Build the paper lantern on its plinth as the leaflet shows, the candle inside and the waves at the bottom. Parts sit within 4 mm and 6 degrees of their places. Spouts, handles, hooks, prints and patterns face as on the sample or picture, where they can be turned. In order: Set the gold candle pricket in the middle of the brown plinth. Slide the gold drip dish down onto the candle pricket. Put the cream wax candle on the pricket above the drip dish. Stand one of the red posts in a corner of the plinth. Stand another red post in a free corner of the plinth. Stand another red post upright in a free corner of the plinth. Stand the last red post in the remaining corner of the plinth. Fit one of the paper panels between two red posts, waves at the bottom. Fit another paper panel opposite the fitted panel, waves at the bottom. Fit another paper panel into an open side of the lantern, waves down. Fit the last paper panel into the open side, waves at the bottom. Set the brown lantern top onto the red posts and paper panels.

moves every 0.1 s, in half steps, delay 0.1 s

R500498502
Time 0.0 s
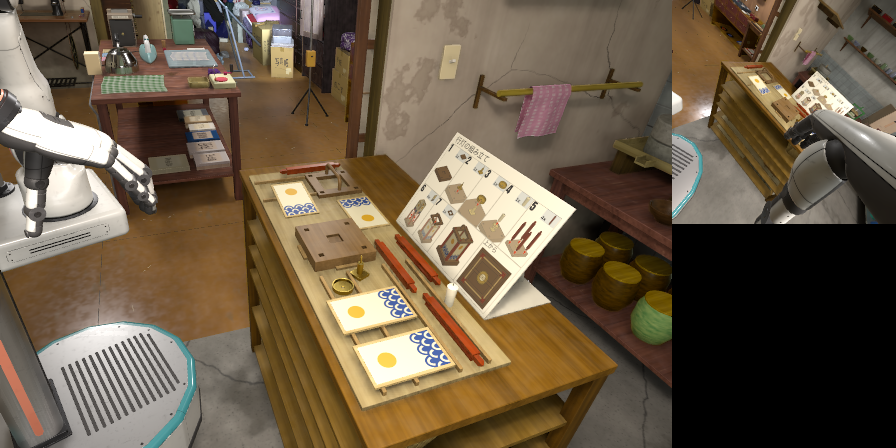C533 R406604411500600500577500564136t521485675i530648677m506649678r482650673l460647646e344528481

R500494502
R500480502e500482500
R500464504e500464500
R500456504e500456500
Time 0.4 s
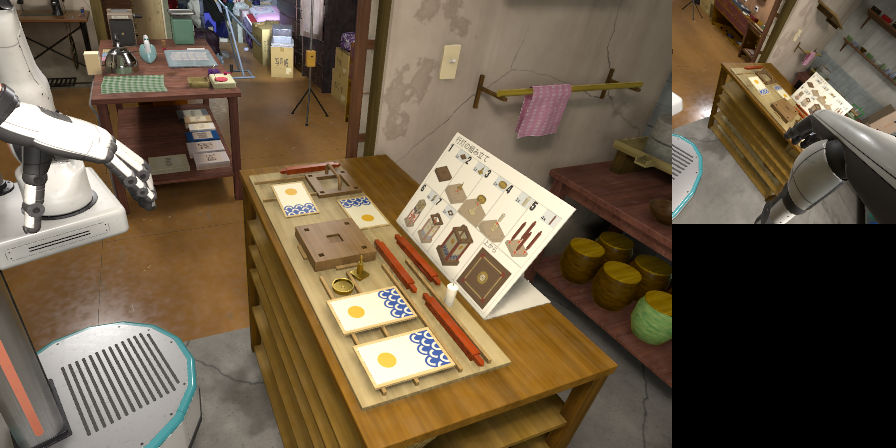C533 R406600411500600500577500564136t521485675i530648677m506649678r482650673l460647646e344527481

R500460502e500458500
R500472502e500468500
hold
hold
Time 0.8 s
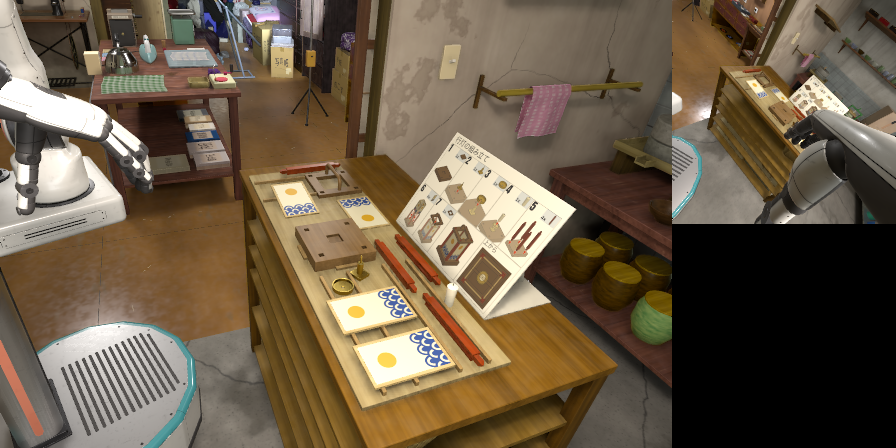C533 R406593411500600500577500564136t521485675i530648677m506649678r482650673l460647646e344518481

hold
hold
hold
B500499499
B501492495
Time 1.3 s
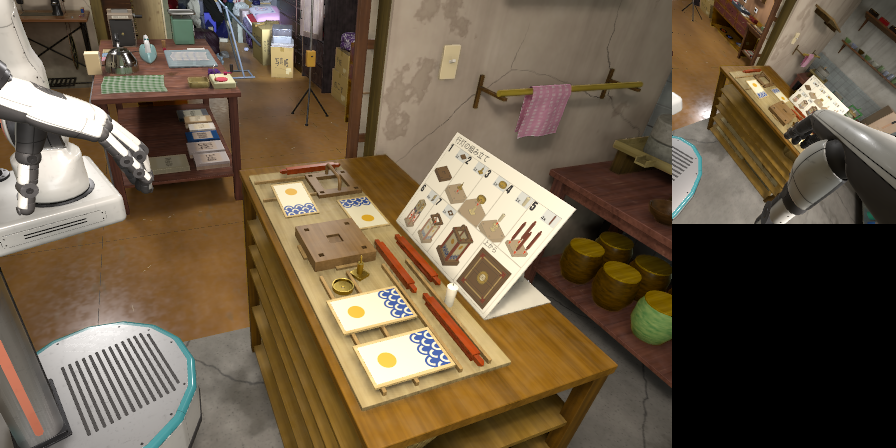C533 R406593411500600500577500564136t521485675i530648677m506649678r482650673l460647646e344518481

B503481488
B505469481
B506458475
B507449469
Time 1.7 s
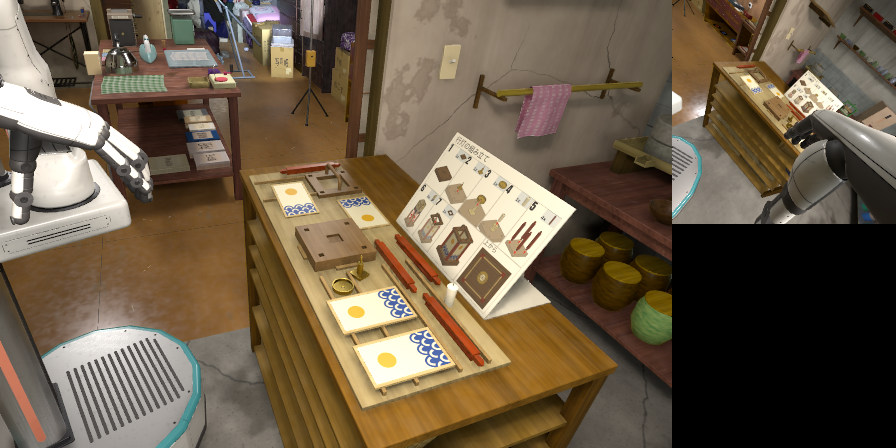C533 R410593401500600500580500561136t521485675i530648677m506649678r482650673l460647646e349518476

B507443465
B508439462
B508437461
B508437461
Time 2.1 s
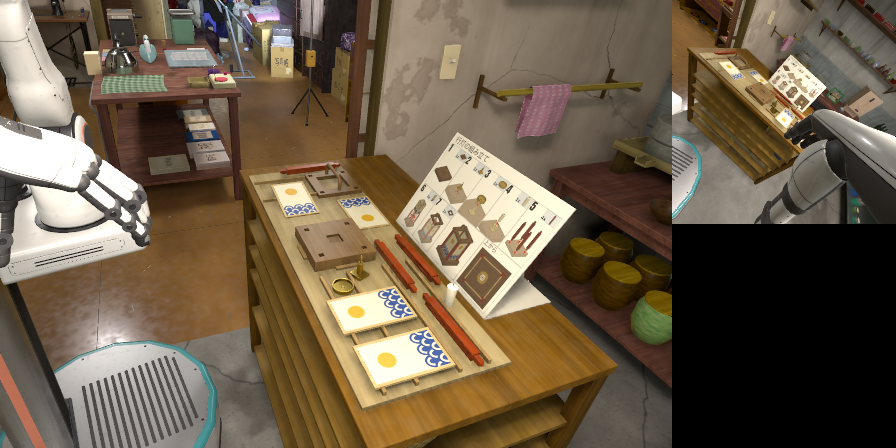C533 R418593374500600500586500551136t521485675i530648677m506649678r482650673l460647646e364518456

B507440463
B507444465
B507452469
B506461475
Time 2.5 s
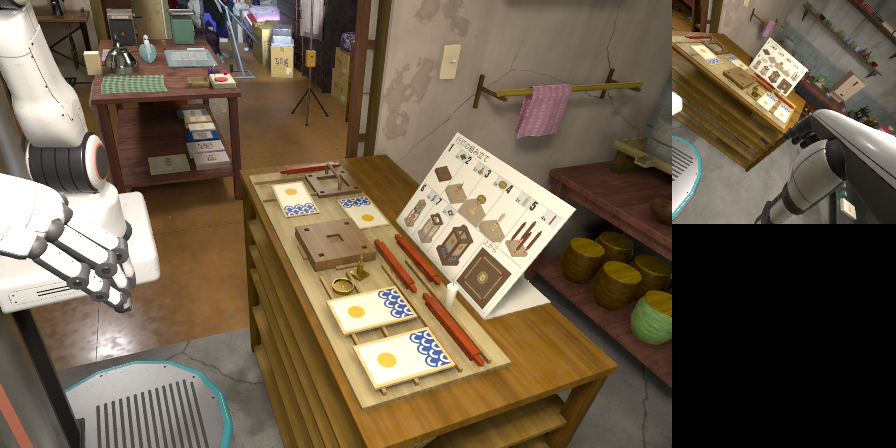C533 R423594346500600500591500542136t521484675i530648677m506649678r482650673l460647646e379518432

B504470481
B503481489
hold
hold
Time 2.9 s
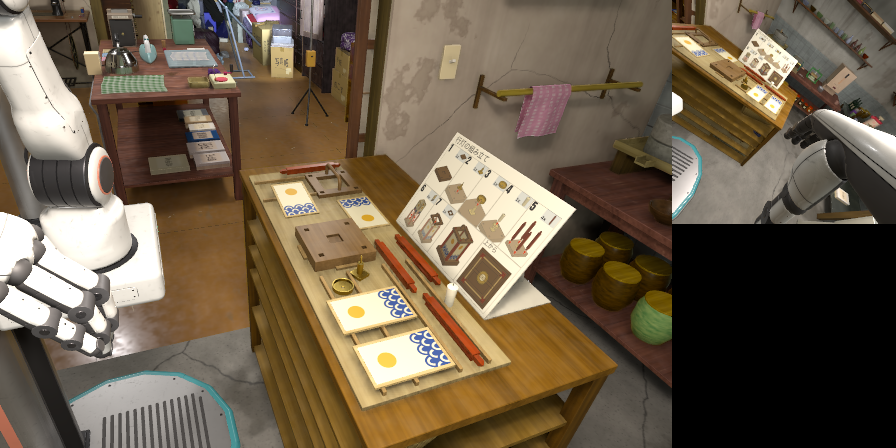C533 R424593333500600500593500537136t521484675i530648677m506649678r482650673l460647646e385518420

hold
hold
hold
hold
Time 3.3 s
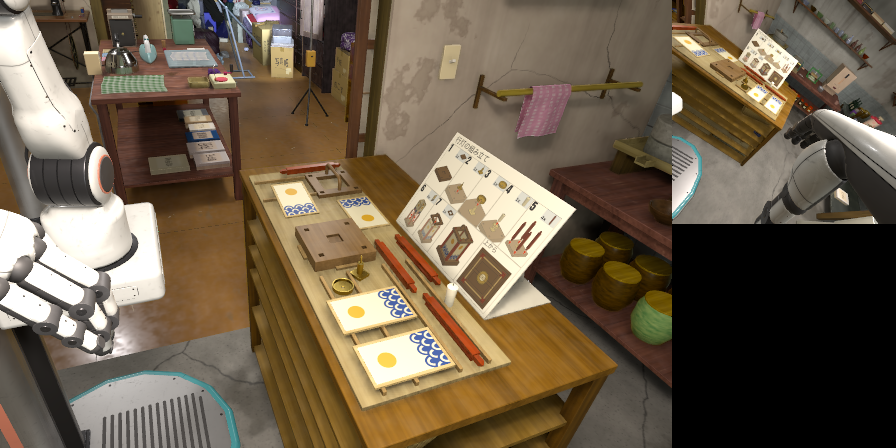C533 R424593334500600500593500537136t521484675i530648677m506649678r482650673l460647646e385518420

hold
hold
E511501
E536505
E567509
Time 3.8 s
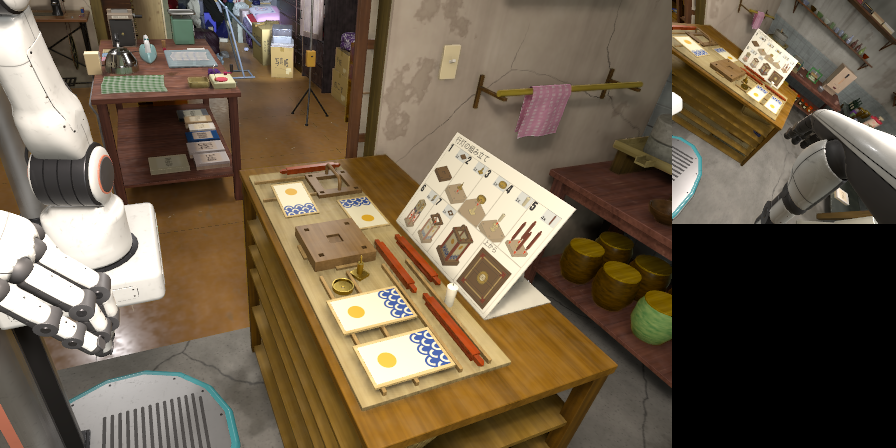C533 R424593334500600500593500537136t521484675i530648677m506649678r482650673l460647646e385518419

E591512
E596512
E577509
hold
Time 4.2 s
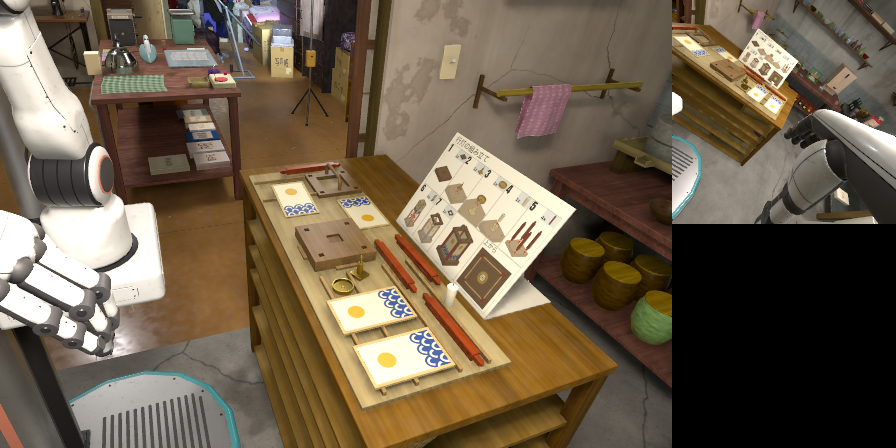C533 R424593334500600500593500537136t521484675i530648677m506649678r482650673l460647646e385518419

hold
hold
hold
hold
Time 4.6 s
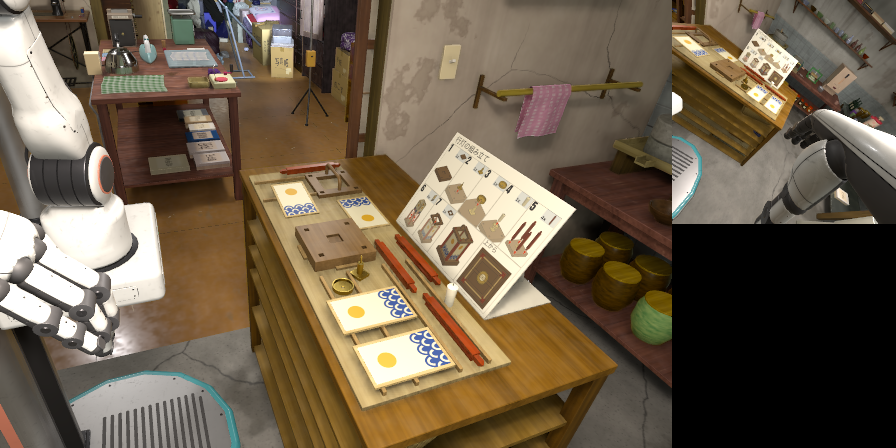C533 R424593334500600500593500537136t521484675i530648677m506649678r482650673l460647646e385518419

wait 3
Ri501500500r500493501l500499500
Ri502500500m501500500r500461498l502479508
Ri503500500m503500500r502417467l507436502
Rr503419431l510413468
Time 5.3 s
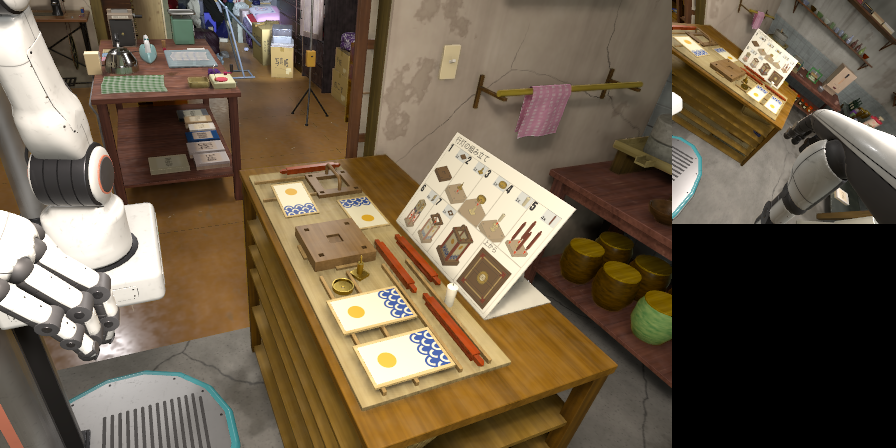C533 R424593334500600500593500537136t521485675i531648677m506649678r482622673l461633652e385518419

Rm502500500r502456431l507435435
Rl502475443
Ri501500500r501500486l500499470
Rr501499494l501500495
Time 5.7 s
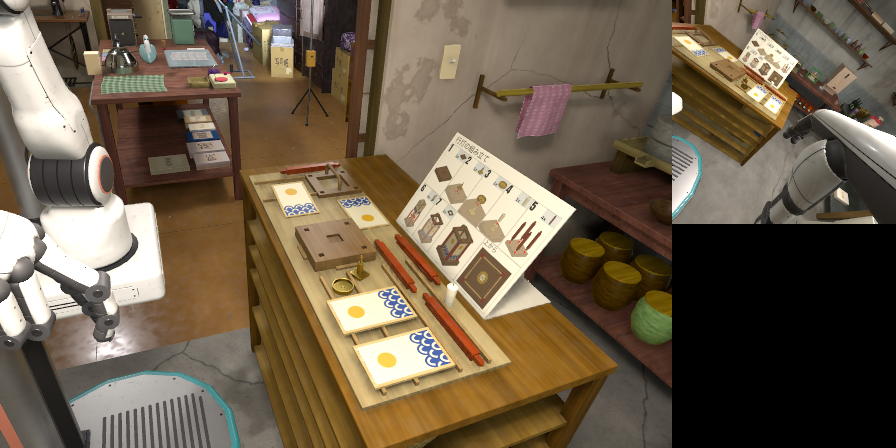C533 R424593334500600500593500537136t521484675i533648677m509649678r485558599l469554591e385518419

R505496507500498500500t500504501i500493501m500496500l501501496
R514486519500494500500t500510501i500487501m500490500r500500498
R527484536500492500500t500511501i500486500m500488500
R541490556500490500500t500513500i500489500m500488500
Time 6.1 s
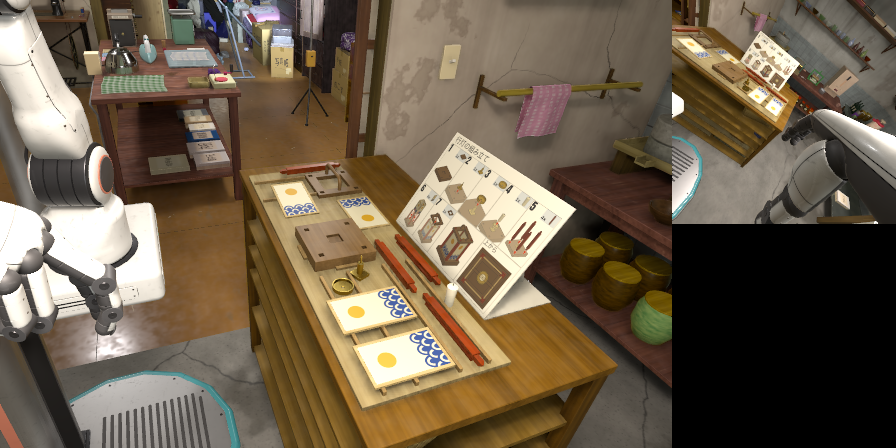C533 R426592336500600500592500540127t522492677i533637678m509642678r486557594l470555586e386518420

R553502570500490500500t500512500i500489500m500488500
R559510580500490500500t500513500i500487500m500488500
R563516587500488500500t500513500i500488500m500488500
R565520589500488498500t500512500i500488500m500488500
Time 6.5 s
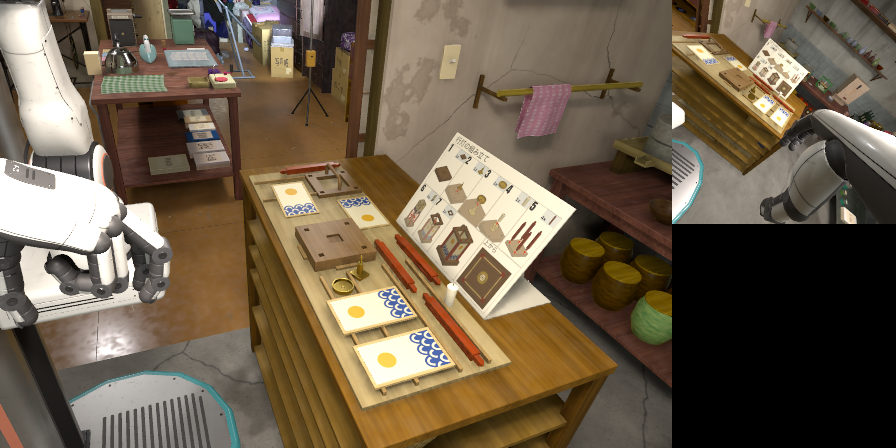C533 R437593352499600499588501547096t522507677i533622678m509626678r486557594l470555585e386516430

R565522587502490498500t500511500i500488500m500488500
R565524587502490498500t500510500i500488500m500488500
R564526585500490498500t500510500i500488500m500488500
R563528587501490496500t500509500i500488500m500488500
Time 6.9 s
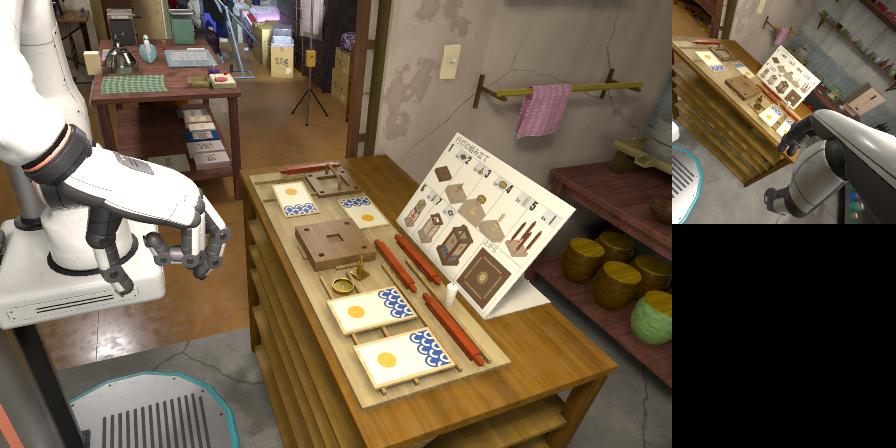C533 R451598371498600499584502554066t522521677i533607678m509611678r486557594l470555585e385515440

R564528585501492496500t500509500i500488500m500488500
R566528585503492496500t500509500i500495500m500488500
R565530587503490496500t500510500i500496500m500495500
R564530583501490496500t500505500i500499500
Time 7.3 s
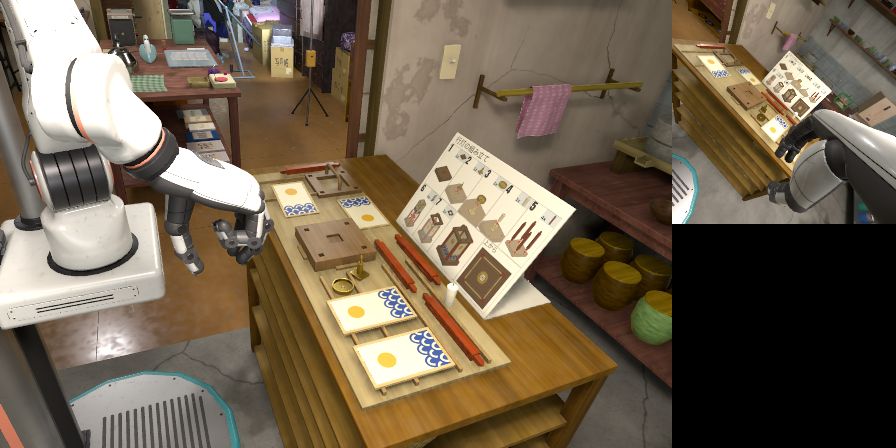C533 R466605390498600500580501560042t522532677i533595678m509596678r486557594l470555585e382515445

R564532585501492496500t500503499i500495499m500497499r500500499l501500498
R564534585501492496500t499500500i500499500m500499500l501500499
R564534585501492496500t500501500
R564534583501492496500t501510498i500496499m500497499r500500498l500500498
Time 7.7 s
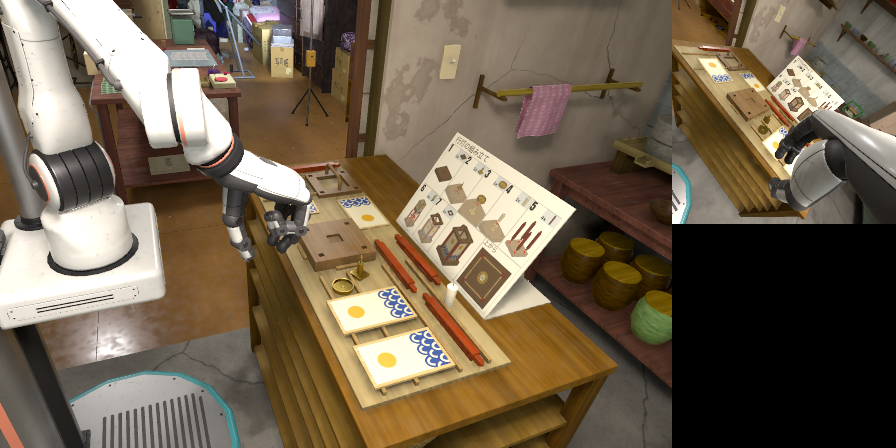C533 R480612408498600499575502566035t521537676i533592678m509594678r486557593l470555584e382515445

R562536583503490496500t500503500i500501500m500499500r500500501l500500501
R562536583503490496500t500504499i500498499m500497499r500501500l500501500
R563536581501492496500t499496502i500503501m500500501r500500501l500500501
R564538583501492496500t500501500i500499500m500499500
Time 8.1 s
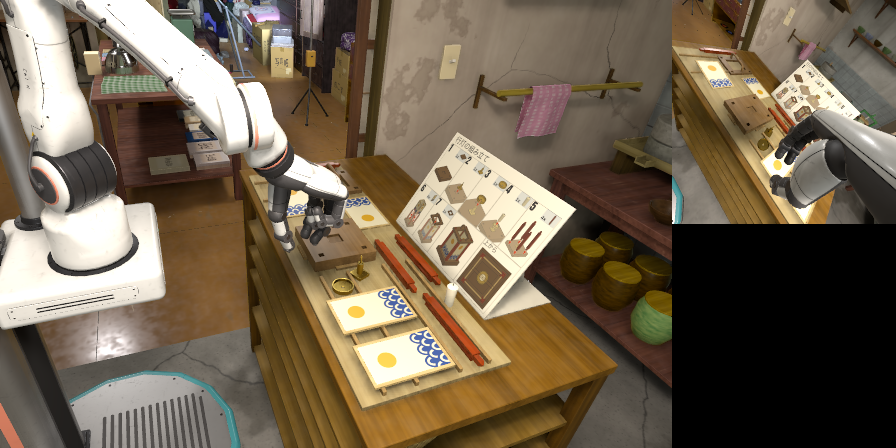C533 R493620426498600499571502571028t522542676i533591677m509592677r486557593l470556584e388515442

R565540581503492496500t500508498i499497499m500497499r500500497l501500497
R563540581503490495500t500500501i500501500m500501500r500500501l501500500
R561540580503490495500t500497501r500500501
R561542578501490496500
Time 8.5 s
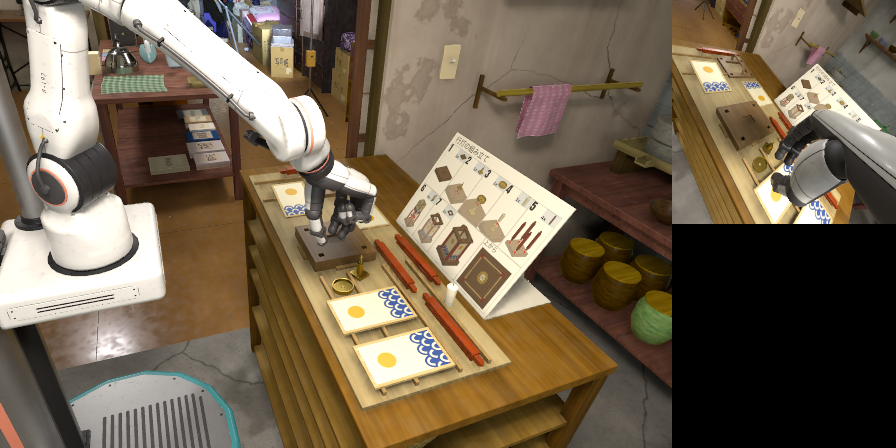C533 R507630445498600499565502576026t521544676i533591677m509591677r486557593l470556583e400516439

R562546576501490496500
R558548576503490496500
R553552570503490496500
R542550554503490496500
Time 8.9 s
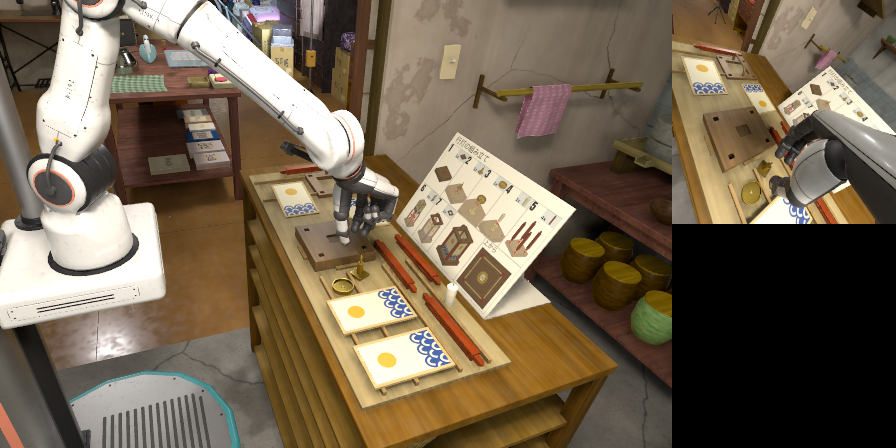C533 R520640462498600499559502581031t521540677i533593678m509593678r486557594l470556584e415521440

R529548537503492496500
R515542517
R504532503
R501516496501500496500
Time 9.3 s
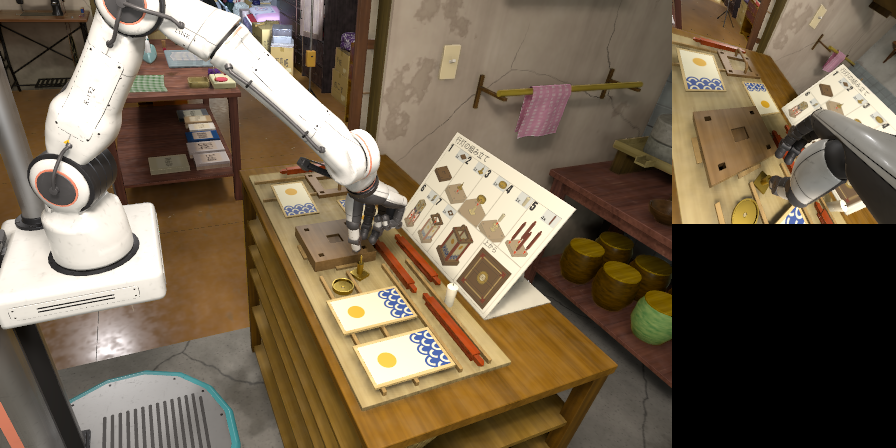C533 R525650469499600499555501584031t521540677i533593678m509593678r486557594l470556584e427526442

hold
hold
R498500500
hold
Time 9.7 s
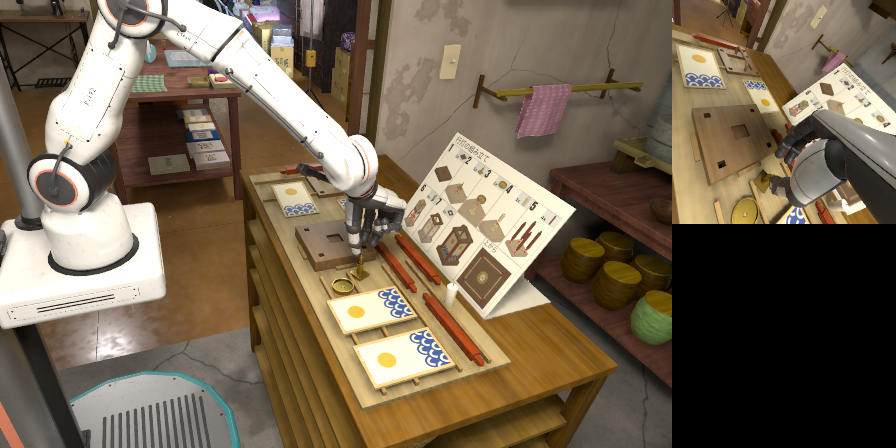C533 R526652469500600500555500584031t521540677i533593678m509593678r486557594l470556584e428527442

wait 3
R496496497
hold
R496496499
hold
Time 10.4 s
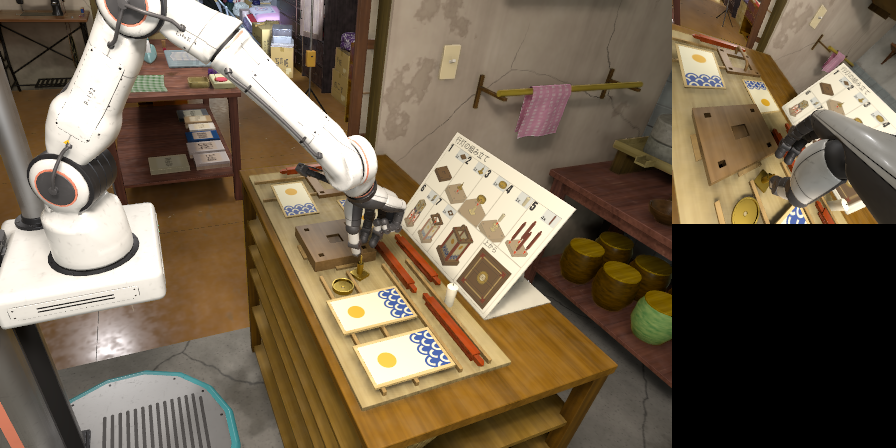C533 R525652468500600500555500584031t521540677i533593678m509593678r486557594l470556584e427526442

hold
R497518493
R499538487
R498550489
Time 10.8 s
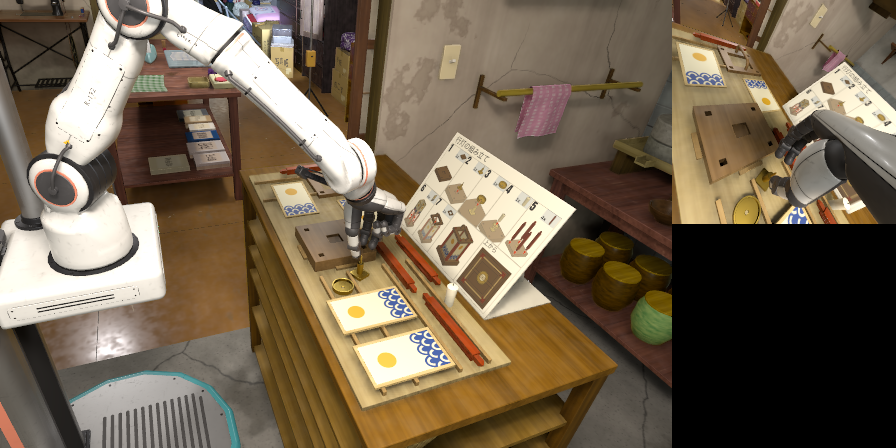C533 R525654468500600499555500584031t521540677i533593678m509593678r486557594l470556584e428527441

R499550496
R496542497
R498528498
R498514500
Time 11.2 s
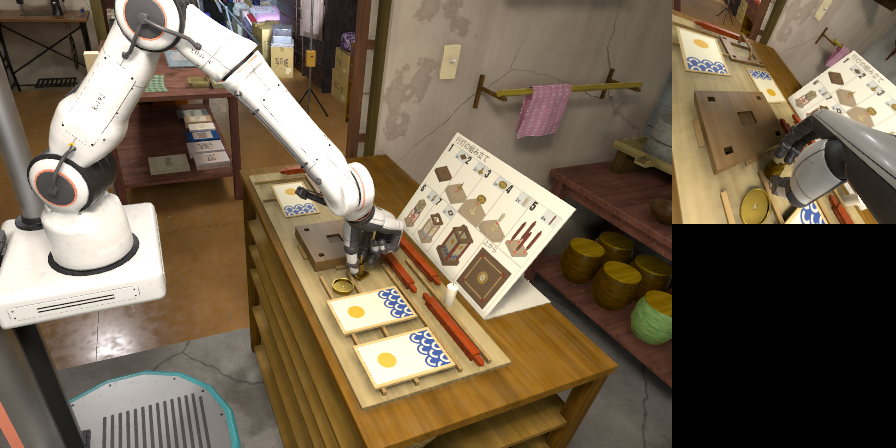C533 R525665466500600500555500584031t521540677i533593678m509593678r486557594l470556584e434531440

hold
hold
hold
Rt500506500i500496500m500495500
hold
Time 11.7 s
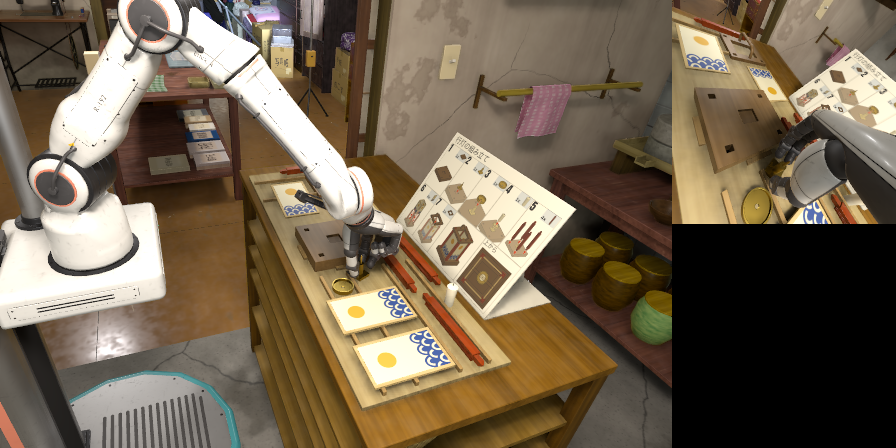C533 R525666466500600500555500584031t521540677i533593678m509593678r486557594l470556584e435531440

Ri500495500m500495500
Rt500505500i500495500m500495500
Rt500504500i500495500m500495500
Rt500504500i500495500m500495500
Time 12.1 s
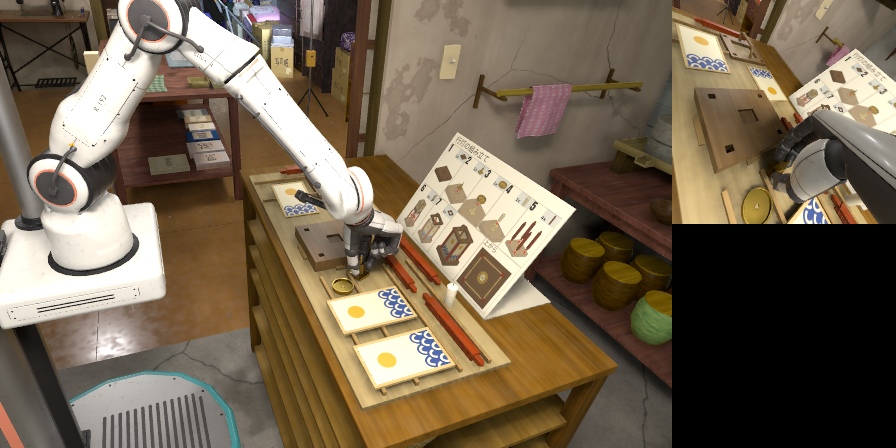C533 R525666466500600500555500584017t522548677i534586678m509586678r486557594l470556584e435531440

Rt500505500i500495500m500495500
Ri500495500m500495500
Rt500505500i500495500m500495500
Rt500500499i500500499m500495500
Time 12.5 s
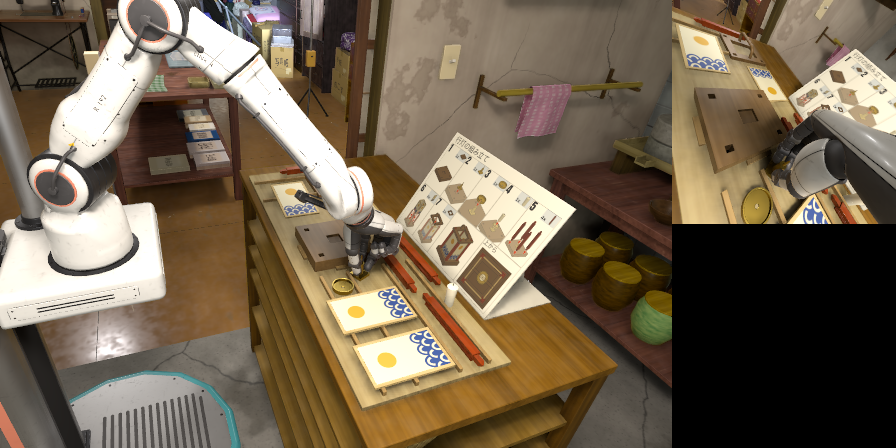C533 R525666466500600500555500584007t522552677i534581678m509579678r486557594l470556584e435531440

Rm500498500
Rt501509497i499495498m500498498r500500499l500500499
Rt501516496i499492498m500496497r500500496l500500496
Rt501514497i499493499l501500496
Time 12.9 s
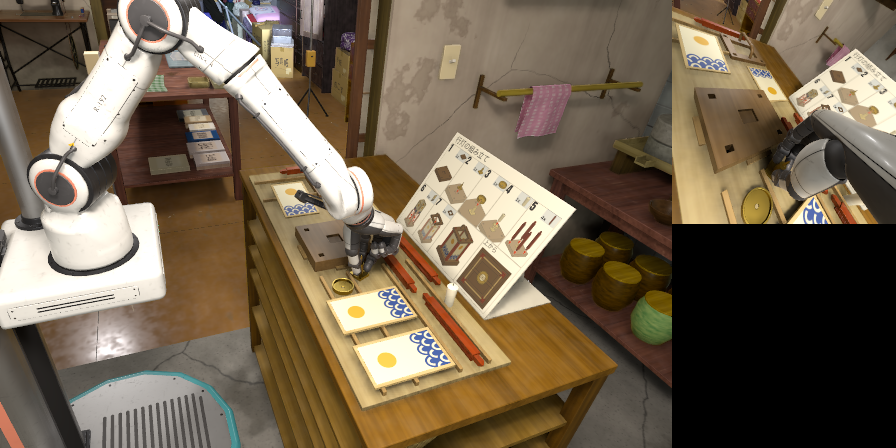C533 R525666466500600500555500584005t522552676i534580678m509577678r486557593l470556584e435531440

R498490500t501514496i498493498m500495498r500500496l501501496
R498476500i498492498r500500496l501501496
R495460503500502500500r500500496
R492444509500506500500r500501496l500501497
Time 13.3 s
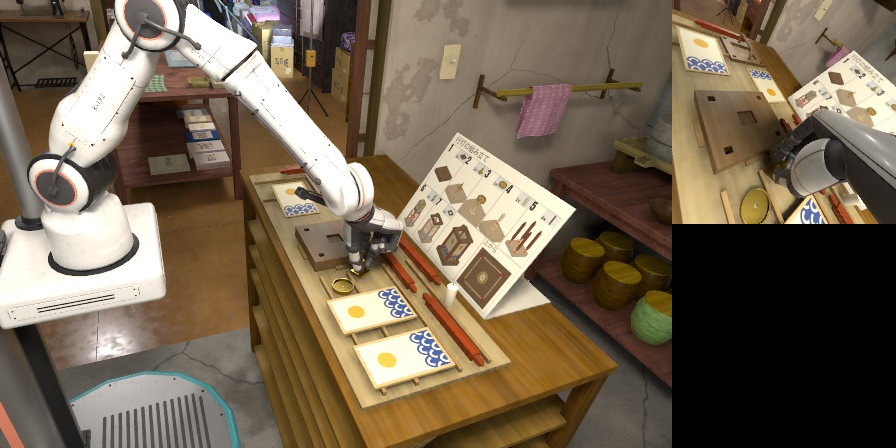C533 R525663466500600500555500584004t521554677i534580678m509578678r486557587l470557578e434531440

R485438523500512500500t501513496m499494497r500501496l500501497
R474436544500518500500t501515495i498491497m500494497r499501496l500501497
R463442560500522500500t501516494i497490496m500494497r499501496l500501497
R458448571500522500500t501516494
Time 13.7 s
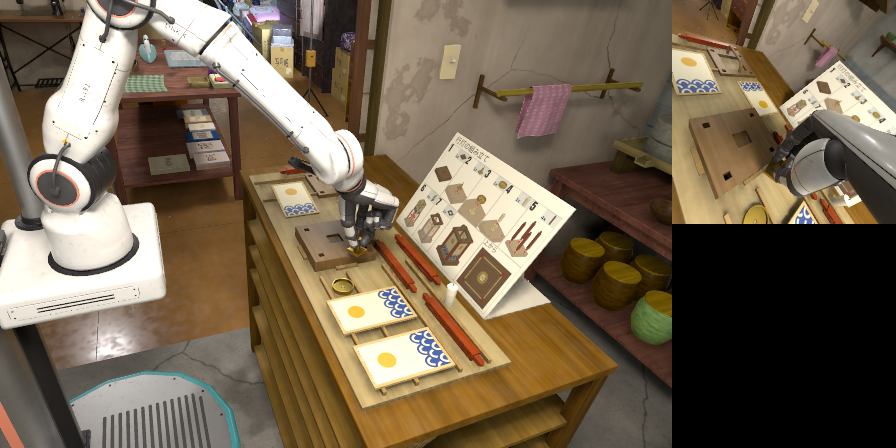C533 R521650474500600500564500577000t522557676i535580679m508575676r486558582l470558575e423524443

R456460574500524502500t501516495i497488496m500495498r500502498l500501498
R456474573498524502500l500501499
R465496560500520500500
R475518542500518498500t501515494r499502499
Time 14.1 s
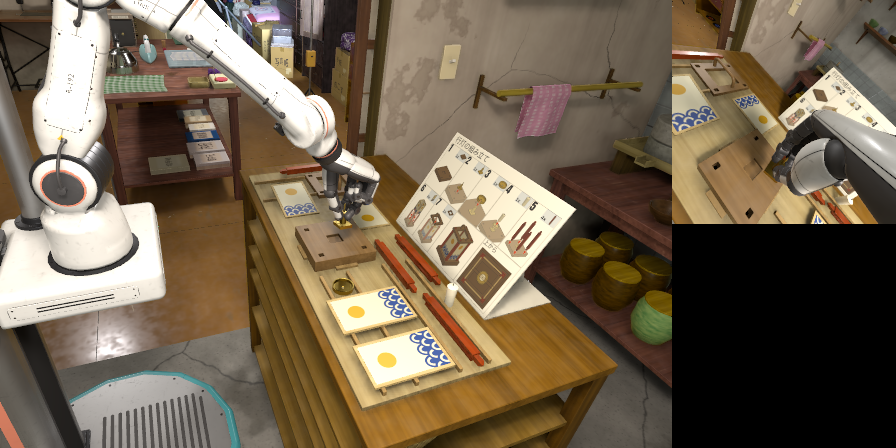C533 R512643489500600499577501564000t522558676i536581679m509575676r486559580l469559572e408518448

R485530521500512500500
R494526509
R498518500
R498508498502500500500
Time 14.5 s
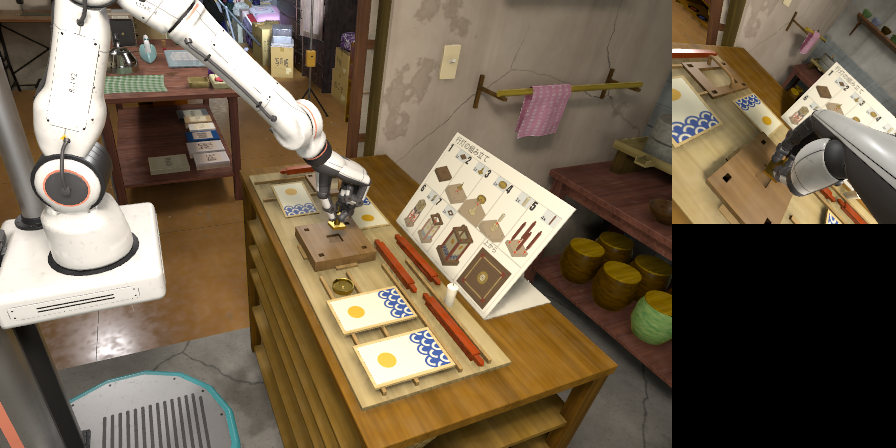C533 R510649494500600499581501559000t523558675i536581679m509574676r485561579l469560572e408518450

hold
hold
R498498500
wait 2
R496504497503504495500
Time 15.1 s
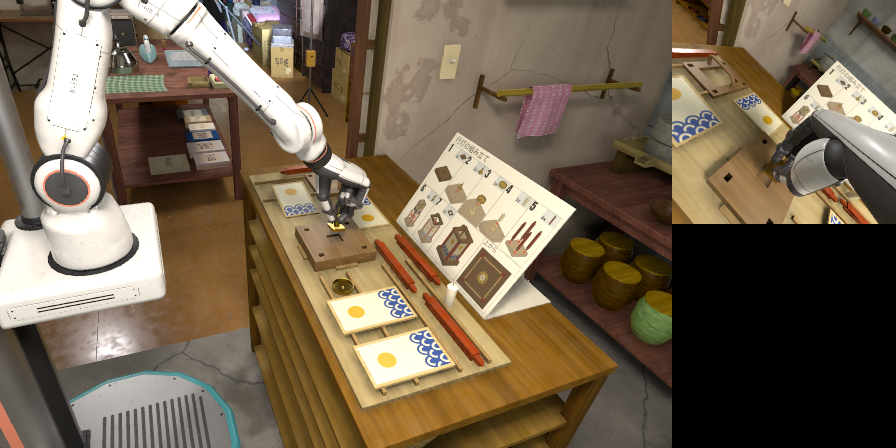C533 R510649494500600499581501559000t523558675i536581679m509574676r485561579l469559572e409519450

R495510495506506493500
R493512494508506493500
R495514495506506493500
R495518493504506493500
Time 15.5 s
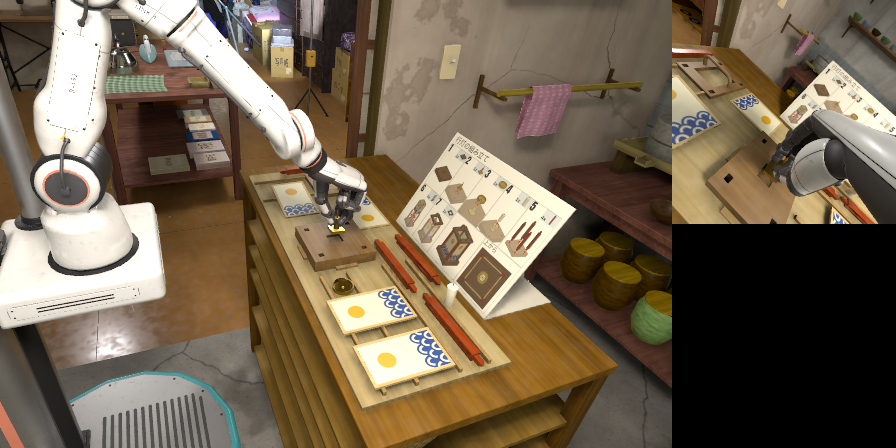C533 R509651494503600503583496556000t523558675i536581679m509574676r485561579l469560572e408518450

R495524495503506495500
R497526495
R500520498
R500512498
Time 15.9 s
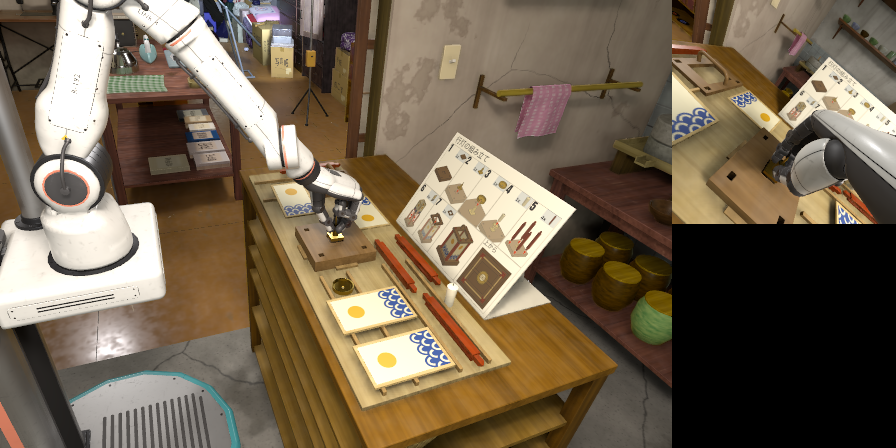C533 R509657493507600505585492552000t523558675i536581679m509574676r485561579l469560572e411519451

R496506497
R494502499
R496504499
R500506498
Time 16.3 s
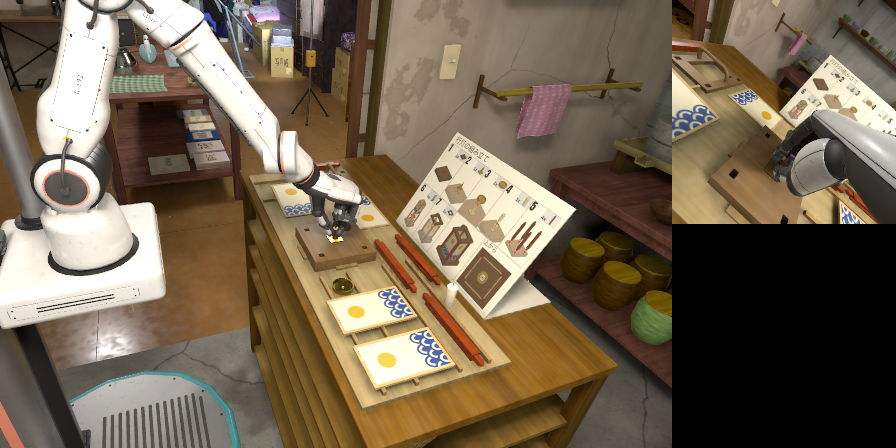C533 R508659493507600505585491552000t523558675i536581679m509574676r485561579l469560572e412520451

R500508498
R500510500
hold
hold
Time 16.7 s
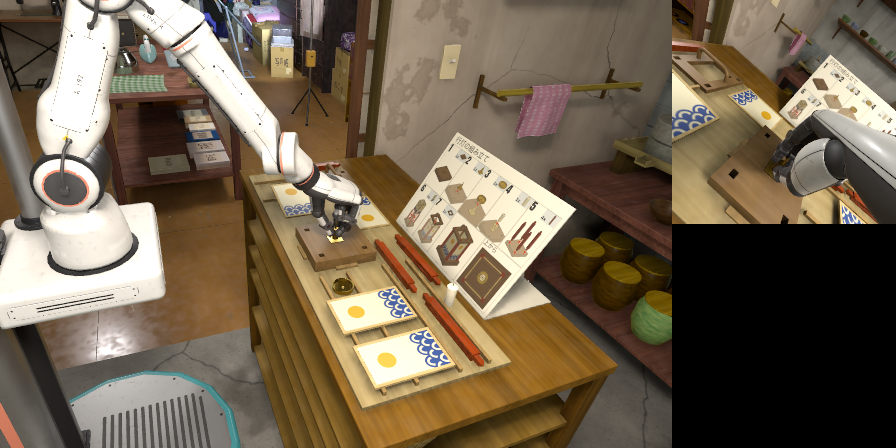C533 R509659493507600505585491552000t522557675i535580679m509574676r485561579l469560572e413520451

hold
R498502500
R498496500
R498490500
R500484498
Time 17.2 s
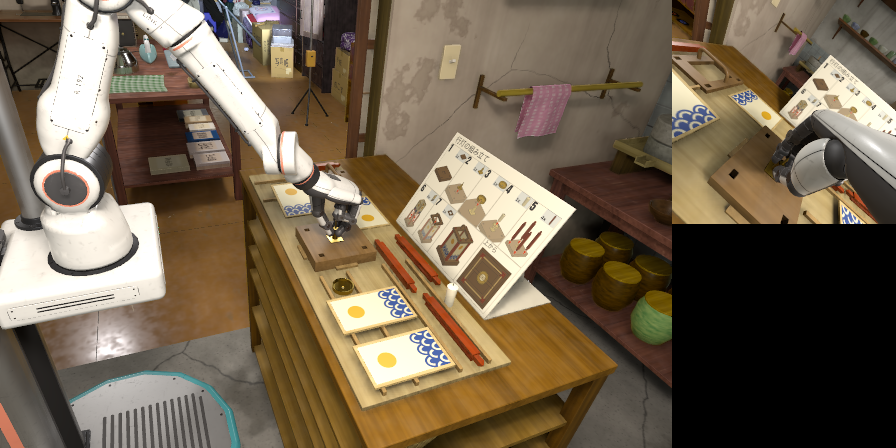C533 R509659493507600505585491552000t522557675i535580679m509574676r485561579l469560572e412520451

R500486498
hold
R498496500
hold
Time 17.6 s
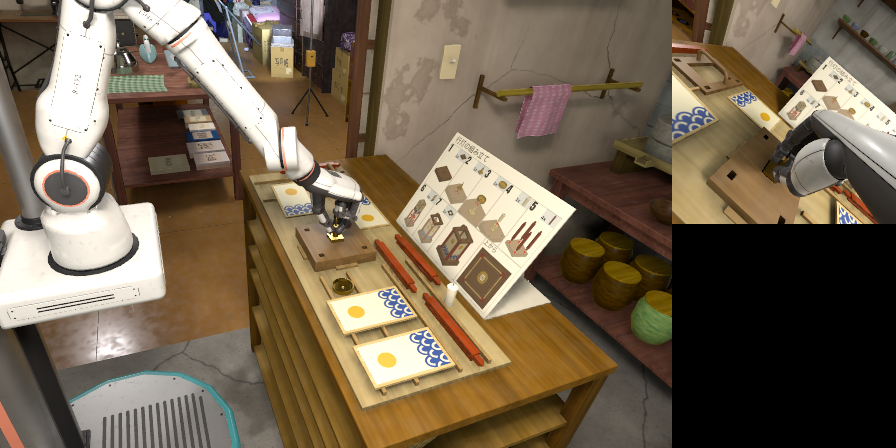C533 R509657493507600505585492552000t523557675i536581679m509574676r485561579l469560572e411519451

R498498500
hold
hold
R498500498502500502500
R501502496
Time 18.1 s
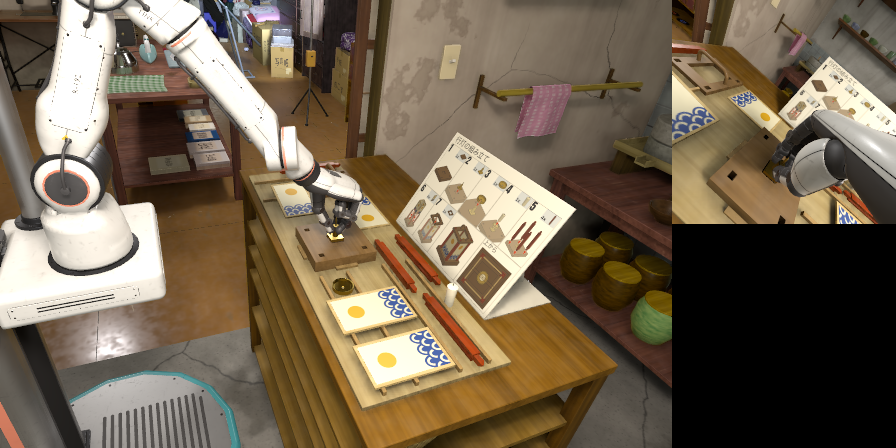C533 R509657493507600505585492552000t523557675i536581679m509574676r485561579l469560572e411519451

R503506496500500502500
R500508498
R496508497
R493508496
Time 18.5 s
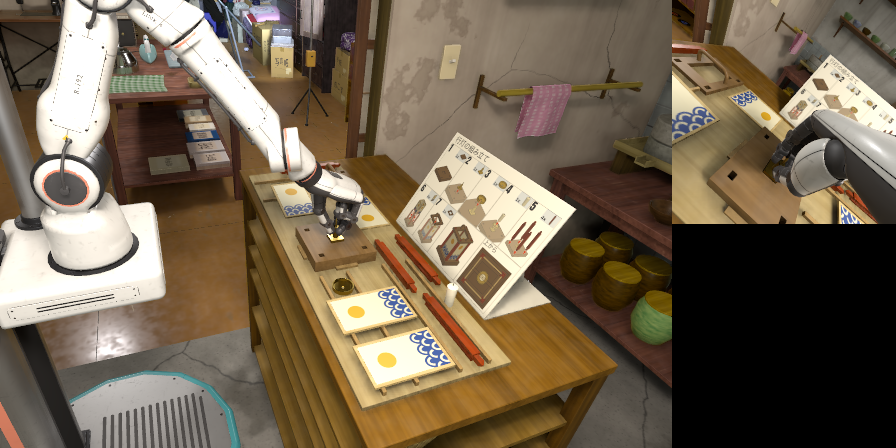C533 R509658493505600505585493552000t523557675i536580679m509574676r485561579l469560572e412520451

R496504497
R500504498
R500506498
R498508498
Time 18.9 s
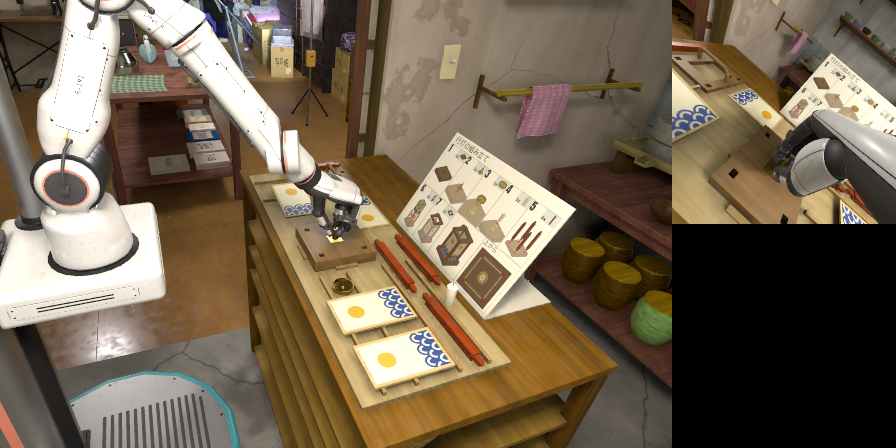C533 R509659492505600505585493552000t523557675i536580679m509574676r485561579l469560572e413520451

hold
R498508498
hold
hold
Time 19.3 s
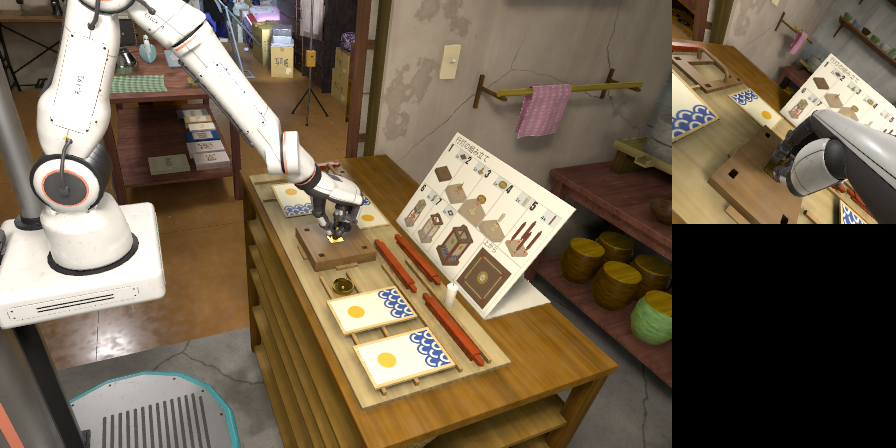C533 R509659493506600505585492552000t523557675i536580679m509574676r485561579l469560572e413520451

R498502498
R498494498
R498488498
R498484498
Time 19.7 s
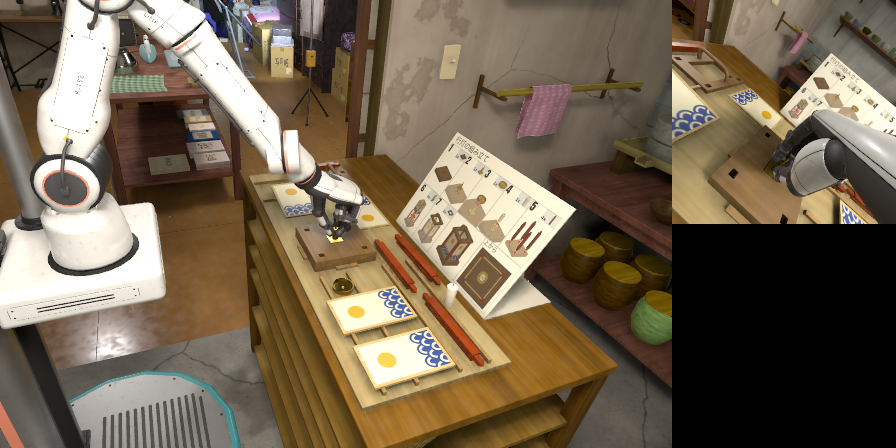C533 R509658492505600505585493552000t523557675i536581679m509574676r485561579l469560572e412520451

R498486498
hold
hold
hold
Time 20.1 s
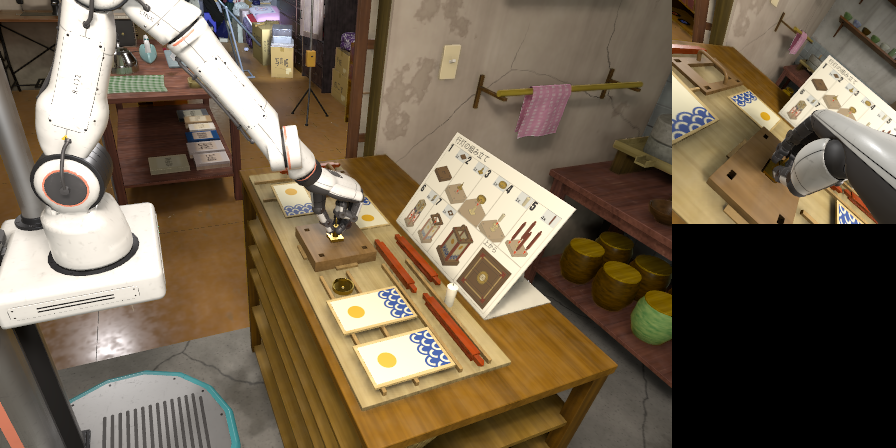C533 R509656492505600505585493552000t523557675i536581679m509574676r485561579l469560572e411519450

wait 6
R500502500500498500500
R500506500
R500508498
R496506497
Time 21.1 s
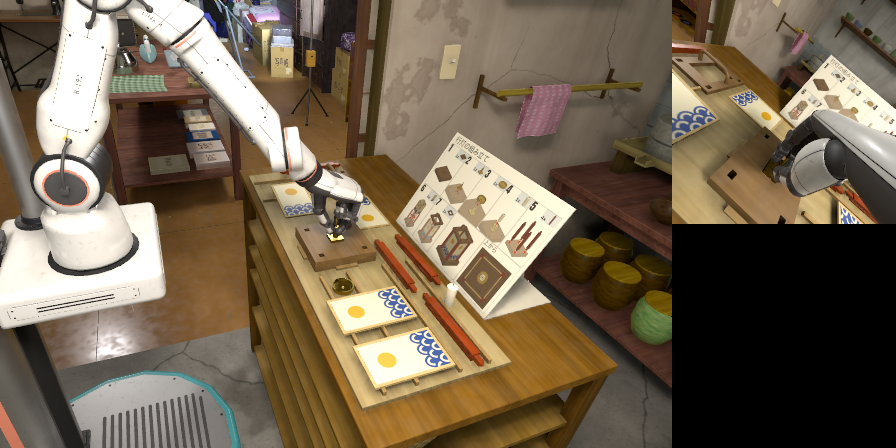C533 R509657493505600505584493553000t523557675i536581679m509574676r485561579l469560572e412520451

R493506496
R496508497
R500504498
R500504498
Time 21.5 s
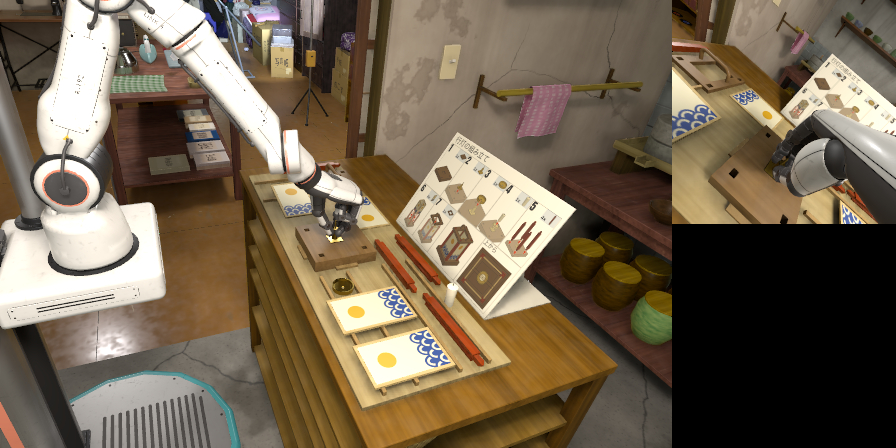C533 R509659493505600505584493553000t523557675i536580679m509574676r485561579l469560572e412520451

R500506498
hold
R498506498
hold
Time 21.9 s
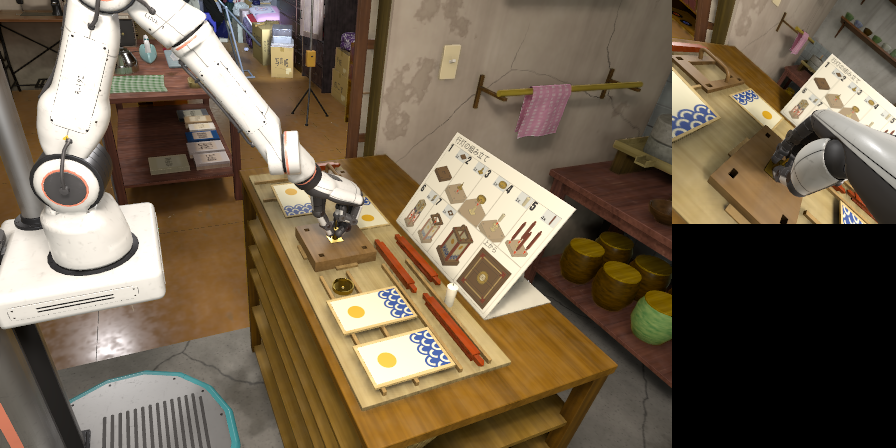C533 R509659492505600505584493553000t523557675i536580679m509574676r485561579l469560572e413520451

R498506500498500502500
hold
hold
R498500498
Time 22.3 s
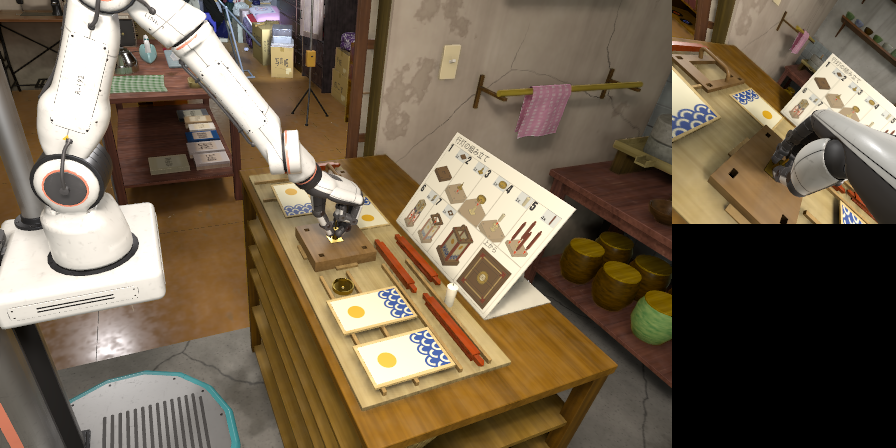C533 R509659492505600505584493553000t523557675i536580679m509574676r485561579l469560572e413520451

R498492498
R498486498
R500482498
R498486498
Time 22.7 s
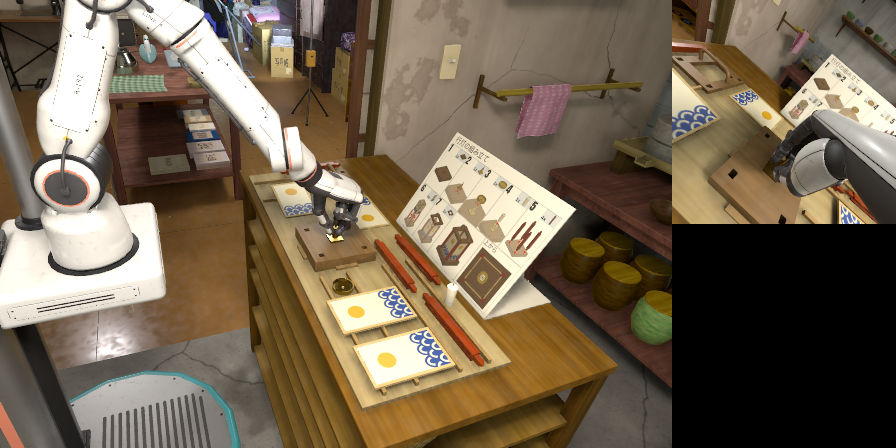C533 R509657492505600504584494553000t523557675i536581679m509574676r485561579l469560572e412520451

hold
R498498500
hold
hold
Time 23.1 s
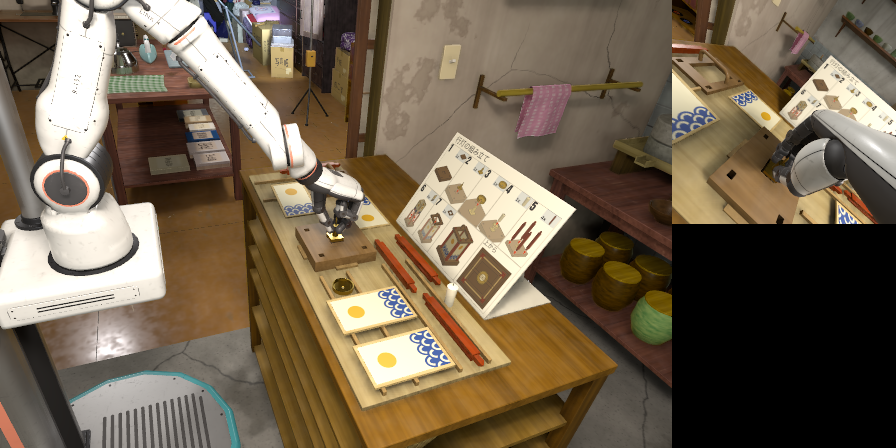C533 R509656492505600504584494553000t523557675i536581679m509574676r485561579l469560572e411519450

hold
R498500500
R498502500
R500506500
R500508498
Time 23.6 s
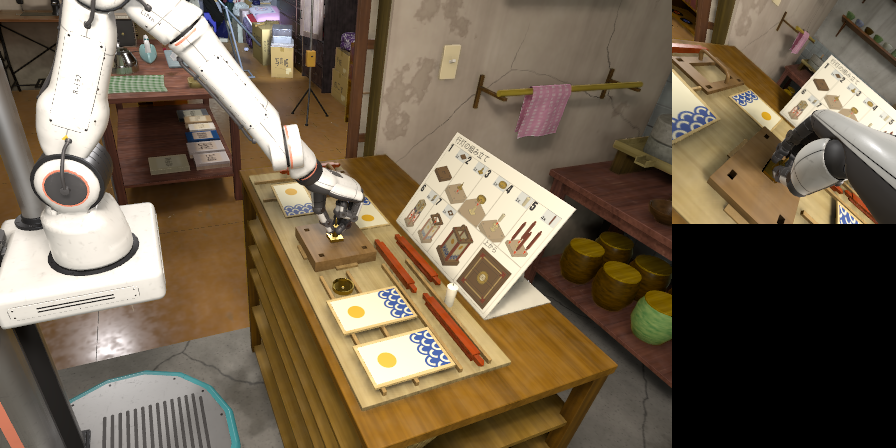C533 R509657492505600504584494553000t523557675i536581679m509574676r485561579l469560572e411519451

R498508498
R495506497
R496506497
R500504498
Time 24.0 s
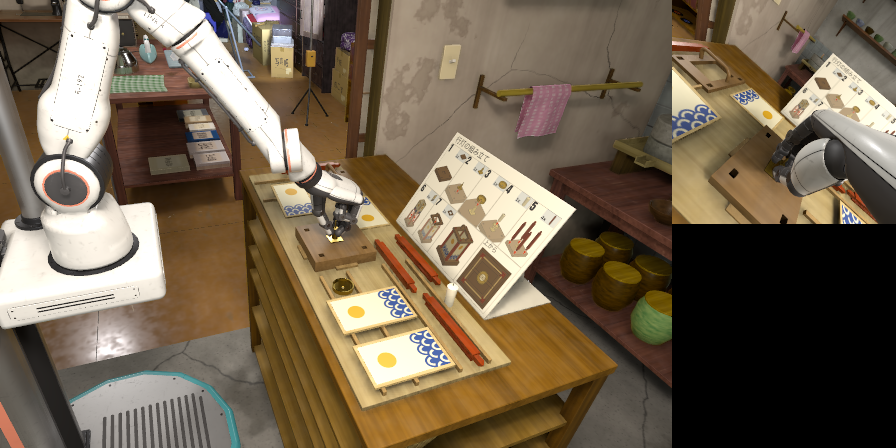C533 R508659493505600504584494553000t523557675i536581679m509574676r485561579l469560572e412520451

R500504498
R498506498
R498506498
R498508500
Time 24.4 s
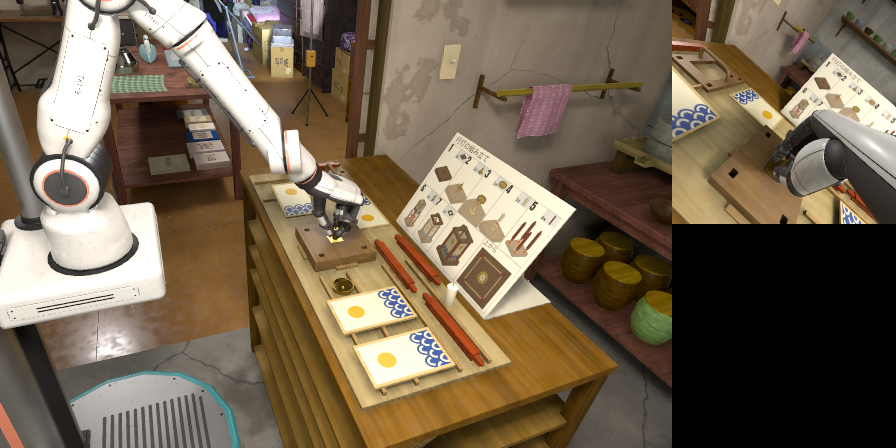C533 R509659492505600505584493553000t523557675i536580679m509574676r485561579l469560572e413520451

hold
hold
R498500498
R498492498
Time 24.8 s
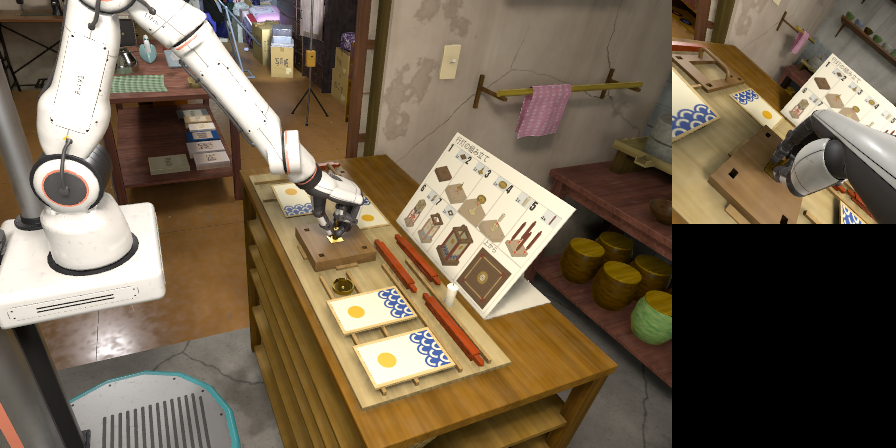C533 R509659493505600505584493553000t523557675i536580679m509574676r485561579l469560572e413520451

R498486498
R498482498
R498486498
hold
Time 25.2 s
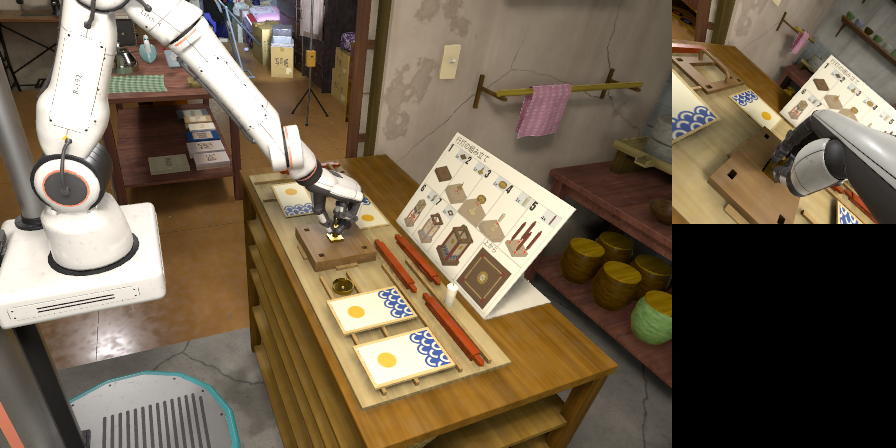C533 R509656492505600504584494553000t523557675i536581679m509574676r485561579l469560572e411519450

hold
hold
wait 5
R500504500
R500510500
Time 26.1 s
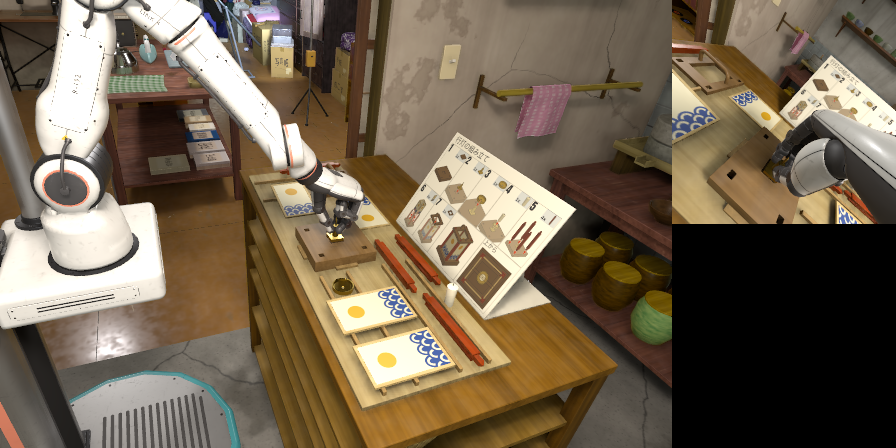C533 R509656492505600504584494553000t523557675i536581679m509574676r485561579l469560572e411519450

R500510502
R498510500
hold
R498502498
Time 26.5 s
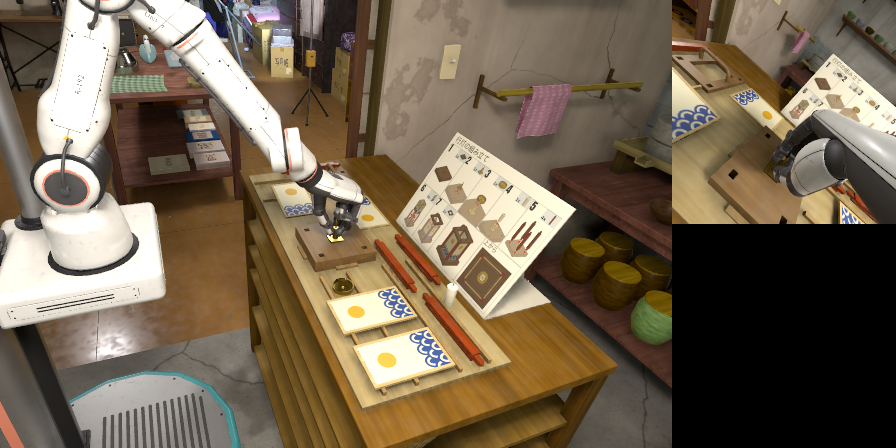C533 R509659493505600504584494553000t523557675i536580679m509574676r485561579l469560572e413520451

hold
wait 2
R498502500t500513495i497490496m500498498r500500501l501499501
Rt500502498i498498497m500506500r501497504l501499502
Rt499489501i500506499m500512501r500499507l501498506
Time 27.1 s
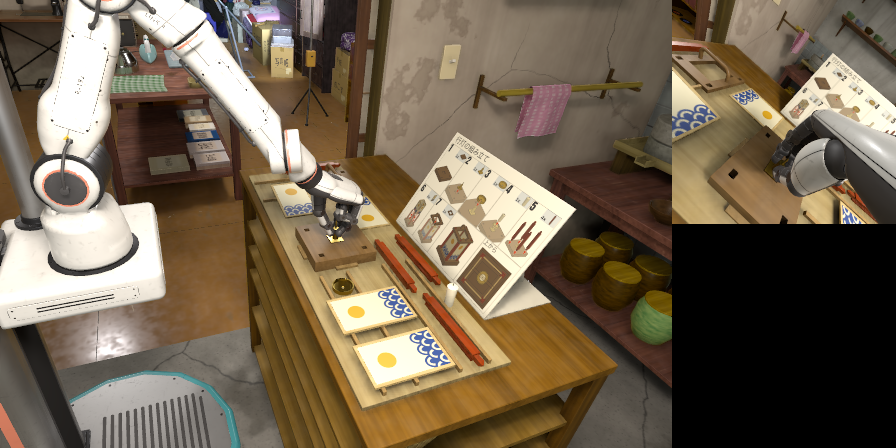C533 R509659493505600504584493553000t523557675i536580679m509574676r485561580l469559572e413520451

Rt499484502i498508500m500517503r500498508l501498507
Rt499484502i498510500m501517504
Rt500492501i499508500m501515503r500500503
Rt500498500i500503500m500504501r500500503l500500502
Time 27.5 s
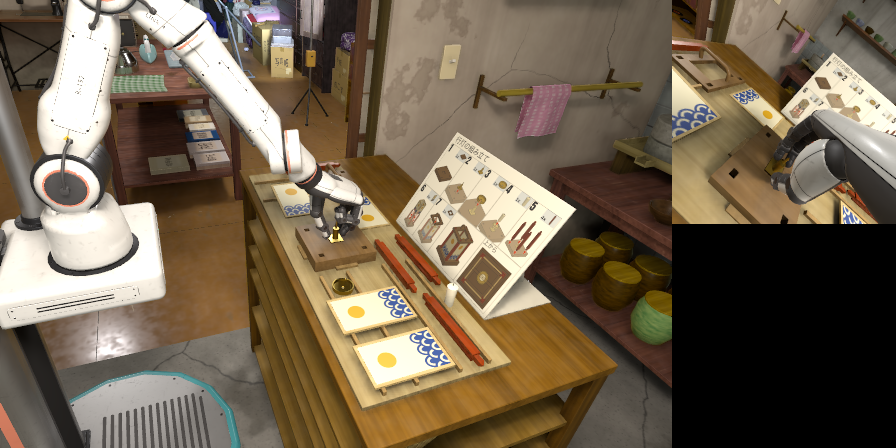C533 R509659493505600504584494553025t521543677i534589678m509590678r486558588l469557580e413520451

Rm500499500r500500503l500500502
R498492498i500498500r500500503l500500502
R498478498m500498499r500500502l500500502
R498466498r500499502
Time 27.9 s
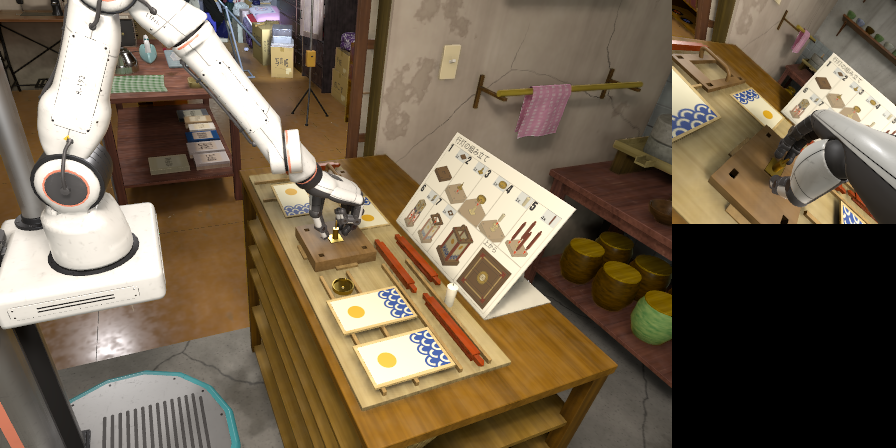C533 R509659493505600504584494553030t522541677i534592678m509593678r486558592l469557582e413520451

R498458500l501499501
R498458500l501499501
R498464500l501499501
R498476498
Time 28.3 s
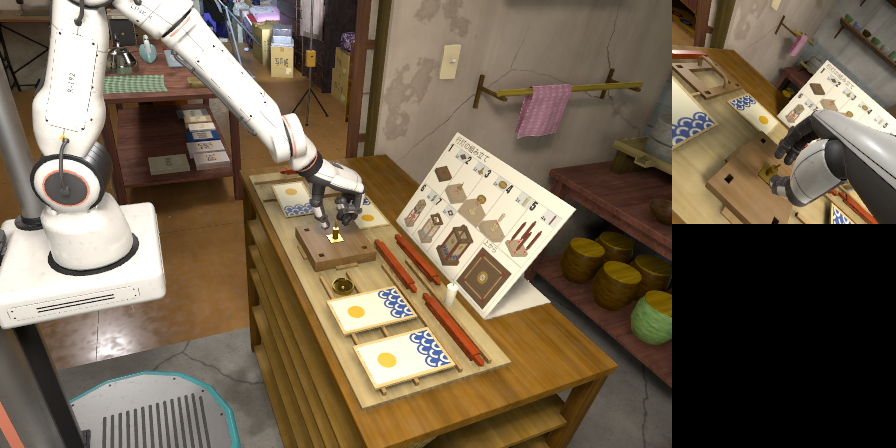C533 R509650493505600504584493553029t521541677i534591678m509592678r486557594l470556584e406518450

R500488498
hold
R500498500
hold
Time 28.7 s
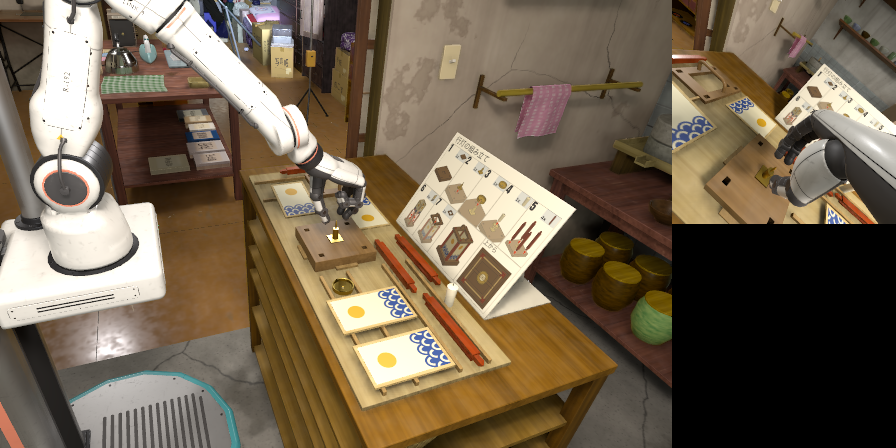C533 R509647493505600504584494553029t521541677i534591678m509592678r486557594l470555584e404517449

hold
hold
R498492498500496500500t500505500i500495500m500495500
R499486496500490500500
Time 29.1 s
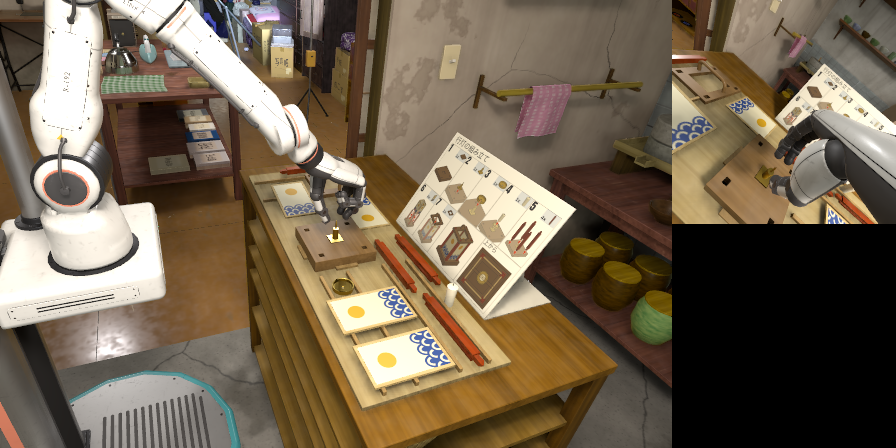C533 R509647493505600504584494554029t521541677i534591678m509592678r486557594l470555584e404517449

R500480490500484500500t500505500i500495500m500495500
R501480484500480500500t500505500i500495500m500495500
R503482476500476502500t500505500i500495500m500495500
R504484470498470502500t500505500i500494500m500495500
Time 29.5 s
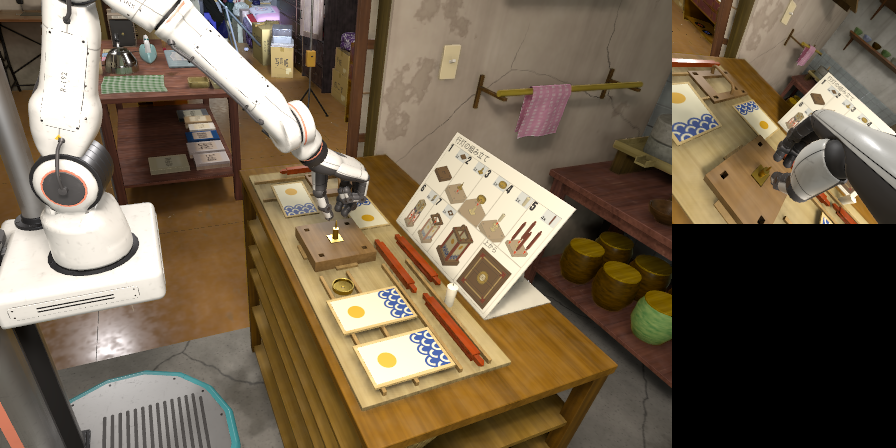C533 R509643490505600504576494564015t522548677i534584678m509585678r486557594l470555584e404517448

R505490464498468502500t500505500i500494500m500495500
R506494462500470502500t499505500i500494500m500495500
R507496458500468502500t499505500i499494500m500495500
R507500458498468502500t500505500i499495500m500495500
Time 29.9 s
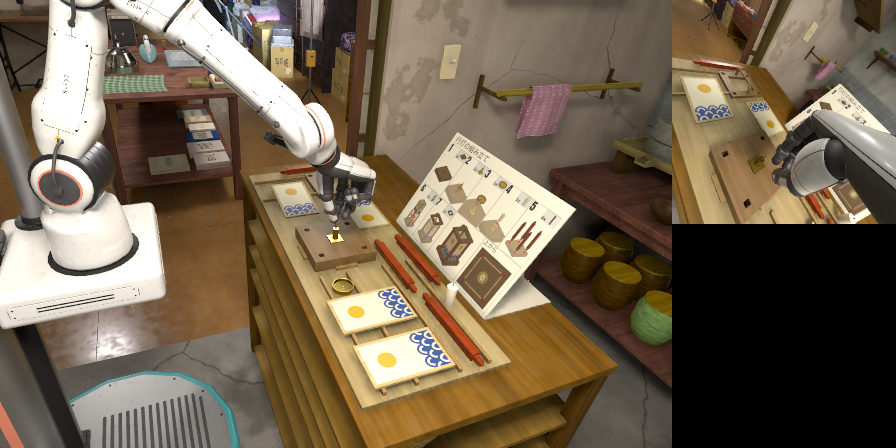C533 R511641483503600504559495581002t521554677i534577678m509578678r486557594l470555584e408518446

R507504457498468502500t500501500i500498500m500499500
R507506457500468502500t501508497i499495498m500497498r500500499l500500499
R507506457500468502500t502516495i498492497m499493497r500500496l501501497
R507508457498468502500t503524491i497489495m499489495l501501496
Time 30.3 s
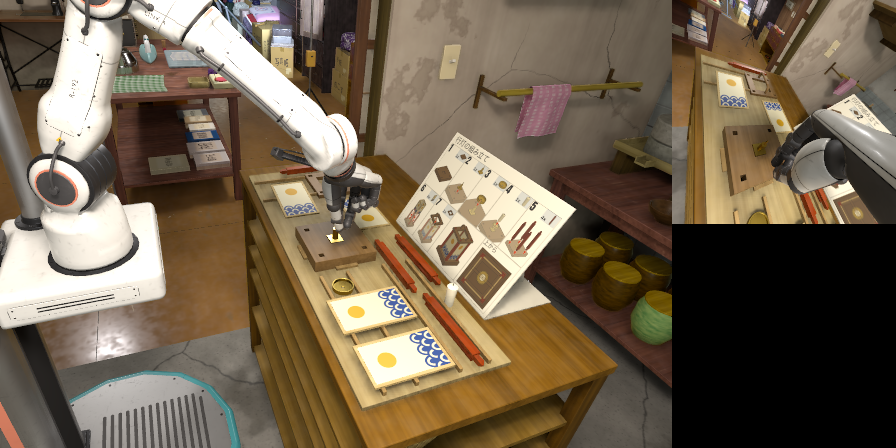C533 R512642473502600503537496593000t521559676i533573678m509575677r486557593l470555584e416521443

R507512458498468502500t502516494i498492497m500493497r500500496l502501496
R505514458498468502500t501507498i499496499m500497499r500500496l501501496
R506516460498468502500t500499500i500499500m500501501r500500496
R507518458498468502500r500501496l500500497
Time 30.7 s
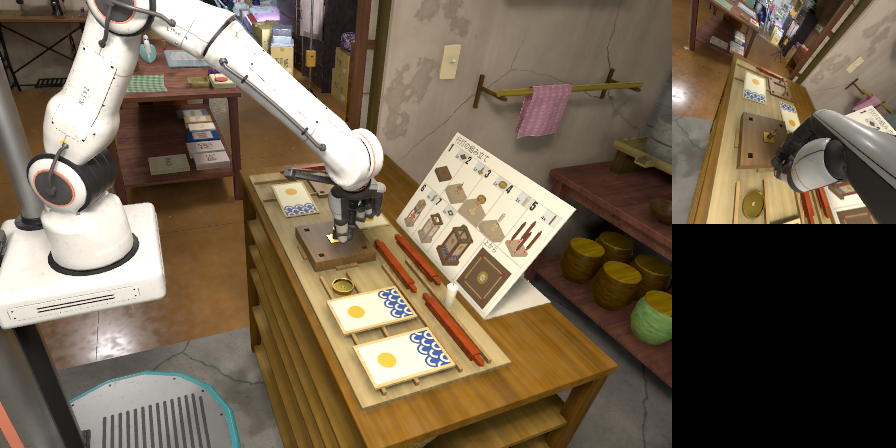C533 R514645464501600502513498599000t521561676i534573678m509573677r486557588l471557578e425525439

R506520462498468502500t500501499i500499499r500501497l500501497
R505524464498468502500r499502498l500501499
R504526470498470502500r499502500l500500501
R503528476498472502500r499501501
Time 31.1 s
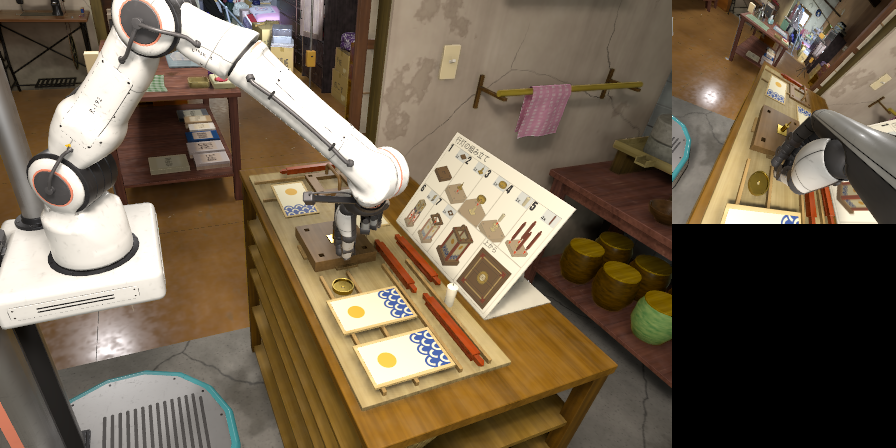C533 R515650456500600501488499599000t521559676i534573678m509574678r486558584l470558576e435532436

R501528484498478502500r500500501
R500528490498482500500
R499528496498490500500t500503500i499498500m500499500l501500501
R498526500
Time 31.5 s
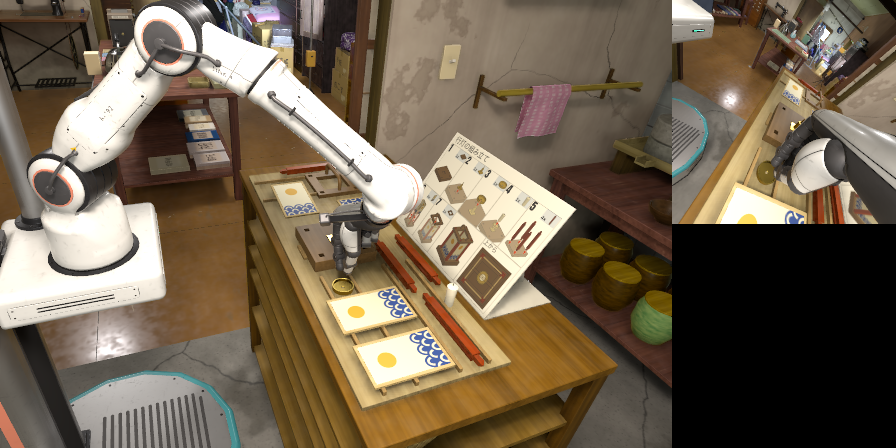C533 R516656452500600500472500596000t521559676i534573678m509574678r486558585l469557577e442538435

R498516502500500500500
R496506501
Rt500502499r500500501
R498498500r500500502l500499501
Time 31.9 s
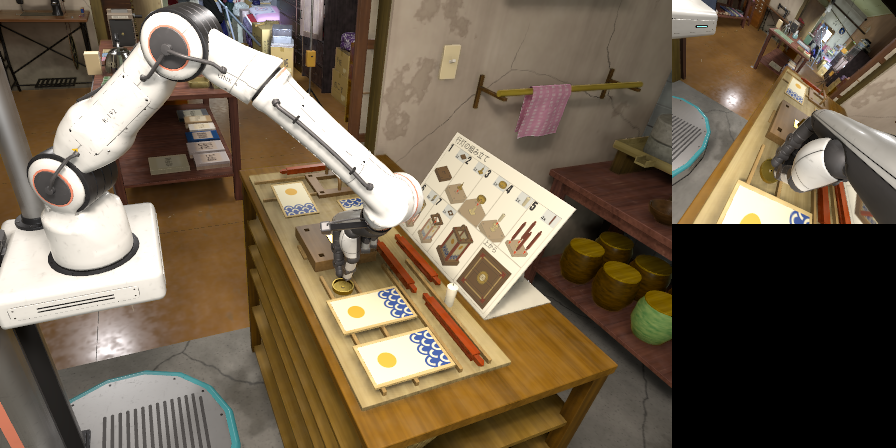C533 R516660452500600500472500596000t521560676i533573678m509573678r486559586l470557578e444539434

Rl500499502
Rt500503499m500499499
Rl501500500
Rr500500499
R498500500l501500499
R498508502
R497516504r500500499
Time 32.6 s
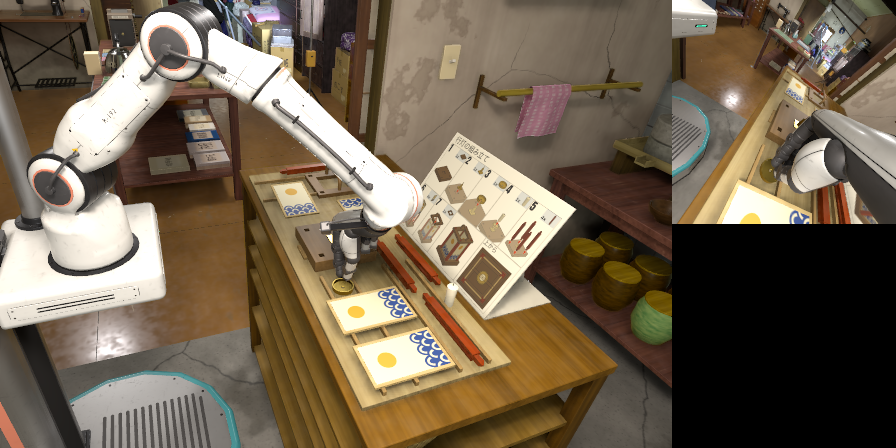C533 R516660452500600500472500596000t521559676i533573678m509573677r486558587l470556579e444539434

R497526505500498500500l500501499
R497532504
R498530502
R498524500
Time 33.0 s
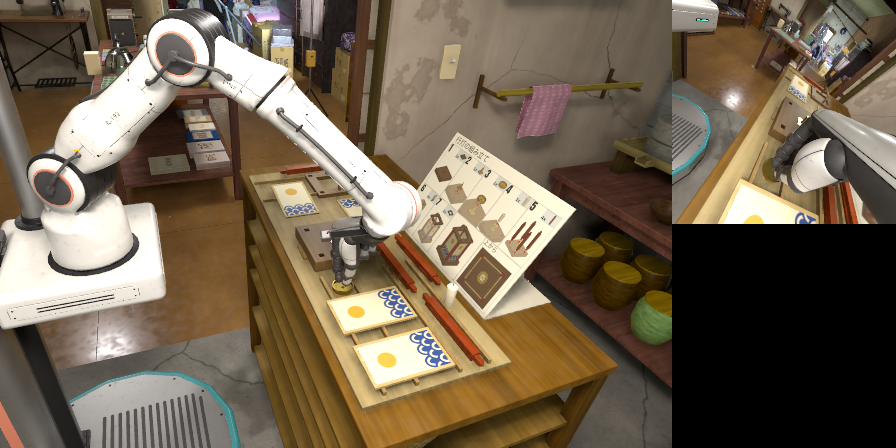C533 R516666453499600500471500596000t521559676i533573678m509573677r486558586l469557578e447542434

R498514500
hold
R498502500498500500500t501510497i499495498m500496498
Rt502519493i498491496m499492496r499501499l501500499
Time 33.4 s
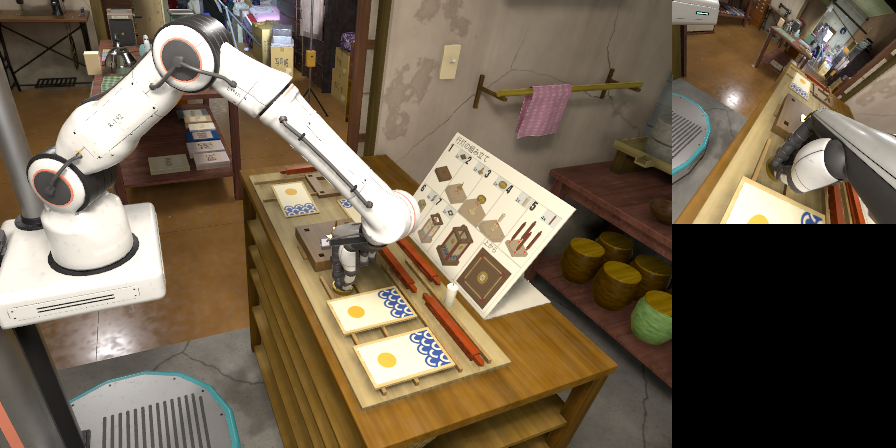C533 R516669453499600500471500596000t521559676i533573678m509573677r486558586l469557578e448543434

Rt503524491i497488495m499490495r499501497l500501497
Rt503523491i497489495m499490495r500501496
Rr500501496l500501497
Rt503520492i497490496r500501497l500501497
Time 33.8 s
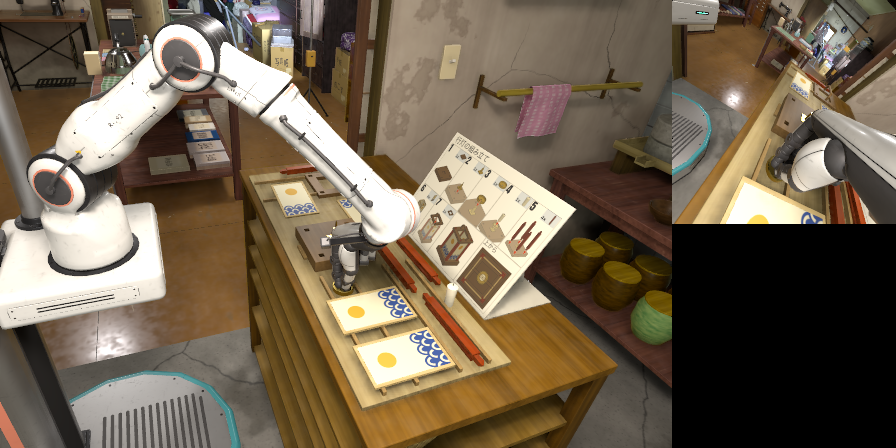C533 R516669453499600500471500596000t521562676i534572678m508572677r486559583l469558575e448543434

Rt503521491r500501497
R496500501r500501498
R493500505
R491500506t503522491i497489495
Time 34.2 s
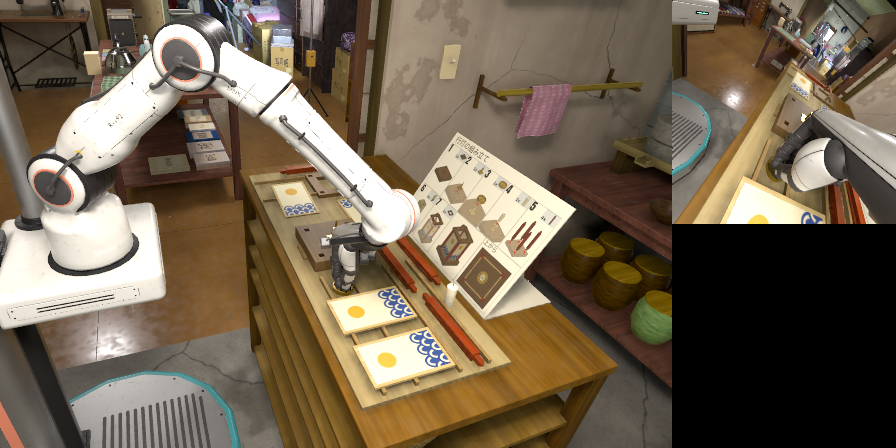C533 R516669453499600500471500596000t521562675i533572678m508572677r486560580l469559573e448543434

R488500508
R489500506r499501499
hold
R496494501
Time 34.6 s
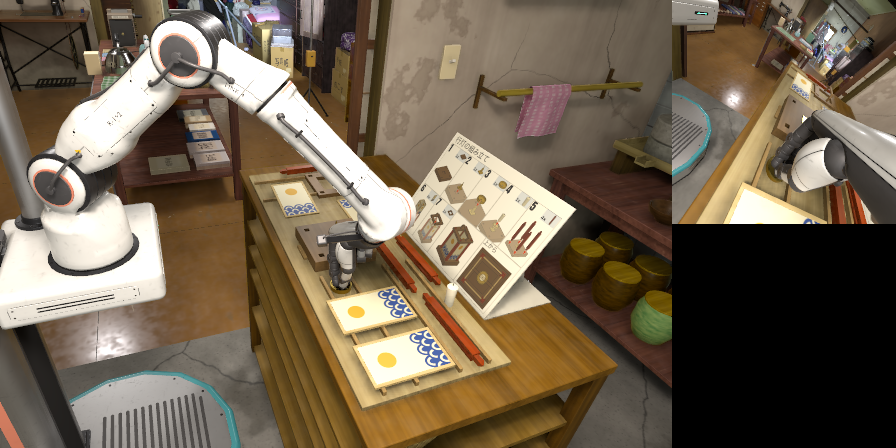C533 R514669455499600499471500596000t521562675i533572677m508572677r486561580l469559572e447542435

R498488502t503519493i497491497m500492496r500501498l500501499
R498480500t501510496i499495498m500496498r500501497l500501497
R498476500t501502499i500498500m500499500r500501497
R498482500t500499500i501500500m499501501r500501500l501500500
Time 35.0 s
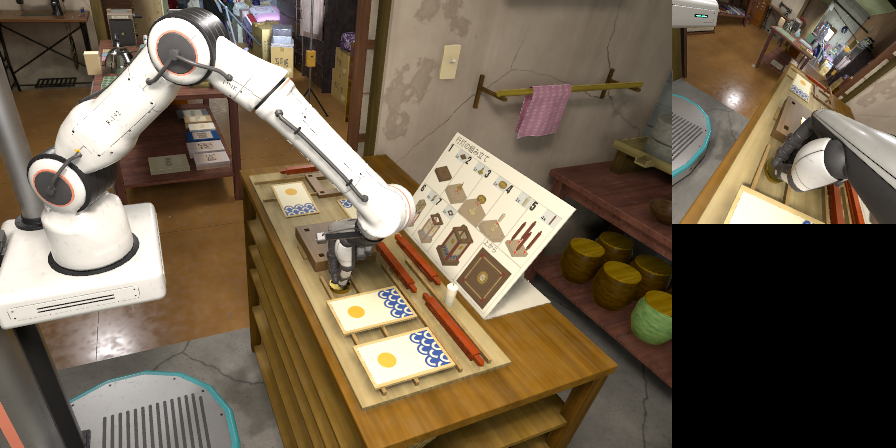C533 R514667455500600499471500596000t521562676i533573678m509573677r486562578l468560571e446541435

Rt500500499r500499504l501498504
Rr500498506l502498506
Rr500498506l501498505
Rt500501500m500501500r500499502l500499502
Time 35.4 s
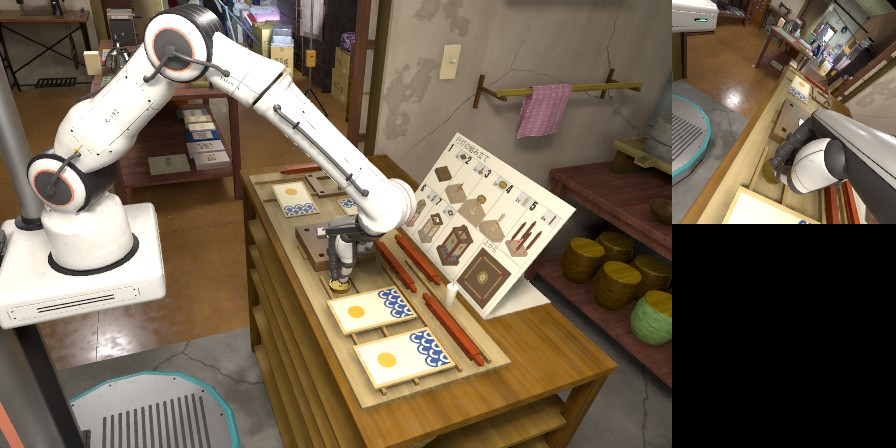C533 R514665455499600499471500596000t521560675i534573678m508573678r486560581l469559573e445540436

Rt500493501i501508501m501508501r500499503l500499502
Rt500478502i501517502m501516501r500501505l500500502
Rt501472501i500528501m501531501r500498508l502497505
Rt500474500i499520500m500523499l501497505
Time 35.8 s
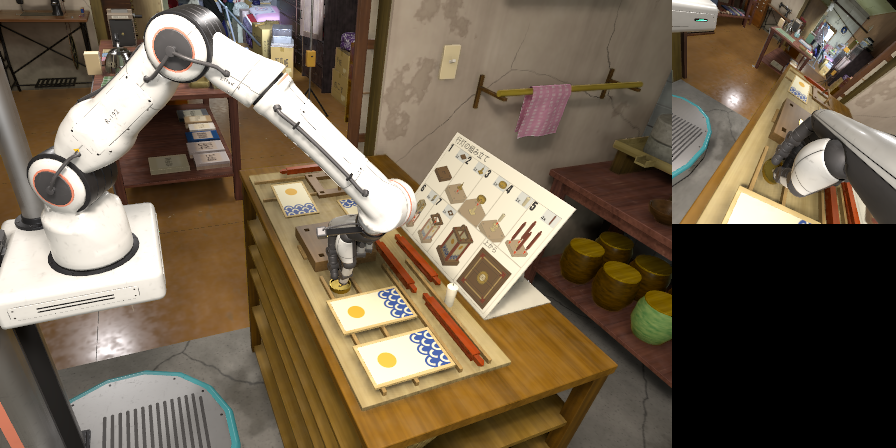C533 R514665455499600499471500596008t521552676i535581679m509581679r486559586l469557577e445540436

Rt500486499i499515498m500515499r500498505l501498504
Rt500494500i499507499l501500503
Rt500499500
Rr500500501l500501502
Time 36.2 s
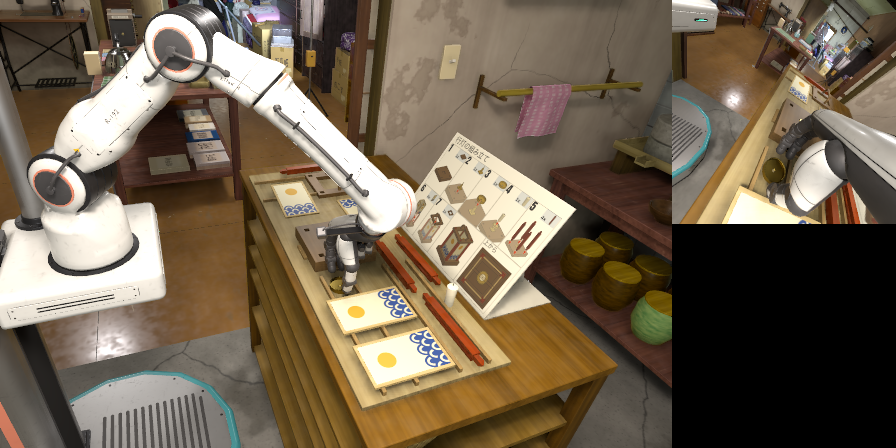C533 R514665455499600499471500596056t521527676i534604678m509605678r486557593l470555582e445540436

hold
hold
R498494502
R497492504
R497492504
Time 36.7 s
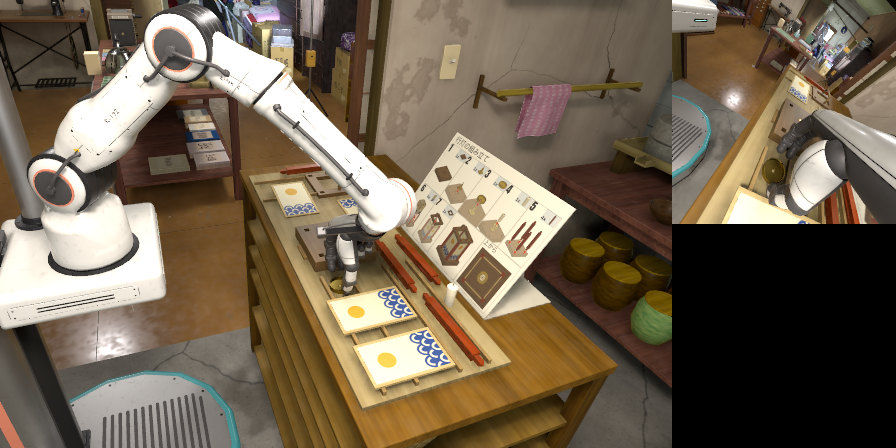C533 R514664455499600499471500596057t521527676i534605678m509606678r486557594l469555584e445540436

hold
hold
R498498502
hold
hold
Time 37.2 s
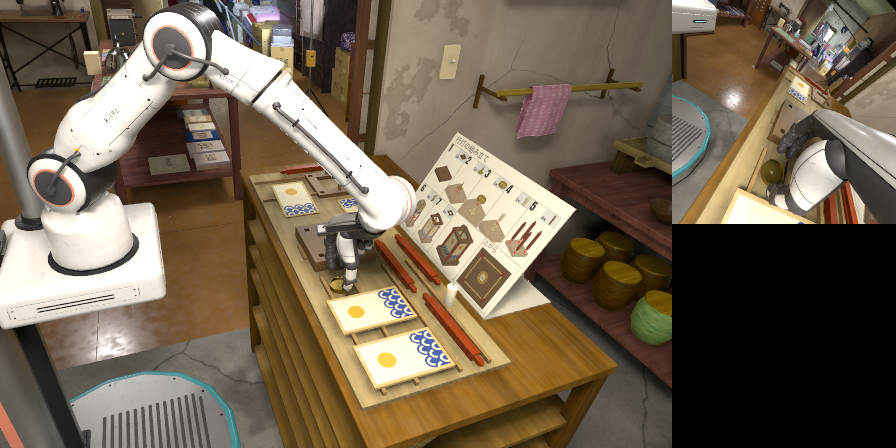C533 R514664456499600499471500596057t521527676i534605678m509606678r486557594l469555584e445540436

hold
R498512500
R498526502
R498528502
R498518500
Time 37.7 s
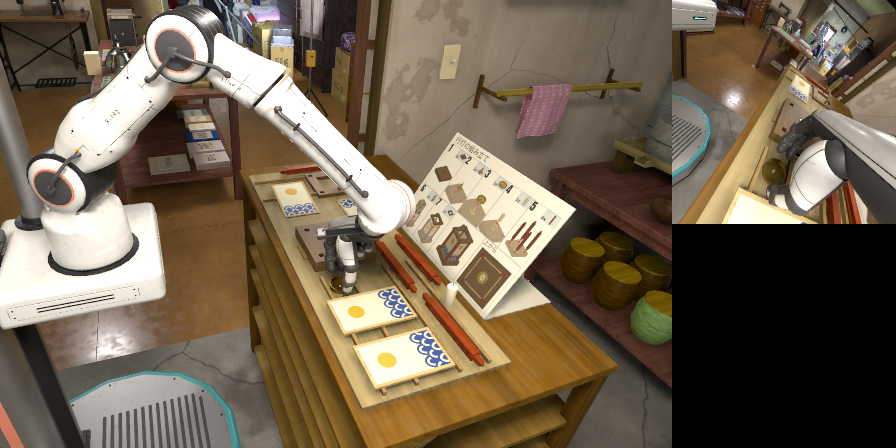C533 R514667456499600499471500596057t521527676i534605678m509606678r486557594l469555584e446541436

R498510500
hold
hold
R498500502500500500500m500502500
Rm500503500
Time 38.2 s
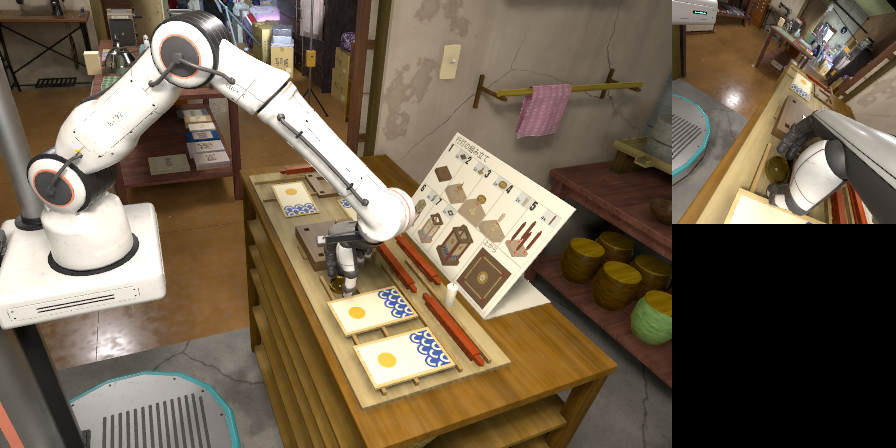C533 R514669456499600500471500596056t521527676i534605678m509604678r486557594l469555584e447542435

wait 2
Rt500505501i500494500m500497501
Rt500505500
Ri500493499m500496500
Rt500506500i500493500m500494500
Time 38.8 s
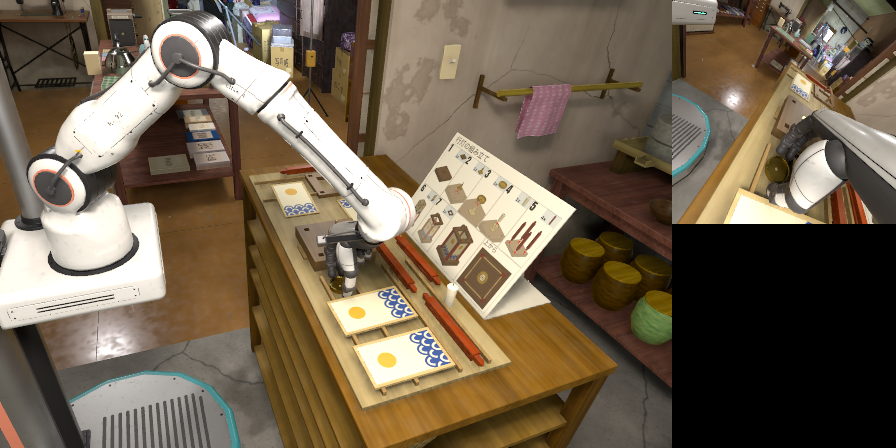C533 R514669456499600500471500596051t521529677i534601678m509602678r486557594l469555584e447542436

Rt500505500i500494500
Rt500500499i500501500m500495500
Rm500495500
Rm500495500
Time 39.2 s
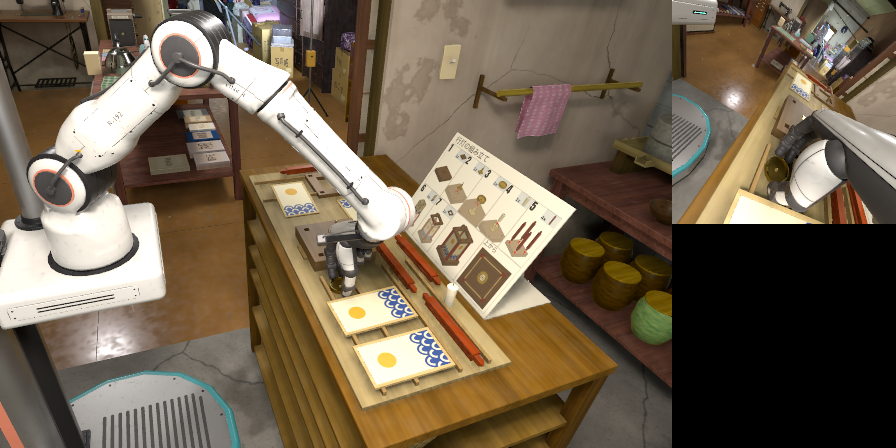C533 R514669456499600500471500596044t521531677i534597679m509596678r486557594l469555584e447542436

Rt500504500i500497500m500500499
Rt500509499i499494499m500499499r500500497l501500498
Rt501513499i499493499m500497499r500500496l501501496
Rt501512498m500495498r500500496
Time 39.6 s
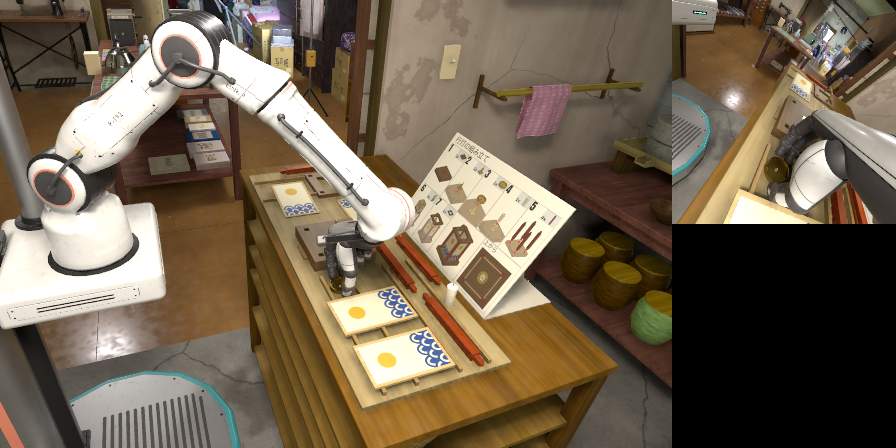C533 R514670456499600500471500596043t521531676i534596678m509595678r486557593l470556584e447542436

Rt501512498i499494499r500500496l501501496
R496502501i499493498m500494498r500500496l501501497
Rr500500496l501501497
R498502500m500495499r500501496l500501497
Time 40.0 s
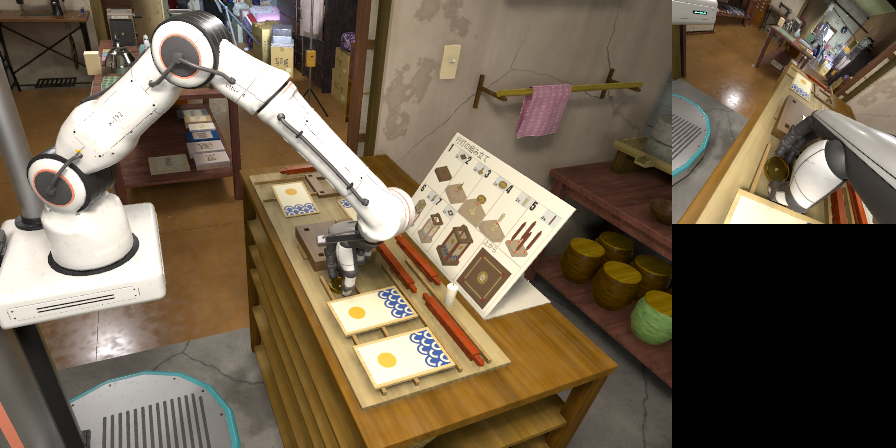C533 R514670456499600500471500596041t521533676i533596678m509594677r486557588l470557579e447542436

hold
Rr500501496l500501497
hold
Rr499501497l500501497
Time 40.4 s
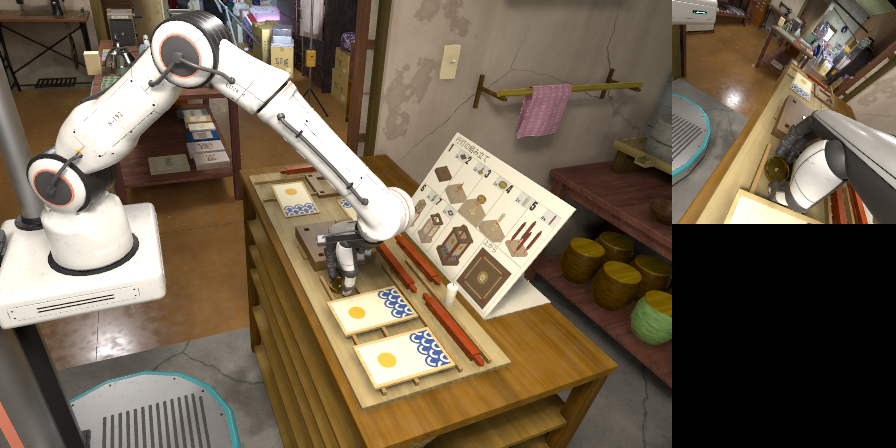C533 R514670456499600499471500596041t521533676i533596678m509594678r486558584l470558575e447542436

R498498500
R498492500r499502498
R498486500
R498480500
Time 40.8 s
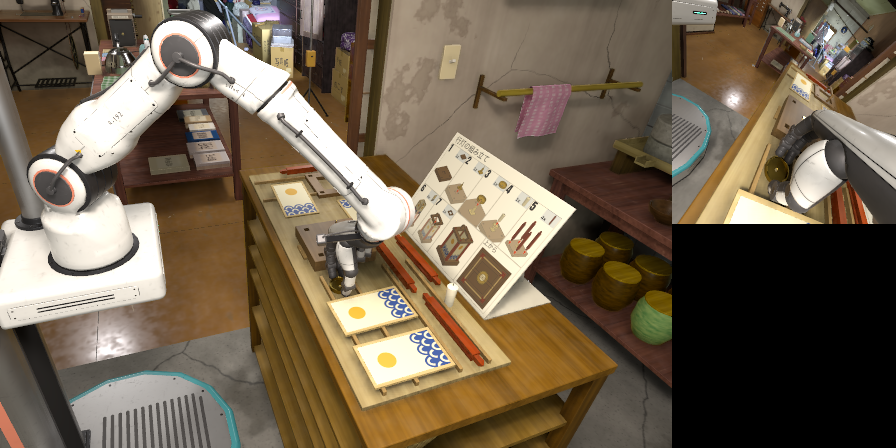C533 R514669456499600500471500596041t521533676i533596678m509594678r486559581l469559573e447542436

R498476500
R498476500
R498482500
R498490500
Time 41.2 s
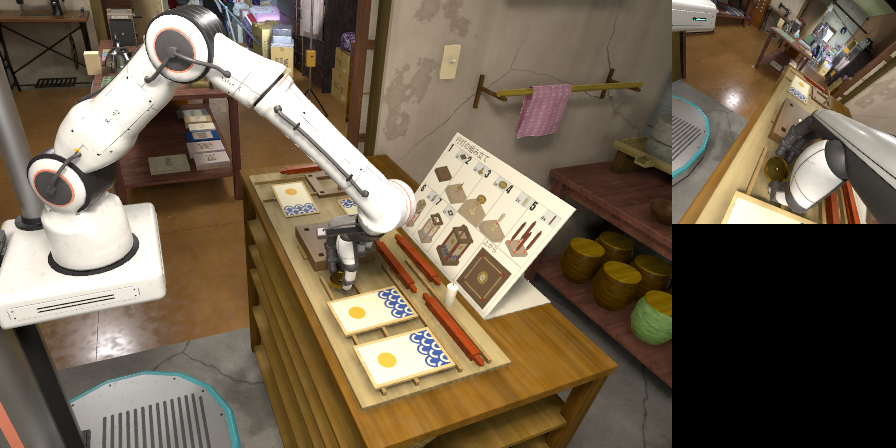C533 R514665456499600500471500596041t521533676i533596678m509594678r486560580l469559572e445540436

hold
hold
hold
hold
R498480502
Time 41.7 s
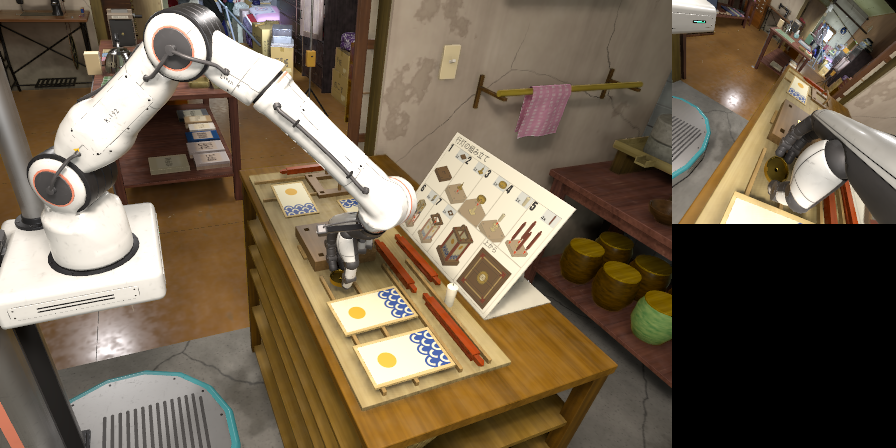C533 R514664456499600500471500596041t521533676i533596678m509594678r486560580l469559572e445540436

R497460504500502500500
R497446514500512500500
R496444528500520500500
R494440548500526500500
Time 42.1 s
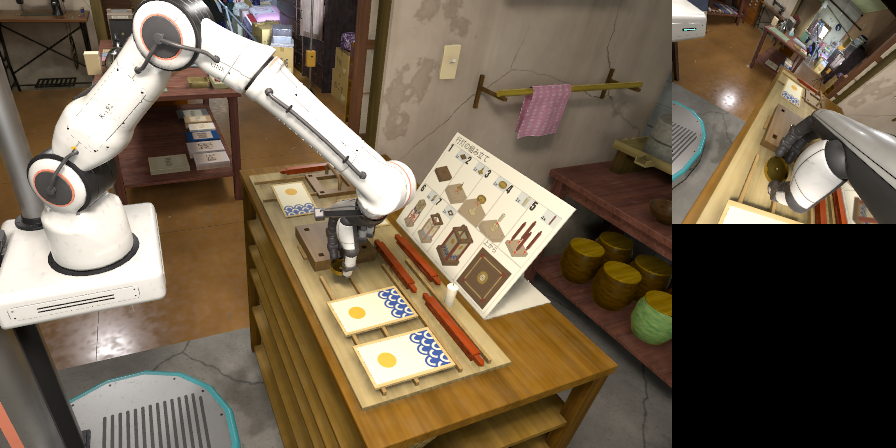C533 R514655458499600500477500597041t521533676i533596678m509594678r486560580l469559572e441536437

R493440564500532500500
R493444574500534500500
R492452578500536500500
R492462578500536498500
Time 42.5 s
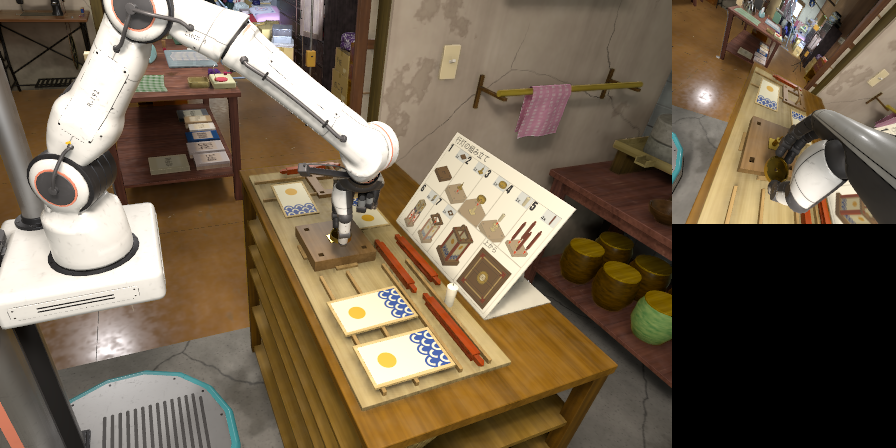C533 R513643472499600499501501600041t521533676i533596678m509594678r486560580l469559572e430528441

R492470578502534498500
R491482570502532498500
R494496560502530498500
R495514544502526498500
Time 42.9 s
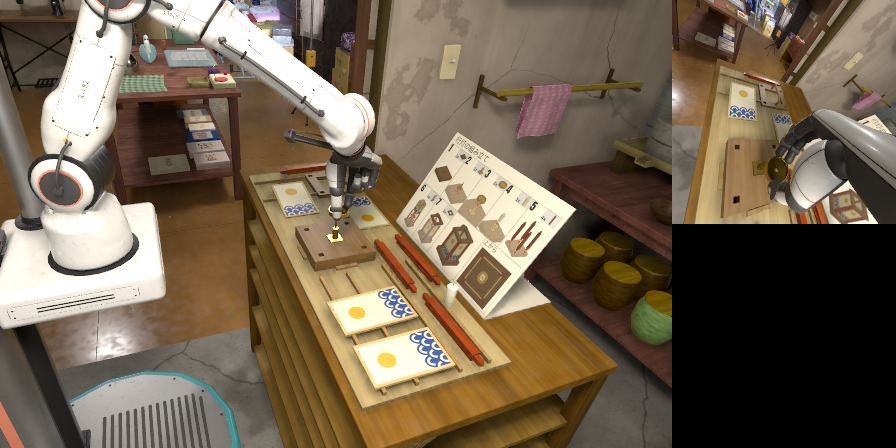C533 R512638489498600500527501596041t521533676i533596678m509594678r486560580l469559572e420522447

R496528528500522498500
R498534512500512498500
R497530504
R498518498
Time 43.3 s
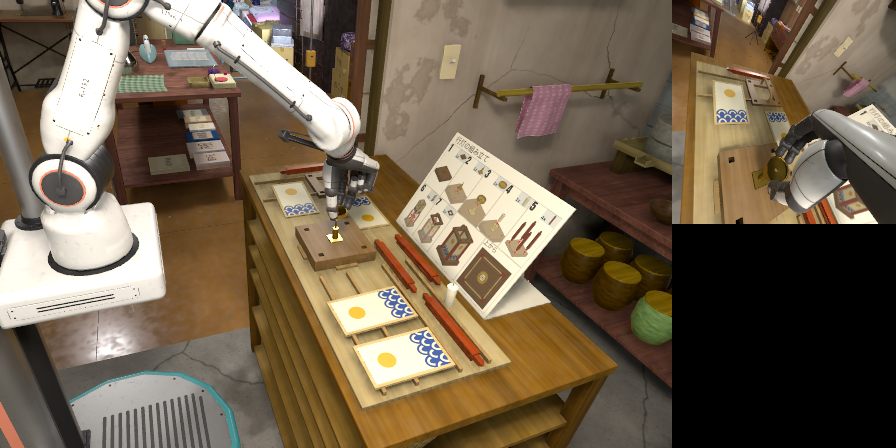C533 R511644494499600500539501592041t521533676i533596678m509594678r486560580l469559572e418522449

R498506498
hold
hold
hold
R498508500502500498500
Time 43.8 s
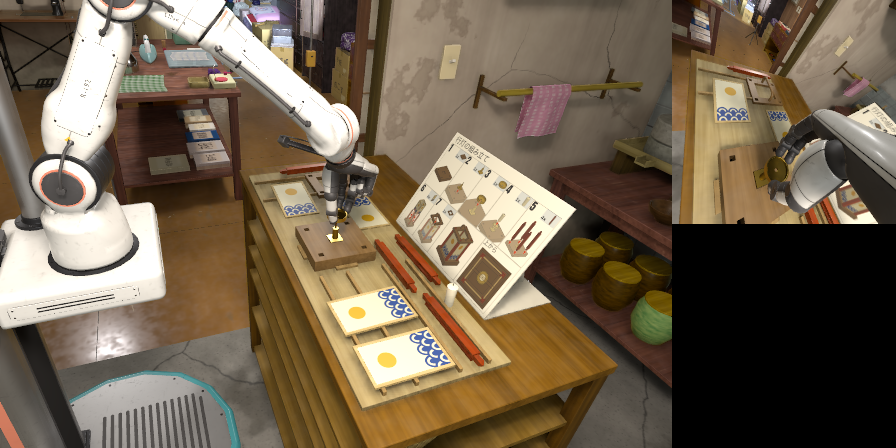C533 R511646494499600500539500592041t521533676i533596678m509594678r486560580l469559572e419522449

R498516502
R498518502502502498500
R498514500
R498514500
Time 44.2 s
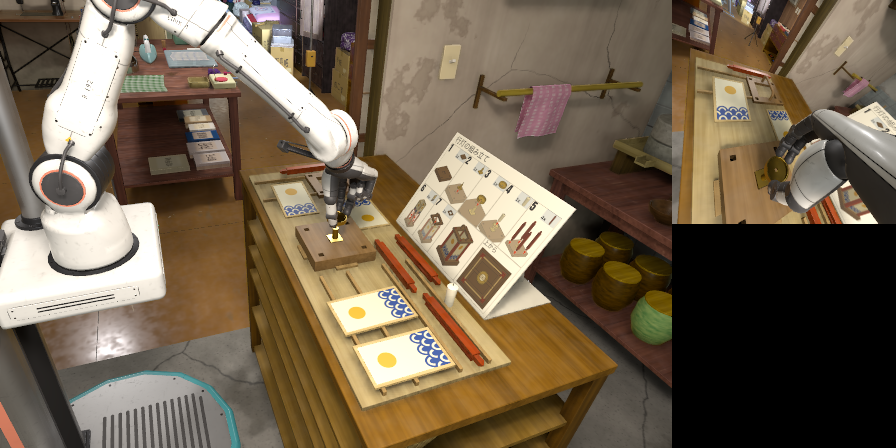C533 R511649495500600502539499592041t521533676i533596678m509594678r486560580l469559572e420523449

R498514500
R498514500
R498514498
R498512500
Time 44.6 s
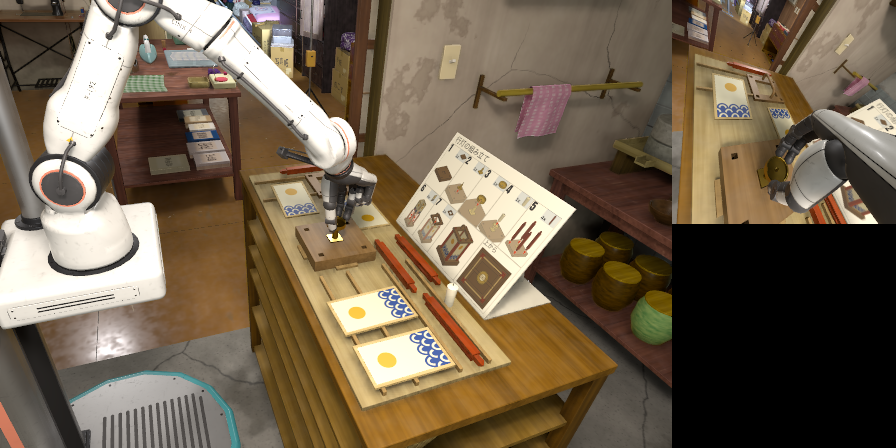C533 R511652495500600502540499592041t521532676i533596678m509594678r486560580l469559572e422524449

R498510500
R498506500
Rt502512498i500495499r500501499
hold
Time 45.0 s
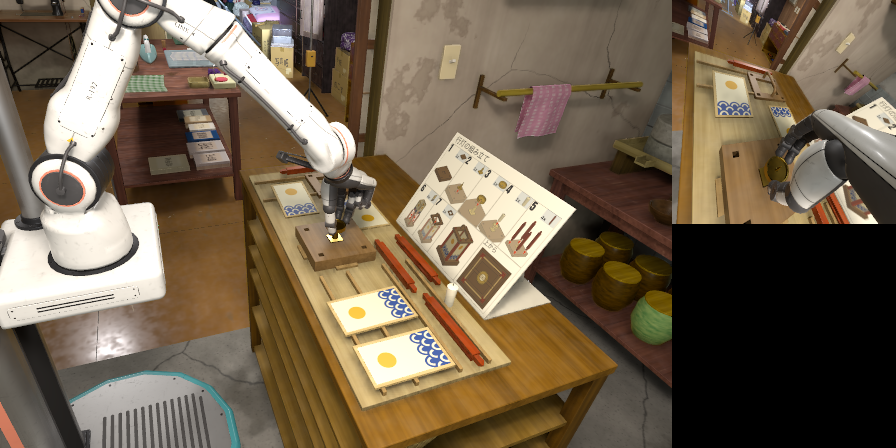C533 R511654495500600502540498592041t521532676i533596678m509594678r486560580l469559572e423524449

hold
hold
Rt501506499i500497500m500498499
Rt499500500i499500500m500499500
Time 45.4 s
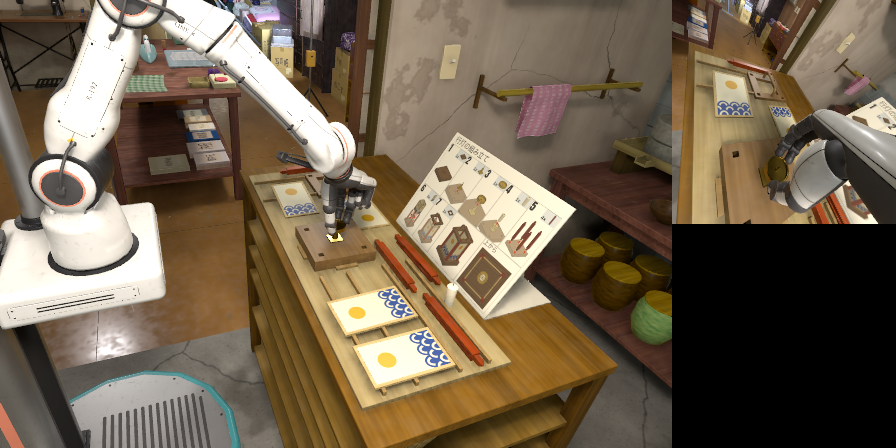C533 R511654495500600502540498592041t522532676i534596678m509594678r486561580l469559572e423524449

Rt500499500i500501500m500501500
Rt500499500i500502500m500502500
Rt500498500i500502500m500503500
Rt500498500i500503500m500503500
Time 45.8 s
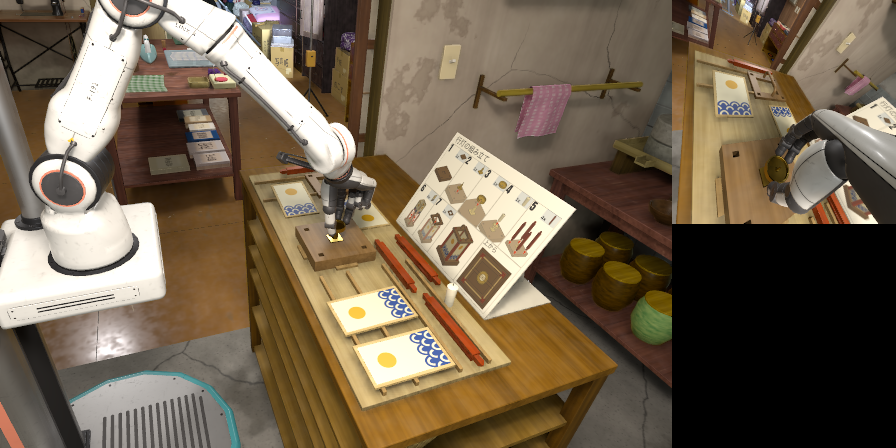C533 R511655495500600502540499592045t521530677i534598678m509595678r486561580l469559572e424525450

Rt500494500i500506500m500509500r500500504l500498504
Rt500497500i500506500r500499506
Rt501500500r500495507l501498508
Rt500502500r500498508l501498506
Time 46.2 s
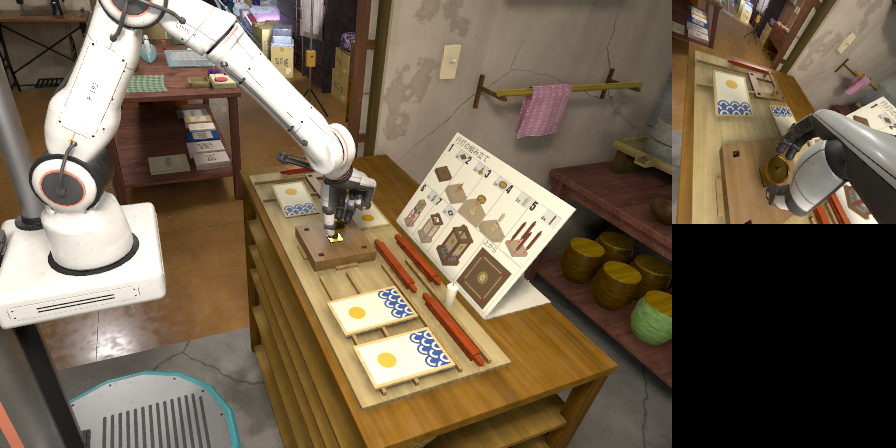C533 R511655495500600502540498592057t521526677i534604678m509604678r486560584l469557576e424525450

R500494498r500501505l500500504
R498486498r500501505l500500502
R498480500l501500502
R498476500l501500502
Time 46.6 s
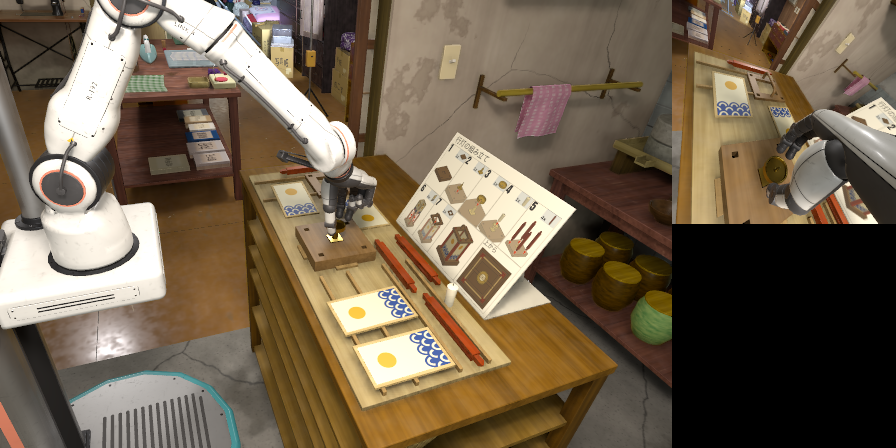C533 R511653495500600502540498592056t521528677i534605678m509605678r486558592l469556582e423524449

R498478500r500499501l501500502
Rr500499501l500499502
hold
hold
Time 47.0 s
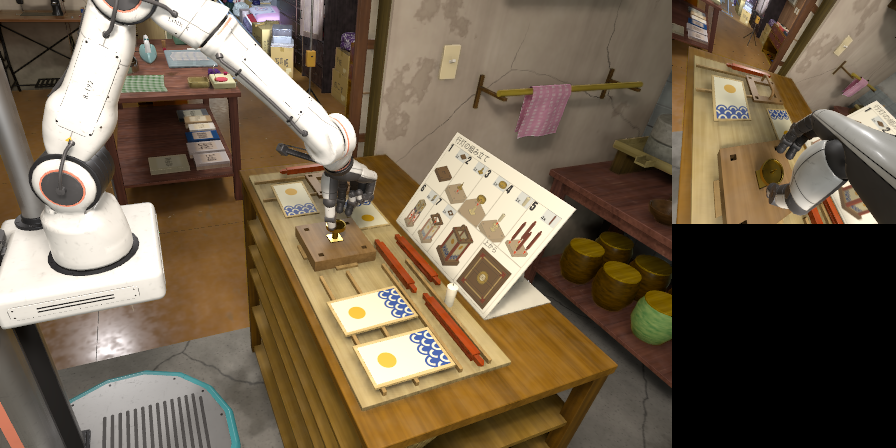C533 R511650495500600502540498592056t521528677i534605678m509605678r486557594l470555584e421523449

hold
R506482493t500505500i500495500m500495500
R515464485500502500500
R532458472500504500500t500505500i500495500m500495500
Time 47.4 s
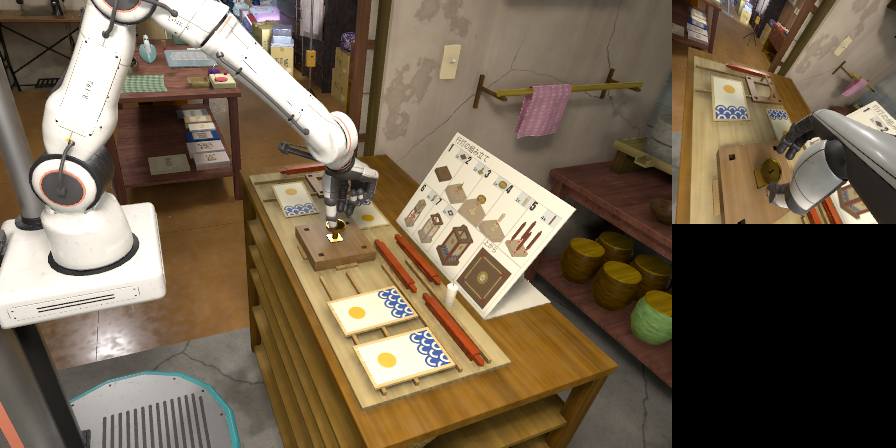C533 R512647494500600502540498592051t521530677i534602678m509602678r486557594l469555585e421523449

R547462461500504500500t500504500i500497500m500497500
R564466448500506500500i499498500l501501499
R574470442500506500500t501510498i499495499m500495499r500501497l501501497
R577476436498506500500t500501500i500499500m500499500r500501500l501500500
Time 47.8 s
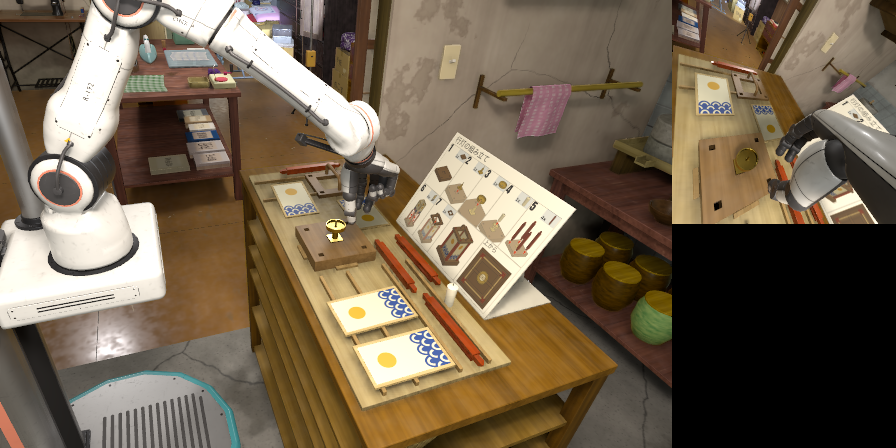C533 R524640485500600502543498590042t522535677i534598678m509598678r486557594l470556584e423524446

R580480433498506500500t500507499i500496499m500496499r500500498l500500499
R580484433498506500500t499496501i500502501m500502501r500500502l500500502
R581488435498506500500l500500501
R581492435498506498500
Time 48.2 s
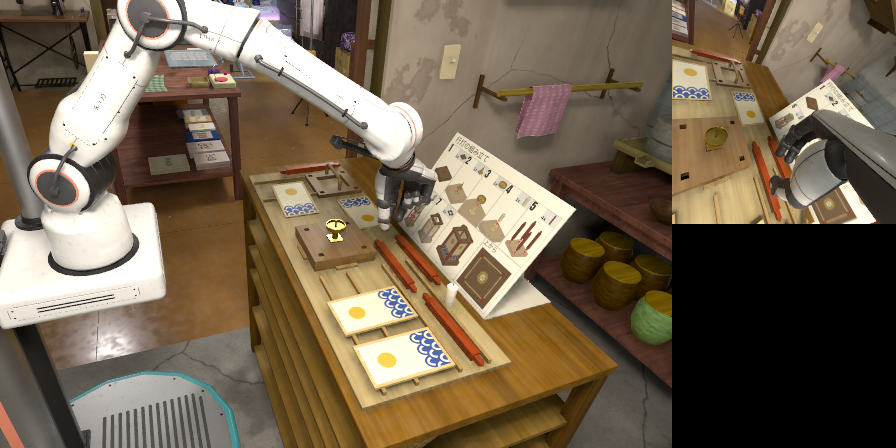C533 R542636470499600501547500588036t522539676i533596678m509596678r486557593l470556584e434531442

R579496437498506498500
R579498435498506498500
R579504435500506498500
R579512437500506498500
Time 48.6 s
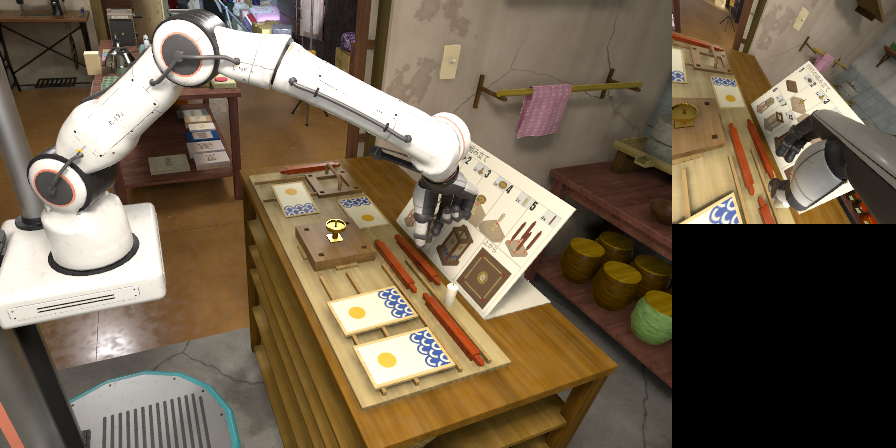C533 R560635456499600501551500586041t521536677i533597678m509598678r486557594l470556585e447542437

R571522443498506498500
R556532457498506498500
R539540471499506496500
R519538488
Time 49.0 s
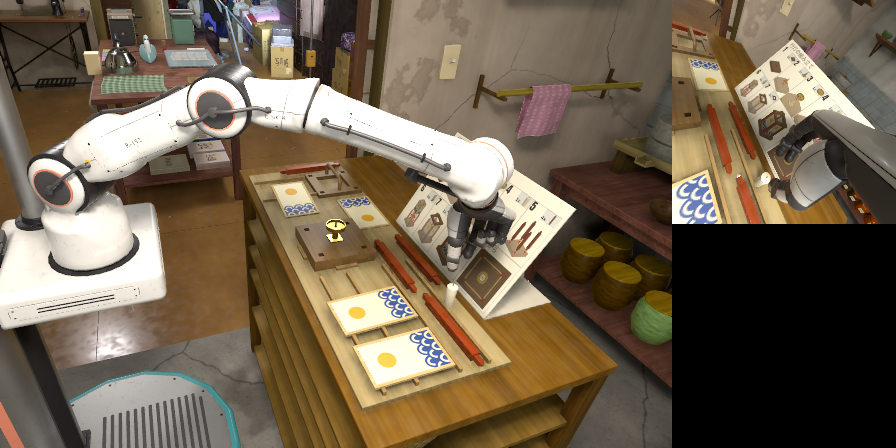C533 R575642445498600501554500584041t521536677i533597678m509598678r486557594l470556585e460560431

R505530497
R498516502
hold
R498498502
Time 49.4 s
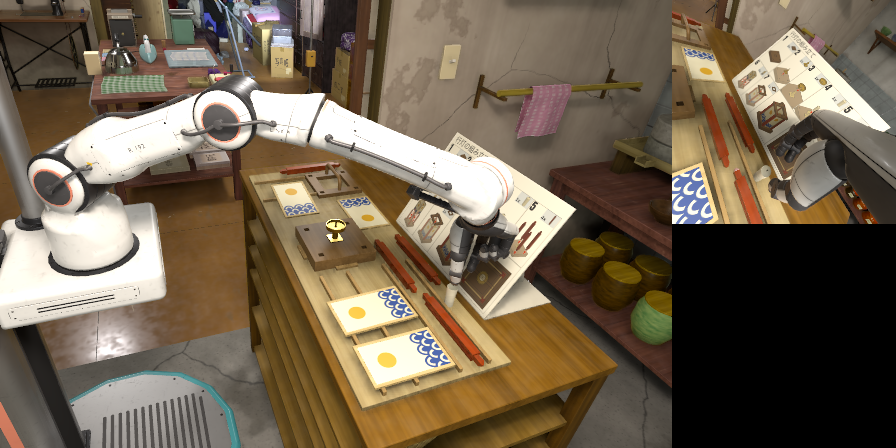C533 R576648444500600500555500583041t521536677i533597678m509598678r486557594l470556585e462564430

hold
hold
hold
hold
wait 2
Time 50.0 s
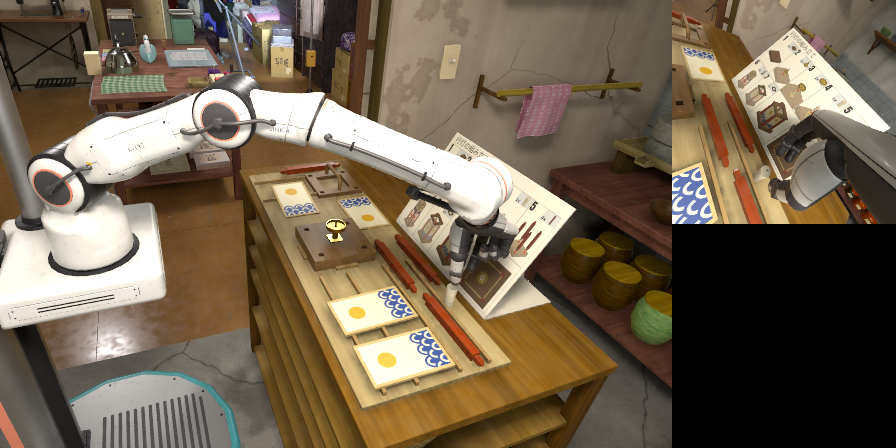C533 R576648444500600500555500583041t521536677i533597678m509598678r486557594l470556585e462564430

R495498503
hold
hold
hold
R495518505
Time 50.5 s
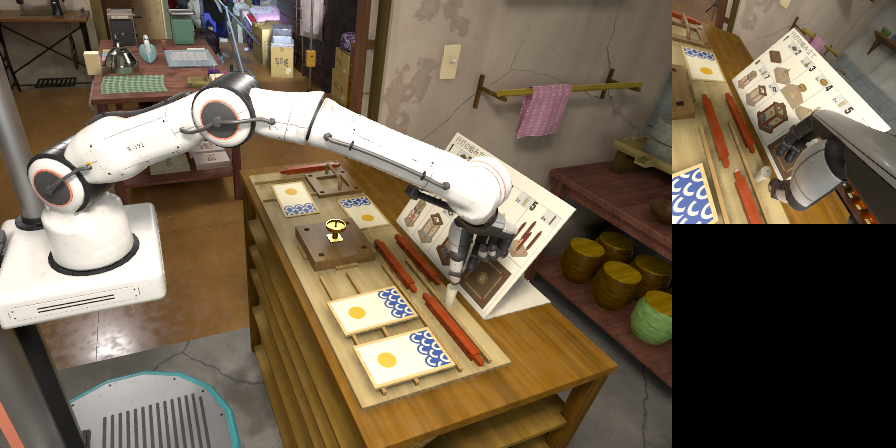C533 R576648444500600500555500583041t521536677i533597678m509598678r486557594l470556585e461563430

R490538508500500502500
R490552508
R493552503
R496542501
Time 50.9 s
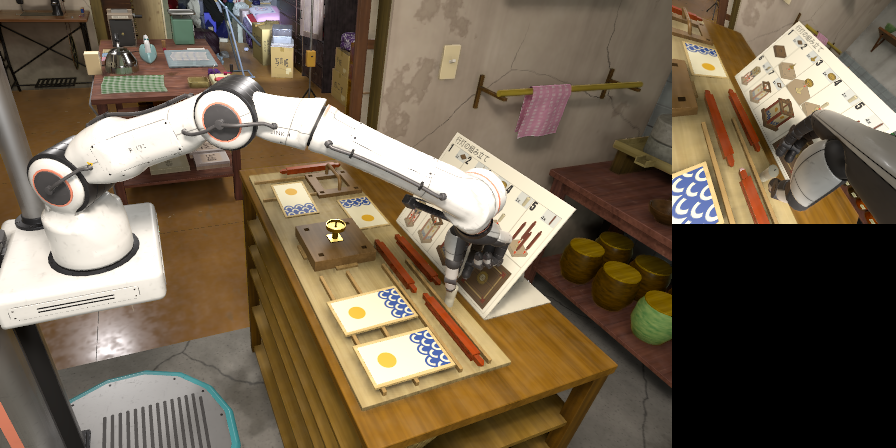C533 R575655445499600500555500583041t521536677i533597678m509598678r486557594l470556585e462565430

R496530501
R498514502
R498504502
hold
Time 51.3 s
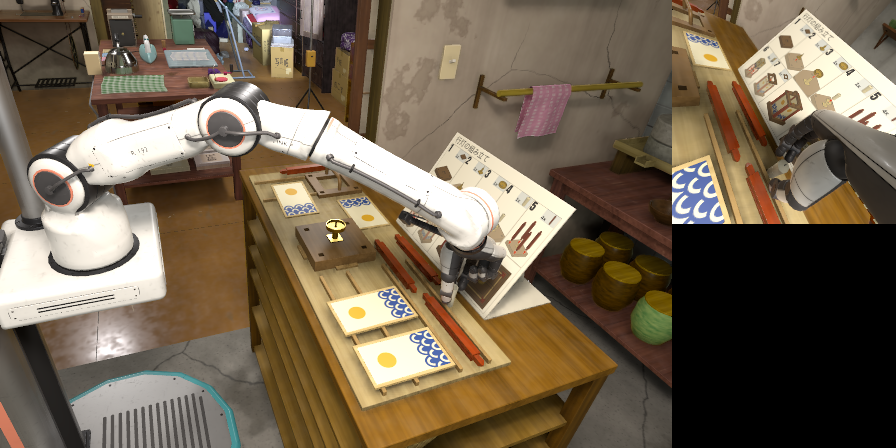C533 R575663445499600500555500583041t521536677i533597678m509598678r486557594l470556585e463567430

hold
hold
Rt500505500i500494500m500494500
hold
Rt500505500i500493500m500494500
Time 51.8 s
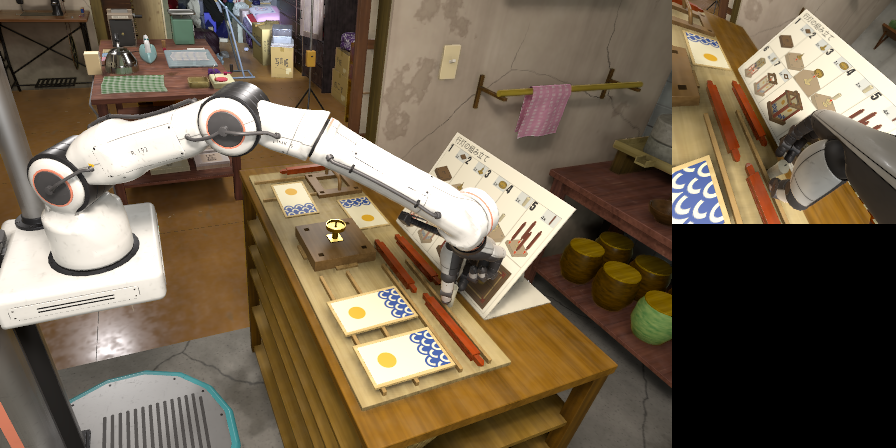C533 R575663445499600500555500583035t521538677i533595679m509595678r486557594l470556585e463567430

Rt500504500i500493500m500494500
Rt500504500i500493500m500494500
Rt500504500i500493499m500494499
Rt500504500i500493499m500494499
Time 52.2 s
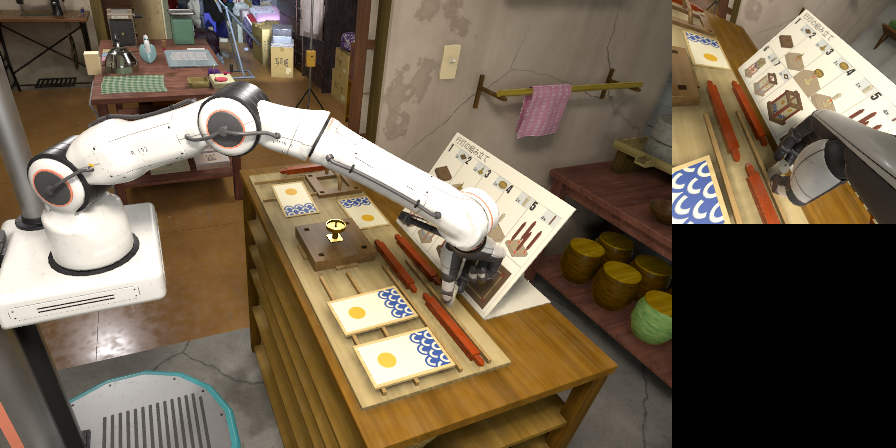C533 R575663445499600500555500583022t521543677i533586679m509587678r486557594l470556585e463567430

Rt500504500i500494500m500495500
Rt500499500i501500500m500496500
Rt500506498i500498499m500499499r500500499
Rt501517495i498494497m499495497r500500496l500500497
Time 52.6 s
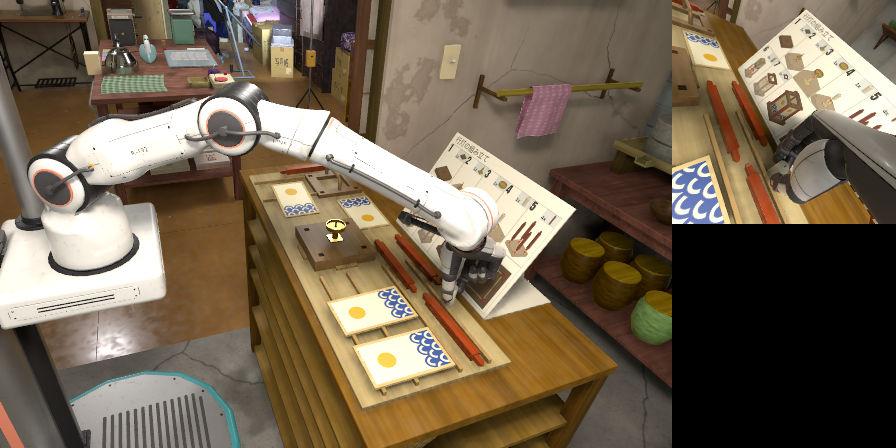C533 R575663445499600500555500583017t521544677i534582678m509582678r486557594l470556585e463567430

Rt502522494i498491497m499493496l501500496
R498488500t502519494m499491496r500500496l501501496
R498472500i498490497m500490496r500500496l501501496
R493454505500502498500r500500496
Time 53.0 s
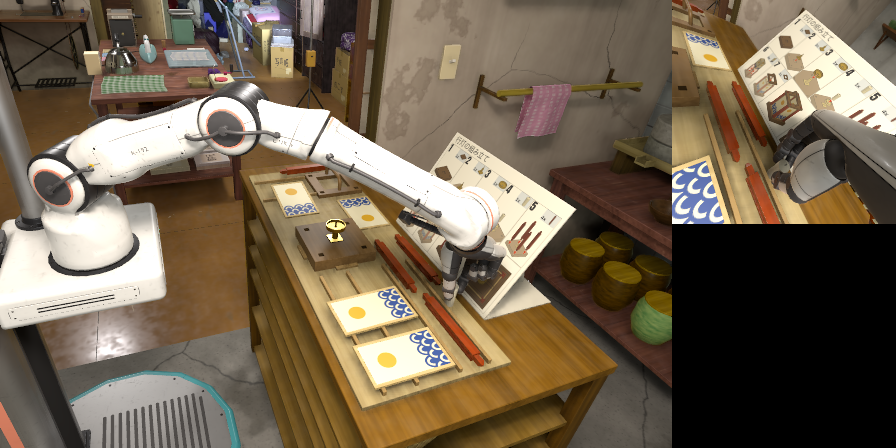C533 R575661445499600500555500583013t521548676i534581678m508583678r486557589l470556580e463567430

R485444511500506500500r500501496l501501497
R468438524500512500500t502519494i498489496r499501496l500501497
R449440538500514500500t503522493i498488496m499489495r499501496l500501497
R430442551498516500500t503525492i498487495m499488494r499501496l500501497
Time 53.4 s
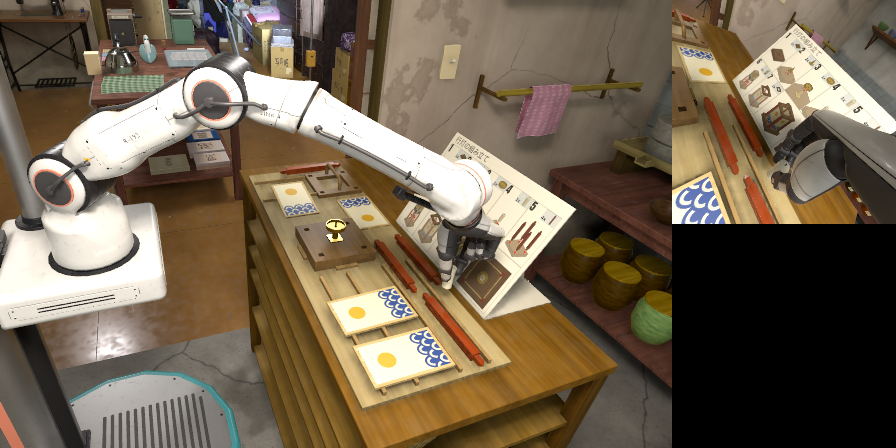C533 R570650449500600500561500580013t521548676i534581678m509583678r486558584l470558576e458557432

R425450556498516502500t503526491i497487495m499487494r500501497l500501497
R420456559500516502500r500501497
R420462561500514502500i497487495r500502498l500501498
R418464560500514502500
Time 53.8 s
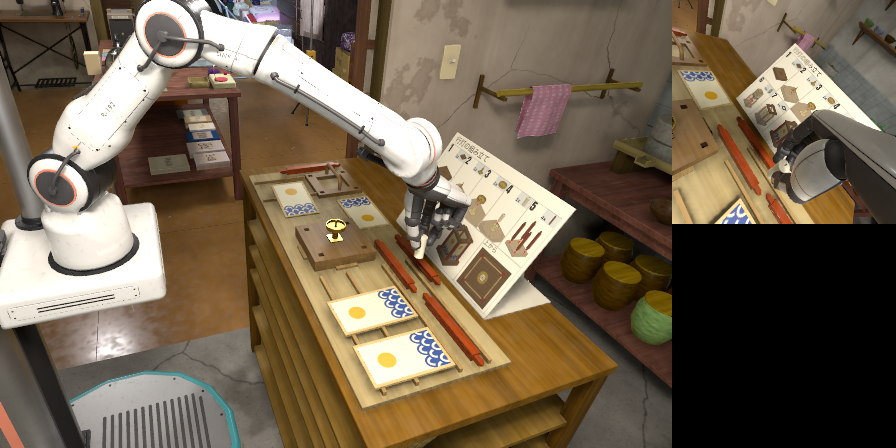C533 R554639461500600500570500571012t521548676i533581678m508582677r486559580l469559573e441536439

R417466562500514502500
R418472560500514502500
R418476560500516502500
R415480562500516502500
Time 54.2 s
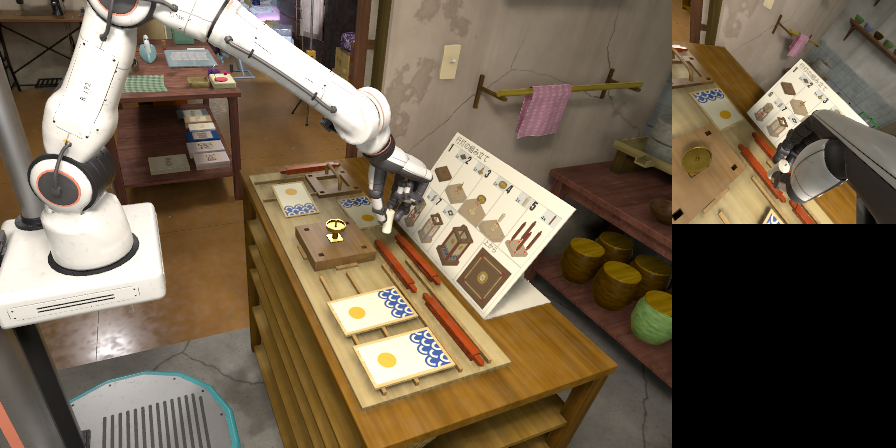C533 R536633474501600500578500562012t521548676i534580678m508582677r486560580l469559572e422524445

R413482563500516502500
R418490560500516502500
R423500557502516502500
R437514546502516502500
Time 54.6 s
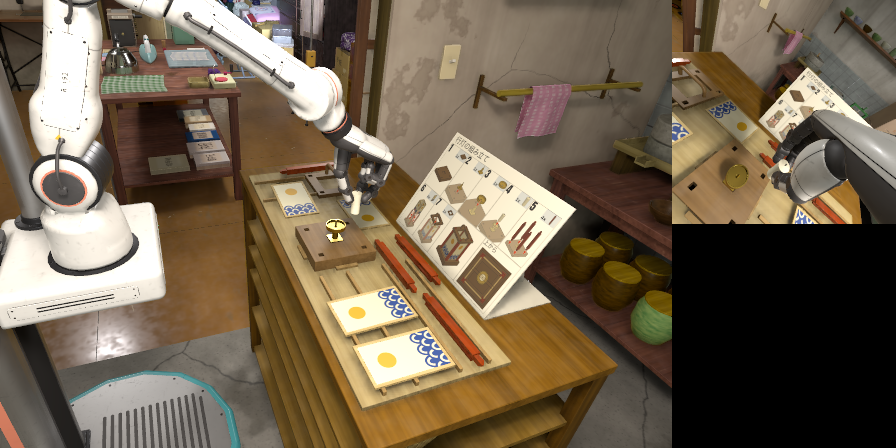C533 R518630488500600499586500552012t521548676i534580678m508582677r486560580l469559572e404517448

R457528532500514502500
R476534517500508502500
R491532506502504502500
R498522500
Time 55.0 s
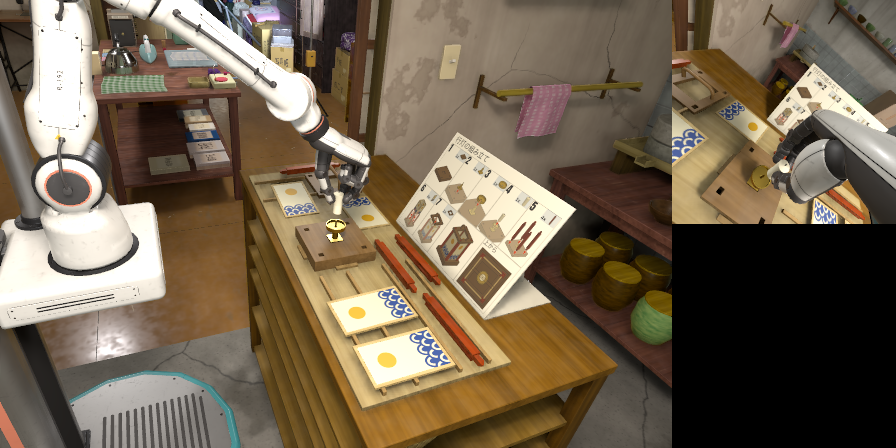C533 R510636494500600499590500544012t521548676i534580678m508582677r486560580l469559572e398516449

hold
R498500498
hold
hold
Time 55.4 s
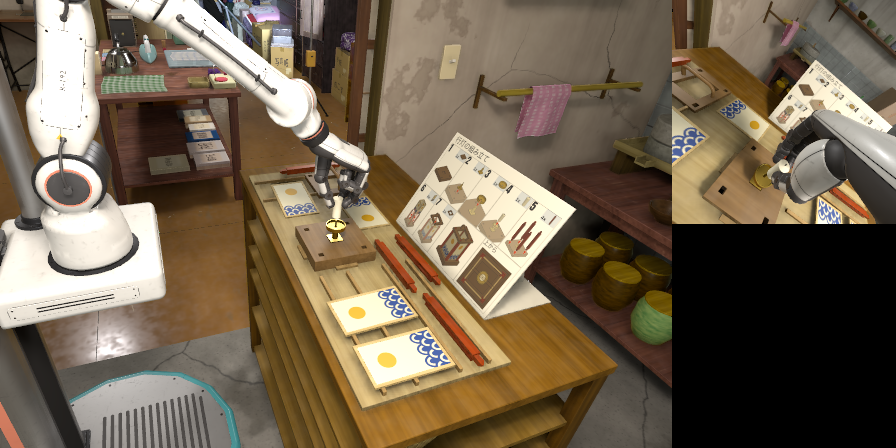C533 R510638494499600500590501544012t521548676i534580678m508582677r486560580l469559572e400516449

hold
hold
hold
R500500498
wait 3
R497506504503500495500
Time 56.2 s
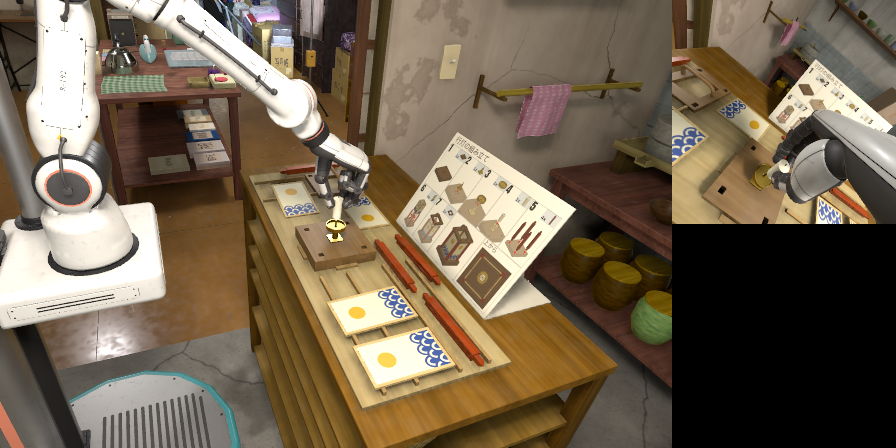C533 R510638494499600500590501544012t521548676i534580678m508582677r486560580l469559572e400517449

R497516504506500491500
R496518497504500493500
R499514496
R498510498
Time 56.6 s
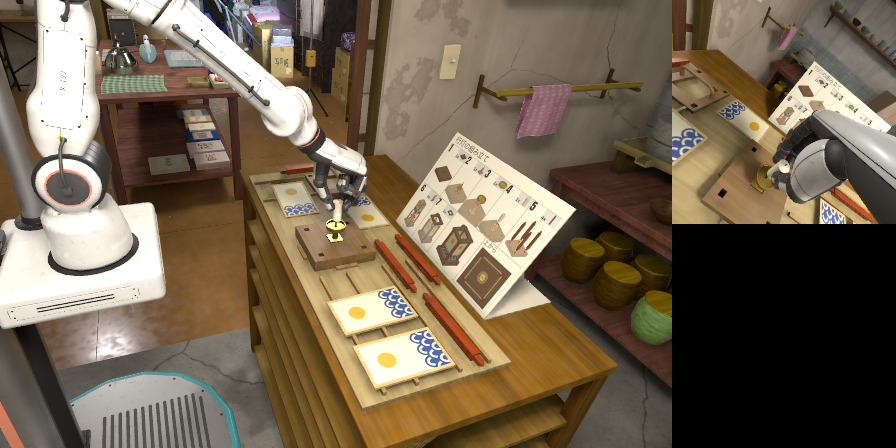C533 R510641495504600502590496544012t521548676i534580678m508582677r486560580l469559572e401517449

R498510500
R498512500
R500512500
R500514500
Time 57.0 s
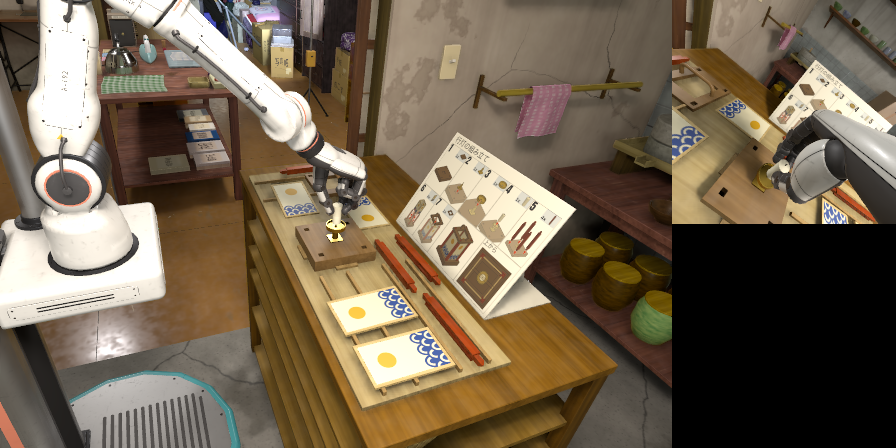C533 R510643495504600503590495544012t521548676i534580678m508582677r486560580l469559572e402517450

R500514498
R498514498
R500512500
R500512500
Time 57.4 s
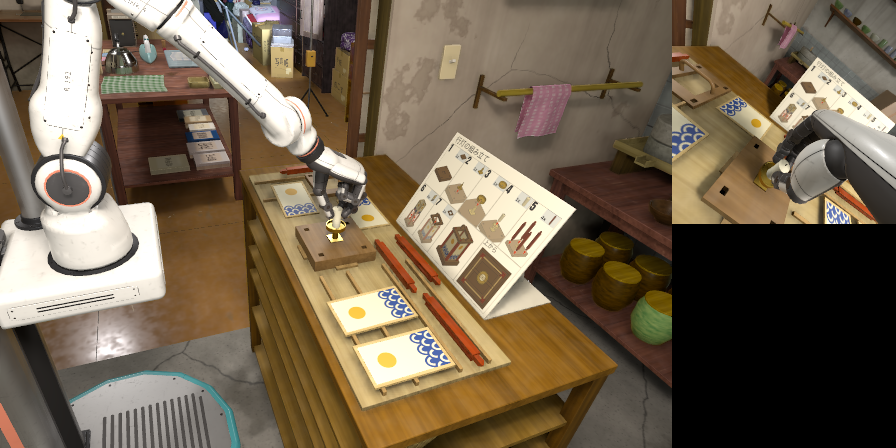C533 R510646495504600503590496544012t521548676i534580678m508582677r486560580l469559572e404517450

R500512500
hold
hold
R500510500
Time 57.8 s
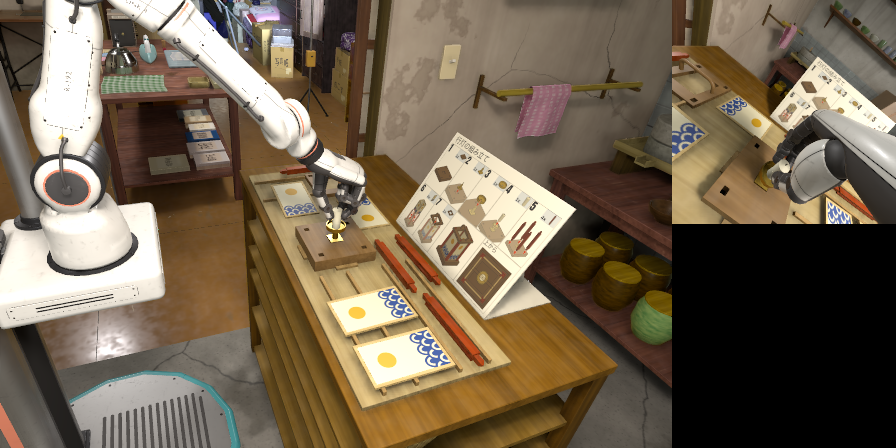C533 R510647495504600503590495544011t521548676i534580678m508582677r486560580l469559572e404517450

R500506500
R500504500
hold
R500504500
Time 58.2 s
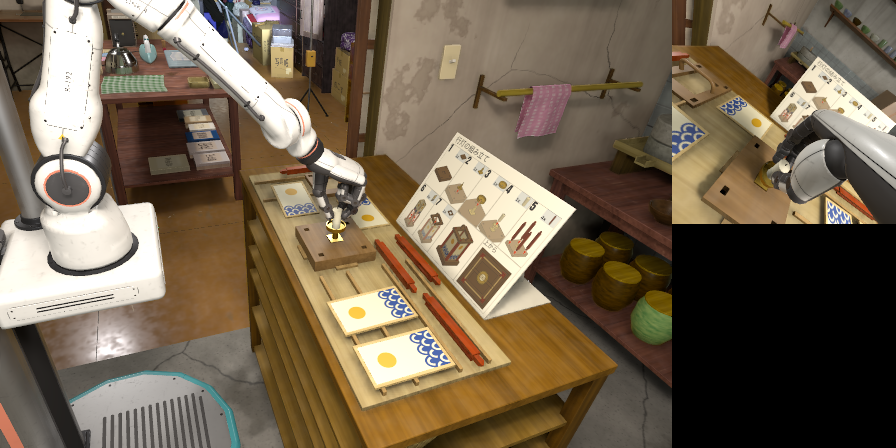C533 R510647495504600503590495544012t521548676i534580678m508582677r486560580l469559572e404517450

R500502500
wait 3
Rt501514496i499494498m500494497
Rt500500499i500499500m500499500
Rt500499500i500501500m500501500
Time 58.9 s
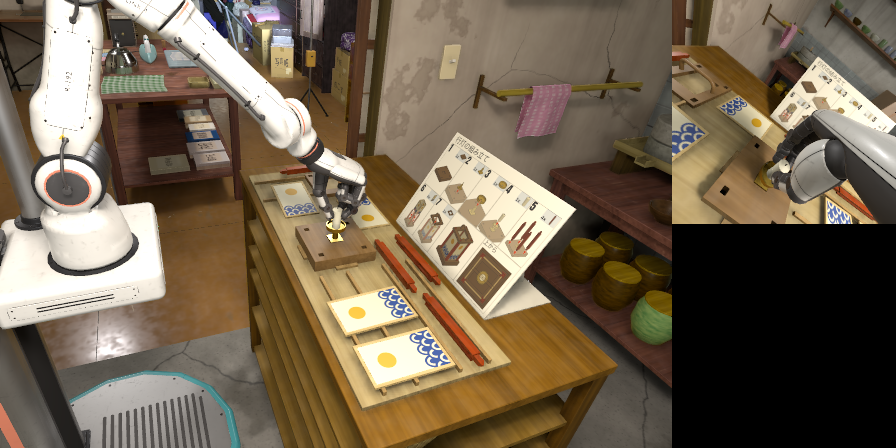C533 R510647495504600502590495544012t521548676i534580678m508582677r486560580l469559572e404517450

Rt500499500i500502500m500502500
R498502500t500499500i500503500m500503500
Rt500498500i500503500m500503500
Rt500492500i500511500m500509500r500500504l501498504
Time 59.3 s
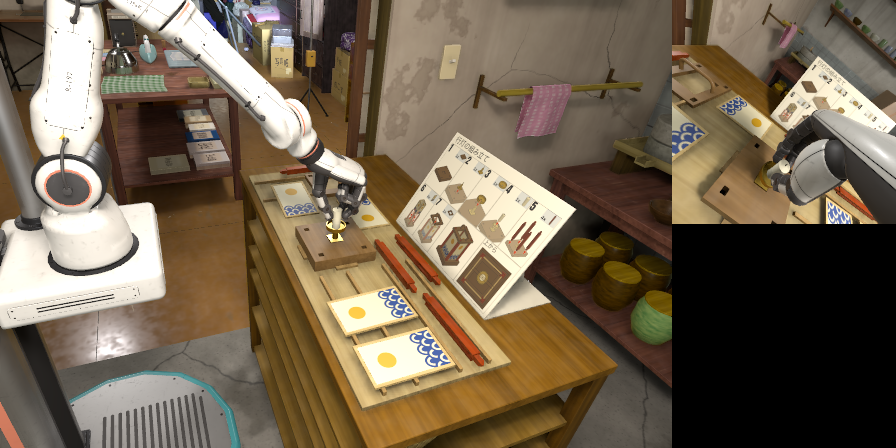C533 R510647495504600502590496544017t521545676i534583678m508584677r486560580l469559572e404517450

Rt500490500i500512500m500510500r500498505l500498504
Rt501494500m501509500r500496506l501497508
Rr500498508l500499505
Rl501499503
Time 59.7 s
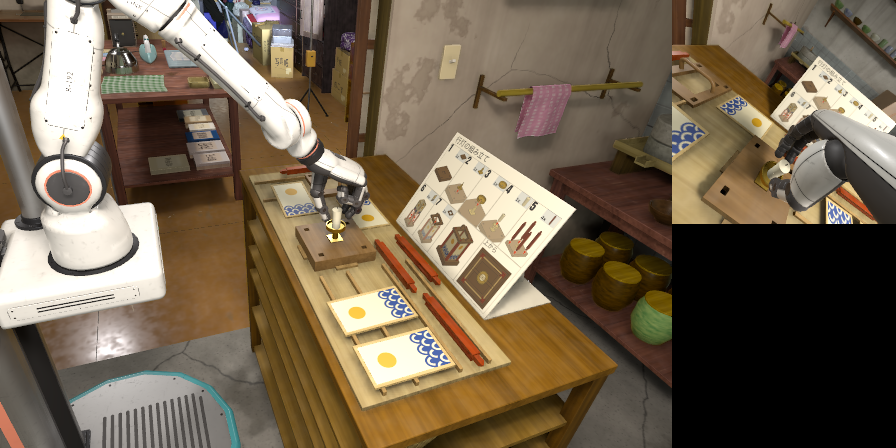C533 R510647495504600502590496544037t521536676i534595678m508595677r486558585l469557577e404517450

Rr500501505l501500502
R498492498r500500503l501500502
R498480498r500500503l500500502
R500470500l500500503
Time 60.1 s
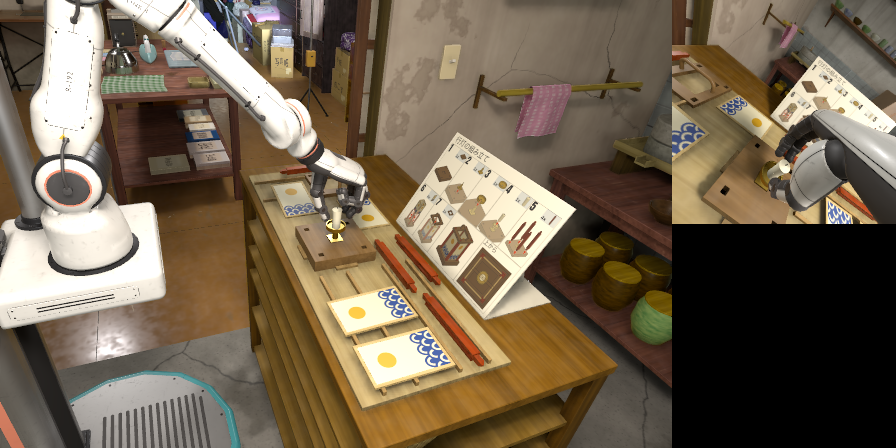C533 R510647495504600502590496544038t522536676i534595678m509596677r486557592l470556581e404517450

R500464500
R498470498
R498484498l501499501
hold
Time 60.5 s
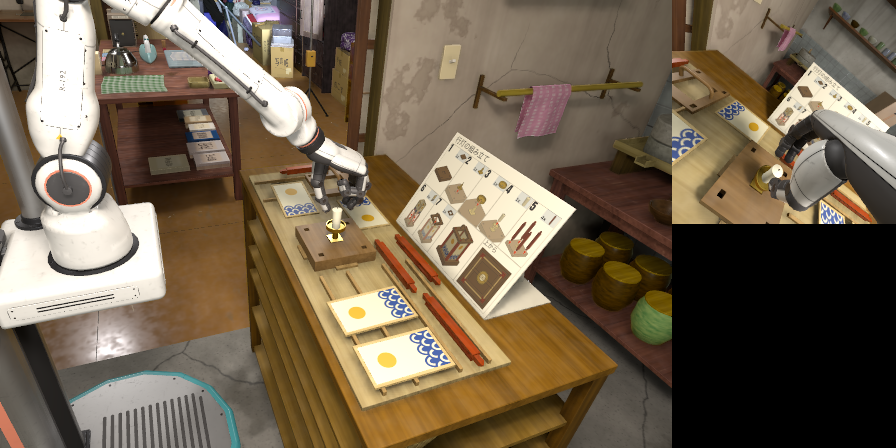C533 R510640495504600502590495544038t522536676i534595678m509596677r486557594l469556584e400516449

hold
R498500498
hold
hold
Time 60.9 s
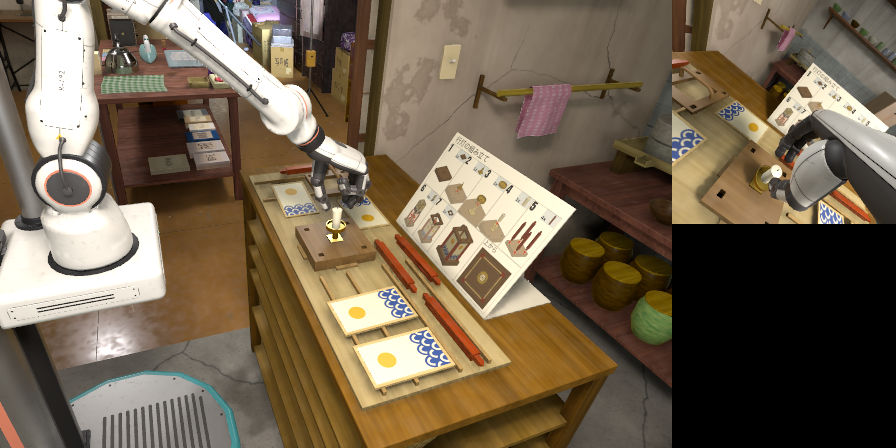C533 R510640495504600502590495544038t522536676i534595678m509596677r486557594l470555585e400516449

R498492502500496500500t500503500i499498500m500497500
R496484507500490500500t500505500m500498500r500500499l500500499
R494478519500484500500t500500501r499500500l500501500
R489476532500478500500t500502500i500498500m500499500
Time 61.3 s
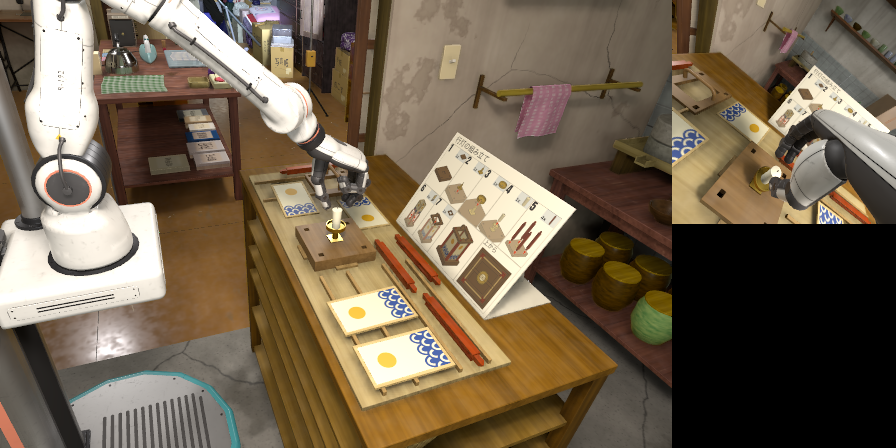C533 R510638495504600502588496547034t522539676i533594678m509594677r486557594l470555585e399516449

R483480550500472500500t501510498i500494499m500494499r500501497l500501497
R478484565500468500500t500503499i500499500m500499500r501500500l500499500
R476490575500468502500t499498501i500502501m500501501r500500501
R474492583500466502500l501500502
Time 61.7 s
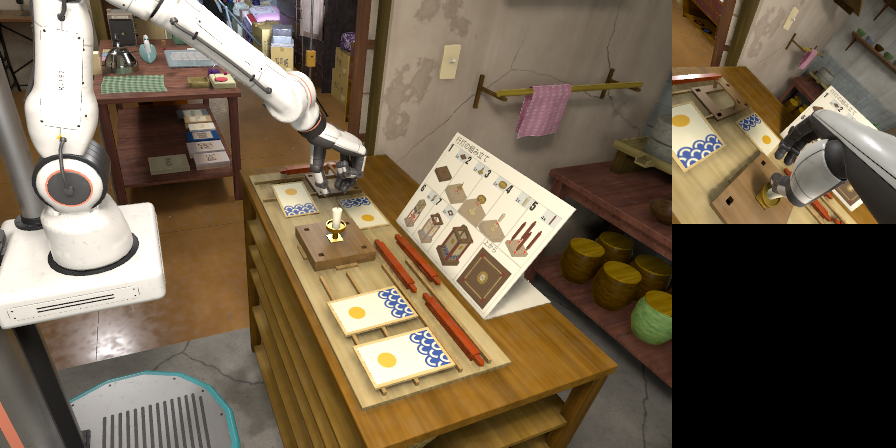C533 R507634506504600502577496564023t522545675i533590677m509590677r486558592l469556583e399516450

R471498588502466500500i500502500l501500501
R469500590502466500500t500499500
R468504591502466502500
R470506594502466502500
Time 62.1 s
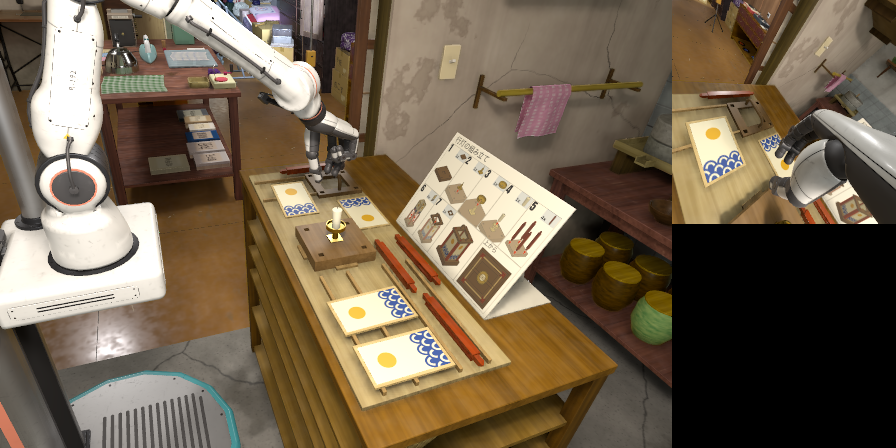C533 R501634525503600501558497581032t521540677i533593678m509593678r486557594l470555585e404518454

R470508596502466500500
R470510596502466500500
R468512595502464500500
R470514594502466500500
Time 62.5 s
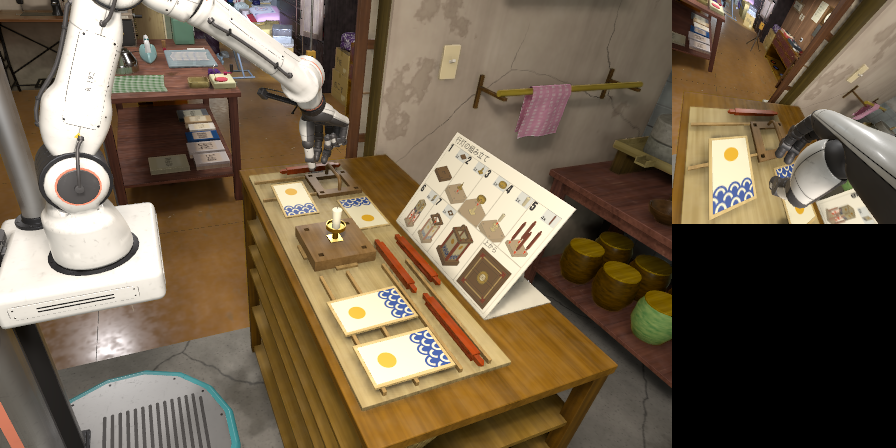C533 R494636546502600501535499594033t521540677i533594678m509593678r486557594l470555585e411521462

R470516596502466502500
R470518592502466502500
R471522590502466500500
R469524590504466501500
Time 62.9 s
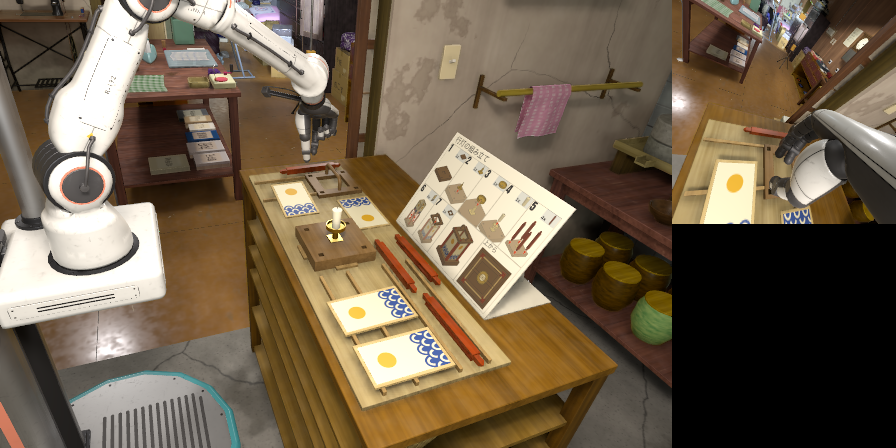C533 R487640567501600500509500600033t521540677i533594678m509593678r486557594l470555585e419528473

R472526584502466500500
R476528575502468500500
R477532569502468502500
R482534557502470502500
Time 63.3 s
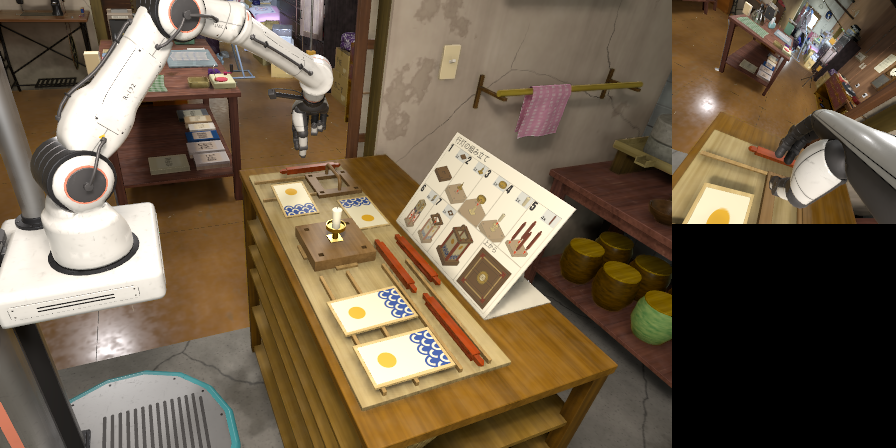C533 R481646586501600499482501598033t521540677i533594678m509593678r486557594l470555585e426538487

R487532540502474500500
R492530521502482500500
R494530507502490500500
R498530500
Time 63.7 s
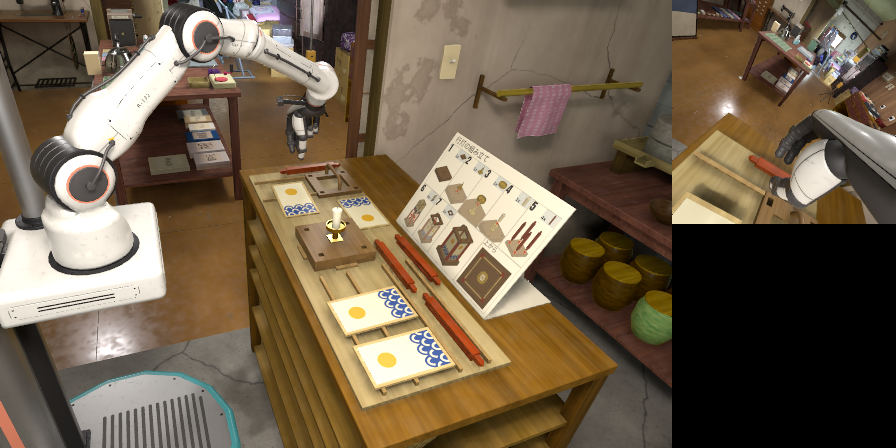C533 R478653595500600499463501593033t521540677i533594678m509593678r486557594l470555585e431549495

R500518498502500500500
hold
hold
R498498498
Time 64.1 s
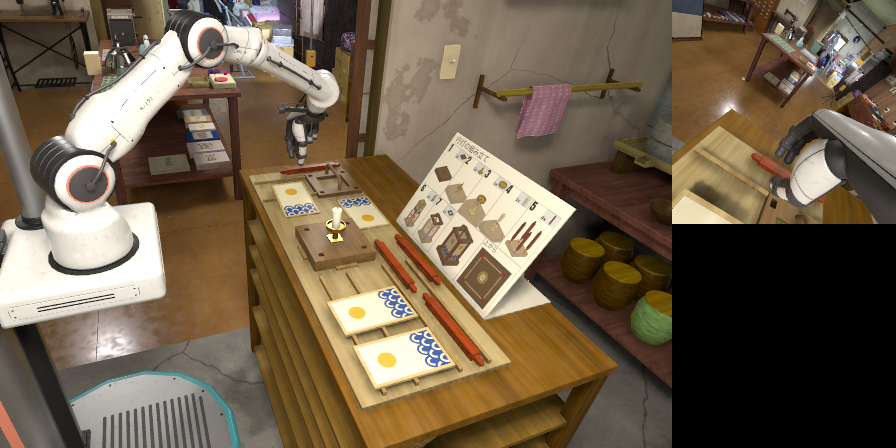C533 R478658596500600499462500592033t521540677i533594678m509593678r486557594l470555585e432551497

hold
hold
R496506501
R492516507
R489526514
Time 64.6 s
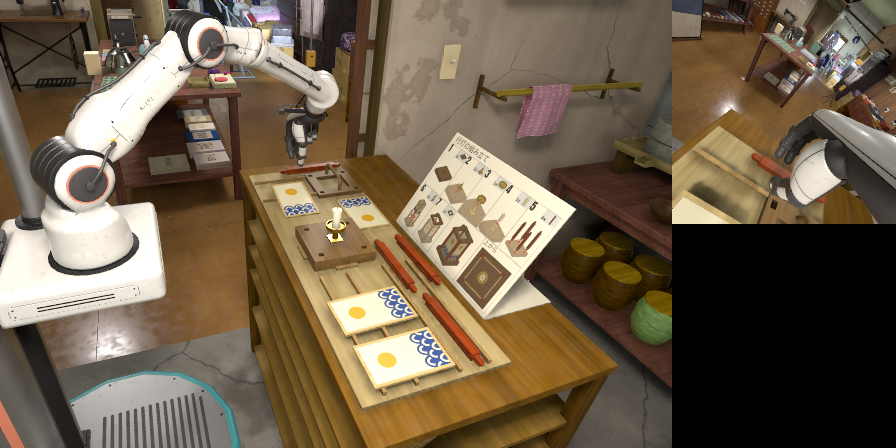C533 R478659597500600500462500592033t521540677i533594678m509593678r486557594l470555585e432551497

R488530518
R491532512
R495534503
R498526498
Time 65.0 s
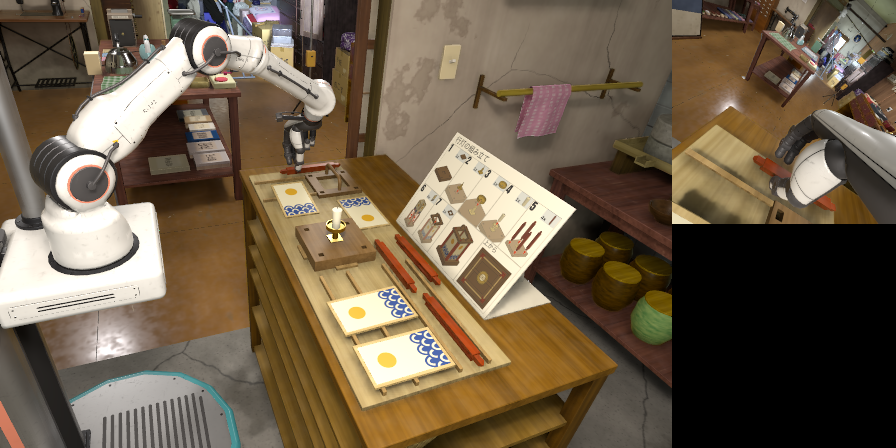C533 R476666600500600499462501592033t521540677i533594678m509593678r486557594l470555585e433556500

R498520498
R498508498
hold
R496504497500498500500
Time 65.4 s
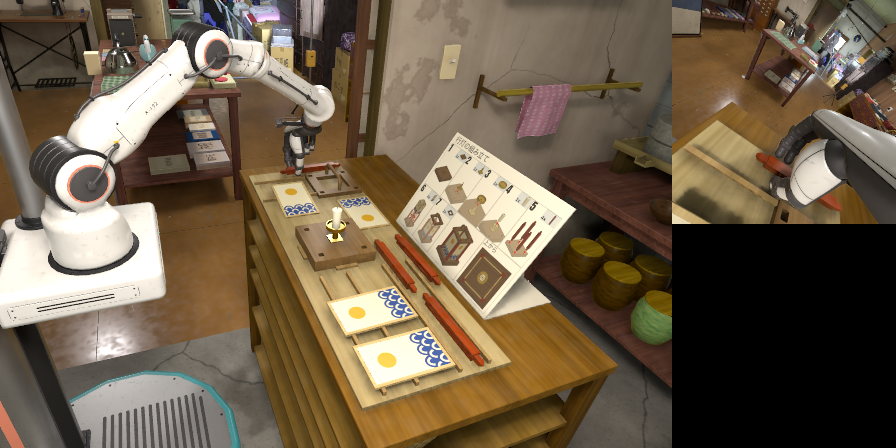C533 R476670600500600499462501592033t521539677i533594678m509593678r486557594l470555585e433557501

hold
R498504498500500500500
hold
hold
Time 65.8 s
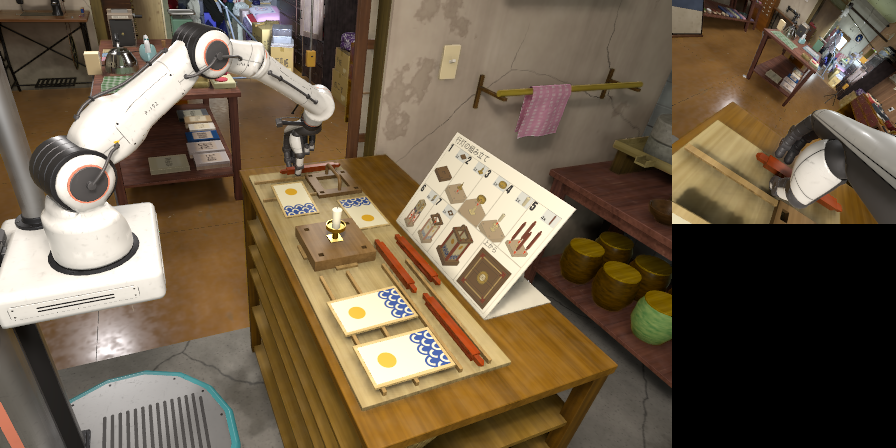C533 R476670600500600499461501592033t521539677i533594678m509593678r486557594l470555585e433558501

Rt500503500i500498500m500497500
Rt500505500i500495500m500494500
hold
Rt500506500i500495500m500494500
Rt500507500i500495500m500494500
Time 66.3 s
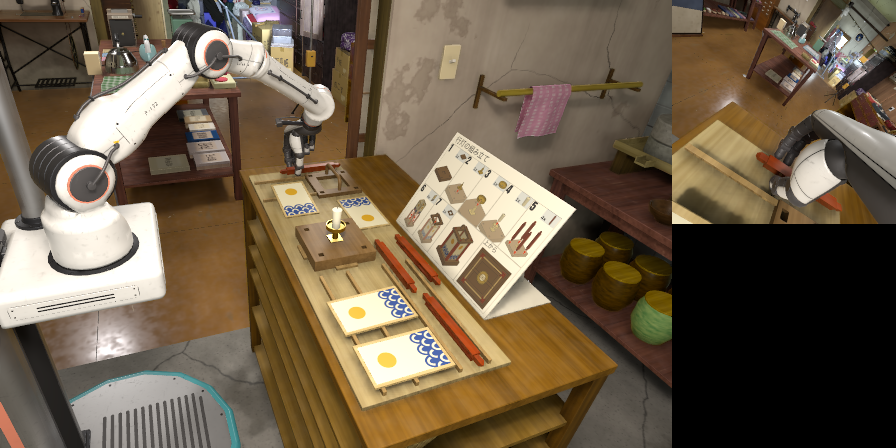C533 R476669600500600498462502592027t521540677i533590678m509588678r486557594l470555585e433558501

Ri500495500m500494500
Rt500508499i500495500m500494500
Rt500509499i500495500m500494500
Rt500504499i500495500m500499499
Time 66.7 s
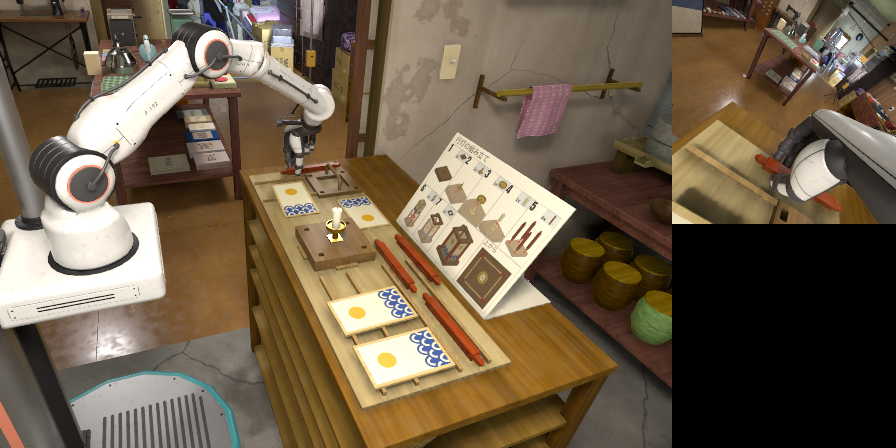C533 R476669600500600498462502592018t522543678i533584678m509582679r486557594l470555585e433558501

Rt500505499i500499500m500498499
Rt501515496i499496498m499494497r500500498l500501498
Rt502526492i498491496m499488495r500500496l501500496
R497502495t503534488i498487495m499485493r500500496l501500496
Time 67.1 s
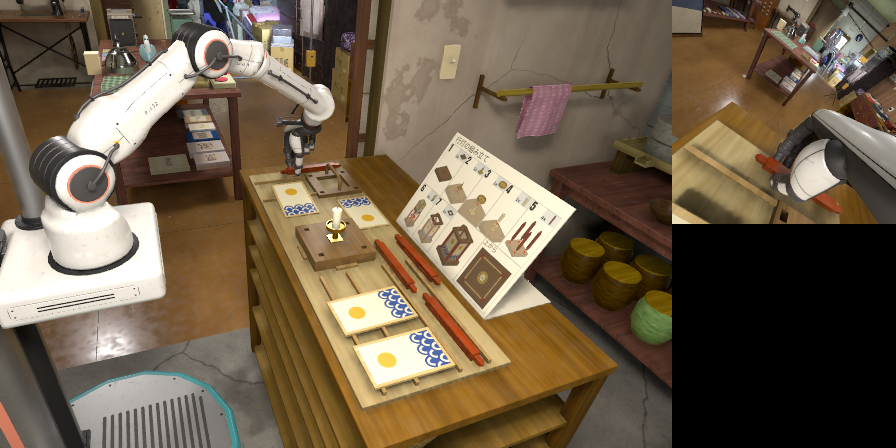C533 R476669600500600499461501592015t522544678i533581678m509581678r486557594l470555585e433558501

R496488497r500500496l501501496
R496470497r500500496l501501496
R501444496504502503500r500500496
R502426492503506507500r500501496l500501497
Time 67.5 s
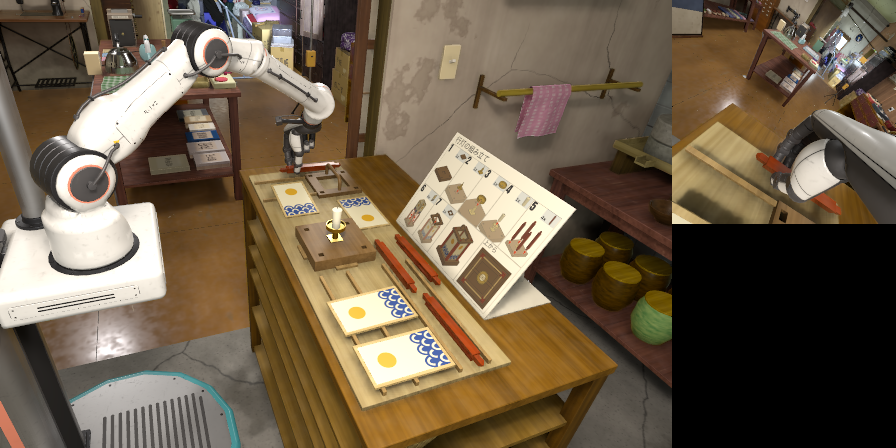C533 R475667600500600499461501592012t522546677i534580678m510580678r486557588l470557579e433556501

R504414480505510513500r500501496l500501497
R509408469508512518500
R513406456510516520500r500501496l500501497
R514408444509518524500
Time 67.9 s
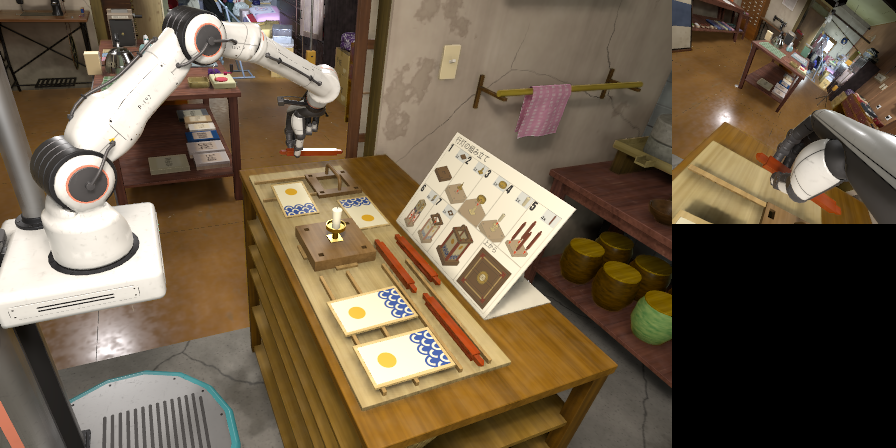C533 R476649597492600504468494595012t522546677i534580678m510580678r486558584l470558575e432548494

R516414434509518526500
R519420428509518526500t503531489r499502498l500501499
R521424421511520527500
R520428414510520529500
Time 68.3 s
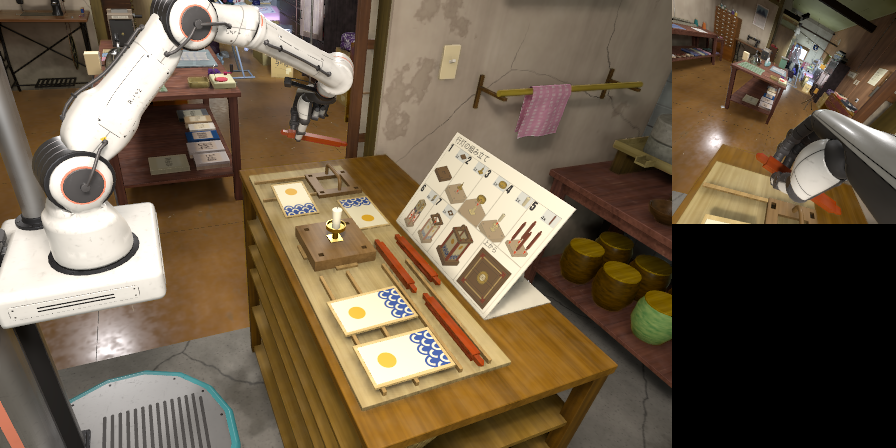C533 R479630584475596514484482597012t522546677i534580678m510580678r486559581l469559573e431539482

R519436410510520529500
R522440406510520529500
R522446405510520529500
R522450405510520529500
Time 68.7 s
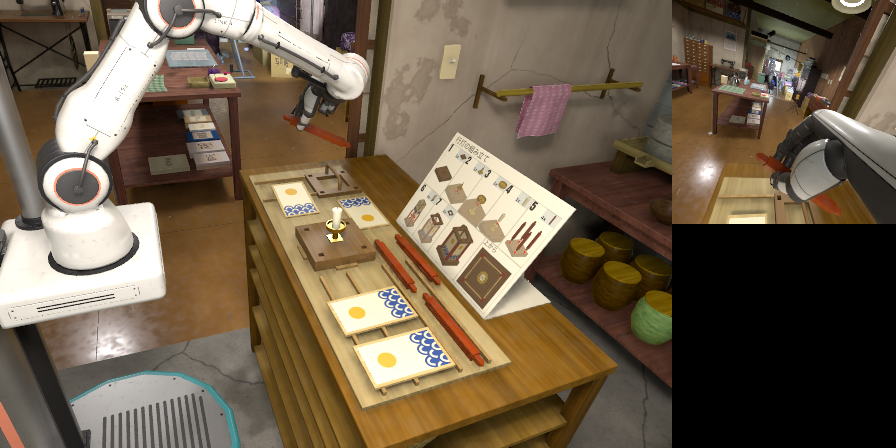C533 R483615566460587528504472596012t522546677i534580678m510580678r486560580l469559573e429531469

R521454402510520529500
R521458400510520531500
R521464402510520531500
R521468402510518529500
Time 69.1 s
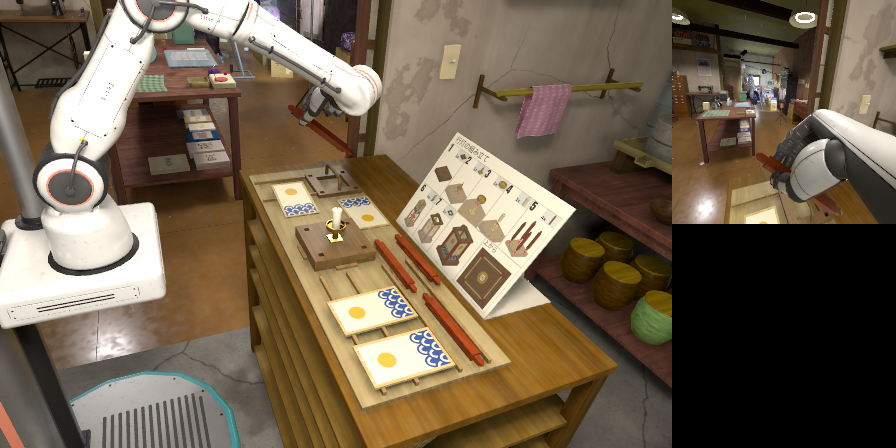C533 R488605546449574542526467591012t522546677i534580678m510580678r486560580l469559573e427527458

R519472400510518529500
R519478402510520529500
R518482404510520529500
R518486404510518529500
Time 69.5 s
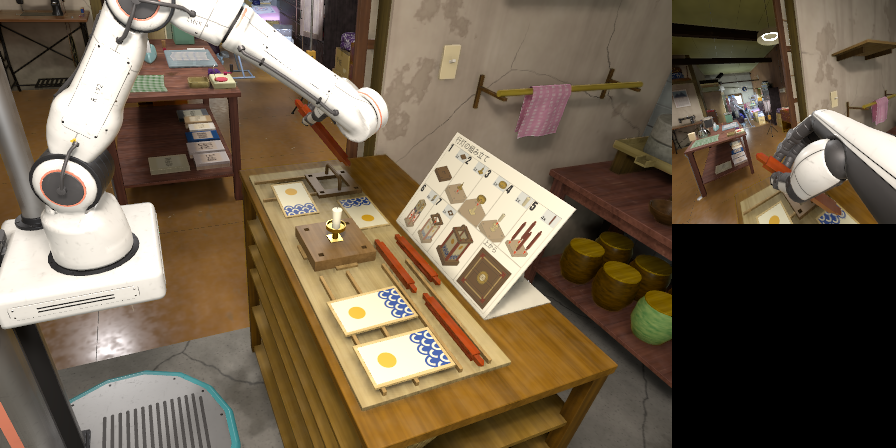C533 R492598526443559557547467581012t522546677i534580678m510580678r486560580l469559573e426526449

R518492404512518529500
R516498403512520529500
R516502405512520529500
R515508411510518529500
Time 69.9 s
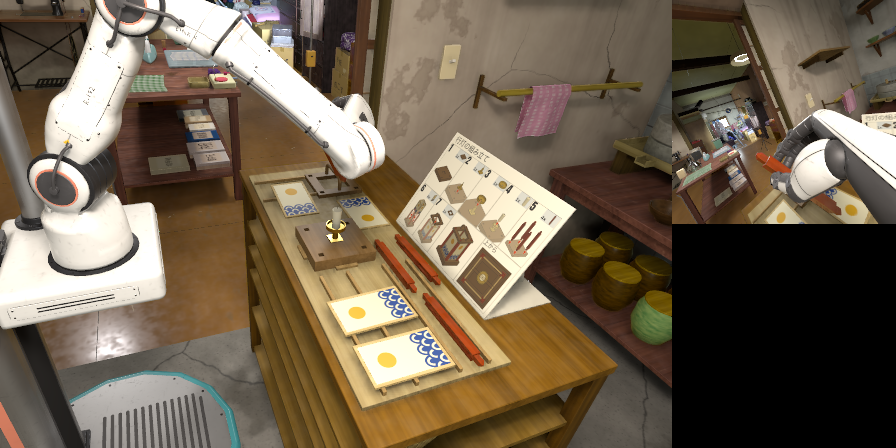C533 R497594505443540571566472569012t522546677i534580678m510580678r486560580l469559573e427526441

R514518413510518529500
R512526415512520529500
R511536420513520527500
R509548426513520527500
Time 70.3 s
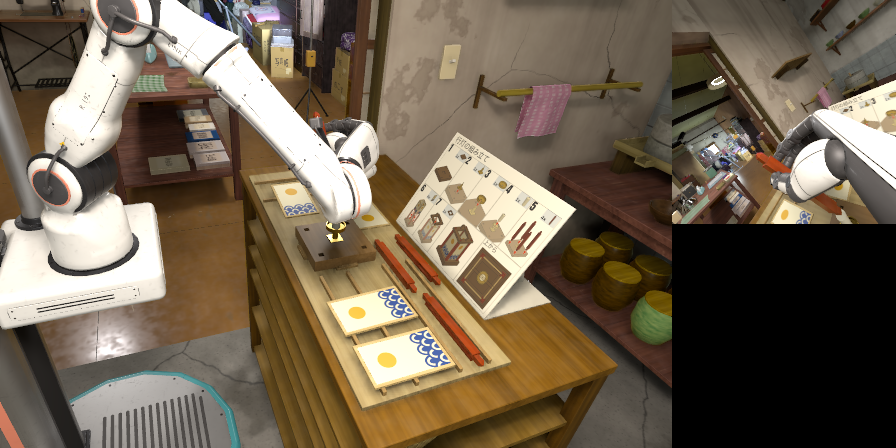C533 R500597487448522583581482556012t522546677i534580678m510580678r486560580l469559573e429528433

R508564440511518527500
R504578452509518524500
R500578469506514520500
R497572485505510513500
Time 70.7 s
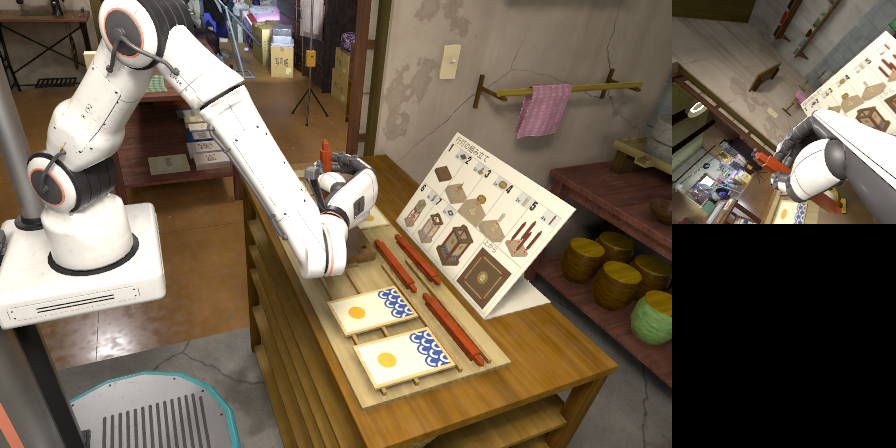C533 R503609474459505591591495541012t522546677i534580678m510580678r486560580l469559573e436535424

R496554497
R498534502500502502500
R500514502
hold
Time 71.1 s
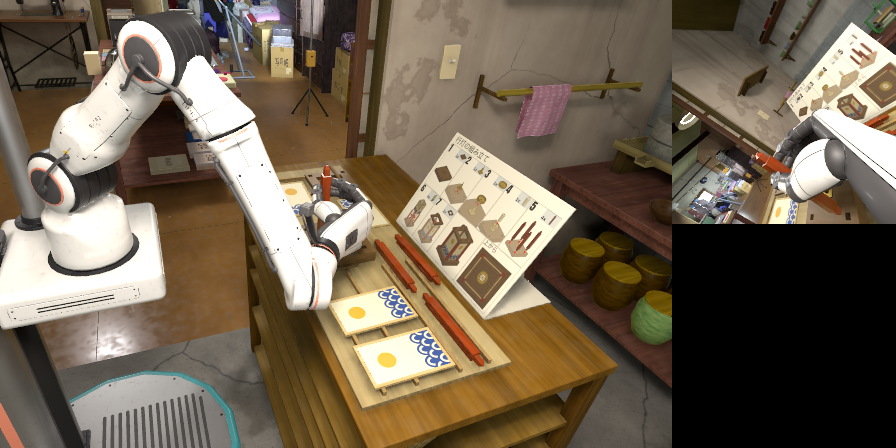C533 R503621472463499593593500537012t522546677i534580678m510580678r486560580l469559573e442541421

R498500500
hold
hold
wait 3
R495498503
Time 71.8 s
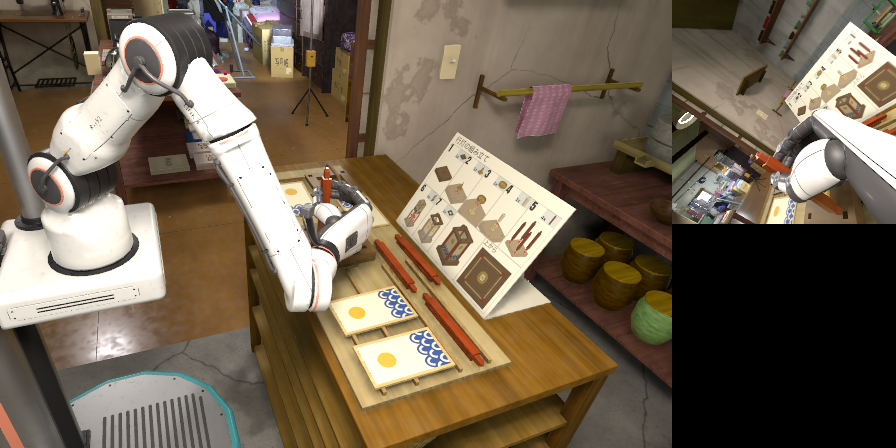C533 R504622472463500593593500537012t522546677i534580678m510580678r486560580l469559573e442541421

hold
hold
hold
R499504506498494498500
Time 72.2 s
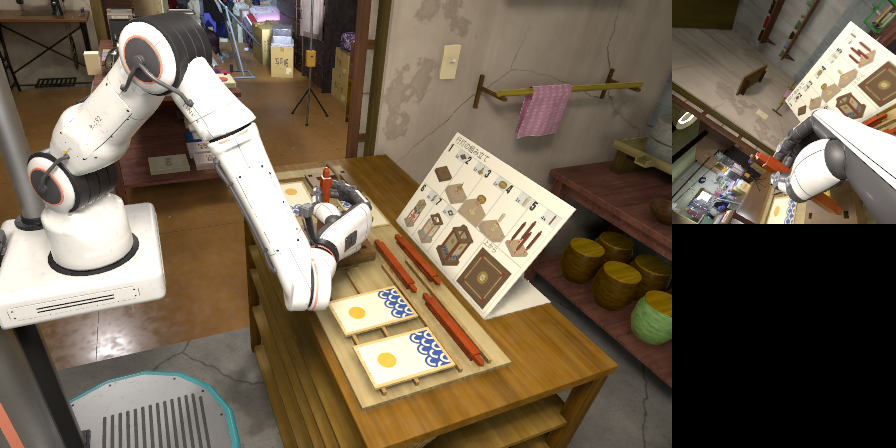C533 R503622472463500593593500537012t522546677i534580678m510580678r486560580l469559573e442541421

R498508510496490497500
R498510508498492498500
R497512504
R500514502
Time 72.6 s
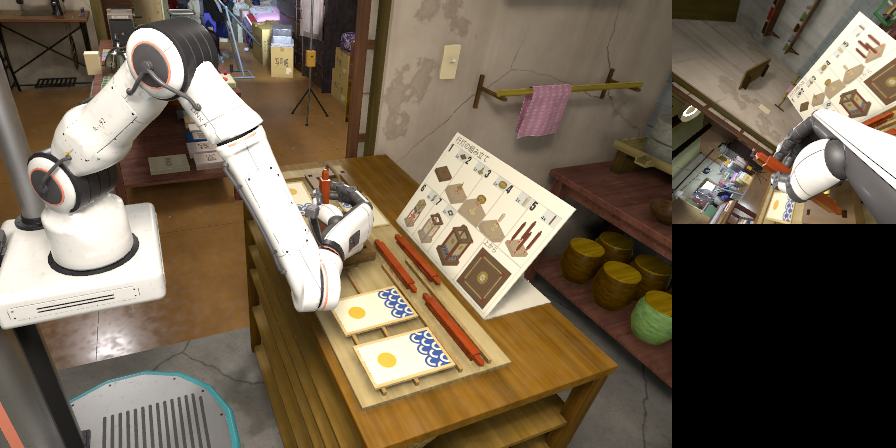C533 R503624474458502591591499542012t522546677i534580678m510580678r486560580l469559573e444543421

R498512502
R498510502
R498512500
R498512500
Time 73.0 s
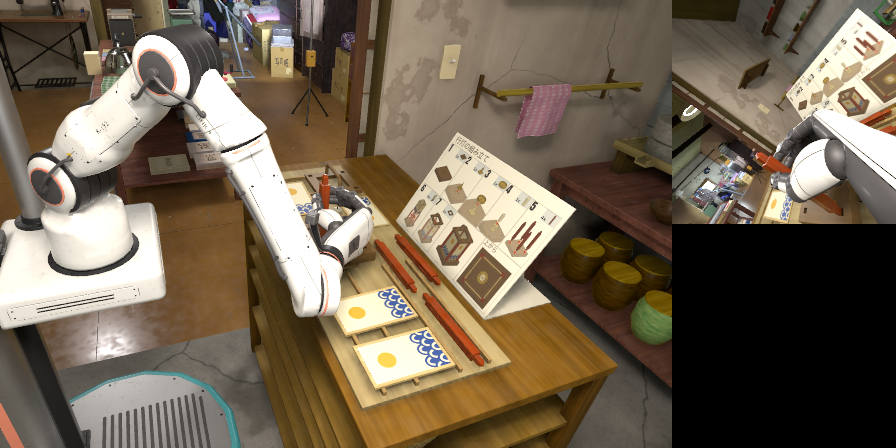C533 R503627474458501591591499542012t522546677i534580678m510580678r486560580l469559573e446545421

R498512500
R498510502
R496516501
R496520501
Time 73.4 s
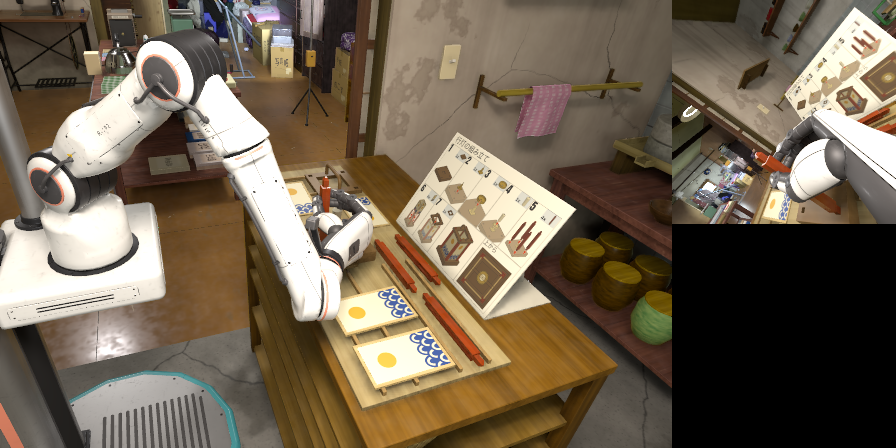C533 R503629474459501591591498541012t524547677i534581678m510580678r486560580l469559573e447546420

R496522501
R495524503
R495524503
R493520503
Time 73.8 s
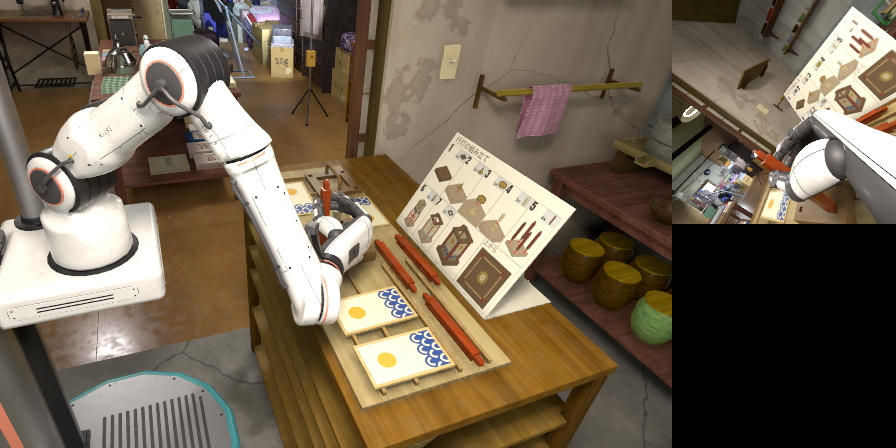C533 R504631474459501591591498541012t526547677i535581678m510580678r486560580l469559573e448548420

hold
R494508501
R496502501
R496502501
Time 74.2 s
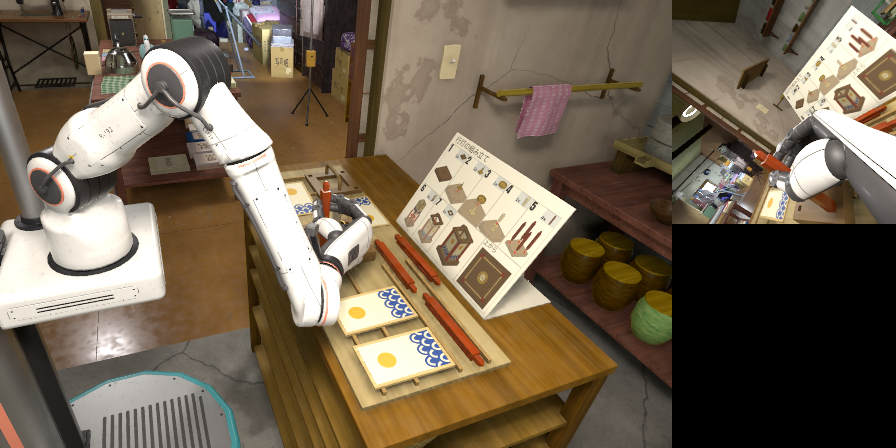C533 R503632474459501591591498541012t526547677i535581678m510581678r486560580l469559573e449549420

R496502501
hold
R496502501
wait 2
Rt500516496i498493498m499492497
Rt501500500i500499500m500499500
Rt500499500i500501500m500501500
Rt500499500i500502500m500502500
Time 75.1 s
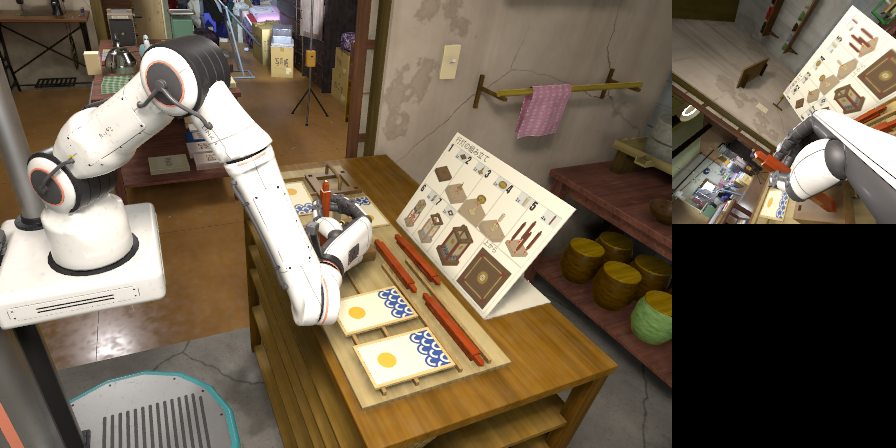C533 R503631474459501591591498541014t525546677i534582678m510581679r486560580l469559573e448548420

Rt499499499i500502499m500502499
Rt499498499i500503499m500502499
Rt498494499i500507500m500509499r500500504l501498503
Rt497496500m499508500r500498505l500498504
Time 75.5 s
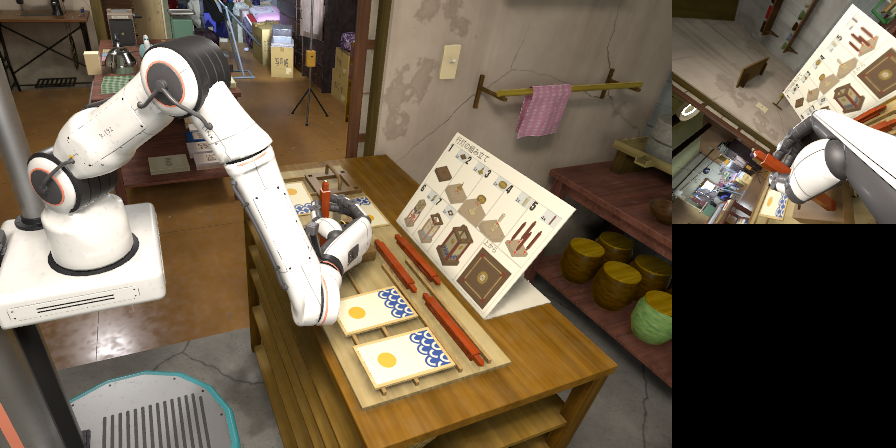C533 R503632474458501591591499542019t525544677i534584678m510584678r486560580l469559573e448548420

Rt497499500m499505500r501496506l501497508
Rt498502500i499501500r500498508l500499505
Rl501500504
Rr500501505l501500502
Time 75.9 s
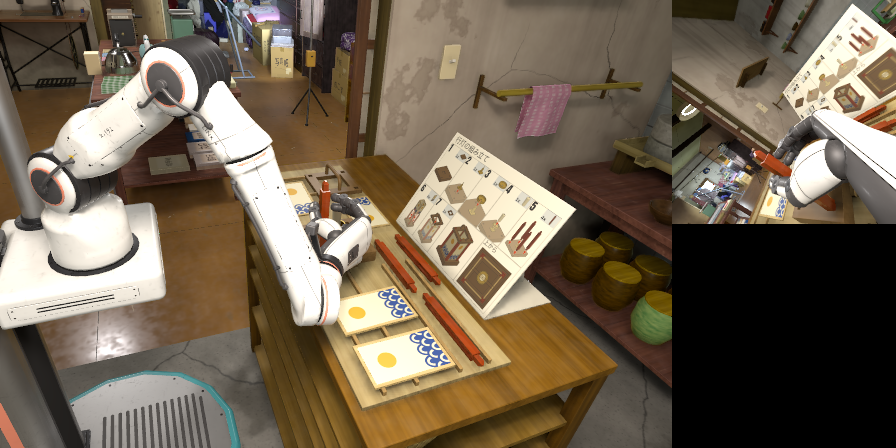C533 R503632474458501591591499542028t522541677i534591678m509591678r486556587l469556580e448548420

R496490501r500500503l501500502
R496476501500504500500r500500503l500500502
R496466499502508502500l500500502
R494464499502508502500
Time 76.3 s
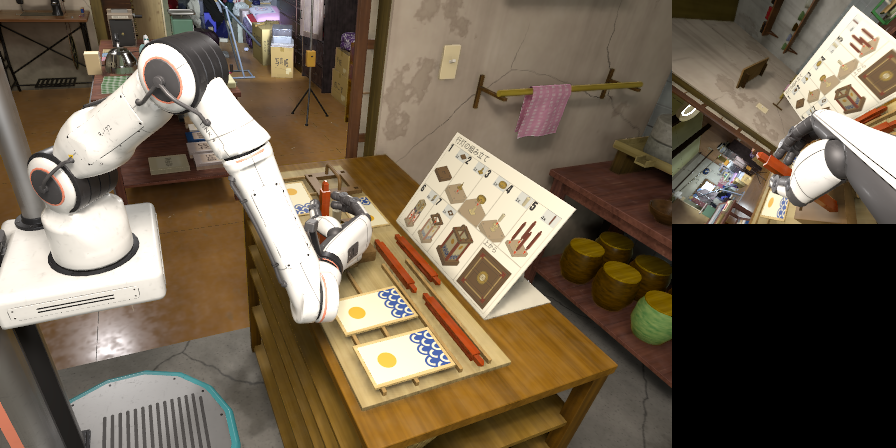C533 R503629474460501591591499540027t522542677i533591678m509591678r486557593l469556583e447546420

R496470499502506502500l501499501
Rl501499501
R498496500
hold
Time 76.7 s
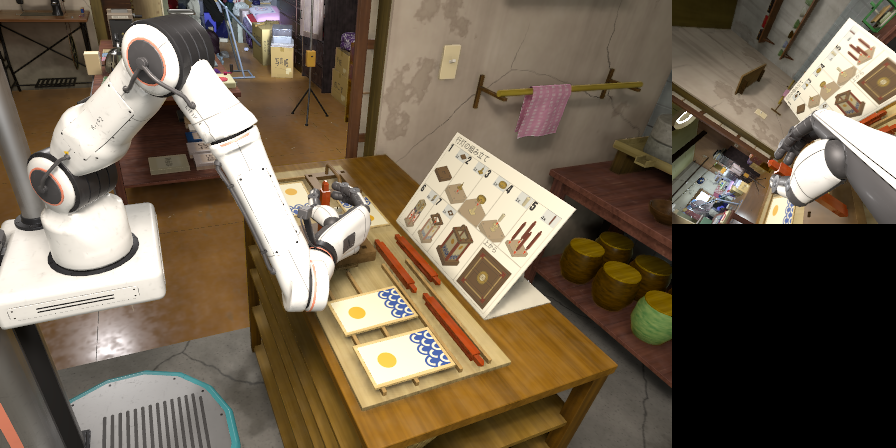C533 R503624474464500593593500536027t522542677i533591678m509591678r486557594l470556584e443542421

hold
Rt500505500i500495500m500495500
hold
Ri500495500m500495500
Rt499504500i500495500m500495500
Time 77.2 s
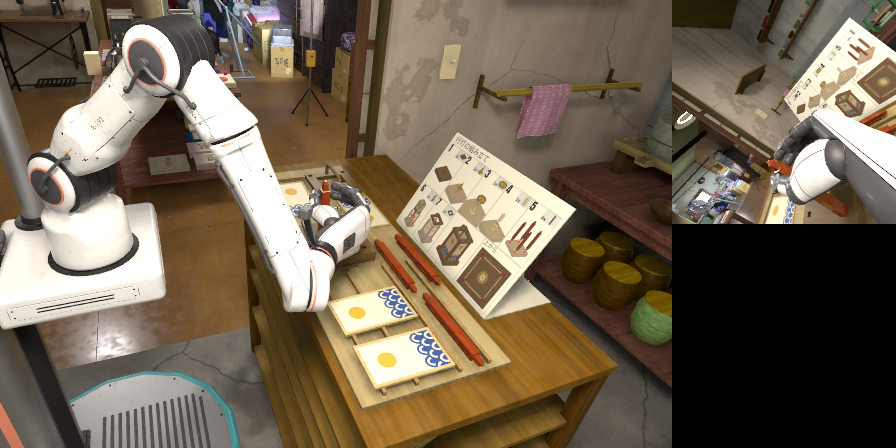C533 R503624474463500593593500537020t522546677i533587678m509587678r486557594l470555585e443542421

Rt499504500i500495500m500495500
Rt500499500i500495500m500499500
Ri500494500
Rt500506498i500498499m500496498
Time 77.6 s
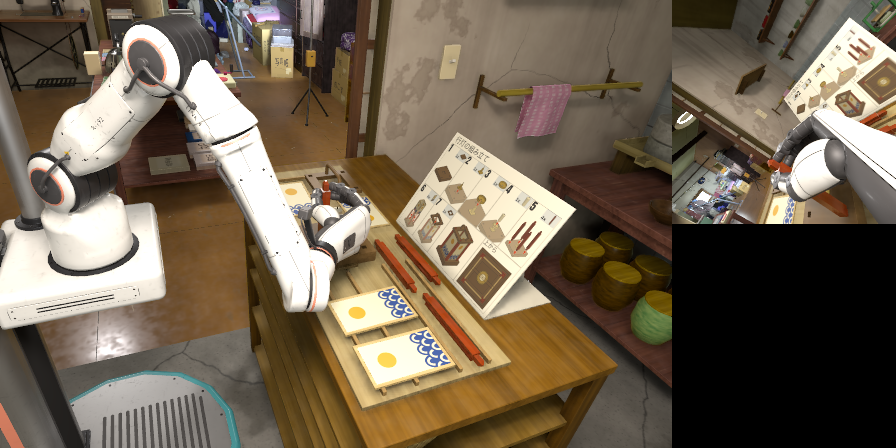C533 R503624474463500593593500537015t521547677i534582678m509584679r486557594l470555585e443542421

Rt501519495i499494497m499491496r500501496l500501497
Rt502529491i498490496m499487495r500500496l501500496
Rt503530489i497487495m499486494r500500496l501501496
Rr500500496l501501496
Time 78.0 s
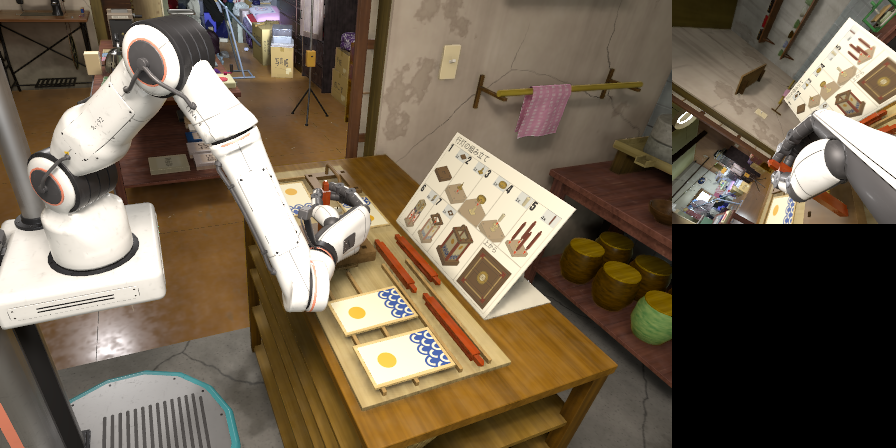C533 R503624474463500593593500537012t522549676i534580678m509583678r486557591l470556582e443542421

R498498502m499485493r500500496
R496498501r500501496l500501497
R496502501t503528490r500501496l500501497
R498508502
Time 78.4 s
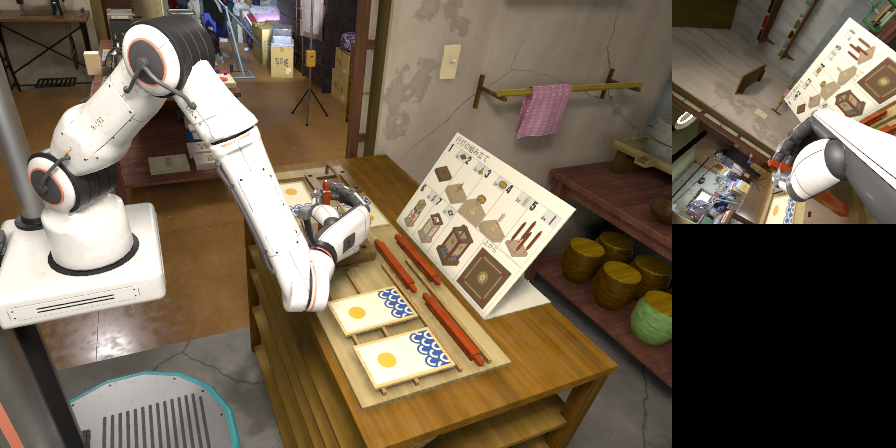C533 R503624474463500593593500537011t522550676i533580678m509583678r486557587l470557578e443542421

R498512502r499501496l500501497
R496516501
R496522501t501527490r500501497l500501497
R496524501
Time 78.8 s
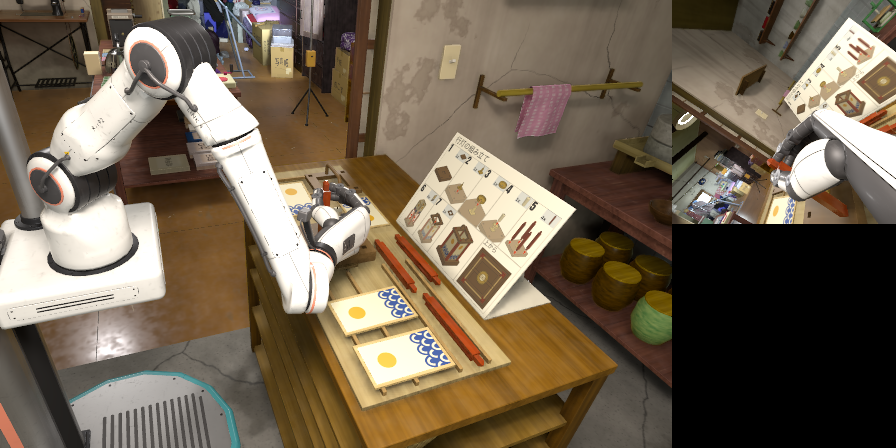C533 R503625474464499593593500536011t524550676i534581678m509583678r486559582l469559574e444542421

R496526501t500528490r500502498
R496526501
R495526503
hold
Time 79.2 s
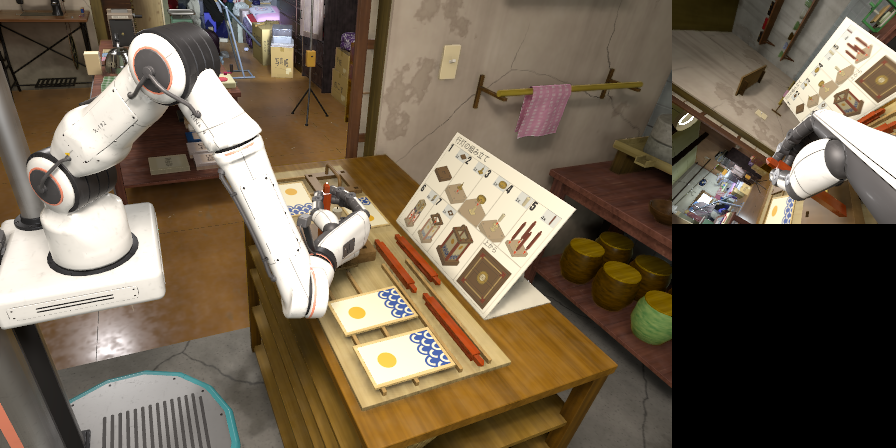C533 R503626474464498593593499536011t526551676i534582678m510584678r486560580l469559572e445544420

R495524503
hold
R493518503
R493510503
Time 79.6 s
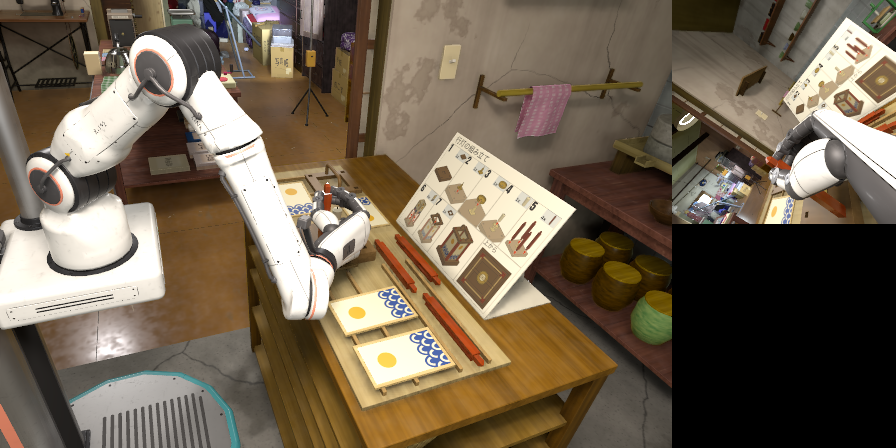C533 R503627474464498593593498536011t527551676i535582679m510584678r486560580l469559572e446545420

R493504503
R495504503
R495502503
hold
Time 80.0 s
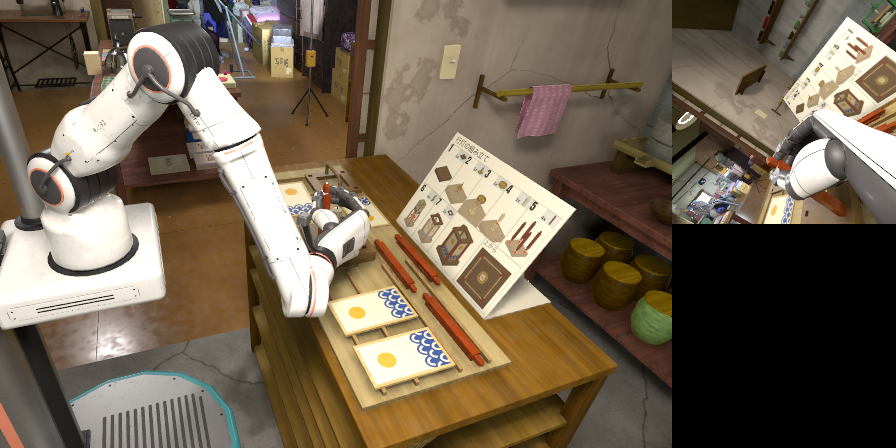C533 R503626474464499593593499536011t526551676i534582678m509584678r486560580l469559572e445544420

hold
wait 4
R495504503
hold
R495504503
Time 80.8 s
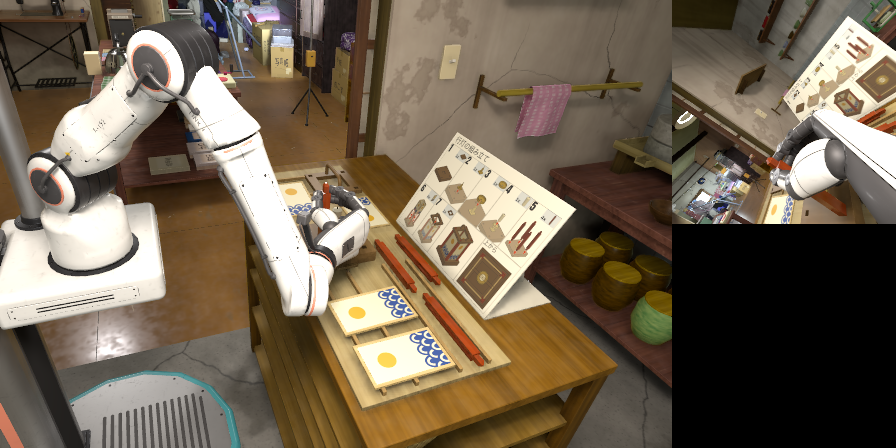C533 R503626474464500593593500536011t525551676i534582678m509584678r486560580l469559572e444543421

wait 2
Rt500514496i498493498m499492497
Rt500501500i500499500m500499500
Rt500499500i500501500m500501500
Rt500499500i500502500m500502500
Rt499499499i500502499m500502499
Rt499498499i500502499m500502499
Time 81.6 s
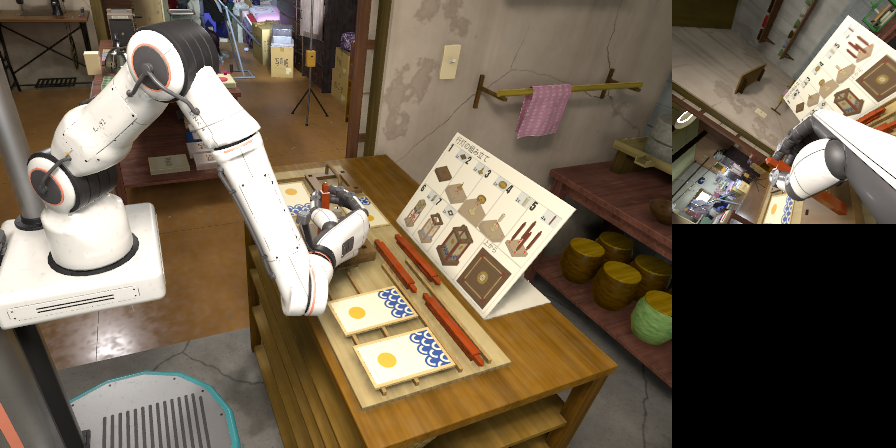C533 R502627474464500593593500536016t526548677i534585679m509586679r486560580l469559572e444543421

Rt498492499i500509499m500507499r500500504l501498504
Rt497490500i499511499m500507500r500498505l500498504
Rt497494500i499507500r500496506l501498508
Ri500501500r500498507l501498506
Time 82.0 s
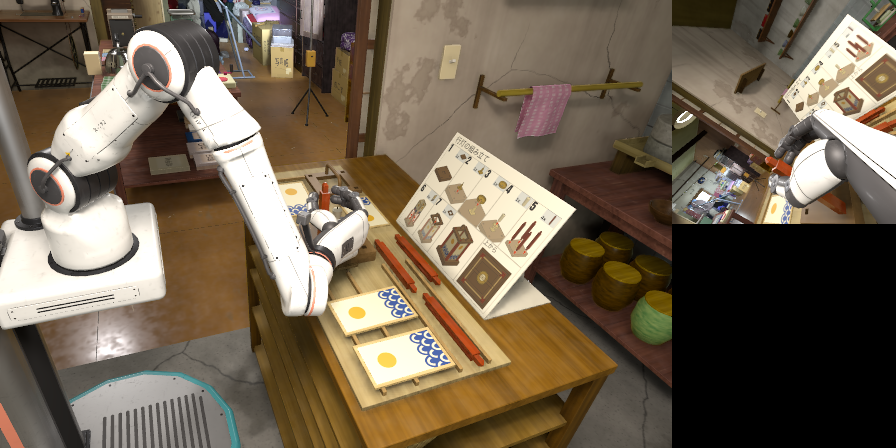C533 R502627474463500593593500537033t524540676i534594677m509593678r486559584l469557576e444543421

R499498494r500499506l500500505
R504498482t499500500r500501505l500500502
R510498471r500500503l500500503
R513498466r500500503
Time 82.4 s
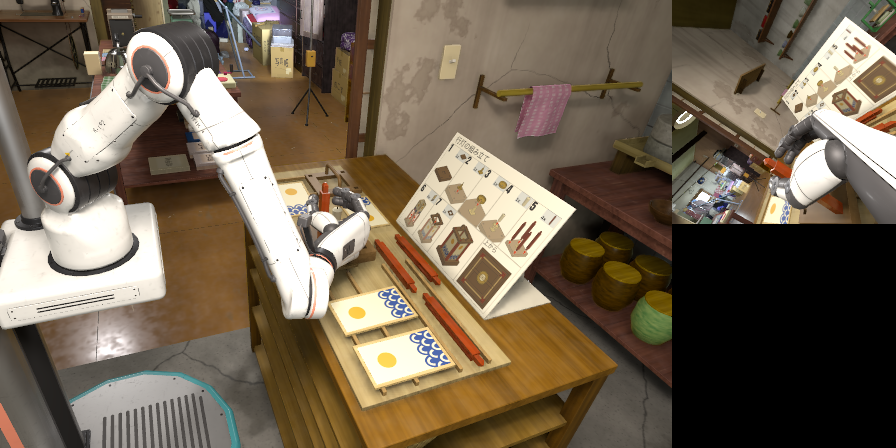C533 R503627472464500593593500536033t522539676i534594678m509594678r486557591l469556582e444544420

R510498471
R503500486
hold
R498498502
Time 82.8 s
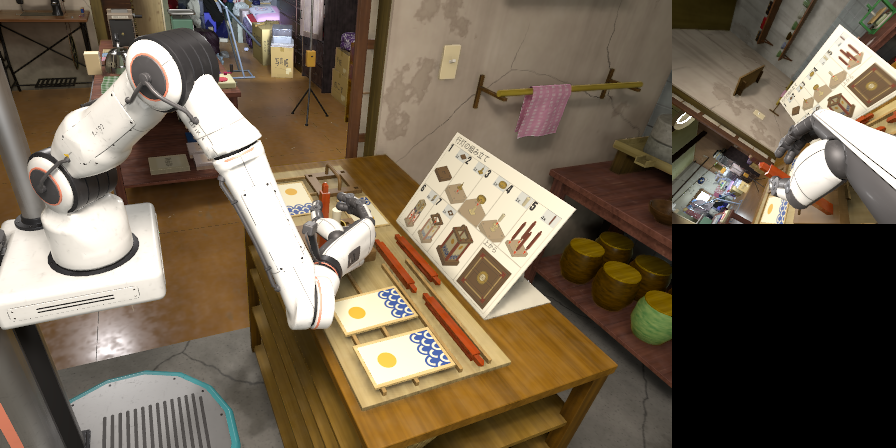C533 R505627467463500593593500537033t522539676i534594678m509594678r486557594l469556584e445545417

hold
R498486500498500500500t500503501i500496501m500495500
R498464502496500499500
R498442502495500497500t500504500i500495500m500495500
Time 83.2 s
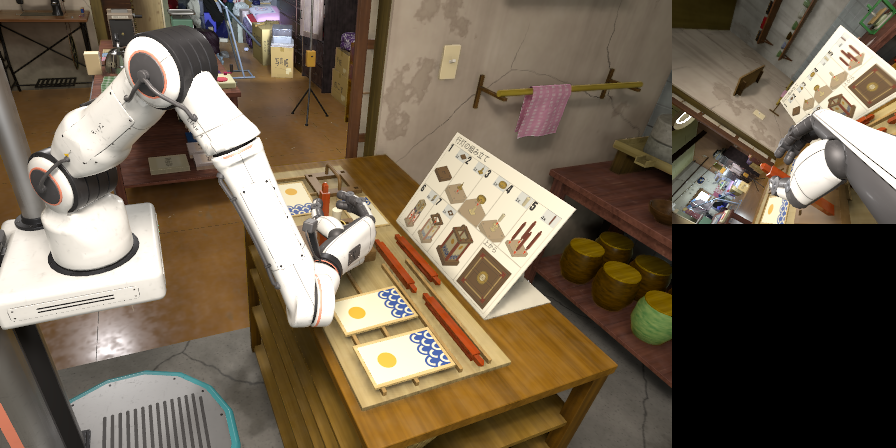C533 R505625467464501593593501536030t522541677i534592678m509591678r486557594l469556584e444545417

R500424500491500496500t500502499i499498499m500499499
R506410499487500495500t500507498i499496499m500497499r500500499l501500499
R512396501483498492500t500501500i500499500m500499500r499500500l501499500
R518394500476498489500t500502500i500499500m500499500
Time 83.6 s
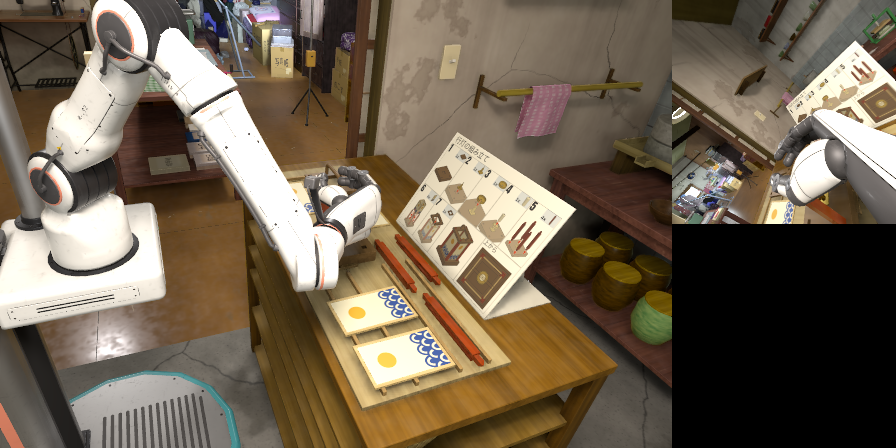C533 R507608467464509593593501536020t522546676i533587678m509587677r486557593l470556584e434534422

R527400499470500488500t501510497i499495498m499495498r500501497l500500498
R535416499466500487500t500500501i500500501m500500501r500500501l500500501
R537444500466500487500t500501500i500499500m500499500r501500500l501500500
R541464498466500485500t500505499i500497499m500497499r500500497l500501498
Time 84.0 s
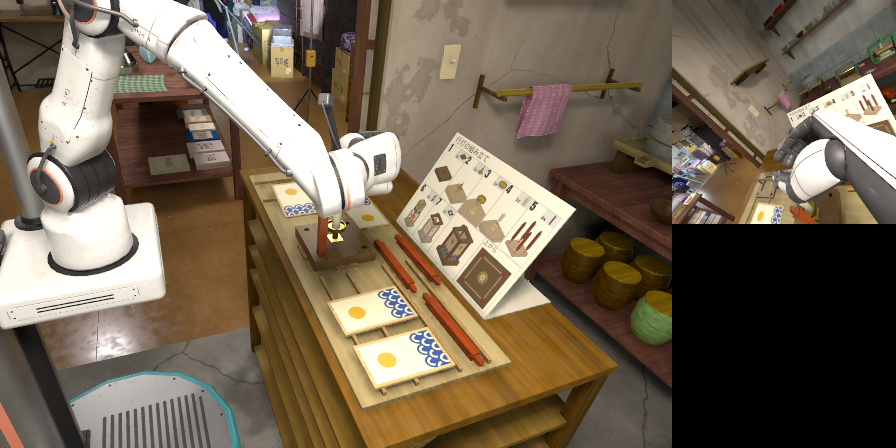C533 R514589466465534587593501537015t522549676i533586678m509585677r486557593l470555584e421524429

R541482500466500485500t499497501i500501500m500501500r500500501l500500501
R541500500466502487500t499496501
R543514501466502487500l500500502
R543526501464502484500
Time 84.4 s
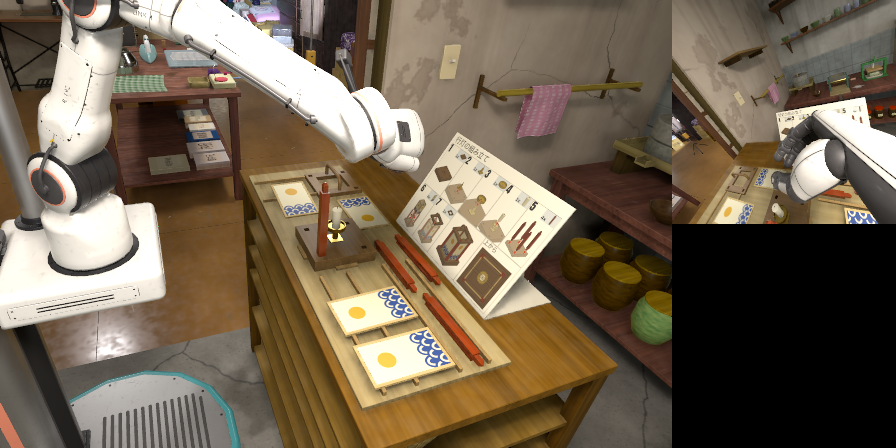C533 R523588465470559575593501537018t521547676i533586678m509586677r486557594l470555585e419523432

R543536501464500484500
R543546501464500484500l501500500
R543558501464502484500
R540566502464502484500
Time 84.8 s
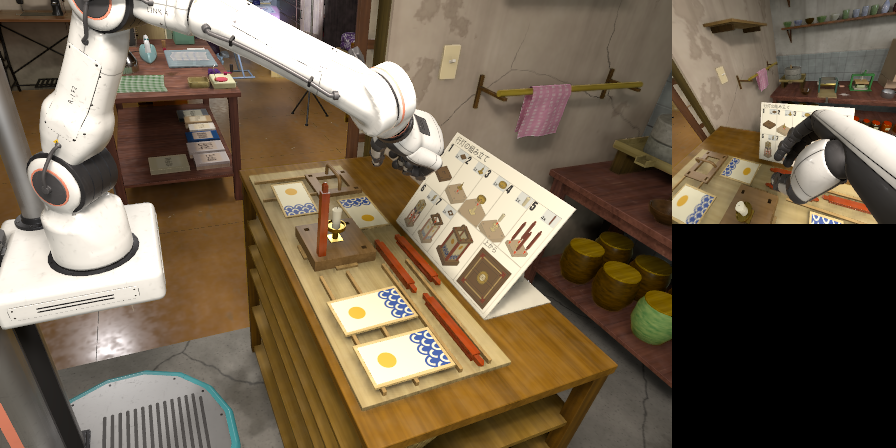C533 R534598464477579557593501537019t521546676i533587678m509587678r486557594l470556585e421524434

R540576504464502484500
R536584504464500486500
R536594504464500486500
R532600503464500484500
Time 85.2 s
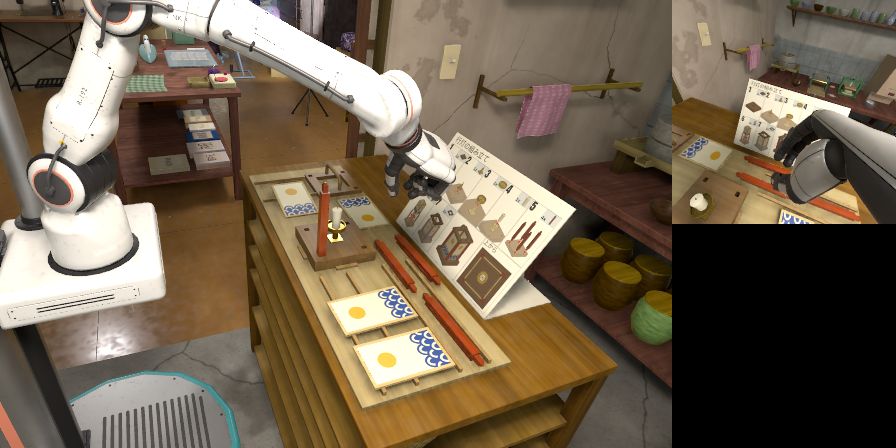C533 R544615464485593534593501537019t521546676i533587678m509587678r486557594l470556585e425525438

R528606504466502485500
R522604503470502486500
R514606503474500488500
R507600504478500489500
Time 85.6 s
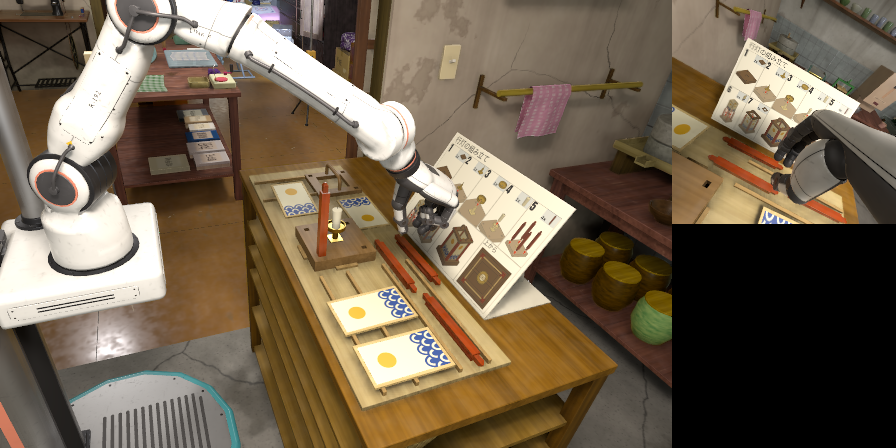C533 R552637463495599511593501536019t521546676i533587678m509587678r486557594l470556585e431529442

R502590502481500492500
R498570502487500495500
R496554501
R494534499
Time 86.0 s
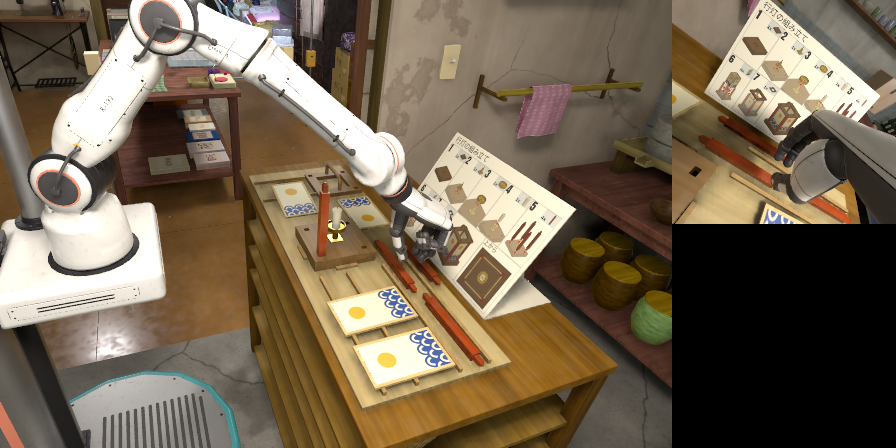C533 R553654463499600500593501536019t521546676i533587678m509587678r486557594l470556585e437533444

R494516499
R496504499
hold
hold
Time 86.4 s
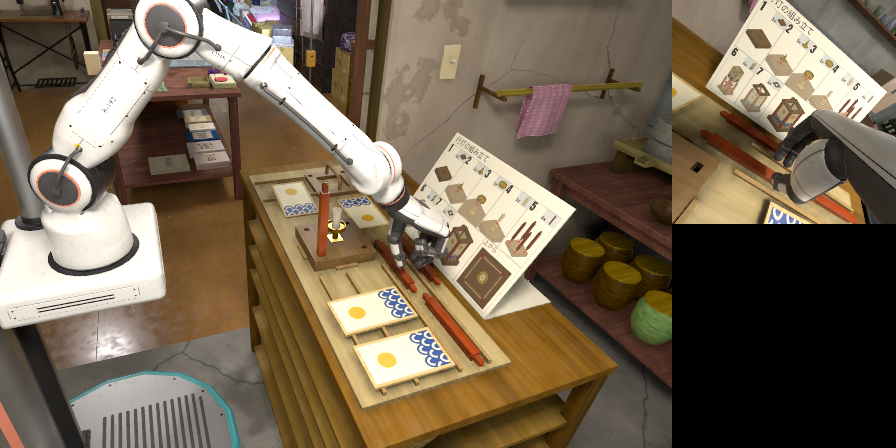C533 R553658463500600500593501536019t521546676i533587678m509587678r486557594l470556585e438534445

hold
R498512498
R498524498502498500500
R498530498
R500528498
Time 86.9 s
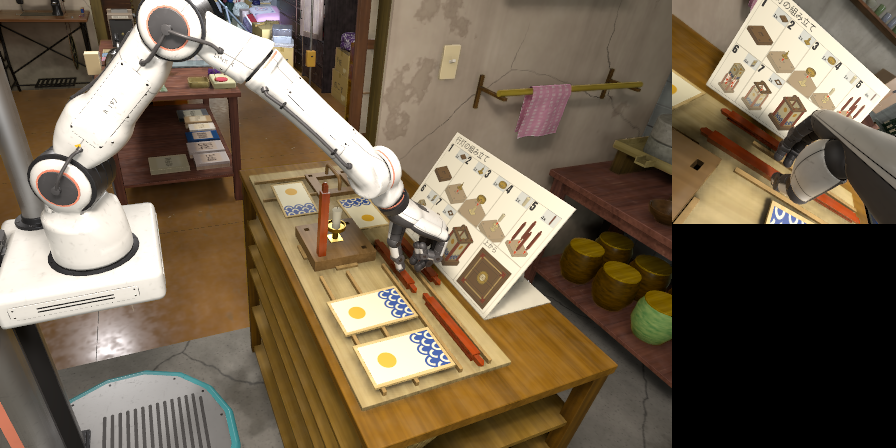C533 R553661463499600500593501537019t521546676i533587678m509587678r486557594l470556585e440535444

R498526500
R498518500
R500510500
R504504503
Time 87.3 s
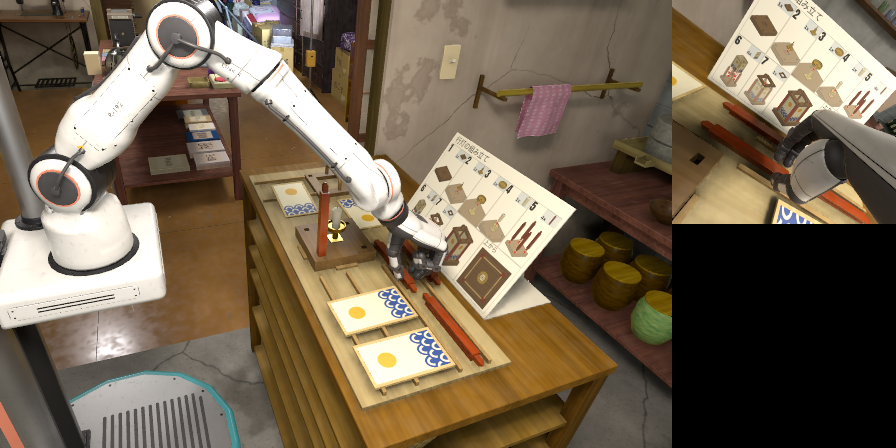C533 R553666463499600500593501537019t521546676i533587678m509587678r486557594l470556585e443538444

R504506503
R504510503
R504516503
R502520502t500504500
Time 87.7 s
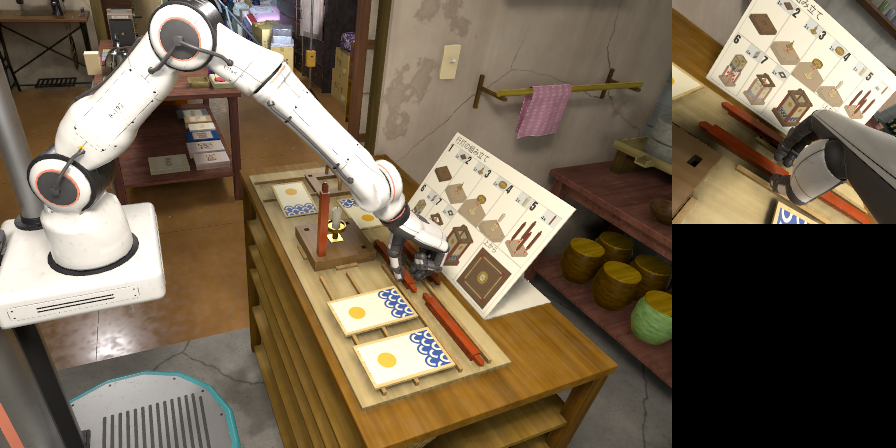C533 R554666463499600500593501537022t521543677i533587678m509587678r486557594l470556585e444538444

R500522502
Rt500506499
R500524502t500506499
Rt500506499
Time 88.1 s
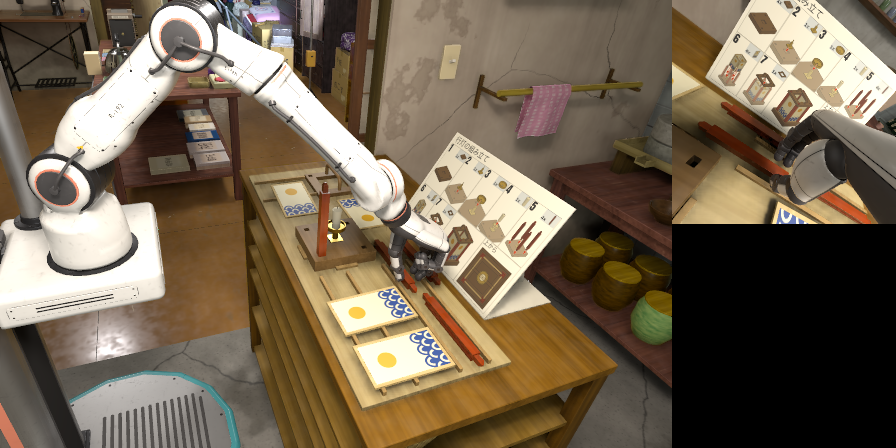C533 R554667463498600500593502537022t522543677i533587678m509587678r486557594l470556585e444539444

Rt499507499
Rt499507499
hold
Rt499507499
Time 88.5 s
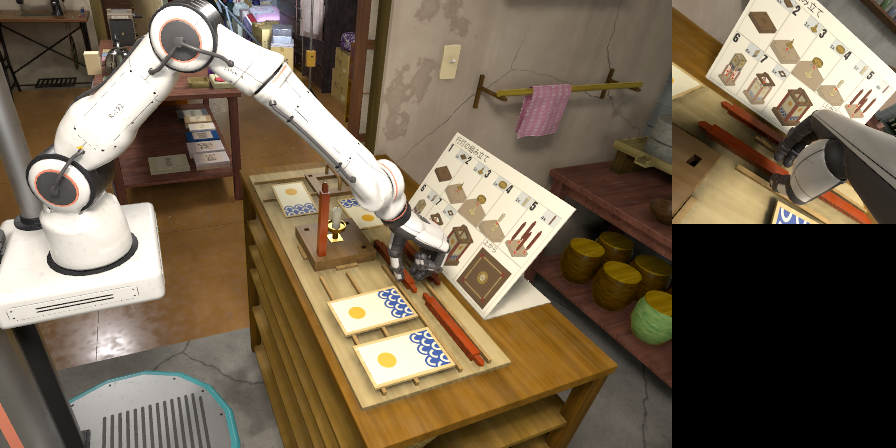C533 R554667463498600500593502537021t522544677i533587678m509587678r486557594l470556585e444539444

R501522504t499506499i500502500m500502500
R499512504
R498502502
R502500502t499505499
R505500503t499503499
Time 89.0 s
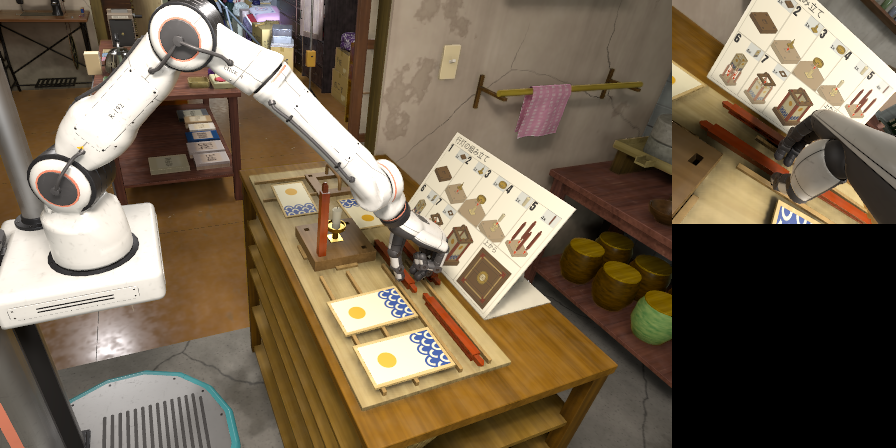C533 R553667463498600500593502537019t521548676i533589678m509588678r486557594l470556585e444538444

R505496503t500497500
R504496503t500495500
R502496500
R500498500
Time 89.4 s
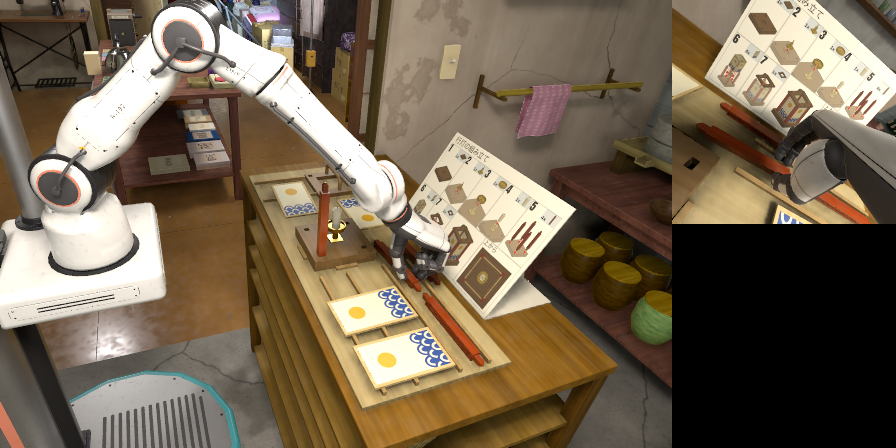C533 R555667464499600500593501537022t521546676i533589678m509589678r486557594l470556585e444539444

hold
R496500499
R494500499
hold
hold
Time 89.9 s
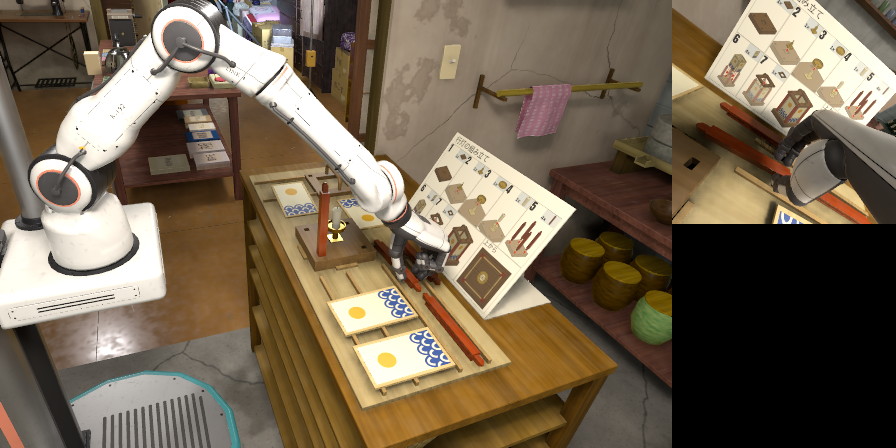C533 R555667463499600500593501537023t521544676i533589678m509589678r486557594l470556585e444539444

hold
R498498500
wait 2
R498502500
R496506499
R496508499
R496508499t501500501
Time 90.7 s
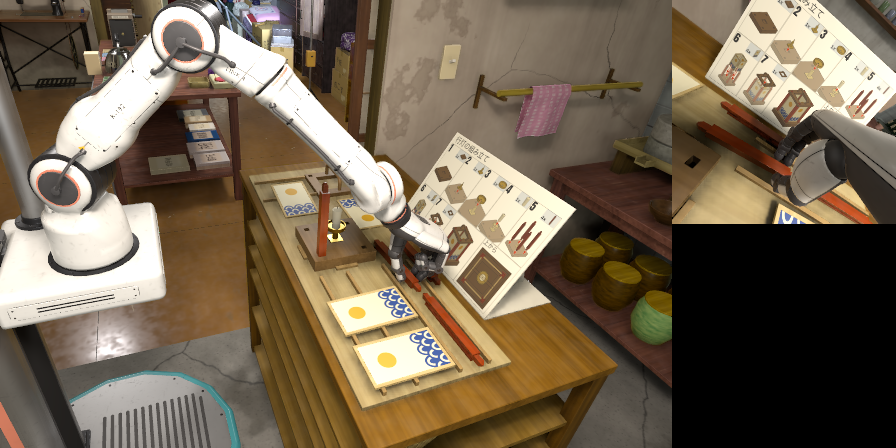C533 R555668463499600500593501537023t521544676i533589678m509588677r486557594l470556585e444539444

R496508499m500501501
hold
Rt500498500
Ri501502501m500503502
R496506499t500502500i501499500m500500501
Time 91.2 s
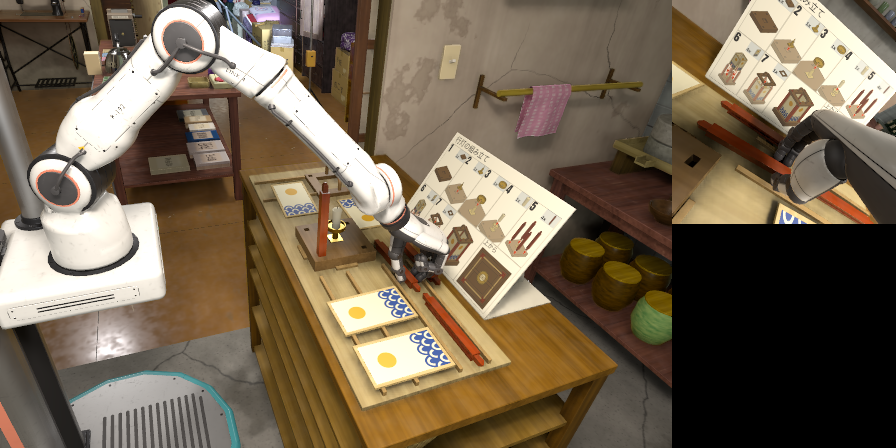C533 R555668463500600500593500537020t521545676i533587678m509587677r486557594l470556585e445539444

R496508499t500504500i500497500m500497501
R496510499i500496500
Rt500499500m500502501
R494510499i500496501
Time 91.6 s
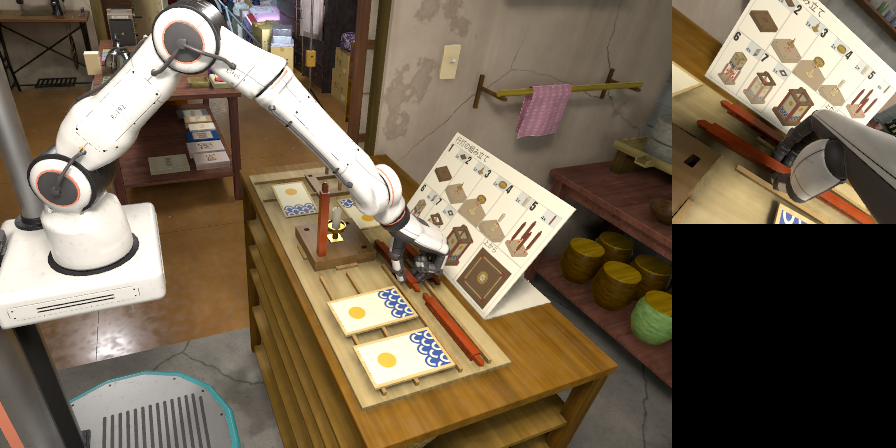C533 R555668463500600500593500537016t521546677i534584678m509584677r486557594l470556585e445539444

Rt500502499i500501500m500501500
Rt500505499i499499499m500499500r500500498l500500498
Rt501507499i499498498m500498500r500500496l500500496
Rr500500496l501500496
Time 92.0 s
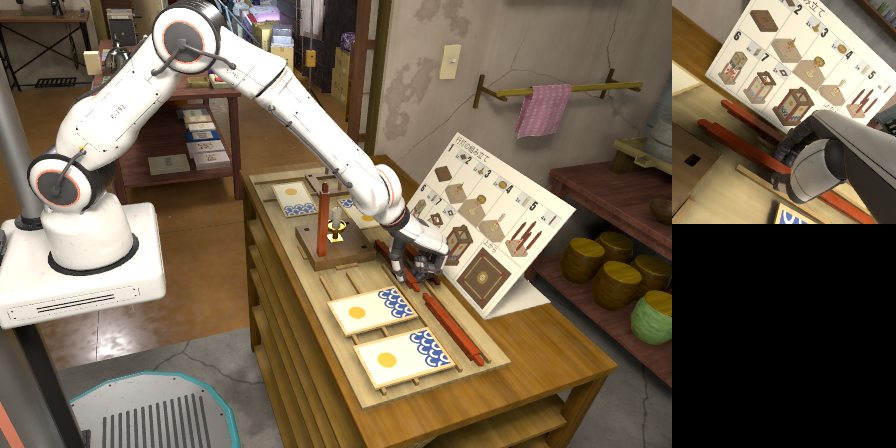C533 R555669463500600500593500537016t521547676i533584678m509584677r486557593l470556584e445539444

Rr500500496l501501496
Rr500500496l501501496
Rt500508498i500496499m500497500r500500496
Rt501515495i499493498m500494498r500501496l500501497
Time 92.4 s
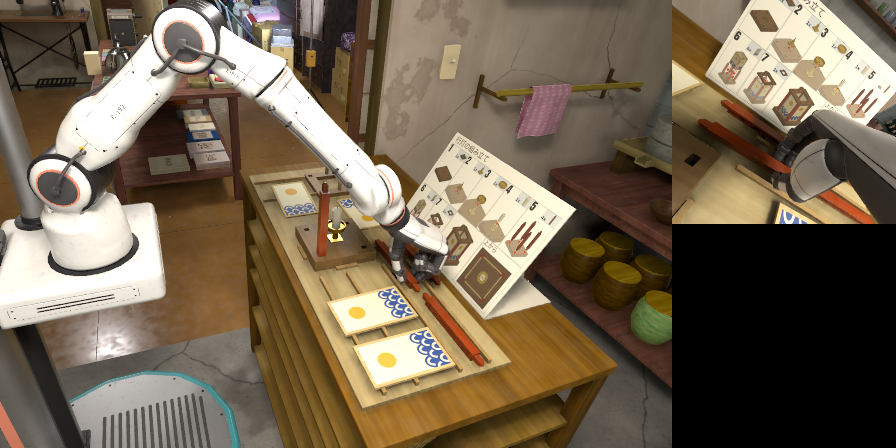C533 R555669463500600500593500537015t521548677i533584678m509584677r486557587l470557578e445539444

R496506501t502522493i498490497m499491497r500501496l500501497
R496502501r500501496l500501497
R496494499m499491497r499501497l500501497
R496484499r499501497
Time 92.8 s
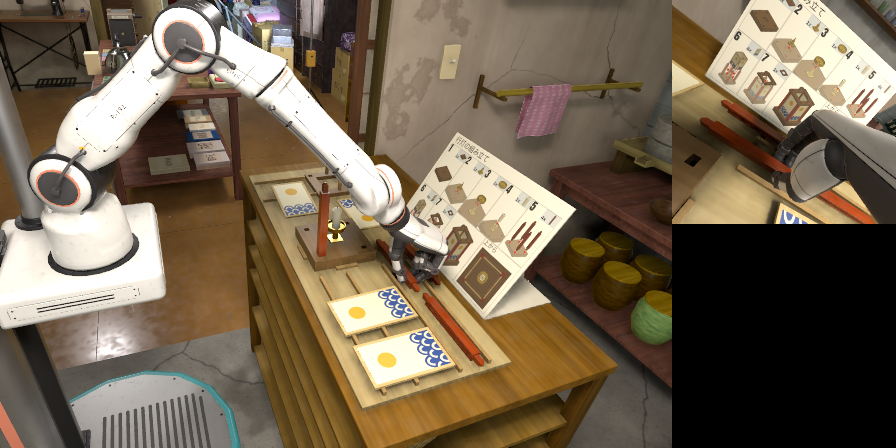C533 R554669463500600500593500537014t522549676i533584678m508584677r486558583l470558574e445539444

R496474499i499489496m500490496r499502498l500501498
R496466499
R498464500
R498474500r500502499
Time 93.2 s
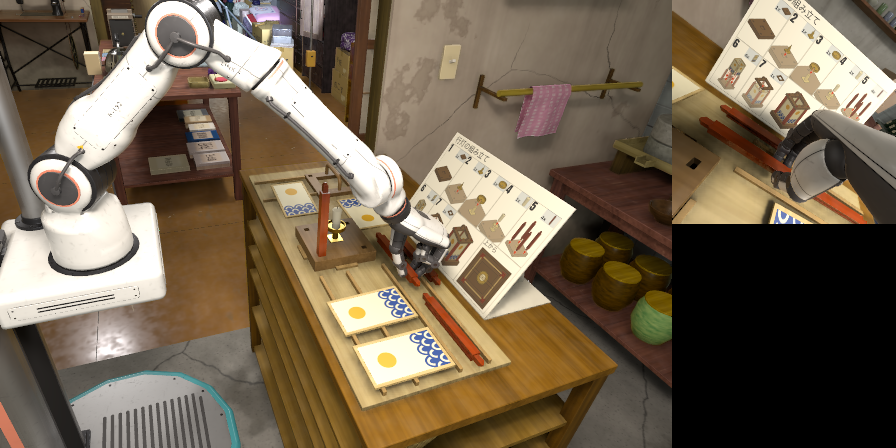C533 R554663463500600500593500537014t522549676i534583678m509584677r486559580l469559572e442537444

hold
hold
hold
R498496500
hold
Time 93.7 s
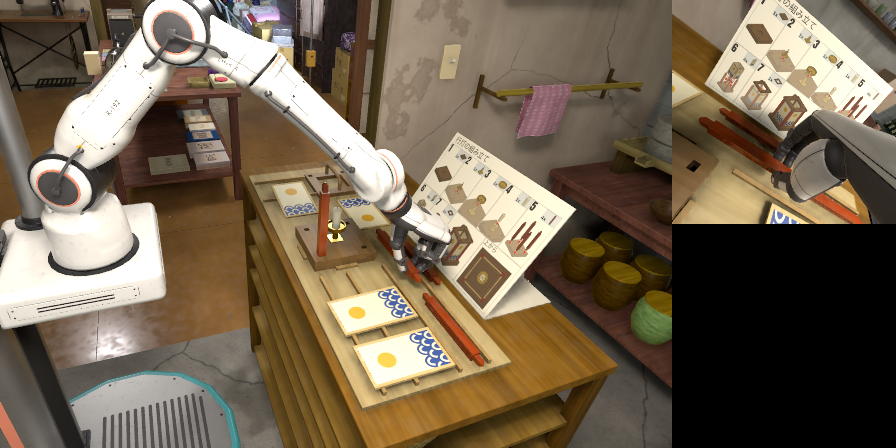C533 R554661463499600500593501537014t522549676i534583678m509584677r486561580l469559572e441536444

hold
hold
R498478502498500498500
R495456503495500497500
R488440508487500495500
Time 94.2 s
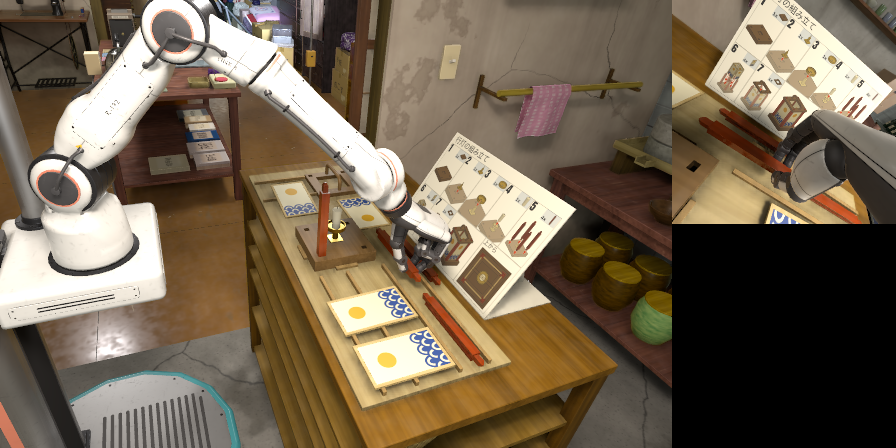C533 R554659463500600500593500537014t522549676i534583678m509584677r486561580l469559572e440535444

R481442512483500494500
R478442518481500494500
R474448517479500494500
R471452520479500494500
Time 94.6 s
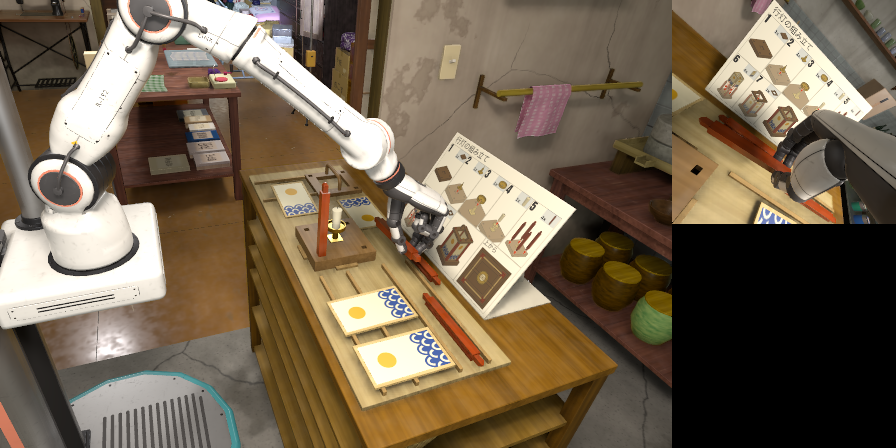C533 R551647465504599489593500537014t522549676i534583678m509584677r486561580l469559572e431528447

R469456522481500494500
R469458522481500494500
R469460522481500494500
R464460525479500494500
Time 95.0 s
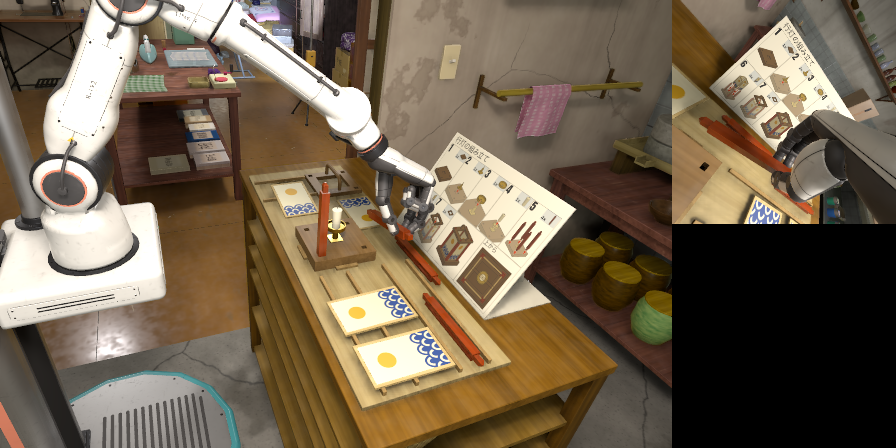C533 R545637469510596475593500537014t522549676i534583678m509584677r486561580l469559572e421523451

R457458530475500493500
R452454535471502490500
R442448541468502489500
R435448546464500488500
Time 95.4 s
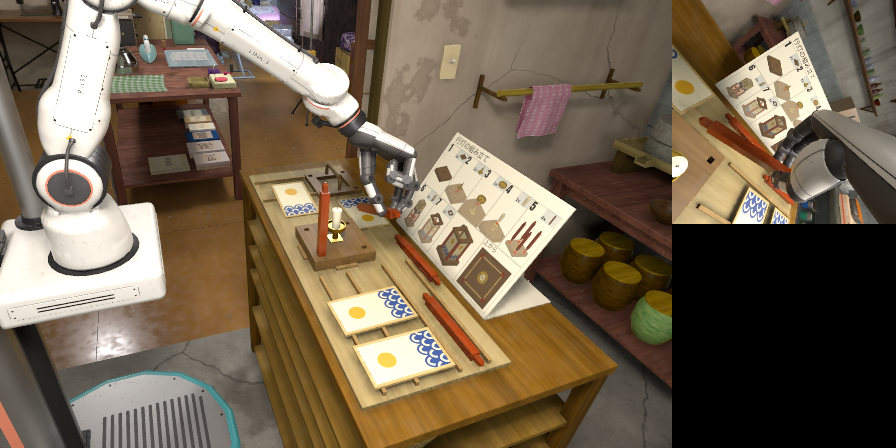C533 R537627475517589458593500536014t522549676i534583678m509584677r486561580l469559572e410519454

R433452547462500488500
R433458547462502488500
R431462547464502488500
R431468547464502488500
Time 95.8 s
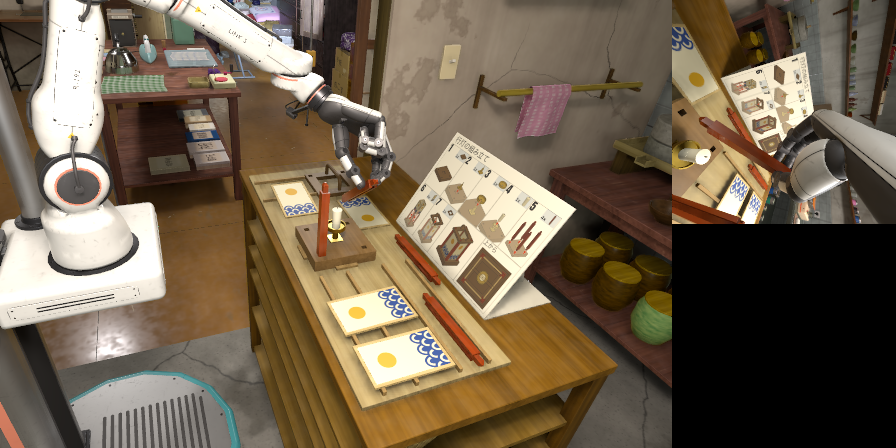C533 R524616484526573437593499536014t522549676i534583678m509584677r486561580l469559572e402518457

R433474545462502488500
R434482543461502490500
R434488543461504490500
R436494542461504490500
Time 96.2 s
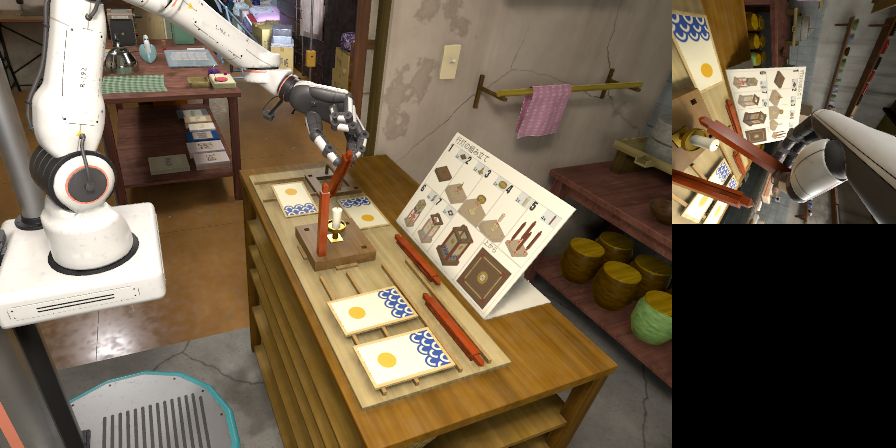C533 R509608493533550420593498537014t522549676i534583678m509584677r486561580l469559572e400518463

R441502539462504488500
R444514533462504488500
R449528530463504490500
R456542525465504491500
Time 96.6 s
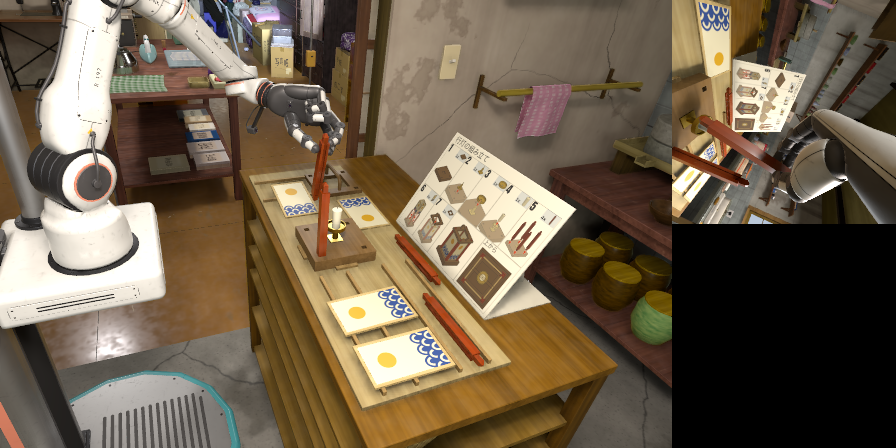C533 R497607502536524410593497536014t522549676i534583678m509584677r486561580l469559572e402523476

R470556516469504491500
R483558505477502493500
R492550498486502497500
R497534495t501520493
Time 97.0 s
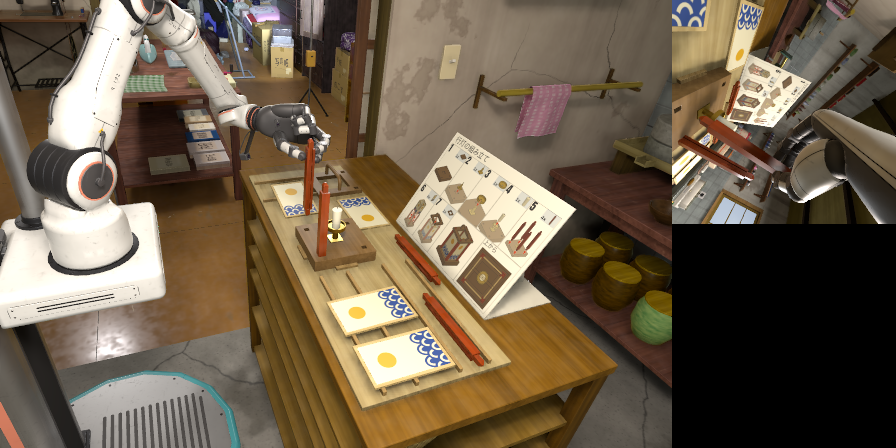C533 R490616506536501407593498536014t522549676i534583678m509584677r486561580l469559572e407533492

R499516496
hold
R498500498
hold
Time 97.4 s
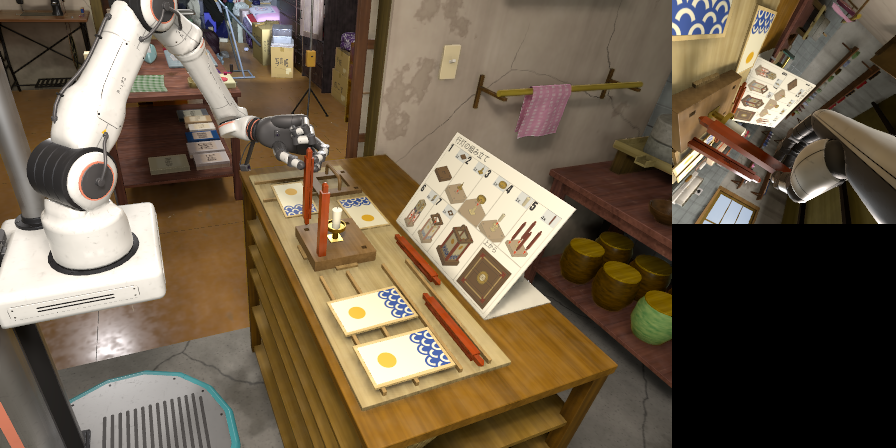C533 R490621506535499406594498535014t521549676i534583678m509584677r486561580l469559572e408536496

R498498498
hold
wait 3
R499498496
R501498494
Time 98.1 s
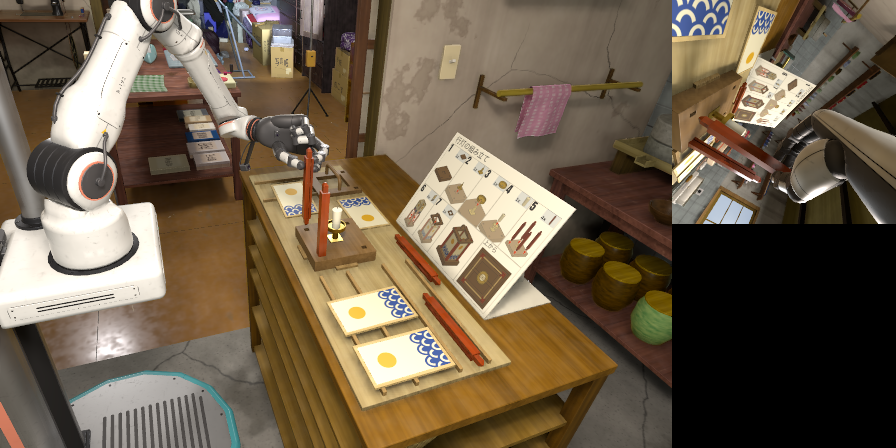C533 R490621506535499406594499535014t521549676i534583678m509584677r486561580l469559572e408536496

hold
hold
hold
R498508498498496500500
R496516499496494499500
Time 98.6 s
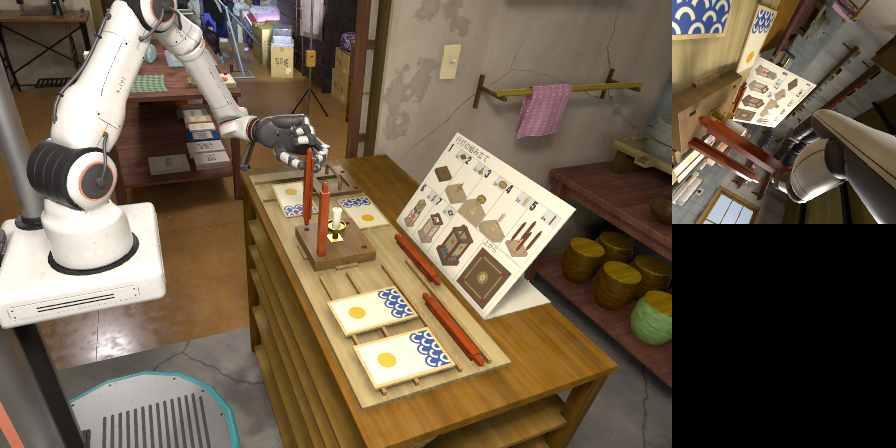C533 R490621506535499406594499535014t521549676i534583678m509584677r486561580l469559572e408535495

R496516499
R498514498498498500500
R500514498
R498514498
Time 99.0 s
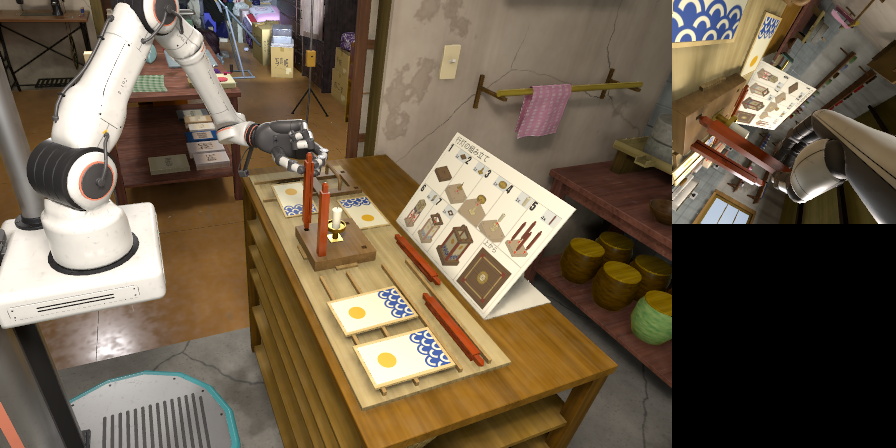C533 R490624506538497407593499538014t521549676i534583678m509584677r486561580l469559572e409537497

R498512498502500500500
R499510496
R499510496
hold
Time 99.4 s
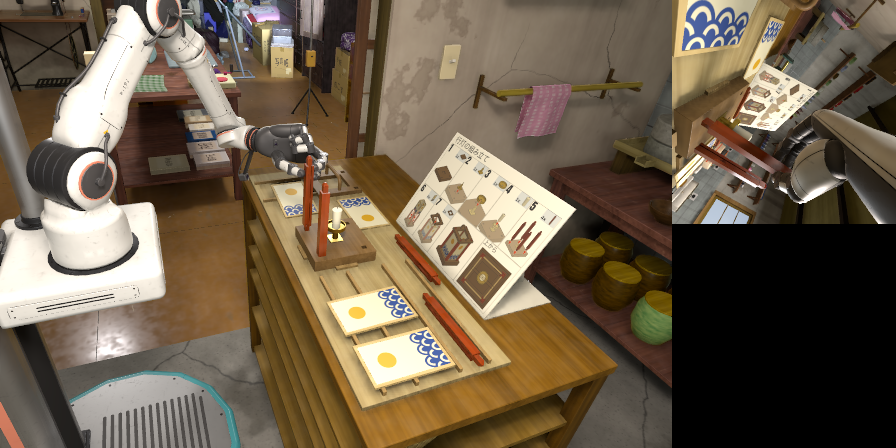C533 R490627506538497408592499538013t520549676i534583677m509584677r486561580l469559572e410539499

hold
Rt505520494i498491497m499489495
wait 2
R499510496t507525492i499488496m500487494
R499514496t507526491
R499516496t508527491i498487496m500486494
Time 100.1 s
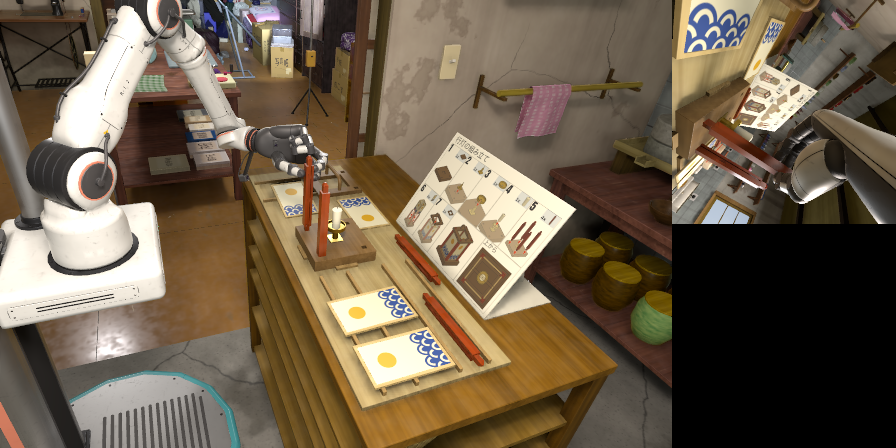C533 R490628506538497408592498538013t517549676i533583677m508584677r486561580l469559572e410539499

R499518496t508528490m499488495
R499520496
R498516498
hold
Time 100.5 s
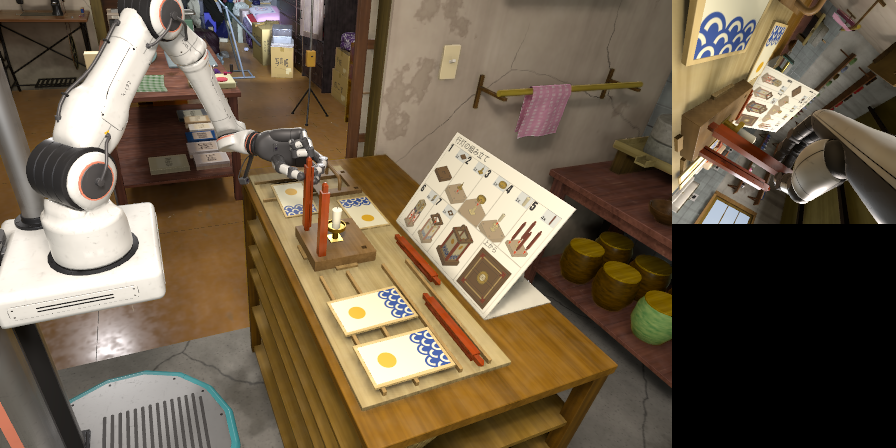C533 R490630507538497408592498538013t516549676i533583678m508584677r486561580l469559572e410541501

R499506496
R499502496
R499500496t507527490
R499498496
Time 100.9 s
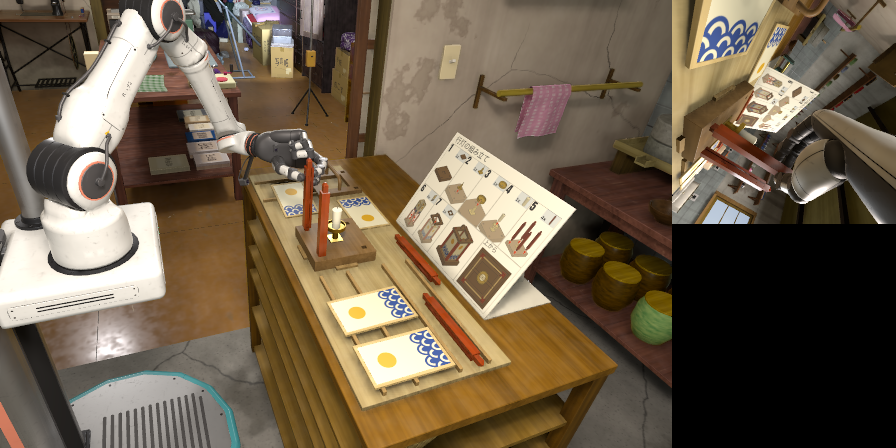C533 R490631507538497408592499538013t516549676i533583678m508584677r486561580l469559572e410541501

R499498496
hold
Rt505527491i498487495m500487494
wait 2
Rt502514496i499493498m500493497
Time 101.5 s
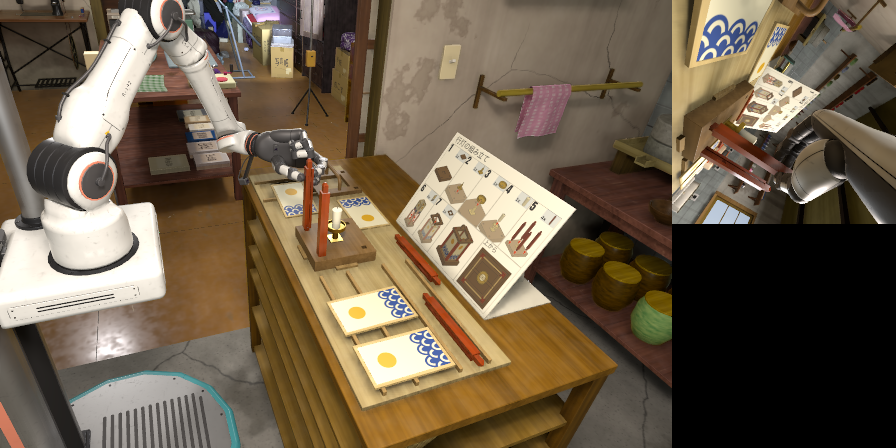C533 R490630507538497408592499538013t517549676i533583678m509584677r486561580l469559572e410541501

Rt500500499i499500500m499500500
Rt500499500i500501500m499501500
Rt500499500i500502500m499502500
Rt500499500i500502500m500502500
Rt500498500i500503500m500503500
Rt502495500i500505500m500504500r500499502l501498504
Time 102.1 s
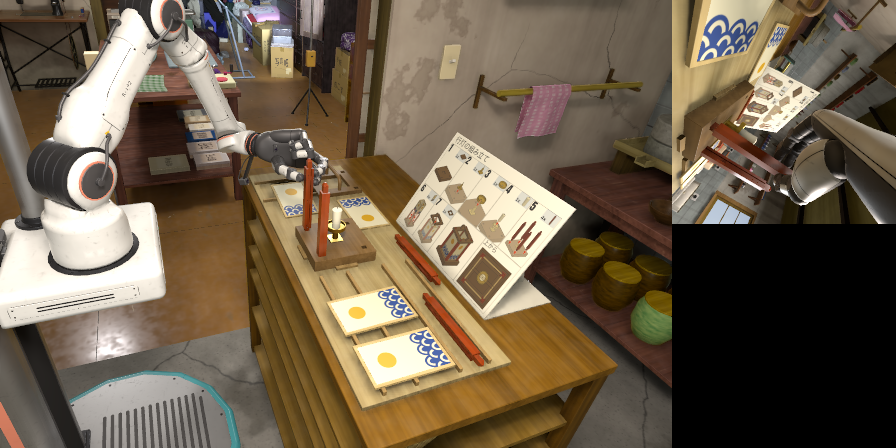C533 R490630506538497407593499538019t517546676i533586678m508587678r486561580l469559572e410541501

Rt503496500m501503500r500497509l500498505
Rt504498500r500499507l501497509
Rr500499504
R501490496r500500503l500500504
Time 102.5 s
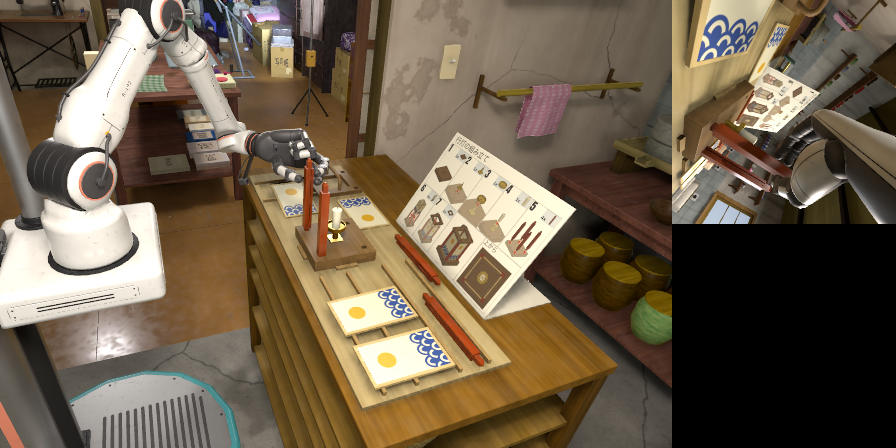C533 R490630506538497407593499538027t520542676i533591678m509590678r486559587l469556579e410541501

R504474493502502502500l500500503
R504462491r500500503
R502460490504504503500r500500503l501500502
R502470492r500500503l501500502
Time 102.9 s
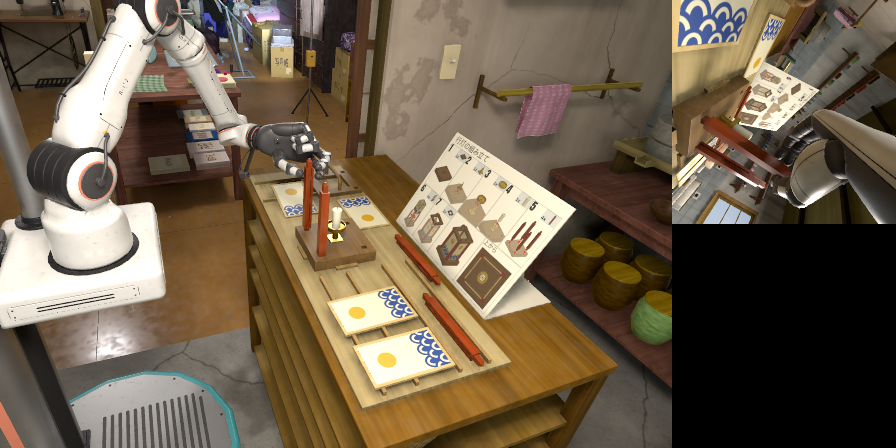C533 R491625505537499407593500537027t521542676i533591678m509590678r486558590l469556583e410538498

R501486496r500499502
R500496498500500502500r500499502
hold
hold
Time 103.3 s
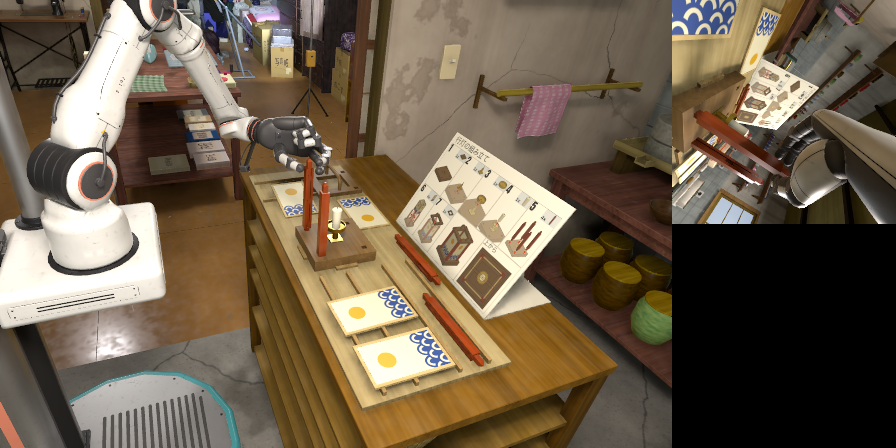C533 R491622505536500407593501536027t521542676i533591678m509590678r486557593l470556585e409535495

hold
Rt500503501i500495500m500495500
hold
Rt500504500i500494500m500495500
Rt500506500i500494500m500495500
Ri500494500m500495500
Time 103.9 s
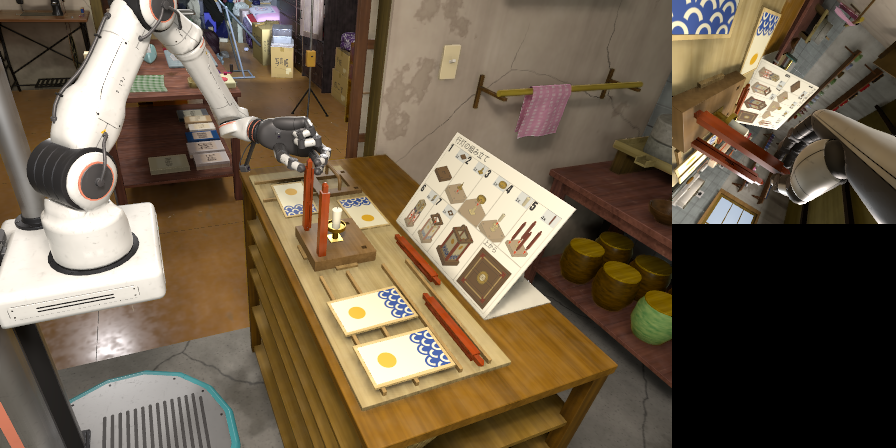C533 R491622505536500407593501536019t521545677i533586678m509585678r486557594l470556585e409535495

Rt501500500i500499500m500495500
Rm500495500
Rt501508498i499494498m500498499l500500499
Rt501520495i499489497m499495497r500500497l500500497
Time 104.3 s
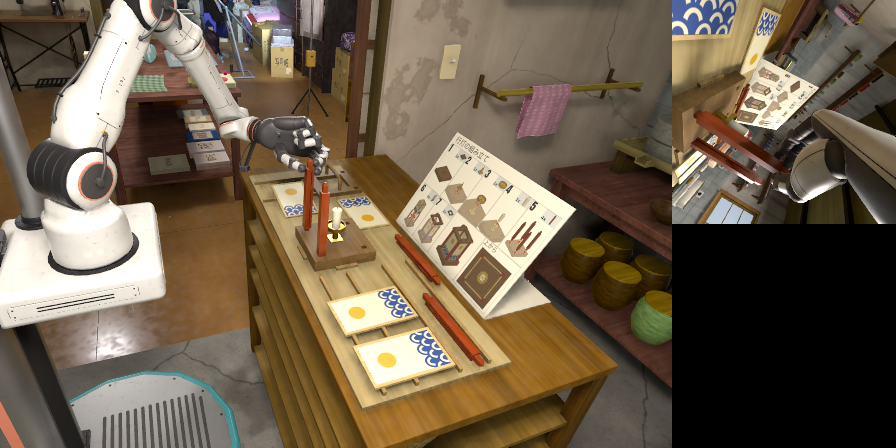C533 R491622505536500407593501536015t521546677i534584679m509580678r486557594l470556585e409535495

Rt503530490i498485495m499490494r500500496l501500496
Rt503531489i497484494m499488494r500500496l501501496
Ri496483494m499487494r500500496l501501496
Rr500500496l501501496
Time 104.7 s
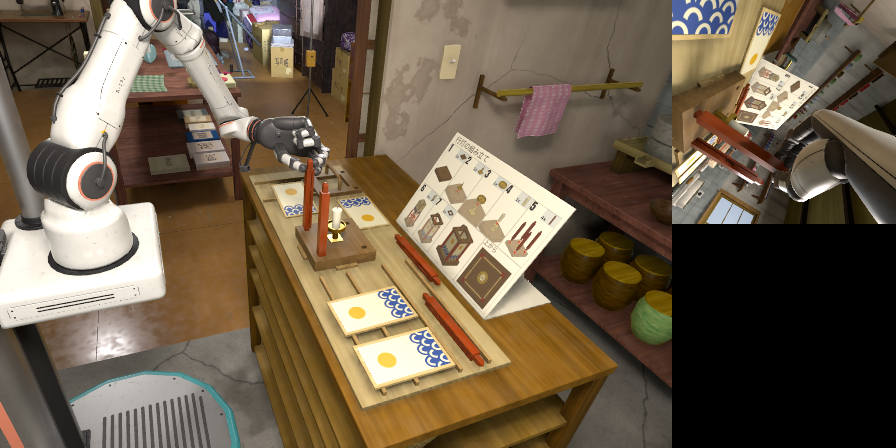C533 R491622505536500407593501536011t521549677i534582679m509580678r486557590l470556581e409535495

R500498498i497483494r500501496
R500502498r500501496l500501497
R500508498
R498514498r499501496l500501497
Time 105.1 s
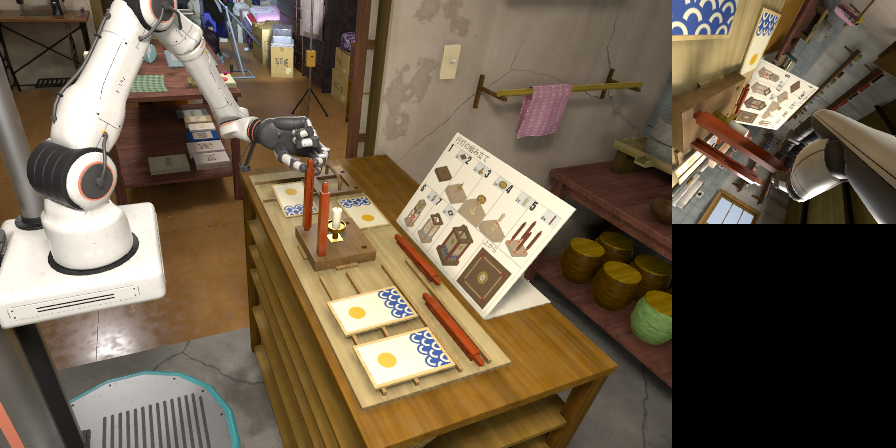C533 R491622505536500407593501536011t521549677i534582679m509579678r486558585l470557577e409535495

R499518496
R499522496t506530489r499501497l500501497
R499524496
R497528495t509530489r500502498
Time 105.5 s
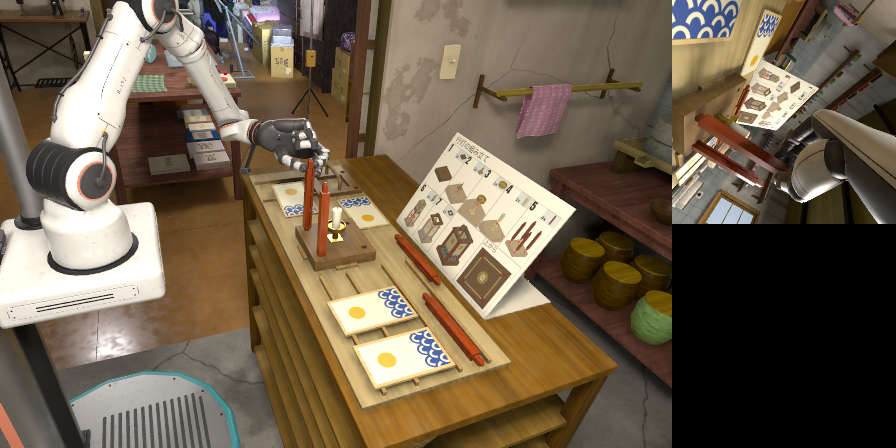C533 R491624506536500407593500536010t515549676i534581679m508580678r486559581l469559574e409536496

R497530493
R499526494
R499520494
hold
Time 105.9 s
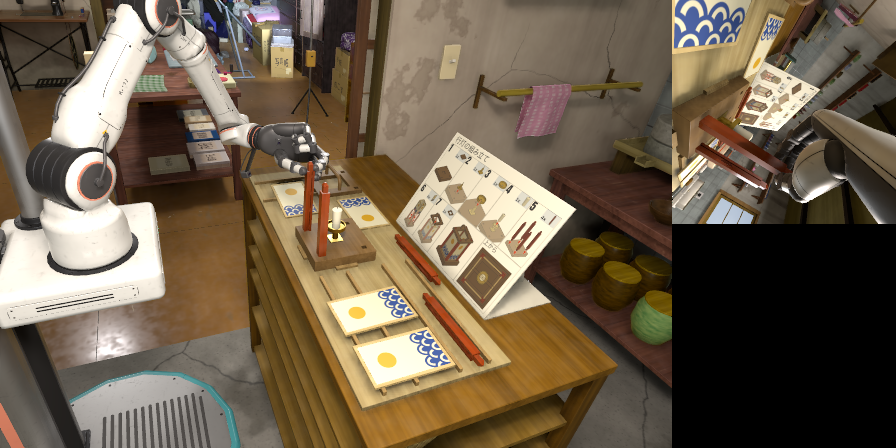C533 R491626506536500407593500536010t513549676i534581679m508580678r486560580l469559572e410538498

hold
R499514494
R497506493
R497500493
R499498496
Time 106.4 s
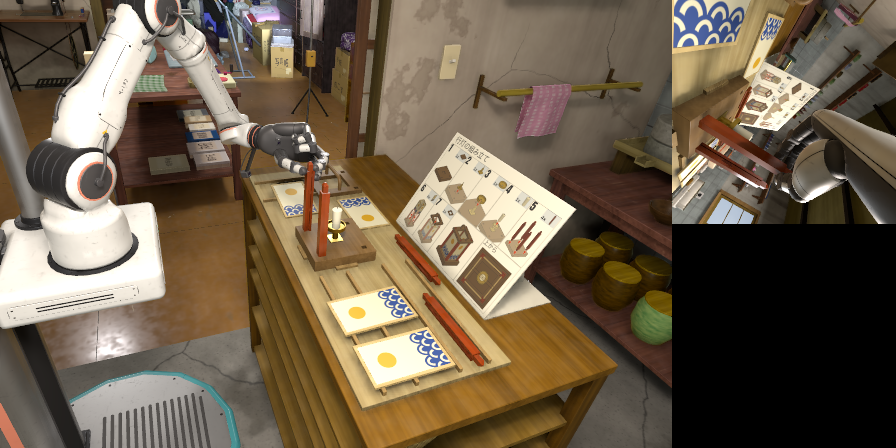C533 R491626505536500407593500536011t514549676i534581679m508580678r486560580l469559572e410538497

hold
R499498496
hold
hold
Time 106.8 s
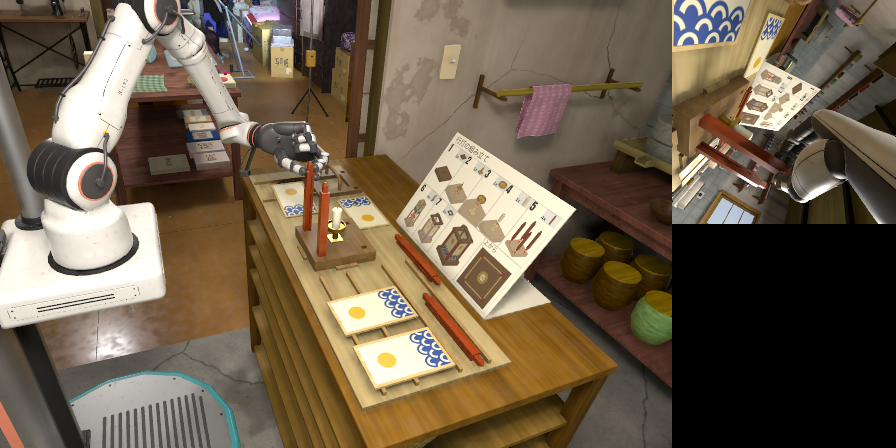C533 R491626505536500407593501536011t516549676i534582679m509580678r486560580l469559572e410537497

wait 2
Rt504516496i498492497m500494497
Rt499500500i500499500m500499500
Rt500499500i500501500m500501500
Rt500499500i500502500m500502500
Rt500499499m500502499
Rt500498500i500502500m500503500
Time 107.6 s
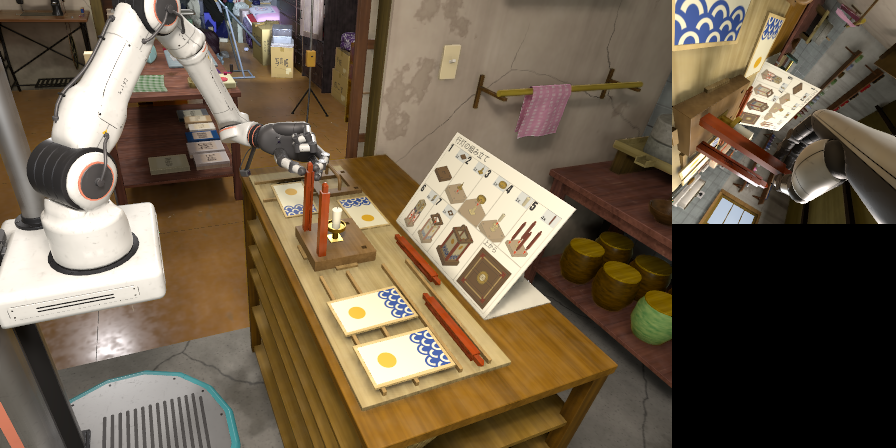C533 R491626505536500407593501536016t515546677i534584679m509582678r486560580l469559572e410537497

Rt503493500i500510500m500510500r500500504l500498504
Rt504492500i499510499m500511500r500498505
Rt505496500i499507499r500496506l501498508
Rm500503500r500498508l501498506
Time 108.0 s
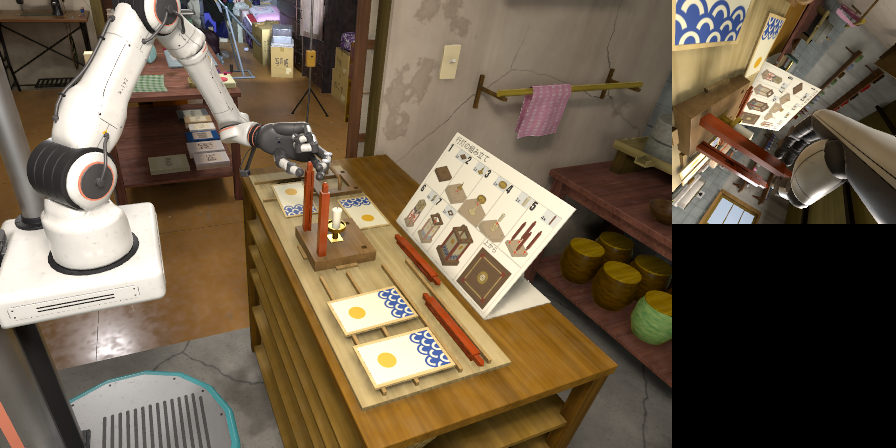C533 R491626505536500407593501536032t518539677i534593678m509592678r486559584l469557576e410537497

Rl500500504
Ri500499500r500501505l500500502
Rr500500503l501500502
Rr500500503l501500502
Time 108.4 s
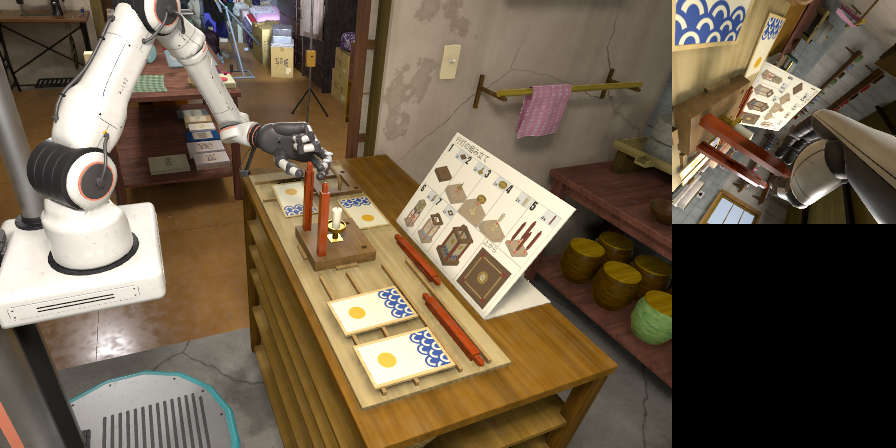C533 R491626505536500407593501536033t521539677i533593678m509593678r486557591l469556582e410537497

R496498509l501500502
R488498526l500499502
R485496542504500501500
R485492550511500504500
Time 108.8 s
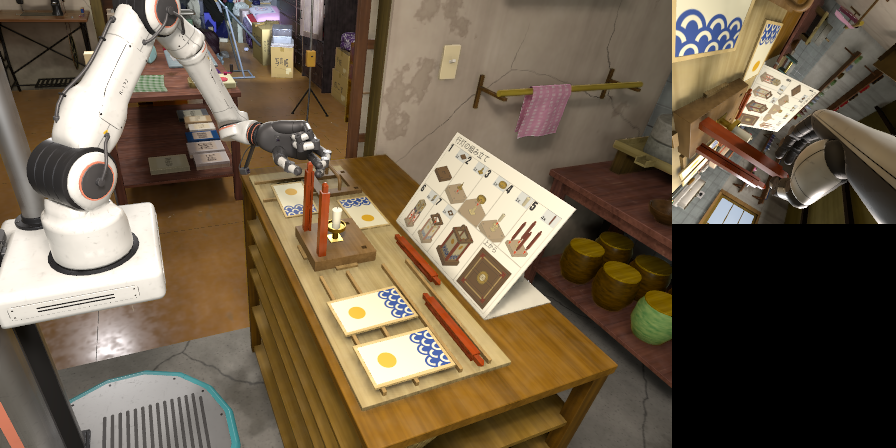C533 R489626509536500407593501536032t521539677i533593678m509593678r486557594l470555584e409538498

R496490546521500506500
R516490532530500511500
R536492516536500514500
R547496502536500514500
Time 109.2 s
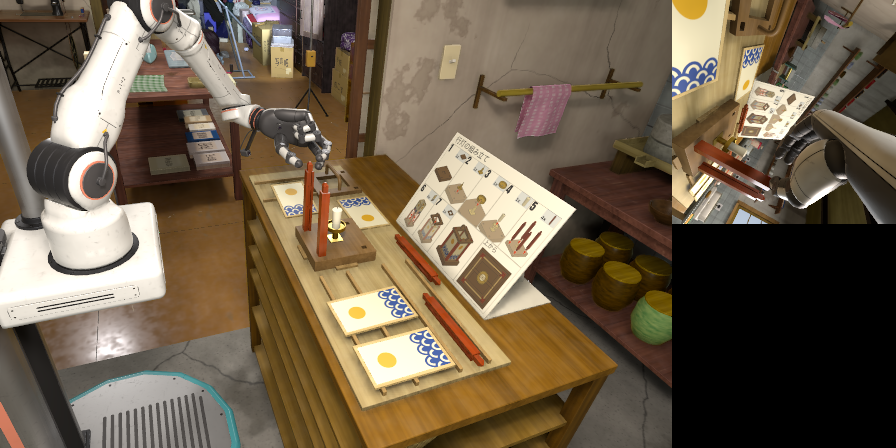C533 R491625519535518408593501536032t521539677i533593678m509593678r486557594l469555585e407536497

R555500493536498514500
R560504486536498512500
R563508481538498512500
R566510477538498512500
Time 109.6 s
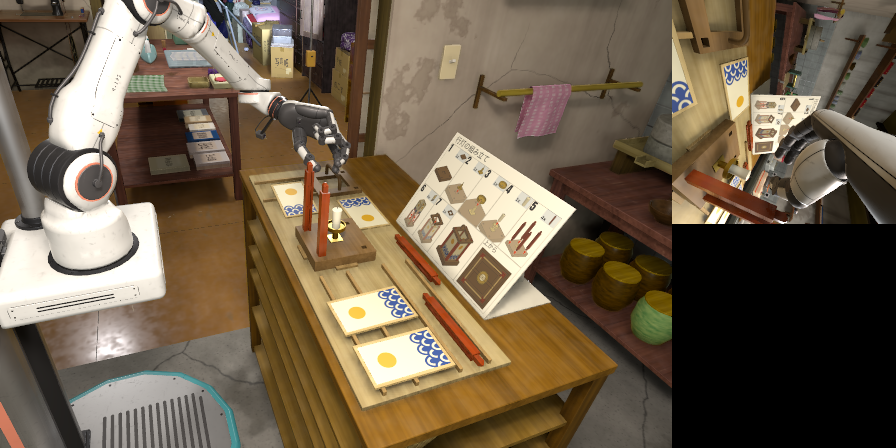C533 R503628518532545416593501536032t521539677i533593678m509593678r486557594l469555585e409531488

R569510472538498512500
R570512470536498512500
R570514468538498512500
R571516466538498512500
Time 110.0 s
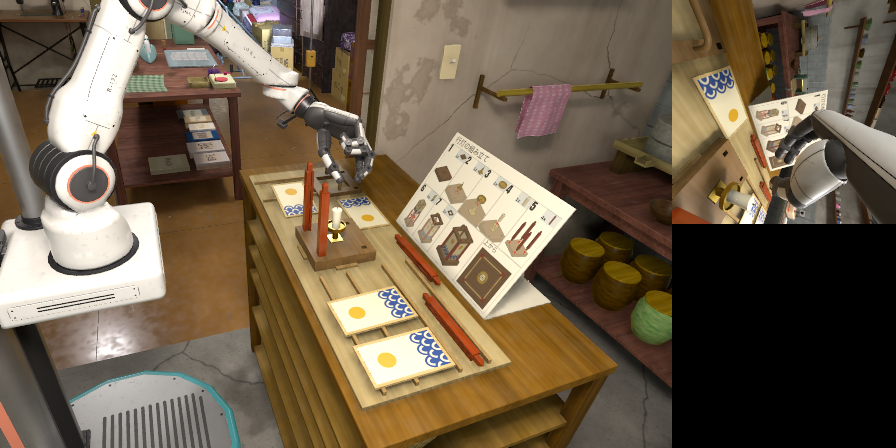C533 R518632514526568432593502537032t521539677i533593678m509593678r486557594l469555585e413527478

R573518462536498512500
R573520462536498512500
R571524462536500512500
R570526460538500512500
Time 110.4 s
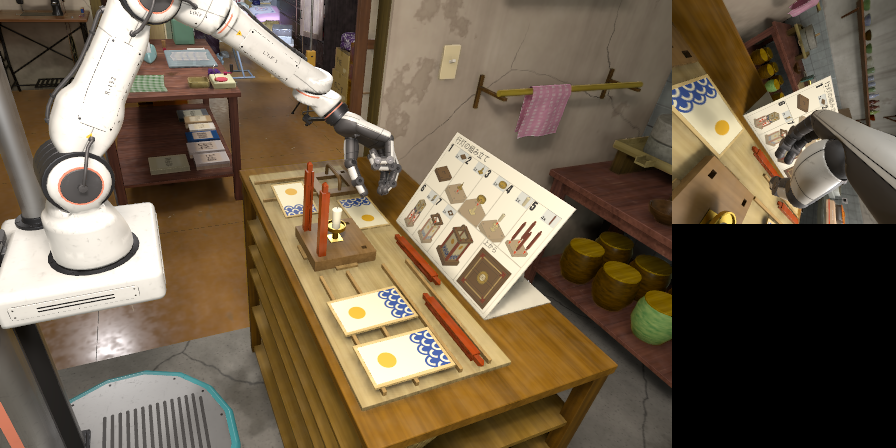C533 R534638508518586452593502537032t521539677i533593678m509593678r486557594l469555585e419527471

R563526462536498512500
R556522465531498509500
R549524470527500508500
R543526472527500508500
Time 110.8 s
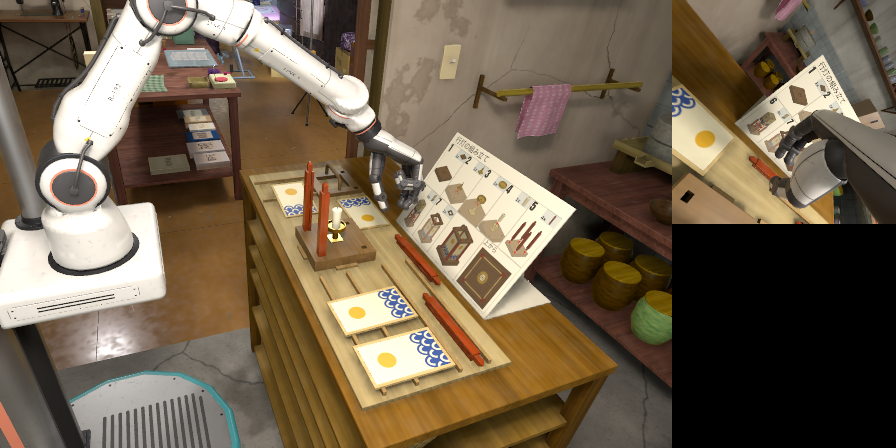C533 R547644503509596474592501538032t521539677i533593678m509593678r486557594l469555585e428530465

R536526477525500507500
R531526478523500507500
R524526483519500506500
R515528487518500504500
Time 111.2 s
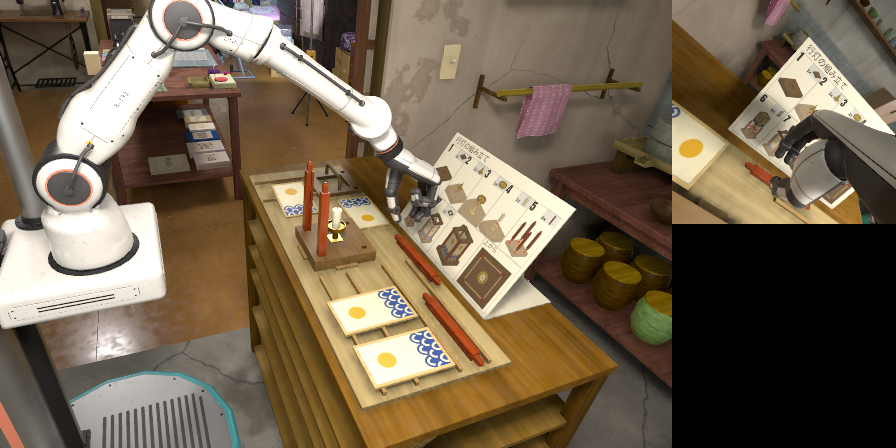C533 R555650499502600491592501538032t521539677i533593678m509593678r486557594l469555585e437534461

R508528491514500503500
R501530494508500502500
R498526498
R496514499
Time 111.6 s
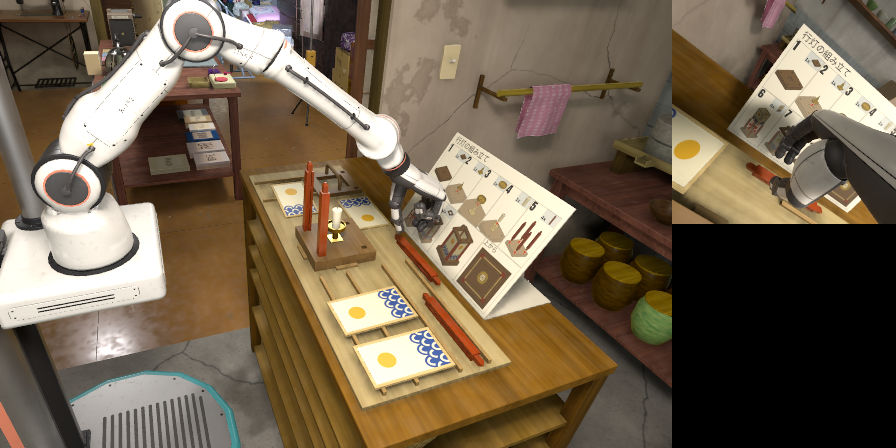C533 R557656498500600499592500538032t521539677i533593678m509593678r486557594l469555585e442538458

hold
hold
hold
R498500500
hold
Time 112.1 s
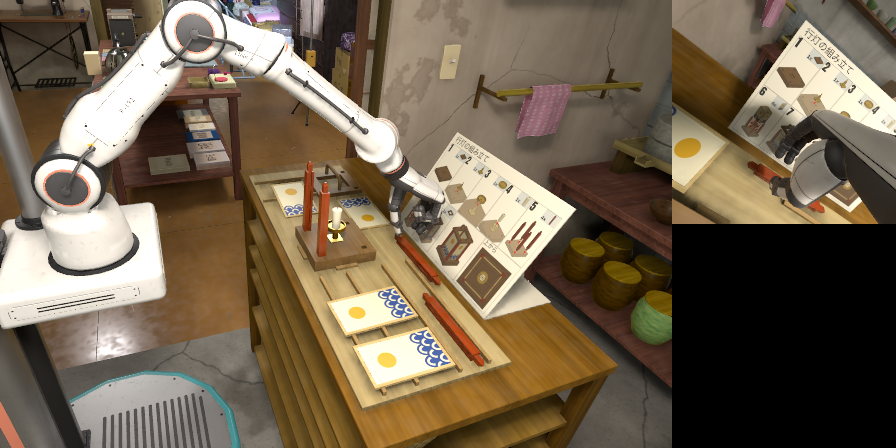C533 R557657498500600499592500538032t521539677i533593678m509593678r486557594l469555585e442539459

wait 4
R498498500
hold
hold
R496514499502500500500
R496532497
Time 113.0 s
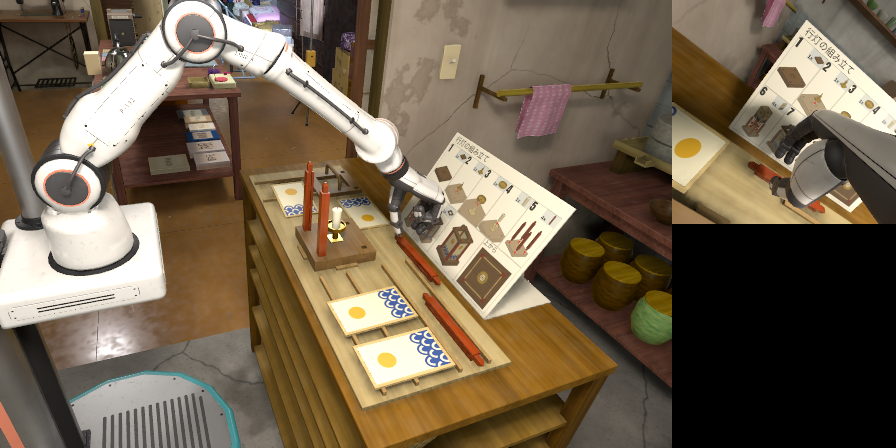C533 R557658498500600499592500538032t521539677i533593678m509593678r486557594l469555585e442539459

R497544495502500500500
R498542498
R498532500
R498522500
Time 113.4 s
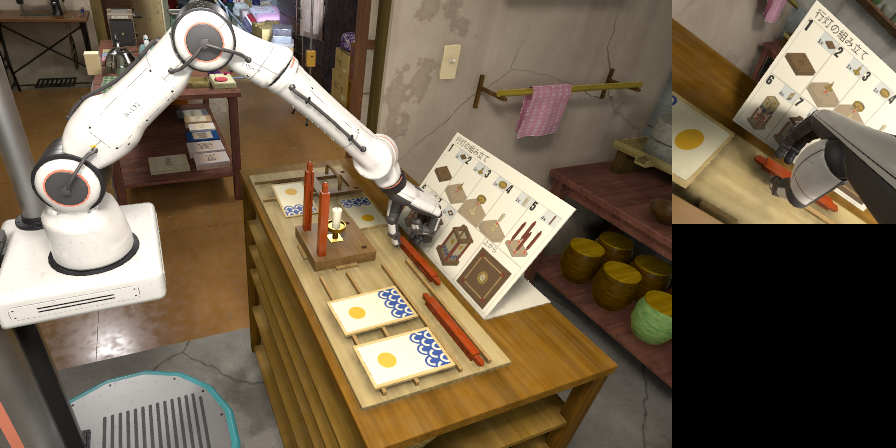C533 R556667498500600500592500538032t521539677i533593678m509593678r486557594l469555585e446542459

R498510498
R498504498
hold
hold
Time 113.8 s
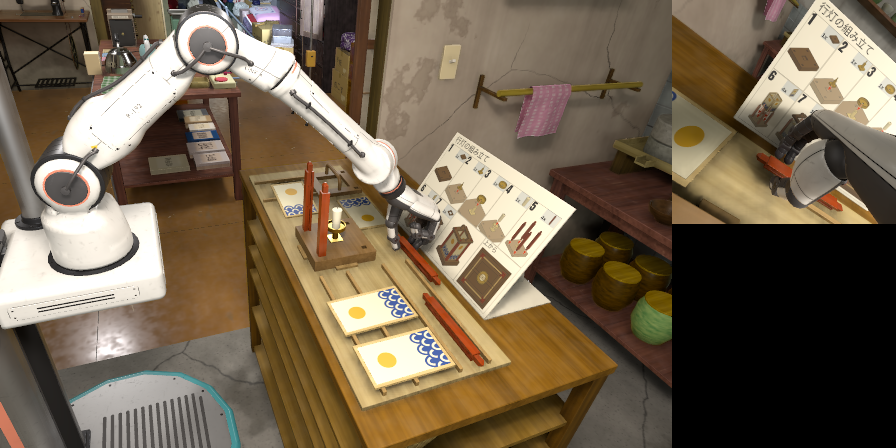C533 R556669498500600501592500538032t521540677i533593678m509593678r486557594l469555585e447543459

hold
Rt500505500i500496500m500495500
hold
Rt500505500i500495500m500495500
Rt500506500i500495500m500495500
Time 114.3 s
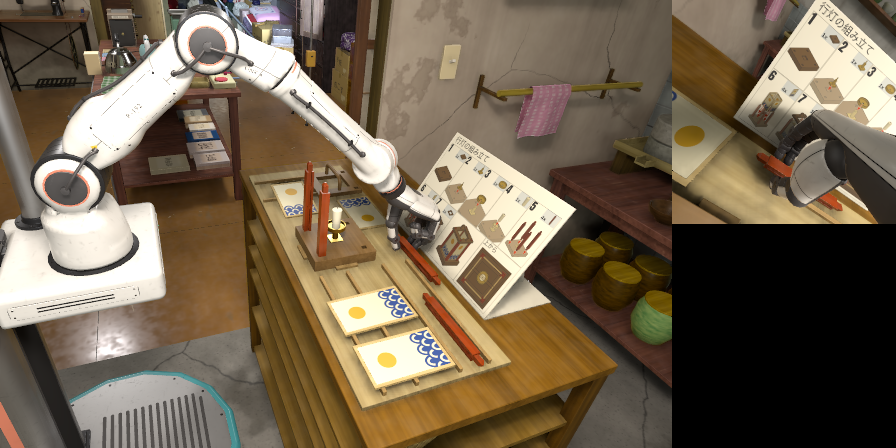C533 R556669498500600500592500538028t521541677i533590678m509590678r486557594l469555585e447543459

Rt500506499i500495500m500495500
Rt500507499i500495500m500495500
Rt500507499i500495500m500495500
Ri500495500m500495500
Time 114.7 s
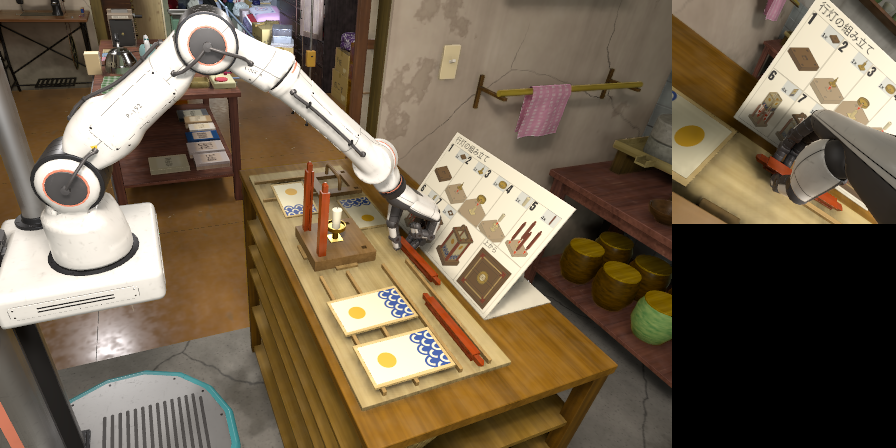C533 R556669498499600500592500538019t521544677i533584678m509584678r486557594l469555585e447543459

Rt500502500i500499500m500499500
Rt501513496i499496498m499496497r500500498l501501498
Rt502524492i498491496m499491495r500500496l501501496
Rt503531489i498487495m499487494r500500496
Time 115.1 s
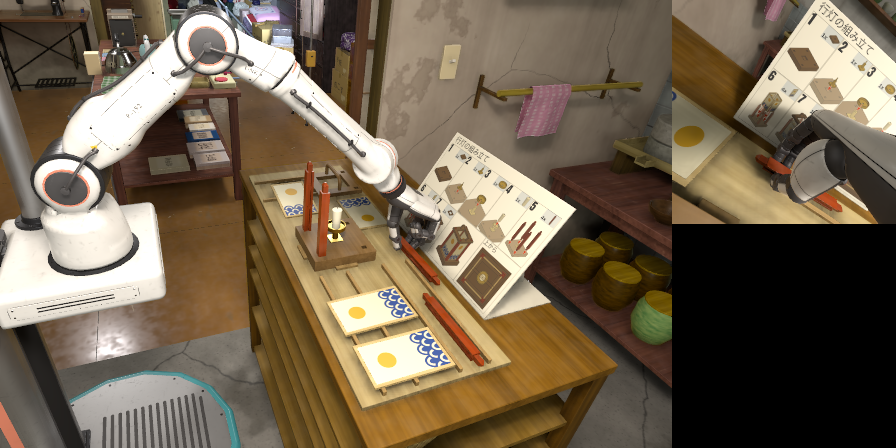C533 R557669498500600500592500538016t521545677i533582678m509582678r486557593l470555584e447543459

R498492500r500500496l501501496
R498476500i498486495r500500496l501501496
R498458500504500501500i497486495m499486494r500500496
R496446497509500504500t503527491m499486493r500501496l500501497
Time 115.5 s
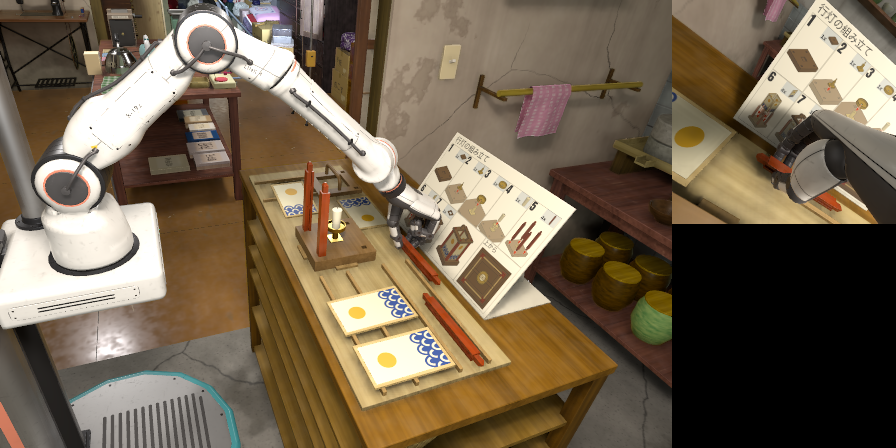C533 R556668498500600501592500538013t521548676i534582678m509582678r486557588l470557579e446542459

R496440491517500508500r499501496l500501497
R491438486526500512500
R485436483534500513500r499501496l500501497
R482438480536500514500
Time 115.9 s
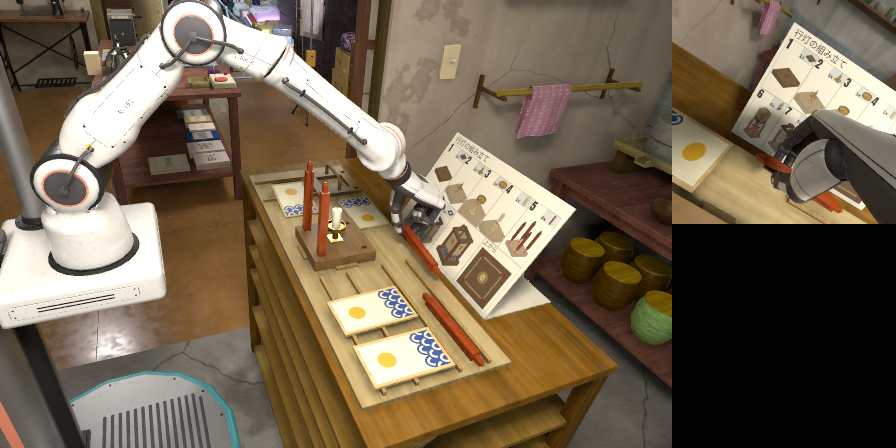C533 R555656497495599512593500538013t522548676i533582678m509582678r486558583l470558575e443538455

R480440479536500514500
R478444479536500516500r500502498l500501499
R476446479537500516500
R474448478537500516500
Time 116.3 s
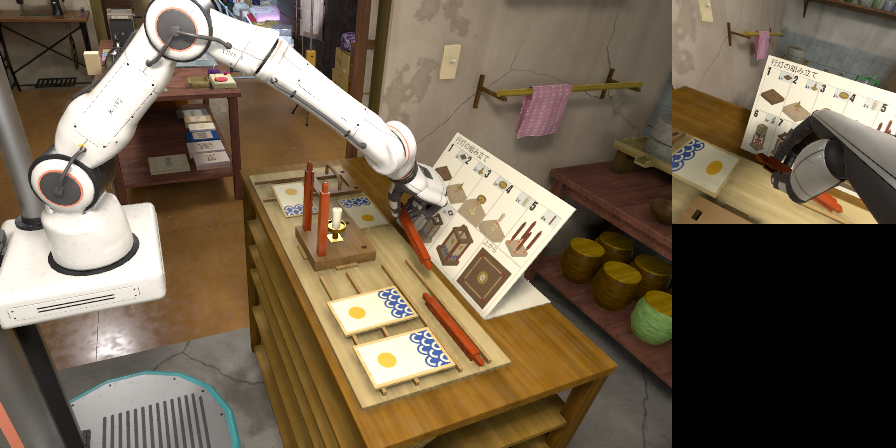C533 R551642494485592537593500538013t522548676i533582678m509582678r486559580l469559573e440535447

R474452478536500516500
R474454478537500516500
R474456478537500516500
R474460480536500516500
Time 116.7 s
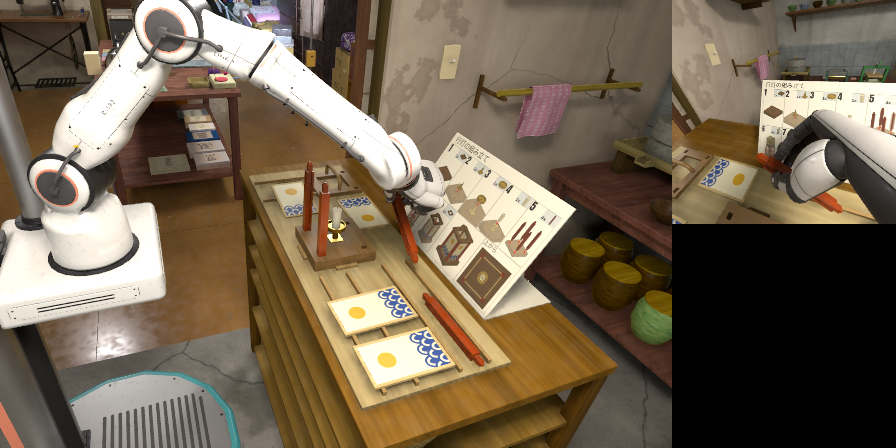C533 R545631491476576560593499537013t522548676i533582678m509582678r486560580l469560572e440535441

R474464480536500516500
R473466482537500516500
R473470482537498516500
R473474482536498516500
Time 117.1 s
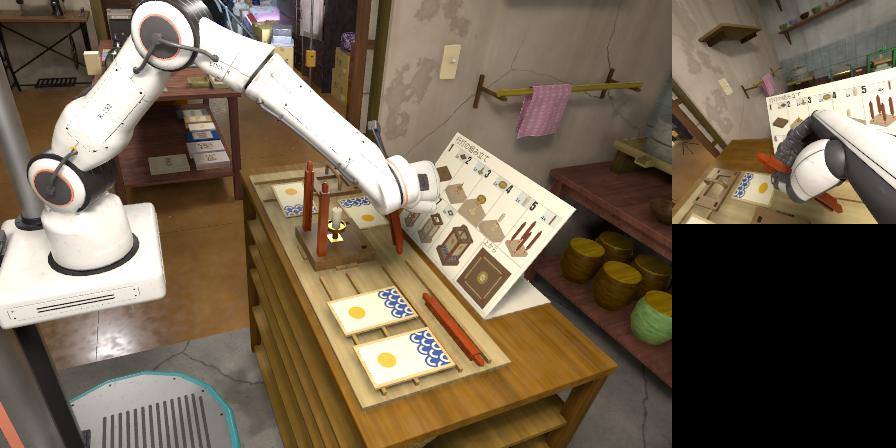C533 R539621488470555578593499536013t522548676i533582678m509582678r486560580l469560572e441536435

R473478482537500516500
R475482484537500516500
R476492487536498516500
R478500487536498516500
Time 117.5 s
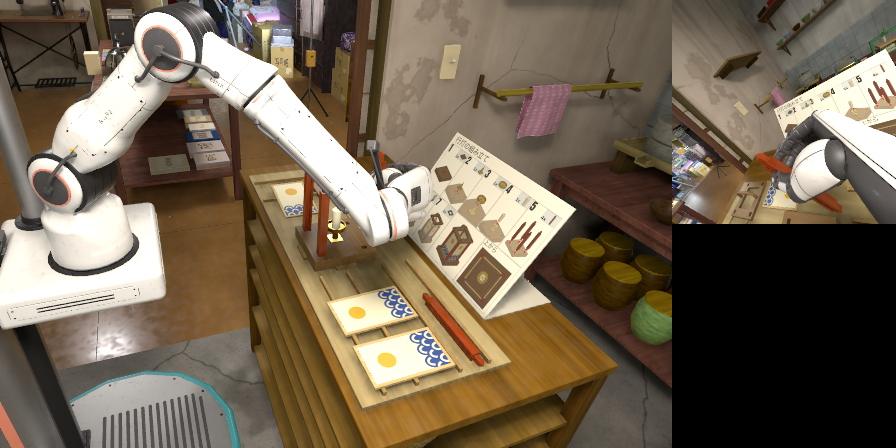C533 R534615485466529590593500536013t522548676i533582678m509582678r486560580l469560572e444540431

R482512490532500513500
R487524493527500510500
R492528498519498508500
R496528499
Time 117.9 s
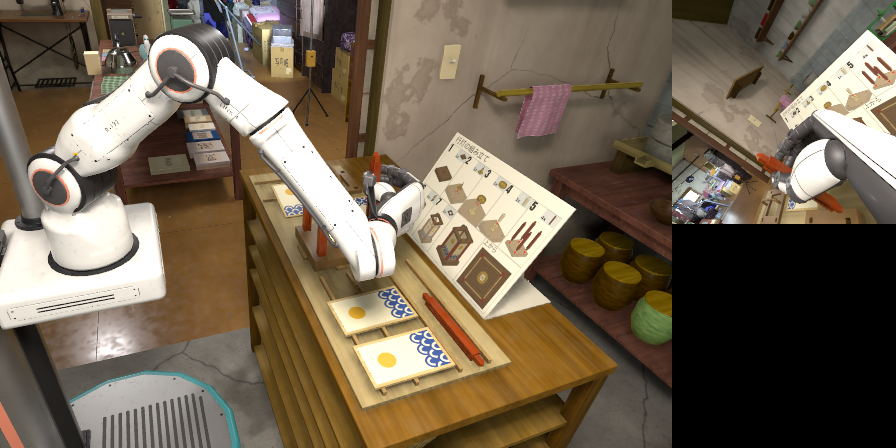C533 R530616483464504593593500536013t522548676i533582678m509582678r486560580l469560572e450547428

R496522501t502526491r500501499
hold
R498500502
hold
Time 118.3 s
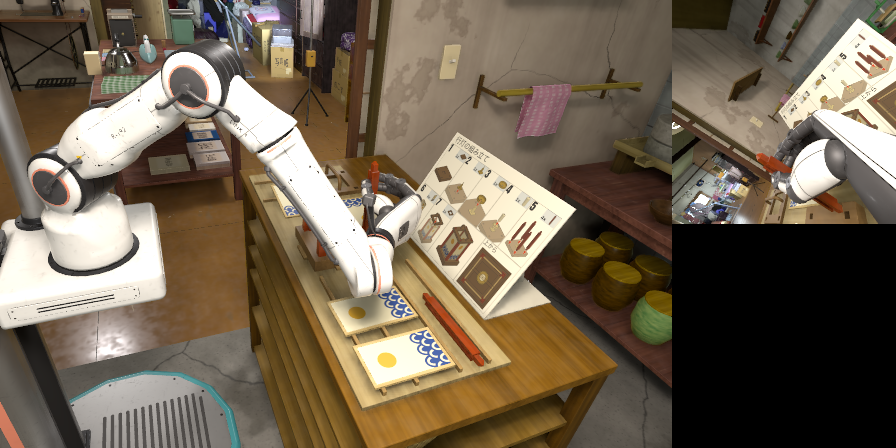C533 R530621483463500593593500537013t521548676i533582678m509582678r486561579l469560572e453551427

R498500500
hold
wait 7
R495502503500506500500
R493508505500512500500
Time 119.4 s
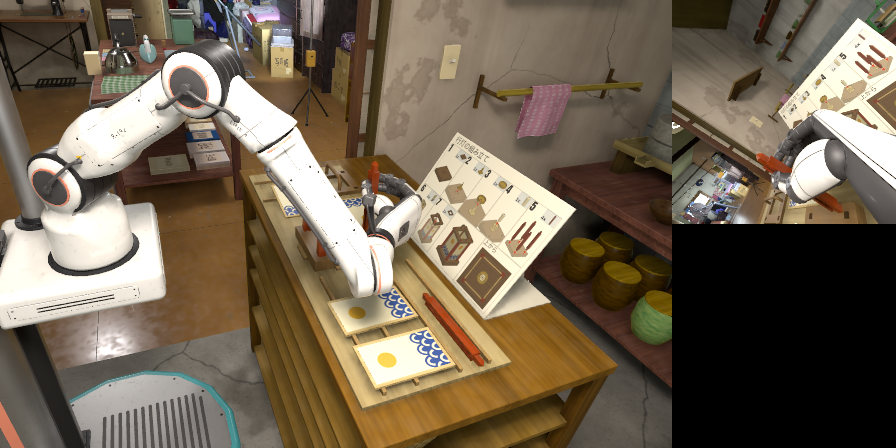C533 R530621483463500593593501537013t521548676i533582678m509582678r486561579l469560572e453551427

R493514505500510500500
R495516503
R498516502500502500500
R498514502
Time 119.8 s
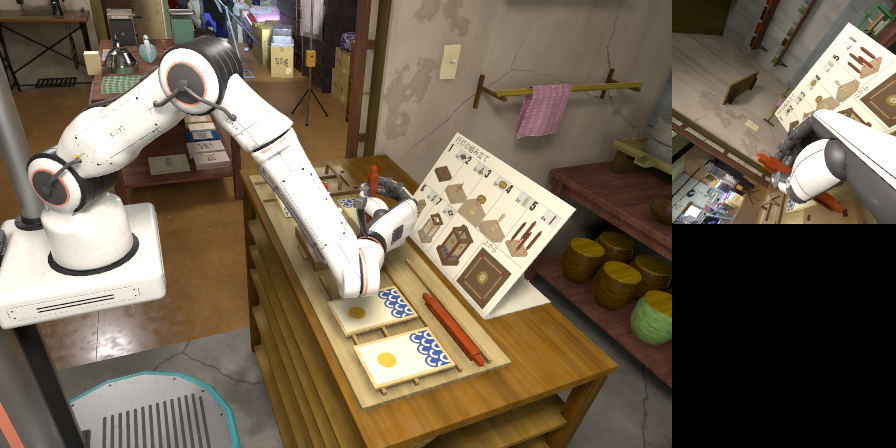C533 R530624483469500595595501531013t521548676i533582678m509582678r486561579l469560572e452550427

R496512501
R498512500
R498512500
R498512500
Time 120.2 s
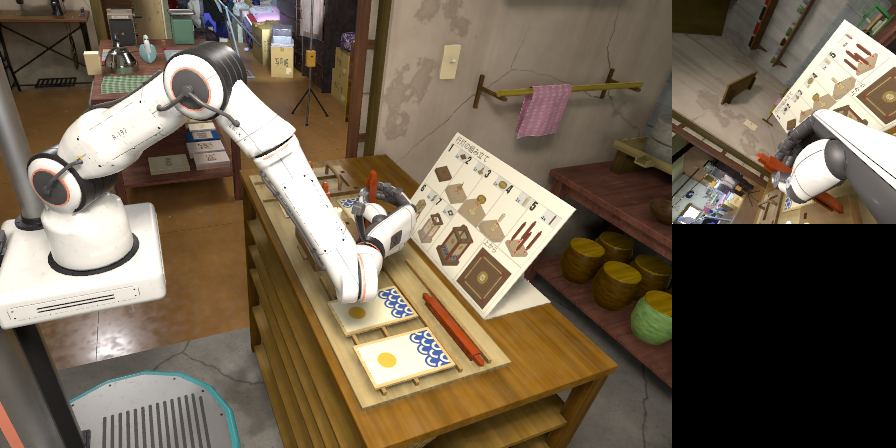C533 R530627484470500595595501530013t521548676i533582678m509582678r486561579l469560572e454552427

R498512500
R496518501
R496522501t500526491i497485494m499486493
R495526503
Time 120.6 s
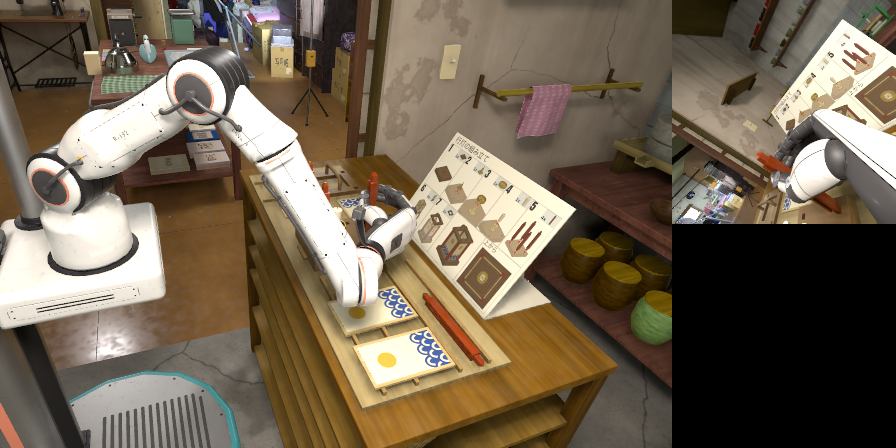C533 R530629483470499595595500530013t523548676i534582678m509582678r486561579l469560572e455553427

R493528503t500528490i497486495m499487494
R493530503
R493530503
R493528503
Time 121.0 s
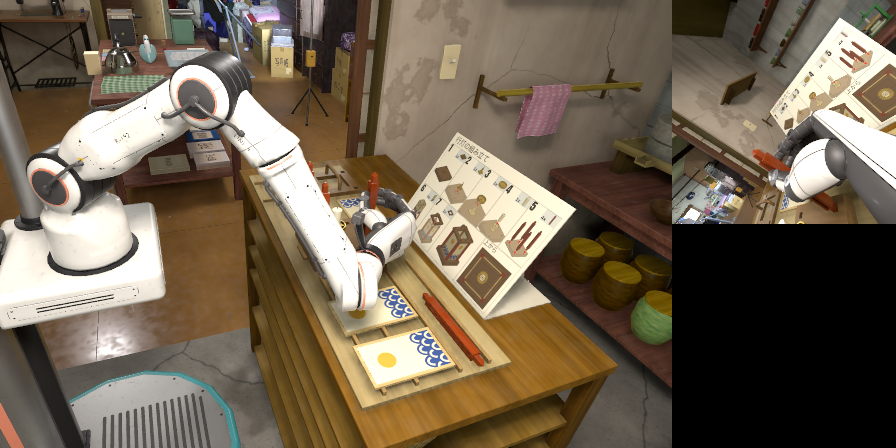C533 R530631483470499595595500530012t529548676i534582678m509582678r486561579l469560572e456555426

R493524503
hold
R493516503
R493512503
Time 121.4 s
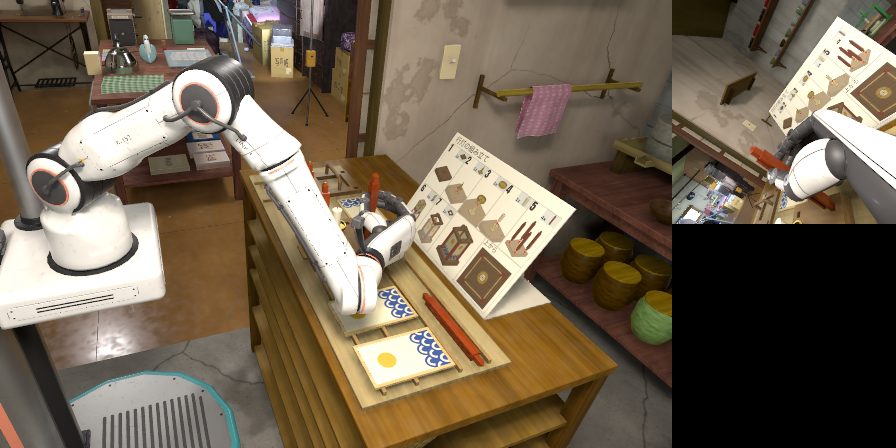C533 R530632483470498595595499530012t531549676i534583678m509582678r486561579l469560572e457556426

R493510503
R493510503
R493510503
hold
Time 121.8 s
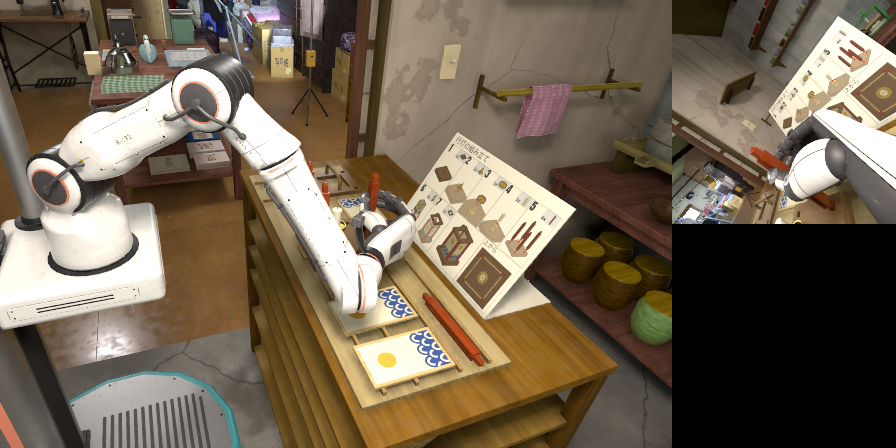C533 R530632483470499595595500530012t531549676i533582678m509582678r486561579l469560572e456556426

R493510503
hold
R493508503t494524491i498487495m499488494
R493504503t493517494i498490496m500491496
R493498503t493513496i499492497m500493497
R496496501t493510497i499494498m500494498
R496492501t493508498i499496499m500496498
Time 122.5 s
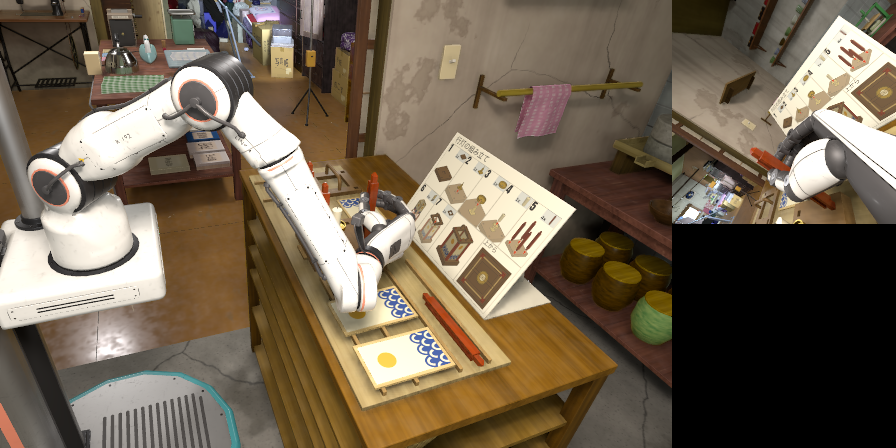C533 R530632483470500595595500530013t530548676i533582678m509582678r486561579l469560572e456555426

R498482502t494507498i499497499
R498472502500498500500t495506498m500497498r499500501
R500466502t499505499i500497499m499497499l501499501
R500460502502496500500r500499503l501499502
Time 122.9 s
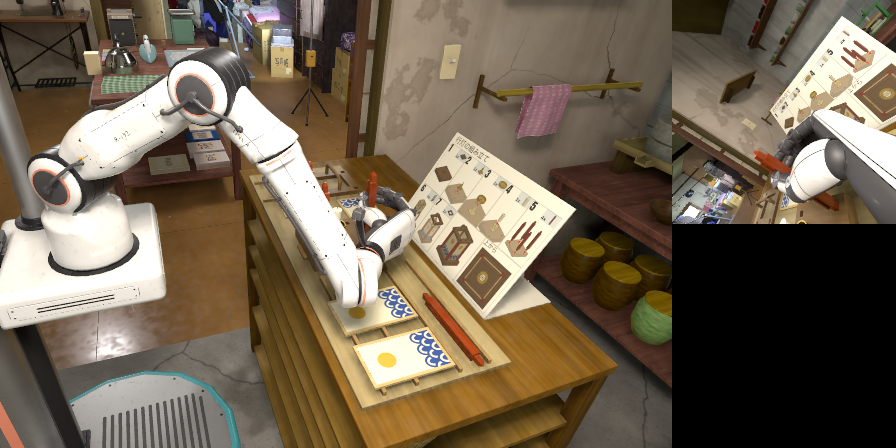C533 R530629484469500595595501531014t522547677i533582678m509582678r486561579l469560572e454553427

R500464502t502505499r500499503l501498503
R500472502i500498500r500499503
R498482502t502505499m500499500r500499503l501499502
Rl501500502
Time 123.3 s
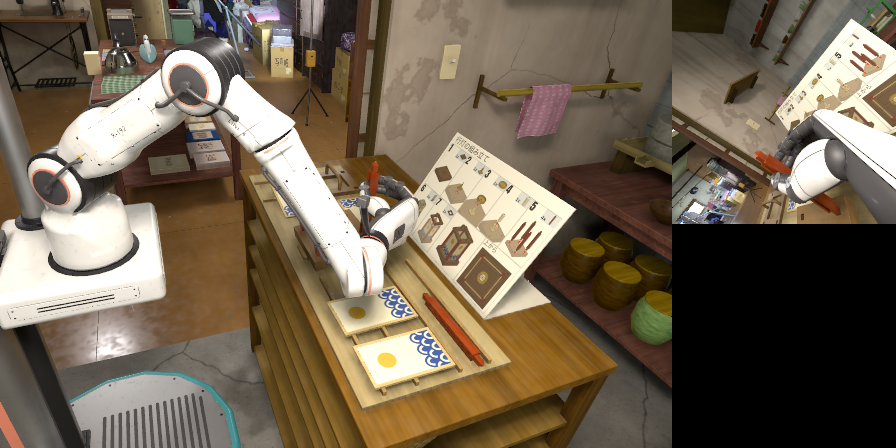C533 R530623484467499595595501533015t521546677i534582678m508582678r486559583l469558575e452550428

R498496500r500500502l501500502
hold
Rr500500501
Rt502504499m500498499l501499501
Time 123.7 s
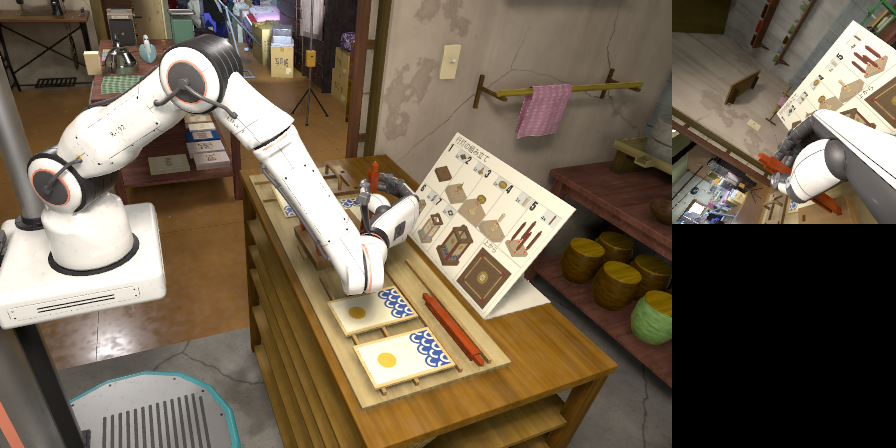C533 R530622484468499595595501532015t521546677i534582679m508583678r486559585l470557578e452549428

Rr500499501
hold
hold
hold
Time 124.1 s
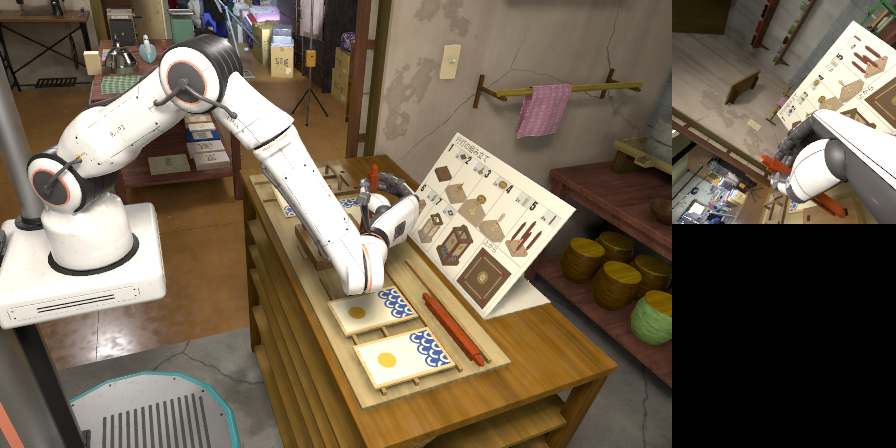C533 R530621484468499595595501533015t522546677i534583679m508582678r486558587l470556579e452549428

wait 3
R498498500500498498500
R500498500503496496500t504512497i499495498m500496498r500500501
R502498498505494497500t507522493i498491496m500492496r500501499l500501499
R500498498505496495500t508531489i497486494m499487494r500501497l500501498
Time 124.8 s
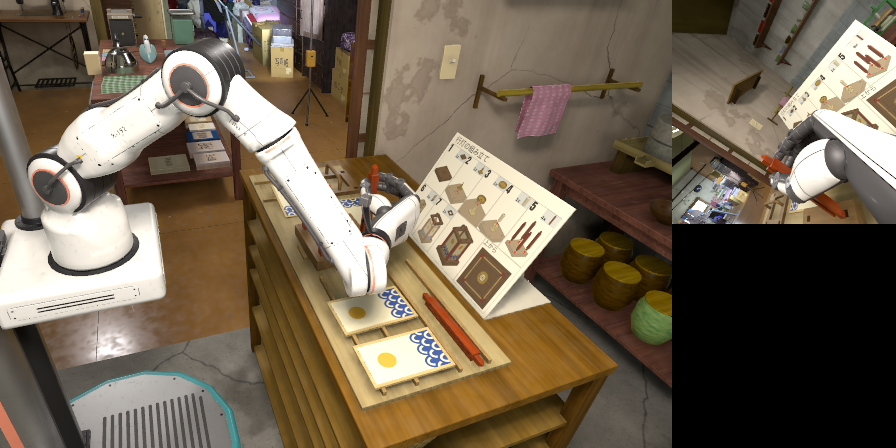C533 R530621484466498594594499534014t523547677i534583678m509582678r486558587l470556579e453550428

R498498498505498497500i497485494r500501496l501501497
R498498500502498498500i497483494r500501496l501501497
Rr499501496l500501497
Rt505529489m500490495l500501497
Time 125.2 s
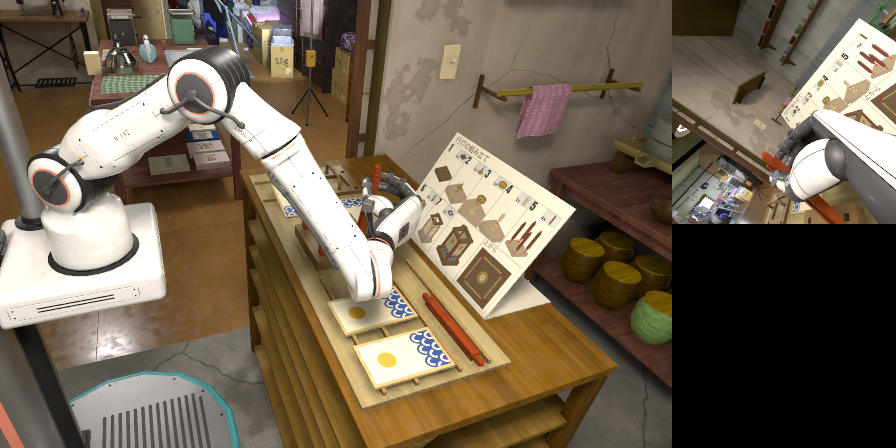C533 R531621484464497593593496536012t526548676i534584678m508580677r486560583l470558575e455553427

Rt506529489r499501497l500501498
hold
hold
R498500502503500496500
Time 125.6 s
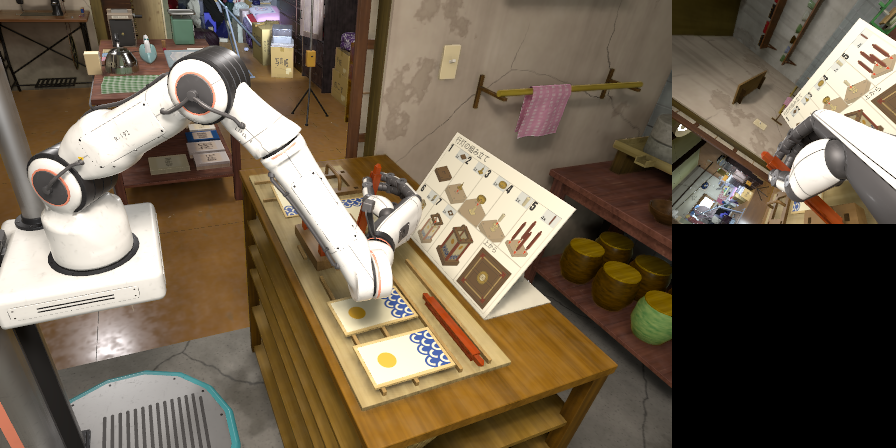C533 R531621484464497593593496536012t527549676i534584678m509580677r485560580l469559573e455553427

R498500502506498491500
R498502502506498489500
R498502502506498489500
R498500502506498489500t506528489i497481493r500501500
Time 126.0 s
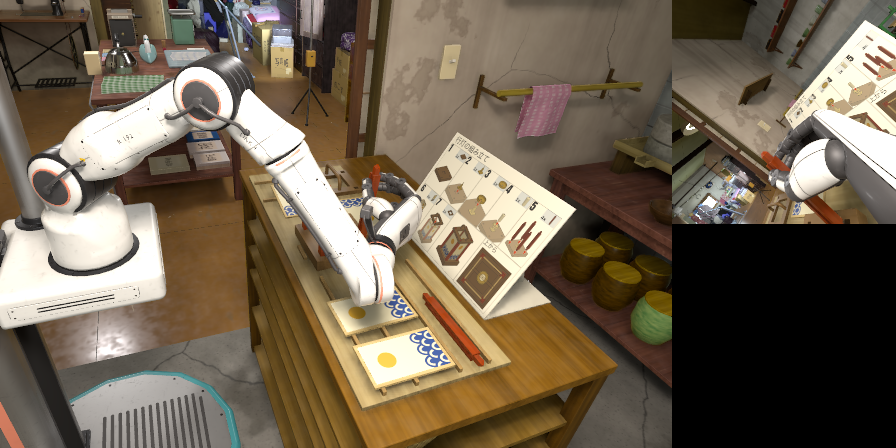C533 R530622484462496593592489537012t527549676i534584678m509580677r485560579l469559573e456556427

R498502502506498491500
R498500502
R498500502502500498500
R498498502500500498500
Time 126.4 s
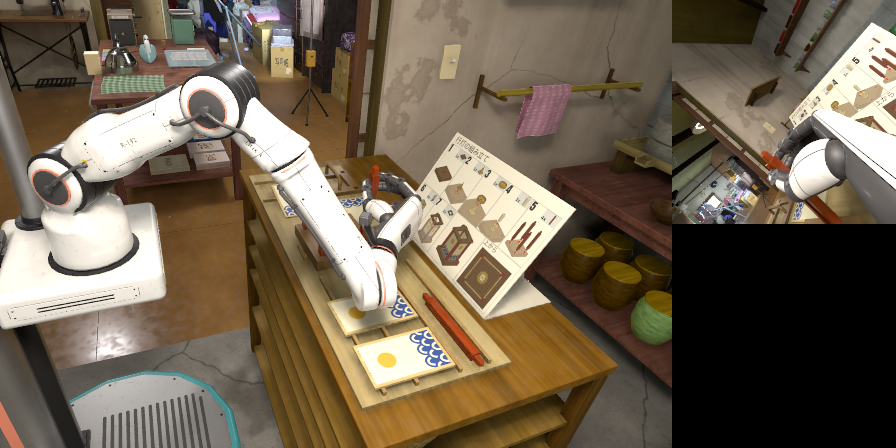C533 R530622484461495592591483538012t529549676i535584678m509579677r486561580l469559573e458559427

hold
Rt506528489m499491496
hold
hold
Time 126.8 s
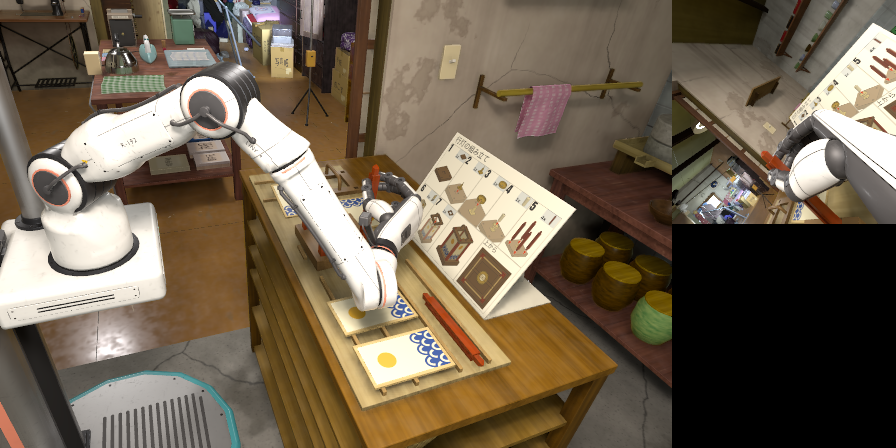C533 R530622484461495592591482538012t529549676i535584679m508579677r486561580l469559573e458559427

R498500500503502496500
R498500500504504491500
R496502501504502493500t505528489i495480492m500493497
R496502501503502496500
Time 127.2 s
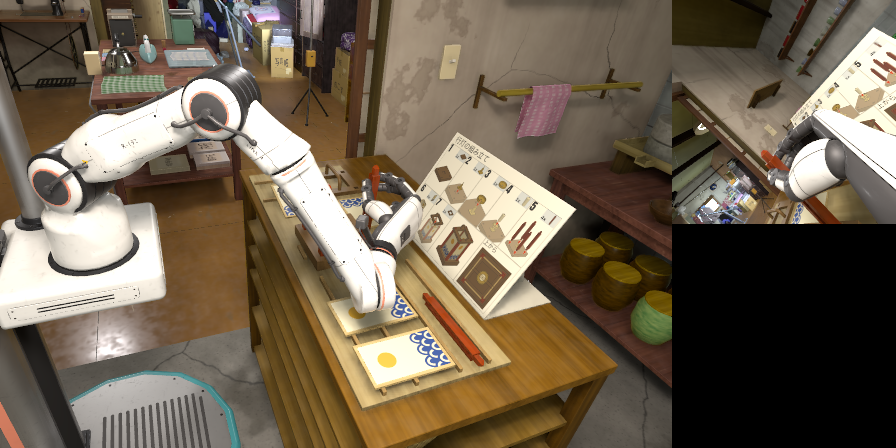C533 R531623484462495592591478536011t530549676i535584679m508578677r486561580l469559573e459560427

R498508502
R498512500
R498514500
R498514500
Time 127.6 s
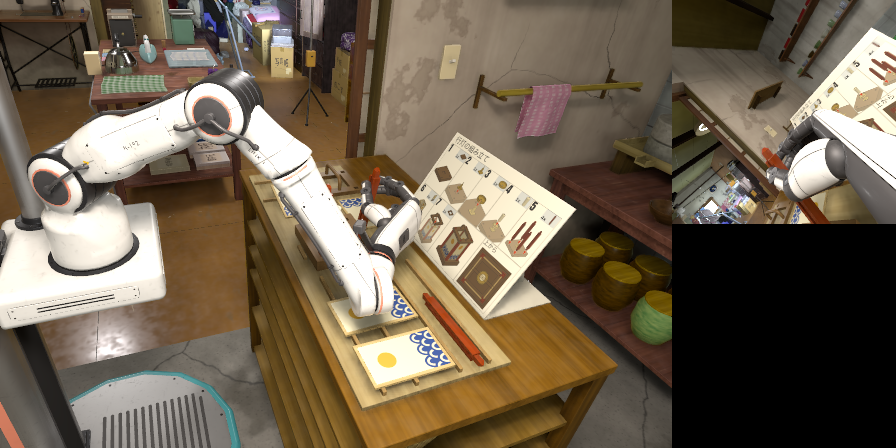C533 R530625484463494593591477535010t534550676i532585678m508577676r486561580l469559573e460561427

R498514502t499526491
R498512502
R495510503t495524491i498479492
hold
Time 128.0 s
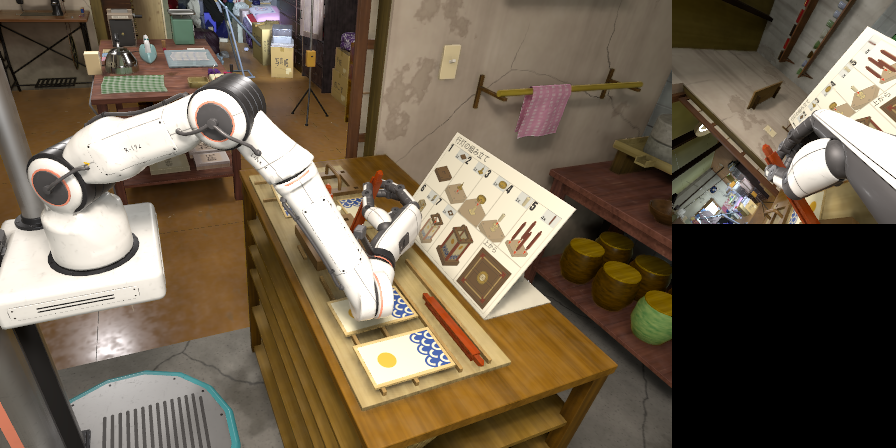C533 R531627484463493593591477535008t538552675i532586679m508577676r486561580l469559573e461563427

Rt493523492i497477492
hold
hold
R496502501t491518494i497482494m500497499
R496496501t490515495i497484494m500499500
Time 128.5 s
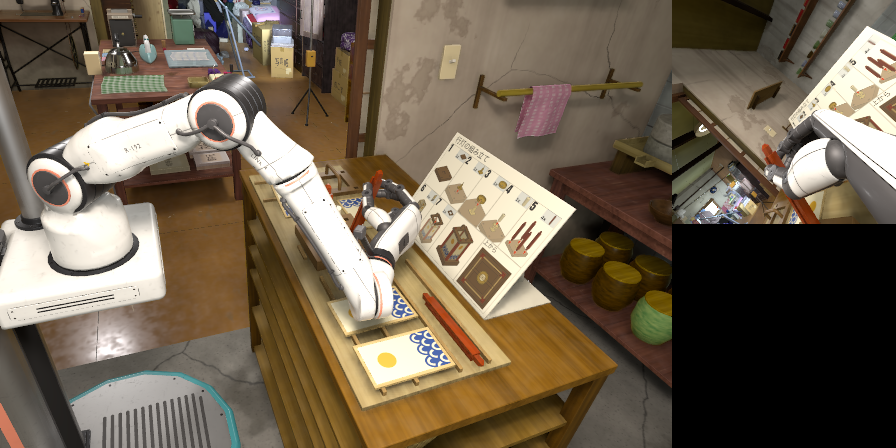C533 R531627484463493593591477535008t538552675i534586679m508577676r486561580l469559573e461563427

R496490501495500497500t489512496i498485495m500501500
R496482501489500494500t489511497i498486495m500501500
R496476499486500491500t490510497i499487496m500502500
R498474498484500490500t492510497i499488496
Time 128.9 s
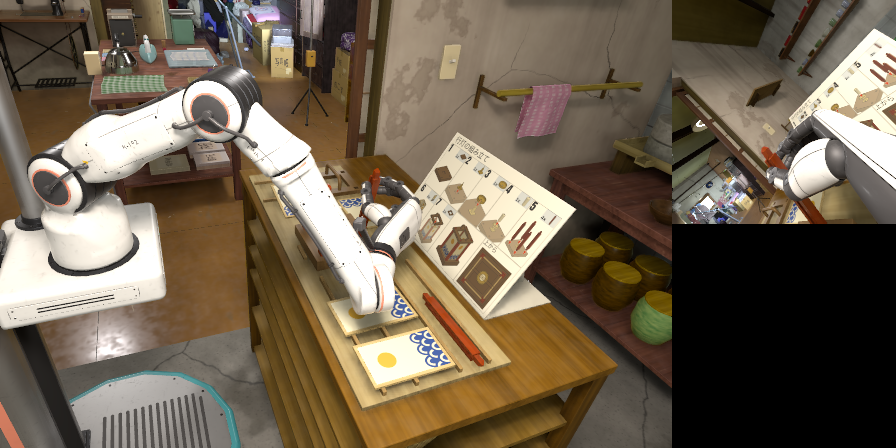C533 R530625485463499593590477536012t531549676i533584678m509581678r486561580l469559573e459560427

R498480498485500493500t497511497i499490497m500496499
R498486500489500496500t499511497i499492498
hold
R498496500
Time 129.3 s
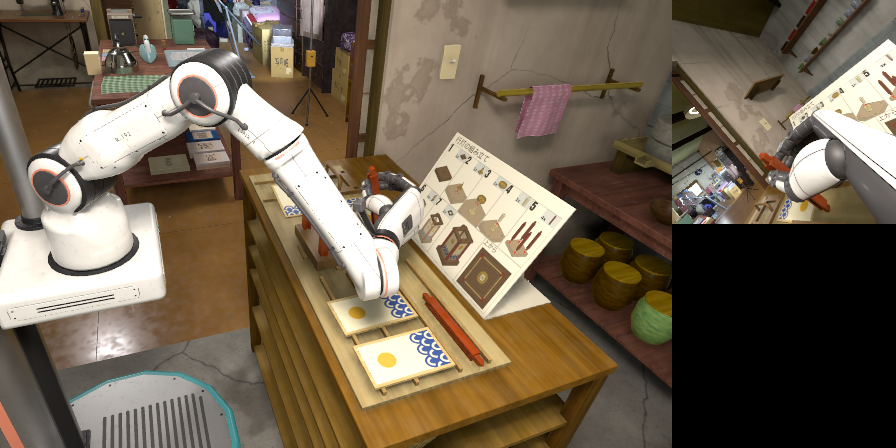C533 R531622484463510592590477538014t528547677i534582678m509583679r486561580l469559573e455554427

Rm500496499
Rt499511497i498493498
hold
hold
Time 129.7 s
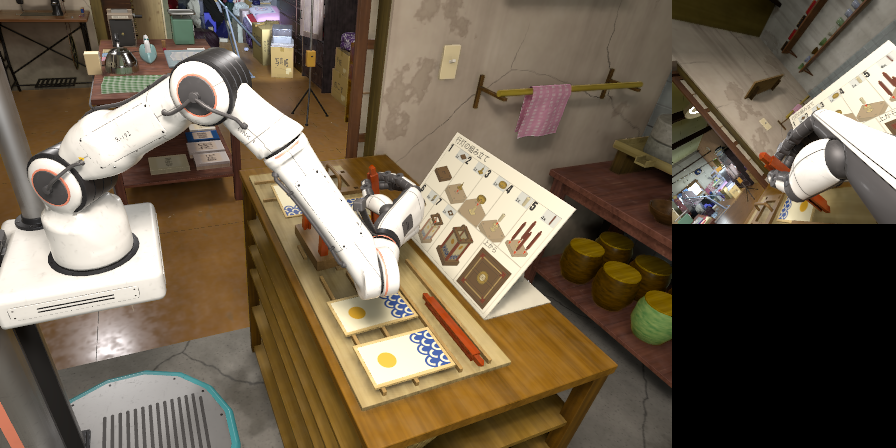C533 R531622484463510592589477538014t528547677i533582679m509583679r486561580l469559573e455554427

Ri499493497
hold
R498498502495500503500
R498500502492500511500
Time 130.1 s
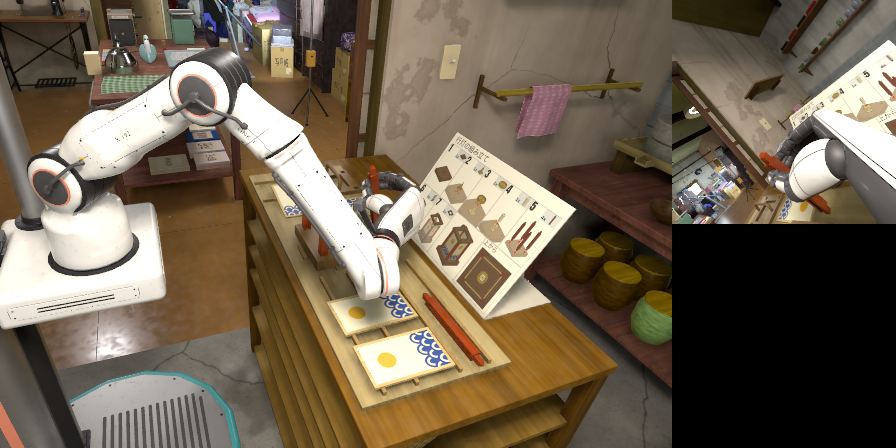C533 R531622484463510592590477538014t528547677i533582678m509582679r486561580l469559573e455554427

R498500500490500516500
R496502499488502518500
R496500499487502516500
R498500500489502514500
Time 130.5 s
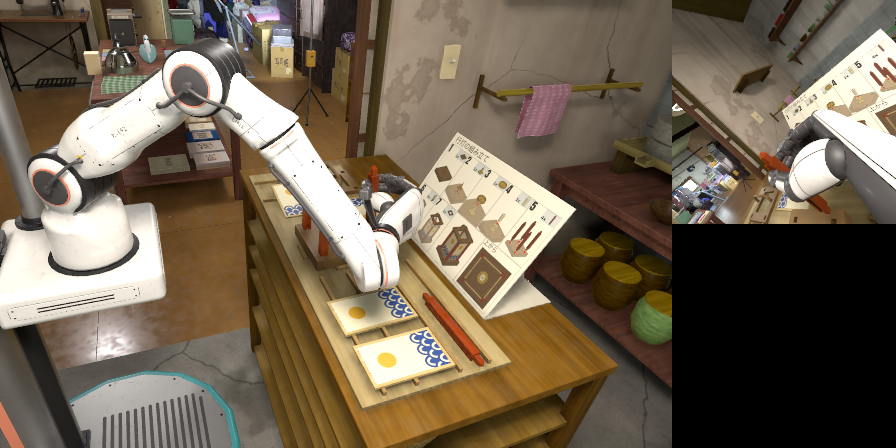C533 R530623484462513592592491539014t528547677i533582678m509582679r486561580l469559573e453550428

R500500500492500509500
R498500502495500503500
R498498502498500502500
hold
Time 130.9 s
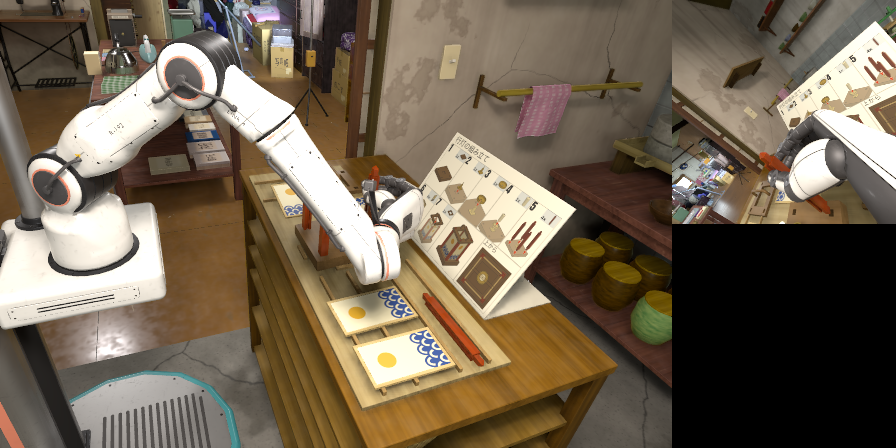C533 R531623484462515591592499539014t528547677i533582678m509582679r486561580l469559573e451548428

hold
Ri499494498m499496498
hold
hold
R498500498
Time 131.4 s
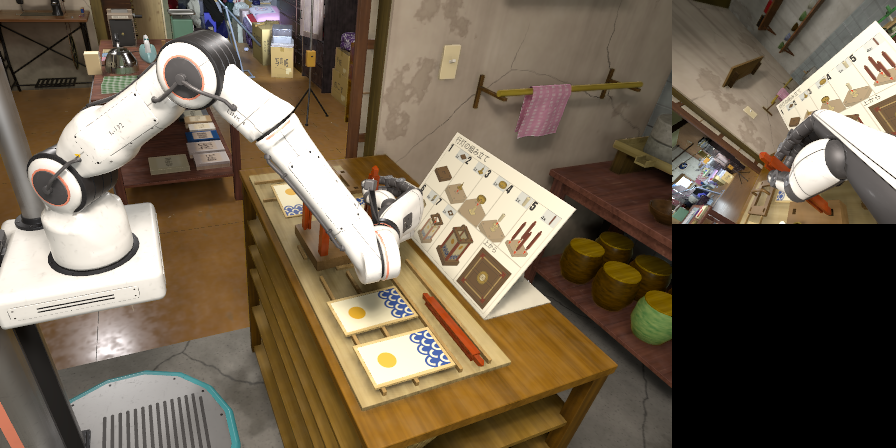C533 R531623484462515591592499539014t528547677i533582678m508582678r486561580l469559573e451548428

R500502498
R500506500
R498512500
R498514500
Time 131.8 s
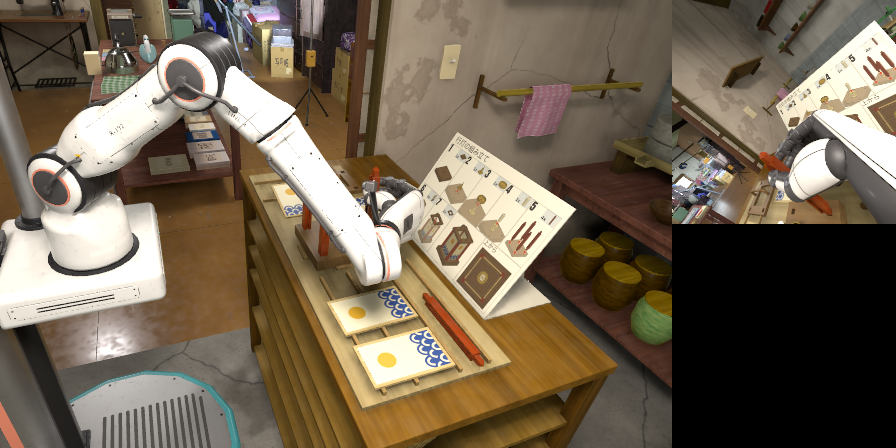C533 R531624484462515591592499539014t528547677i533582678m508582678r486561580l469559573e451549428

R498512502
R496510501
R496508501
hold
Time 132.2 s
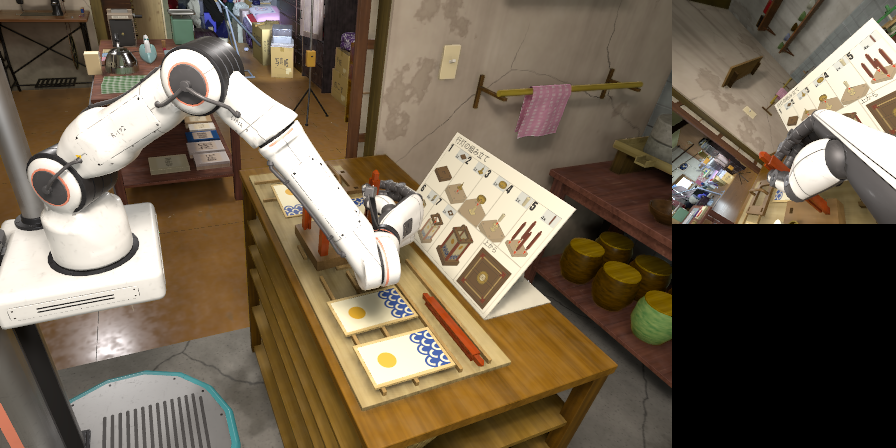C533 R531626484462514591592499539014t530547677i533582678m508582678r486561580l469559573e453550428

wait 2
R495508503t498518495i498490497m500492497r500500501
R493512503t499527490i498486495m500487494l501500501
R493516503t499529489i497485494
R491520504i497483494m499485493r500500499l500500499
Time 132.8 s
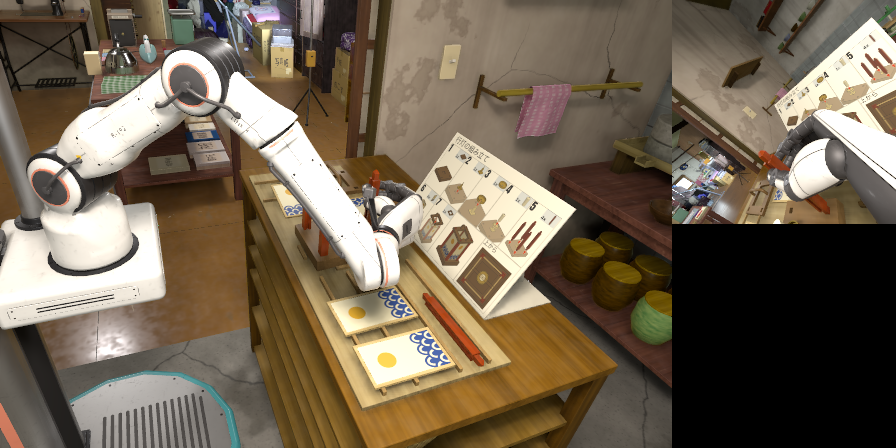C533 R531627484462514591592498539012t531549676i534583678m509582678r486561581l469559573e453550428

R491524504t494527490i497485494l500500499
R493526505
R493528505
R491528504
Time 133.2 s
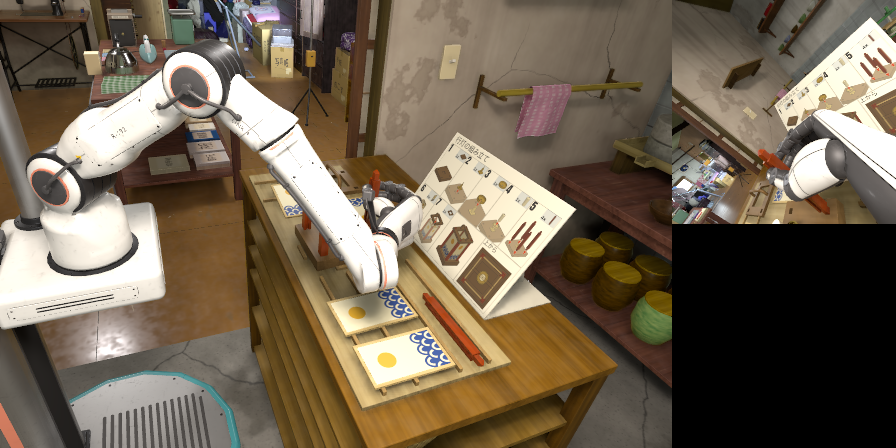C533 R531627484462514592592498538012t532549676i534583678m509582678r486561580l469559572e453551428

R491522504
R493514503
R493512503
R493510503
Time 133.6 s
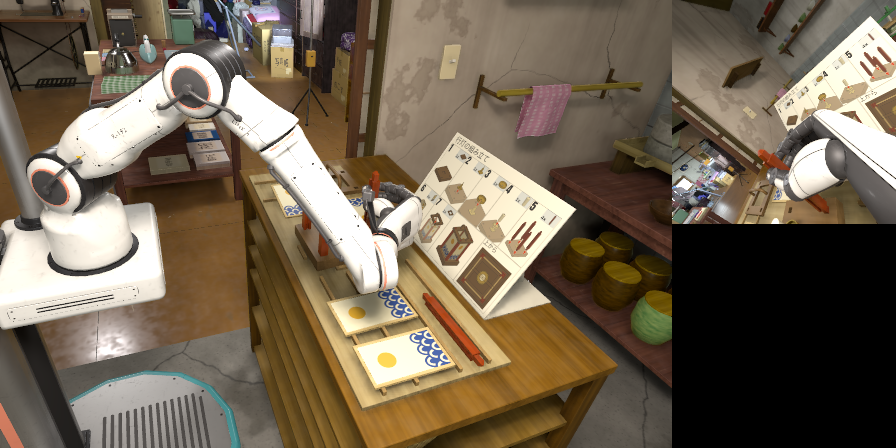C533 R531628484462514592592498538012t532549676i534583678m509582678r486561580l469559572e453551428

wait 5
Rt496514496i499492498m500492497
Rt501500500i500499500m500499500
Rt500499500i500501500m500501500
Rt499499500i499502500m499502500
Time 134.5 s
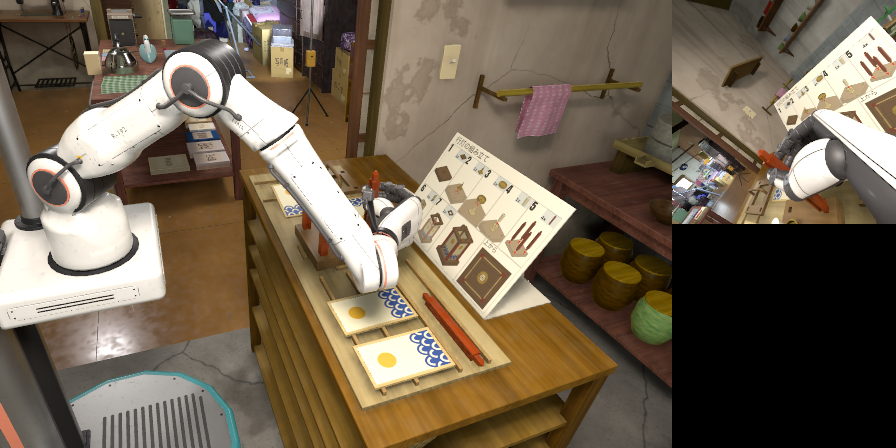C533 R531628484462514591592498539014t533548676i534583679m509583679r486561580l469559572e453551428

Rt498499499i500502499m500502499
Rt499498500i500503500m500502500
Rt495494500i500506500m500507500r500499502l501498504
Rt492495500r500497509
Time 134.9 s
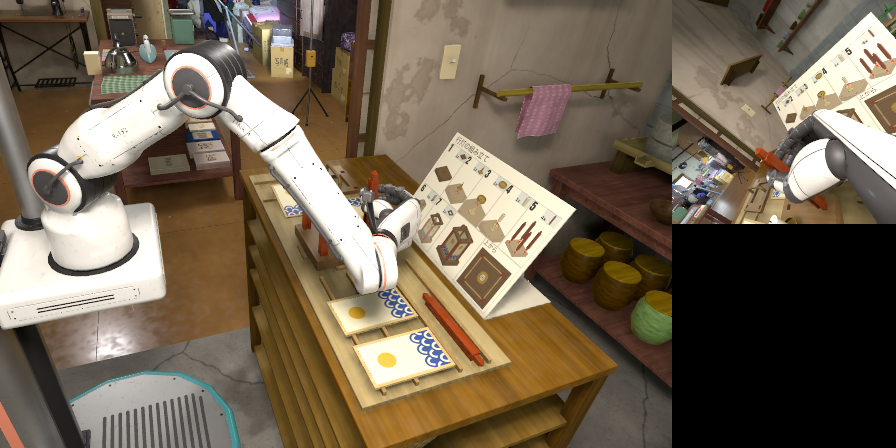C533 R530629484462515591592499539019t532546676i534586678m509586678r486561580l469559572e453551428

Rt492498500m500504499l501497508
Rt495500500r500499504
R498494500502500500500t497500501r500500503l500500504
R498488500507500504500t498500500r500500503l501500502
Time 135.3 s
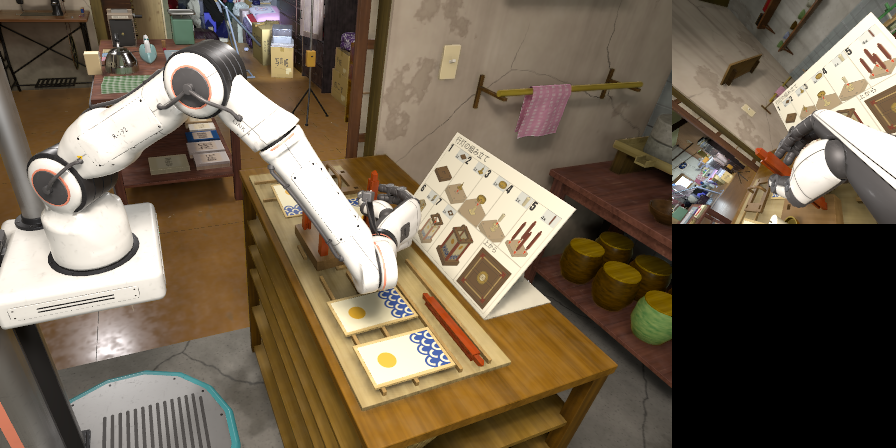C533 R530629484462515591592499539028t523542676i534591678m509591678r486558588l469556580e453551428

R498484500515498507500l501500503
R498480502521498508500r500500503
R498480502519498506500r500500503l500500502
R498482500515498505500
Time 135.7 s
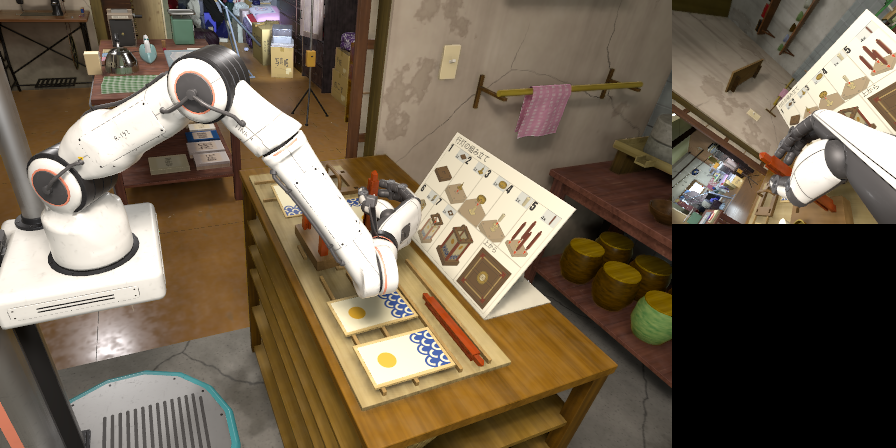C533 R530626484460504592592499540028t522542676i534591678m509591678r486558591l470556583e455553428

R498488500511498504500
hold
R498496502504500501500
R498496502502500500500
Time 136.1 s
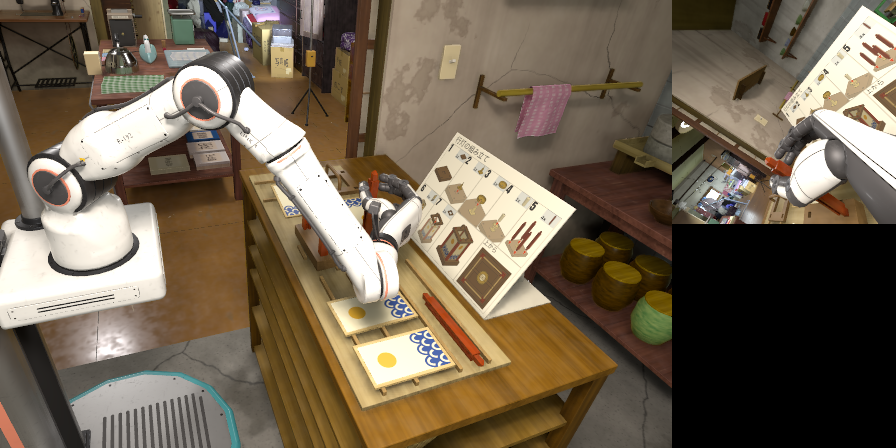C533 R530623484459496591591499541028t522542676i534591678m509591678r486558593l469556584e456555427

hold
hold
hold
R498494500
R498488500
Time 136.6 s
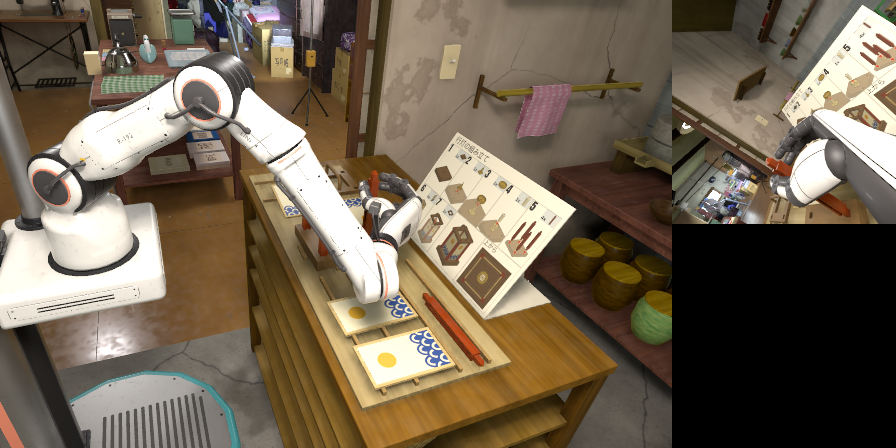C533 R530622485459495591591499541028t522542676i534591678m509591678r486558593l469556584e456555428

hold
R496496499
hold
hold
Rt500502500i500496500m500498500
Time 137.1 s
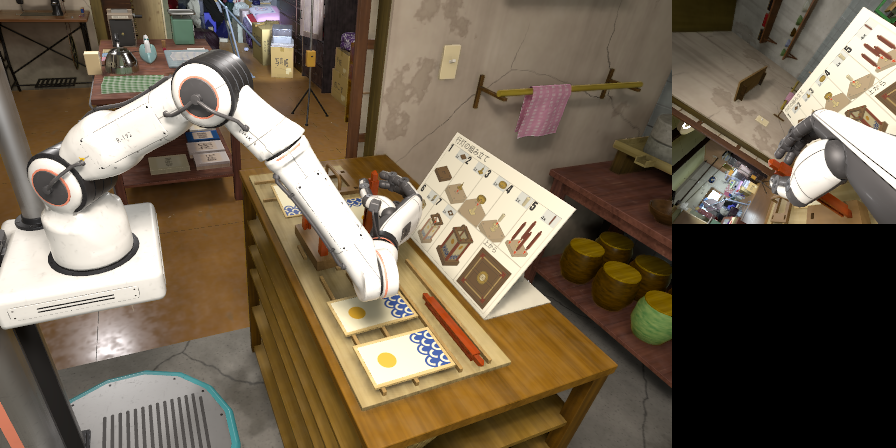C533 R530621484459495591591499541028t522542676i534591678m509591678r486558593l469556584e456554428

Rt500504500i500494500m500495500
Rt500504500i500494500
Rt500504500i500494499m500495500
Rt500504500i500494500m500495500
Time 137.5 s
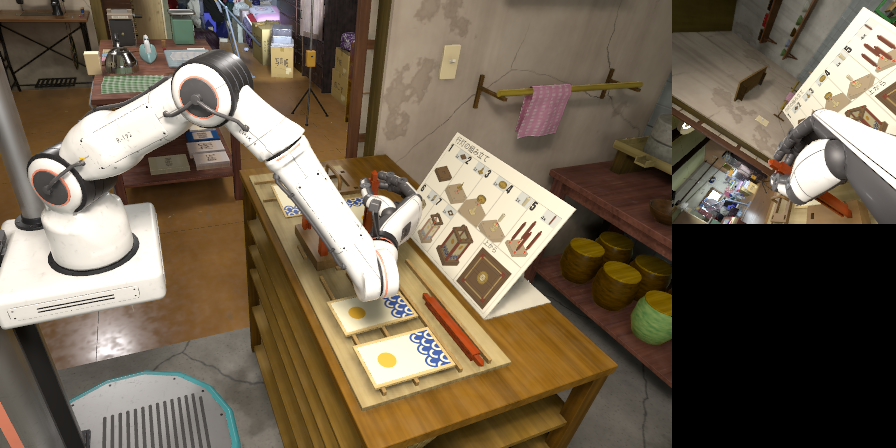C533 R530621484459495591591499541019t522546676i534585678m509587678r486558593l469556584e456554428

Ri500495500m500495500
Rt499499500i500495500m500501500
Rt500501500i500499500m500499500
Rt501512497i499495498m500494498r500500499l501500499
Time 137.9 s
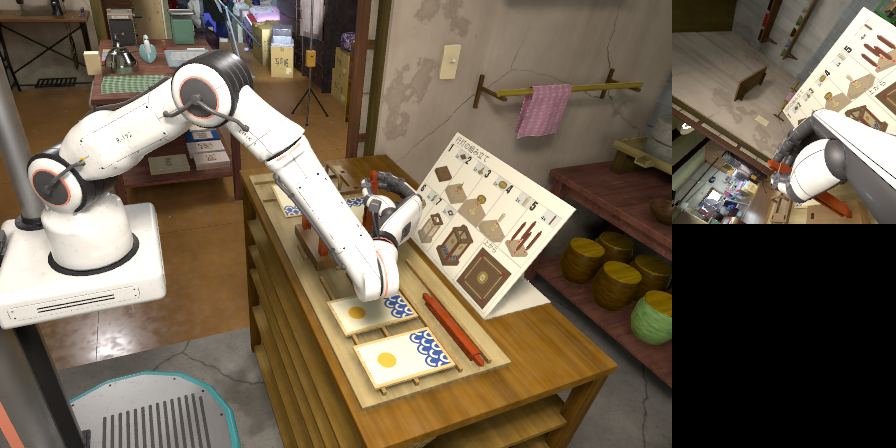C533 R530621484459495591591499541015t522546677i534580678m509584678r486558593l469556584e456555428

Rt502523492i498491496m499489495r500500496l501501496
Rt503530489i497487495m499486494
Rm499487494r500500496l501501496
Rr500500496l501501497
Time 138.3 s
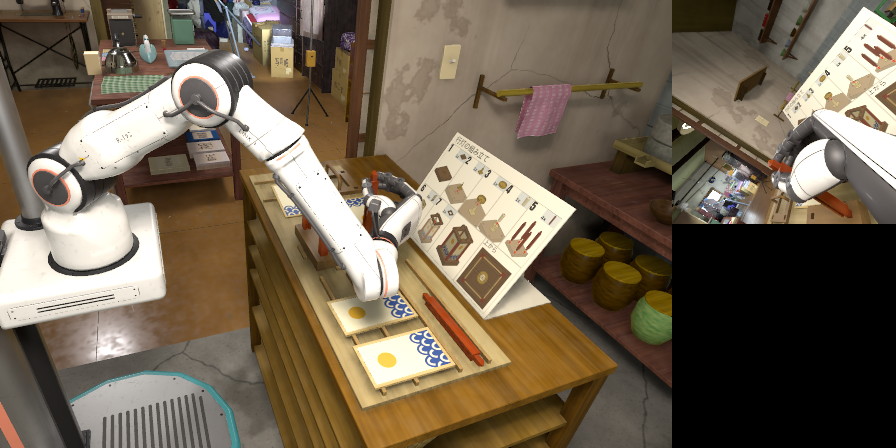C533 R530621484459495591591499541011t522549676i533579678m509582678r486558590l470557581e456554428

R498498502i498487495r500500496l500501497
Rr500501496l500501497
R498504502r500501496l500501497
R498510502
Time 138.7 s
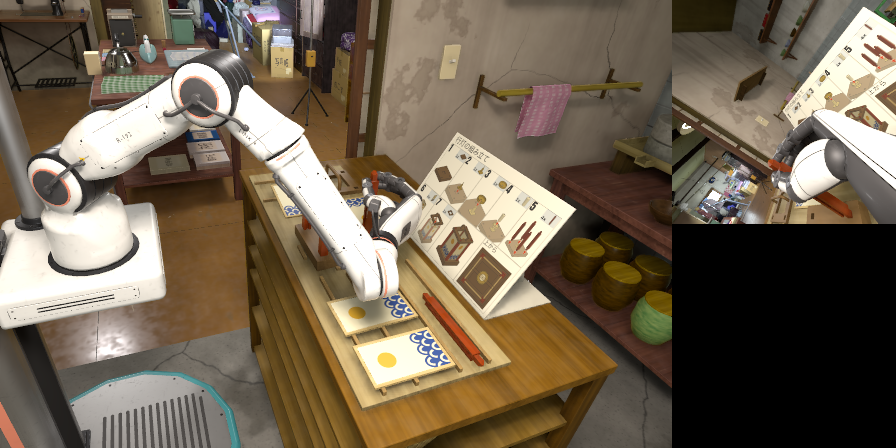C533 R530621485460495591591499540010t522549676i534579678m509583678r486558585l470558577e456554428

R498516502500500500500r499501496l500501497
R498520502
R496526501
R495530503r500502498l500500499
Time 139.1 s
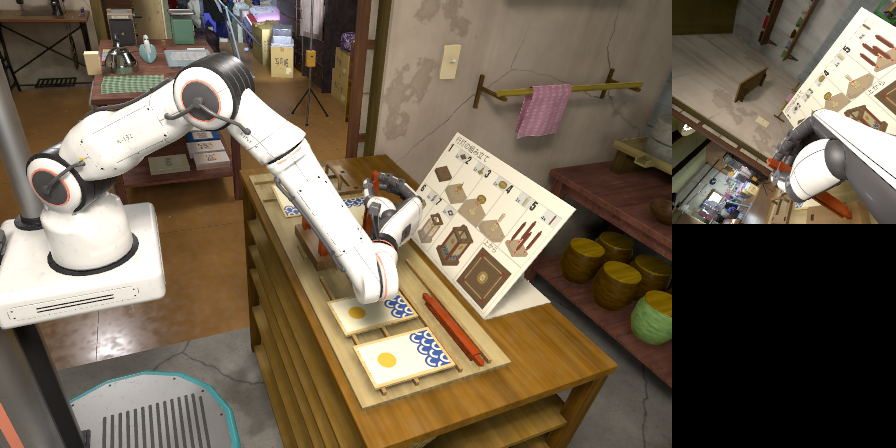C533 R531622485460494591592498540010t525549676i535580678m509583678r486559581l469559573e457556428

R493534503
R493538503
R493540503
R493542505
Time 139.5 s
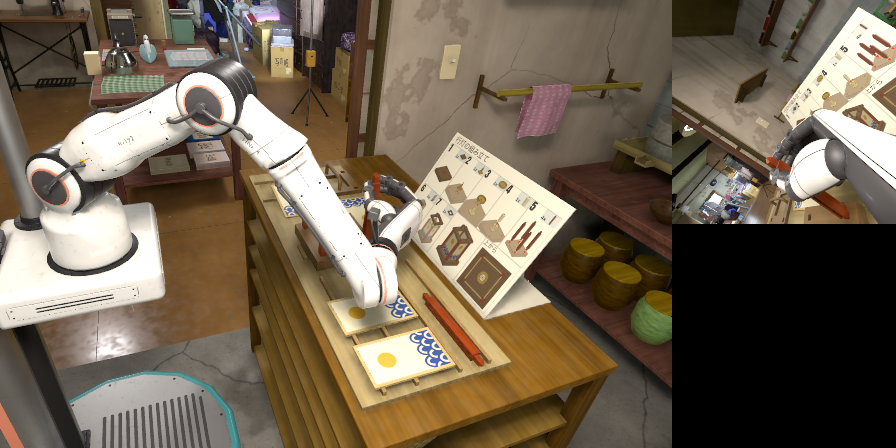C533 R531624484460493592592497540010t527550676i536581678m510583678r486561579l469559573e458558427

R491538504
hold
hold
R491528506
R491520506
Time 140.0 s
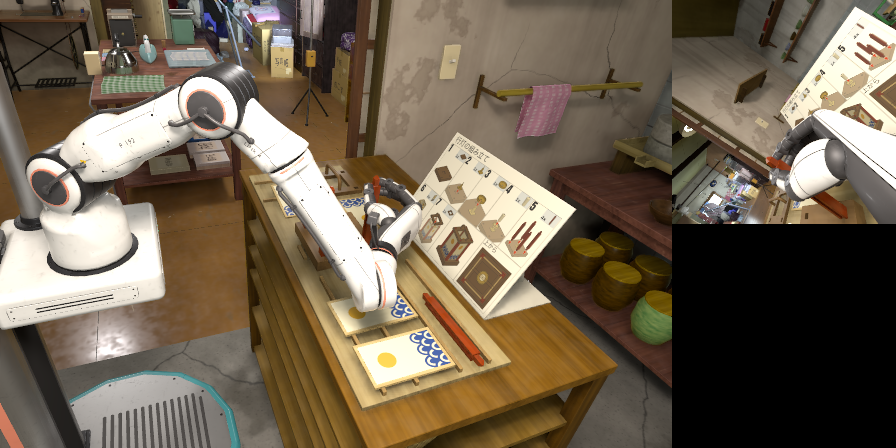C533 R531625484461493592592497539011t527551676i536581679m510583678r486561579l469559573e458559427

R491514506
R493510505
R493510503
R496510501
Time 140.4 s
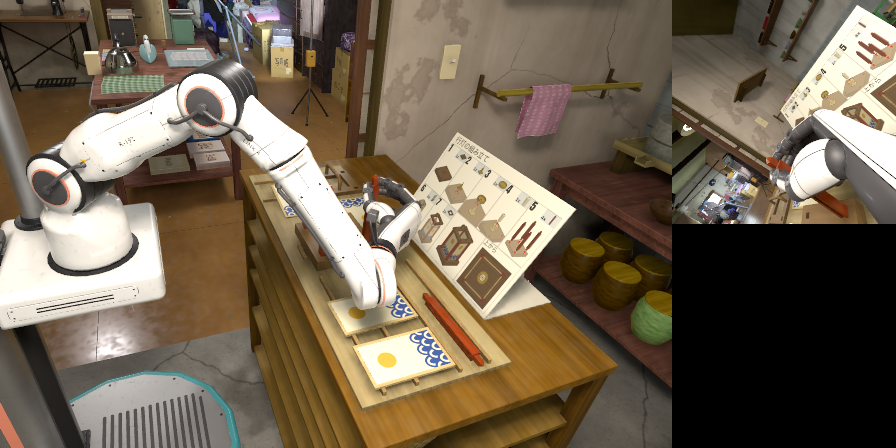C533 R531625485460494592592497540010t527550676i536581678m509583678r486561579l469559573e458558427

R496510501
hold
hold
R496510501
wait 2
R496516499
R496522499
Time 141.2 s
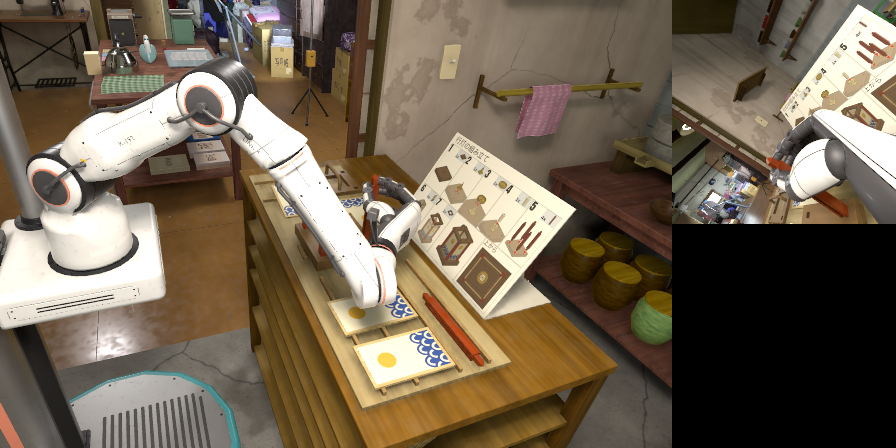C533 R530625485460494592592498540010t526550676i535581678m509583678r486561579l469559573e457557427

R494528499
R494534499
R494540501
R491544502
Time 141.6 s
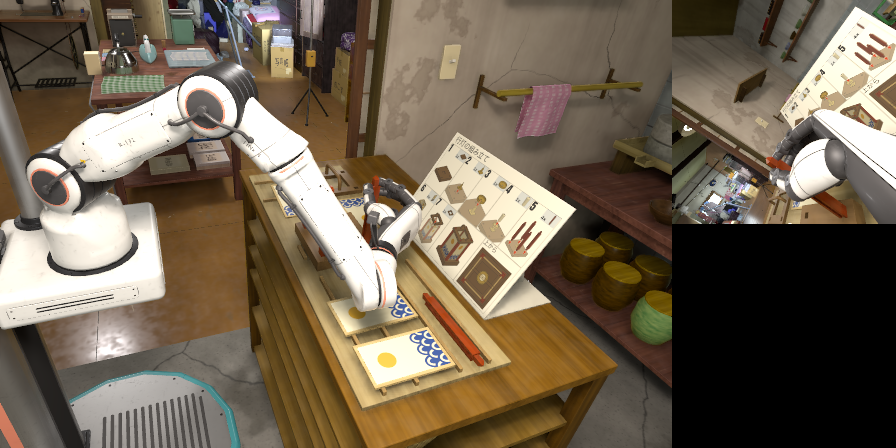C533 R531626484461493592592497539011t527551676i536581679m509583678r486561579l469559573e458559427

hold
R491540506
hold
R490536508
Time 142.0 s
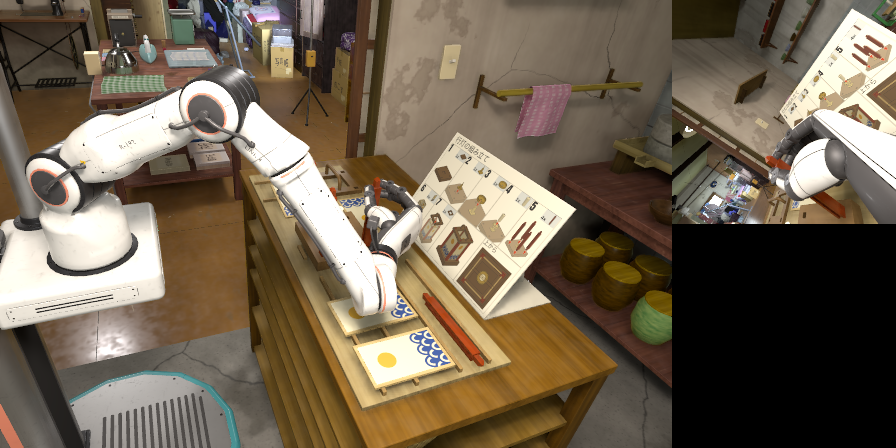C533 R531626483461492592592496539011t529551676i537583679m510584678r486561579l469559573e459560426

R488526510
R488516508
R491514506
R493514505
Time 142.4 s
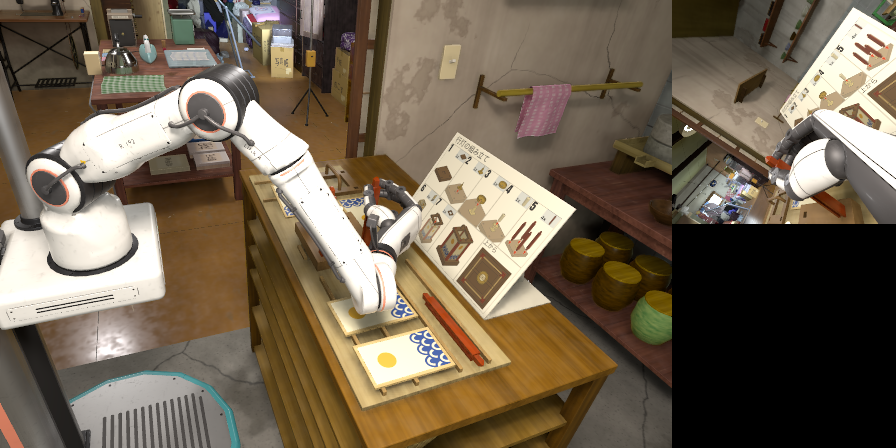C533 R531626483461493592592497539011t529551676i537583679m509584678r486561579l469559573e458559427

R495514503
R495514503
hold
hold
hold
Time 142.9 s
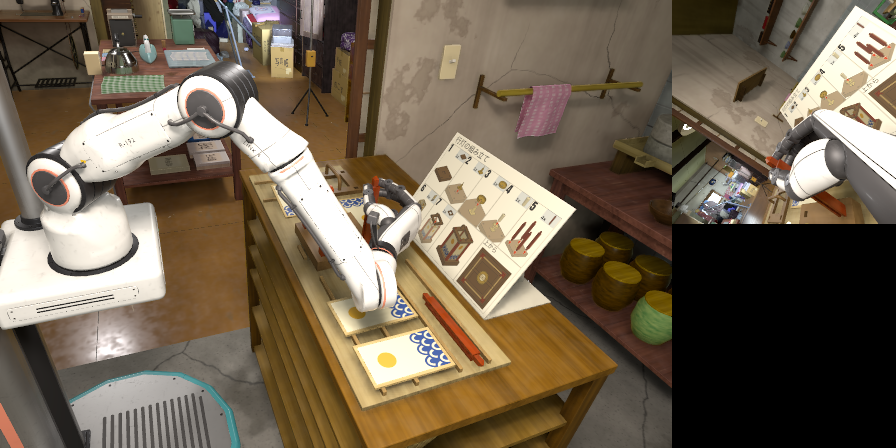C533 R531626484460494592592497540011t528551676i536582679m509584678r486561579l469559573e458558427

R496520501
R496526501
R496532501
R495538503
R493542503
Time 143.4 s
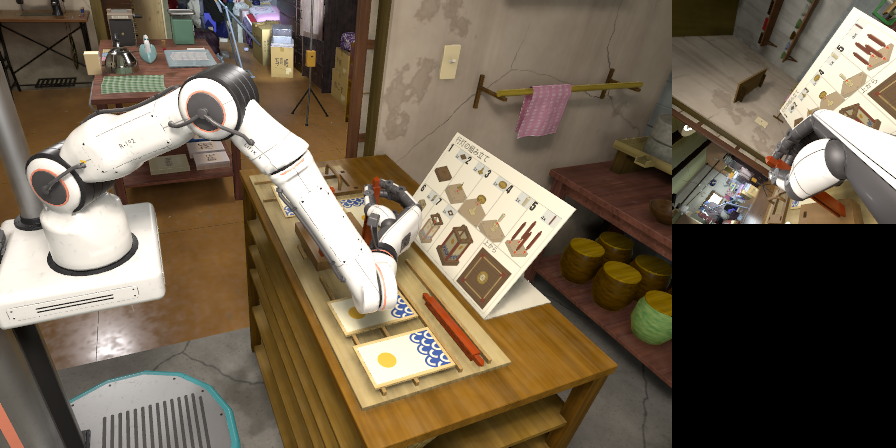C533 R531626483460493592592497539011t529551676i537583679m509584678r486561579l469559573e459560427

R493546505
R495532505
hold
hold
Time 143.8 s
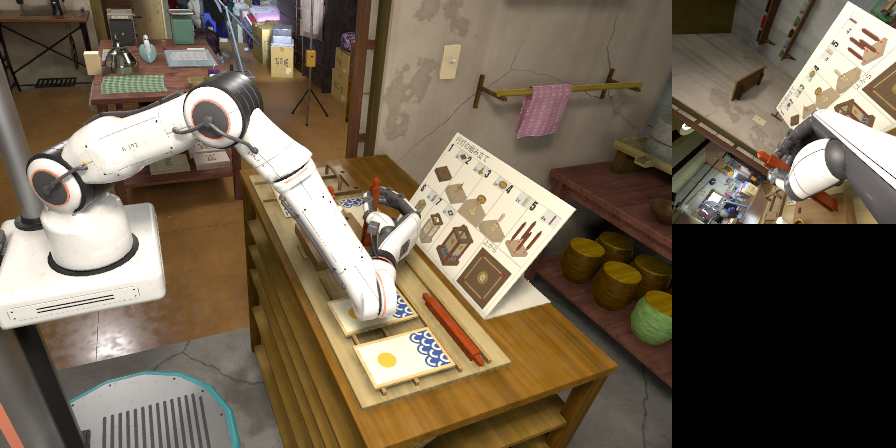C533 R531631483460494591592498540012t530550676i536584679m509583678r486561579l469559573e460562426

hold
R496504501
R496494501
R496492501
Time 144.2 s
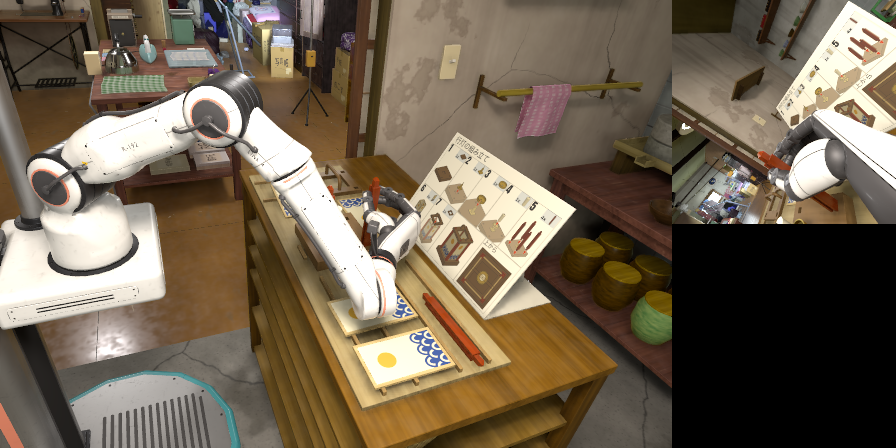C533 R531630483460494591592498540012t529550676i536583679m509583678r486561579l469559573e460562426

R498492500
hold
R498492500
hold
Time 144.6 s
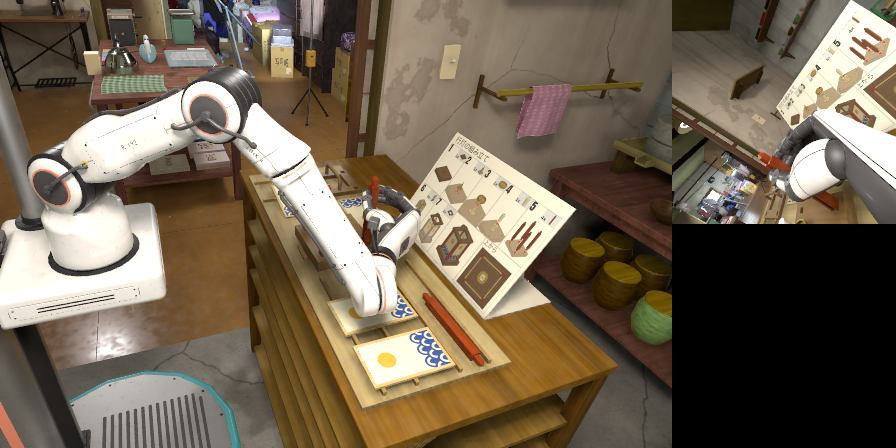C533 R531630484460495591591499540012t527549676i535583679m509583678r486561579l469559573e459560426

hold
Rt499528490i496484494
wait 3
R496498499
R492498498
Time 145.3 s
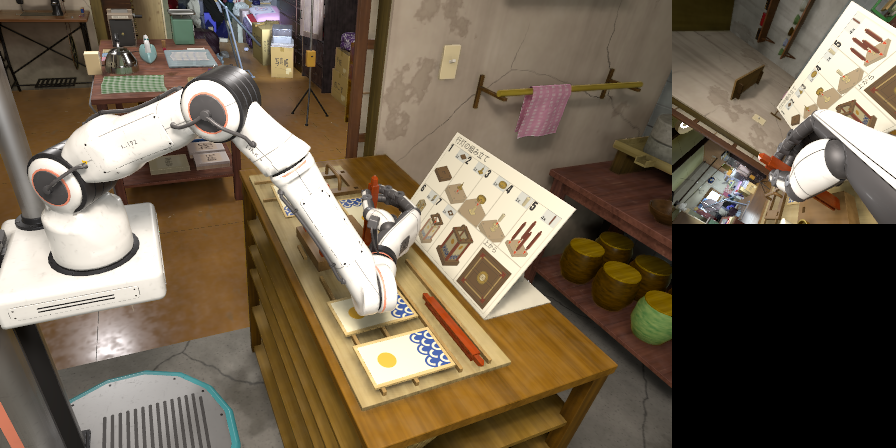C533 R531629484460495591592499540012t527549676i534582679m509583678r486561579l469559573e459560426

R490498500
R488496499t501528489
R490496500
R492498500
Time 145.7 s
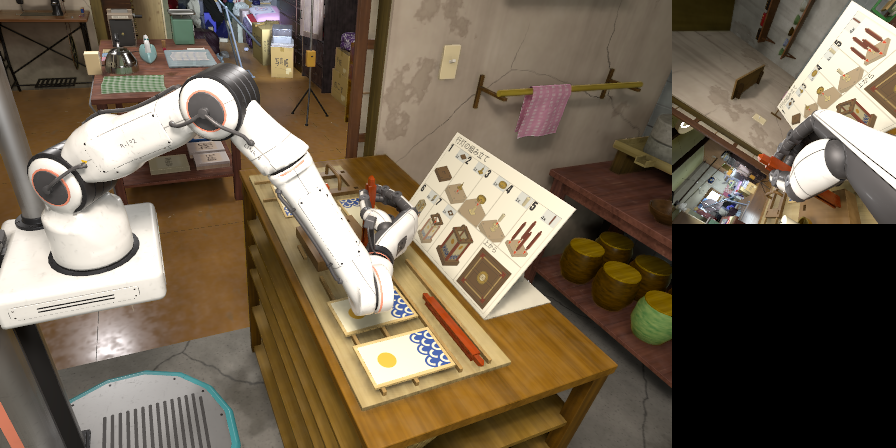C533 R529629483460495591592499540012t526549676i534582679m509583678r486561579l469559573e458559426

R494498501
hold
hold
hold
hold
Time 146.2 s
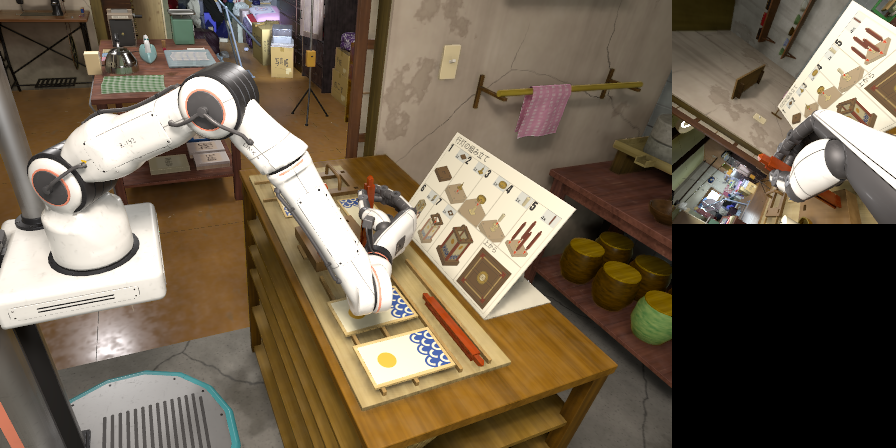C533 R528629483460495591591499540012t526549676i534582679m509583678r486561579l469559573e458559426

hold
R496496501t502528489
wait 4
R496496499t503528489
R494498499
R494500499
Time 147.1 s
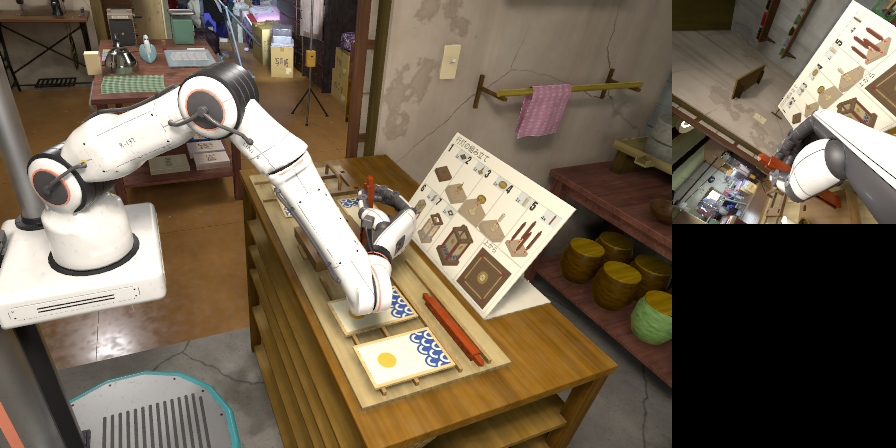C533 R528629483460495591591499540012t527549676i534582679m509583678r486561579l469559573e458558426

R498502502
R500504502
R502502502
R502500502
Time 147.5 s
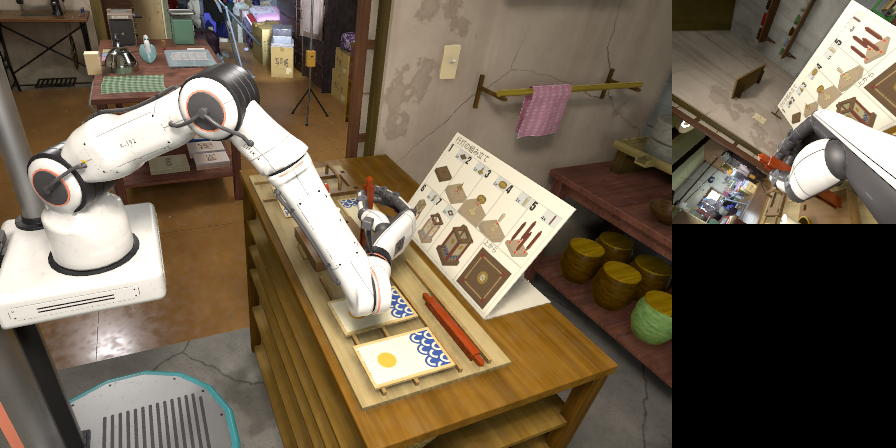C533 R528630484460495591591498540012t527549676i534582679m509583678r486561579l469559573e458559426

hold
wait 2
Rt503529489
R500496500
hold
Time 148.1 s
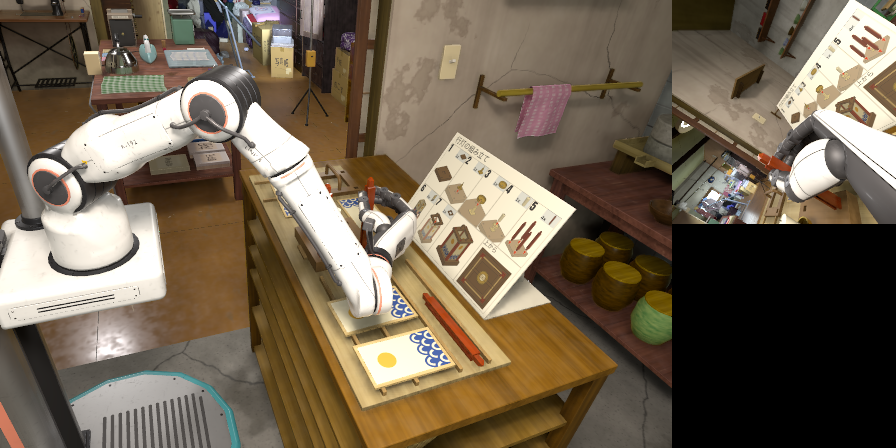C533 R529631484460495591591499540012t527549676i534582679m509583678r486561579l469559573e459560426

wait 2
Rt502515495i499492497m499493497
Rt500499500i500499500m500499500
Ri500501500m500501500
R496498501t500499500i500502500m500502500
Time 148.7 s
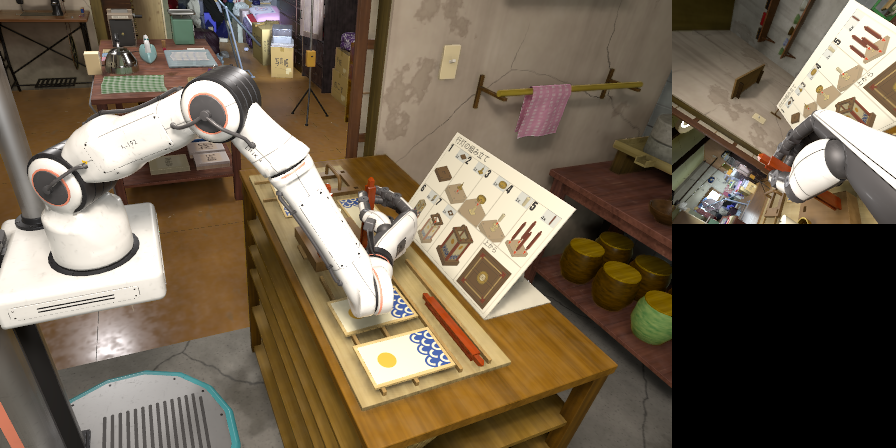C533 R529630484460495591591499540015t527547676i534583679m509583678r486561579l469559573e459560426

Rt501499500i500503500m500502500
Rt501498500i500503500m500503500
Rt498494500i499508500m500506500r500500504l501498503
Rt496495500i500506499r500498505l501496505
Rt496498500r500497510l501498508
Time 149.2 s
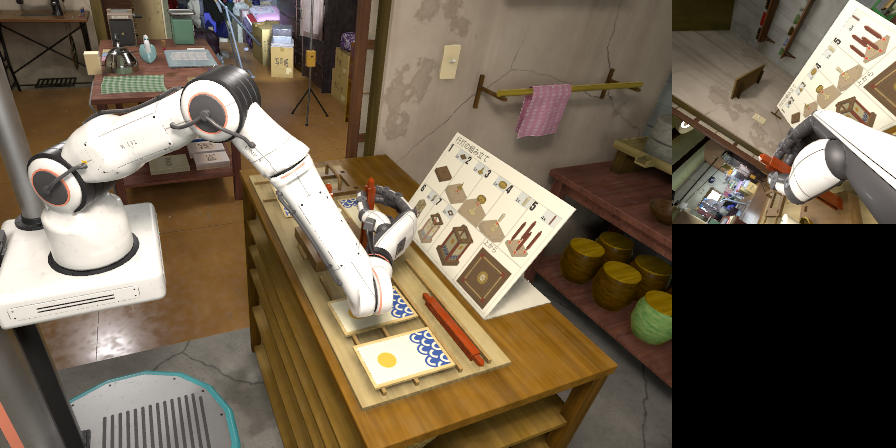C533 R529630484460495591591499540023t527544676i534588679m509588678r486560580l469559573e459560426

R498498500t497501500i500500499l500499505
R498490502t498501500r500500505l501500503
R499478504496502499500r500500503l501500502
R499472504494504499500t499500500r500500503l501500502
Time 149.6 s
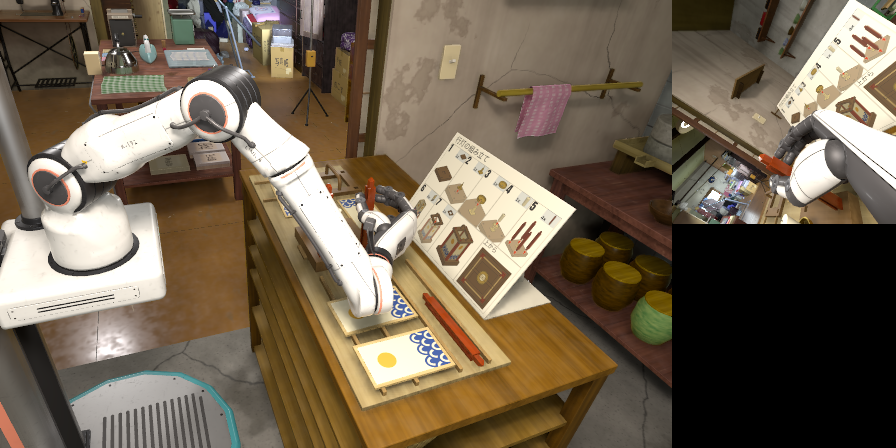C533 R529630484460495591591499540028t522542676i534591678m509591678r486558590l469556581e458559426

R499472504494504499500l500500503
R499478504496502499500r500500502
R498488502l500500502
R498496500498500500500
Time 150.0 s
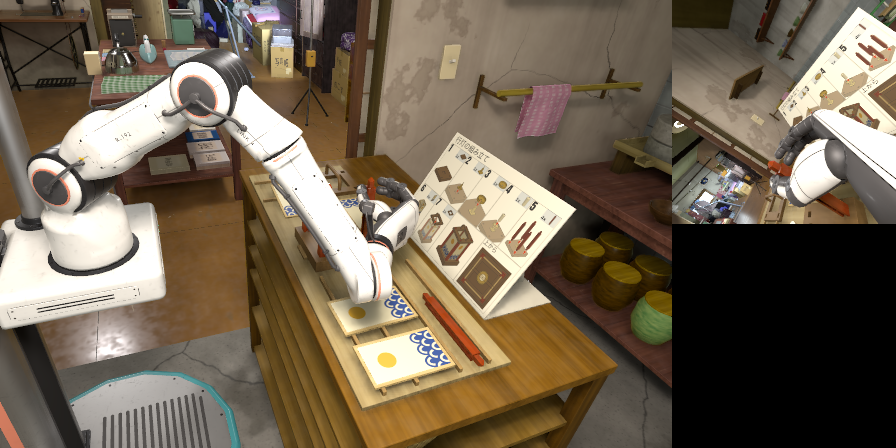C533 R529625485462498592592500538028t521542677i534591678m509591678r486558593l469556584e455554428

R498498500
hold
hold
R502498488t500499500i500501500m500501500
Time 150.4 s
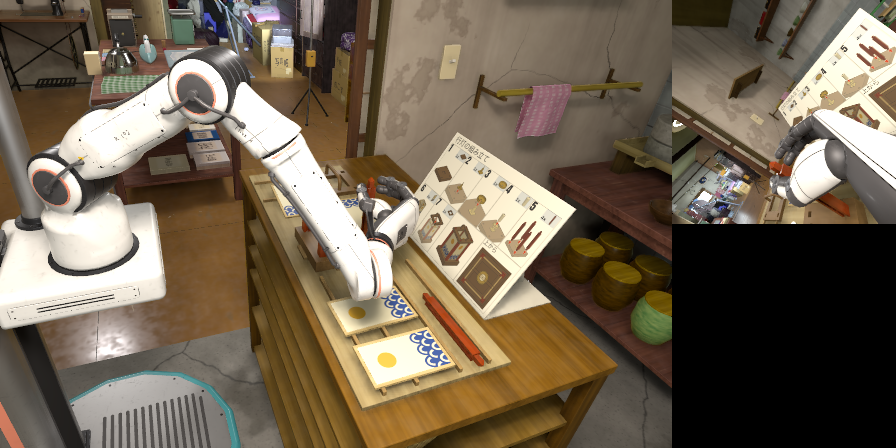C533 R529624485462499592592500538028t521542677i534591678m509591678r486558594l469556585e455553428

R507498477
R511498466
R514498462
R511498466
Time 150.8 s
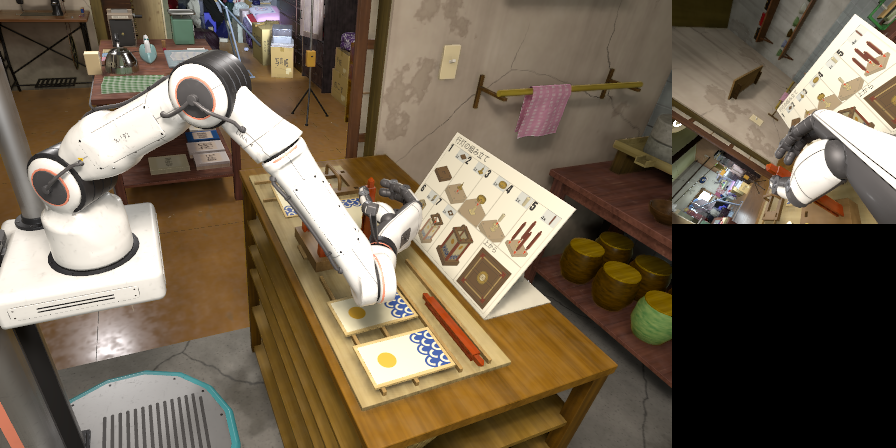C533 R531624480462499592592500538030t521541677i534592678m509592678r486558594l469556585e455555425

R507498475
R503498486
R499498496
R498498500
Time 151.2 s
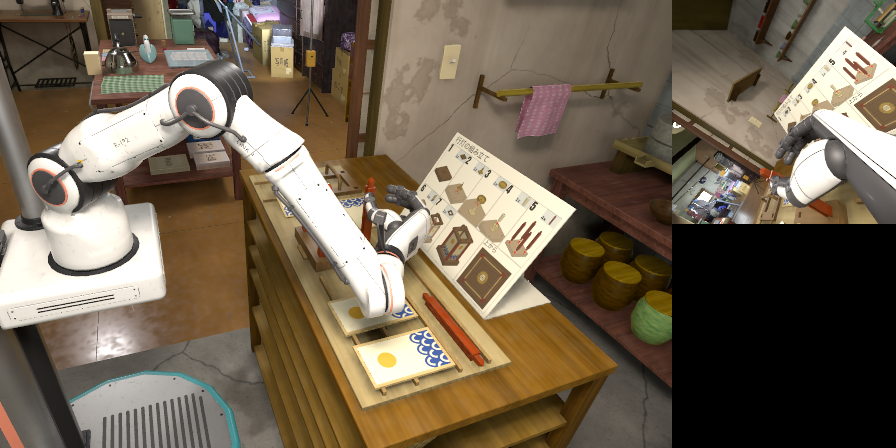C533 R533624474462499592592500538030t521541677i534592678m509592678r486558594l469556585e456557423

hold
hold
R500486498495500497500t500503500i500498500m500497500
R503476495487500495500t500505500i500496500m500495500
R507472485479500492500t500505500m500495500
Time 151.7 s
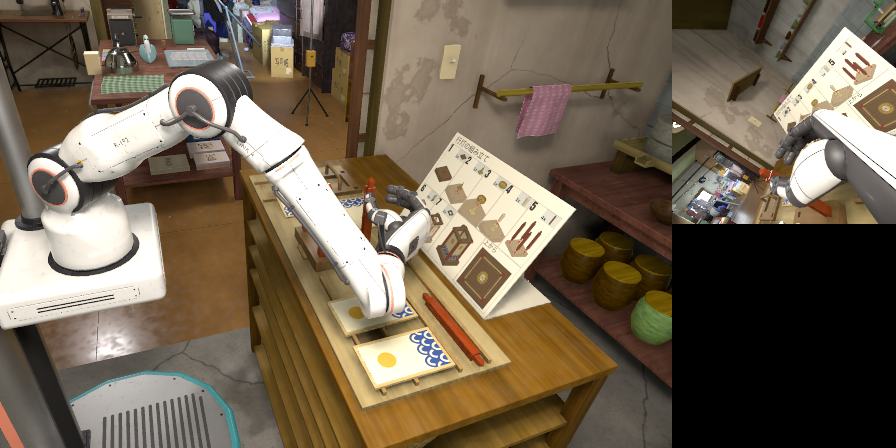C533 R534624474462501592592500538029t521541677i534592678m509591678r486558594l469556585e455556422

R513476476474500488500t500504500i500496500m500495500
R523480466468500487500t500504500i500496500m500495500
R529488459466502487500t500504500i500496500m500495500
R532496454464502484500t500504500i500496500m500495500
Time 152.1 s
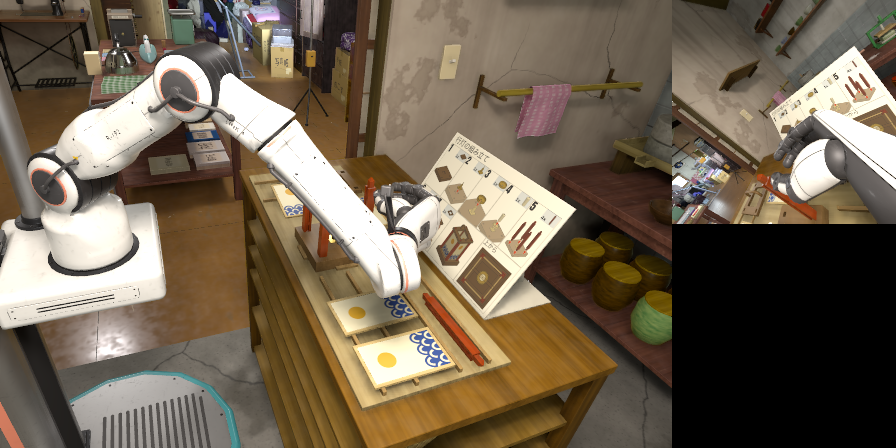C533 R538620469462521590592500538017t522547677i534586678m509585678r486558594l469556585e451550422

R532500454464500484500t500504500i500496500m500495500
R533504452464500484500t500504500i500496500m500495500
R533508450464500486500t500504500i500495500m500495500
R535512450464500484500t500504500i500495500m500495500
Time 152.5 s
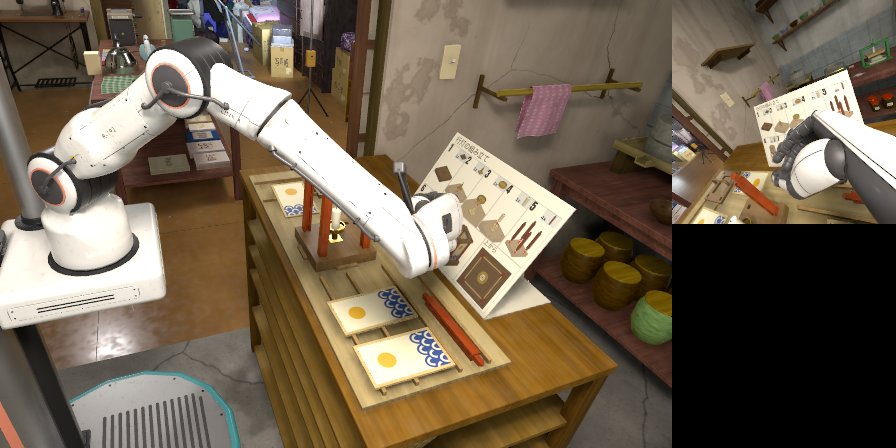C533 R546622458467548581592500538007t522552677i534581678m509578678r486558594l469556585e449549421

R537516451464500484500t500505500i500495500
R535520450463502484500t500505500i500495500
R535520452463502484500t500502499i500499499m500498499
R534522454464500484500t500509497i499495499m500495498r500500498l501500498
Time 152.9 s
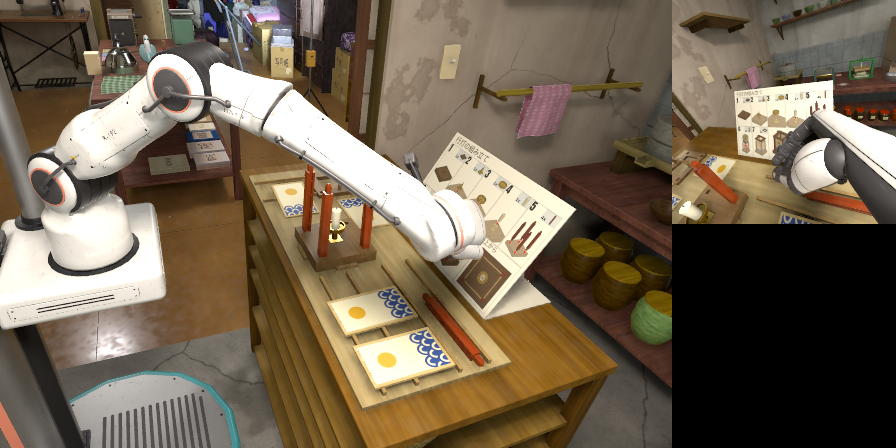C533 R555627445473571565593500538000t522557677i534575678m509574678r486558594l469556585e450550420

R534526454464500484500t501518494i498492497m499491496r500500496l501501496
R532530456464500484500t502519493i498491497m499491495r500500496
R532532456463500484500t501510496i499496498m500495497r500500496l501501496
R531536460463500484500t500502499i500499499m500499499r500500496l501501497
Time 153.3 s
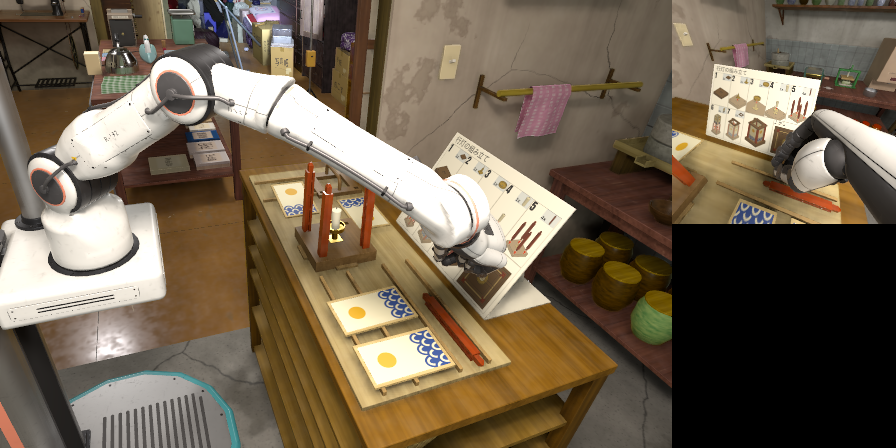C533 R563634434482588544592500538000t522561676i533573678m508572678r486558590l470557581e451551420

R529540461463502484500t500501500i499500500m500500499r499500496l501501497
R525542467464502486500t500501500i499500500m499500500r499501496l500500497
R522544472466500487500i500499500l500500498
R514544481468500487500t500501499m500499500r500501499
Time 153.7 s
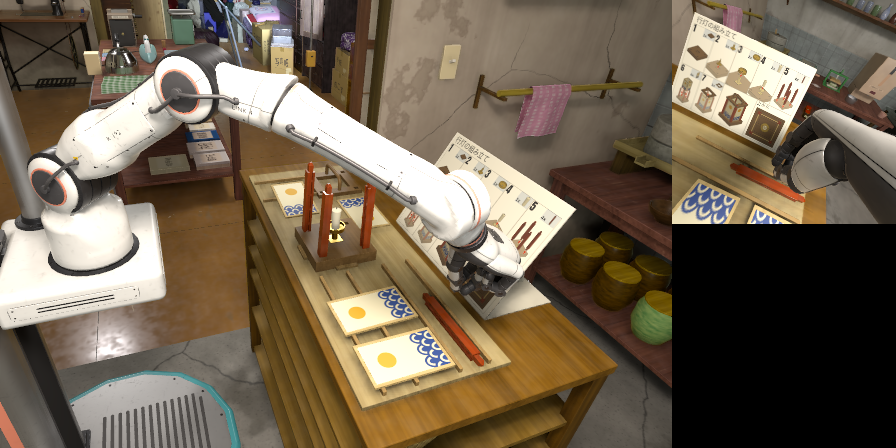C533 R571643423492598519593500537000t522560676i533575678m509573677r486558586l470558577e452551422

R506542491474500488500t500502499l500500501
R500538500485500493500r500501501
R497534504495500497500t500502500
R496520501
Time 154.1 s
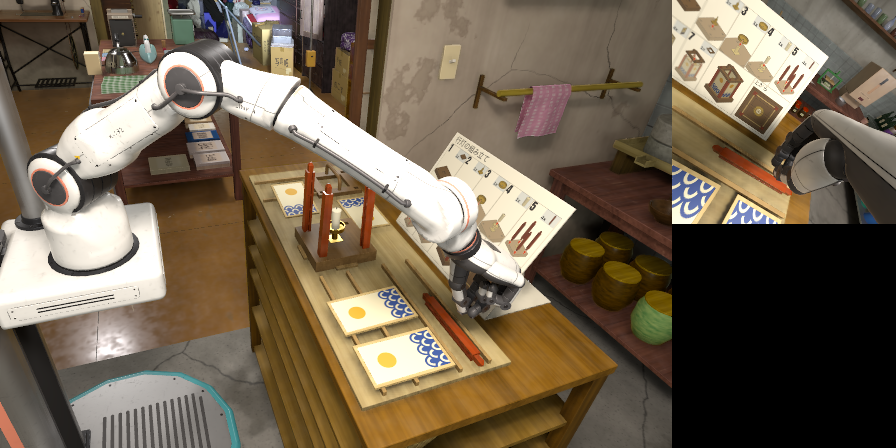C533 R574652419499600501593500537000t522559676i534574678m509573678r486558585l469557577e452550425

R496506501
hold
hold
hold
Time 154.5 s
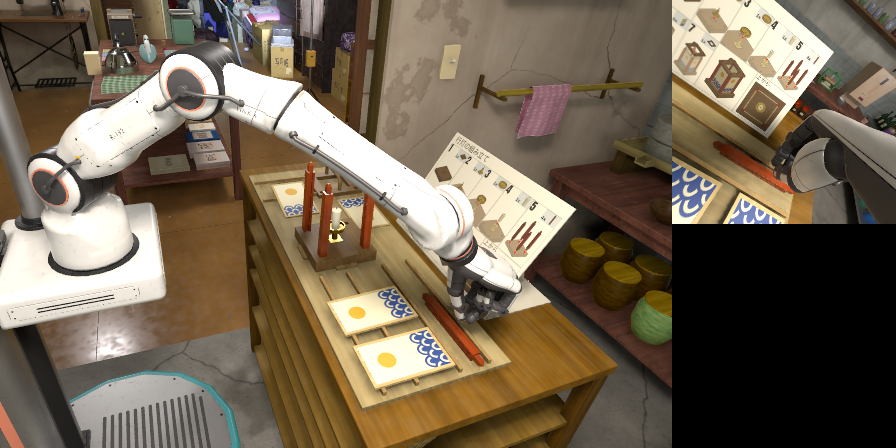C533 R574655419500600501593500537000t522559676i534574678m509573678r486559585l469558577e452551425

R496514507498498500500
R496530511
R496538509
R497534504
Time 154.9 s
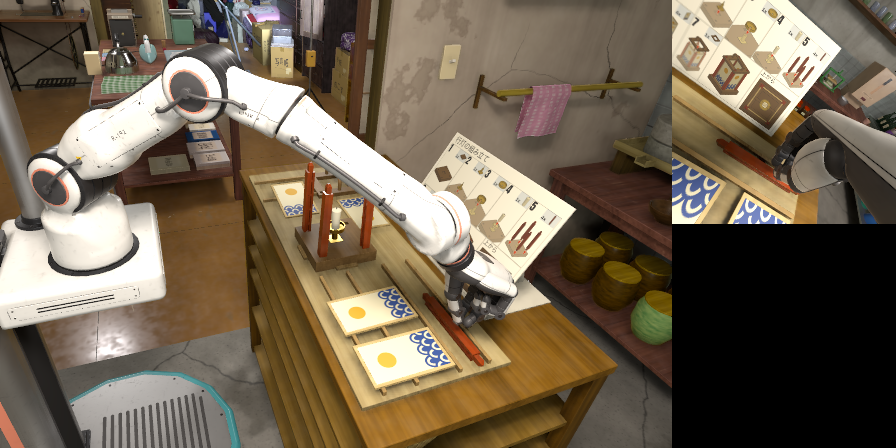C533 R574660420499600500592501538000t522559676i534574678m509573678r486559585l469558577e453552426

R498526502
R498520502
R498508502
hold
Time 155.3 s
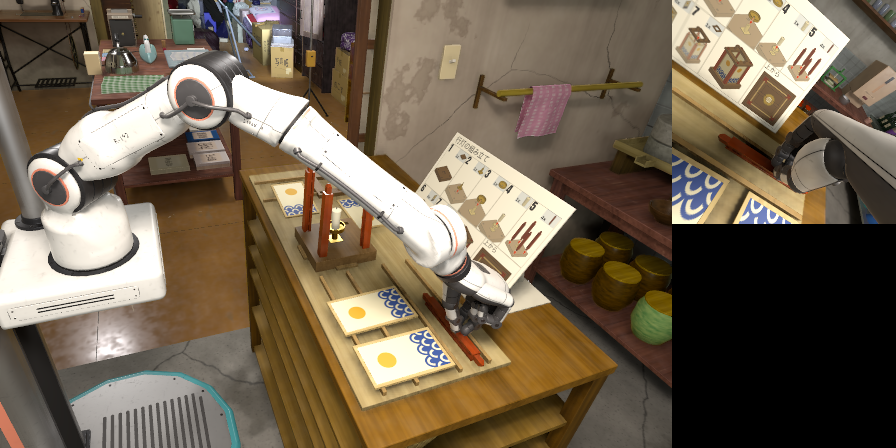C533 R574665420500600500592500538000t522559676i534573678m509572678r486559585l469558577e455554425

R498506502
hold
hold
Rm500499500
hold
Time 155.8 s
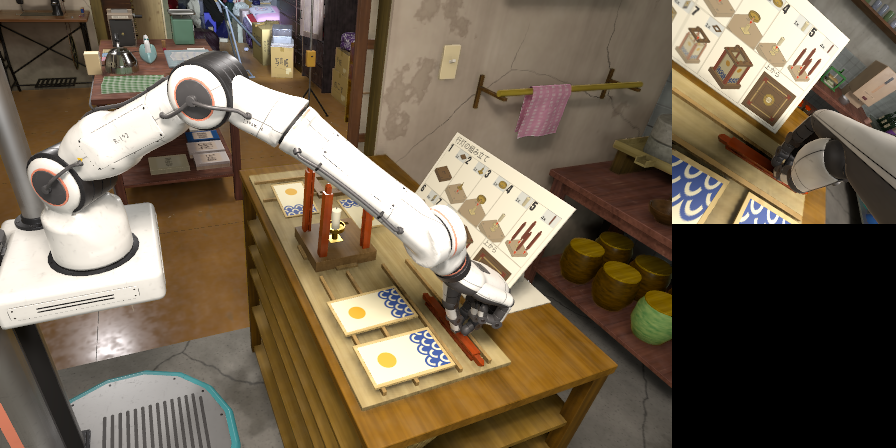C533 R574665420500600500592500538000t522559676i534573678m509572677r486559585l469558577e455554425

hold
hold
R499504487
R503504474
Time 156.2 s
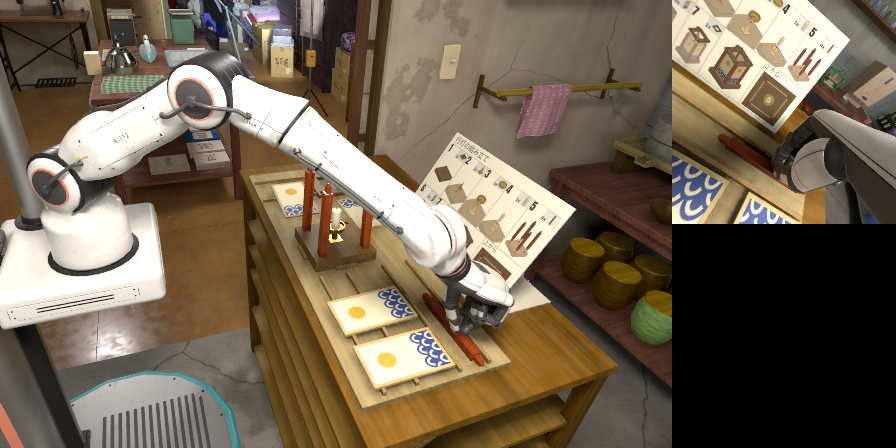C533 R574665420500600500592500538000t522559676i534573677m509572677r486559585l469558577e455554425

R506504462
R507504457
R508504453
R508504455
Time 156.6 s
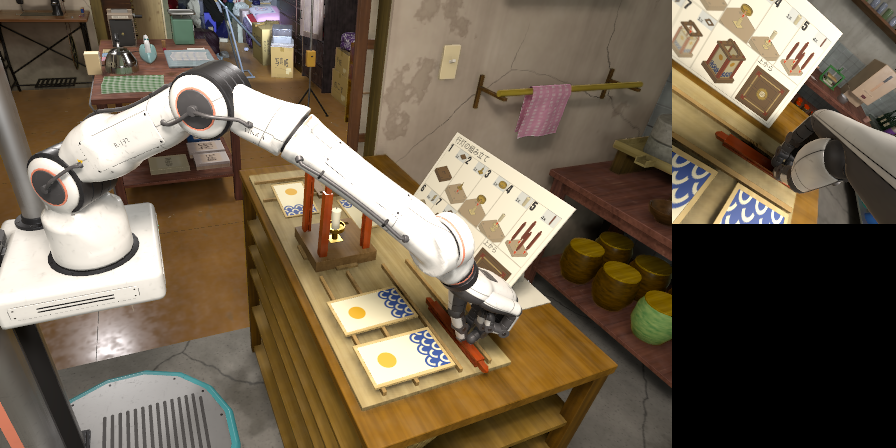C533 R576665414500600500592500538000t522559676i534573678m509572678r486559585l469558577e456558422

R507504458498500500500
R505504468
R500496482
R497490493
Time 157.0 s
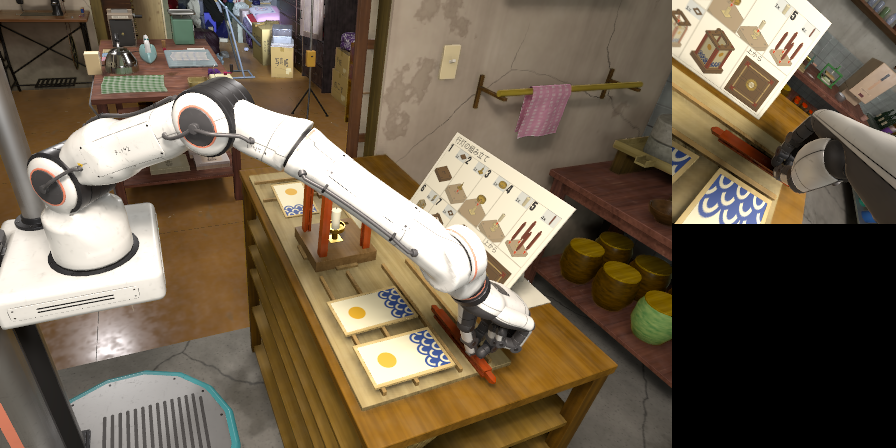C533 R578665405500600500592500539000t522559676i534573678m509572678r486559585l469558577e458563418

R496488499
hold
hold
hold
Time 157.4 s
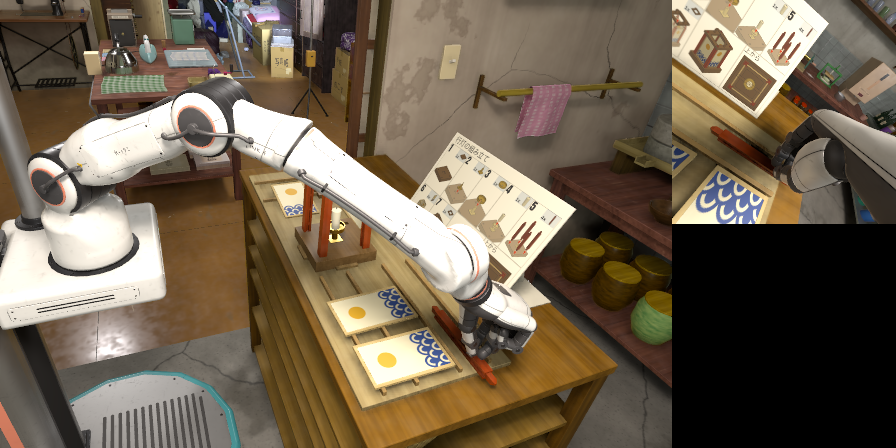C533 R578664404500600500592500538000t522559676i534574678m509572678r486559585l469558577e457562418

R502494492t500500499i499501500m500501500r500500501l501499501
R505490485t500492500i501509501m501509500r500500503l501499503
R506488479t500484501i501514501m500518500r500498507l501498504
R507488477t500482501i500516500m500517500r500499507l501498504
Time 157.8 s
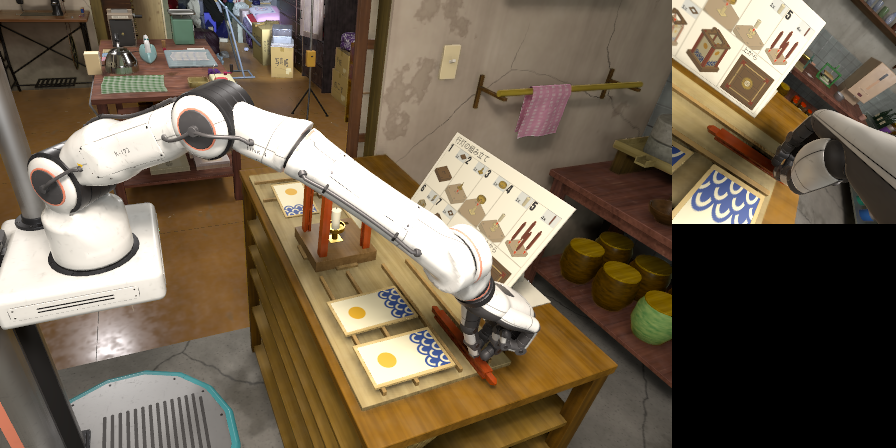C533 R579663402500600499592500538000t522558676i534576678m509575678r486559587l470557579e458563417

R507488477i499512499m500512500r500499504l501499504
R507486475r500500502
R506488479l500501502
R506490483
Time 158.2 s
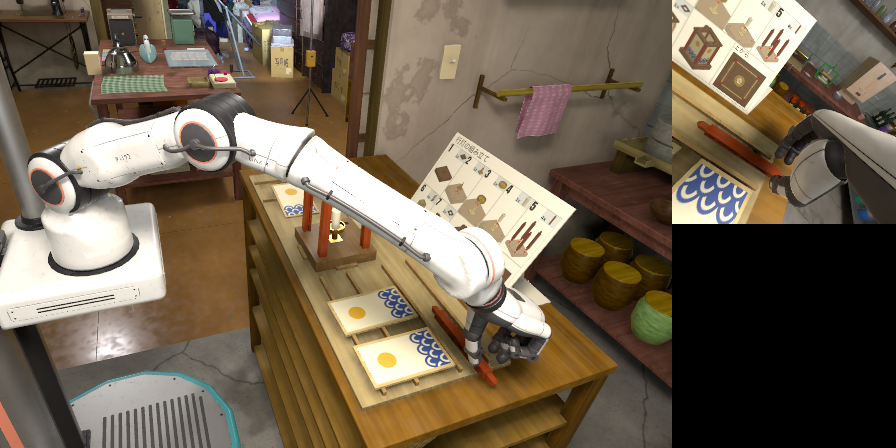C533 R581661397500600500592500538031t522540677i534593678m509592678r486557593l470555584e459567415

R502494492
hold
R498496502
hold
hold
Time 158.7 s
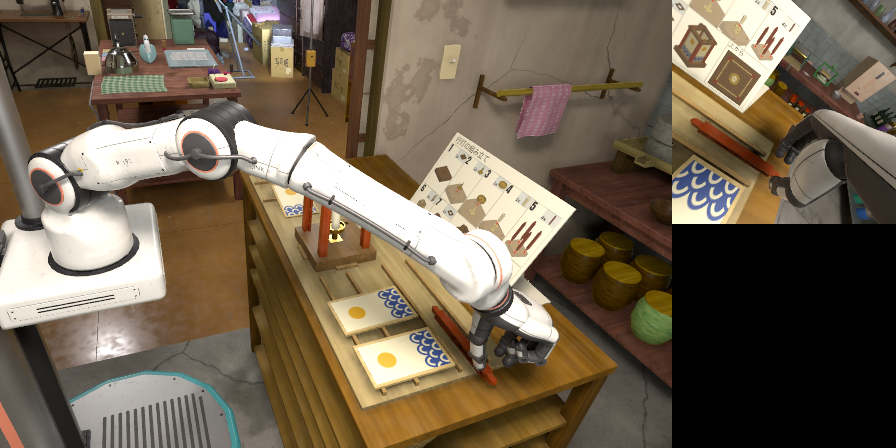C533 R582660395500600500592500538032t522540677i533594678m509593678r486557594l470556585e460569414

R497512505
R496526507
R496534507500502500500
R497532504
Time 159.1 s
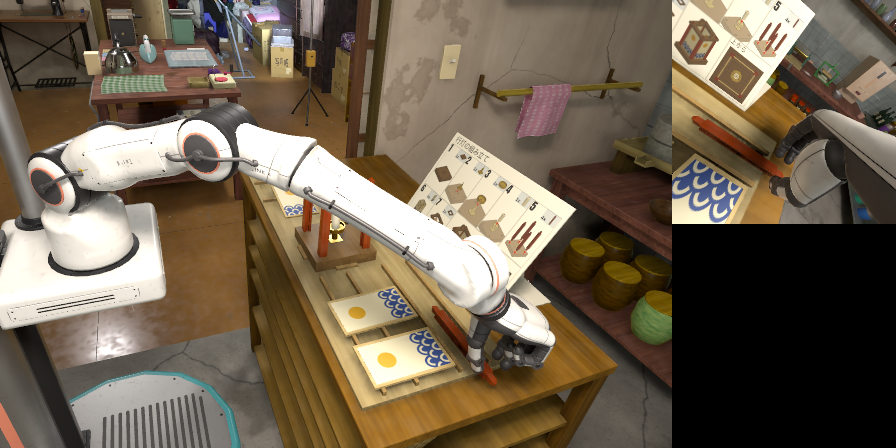C533 R582664395500600499592500538032t522540677i533594678m509593678r486557594l470556585e460570414

R497528504
R498520502500500500500
R498508502
hold
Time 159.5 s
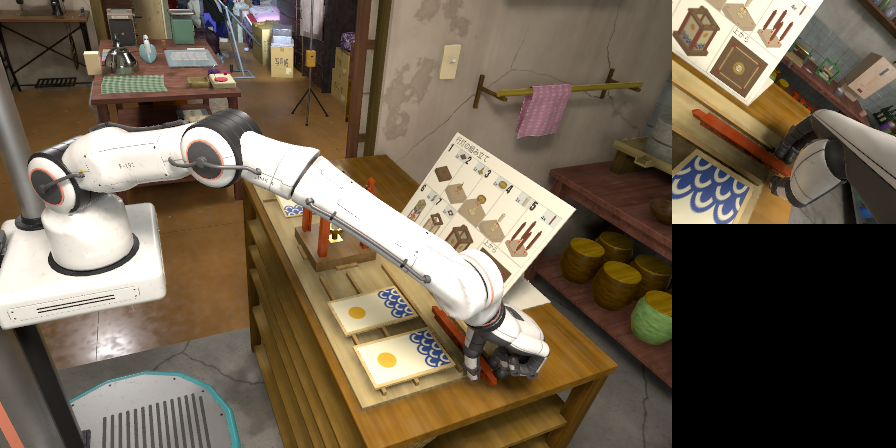C533 R582669396499600500593501538032t522540677i533594678m509593678r486557594l470556585e461573414

hold
R492496500t499505499i500497500m500495500
R488496499t499505499
R487496501t500504500i500497500
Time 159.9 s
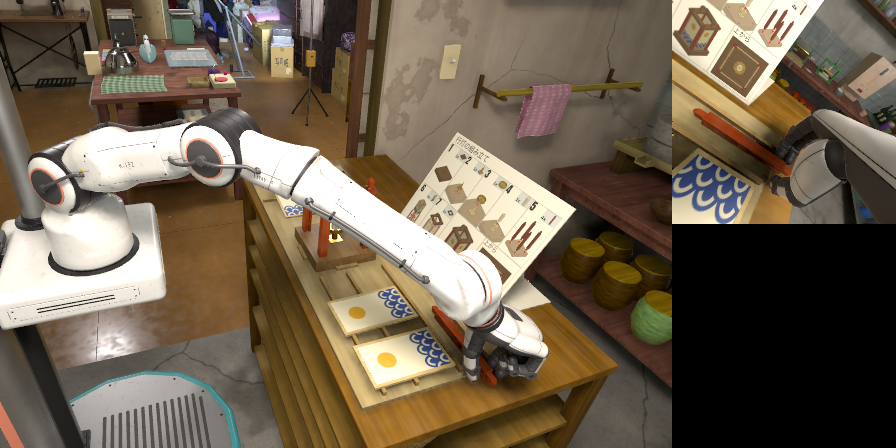C533 R581669396499600500593501538028t521542676i533592678m509590678r486557594l470556585e461572414

R489498506t500498500i500500501m499500500
R490498508t501502500i500499500m500499500r500500499l500500499
R494498509t500501500m500500501r499500500l500499500
R494498509t500501500m500499500l501500500
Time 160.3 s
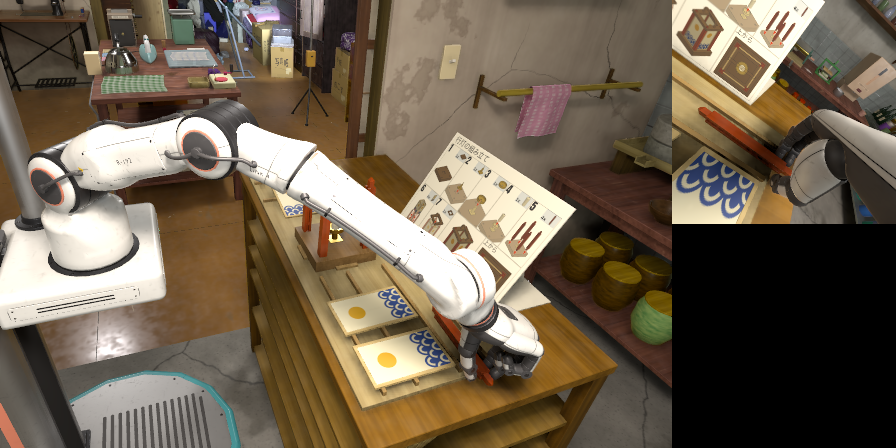C533 R580669396500600499593500537025t521544676i533591678m509588678r486557593l470556584e460569414

R494498509t500504499i500496499m500497499r500500497l501500498
Rt500505499r500500496l501501496
Rr500500496
Rt500501500r500500496l501501496
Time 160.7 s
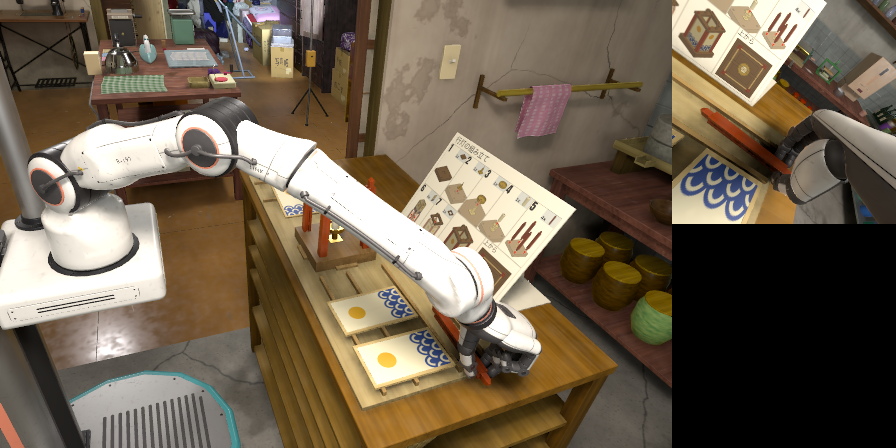C533 R579669397500600500593501537018t522548676i533588677m509586677r486557590l470556582e460568414

Rr500500496l500501497
Rr500501496l500501497
hold
Rr500502499
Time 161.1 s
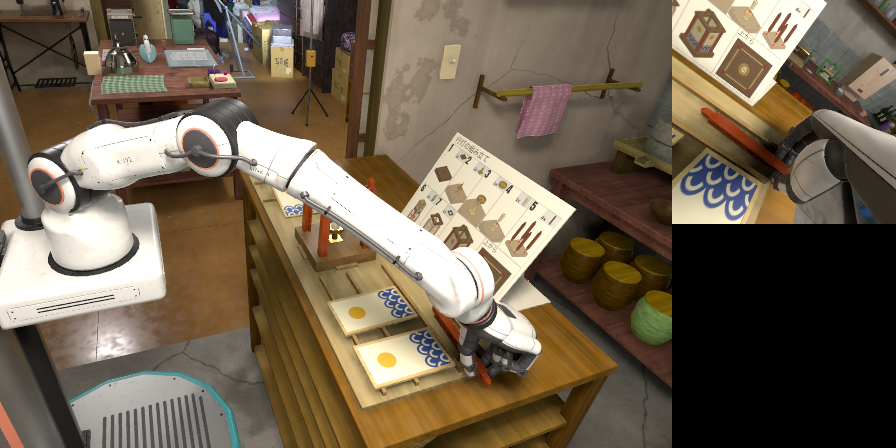C533 R579669397499600500593501538018t522548676i533588677m509586677r486558585l469557577e460569414

R497498505
R496500507
R496500507t500499500r500500501l501500501
Ri501500501
Rr500500502l501499502
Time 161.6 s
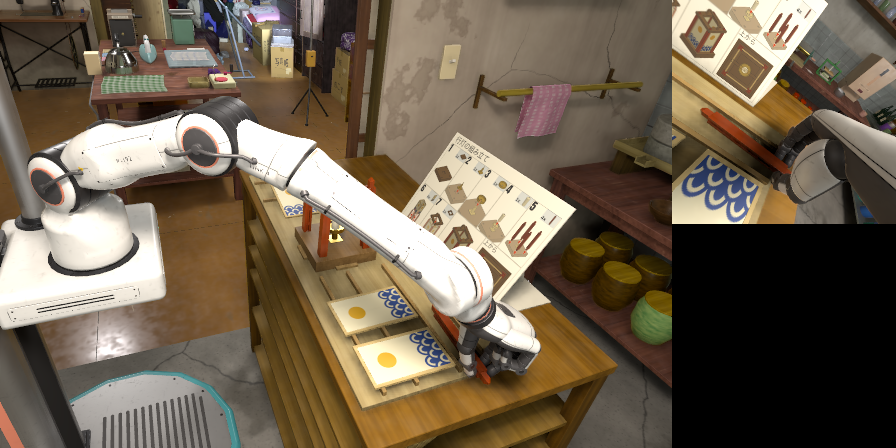C533 R579670398500600499593501538018t521547676i533587677m509586677r486559585l470557577e460568415

Rt500501500
Rt500503500m500499500
Rt501511497i499496498m500495498
Rt502519494i498491497m499491496r499500497l500501498
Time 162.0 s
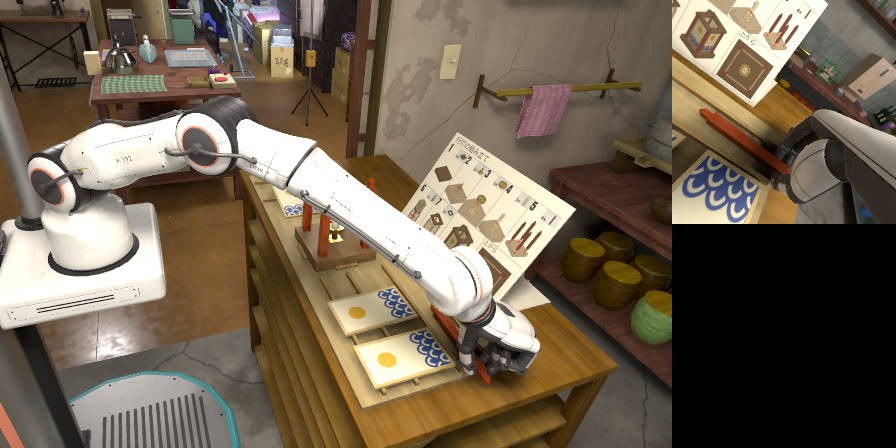C533 R579670398500600500593500538017t521548676i534587678m509585677r486559587l470557579e459568415

Rt502521493i498490497m499490496r499501496l500501497
R496496501i499489497m499489496l501501497
R496486499r500501496l500501497
R498474500r500501496l500501497
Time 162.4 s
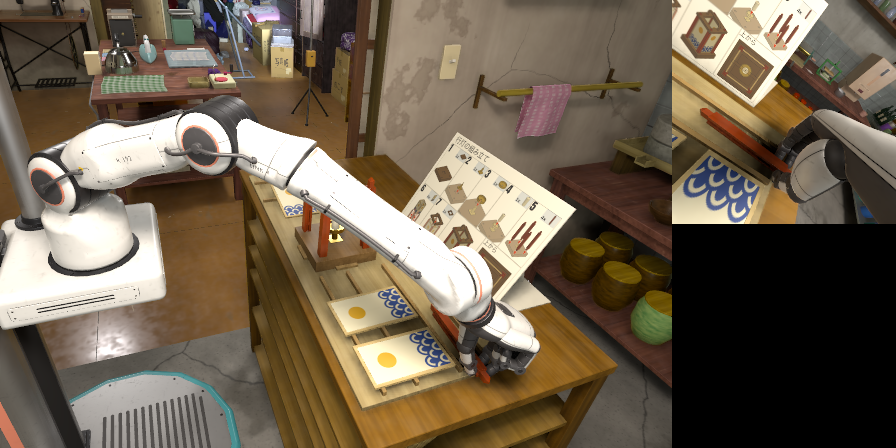C533 R579669398499600500593501538013t522550675i533585677m508584677r486559584l470558576e459568415

R500462502l500501497
R498460502t502520493r500502498l500501498
R498474502
R498490502
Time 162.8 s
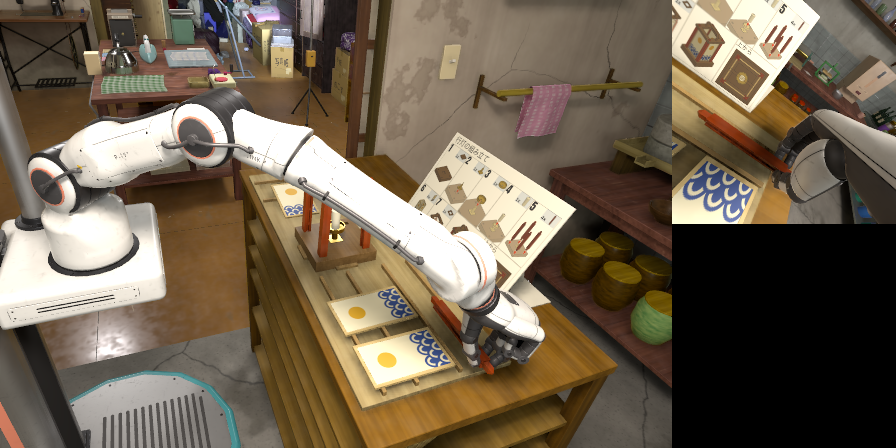C533 R579662398500600499593500538013t521550675i534585677m508584677r486561580l469559573e458565415

hold
hold
hold
R496476501
R496452501498500500500
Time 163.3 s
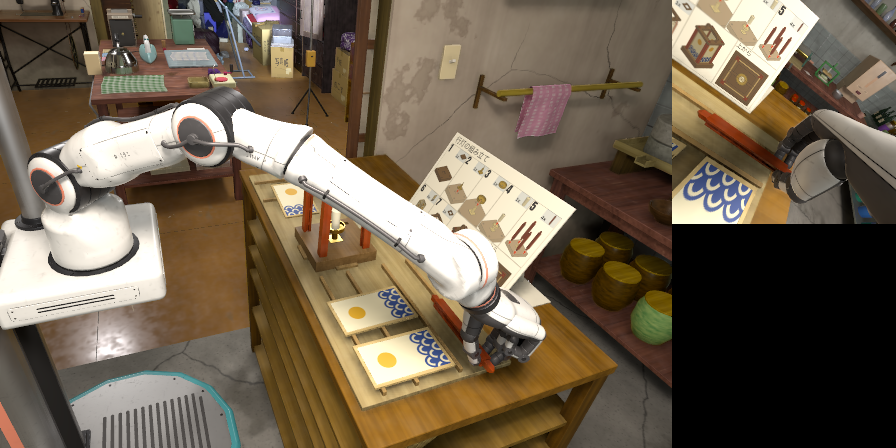C533 R579662398500600500593501538013t521550675i534585677m508584677r486561580l469559573e458565415

R495430505495500497500
R492424511492500498500
R490408516488500498500
R487398524487500495500
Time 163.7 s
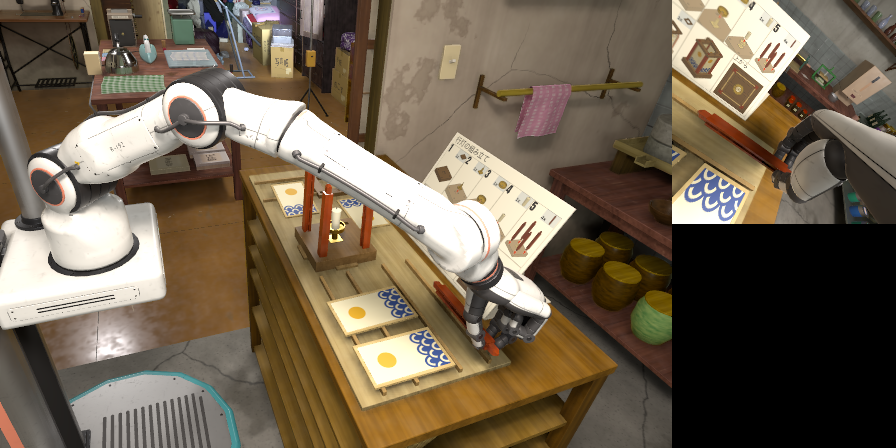C533 R579649399501600496593501537013t521550675i534585677m508584677r486561580l469559573e455557418

R483394533487500495500
R478400538485500495500
R476402546483498494500
R471406551483498494500
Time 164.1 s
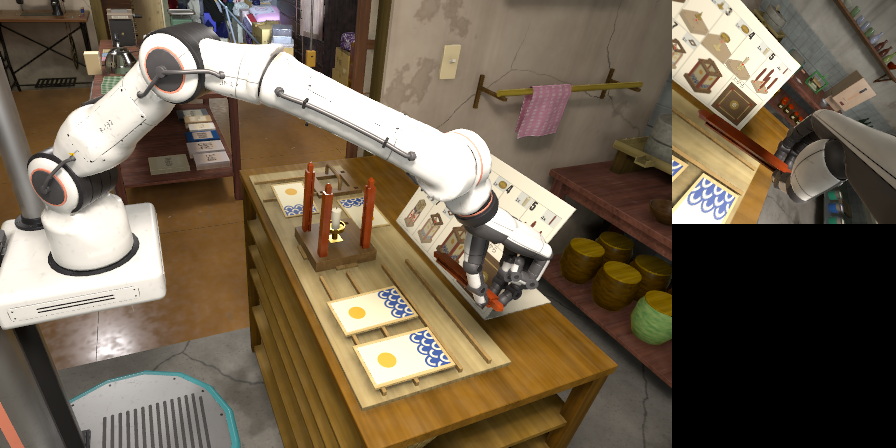C533 R576627405506599485593500537013t521550675i534585677m508584677r486561580l469559573e445542425

R470408557481500494500
R467414560481500494500
R463416568479500494500
R461420569477500493500
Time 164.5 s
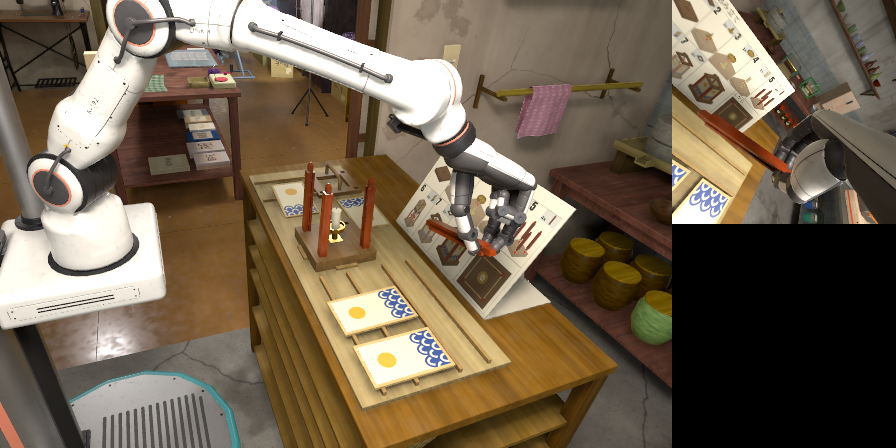C533 R570608416512595472593500537013t521550675i534585677m508584677r486561580l469559573e432530435

R460426575477500493500
R459432577477500493500
R456436581477500493500
R456440583475500493500
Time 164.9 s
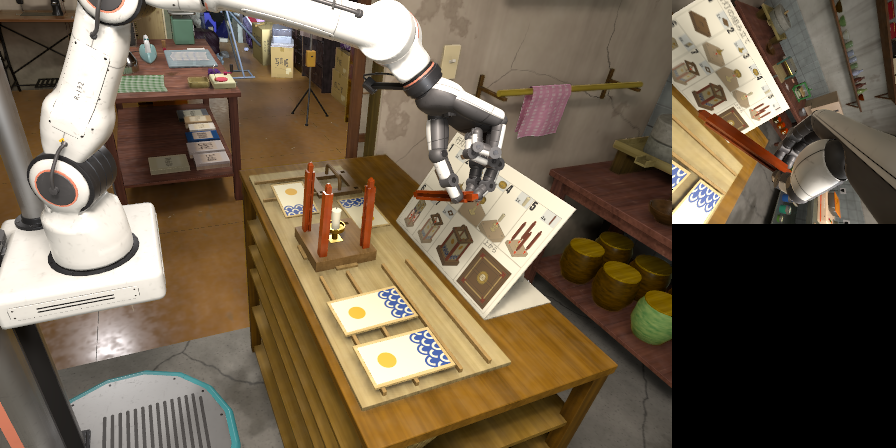C533 R562591431518588456593500537013t521550675i534585677m508584677r486561580l469559573e418522443

R454446584475500493500
R453454586475500493500
R450458590473502490500
R450464594473502490500
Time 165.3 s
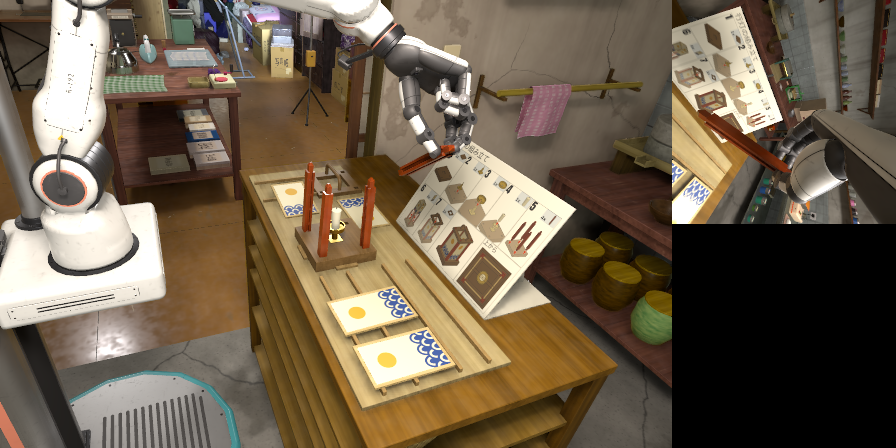C533 R553579448524577441593500538013t521550675i534585677m508584677r486561580l469559573e407518449

R450472594473500492500
R449480596471500492500
R449488598471500490500
R449496598471502490500
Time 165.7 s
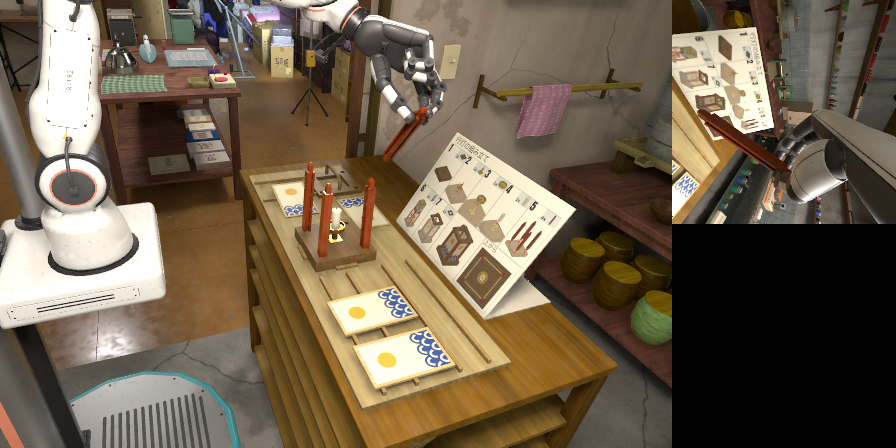C533 R542571468530561427593500537013t521550675i534585677m508584677r486561580l469559573e401517453

R449508596469502491500
R449522596469502491500
R450536594469502491500
R453548588470502489500
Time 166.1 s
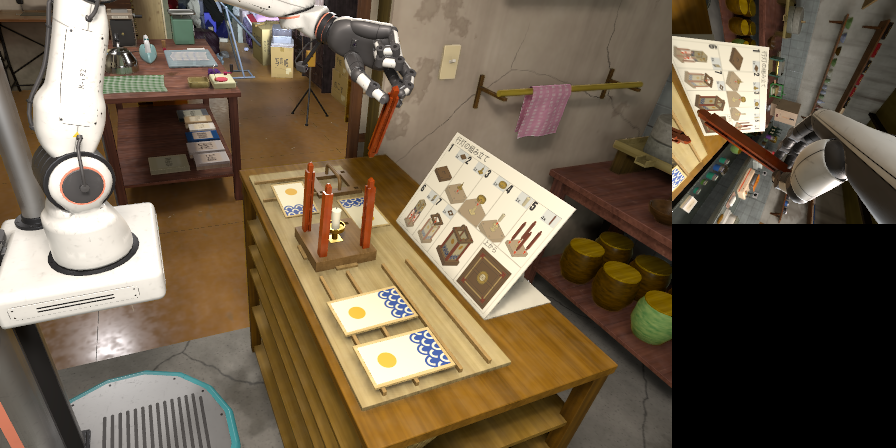C533 R531571489534541415593499537013t521550675i534585677m508584677r486561580l469559573e403519461

R459564577470502489500
R460580571471502492500
R467592559475502493500
R474598544477502493500
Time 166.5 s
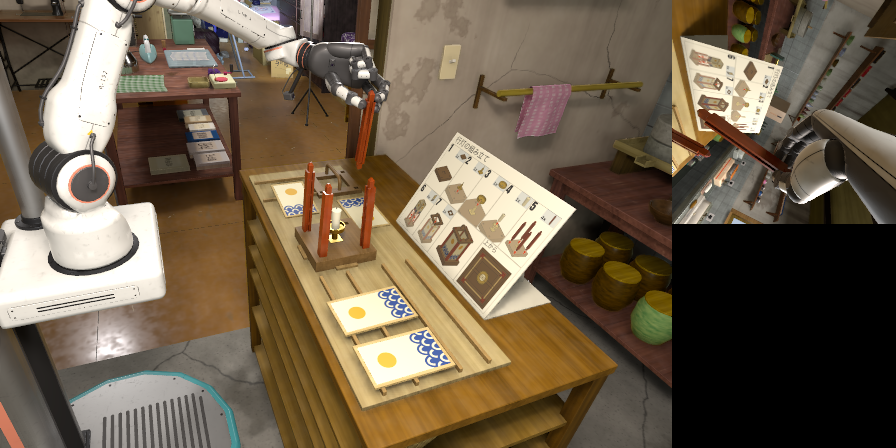C533 R522583507537519409593499537013t521550675i534585677m508584677r486561580l469559573e409525476

R482604529481502494500
R488600518485502495500
R492586507488500498500
R495574503492500498500
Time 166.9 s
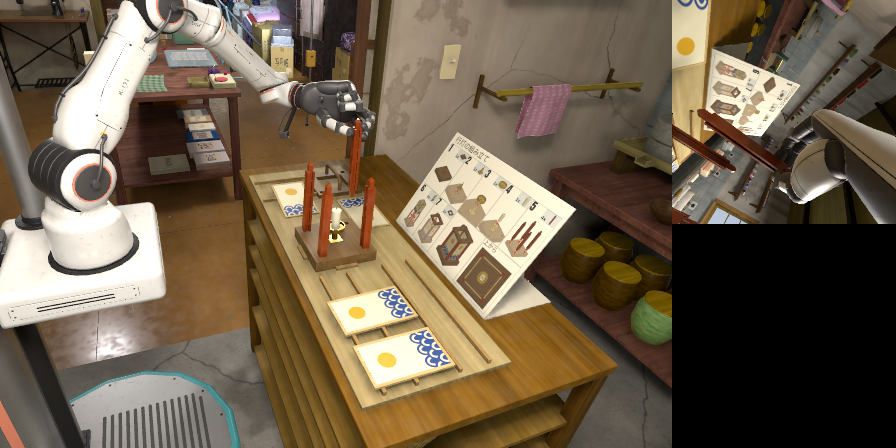C533 R518604515537503407593499537013t521550675i534585677m508584677r486561580l469559573e416536492

R498554500t501519494m500489495r499500499
R498536498
R499518496
hold
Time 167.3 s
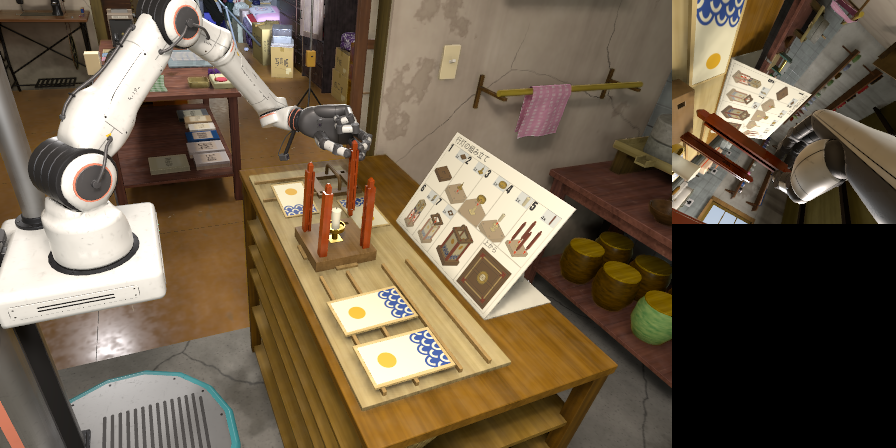C533 R517617516536499407593500536013t521550675i534585677m509584677r485561579l468559573e420543498

hold
hold
hold
hold
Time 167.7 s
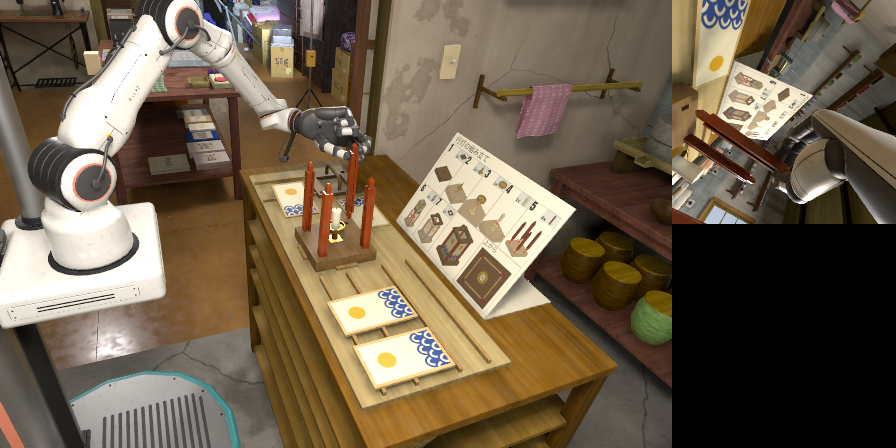C533 R517618516537500407593500537013t521550675i534585677m509584677r485561579l468559572e420543498

hold
R499500494
hold
hold
hold
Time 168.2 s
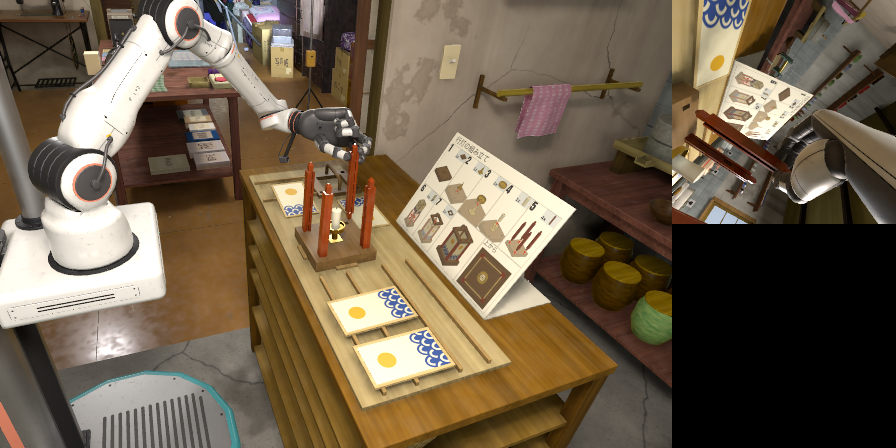C533 R517618515537500407593500537013t521550675i534585677m509584677r485561579l468559572e420543498

R496508497498494502500
R493518496497490504500
R495518497497494504500
R496514497
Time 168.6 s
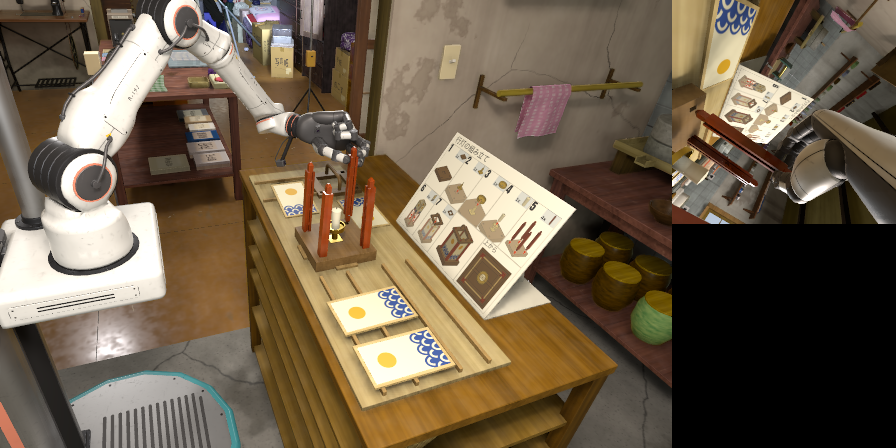C533 R517620515541499409591502540013t521550675i534585677m509584677r485561579l468559572e419543498

R498512498t503520494i498490497m499488495
R498510498
R498510498
R499512496
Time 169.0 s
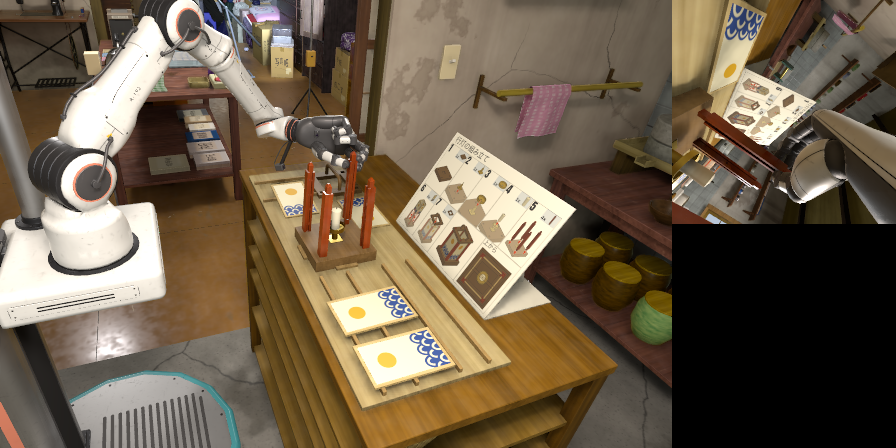C533 R517623515541499409591503540013t521550676i534584677m509584677r485561579l468559572e420544499

R499514496
R499516496
R499516496
Rt507521493i498491497
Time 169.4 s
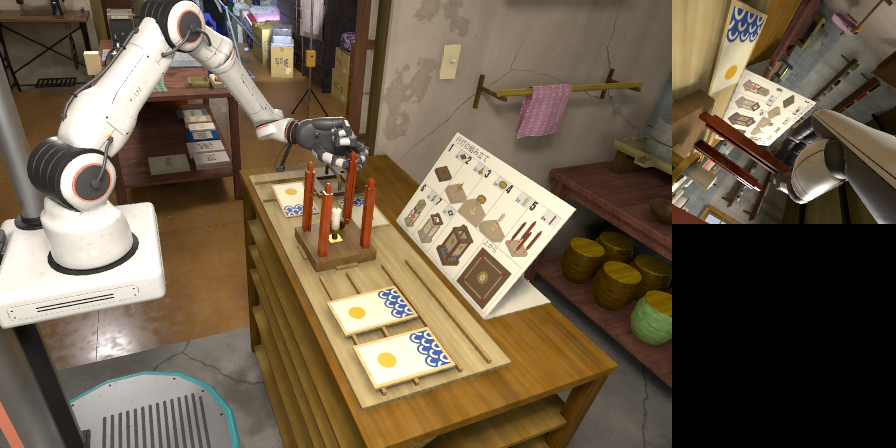C533 R517624516541499409591502541013t517549676i533584677m509584677r485561579l468559572e421545500

hold
Rt509521493
hold
Rt510522493
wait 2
Rt505511497i500496499m500494498
Rt499500500i500501500m500500501
Rt499499500m500501500
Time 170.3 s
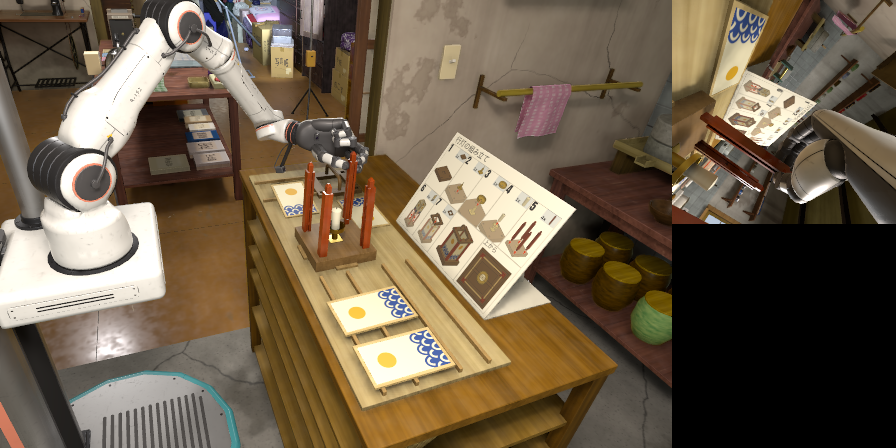C533 R517625516541499409591502541014t518549676i532584677m509584677r485561579l468559572e421545500

Rt500499500i500502500m500502500
Rt501499500i500502500m500502499
Rt501498500i500503500m500503500
Rt500497500m500503500
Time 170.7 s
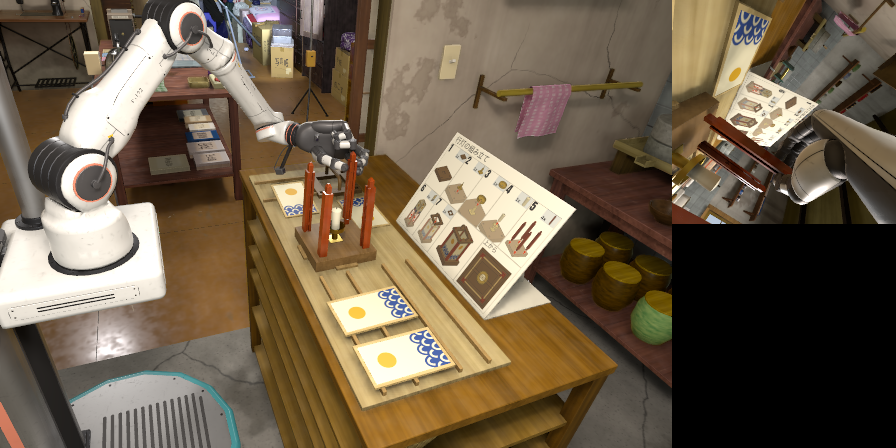C533 R517626515541499409591503540018t517546676i532586677m509586678r485561579l468559572e421546500

Rt501497500i500501500m500503500r500499502l500499502
Rt502498500i501501500r500498506l501497504
Rt503499500i501501500r500498505l501497508
R500492498i501502500m500501500r500498509l501499505
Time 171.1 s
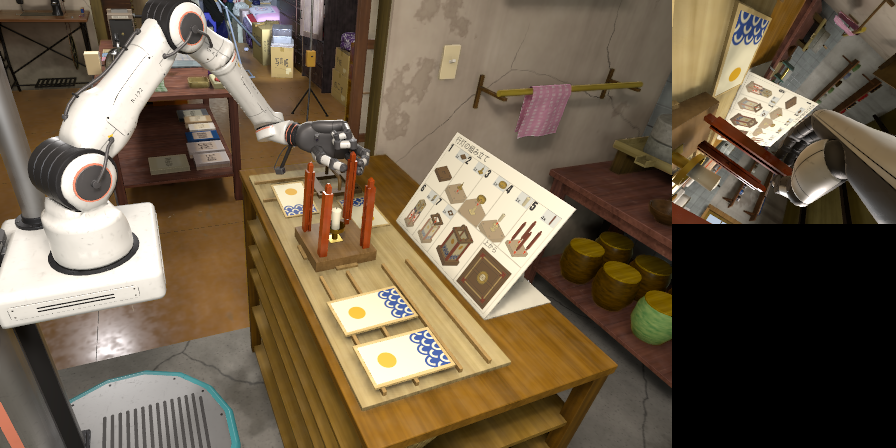C533 R517626515540499409591503540024t518543676i533588677m509589677r485560582l468558574e421546500

R501484496502502498500t502499500l501500503
R501476496502504498500r500499507l501500502
R503476496502504498500r500500503l501500502
R500482498502504498500r500500503l501500502
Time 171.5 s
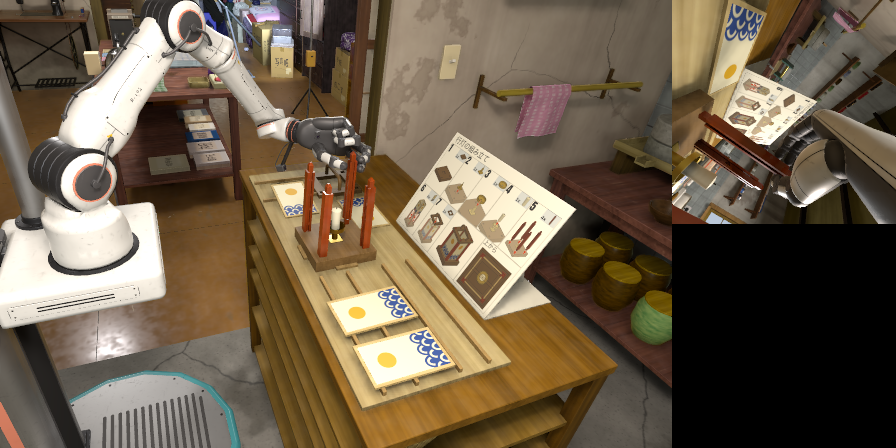C533 R517623515539499408592502539027t521542676i533590677m509590678r485557591l469556580e421545499

R498490498l501500502
Rl500500502
Rl500499502
R500498498
Rl501499501
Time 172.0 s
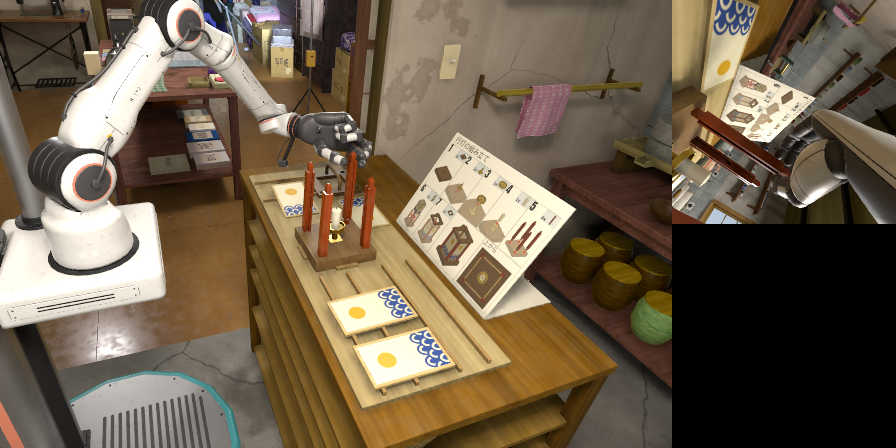C533 R517621515538500407593501538027t521542676i533590677m509590678r486557594l469556584e420544499

hold
R499498496
hold
Rt500504500i500497500m500496500
R498498498
Ri500497500m500496500
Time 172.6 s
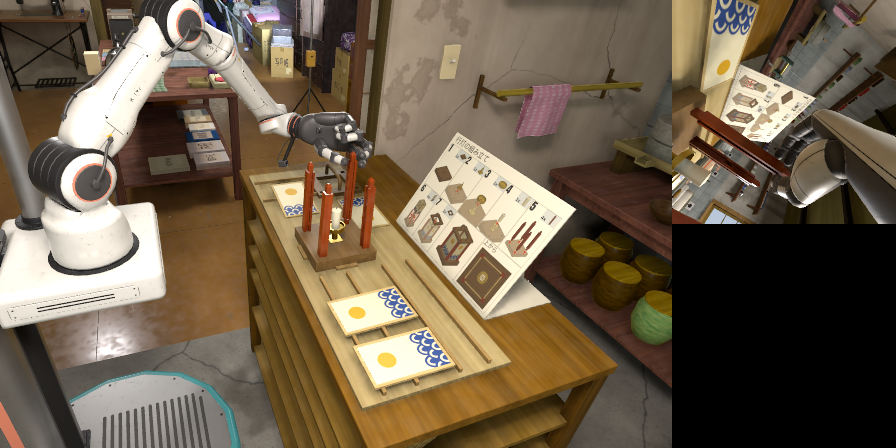C533 R517621515538500407593501538026t521543676i534590677m509590678r486557594l470555585e420544499

Rt500503500i500497500m500496500
Rt500499500i500497500m500496500
Ri500497500m500496500
Ri500496500m500496500
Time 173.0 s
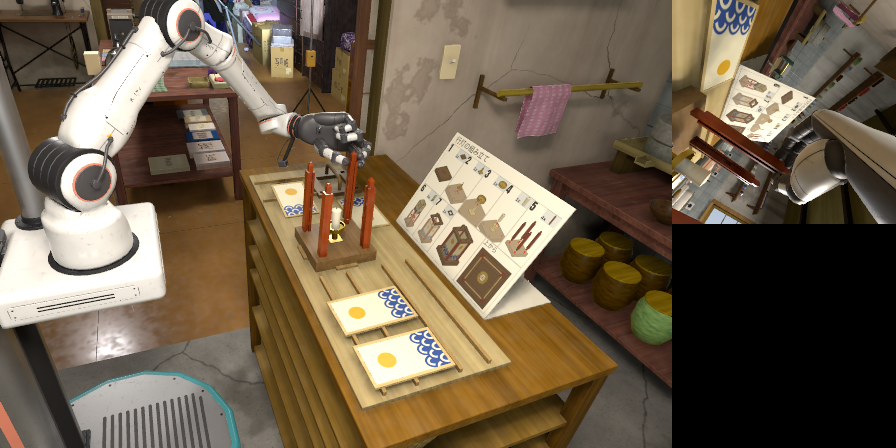C533 R517621515538500407593501538017t521546676i534586678m509584678r486557594l470555585e420544499

Rm500496500
Ri500496500m500496500
Ri500501500m500496500
Rm500495500
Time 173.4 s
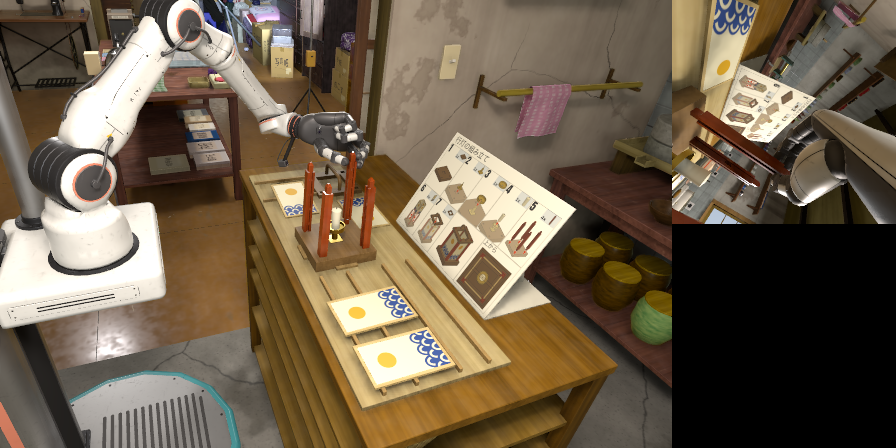C533 R517621515538500407593501538015t521544676i534582678m509579678r486557594l470555585e420544499

Rt500501500i499500500m501500500
Rt501512498i499494499m500497498r500500498l501501499
Rt502523493i498489497m499492495r500500496l501501496
Rt503529490i498487495m499487493r500500496
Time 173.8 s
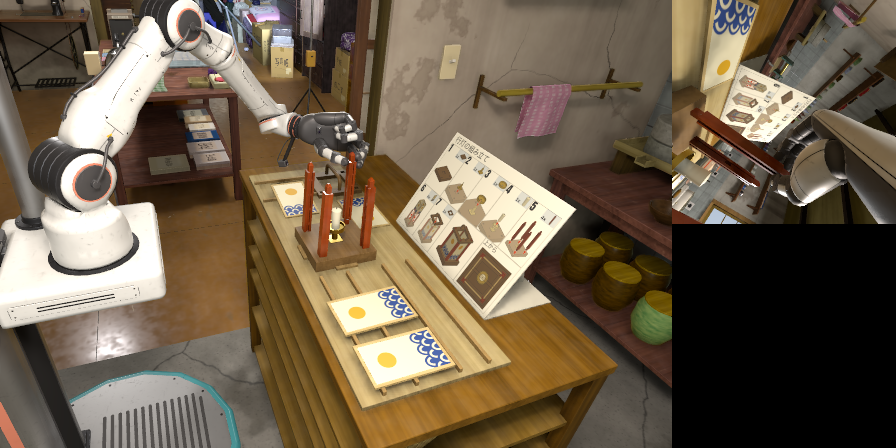C533 R517621515538500407593501538014t521544677i533582678m509577678r486557594l470555584e420544499

Ri498487495r500500496l501501496
Rt503528490i498486495m499486493r500500496l501501497
Rr500501496l501501497
Rr500501496l500501497
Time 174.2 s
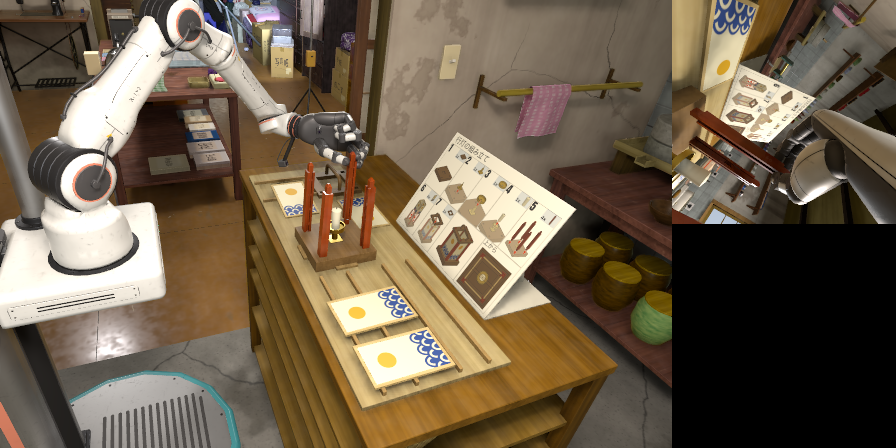C533 R517621515538500407593501538011t522547676i533581678m510577677r486557588l470557579e420544499

hold
R498502498r500501496l500501497
R498508498
R498514498m498487494r500501496l500501497
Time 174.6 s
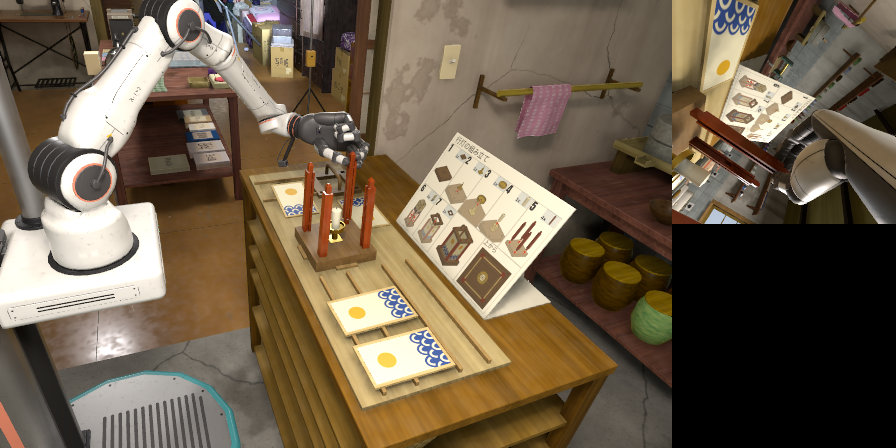C533 R517621515538500407593501538010t521547676i534580678m510577677r486558584l469558576e420544499

R499518496
R497524495r499502498l500501498
R497526495
R497530495
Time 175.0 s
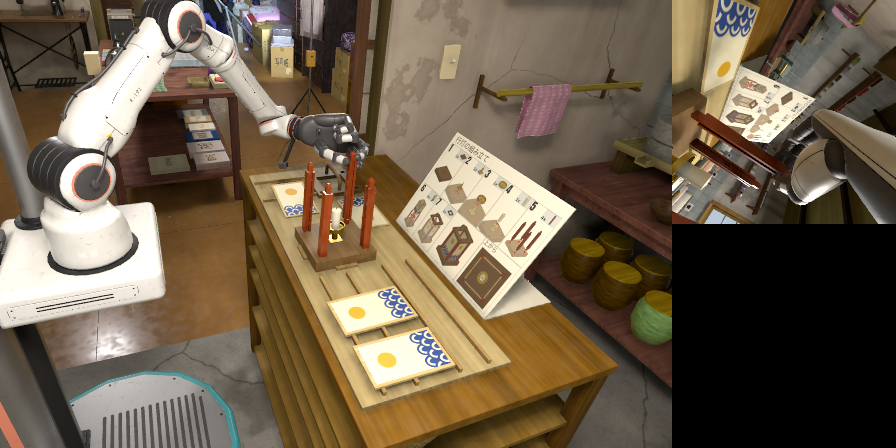C533 R517622516538500408592500538010t517547676i533580678m508577678r486559581l469559573e421545499

R497534493r500501499
R497534493
R497532493
R497530493
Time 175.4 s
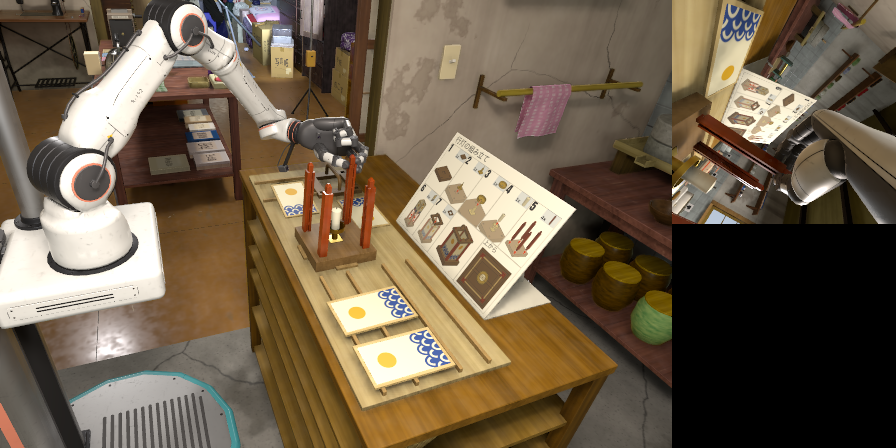C533 R517625516538500408592500538010t516547676i533580678m508577678r486561580l469560572e422547501

R499526494
hold
hold
R497516493
R498508491
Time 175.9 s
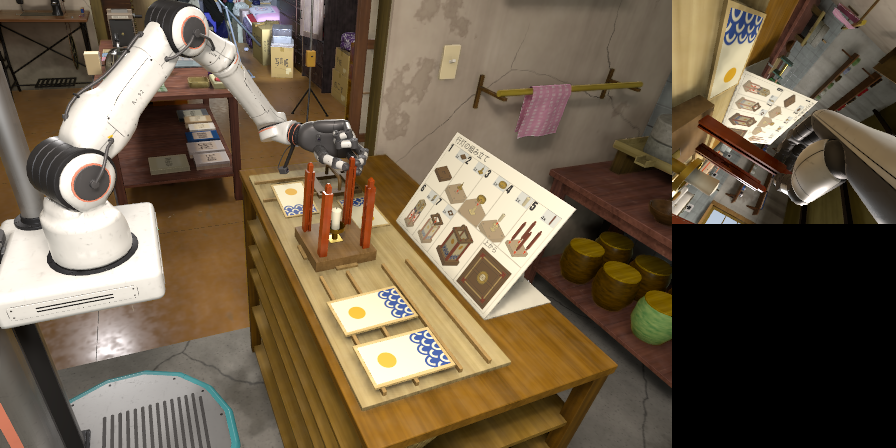C533 R517626516538500408592499538010t516547676i533580678m508577678r486561580l469560572e422548501

R497504493
R499502494
R499500496
hold
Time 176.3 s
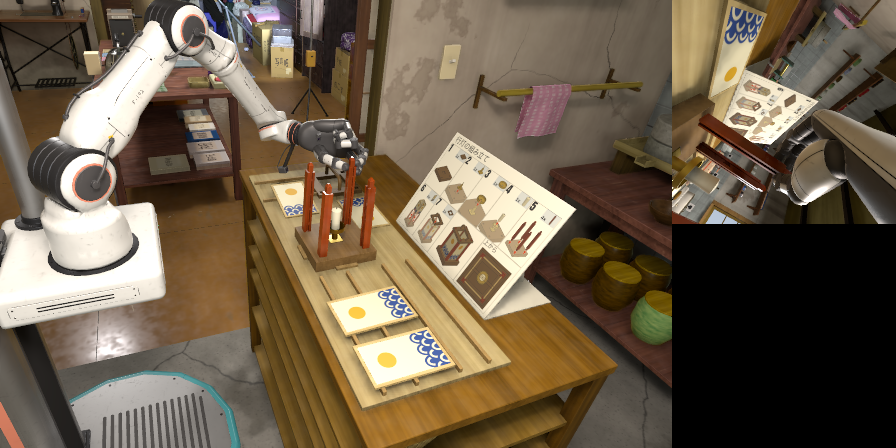C533 R517626516538500407592500538010t517547676i534580678m508577678r486561580l469560572e422547501

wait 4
R499500496t503514496i499493498m500493497
Rt500499500i500499500m500499500
Ri500501500m500501500
R498500498t500499500i500502500m500502500
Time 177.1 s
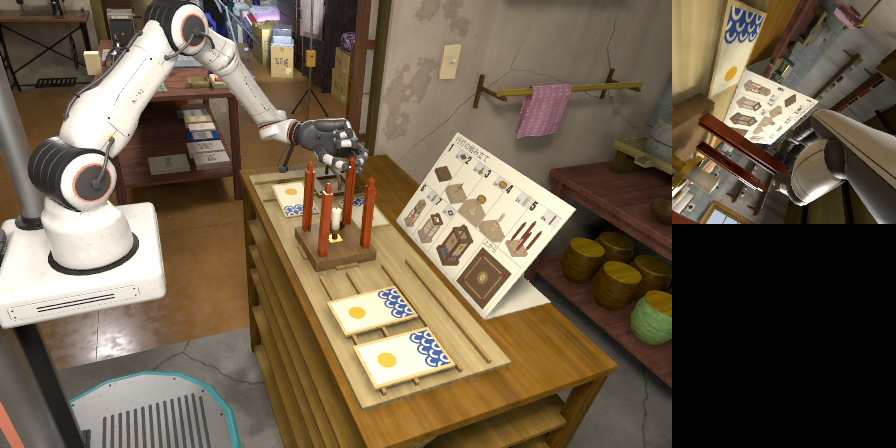C533 R517626515538500407593501538012t518545676i534581678m509577678r486561580l469560572e422547500

R494500509t500499500i500502500m500503500
R489500522t500498500i500503500m500503500
R485500532t502493500i500509500m500513500r500500504l501498504
R483498531t503492500i500510500m500515500r500499506l500498504
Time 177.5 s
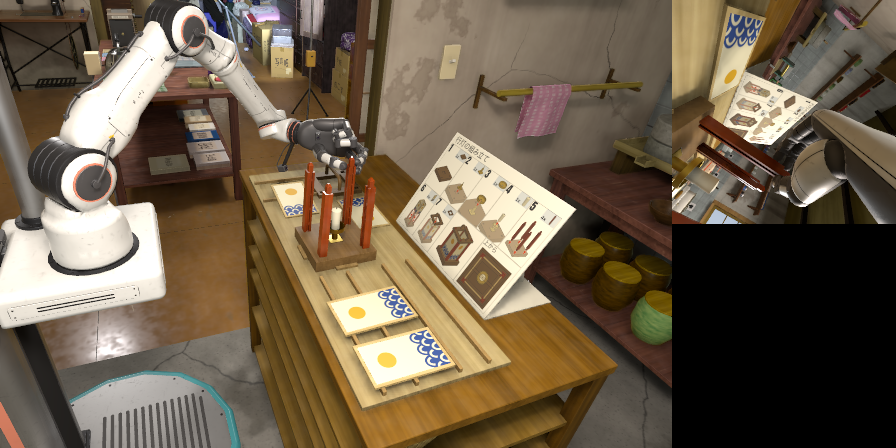C533 R516626518538500407593501538018t517543676i534583678m509580678r486561580l469560572e421548502

R490498518t503496500m500511500r500495507l501497508
Rt502501500r500498508l500499505
Rt501503500r500501505l500500504
R499498496m500499500r500501505l500500502
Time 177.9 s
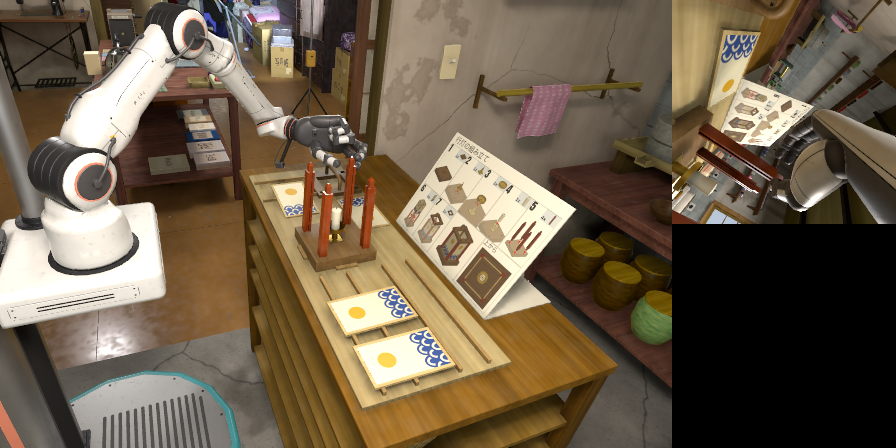C533 R514626523538500407593501538035t520537676i534593678m509594678r486557588l469556580e420549504

Rr500499502l501500502
Rt500495501i499508502m500495497
Rt500478504i497525504m498478480l501499501
Rt500462502i492541501m499468452r500500501l500499501
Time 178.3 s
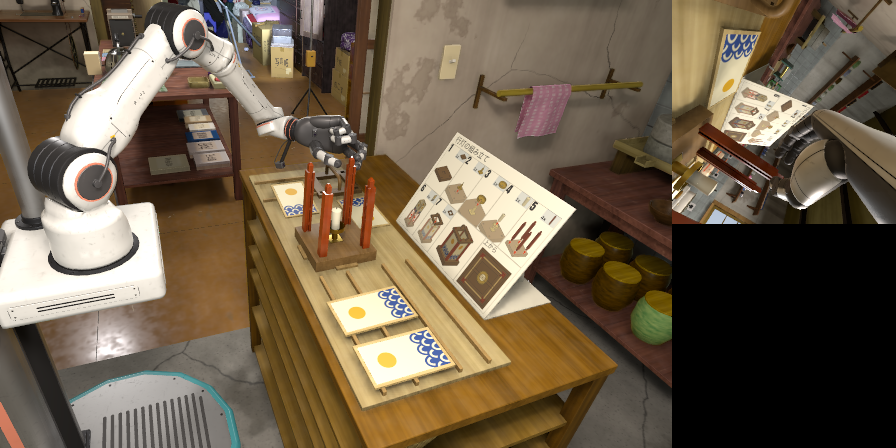C533 R514626523538500407593501538034t521538677i534595679m509592677r486557592l469557582e420549504

Rt501458499i491539498m501476438l500499502
Rt501468496i492527495m502491457r500500501
Rt501481496i495515496m501499481r500500501
Rt500492498m500500493l501500501
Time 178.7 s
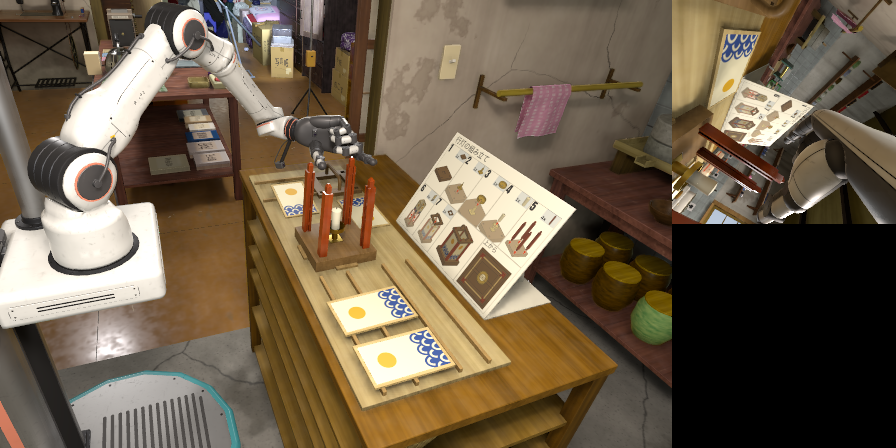C533 R514626523538500407593501538087t521492677i524641679m509561614r486557593l469556584e420549504

Rm500501494
hold
R498496498t500502501i500497501
R494484501506500501500t500508501i500492502
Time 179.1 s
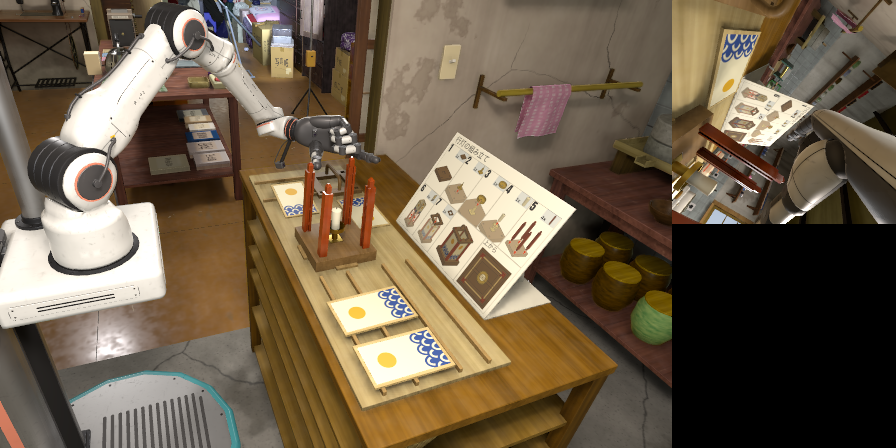C533 R514626523538500407593501538099t522485675i522649676m509561606r486557594l470555585e420549504

R488472508513500505500t500510501i499489501
R478472518521500508500t499506501i499492501
R465480529527500510500t500502501
R454494542532500511500i500499500
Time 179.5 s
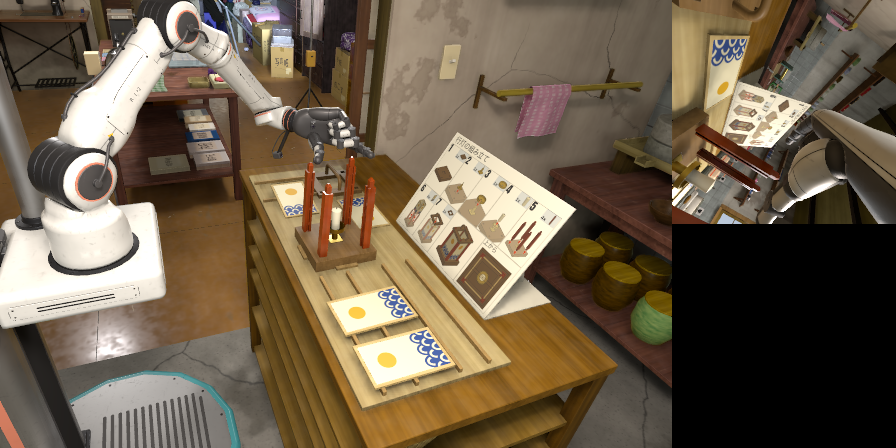C533 R512622525538509408593501538085t521493676i521637678m509562605r486557594l470555585e417545501

R447506548534502513500
R442516551534502513500
R440526553536502514500
R439532555536500514500t499498500i500497501
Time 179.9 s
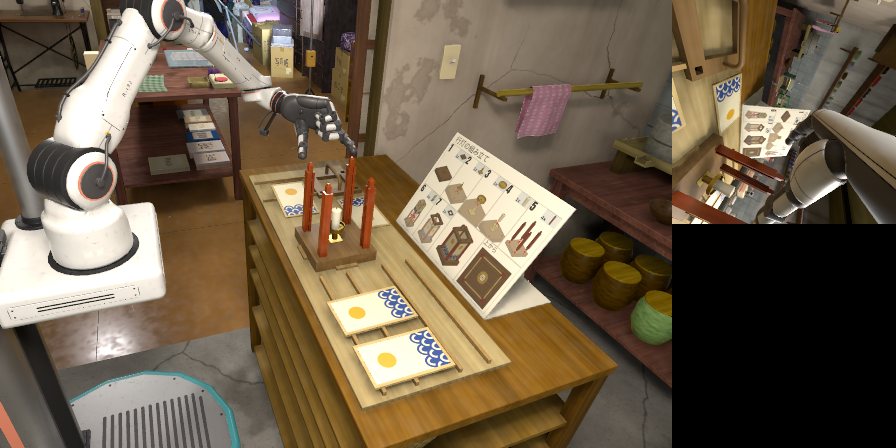C533 R501625536535534413593501537084t522493678i521636678m509562605r486557594l470556585e411540500

R439538557538500514500t500508502i501488502m500500497r500500497l500500497
R440544553536502514500t500503500i500501500m500501500r499500500l501500500
R440550551536502514500t500501499i500504499m500500501r500500501l500500501
R447554546536500514500
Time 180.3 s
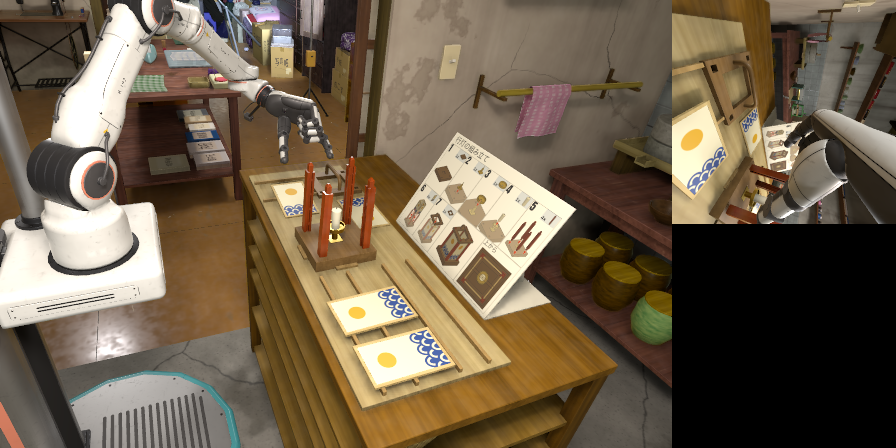C533 R487635549530559425593500537077t522498679i522629679m509562604r486557592l470556583e406538500

R453560539536500514500t500500499
R464560527532502513500t500507501i500492501m500500498r500500498l501500498
R478556516527502510500t500501500i500501500m500501500r500500499l501500500
R491548506517500508500i500502500m500500501
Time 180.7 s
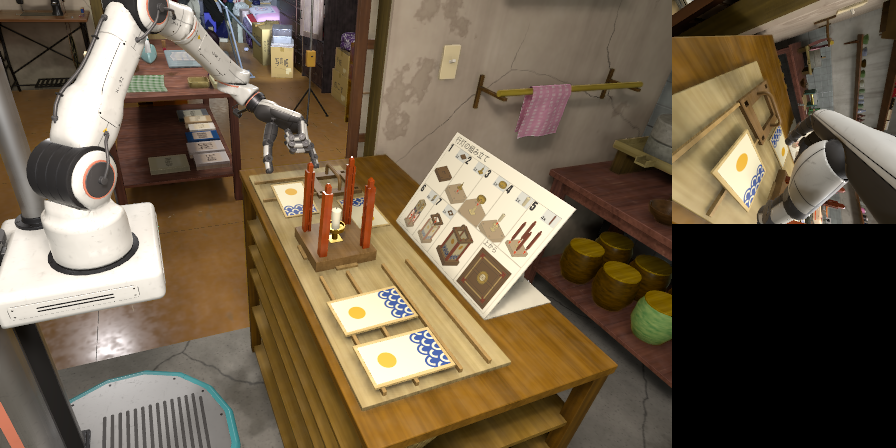C533 R476649560523578442593500537080t521497677i521634678m509562605r486557594l470555585e403537500

R498536498m500500501r500500501l500500501
R499520496
R499506496
hold
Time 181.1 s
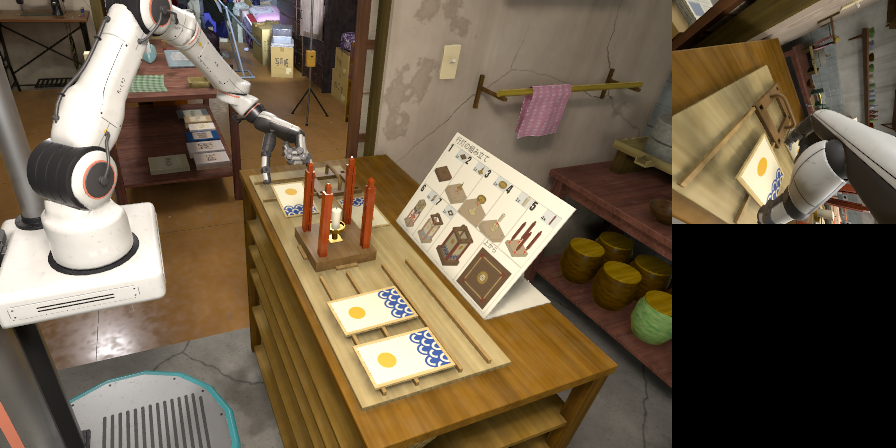C533 R475658561520582447593501537081t521496677i521636678m509562606r486557594l470555585e404538501

hold
R500498498
hold
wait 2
R499514494502500498500
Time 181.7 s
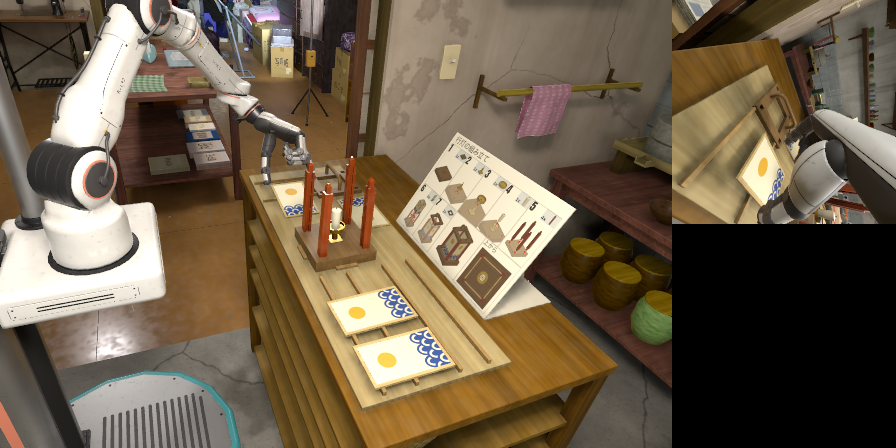C533 R475658561520583447593501537081t521496677i521636678m509562606r486557594l470555585e404538501

R500530490
R500540490
R499540494502498500500
R498532498
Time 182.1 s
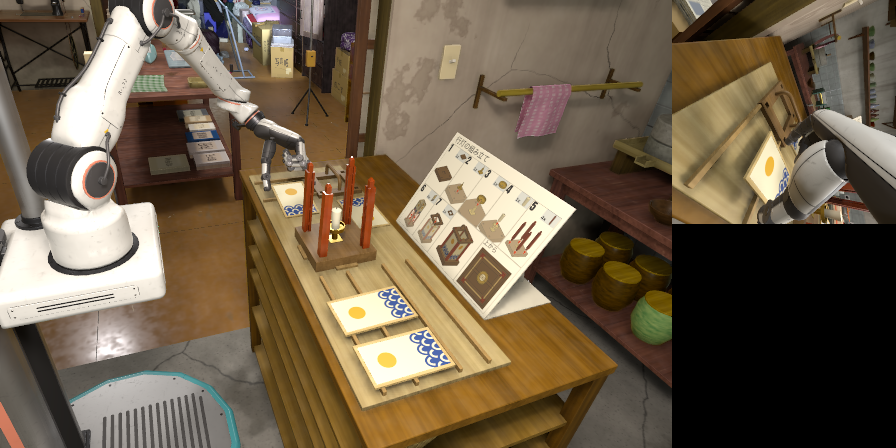C533 R475664560521583448593500536081t521496677i521636678m509562605r486557594l470555585e405540502

R499522496
R498510498
R499506496
R499504496500500498500t502505501i500496501m500500498r500500498l500500499
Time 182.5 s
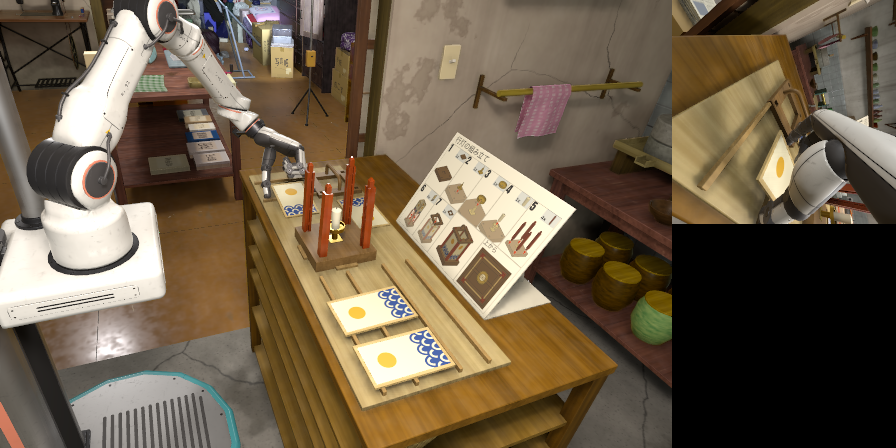C533 R475669560521583449593500537082t519496677i521636678m509562605r486557594l470555585e406542504

Rt502509501i500492501m500499495r500500496l501500496
Rt502511501i500490501r500500496
Rt502511501i500491501m500500495r500500496l501501496
Rt502507501i500495501m500500495r500500496l501501496
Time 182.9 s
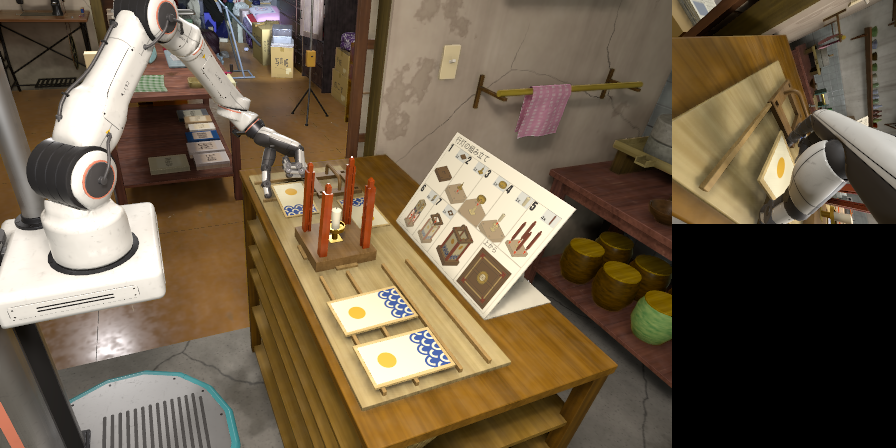C533 R474669560521583449593500537076t519499677i521631679m509561601r486557590l470556582e406542505

Rt501503501i500499500r500500496
Ri500500499m500500496r500501496l500501497
Rt501502500i500501499m500501497l500501498
Rr499502498
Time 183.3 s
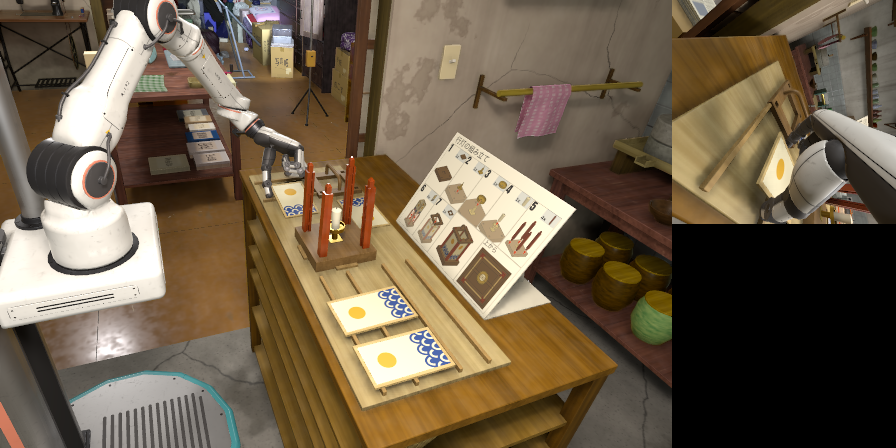C533 R475669561521583449593500537072t520502678i521629679m509561596r486557586l470557577e406542505

R500494492m500501500
R500482492t501503500i500499500m500500501r499501500l500500501
R501468494m500500502r500501501
R500462498i500498500
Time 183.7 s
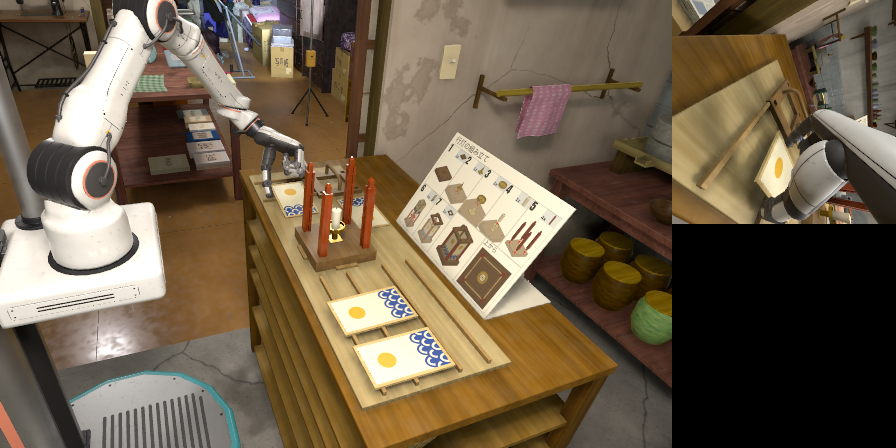C533 R475668560521583448593500537071t521503677i521629678m509562595r486558584l470558576e406542504

R498476498t500499499i500500499m500500510r500498509l501498508
Rt500502499i500497499r500498509
Rt500503500i500496500
Rt500505500i500494500m500500502
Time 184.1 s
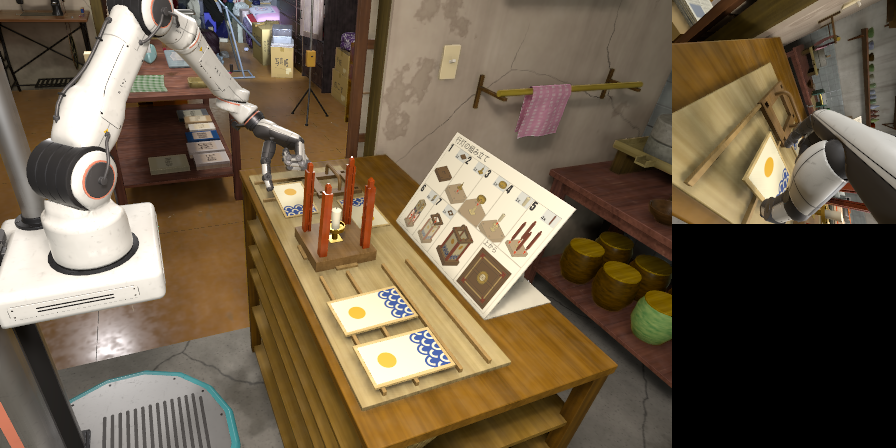C533 R475663560521583449593499537069t521505676i521627678m509562603r486557592l470556583e405539501

Rt500506500i500494500
Ri500495500
Rt500505500i500494500
Rt500505500i500494500
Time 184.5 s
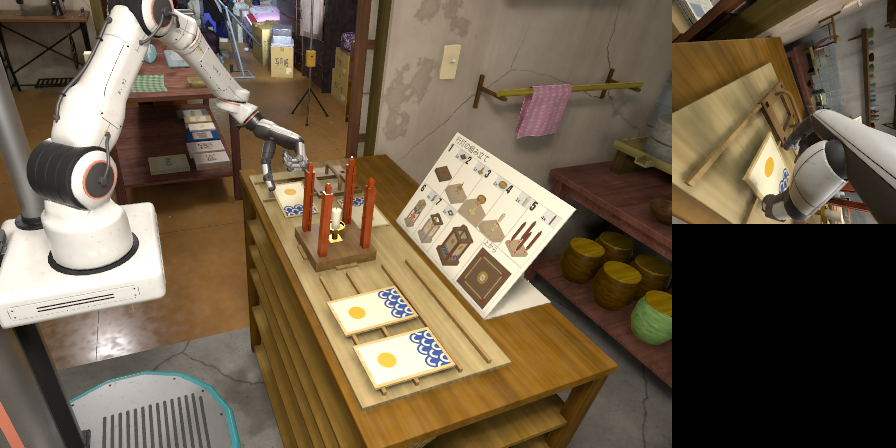C533 R475663560521583449593499537059t521511676i521620678m509562605r486557594l470556585e405539501

Rt500505500i500495500
Rt500505500i500495500
Rt500504500i500495500
Rt500504500i500495500
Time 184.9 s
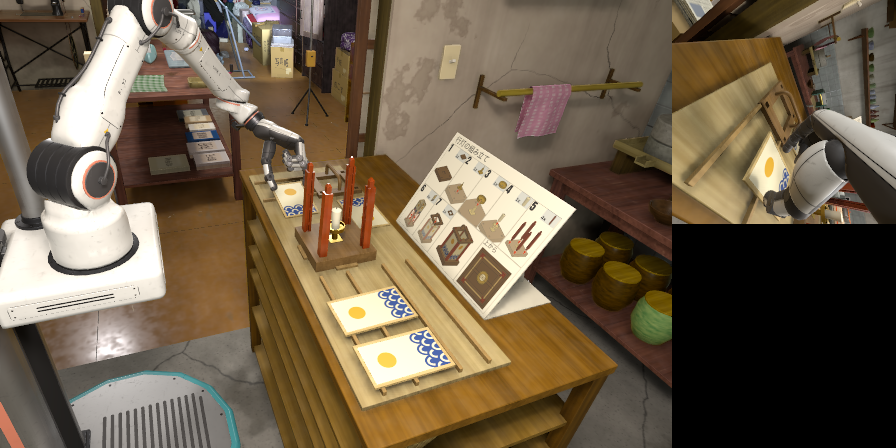C533 R475663560521583449593499537050t521517676i521613678m509562605r486557594l470556585e405539501

Rt500504500i500495500
Rt500504500i500495500
Rt500504500i500495500
Rt500505500i500495500
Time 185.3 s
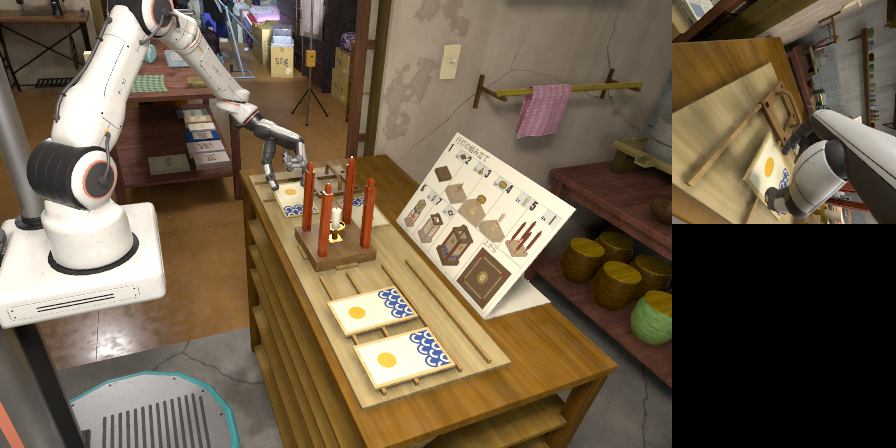C533 R475663560521583449593499537042t521521676i521607678m509562605r486557594l470556585e405539501

Rt500505500i500496500
Rt500505500i500496500
Rt500505500i500496500
Rt500505500i500496500
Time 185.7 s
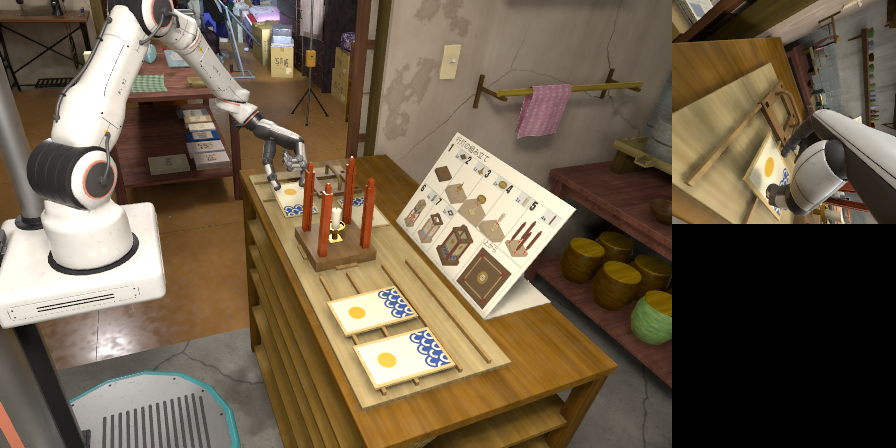C533 R475663560521583449593499537033t521527676i522602678m509562605r486557594l470556585e405539501

Rt500504500i499496500
Rt500504500i499496500
Rt500504500i499495500
Rt500504500i500495500
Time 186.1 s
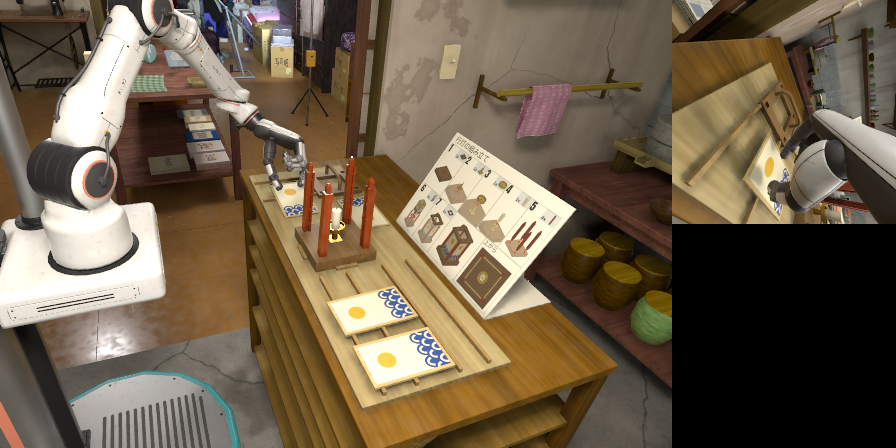C533 R475663560521583449593499537026t521532677i521598678m509562605r486557594l470556585e405539501

Rt500504500i500494500
Rt500504500i500494500
Rt500504500i500494500
Rt500498500i500506500
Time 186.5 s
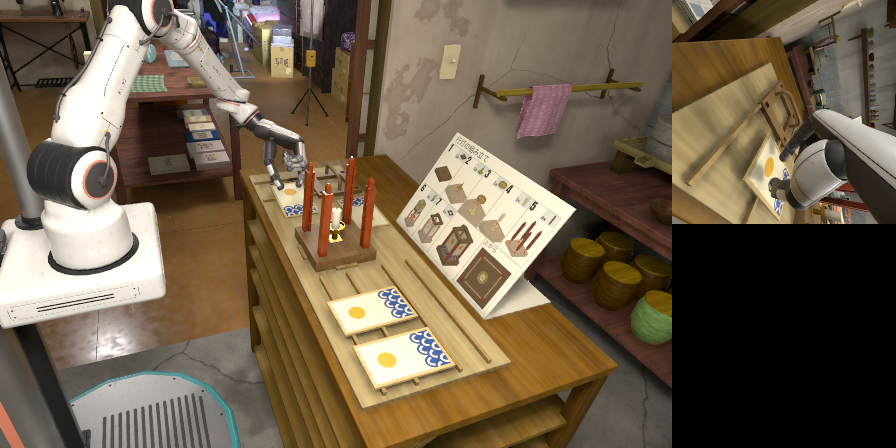C533 R475663560521583449593499537018t521537677i521591678m509562605r486557594l470556585e405539501

Rt500491500i500514500
Rt500486500i500519500
Rt500483500i499519500
Rt500483500i499517500
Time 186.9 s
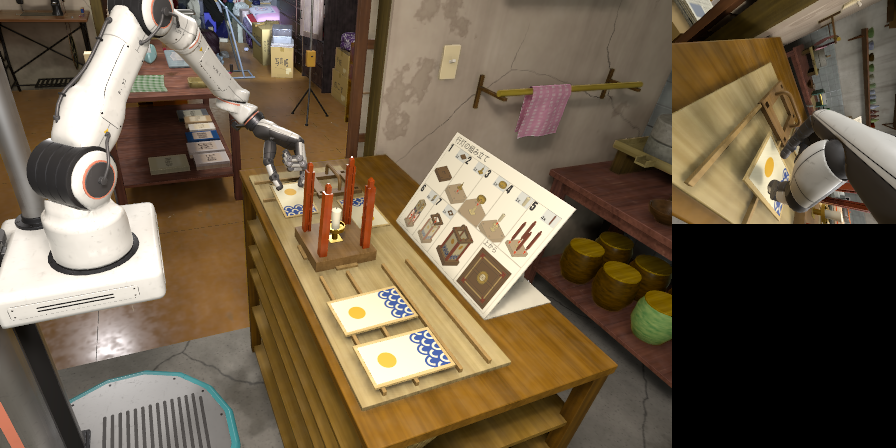C533 R475663560521583449593499537031t521530677i522603678m509562605r486557594l470556585e405539501

Rt500482500i500517500
Rt500482500i500517500
Rt500484500i500516500
hold
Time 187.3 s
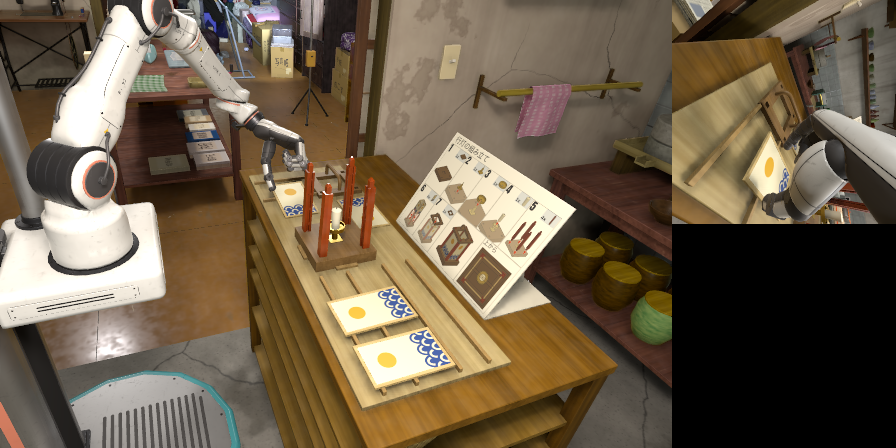C533 R475663560521583449593499537064t521508677i521625679m509562605r486557594l470556585e405539501

hold
hold
hold
R506506481
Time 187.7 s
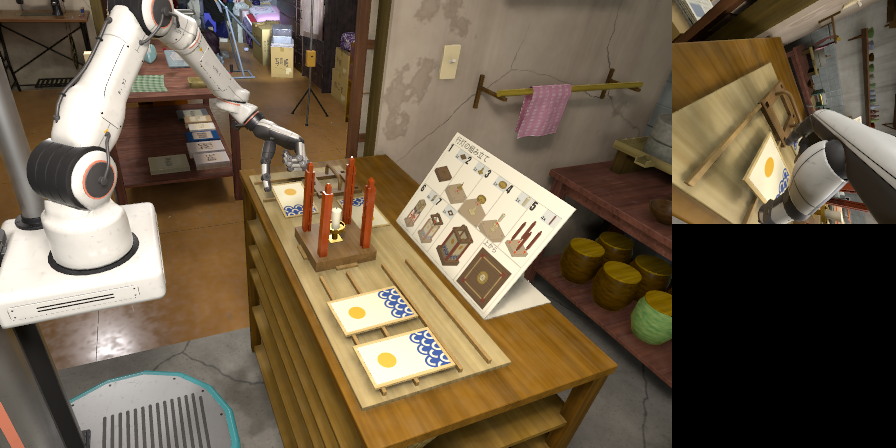C533 R475663560521583449593499537080t521498677i521635679m509562605r486557594l470556585e405539501

R512514464500498500500
R513520456
R512524462
R509526477500498500500
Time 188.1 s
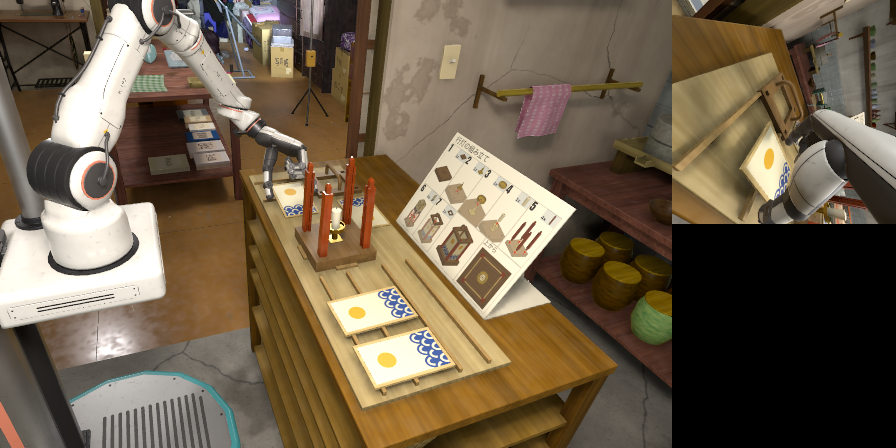C533 R477667553522583449592500538080t521498677i521636679m509562605r486557594l470556585e406538500

R502524490
R498512498
R498504498
Rt502504501i501498501r500500499l500500499
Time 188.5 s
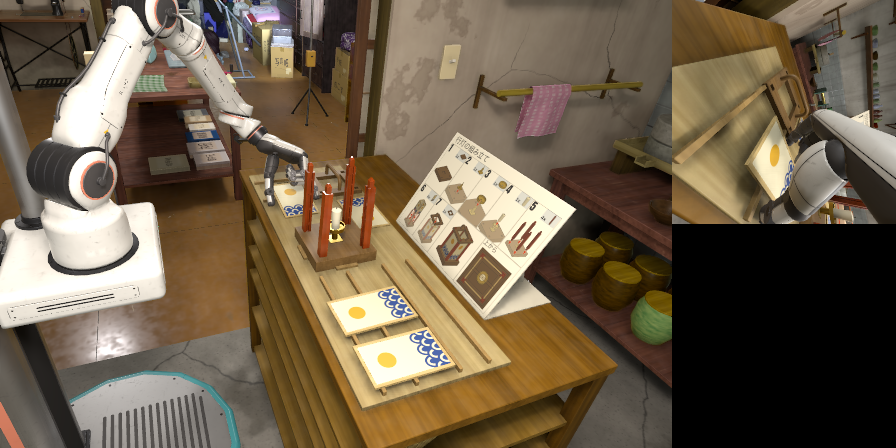C533 R478670551522583449592500539080t519498677i520636678m509562605r486557594l470556585e408539500

Rt502509501i501493501m500500496r500501496l500500497
Rt503514502i502488502r500500496l501500496
Rt503518502i502483502m500500495r500500496l501501496
Rt503514501i502487501m500500495r500500496l501501496
Rt503507500i501493500r500500496l501501496
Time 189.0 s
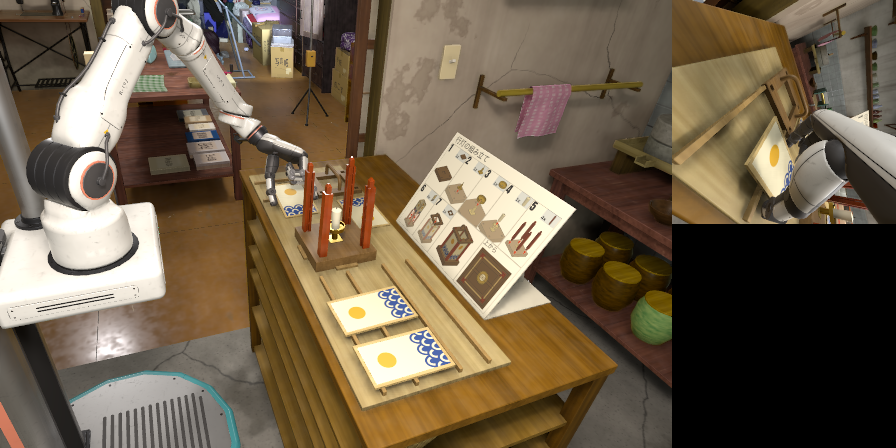C533 R478670551522583449592499539068t518506678i520629680m509562601r486557590l470556581e408539500

Rt503503500i501497500m500500496r500501496l501501497
Rm500500496r500501496l500501497
Rt504502500i502498500m500500496r500501496l500501497
Rt504501500i502499500m500500496l500501497
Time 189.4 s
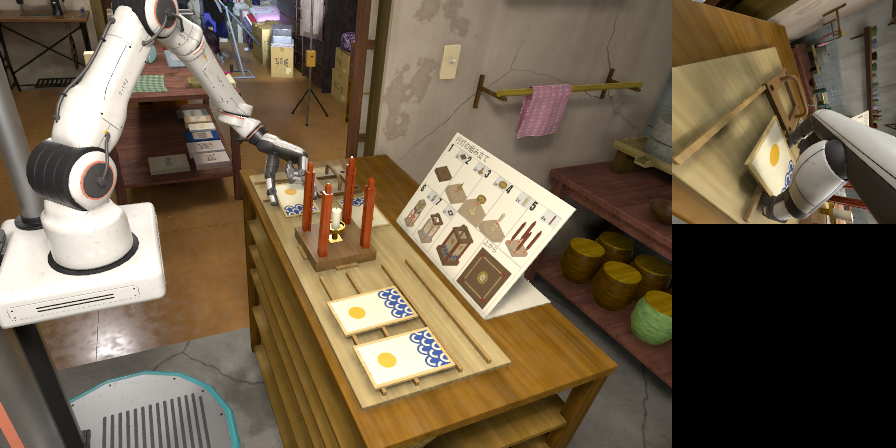C533 R478670551522583449592499539067t518507677i520628679m509562595r486558585l470557577e408539500

Rm500501497r499502498l500501498
Ri501498500m500501499
Rt503501500m500501501r499501501l500500501
Ri501499500m500500502r500500502l501499502
R499502496i501498500m500499503r500500502
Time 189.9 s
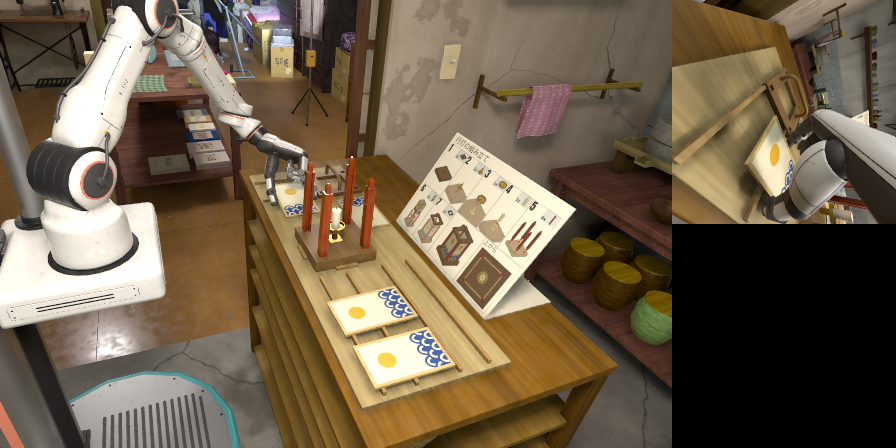C533 R478670551522583449592499539068t518506677i520629678m509563592r486559582l469559574e408539500

R497498495t503502500r500500502l501499502
Rm500500502
R498496498i501497500r500500501
R498488498t502502500i501496500m500500501r500500501
R498476498t501503500l500500501
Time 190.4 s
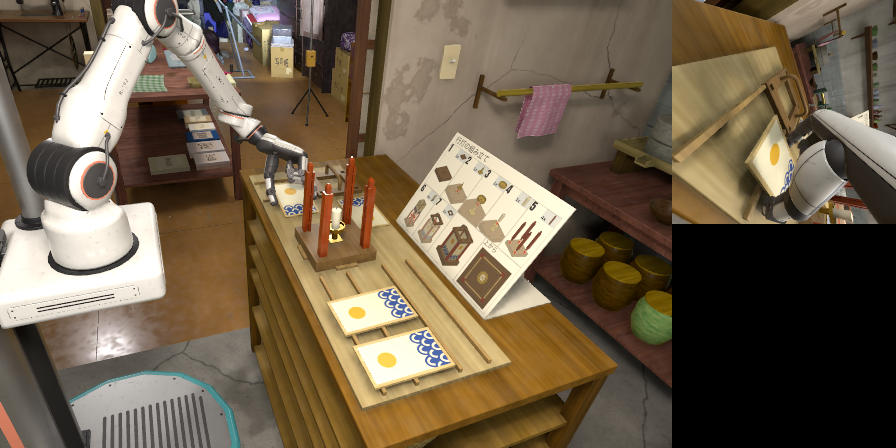C533 R478670551522583449592500539068t520506677i521629678m509563595r486559585l470557577e407539500

R498466498t500504500m500500501
R500464498
R500476498
hold
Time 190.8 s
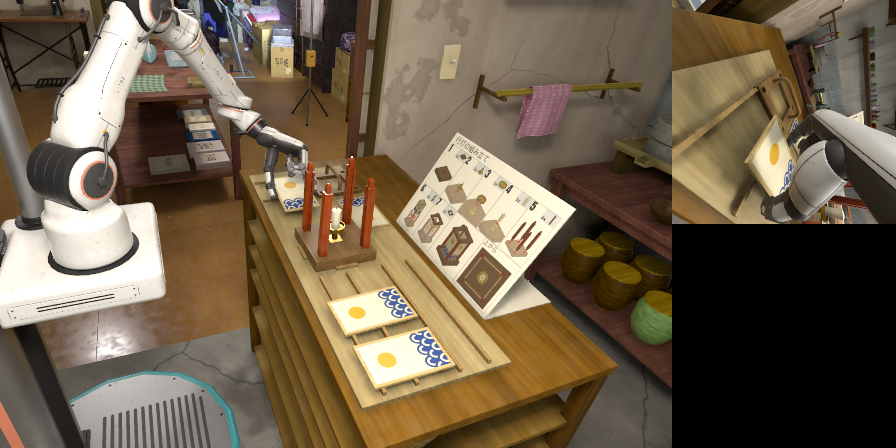C533 R478664551522583449592500539068t521506677i522628678m509563596r486559585l469557577e406536497

R498498498
hold
R500496498
R504480499502502498500
R513458499504502499500
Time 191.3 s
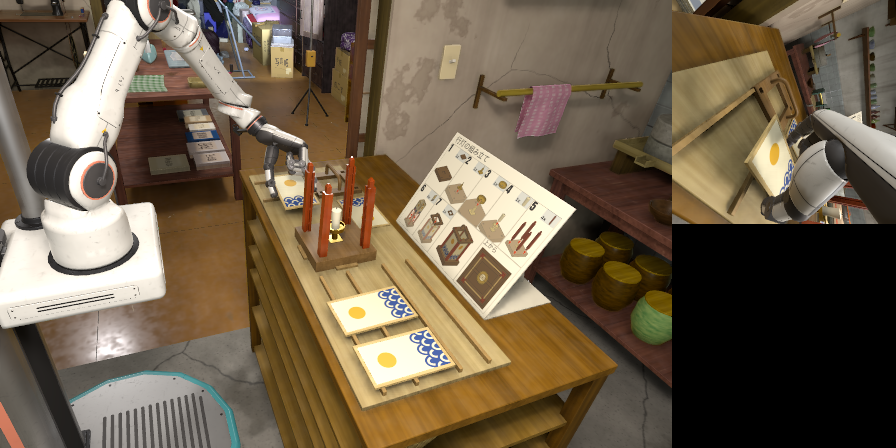C533 R478663551522583449592500539068t521507677i522628678m509563596r486559585l469557578e406536497

R523440497506504499500
R532428494509508498500
R541418490511510498500t499504500i500496500
R546410487513510499500
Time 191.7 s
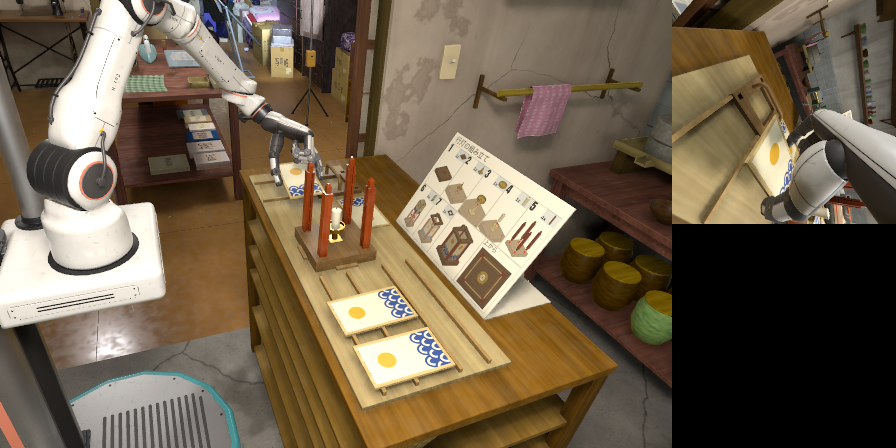C533 R483651551521585452593497535068t521507677i522628678m509563596r486559585l469557578e406531491

R549404480513510499500
R548406475512510501500
R547406469512512501500
R547408463513512499500
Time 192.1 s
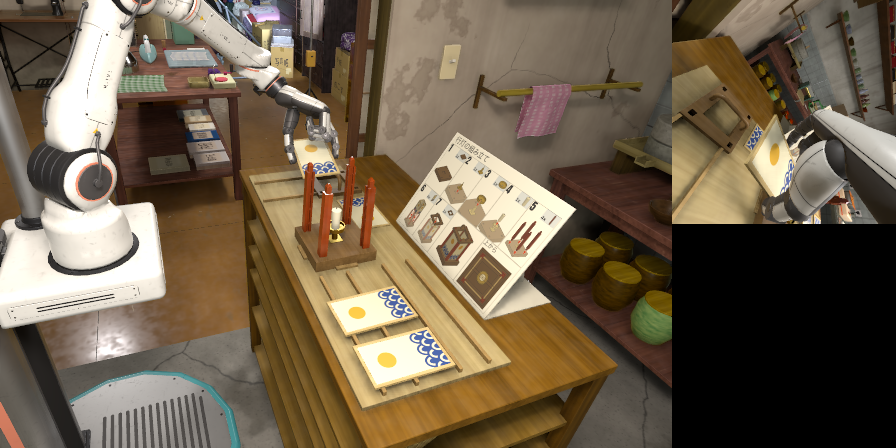C533 R494631548518590459596494528068t520507677i522628678m509563596r486559585l469557578e405526481

R546408458513510499500
R542410454512510501500
R541410449512510501500
R538414445512510501500
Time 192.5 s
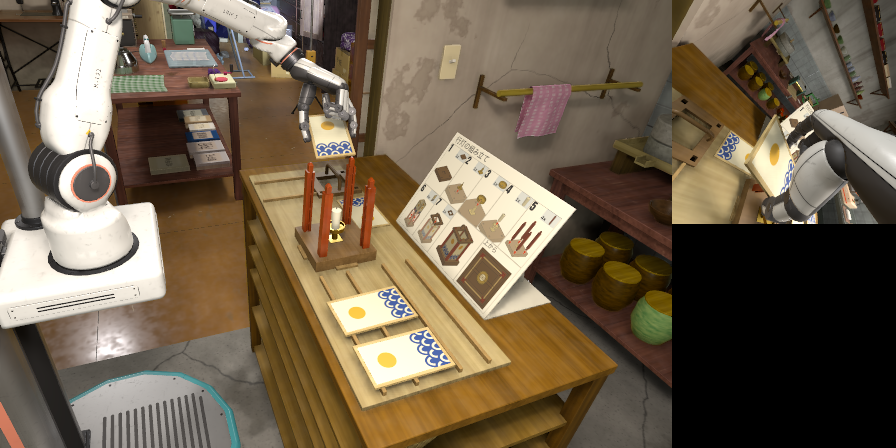C533 R504612540514593467598492519068t520507677i522628678m509563596r486559585l469557578e404521471

R535416440512508501500
R534416434514508503500
R529420432514508503500
R527418428514506503500
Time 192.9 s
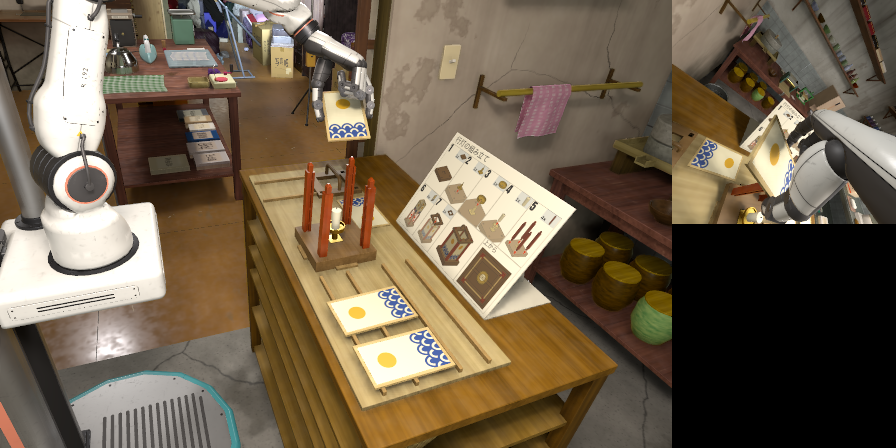C533 R512594528511596476599492512068t520507677i522628678m509563596r486559585l469557578e401518461

R524424423513504505500
R523426419513504505500
R522432415515502507500
R521438412517498508500
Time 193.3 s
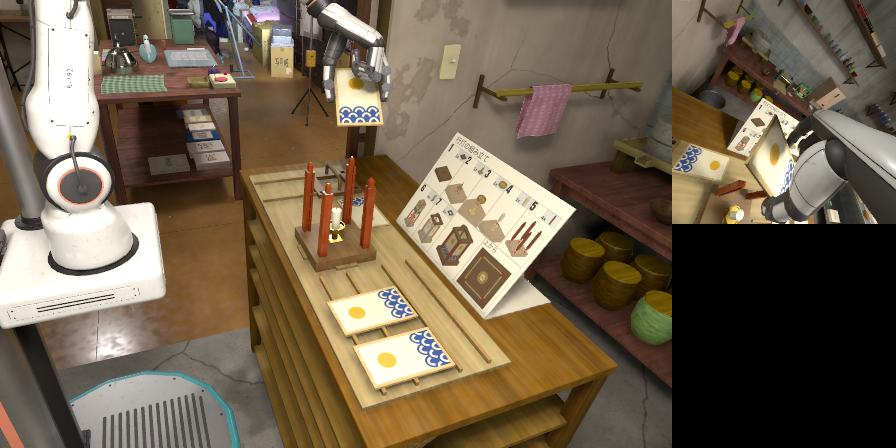C533 R518577512506599486600495507068t520507677i521628678m509563596r486559585l469557578e396516453

R523454409520490510500
R525474411524484513500
R532502425526482514500
R537530442526480512500
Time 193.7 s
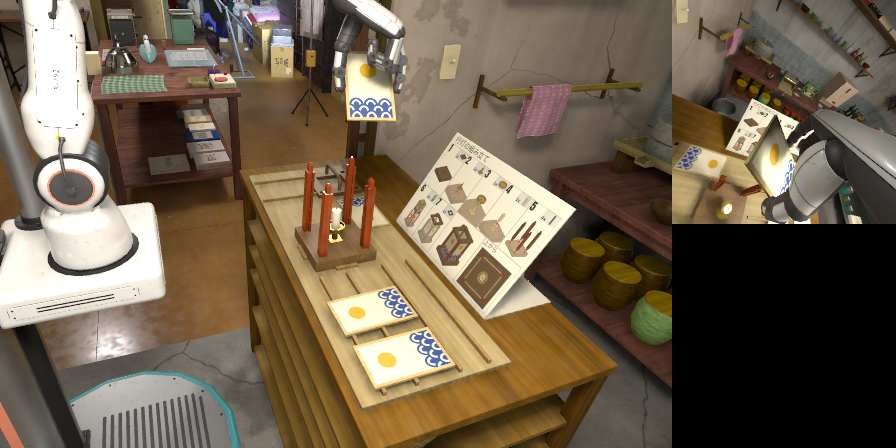C533 R523567494498600502599502514068t520507677i521628678m509563596r486559585l469557578e395516448

R540558457529478510500
R542574466529480510500
R543590472529482508500
R539596478529486506500
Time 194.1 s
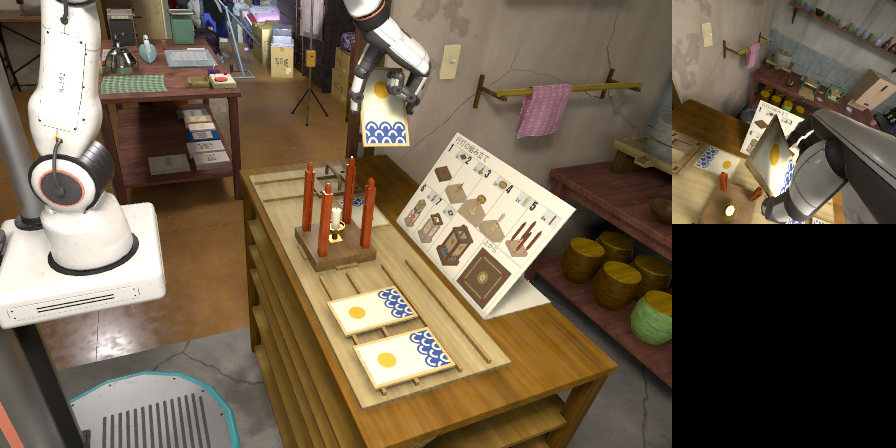C533 R531578485487597521595506531068t520507677i521628678m509563596r486559585l469557578e406518446

R533600480527492506500
R530604482526494503500
R525606487524496503500
R519608488522500505500
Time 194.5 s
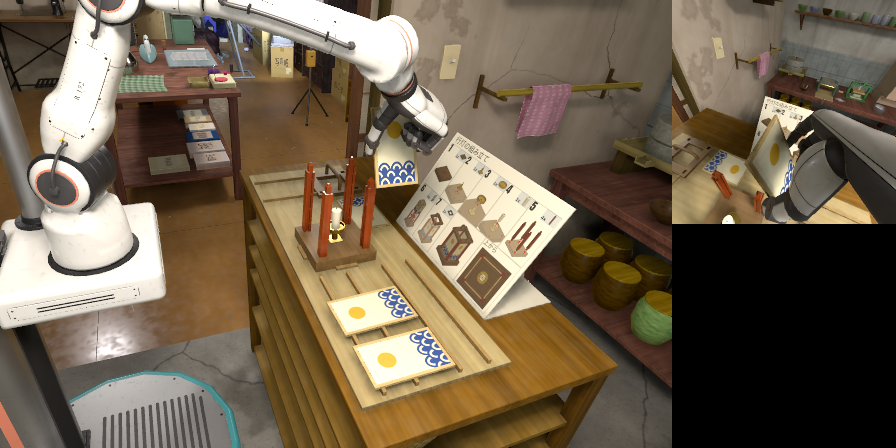C533 R540599481480590539592503540068t520507677i521628678m509563596r486559585l469557578e422523442

R514608491520502504500
R510608492520502504500
R503610495518504504500
R499602496514504503500
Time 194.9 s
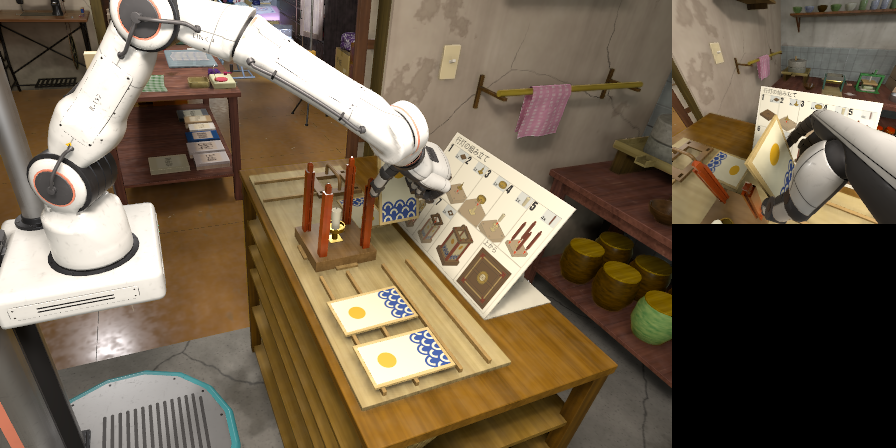C533 R544622479477582552591500541068t520507677i521628678m509563596r486559585l469557578e435531438

R494588501507504504500
R491574502504504503500
R493550503502502500500
R496532501
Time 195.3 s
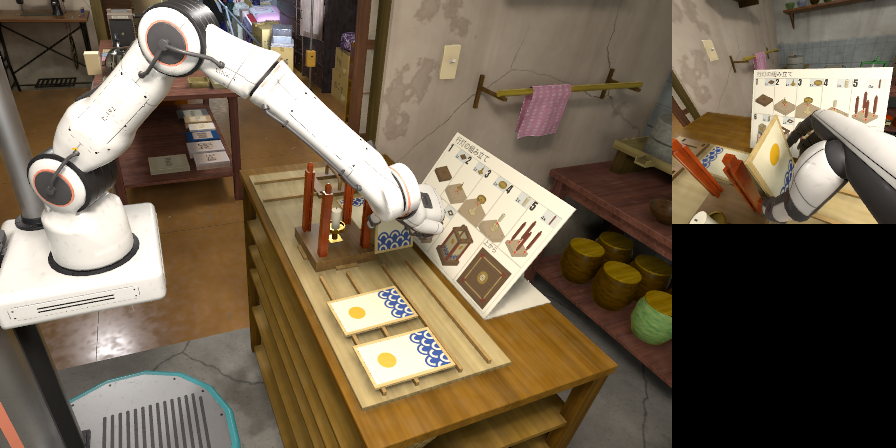C533 R544642478476577559592499538068t520507677i521628678m509563596r486559585l469557578e443539435

R498514502
R498504502
hold
hold
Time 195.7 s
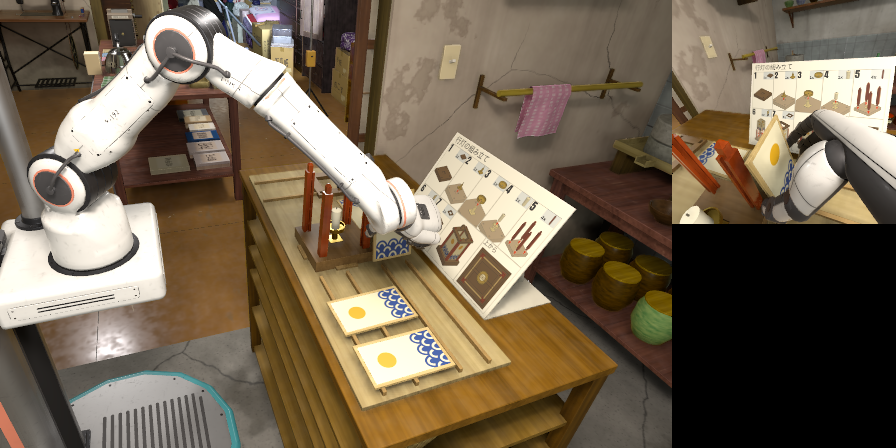C533 R544646479476577559592499538068t520507677i521628678m509563596r486559585l469557578e445540435

hold
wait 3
R496498501
hold
R498498502
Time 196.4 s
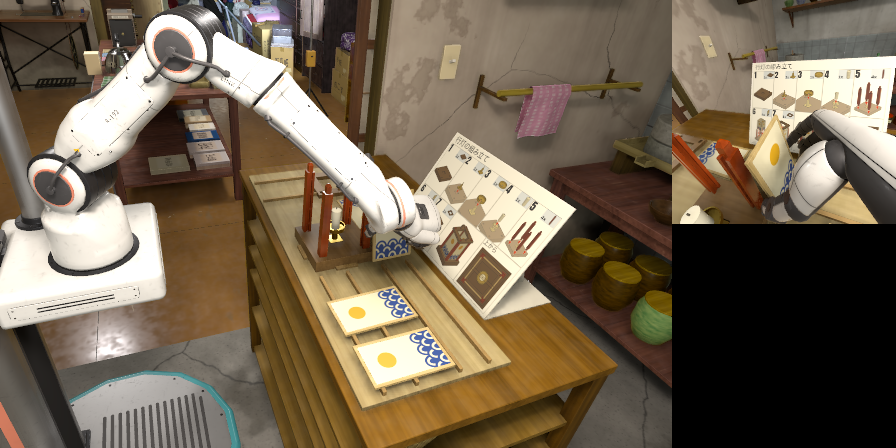C533 R543646479476577559593499538068t520507677i521628678m509563596r486559585l469557578e445540435

hold
hold
R495500503
R494504507
R494506509500500502500
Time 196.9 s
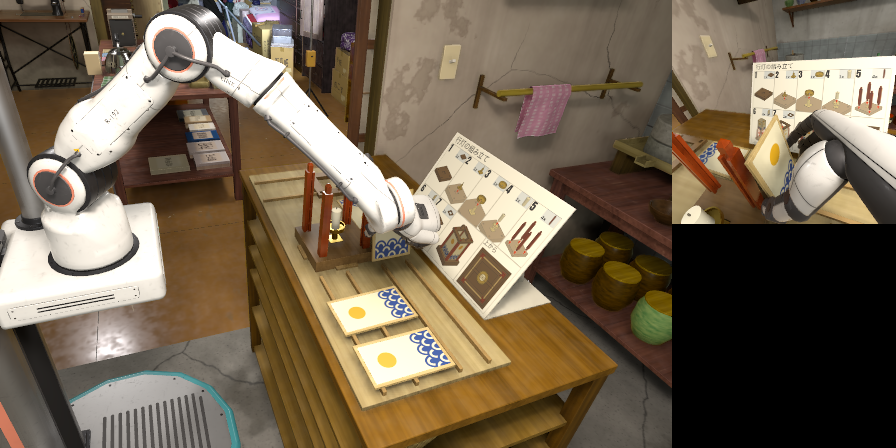C533 R543647479476577559593499538068t520507677i521628678m509563596r486559585l469557578e445540435

R494508507
R494508507
R494510509
R494512507
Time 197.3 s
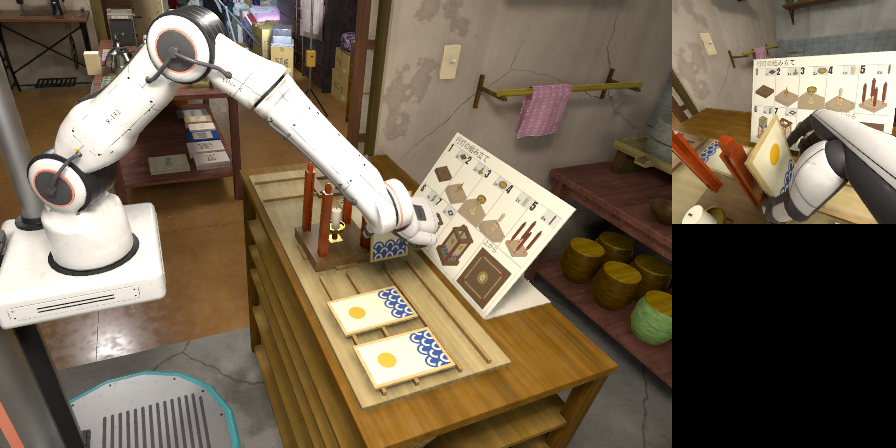C533 R542649481476577559593500538068t520507677i521628678m509563596r486559585l469557578e446541436

R495514503
R498512500
R498510500
R498508500
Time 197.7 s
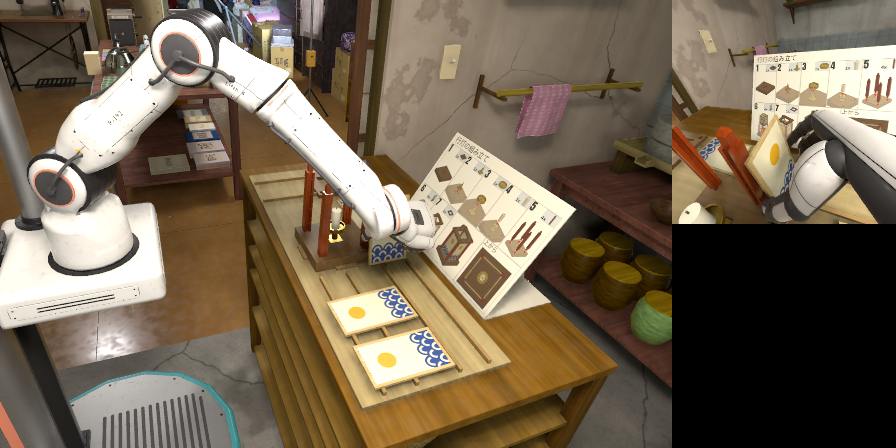C533 R542652482475577559592500538068t520507677i521628678m509563596r486559585l469557578e447542436

R498508500
hold
hold
hold
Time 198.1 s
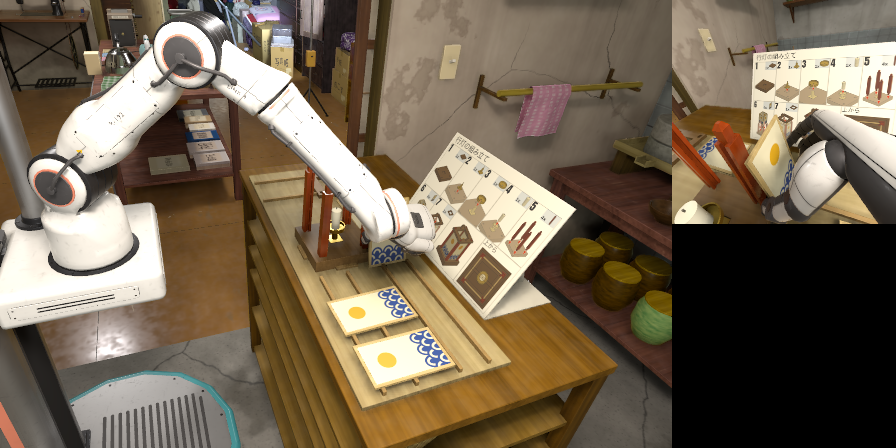C533 R542653482476577559592500538068t520507677i521628678m509563596r486559585l469557578e448543436

Rt500502500i500498500
Rt501500500i500499500
Rt500499500i500501500
Rt500498500i500502500
Rt500498500i500503500
Rt500497500i500503500
Rt500494500i500505500m500499503r500500503l500500502
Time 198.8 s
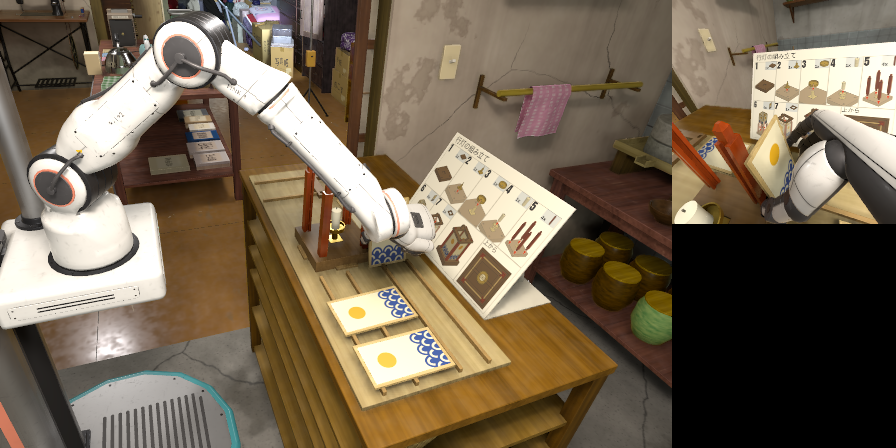C533 R542653482476577559593500538071t520504676i521630678m509563596r486559585l469557578e447543436

Rt501495500i500503500m500499506l501498504
Rm500500507l501498504
Rm500500505r500500503l501498504
R499496494m500500503l500500503
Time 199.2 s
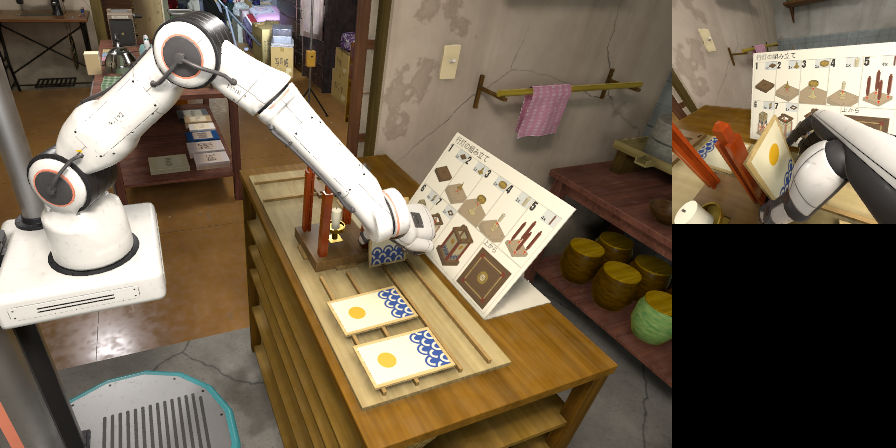C533 R542653482476577559593500538078t521499676i521634678m509562602r486559588l470556581e447543436

R503490484r500500503
R508484473m500500501r500499502
R511482468l501500501
R510484473r500499502
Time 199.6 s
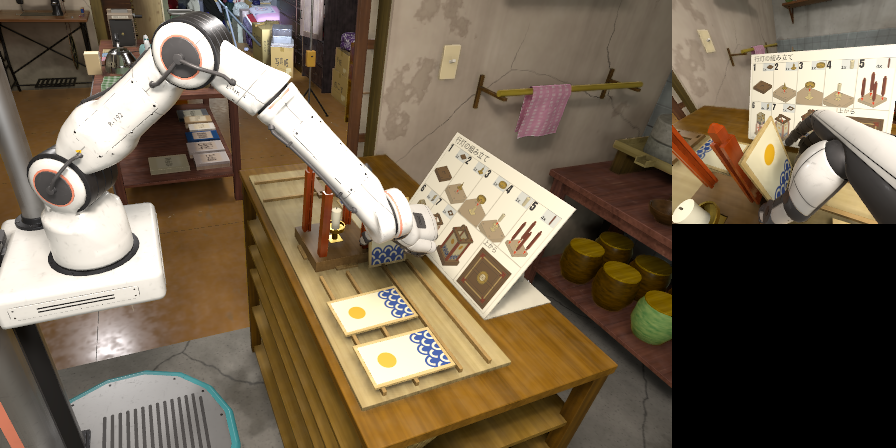C533 R543652478476577559593500538078t521499676i521634678m509562605r486559592l469556584e447543435

hold
Rr500499501
hold
hold
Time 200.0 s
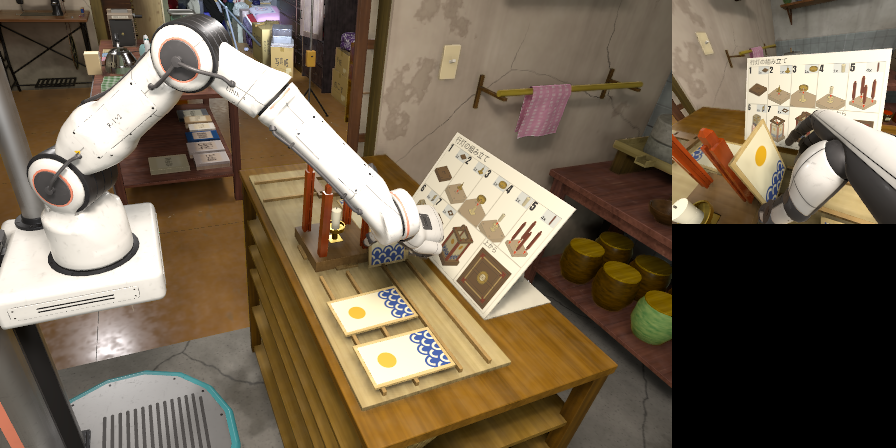C533 R545650475476577559593500538078t521499676i521634678m509562605r486557594l470555585e448543433

R498480500500496500500t500506500i500493500
R498460502498492498500t500512500i500487500
R498436502495488493500t500513500i500486500
R497418505495484493500t500512500i500487500
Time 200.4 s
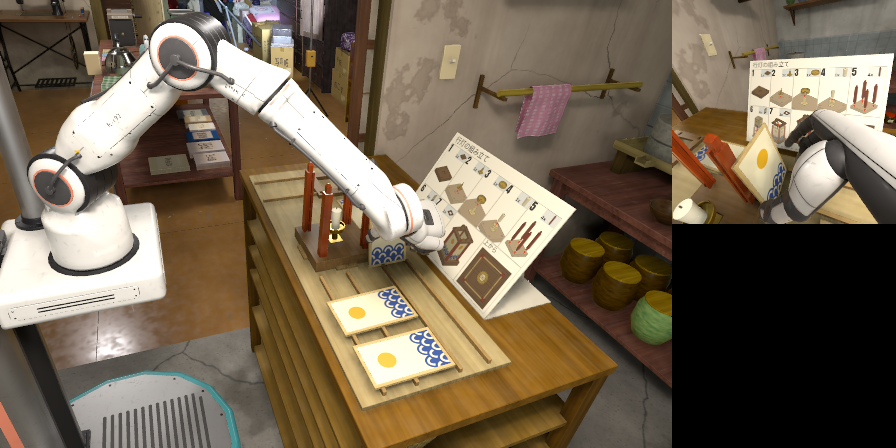C533 R545646475474577558591500541069t521504677i521627678m509562605r486557594l470555585e447542434

R496402509494478491500t500511500i500487500
R495400513492472488500t500510500i500487500
R495404515490468488500t500510500i500488500
R493414515490466488500t500509500i500489500
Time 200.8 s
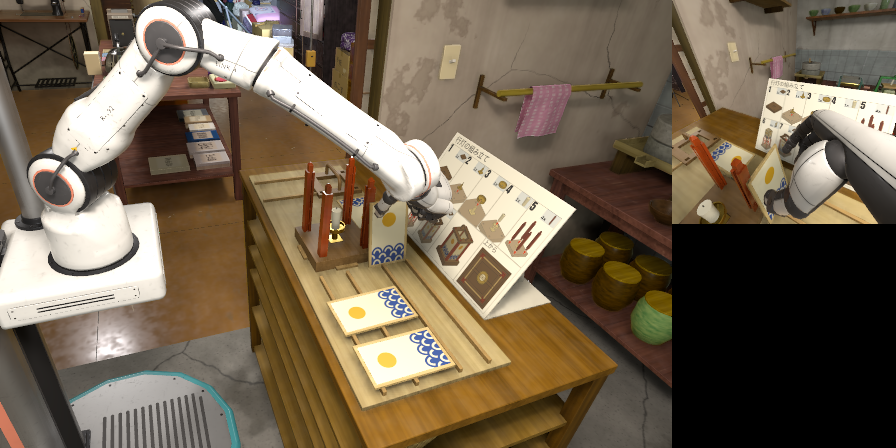C533 R544627477472582550584495554045t521519677i521610678m509562605r486557594l470555585e442537436

R493424515491466486500t500509500i500489500
R493434515493468486500t500510500i500489500
R490440516492468488500t500510500i500489500
R490448516492468488500t500511500i500496500
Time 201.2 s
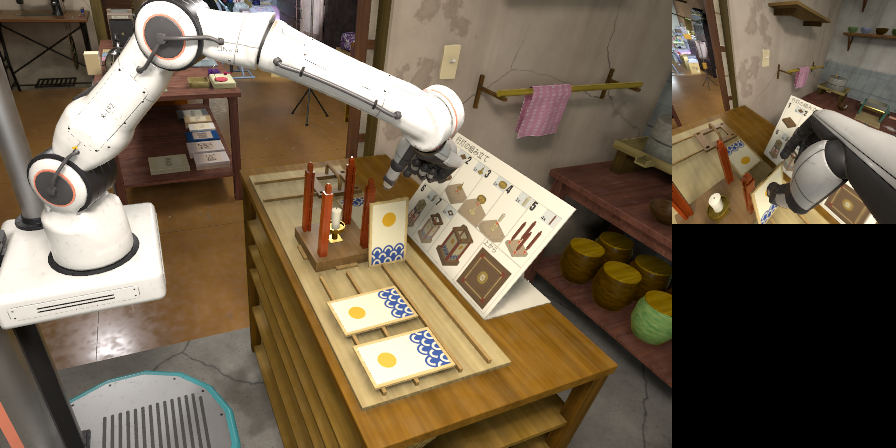C533 R543611479471589536567492574027t521530677i522596678m509562605r486557594l470555585e441537438

R490452518490466488500t500511500i500495500
R490460518490468488500t500502499i500496499
R490466518493468486500t501508498i502487497m500500497r500501497l500501497
R490470516493468486500t500502500i500499500m500500501r499500500l501500500
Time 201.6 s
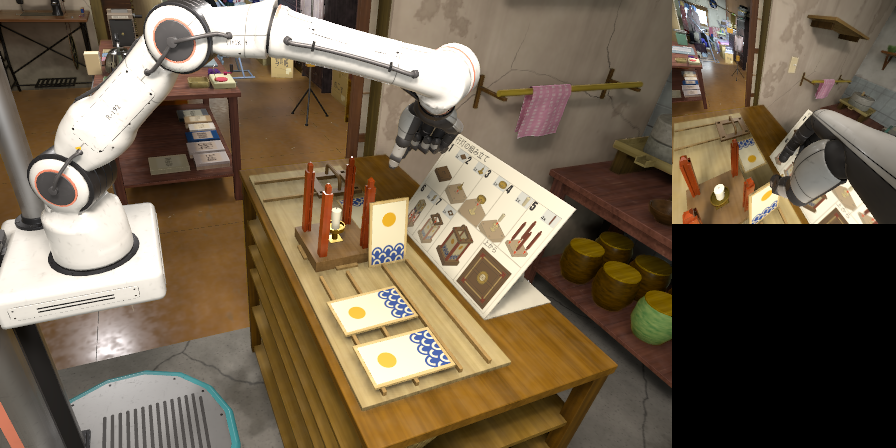C533 R541601482474594522547492588012t521542676i522589678m509562605r486557594l470555585e444538441

R491478514490468488500t500506499i500496499m500500499r500500499l500500499
R488484516490468488500t500497501i499506502m500500502r500500502l500499502
R488490516490468488500t500501500i500499500r500500501l500500501
R489496514492468488500t501508498i501493498m500500497r500501498l500501498
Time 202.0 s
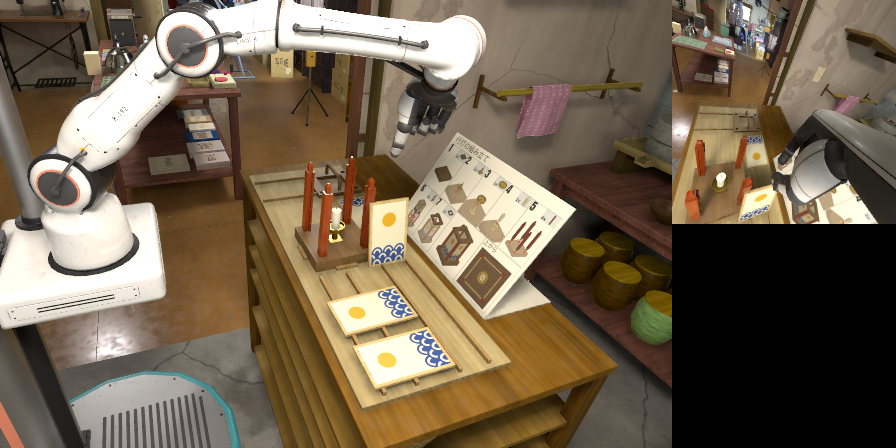C533 R540596485480598510523495597005t521546675i522584677m509562604r486557593l470555584e446541444

R489506514492468488500t500500501i499502501m500500501r500500501l501500500
R489514512490468488500i499505501m500500501r500500501
R489526512490468488500
R490538510490470488500
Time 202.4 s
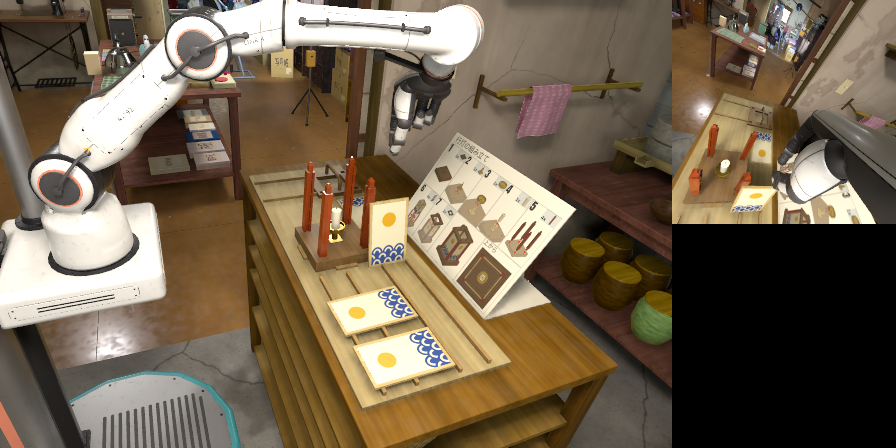C533 R538598487489599499498501600006t522547676i522586678m509561605r486557594l470555584e448542448

R491556506490472488500
R491568504492472488500
R494572501494478491500
R496568497495484493500
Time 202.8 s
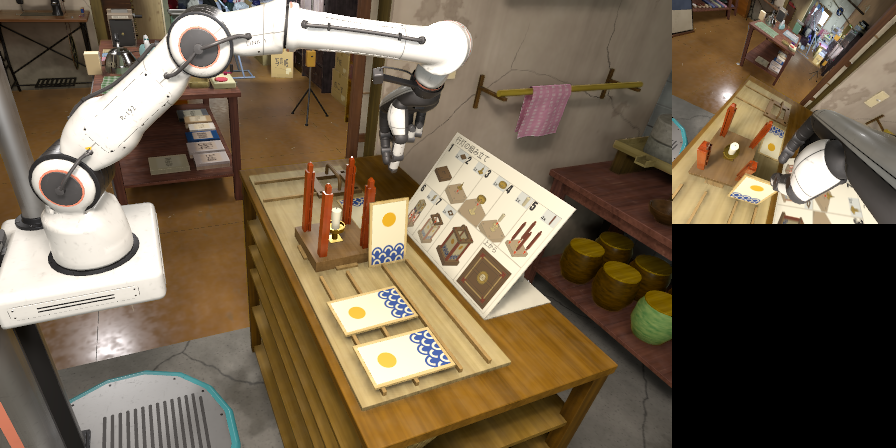C533 R537610489500600491476509597008t521545677i522588678m509562606r486557594l470555585e447542451

R499554496
R499536496500498498500
R499520496
R498506498
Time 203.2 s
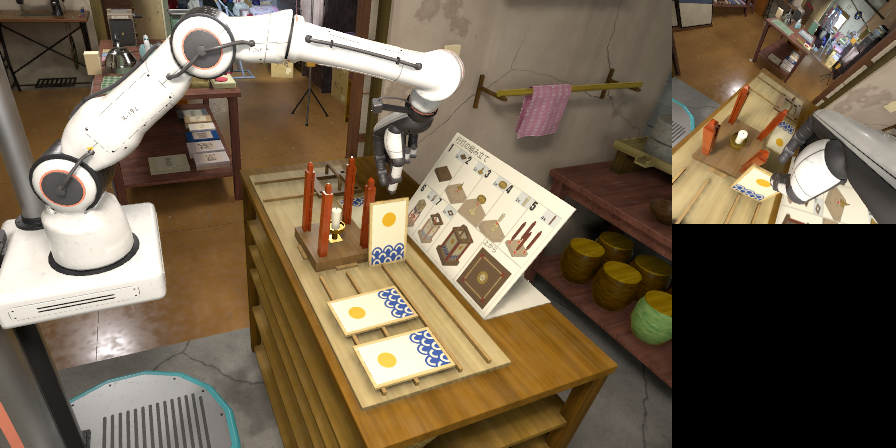C533 R538622488504599489469512594008t521545677i522588678m509562606r486557594l470555585e448543452

R498498500500500500500
hold
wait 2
R496508497500498500500
R497520495498498500500
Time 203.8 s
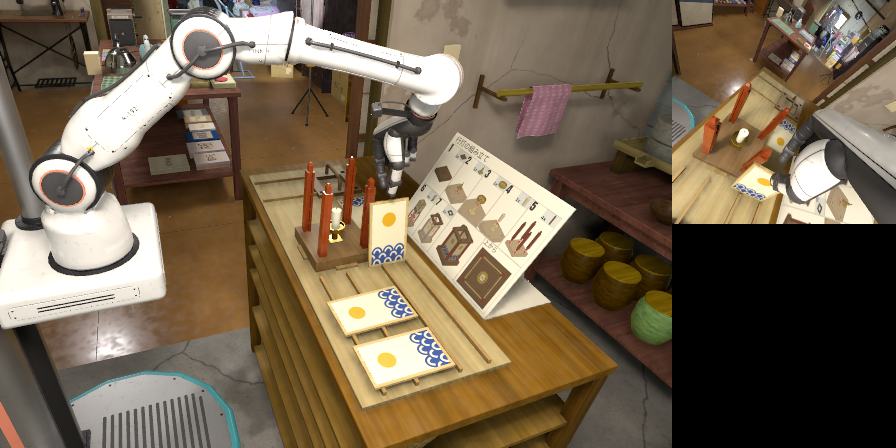C533 R538623488504599489469512594008t521545677i522588678m509562606r486557594l470555585e448543452

R499534496
R501538496
R501534494500498498500
R499526494
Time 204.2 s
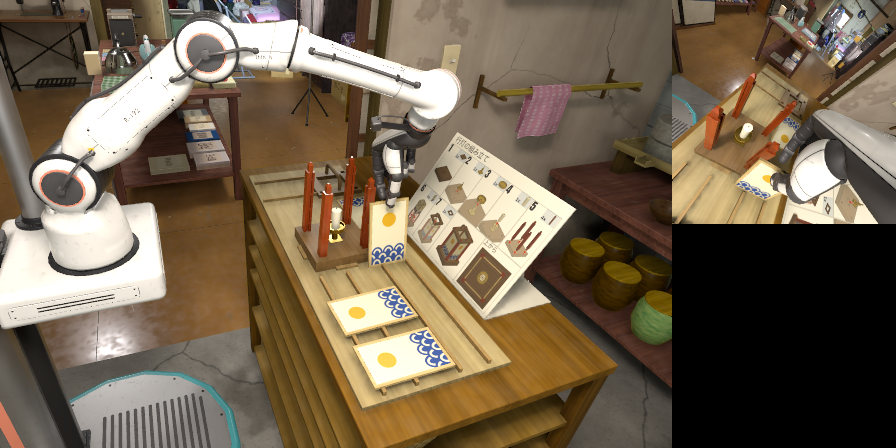C533 R538631487504599488468513594008t521545677i522588678m509562606r486557594l470555585e449544452

R497514495500500500500
R498504498
hold
hold
hold
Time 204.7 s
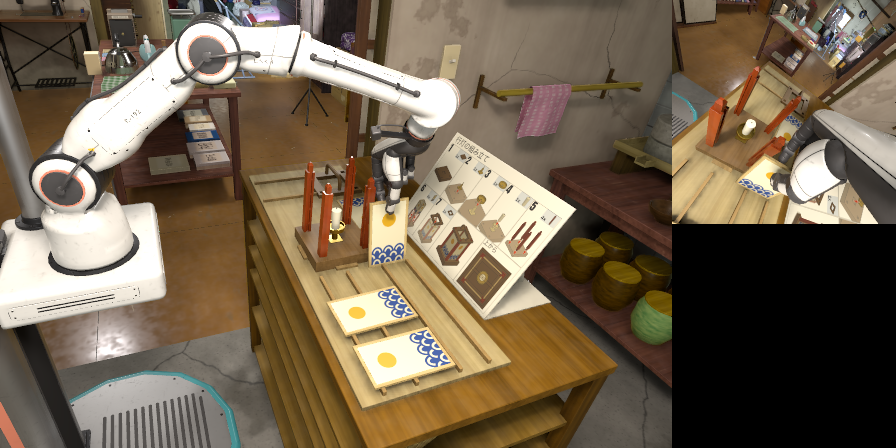C533 R538634486505599488468513594008t521545677i522588678m509562606r486557594l470555585e450545452

Rt500506500i500496501
hold
Rt500506500i501495500
Rt500505500i501493500
Rt500505500i501493500
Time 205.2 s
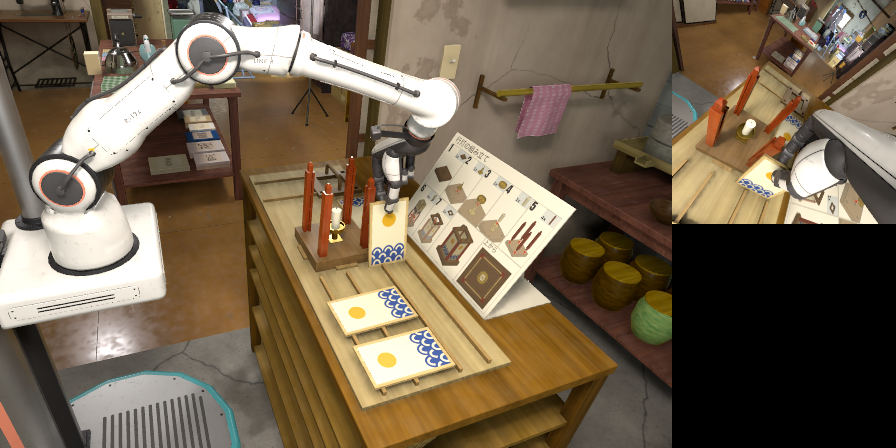C533 R538634486505599488468513594000t522551677i523583679m509562605r486557594l470555585e450545452

Rt500505500i501494500
Rt500505499i501494499
Rt500504498i501495498m500500499r500500499l500500499
R499492496i500494498m500500496r500500496l500501497
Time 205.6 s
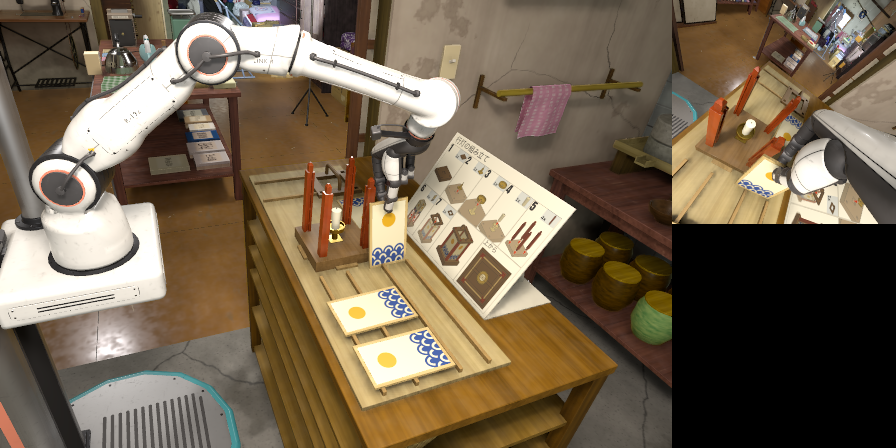C533 R538634486505599488468513594000t522555677i523578679m509562605r486557594l470555585e450545452

R502476492m500499495l500500496
R504456489i500496499m500500495r500500496l501500496
R505442485498502500500m500500496r500501496l500501497
R505428487494508501500
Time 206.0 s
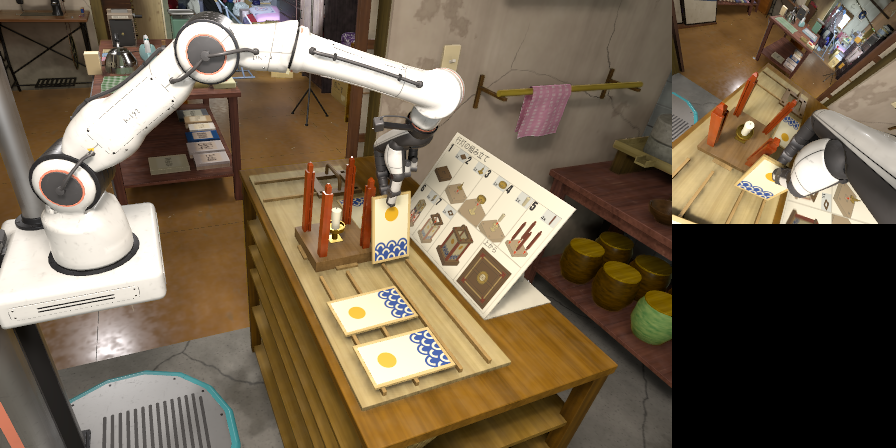C533 R539628485505599488468513594000t521554677i523577679m509561600r486557589l470556580e450545451

R500414490489516502500
R495408495487524501500
R490414500486530499500m500501499r499501499l501500499
R487426503486532499500
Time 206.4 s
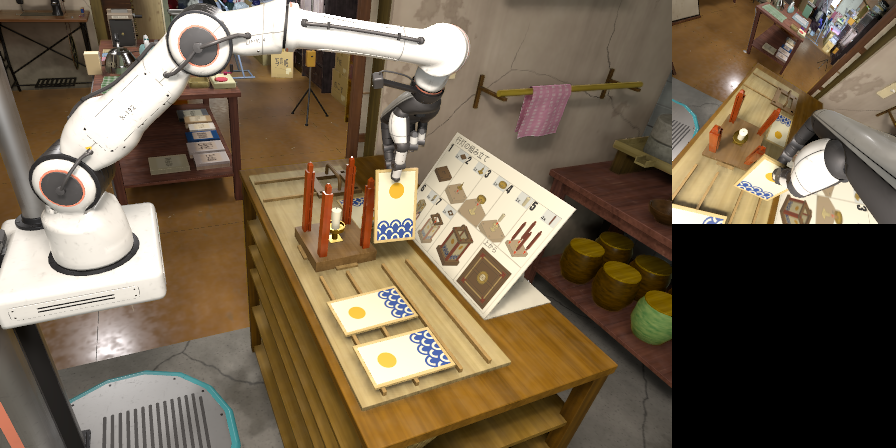C533 R539609482502598480482520596000t521554676i523577679m509562598r486558587l469557579e447542451

R486432507488534498500
R486438507489534496500
R484442509491534496500
R484446509493534494500
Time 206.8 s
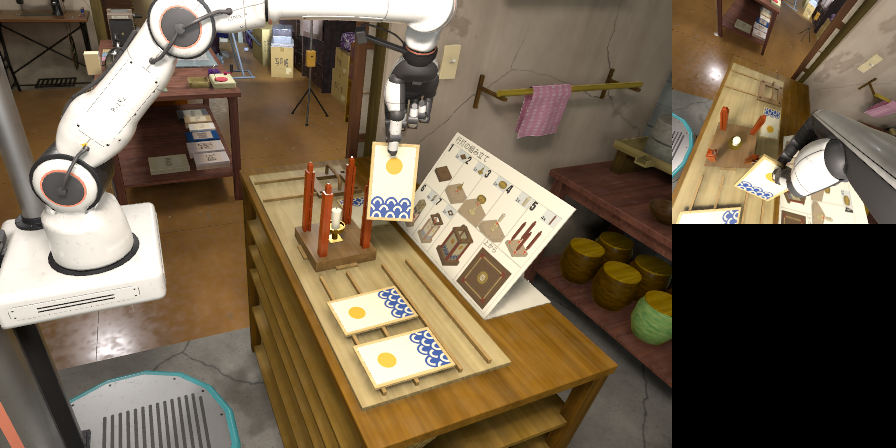C533 R536595483498596471507529596000t521554676i523577679m509562597r486559586l470557578e440535452

R483450511493534494500
R483452511495534493500
R485456513498534491500
R485456513500534492500
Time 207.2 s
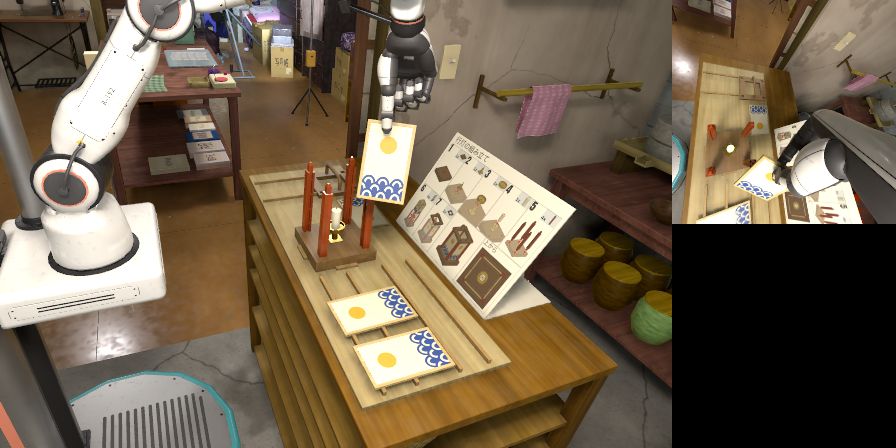C533 R533584486494595469534531589000t521554676i523577679m509562597r486559586l470557578e432530453

R485458513500534492500
R485460513502534490500
R483462515504532489500
R485464515506532489500
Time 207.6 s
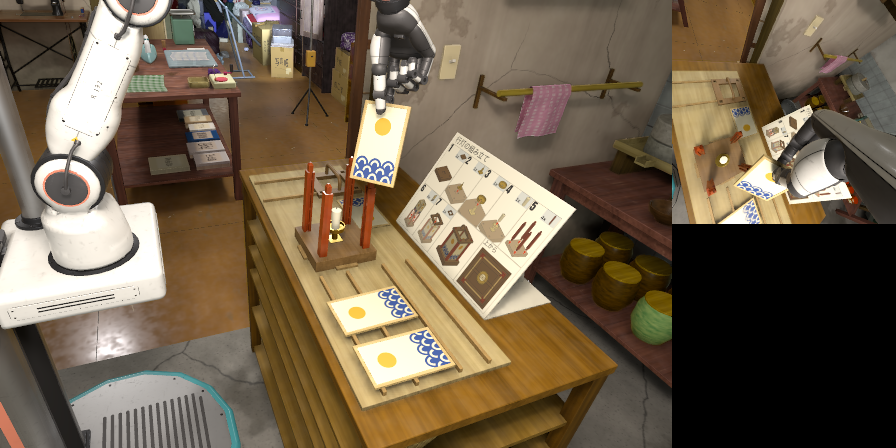C533 R530576489492596472558528577000t521554676i523577679m509562597r486559586l470557578e423525454

R487466516506532489500
R486470518509532488500
R484472517511532486500
R482474517513532486500
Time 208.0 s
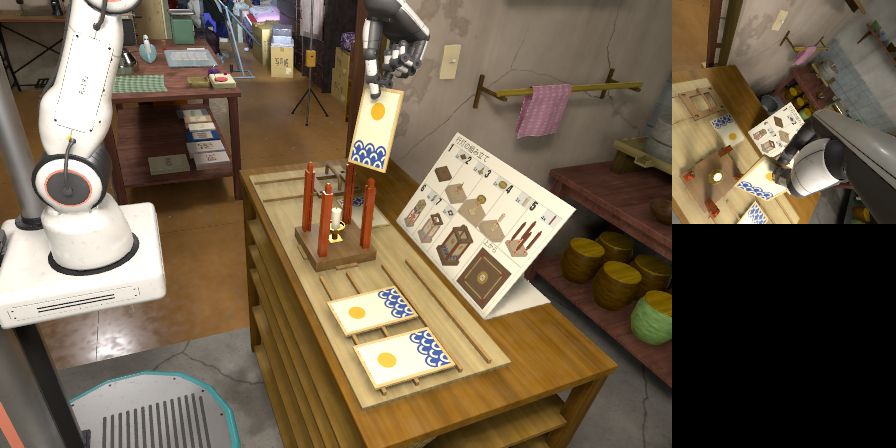C533 R528569494494598480577518561000t521554676i523577679m509562597r486559586l470557578e413520453

R484478517515530487500
R486488518515528487500
R484496517517526487500
R485508515517522489500
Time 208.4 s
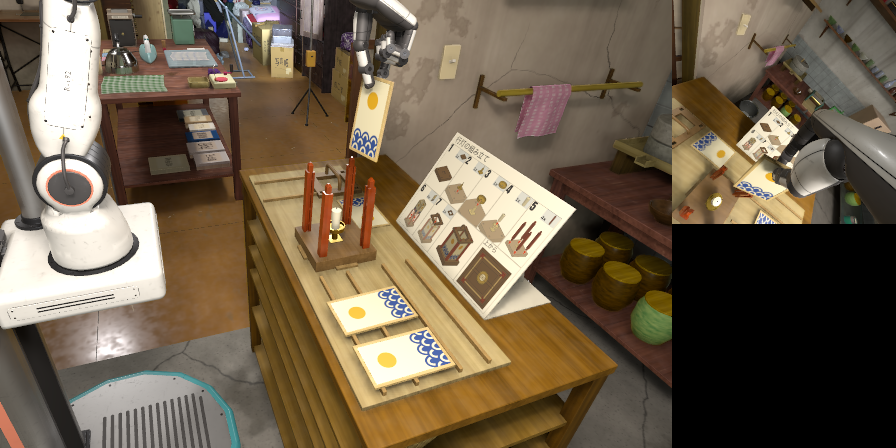C533 R525566499500600492590504543000t521554676i523577679m509562597r486559586l470557578e402517451

R485524513514518491500
R486534509511512494500
R489530504507506497500
R496520499
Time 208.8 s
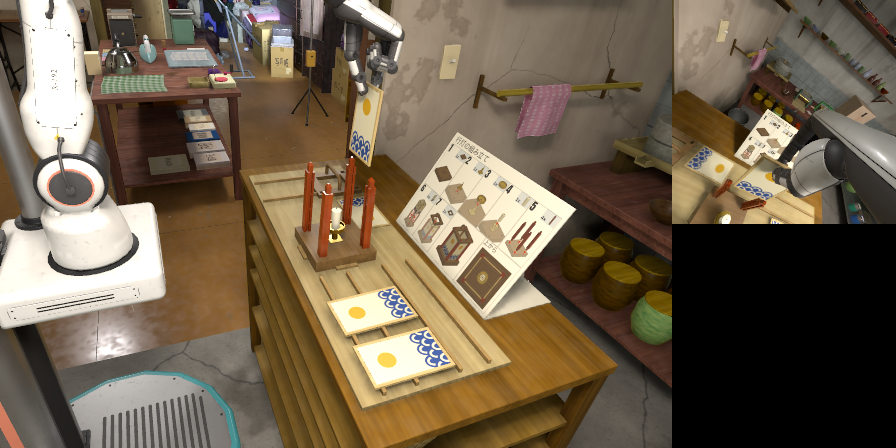C533 R522571502505600501595495532000t521554676i523577679m509562597r486559586l470557578e394515448

R498508498
hold
R498498498
hold
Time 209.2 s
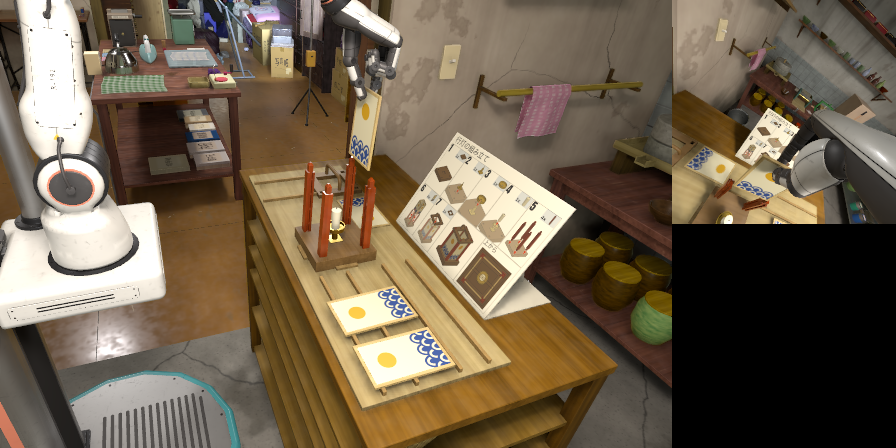C533 R522573502505600502595495532000t521554676i523577679m509562597r486559586l470557578e393515448

hold
hold
hold
hold
R498498498
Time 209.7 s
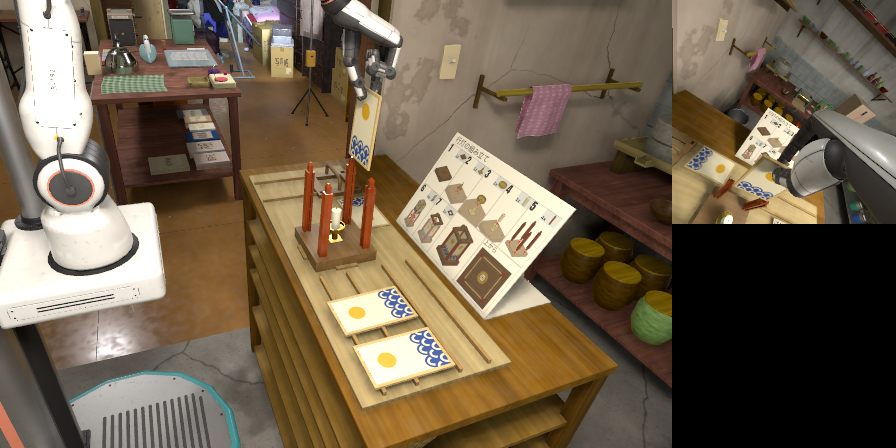C533 R522573502505600502595495532000t521554676i523577679m509562597r486559586l470557578e393515448

hold
hold
R495504493503502496500
R494510491506504493500
R492510490506506491500
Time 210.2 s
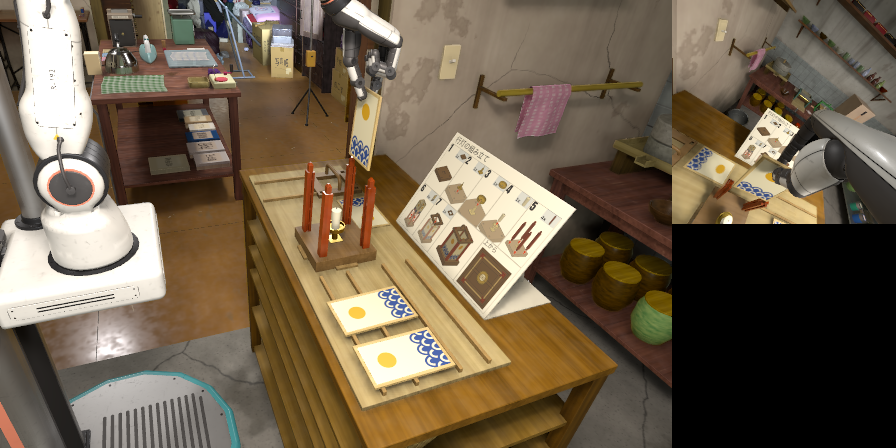C533 R522574502506600502595494531000t521554676i523577679m509562597r486559586l470557578e392515447

R494510491506506491500
R495512493
R498516498
R500514500
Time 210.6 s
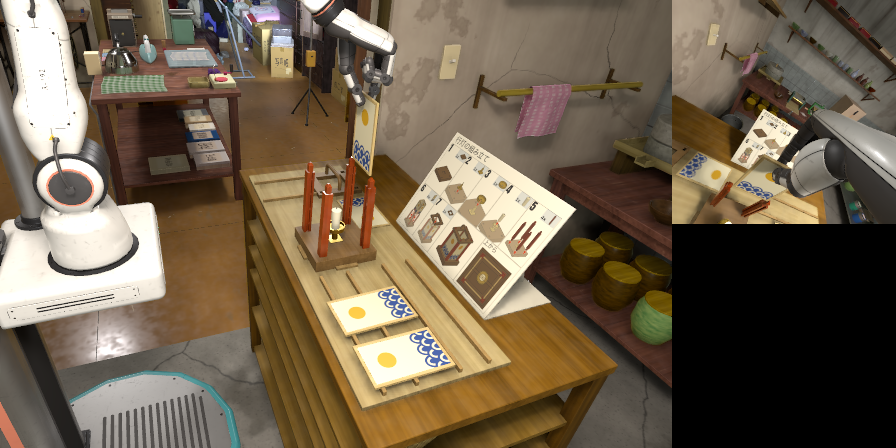C533 R521576500511599506595488528000t521554676i523577679m509562597r486559586l470557578e387515445

R498514500
R498514498
R498514498
R500514498
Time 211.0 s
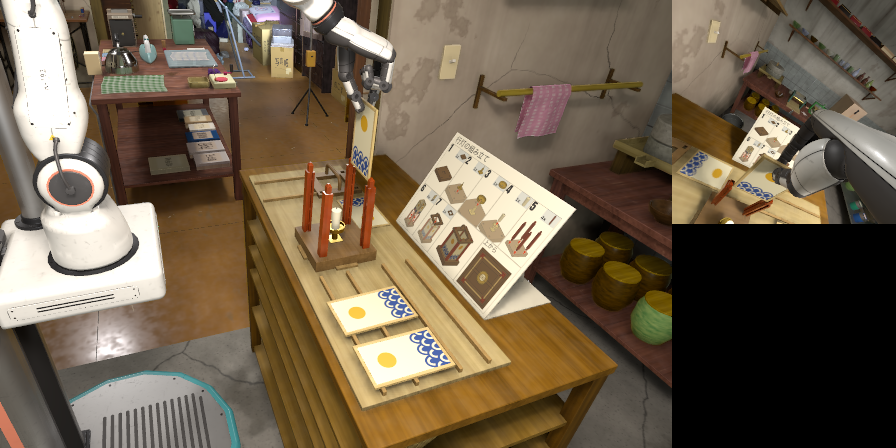C533 R522580501511599506595488528000t521554676i523577679m509562597r486559586l470557578e387515445

R498514500
R498514500
R498512500
R498506498
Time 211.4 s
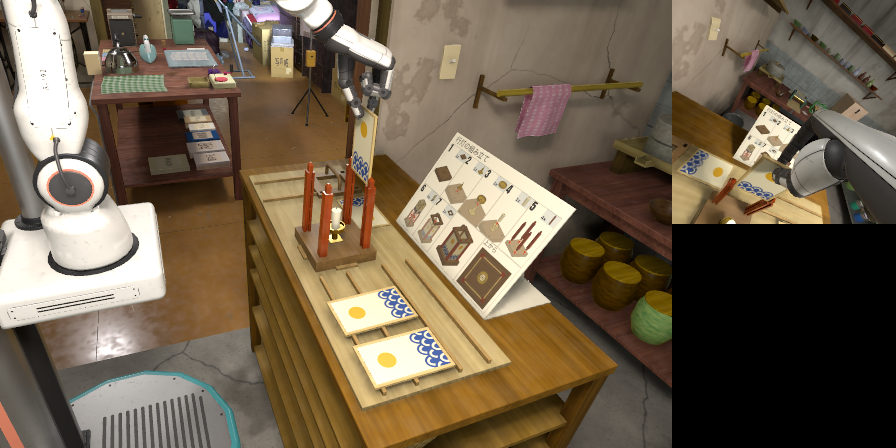C533 R522583501511599506595488528000t521554676i523577679m509562597r486559586l470557578e388515446

R498502498
hold
hold
hold
R500512498
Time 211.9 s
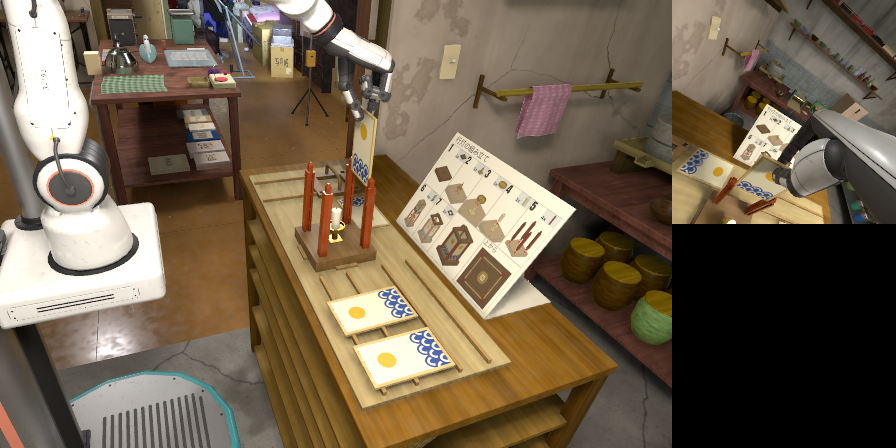C533 R522584501511599506595488528000t521554676i523577679m509562597r486559586l470557578e388515446

R500526500
R500534500
R498538500
R500544498
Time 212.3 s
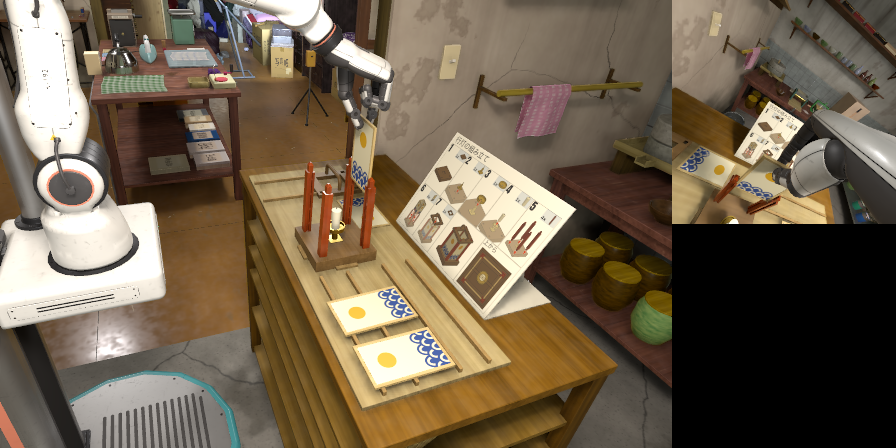C533 R522590501511599506595488528000t521554676i523577679m509562597r486559586l470557578e388515446

R500550500
R500556500500498500500
R500560500
R500562498
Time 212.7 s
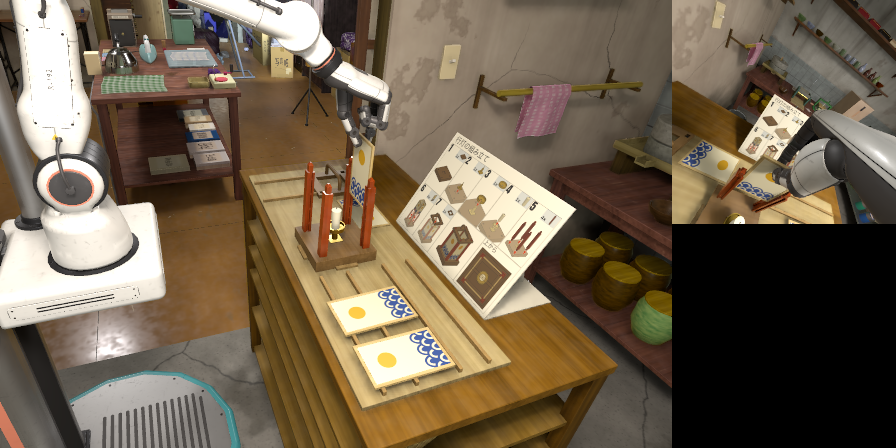C533 R522602501511599506595488529000t521554676i523577679m509562597r486559586l470557578e391515447

R500558500500500500500
R500554500
R500550500
R500542498
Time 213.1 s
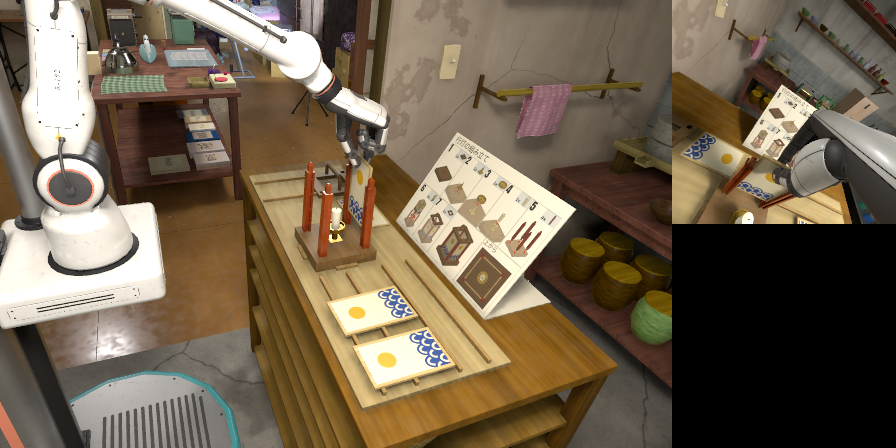C533 R523615501510599506595489529000t521554676i523577679m509562597r486559586l470557578e395516449

R500538498
R500534500500500500500
R500528500
R500522500
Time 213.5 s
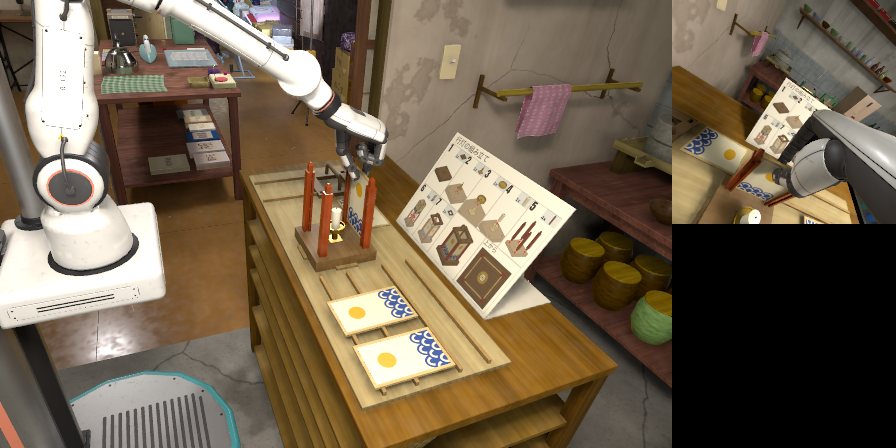C533 R523623502510599506595489529000t521554676i523577679m509562597r486559586l470557578e399516450

R500514498
R500508498
hold
hold
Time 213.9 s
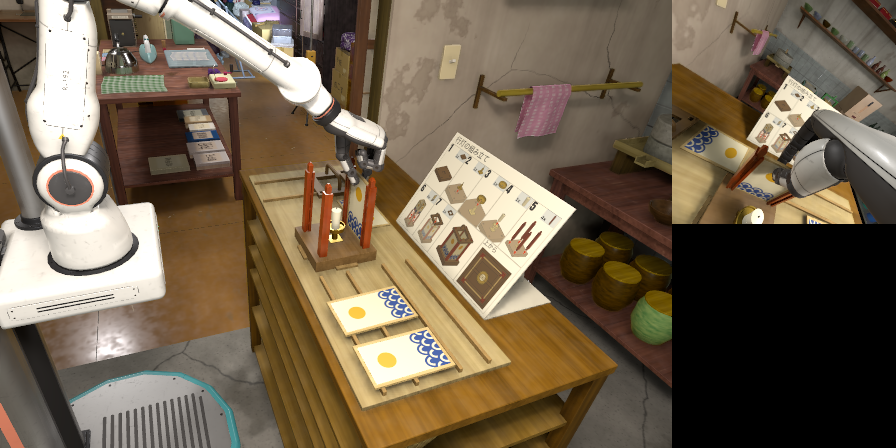C533 R523626502510599506595488529000t521554676i523577679m509562597r486559586l470557578e401517451

hold
R498504498
hold
hold
R502502498
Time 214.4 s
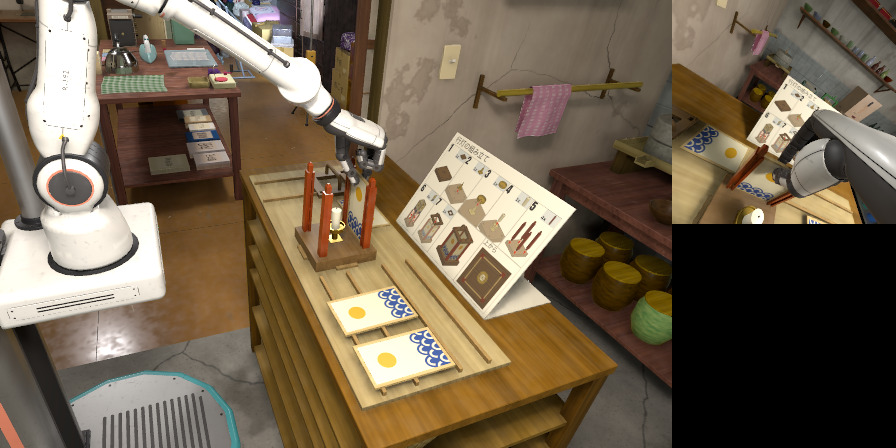C533 R523626502510599506595488529000t521554676i523577679m509562597r486559586l470557578e401517451

R506500501
hold
hold
hold
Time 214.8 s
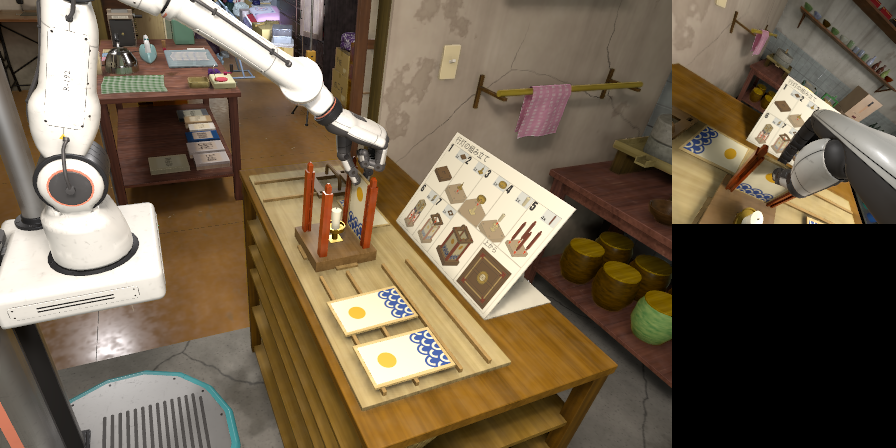C533 R524625502510599506595488529000t521554677i523577679m509562597r486559586l470557578e401517451

Rt501503500
Rt500501500i500499500
Rt500499500i500501500
Ri500501500
Rt500498500i500502500
Rt500498500i499503500
Rt500494500i499507500m500500501r500500501l500500501
Rt500489499i498512499m500500503r500500503l500499502
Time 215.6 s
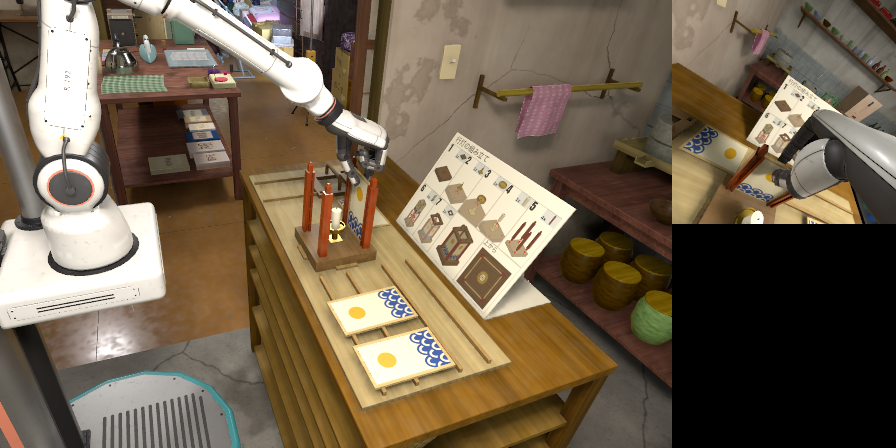C533 R524626502510599506595489529000t521551677i523579679m509563597r486559586l470557578e402517451

Rt500485500i499516500m500498505r500498504
R498498498t500483500i499518500m500499505r500498504l500500502
Rt500482500i499518500m499500503r500500503l501500502
Rt500482500i499517500m499501503r500500503l501500502
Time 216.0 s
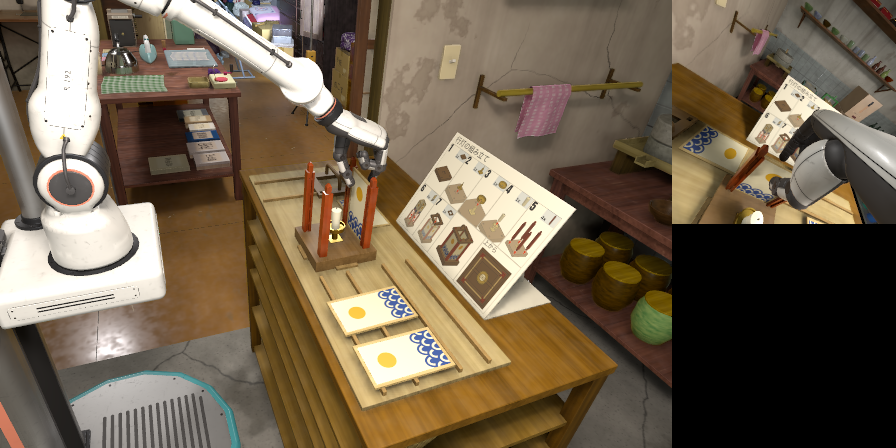C533 R524626502510599506595489529021t521536677i522596678m509561602r486557590l469556580e402517451

Rt500482500i500517500l501500502
Rt500482500i500517500r500500502l500500502
Rt500482500i500517500l500500502
Rt500482500i500517500
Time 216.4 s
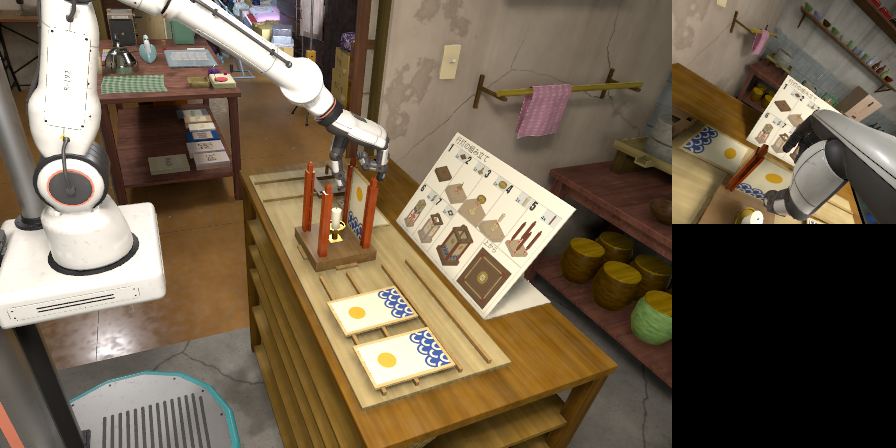C533 R524626502510599506595489529056t521513677i521618678m508562605r486557593l470556583e402517451

Ri500512500l501499501
Rt500495500
hold
hold
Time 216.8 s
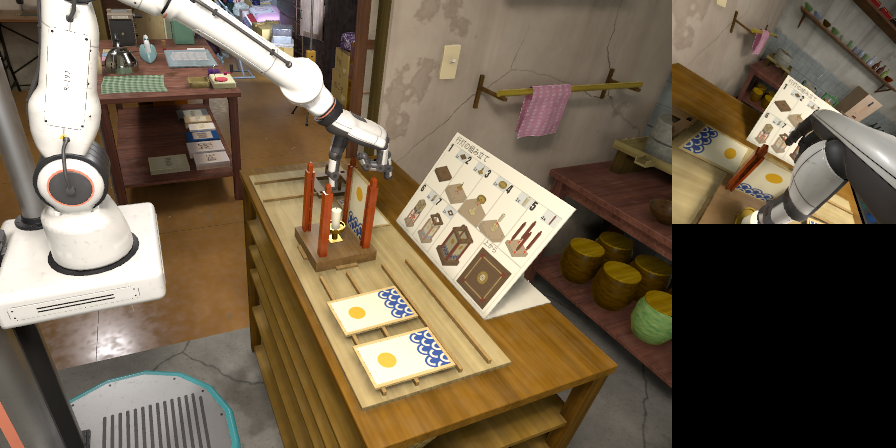C533 R524626502510599506595489529082t521496677i521636678m508562605r486557594l470555585e402517451

R498496498
R498482498
R498464500
R498444500500496500500
R499430496498492500500
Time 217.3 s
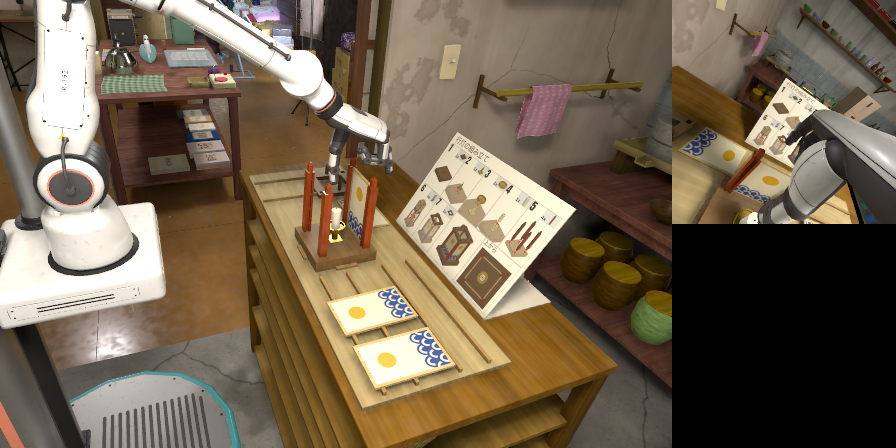C533 R524621502510599505595489529082t521496677i521636678m508562605r486557594l470555585e400516450

R501422488498486502500
R500422482500480502500
R499434473500474502500
R499448465498472502500
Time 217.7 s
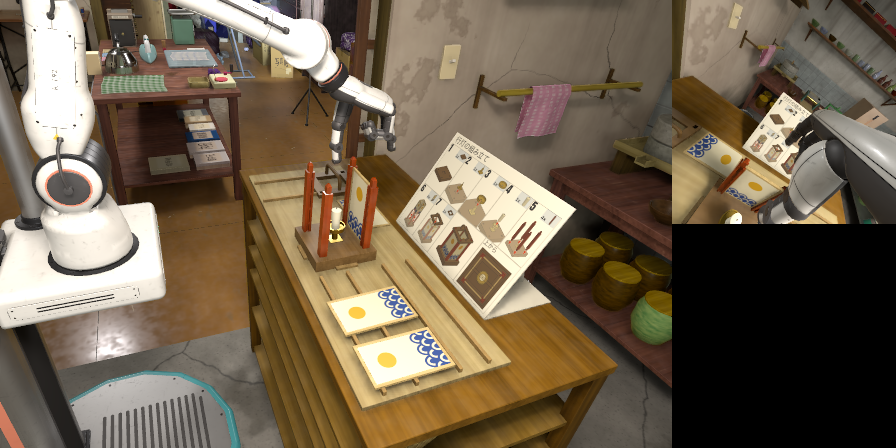C533 R524605499509599505591489541082t521496677i521636679m508562605r486557594l470555585e395516448

R500466459498470502500
R500478451500468502500
R501492445500466502500
R502502443498464502500
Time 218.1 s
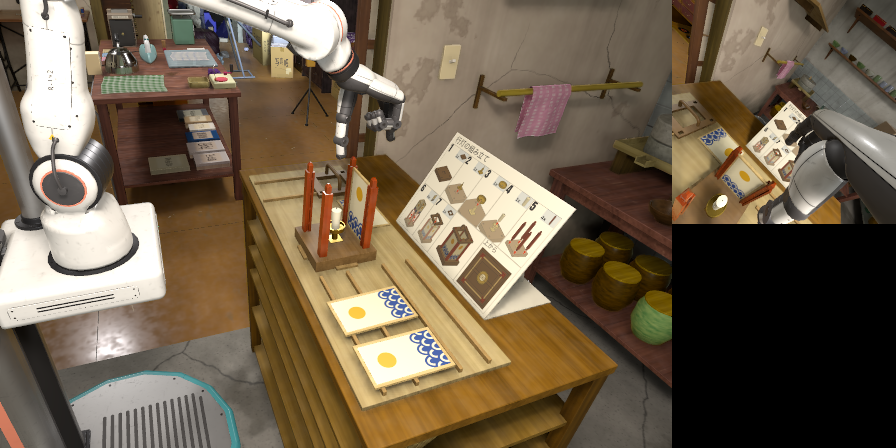C533 R524598490508600505579490561082t521496677i521636679m508562605r486557594l470555585e395515446

R503512439498464502500
R501520437498464502500
R501528437497466504500
R501534437497466504500
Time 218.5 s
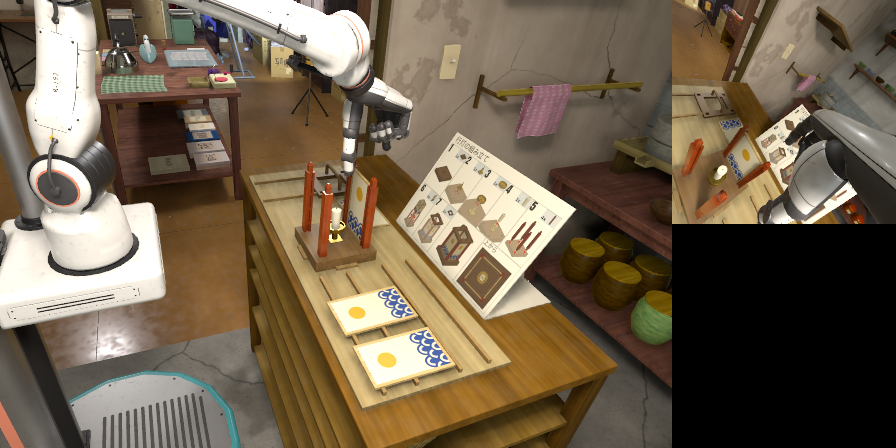C533 R524601477507600505559492580082t521496677i521636679m508562605r486557594l470555585e402517444

R500542434497464504500
R500548434497464504500
R501552435495466503500
R501556435495466503500
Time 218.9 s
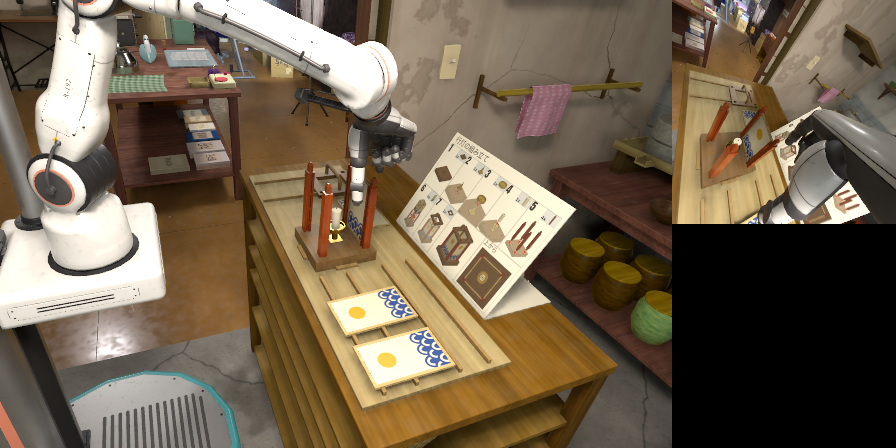C533 R525610463504600505535494593082t521496677i521636679m508562605r486557594l470555585e414520440

R499560436495464503500
R499562438497464504500
R500566441495466503500
R500570441495466503500
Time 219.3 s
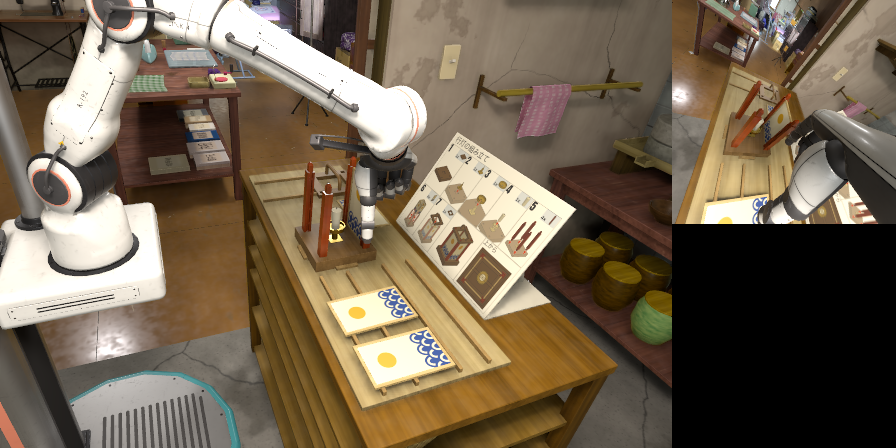C533 R525623449503600504509496600082t521496677i521636679m508562605r486557594l470555585e427527435

R499574445495464503500
R499576447496466501500
R499578455496468501500
R498576463496468501500
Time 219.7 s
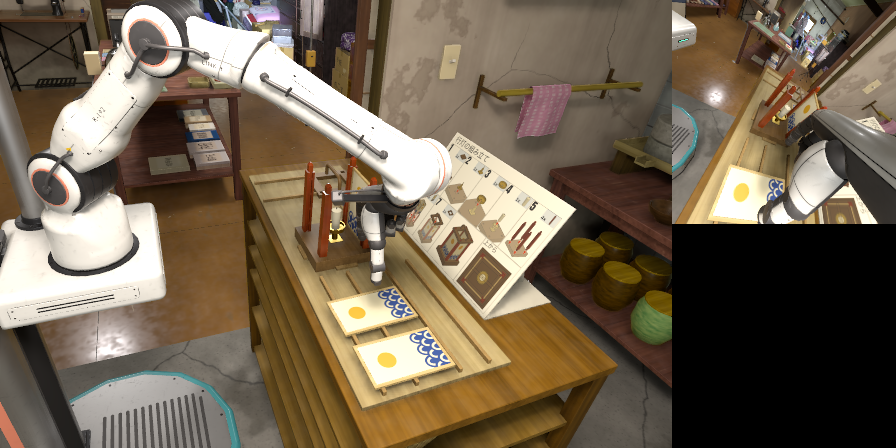C533 R526639437501600502483498598082t521496677i521636679m508562605r486557594l470555585e440537429

R498570473496472501500
R497562483496478501500
R497548495498488502500
R498534500
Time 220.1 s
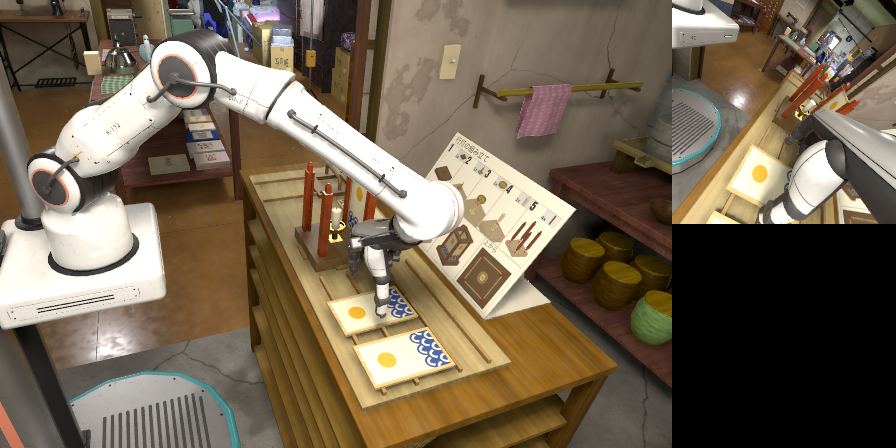C533 R526654432500600500464500593082t521496677i521636679m508562605r486557594l470555585e450547426

R498518500
hold
R498498502
R498498502
hold
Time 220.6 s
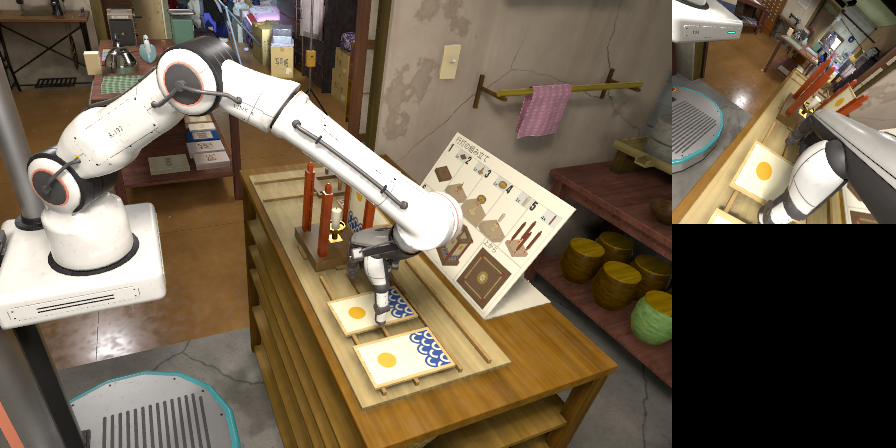C533 R526658432500600500464500593082t521496677i521636679m508562605r486557594l470555585e452549426

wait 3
R498498502
hold
hold
R498498502
hold
hold
R498506502500498500500
R500516500
R500524500500496500500
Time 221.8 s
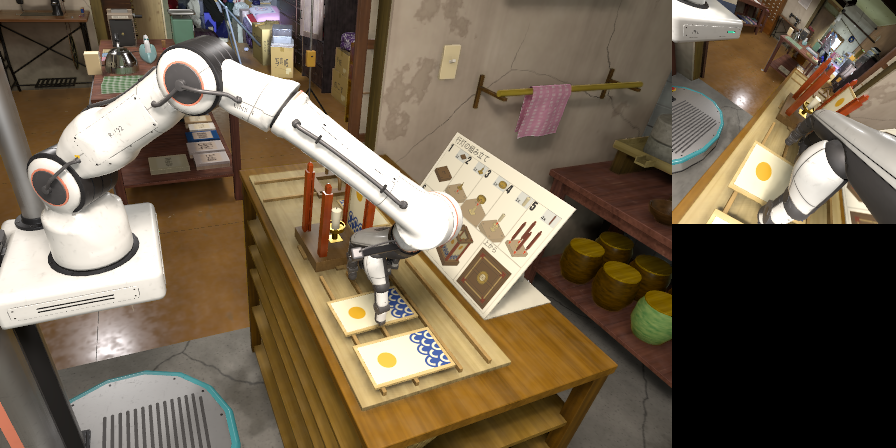C533 R526658433500600500463500593082t521496677i521636679m508562605r486557594l470555585e452550426

R500526500500494500500
R500532502
R500534500
R498528500
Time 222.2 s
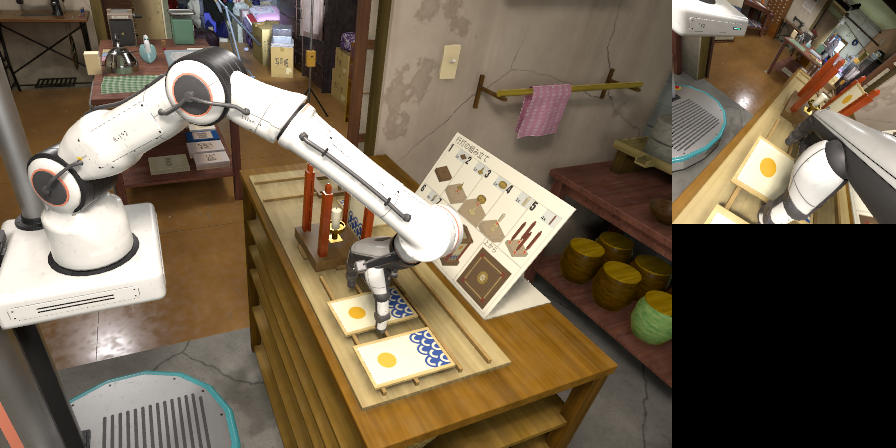C533 R526665433499600500460500592082t521496677i521636679m508562605r486557594l470555585e455554426

R498518500
R498508502
R498502502
hold
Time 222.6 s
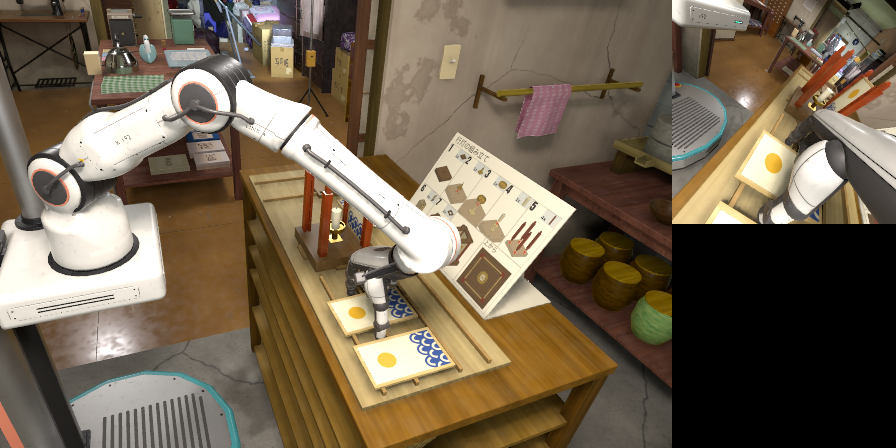C533 R526670433499600500460500592082t521496677i521636679m508562605r486557594l470555585e456556425

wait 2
Rt500504500i500497500
hold
Rt500504500
Rt500504500i500498500
Rt500504500i500498500
Rt500504500i500498500
Rt500504500i500498500
Rt500504500i500498500
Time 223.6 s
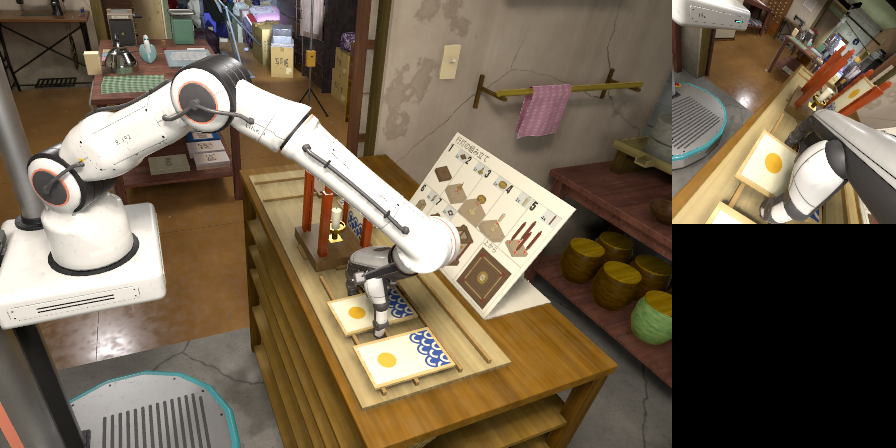C533 R526670433500600500460500592072t521504677i521631679m508562605r486557594l470555585e456556426

Rt500504500i500498500
Rt500504500i500498500
Rt500501500i500501500
Rt500503500i500498500m500500497r500500497l500501498
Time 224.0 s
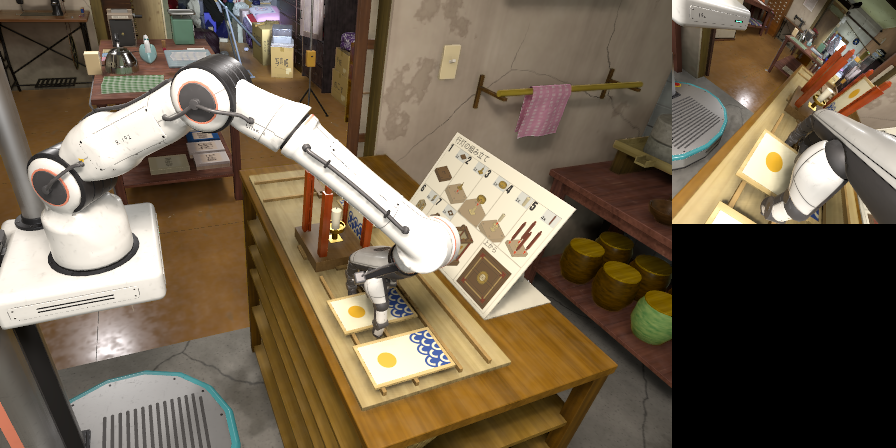C533 R526670433500600500460500592068t521507677i521630678m508562605r486557594l470555585e456556426

Rt500502500m501500495r500500496l501501497
Rt500503500r500500496l501500496
Ri500497500m500500496r500500496l500501496
R498496500t500504500m500500497
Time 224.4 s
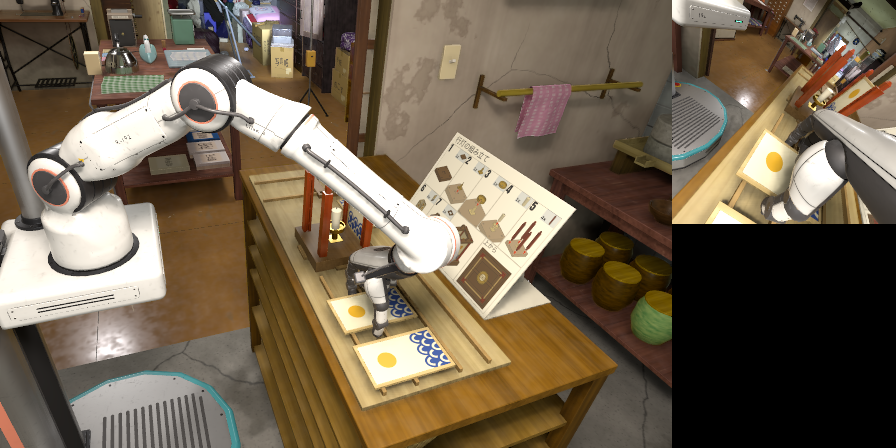C533 R526670433500600500460500592068t521507677i521629678m509562601r486557591l470556582e456556426

R498490500m500500497r500501497l500501498
R498480502t500504500i500497500r500502498
R496472501
R498466502
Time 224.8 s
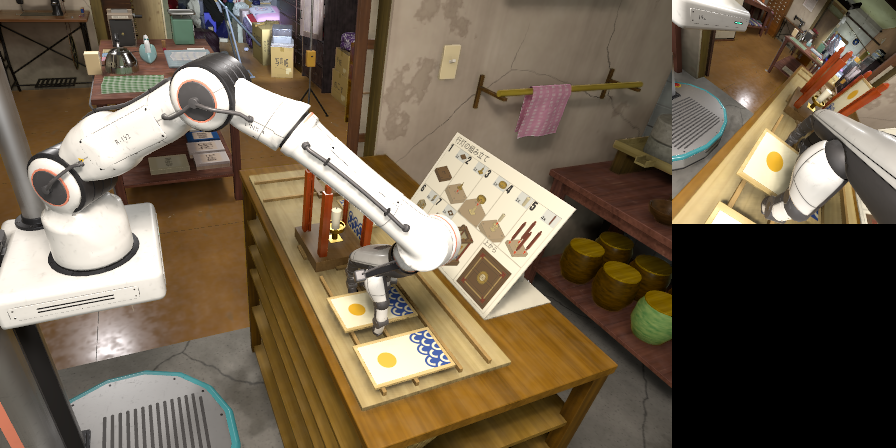C533 R526668433500600500460500592067t521508677i521629678m509562597r486558587l469557578e455555426

R498472500
hold
R498496500
hold
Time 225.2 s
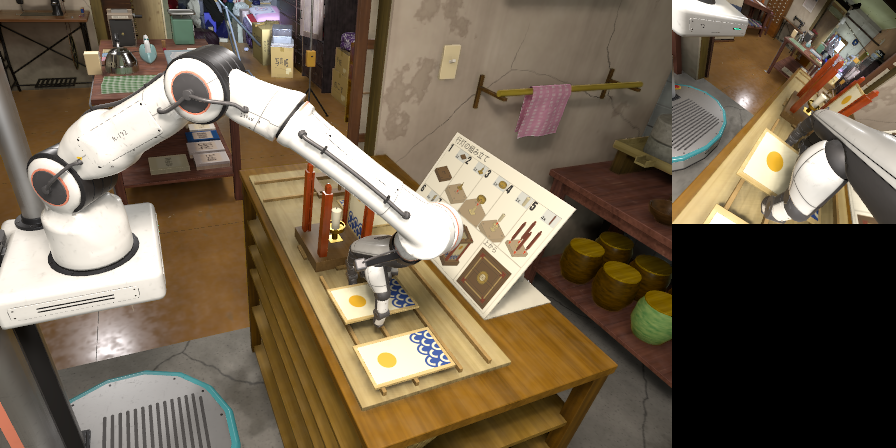C533 R526663433500600500460500592067t521508677i521629678m509562597r486559586l470557578e454552426

hold
R500488502501504504500
R501476504504510511500
R504470509507516516500
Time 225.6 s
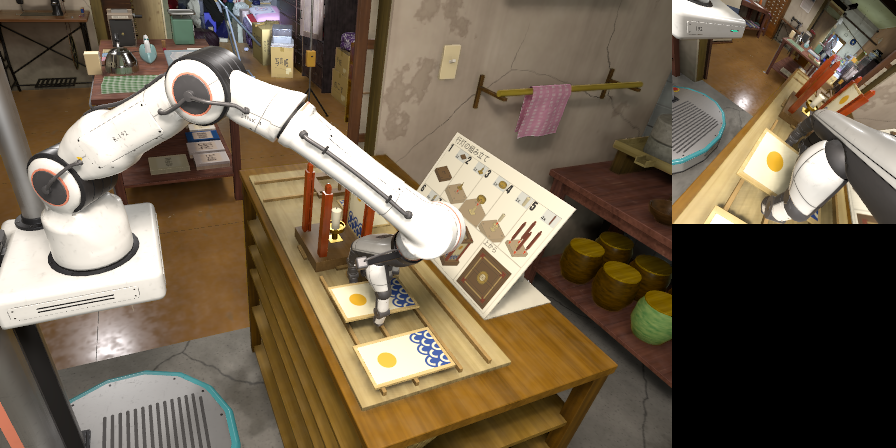C533 R526661433497600501462498593067t521508677i521629678m509562597r486559586l470557578e454553426

R507468514508518520500
R512466519510520522500
R513464523511524525500
R515466528513526527500
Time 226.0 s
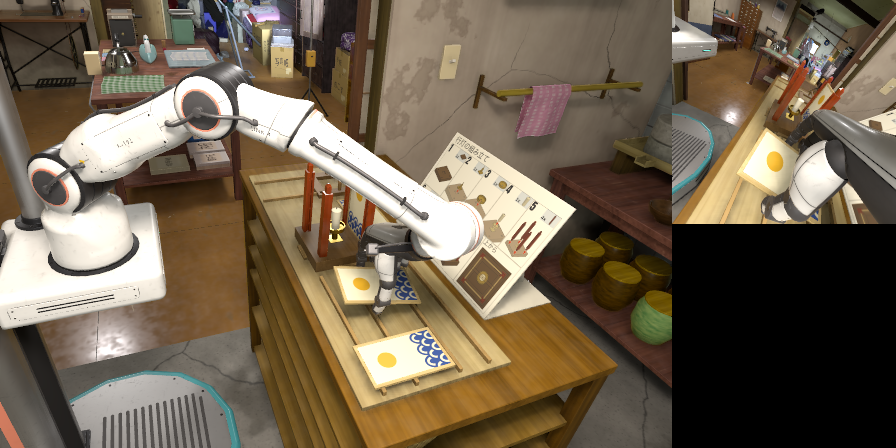C533 R528654437482598509477487597067t521508677i521629678m509562597r486559586l470557578e457558424

R514470530513526527500
R514472530511526527500
R514472532511526527500
R513474533513524525500
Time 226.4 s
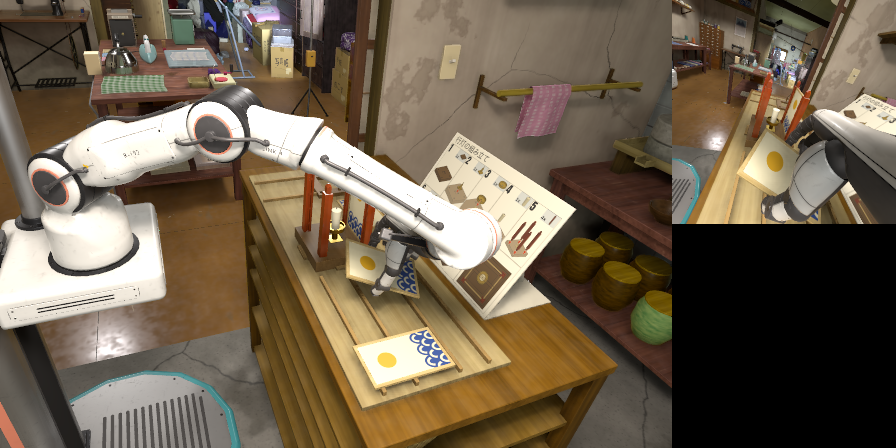C533 R531647444465591522500477597067t521508677i521629678m509562597r486559586l470557578e461566423

R515476534513524525500
R516478532511526525500
R514480532511526525500
R511480533513526525500
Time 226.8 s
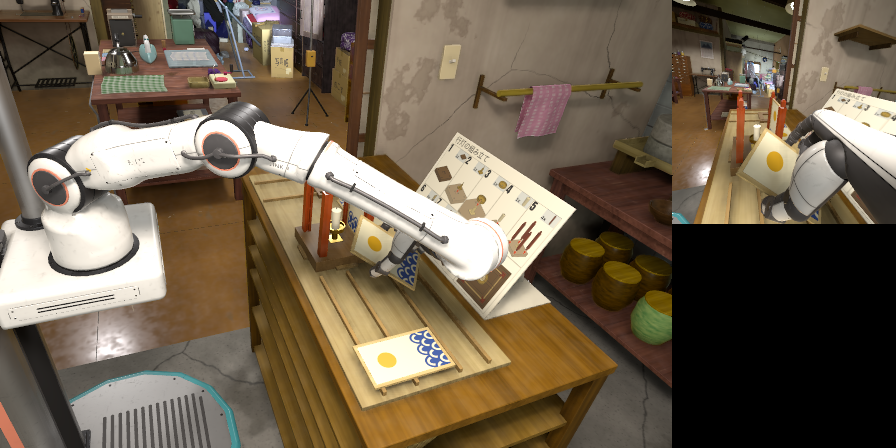C533 R534642452453581536523472593067t521508677i521629678m509562597r486559586l470557578e464573422

R513482533513526525500
R513484533511526525500
R511486533511526525500
R511488535511526525500
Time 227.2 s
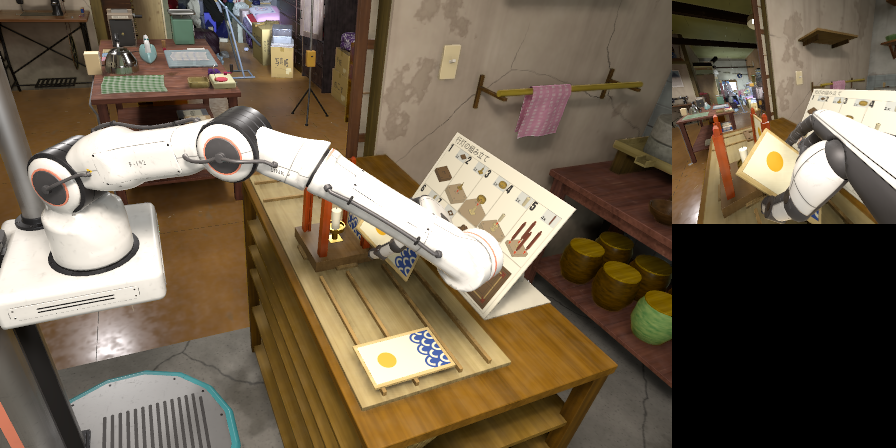C533 R537637460446566552546471584067t521508677i521629678m509562597r486559586l470557578e464574422

R511490533511528525500
R509492533511528525500
R509492533511526525500
R509494533511526525500
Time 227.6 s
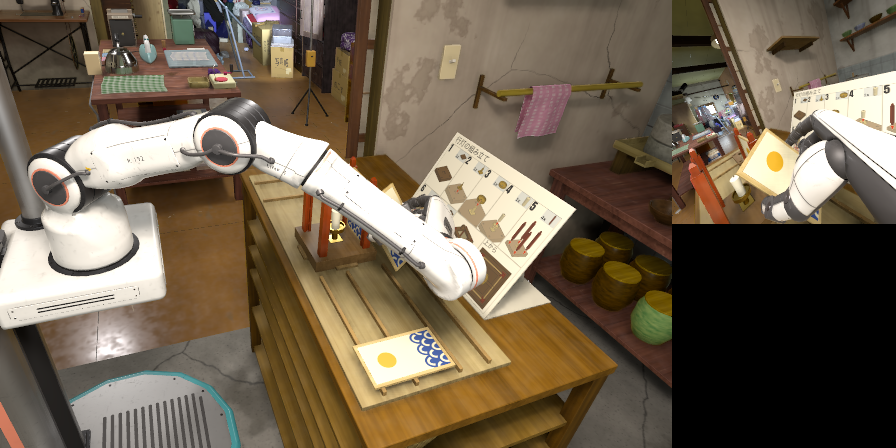C533 R540634468446550568567476571067t521508677i521629678m509562597r486559586l470557578e463571423

R508498532511526525500
R506502530511526525500
R504506529511526527500
R503512525511526527500
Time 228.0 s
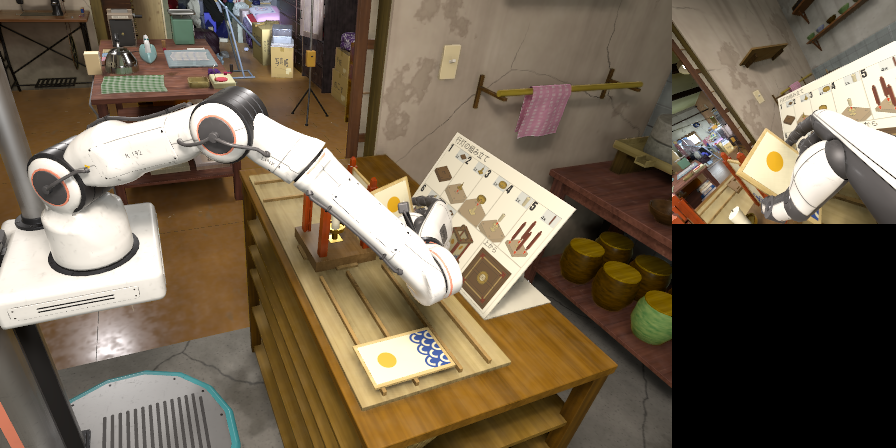C533 R542634475452533581582486555067t521508677i521629678m509562597r486559586l470557578e462567424

R502516521510526522500
R499522514508522520500
R498526508507518516500
R499530504502510509500
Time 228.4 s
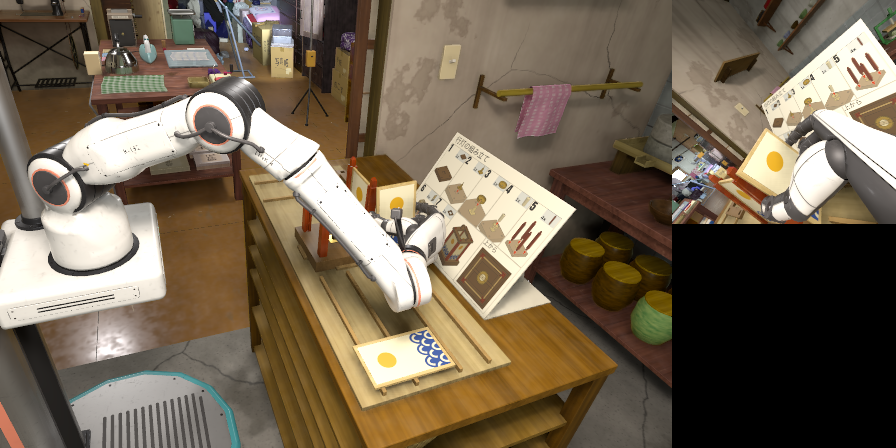C533 R544637480462519591592498539067t521508677i521629678m509562597r486559586l470557578e461564425

R498526502
R498514502
R496504499
hold
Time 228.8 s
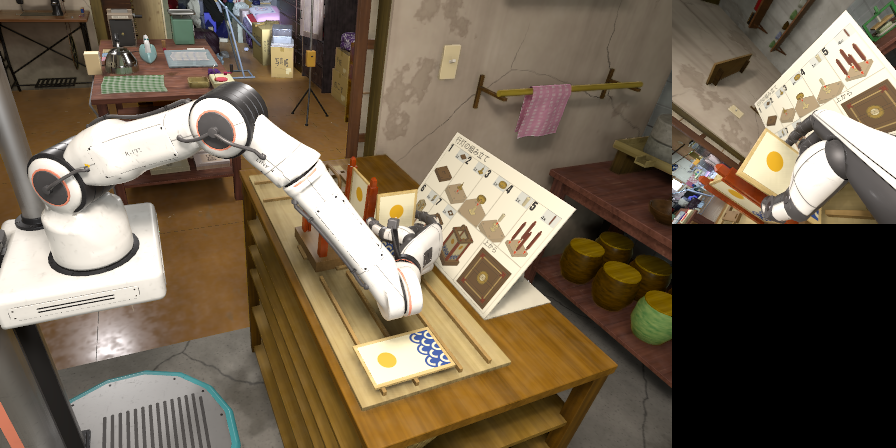C533 R544642480464517592593500537067t521508677i521629678m509562597r486559586l470557578e462566425

R498500500500500500500
hold
R498498502
hold
hold
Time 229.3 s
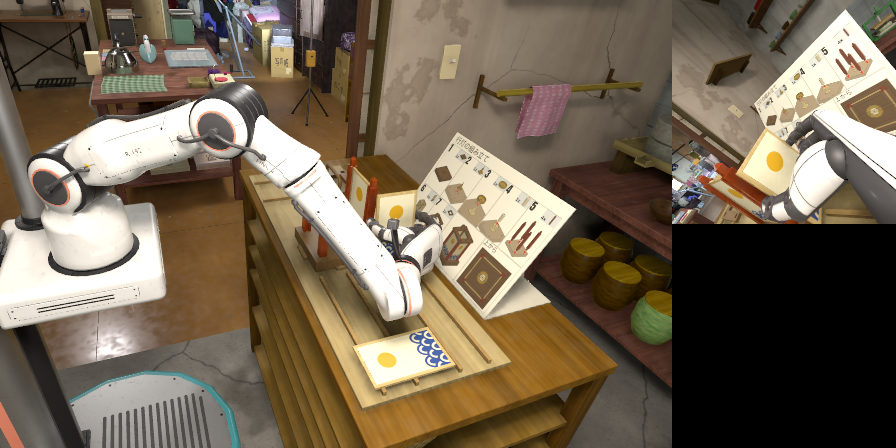C533 R544642480464517592593500537067t521508677i521629678m509562597r486559586l470557578e462566425

R495500503
R494502507498500500500
R494504511498498498500
R494504511498498498500
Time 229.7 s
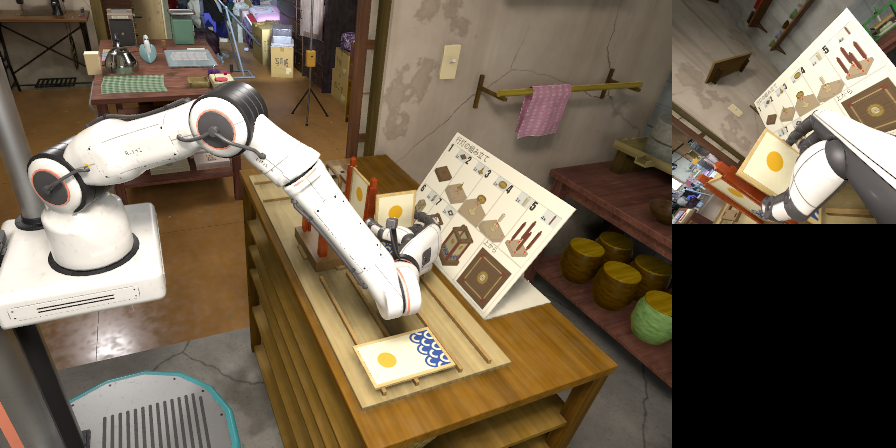C533 R543643481464518591593500537067t521508677i521629678m509562597r486559586l470557578e461565425

R494506509
R494506509498500500500
R494510509498498500500
R494510509498498498500
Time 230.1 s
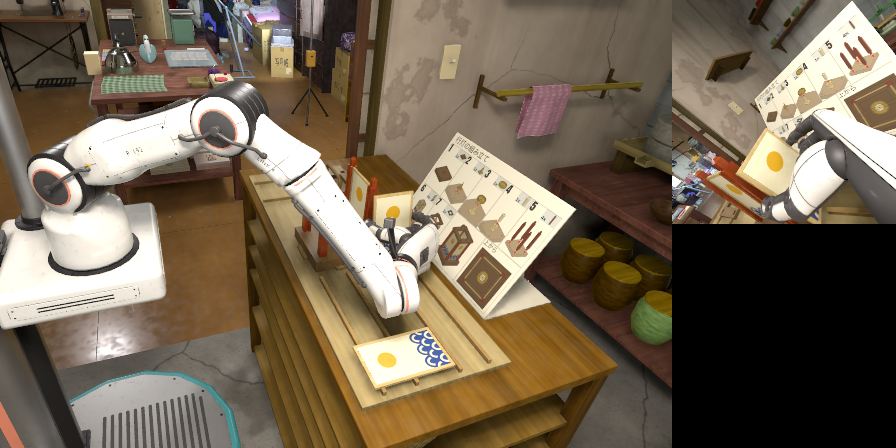C533 R542644483463519591593500538067t521508677i521629678m509562597r486559586l470557578e462566426

R496512507
R497510504
R498510502
R498508500
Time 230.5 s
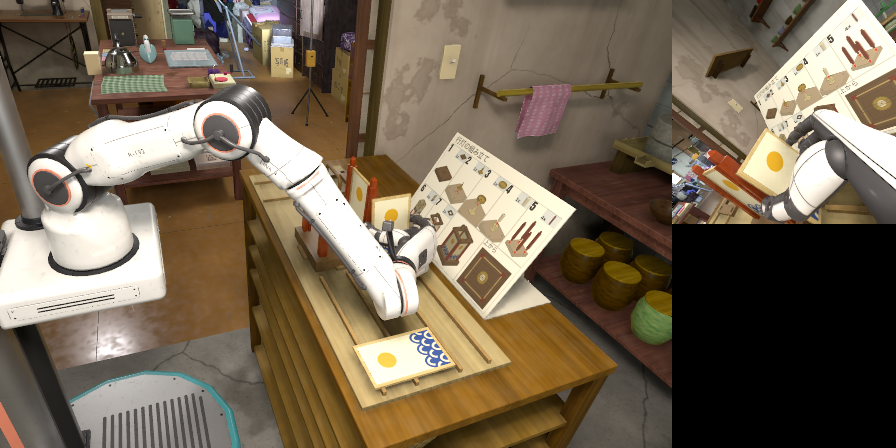C533 R542647484462520591592499538067t521508677i521629678m509562597r486559586l470557578e463567427

R498510500
R496508499
R496504501
hold
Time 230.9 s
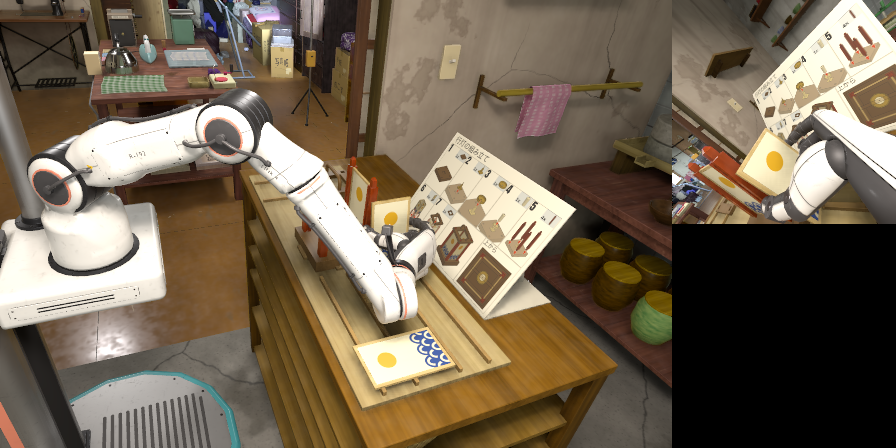C533 R542649484463520591592499538067t521508676i521629678m509562597r486559586l470557578e463569427

hold
R498500500
Rt499502500
Rt500501500i500499500
Rt500499500i500501500
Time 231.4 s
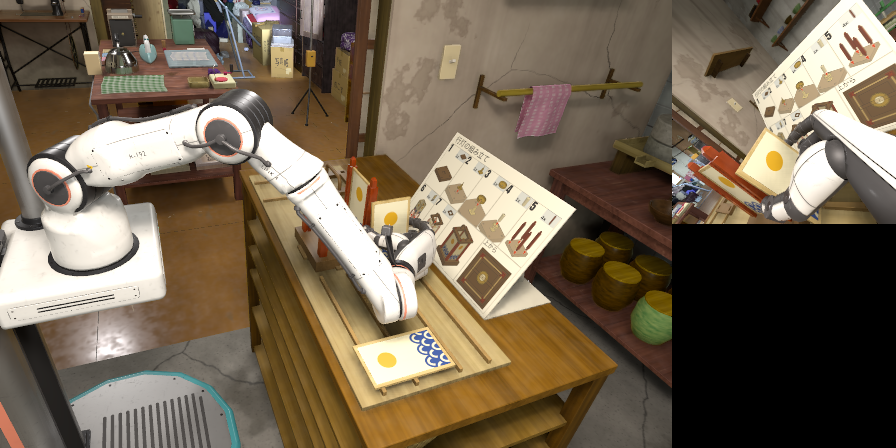C533 R542650484463520591592499538067t522508676i521629678m509562597r486559586l470557578e463569427

Rt500499500i500502500
Rt500498500i500502500
Rt500497500i500503500
Rt500492500i500505500m500500501r500500501l500500501
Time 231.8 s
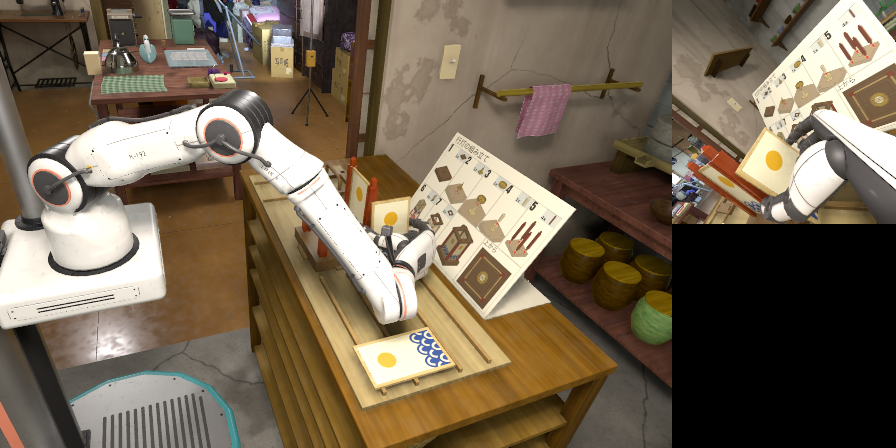C533 R542650484463520591592499538069t522506677i521631678m509562597r486559586l470557578e463569427

Ri500503500m500500505r500500503l500500502
Rm500500506r500498504l501498504
Ri500499500m500500506r500498504l501498504
R498496498r500500503l501499503
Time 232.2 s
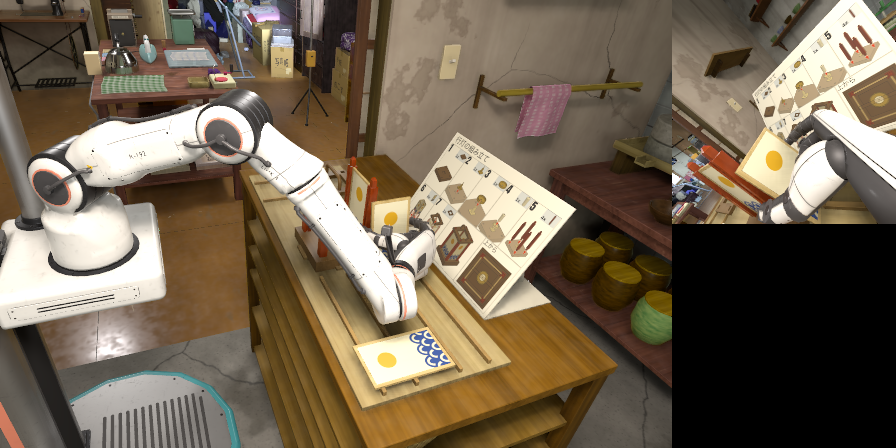C533 R542650484463520591592499538078t522499677i521635678m509562602r486557590l470556581e463569427

R502496488t499500500m500500502r500500503l500500502
R507496477
R511496468l500500501
R513494466
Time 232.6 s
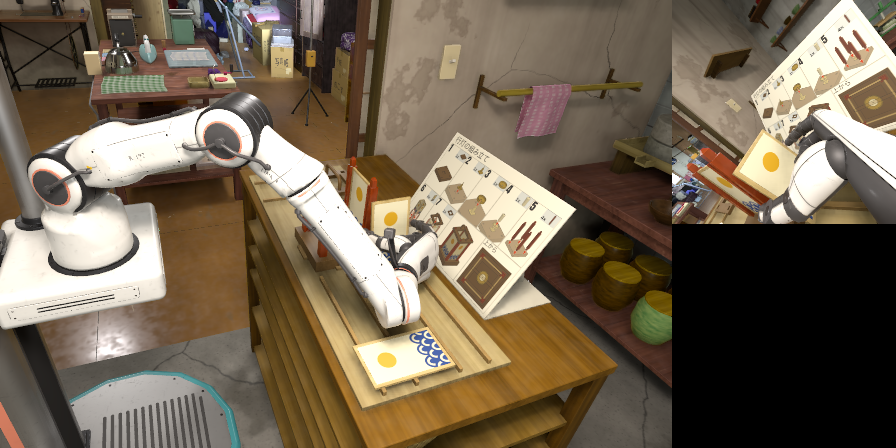C533 R543650480463520591592499538078t521499676i521634678m509562605r486557593l470555584e463570425

R506494479
R499498494
hold
hold
R502478500t500503500i500497500
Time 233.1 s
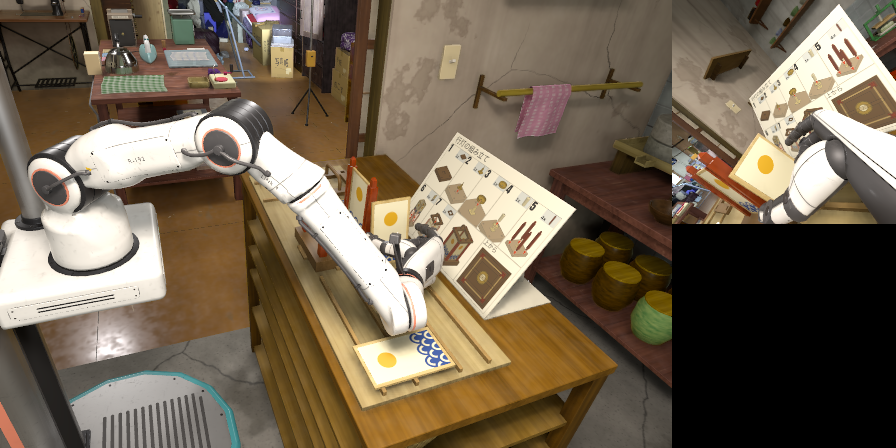C533 R545649477463520591592499538078t521499676i521634678m509562605r486557593l470555584e464572423

R506456499t500509500i500491500
R508434502498498498500t500512500i500487500
R507420504497494495500t500512500i500487500
R504402509494490491500t500512500i500487500
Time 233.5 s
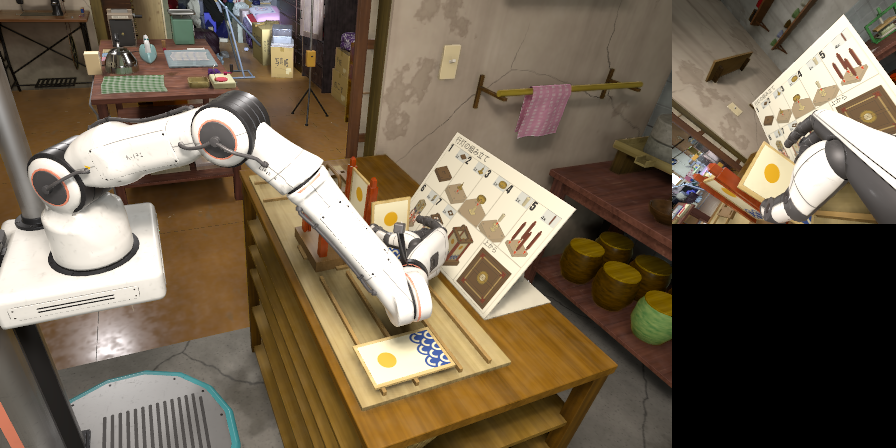C533 R546641476462520590592499539066t521507677i521626678m509562605r486557593l470555584e462568424

R499394514493486486500t500511500i500488500
R492392521490482481500t500510500i500488500
R484400525487478477500t500510500i500488500
R480416526485476474500t500509500i500488500
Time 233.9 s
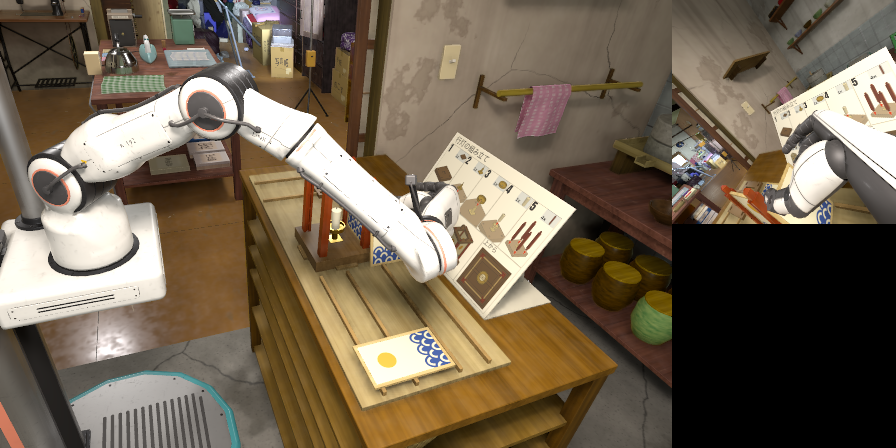C533 R546619479456530585588492548044t521521677i521610678m509562605r486557593l470555584e457557427

R478432526485476474500t500509500i500488500
R479448524485478476500t500510500i500488500
R479456524485476476500t500510500i500490500
R479462522485476476500t500511500i500495500
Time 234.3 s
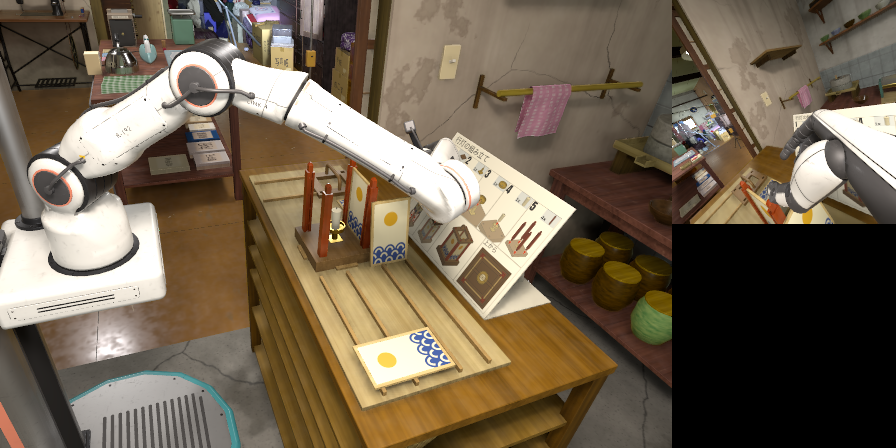C533 R542605484450549572576483563025t521532677i522595678m509562605r486557593l470555584e454551431

R480468518485476476500t501500500
R480474516485476474500t501505499i501492498m500500499r499500499l501500499
R481478514485476474500t500501500i500498500m500500501r499500500l501500500
R483482515485476476500t500504500
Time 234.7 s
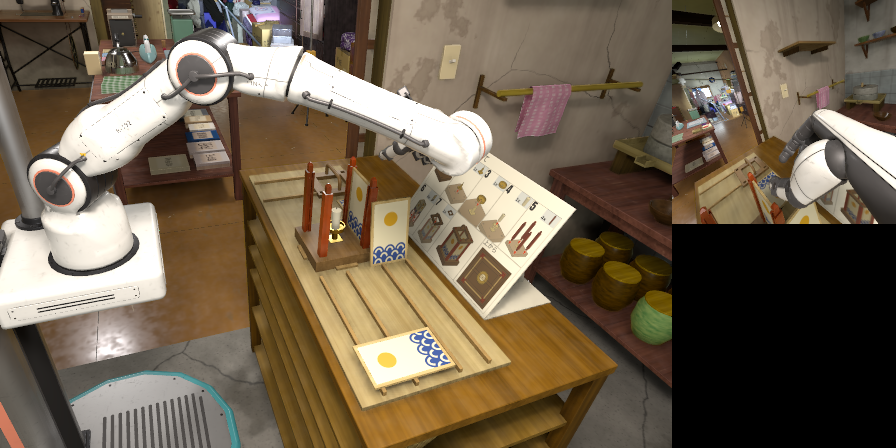C533 R538599487450566556559479578015t522539676i522588678m509562605r486557593l470555584e452548435

R485484513485476476500t499503501r500500501l500500501
R487488512485476476500t500507498i501494498m500500499r500500499l500500499
R488490510485476476500t500502500i500501500m499500500r500500501l500500501
R488494508485474476500l501500500
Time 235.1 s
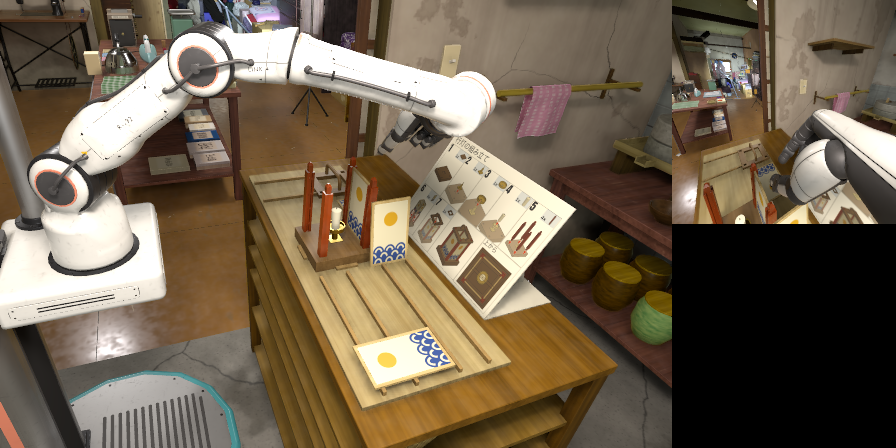C533 R535597489455581538540480589008t521544677i522586678m509562606r486557593l470555584e451546439

R490496508485474476500r500500501
R494498507487476477500
R495498505487474477500
R495502503487474477500
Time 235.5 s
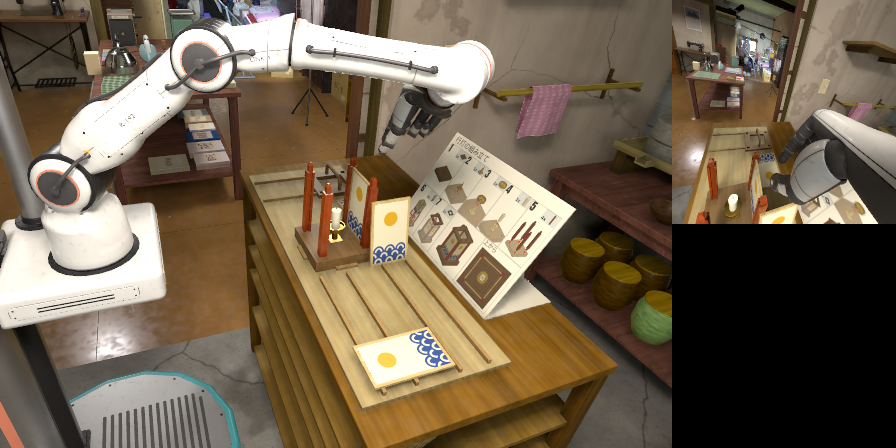C533 R534597490466592521519485597009t522544677i522587678m508562606r486557594l470555585e451546443

R497506504487474477500
R500510502486474479500
R502514502484474478500
R504520501486474479500
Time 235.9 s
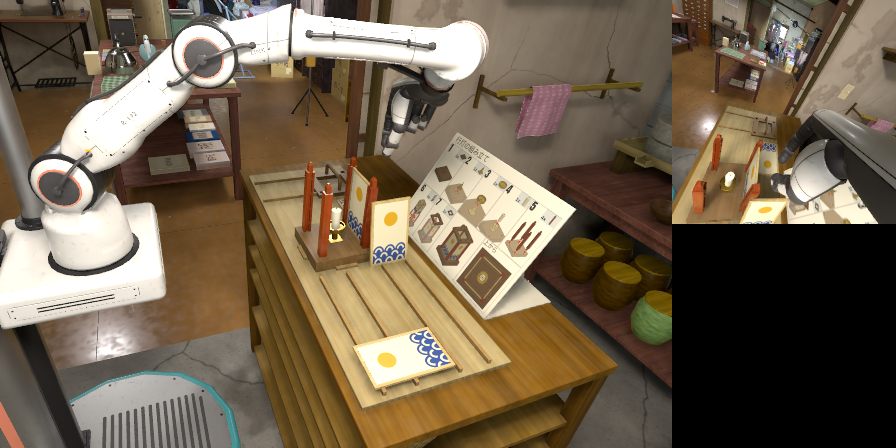C533 R535599490480598506497494600009t522544677i522587678m508562606r486557594l470555585e450545447

R504528501486472479500
R504546499486472479500
R502558498488474481500
R496566497492482488500i500501500
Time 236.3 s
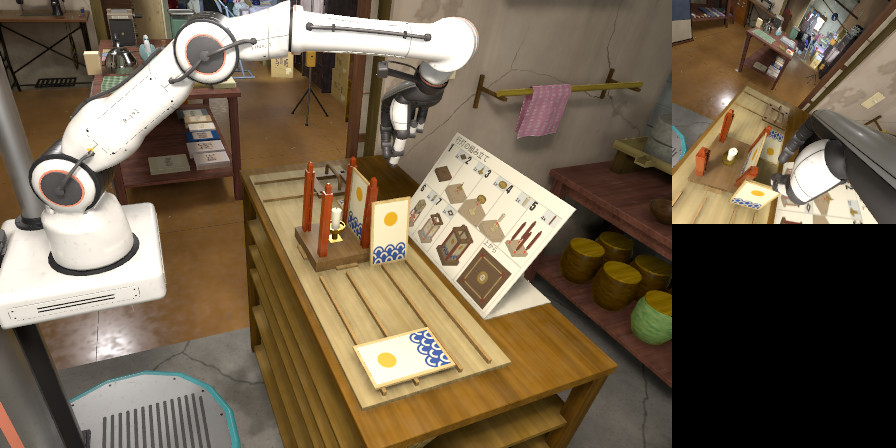C533 R538606489497600493477507597009t522544677i522587678m508562606r486557594l470555585e449544451

R493566496497492493500
R495554495
R497536493
R499520496
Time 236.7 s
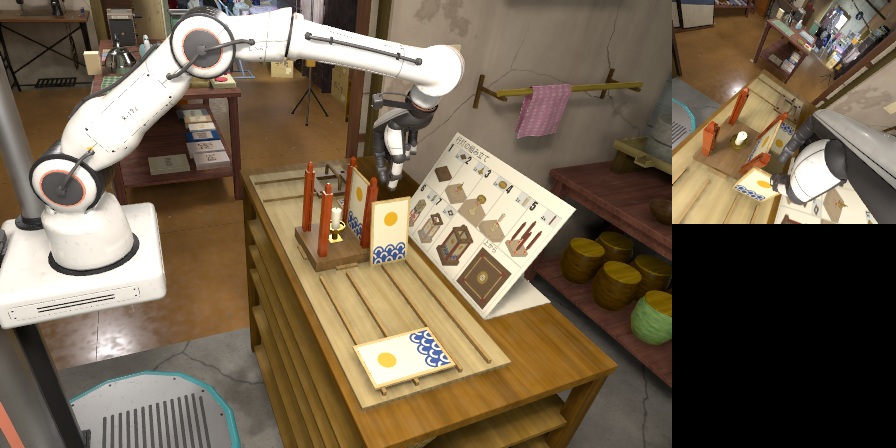C533 R538620489504599489469512594009t522544677i523587678m508562606r486557594l470555585e448543452

hold
R498498500
hold
hold
R502514498
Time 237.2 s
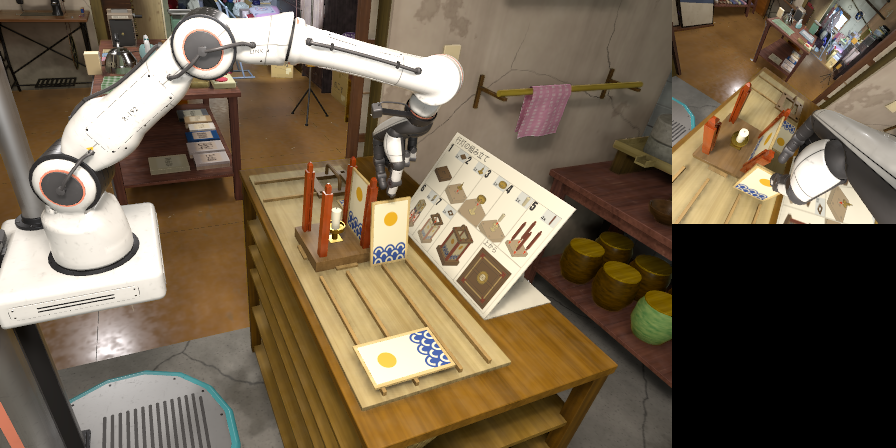C533 R538623488504599489469512594009t522544677i523588678m508562606r486557594l470555585e448543452

R504528499500498498500m499500500
R505538497i500501500
R503536495
R501530494
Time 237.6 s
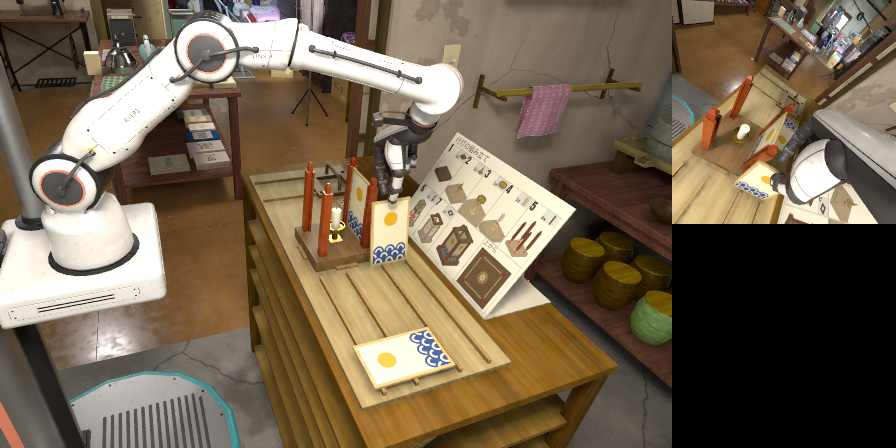C533 R539629488505599489468512594009t522544677i523587678m508562606r486557594l470555585e450545452

R499520496
R498508498i501501500m499499499
R498502498
hold
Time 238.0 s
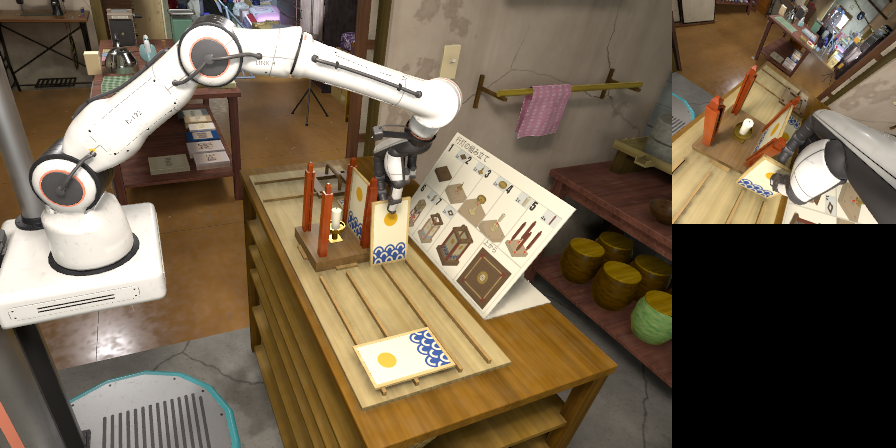C533 R539634487505599489468512594009t522544677i523587678m507562606r486557594l470555585e451546452

Rm499500500
Ri501501501
Rm499500500
hold
Rm499500500
Rt500503500i500497500
Rt500505500i500495500
Ri500494500
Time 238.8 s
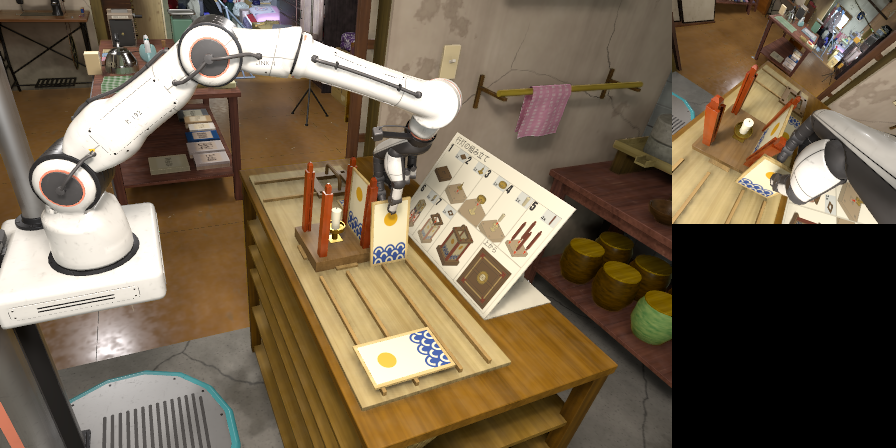C533 R539634487505599489468512594008t522545677i526587679m506562606r486557594l470555585e451546452

Rt500505500i501494500
Rt500505500i501494500
Ri501494500
Rt499505500i500494500
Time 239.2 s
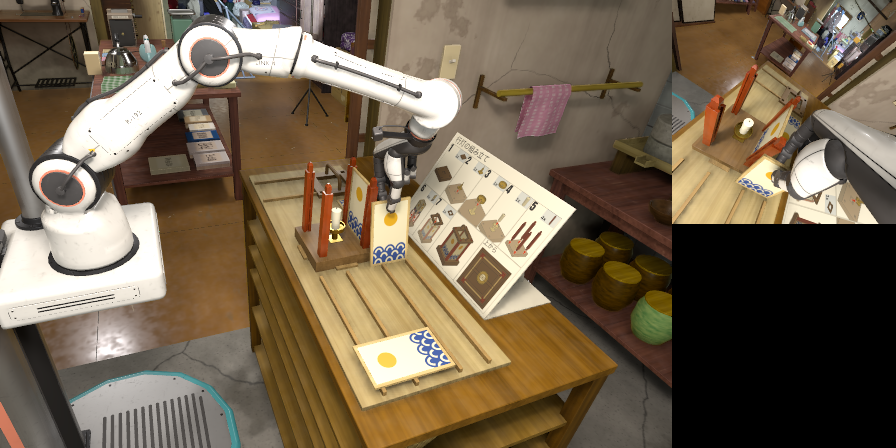C533 R539634487505599489468512594000t522551677i526580679m505562606r486557594l470555585e451546452

Rt499505500m501500500
Rt500503499i499496498m501500499r500500499l500500499
Rt501503498i499495497m502500496r500501496l500501497
R498498498m502499495r500500496l501500496
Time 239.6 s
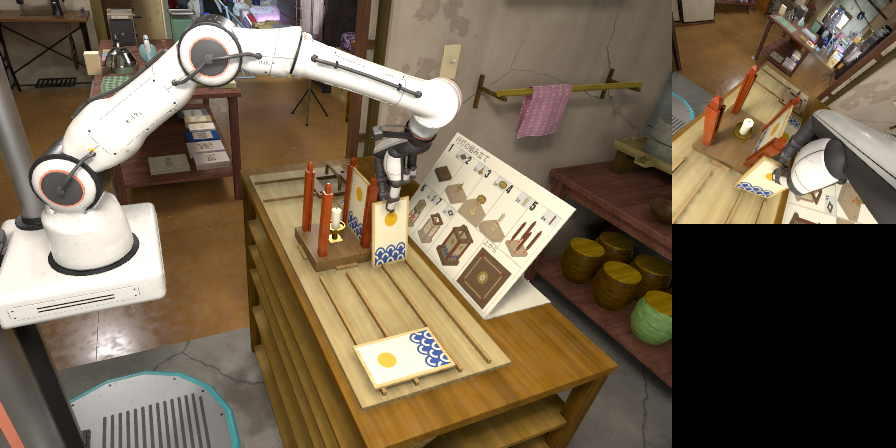C533 R539634487505599489468512594000t521554677i526577679m506562606r486557594l470555584e451546452

R499484494i499496499m501500495r500500496l501501496
R502466490m501500496r500501496l500501497
R505446487i500496499m500500497
R505432485498502500500m501500498r500501498l500501498
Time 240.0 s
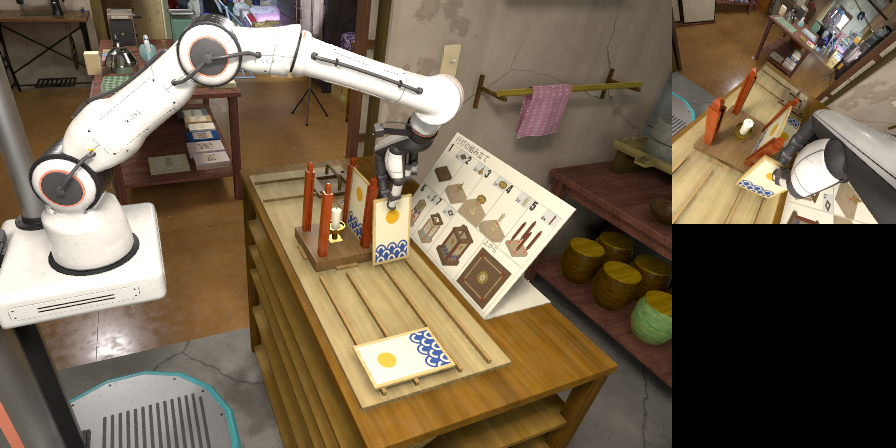C533 R540631486505599489468512594000t521553676i524576679m508562599r486557588l470556580e450546451

R499420487494510501500
R489408492489520502500
R478402497485526501500
R471404500485530501500
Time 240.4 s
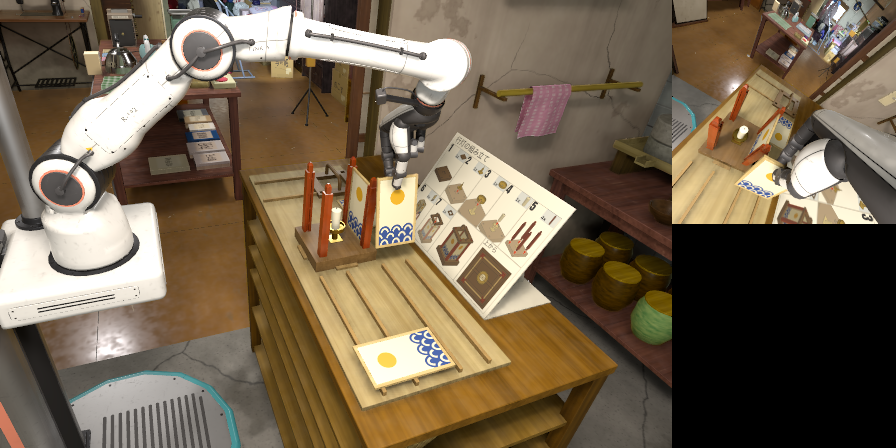C533 R540614483504599485476515596000t521553676i525576679m509562598r486558587l469557578e447542450

R469416502486532499500
R469424504488534499500
R464428505488534498500t500504499i499497498m500500499
R465436503491534496500
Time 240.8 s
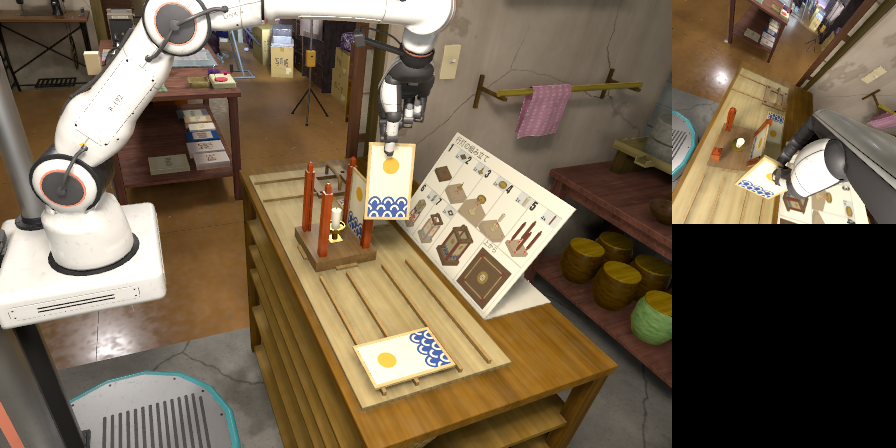C533 R534595483499597475500525597000t521553676i525576679m509562598r486558587l469557578e437533452

R464440505493534494500
R462444506493534494500
R462448506495534495500
R462450506497534493500
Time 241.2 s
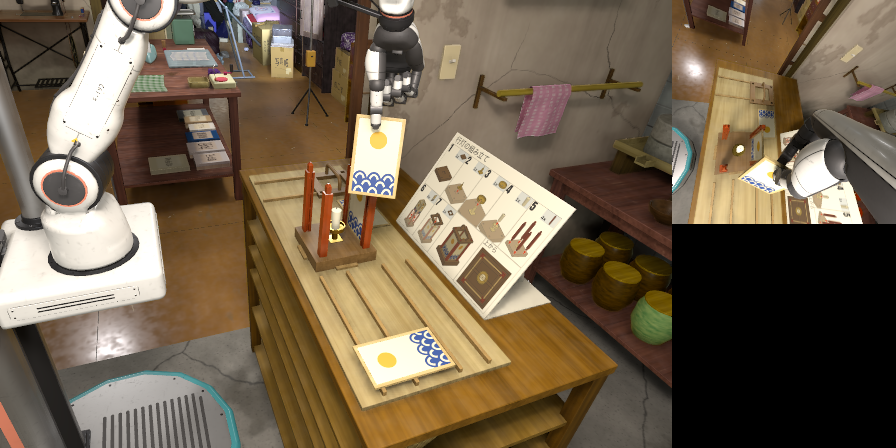C533 R526581484495595469526531591000t520553676i523577678m509562597r486558587l469557578e425525452

R462454504500534492500
R460458504502534490500
R460462506502536490500
R460464506504536491500
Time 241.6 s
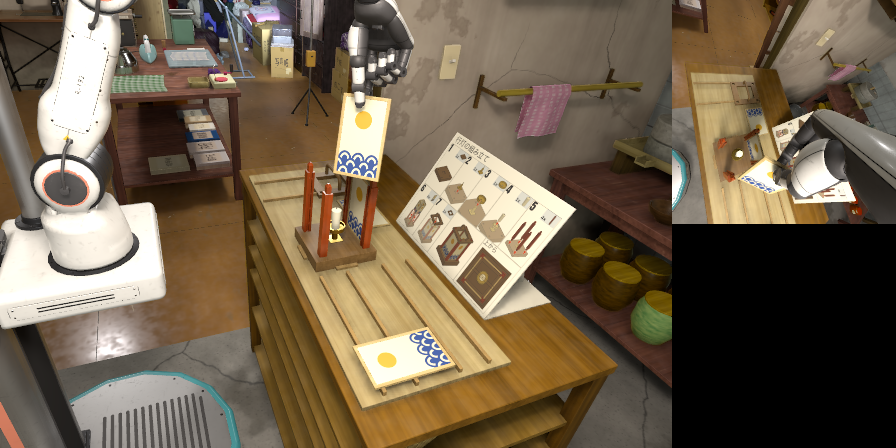C533 R518571485492595471551529581000t520553676i523577678m509562597r486558587l469557578e411519450

R462470504506532489500
R462472506509532488500
R462478506509532488500
R462482504511532488500
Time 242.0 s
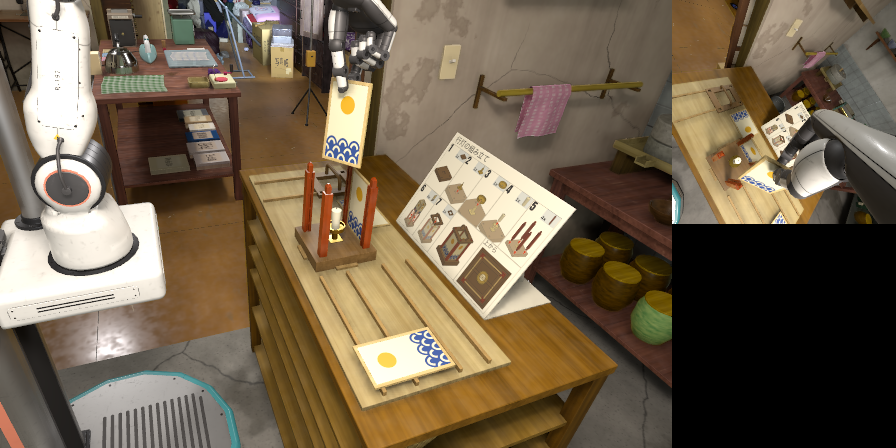C533 R510565487493597477573520566000t520553676i523577678m509562597r486558587l469557578e396516447

R464488505513530488500
R464496505515530489500
R464506507517528487500
R466516505517526487500
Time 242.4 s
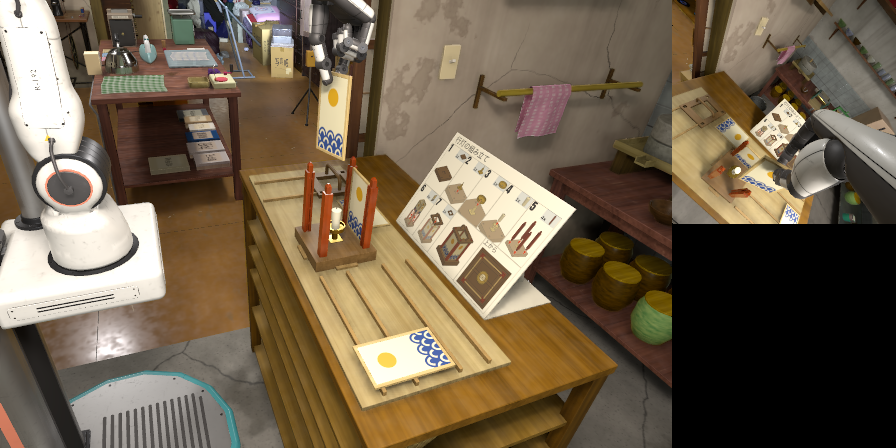C533 R502563489498599488588508547000t520553676i523577678m509562597r486558587l469557578e380515443

R471532504516520491500
R477542503511514494500
R485540501507508495500
R492528500
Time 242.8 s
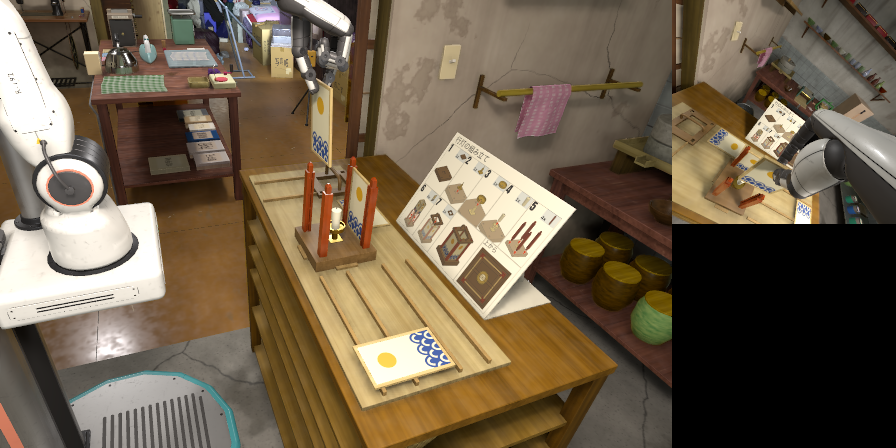C533 R496569491504600500594496533000t520553676i523577678m509562597r486558587l469557578e368516438

R498514500500502500500
R500504498
R500500498
hold
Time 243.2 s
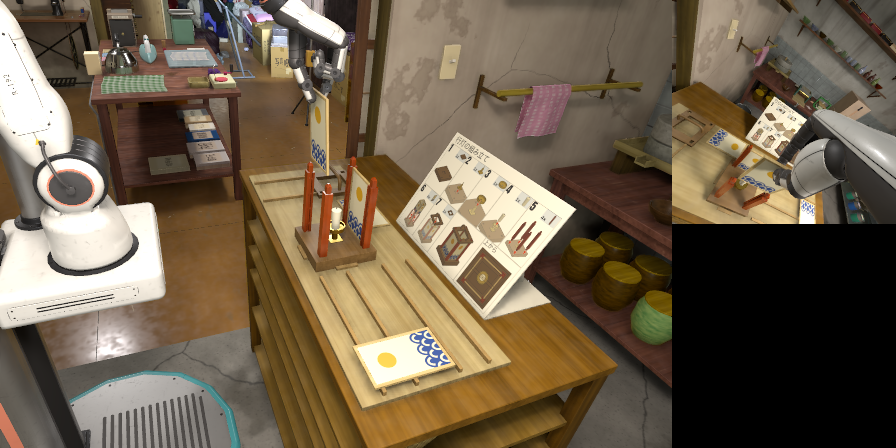C533 R495573491505600501595495531000t520553676i523577678m509562597r486558587l469557578e366517437

hold
hold
hold
R500500498
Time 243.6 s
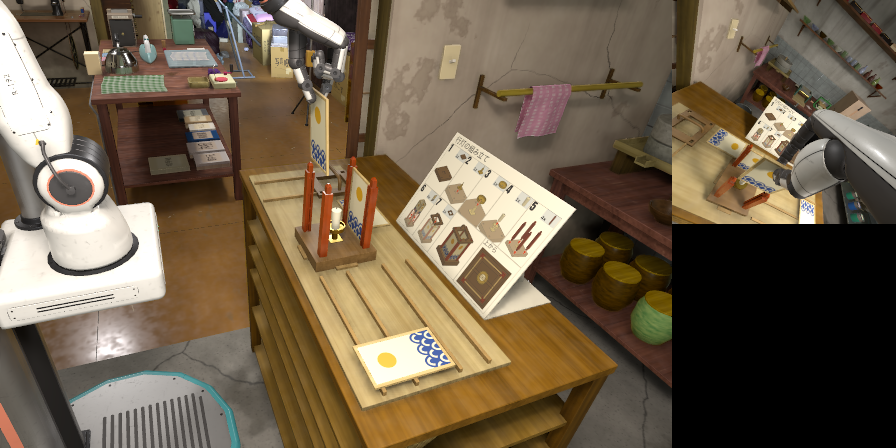C533 R495573491505600501595495531000t520553676i523577678m509562597r486558587l469557578e366517437

hold
R500500498
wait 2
R504502499502498502500
R511504498501498506500
R513506499500500508500
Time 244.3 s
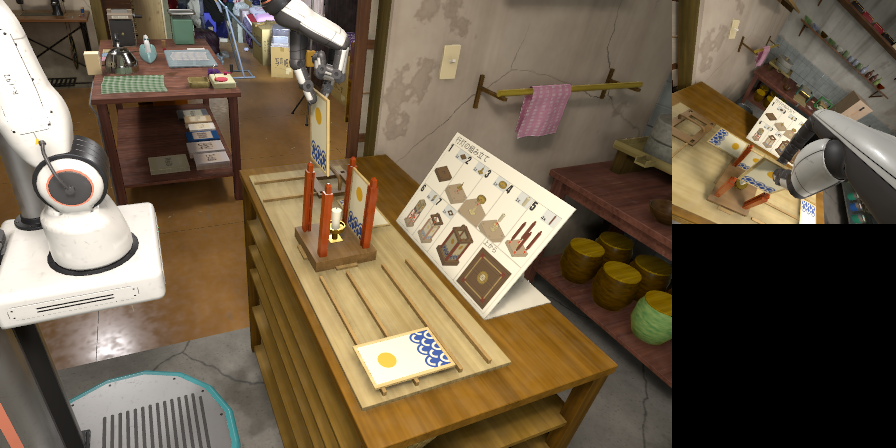C533 R496574491504600501595496532000t520553676i523577678m509562597r486558587l469557578e366517438

R513508499500500508500
R513506499500498508500
R510508500500498508500
R506512499
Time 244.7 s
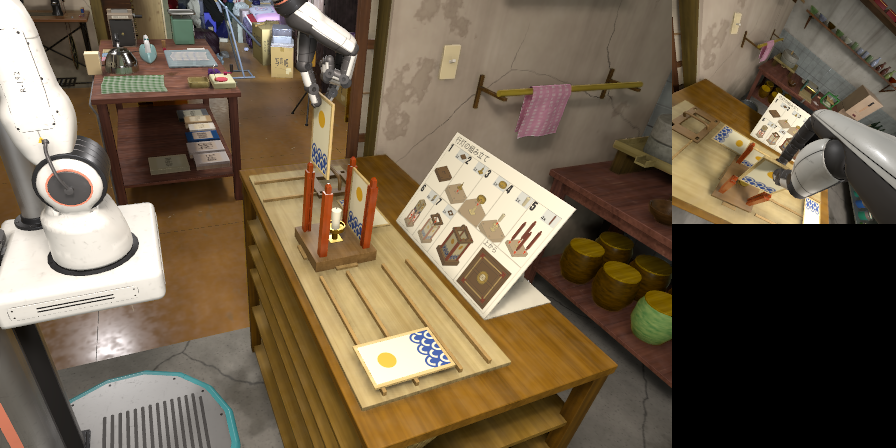C533 R498575491497600501594502533000t520553676i523577678m509562597r486558587l469557578e372515440

R500520498
R498520498
R498520498
R498512500
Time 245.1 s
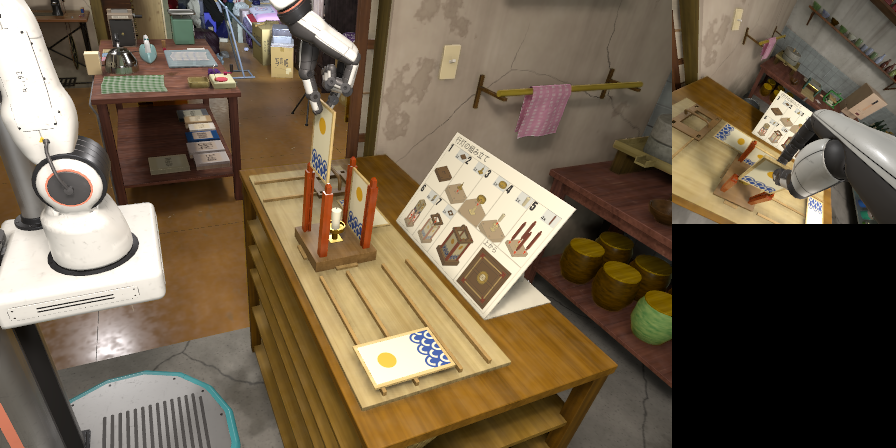C533 R499579491496600501594503533000t520553676i523577678m509562597r486558587l469557578e374515441

R498506500
hold
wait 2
R496502497
R496506497502502500500
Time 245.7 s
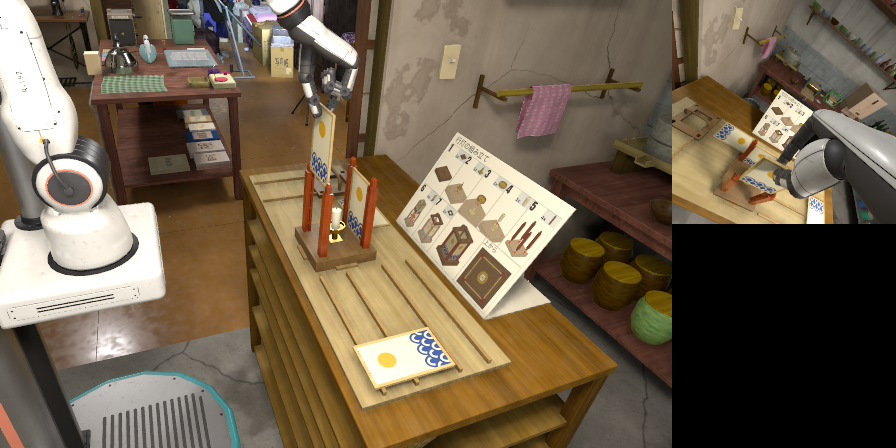C533 R499581491496600501594503533000t520553676i523577678m509562597r486558587l469557578e373515441

R496508497
R498510498
R498512498
R500512500
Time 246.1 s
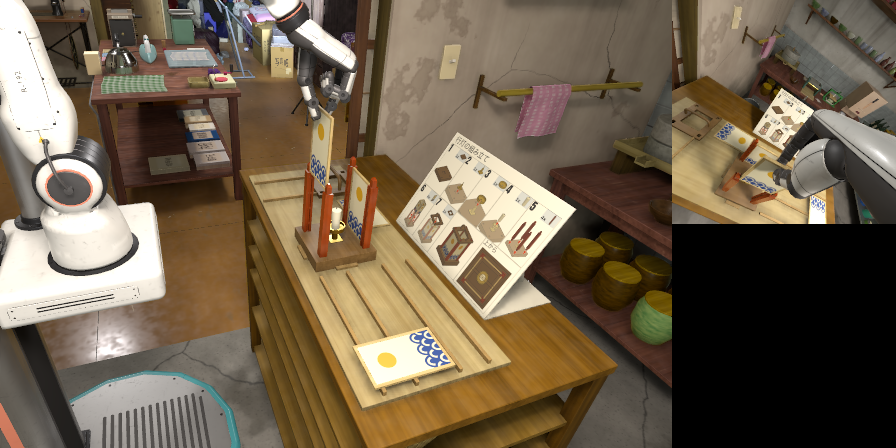C533 R498583491496600502595503532000t520553676i523577678m509562597r486558587l469557578e373515441

R500506500
R498502500
hold
hold
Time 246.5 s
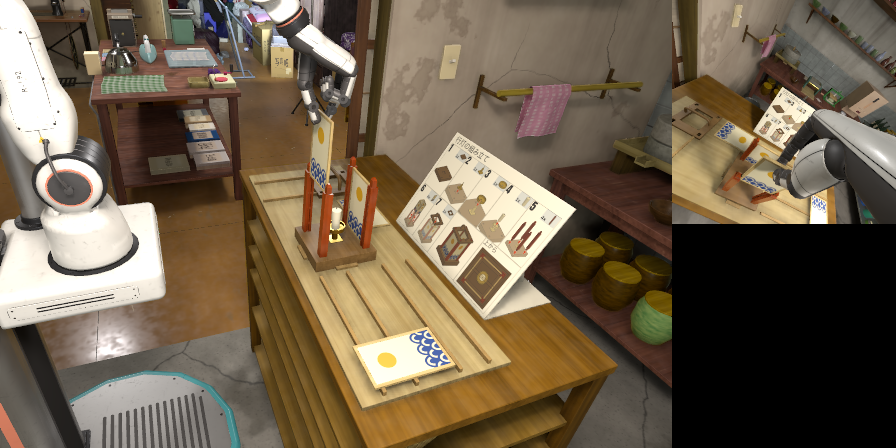C533 R498584491496600502595503532000t520553676i523577678m509562597r486558587l469557578e373515441

hold
R500512498
R498526498
R498536500
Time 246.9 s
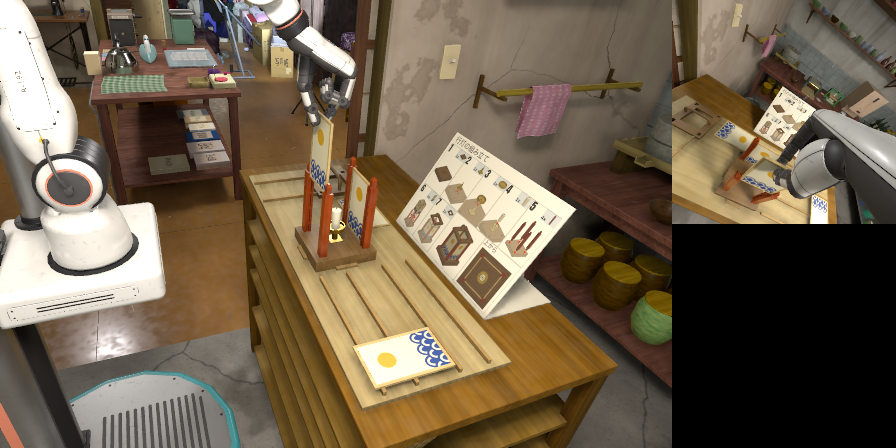C533 R498586491496600502595503532000t520553676i523577678m509562597r486558587l469557578e373515441

R498538500
R496544499500502498500
R496550499
R496554499
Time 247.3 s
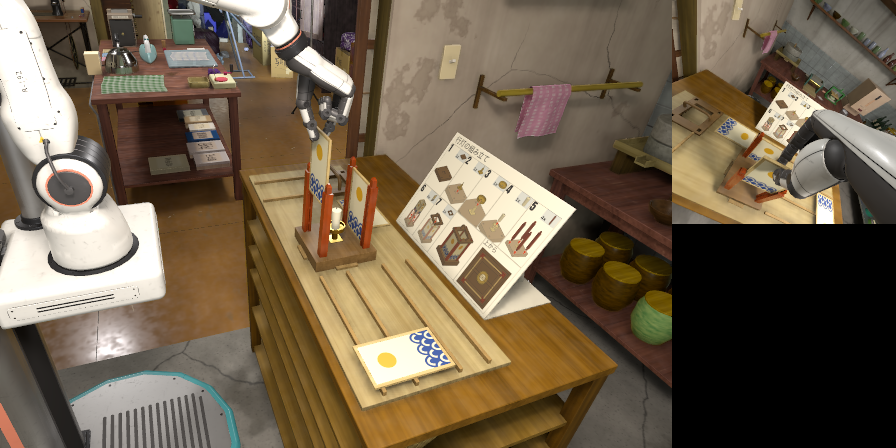C533 R498596491496600502595503531000t520553676i523577678m509562597r486558587l469557578e373515441

R496560499500502500500
R496560499
R496558499
R496554499500502498500
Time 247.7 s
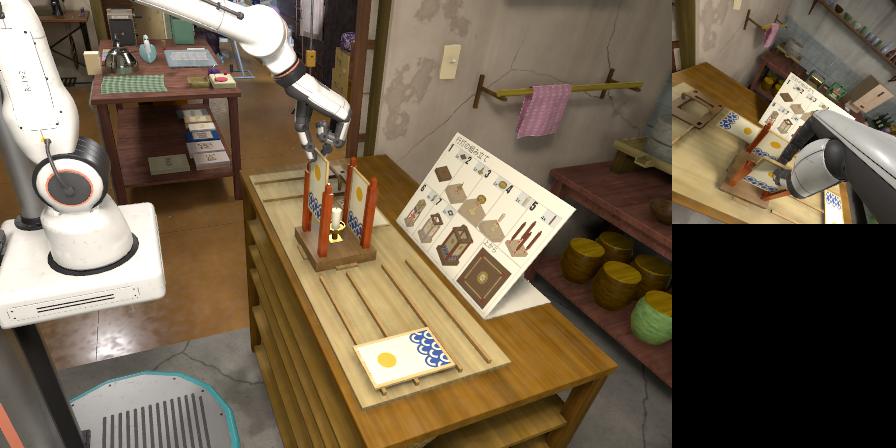C533 R497609491496600502595503531000t520553676i523577678m509562597r486558587l469557578e375515441

R496550499
R498542500
R498540500
R496534499
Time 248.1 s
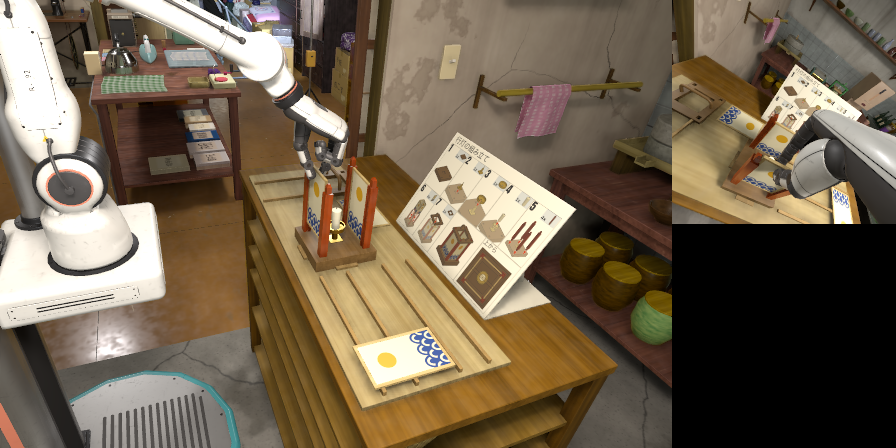C533 R497619491497600502595503530000t520553676i523577678m509562597r486558587l469557578e378515442

R496526499
R498520500
R498516500500502500500
R498508500
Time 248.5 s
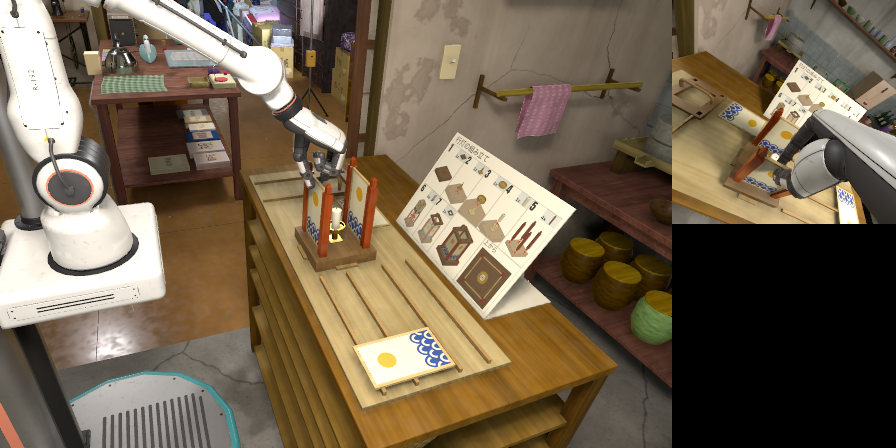C533 R497625492497600502595503530000t520554676i523577678m509562597r486558587l469557578e381515443

R498502498
hold
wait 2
R496500497
R493500496
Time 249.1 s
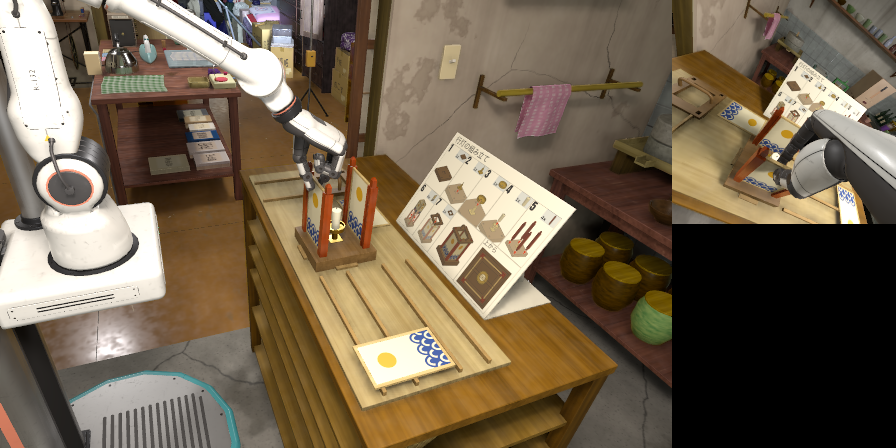C533 R496626492497600502596503529000t520554676i523577678m509562597r486558587l469557578e381515443

hold
hold
R498500500
hold
hold
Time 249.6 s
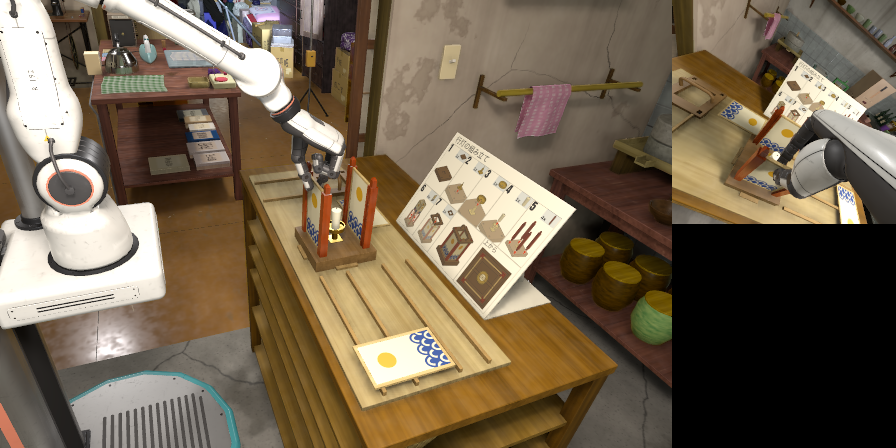C533 R496626491497600502596503529000t520554676i523578678m509562597r486558587l469557578e380515443

Rt500501500i500498500
Rt501500500i500499500
Rt500499500i500501500
R498500498t500498500i500502500
Rt500497500i500502500
Rt500497500i499503500
Rt501492500i499510499m500500503r500500503l500499502
Rt501487500i498519499
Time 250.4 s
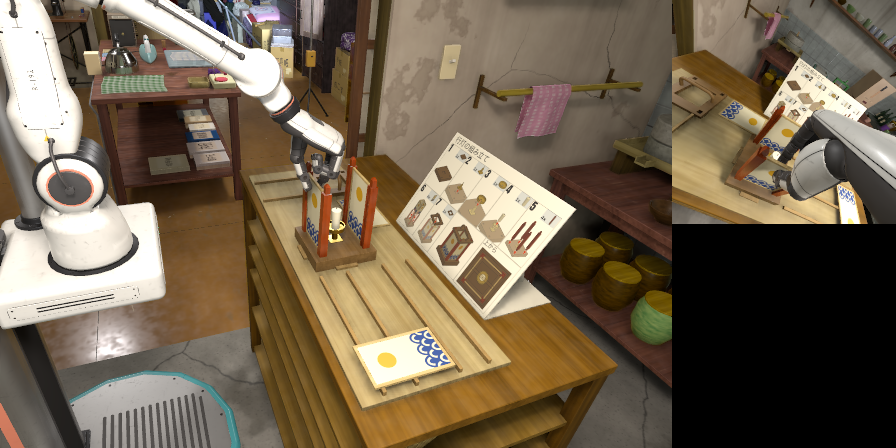C533 R495626491497600502596503529000t520551676i523580678m509562597r486558587l469557578e380515443

Rt501483500i498521499m500500503l500500502
Rt501481500i499518500m500500503r500500503l500500502
Rt501481501i500515501m500500503l501500502
Rt500482500i500515501m500500503r500500503l501500502
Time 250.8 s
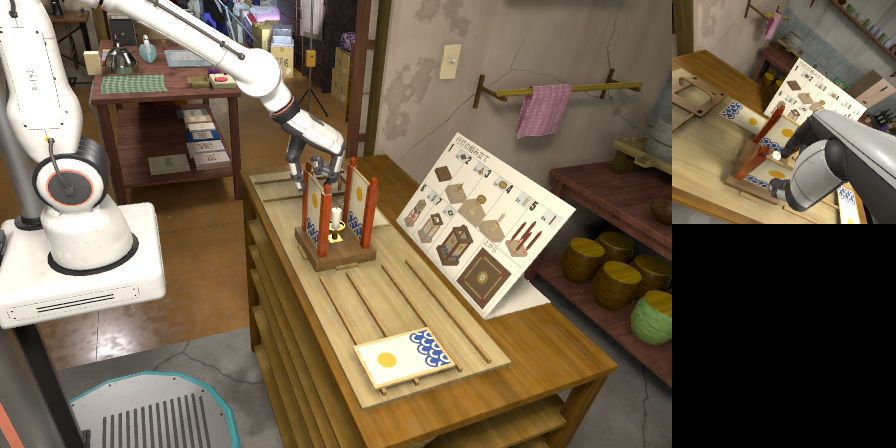C533 R495626491497600502596503529028t521533676i521602677m509562601r486558590l469557581e380515443

Rt500482500i500516500m500500504r500499502l501500502
Rt500482500i500517500m500500503r500499502
Rt500482500i500517500l500499502
Rt500487500i500514500
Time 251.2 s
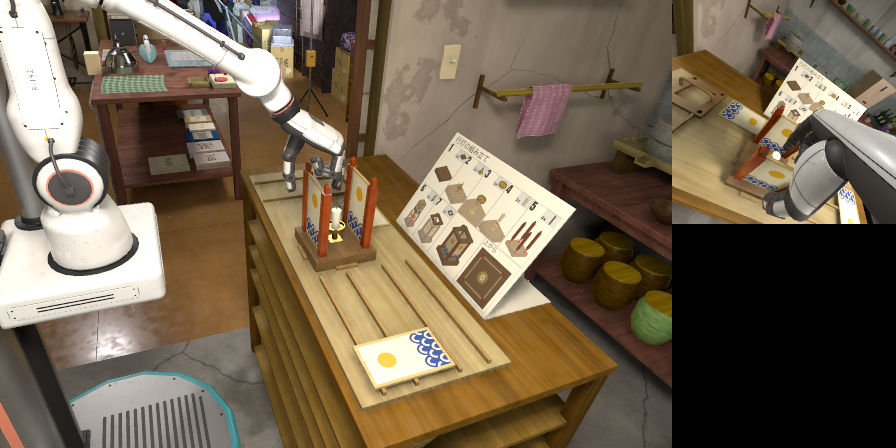C533 R495626491497600502596503529061t521510677i521622678m509562605r486557593l470556583e380515443

hold
hold
hold
hold
R498490500
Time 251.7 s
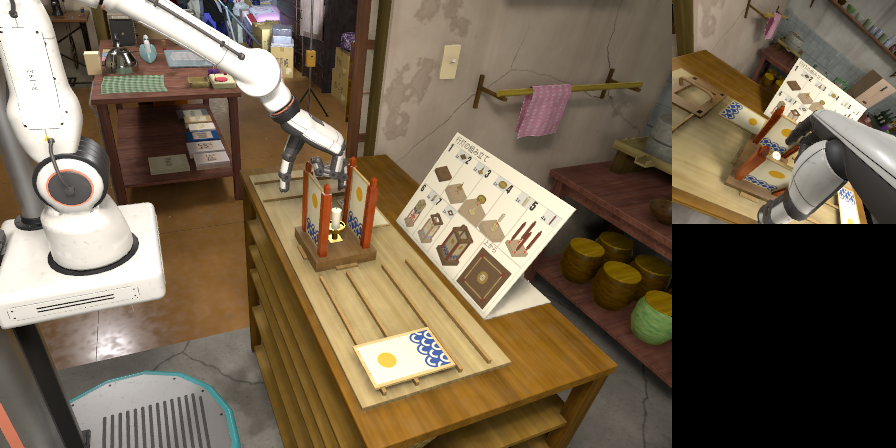C533 R495626491497600502596503529081t521497677i521636678m509562606r486557594l469556584e380515443

R498474500
R505458497500500498500
R516446491499500496500
R537446481494500491500
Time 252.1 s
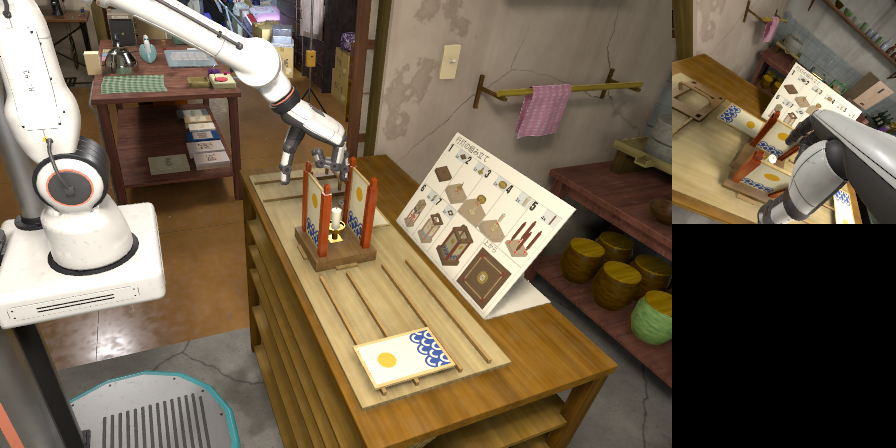C533 R496619491498600502596501529081t521497677i521636678m509562606r486557594l469556584e378515442

R560454468491498484500
R578460457488498477500
R584464452487498475500
R584464452485498474500
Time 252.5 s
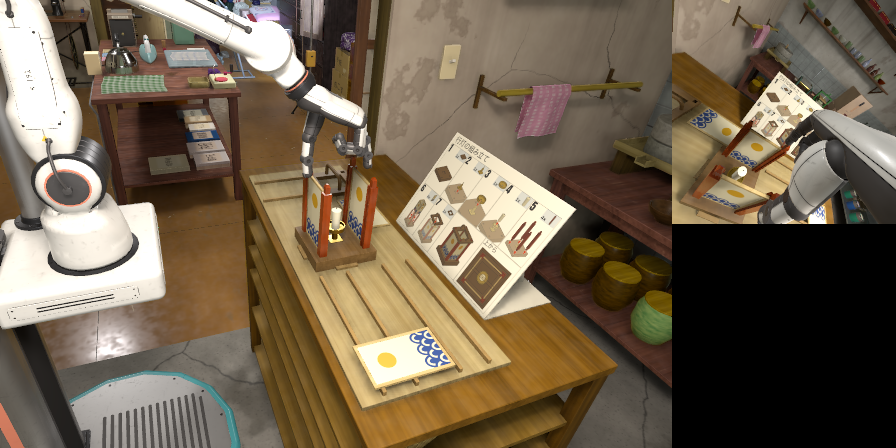C533 R511609483511599495595491530081t521497677i521636678m509562606r486557594l469556584e379515443

R582464452485498474500
R582462450485496472500
R580464449485494472500
R581464447483494472500
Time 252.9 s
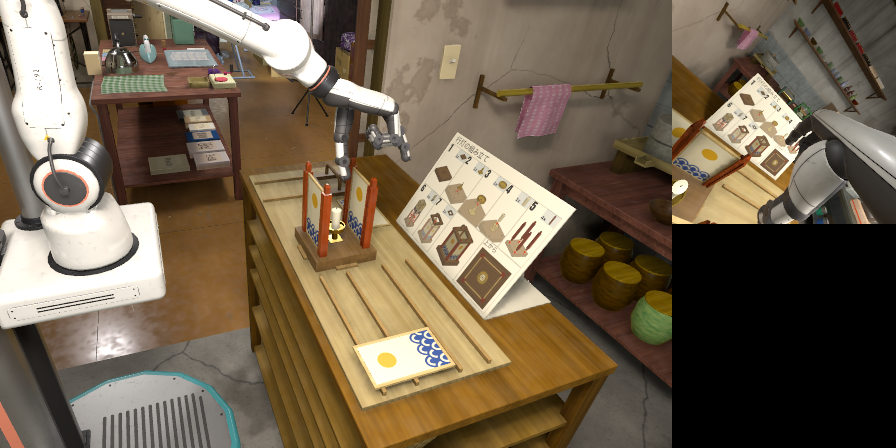C533 R530601473529595485591477535081t521497677i521636678m509562606r486557594l469556584e386515445

R581462447481492472500
R579460447481490472500
R579460445481488472500
R577462443480486471500
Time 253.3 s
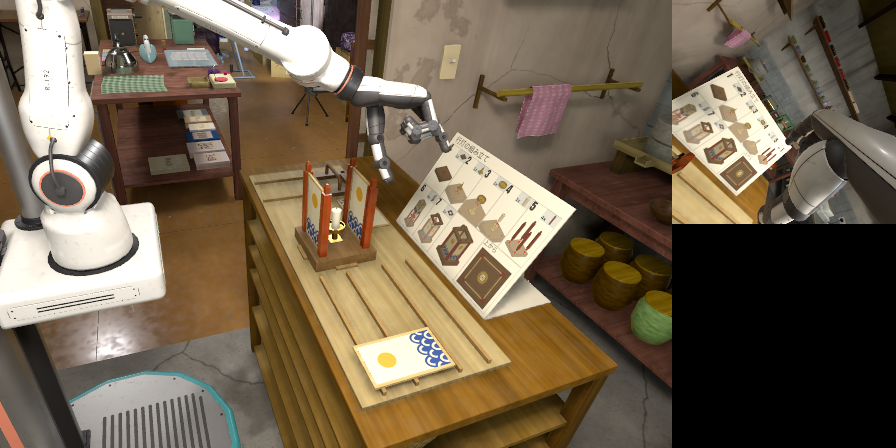C533 R549593462548584476583466544081t521497677i521636678m509562606r486557594l469556584e393515445

R573466444479482473500
R569470445479480475500
R564476448478478477500
R555482452478476479500
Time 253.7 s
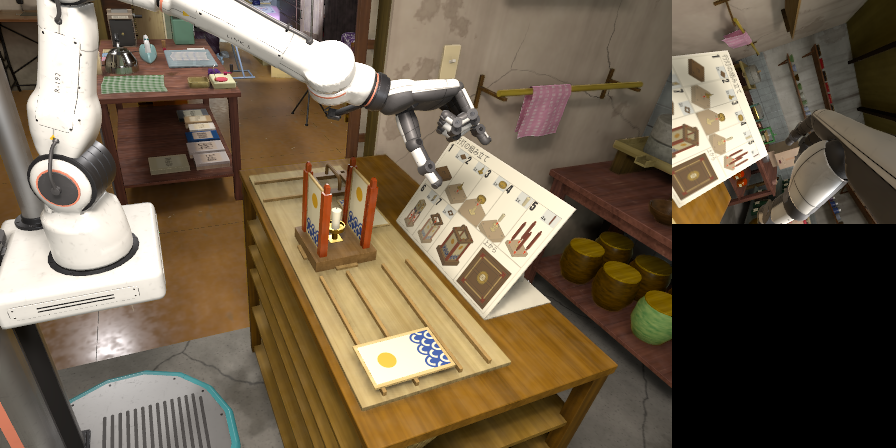C533 R566586451566570471569460560081t521497677i521636678m509562606r486557594l469556584e403517444

R546492457477474481500
R539504459479474483500
R531516460480472488500
R520526461480470490500
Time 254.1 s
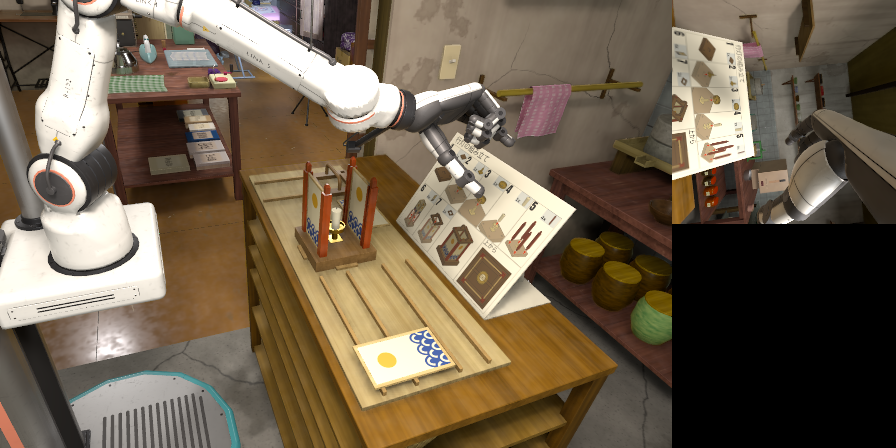C533 R577585441579556475550464579081t521497677i521636678m509562606r486557594l469556584e414520441

R512534462479470494500
R502544460480470498500
R494554460482470500500
R482564457483468505500
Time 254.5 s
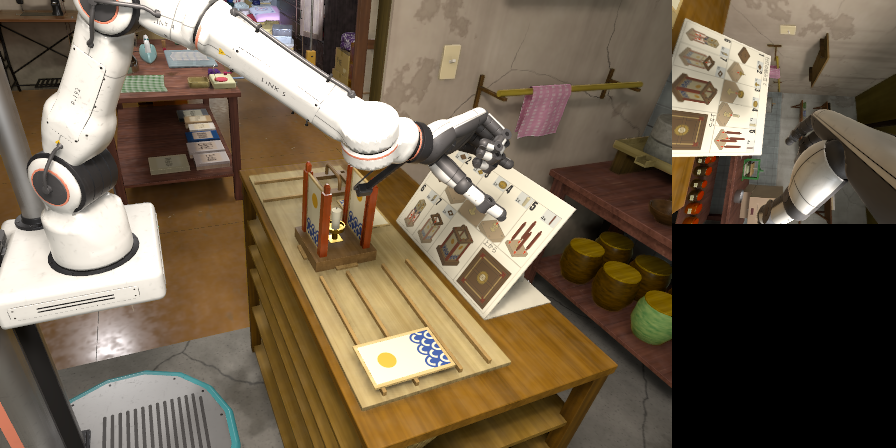C533 R580593433586550486529476593081t521497677i521636678m509562606r486557594l469556584e423525434

R475570456484468507500
R465574454486470509500
R457580452485470511500
R453576451487472514500
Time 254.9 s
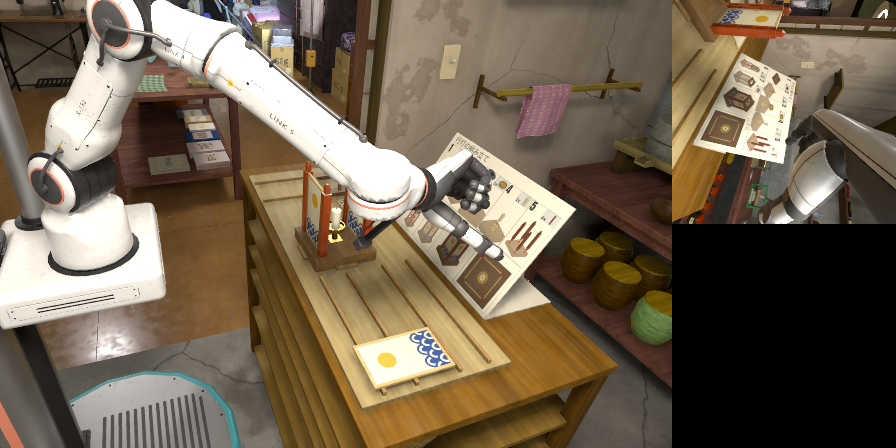C533 R574610424585553500506489599081t521497677i521636678m509562606r486557594l469556584e431531426

R447578452488474516500
R442574453488476516500
R440572455491476514500
R438570456492478517500
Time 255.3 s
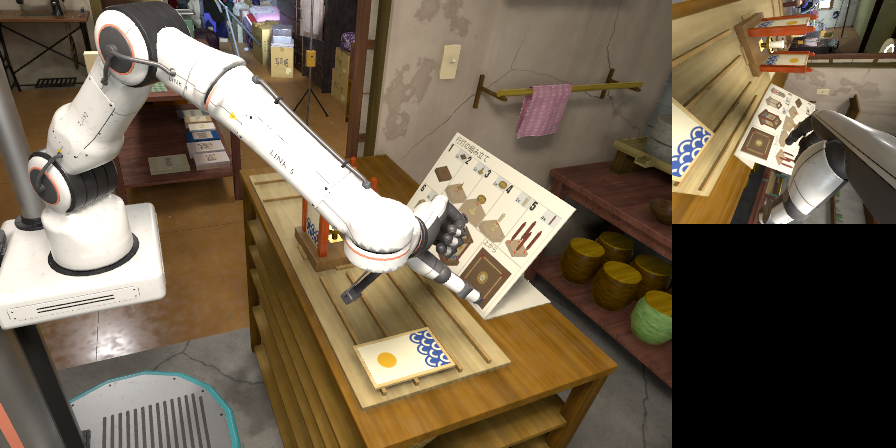C533 R562627414578561512487498599081t521497677i521636678m509562606r486557594l469556584e436537417

R436570456492480517500
R435566458492480517500
R435566458494482517500
R442560465495484515500
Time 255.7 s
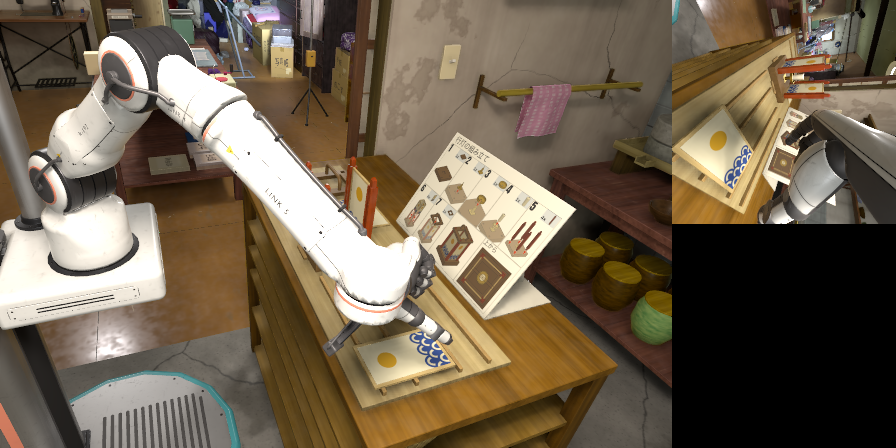C533 R547643404568571521470501595081t521497677i521636678m509562606r486557594l469556584e439544409

R454554474496488511500
R468546485496492507500
R485540495
R496526501
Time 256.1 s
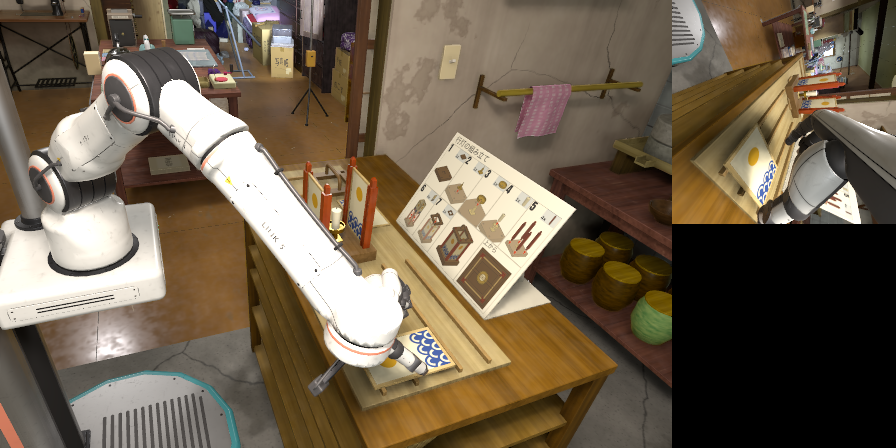C533 R538655399561575525462500593081t521497677i521636678m509562606r486557594l469556584e441549404

R500512502
hold
hold
hold
hold
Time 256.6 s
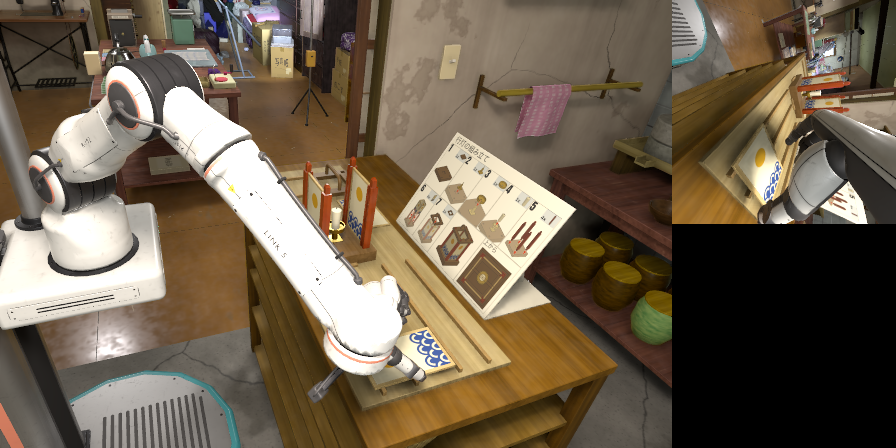C533 R538658399561576524462501593081t521497677i521636678m509562606r486557594l469556584e442551403

hold
hold
R495496505
hold
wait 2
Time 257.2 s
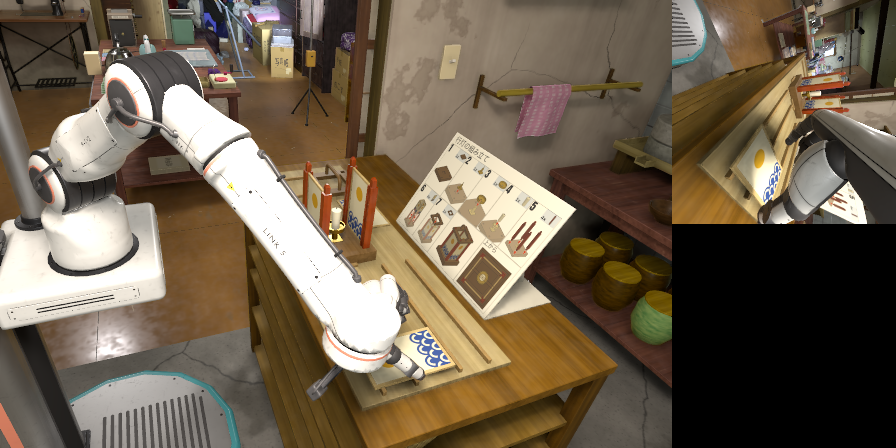C533 R538658400561576524463501593081t521497677i521636678m509562606r486557594l469556584e442550404

R498512508502500502500
R498528512501500504500
R496538511499500504500
R496536507
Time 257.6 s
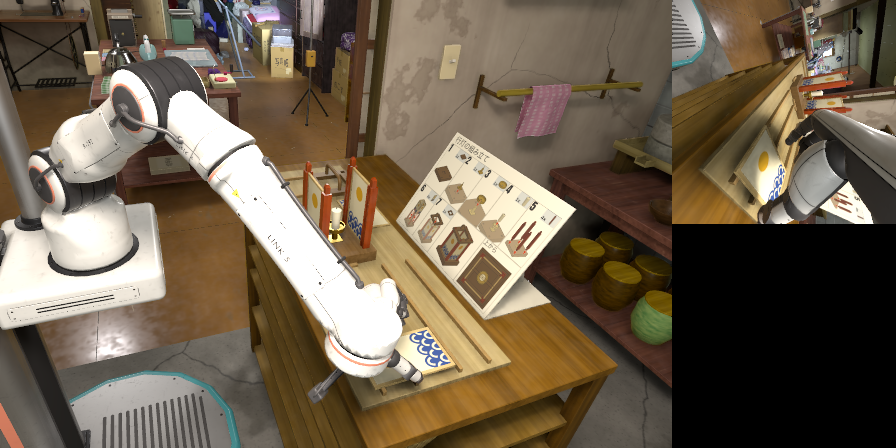C533 R538663401559577525462499593081t521497677i521636678m509562606r486557594l469556584e443552404

R497528504
R496522501
R498510500
R498502500
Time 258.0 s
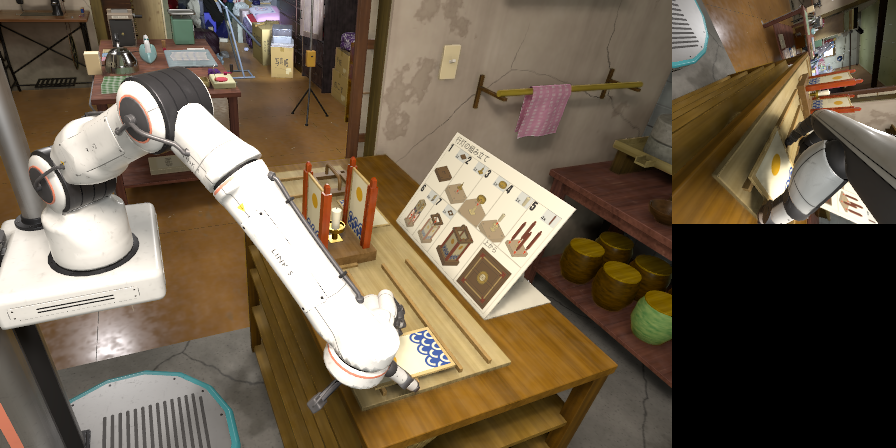C533 R537669402559577524462499593081t521497677i521636678m509562606r486557594l469556584e445555403

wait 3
Rt500504500i500495500
hold
Rt500504500i500495500
Rt500504500i500495500
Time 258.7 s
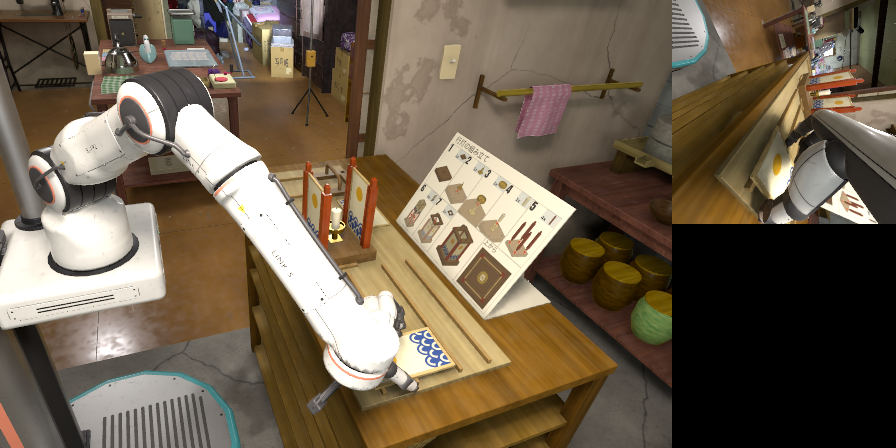C533 R538669401559577524463500593076t521500677i521632678m509562606r486557594l469556584e445555403

Rt500504500i500495500
Rt500504500i500495500
Rt500504500i500495500
Rt500501500i500497500m500500499
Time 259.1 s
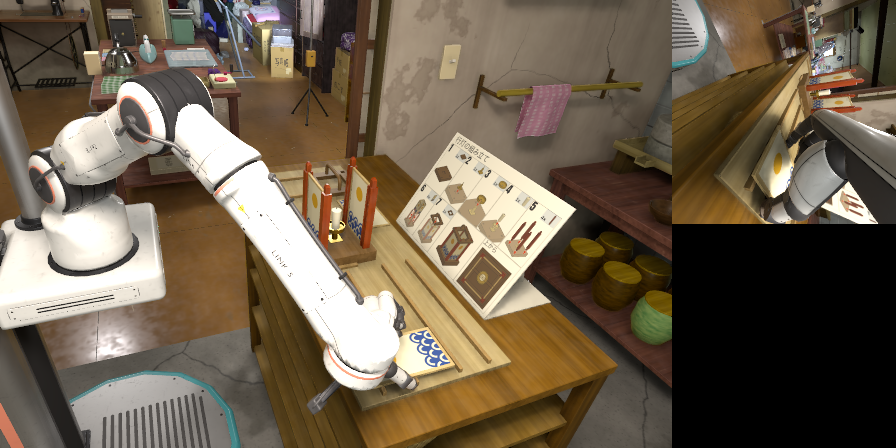C533 R538669401559577524463500593069t521504677i521627678m509562606r486557594l469556584e445555403

Rt500503500i500497500m500500496r500501497l501500497
Rt500504500i500496500m500499495r500500496
Rt500505500m500500495r500500496l501501496
R498496502m500500496r500500496l500501497
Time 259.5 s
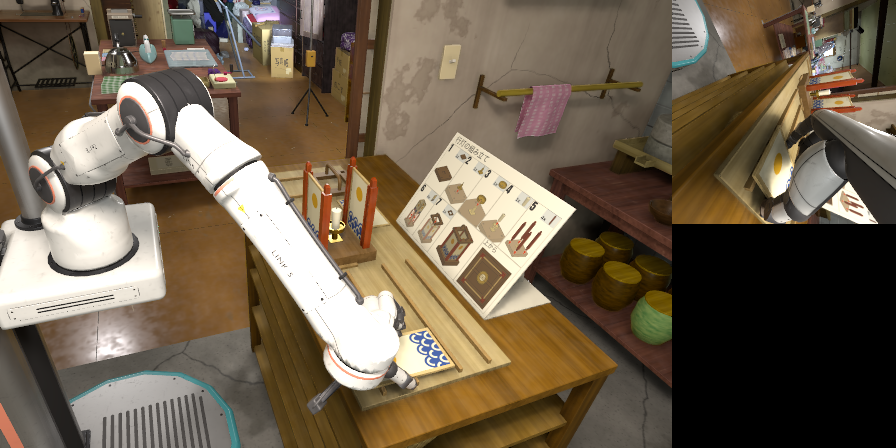C533 R538669401559577524463500593068t521504677i521626678m509562601r486557591l470556582e445555403

hold
R498496502i501495501m500500498r499501497l500500498
R498490502
R498480502
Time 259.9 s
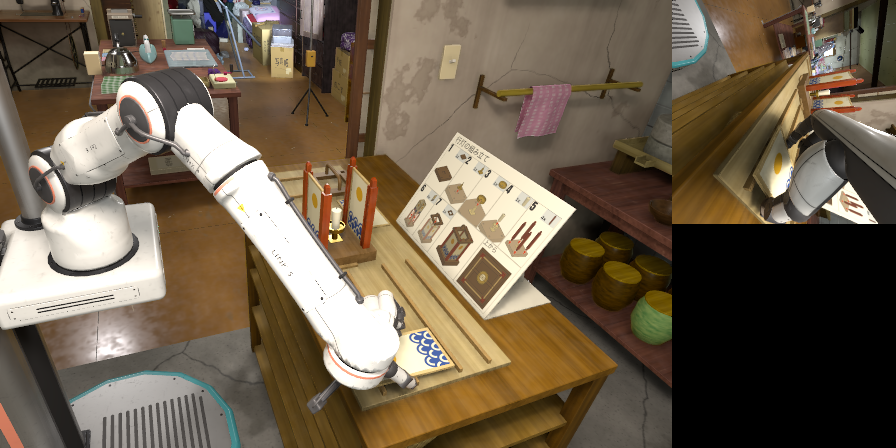C533 R538669402559577524463500593068t521505676i521626678m509562598r486558587l470557579e445555403

R498472502
R498466502
R498472502
hold
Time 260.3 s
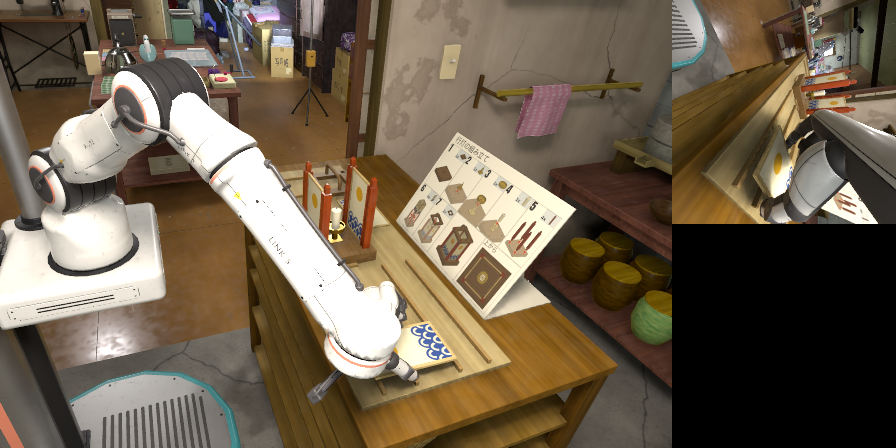C533 R538663401559577524463500593068t521504676i522626678m509562597r486558586l469557578e444552404

hold
hold
hold
R499486504503506505500
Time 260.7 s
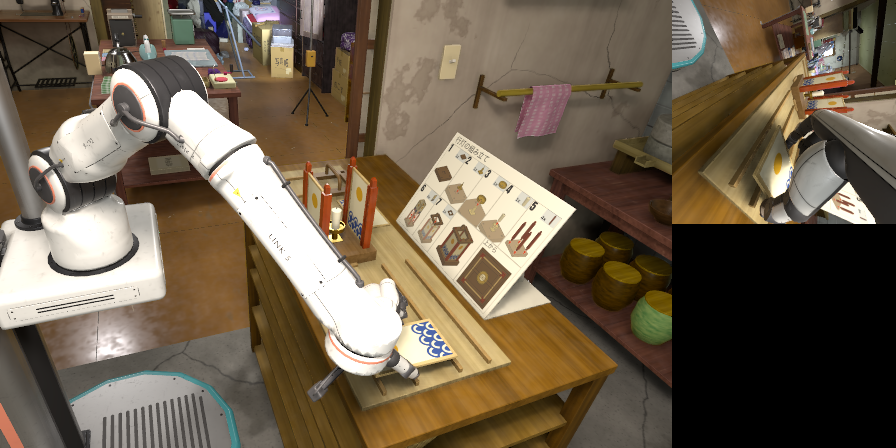C533 R538662402559577524463500593068t521504676i522626678m509562597r486558586l469557578e443552404

R500474508506510511500
R500466518507514516500
R502466527508518518500
R504462538510520522500
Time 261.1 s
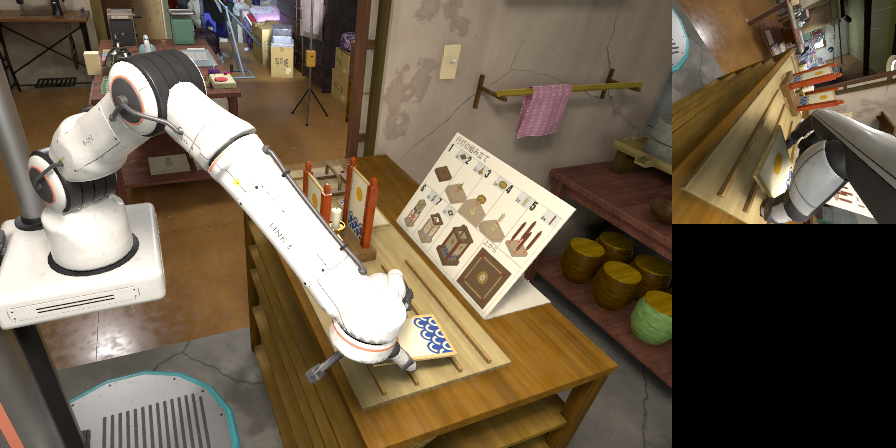C533 R538657404553582522471492595068t521504676i522626678m509562597r486558586l469557578e443550405

R505460546511522525500
R505460552511524525500
R505464554511524525500
R506466559513524525500
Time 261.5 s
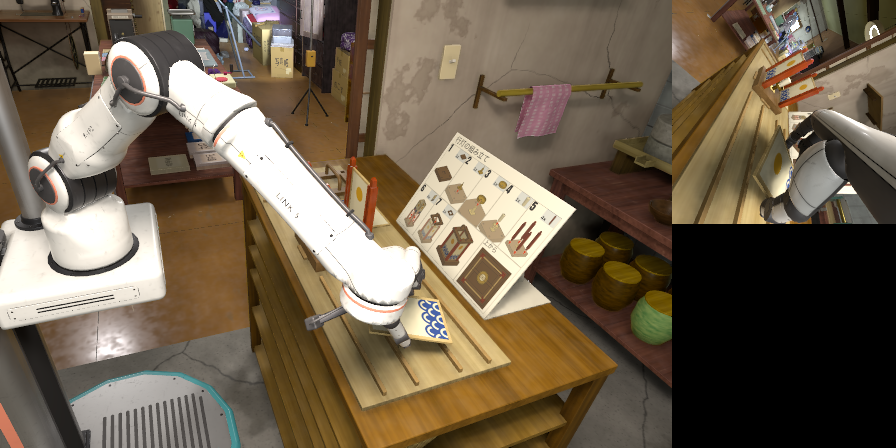C533 R539650414541589521491481598068t521504676i522626678m509562597r486558586l469557578e441545411

R506468559513524525500
R506468559511524525500
R506470559511524525500
R506472560513524525500
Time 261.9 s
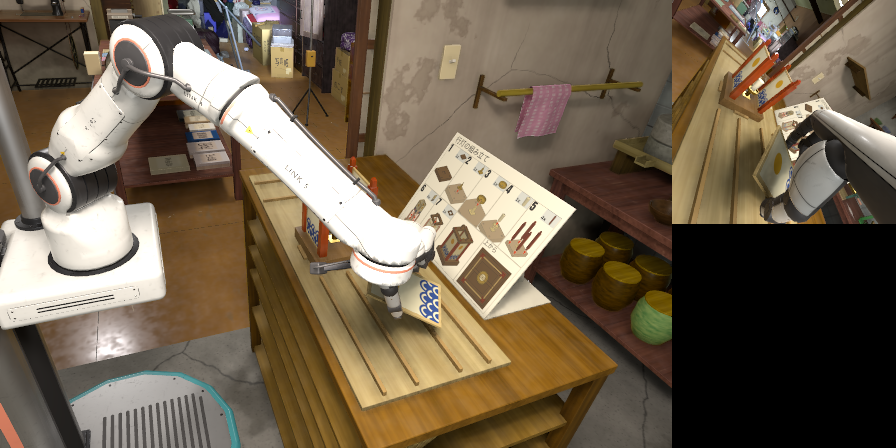C533 R540643427526594522514474596068t521504676i522626678m509562597r486558586l469557578e440541417

R508474561513524525500
R508476561512524523500t501504501i499496500m500500499
R506478560512524523500
R506478560513524525500
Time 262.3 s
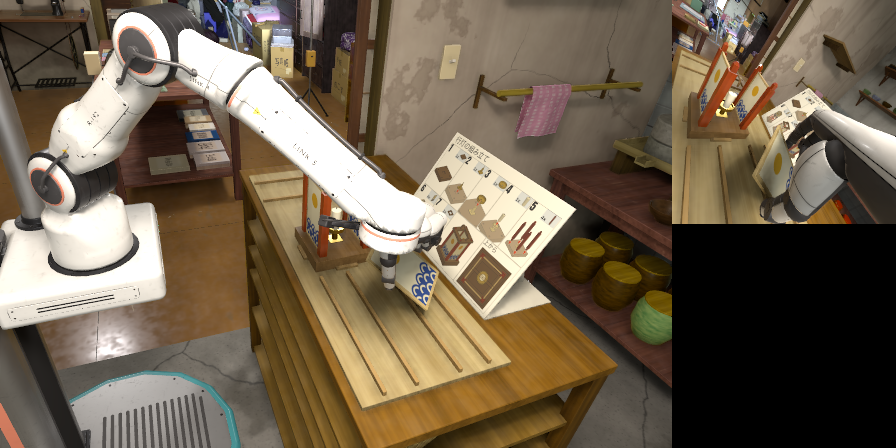C533 R541638440511596527537471588068t522504677i521626678m509562597r486558586l469557578e440538422

R506478559513524525500
R506482559511524525500
R506484560511524525500
R506486559512524523500
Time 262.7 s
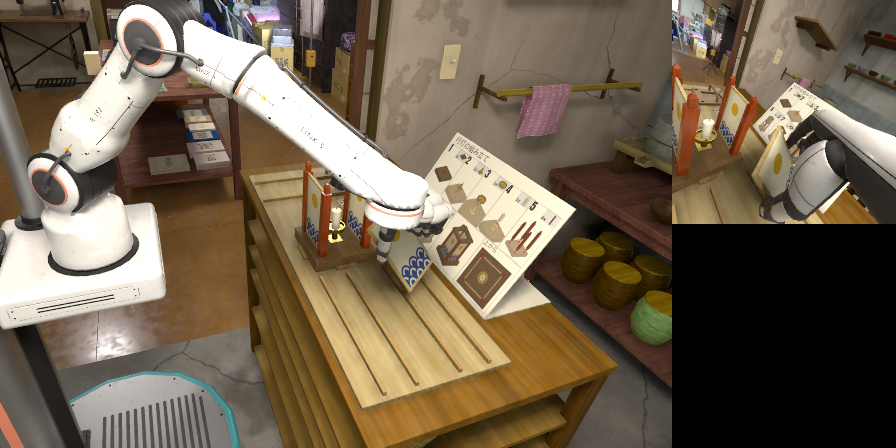C533 R542634454497594534558474577068t522504677i521625678m509562597r486558586l469557578e439537427

R505488556513524523500
R503490554513524523500
R503494552511526525500
R504498550511524525500
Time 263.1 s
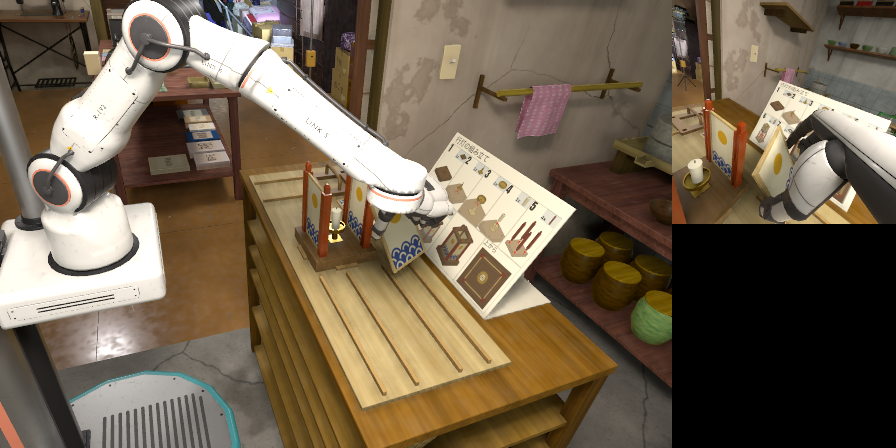C533 R543632467486589544576481562068t522504677i521626678m509562597r486558586l469557578e439536432

R505502546511524525500
R504508540511524525500
R501512533510524522500t499505500i501496500
R501520525508520518500
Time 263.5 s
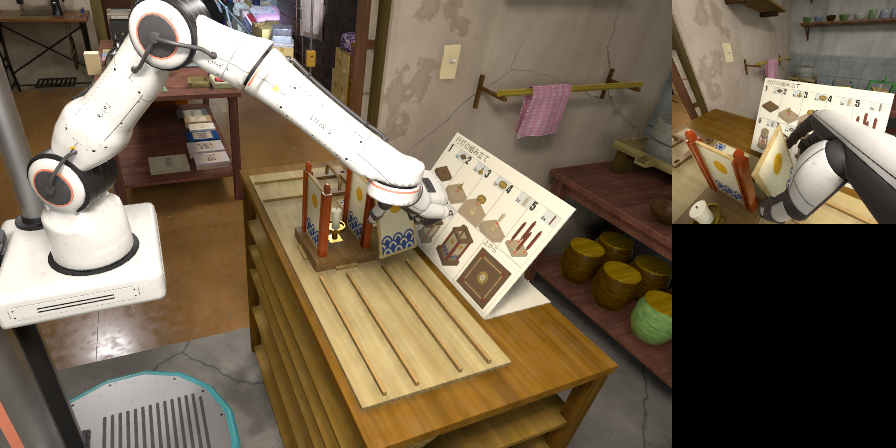C533 R544633477478581554589493546068t522504677i521626678m509562597r486558586l469557578e440536435

R499524514507516514500
R499526504504510509500
R498526500
R498516500
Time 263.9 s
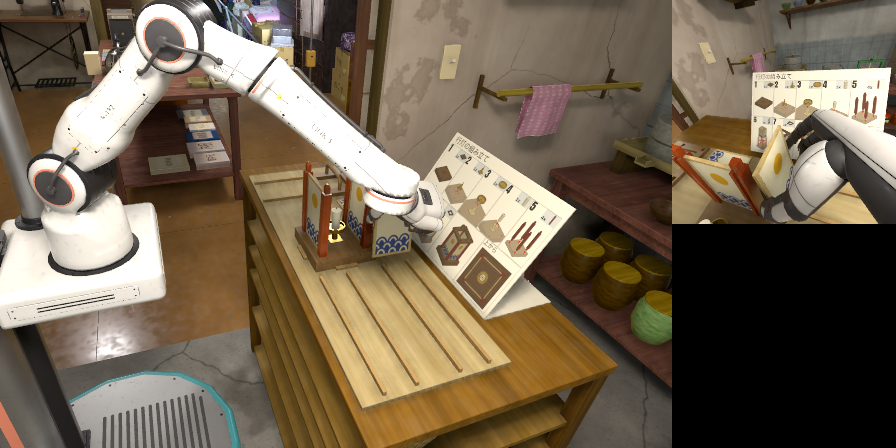C533 R544639480476576560593501536068t521504677i521626678m509562597r486558586l469557578e442537436

hold
R498498500
hold
hold
hold
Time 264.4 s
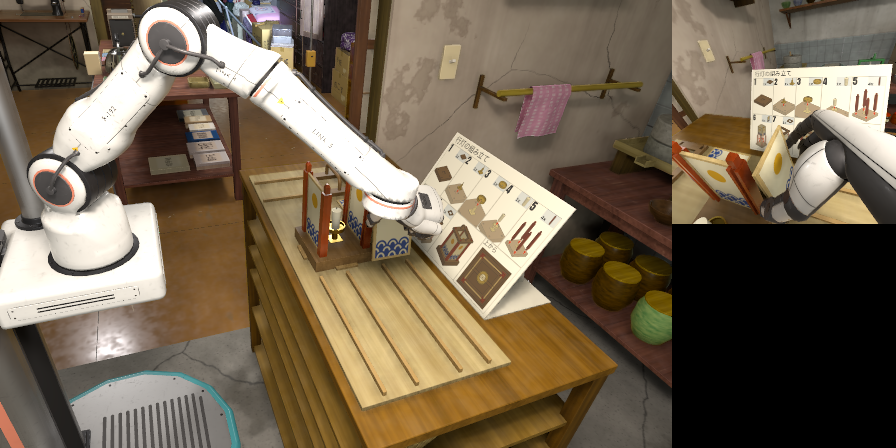C533 R544640480476576560593500537068t521504677i521626678m509562597r486558586l469557578e443538436

hold
hold
R496498499
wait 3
R495500503498498500500
R494504507
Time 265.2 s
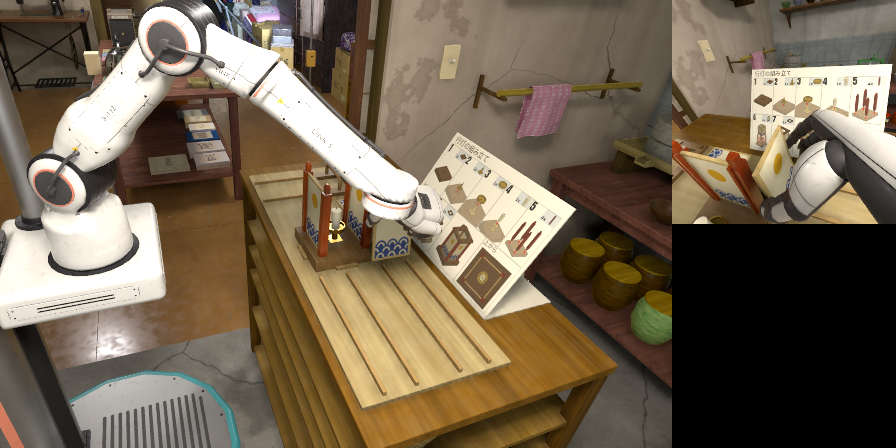C533 R544640480476577560593500537068t521504677i521626678m509562597r486558586l469557578e443538436

R492508511498498500500
R492512511498498500500
R494514507
R495514503498500500500
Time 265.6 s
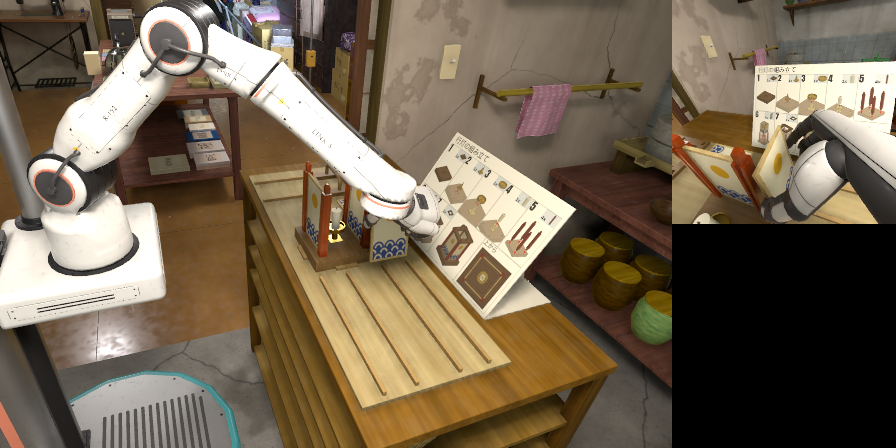C533 R543643482475578558592501538068t521504677i521626678m509562597r486558586l469557578e443538437

R496512501
R498510500
R498510500
R498508500
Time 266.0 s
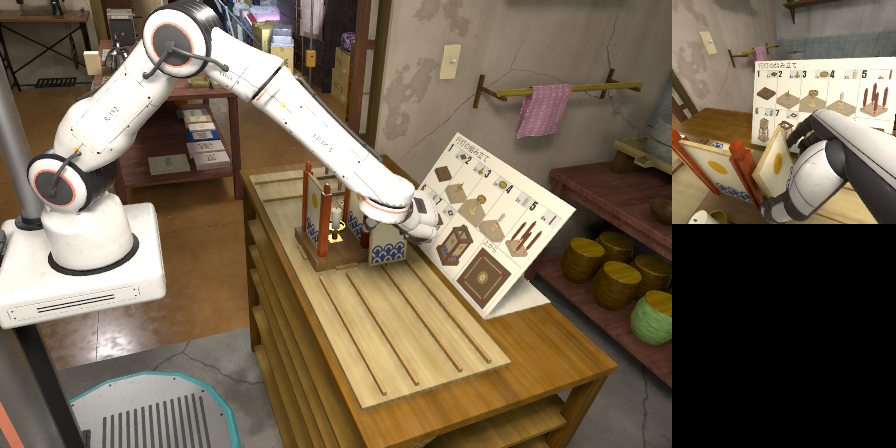C533 R542646482475578558592501538068t521504677i521626678m509562597r486558586l469557578e444539437

R498504500
hold
hold
Rt501503500i500497500
Rt500501500i500499500
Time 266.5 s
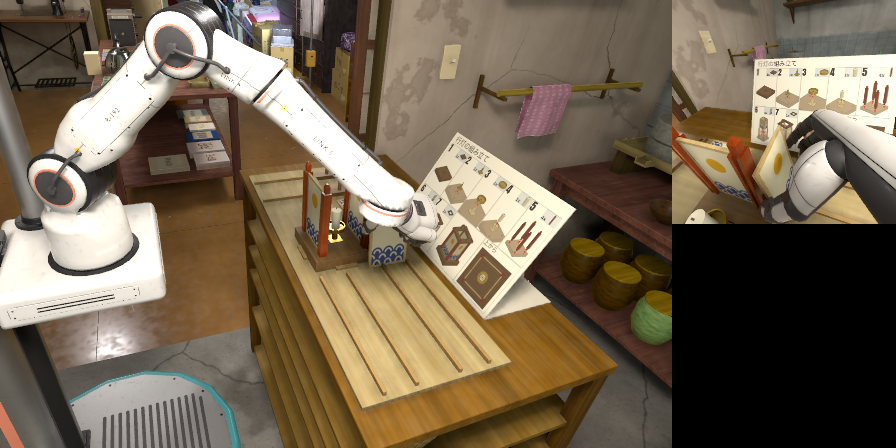C533 R542647482475578558592501538069t521504677i521626678m509562597r486558586l469557578e445540437

Rt500499500i500501500
Rt500499500i500501500
Rt500498500i500502500
Rt500497500i500503500
Rt500494500i500507500m500500501r500500501l500500501
Rt500496500m500500505r500500503l500500502
Rt500499500m500500507r500501504l501498504
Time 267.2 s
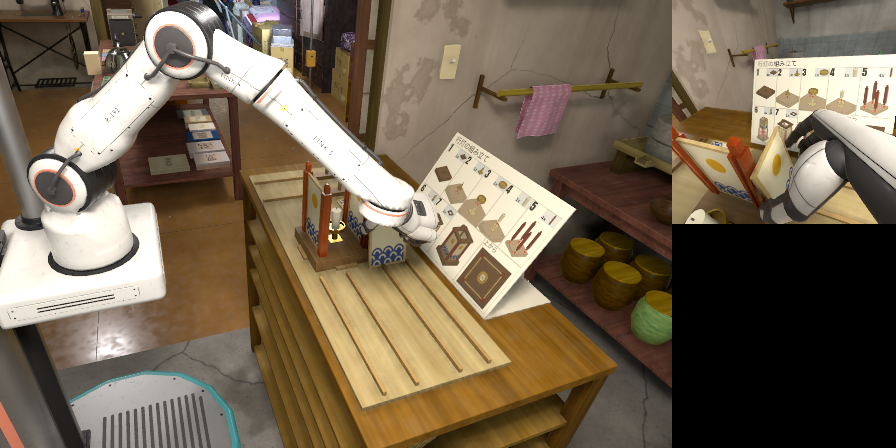C533 R542647482475578558592501538075t521500677i521631678m509562597r486558586l469557578e445539437

Rm500500506r500500503
R498498498m500500504r500500503l501500502
R502492488r500500503l500500502
R506486479r500500503
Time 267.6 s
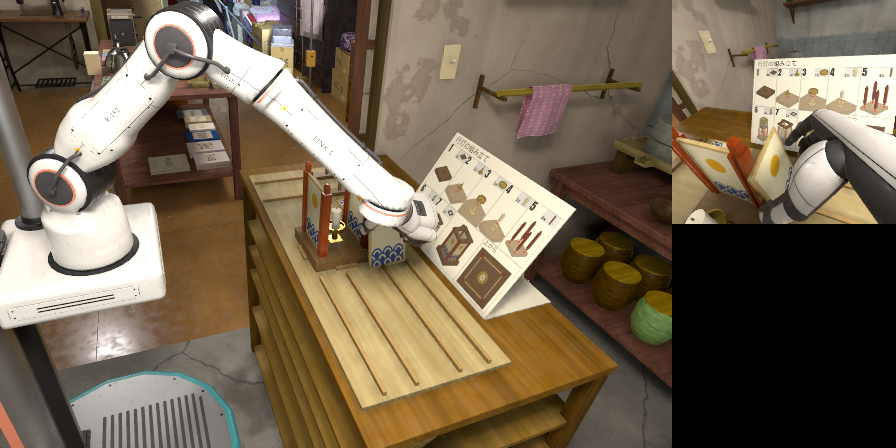C533 R542647482475578558592501538078t521498677i521634678m509562604r486558591l470555582e445540437

R511482470r500499502l500500502
R509484469
R506488481
R501494494l501500500
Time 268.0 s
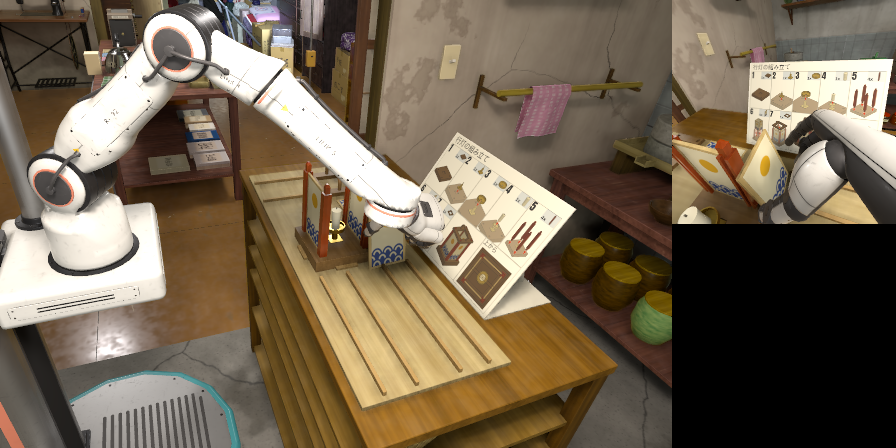C533 R545644476475578558592501538078t521498677i521634678m509562605r486557594l469555585e445540435

hold
hold
R498480502498496498500t500503500i500496500
R498460502499492496500t500509500i500491500
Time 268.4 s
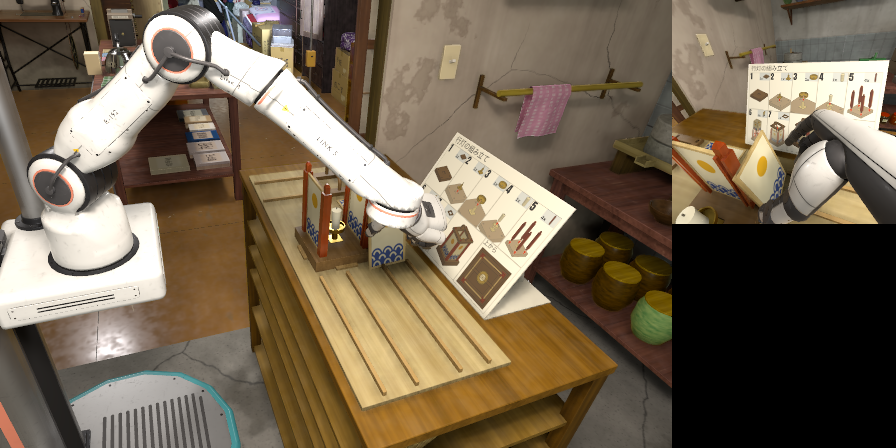C533 R545643476475578557592501538078t521498677i521634678m509562605r486557594l470555585e445540434

R497438504497488493500t500512500i500487500
R495426505495482493500t500512500i500487500
R496418509492476490500t500511500i500487500
R496422511490472488500t500511500i500487500
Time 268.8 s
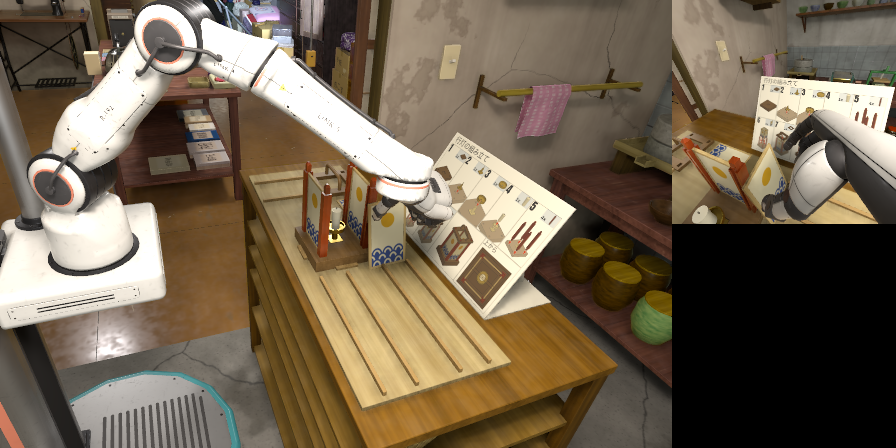C533 R545630476474581552587497548057t521512677i521619678m509562605r486557594l470555585e442537435

R493432513492470488500t500510500i500488500
R493440515492468488500t500510500i500488500
R493450515492468488500t500509500i500488500
R490460516492468488500t500510500i500488500
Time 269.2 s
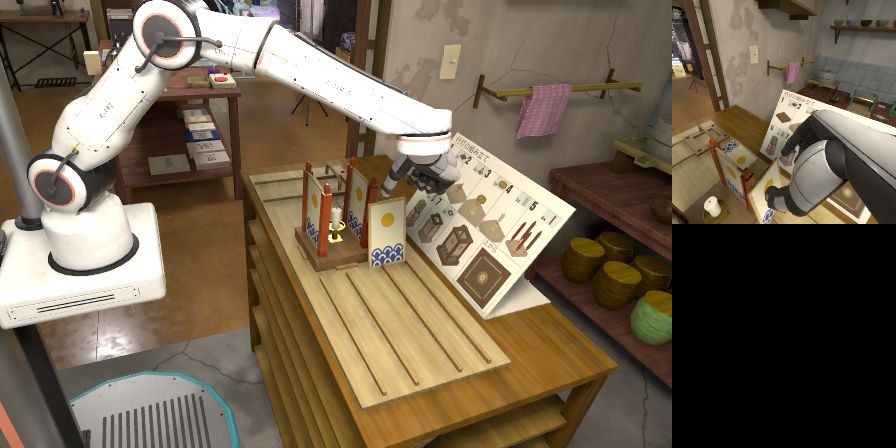C533 R544616478471587540574494567037t521524677i521603678m509562605r486557594l470555585e441536437

R490468516492468488500t500510500i500488500
R490472516492468488500t500511500i500495500
R490476516492468488500t500511500i500495500
R491480514493468486500t500499500i500498500
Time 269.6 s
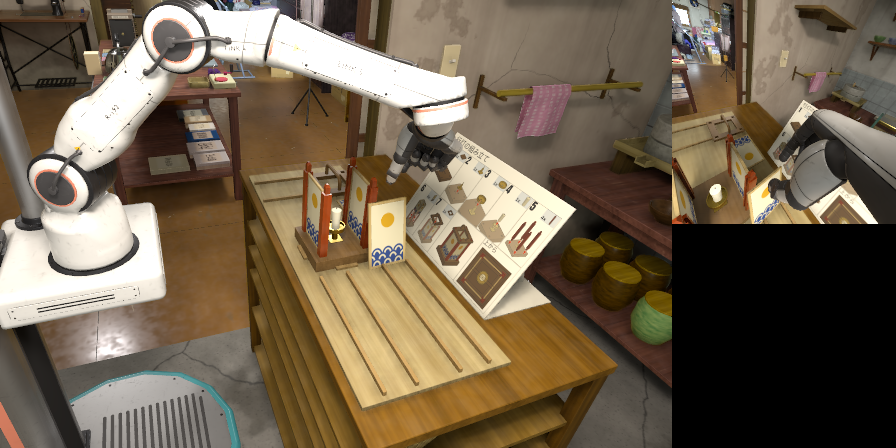C533 R542609481472592526554492584018t521537677i522592678m509562605r486557594l470555585e443538439

R490486516493470486500t500504498i501490498m500500499r500500498l500500499
R490490516492470488500t500502500i500498500m500500501r500501500l500501500
R491492514490468488500t500504500r500500501l500500501
R488496516490468488500t500502501r500500501l500500501
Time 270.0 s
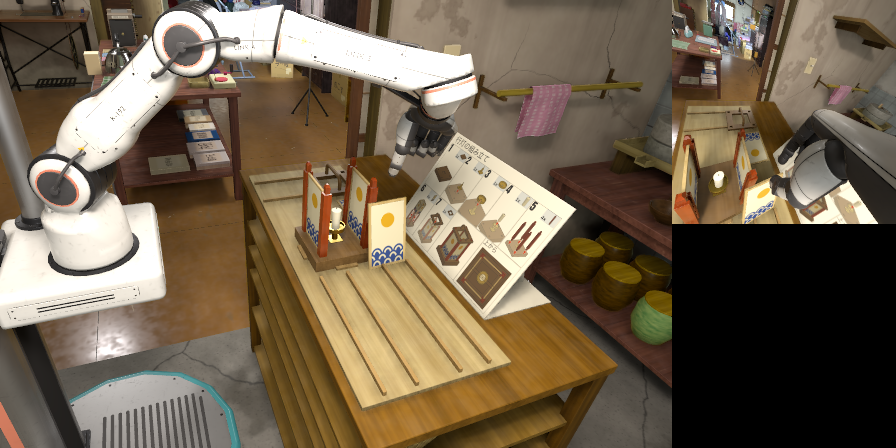C533 R541607484477596514532493594011t522541676i522586678m509562605r486557593l470556584e445540442

R488500516492470488500t500502499i500498499
R489504514492470488500t501510498i502489497m500500496r500500497l501501497
R489506512490468488500t500502500i500499500m499500500r500500499l501500500
R489510512490468488500t500506499i500496499m500500498r500500498l501500498
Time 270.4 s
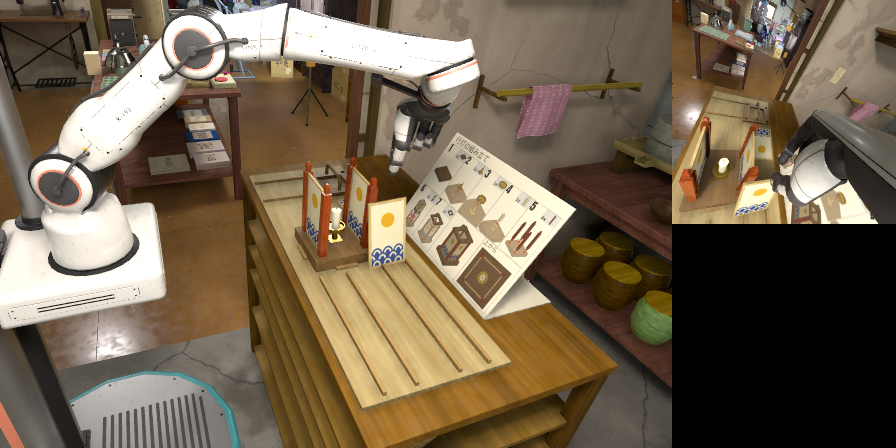C533 R539608486485599503508498600003t522547675i523581676m509562604r486557592l470556583e447542446

R490516510493470486500t499497502i498507502m500500502r500500502l500500501
R490520508493470486500t499498501i499505501l500500501
R490524508492472488500
R492530507492474490500
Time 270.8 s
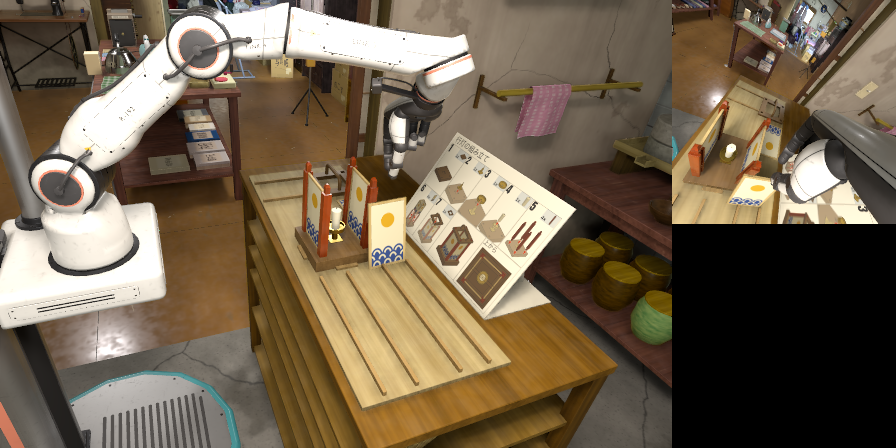C533 R538612488496600494485505599007t521546677i522587678m509562605r486557594l470556584e448542449

R494534501492476490500t500499500
R495534497493480492500
R497532495497490495500
R499528496
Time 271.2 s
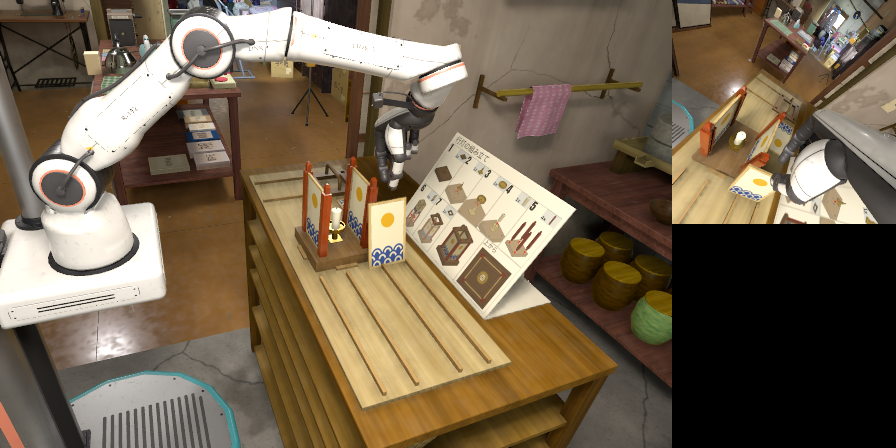C533 R538620488504599489469512594008t521545677i522587678m509562606r486557594l470556585e448543452

R499518496
hold
hold
hold
hold
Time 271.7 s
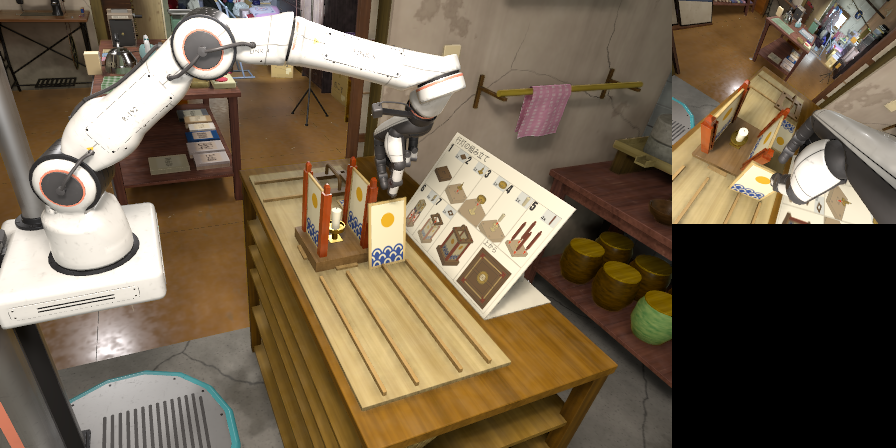C533 R538623488504599489469512594008t521545677i522587678m509562606r486557594l470556585e448543452

R496506499498496500500
R494514499496494497500
R490520498496492497500
R489520496496492497500
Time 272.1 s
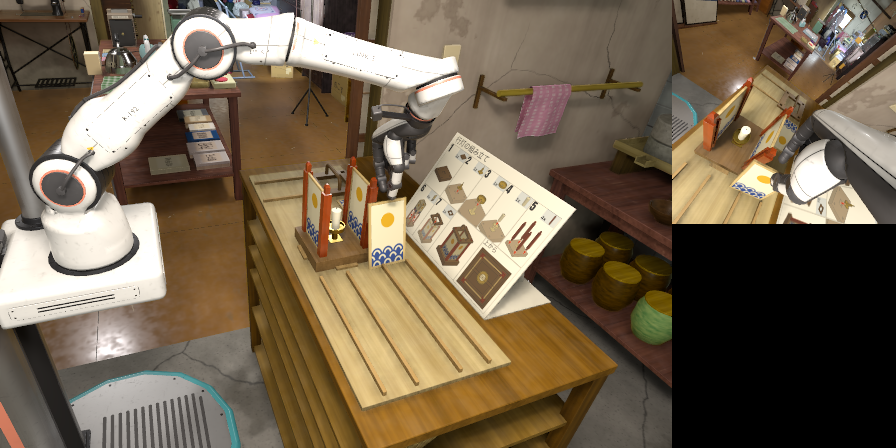C533 R538625488506599488466514593008t521545677i522587678m509562606r486557594l470556585e448543452

R493526496496494499500
R497530495
R499528496
R499520494500500498500
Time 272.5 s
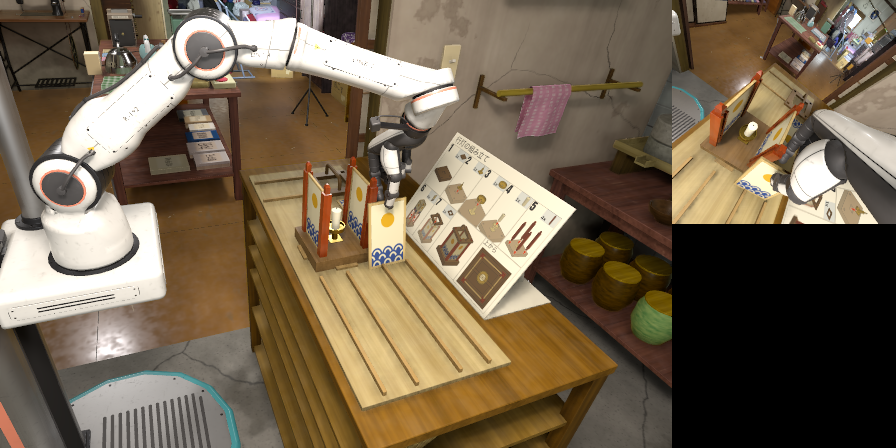C533 R537632487506599486463516592008t521545677i522587678m509562606r486557594l470556585e448544453

R499510496
hold
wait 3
Rt500506500i500496500
hold
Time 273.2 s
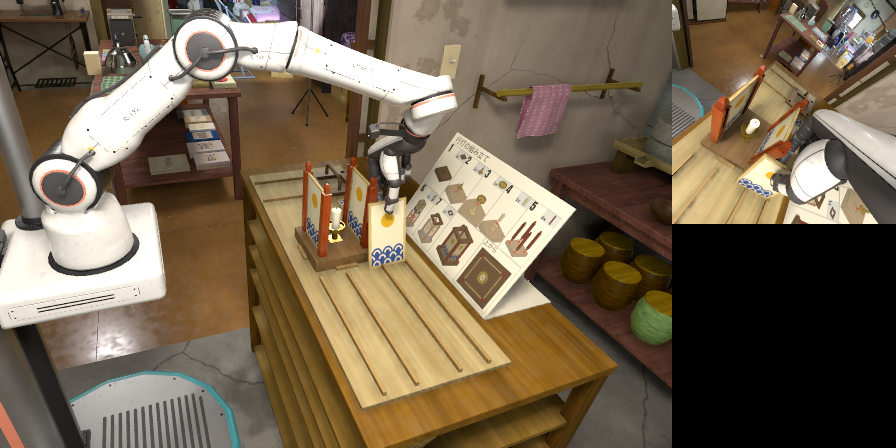C533 R537634486507599486463516592008t521545677i522587678m509562606r486557594l470556585e449544453

Ri500495500
Rt500505500i501495500
Rt500505500i501495500
Rt500505500i501495500
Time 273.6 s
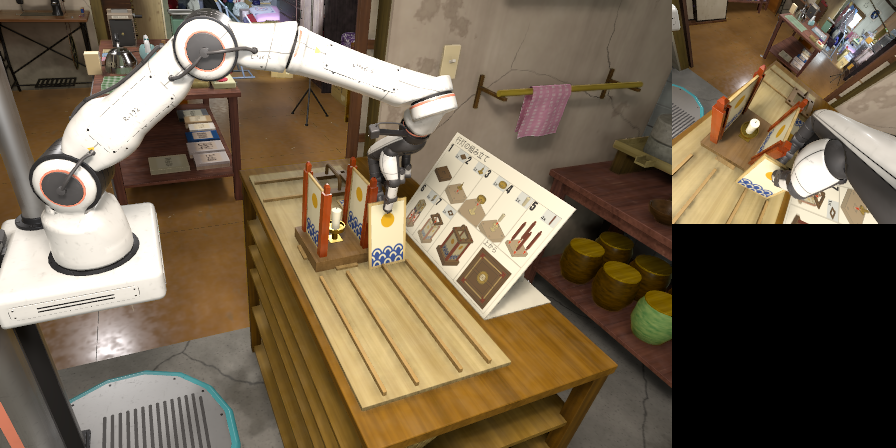C533 R537634486507599486463516592000t521552677i523581678m509562605r486557594l470556585e449544453

Rt500505500i500495500
Rt500501499i500499499
R498500500t500504498i500497498m500500497r500500497l500500498
Rm500500496r500500496l501500496
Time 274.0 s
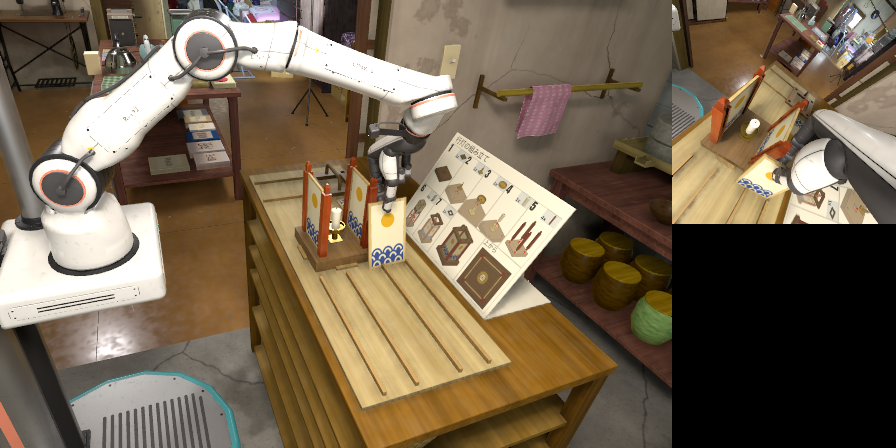C533 R537634486507599486463516592000t521554677i523579678m509562605r486557594l470556585e449544453

R498490498t501505499i501495499m500500495r500500496
R500476492m500500496r500500496l501501497
R502458488m500500496r500501497l500501497
R503442486
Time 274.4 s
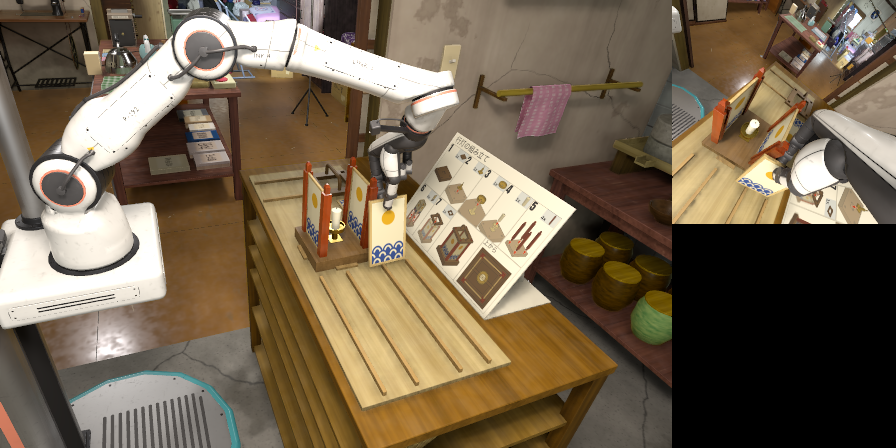C533 R537631485507599486463516592000t521555677i523578678m509562600r486557589l470556580e448544452

R501426488t500504499m500500498r499501498
R497412487502500502500
R492404488504502503500
R490398488504502503500
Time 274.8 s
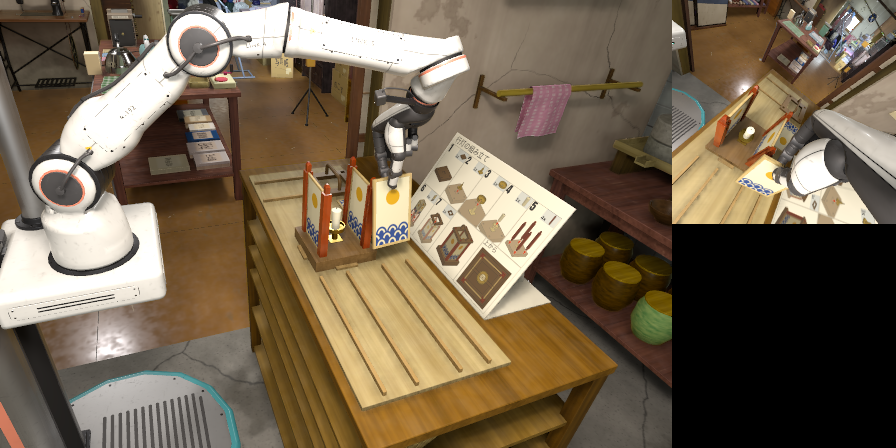C533 R537614483507599487463515592000t521555677i523578678m509562597r486558587l470557578e447542451

R484396488504502503500
R480398490505502503500
R473400490505502505500
R467402491505502505500
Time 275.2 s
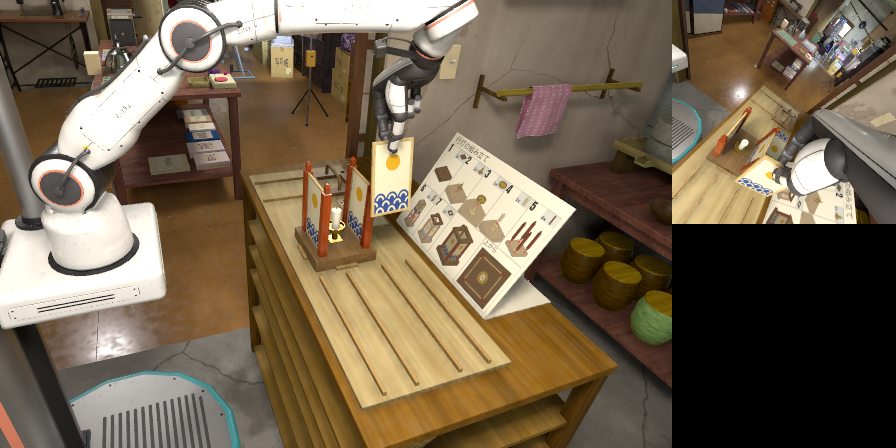C533 R534591481506599491464511593000t521555677i523578678m509562597r486558587l469557578e445540449

R461406492507502506500
R453408492509502506500
R442420494511504506500
R431440498513504507500
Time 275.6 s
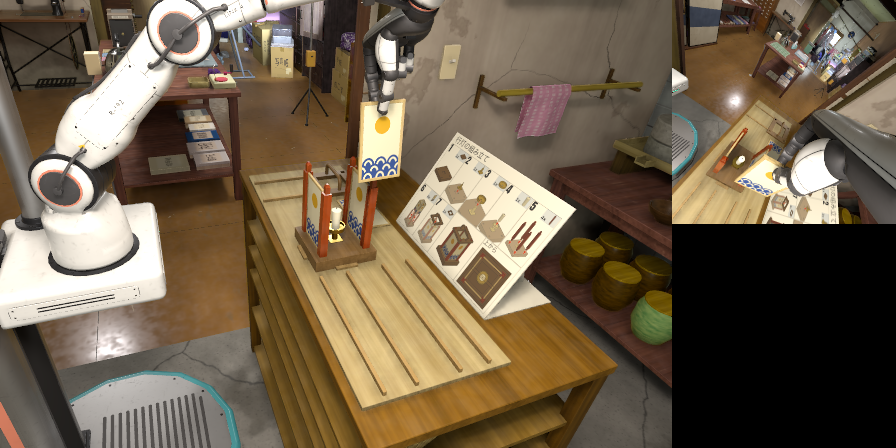C533 R525570479504600496465505594000t521555677i523578678m509562597r486558587l469557578e442537447

R435476499512504509500
R451518498511504508500
R474542499507502506500
R488538499
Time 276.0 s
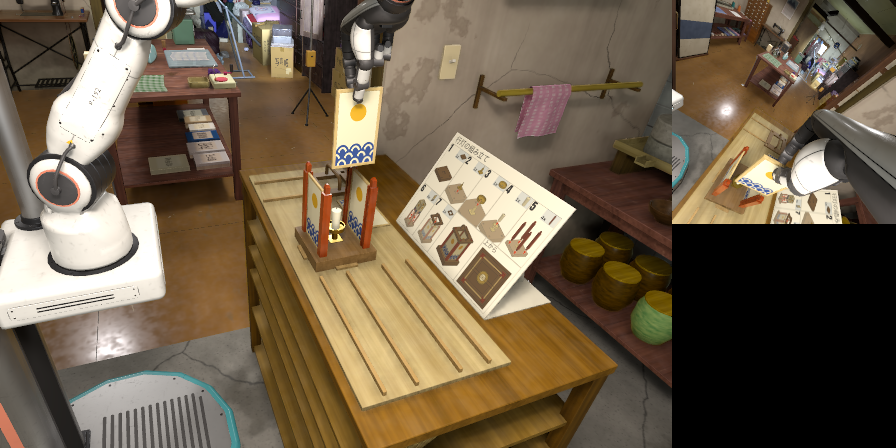C533 R514569479500600504468496595000t521555677i523578678m509562597r486558587l469557578e429527445

R494522499502500502500
R496508499502500500500
hold
hold
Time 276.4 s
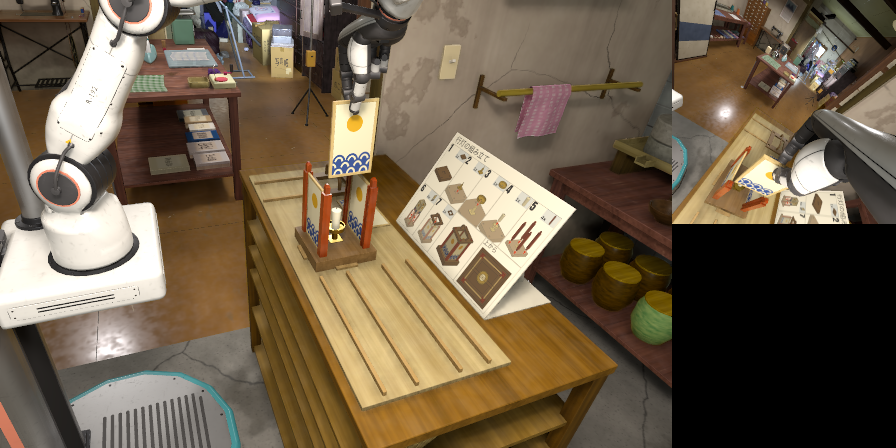C533 R513573480499600506468494595000t521555677i523578678m509562597r486558587l469557578e427526444

hold
hold
R500502498500502502500
R502506498
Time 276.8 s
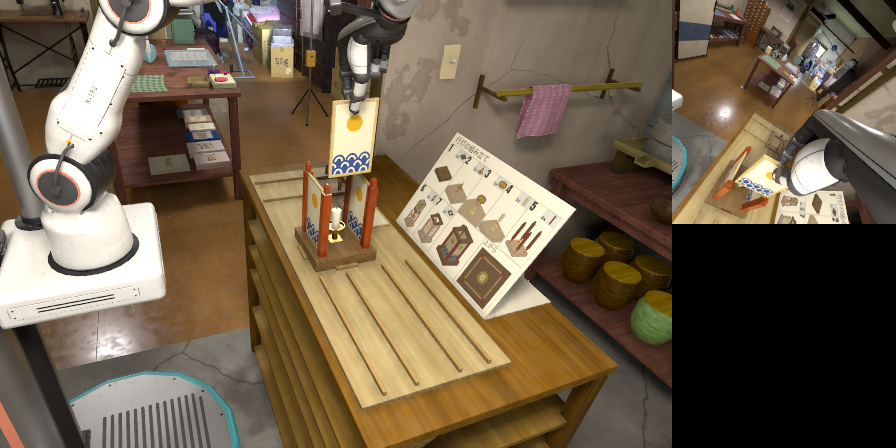C533 R513573480499600506468494595000t521555677i523578678m509562597r486558587l469557578e427526444

R505508497
R505506497502502500500
R504506499502502502500
R504508499
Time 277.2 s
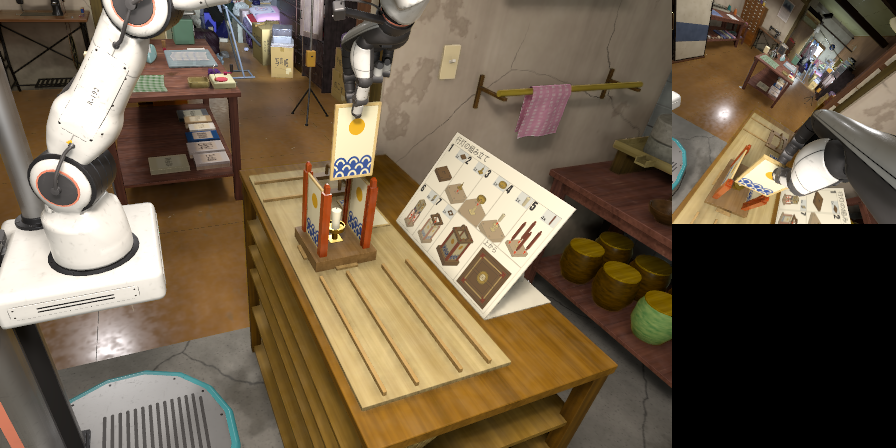C533 R515575479497600507470493595000t521555677i523578678m509562597r486558587l469557578e428527444

R502512500
R498512500
R496512499
R496512499
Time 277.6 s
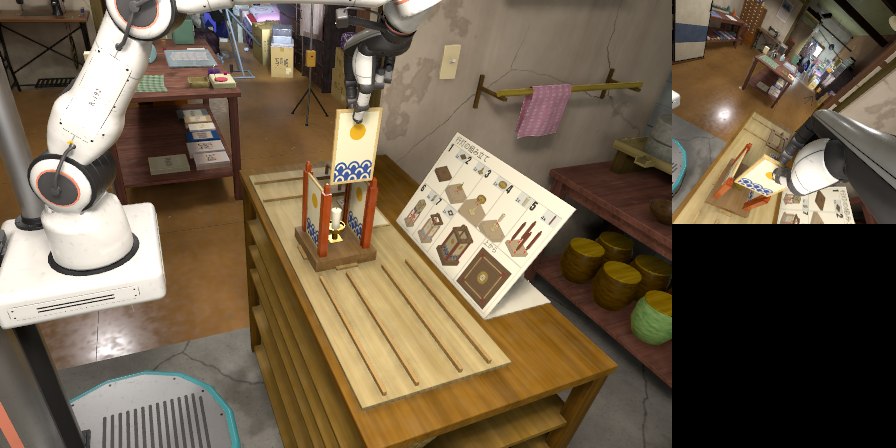C533 R515578479496600506470493595000t521555677i523578678m509562597r486558587l469557578e429528444

R496514499
R496514499
R496514499
R498514500
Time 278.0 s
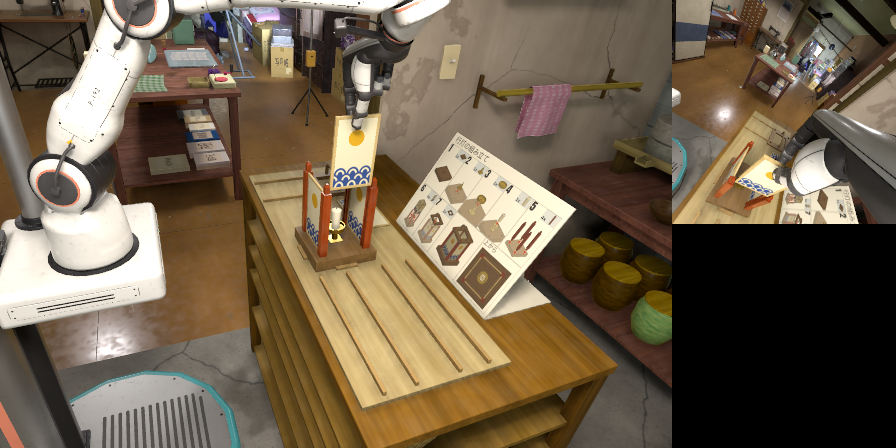C533 R515581479496600506470493595000t521555677i523578678m509562597r486558587l469557578e429527444

R498514498
R496512497
R496506499
hold
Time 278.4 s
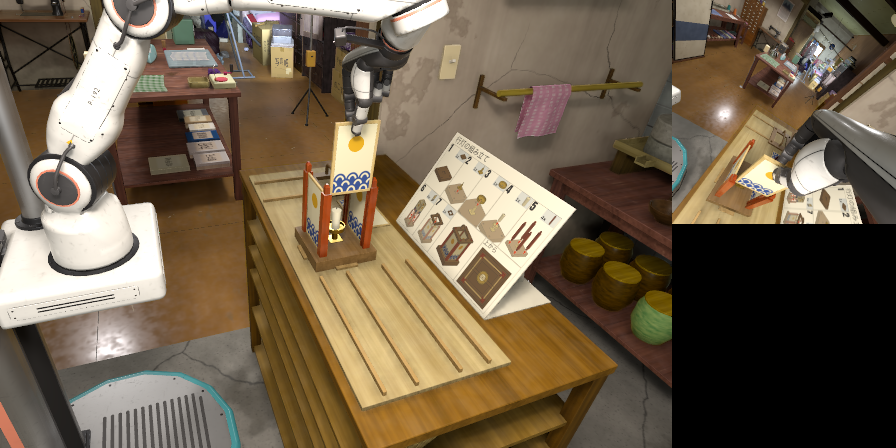C533 R515584479496600506470493595000t521555677i523578678m509562597r486558587l469557578e429527444

hold
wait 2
R496512499
R496526499
R496534499500502500500
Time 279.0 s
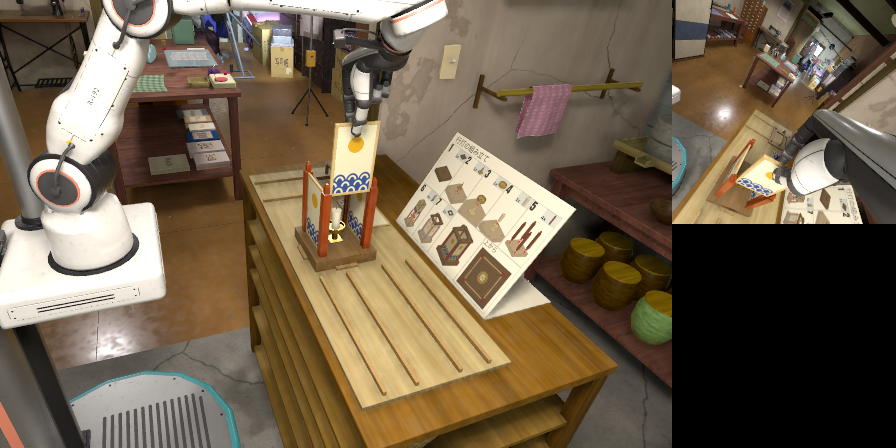C533 R515586479497600506470493595000t521555677i523578678m509562597r486558587l469557578e428527444

R496536501
R494542499498500498500
R494548501
R494552501500502498500t501505499i500496499r500501499
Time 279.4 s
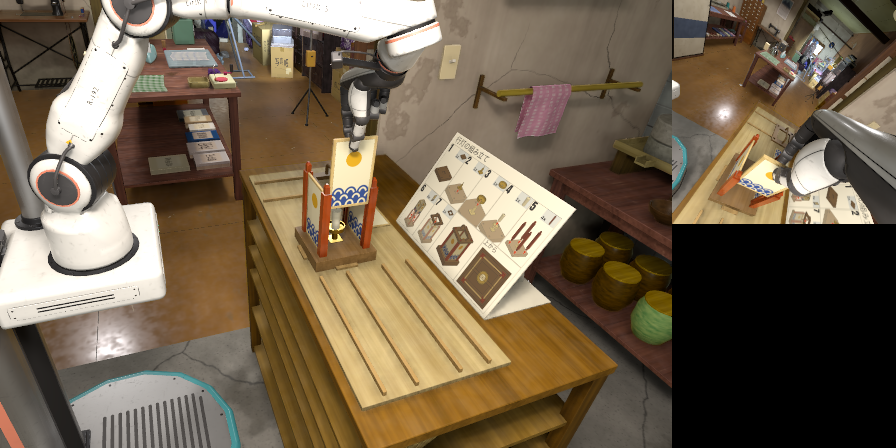C533 R514595479497600506470493595000t521555677i523578678m509562597r486558587l469557578e428527444

R494558499
R494560499498500498500
R494558501498500498500
R494552501
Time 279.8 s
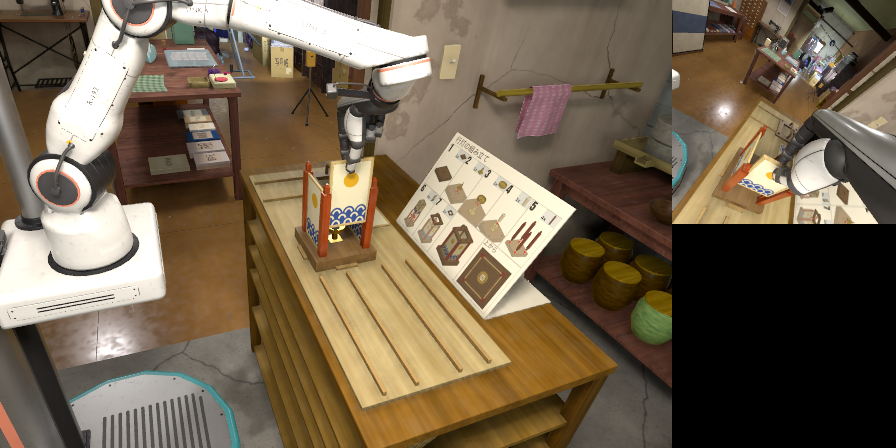C533 R514608479497600506471494596000t521555677i523578678m509562597r486558586l469557578e428527444

R494548499500502498500
R496542499
R496538501
R496530501498500498500
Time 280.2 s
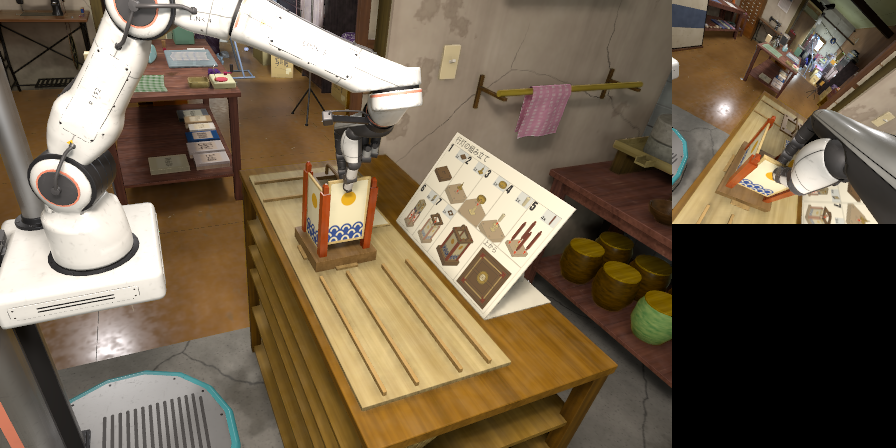C533 R513619480498600506472494596000t521555677i523578678m509562597r486559586l469557578e429528444

R496526499
R496518499
R496514499
hold
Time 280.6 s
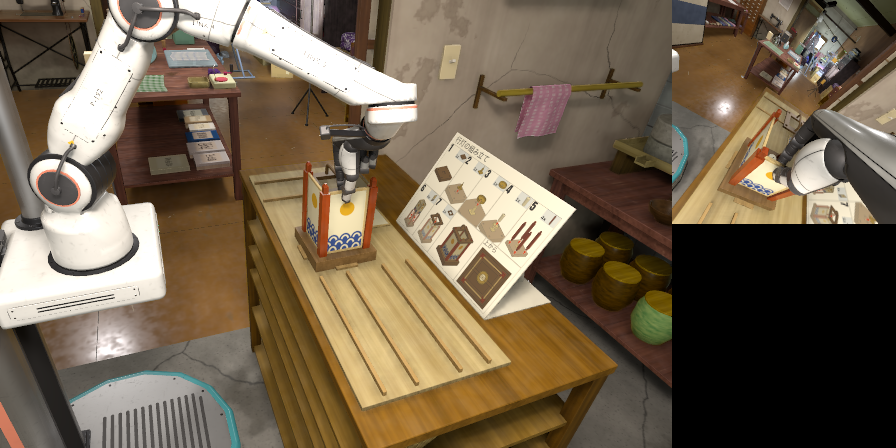C533 R513625480498600505472495596000t521555677i523578678m509562597r486559586l469557578e430528444

R496504499
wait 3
Rt501502499i501498499
Rt500501500i500499500
Rt500499500i500501500
Rt500498500i499502500
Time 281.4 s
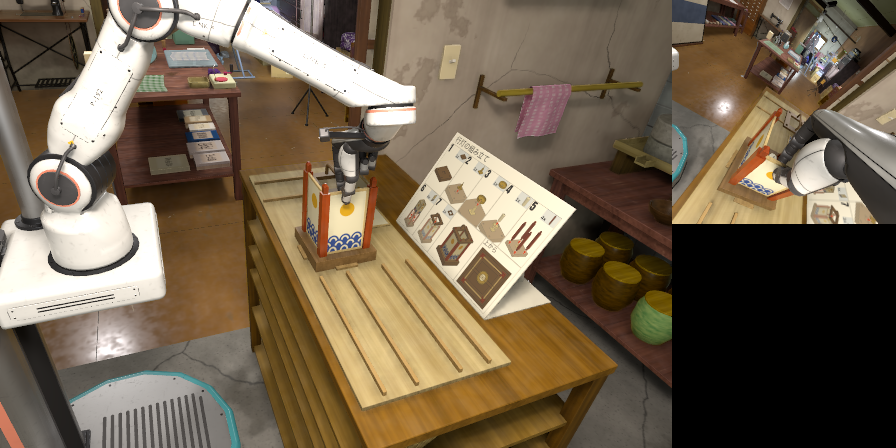C533 R513626480499600505472495596000t521555677i523579678m509562597r486559586l469557578e430528444

Rt500497500i499503500
Rt500497500
Rt500492500i499508500m500500503r500500503l500500502
Rt501488500i499512500
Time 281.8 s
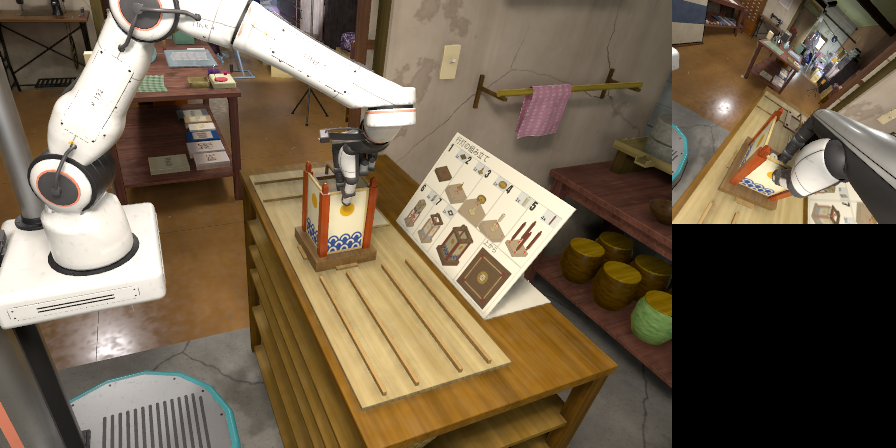C533 R513626480499600505472495596000t521552677i523581679m509562597r486559586l469557578e430528444

Rt501484500i499517500m500500503l500500502
Rt500483500i499518500m500500503r500500503l500500502
Rt500482500i500518500m500500503r500500503l501500502
Rt500482500i500517500m499500503r500500503l501500502
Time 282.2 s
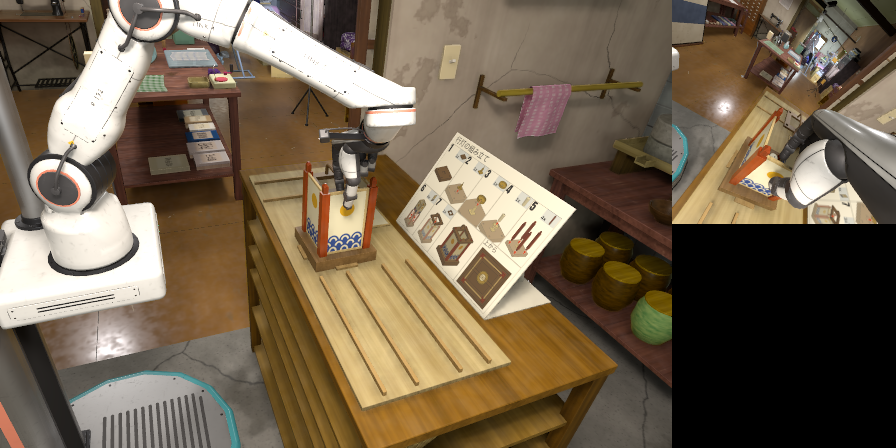C533 R513626480499600505472495596024t521535677i522598678m509562601r486558589l469557581e430528444

Rt500482500i500517500m499500503r500499502l501500502
Rt500483500i500517500m500500502r500499502l500499502
Rt500483499i500517499
Rt500486499i500513499l501499501
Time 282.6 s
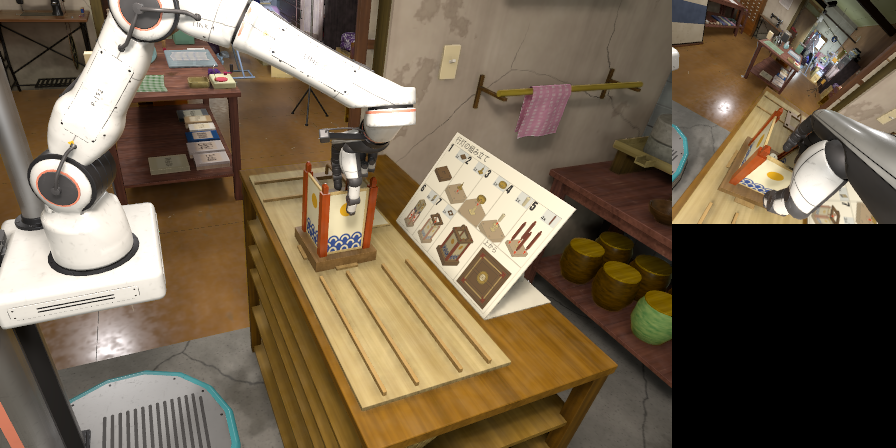C533 R513626480499600505472495596057t521513677i521621679m508562605r486558593l469556584e430528444

hold
hold
hold
hold
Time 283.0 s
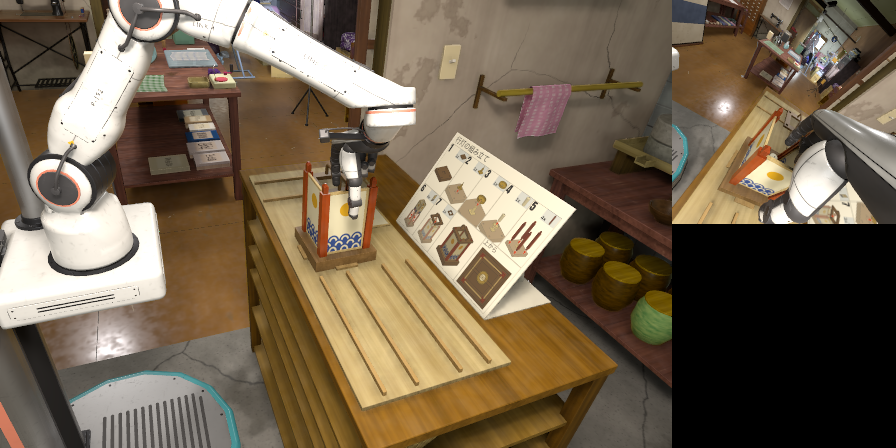C533 R513626480499600505472495596078t521499676i521634678m509562605r486557594l470555585e430528444

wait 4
R498490500
R498474500
R501456504502502498500
R505446513505502497500
R515446534509504496500
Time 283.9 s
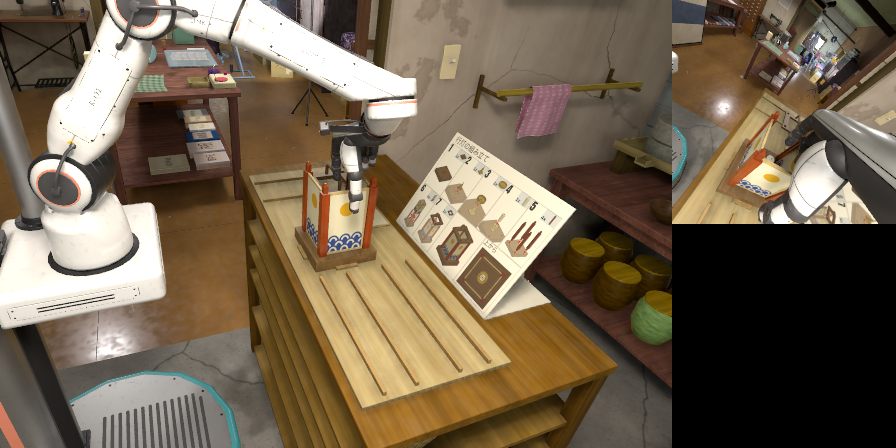C533 R513621480499600506472494596078t521499676i521634678m509562605r486557594l470555585e429527444

R528456561516508491500
R538464580523512488500
R541466584525514487500
R542466580526516485500
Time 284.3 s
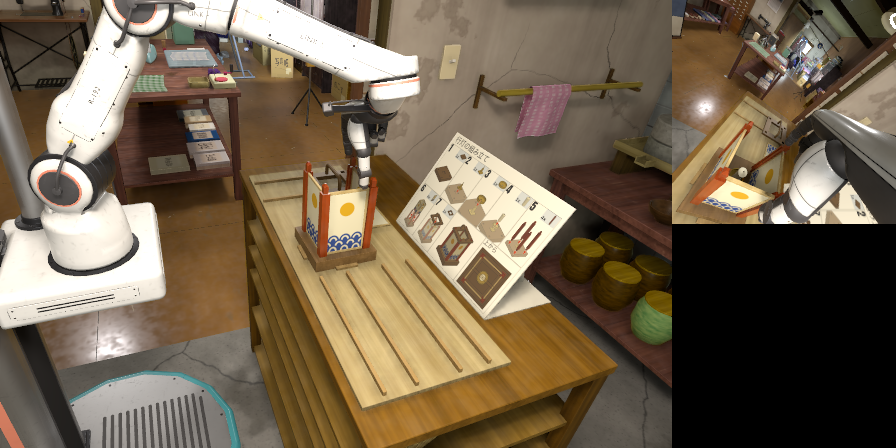C533 R519611493506598517477485596078t521499676i521634678m509562605r486557594l470555585e428527446

R542466580526518485500
R546466581526520485500
R551466580525522487500
R551466576527526487500
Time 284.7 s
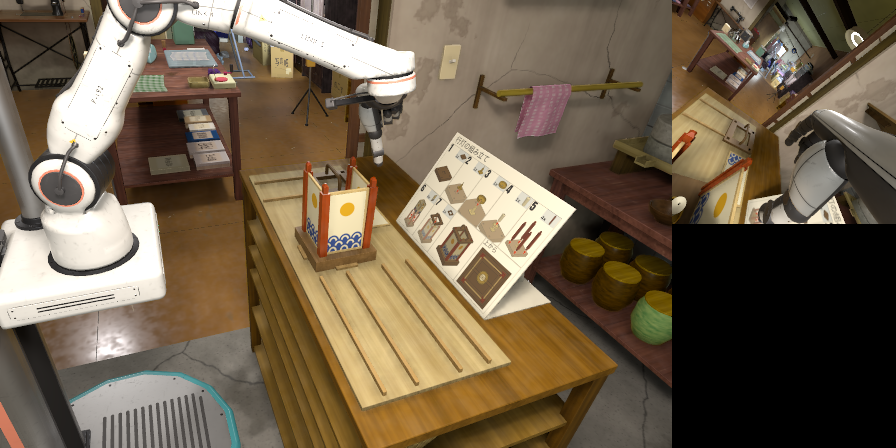C533 R530604512518593532488470595078t521499676i521634678m509562605r486557594l470555585e428527449

R553466570527528487500
R554468564525530489500
R553474558522530490500
R550480552520532492500
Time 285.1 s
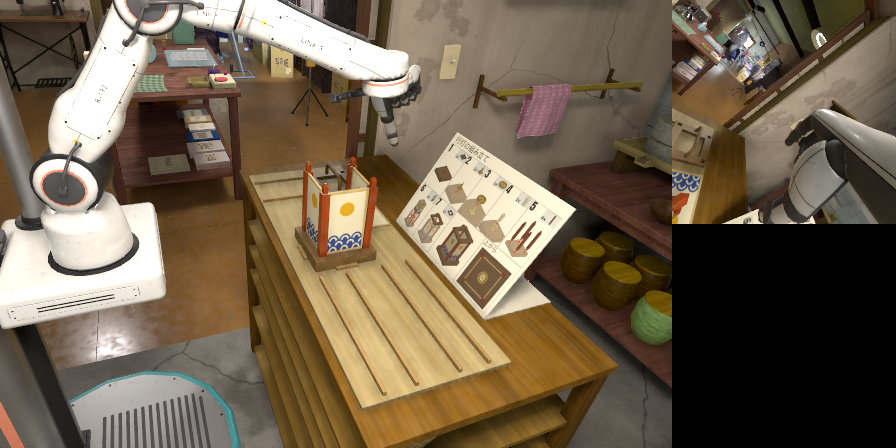C533 R543596529532584543503453588078t521499676i521634678m509562605r486557594l470555585e428527452

R550488543517534495500
R546496534515536497500
R542506525512536501500
R535518520509536504500
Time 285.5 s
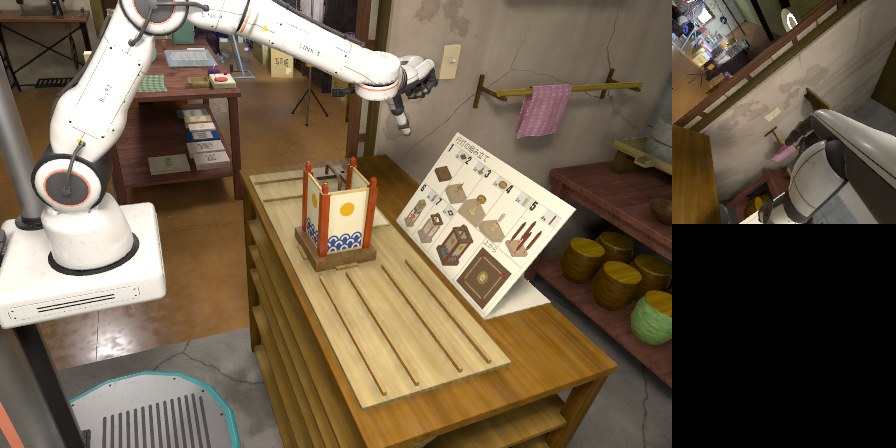C533 R555593540544578544523442578078t521499676i521634678m509562605r486557594l470555585e428528456

R528530514507536508500
R521540508504536511500
R511550504499534514500
R500560500496532518500
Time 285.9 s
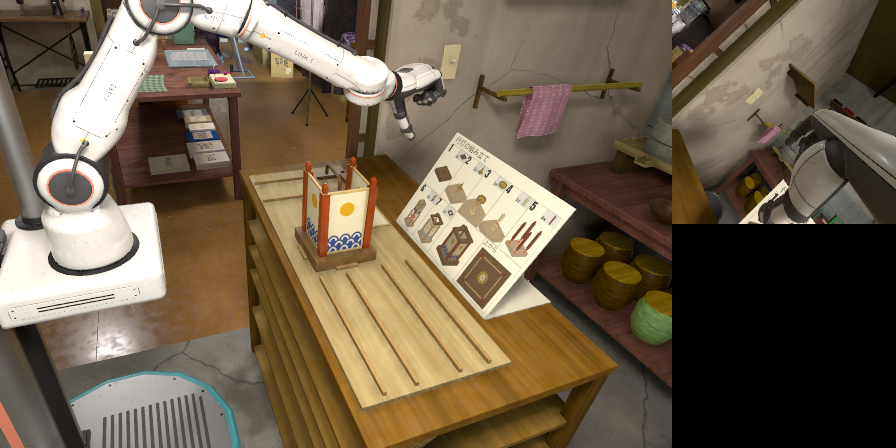C533 R562599543549579536546441566078t521499676i521634678m509562605r486557594l470555585e428529460

R490566498495532522500
R478574495493528523500
R468580495491526525500
R460582496490524527500
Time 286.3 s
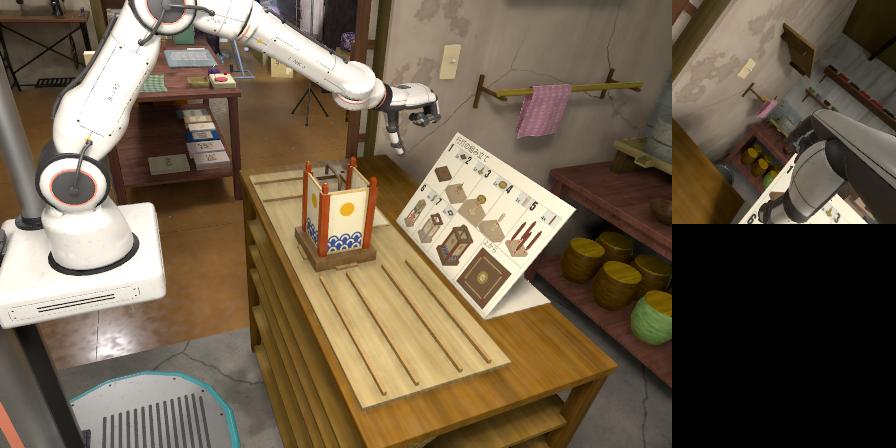C533 R560614543542587523569452554078t521499676i521634678m509562605r486557594l470555585e428529465

R450582496490520529500
R442584494488518528500
R440580495488516528500
R435578499490514529500
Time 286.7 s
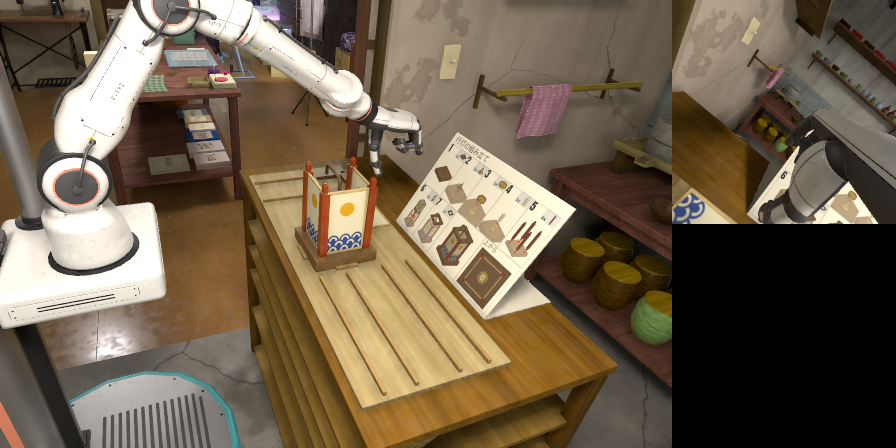C533 R550633541526596511585472545078t521499676i521634678m509562605r486557594l470555585e428531469

R435574497490512527500
R442568496491508523500
R451562498492506519500
R468550497495504513500
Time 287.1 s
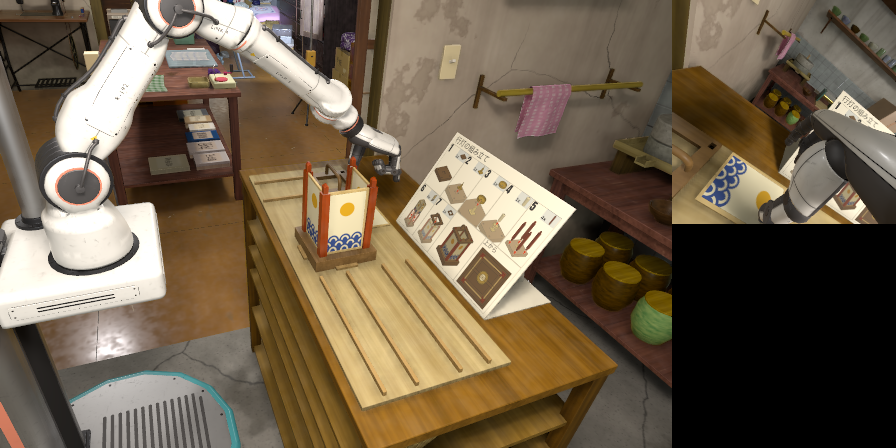C533 R535650540507600503592492538078t521499676i521634678m509562605r486557594l470555585e428532473

R484540497
R495528497
hold
hold
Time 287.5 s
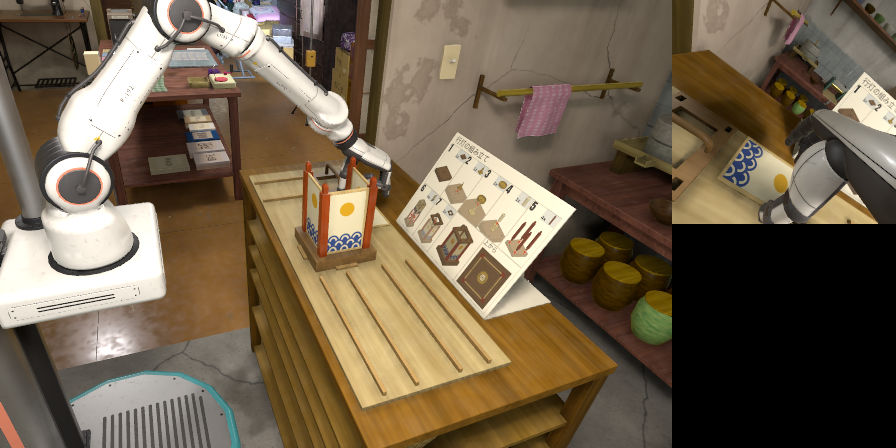C533 R531659540501600500593499536078t521499676i521634678m509562605r486557594l470555585e430535475

R498498498
hold
hold
hold
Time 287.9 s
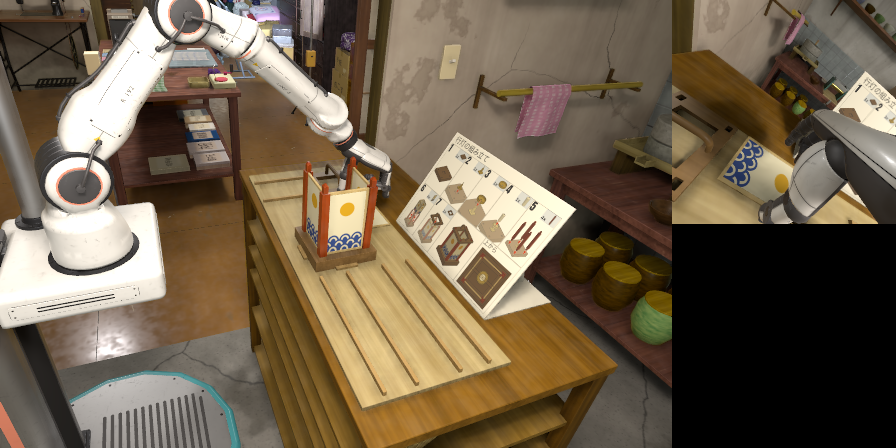C533 R531660540502600500593498536078t521499676i521634678m509562605r486557594l470555585e431535475

hold
hold
hold
R501498496
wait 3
R498514498
R499528496500500502500
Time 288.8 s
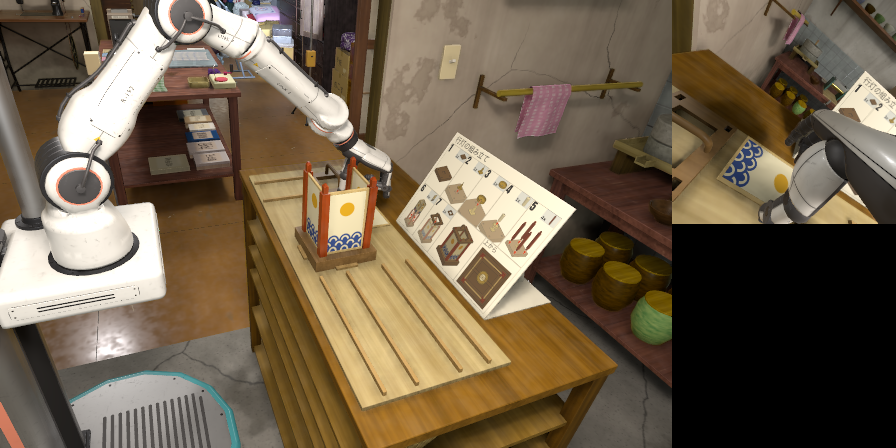C533 R531660540502600500593498536078t521499676i521634678m509562605r486557594l470555585e431535475

R499536496
R499532496
R498526498
R498516498
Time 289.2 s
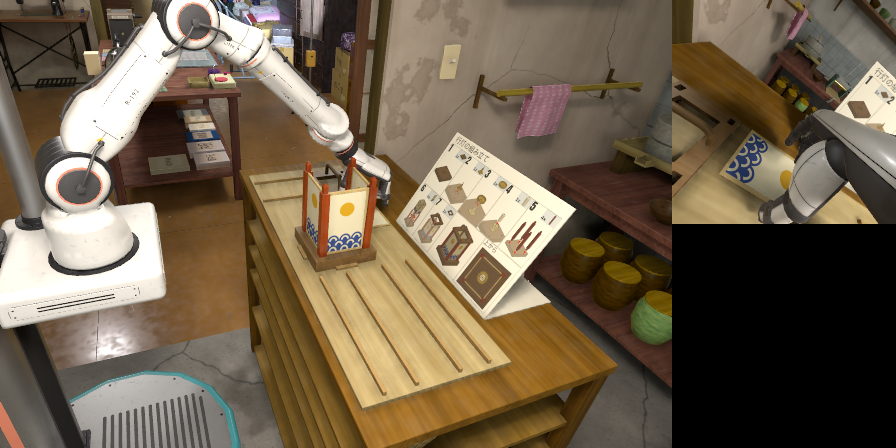C533 R531667540500600500593500536078t521499676i521634678m509562605r486557594l470555585e434538477

hold
R498502498
hold
hold
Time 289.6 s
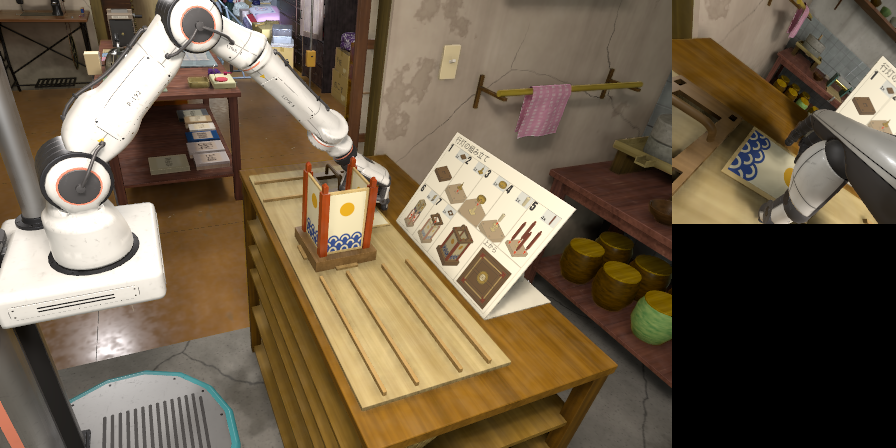C533 R531670540501600500593499536078t521499676i521634678m509562605r486557594l470555585e435539478

hold
Rt500507500i500493500
R498500498
Rt500507500i500493500
Rt500507500i500493500
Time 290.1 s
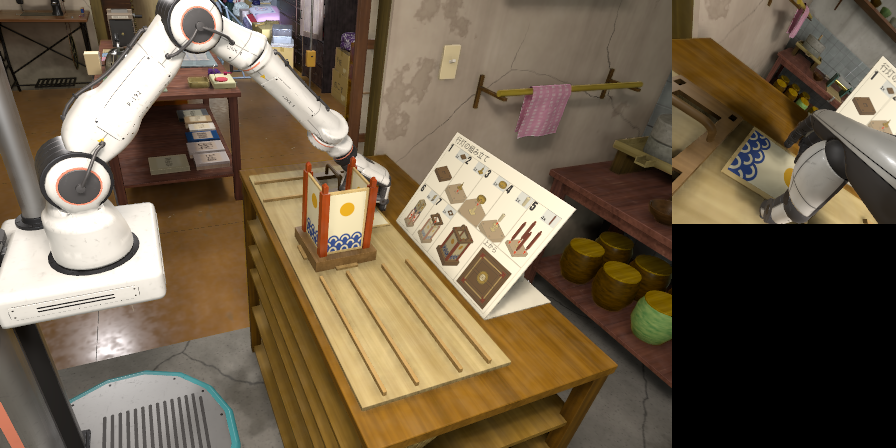C533 R531670540501600500593499536070t521503676i521627678m509562605r486557594l470555585e435539478

Rt500507500i500493500
Rt500503501i500498501
Rt500506501i500495501m500500499r500500499l500500499
R500502498m500500496r500500496l500501497
R500502498m500499495l501500496
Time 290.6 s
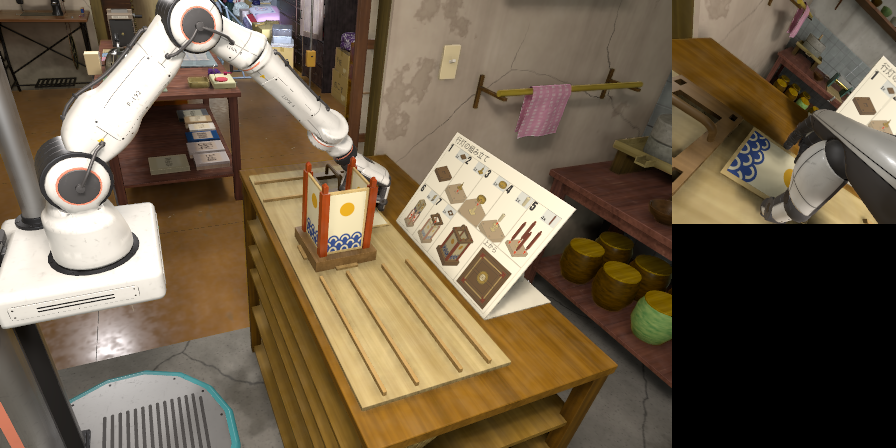C533 R531670540500600500593500536066t521505677i521623678m509562605r486557593l470555584e435539478

Rm500500495r500500496l501501496
R502502498m500500496r500501497l500501497
R510500502502502500500r500501497
R517500506502506500500
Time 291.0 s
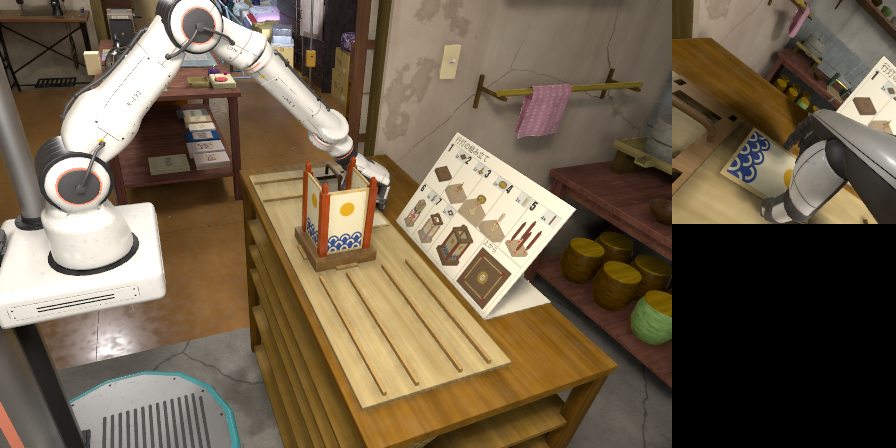C533 R531670540500600500593500536066t521505676i521622678m509562598r486558588l470557579e435540478

R519500506500510498500
R516500503500514498500
R514498503500518498500
R514500503500520498500
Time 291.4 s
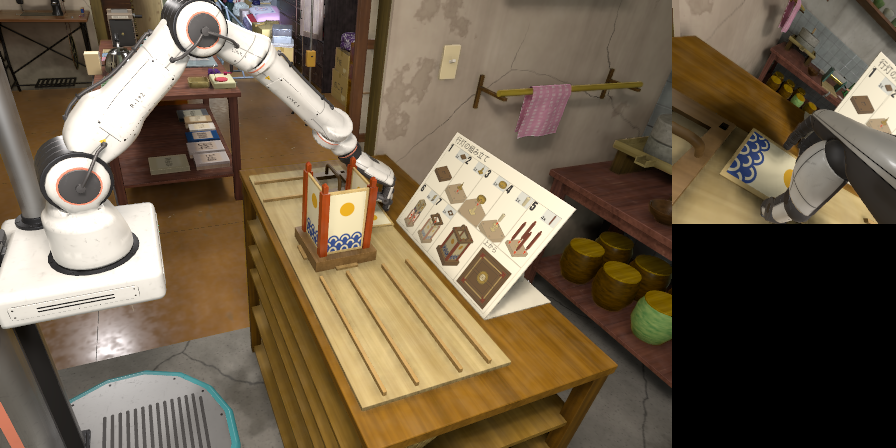C533 R535670541500600501596500528066t520505677i521622678m509562598r486558587l469557579e436542479

R512500501498524500500
R513500499498526500500
R511498498500530498500
R507498497500532498500
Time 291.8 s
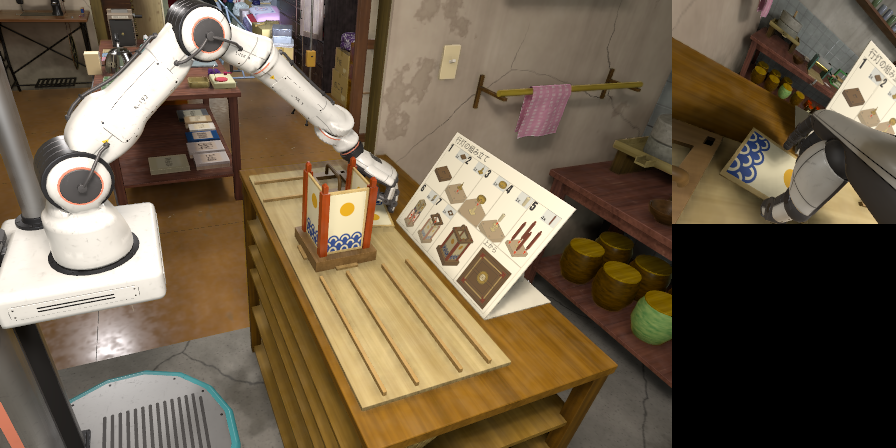C533 R538670542500600500600500510066t520505677i521622678m509562598r486558587l469557579e437544482

R502500498498534500500
R500500500498534500500
R496500499498534498500
R493500496498534500500
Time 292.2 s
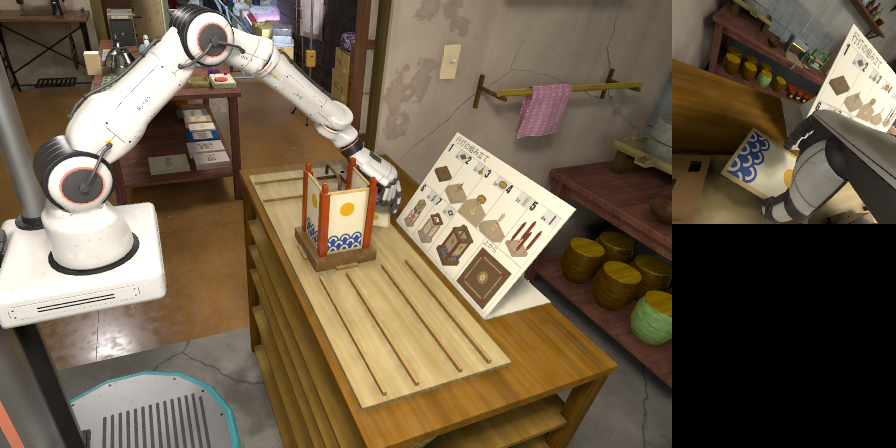C533 R538669542500600500599500485065t520506677i521623678m509562598r486558587l469557579e437547486

R489500496500534500500
R486500497500534500500t502505500m500500499r500501499l501500499
R485500501498534500500
R487500503498534500500
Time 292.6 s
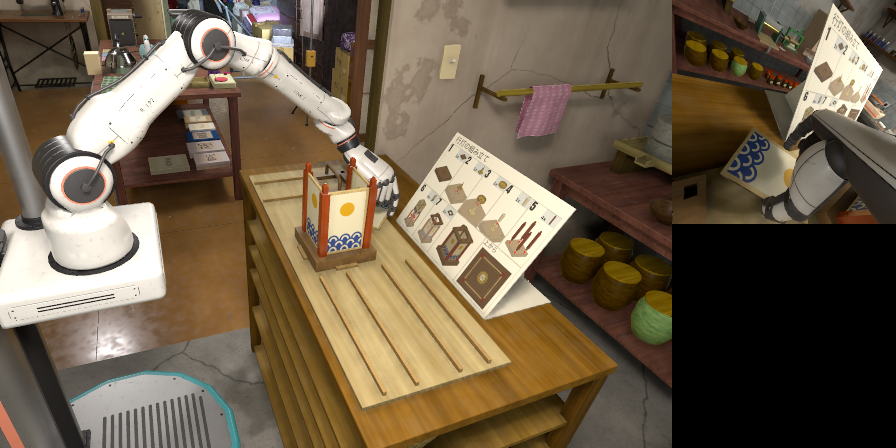C533 R536669541501600500592500460064t521507677i521623678m509562597r486558586l470557578e437550490

R486500507500534500500
R486500509500534502500
R486502509498534502500
R484502509498532502500
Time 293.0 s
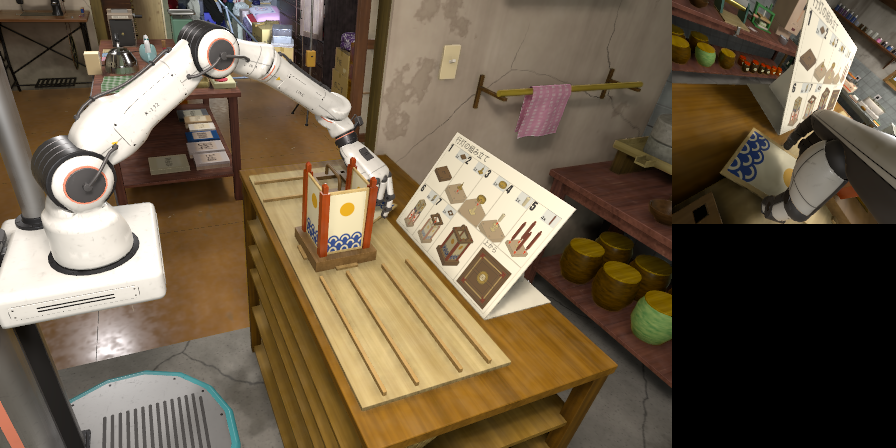C533 R534669543501600500578500437063t521508676i521623678m509562597r486559586l470557578e438556495

R478500506500532502500
R475502503500534500500
R474502499500532500500
R471502494500528502500
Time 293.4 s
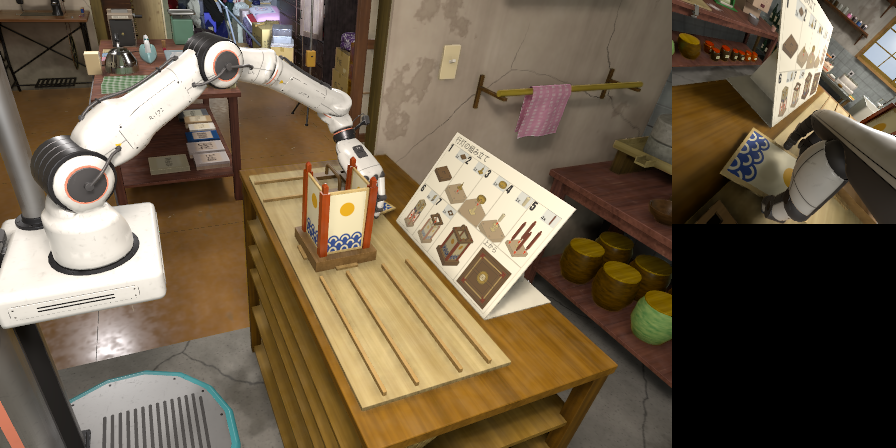C533 R530669545501600500560499420063t522508676i521623678m509562597r486559586l470557578e439562500

R466502489500524502500
R464502486500522502500
R464502486500518502500
R466502487500516502500t499503500i500496500
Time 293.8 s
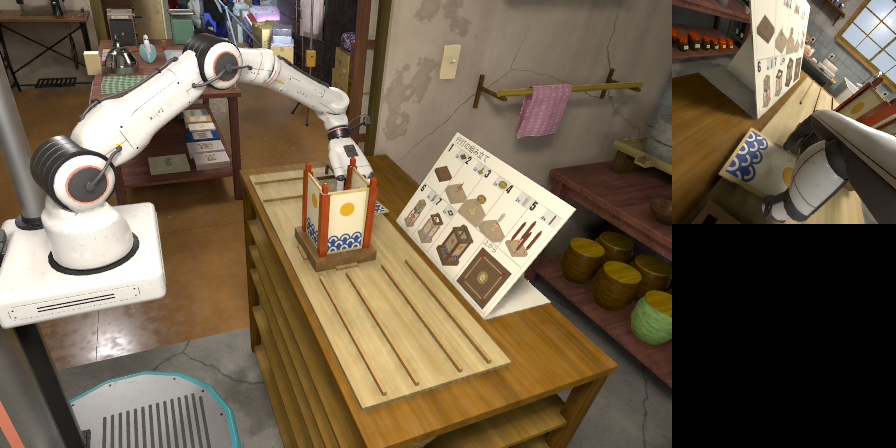C533 R523669543501600499545499411062t522509677i522622678m509562597r486559586l470557578e438563501

R470502489500512502500
R477502491500508502500
R485502495t500504500i500496500
R493502496502502502500i500496500
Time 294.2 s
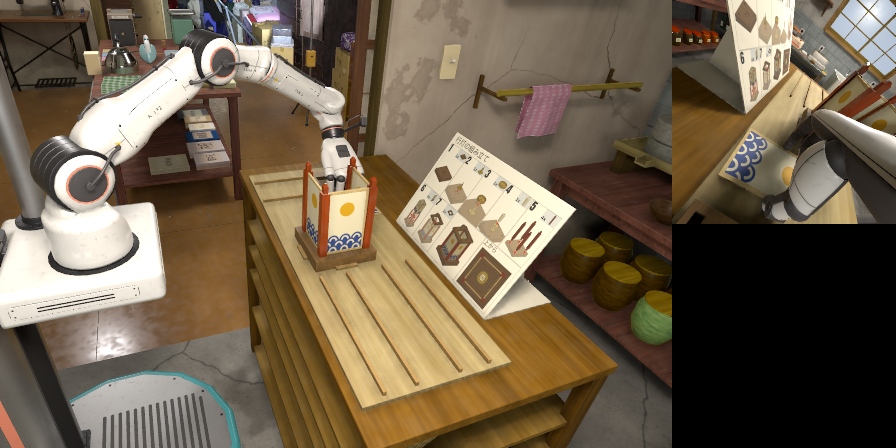C533 R518669541501600499538499407061t522509676i522621678m509562597r486559586l470557578e437561501

R495502497t500504500
hold
hold
hold
R487502495t500504500i500496500m500500501r499500500l500500501
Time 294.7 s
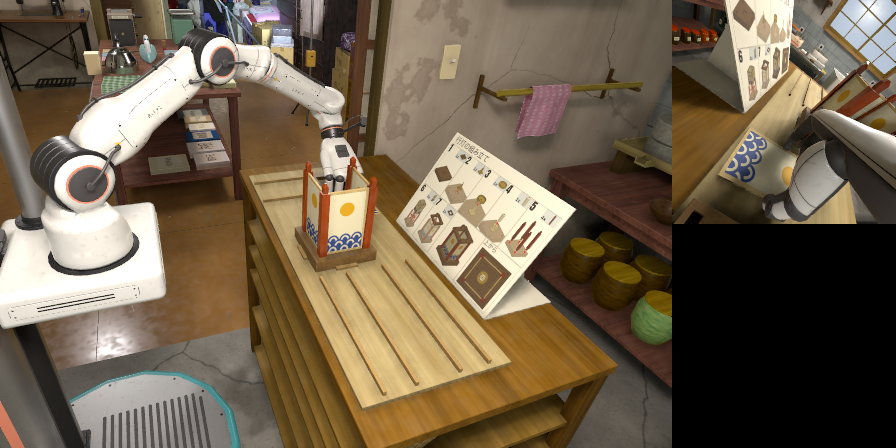C533 R518669541501600499537499407060t522510676i522620678m509562597r486559586l470557578e436561501

R475502495t500503500i500498500m500500504r499500503l500499502
R458502493t499502500i499500500m500500507r500497505l501498504
R449502489t499501500i499501500m500500507r500497505l501498504
R437502487r500499504l501499503
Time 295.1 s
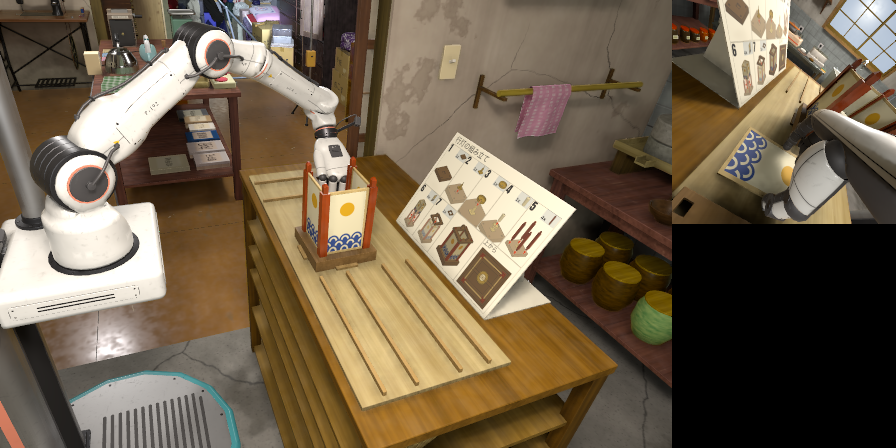C533 R512669541501600500538499407059t522511676i521621678m509562602r486557590l470555581e434557500

R428502485l500500502
R416502482i500499500r500501502l500501502
R408502479
R404500472
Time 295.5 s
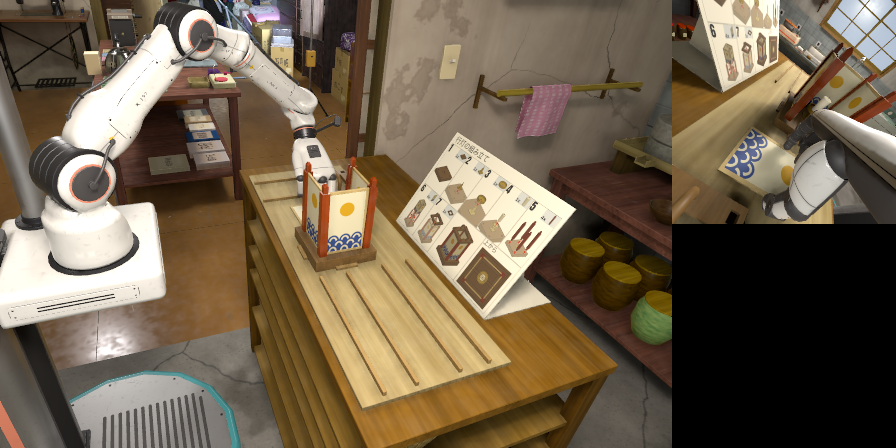C533 R496669538501600500538499407059t522511676i521622678m509562605r486557593l470555584e427548498

R407500466t499501501
R417502466
R425502470499502504500i500499500
R438502475
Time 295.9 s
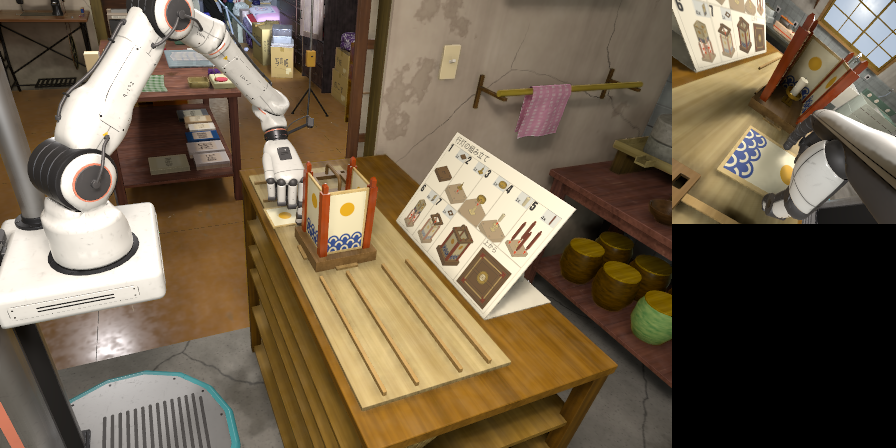C533 R478669531502600500538499407059t521511677i521622678m509562605r486557594l470556585e417538494

R448502477t500503500i500496500m500500498r500501498l501500498
R459502481m500500496r500500496l501500496
R468502485m500500495r500500496
R483502492m500500495r500500496l500501497
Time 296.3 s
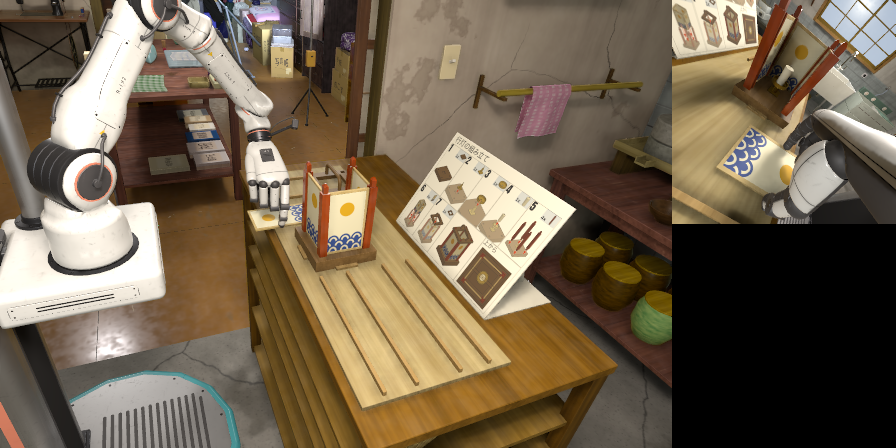C533 R467669527501600500537499407059t522512677i522621678m509562602r486557591l470556582e412534491

R493502496m500500496r500501497l500501497
Ri500497500r500501497
Rr500501498
Ri500497500
Rt500503499
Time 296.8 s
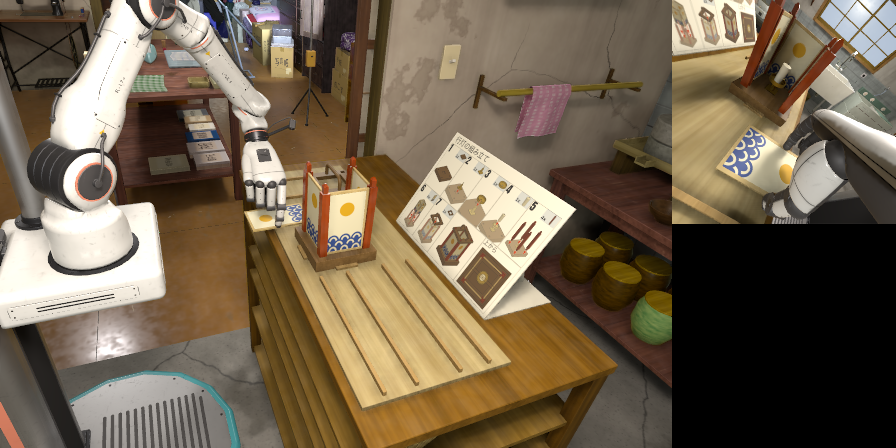C533 R466669527500600499537499407058t522512677i522620678m509562597r486558586l470557578e411533491

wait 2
R498498498
R498492498t500498501i500501501m500500502r500500502l500500502
R498490498t499490501i499510501m500500505r500500503l501499503
R498488498t500485500i500516500m500500507r499501505l501498504
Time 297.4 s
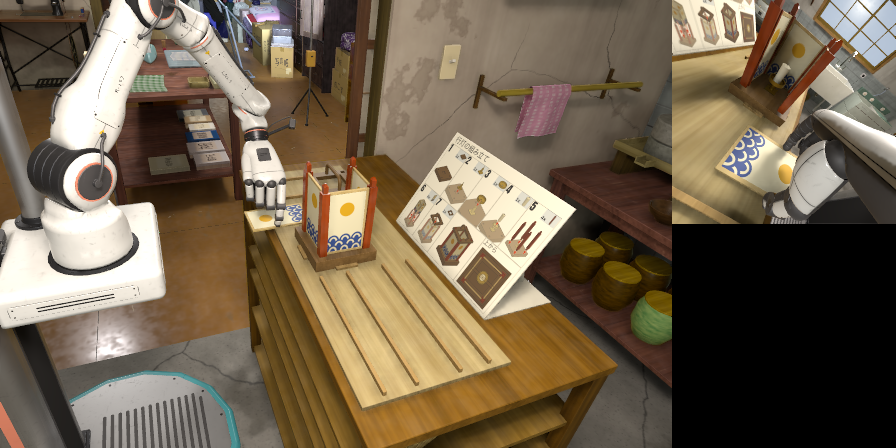C533 R466668527500600499537499407058t522512677i522620679m509562599r486558588l469557579e411533491

R493490494500498500500t500488499m500500506r500500503l501498504
R486492491i500506499r500500503l500500503
R482492488502498500500t500497500r500499502
R482492488502498500500r500499502
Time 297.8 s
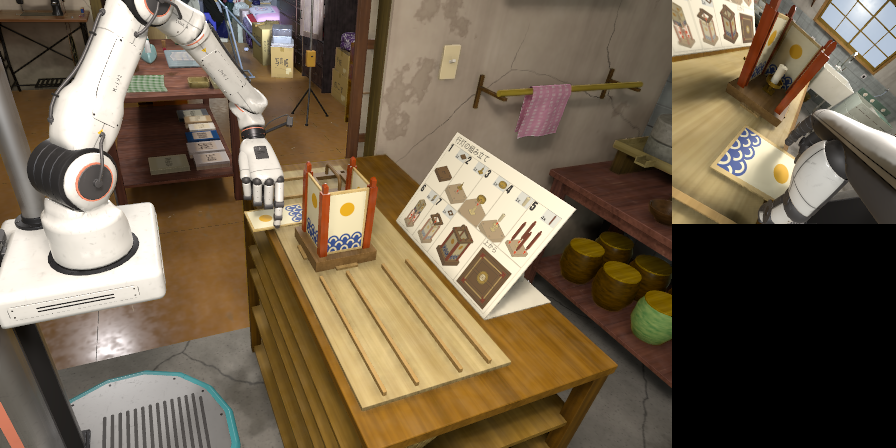C533 R464666526500600499538499407079t521498676i521635678m509562605r486558592l470555584e409532489

R482492488500498500500
R484494490500498500500
hold
R496498497
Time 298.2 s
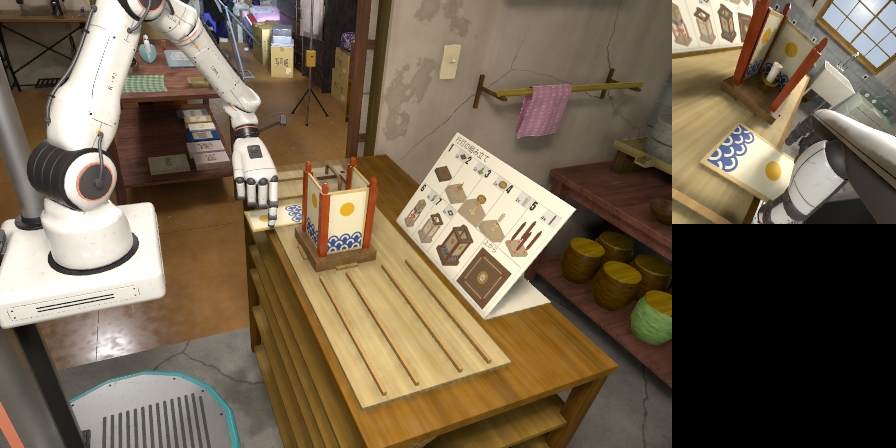C533 R460665524500600500539500408080t521497677i521635678m509562606r486557594l470555584e407529486

R498498498
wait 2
R498514498
R498528498
R498530498
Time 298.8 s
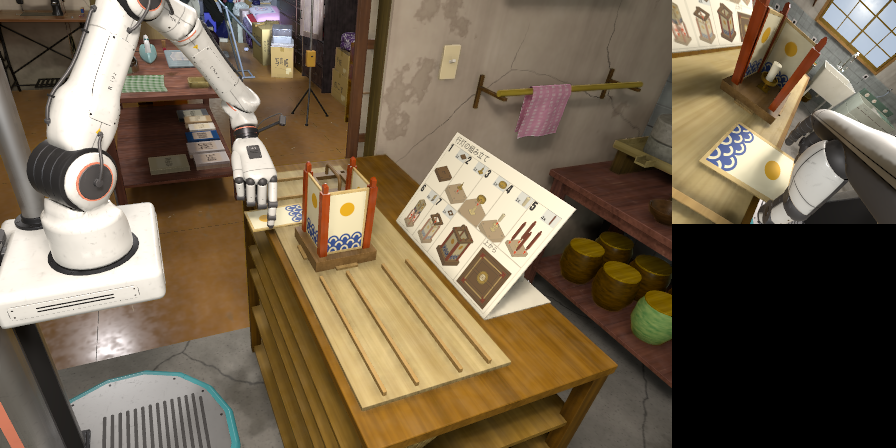C533 R460666524500600500539500408080t521497677i521635678m509562606r486557594l470555584e407529487

R500522498502498500500
R500512498
hold
hold
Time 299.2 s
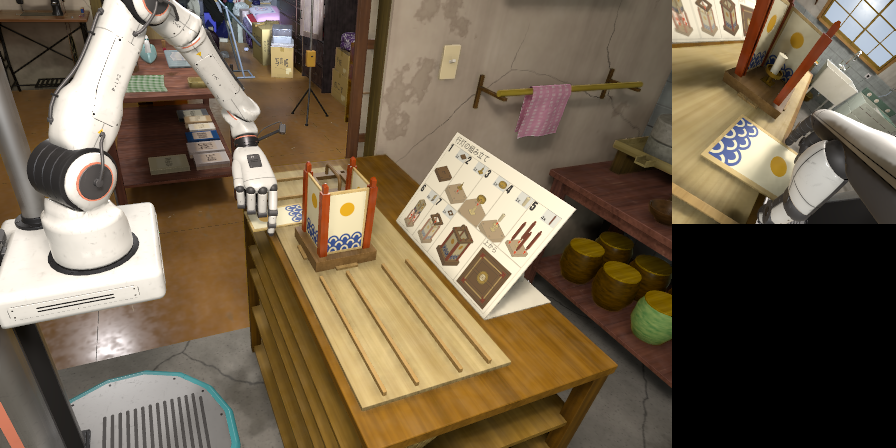C533 R460672524500600500540501408080t521497677i521635678m509562606r486557594l470555584e408531489

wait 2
Rt500505500i500494500
hold
Rt500505500i500495500
Rt500504500i500494500
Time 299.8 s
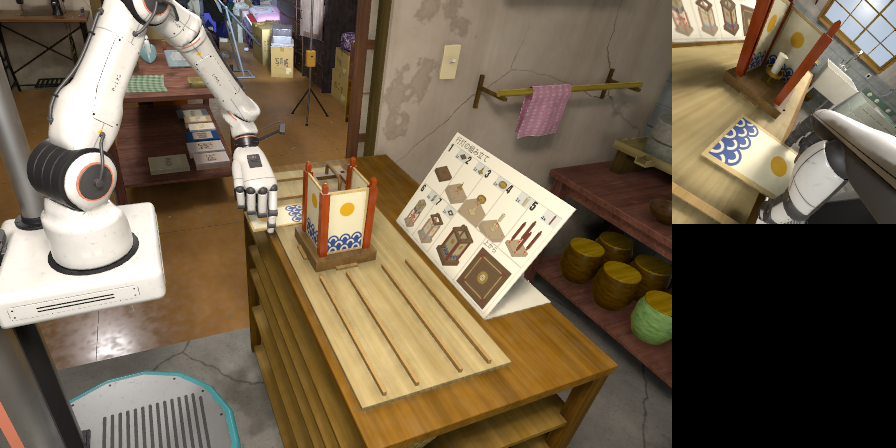C533 R460672524500600500540501408073t522502677i521630678m509562606r486557594l470555584e408531489

Rt500504500i500494500
Rt500504500i500494500
Rt500502500i500497500m500500499
Rt500504500i500497500m500500496r500501497l500500497
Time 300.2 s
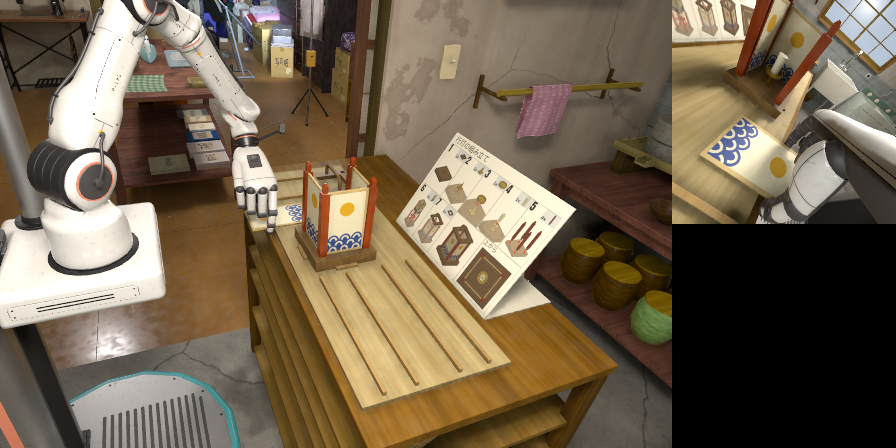C533 R460672524500600500540501408069t522504677i521626678m509562606r486557594l470555584e408531489

Rt500505500i500495500m500499495r500500496l501500496
Rt500506500m500500495r500500496
Rm500500496r500500496l501501497
hold
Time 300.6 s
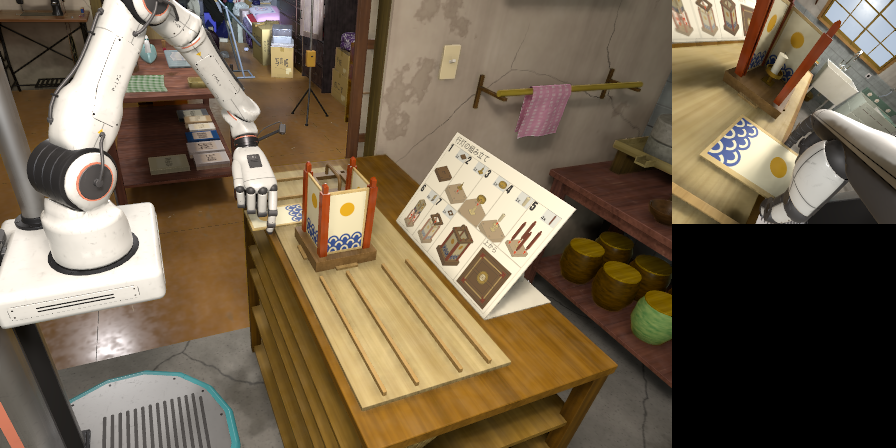C533 R460672524500600500540501408068t522504676i521625678m509561600r486557589l470556581e408531489

Rt500505501m500501498r499501497l500501498
hold
hold
R498492498
R500486498
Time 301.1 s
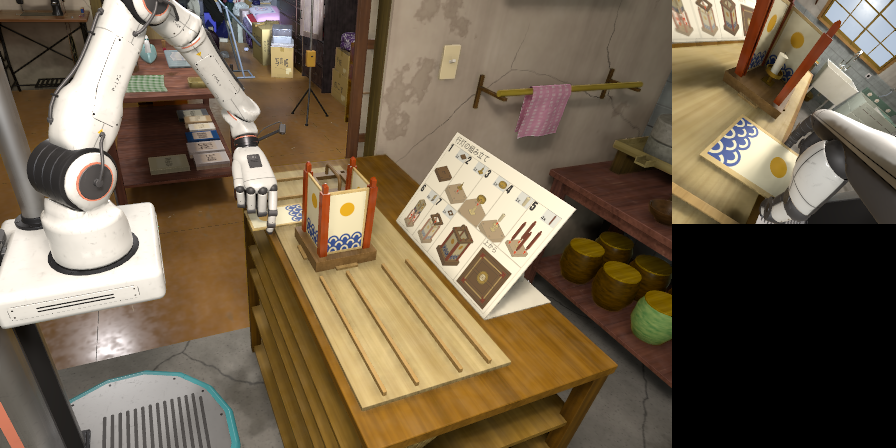C533 R460672524500600500540501408068t522504677i521625678m509563597r486558586l470557578e408531489

R506482499
R512482502
R519482506
R525482507
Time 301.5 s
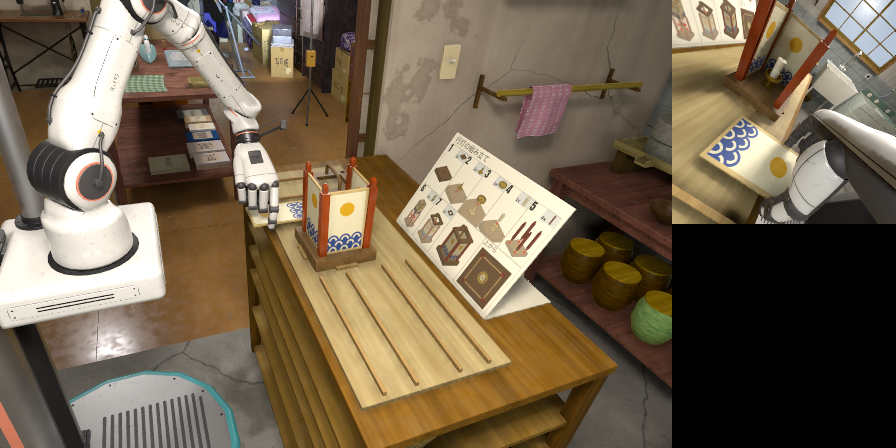C533 R461669524500600501540501408068t522504677i521625678m509563597r486558586l470557578e408530488

R523484507
R519484506
R512490502
hold
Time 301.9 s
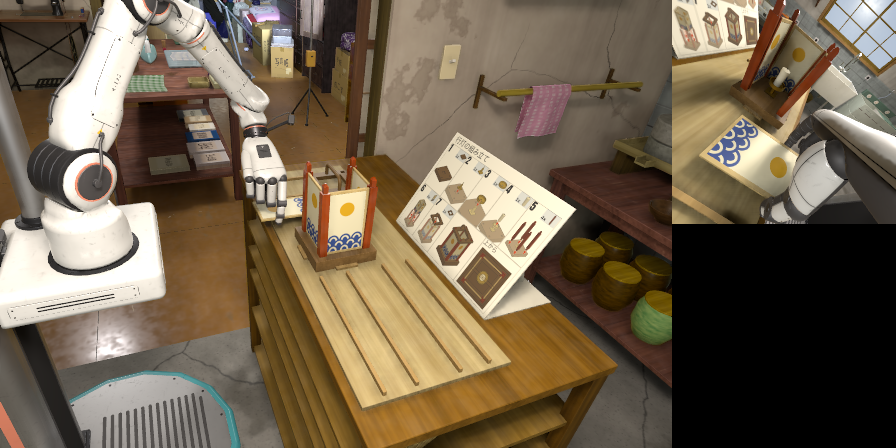C533 R466665526499600500540501408068t522504677i521625678m509563597r486558586l470557578e410531488

hold
hold
R500476500496498499500
R502452500493494503500
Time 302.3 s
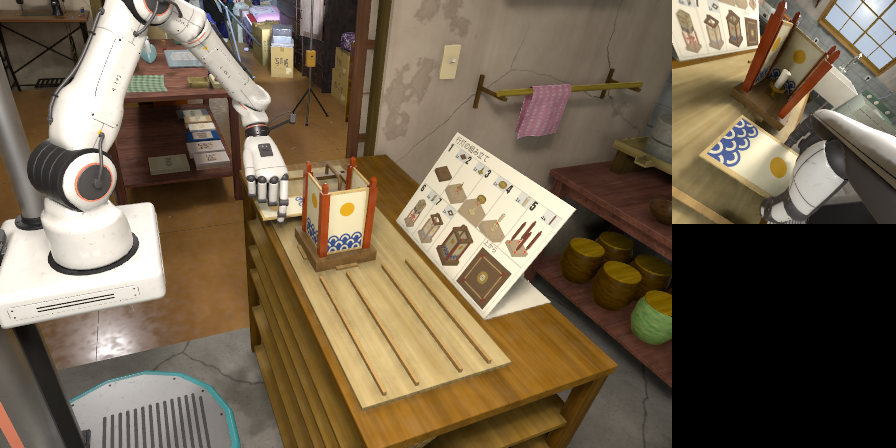C533 R467665526500600500540501408068t522504677i521625678m509563597r486558586l470557578e410531488

R508432502489488506500
R514422501484486507500
R524412503480482508500
R530414504475478511500
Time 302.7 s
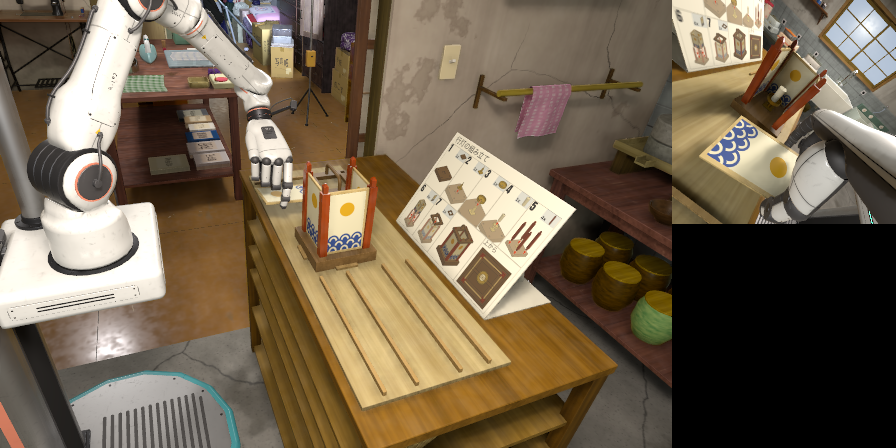C533 R469651527497600492547495412068t522504677i521626678m509563597r486558586l470557578e408529485

R536424504473476513500
R540436504471474510500
R542446503471474510500
R542454503471476510500
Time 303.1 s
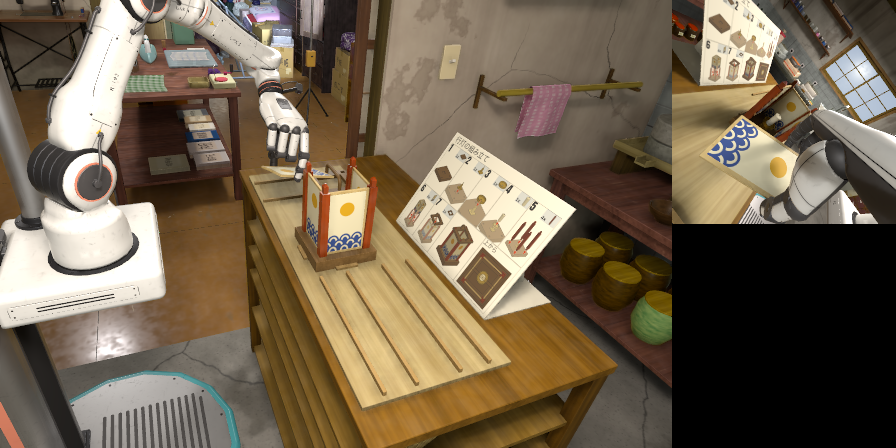C533 R476634527492596472563483424068t522504677i521625678m509563597r486558586l470557578e409530487

R544460503471476510500
R544468503473476511500
R546472504473474511500
R545476501473474511500
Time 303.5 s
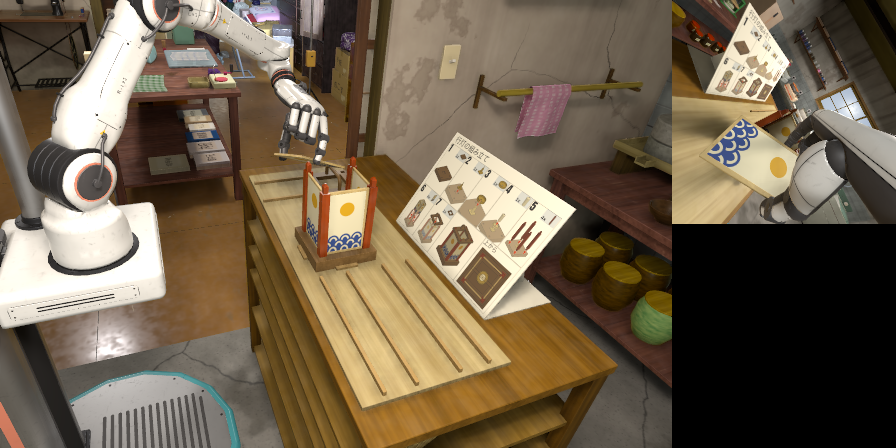C533 R486625527491587451577475441068t522504677i521625678m509563597r486558586l470557578e413535492

R545480501473474511500t499505500i501495501
R545486501473474511500
R545490501473474511500
R543492501473476511500
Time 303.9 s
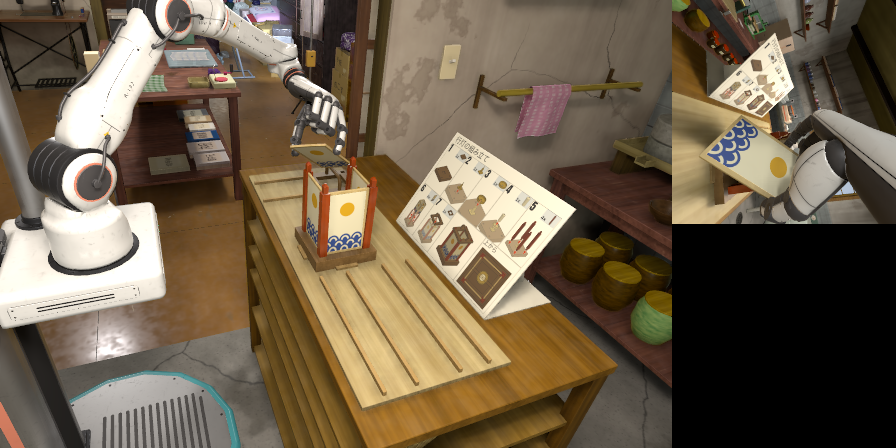C533 R496620527494574433589473463068t521505677i522626678m509563597r486558586l470557578e417540497

R541496500474476509500
R543500501474474509500
R541504500475474511500
R541508500475474511500
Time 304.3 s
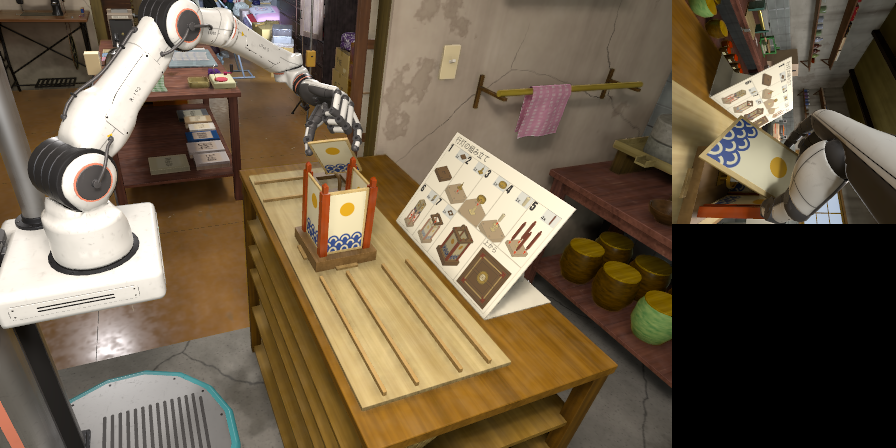C533 R506618527502558419596476485068t521504677i522626678m509563597r486558586l470557578e420545500

R539512498476474509500
R537516498476474509500t501504500i500495500
R535524497475474511500
R533528497475474511500
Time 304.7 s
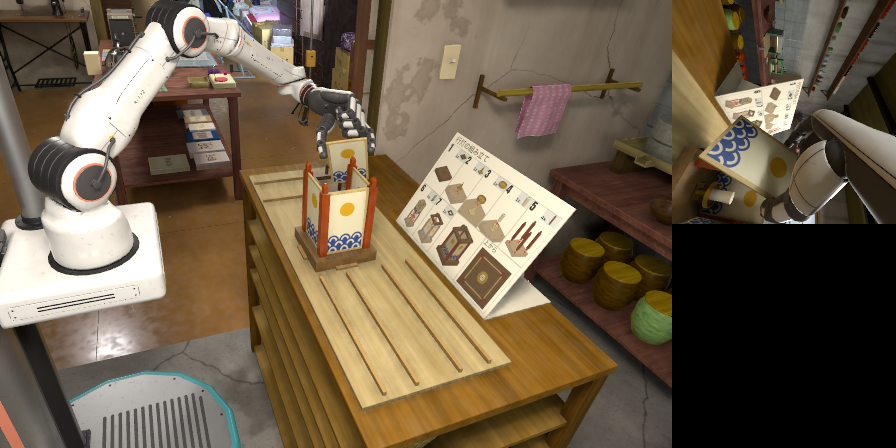C533 R516620528514542410598484508068t521504677i522626678m509563597r486558586l470557578e422548502

R527536498475474511500
R521544496478476510500
R515550497480478508500
R509550496484482507500
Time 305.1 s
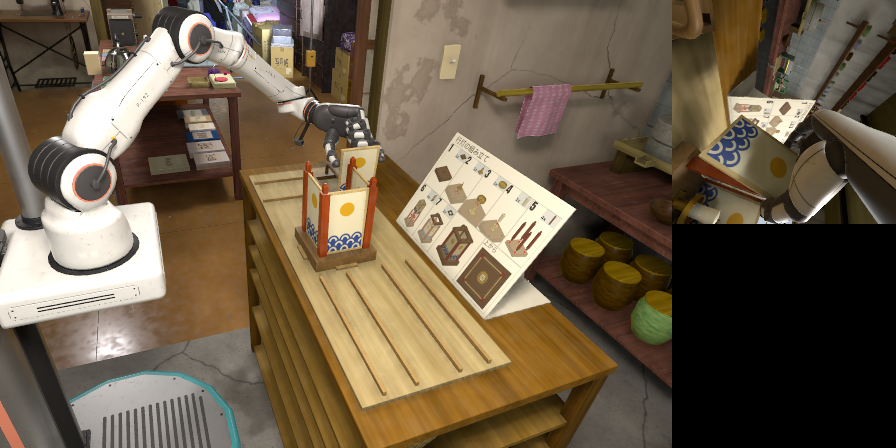C533 R523627528528525407596496528069t521504676i522625678m509563597r486558586l470557578e424551503

R501540496491490504500
R498530498
R498516498
hold
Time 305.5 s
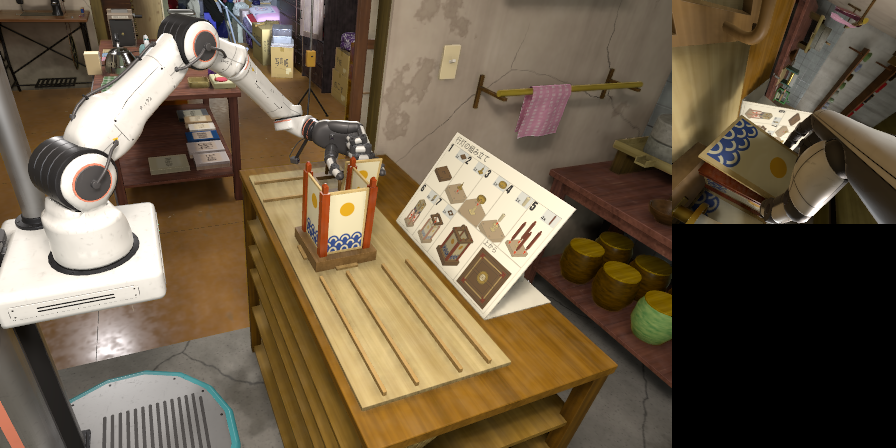C533 R525636528535518408593502536069t521504676i522625678m509563597r486558586l470557578e426555505

hold
hold
hold
R499502494
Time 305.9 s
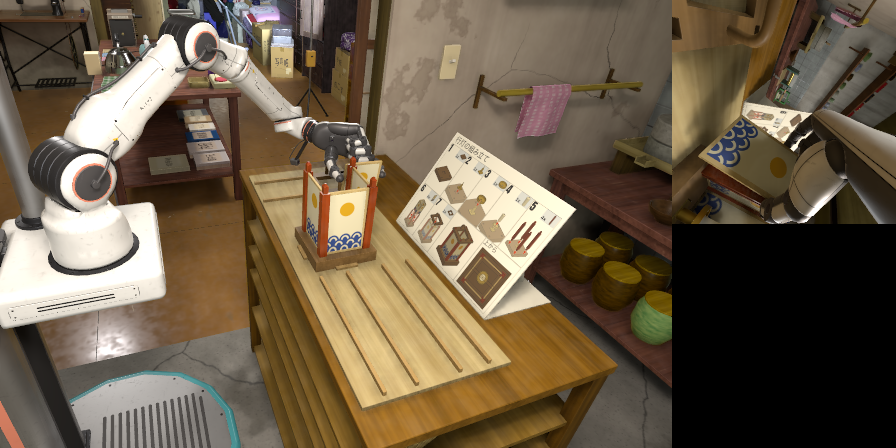C533 R525637527535519408593502536069t521504676i522625678m509563597r486558586l470557578e426555505

R500506490500498500500
R502510488t501505500
R502510490500498498500
R500514492
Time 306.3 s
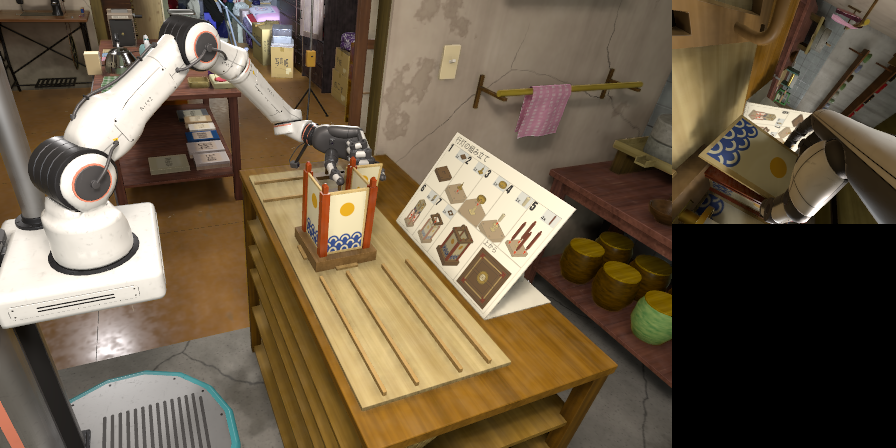C533 R525639526536519409593502537069t522504676i522625678m509563597r486558586l470557578e426555505

R499514494500498500500
R499512496
R499510496
R498510498
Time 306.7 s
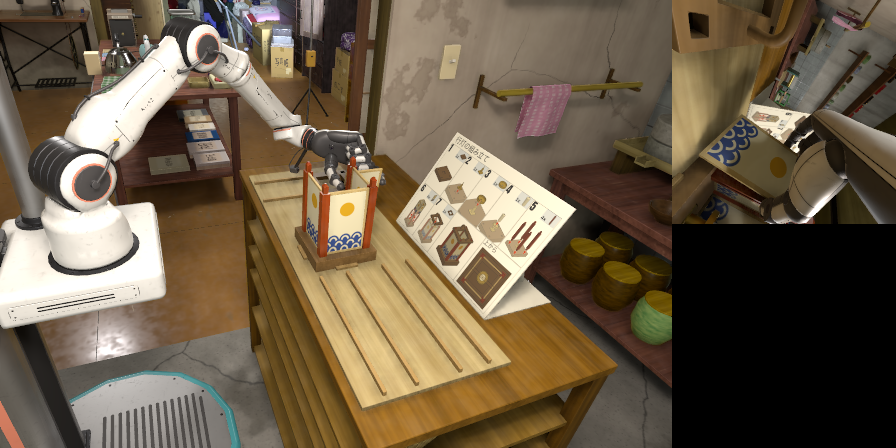C533 R525642525537518409593501538069t522504676i522625678m509563597r486558586l470557578e427556505

R500508498
hold
hold
hold
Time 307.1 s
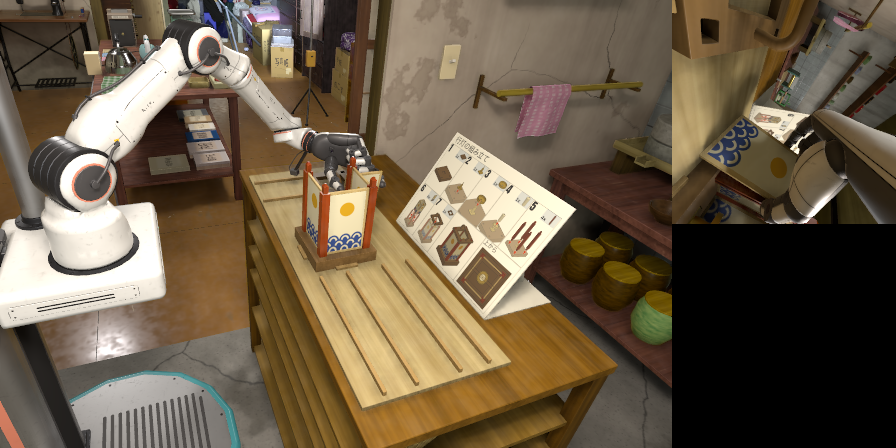C533 R526644525537518409593501538069t521504676i521625678m509563597r486558586l470557578e427557506

R498500498t501503500i500498500
Rt499500500i500499500
Rt500499500i500501500
R498498498t500498500i500502500
Rt501498500i501503500
Rt501497500
Rt500495500i500507500m500500503r500500503l500500502
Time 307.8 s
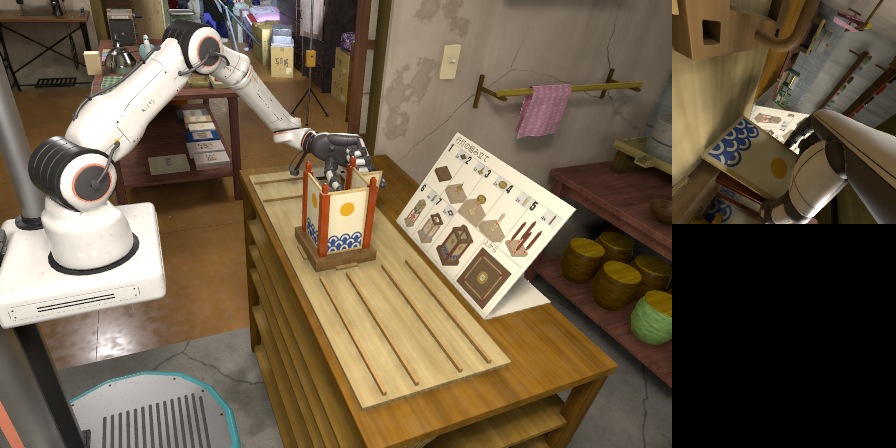C533 R526644525537518409593502538072t521502676i521627678m509563597r486558586l470557578e427557506

Rt500497500m500499505l501498503
Rm500499506l501498504
Rt500501501m500500505r500500503l501499503
R497498504r500500503l500500503
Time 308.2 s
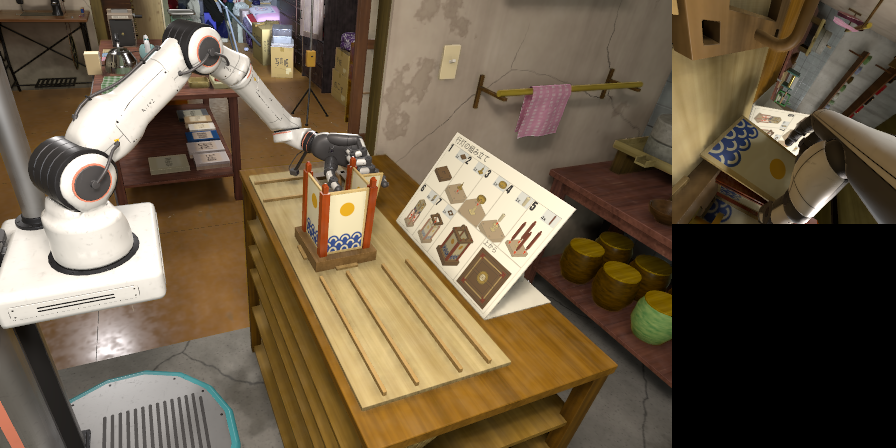C533 R526644525537518409593501538079t521498676i521634678m509562602r486558589l470555581e427557506

R493496515r500500503
R486494528r500500502l500500502
R483494533
R486496526
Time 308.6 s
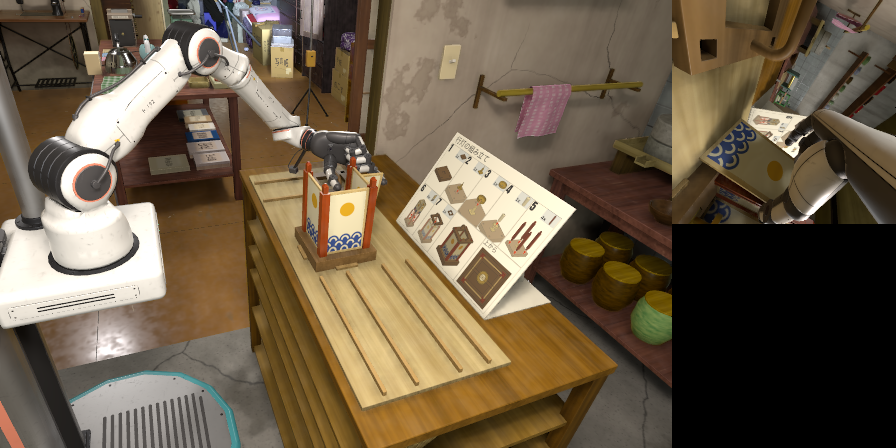C533 R524643529537519409593501538078t521499677i521634678m509562605r486558593l469555584e426558507

R494496511
hold
hold
hold
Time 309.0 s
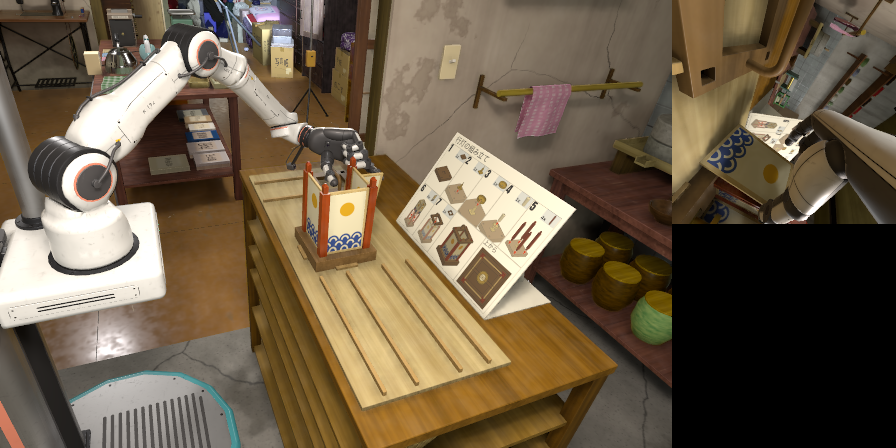C533 R522643533537518409593501538078t521499677i521634678m509562605r486558593l469555585e425560509

R499480496504498503500t500504500i500494500
R499460496505494505500t500510500i500488500
R497436493508488510500t500511500i500487500
R498422489511484515500t500510500i500487500
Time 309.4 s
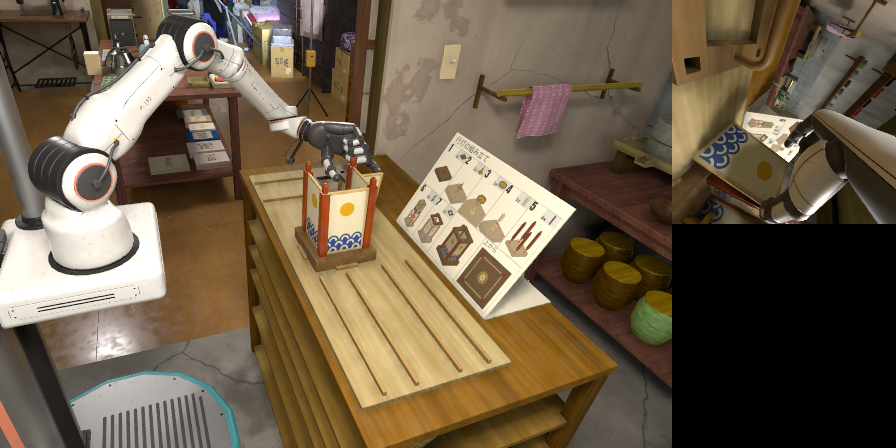C533 R523638533539521411591503541067t521505677i521625678m509562605r486558593l469555585e424556507

R499412487514482519500t500510500i500488500
R497416483514480521500t500510500i500488500
R497424483516478522500t500509500i500488500
R499430484517476524500t500509500i500488500
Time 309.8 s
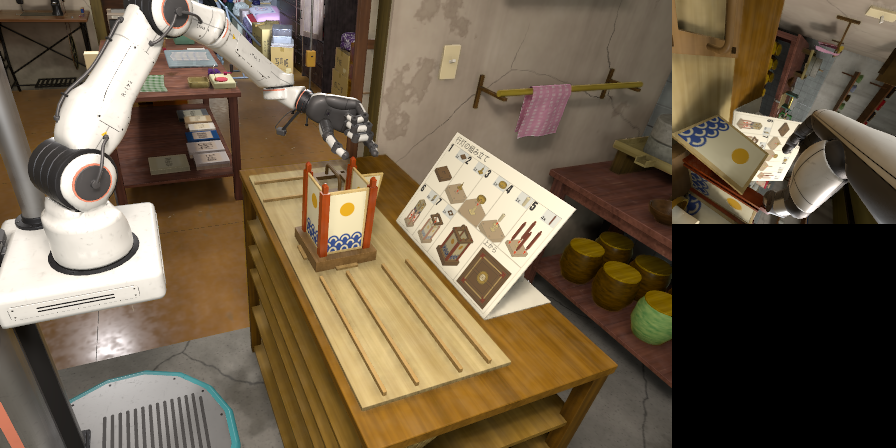C533 R523621531548535420583512555047t521518677i521610678m509562605r486558593l469555585e417537492

R500438482517478524500t500510500i500488500
R500444480515478524500t500510500i500488500
R502448480515476524500t500511500i500488500
R502454480518478522500t500511500i500495500
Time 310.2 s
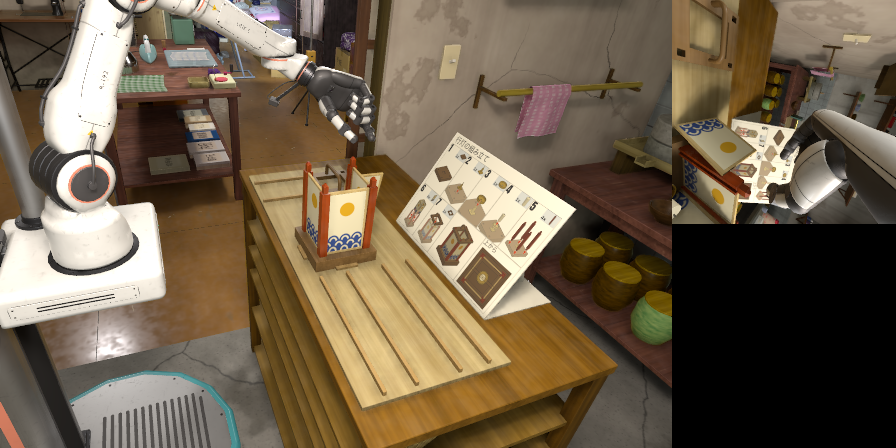C533 R523609529554552434568519570028t521529677i522595678m509562605r486558593l469555585e408524474

R502456480517478524500t500512500i500495500
R503462478517476524500t500502499i500497499
R502466480518478522500t501508497i502488497m500500498r500500498l501501498
R502472480516480522500t500504500i500499500m500500501r500499501l501500500
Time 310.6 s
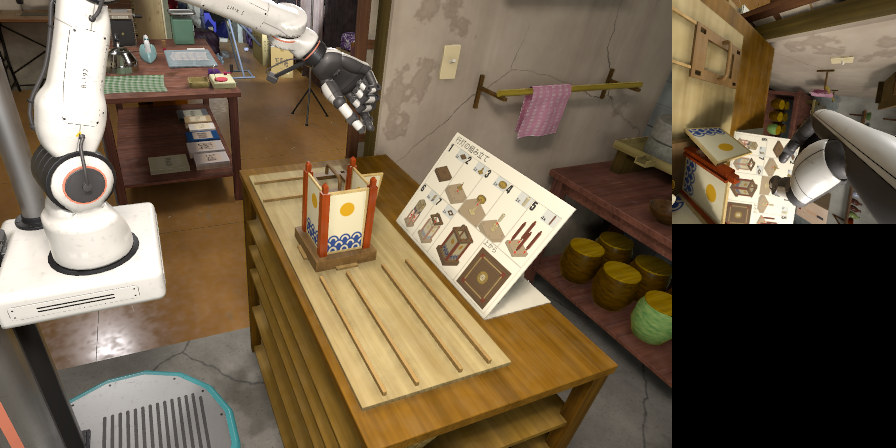C533 R524601526554568451551520584014t521540676i522588678m509562605r486558593l469555585e402519462

R504476482514480521500t500506499i500497499m499500500r500499500l501500499
R505480485514480521500t501512497i501491497m500500497r500500497l500501497
R503484484514482521500t500500501i500503501m500500501r500500501l500500501
R504488482514482521500t500502500i500500501m500499500r500501500l500500501
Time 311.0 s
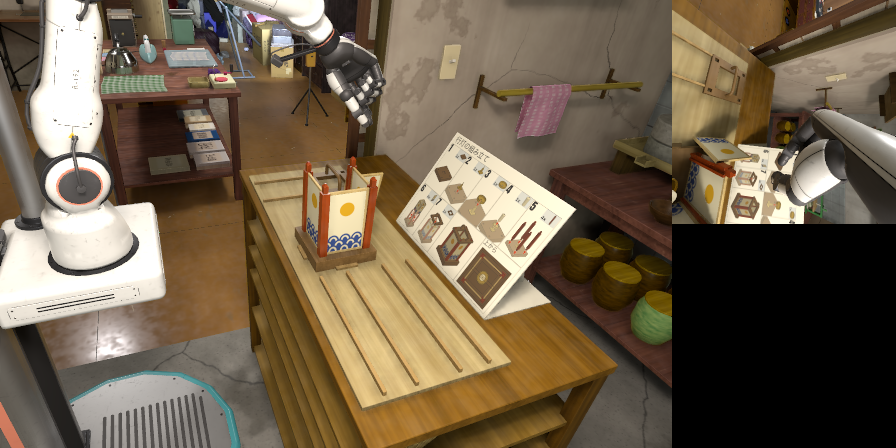C533 R525596523549580467534517592000t522550674i523579675m509562603r486557591l470556582e401517456

R504490482513478523500t499494503i498509503m500500503r500500503
R506494483515476524500t500497501r500500501
R506498483515476524500
R504502482515476526500t500499500
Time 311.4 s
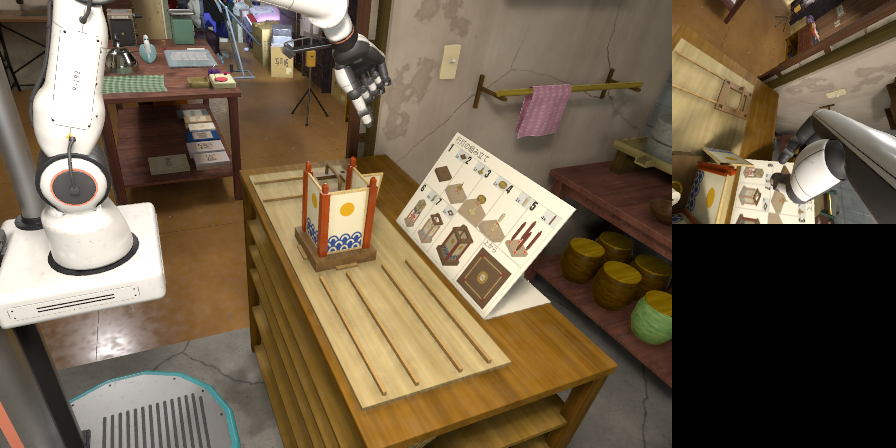C533 R525595521540590483516511598008t521545677i522587678m509562606r486557594l470556584e405518454

R503506484515476526500i500501500
R505512485517476526500
R505518485515476526500
R505526485515476528500
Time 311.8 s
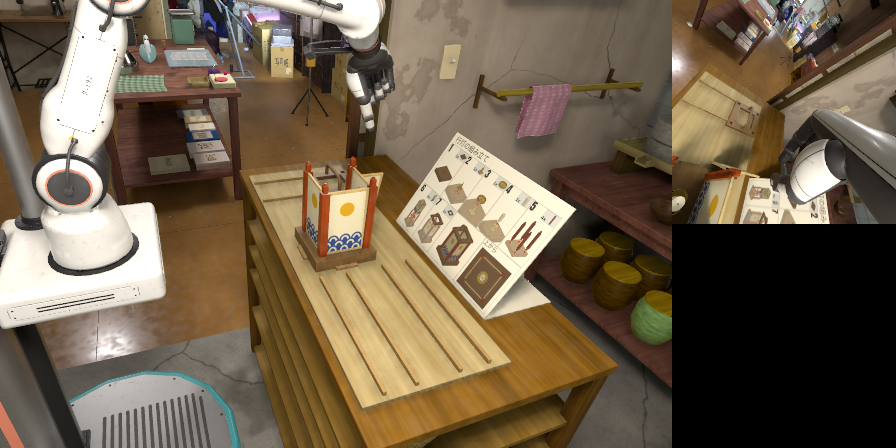C533 R526596519526597500496501600009t522545677i522588678m509562606r486557594l470556584e415521454

R505536487515476528500
R504544489515476526500
R504554491515478524500
R502566492513480523500
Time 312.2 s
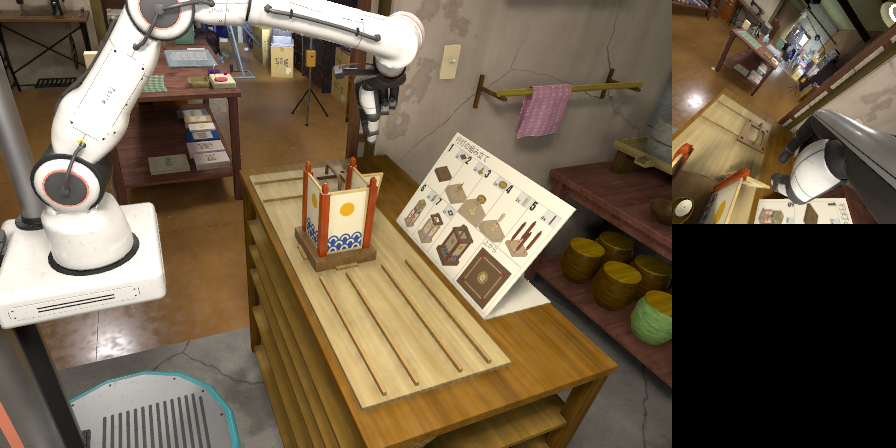C533 R527604517508599514479488597009t522545677i522588678m509562606r486557594l470556584e431529454

R503574495510482520500
R500572500509484516500
R497556504506492509500
R495538503501498504500
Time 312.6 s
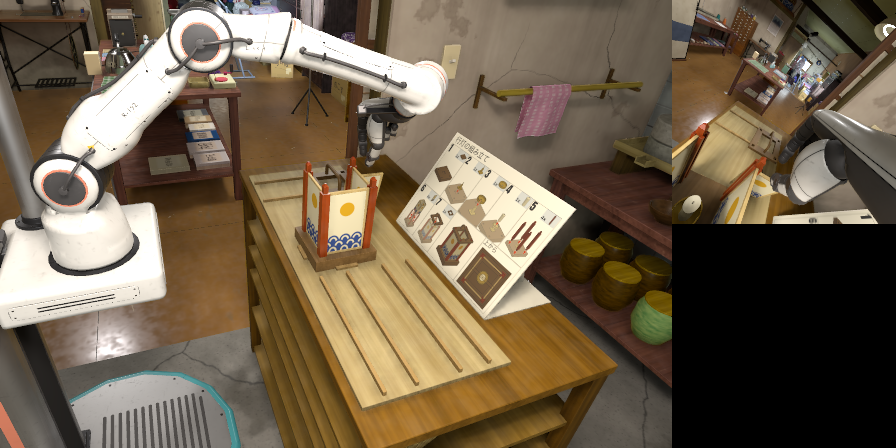C533 R527619517492597522469477592009t521545677i522588678m509562606r486557594l470556584e446541455

R496518501
hold
hold
R498498500
hold
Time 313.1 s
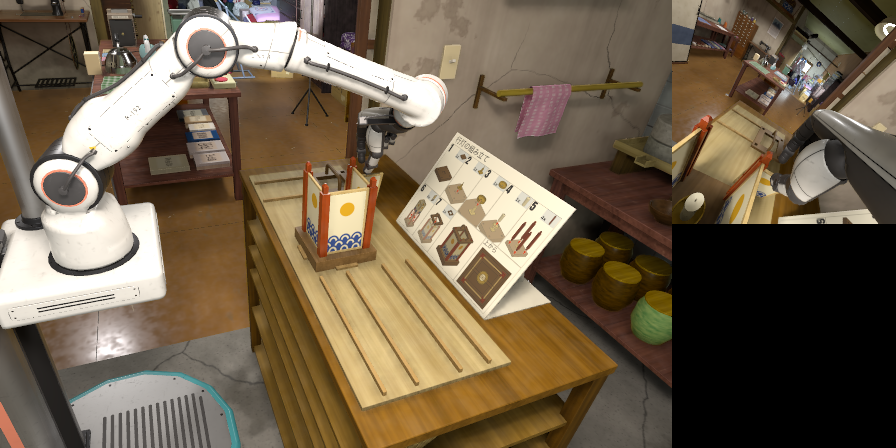C533 R526623517491597521469477592009t521545677i522588678m509562606r486557594l470556584e448544456

hold
hold
R498506500502498500500
R498512500502496500500
R498520502502494502500
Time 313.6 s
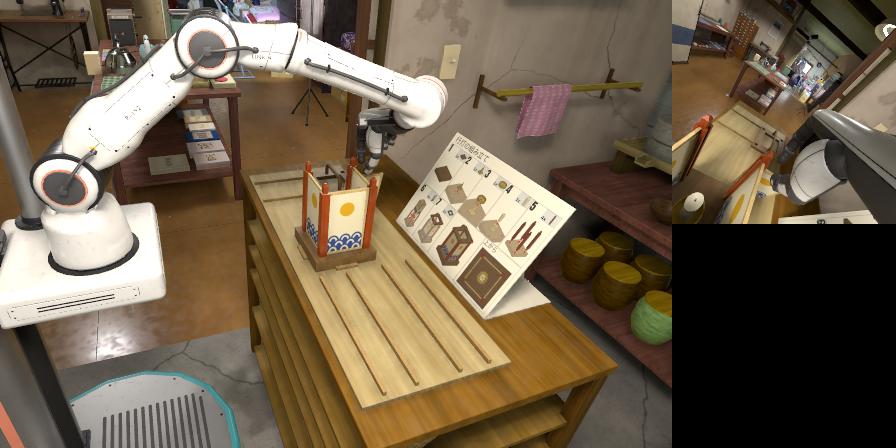C533 R526624518491597522468476592009t521545677i522588678m509562606r486557594l470556584e448544456

R495524503504494503500
R495532503
R495530503502498500500
R495526505
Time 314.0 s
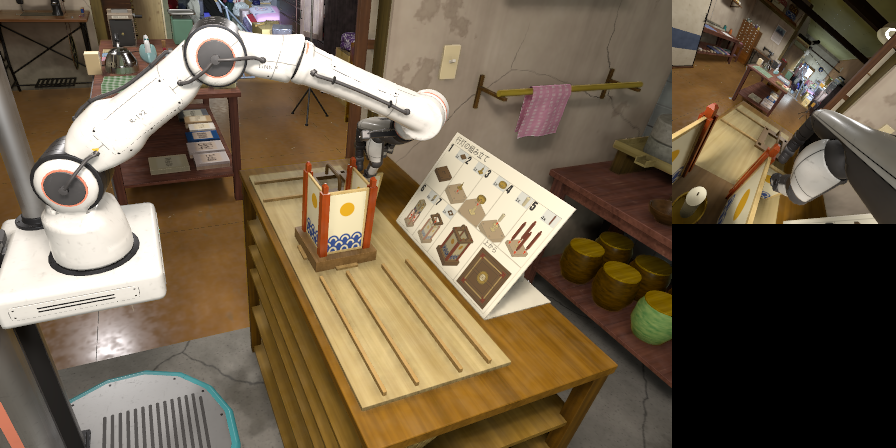C533 R526630519489597523466474590009t521545677i522588678m509562606r486557594l470556584e451547456

R497520504
R498510502
hold
hold
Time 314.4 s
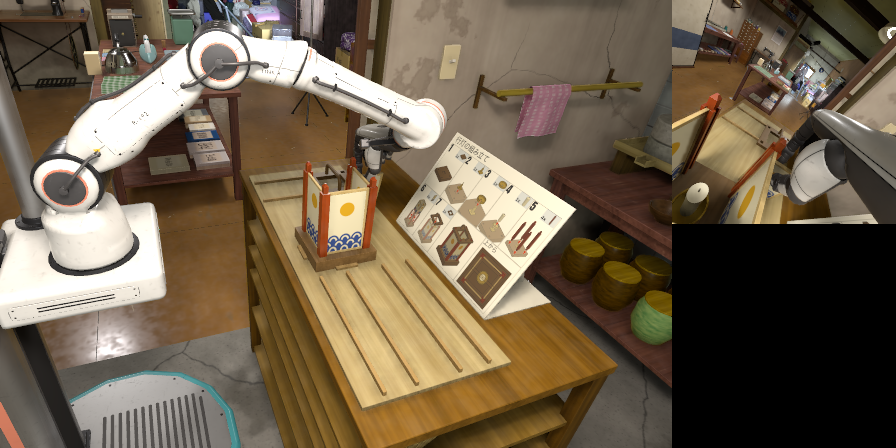C533 R525634519488597523465474590009t521545677i522588678m509562606r486557594l470556584e452549457

R498498500
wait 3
Rt500503500i500497500
Rt500505500i501495500
Rt500505500i501494500
Rt500505500i501494500
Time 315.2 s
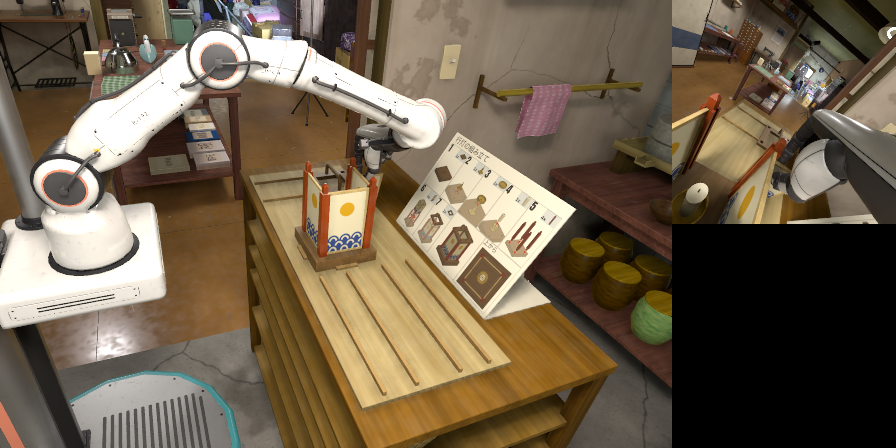C533 R525634520489597523465474590004t522548677i523584678m509562606r486557594l470556584e452549457

Rt500504500i500495500
Rt499504500i500494500
Rt499504500i500494500
Rt500505500i501495500
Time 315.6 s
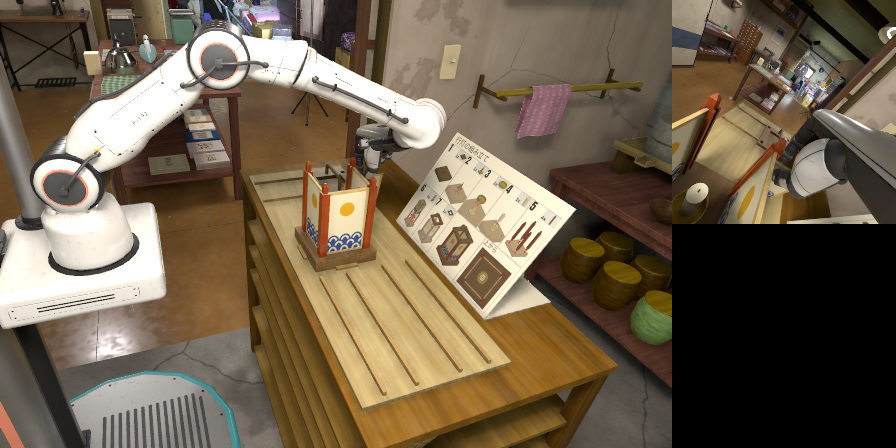C533 R525634520489597523465474590000t521553677i523578679m509562606r486557594l470556584e452549457

Rt501503499i501496499m500500499r500500499
Rt501504498i501496498m500500496r500501496l501501497
Rm500499495r500500496
Rm500500495r500500496l501501496
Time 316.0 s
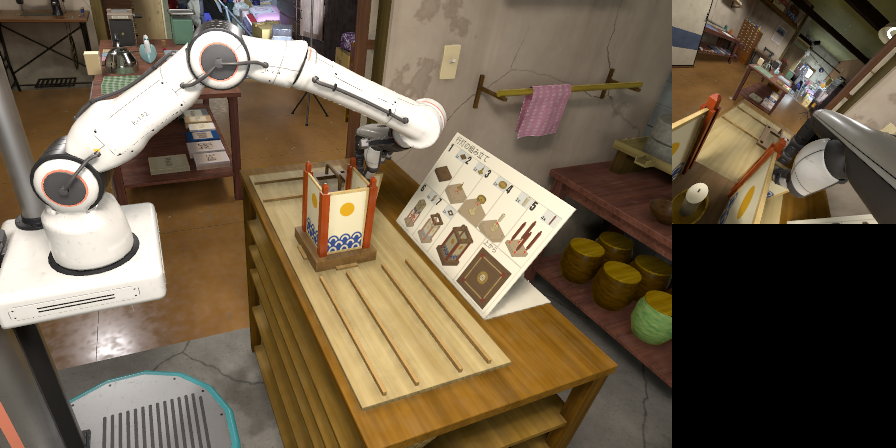C533 R525634520489597523465474590000t522553677i523577679m509562603r486558591l470556582e452549457

R498494500m500500496r500501496l500500497
R495482503
R494468507
R492452511t500503499m500500498l500500499
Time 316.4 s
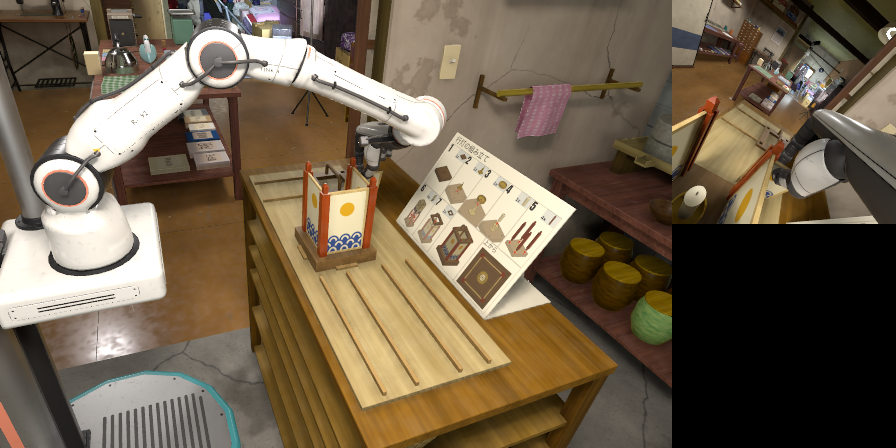C533 R525632520489597523465474590000t522554676i523577679m509562599r486558587l470556579e452548457

R489436512498500500500
R486422507496500499500
R483410503496500499500
R480402498496500497500
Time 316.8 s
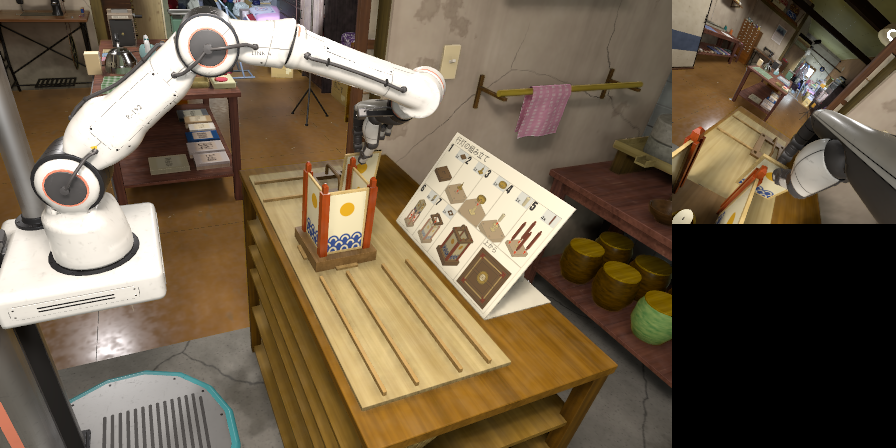C533 R523617522489597522465476591000t521553676i523577679m509562597r486558587l469557578e448544458

R475402493496502497500
R472402488494502499500
R470400486494500499500
R469404481494500499500
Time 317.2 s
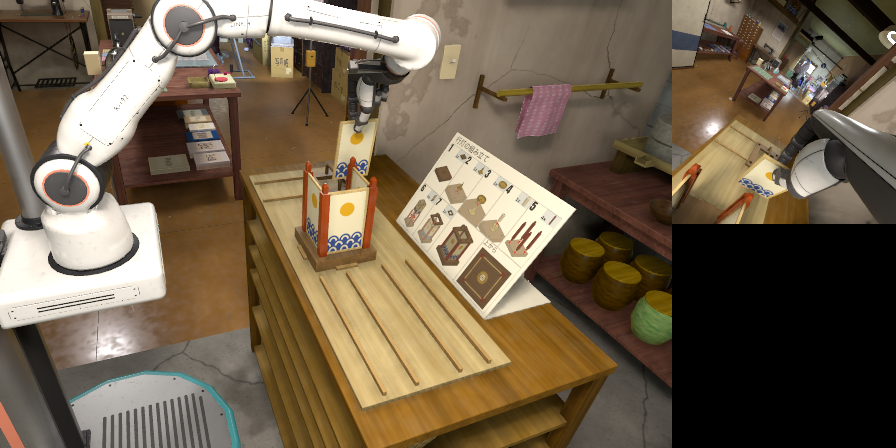C533 R518596520492598518466480592000t521553676i523577679m509562597r486558587l469557578e439536456

R468408477494502499500
R465406472492502498500
R461410469492502498500
R457422462490502498500
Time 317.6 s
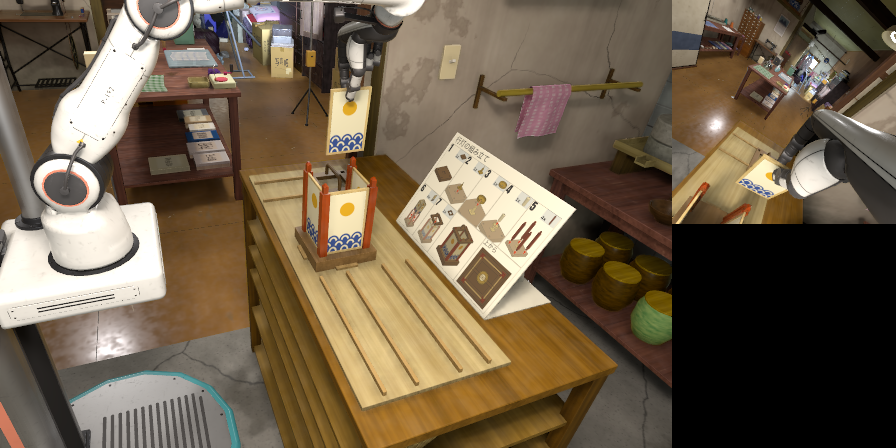C533 R511575515495599514467485593000t521553676i523577679m509562597r486558587l469557578e431529454

R455440460488502498500
R462484465490502498500
R474528476492502498500
R488542487
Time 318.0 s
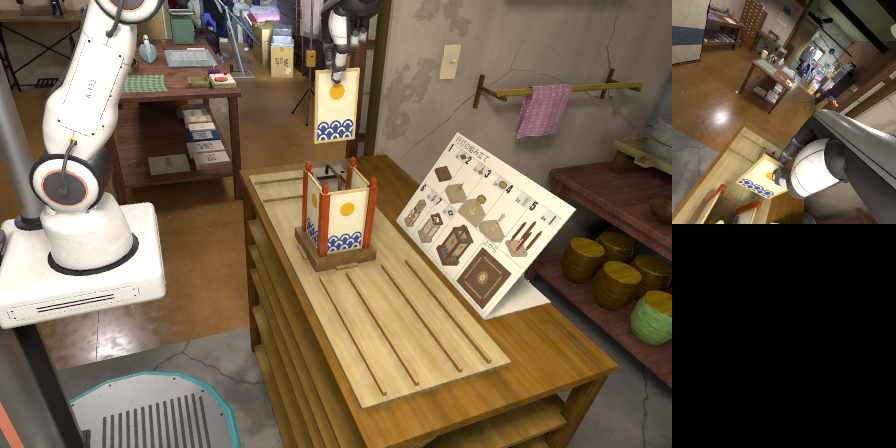C533 R503567507498600507469492595000t521553676i523577679m509562597r486558587l469557578e421523452

R495528495
R498514498
hold
R498500498
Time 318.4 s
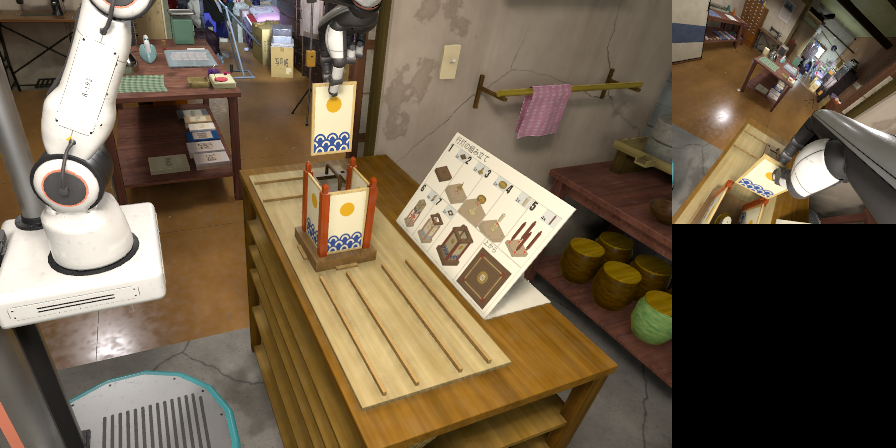C533 R502573506498600506469493595000t521553676i523577679m509562597r486558587l469557578e418522451

hold
hold
hold
R498504500500498500500t501503500r500500499
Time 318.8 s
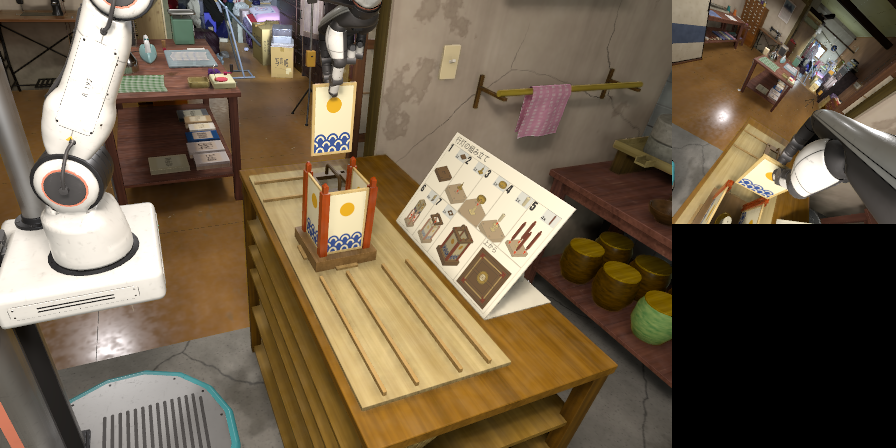C533 R502573506498600506469494595000t521553676i523577679m509562597r486558587l469557578e418522451

R500510500500496502500
R502512498
R503510496500498502500
R500510498500498502500
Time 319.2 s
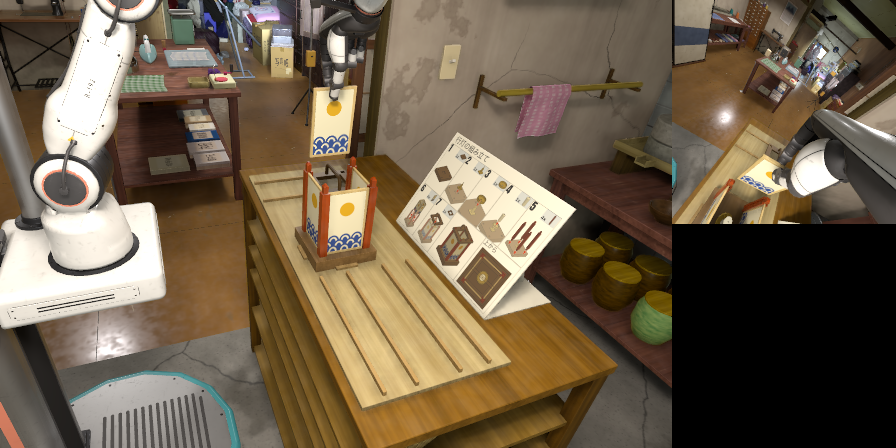C533 R503575507496600506467493594000t522553677i523577679m509562597r486558586l469557578e420523451

R498514498
R496514499
R496514497
R498514498
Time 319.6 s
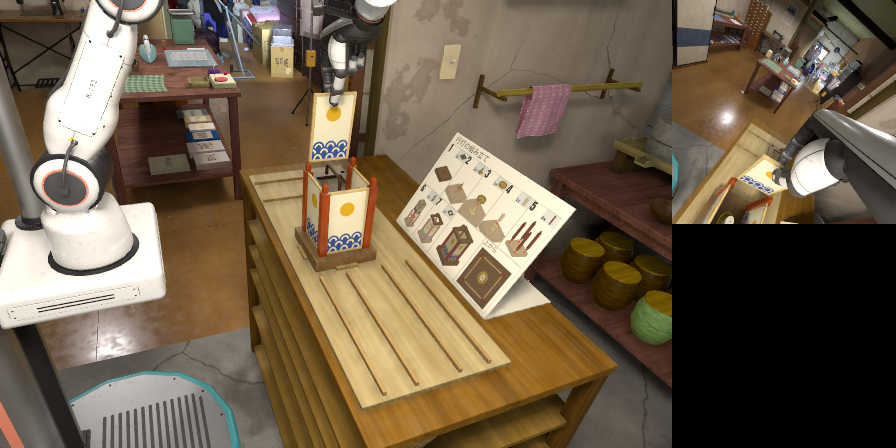C533 R503578507496600505466493594000t522553677i523577679m509562597r486558586l469557578e421523452

R498514498
R498512500t502504499
R496514499
R496514499
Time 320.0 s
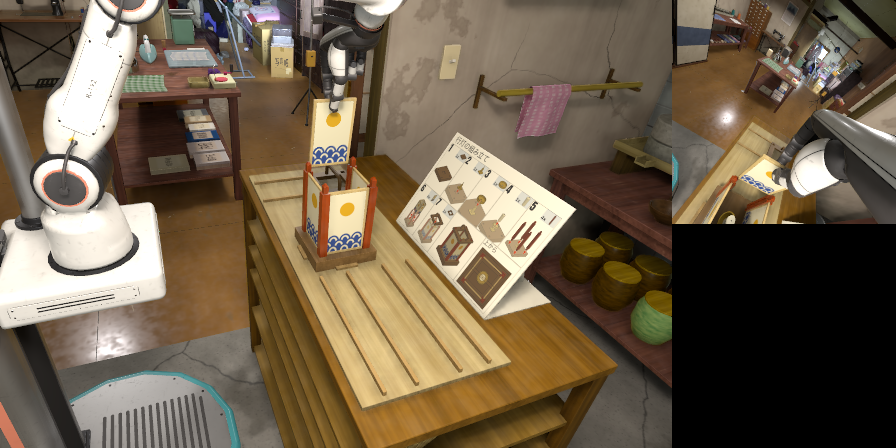C533 R503582507496600505466493594000t522553677i523577679m509562597r486558586l469557578e421523452

R498512498
hold
R498506498
hold
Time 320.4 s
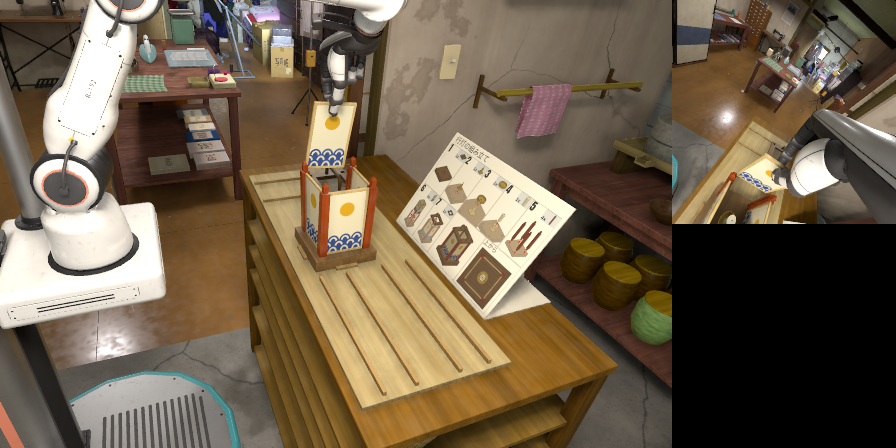C533 R503584507496600506466493594000t522553677i523577678m509562597r486558586l469557578e421523452

hold
hold
R496496497
R496490497
R496486497
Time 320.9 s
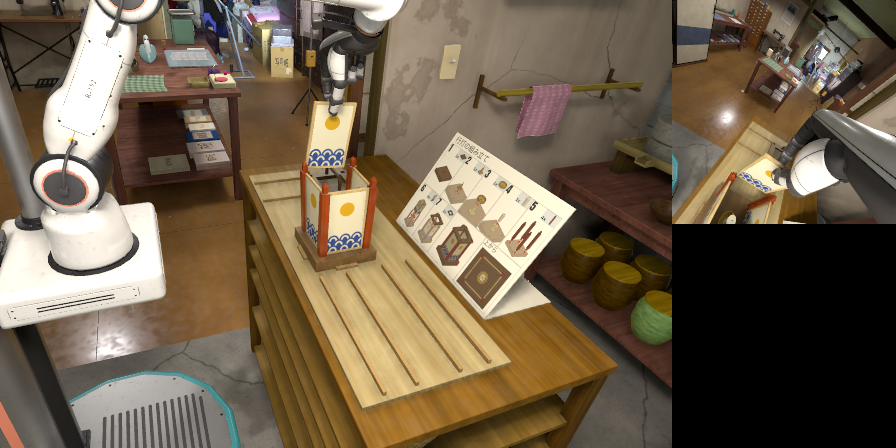C533 R503583506495600506466493594000t523553677i523577678m509562597r486558586l469557578e421523452

R498486500
R498490500
hold
R496496497
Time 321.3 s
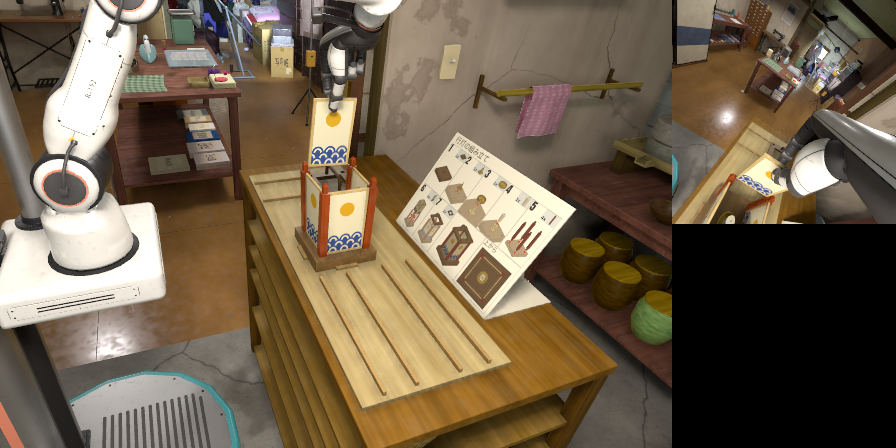C533 R503581507496600505466493594000t523553677i523577678m509562597r486558586l469557578e421523452

hold
hold
hold
R498484500t500504499
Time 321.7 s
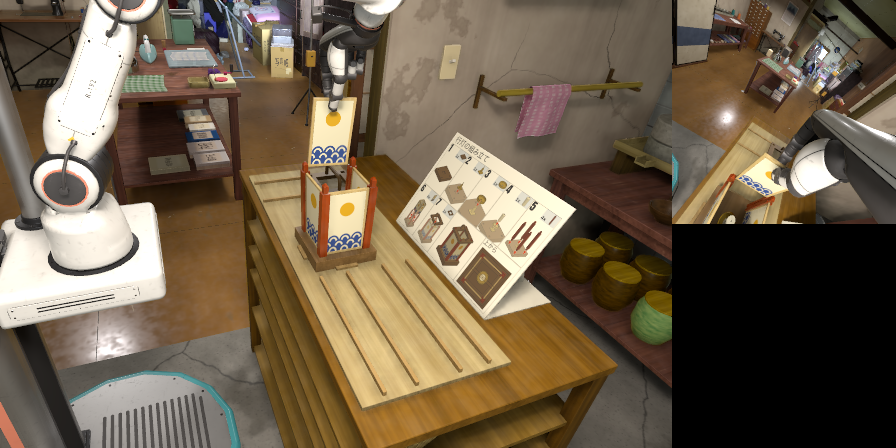C533 R503581506496600505466493594000t523553677i523577678m509562597r486558586l469557578e420523452

R500468500
R509456506502498498500
R519460514506496499500
R532502523508496502500
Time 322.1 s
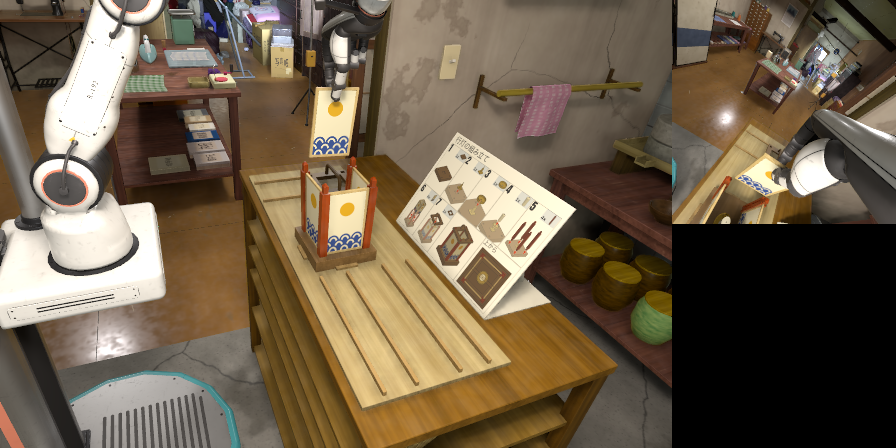C533 R505574508496600507465492593000t522553677i523577678m509562597r486558586l469557578e422524452

R541552529508496502500
R543580529508498500500
R537586526508498500500
R532588523506498499500
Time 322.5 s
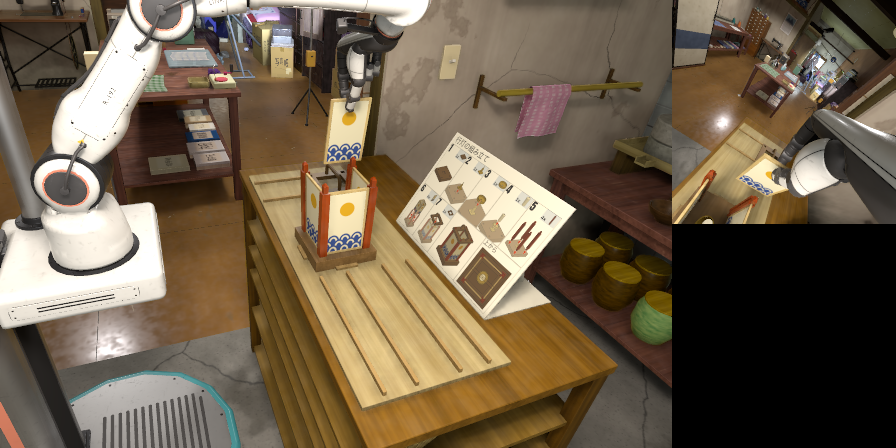C533 R513585514494599512463487592000t522553677i523577678m509562597r486558586l469557578e432530454

R530592523506500499500
R528592520507500497500
R527592518507500497500
R521592517
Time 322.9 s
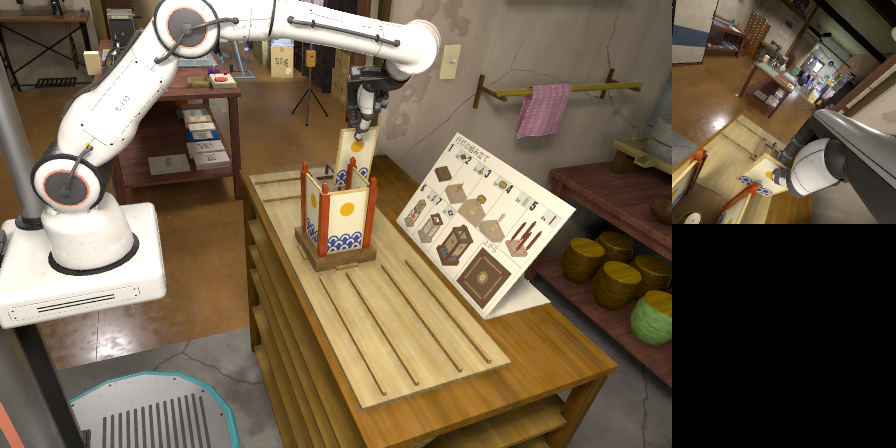C533 R520605519494599516462483591000t522553677i523577678m509562597r486558586l469557578e440536457

R518586514505502497500
R511574508505502497500
R506560501
R502544500502500498500
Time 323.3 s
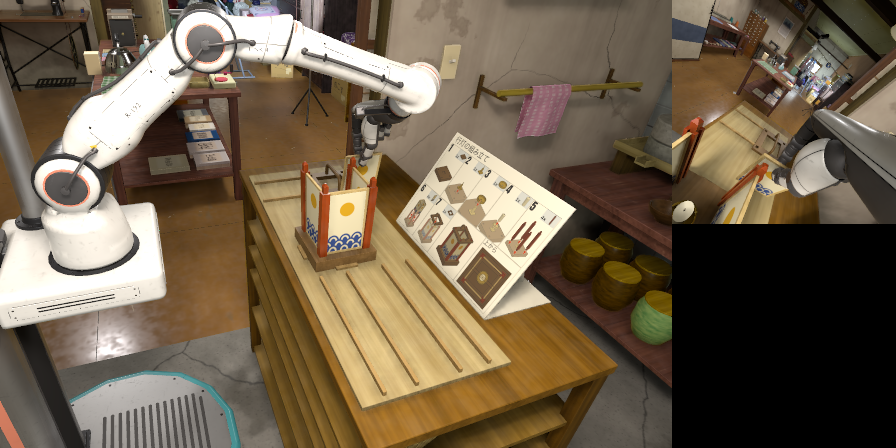C533 R524623522494598518463481591000t522553677i523577678m509562597r486558586l469557578e446542458

R498528500
R498514498
hold
hold
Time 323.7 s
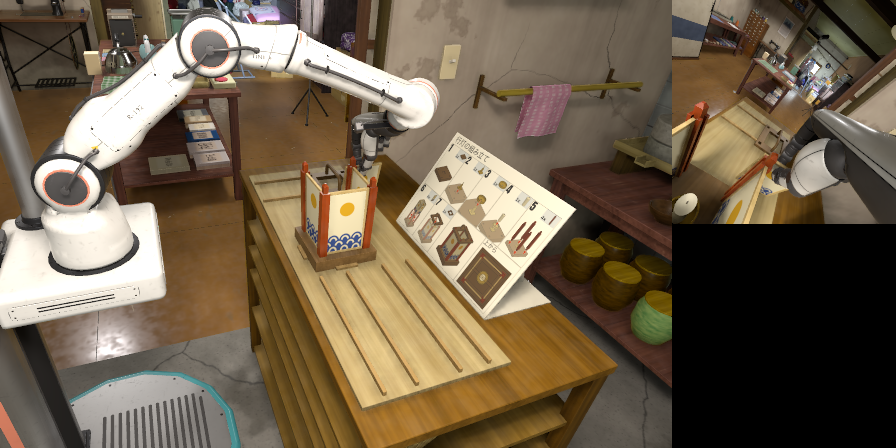C533 R524629522494598519463480591000t522553677i523577678m509562597r486558586l469557578e448544459

hold
hold
R499500496
R502504492
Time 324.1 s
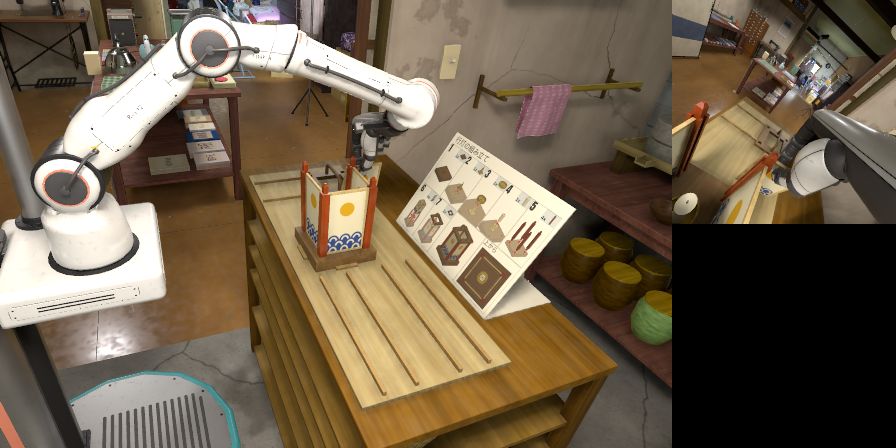C533 R524629522494598519463480591000t522553677i523577678m509562597r486558586l469557578e448544459

R504506491
R504508491500500502500
R502510492
R499512494
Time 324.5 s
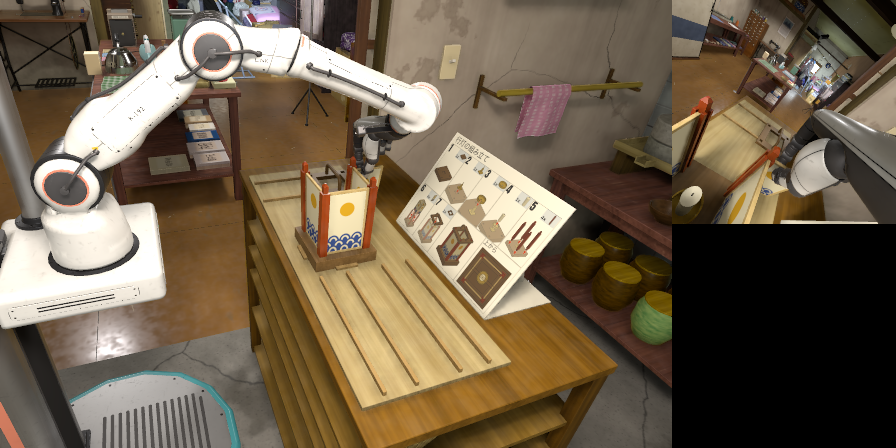C533 R525631521493598519463480591000t522553677i523577678m509562597r486558586l469557578e449545458

R499510496
R498508498
R498508500
R498508500
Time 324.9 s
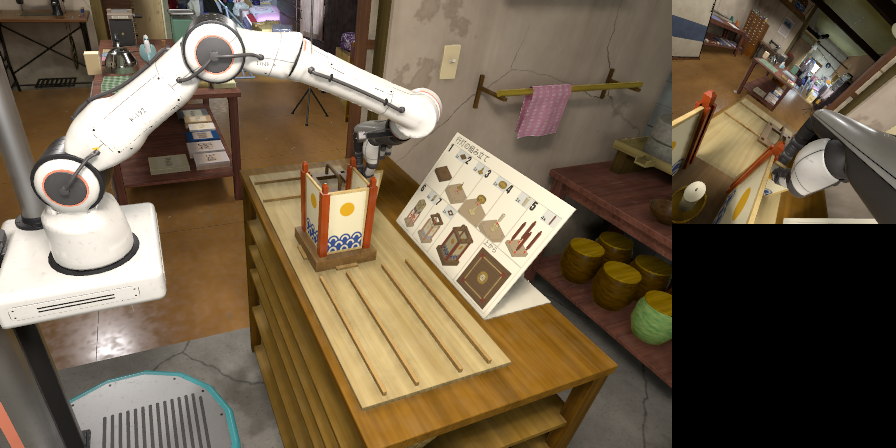C533 R526633520493598519463480591000t522553677i523577678m509562597r486558586l469557578e450546458

hold
hold
Rt499503499i500498499
Rt500501500i500499500
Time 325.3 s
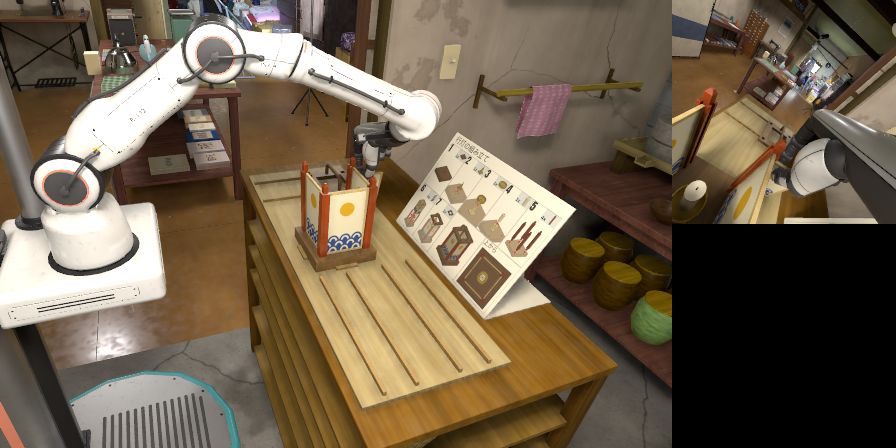C533 R525634520493598519463480591000t522553677i523577678m509562597r486558586l469557578e450547458

Rt500499500i500501500
Rt500498500i500501500
Rt500498500i500502500
Rt501497500i500503500
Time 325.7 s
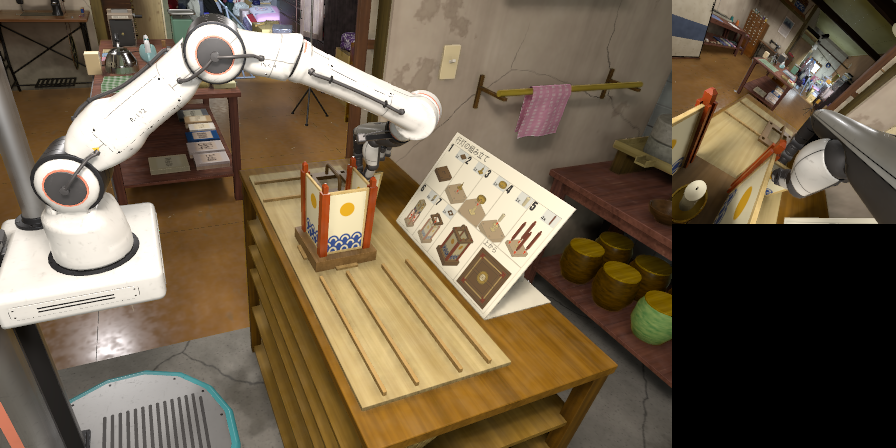C533 R526634520494598519463480591000t522552677i523578679m509562597r486558586l469557578e450547458

Rt500495500i499507500m500500501r500500501l500500501
Rt500492500i499510500m500500503r500500503l500500502
Rt499494500m500499505
Ri499505500m500499505r500500503l501500502
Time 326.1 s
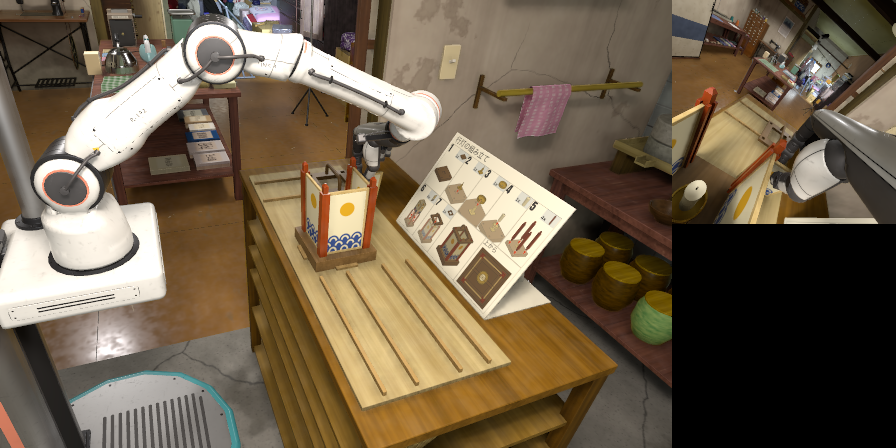C533 R526634520494598519463480591007t522545677i523586678m509562599r486558588l469556579e450547458

Rm500500503r499500503l501500502
Rm500500503l500500502
Rr500500503l500500502
Rl500500502
R498496498m499501501r500499502
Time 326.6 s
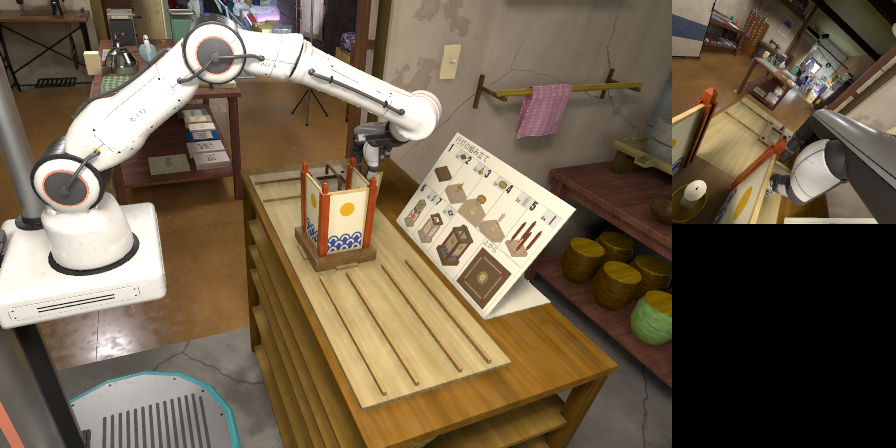C533 R526634520494598519463480591011t522543677i522589678m509561605r486558592l469556583e450547458

R499484496l501499501
R499468494r500499501l501499501
R500448492
R500434490
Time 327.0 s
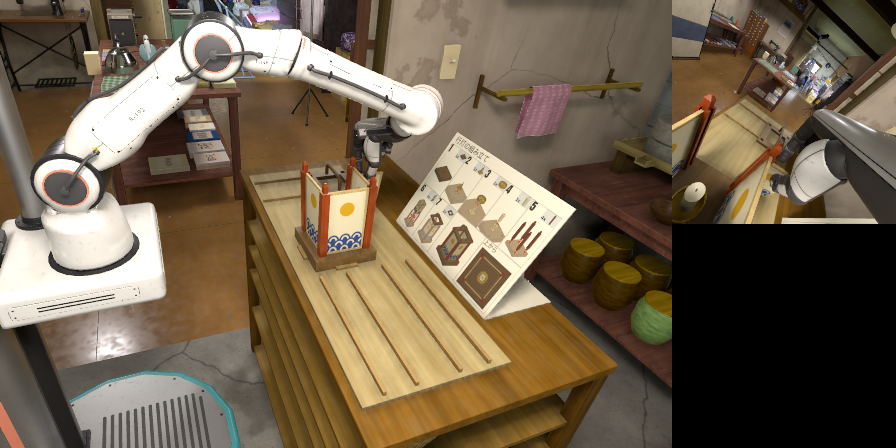C533 R526630520494598519463480591011t522543677i522589678m509562605r486557594l470555584e449546458

R496418489498500500500
R490406488496500499500
R482400486496500499500
R473400482496500499500
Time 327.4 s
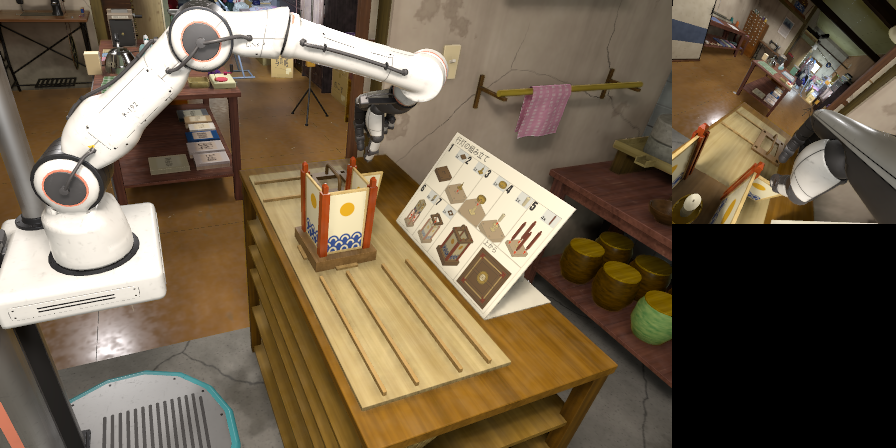C533 R525611517495598517463482591011t521543677i522589678m509562605r486557594l470555584e445541456

R459408479494500499500
R446418476492500500500i501500500
R429436471490500500500
R417456468488500498500m499500500
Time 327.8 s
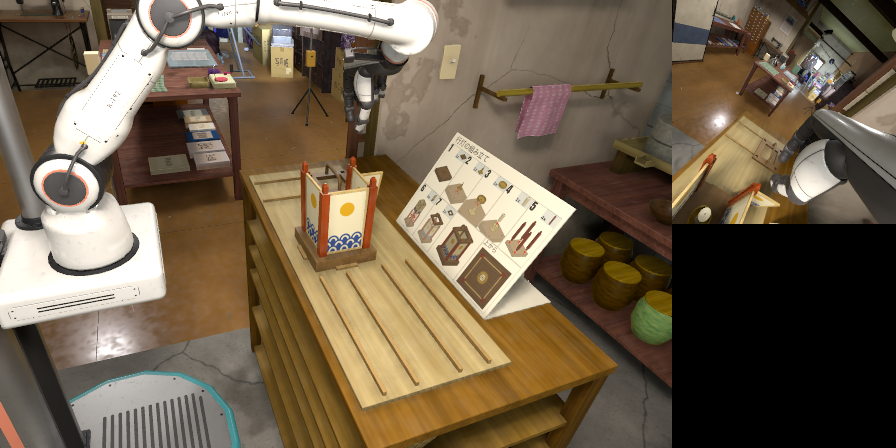C533 R516592512496599513463486592011t521543677i523589678m509562605r486557594l470555584e435532454

R407486468488500498500
R407514468488498499500
R418544472488498499500
R437564481490500500500
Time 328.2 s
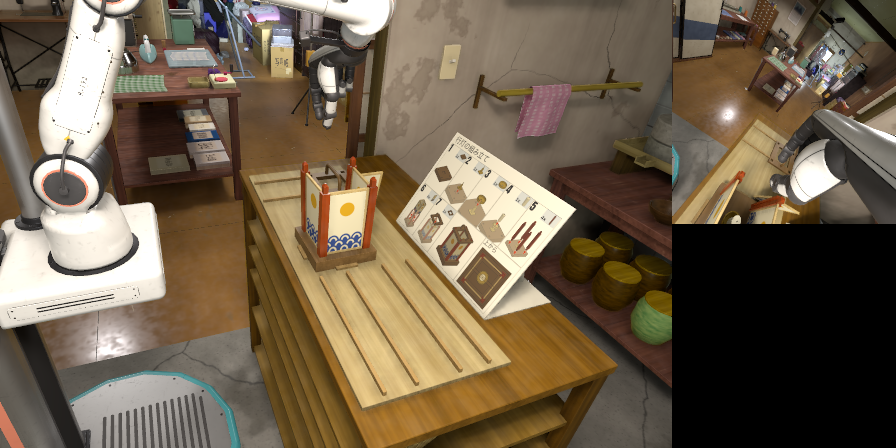C533 R497591505500600505463495593011t521543677i523589678m508562605r486557594l470555584e415521451

R460570487494500501500
R479562494496500501500
R491550496
R496536497
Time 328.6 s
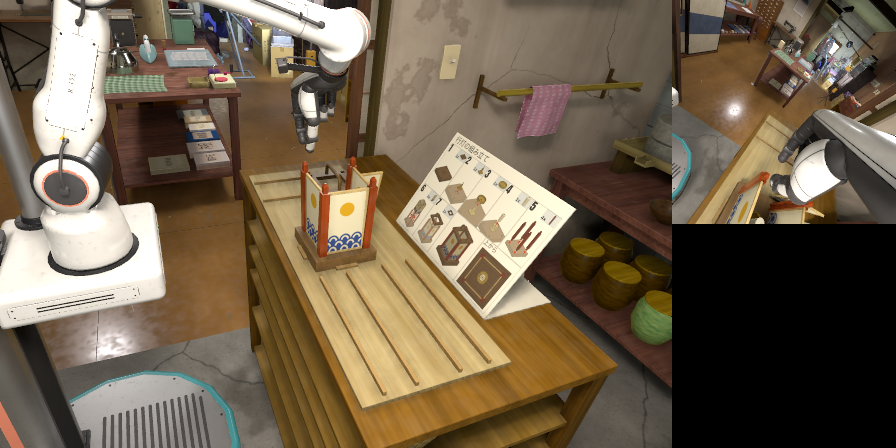C533 R489606502500600500463500593011t521543677i523589678m508562605r486557594l470555584e408518450

R498518498m499500500
R498504500
hold
R498500498i501500500
hold
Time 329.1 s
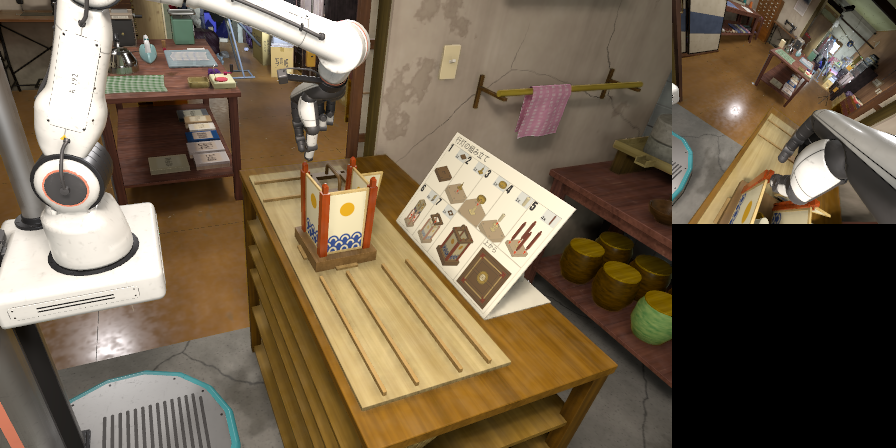C533 R489609502500600500463500593011t521543677i523589678m507562605r486557594l470555584e409519450

hold
Ri501500500m499500500
Ri500501500
hold
R500506500500498500500i500501500
R500514500
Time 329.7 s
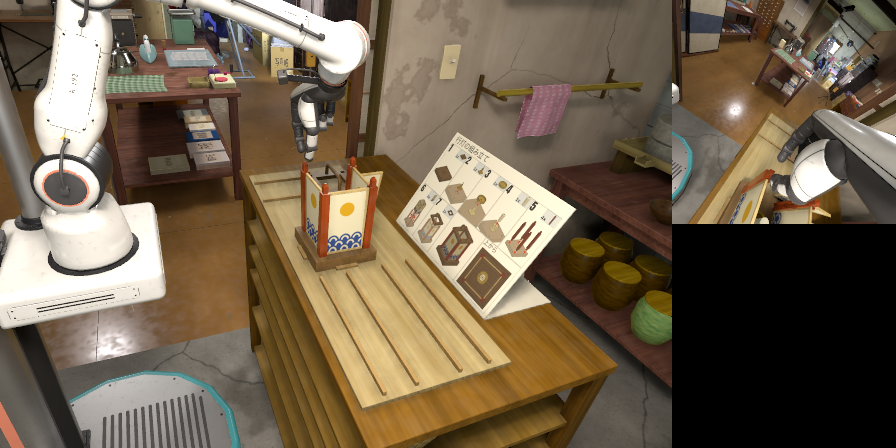C533 R489610502500600500463500593011t521543677i525589678m506562606r486557594l470555584e409519450

R502522498498498500500m499499500
R502528498498498500500
R500530498500498500500
R498526498
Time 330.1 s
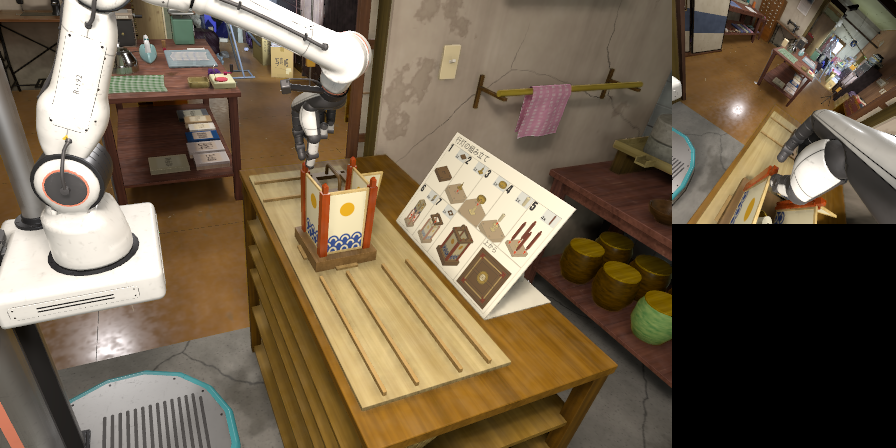C533 R490615502499600499461501592011t521543677i525589678m506562606r486557594l470555584e411519451

R498514498i501500500m499500499
hold
Rm498500500
Ri500501500
Rt500504500i501498500m499500500
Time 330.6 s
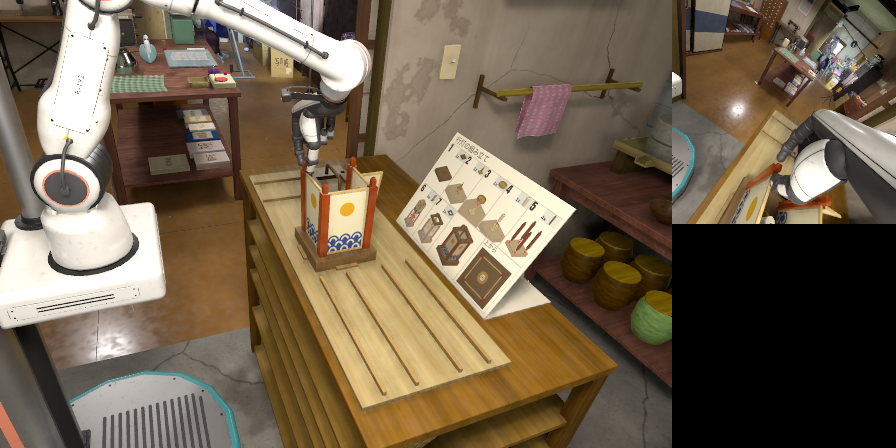C533 R490618502500600499461500592010t521543677i527588678m504562606r486557594l470555584e413520451

Rt500507500i501497500m499500500
Ri501497500
Rt500506500i501497500m498500500
Rt500506500i501497500
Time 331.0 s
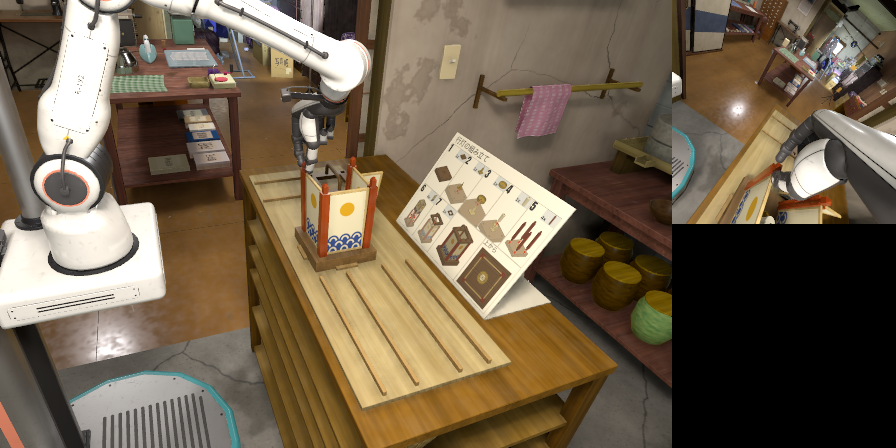C533 R490618502500600499461500592003t522550677i528585678m503562606r486557594l470555584e413520451

Rt500506500i501497500
Rt500500499i501496500m499500500
Rt500503499i499500499m501500500
Rt500507498i497496498m502500498r500500498l500500499
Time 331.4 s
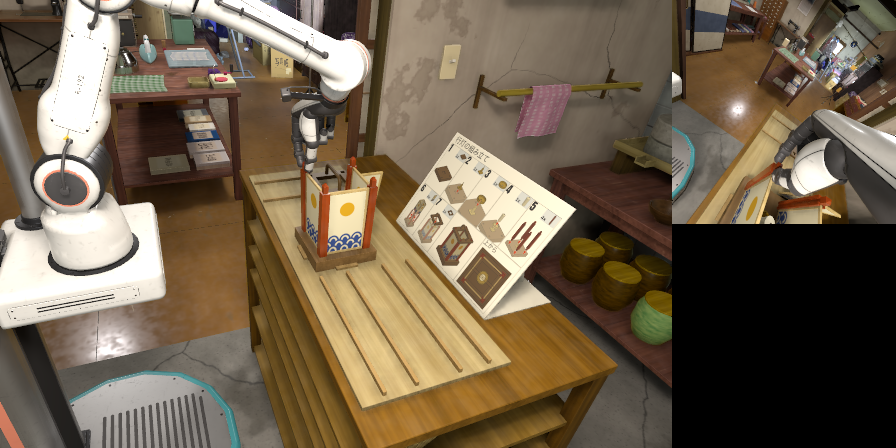C533 R490618502500600499461500592000t521552677i530583679m502562606r486557594l470555584e413520451

Rt501511497i497494497m503499495r500500496l501500496
Rt501512496i498491497m503499495r500500496l501501496
Rt502510497m502500495r500500496l501501496
Ri499491497m502500495r500500496l501501496
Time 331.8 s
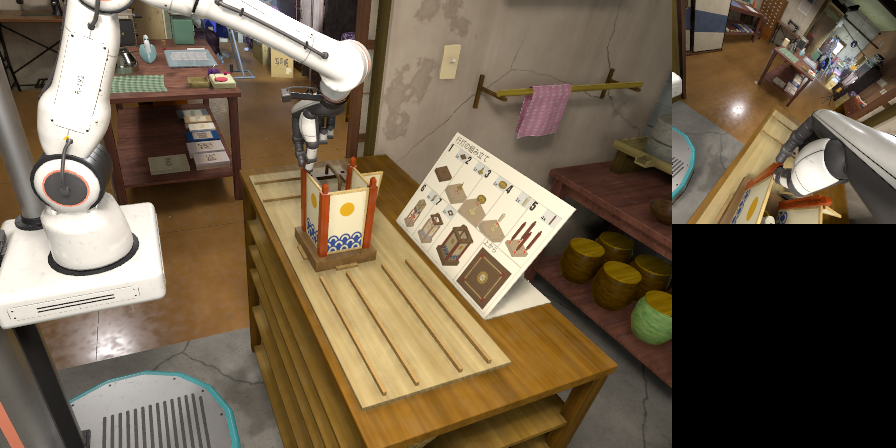C533 R490618502500600499461500592000t521555676i527583678m506561601r486557590l470556581e413520451

R502498500i499491497m501500496r500500496
R506498499i499491497m501500496r500501496l500501497
R506498499m501500496r500501496l500501497
R506498499t502509497m501500496r500501496l500501497
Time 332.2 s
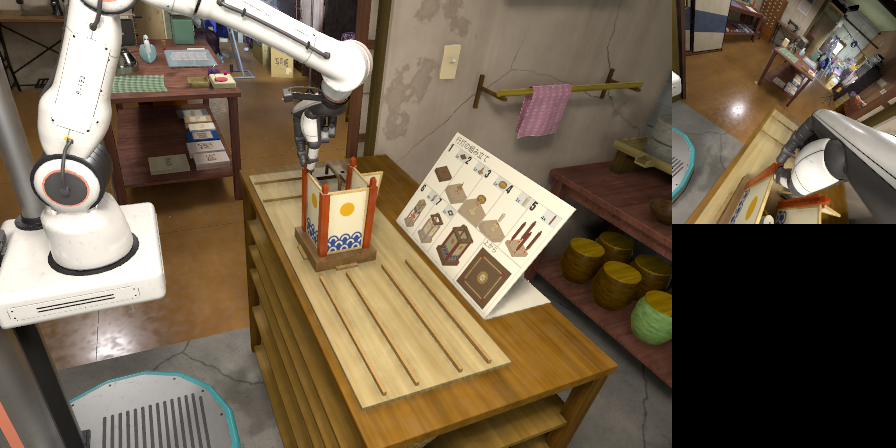C533 R491618502500600499461500592000t520555676i525583678m507562595r486557585l470557576e413520451

R504498501i500491497m501500496r499501496l500501497
hold
Ri499491497m501501497r499502498l500501498
hold
Rm500502498r500502499
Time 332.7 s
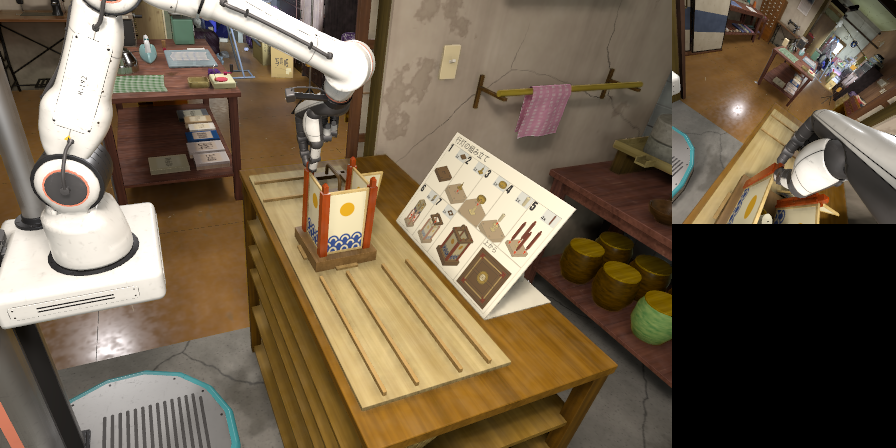C533 R492618503500600499461500592000t519554676i523582677m509562590r486559580l469559572e414521451

hold
Rt502508498i501493498
Rt500503499i500498499m500499501
Rt500499500i500501500r500499500
Ri500501500
Rt501498500i500502500
Rt501498500i500502500
R498498498t500496500i499504500
Rt500494500m500500503r500499502l500499502
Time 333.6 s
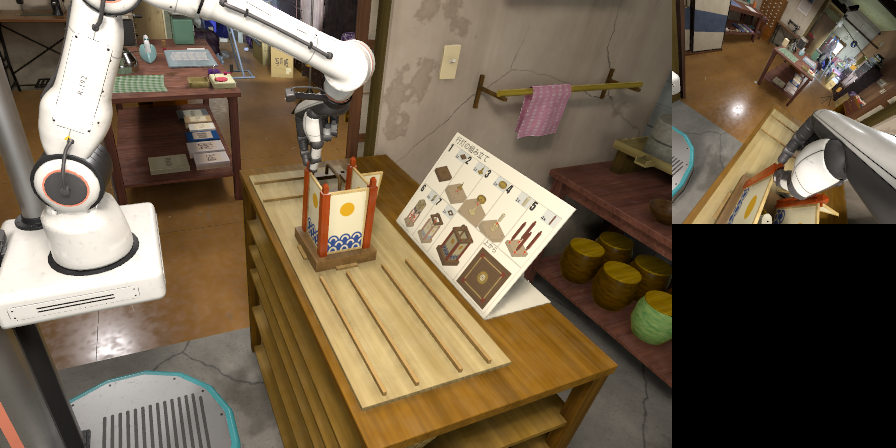C533 R492618503500600499461500592001t519552676i523585677m509563590r486559580l469559572e414521451

Rt501494500r500499505l501496504
Rt503496500m500499510l501498507
Rm500499506r500499509l501499505
Rl501500503
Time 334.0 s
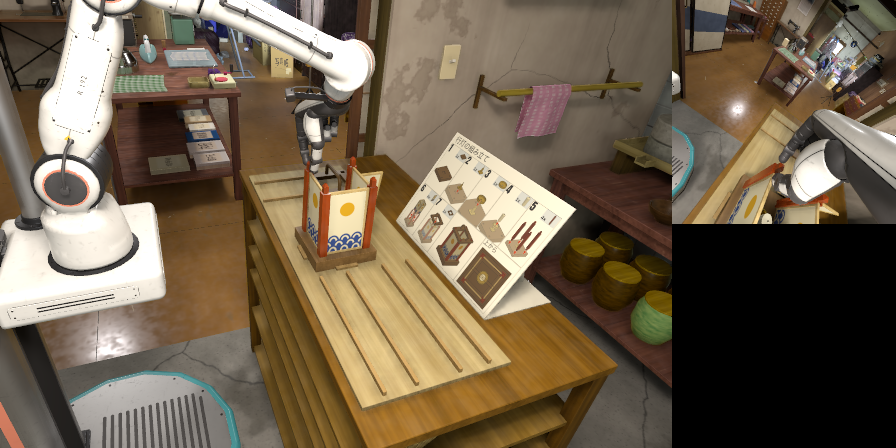C533 R492618503500600499461500592009t520545676i522589678m509562594r486558584l469556576e414521451

R498494500m500500503r500499506l500501504
R498478500l500501504
R500460498r500500503l500500502
R516444501504502503500m499500503l500499502
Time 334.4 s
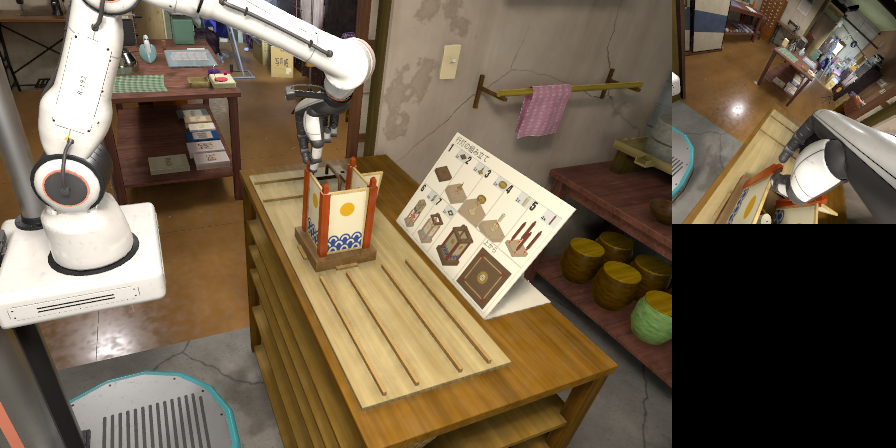C533 R492616503500600499461500592009t521545676i522589678m509561600r486557592l469557582e414520451

R535438507509504504500m499500503
R564450518513504505500m500500503l501499502
R586468526515504507500m500501503
R600492531515504507500
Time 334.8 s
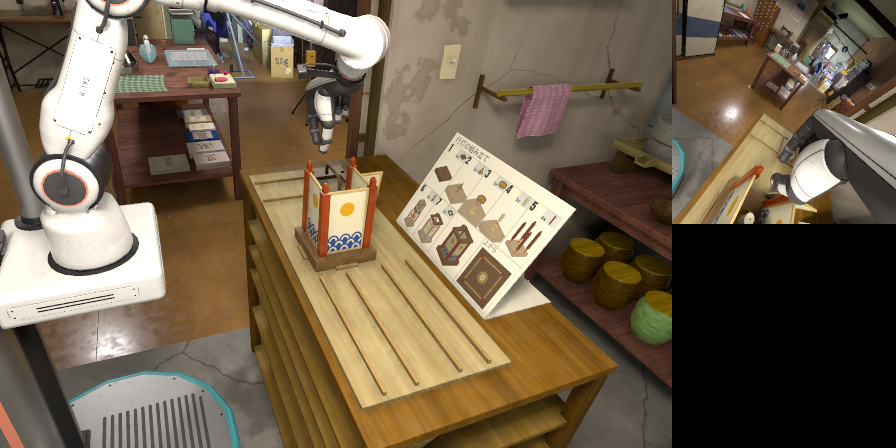C533 R500604505498600505463494593008t521545676i522589678m509561603r486557594l469556584e419522451

R600512531515506505500
R586536530515506505500
R570556529514504503500
R542568523512504501500
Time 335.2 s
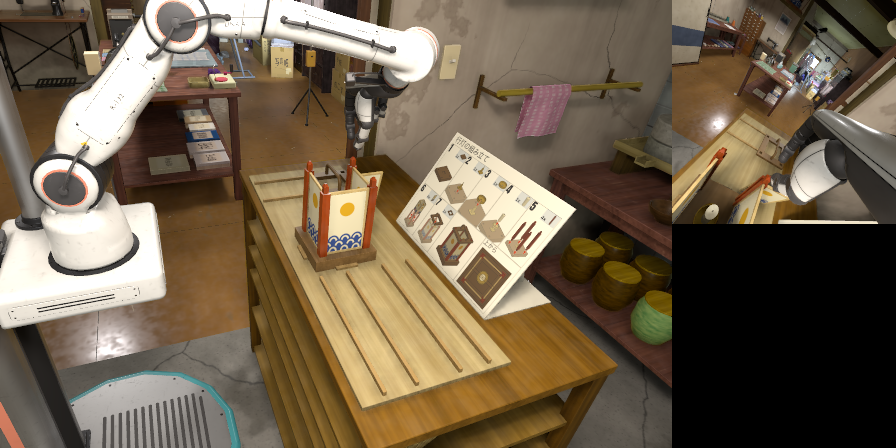C533 R520606513492598516467482593009t521545676i522589678m509562605r486557594l470555584e440536454

R519566514
R504552509504502499500
R499540506m499500501
R498520502
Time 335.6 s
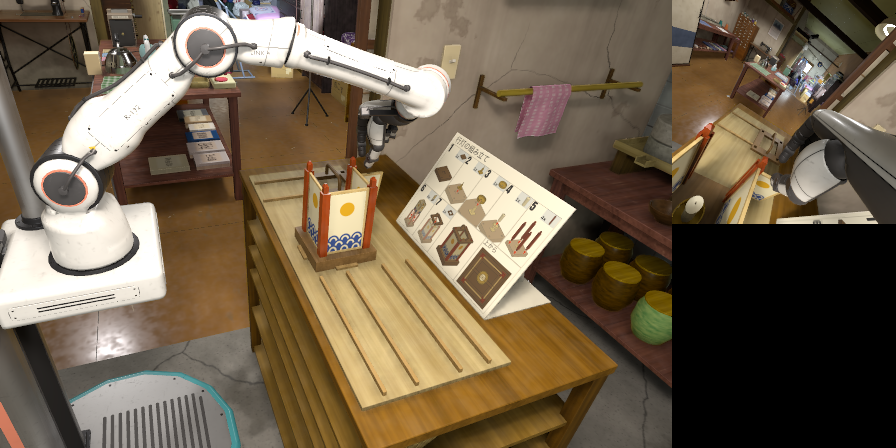C533 R526620517490597521469477592009t521545676i522589678m509562605r486557594l470555584e448544456

R498506500m499500500
Ri501500500
hold
hold
R497514504502498500500m499500500
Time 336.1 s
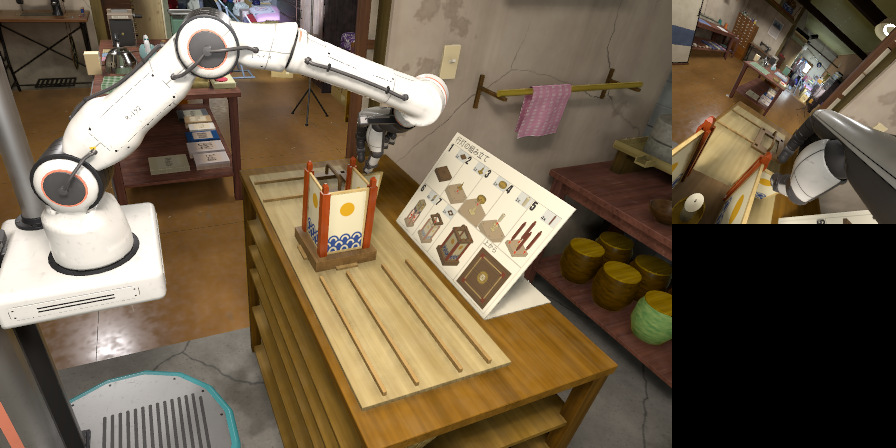C533 R526623518491597522469477592009t521545676i523588678m508562605r486557594l470555584e448544456

R498532508
R498542508502498500500
R497540505m499500500
R495530503i500500501
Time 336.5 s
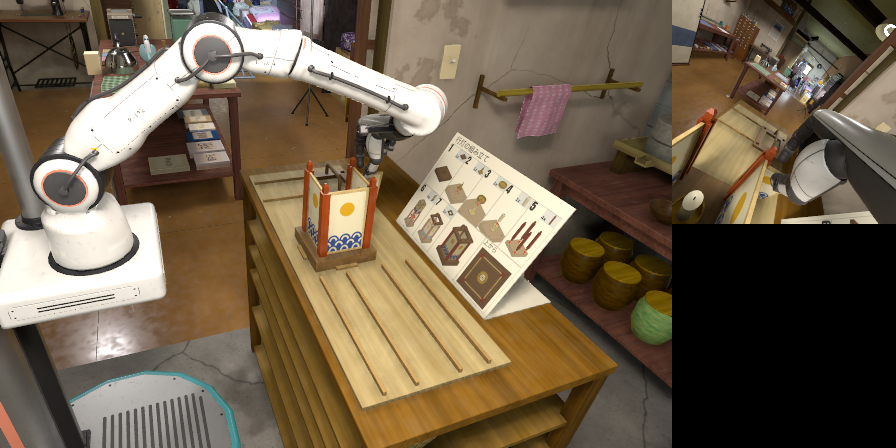C533 R526629519490597523468475591009t521545676i523588678m507562605r486557594l470555584e450546456

R495522503i501500500m499500500
R498510502i501500500m499500500
R498504500i501500500m498500500
Ri501501500
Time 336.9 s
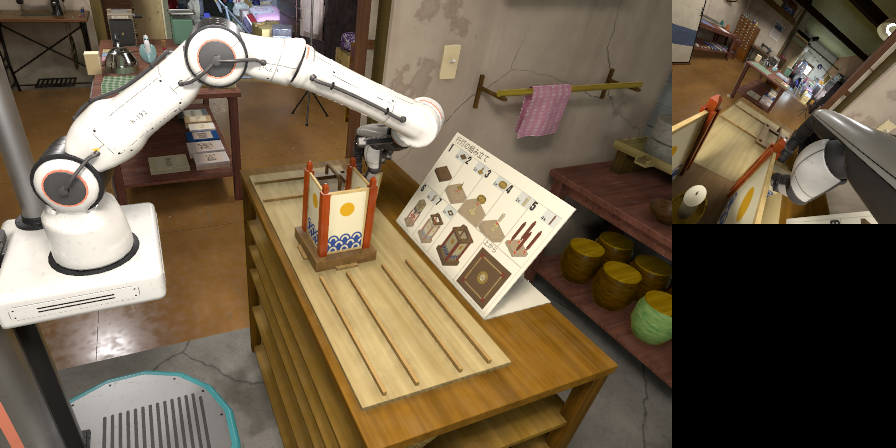C533 R526634520490597523468475591009t521545676i525588678m506562606r486557594l470555584e451548457

Ri501501500
Ri501501500
Rm499500500
Ri501501500
Rm499500500
Rt500502500i499502500
Rt500504500i499500500
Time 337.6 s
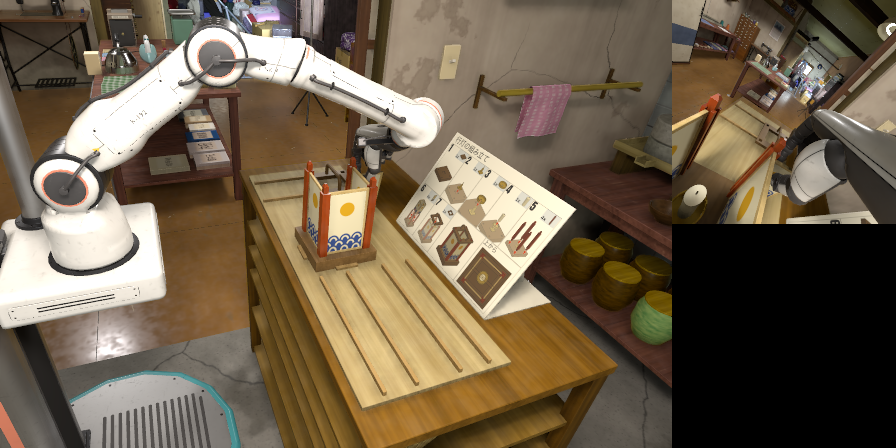C533 R526635520490597523468475591009t521545676i528588678m504562606r486557594l470555584e451548457

Rt500504500i500501500
Rt500504500m499500500
Rt500504500i501500500m498500500
Rt500504500i501501501
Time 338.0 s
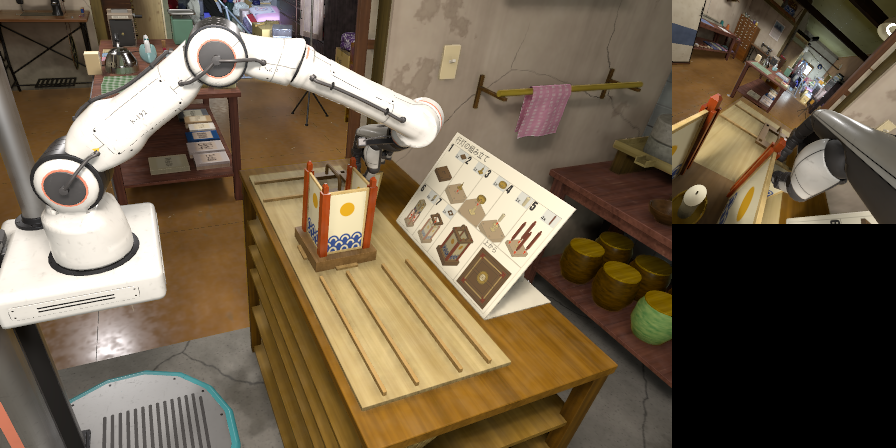C533 R526635520490597523468475591004t521550676i528588677m504562606r486557594l470555584e451548457

Rt500504500
Rt500504500m498499500
Rt500504500i501497500
Rt500504500
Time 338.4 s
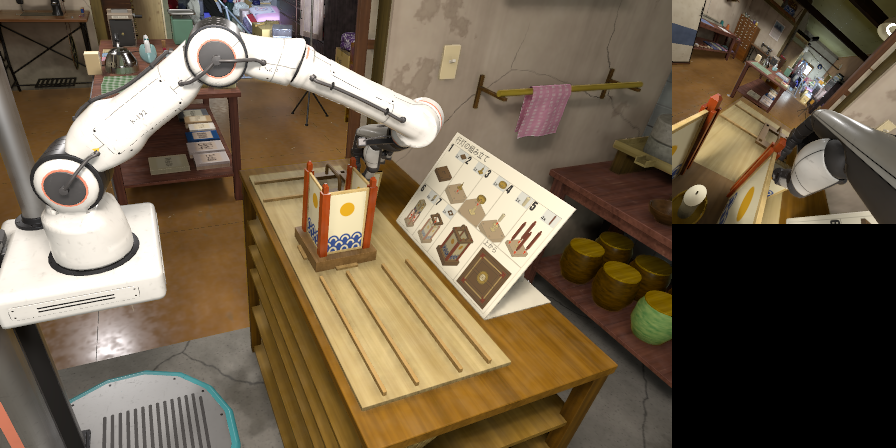C533 R526635520490597523468475591000t522555677i529588678m502562606r486557594l470555584e451548457

Rt500504500i501497500
Ri500497500
Ri500497500
Ri498497500m501500500
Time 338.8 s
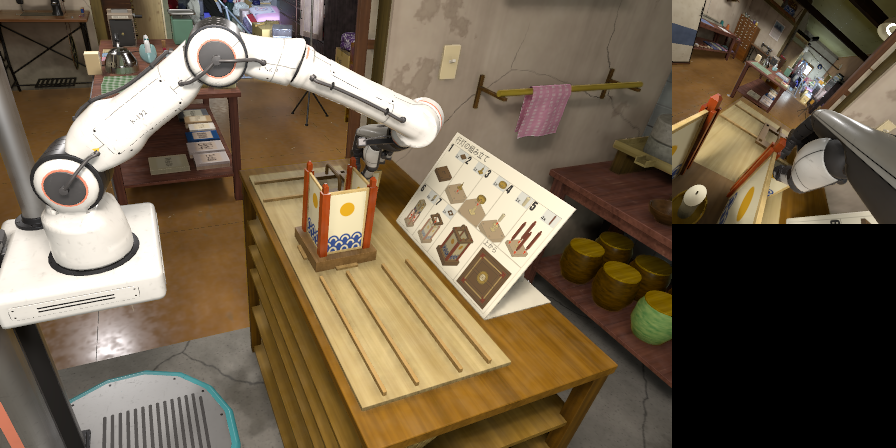C533 R526635520490597523468475591000t522559677i531584678m502562606r486557594l470555585e451548457

Ri497496500m502500500
Rt500499500i496501500m503500500
Rt500504499i497498499m503500498r500500498l500500499
Ri497498498m502500496r500500496l500501497
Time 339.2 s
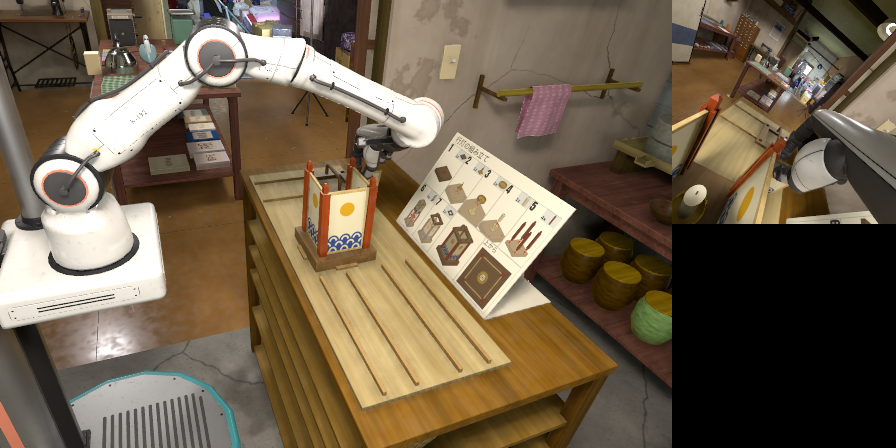C533 R526635520490597523468475591000t521558677i527583679m504562606r486557594l470555584e451548457

Ri498497499m502499495r500500496l501500496
Rm502500495r500500496l501501496
R498494500t500503499i499497499m501500496r499501497l500501497
R495482503m501501497r499501497
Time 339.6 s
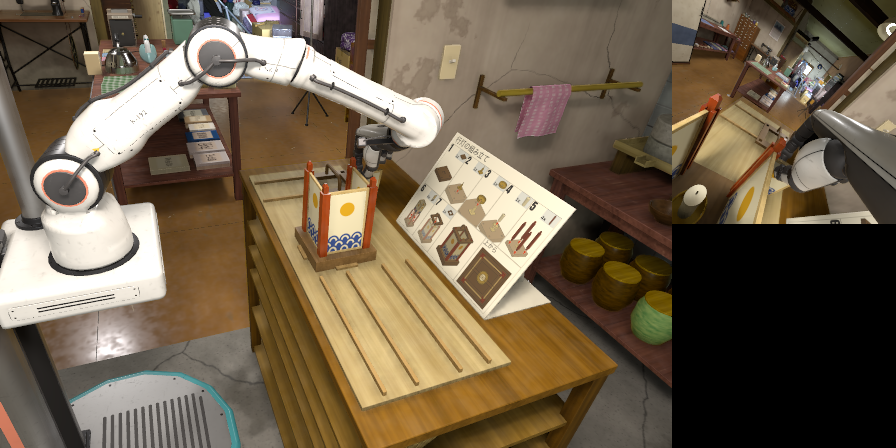C533 R526635520490597523468475591000t520559677i525583678m507562600r486557589l470556580e451548457

R494468509i500497499m500501498
R492452511t500503499i499497499m501500498r500501498l501500499
R490438510498500500500
R486420507496500499500
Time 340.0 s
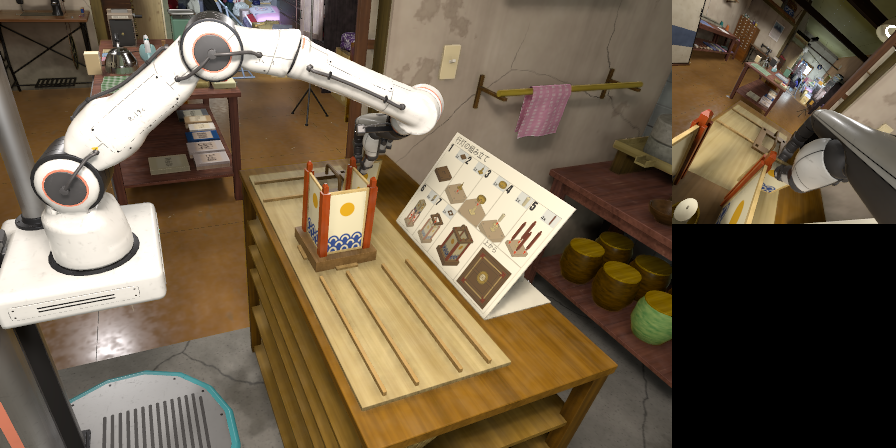C533 R525627522490597522468476591000t519559676i524582678m508562597r486558587l470557578e449545457

R483410505496500499500
R480402500496500497500
R475400495496500497500
R472400488494502499500
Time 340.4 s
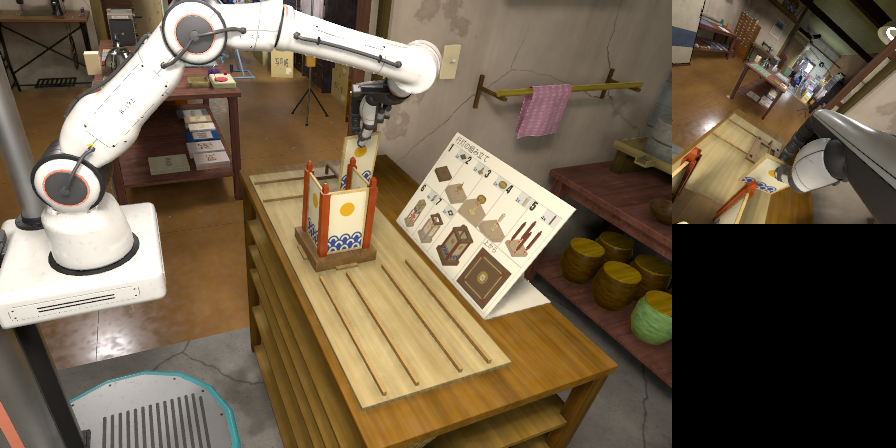C533 R521607523492598520468479592000t519559676i523582678m509562597r486558586l470557578e443539457

R471402484494502501500
R469404481494500499500
R468406477494500499500
R465406472494502499500
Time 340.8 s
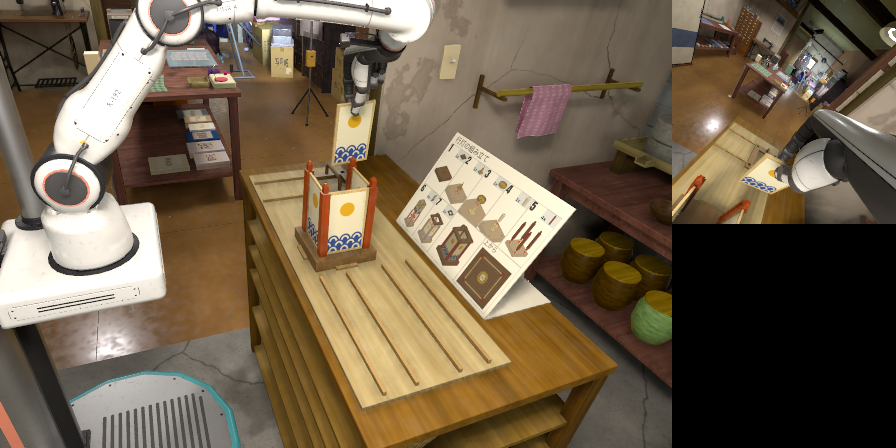C533 R515586519494599516468483593000t519559676i523582678m509562597r486558586l470557578e434532456

R461410469492502498500
R457418462490502498500
R455440460488502499500
R462486467490502500500
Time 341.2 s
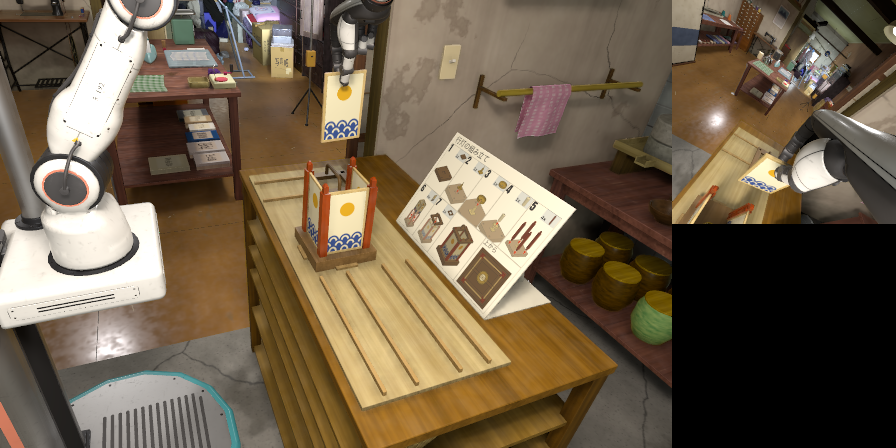C533 R507567511497599510470490595000t519559676i523582678m509562597r486558586l470557578e425526453

R474528476492502500500
R488540487
R495528495498500500500
R498514498
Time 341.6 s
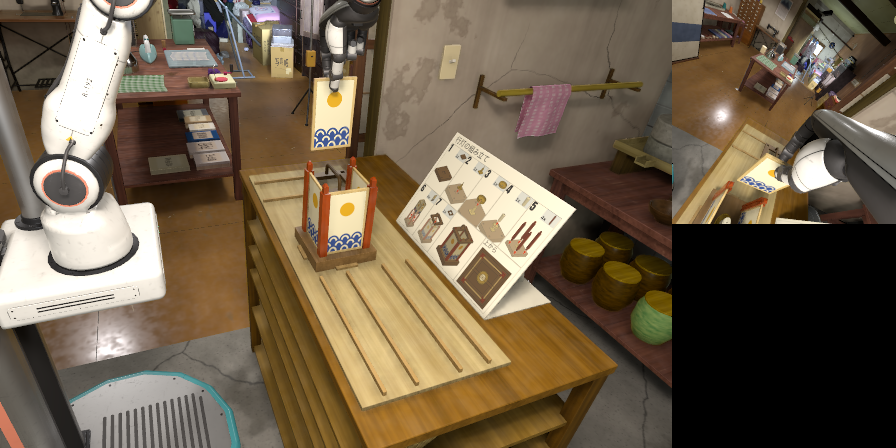C533 R503572507498600505471494596000t519559676i523582678m509562597r486558586l470557578e418522451

hold
R498500498
hold
hold
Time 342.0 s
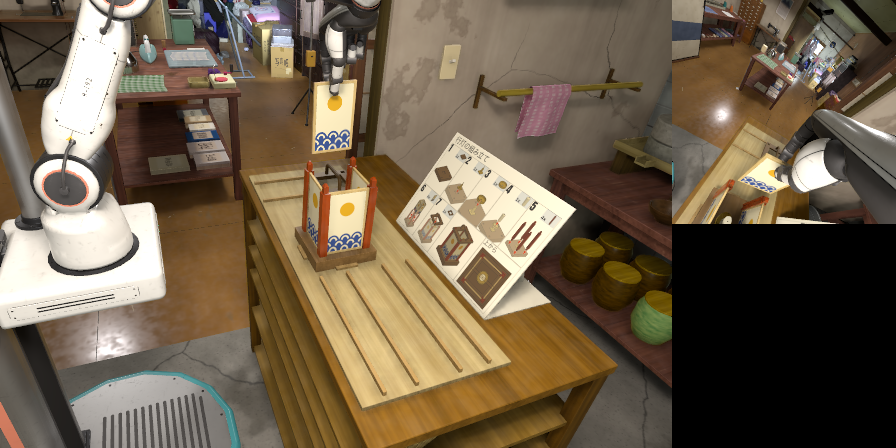C533 R503573507498600505471495596000t519559676i523582678m509562597r486558586l470557578e418522451

hold
R498504498498502502500
R501510496496504501500
R503512496498506502500
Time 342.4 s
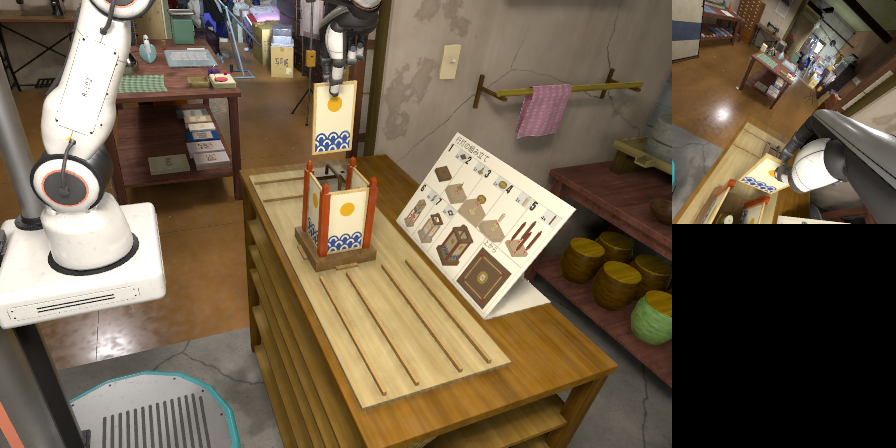C533 R503574507497600504472496596000t519559676i523582678m509562597r486558586l470557578e418522451

R501510496498506502500
R499506496498504502500
R498502498
hold
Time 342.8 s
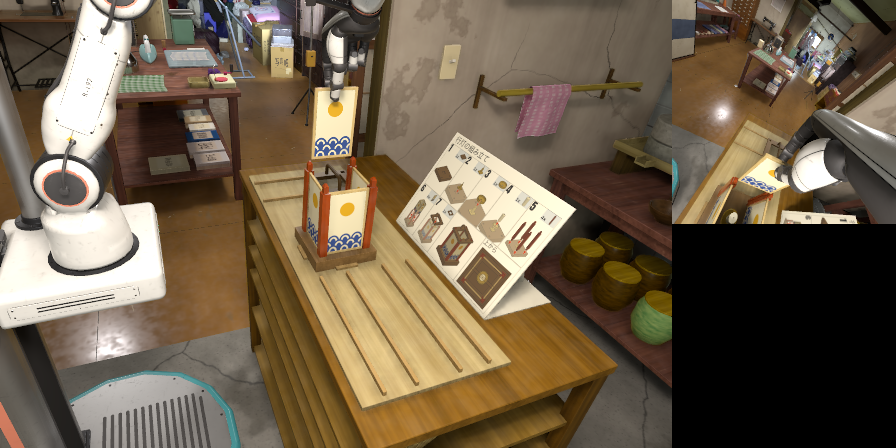C533 R503576506496600502475497597000t519559676i523582678m509562597r486558586l470557578e418522451

hold
hold
R498498500500502500500
R498502500500504500500
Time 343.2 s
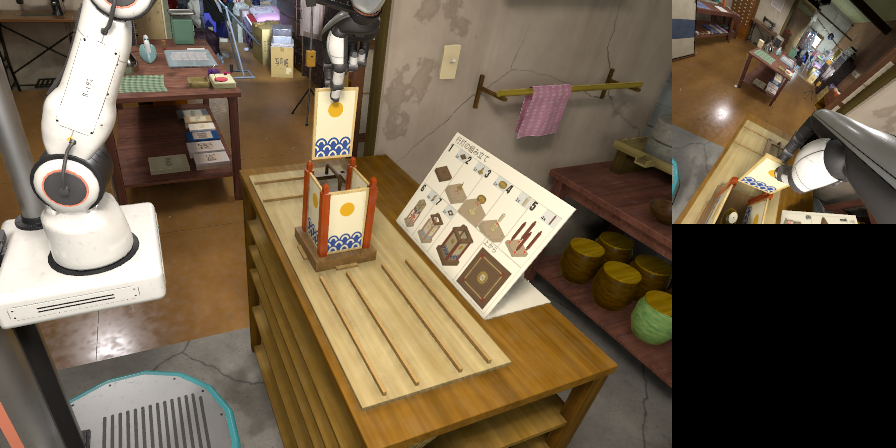C533 R503576506496600502476497597000t519559676i523582678m509562597r486558586l470557578e418522451

R498508498
R498512498
R498514498
R496516499
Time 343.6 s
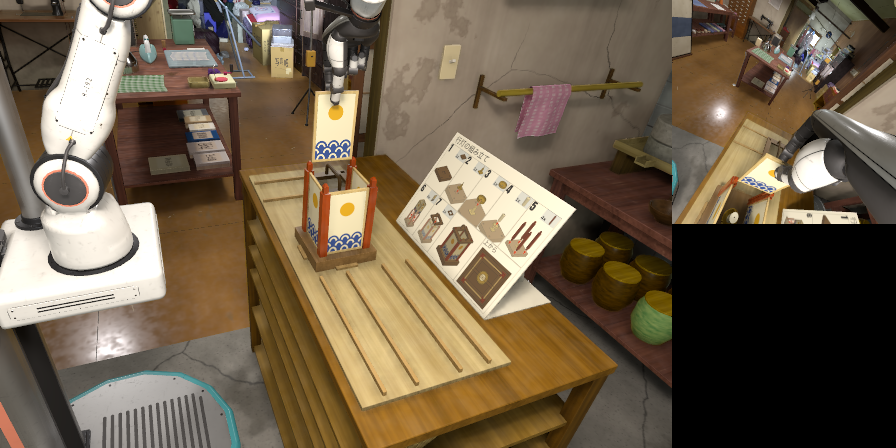C533 R504579507496600502477497597000t519559676i523582678m509562597r486558586l470557578e418522451

R498514498
R498514498
hold
R496502499
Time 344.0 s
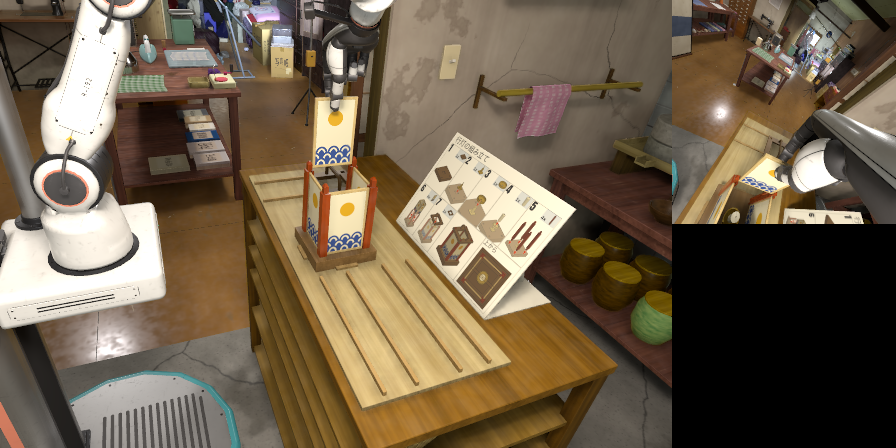C533 R504582506496600502477497597000t519559676i523582678m509562597r486558586l470557578e418522451

hold
hold
R498498498
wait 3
R498500500
R498506500
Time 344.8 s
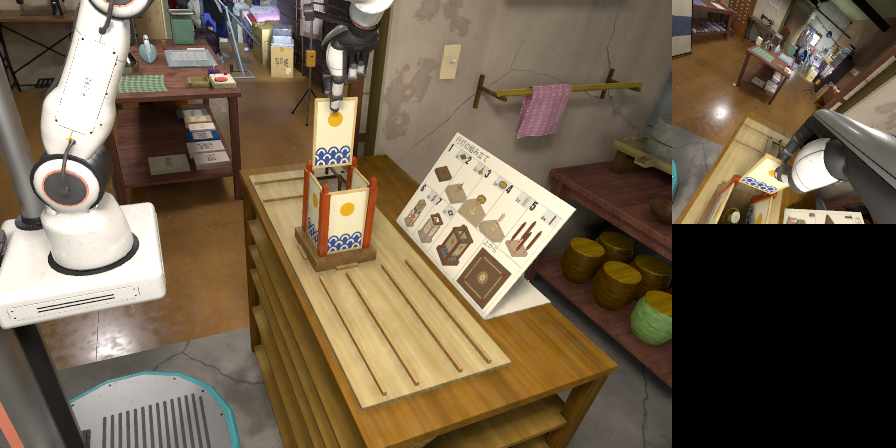C533 R504582506496600502477497597000t519559676i523582678m509562597r486558586l470557578e417522451

R498510498
R496508497
R496506497
R498504498
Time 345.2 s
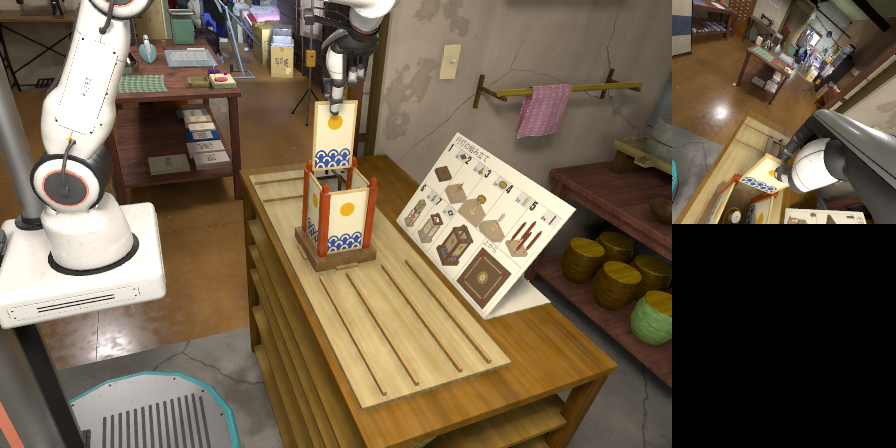C533 R504584507496600502477497597000t519559676i523582678m509562597r486558586l470557578e418522451

R498502498
hold
hold
R498498500
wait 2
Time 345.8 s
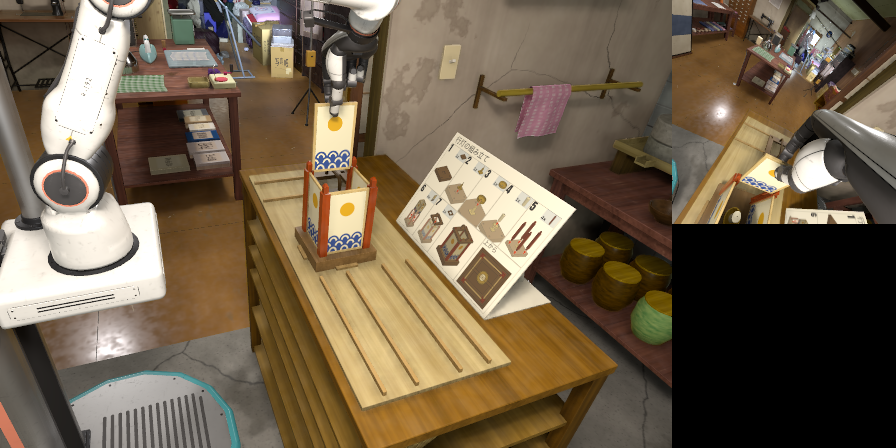C533 R504585507496600502477497597000t519559676i523582678m509562597r486558586l470557578e417522451

hold
R496514497
R496530497500498498500
R498540498
R498546498500500500500
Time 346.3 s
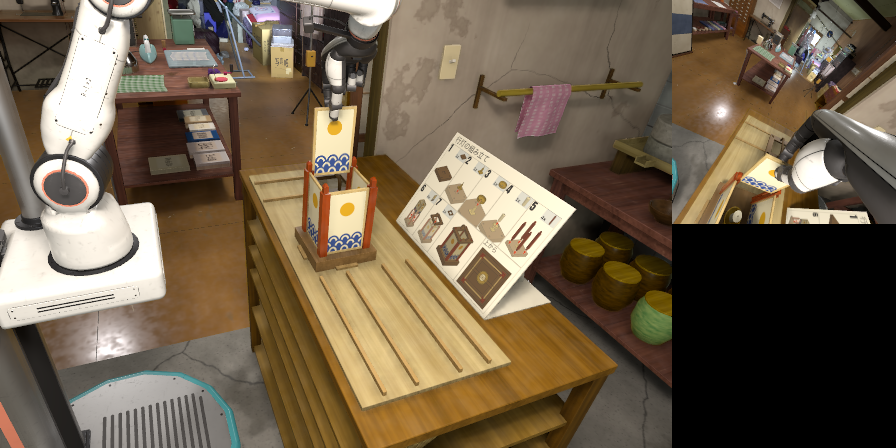C533 R503588506496600502476497597000t519559676i523582678m509562597r486558586l470557578e417522451

R496554497
R496558497
R496564497
R496568497500498500500
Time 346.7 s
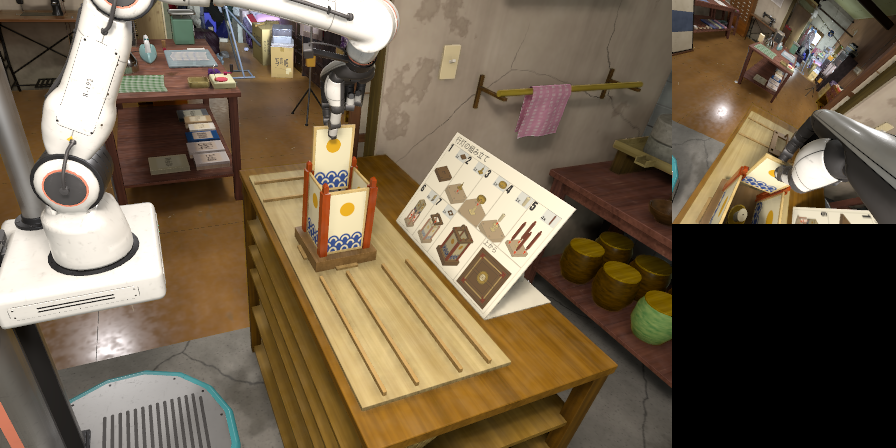C533 R503600506496600502476497597000t519559676i523582678m509562597r486558586l470557578e419522452

R496566497
R496560497
R496550497
R496544497
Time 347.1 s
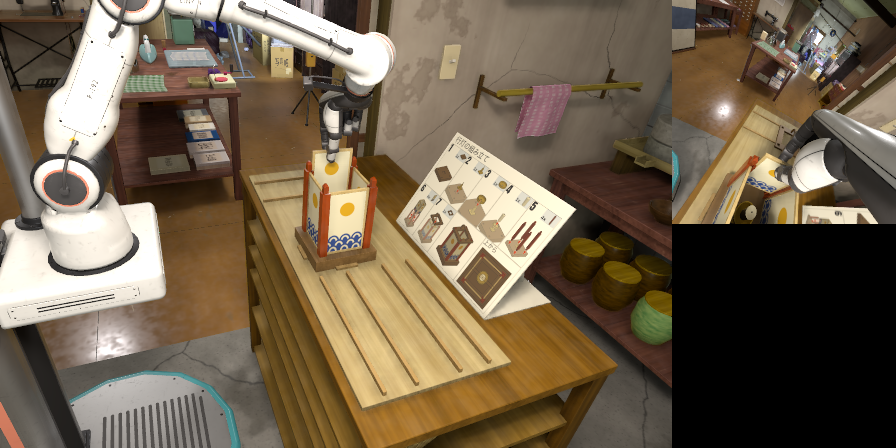C533 R503615506496600501476498597000t519559676i523582678m509562597r486558586l470557578e422524452

R498538498
R498532498
R496524499
R496518497
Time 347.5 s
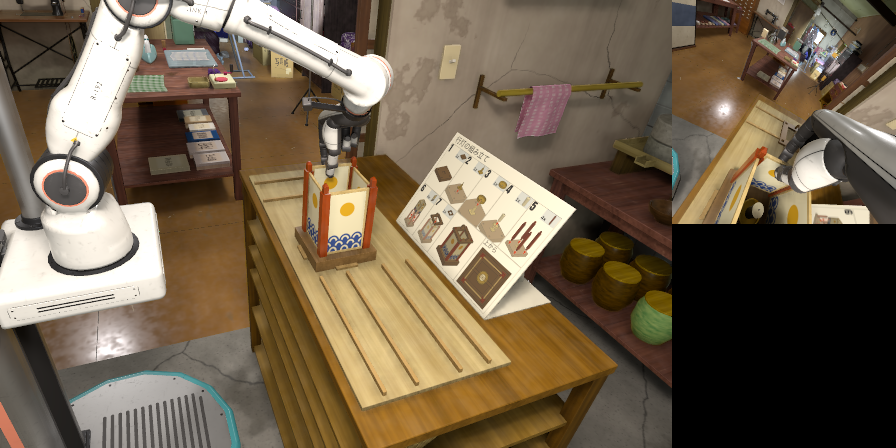C533 R503624506496600502476497597000t519559676i523582678m509562597r486558586l470557578e424525453

hold
R500502498
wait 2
R498502500
hold
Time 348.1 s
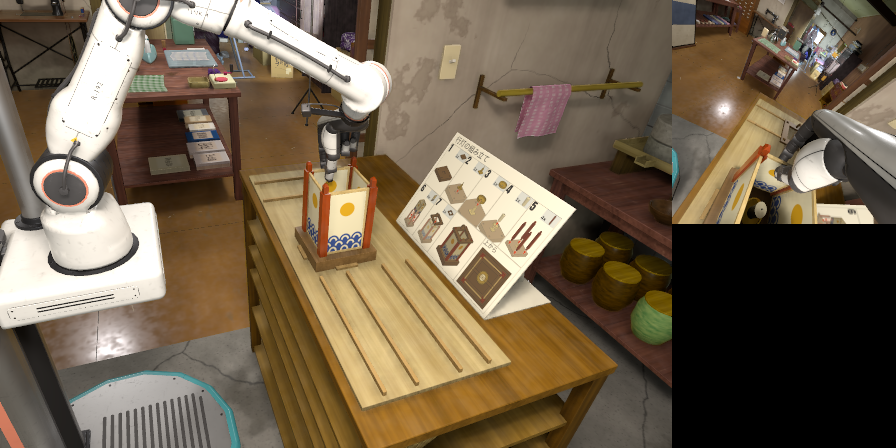C533 R503626506496600502476497597000t519559676i523582678m509562597r486558586l470557578e425525453

hold
R500502498
Rt501502499i500498499
Rt500501500i500499500
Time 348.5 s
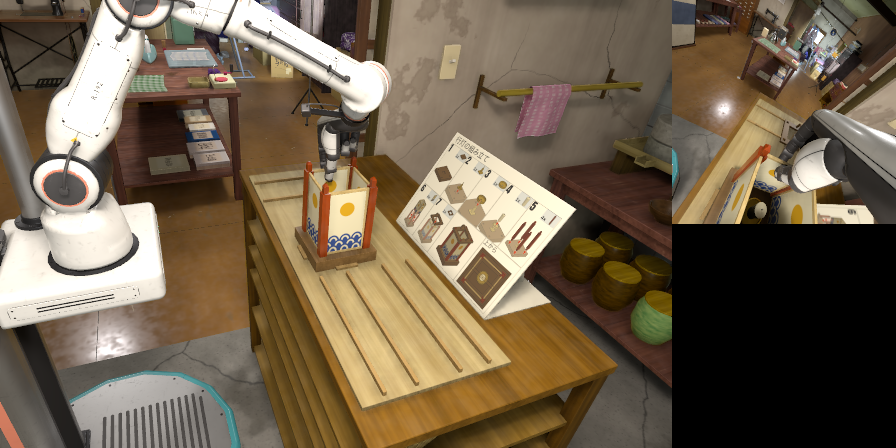C533 R503626506496600502476497597000t519559676i523582678m509562597r486558586l470557578e424525453

R498500498t500499500i500501500
R498498500t500499500i500502500
R498494500t500498500i500502500
R498482500t500497500i499503500
R498466500t500493500i499506500m500500501r500500501l500500501
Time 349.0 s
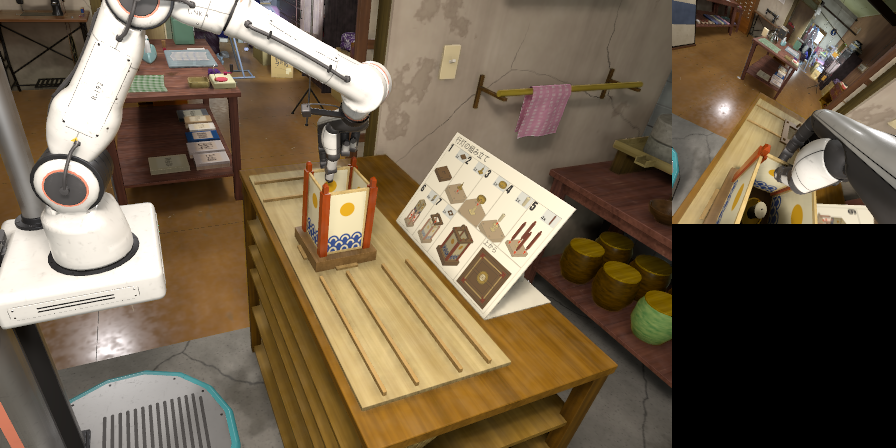C533 R503626506496600502476497597000t519557676i523584678m509562597r486558586l470557578e424525453

R499452506t502490500i499505500m500500503r500500503l500499502
R497444516i499502500m500499505l500498504
R494442527i500499500m500499505r500500503l501498504
R495442534i500498500m500500503r500500503l500500502
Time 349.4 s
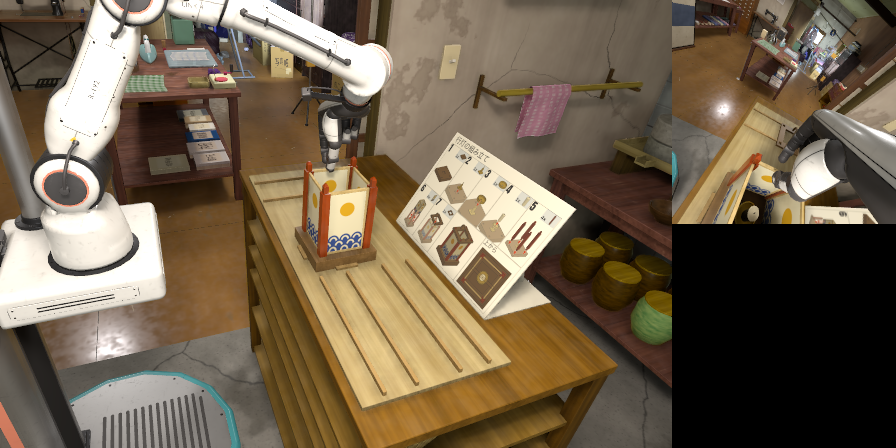C533 R503617508496600502476497597006t520548676i522589678m509562600r486558589l469556580e422524453

R496450530m500500503r500500503l501500502
R495462522m500501503r500500503l500500502
R496478511r500499502
hold
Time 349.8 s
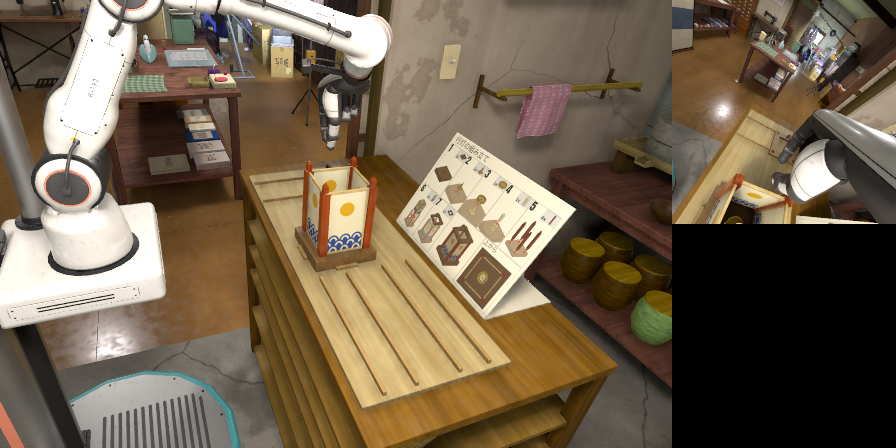C533 R502606514496600501476498597006t521547676i523587678m509561604r486558592l470555584e420523454

hold
hold
R498498498
hold
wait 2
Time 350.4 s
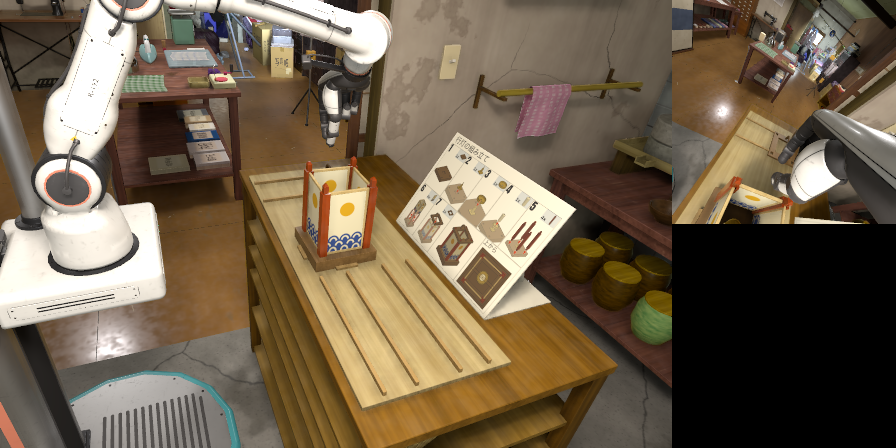C533 R502606515496600502476497597006t521547676i523587678m509562605r486557593l469555584e420523454

Rt500498501i499503501m500500501
Rt500485503i500518504m499501515
Rt500464503i501534504m498513544
Rt501453500i505544500m497553565
Rt501455496i509539496m499582553
Rt501471495i509525496m502571525
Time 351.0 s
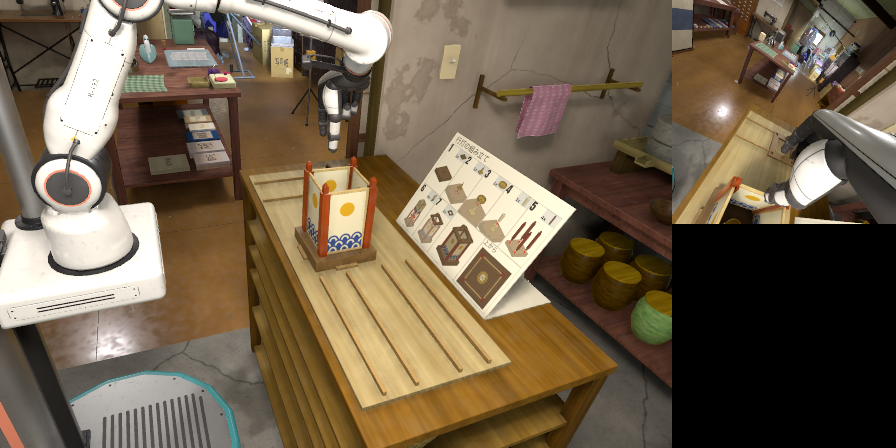C533 R502606515496600502476497597064t521514680i524621682m507577653r486557593l469555584e420523454

Ri506513498m503533503
Rt500495499i503506499m502511500
Rm501504500
Rm500504500
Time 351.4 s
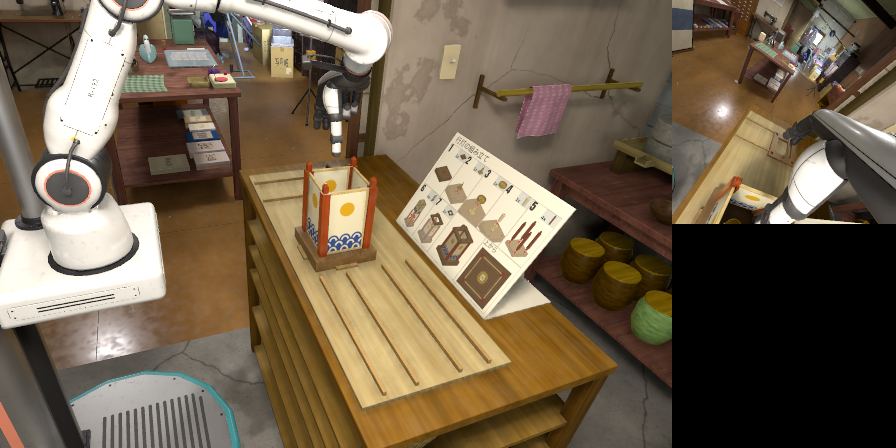C533 R502606515496600502476497597136t522485675i533647677m509645678r486557593l469555584e420523454

hold
R498496500500502500500t500504501i500494501m500496500
R497486504500508500500t500509501i500488501m500490500
R498480510500516500500t500512501i500486500m500488500
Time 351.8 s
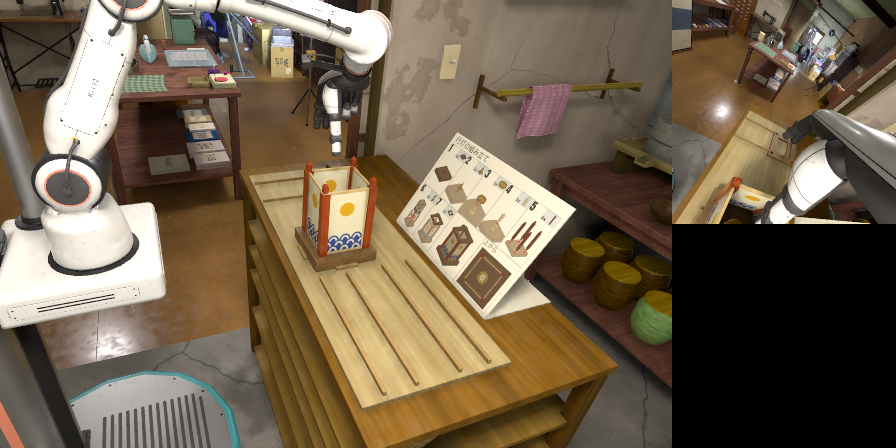C533 R502605515496600502477497597136t522487676i533644678m509647678r486557593l469555584e420523454

R500482520500522498500t500513500i500489500m500488500
R501490533500528498500t500512500i500489500m500488500
R503500546498532498500t499512500i500487500m500488500
R503508556498536498500t500514500i500489500m500488500
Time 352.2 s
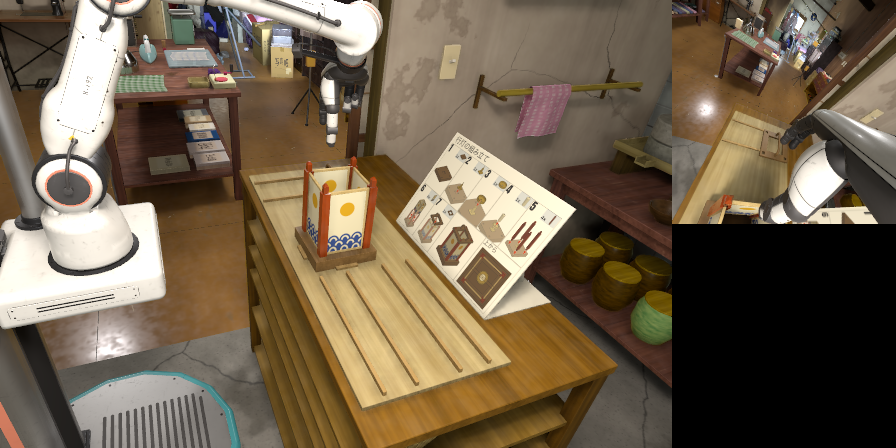C533 R503603521496600502495498600104t522503677i533627678m509630678r486557593l469555584e416521454

R503516562500536498500t500512500i500489500m500488500
R505522564500536498500t500511500i500488500m500488500
R505526564501538496500t500510500i500488500m500488500
R504530568501538496500t500510500i500488500m500488500
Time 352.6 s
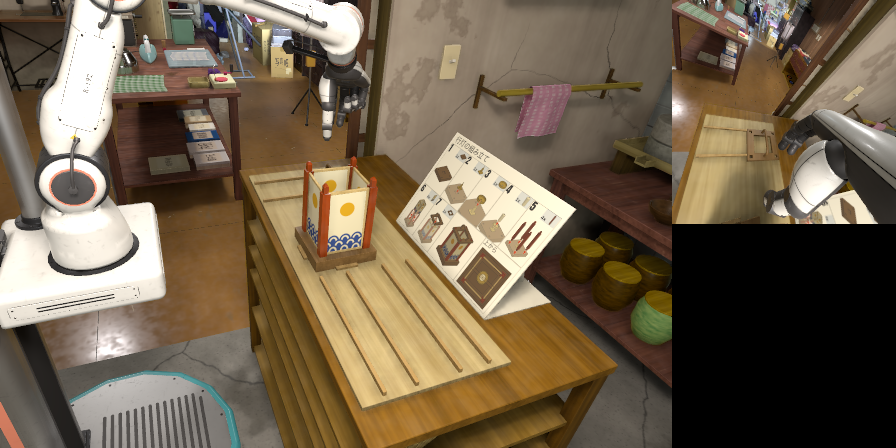C533 R504607535496600501523500597074t521518677i533612678m509615678r486557593l469555584e413521457

R504532568501536496500t500509500i500488500m500488500
R504536568501536496500t500509500i500488500m500488500
R504540568501538496500t500509500i500495500m500488500
R504540566501536496500t500510500i500495500m500495500
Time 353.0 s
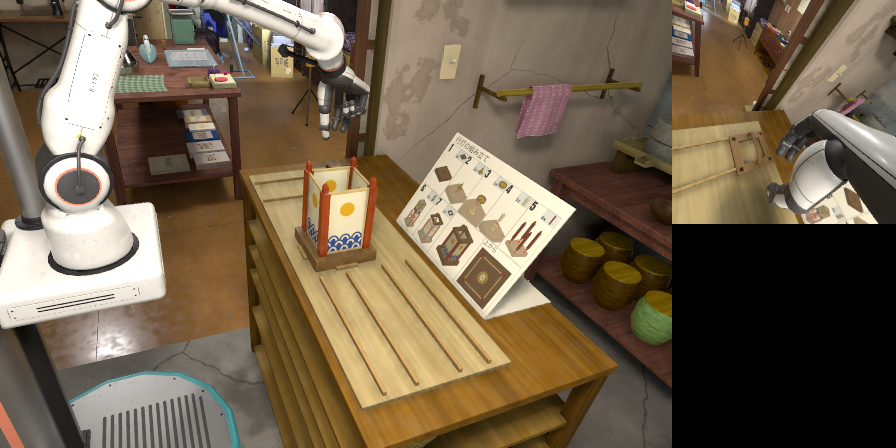C533 R505615550497600501549501587047t521530677i533597678m509599678r486557593l469555584e412521462

R505538562501534496500t500501500i500499500
R505536556501530496500t500505499i500494499m500496499r500500499l501501499
R503536552501528496500t500502500i500499500m500498500r500500501l501500500
R504538550499528496500t500504499i500498499m500498499r499500500
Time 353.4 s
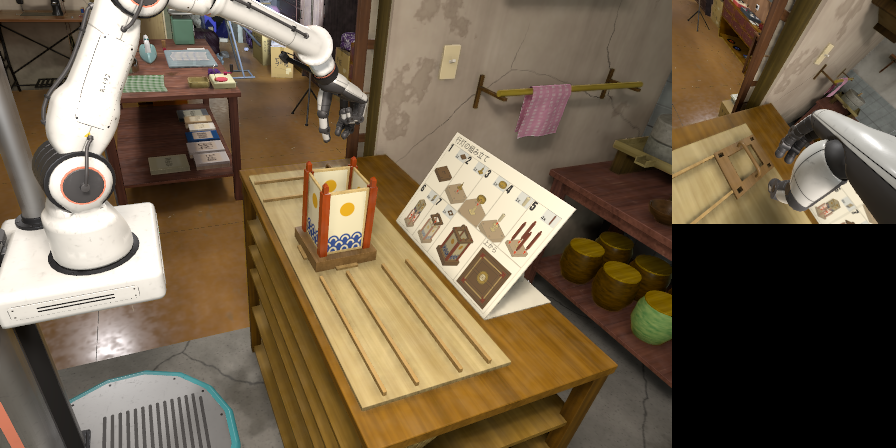C533 R507624564498600501569501572035t521536676i533592678m509594678r486557593l470555584e415525470

R504540548499530496500t501512498i499495499m500495499r500501497l500500498
R503542546501530496500t500502500i500501500m500500501r500500501l500500501
R503546544500530498500t500503500i500499500m500498500r500501500l500501500
R504548540498530498500t499495502i501504501m500503501r500500502l500500502
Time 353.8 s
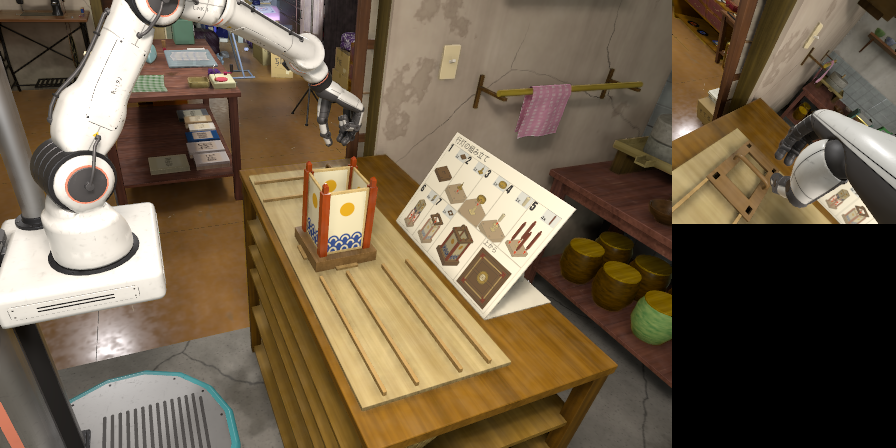C533 R508633575499600501584501554026t522543676i533591677m509591678r486557593l470555584e417529479

R504548529499528496500
R500544518499522496500
R501538506500512498500
R500532500
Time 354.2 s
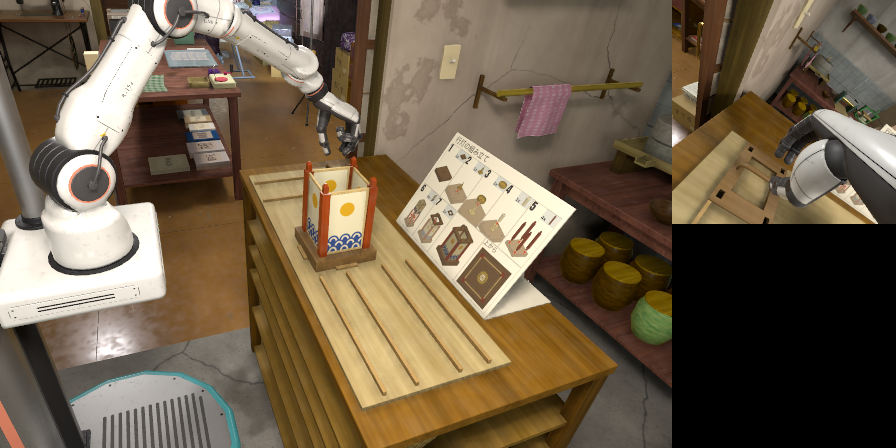C533 R508643581499600500592500538033t521539677i534593678m509593678r486557594l469555585e420536489

R499516496
R499504496
hold
R498498498500502500500
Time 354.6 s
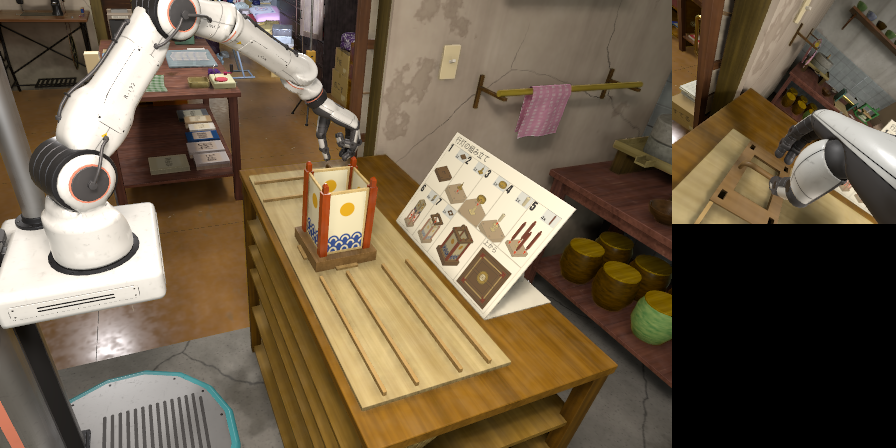C533 R508647581500600501593500538033t521539677i534593678m509593678r486557594l469555585e421538490

hold
hold
hold
R497516495
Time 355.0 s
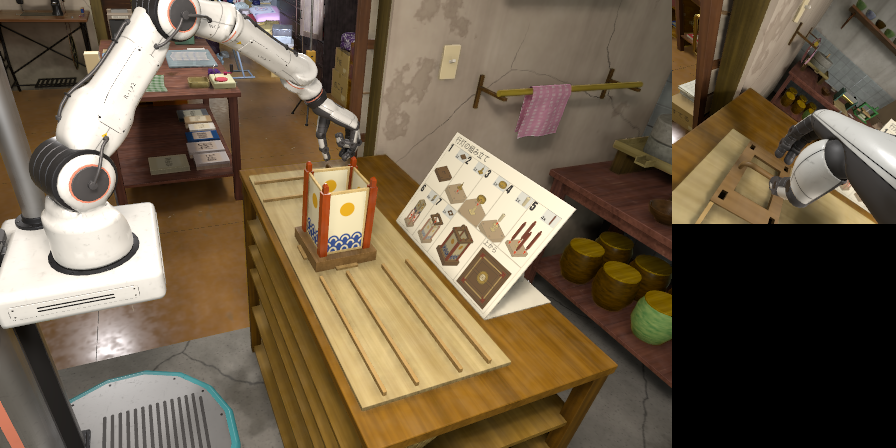C533 R508647581500600501593500537033t521539677i534593678m509593678r486557594l469555585e421538490

R497534495500500498500
R496546497
R496542497
R497536495
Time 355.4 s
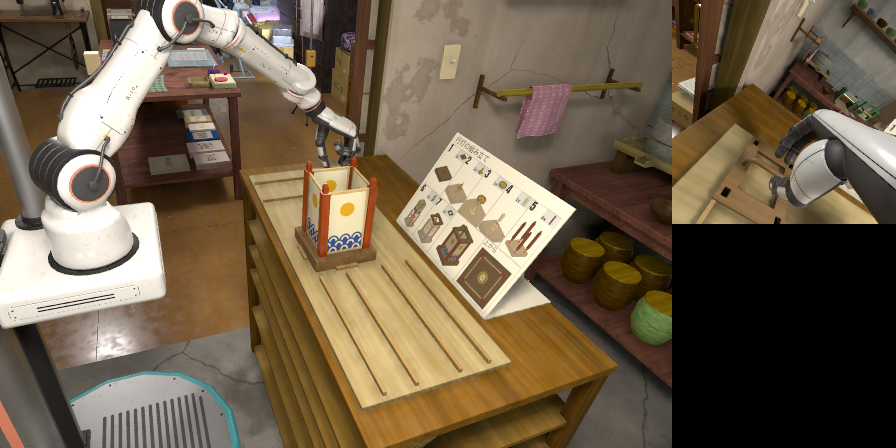C533 R508655581500600500593500537033t521539677i534593678m509593678r486557594l469555585e422539492

R499522496
R500512498
hold
hold
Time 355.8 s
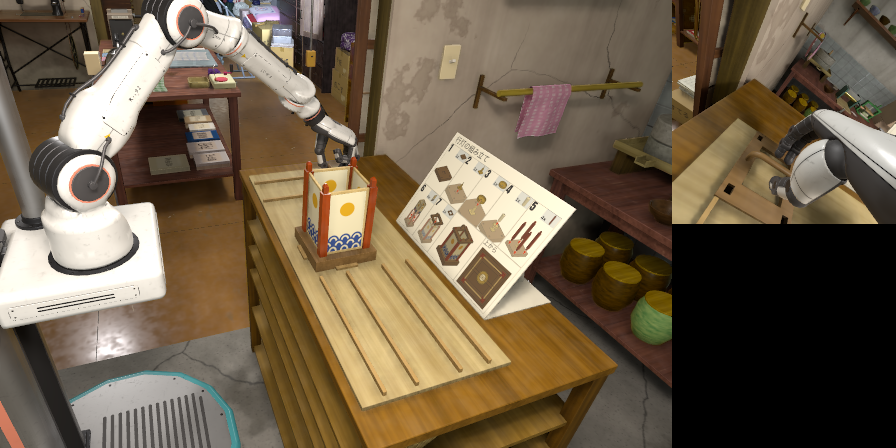C533 R508660581500600500593500537033t521539677i534593678m509593678r486557594l469555585e423542494

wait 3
Rt500508500i500495500m500495500
hold
Rt500507500i500495500m500494500
Rt500506500i500495500m500494500
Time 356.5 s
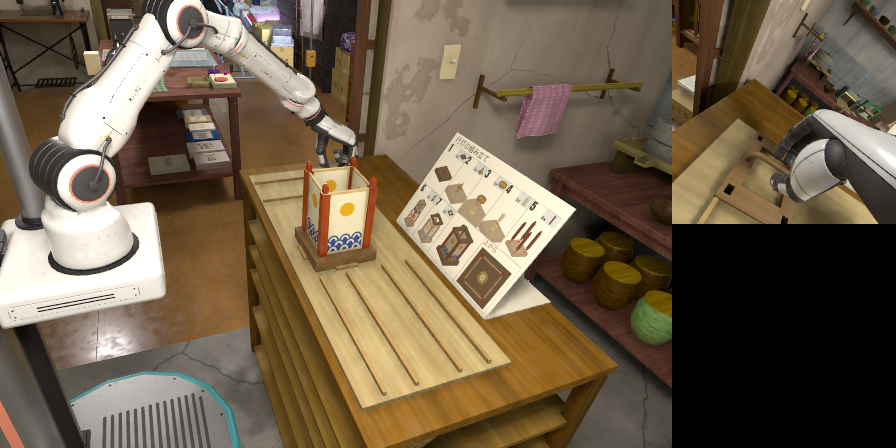C533 R508660581500600501593499537021t521546677i534589678m509589678r486557594l469555585e423542494

Rt500506500i500495500m500494500
Rt500506500i500495500m500494500
Rt500501500i500494500m500494500
Ri500495500m500498500
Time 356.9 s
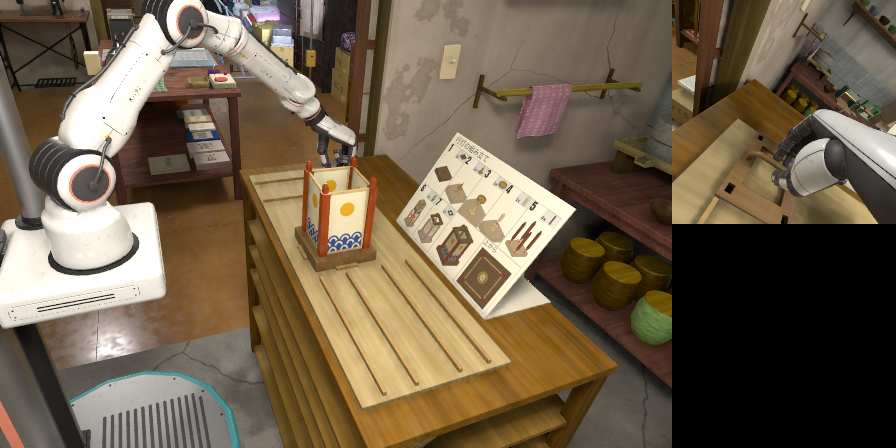C533 R508660581500600501593499537010t521552677i534583678m509582679r486557594l469555585e423542494

Rt500500499i500494500m500500499
Rt501509497i499498499m500496498l501500499
Rt502521494i498494497m500491496r500500496l501501497
Rt503530489i497489495m499487494l501501496
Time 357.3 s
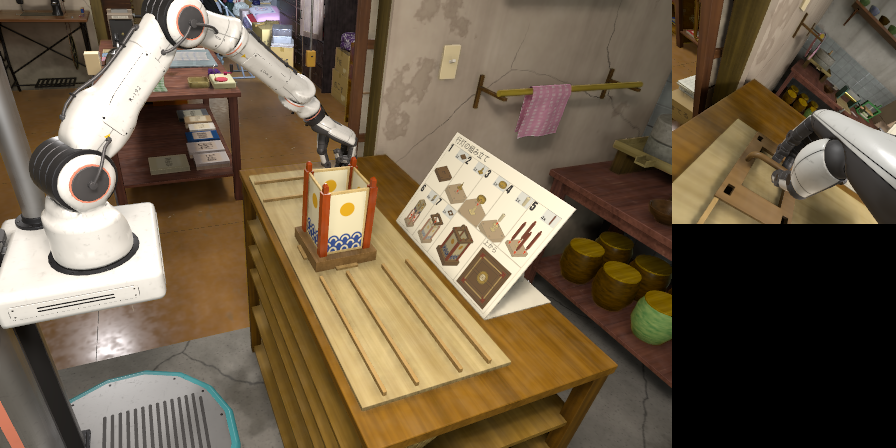C533 R508660581500600501593499537008t521551677i534580678m509580678r486557594l470555584e423542494

R498488498t503531488i497487494m499486493r500500496l501501496
R498472498i497486494r500500496l501501496
R499450496t503528489m499485493r500500496
R499432494i498486495r500501496l500501497
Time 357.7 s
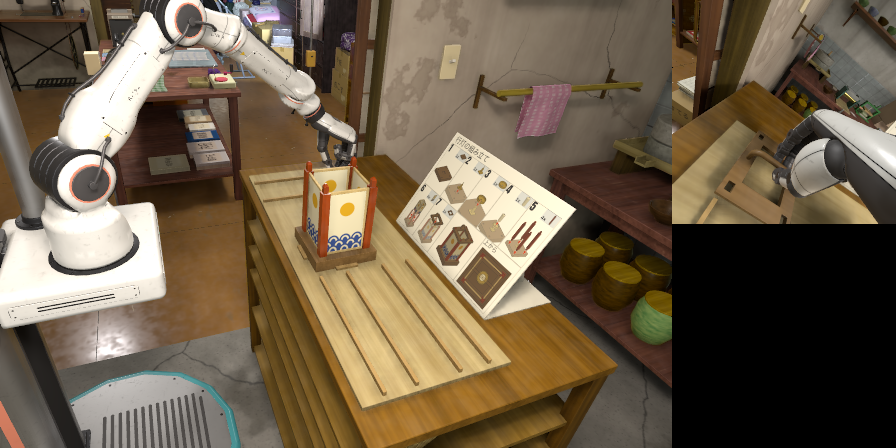C533 R508656581500600501593499537005t522554676i533580678m509580678r486557588l470557579e423541493

R499418484r500501496l500501497
R499410467
R498404451r499501496l500501497
R500404441
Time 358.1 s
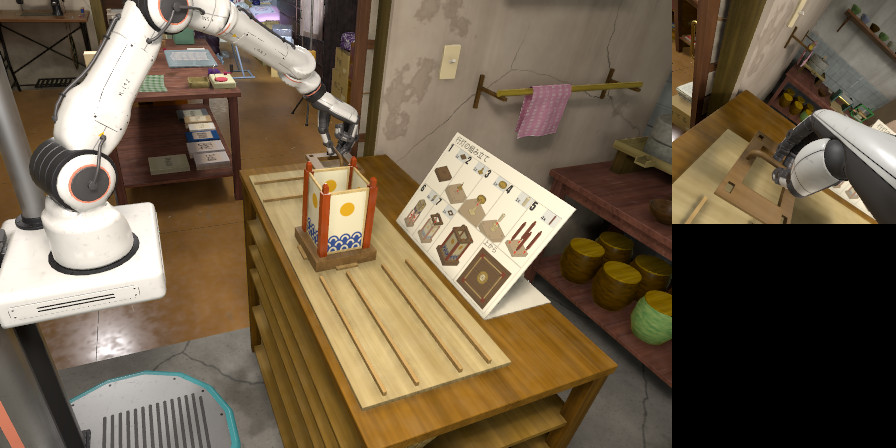C533 R508639576501600501593499537005t522554677i534580678m509580678r486558584l470558576e419534486

R500410433r499501497l500501497
R499416426
R500418422r500502498
R500422420
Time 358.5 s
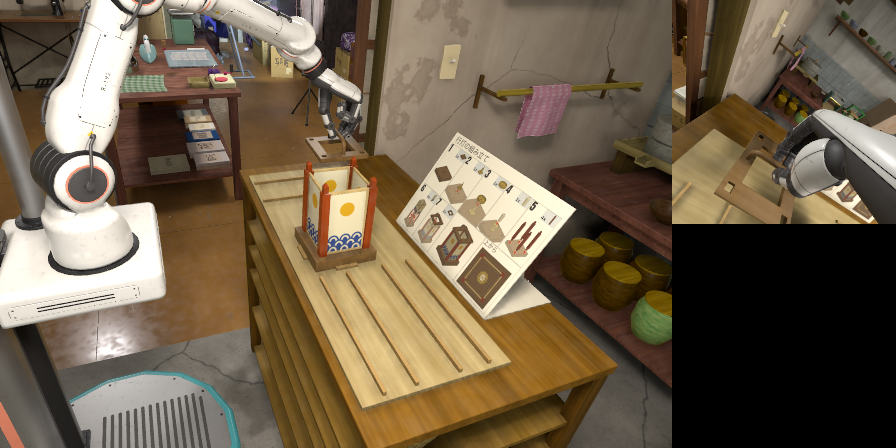C533 R508620562501600501593498537005t522554677i534580678m509580678r486559580l469559573e411525474

R501424416
R500426414
R501430410498500502500
R501432408
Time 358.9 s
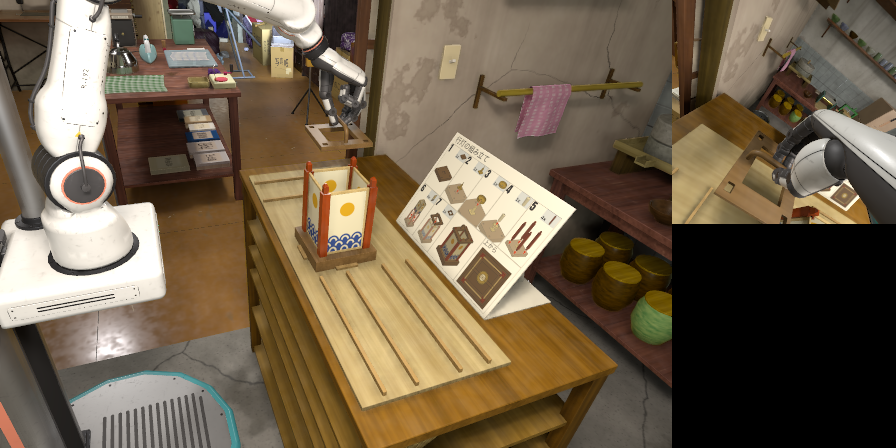C533 R509603544501600501593498537005t522554677i534580678m509580678r486560580l469559572e403519461

R501436408
R502438404
R500444402498500502500
R500450402
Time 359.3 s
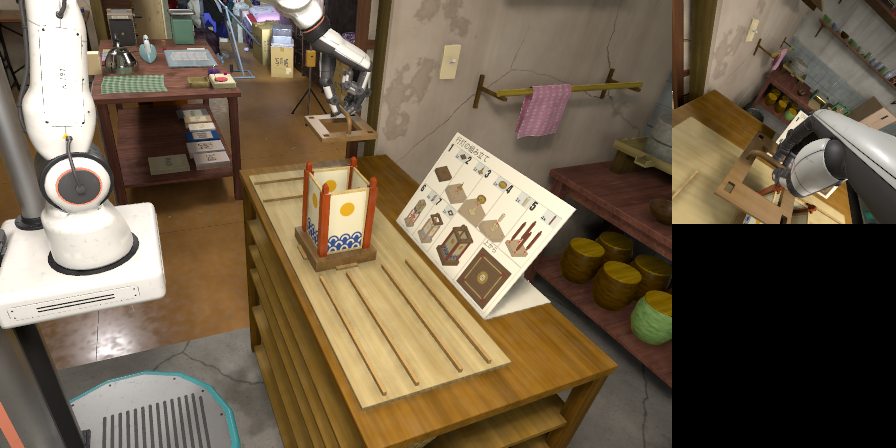C533 R509590524501600501593499537005t522554677i534580678m509580678r486560580l469559572e394516451

R503458398
R501472396498500502500
R501494406
R501520429
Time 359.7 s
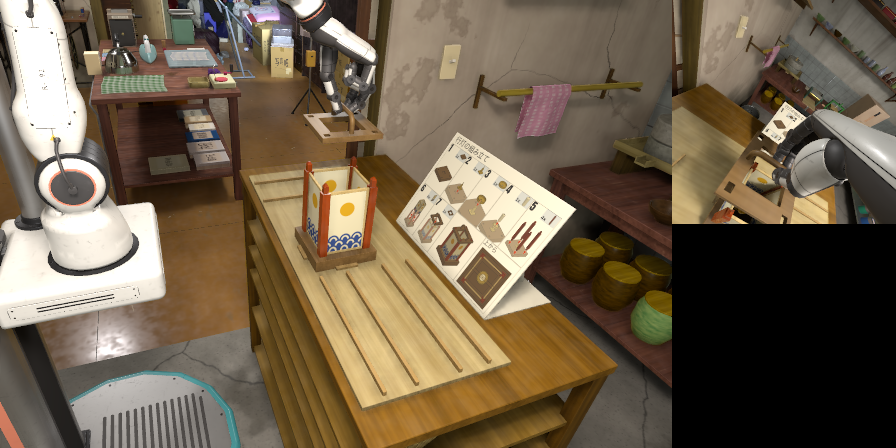C533 R510582503501600501593499537005t522554677i534580678m509580678r486560579l469559572e386515445

R502534453
R501534478
R499522494
R498510498
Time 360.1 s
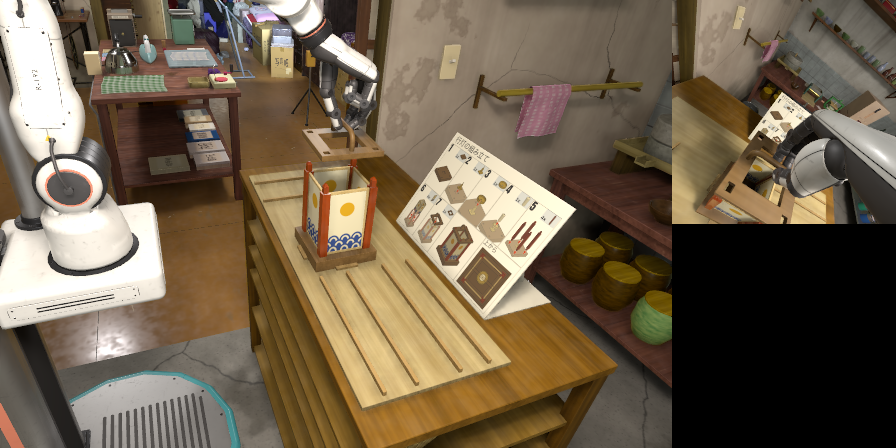C533 R510589494500600500593500537005t522554677i534580678m509580678r486560580l469559572e383515444

hold
hold
hold
hold
R500504498
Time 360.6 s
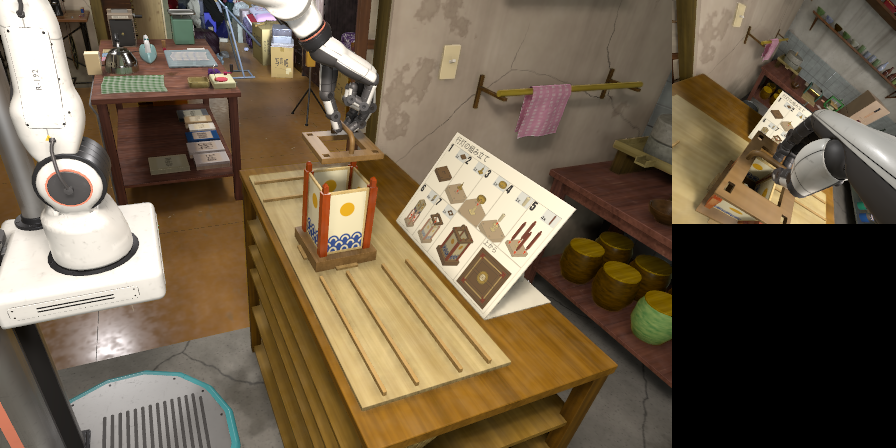C533 R510590494500600500593500537005t522554677i534580678m509580678r486560580l469559572e383515444

R500510498
R500516498
R498520498498498498500
R498524498
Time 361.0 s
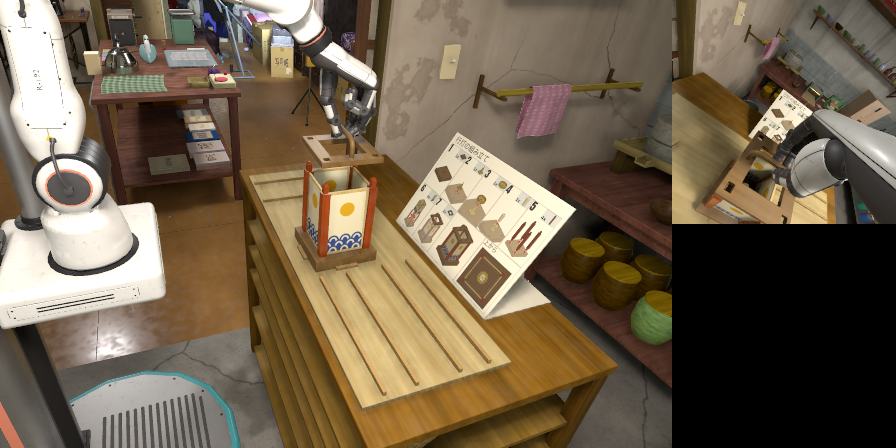C533 R511593494500600499593500537005t522554677i534580678m509580678r486560580l469559572e384515444

R500526498500500498500
R500530498t502528489i497487495m498484492r499501500
R498530498
R498522498
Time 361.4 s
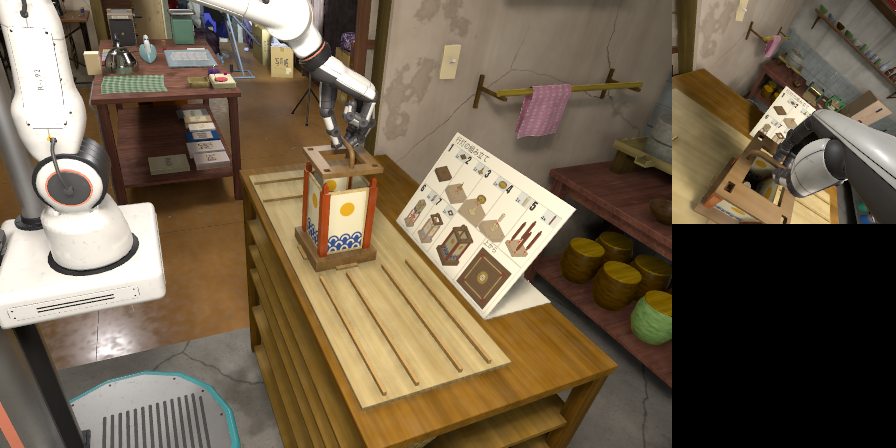C533 R511599494501600499593499538005t522554677i534580678m508580678r486561580l469559572e385515444

R498514498
R498508500
R498508500
R498508500
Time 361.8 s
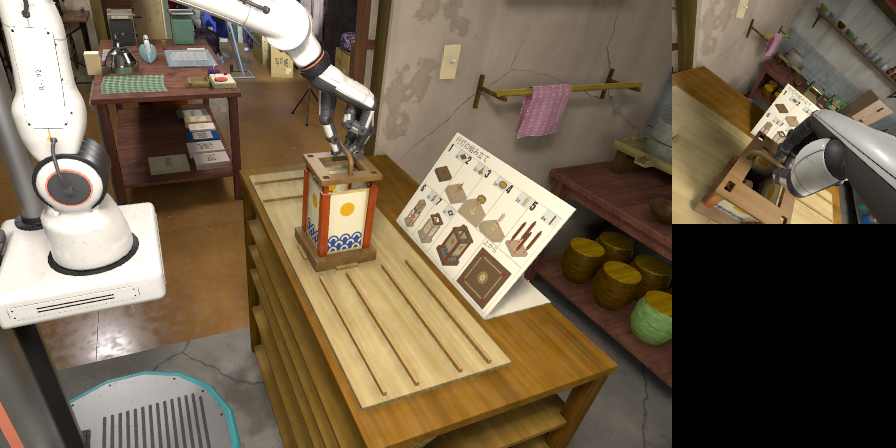C533 R511603494501600499593499538005t521554677i534580678m508580678r485561580l469559572e385515445

R498510498
R500508498
R500506498
R498506498
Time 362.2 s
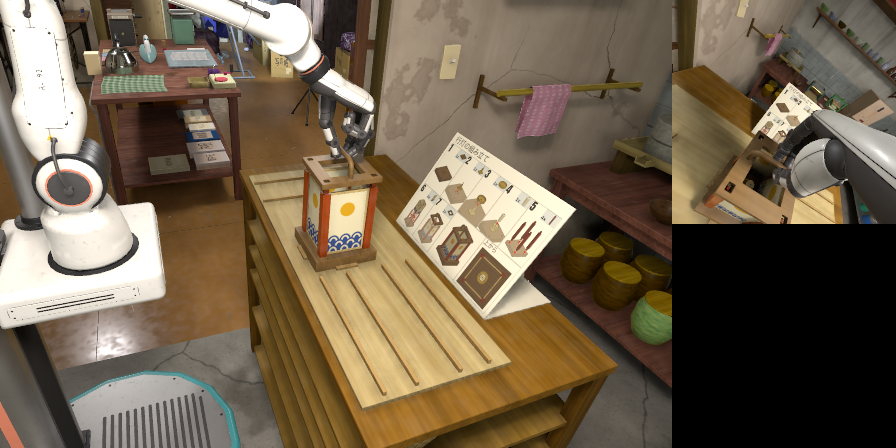C533 R511605494502600499593499538005t521554677i534580678m508580678r485561580l469559572e386515445

hold
hold
hold
hold
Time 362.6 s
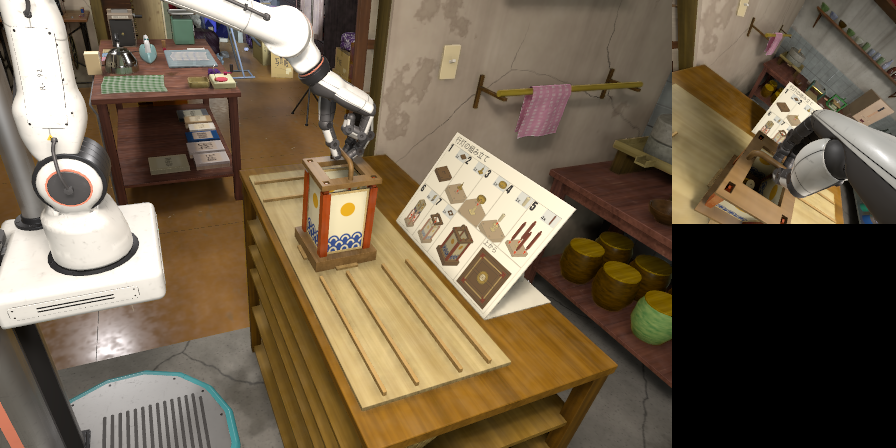C533 R511606494501600499593499538005t521554677i534580678m508580678r485561580l469559572e386515445

hold
R496502497
R496504497
R496506499
R496506499
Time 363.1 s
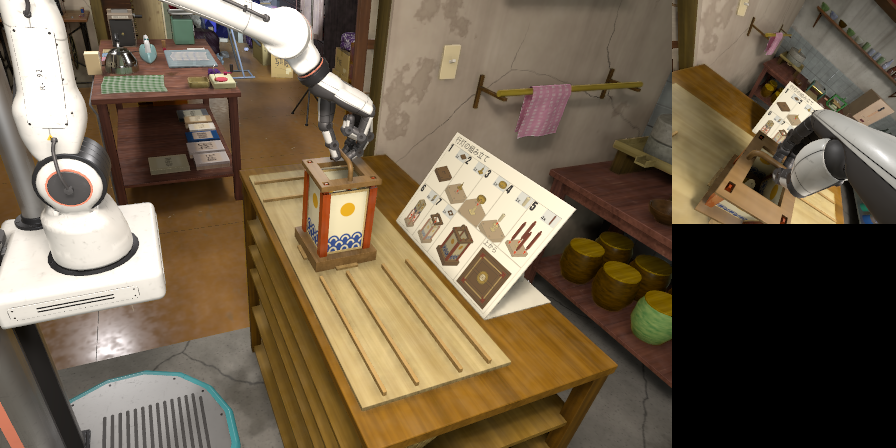C533 R510606494501600499593499538005t521554677i534580678m508580678r485561580l469559572e386515445

R498506498
R500506498
R500508498
R500510498
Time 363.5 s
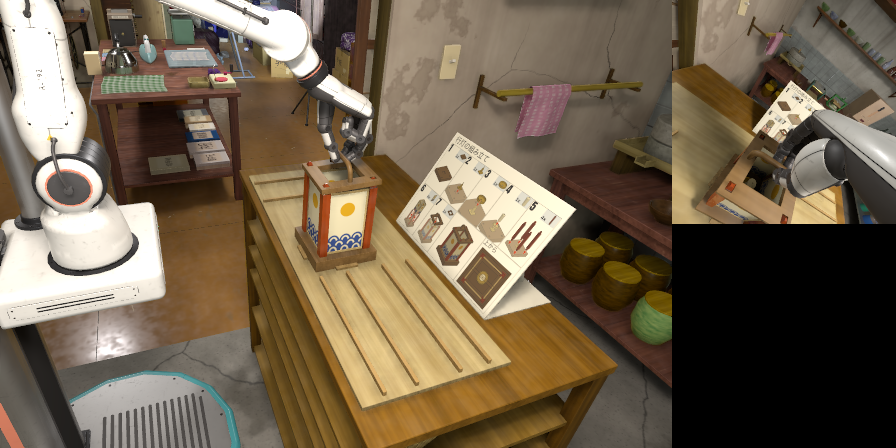C533 R510608494502600499593499538005t521554677i534580678m508579677r485561580l469559572e386515445

hold
R498510498
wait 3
R498514498
R500518498
R498520498t502527490
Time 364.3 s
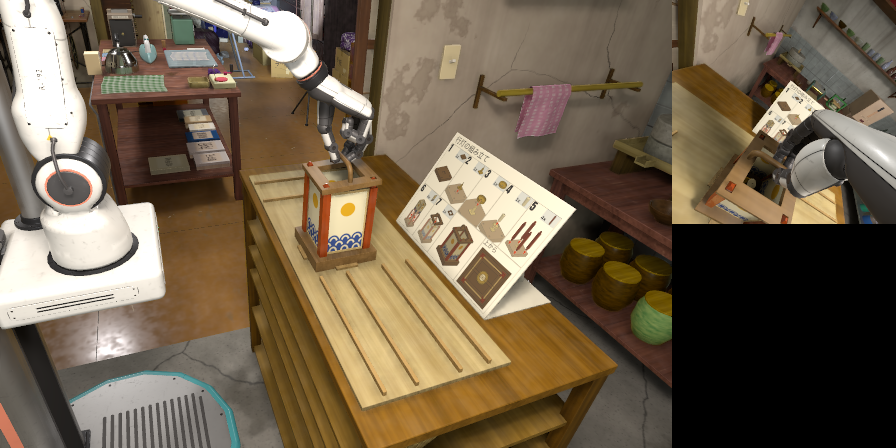C533 R510608494502600499593498538005t521554677i534580677m508579677r485561580l469559572e386515445

R498520500
hold
R496516497
hold
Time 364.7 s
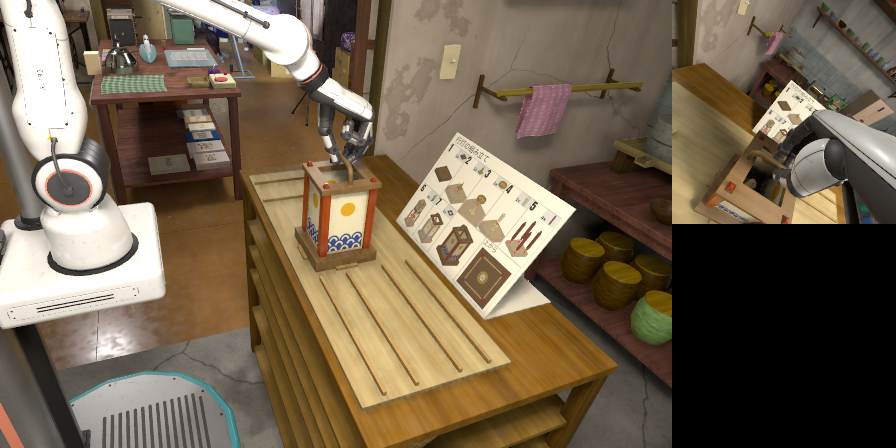C533 R511609494502600499593498538004t521554677i534579677m508579677r485561580l469559572e387515445

hold
hold
Rt503519492m500493497
hold
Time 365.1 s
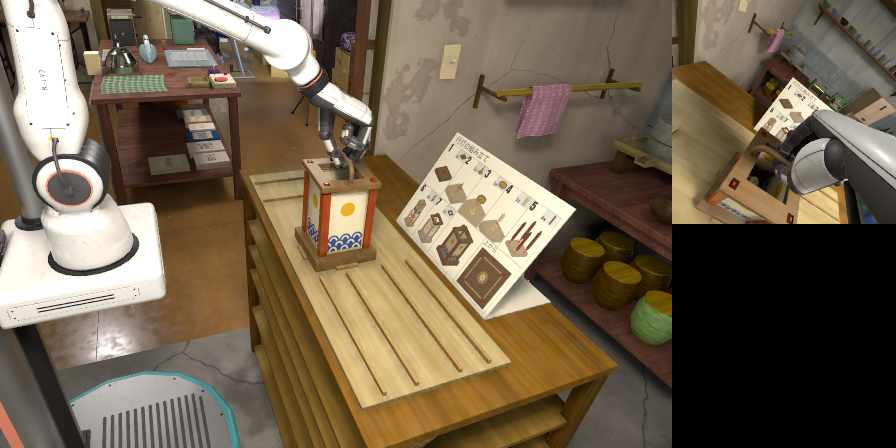C533 R510611494501600499593499538000t521563674i533576676m508573675r485561580l469559572e387515445

Ri498491497
Rt501506497i499497499m500498499r500498503l501498503
R498498500500498500500t500496501i500502501m500502501
Rt500495501i500503500m500503501r500499502l500499502
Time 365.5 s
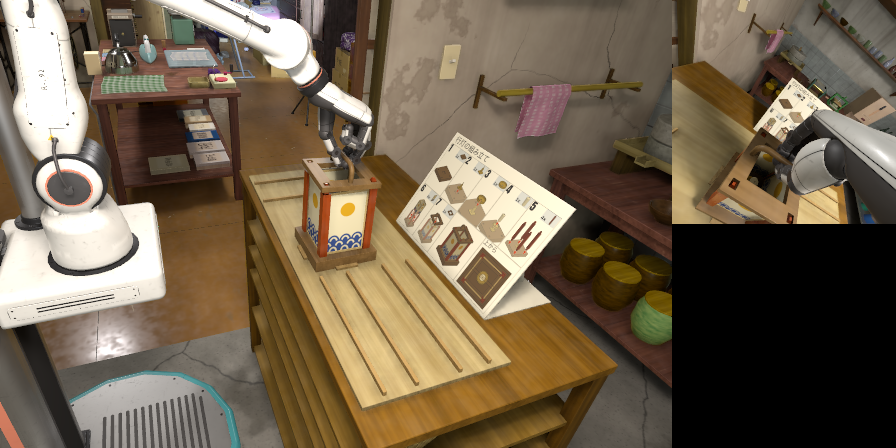C533 R510611494501600499593499538000t521562674i533576677m508574675r485560581l469558574e387515445

Rt500495501i500503500m500504500r500500502l500500502
Rt500496500i500503500m500504500
Rt500497500i500503500m500503500
Rt500490501i501509501m500509501r500500503l501500502
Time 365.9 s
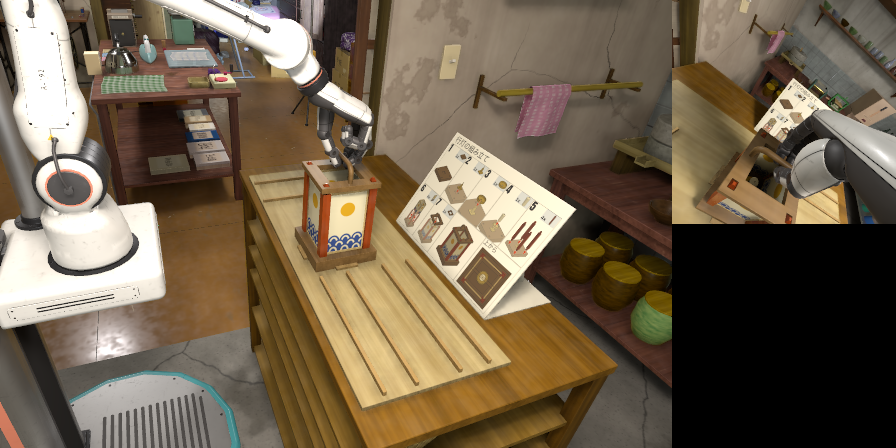C533 R510611494501600499592499538001t521557675i533580677m508578676r485559584l469557576e387515445

Rt500489502m501510502r500501504l500500504
Rt500490501r500501505
Ri500503501m501504501r500500503l500500502
Rt500497500r500500503l501500502
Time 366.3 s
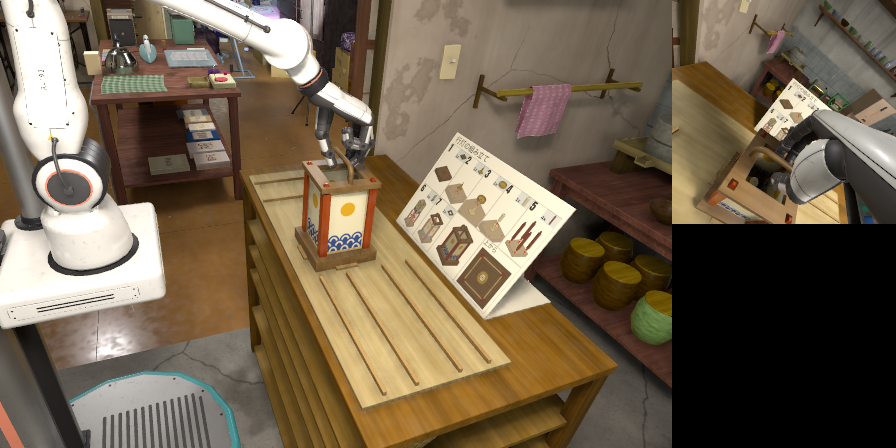C533 R510611494501600499592499538022t521545676i534588678m509588678r486560589l468557580e387515445

Ri500501500r500499502l501500502
Rr500499502l501500502
Rr500499502l501499502
Rr500499502
hold
R500492500r500499501l501499501
R500484498r500499501
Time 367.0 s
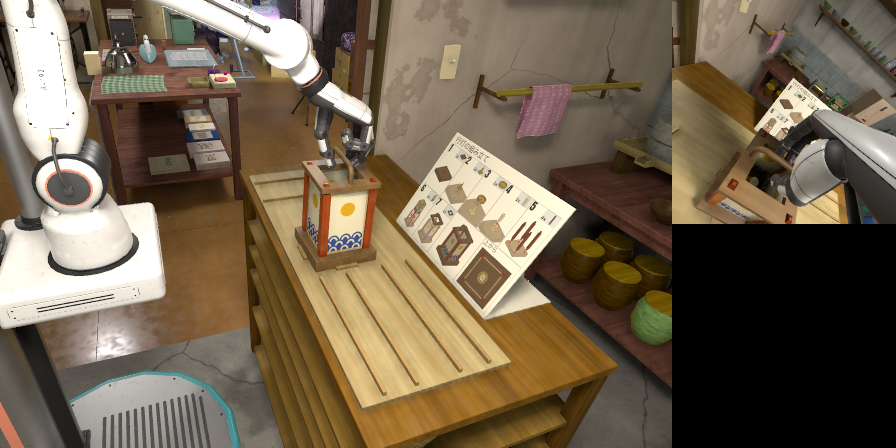C533 R510611494501600499592499538025t521543676i534590678m509590678r486558593l470556584e387515445

R502474498
R504468499
R504466499
R502470498
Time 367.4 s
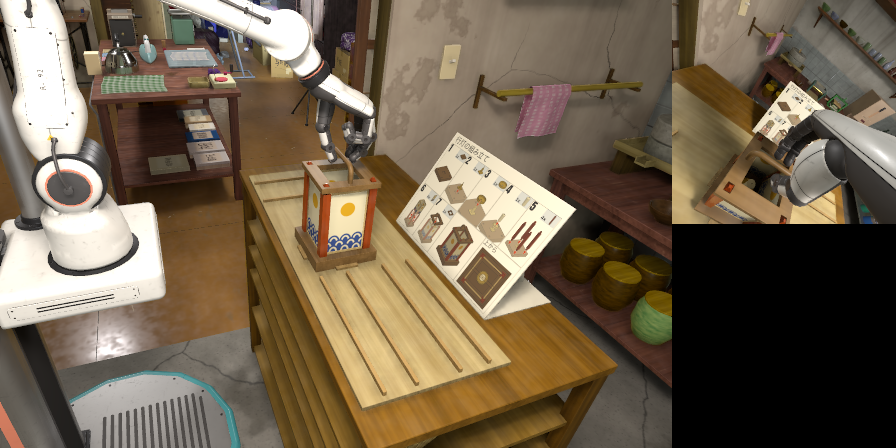C533 R511606494501600499592499538025t521543676i534590678m509590678r486557594l470555584e386515445

R500478498
hold
hold
hold
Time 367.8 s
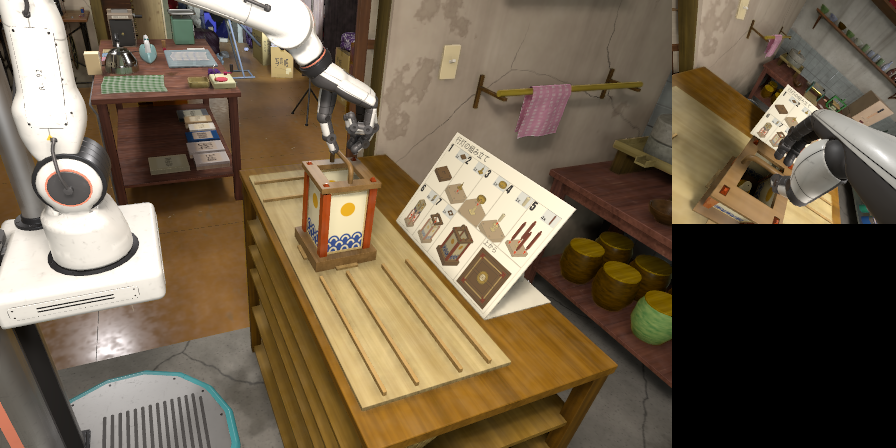C533 R511602494501600499592499538025t521543676i534590678m509590678r486557594l470555584e386515445

hold
hold
R500500500
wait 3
Rt500504500i500495500m500495500
hold
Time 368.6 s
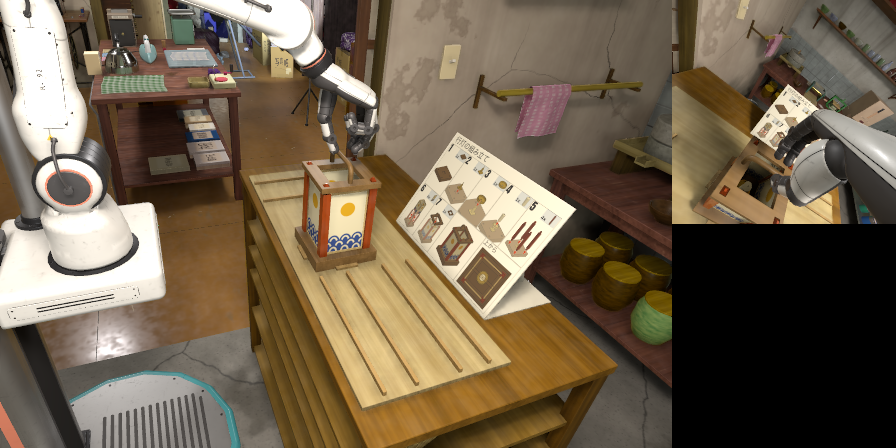C533 R511602494501600499592499538025t521543676i534589678m509589678r486557594l470555584e386515445

Rt500504500i500495500m500495500
Rt500503500i500495500m500495500
Rt500503500i500495500m500495500
Rt500503500i500495500m500495500
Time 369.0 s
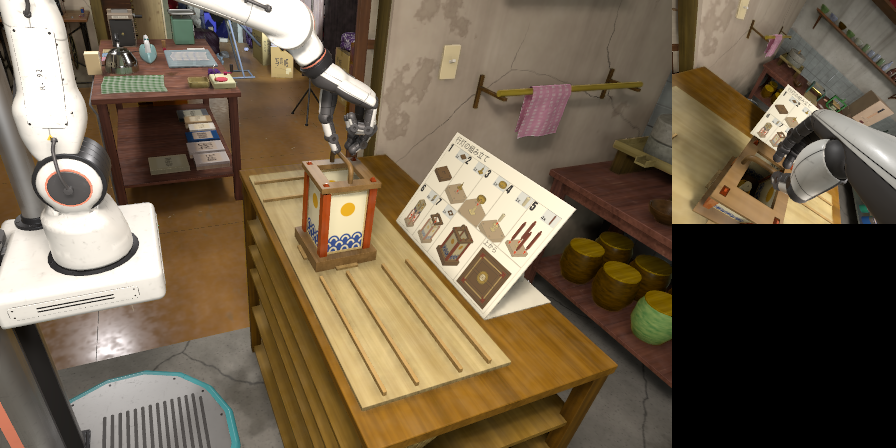C533 R511602494501600499592499538013t521548676i534583678m509582678r486557594l470555584e386515445

Rt500504500i500495500m500495500
Rt500504500i500495500m500495500
Rt500504500i500495500m500495500
Rt500504500i500496500
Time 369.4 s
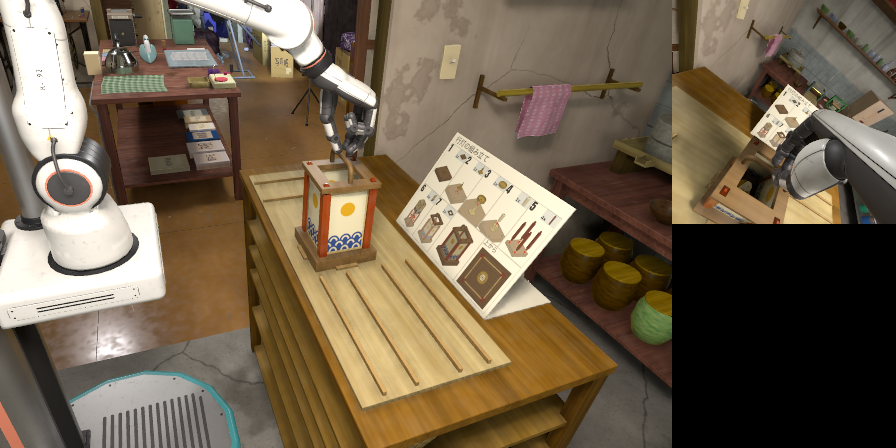C533 R511602494501600499592499538002t522553676i534576678m509576678r486557594l470555584e386515445

Rt500504501
Rt500504501
R498502500t499500500m500499500
R498506500t500506498i499497499m500497499r500500499l500500499
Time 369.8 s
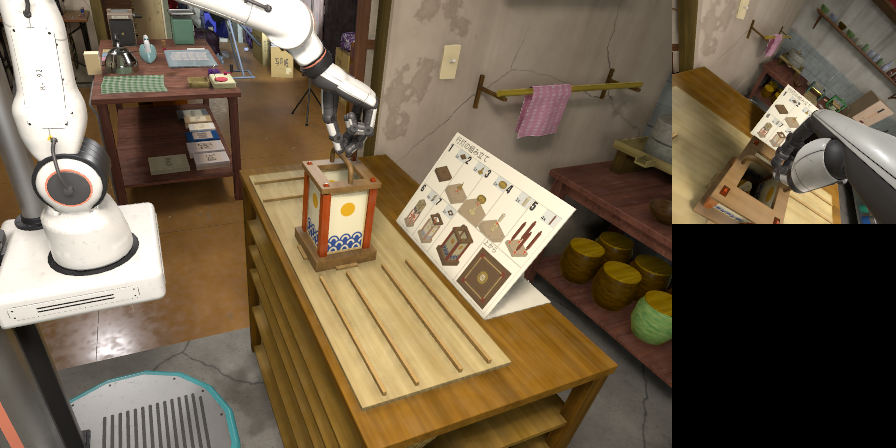C533 R511602494501600499592499538000t522557677i534573678m509574678r486557594l470555584e386515445

R498508498t501511496i498494498m499494497r500501496l500501497
R500508498t503525490i497488495m499489494r500500496l501500496
R500510498t502518493i498492496m499492495r500500496l502501496
R500512500t501511496i498493498m500493498r500500496l501501496
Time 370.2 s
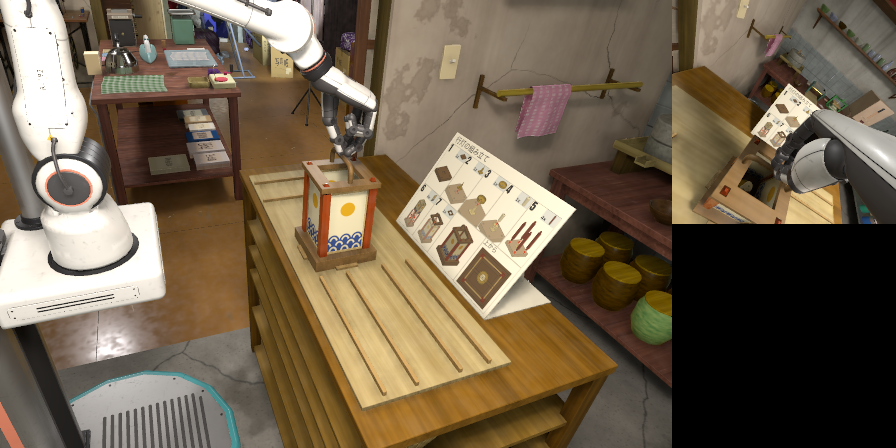C533 R512604494501600499592499538000t521560676i534571678m509571677r486557590l470556581e386515445

R500512500t501505498i499498499m500498499r500500496
R502510500t500503499i499496499m500497499r500501496l500500497
R502514500l500501498
R502518498r500501500l500500501
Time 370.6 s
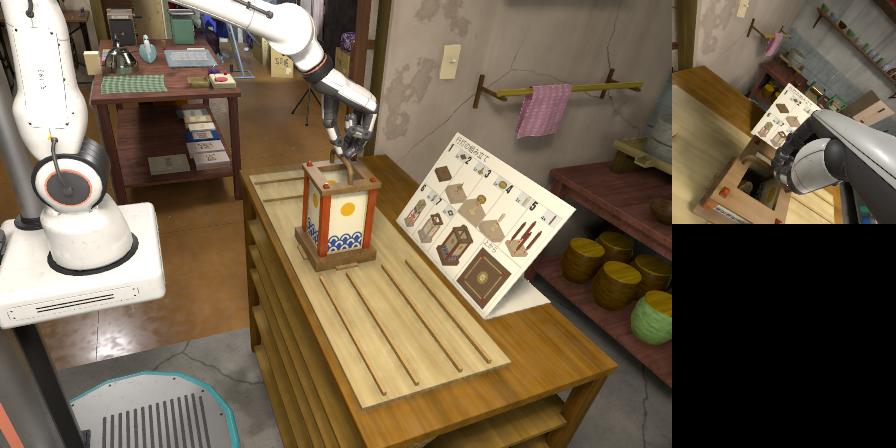C533 R512605494502600499592499538000t521559676i534571678m509571677r486558585l470557577e387515445

R502520498r500500502
Rr500500503l501499503
hold
hold
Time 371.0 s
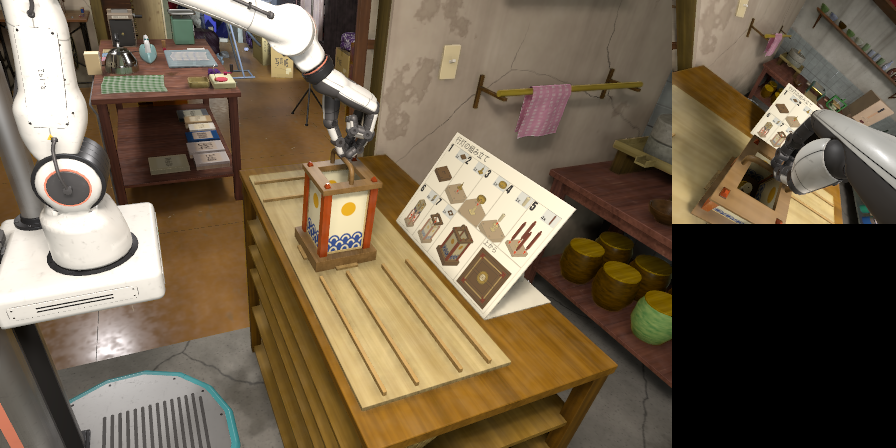C533 R512605495502600499592499538000t521559676i534571678m509571677r486558588l470556579e388515445

R496522497l500500501
R496524497
Rr499500501
hold
R496518497
R495512497
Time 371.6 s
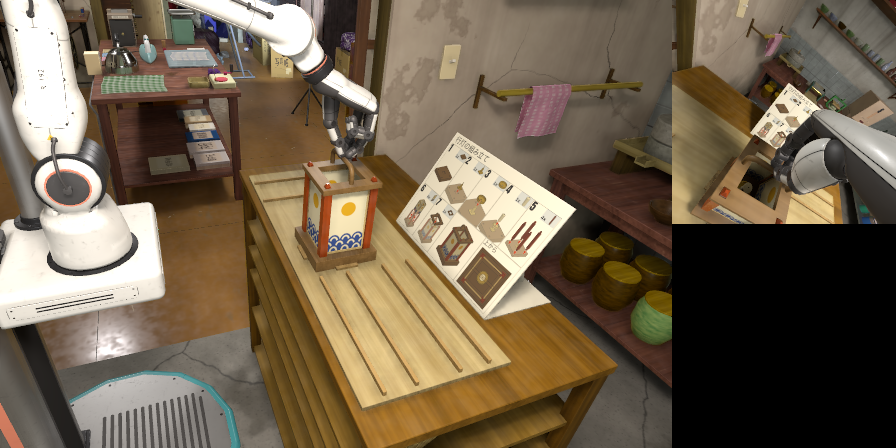C533 R512605494502600499592498538000t521559676i534571678m509572678r486558589l469557580e388515445

R495506497
R495498497
R495488497
R496478497
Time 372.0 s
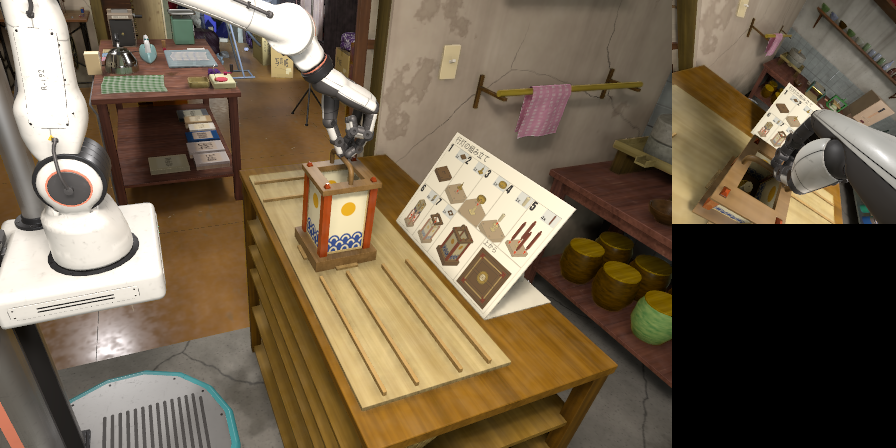C533 R512604494501600499592499538000t521559676i534571678m509572678r486558589l469557580e387515445

R498472498i499499499m499499499
R498474498t501506498
R500482500t501508498i499498499m500498499r500500499l501500499
Rt501508497m500497498r500500498
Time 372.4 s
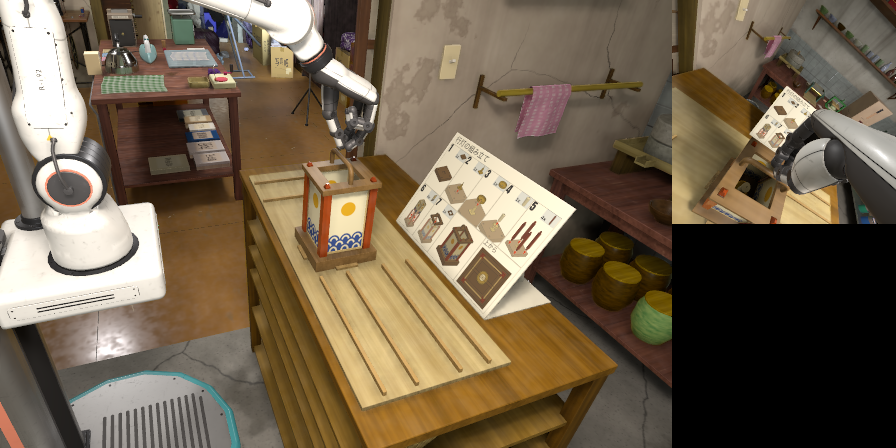C533 R512599494502600499592499538000t521559676i534572678m508572677r486558589l469557580e385515445

Rt501509497i499496498m500496498
Rt501509497i498495498r500501498l500500499
Rt500502499i499498499m500499499r500501496l501501497
Rt500501500i500499500m500499500
Ri500499500r500501498l500501498
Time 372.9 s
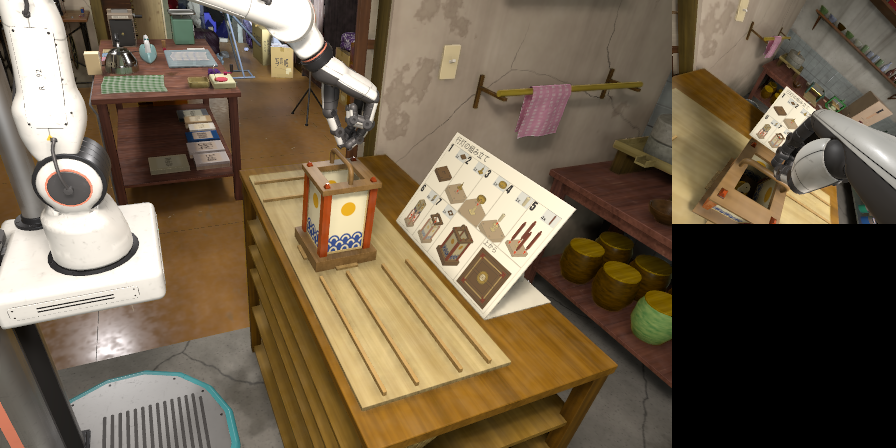C533 R512599494501600499592499538000t521559676i533572678m509572677r486559585l470557577e385515445

Rm499500500r500501500l500500501
R498496498t500501500m500500499r500500501
R498486498t500489502i501510502m501513502r500499503l501499502
R499474496t500467503i503535503m501535504l500499502
R496464491t500451500i500545501m500548501r500500503l500500504
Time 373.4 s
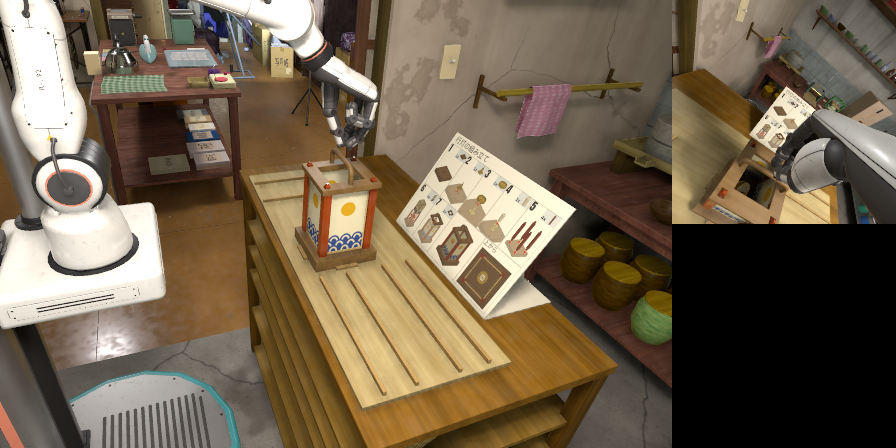C533 R512598494501600499592499538000t521557677i534574678m509575678r486559586l469557578e385515445

R492462482t500461499i501541499m499535499r500500503l500501504
R485464466t500477497i498521497m499520497r500500503l500500502
R478468450t500491499i499510498m500509499r500500503l500500502
R472472439m500505499r500500503
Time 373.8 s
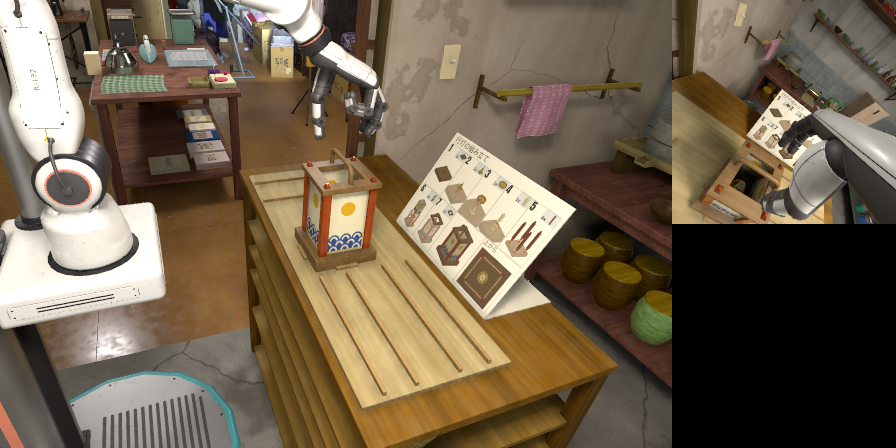C533 R510590490502600499592499538092t521509677i535624679m509622679r486558590l469557582e381515443

R470478430r500500503l501499502
R470480430r500499502
R469482432
R475484444r500499501
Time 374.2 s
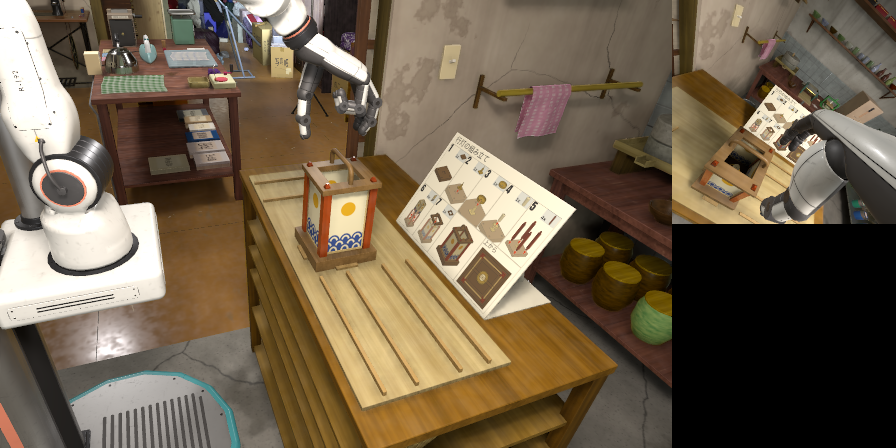C533 R504585476502600500592498538100t521505677i534627678m509627678r486558593l469556584e371515442

R481486455
R488490471
R494492482
R498496491
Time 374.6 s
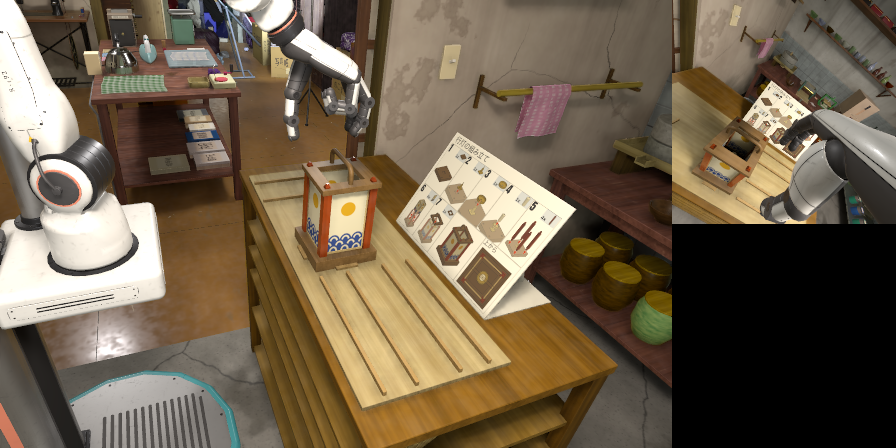C533 R499582466502600500592498538100t521505677i534627678m509627678r486557594l470556584e366516443

hold
R498500500500500500500
hold
hold
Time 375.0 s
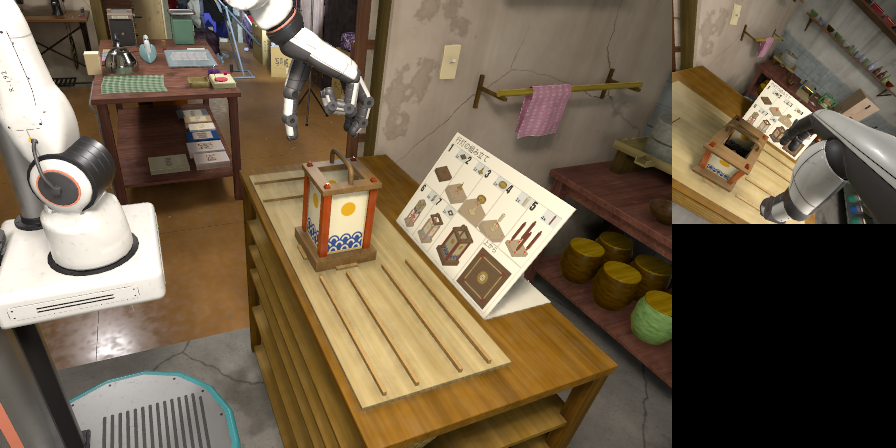C533 R499581465502600499592499538100t521505677i534627678m509627678r486557594l470556584e366516443

hold
hold
hold
hold
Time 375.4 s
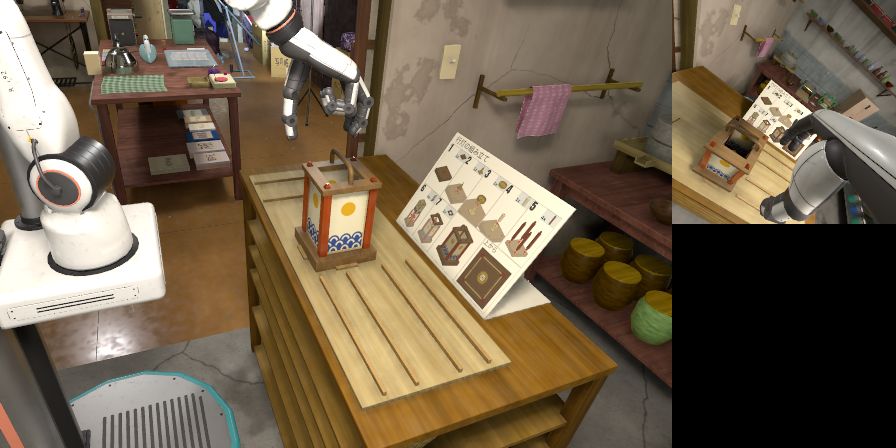C533 R499581465502600499592499538100t521505677i534627678m509627678r486557594l470556584e366516443

hold
hold
hold
hold
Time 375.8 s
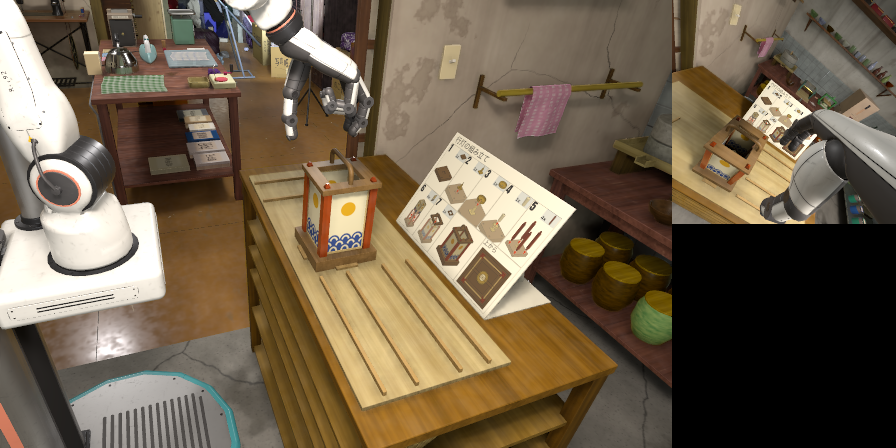C533 R499581465502600499592499538100t521505677i534627678m509627678r486557594l470556584e366516443

done
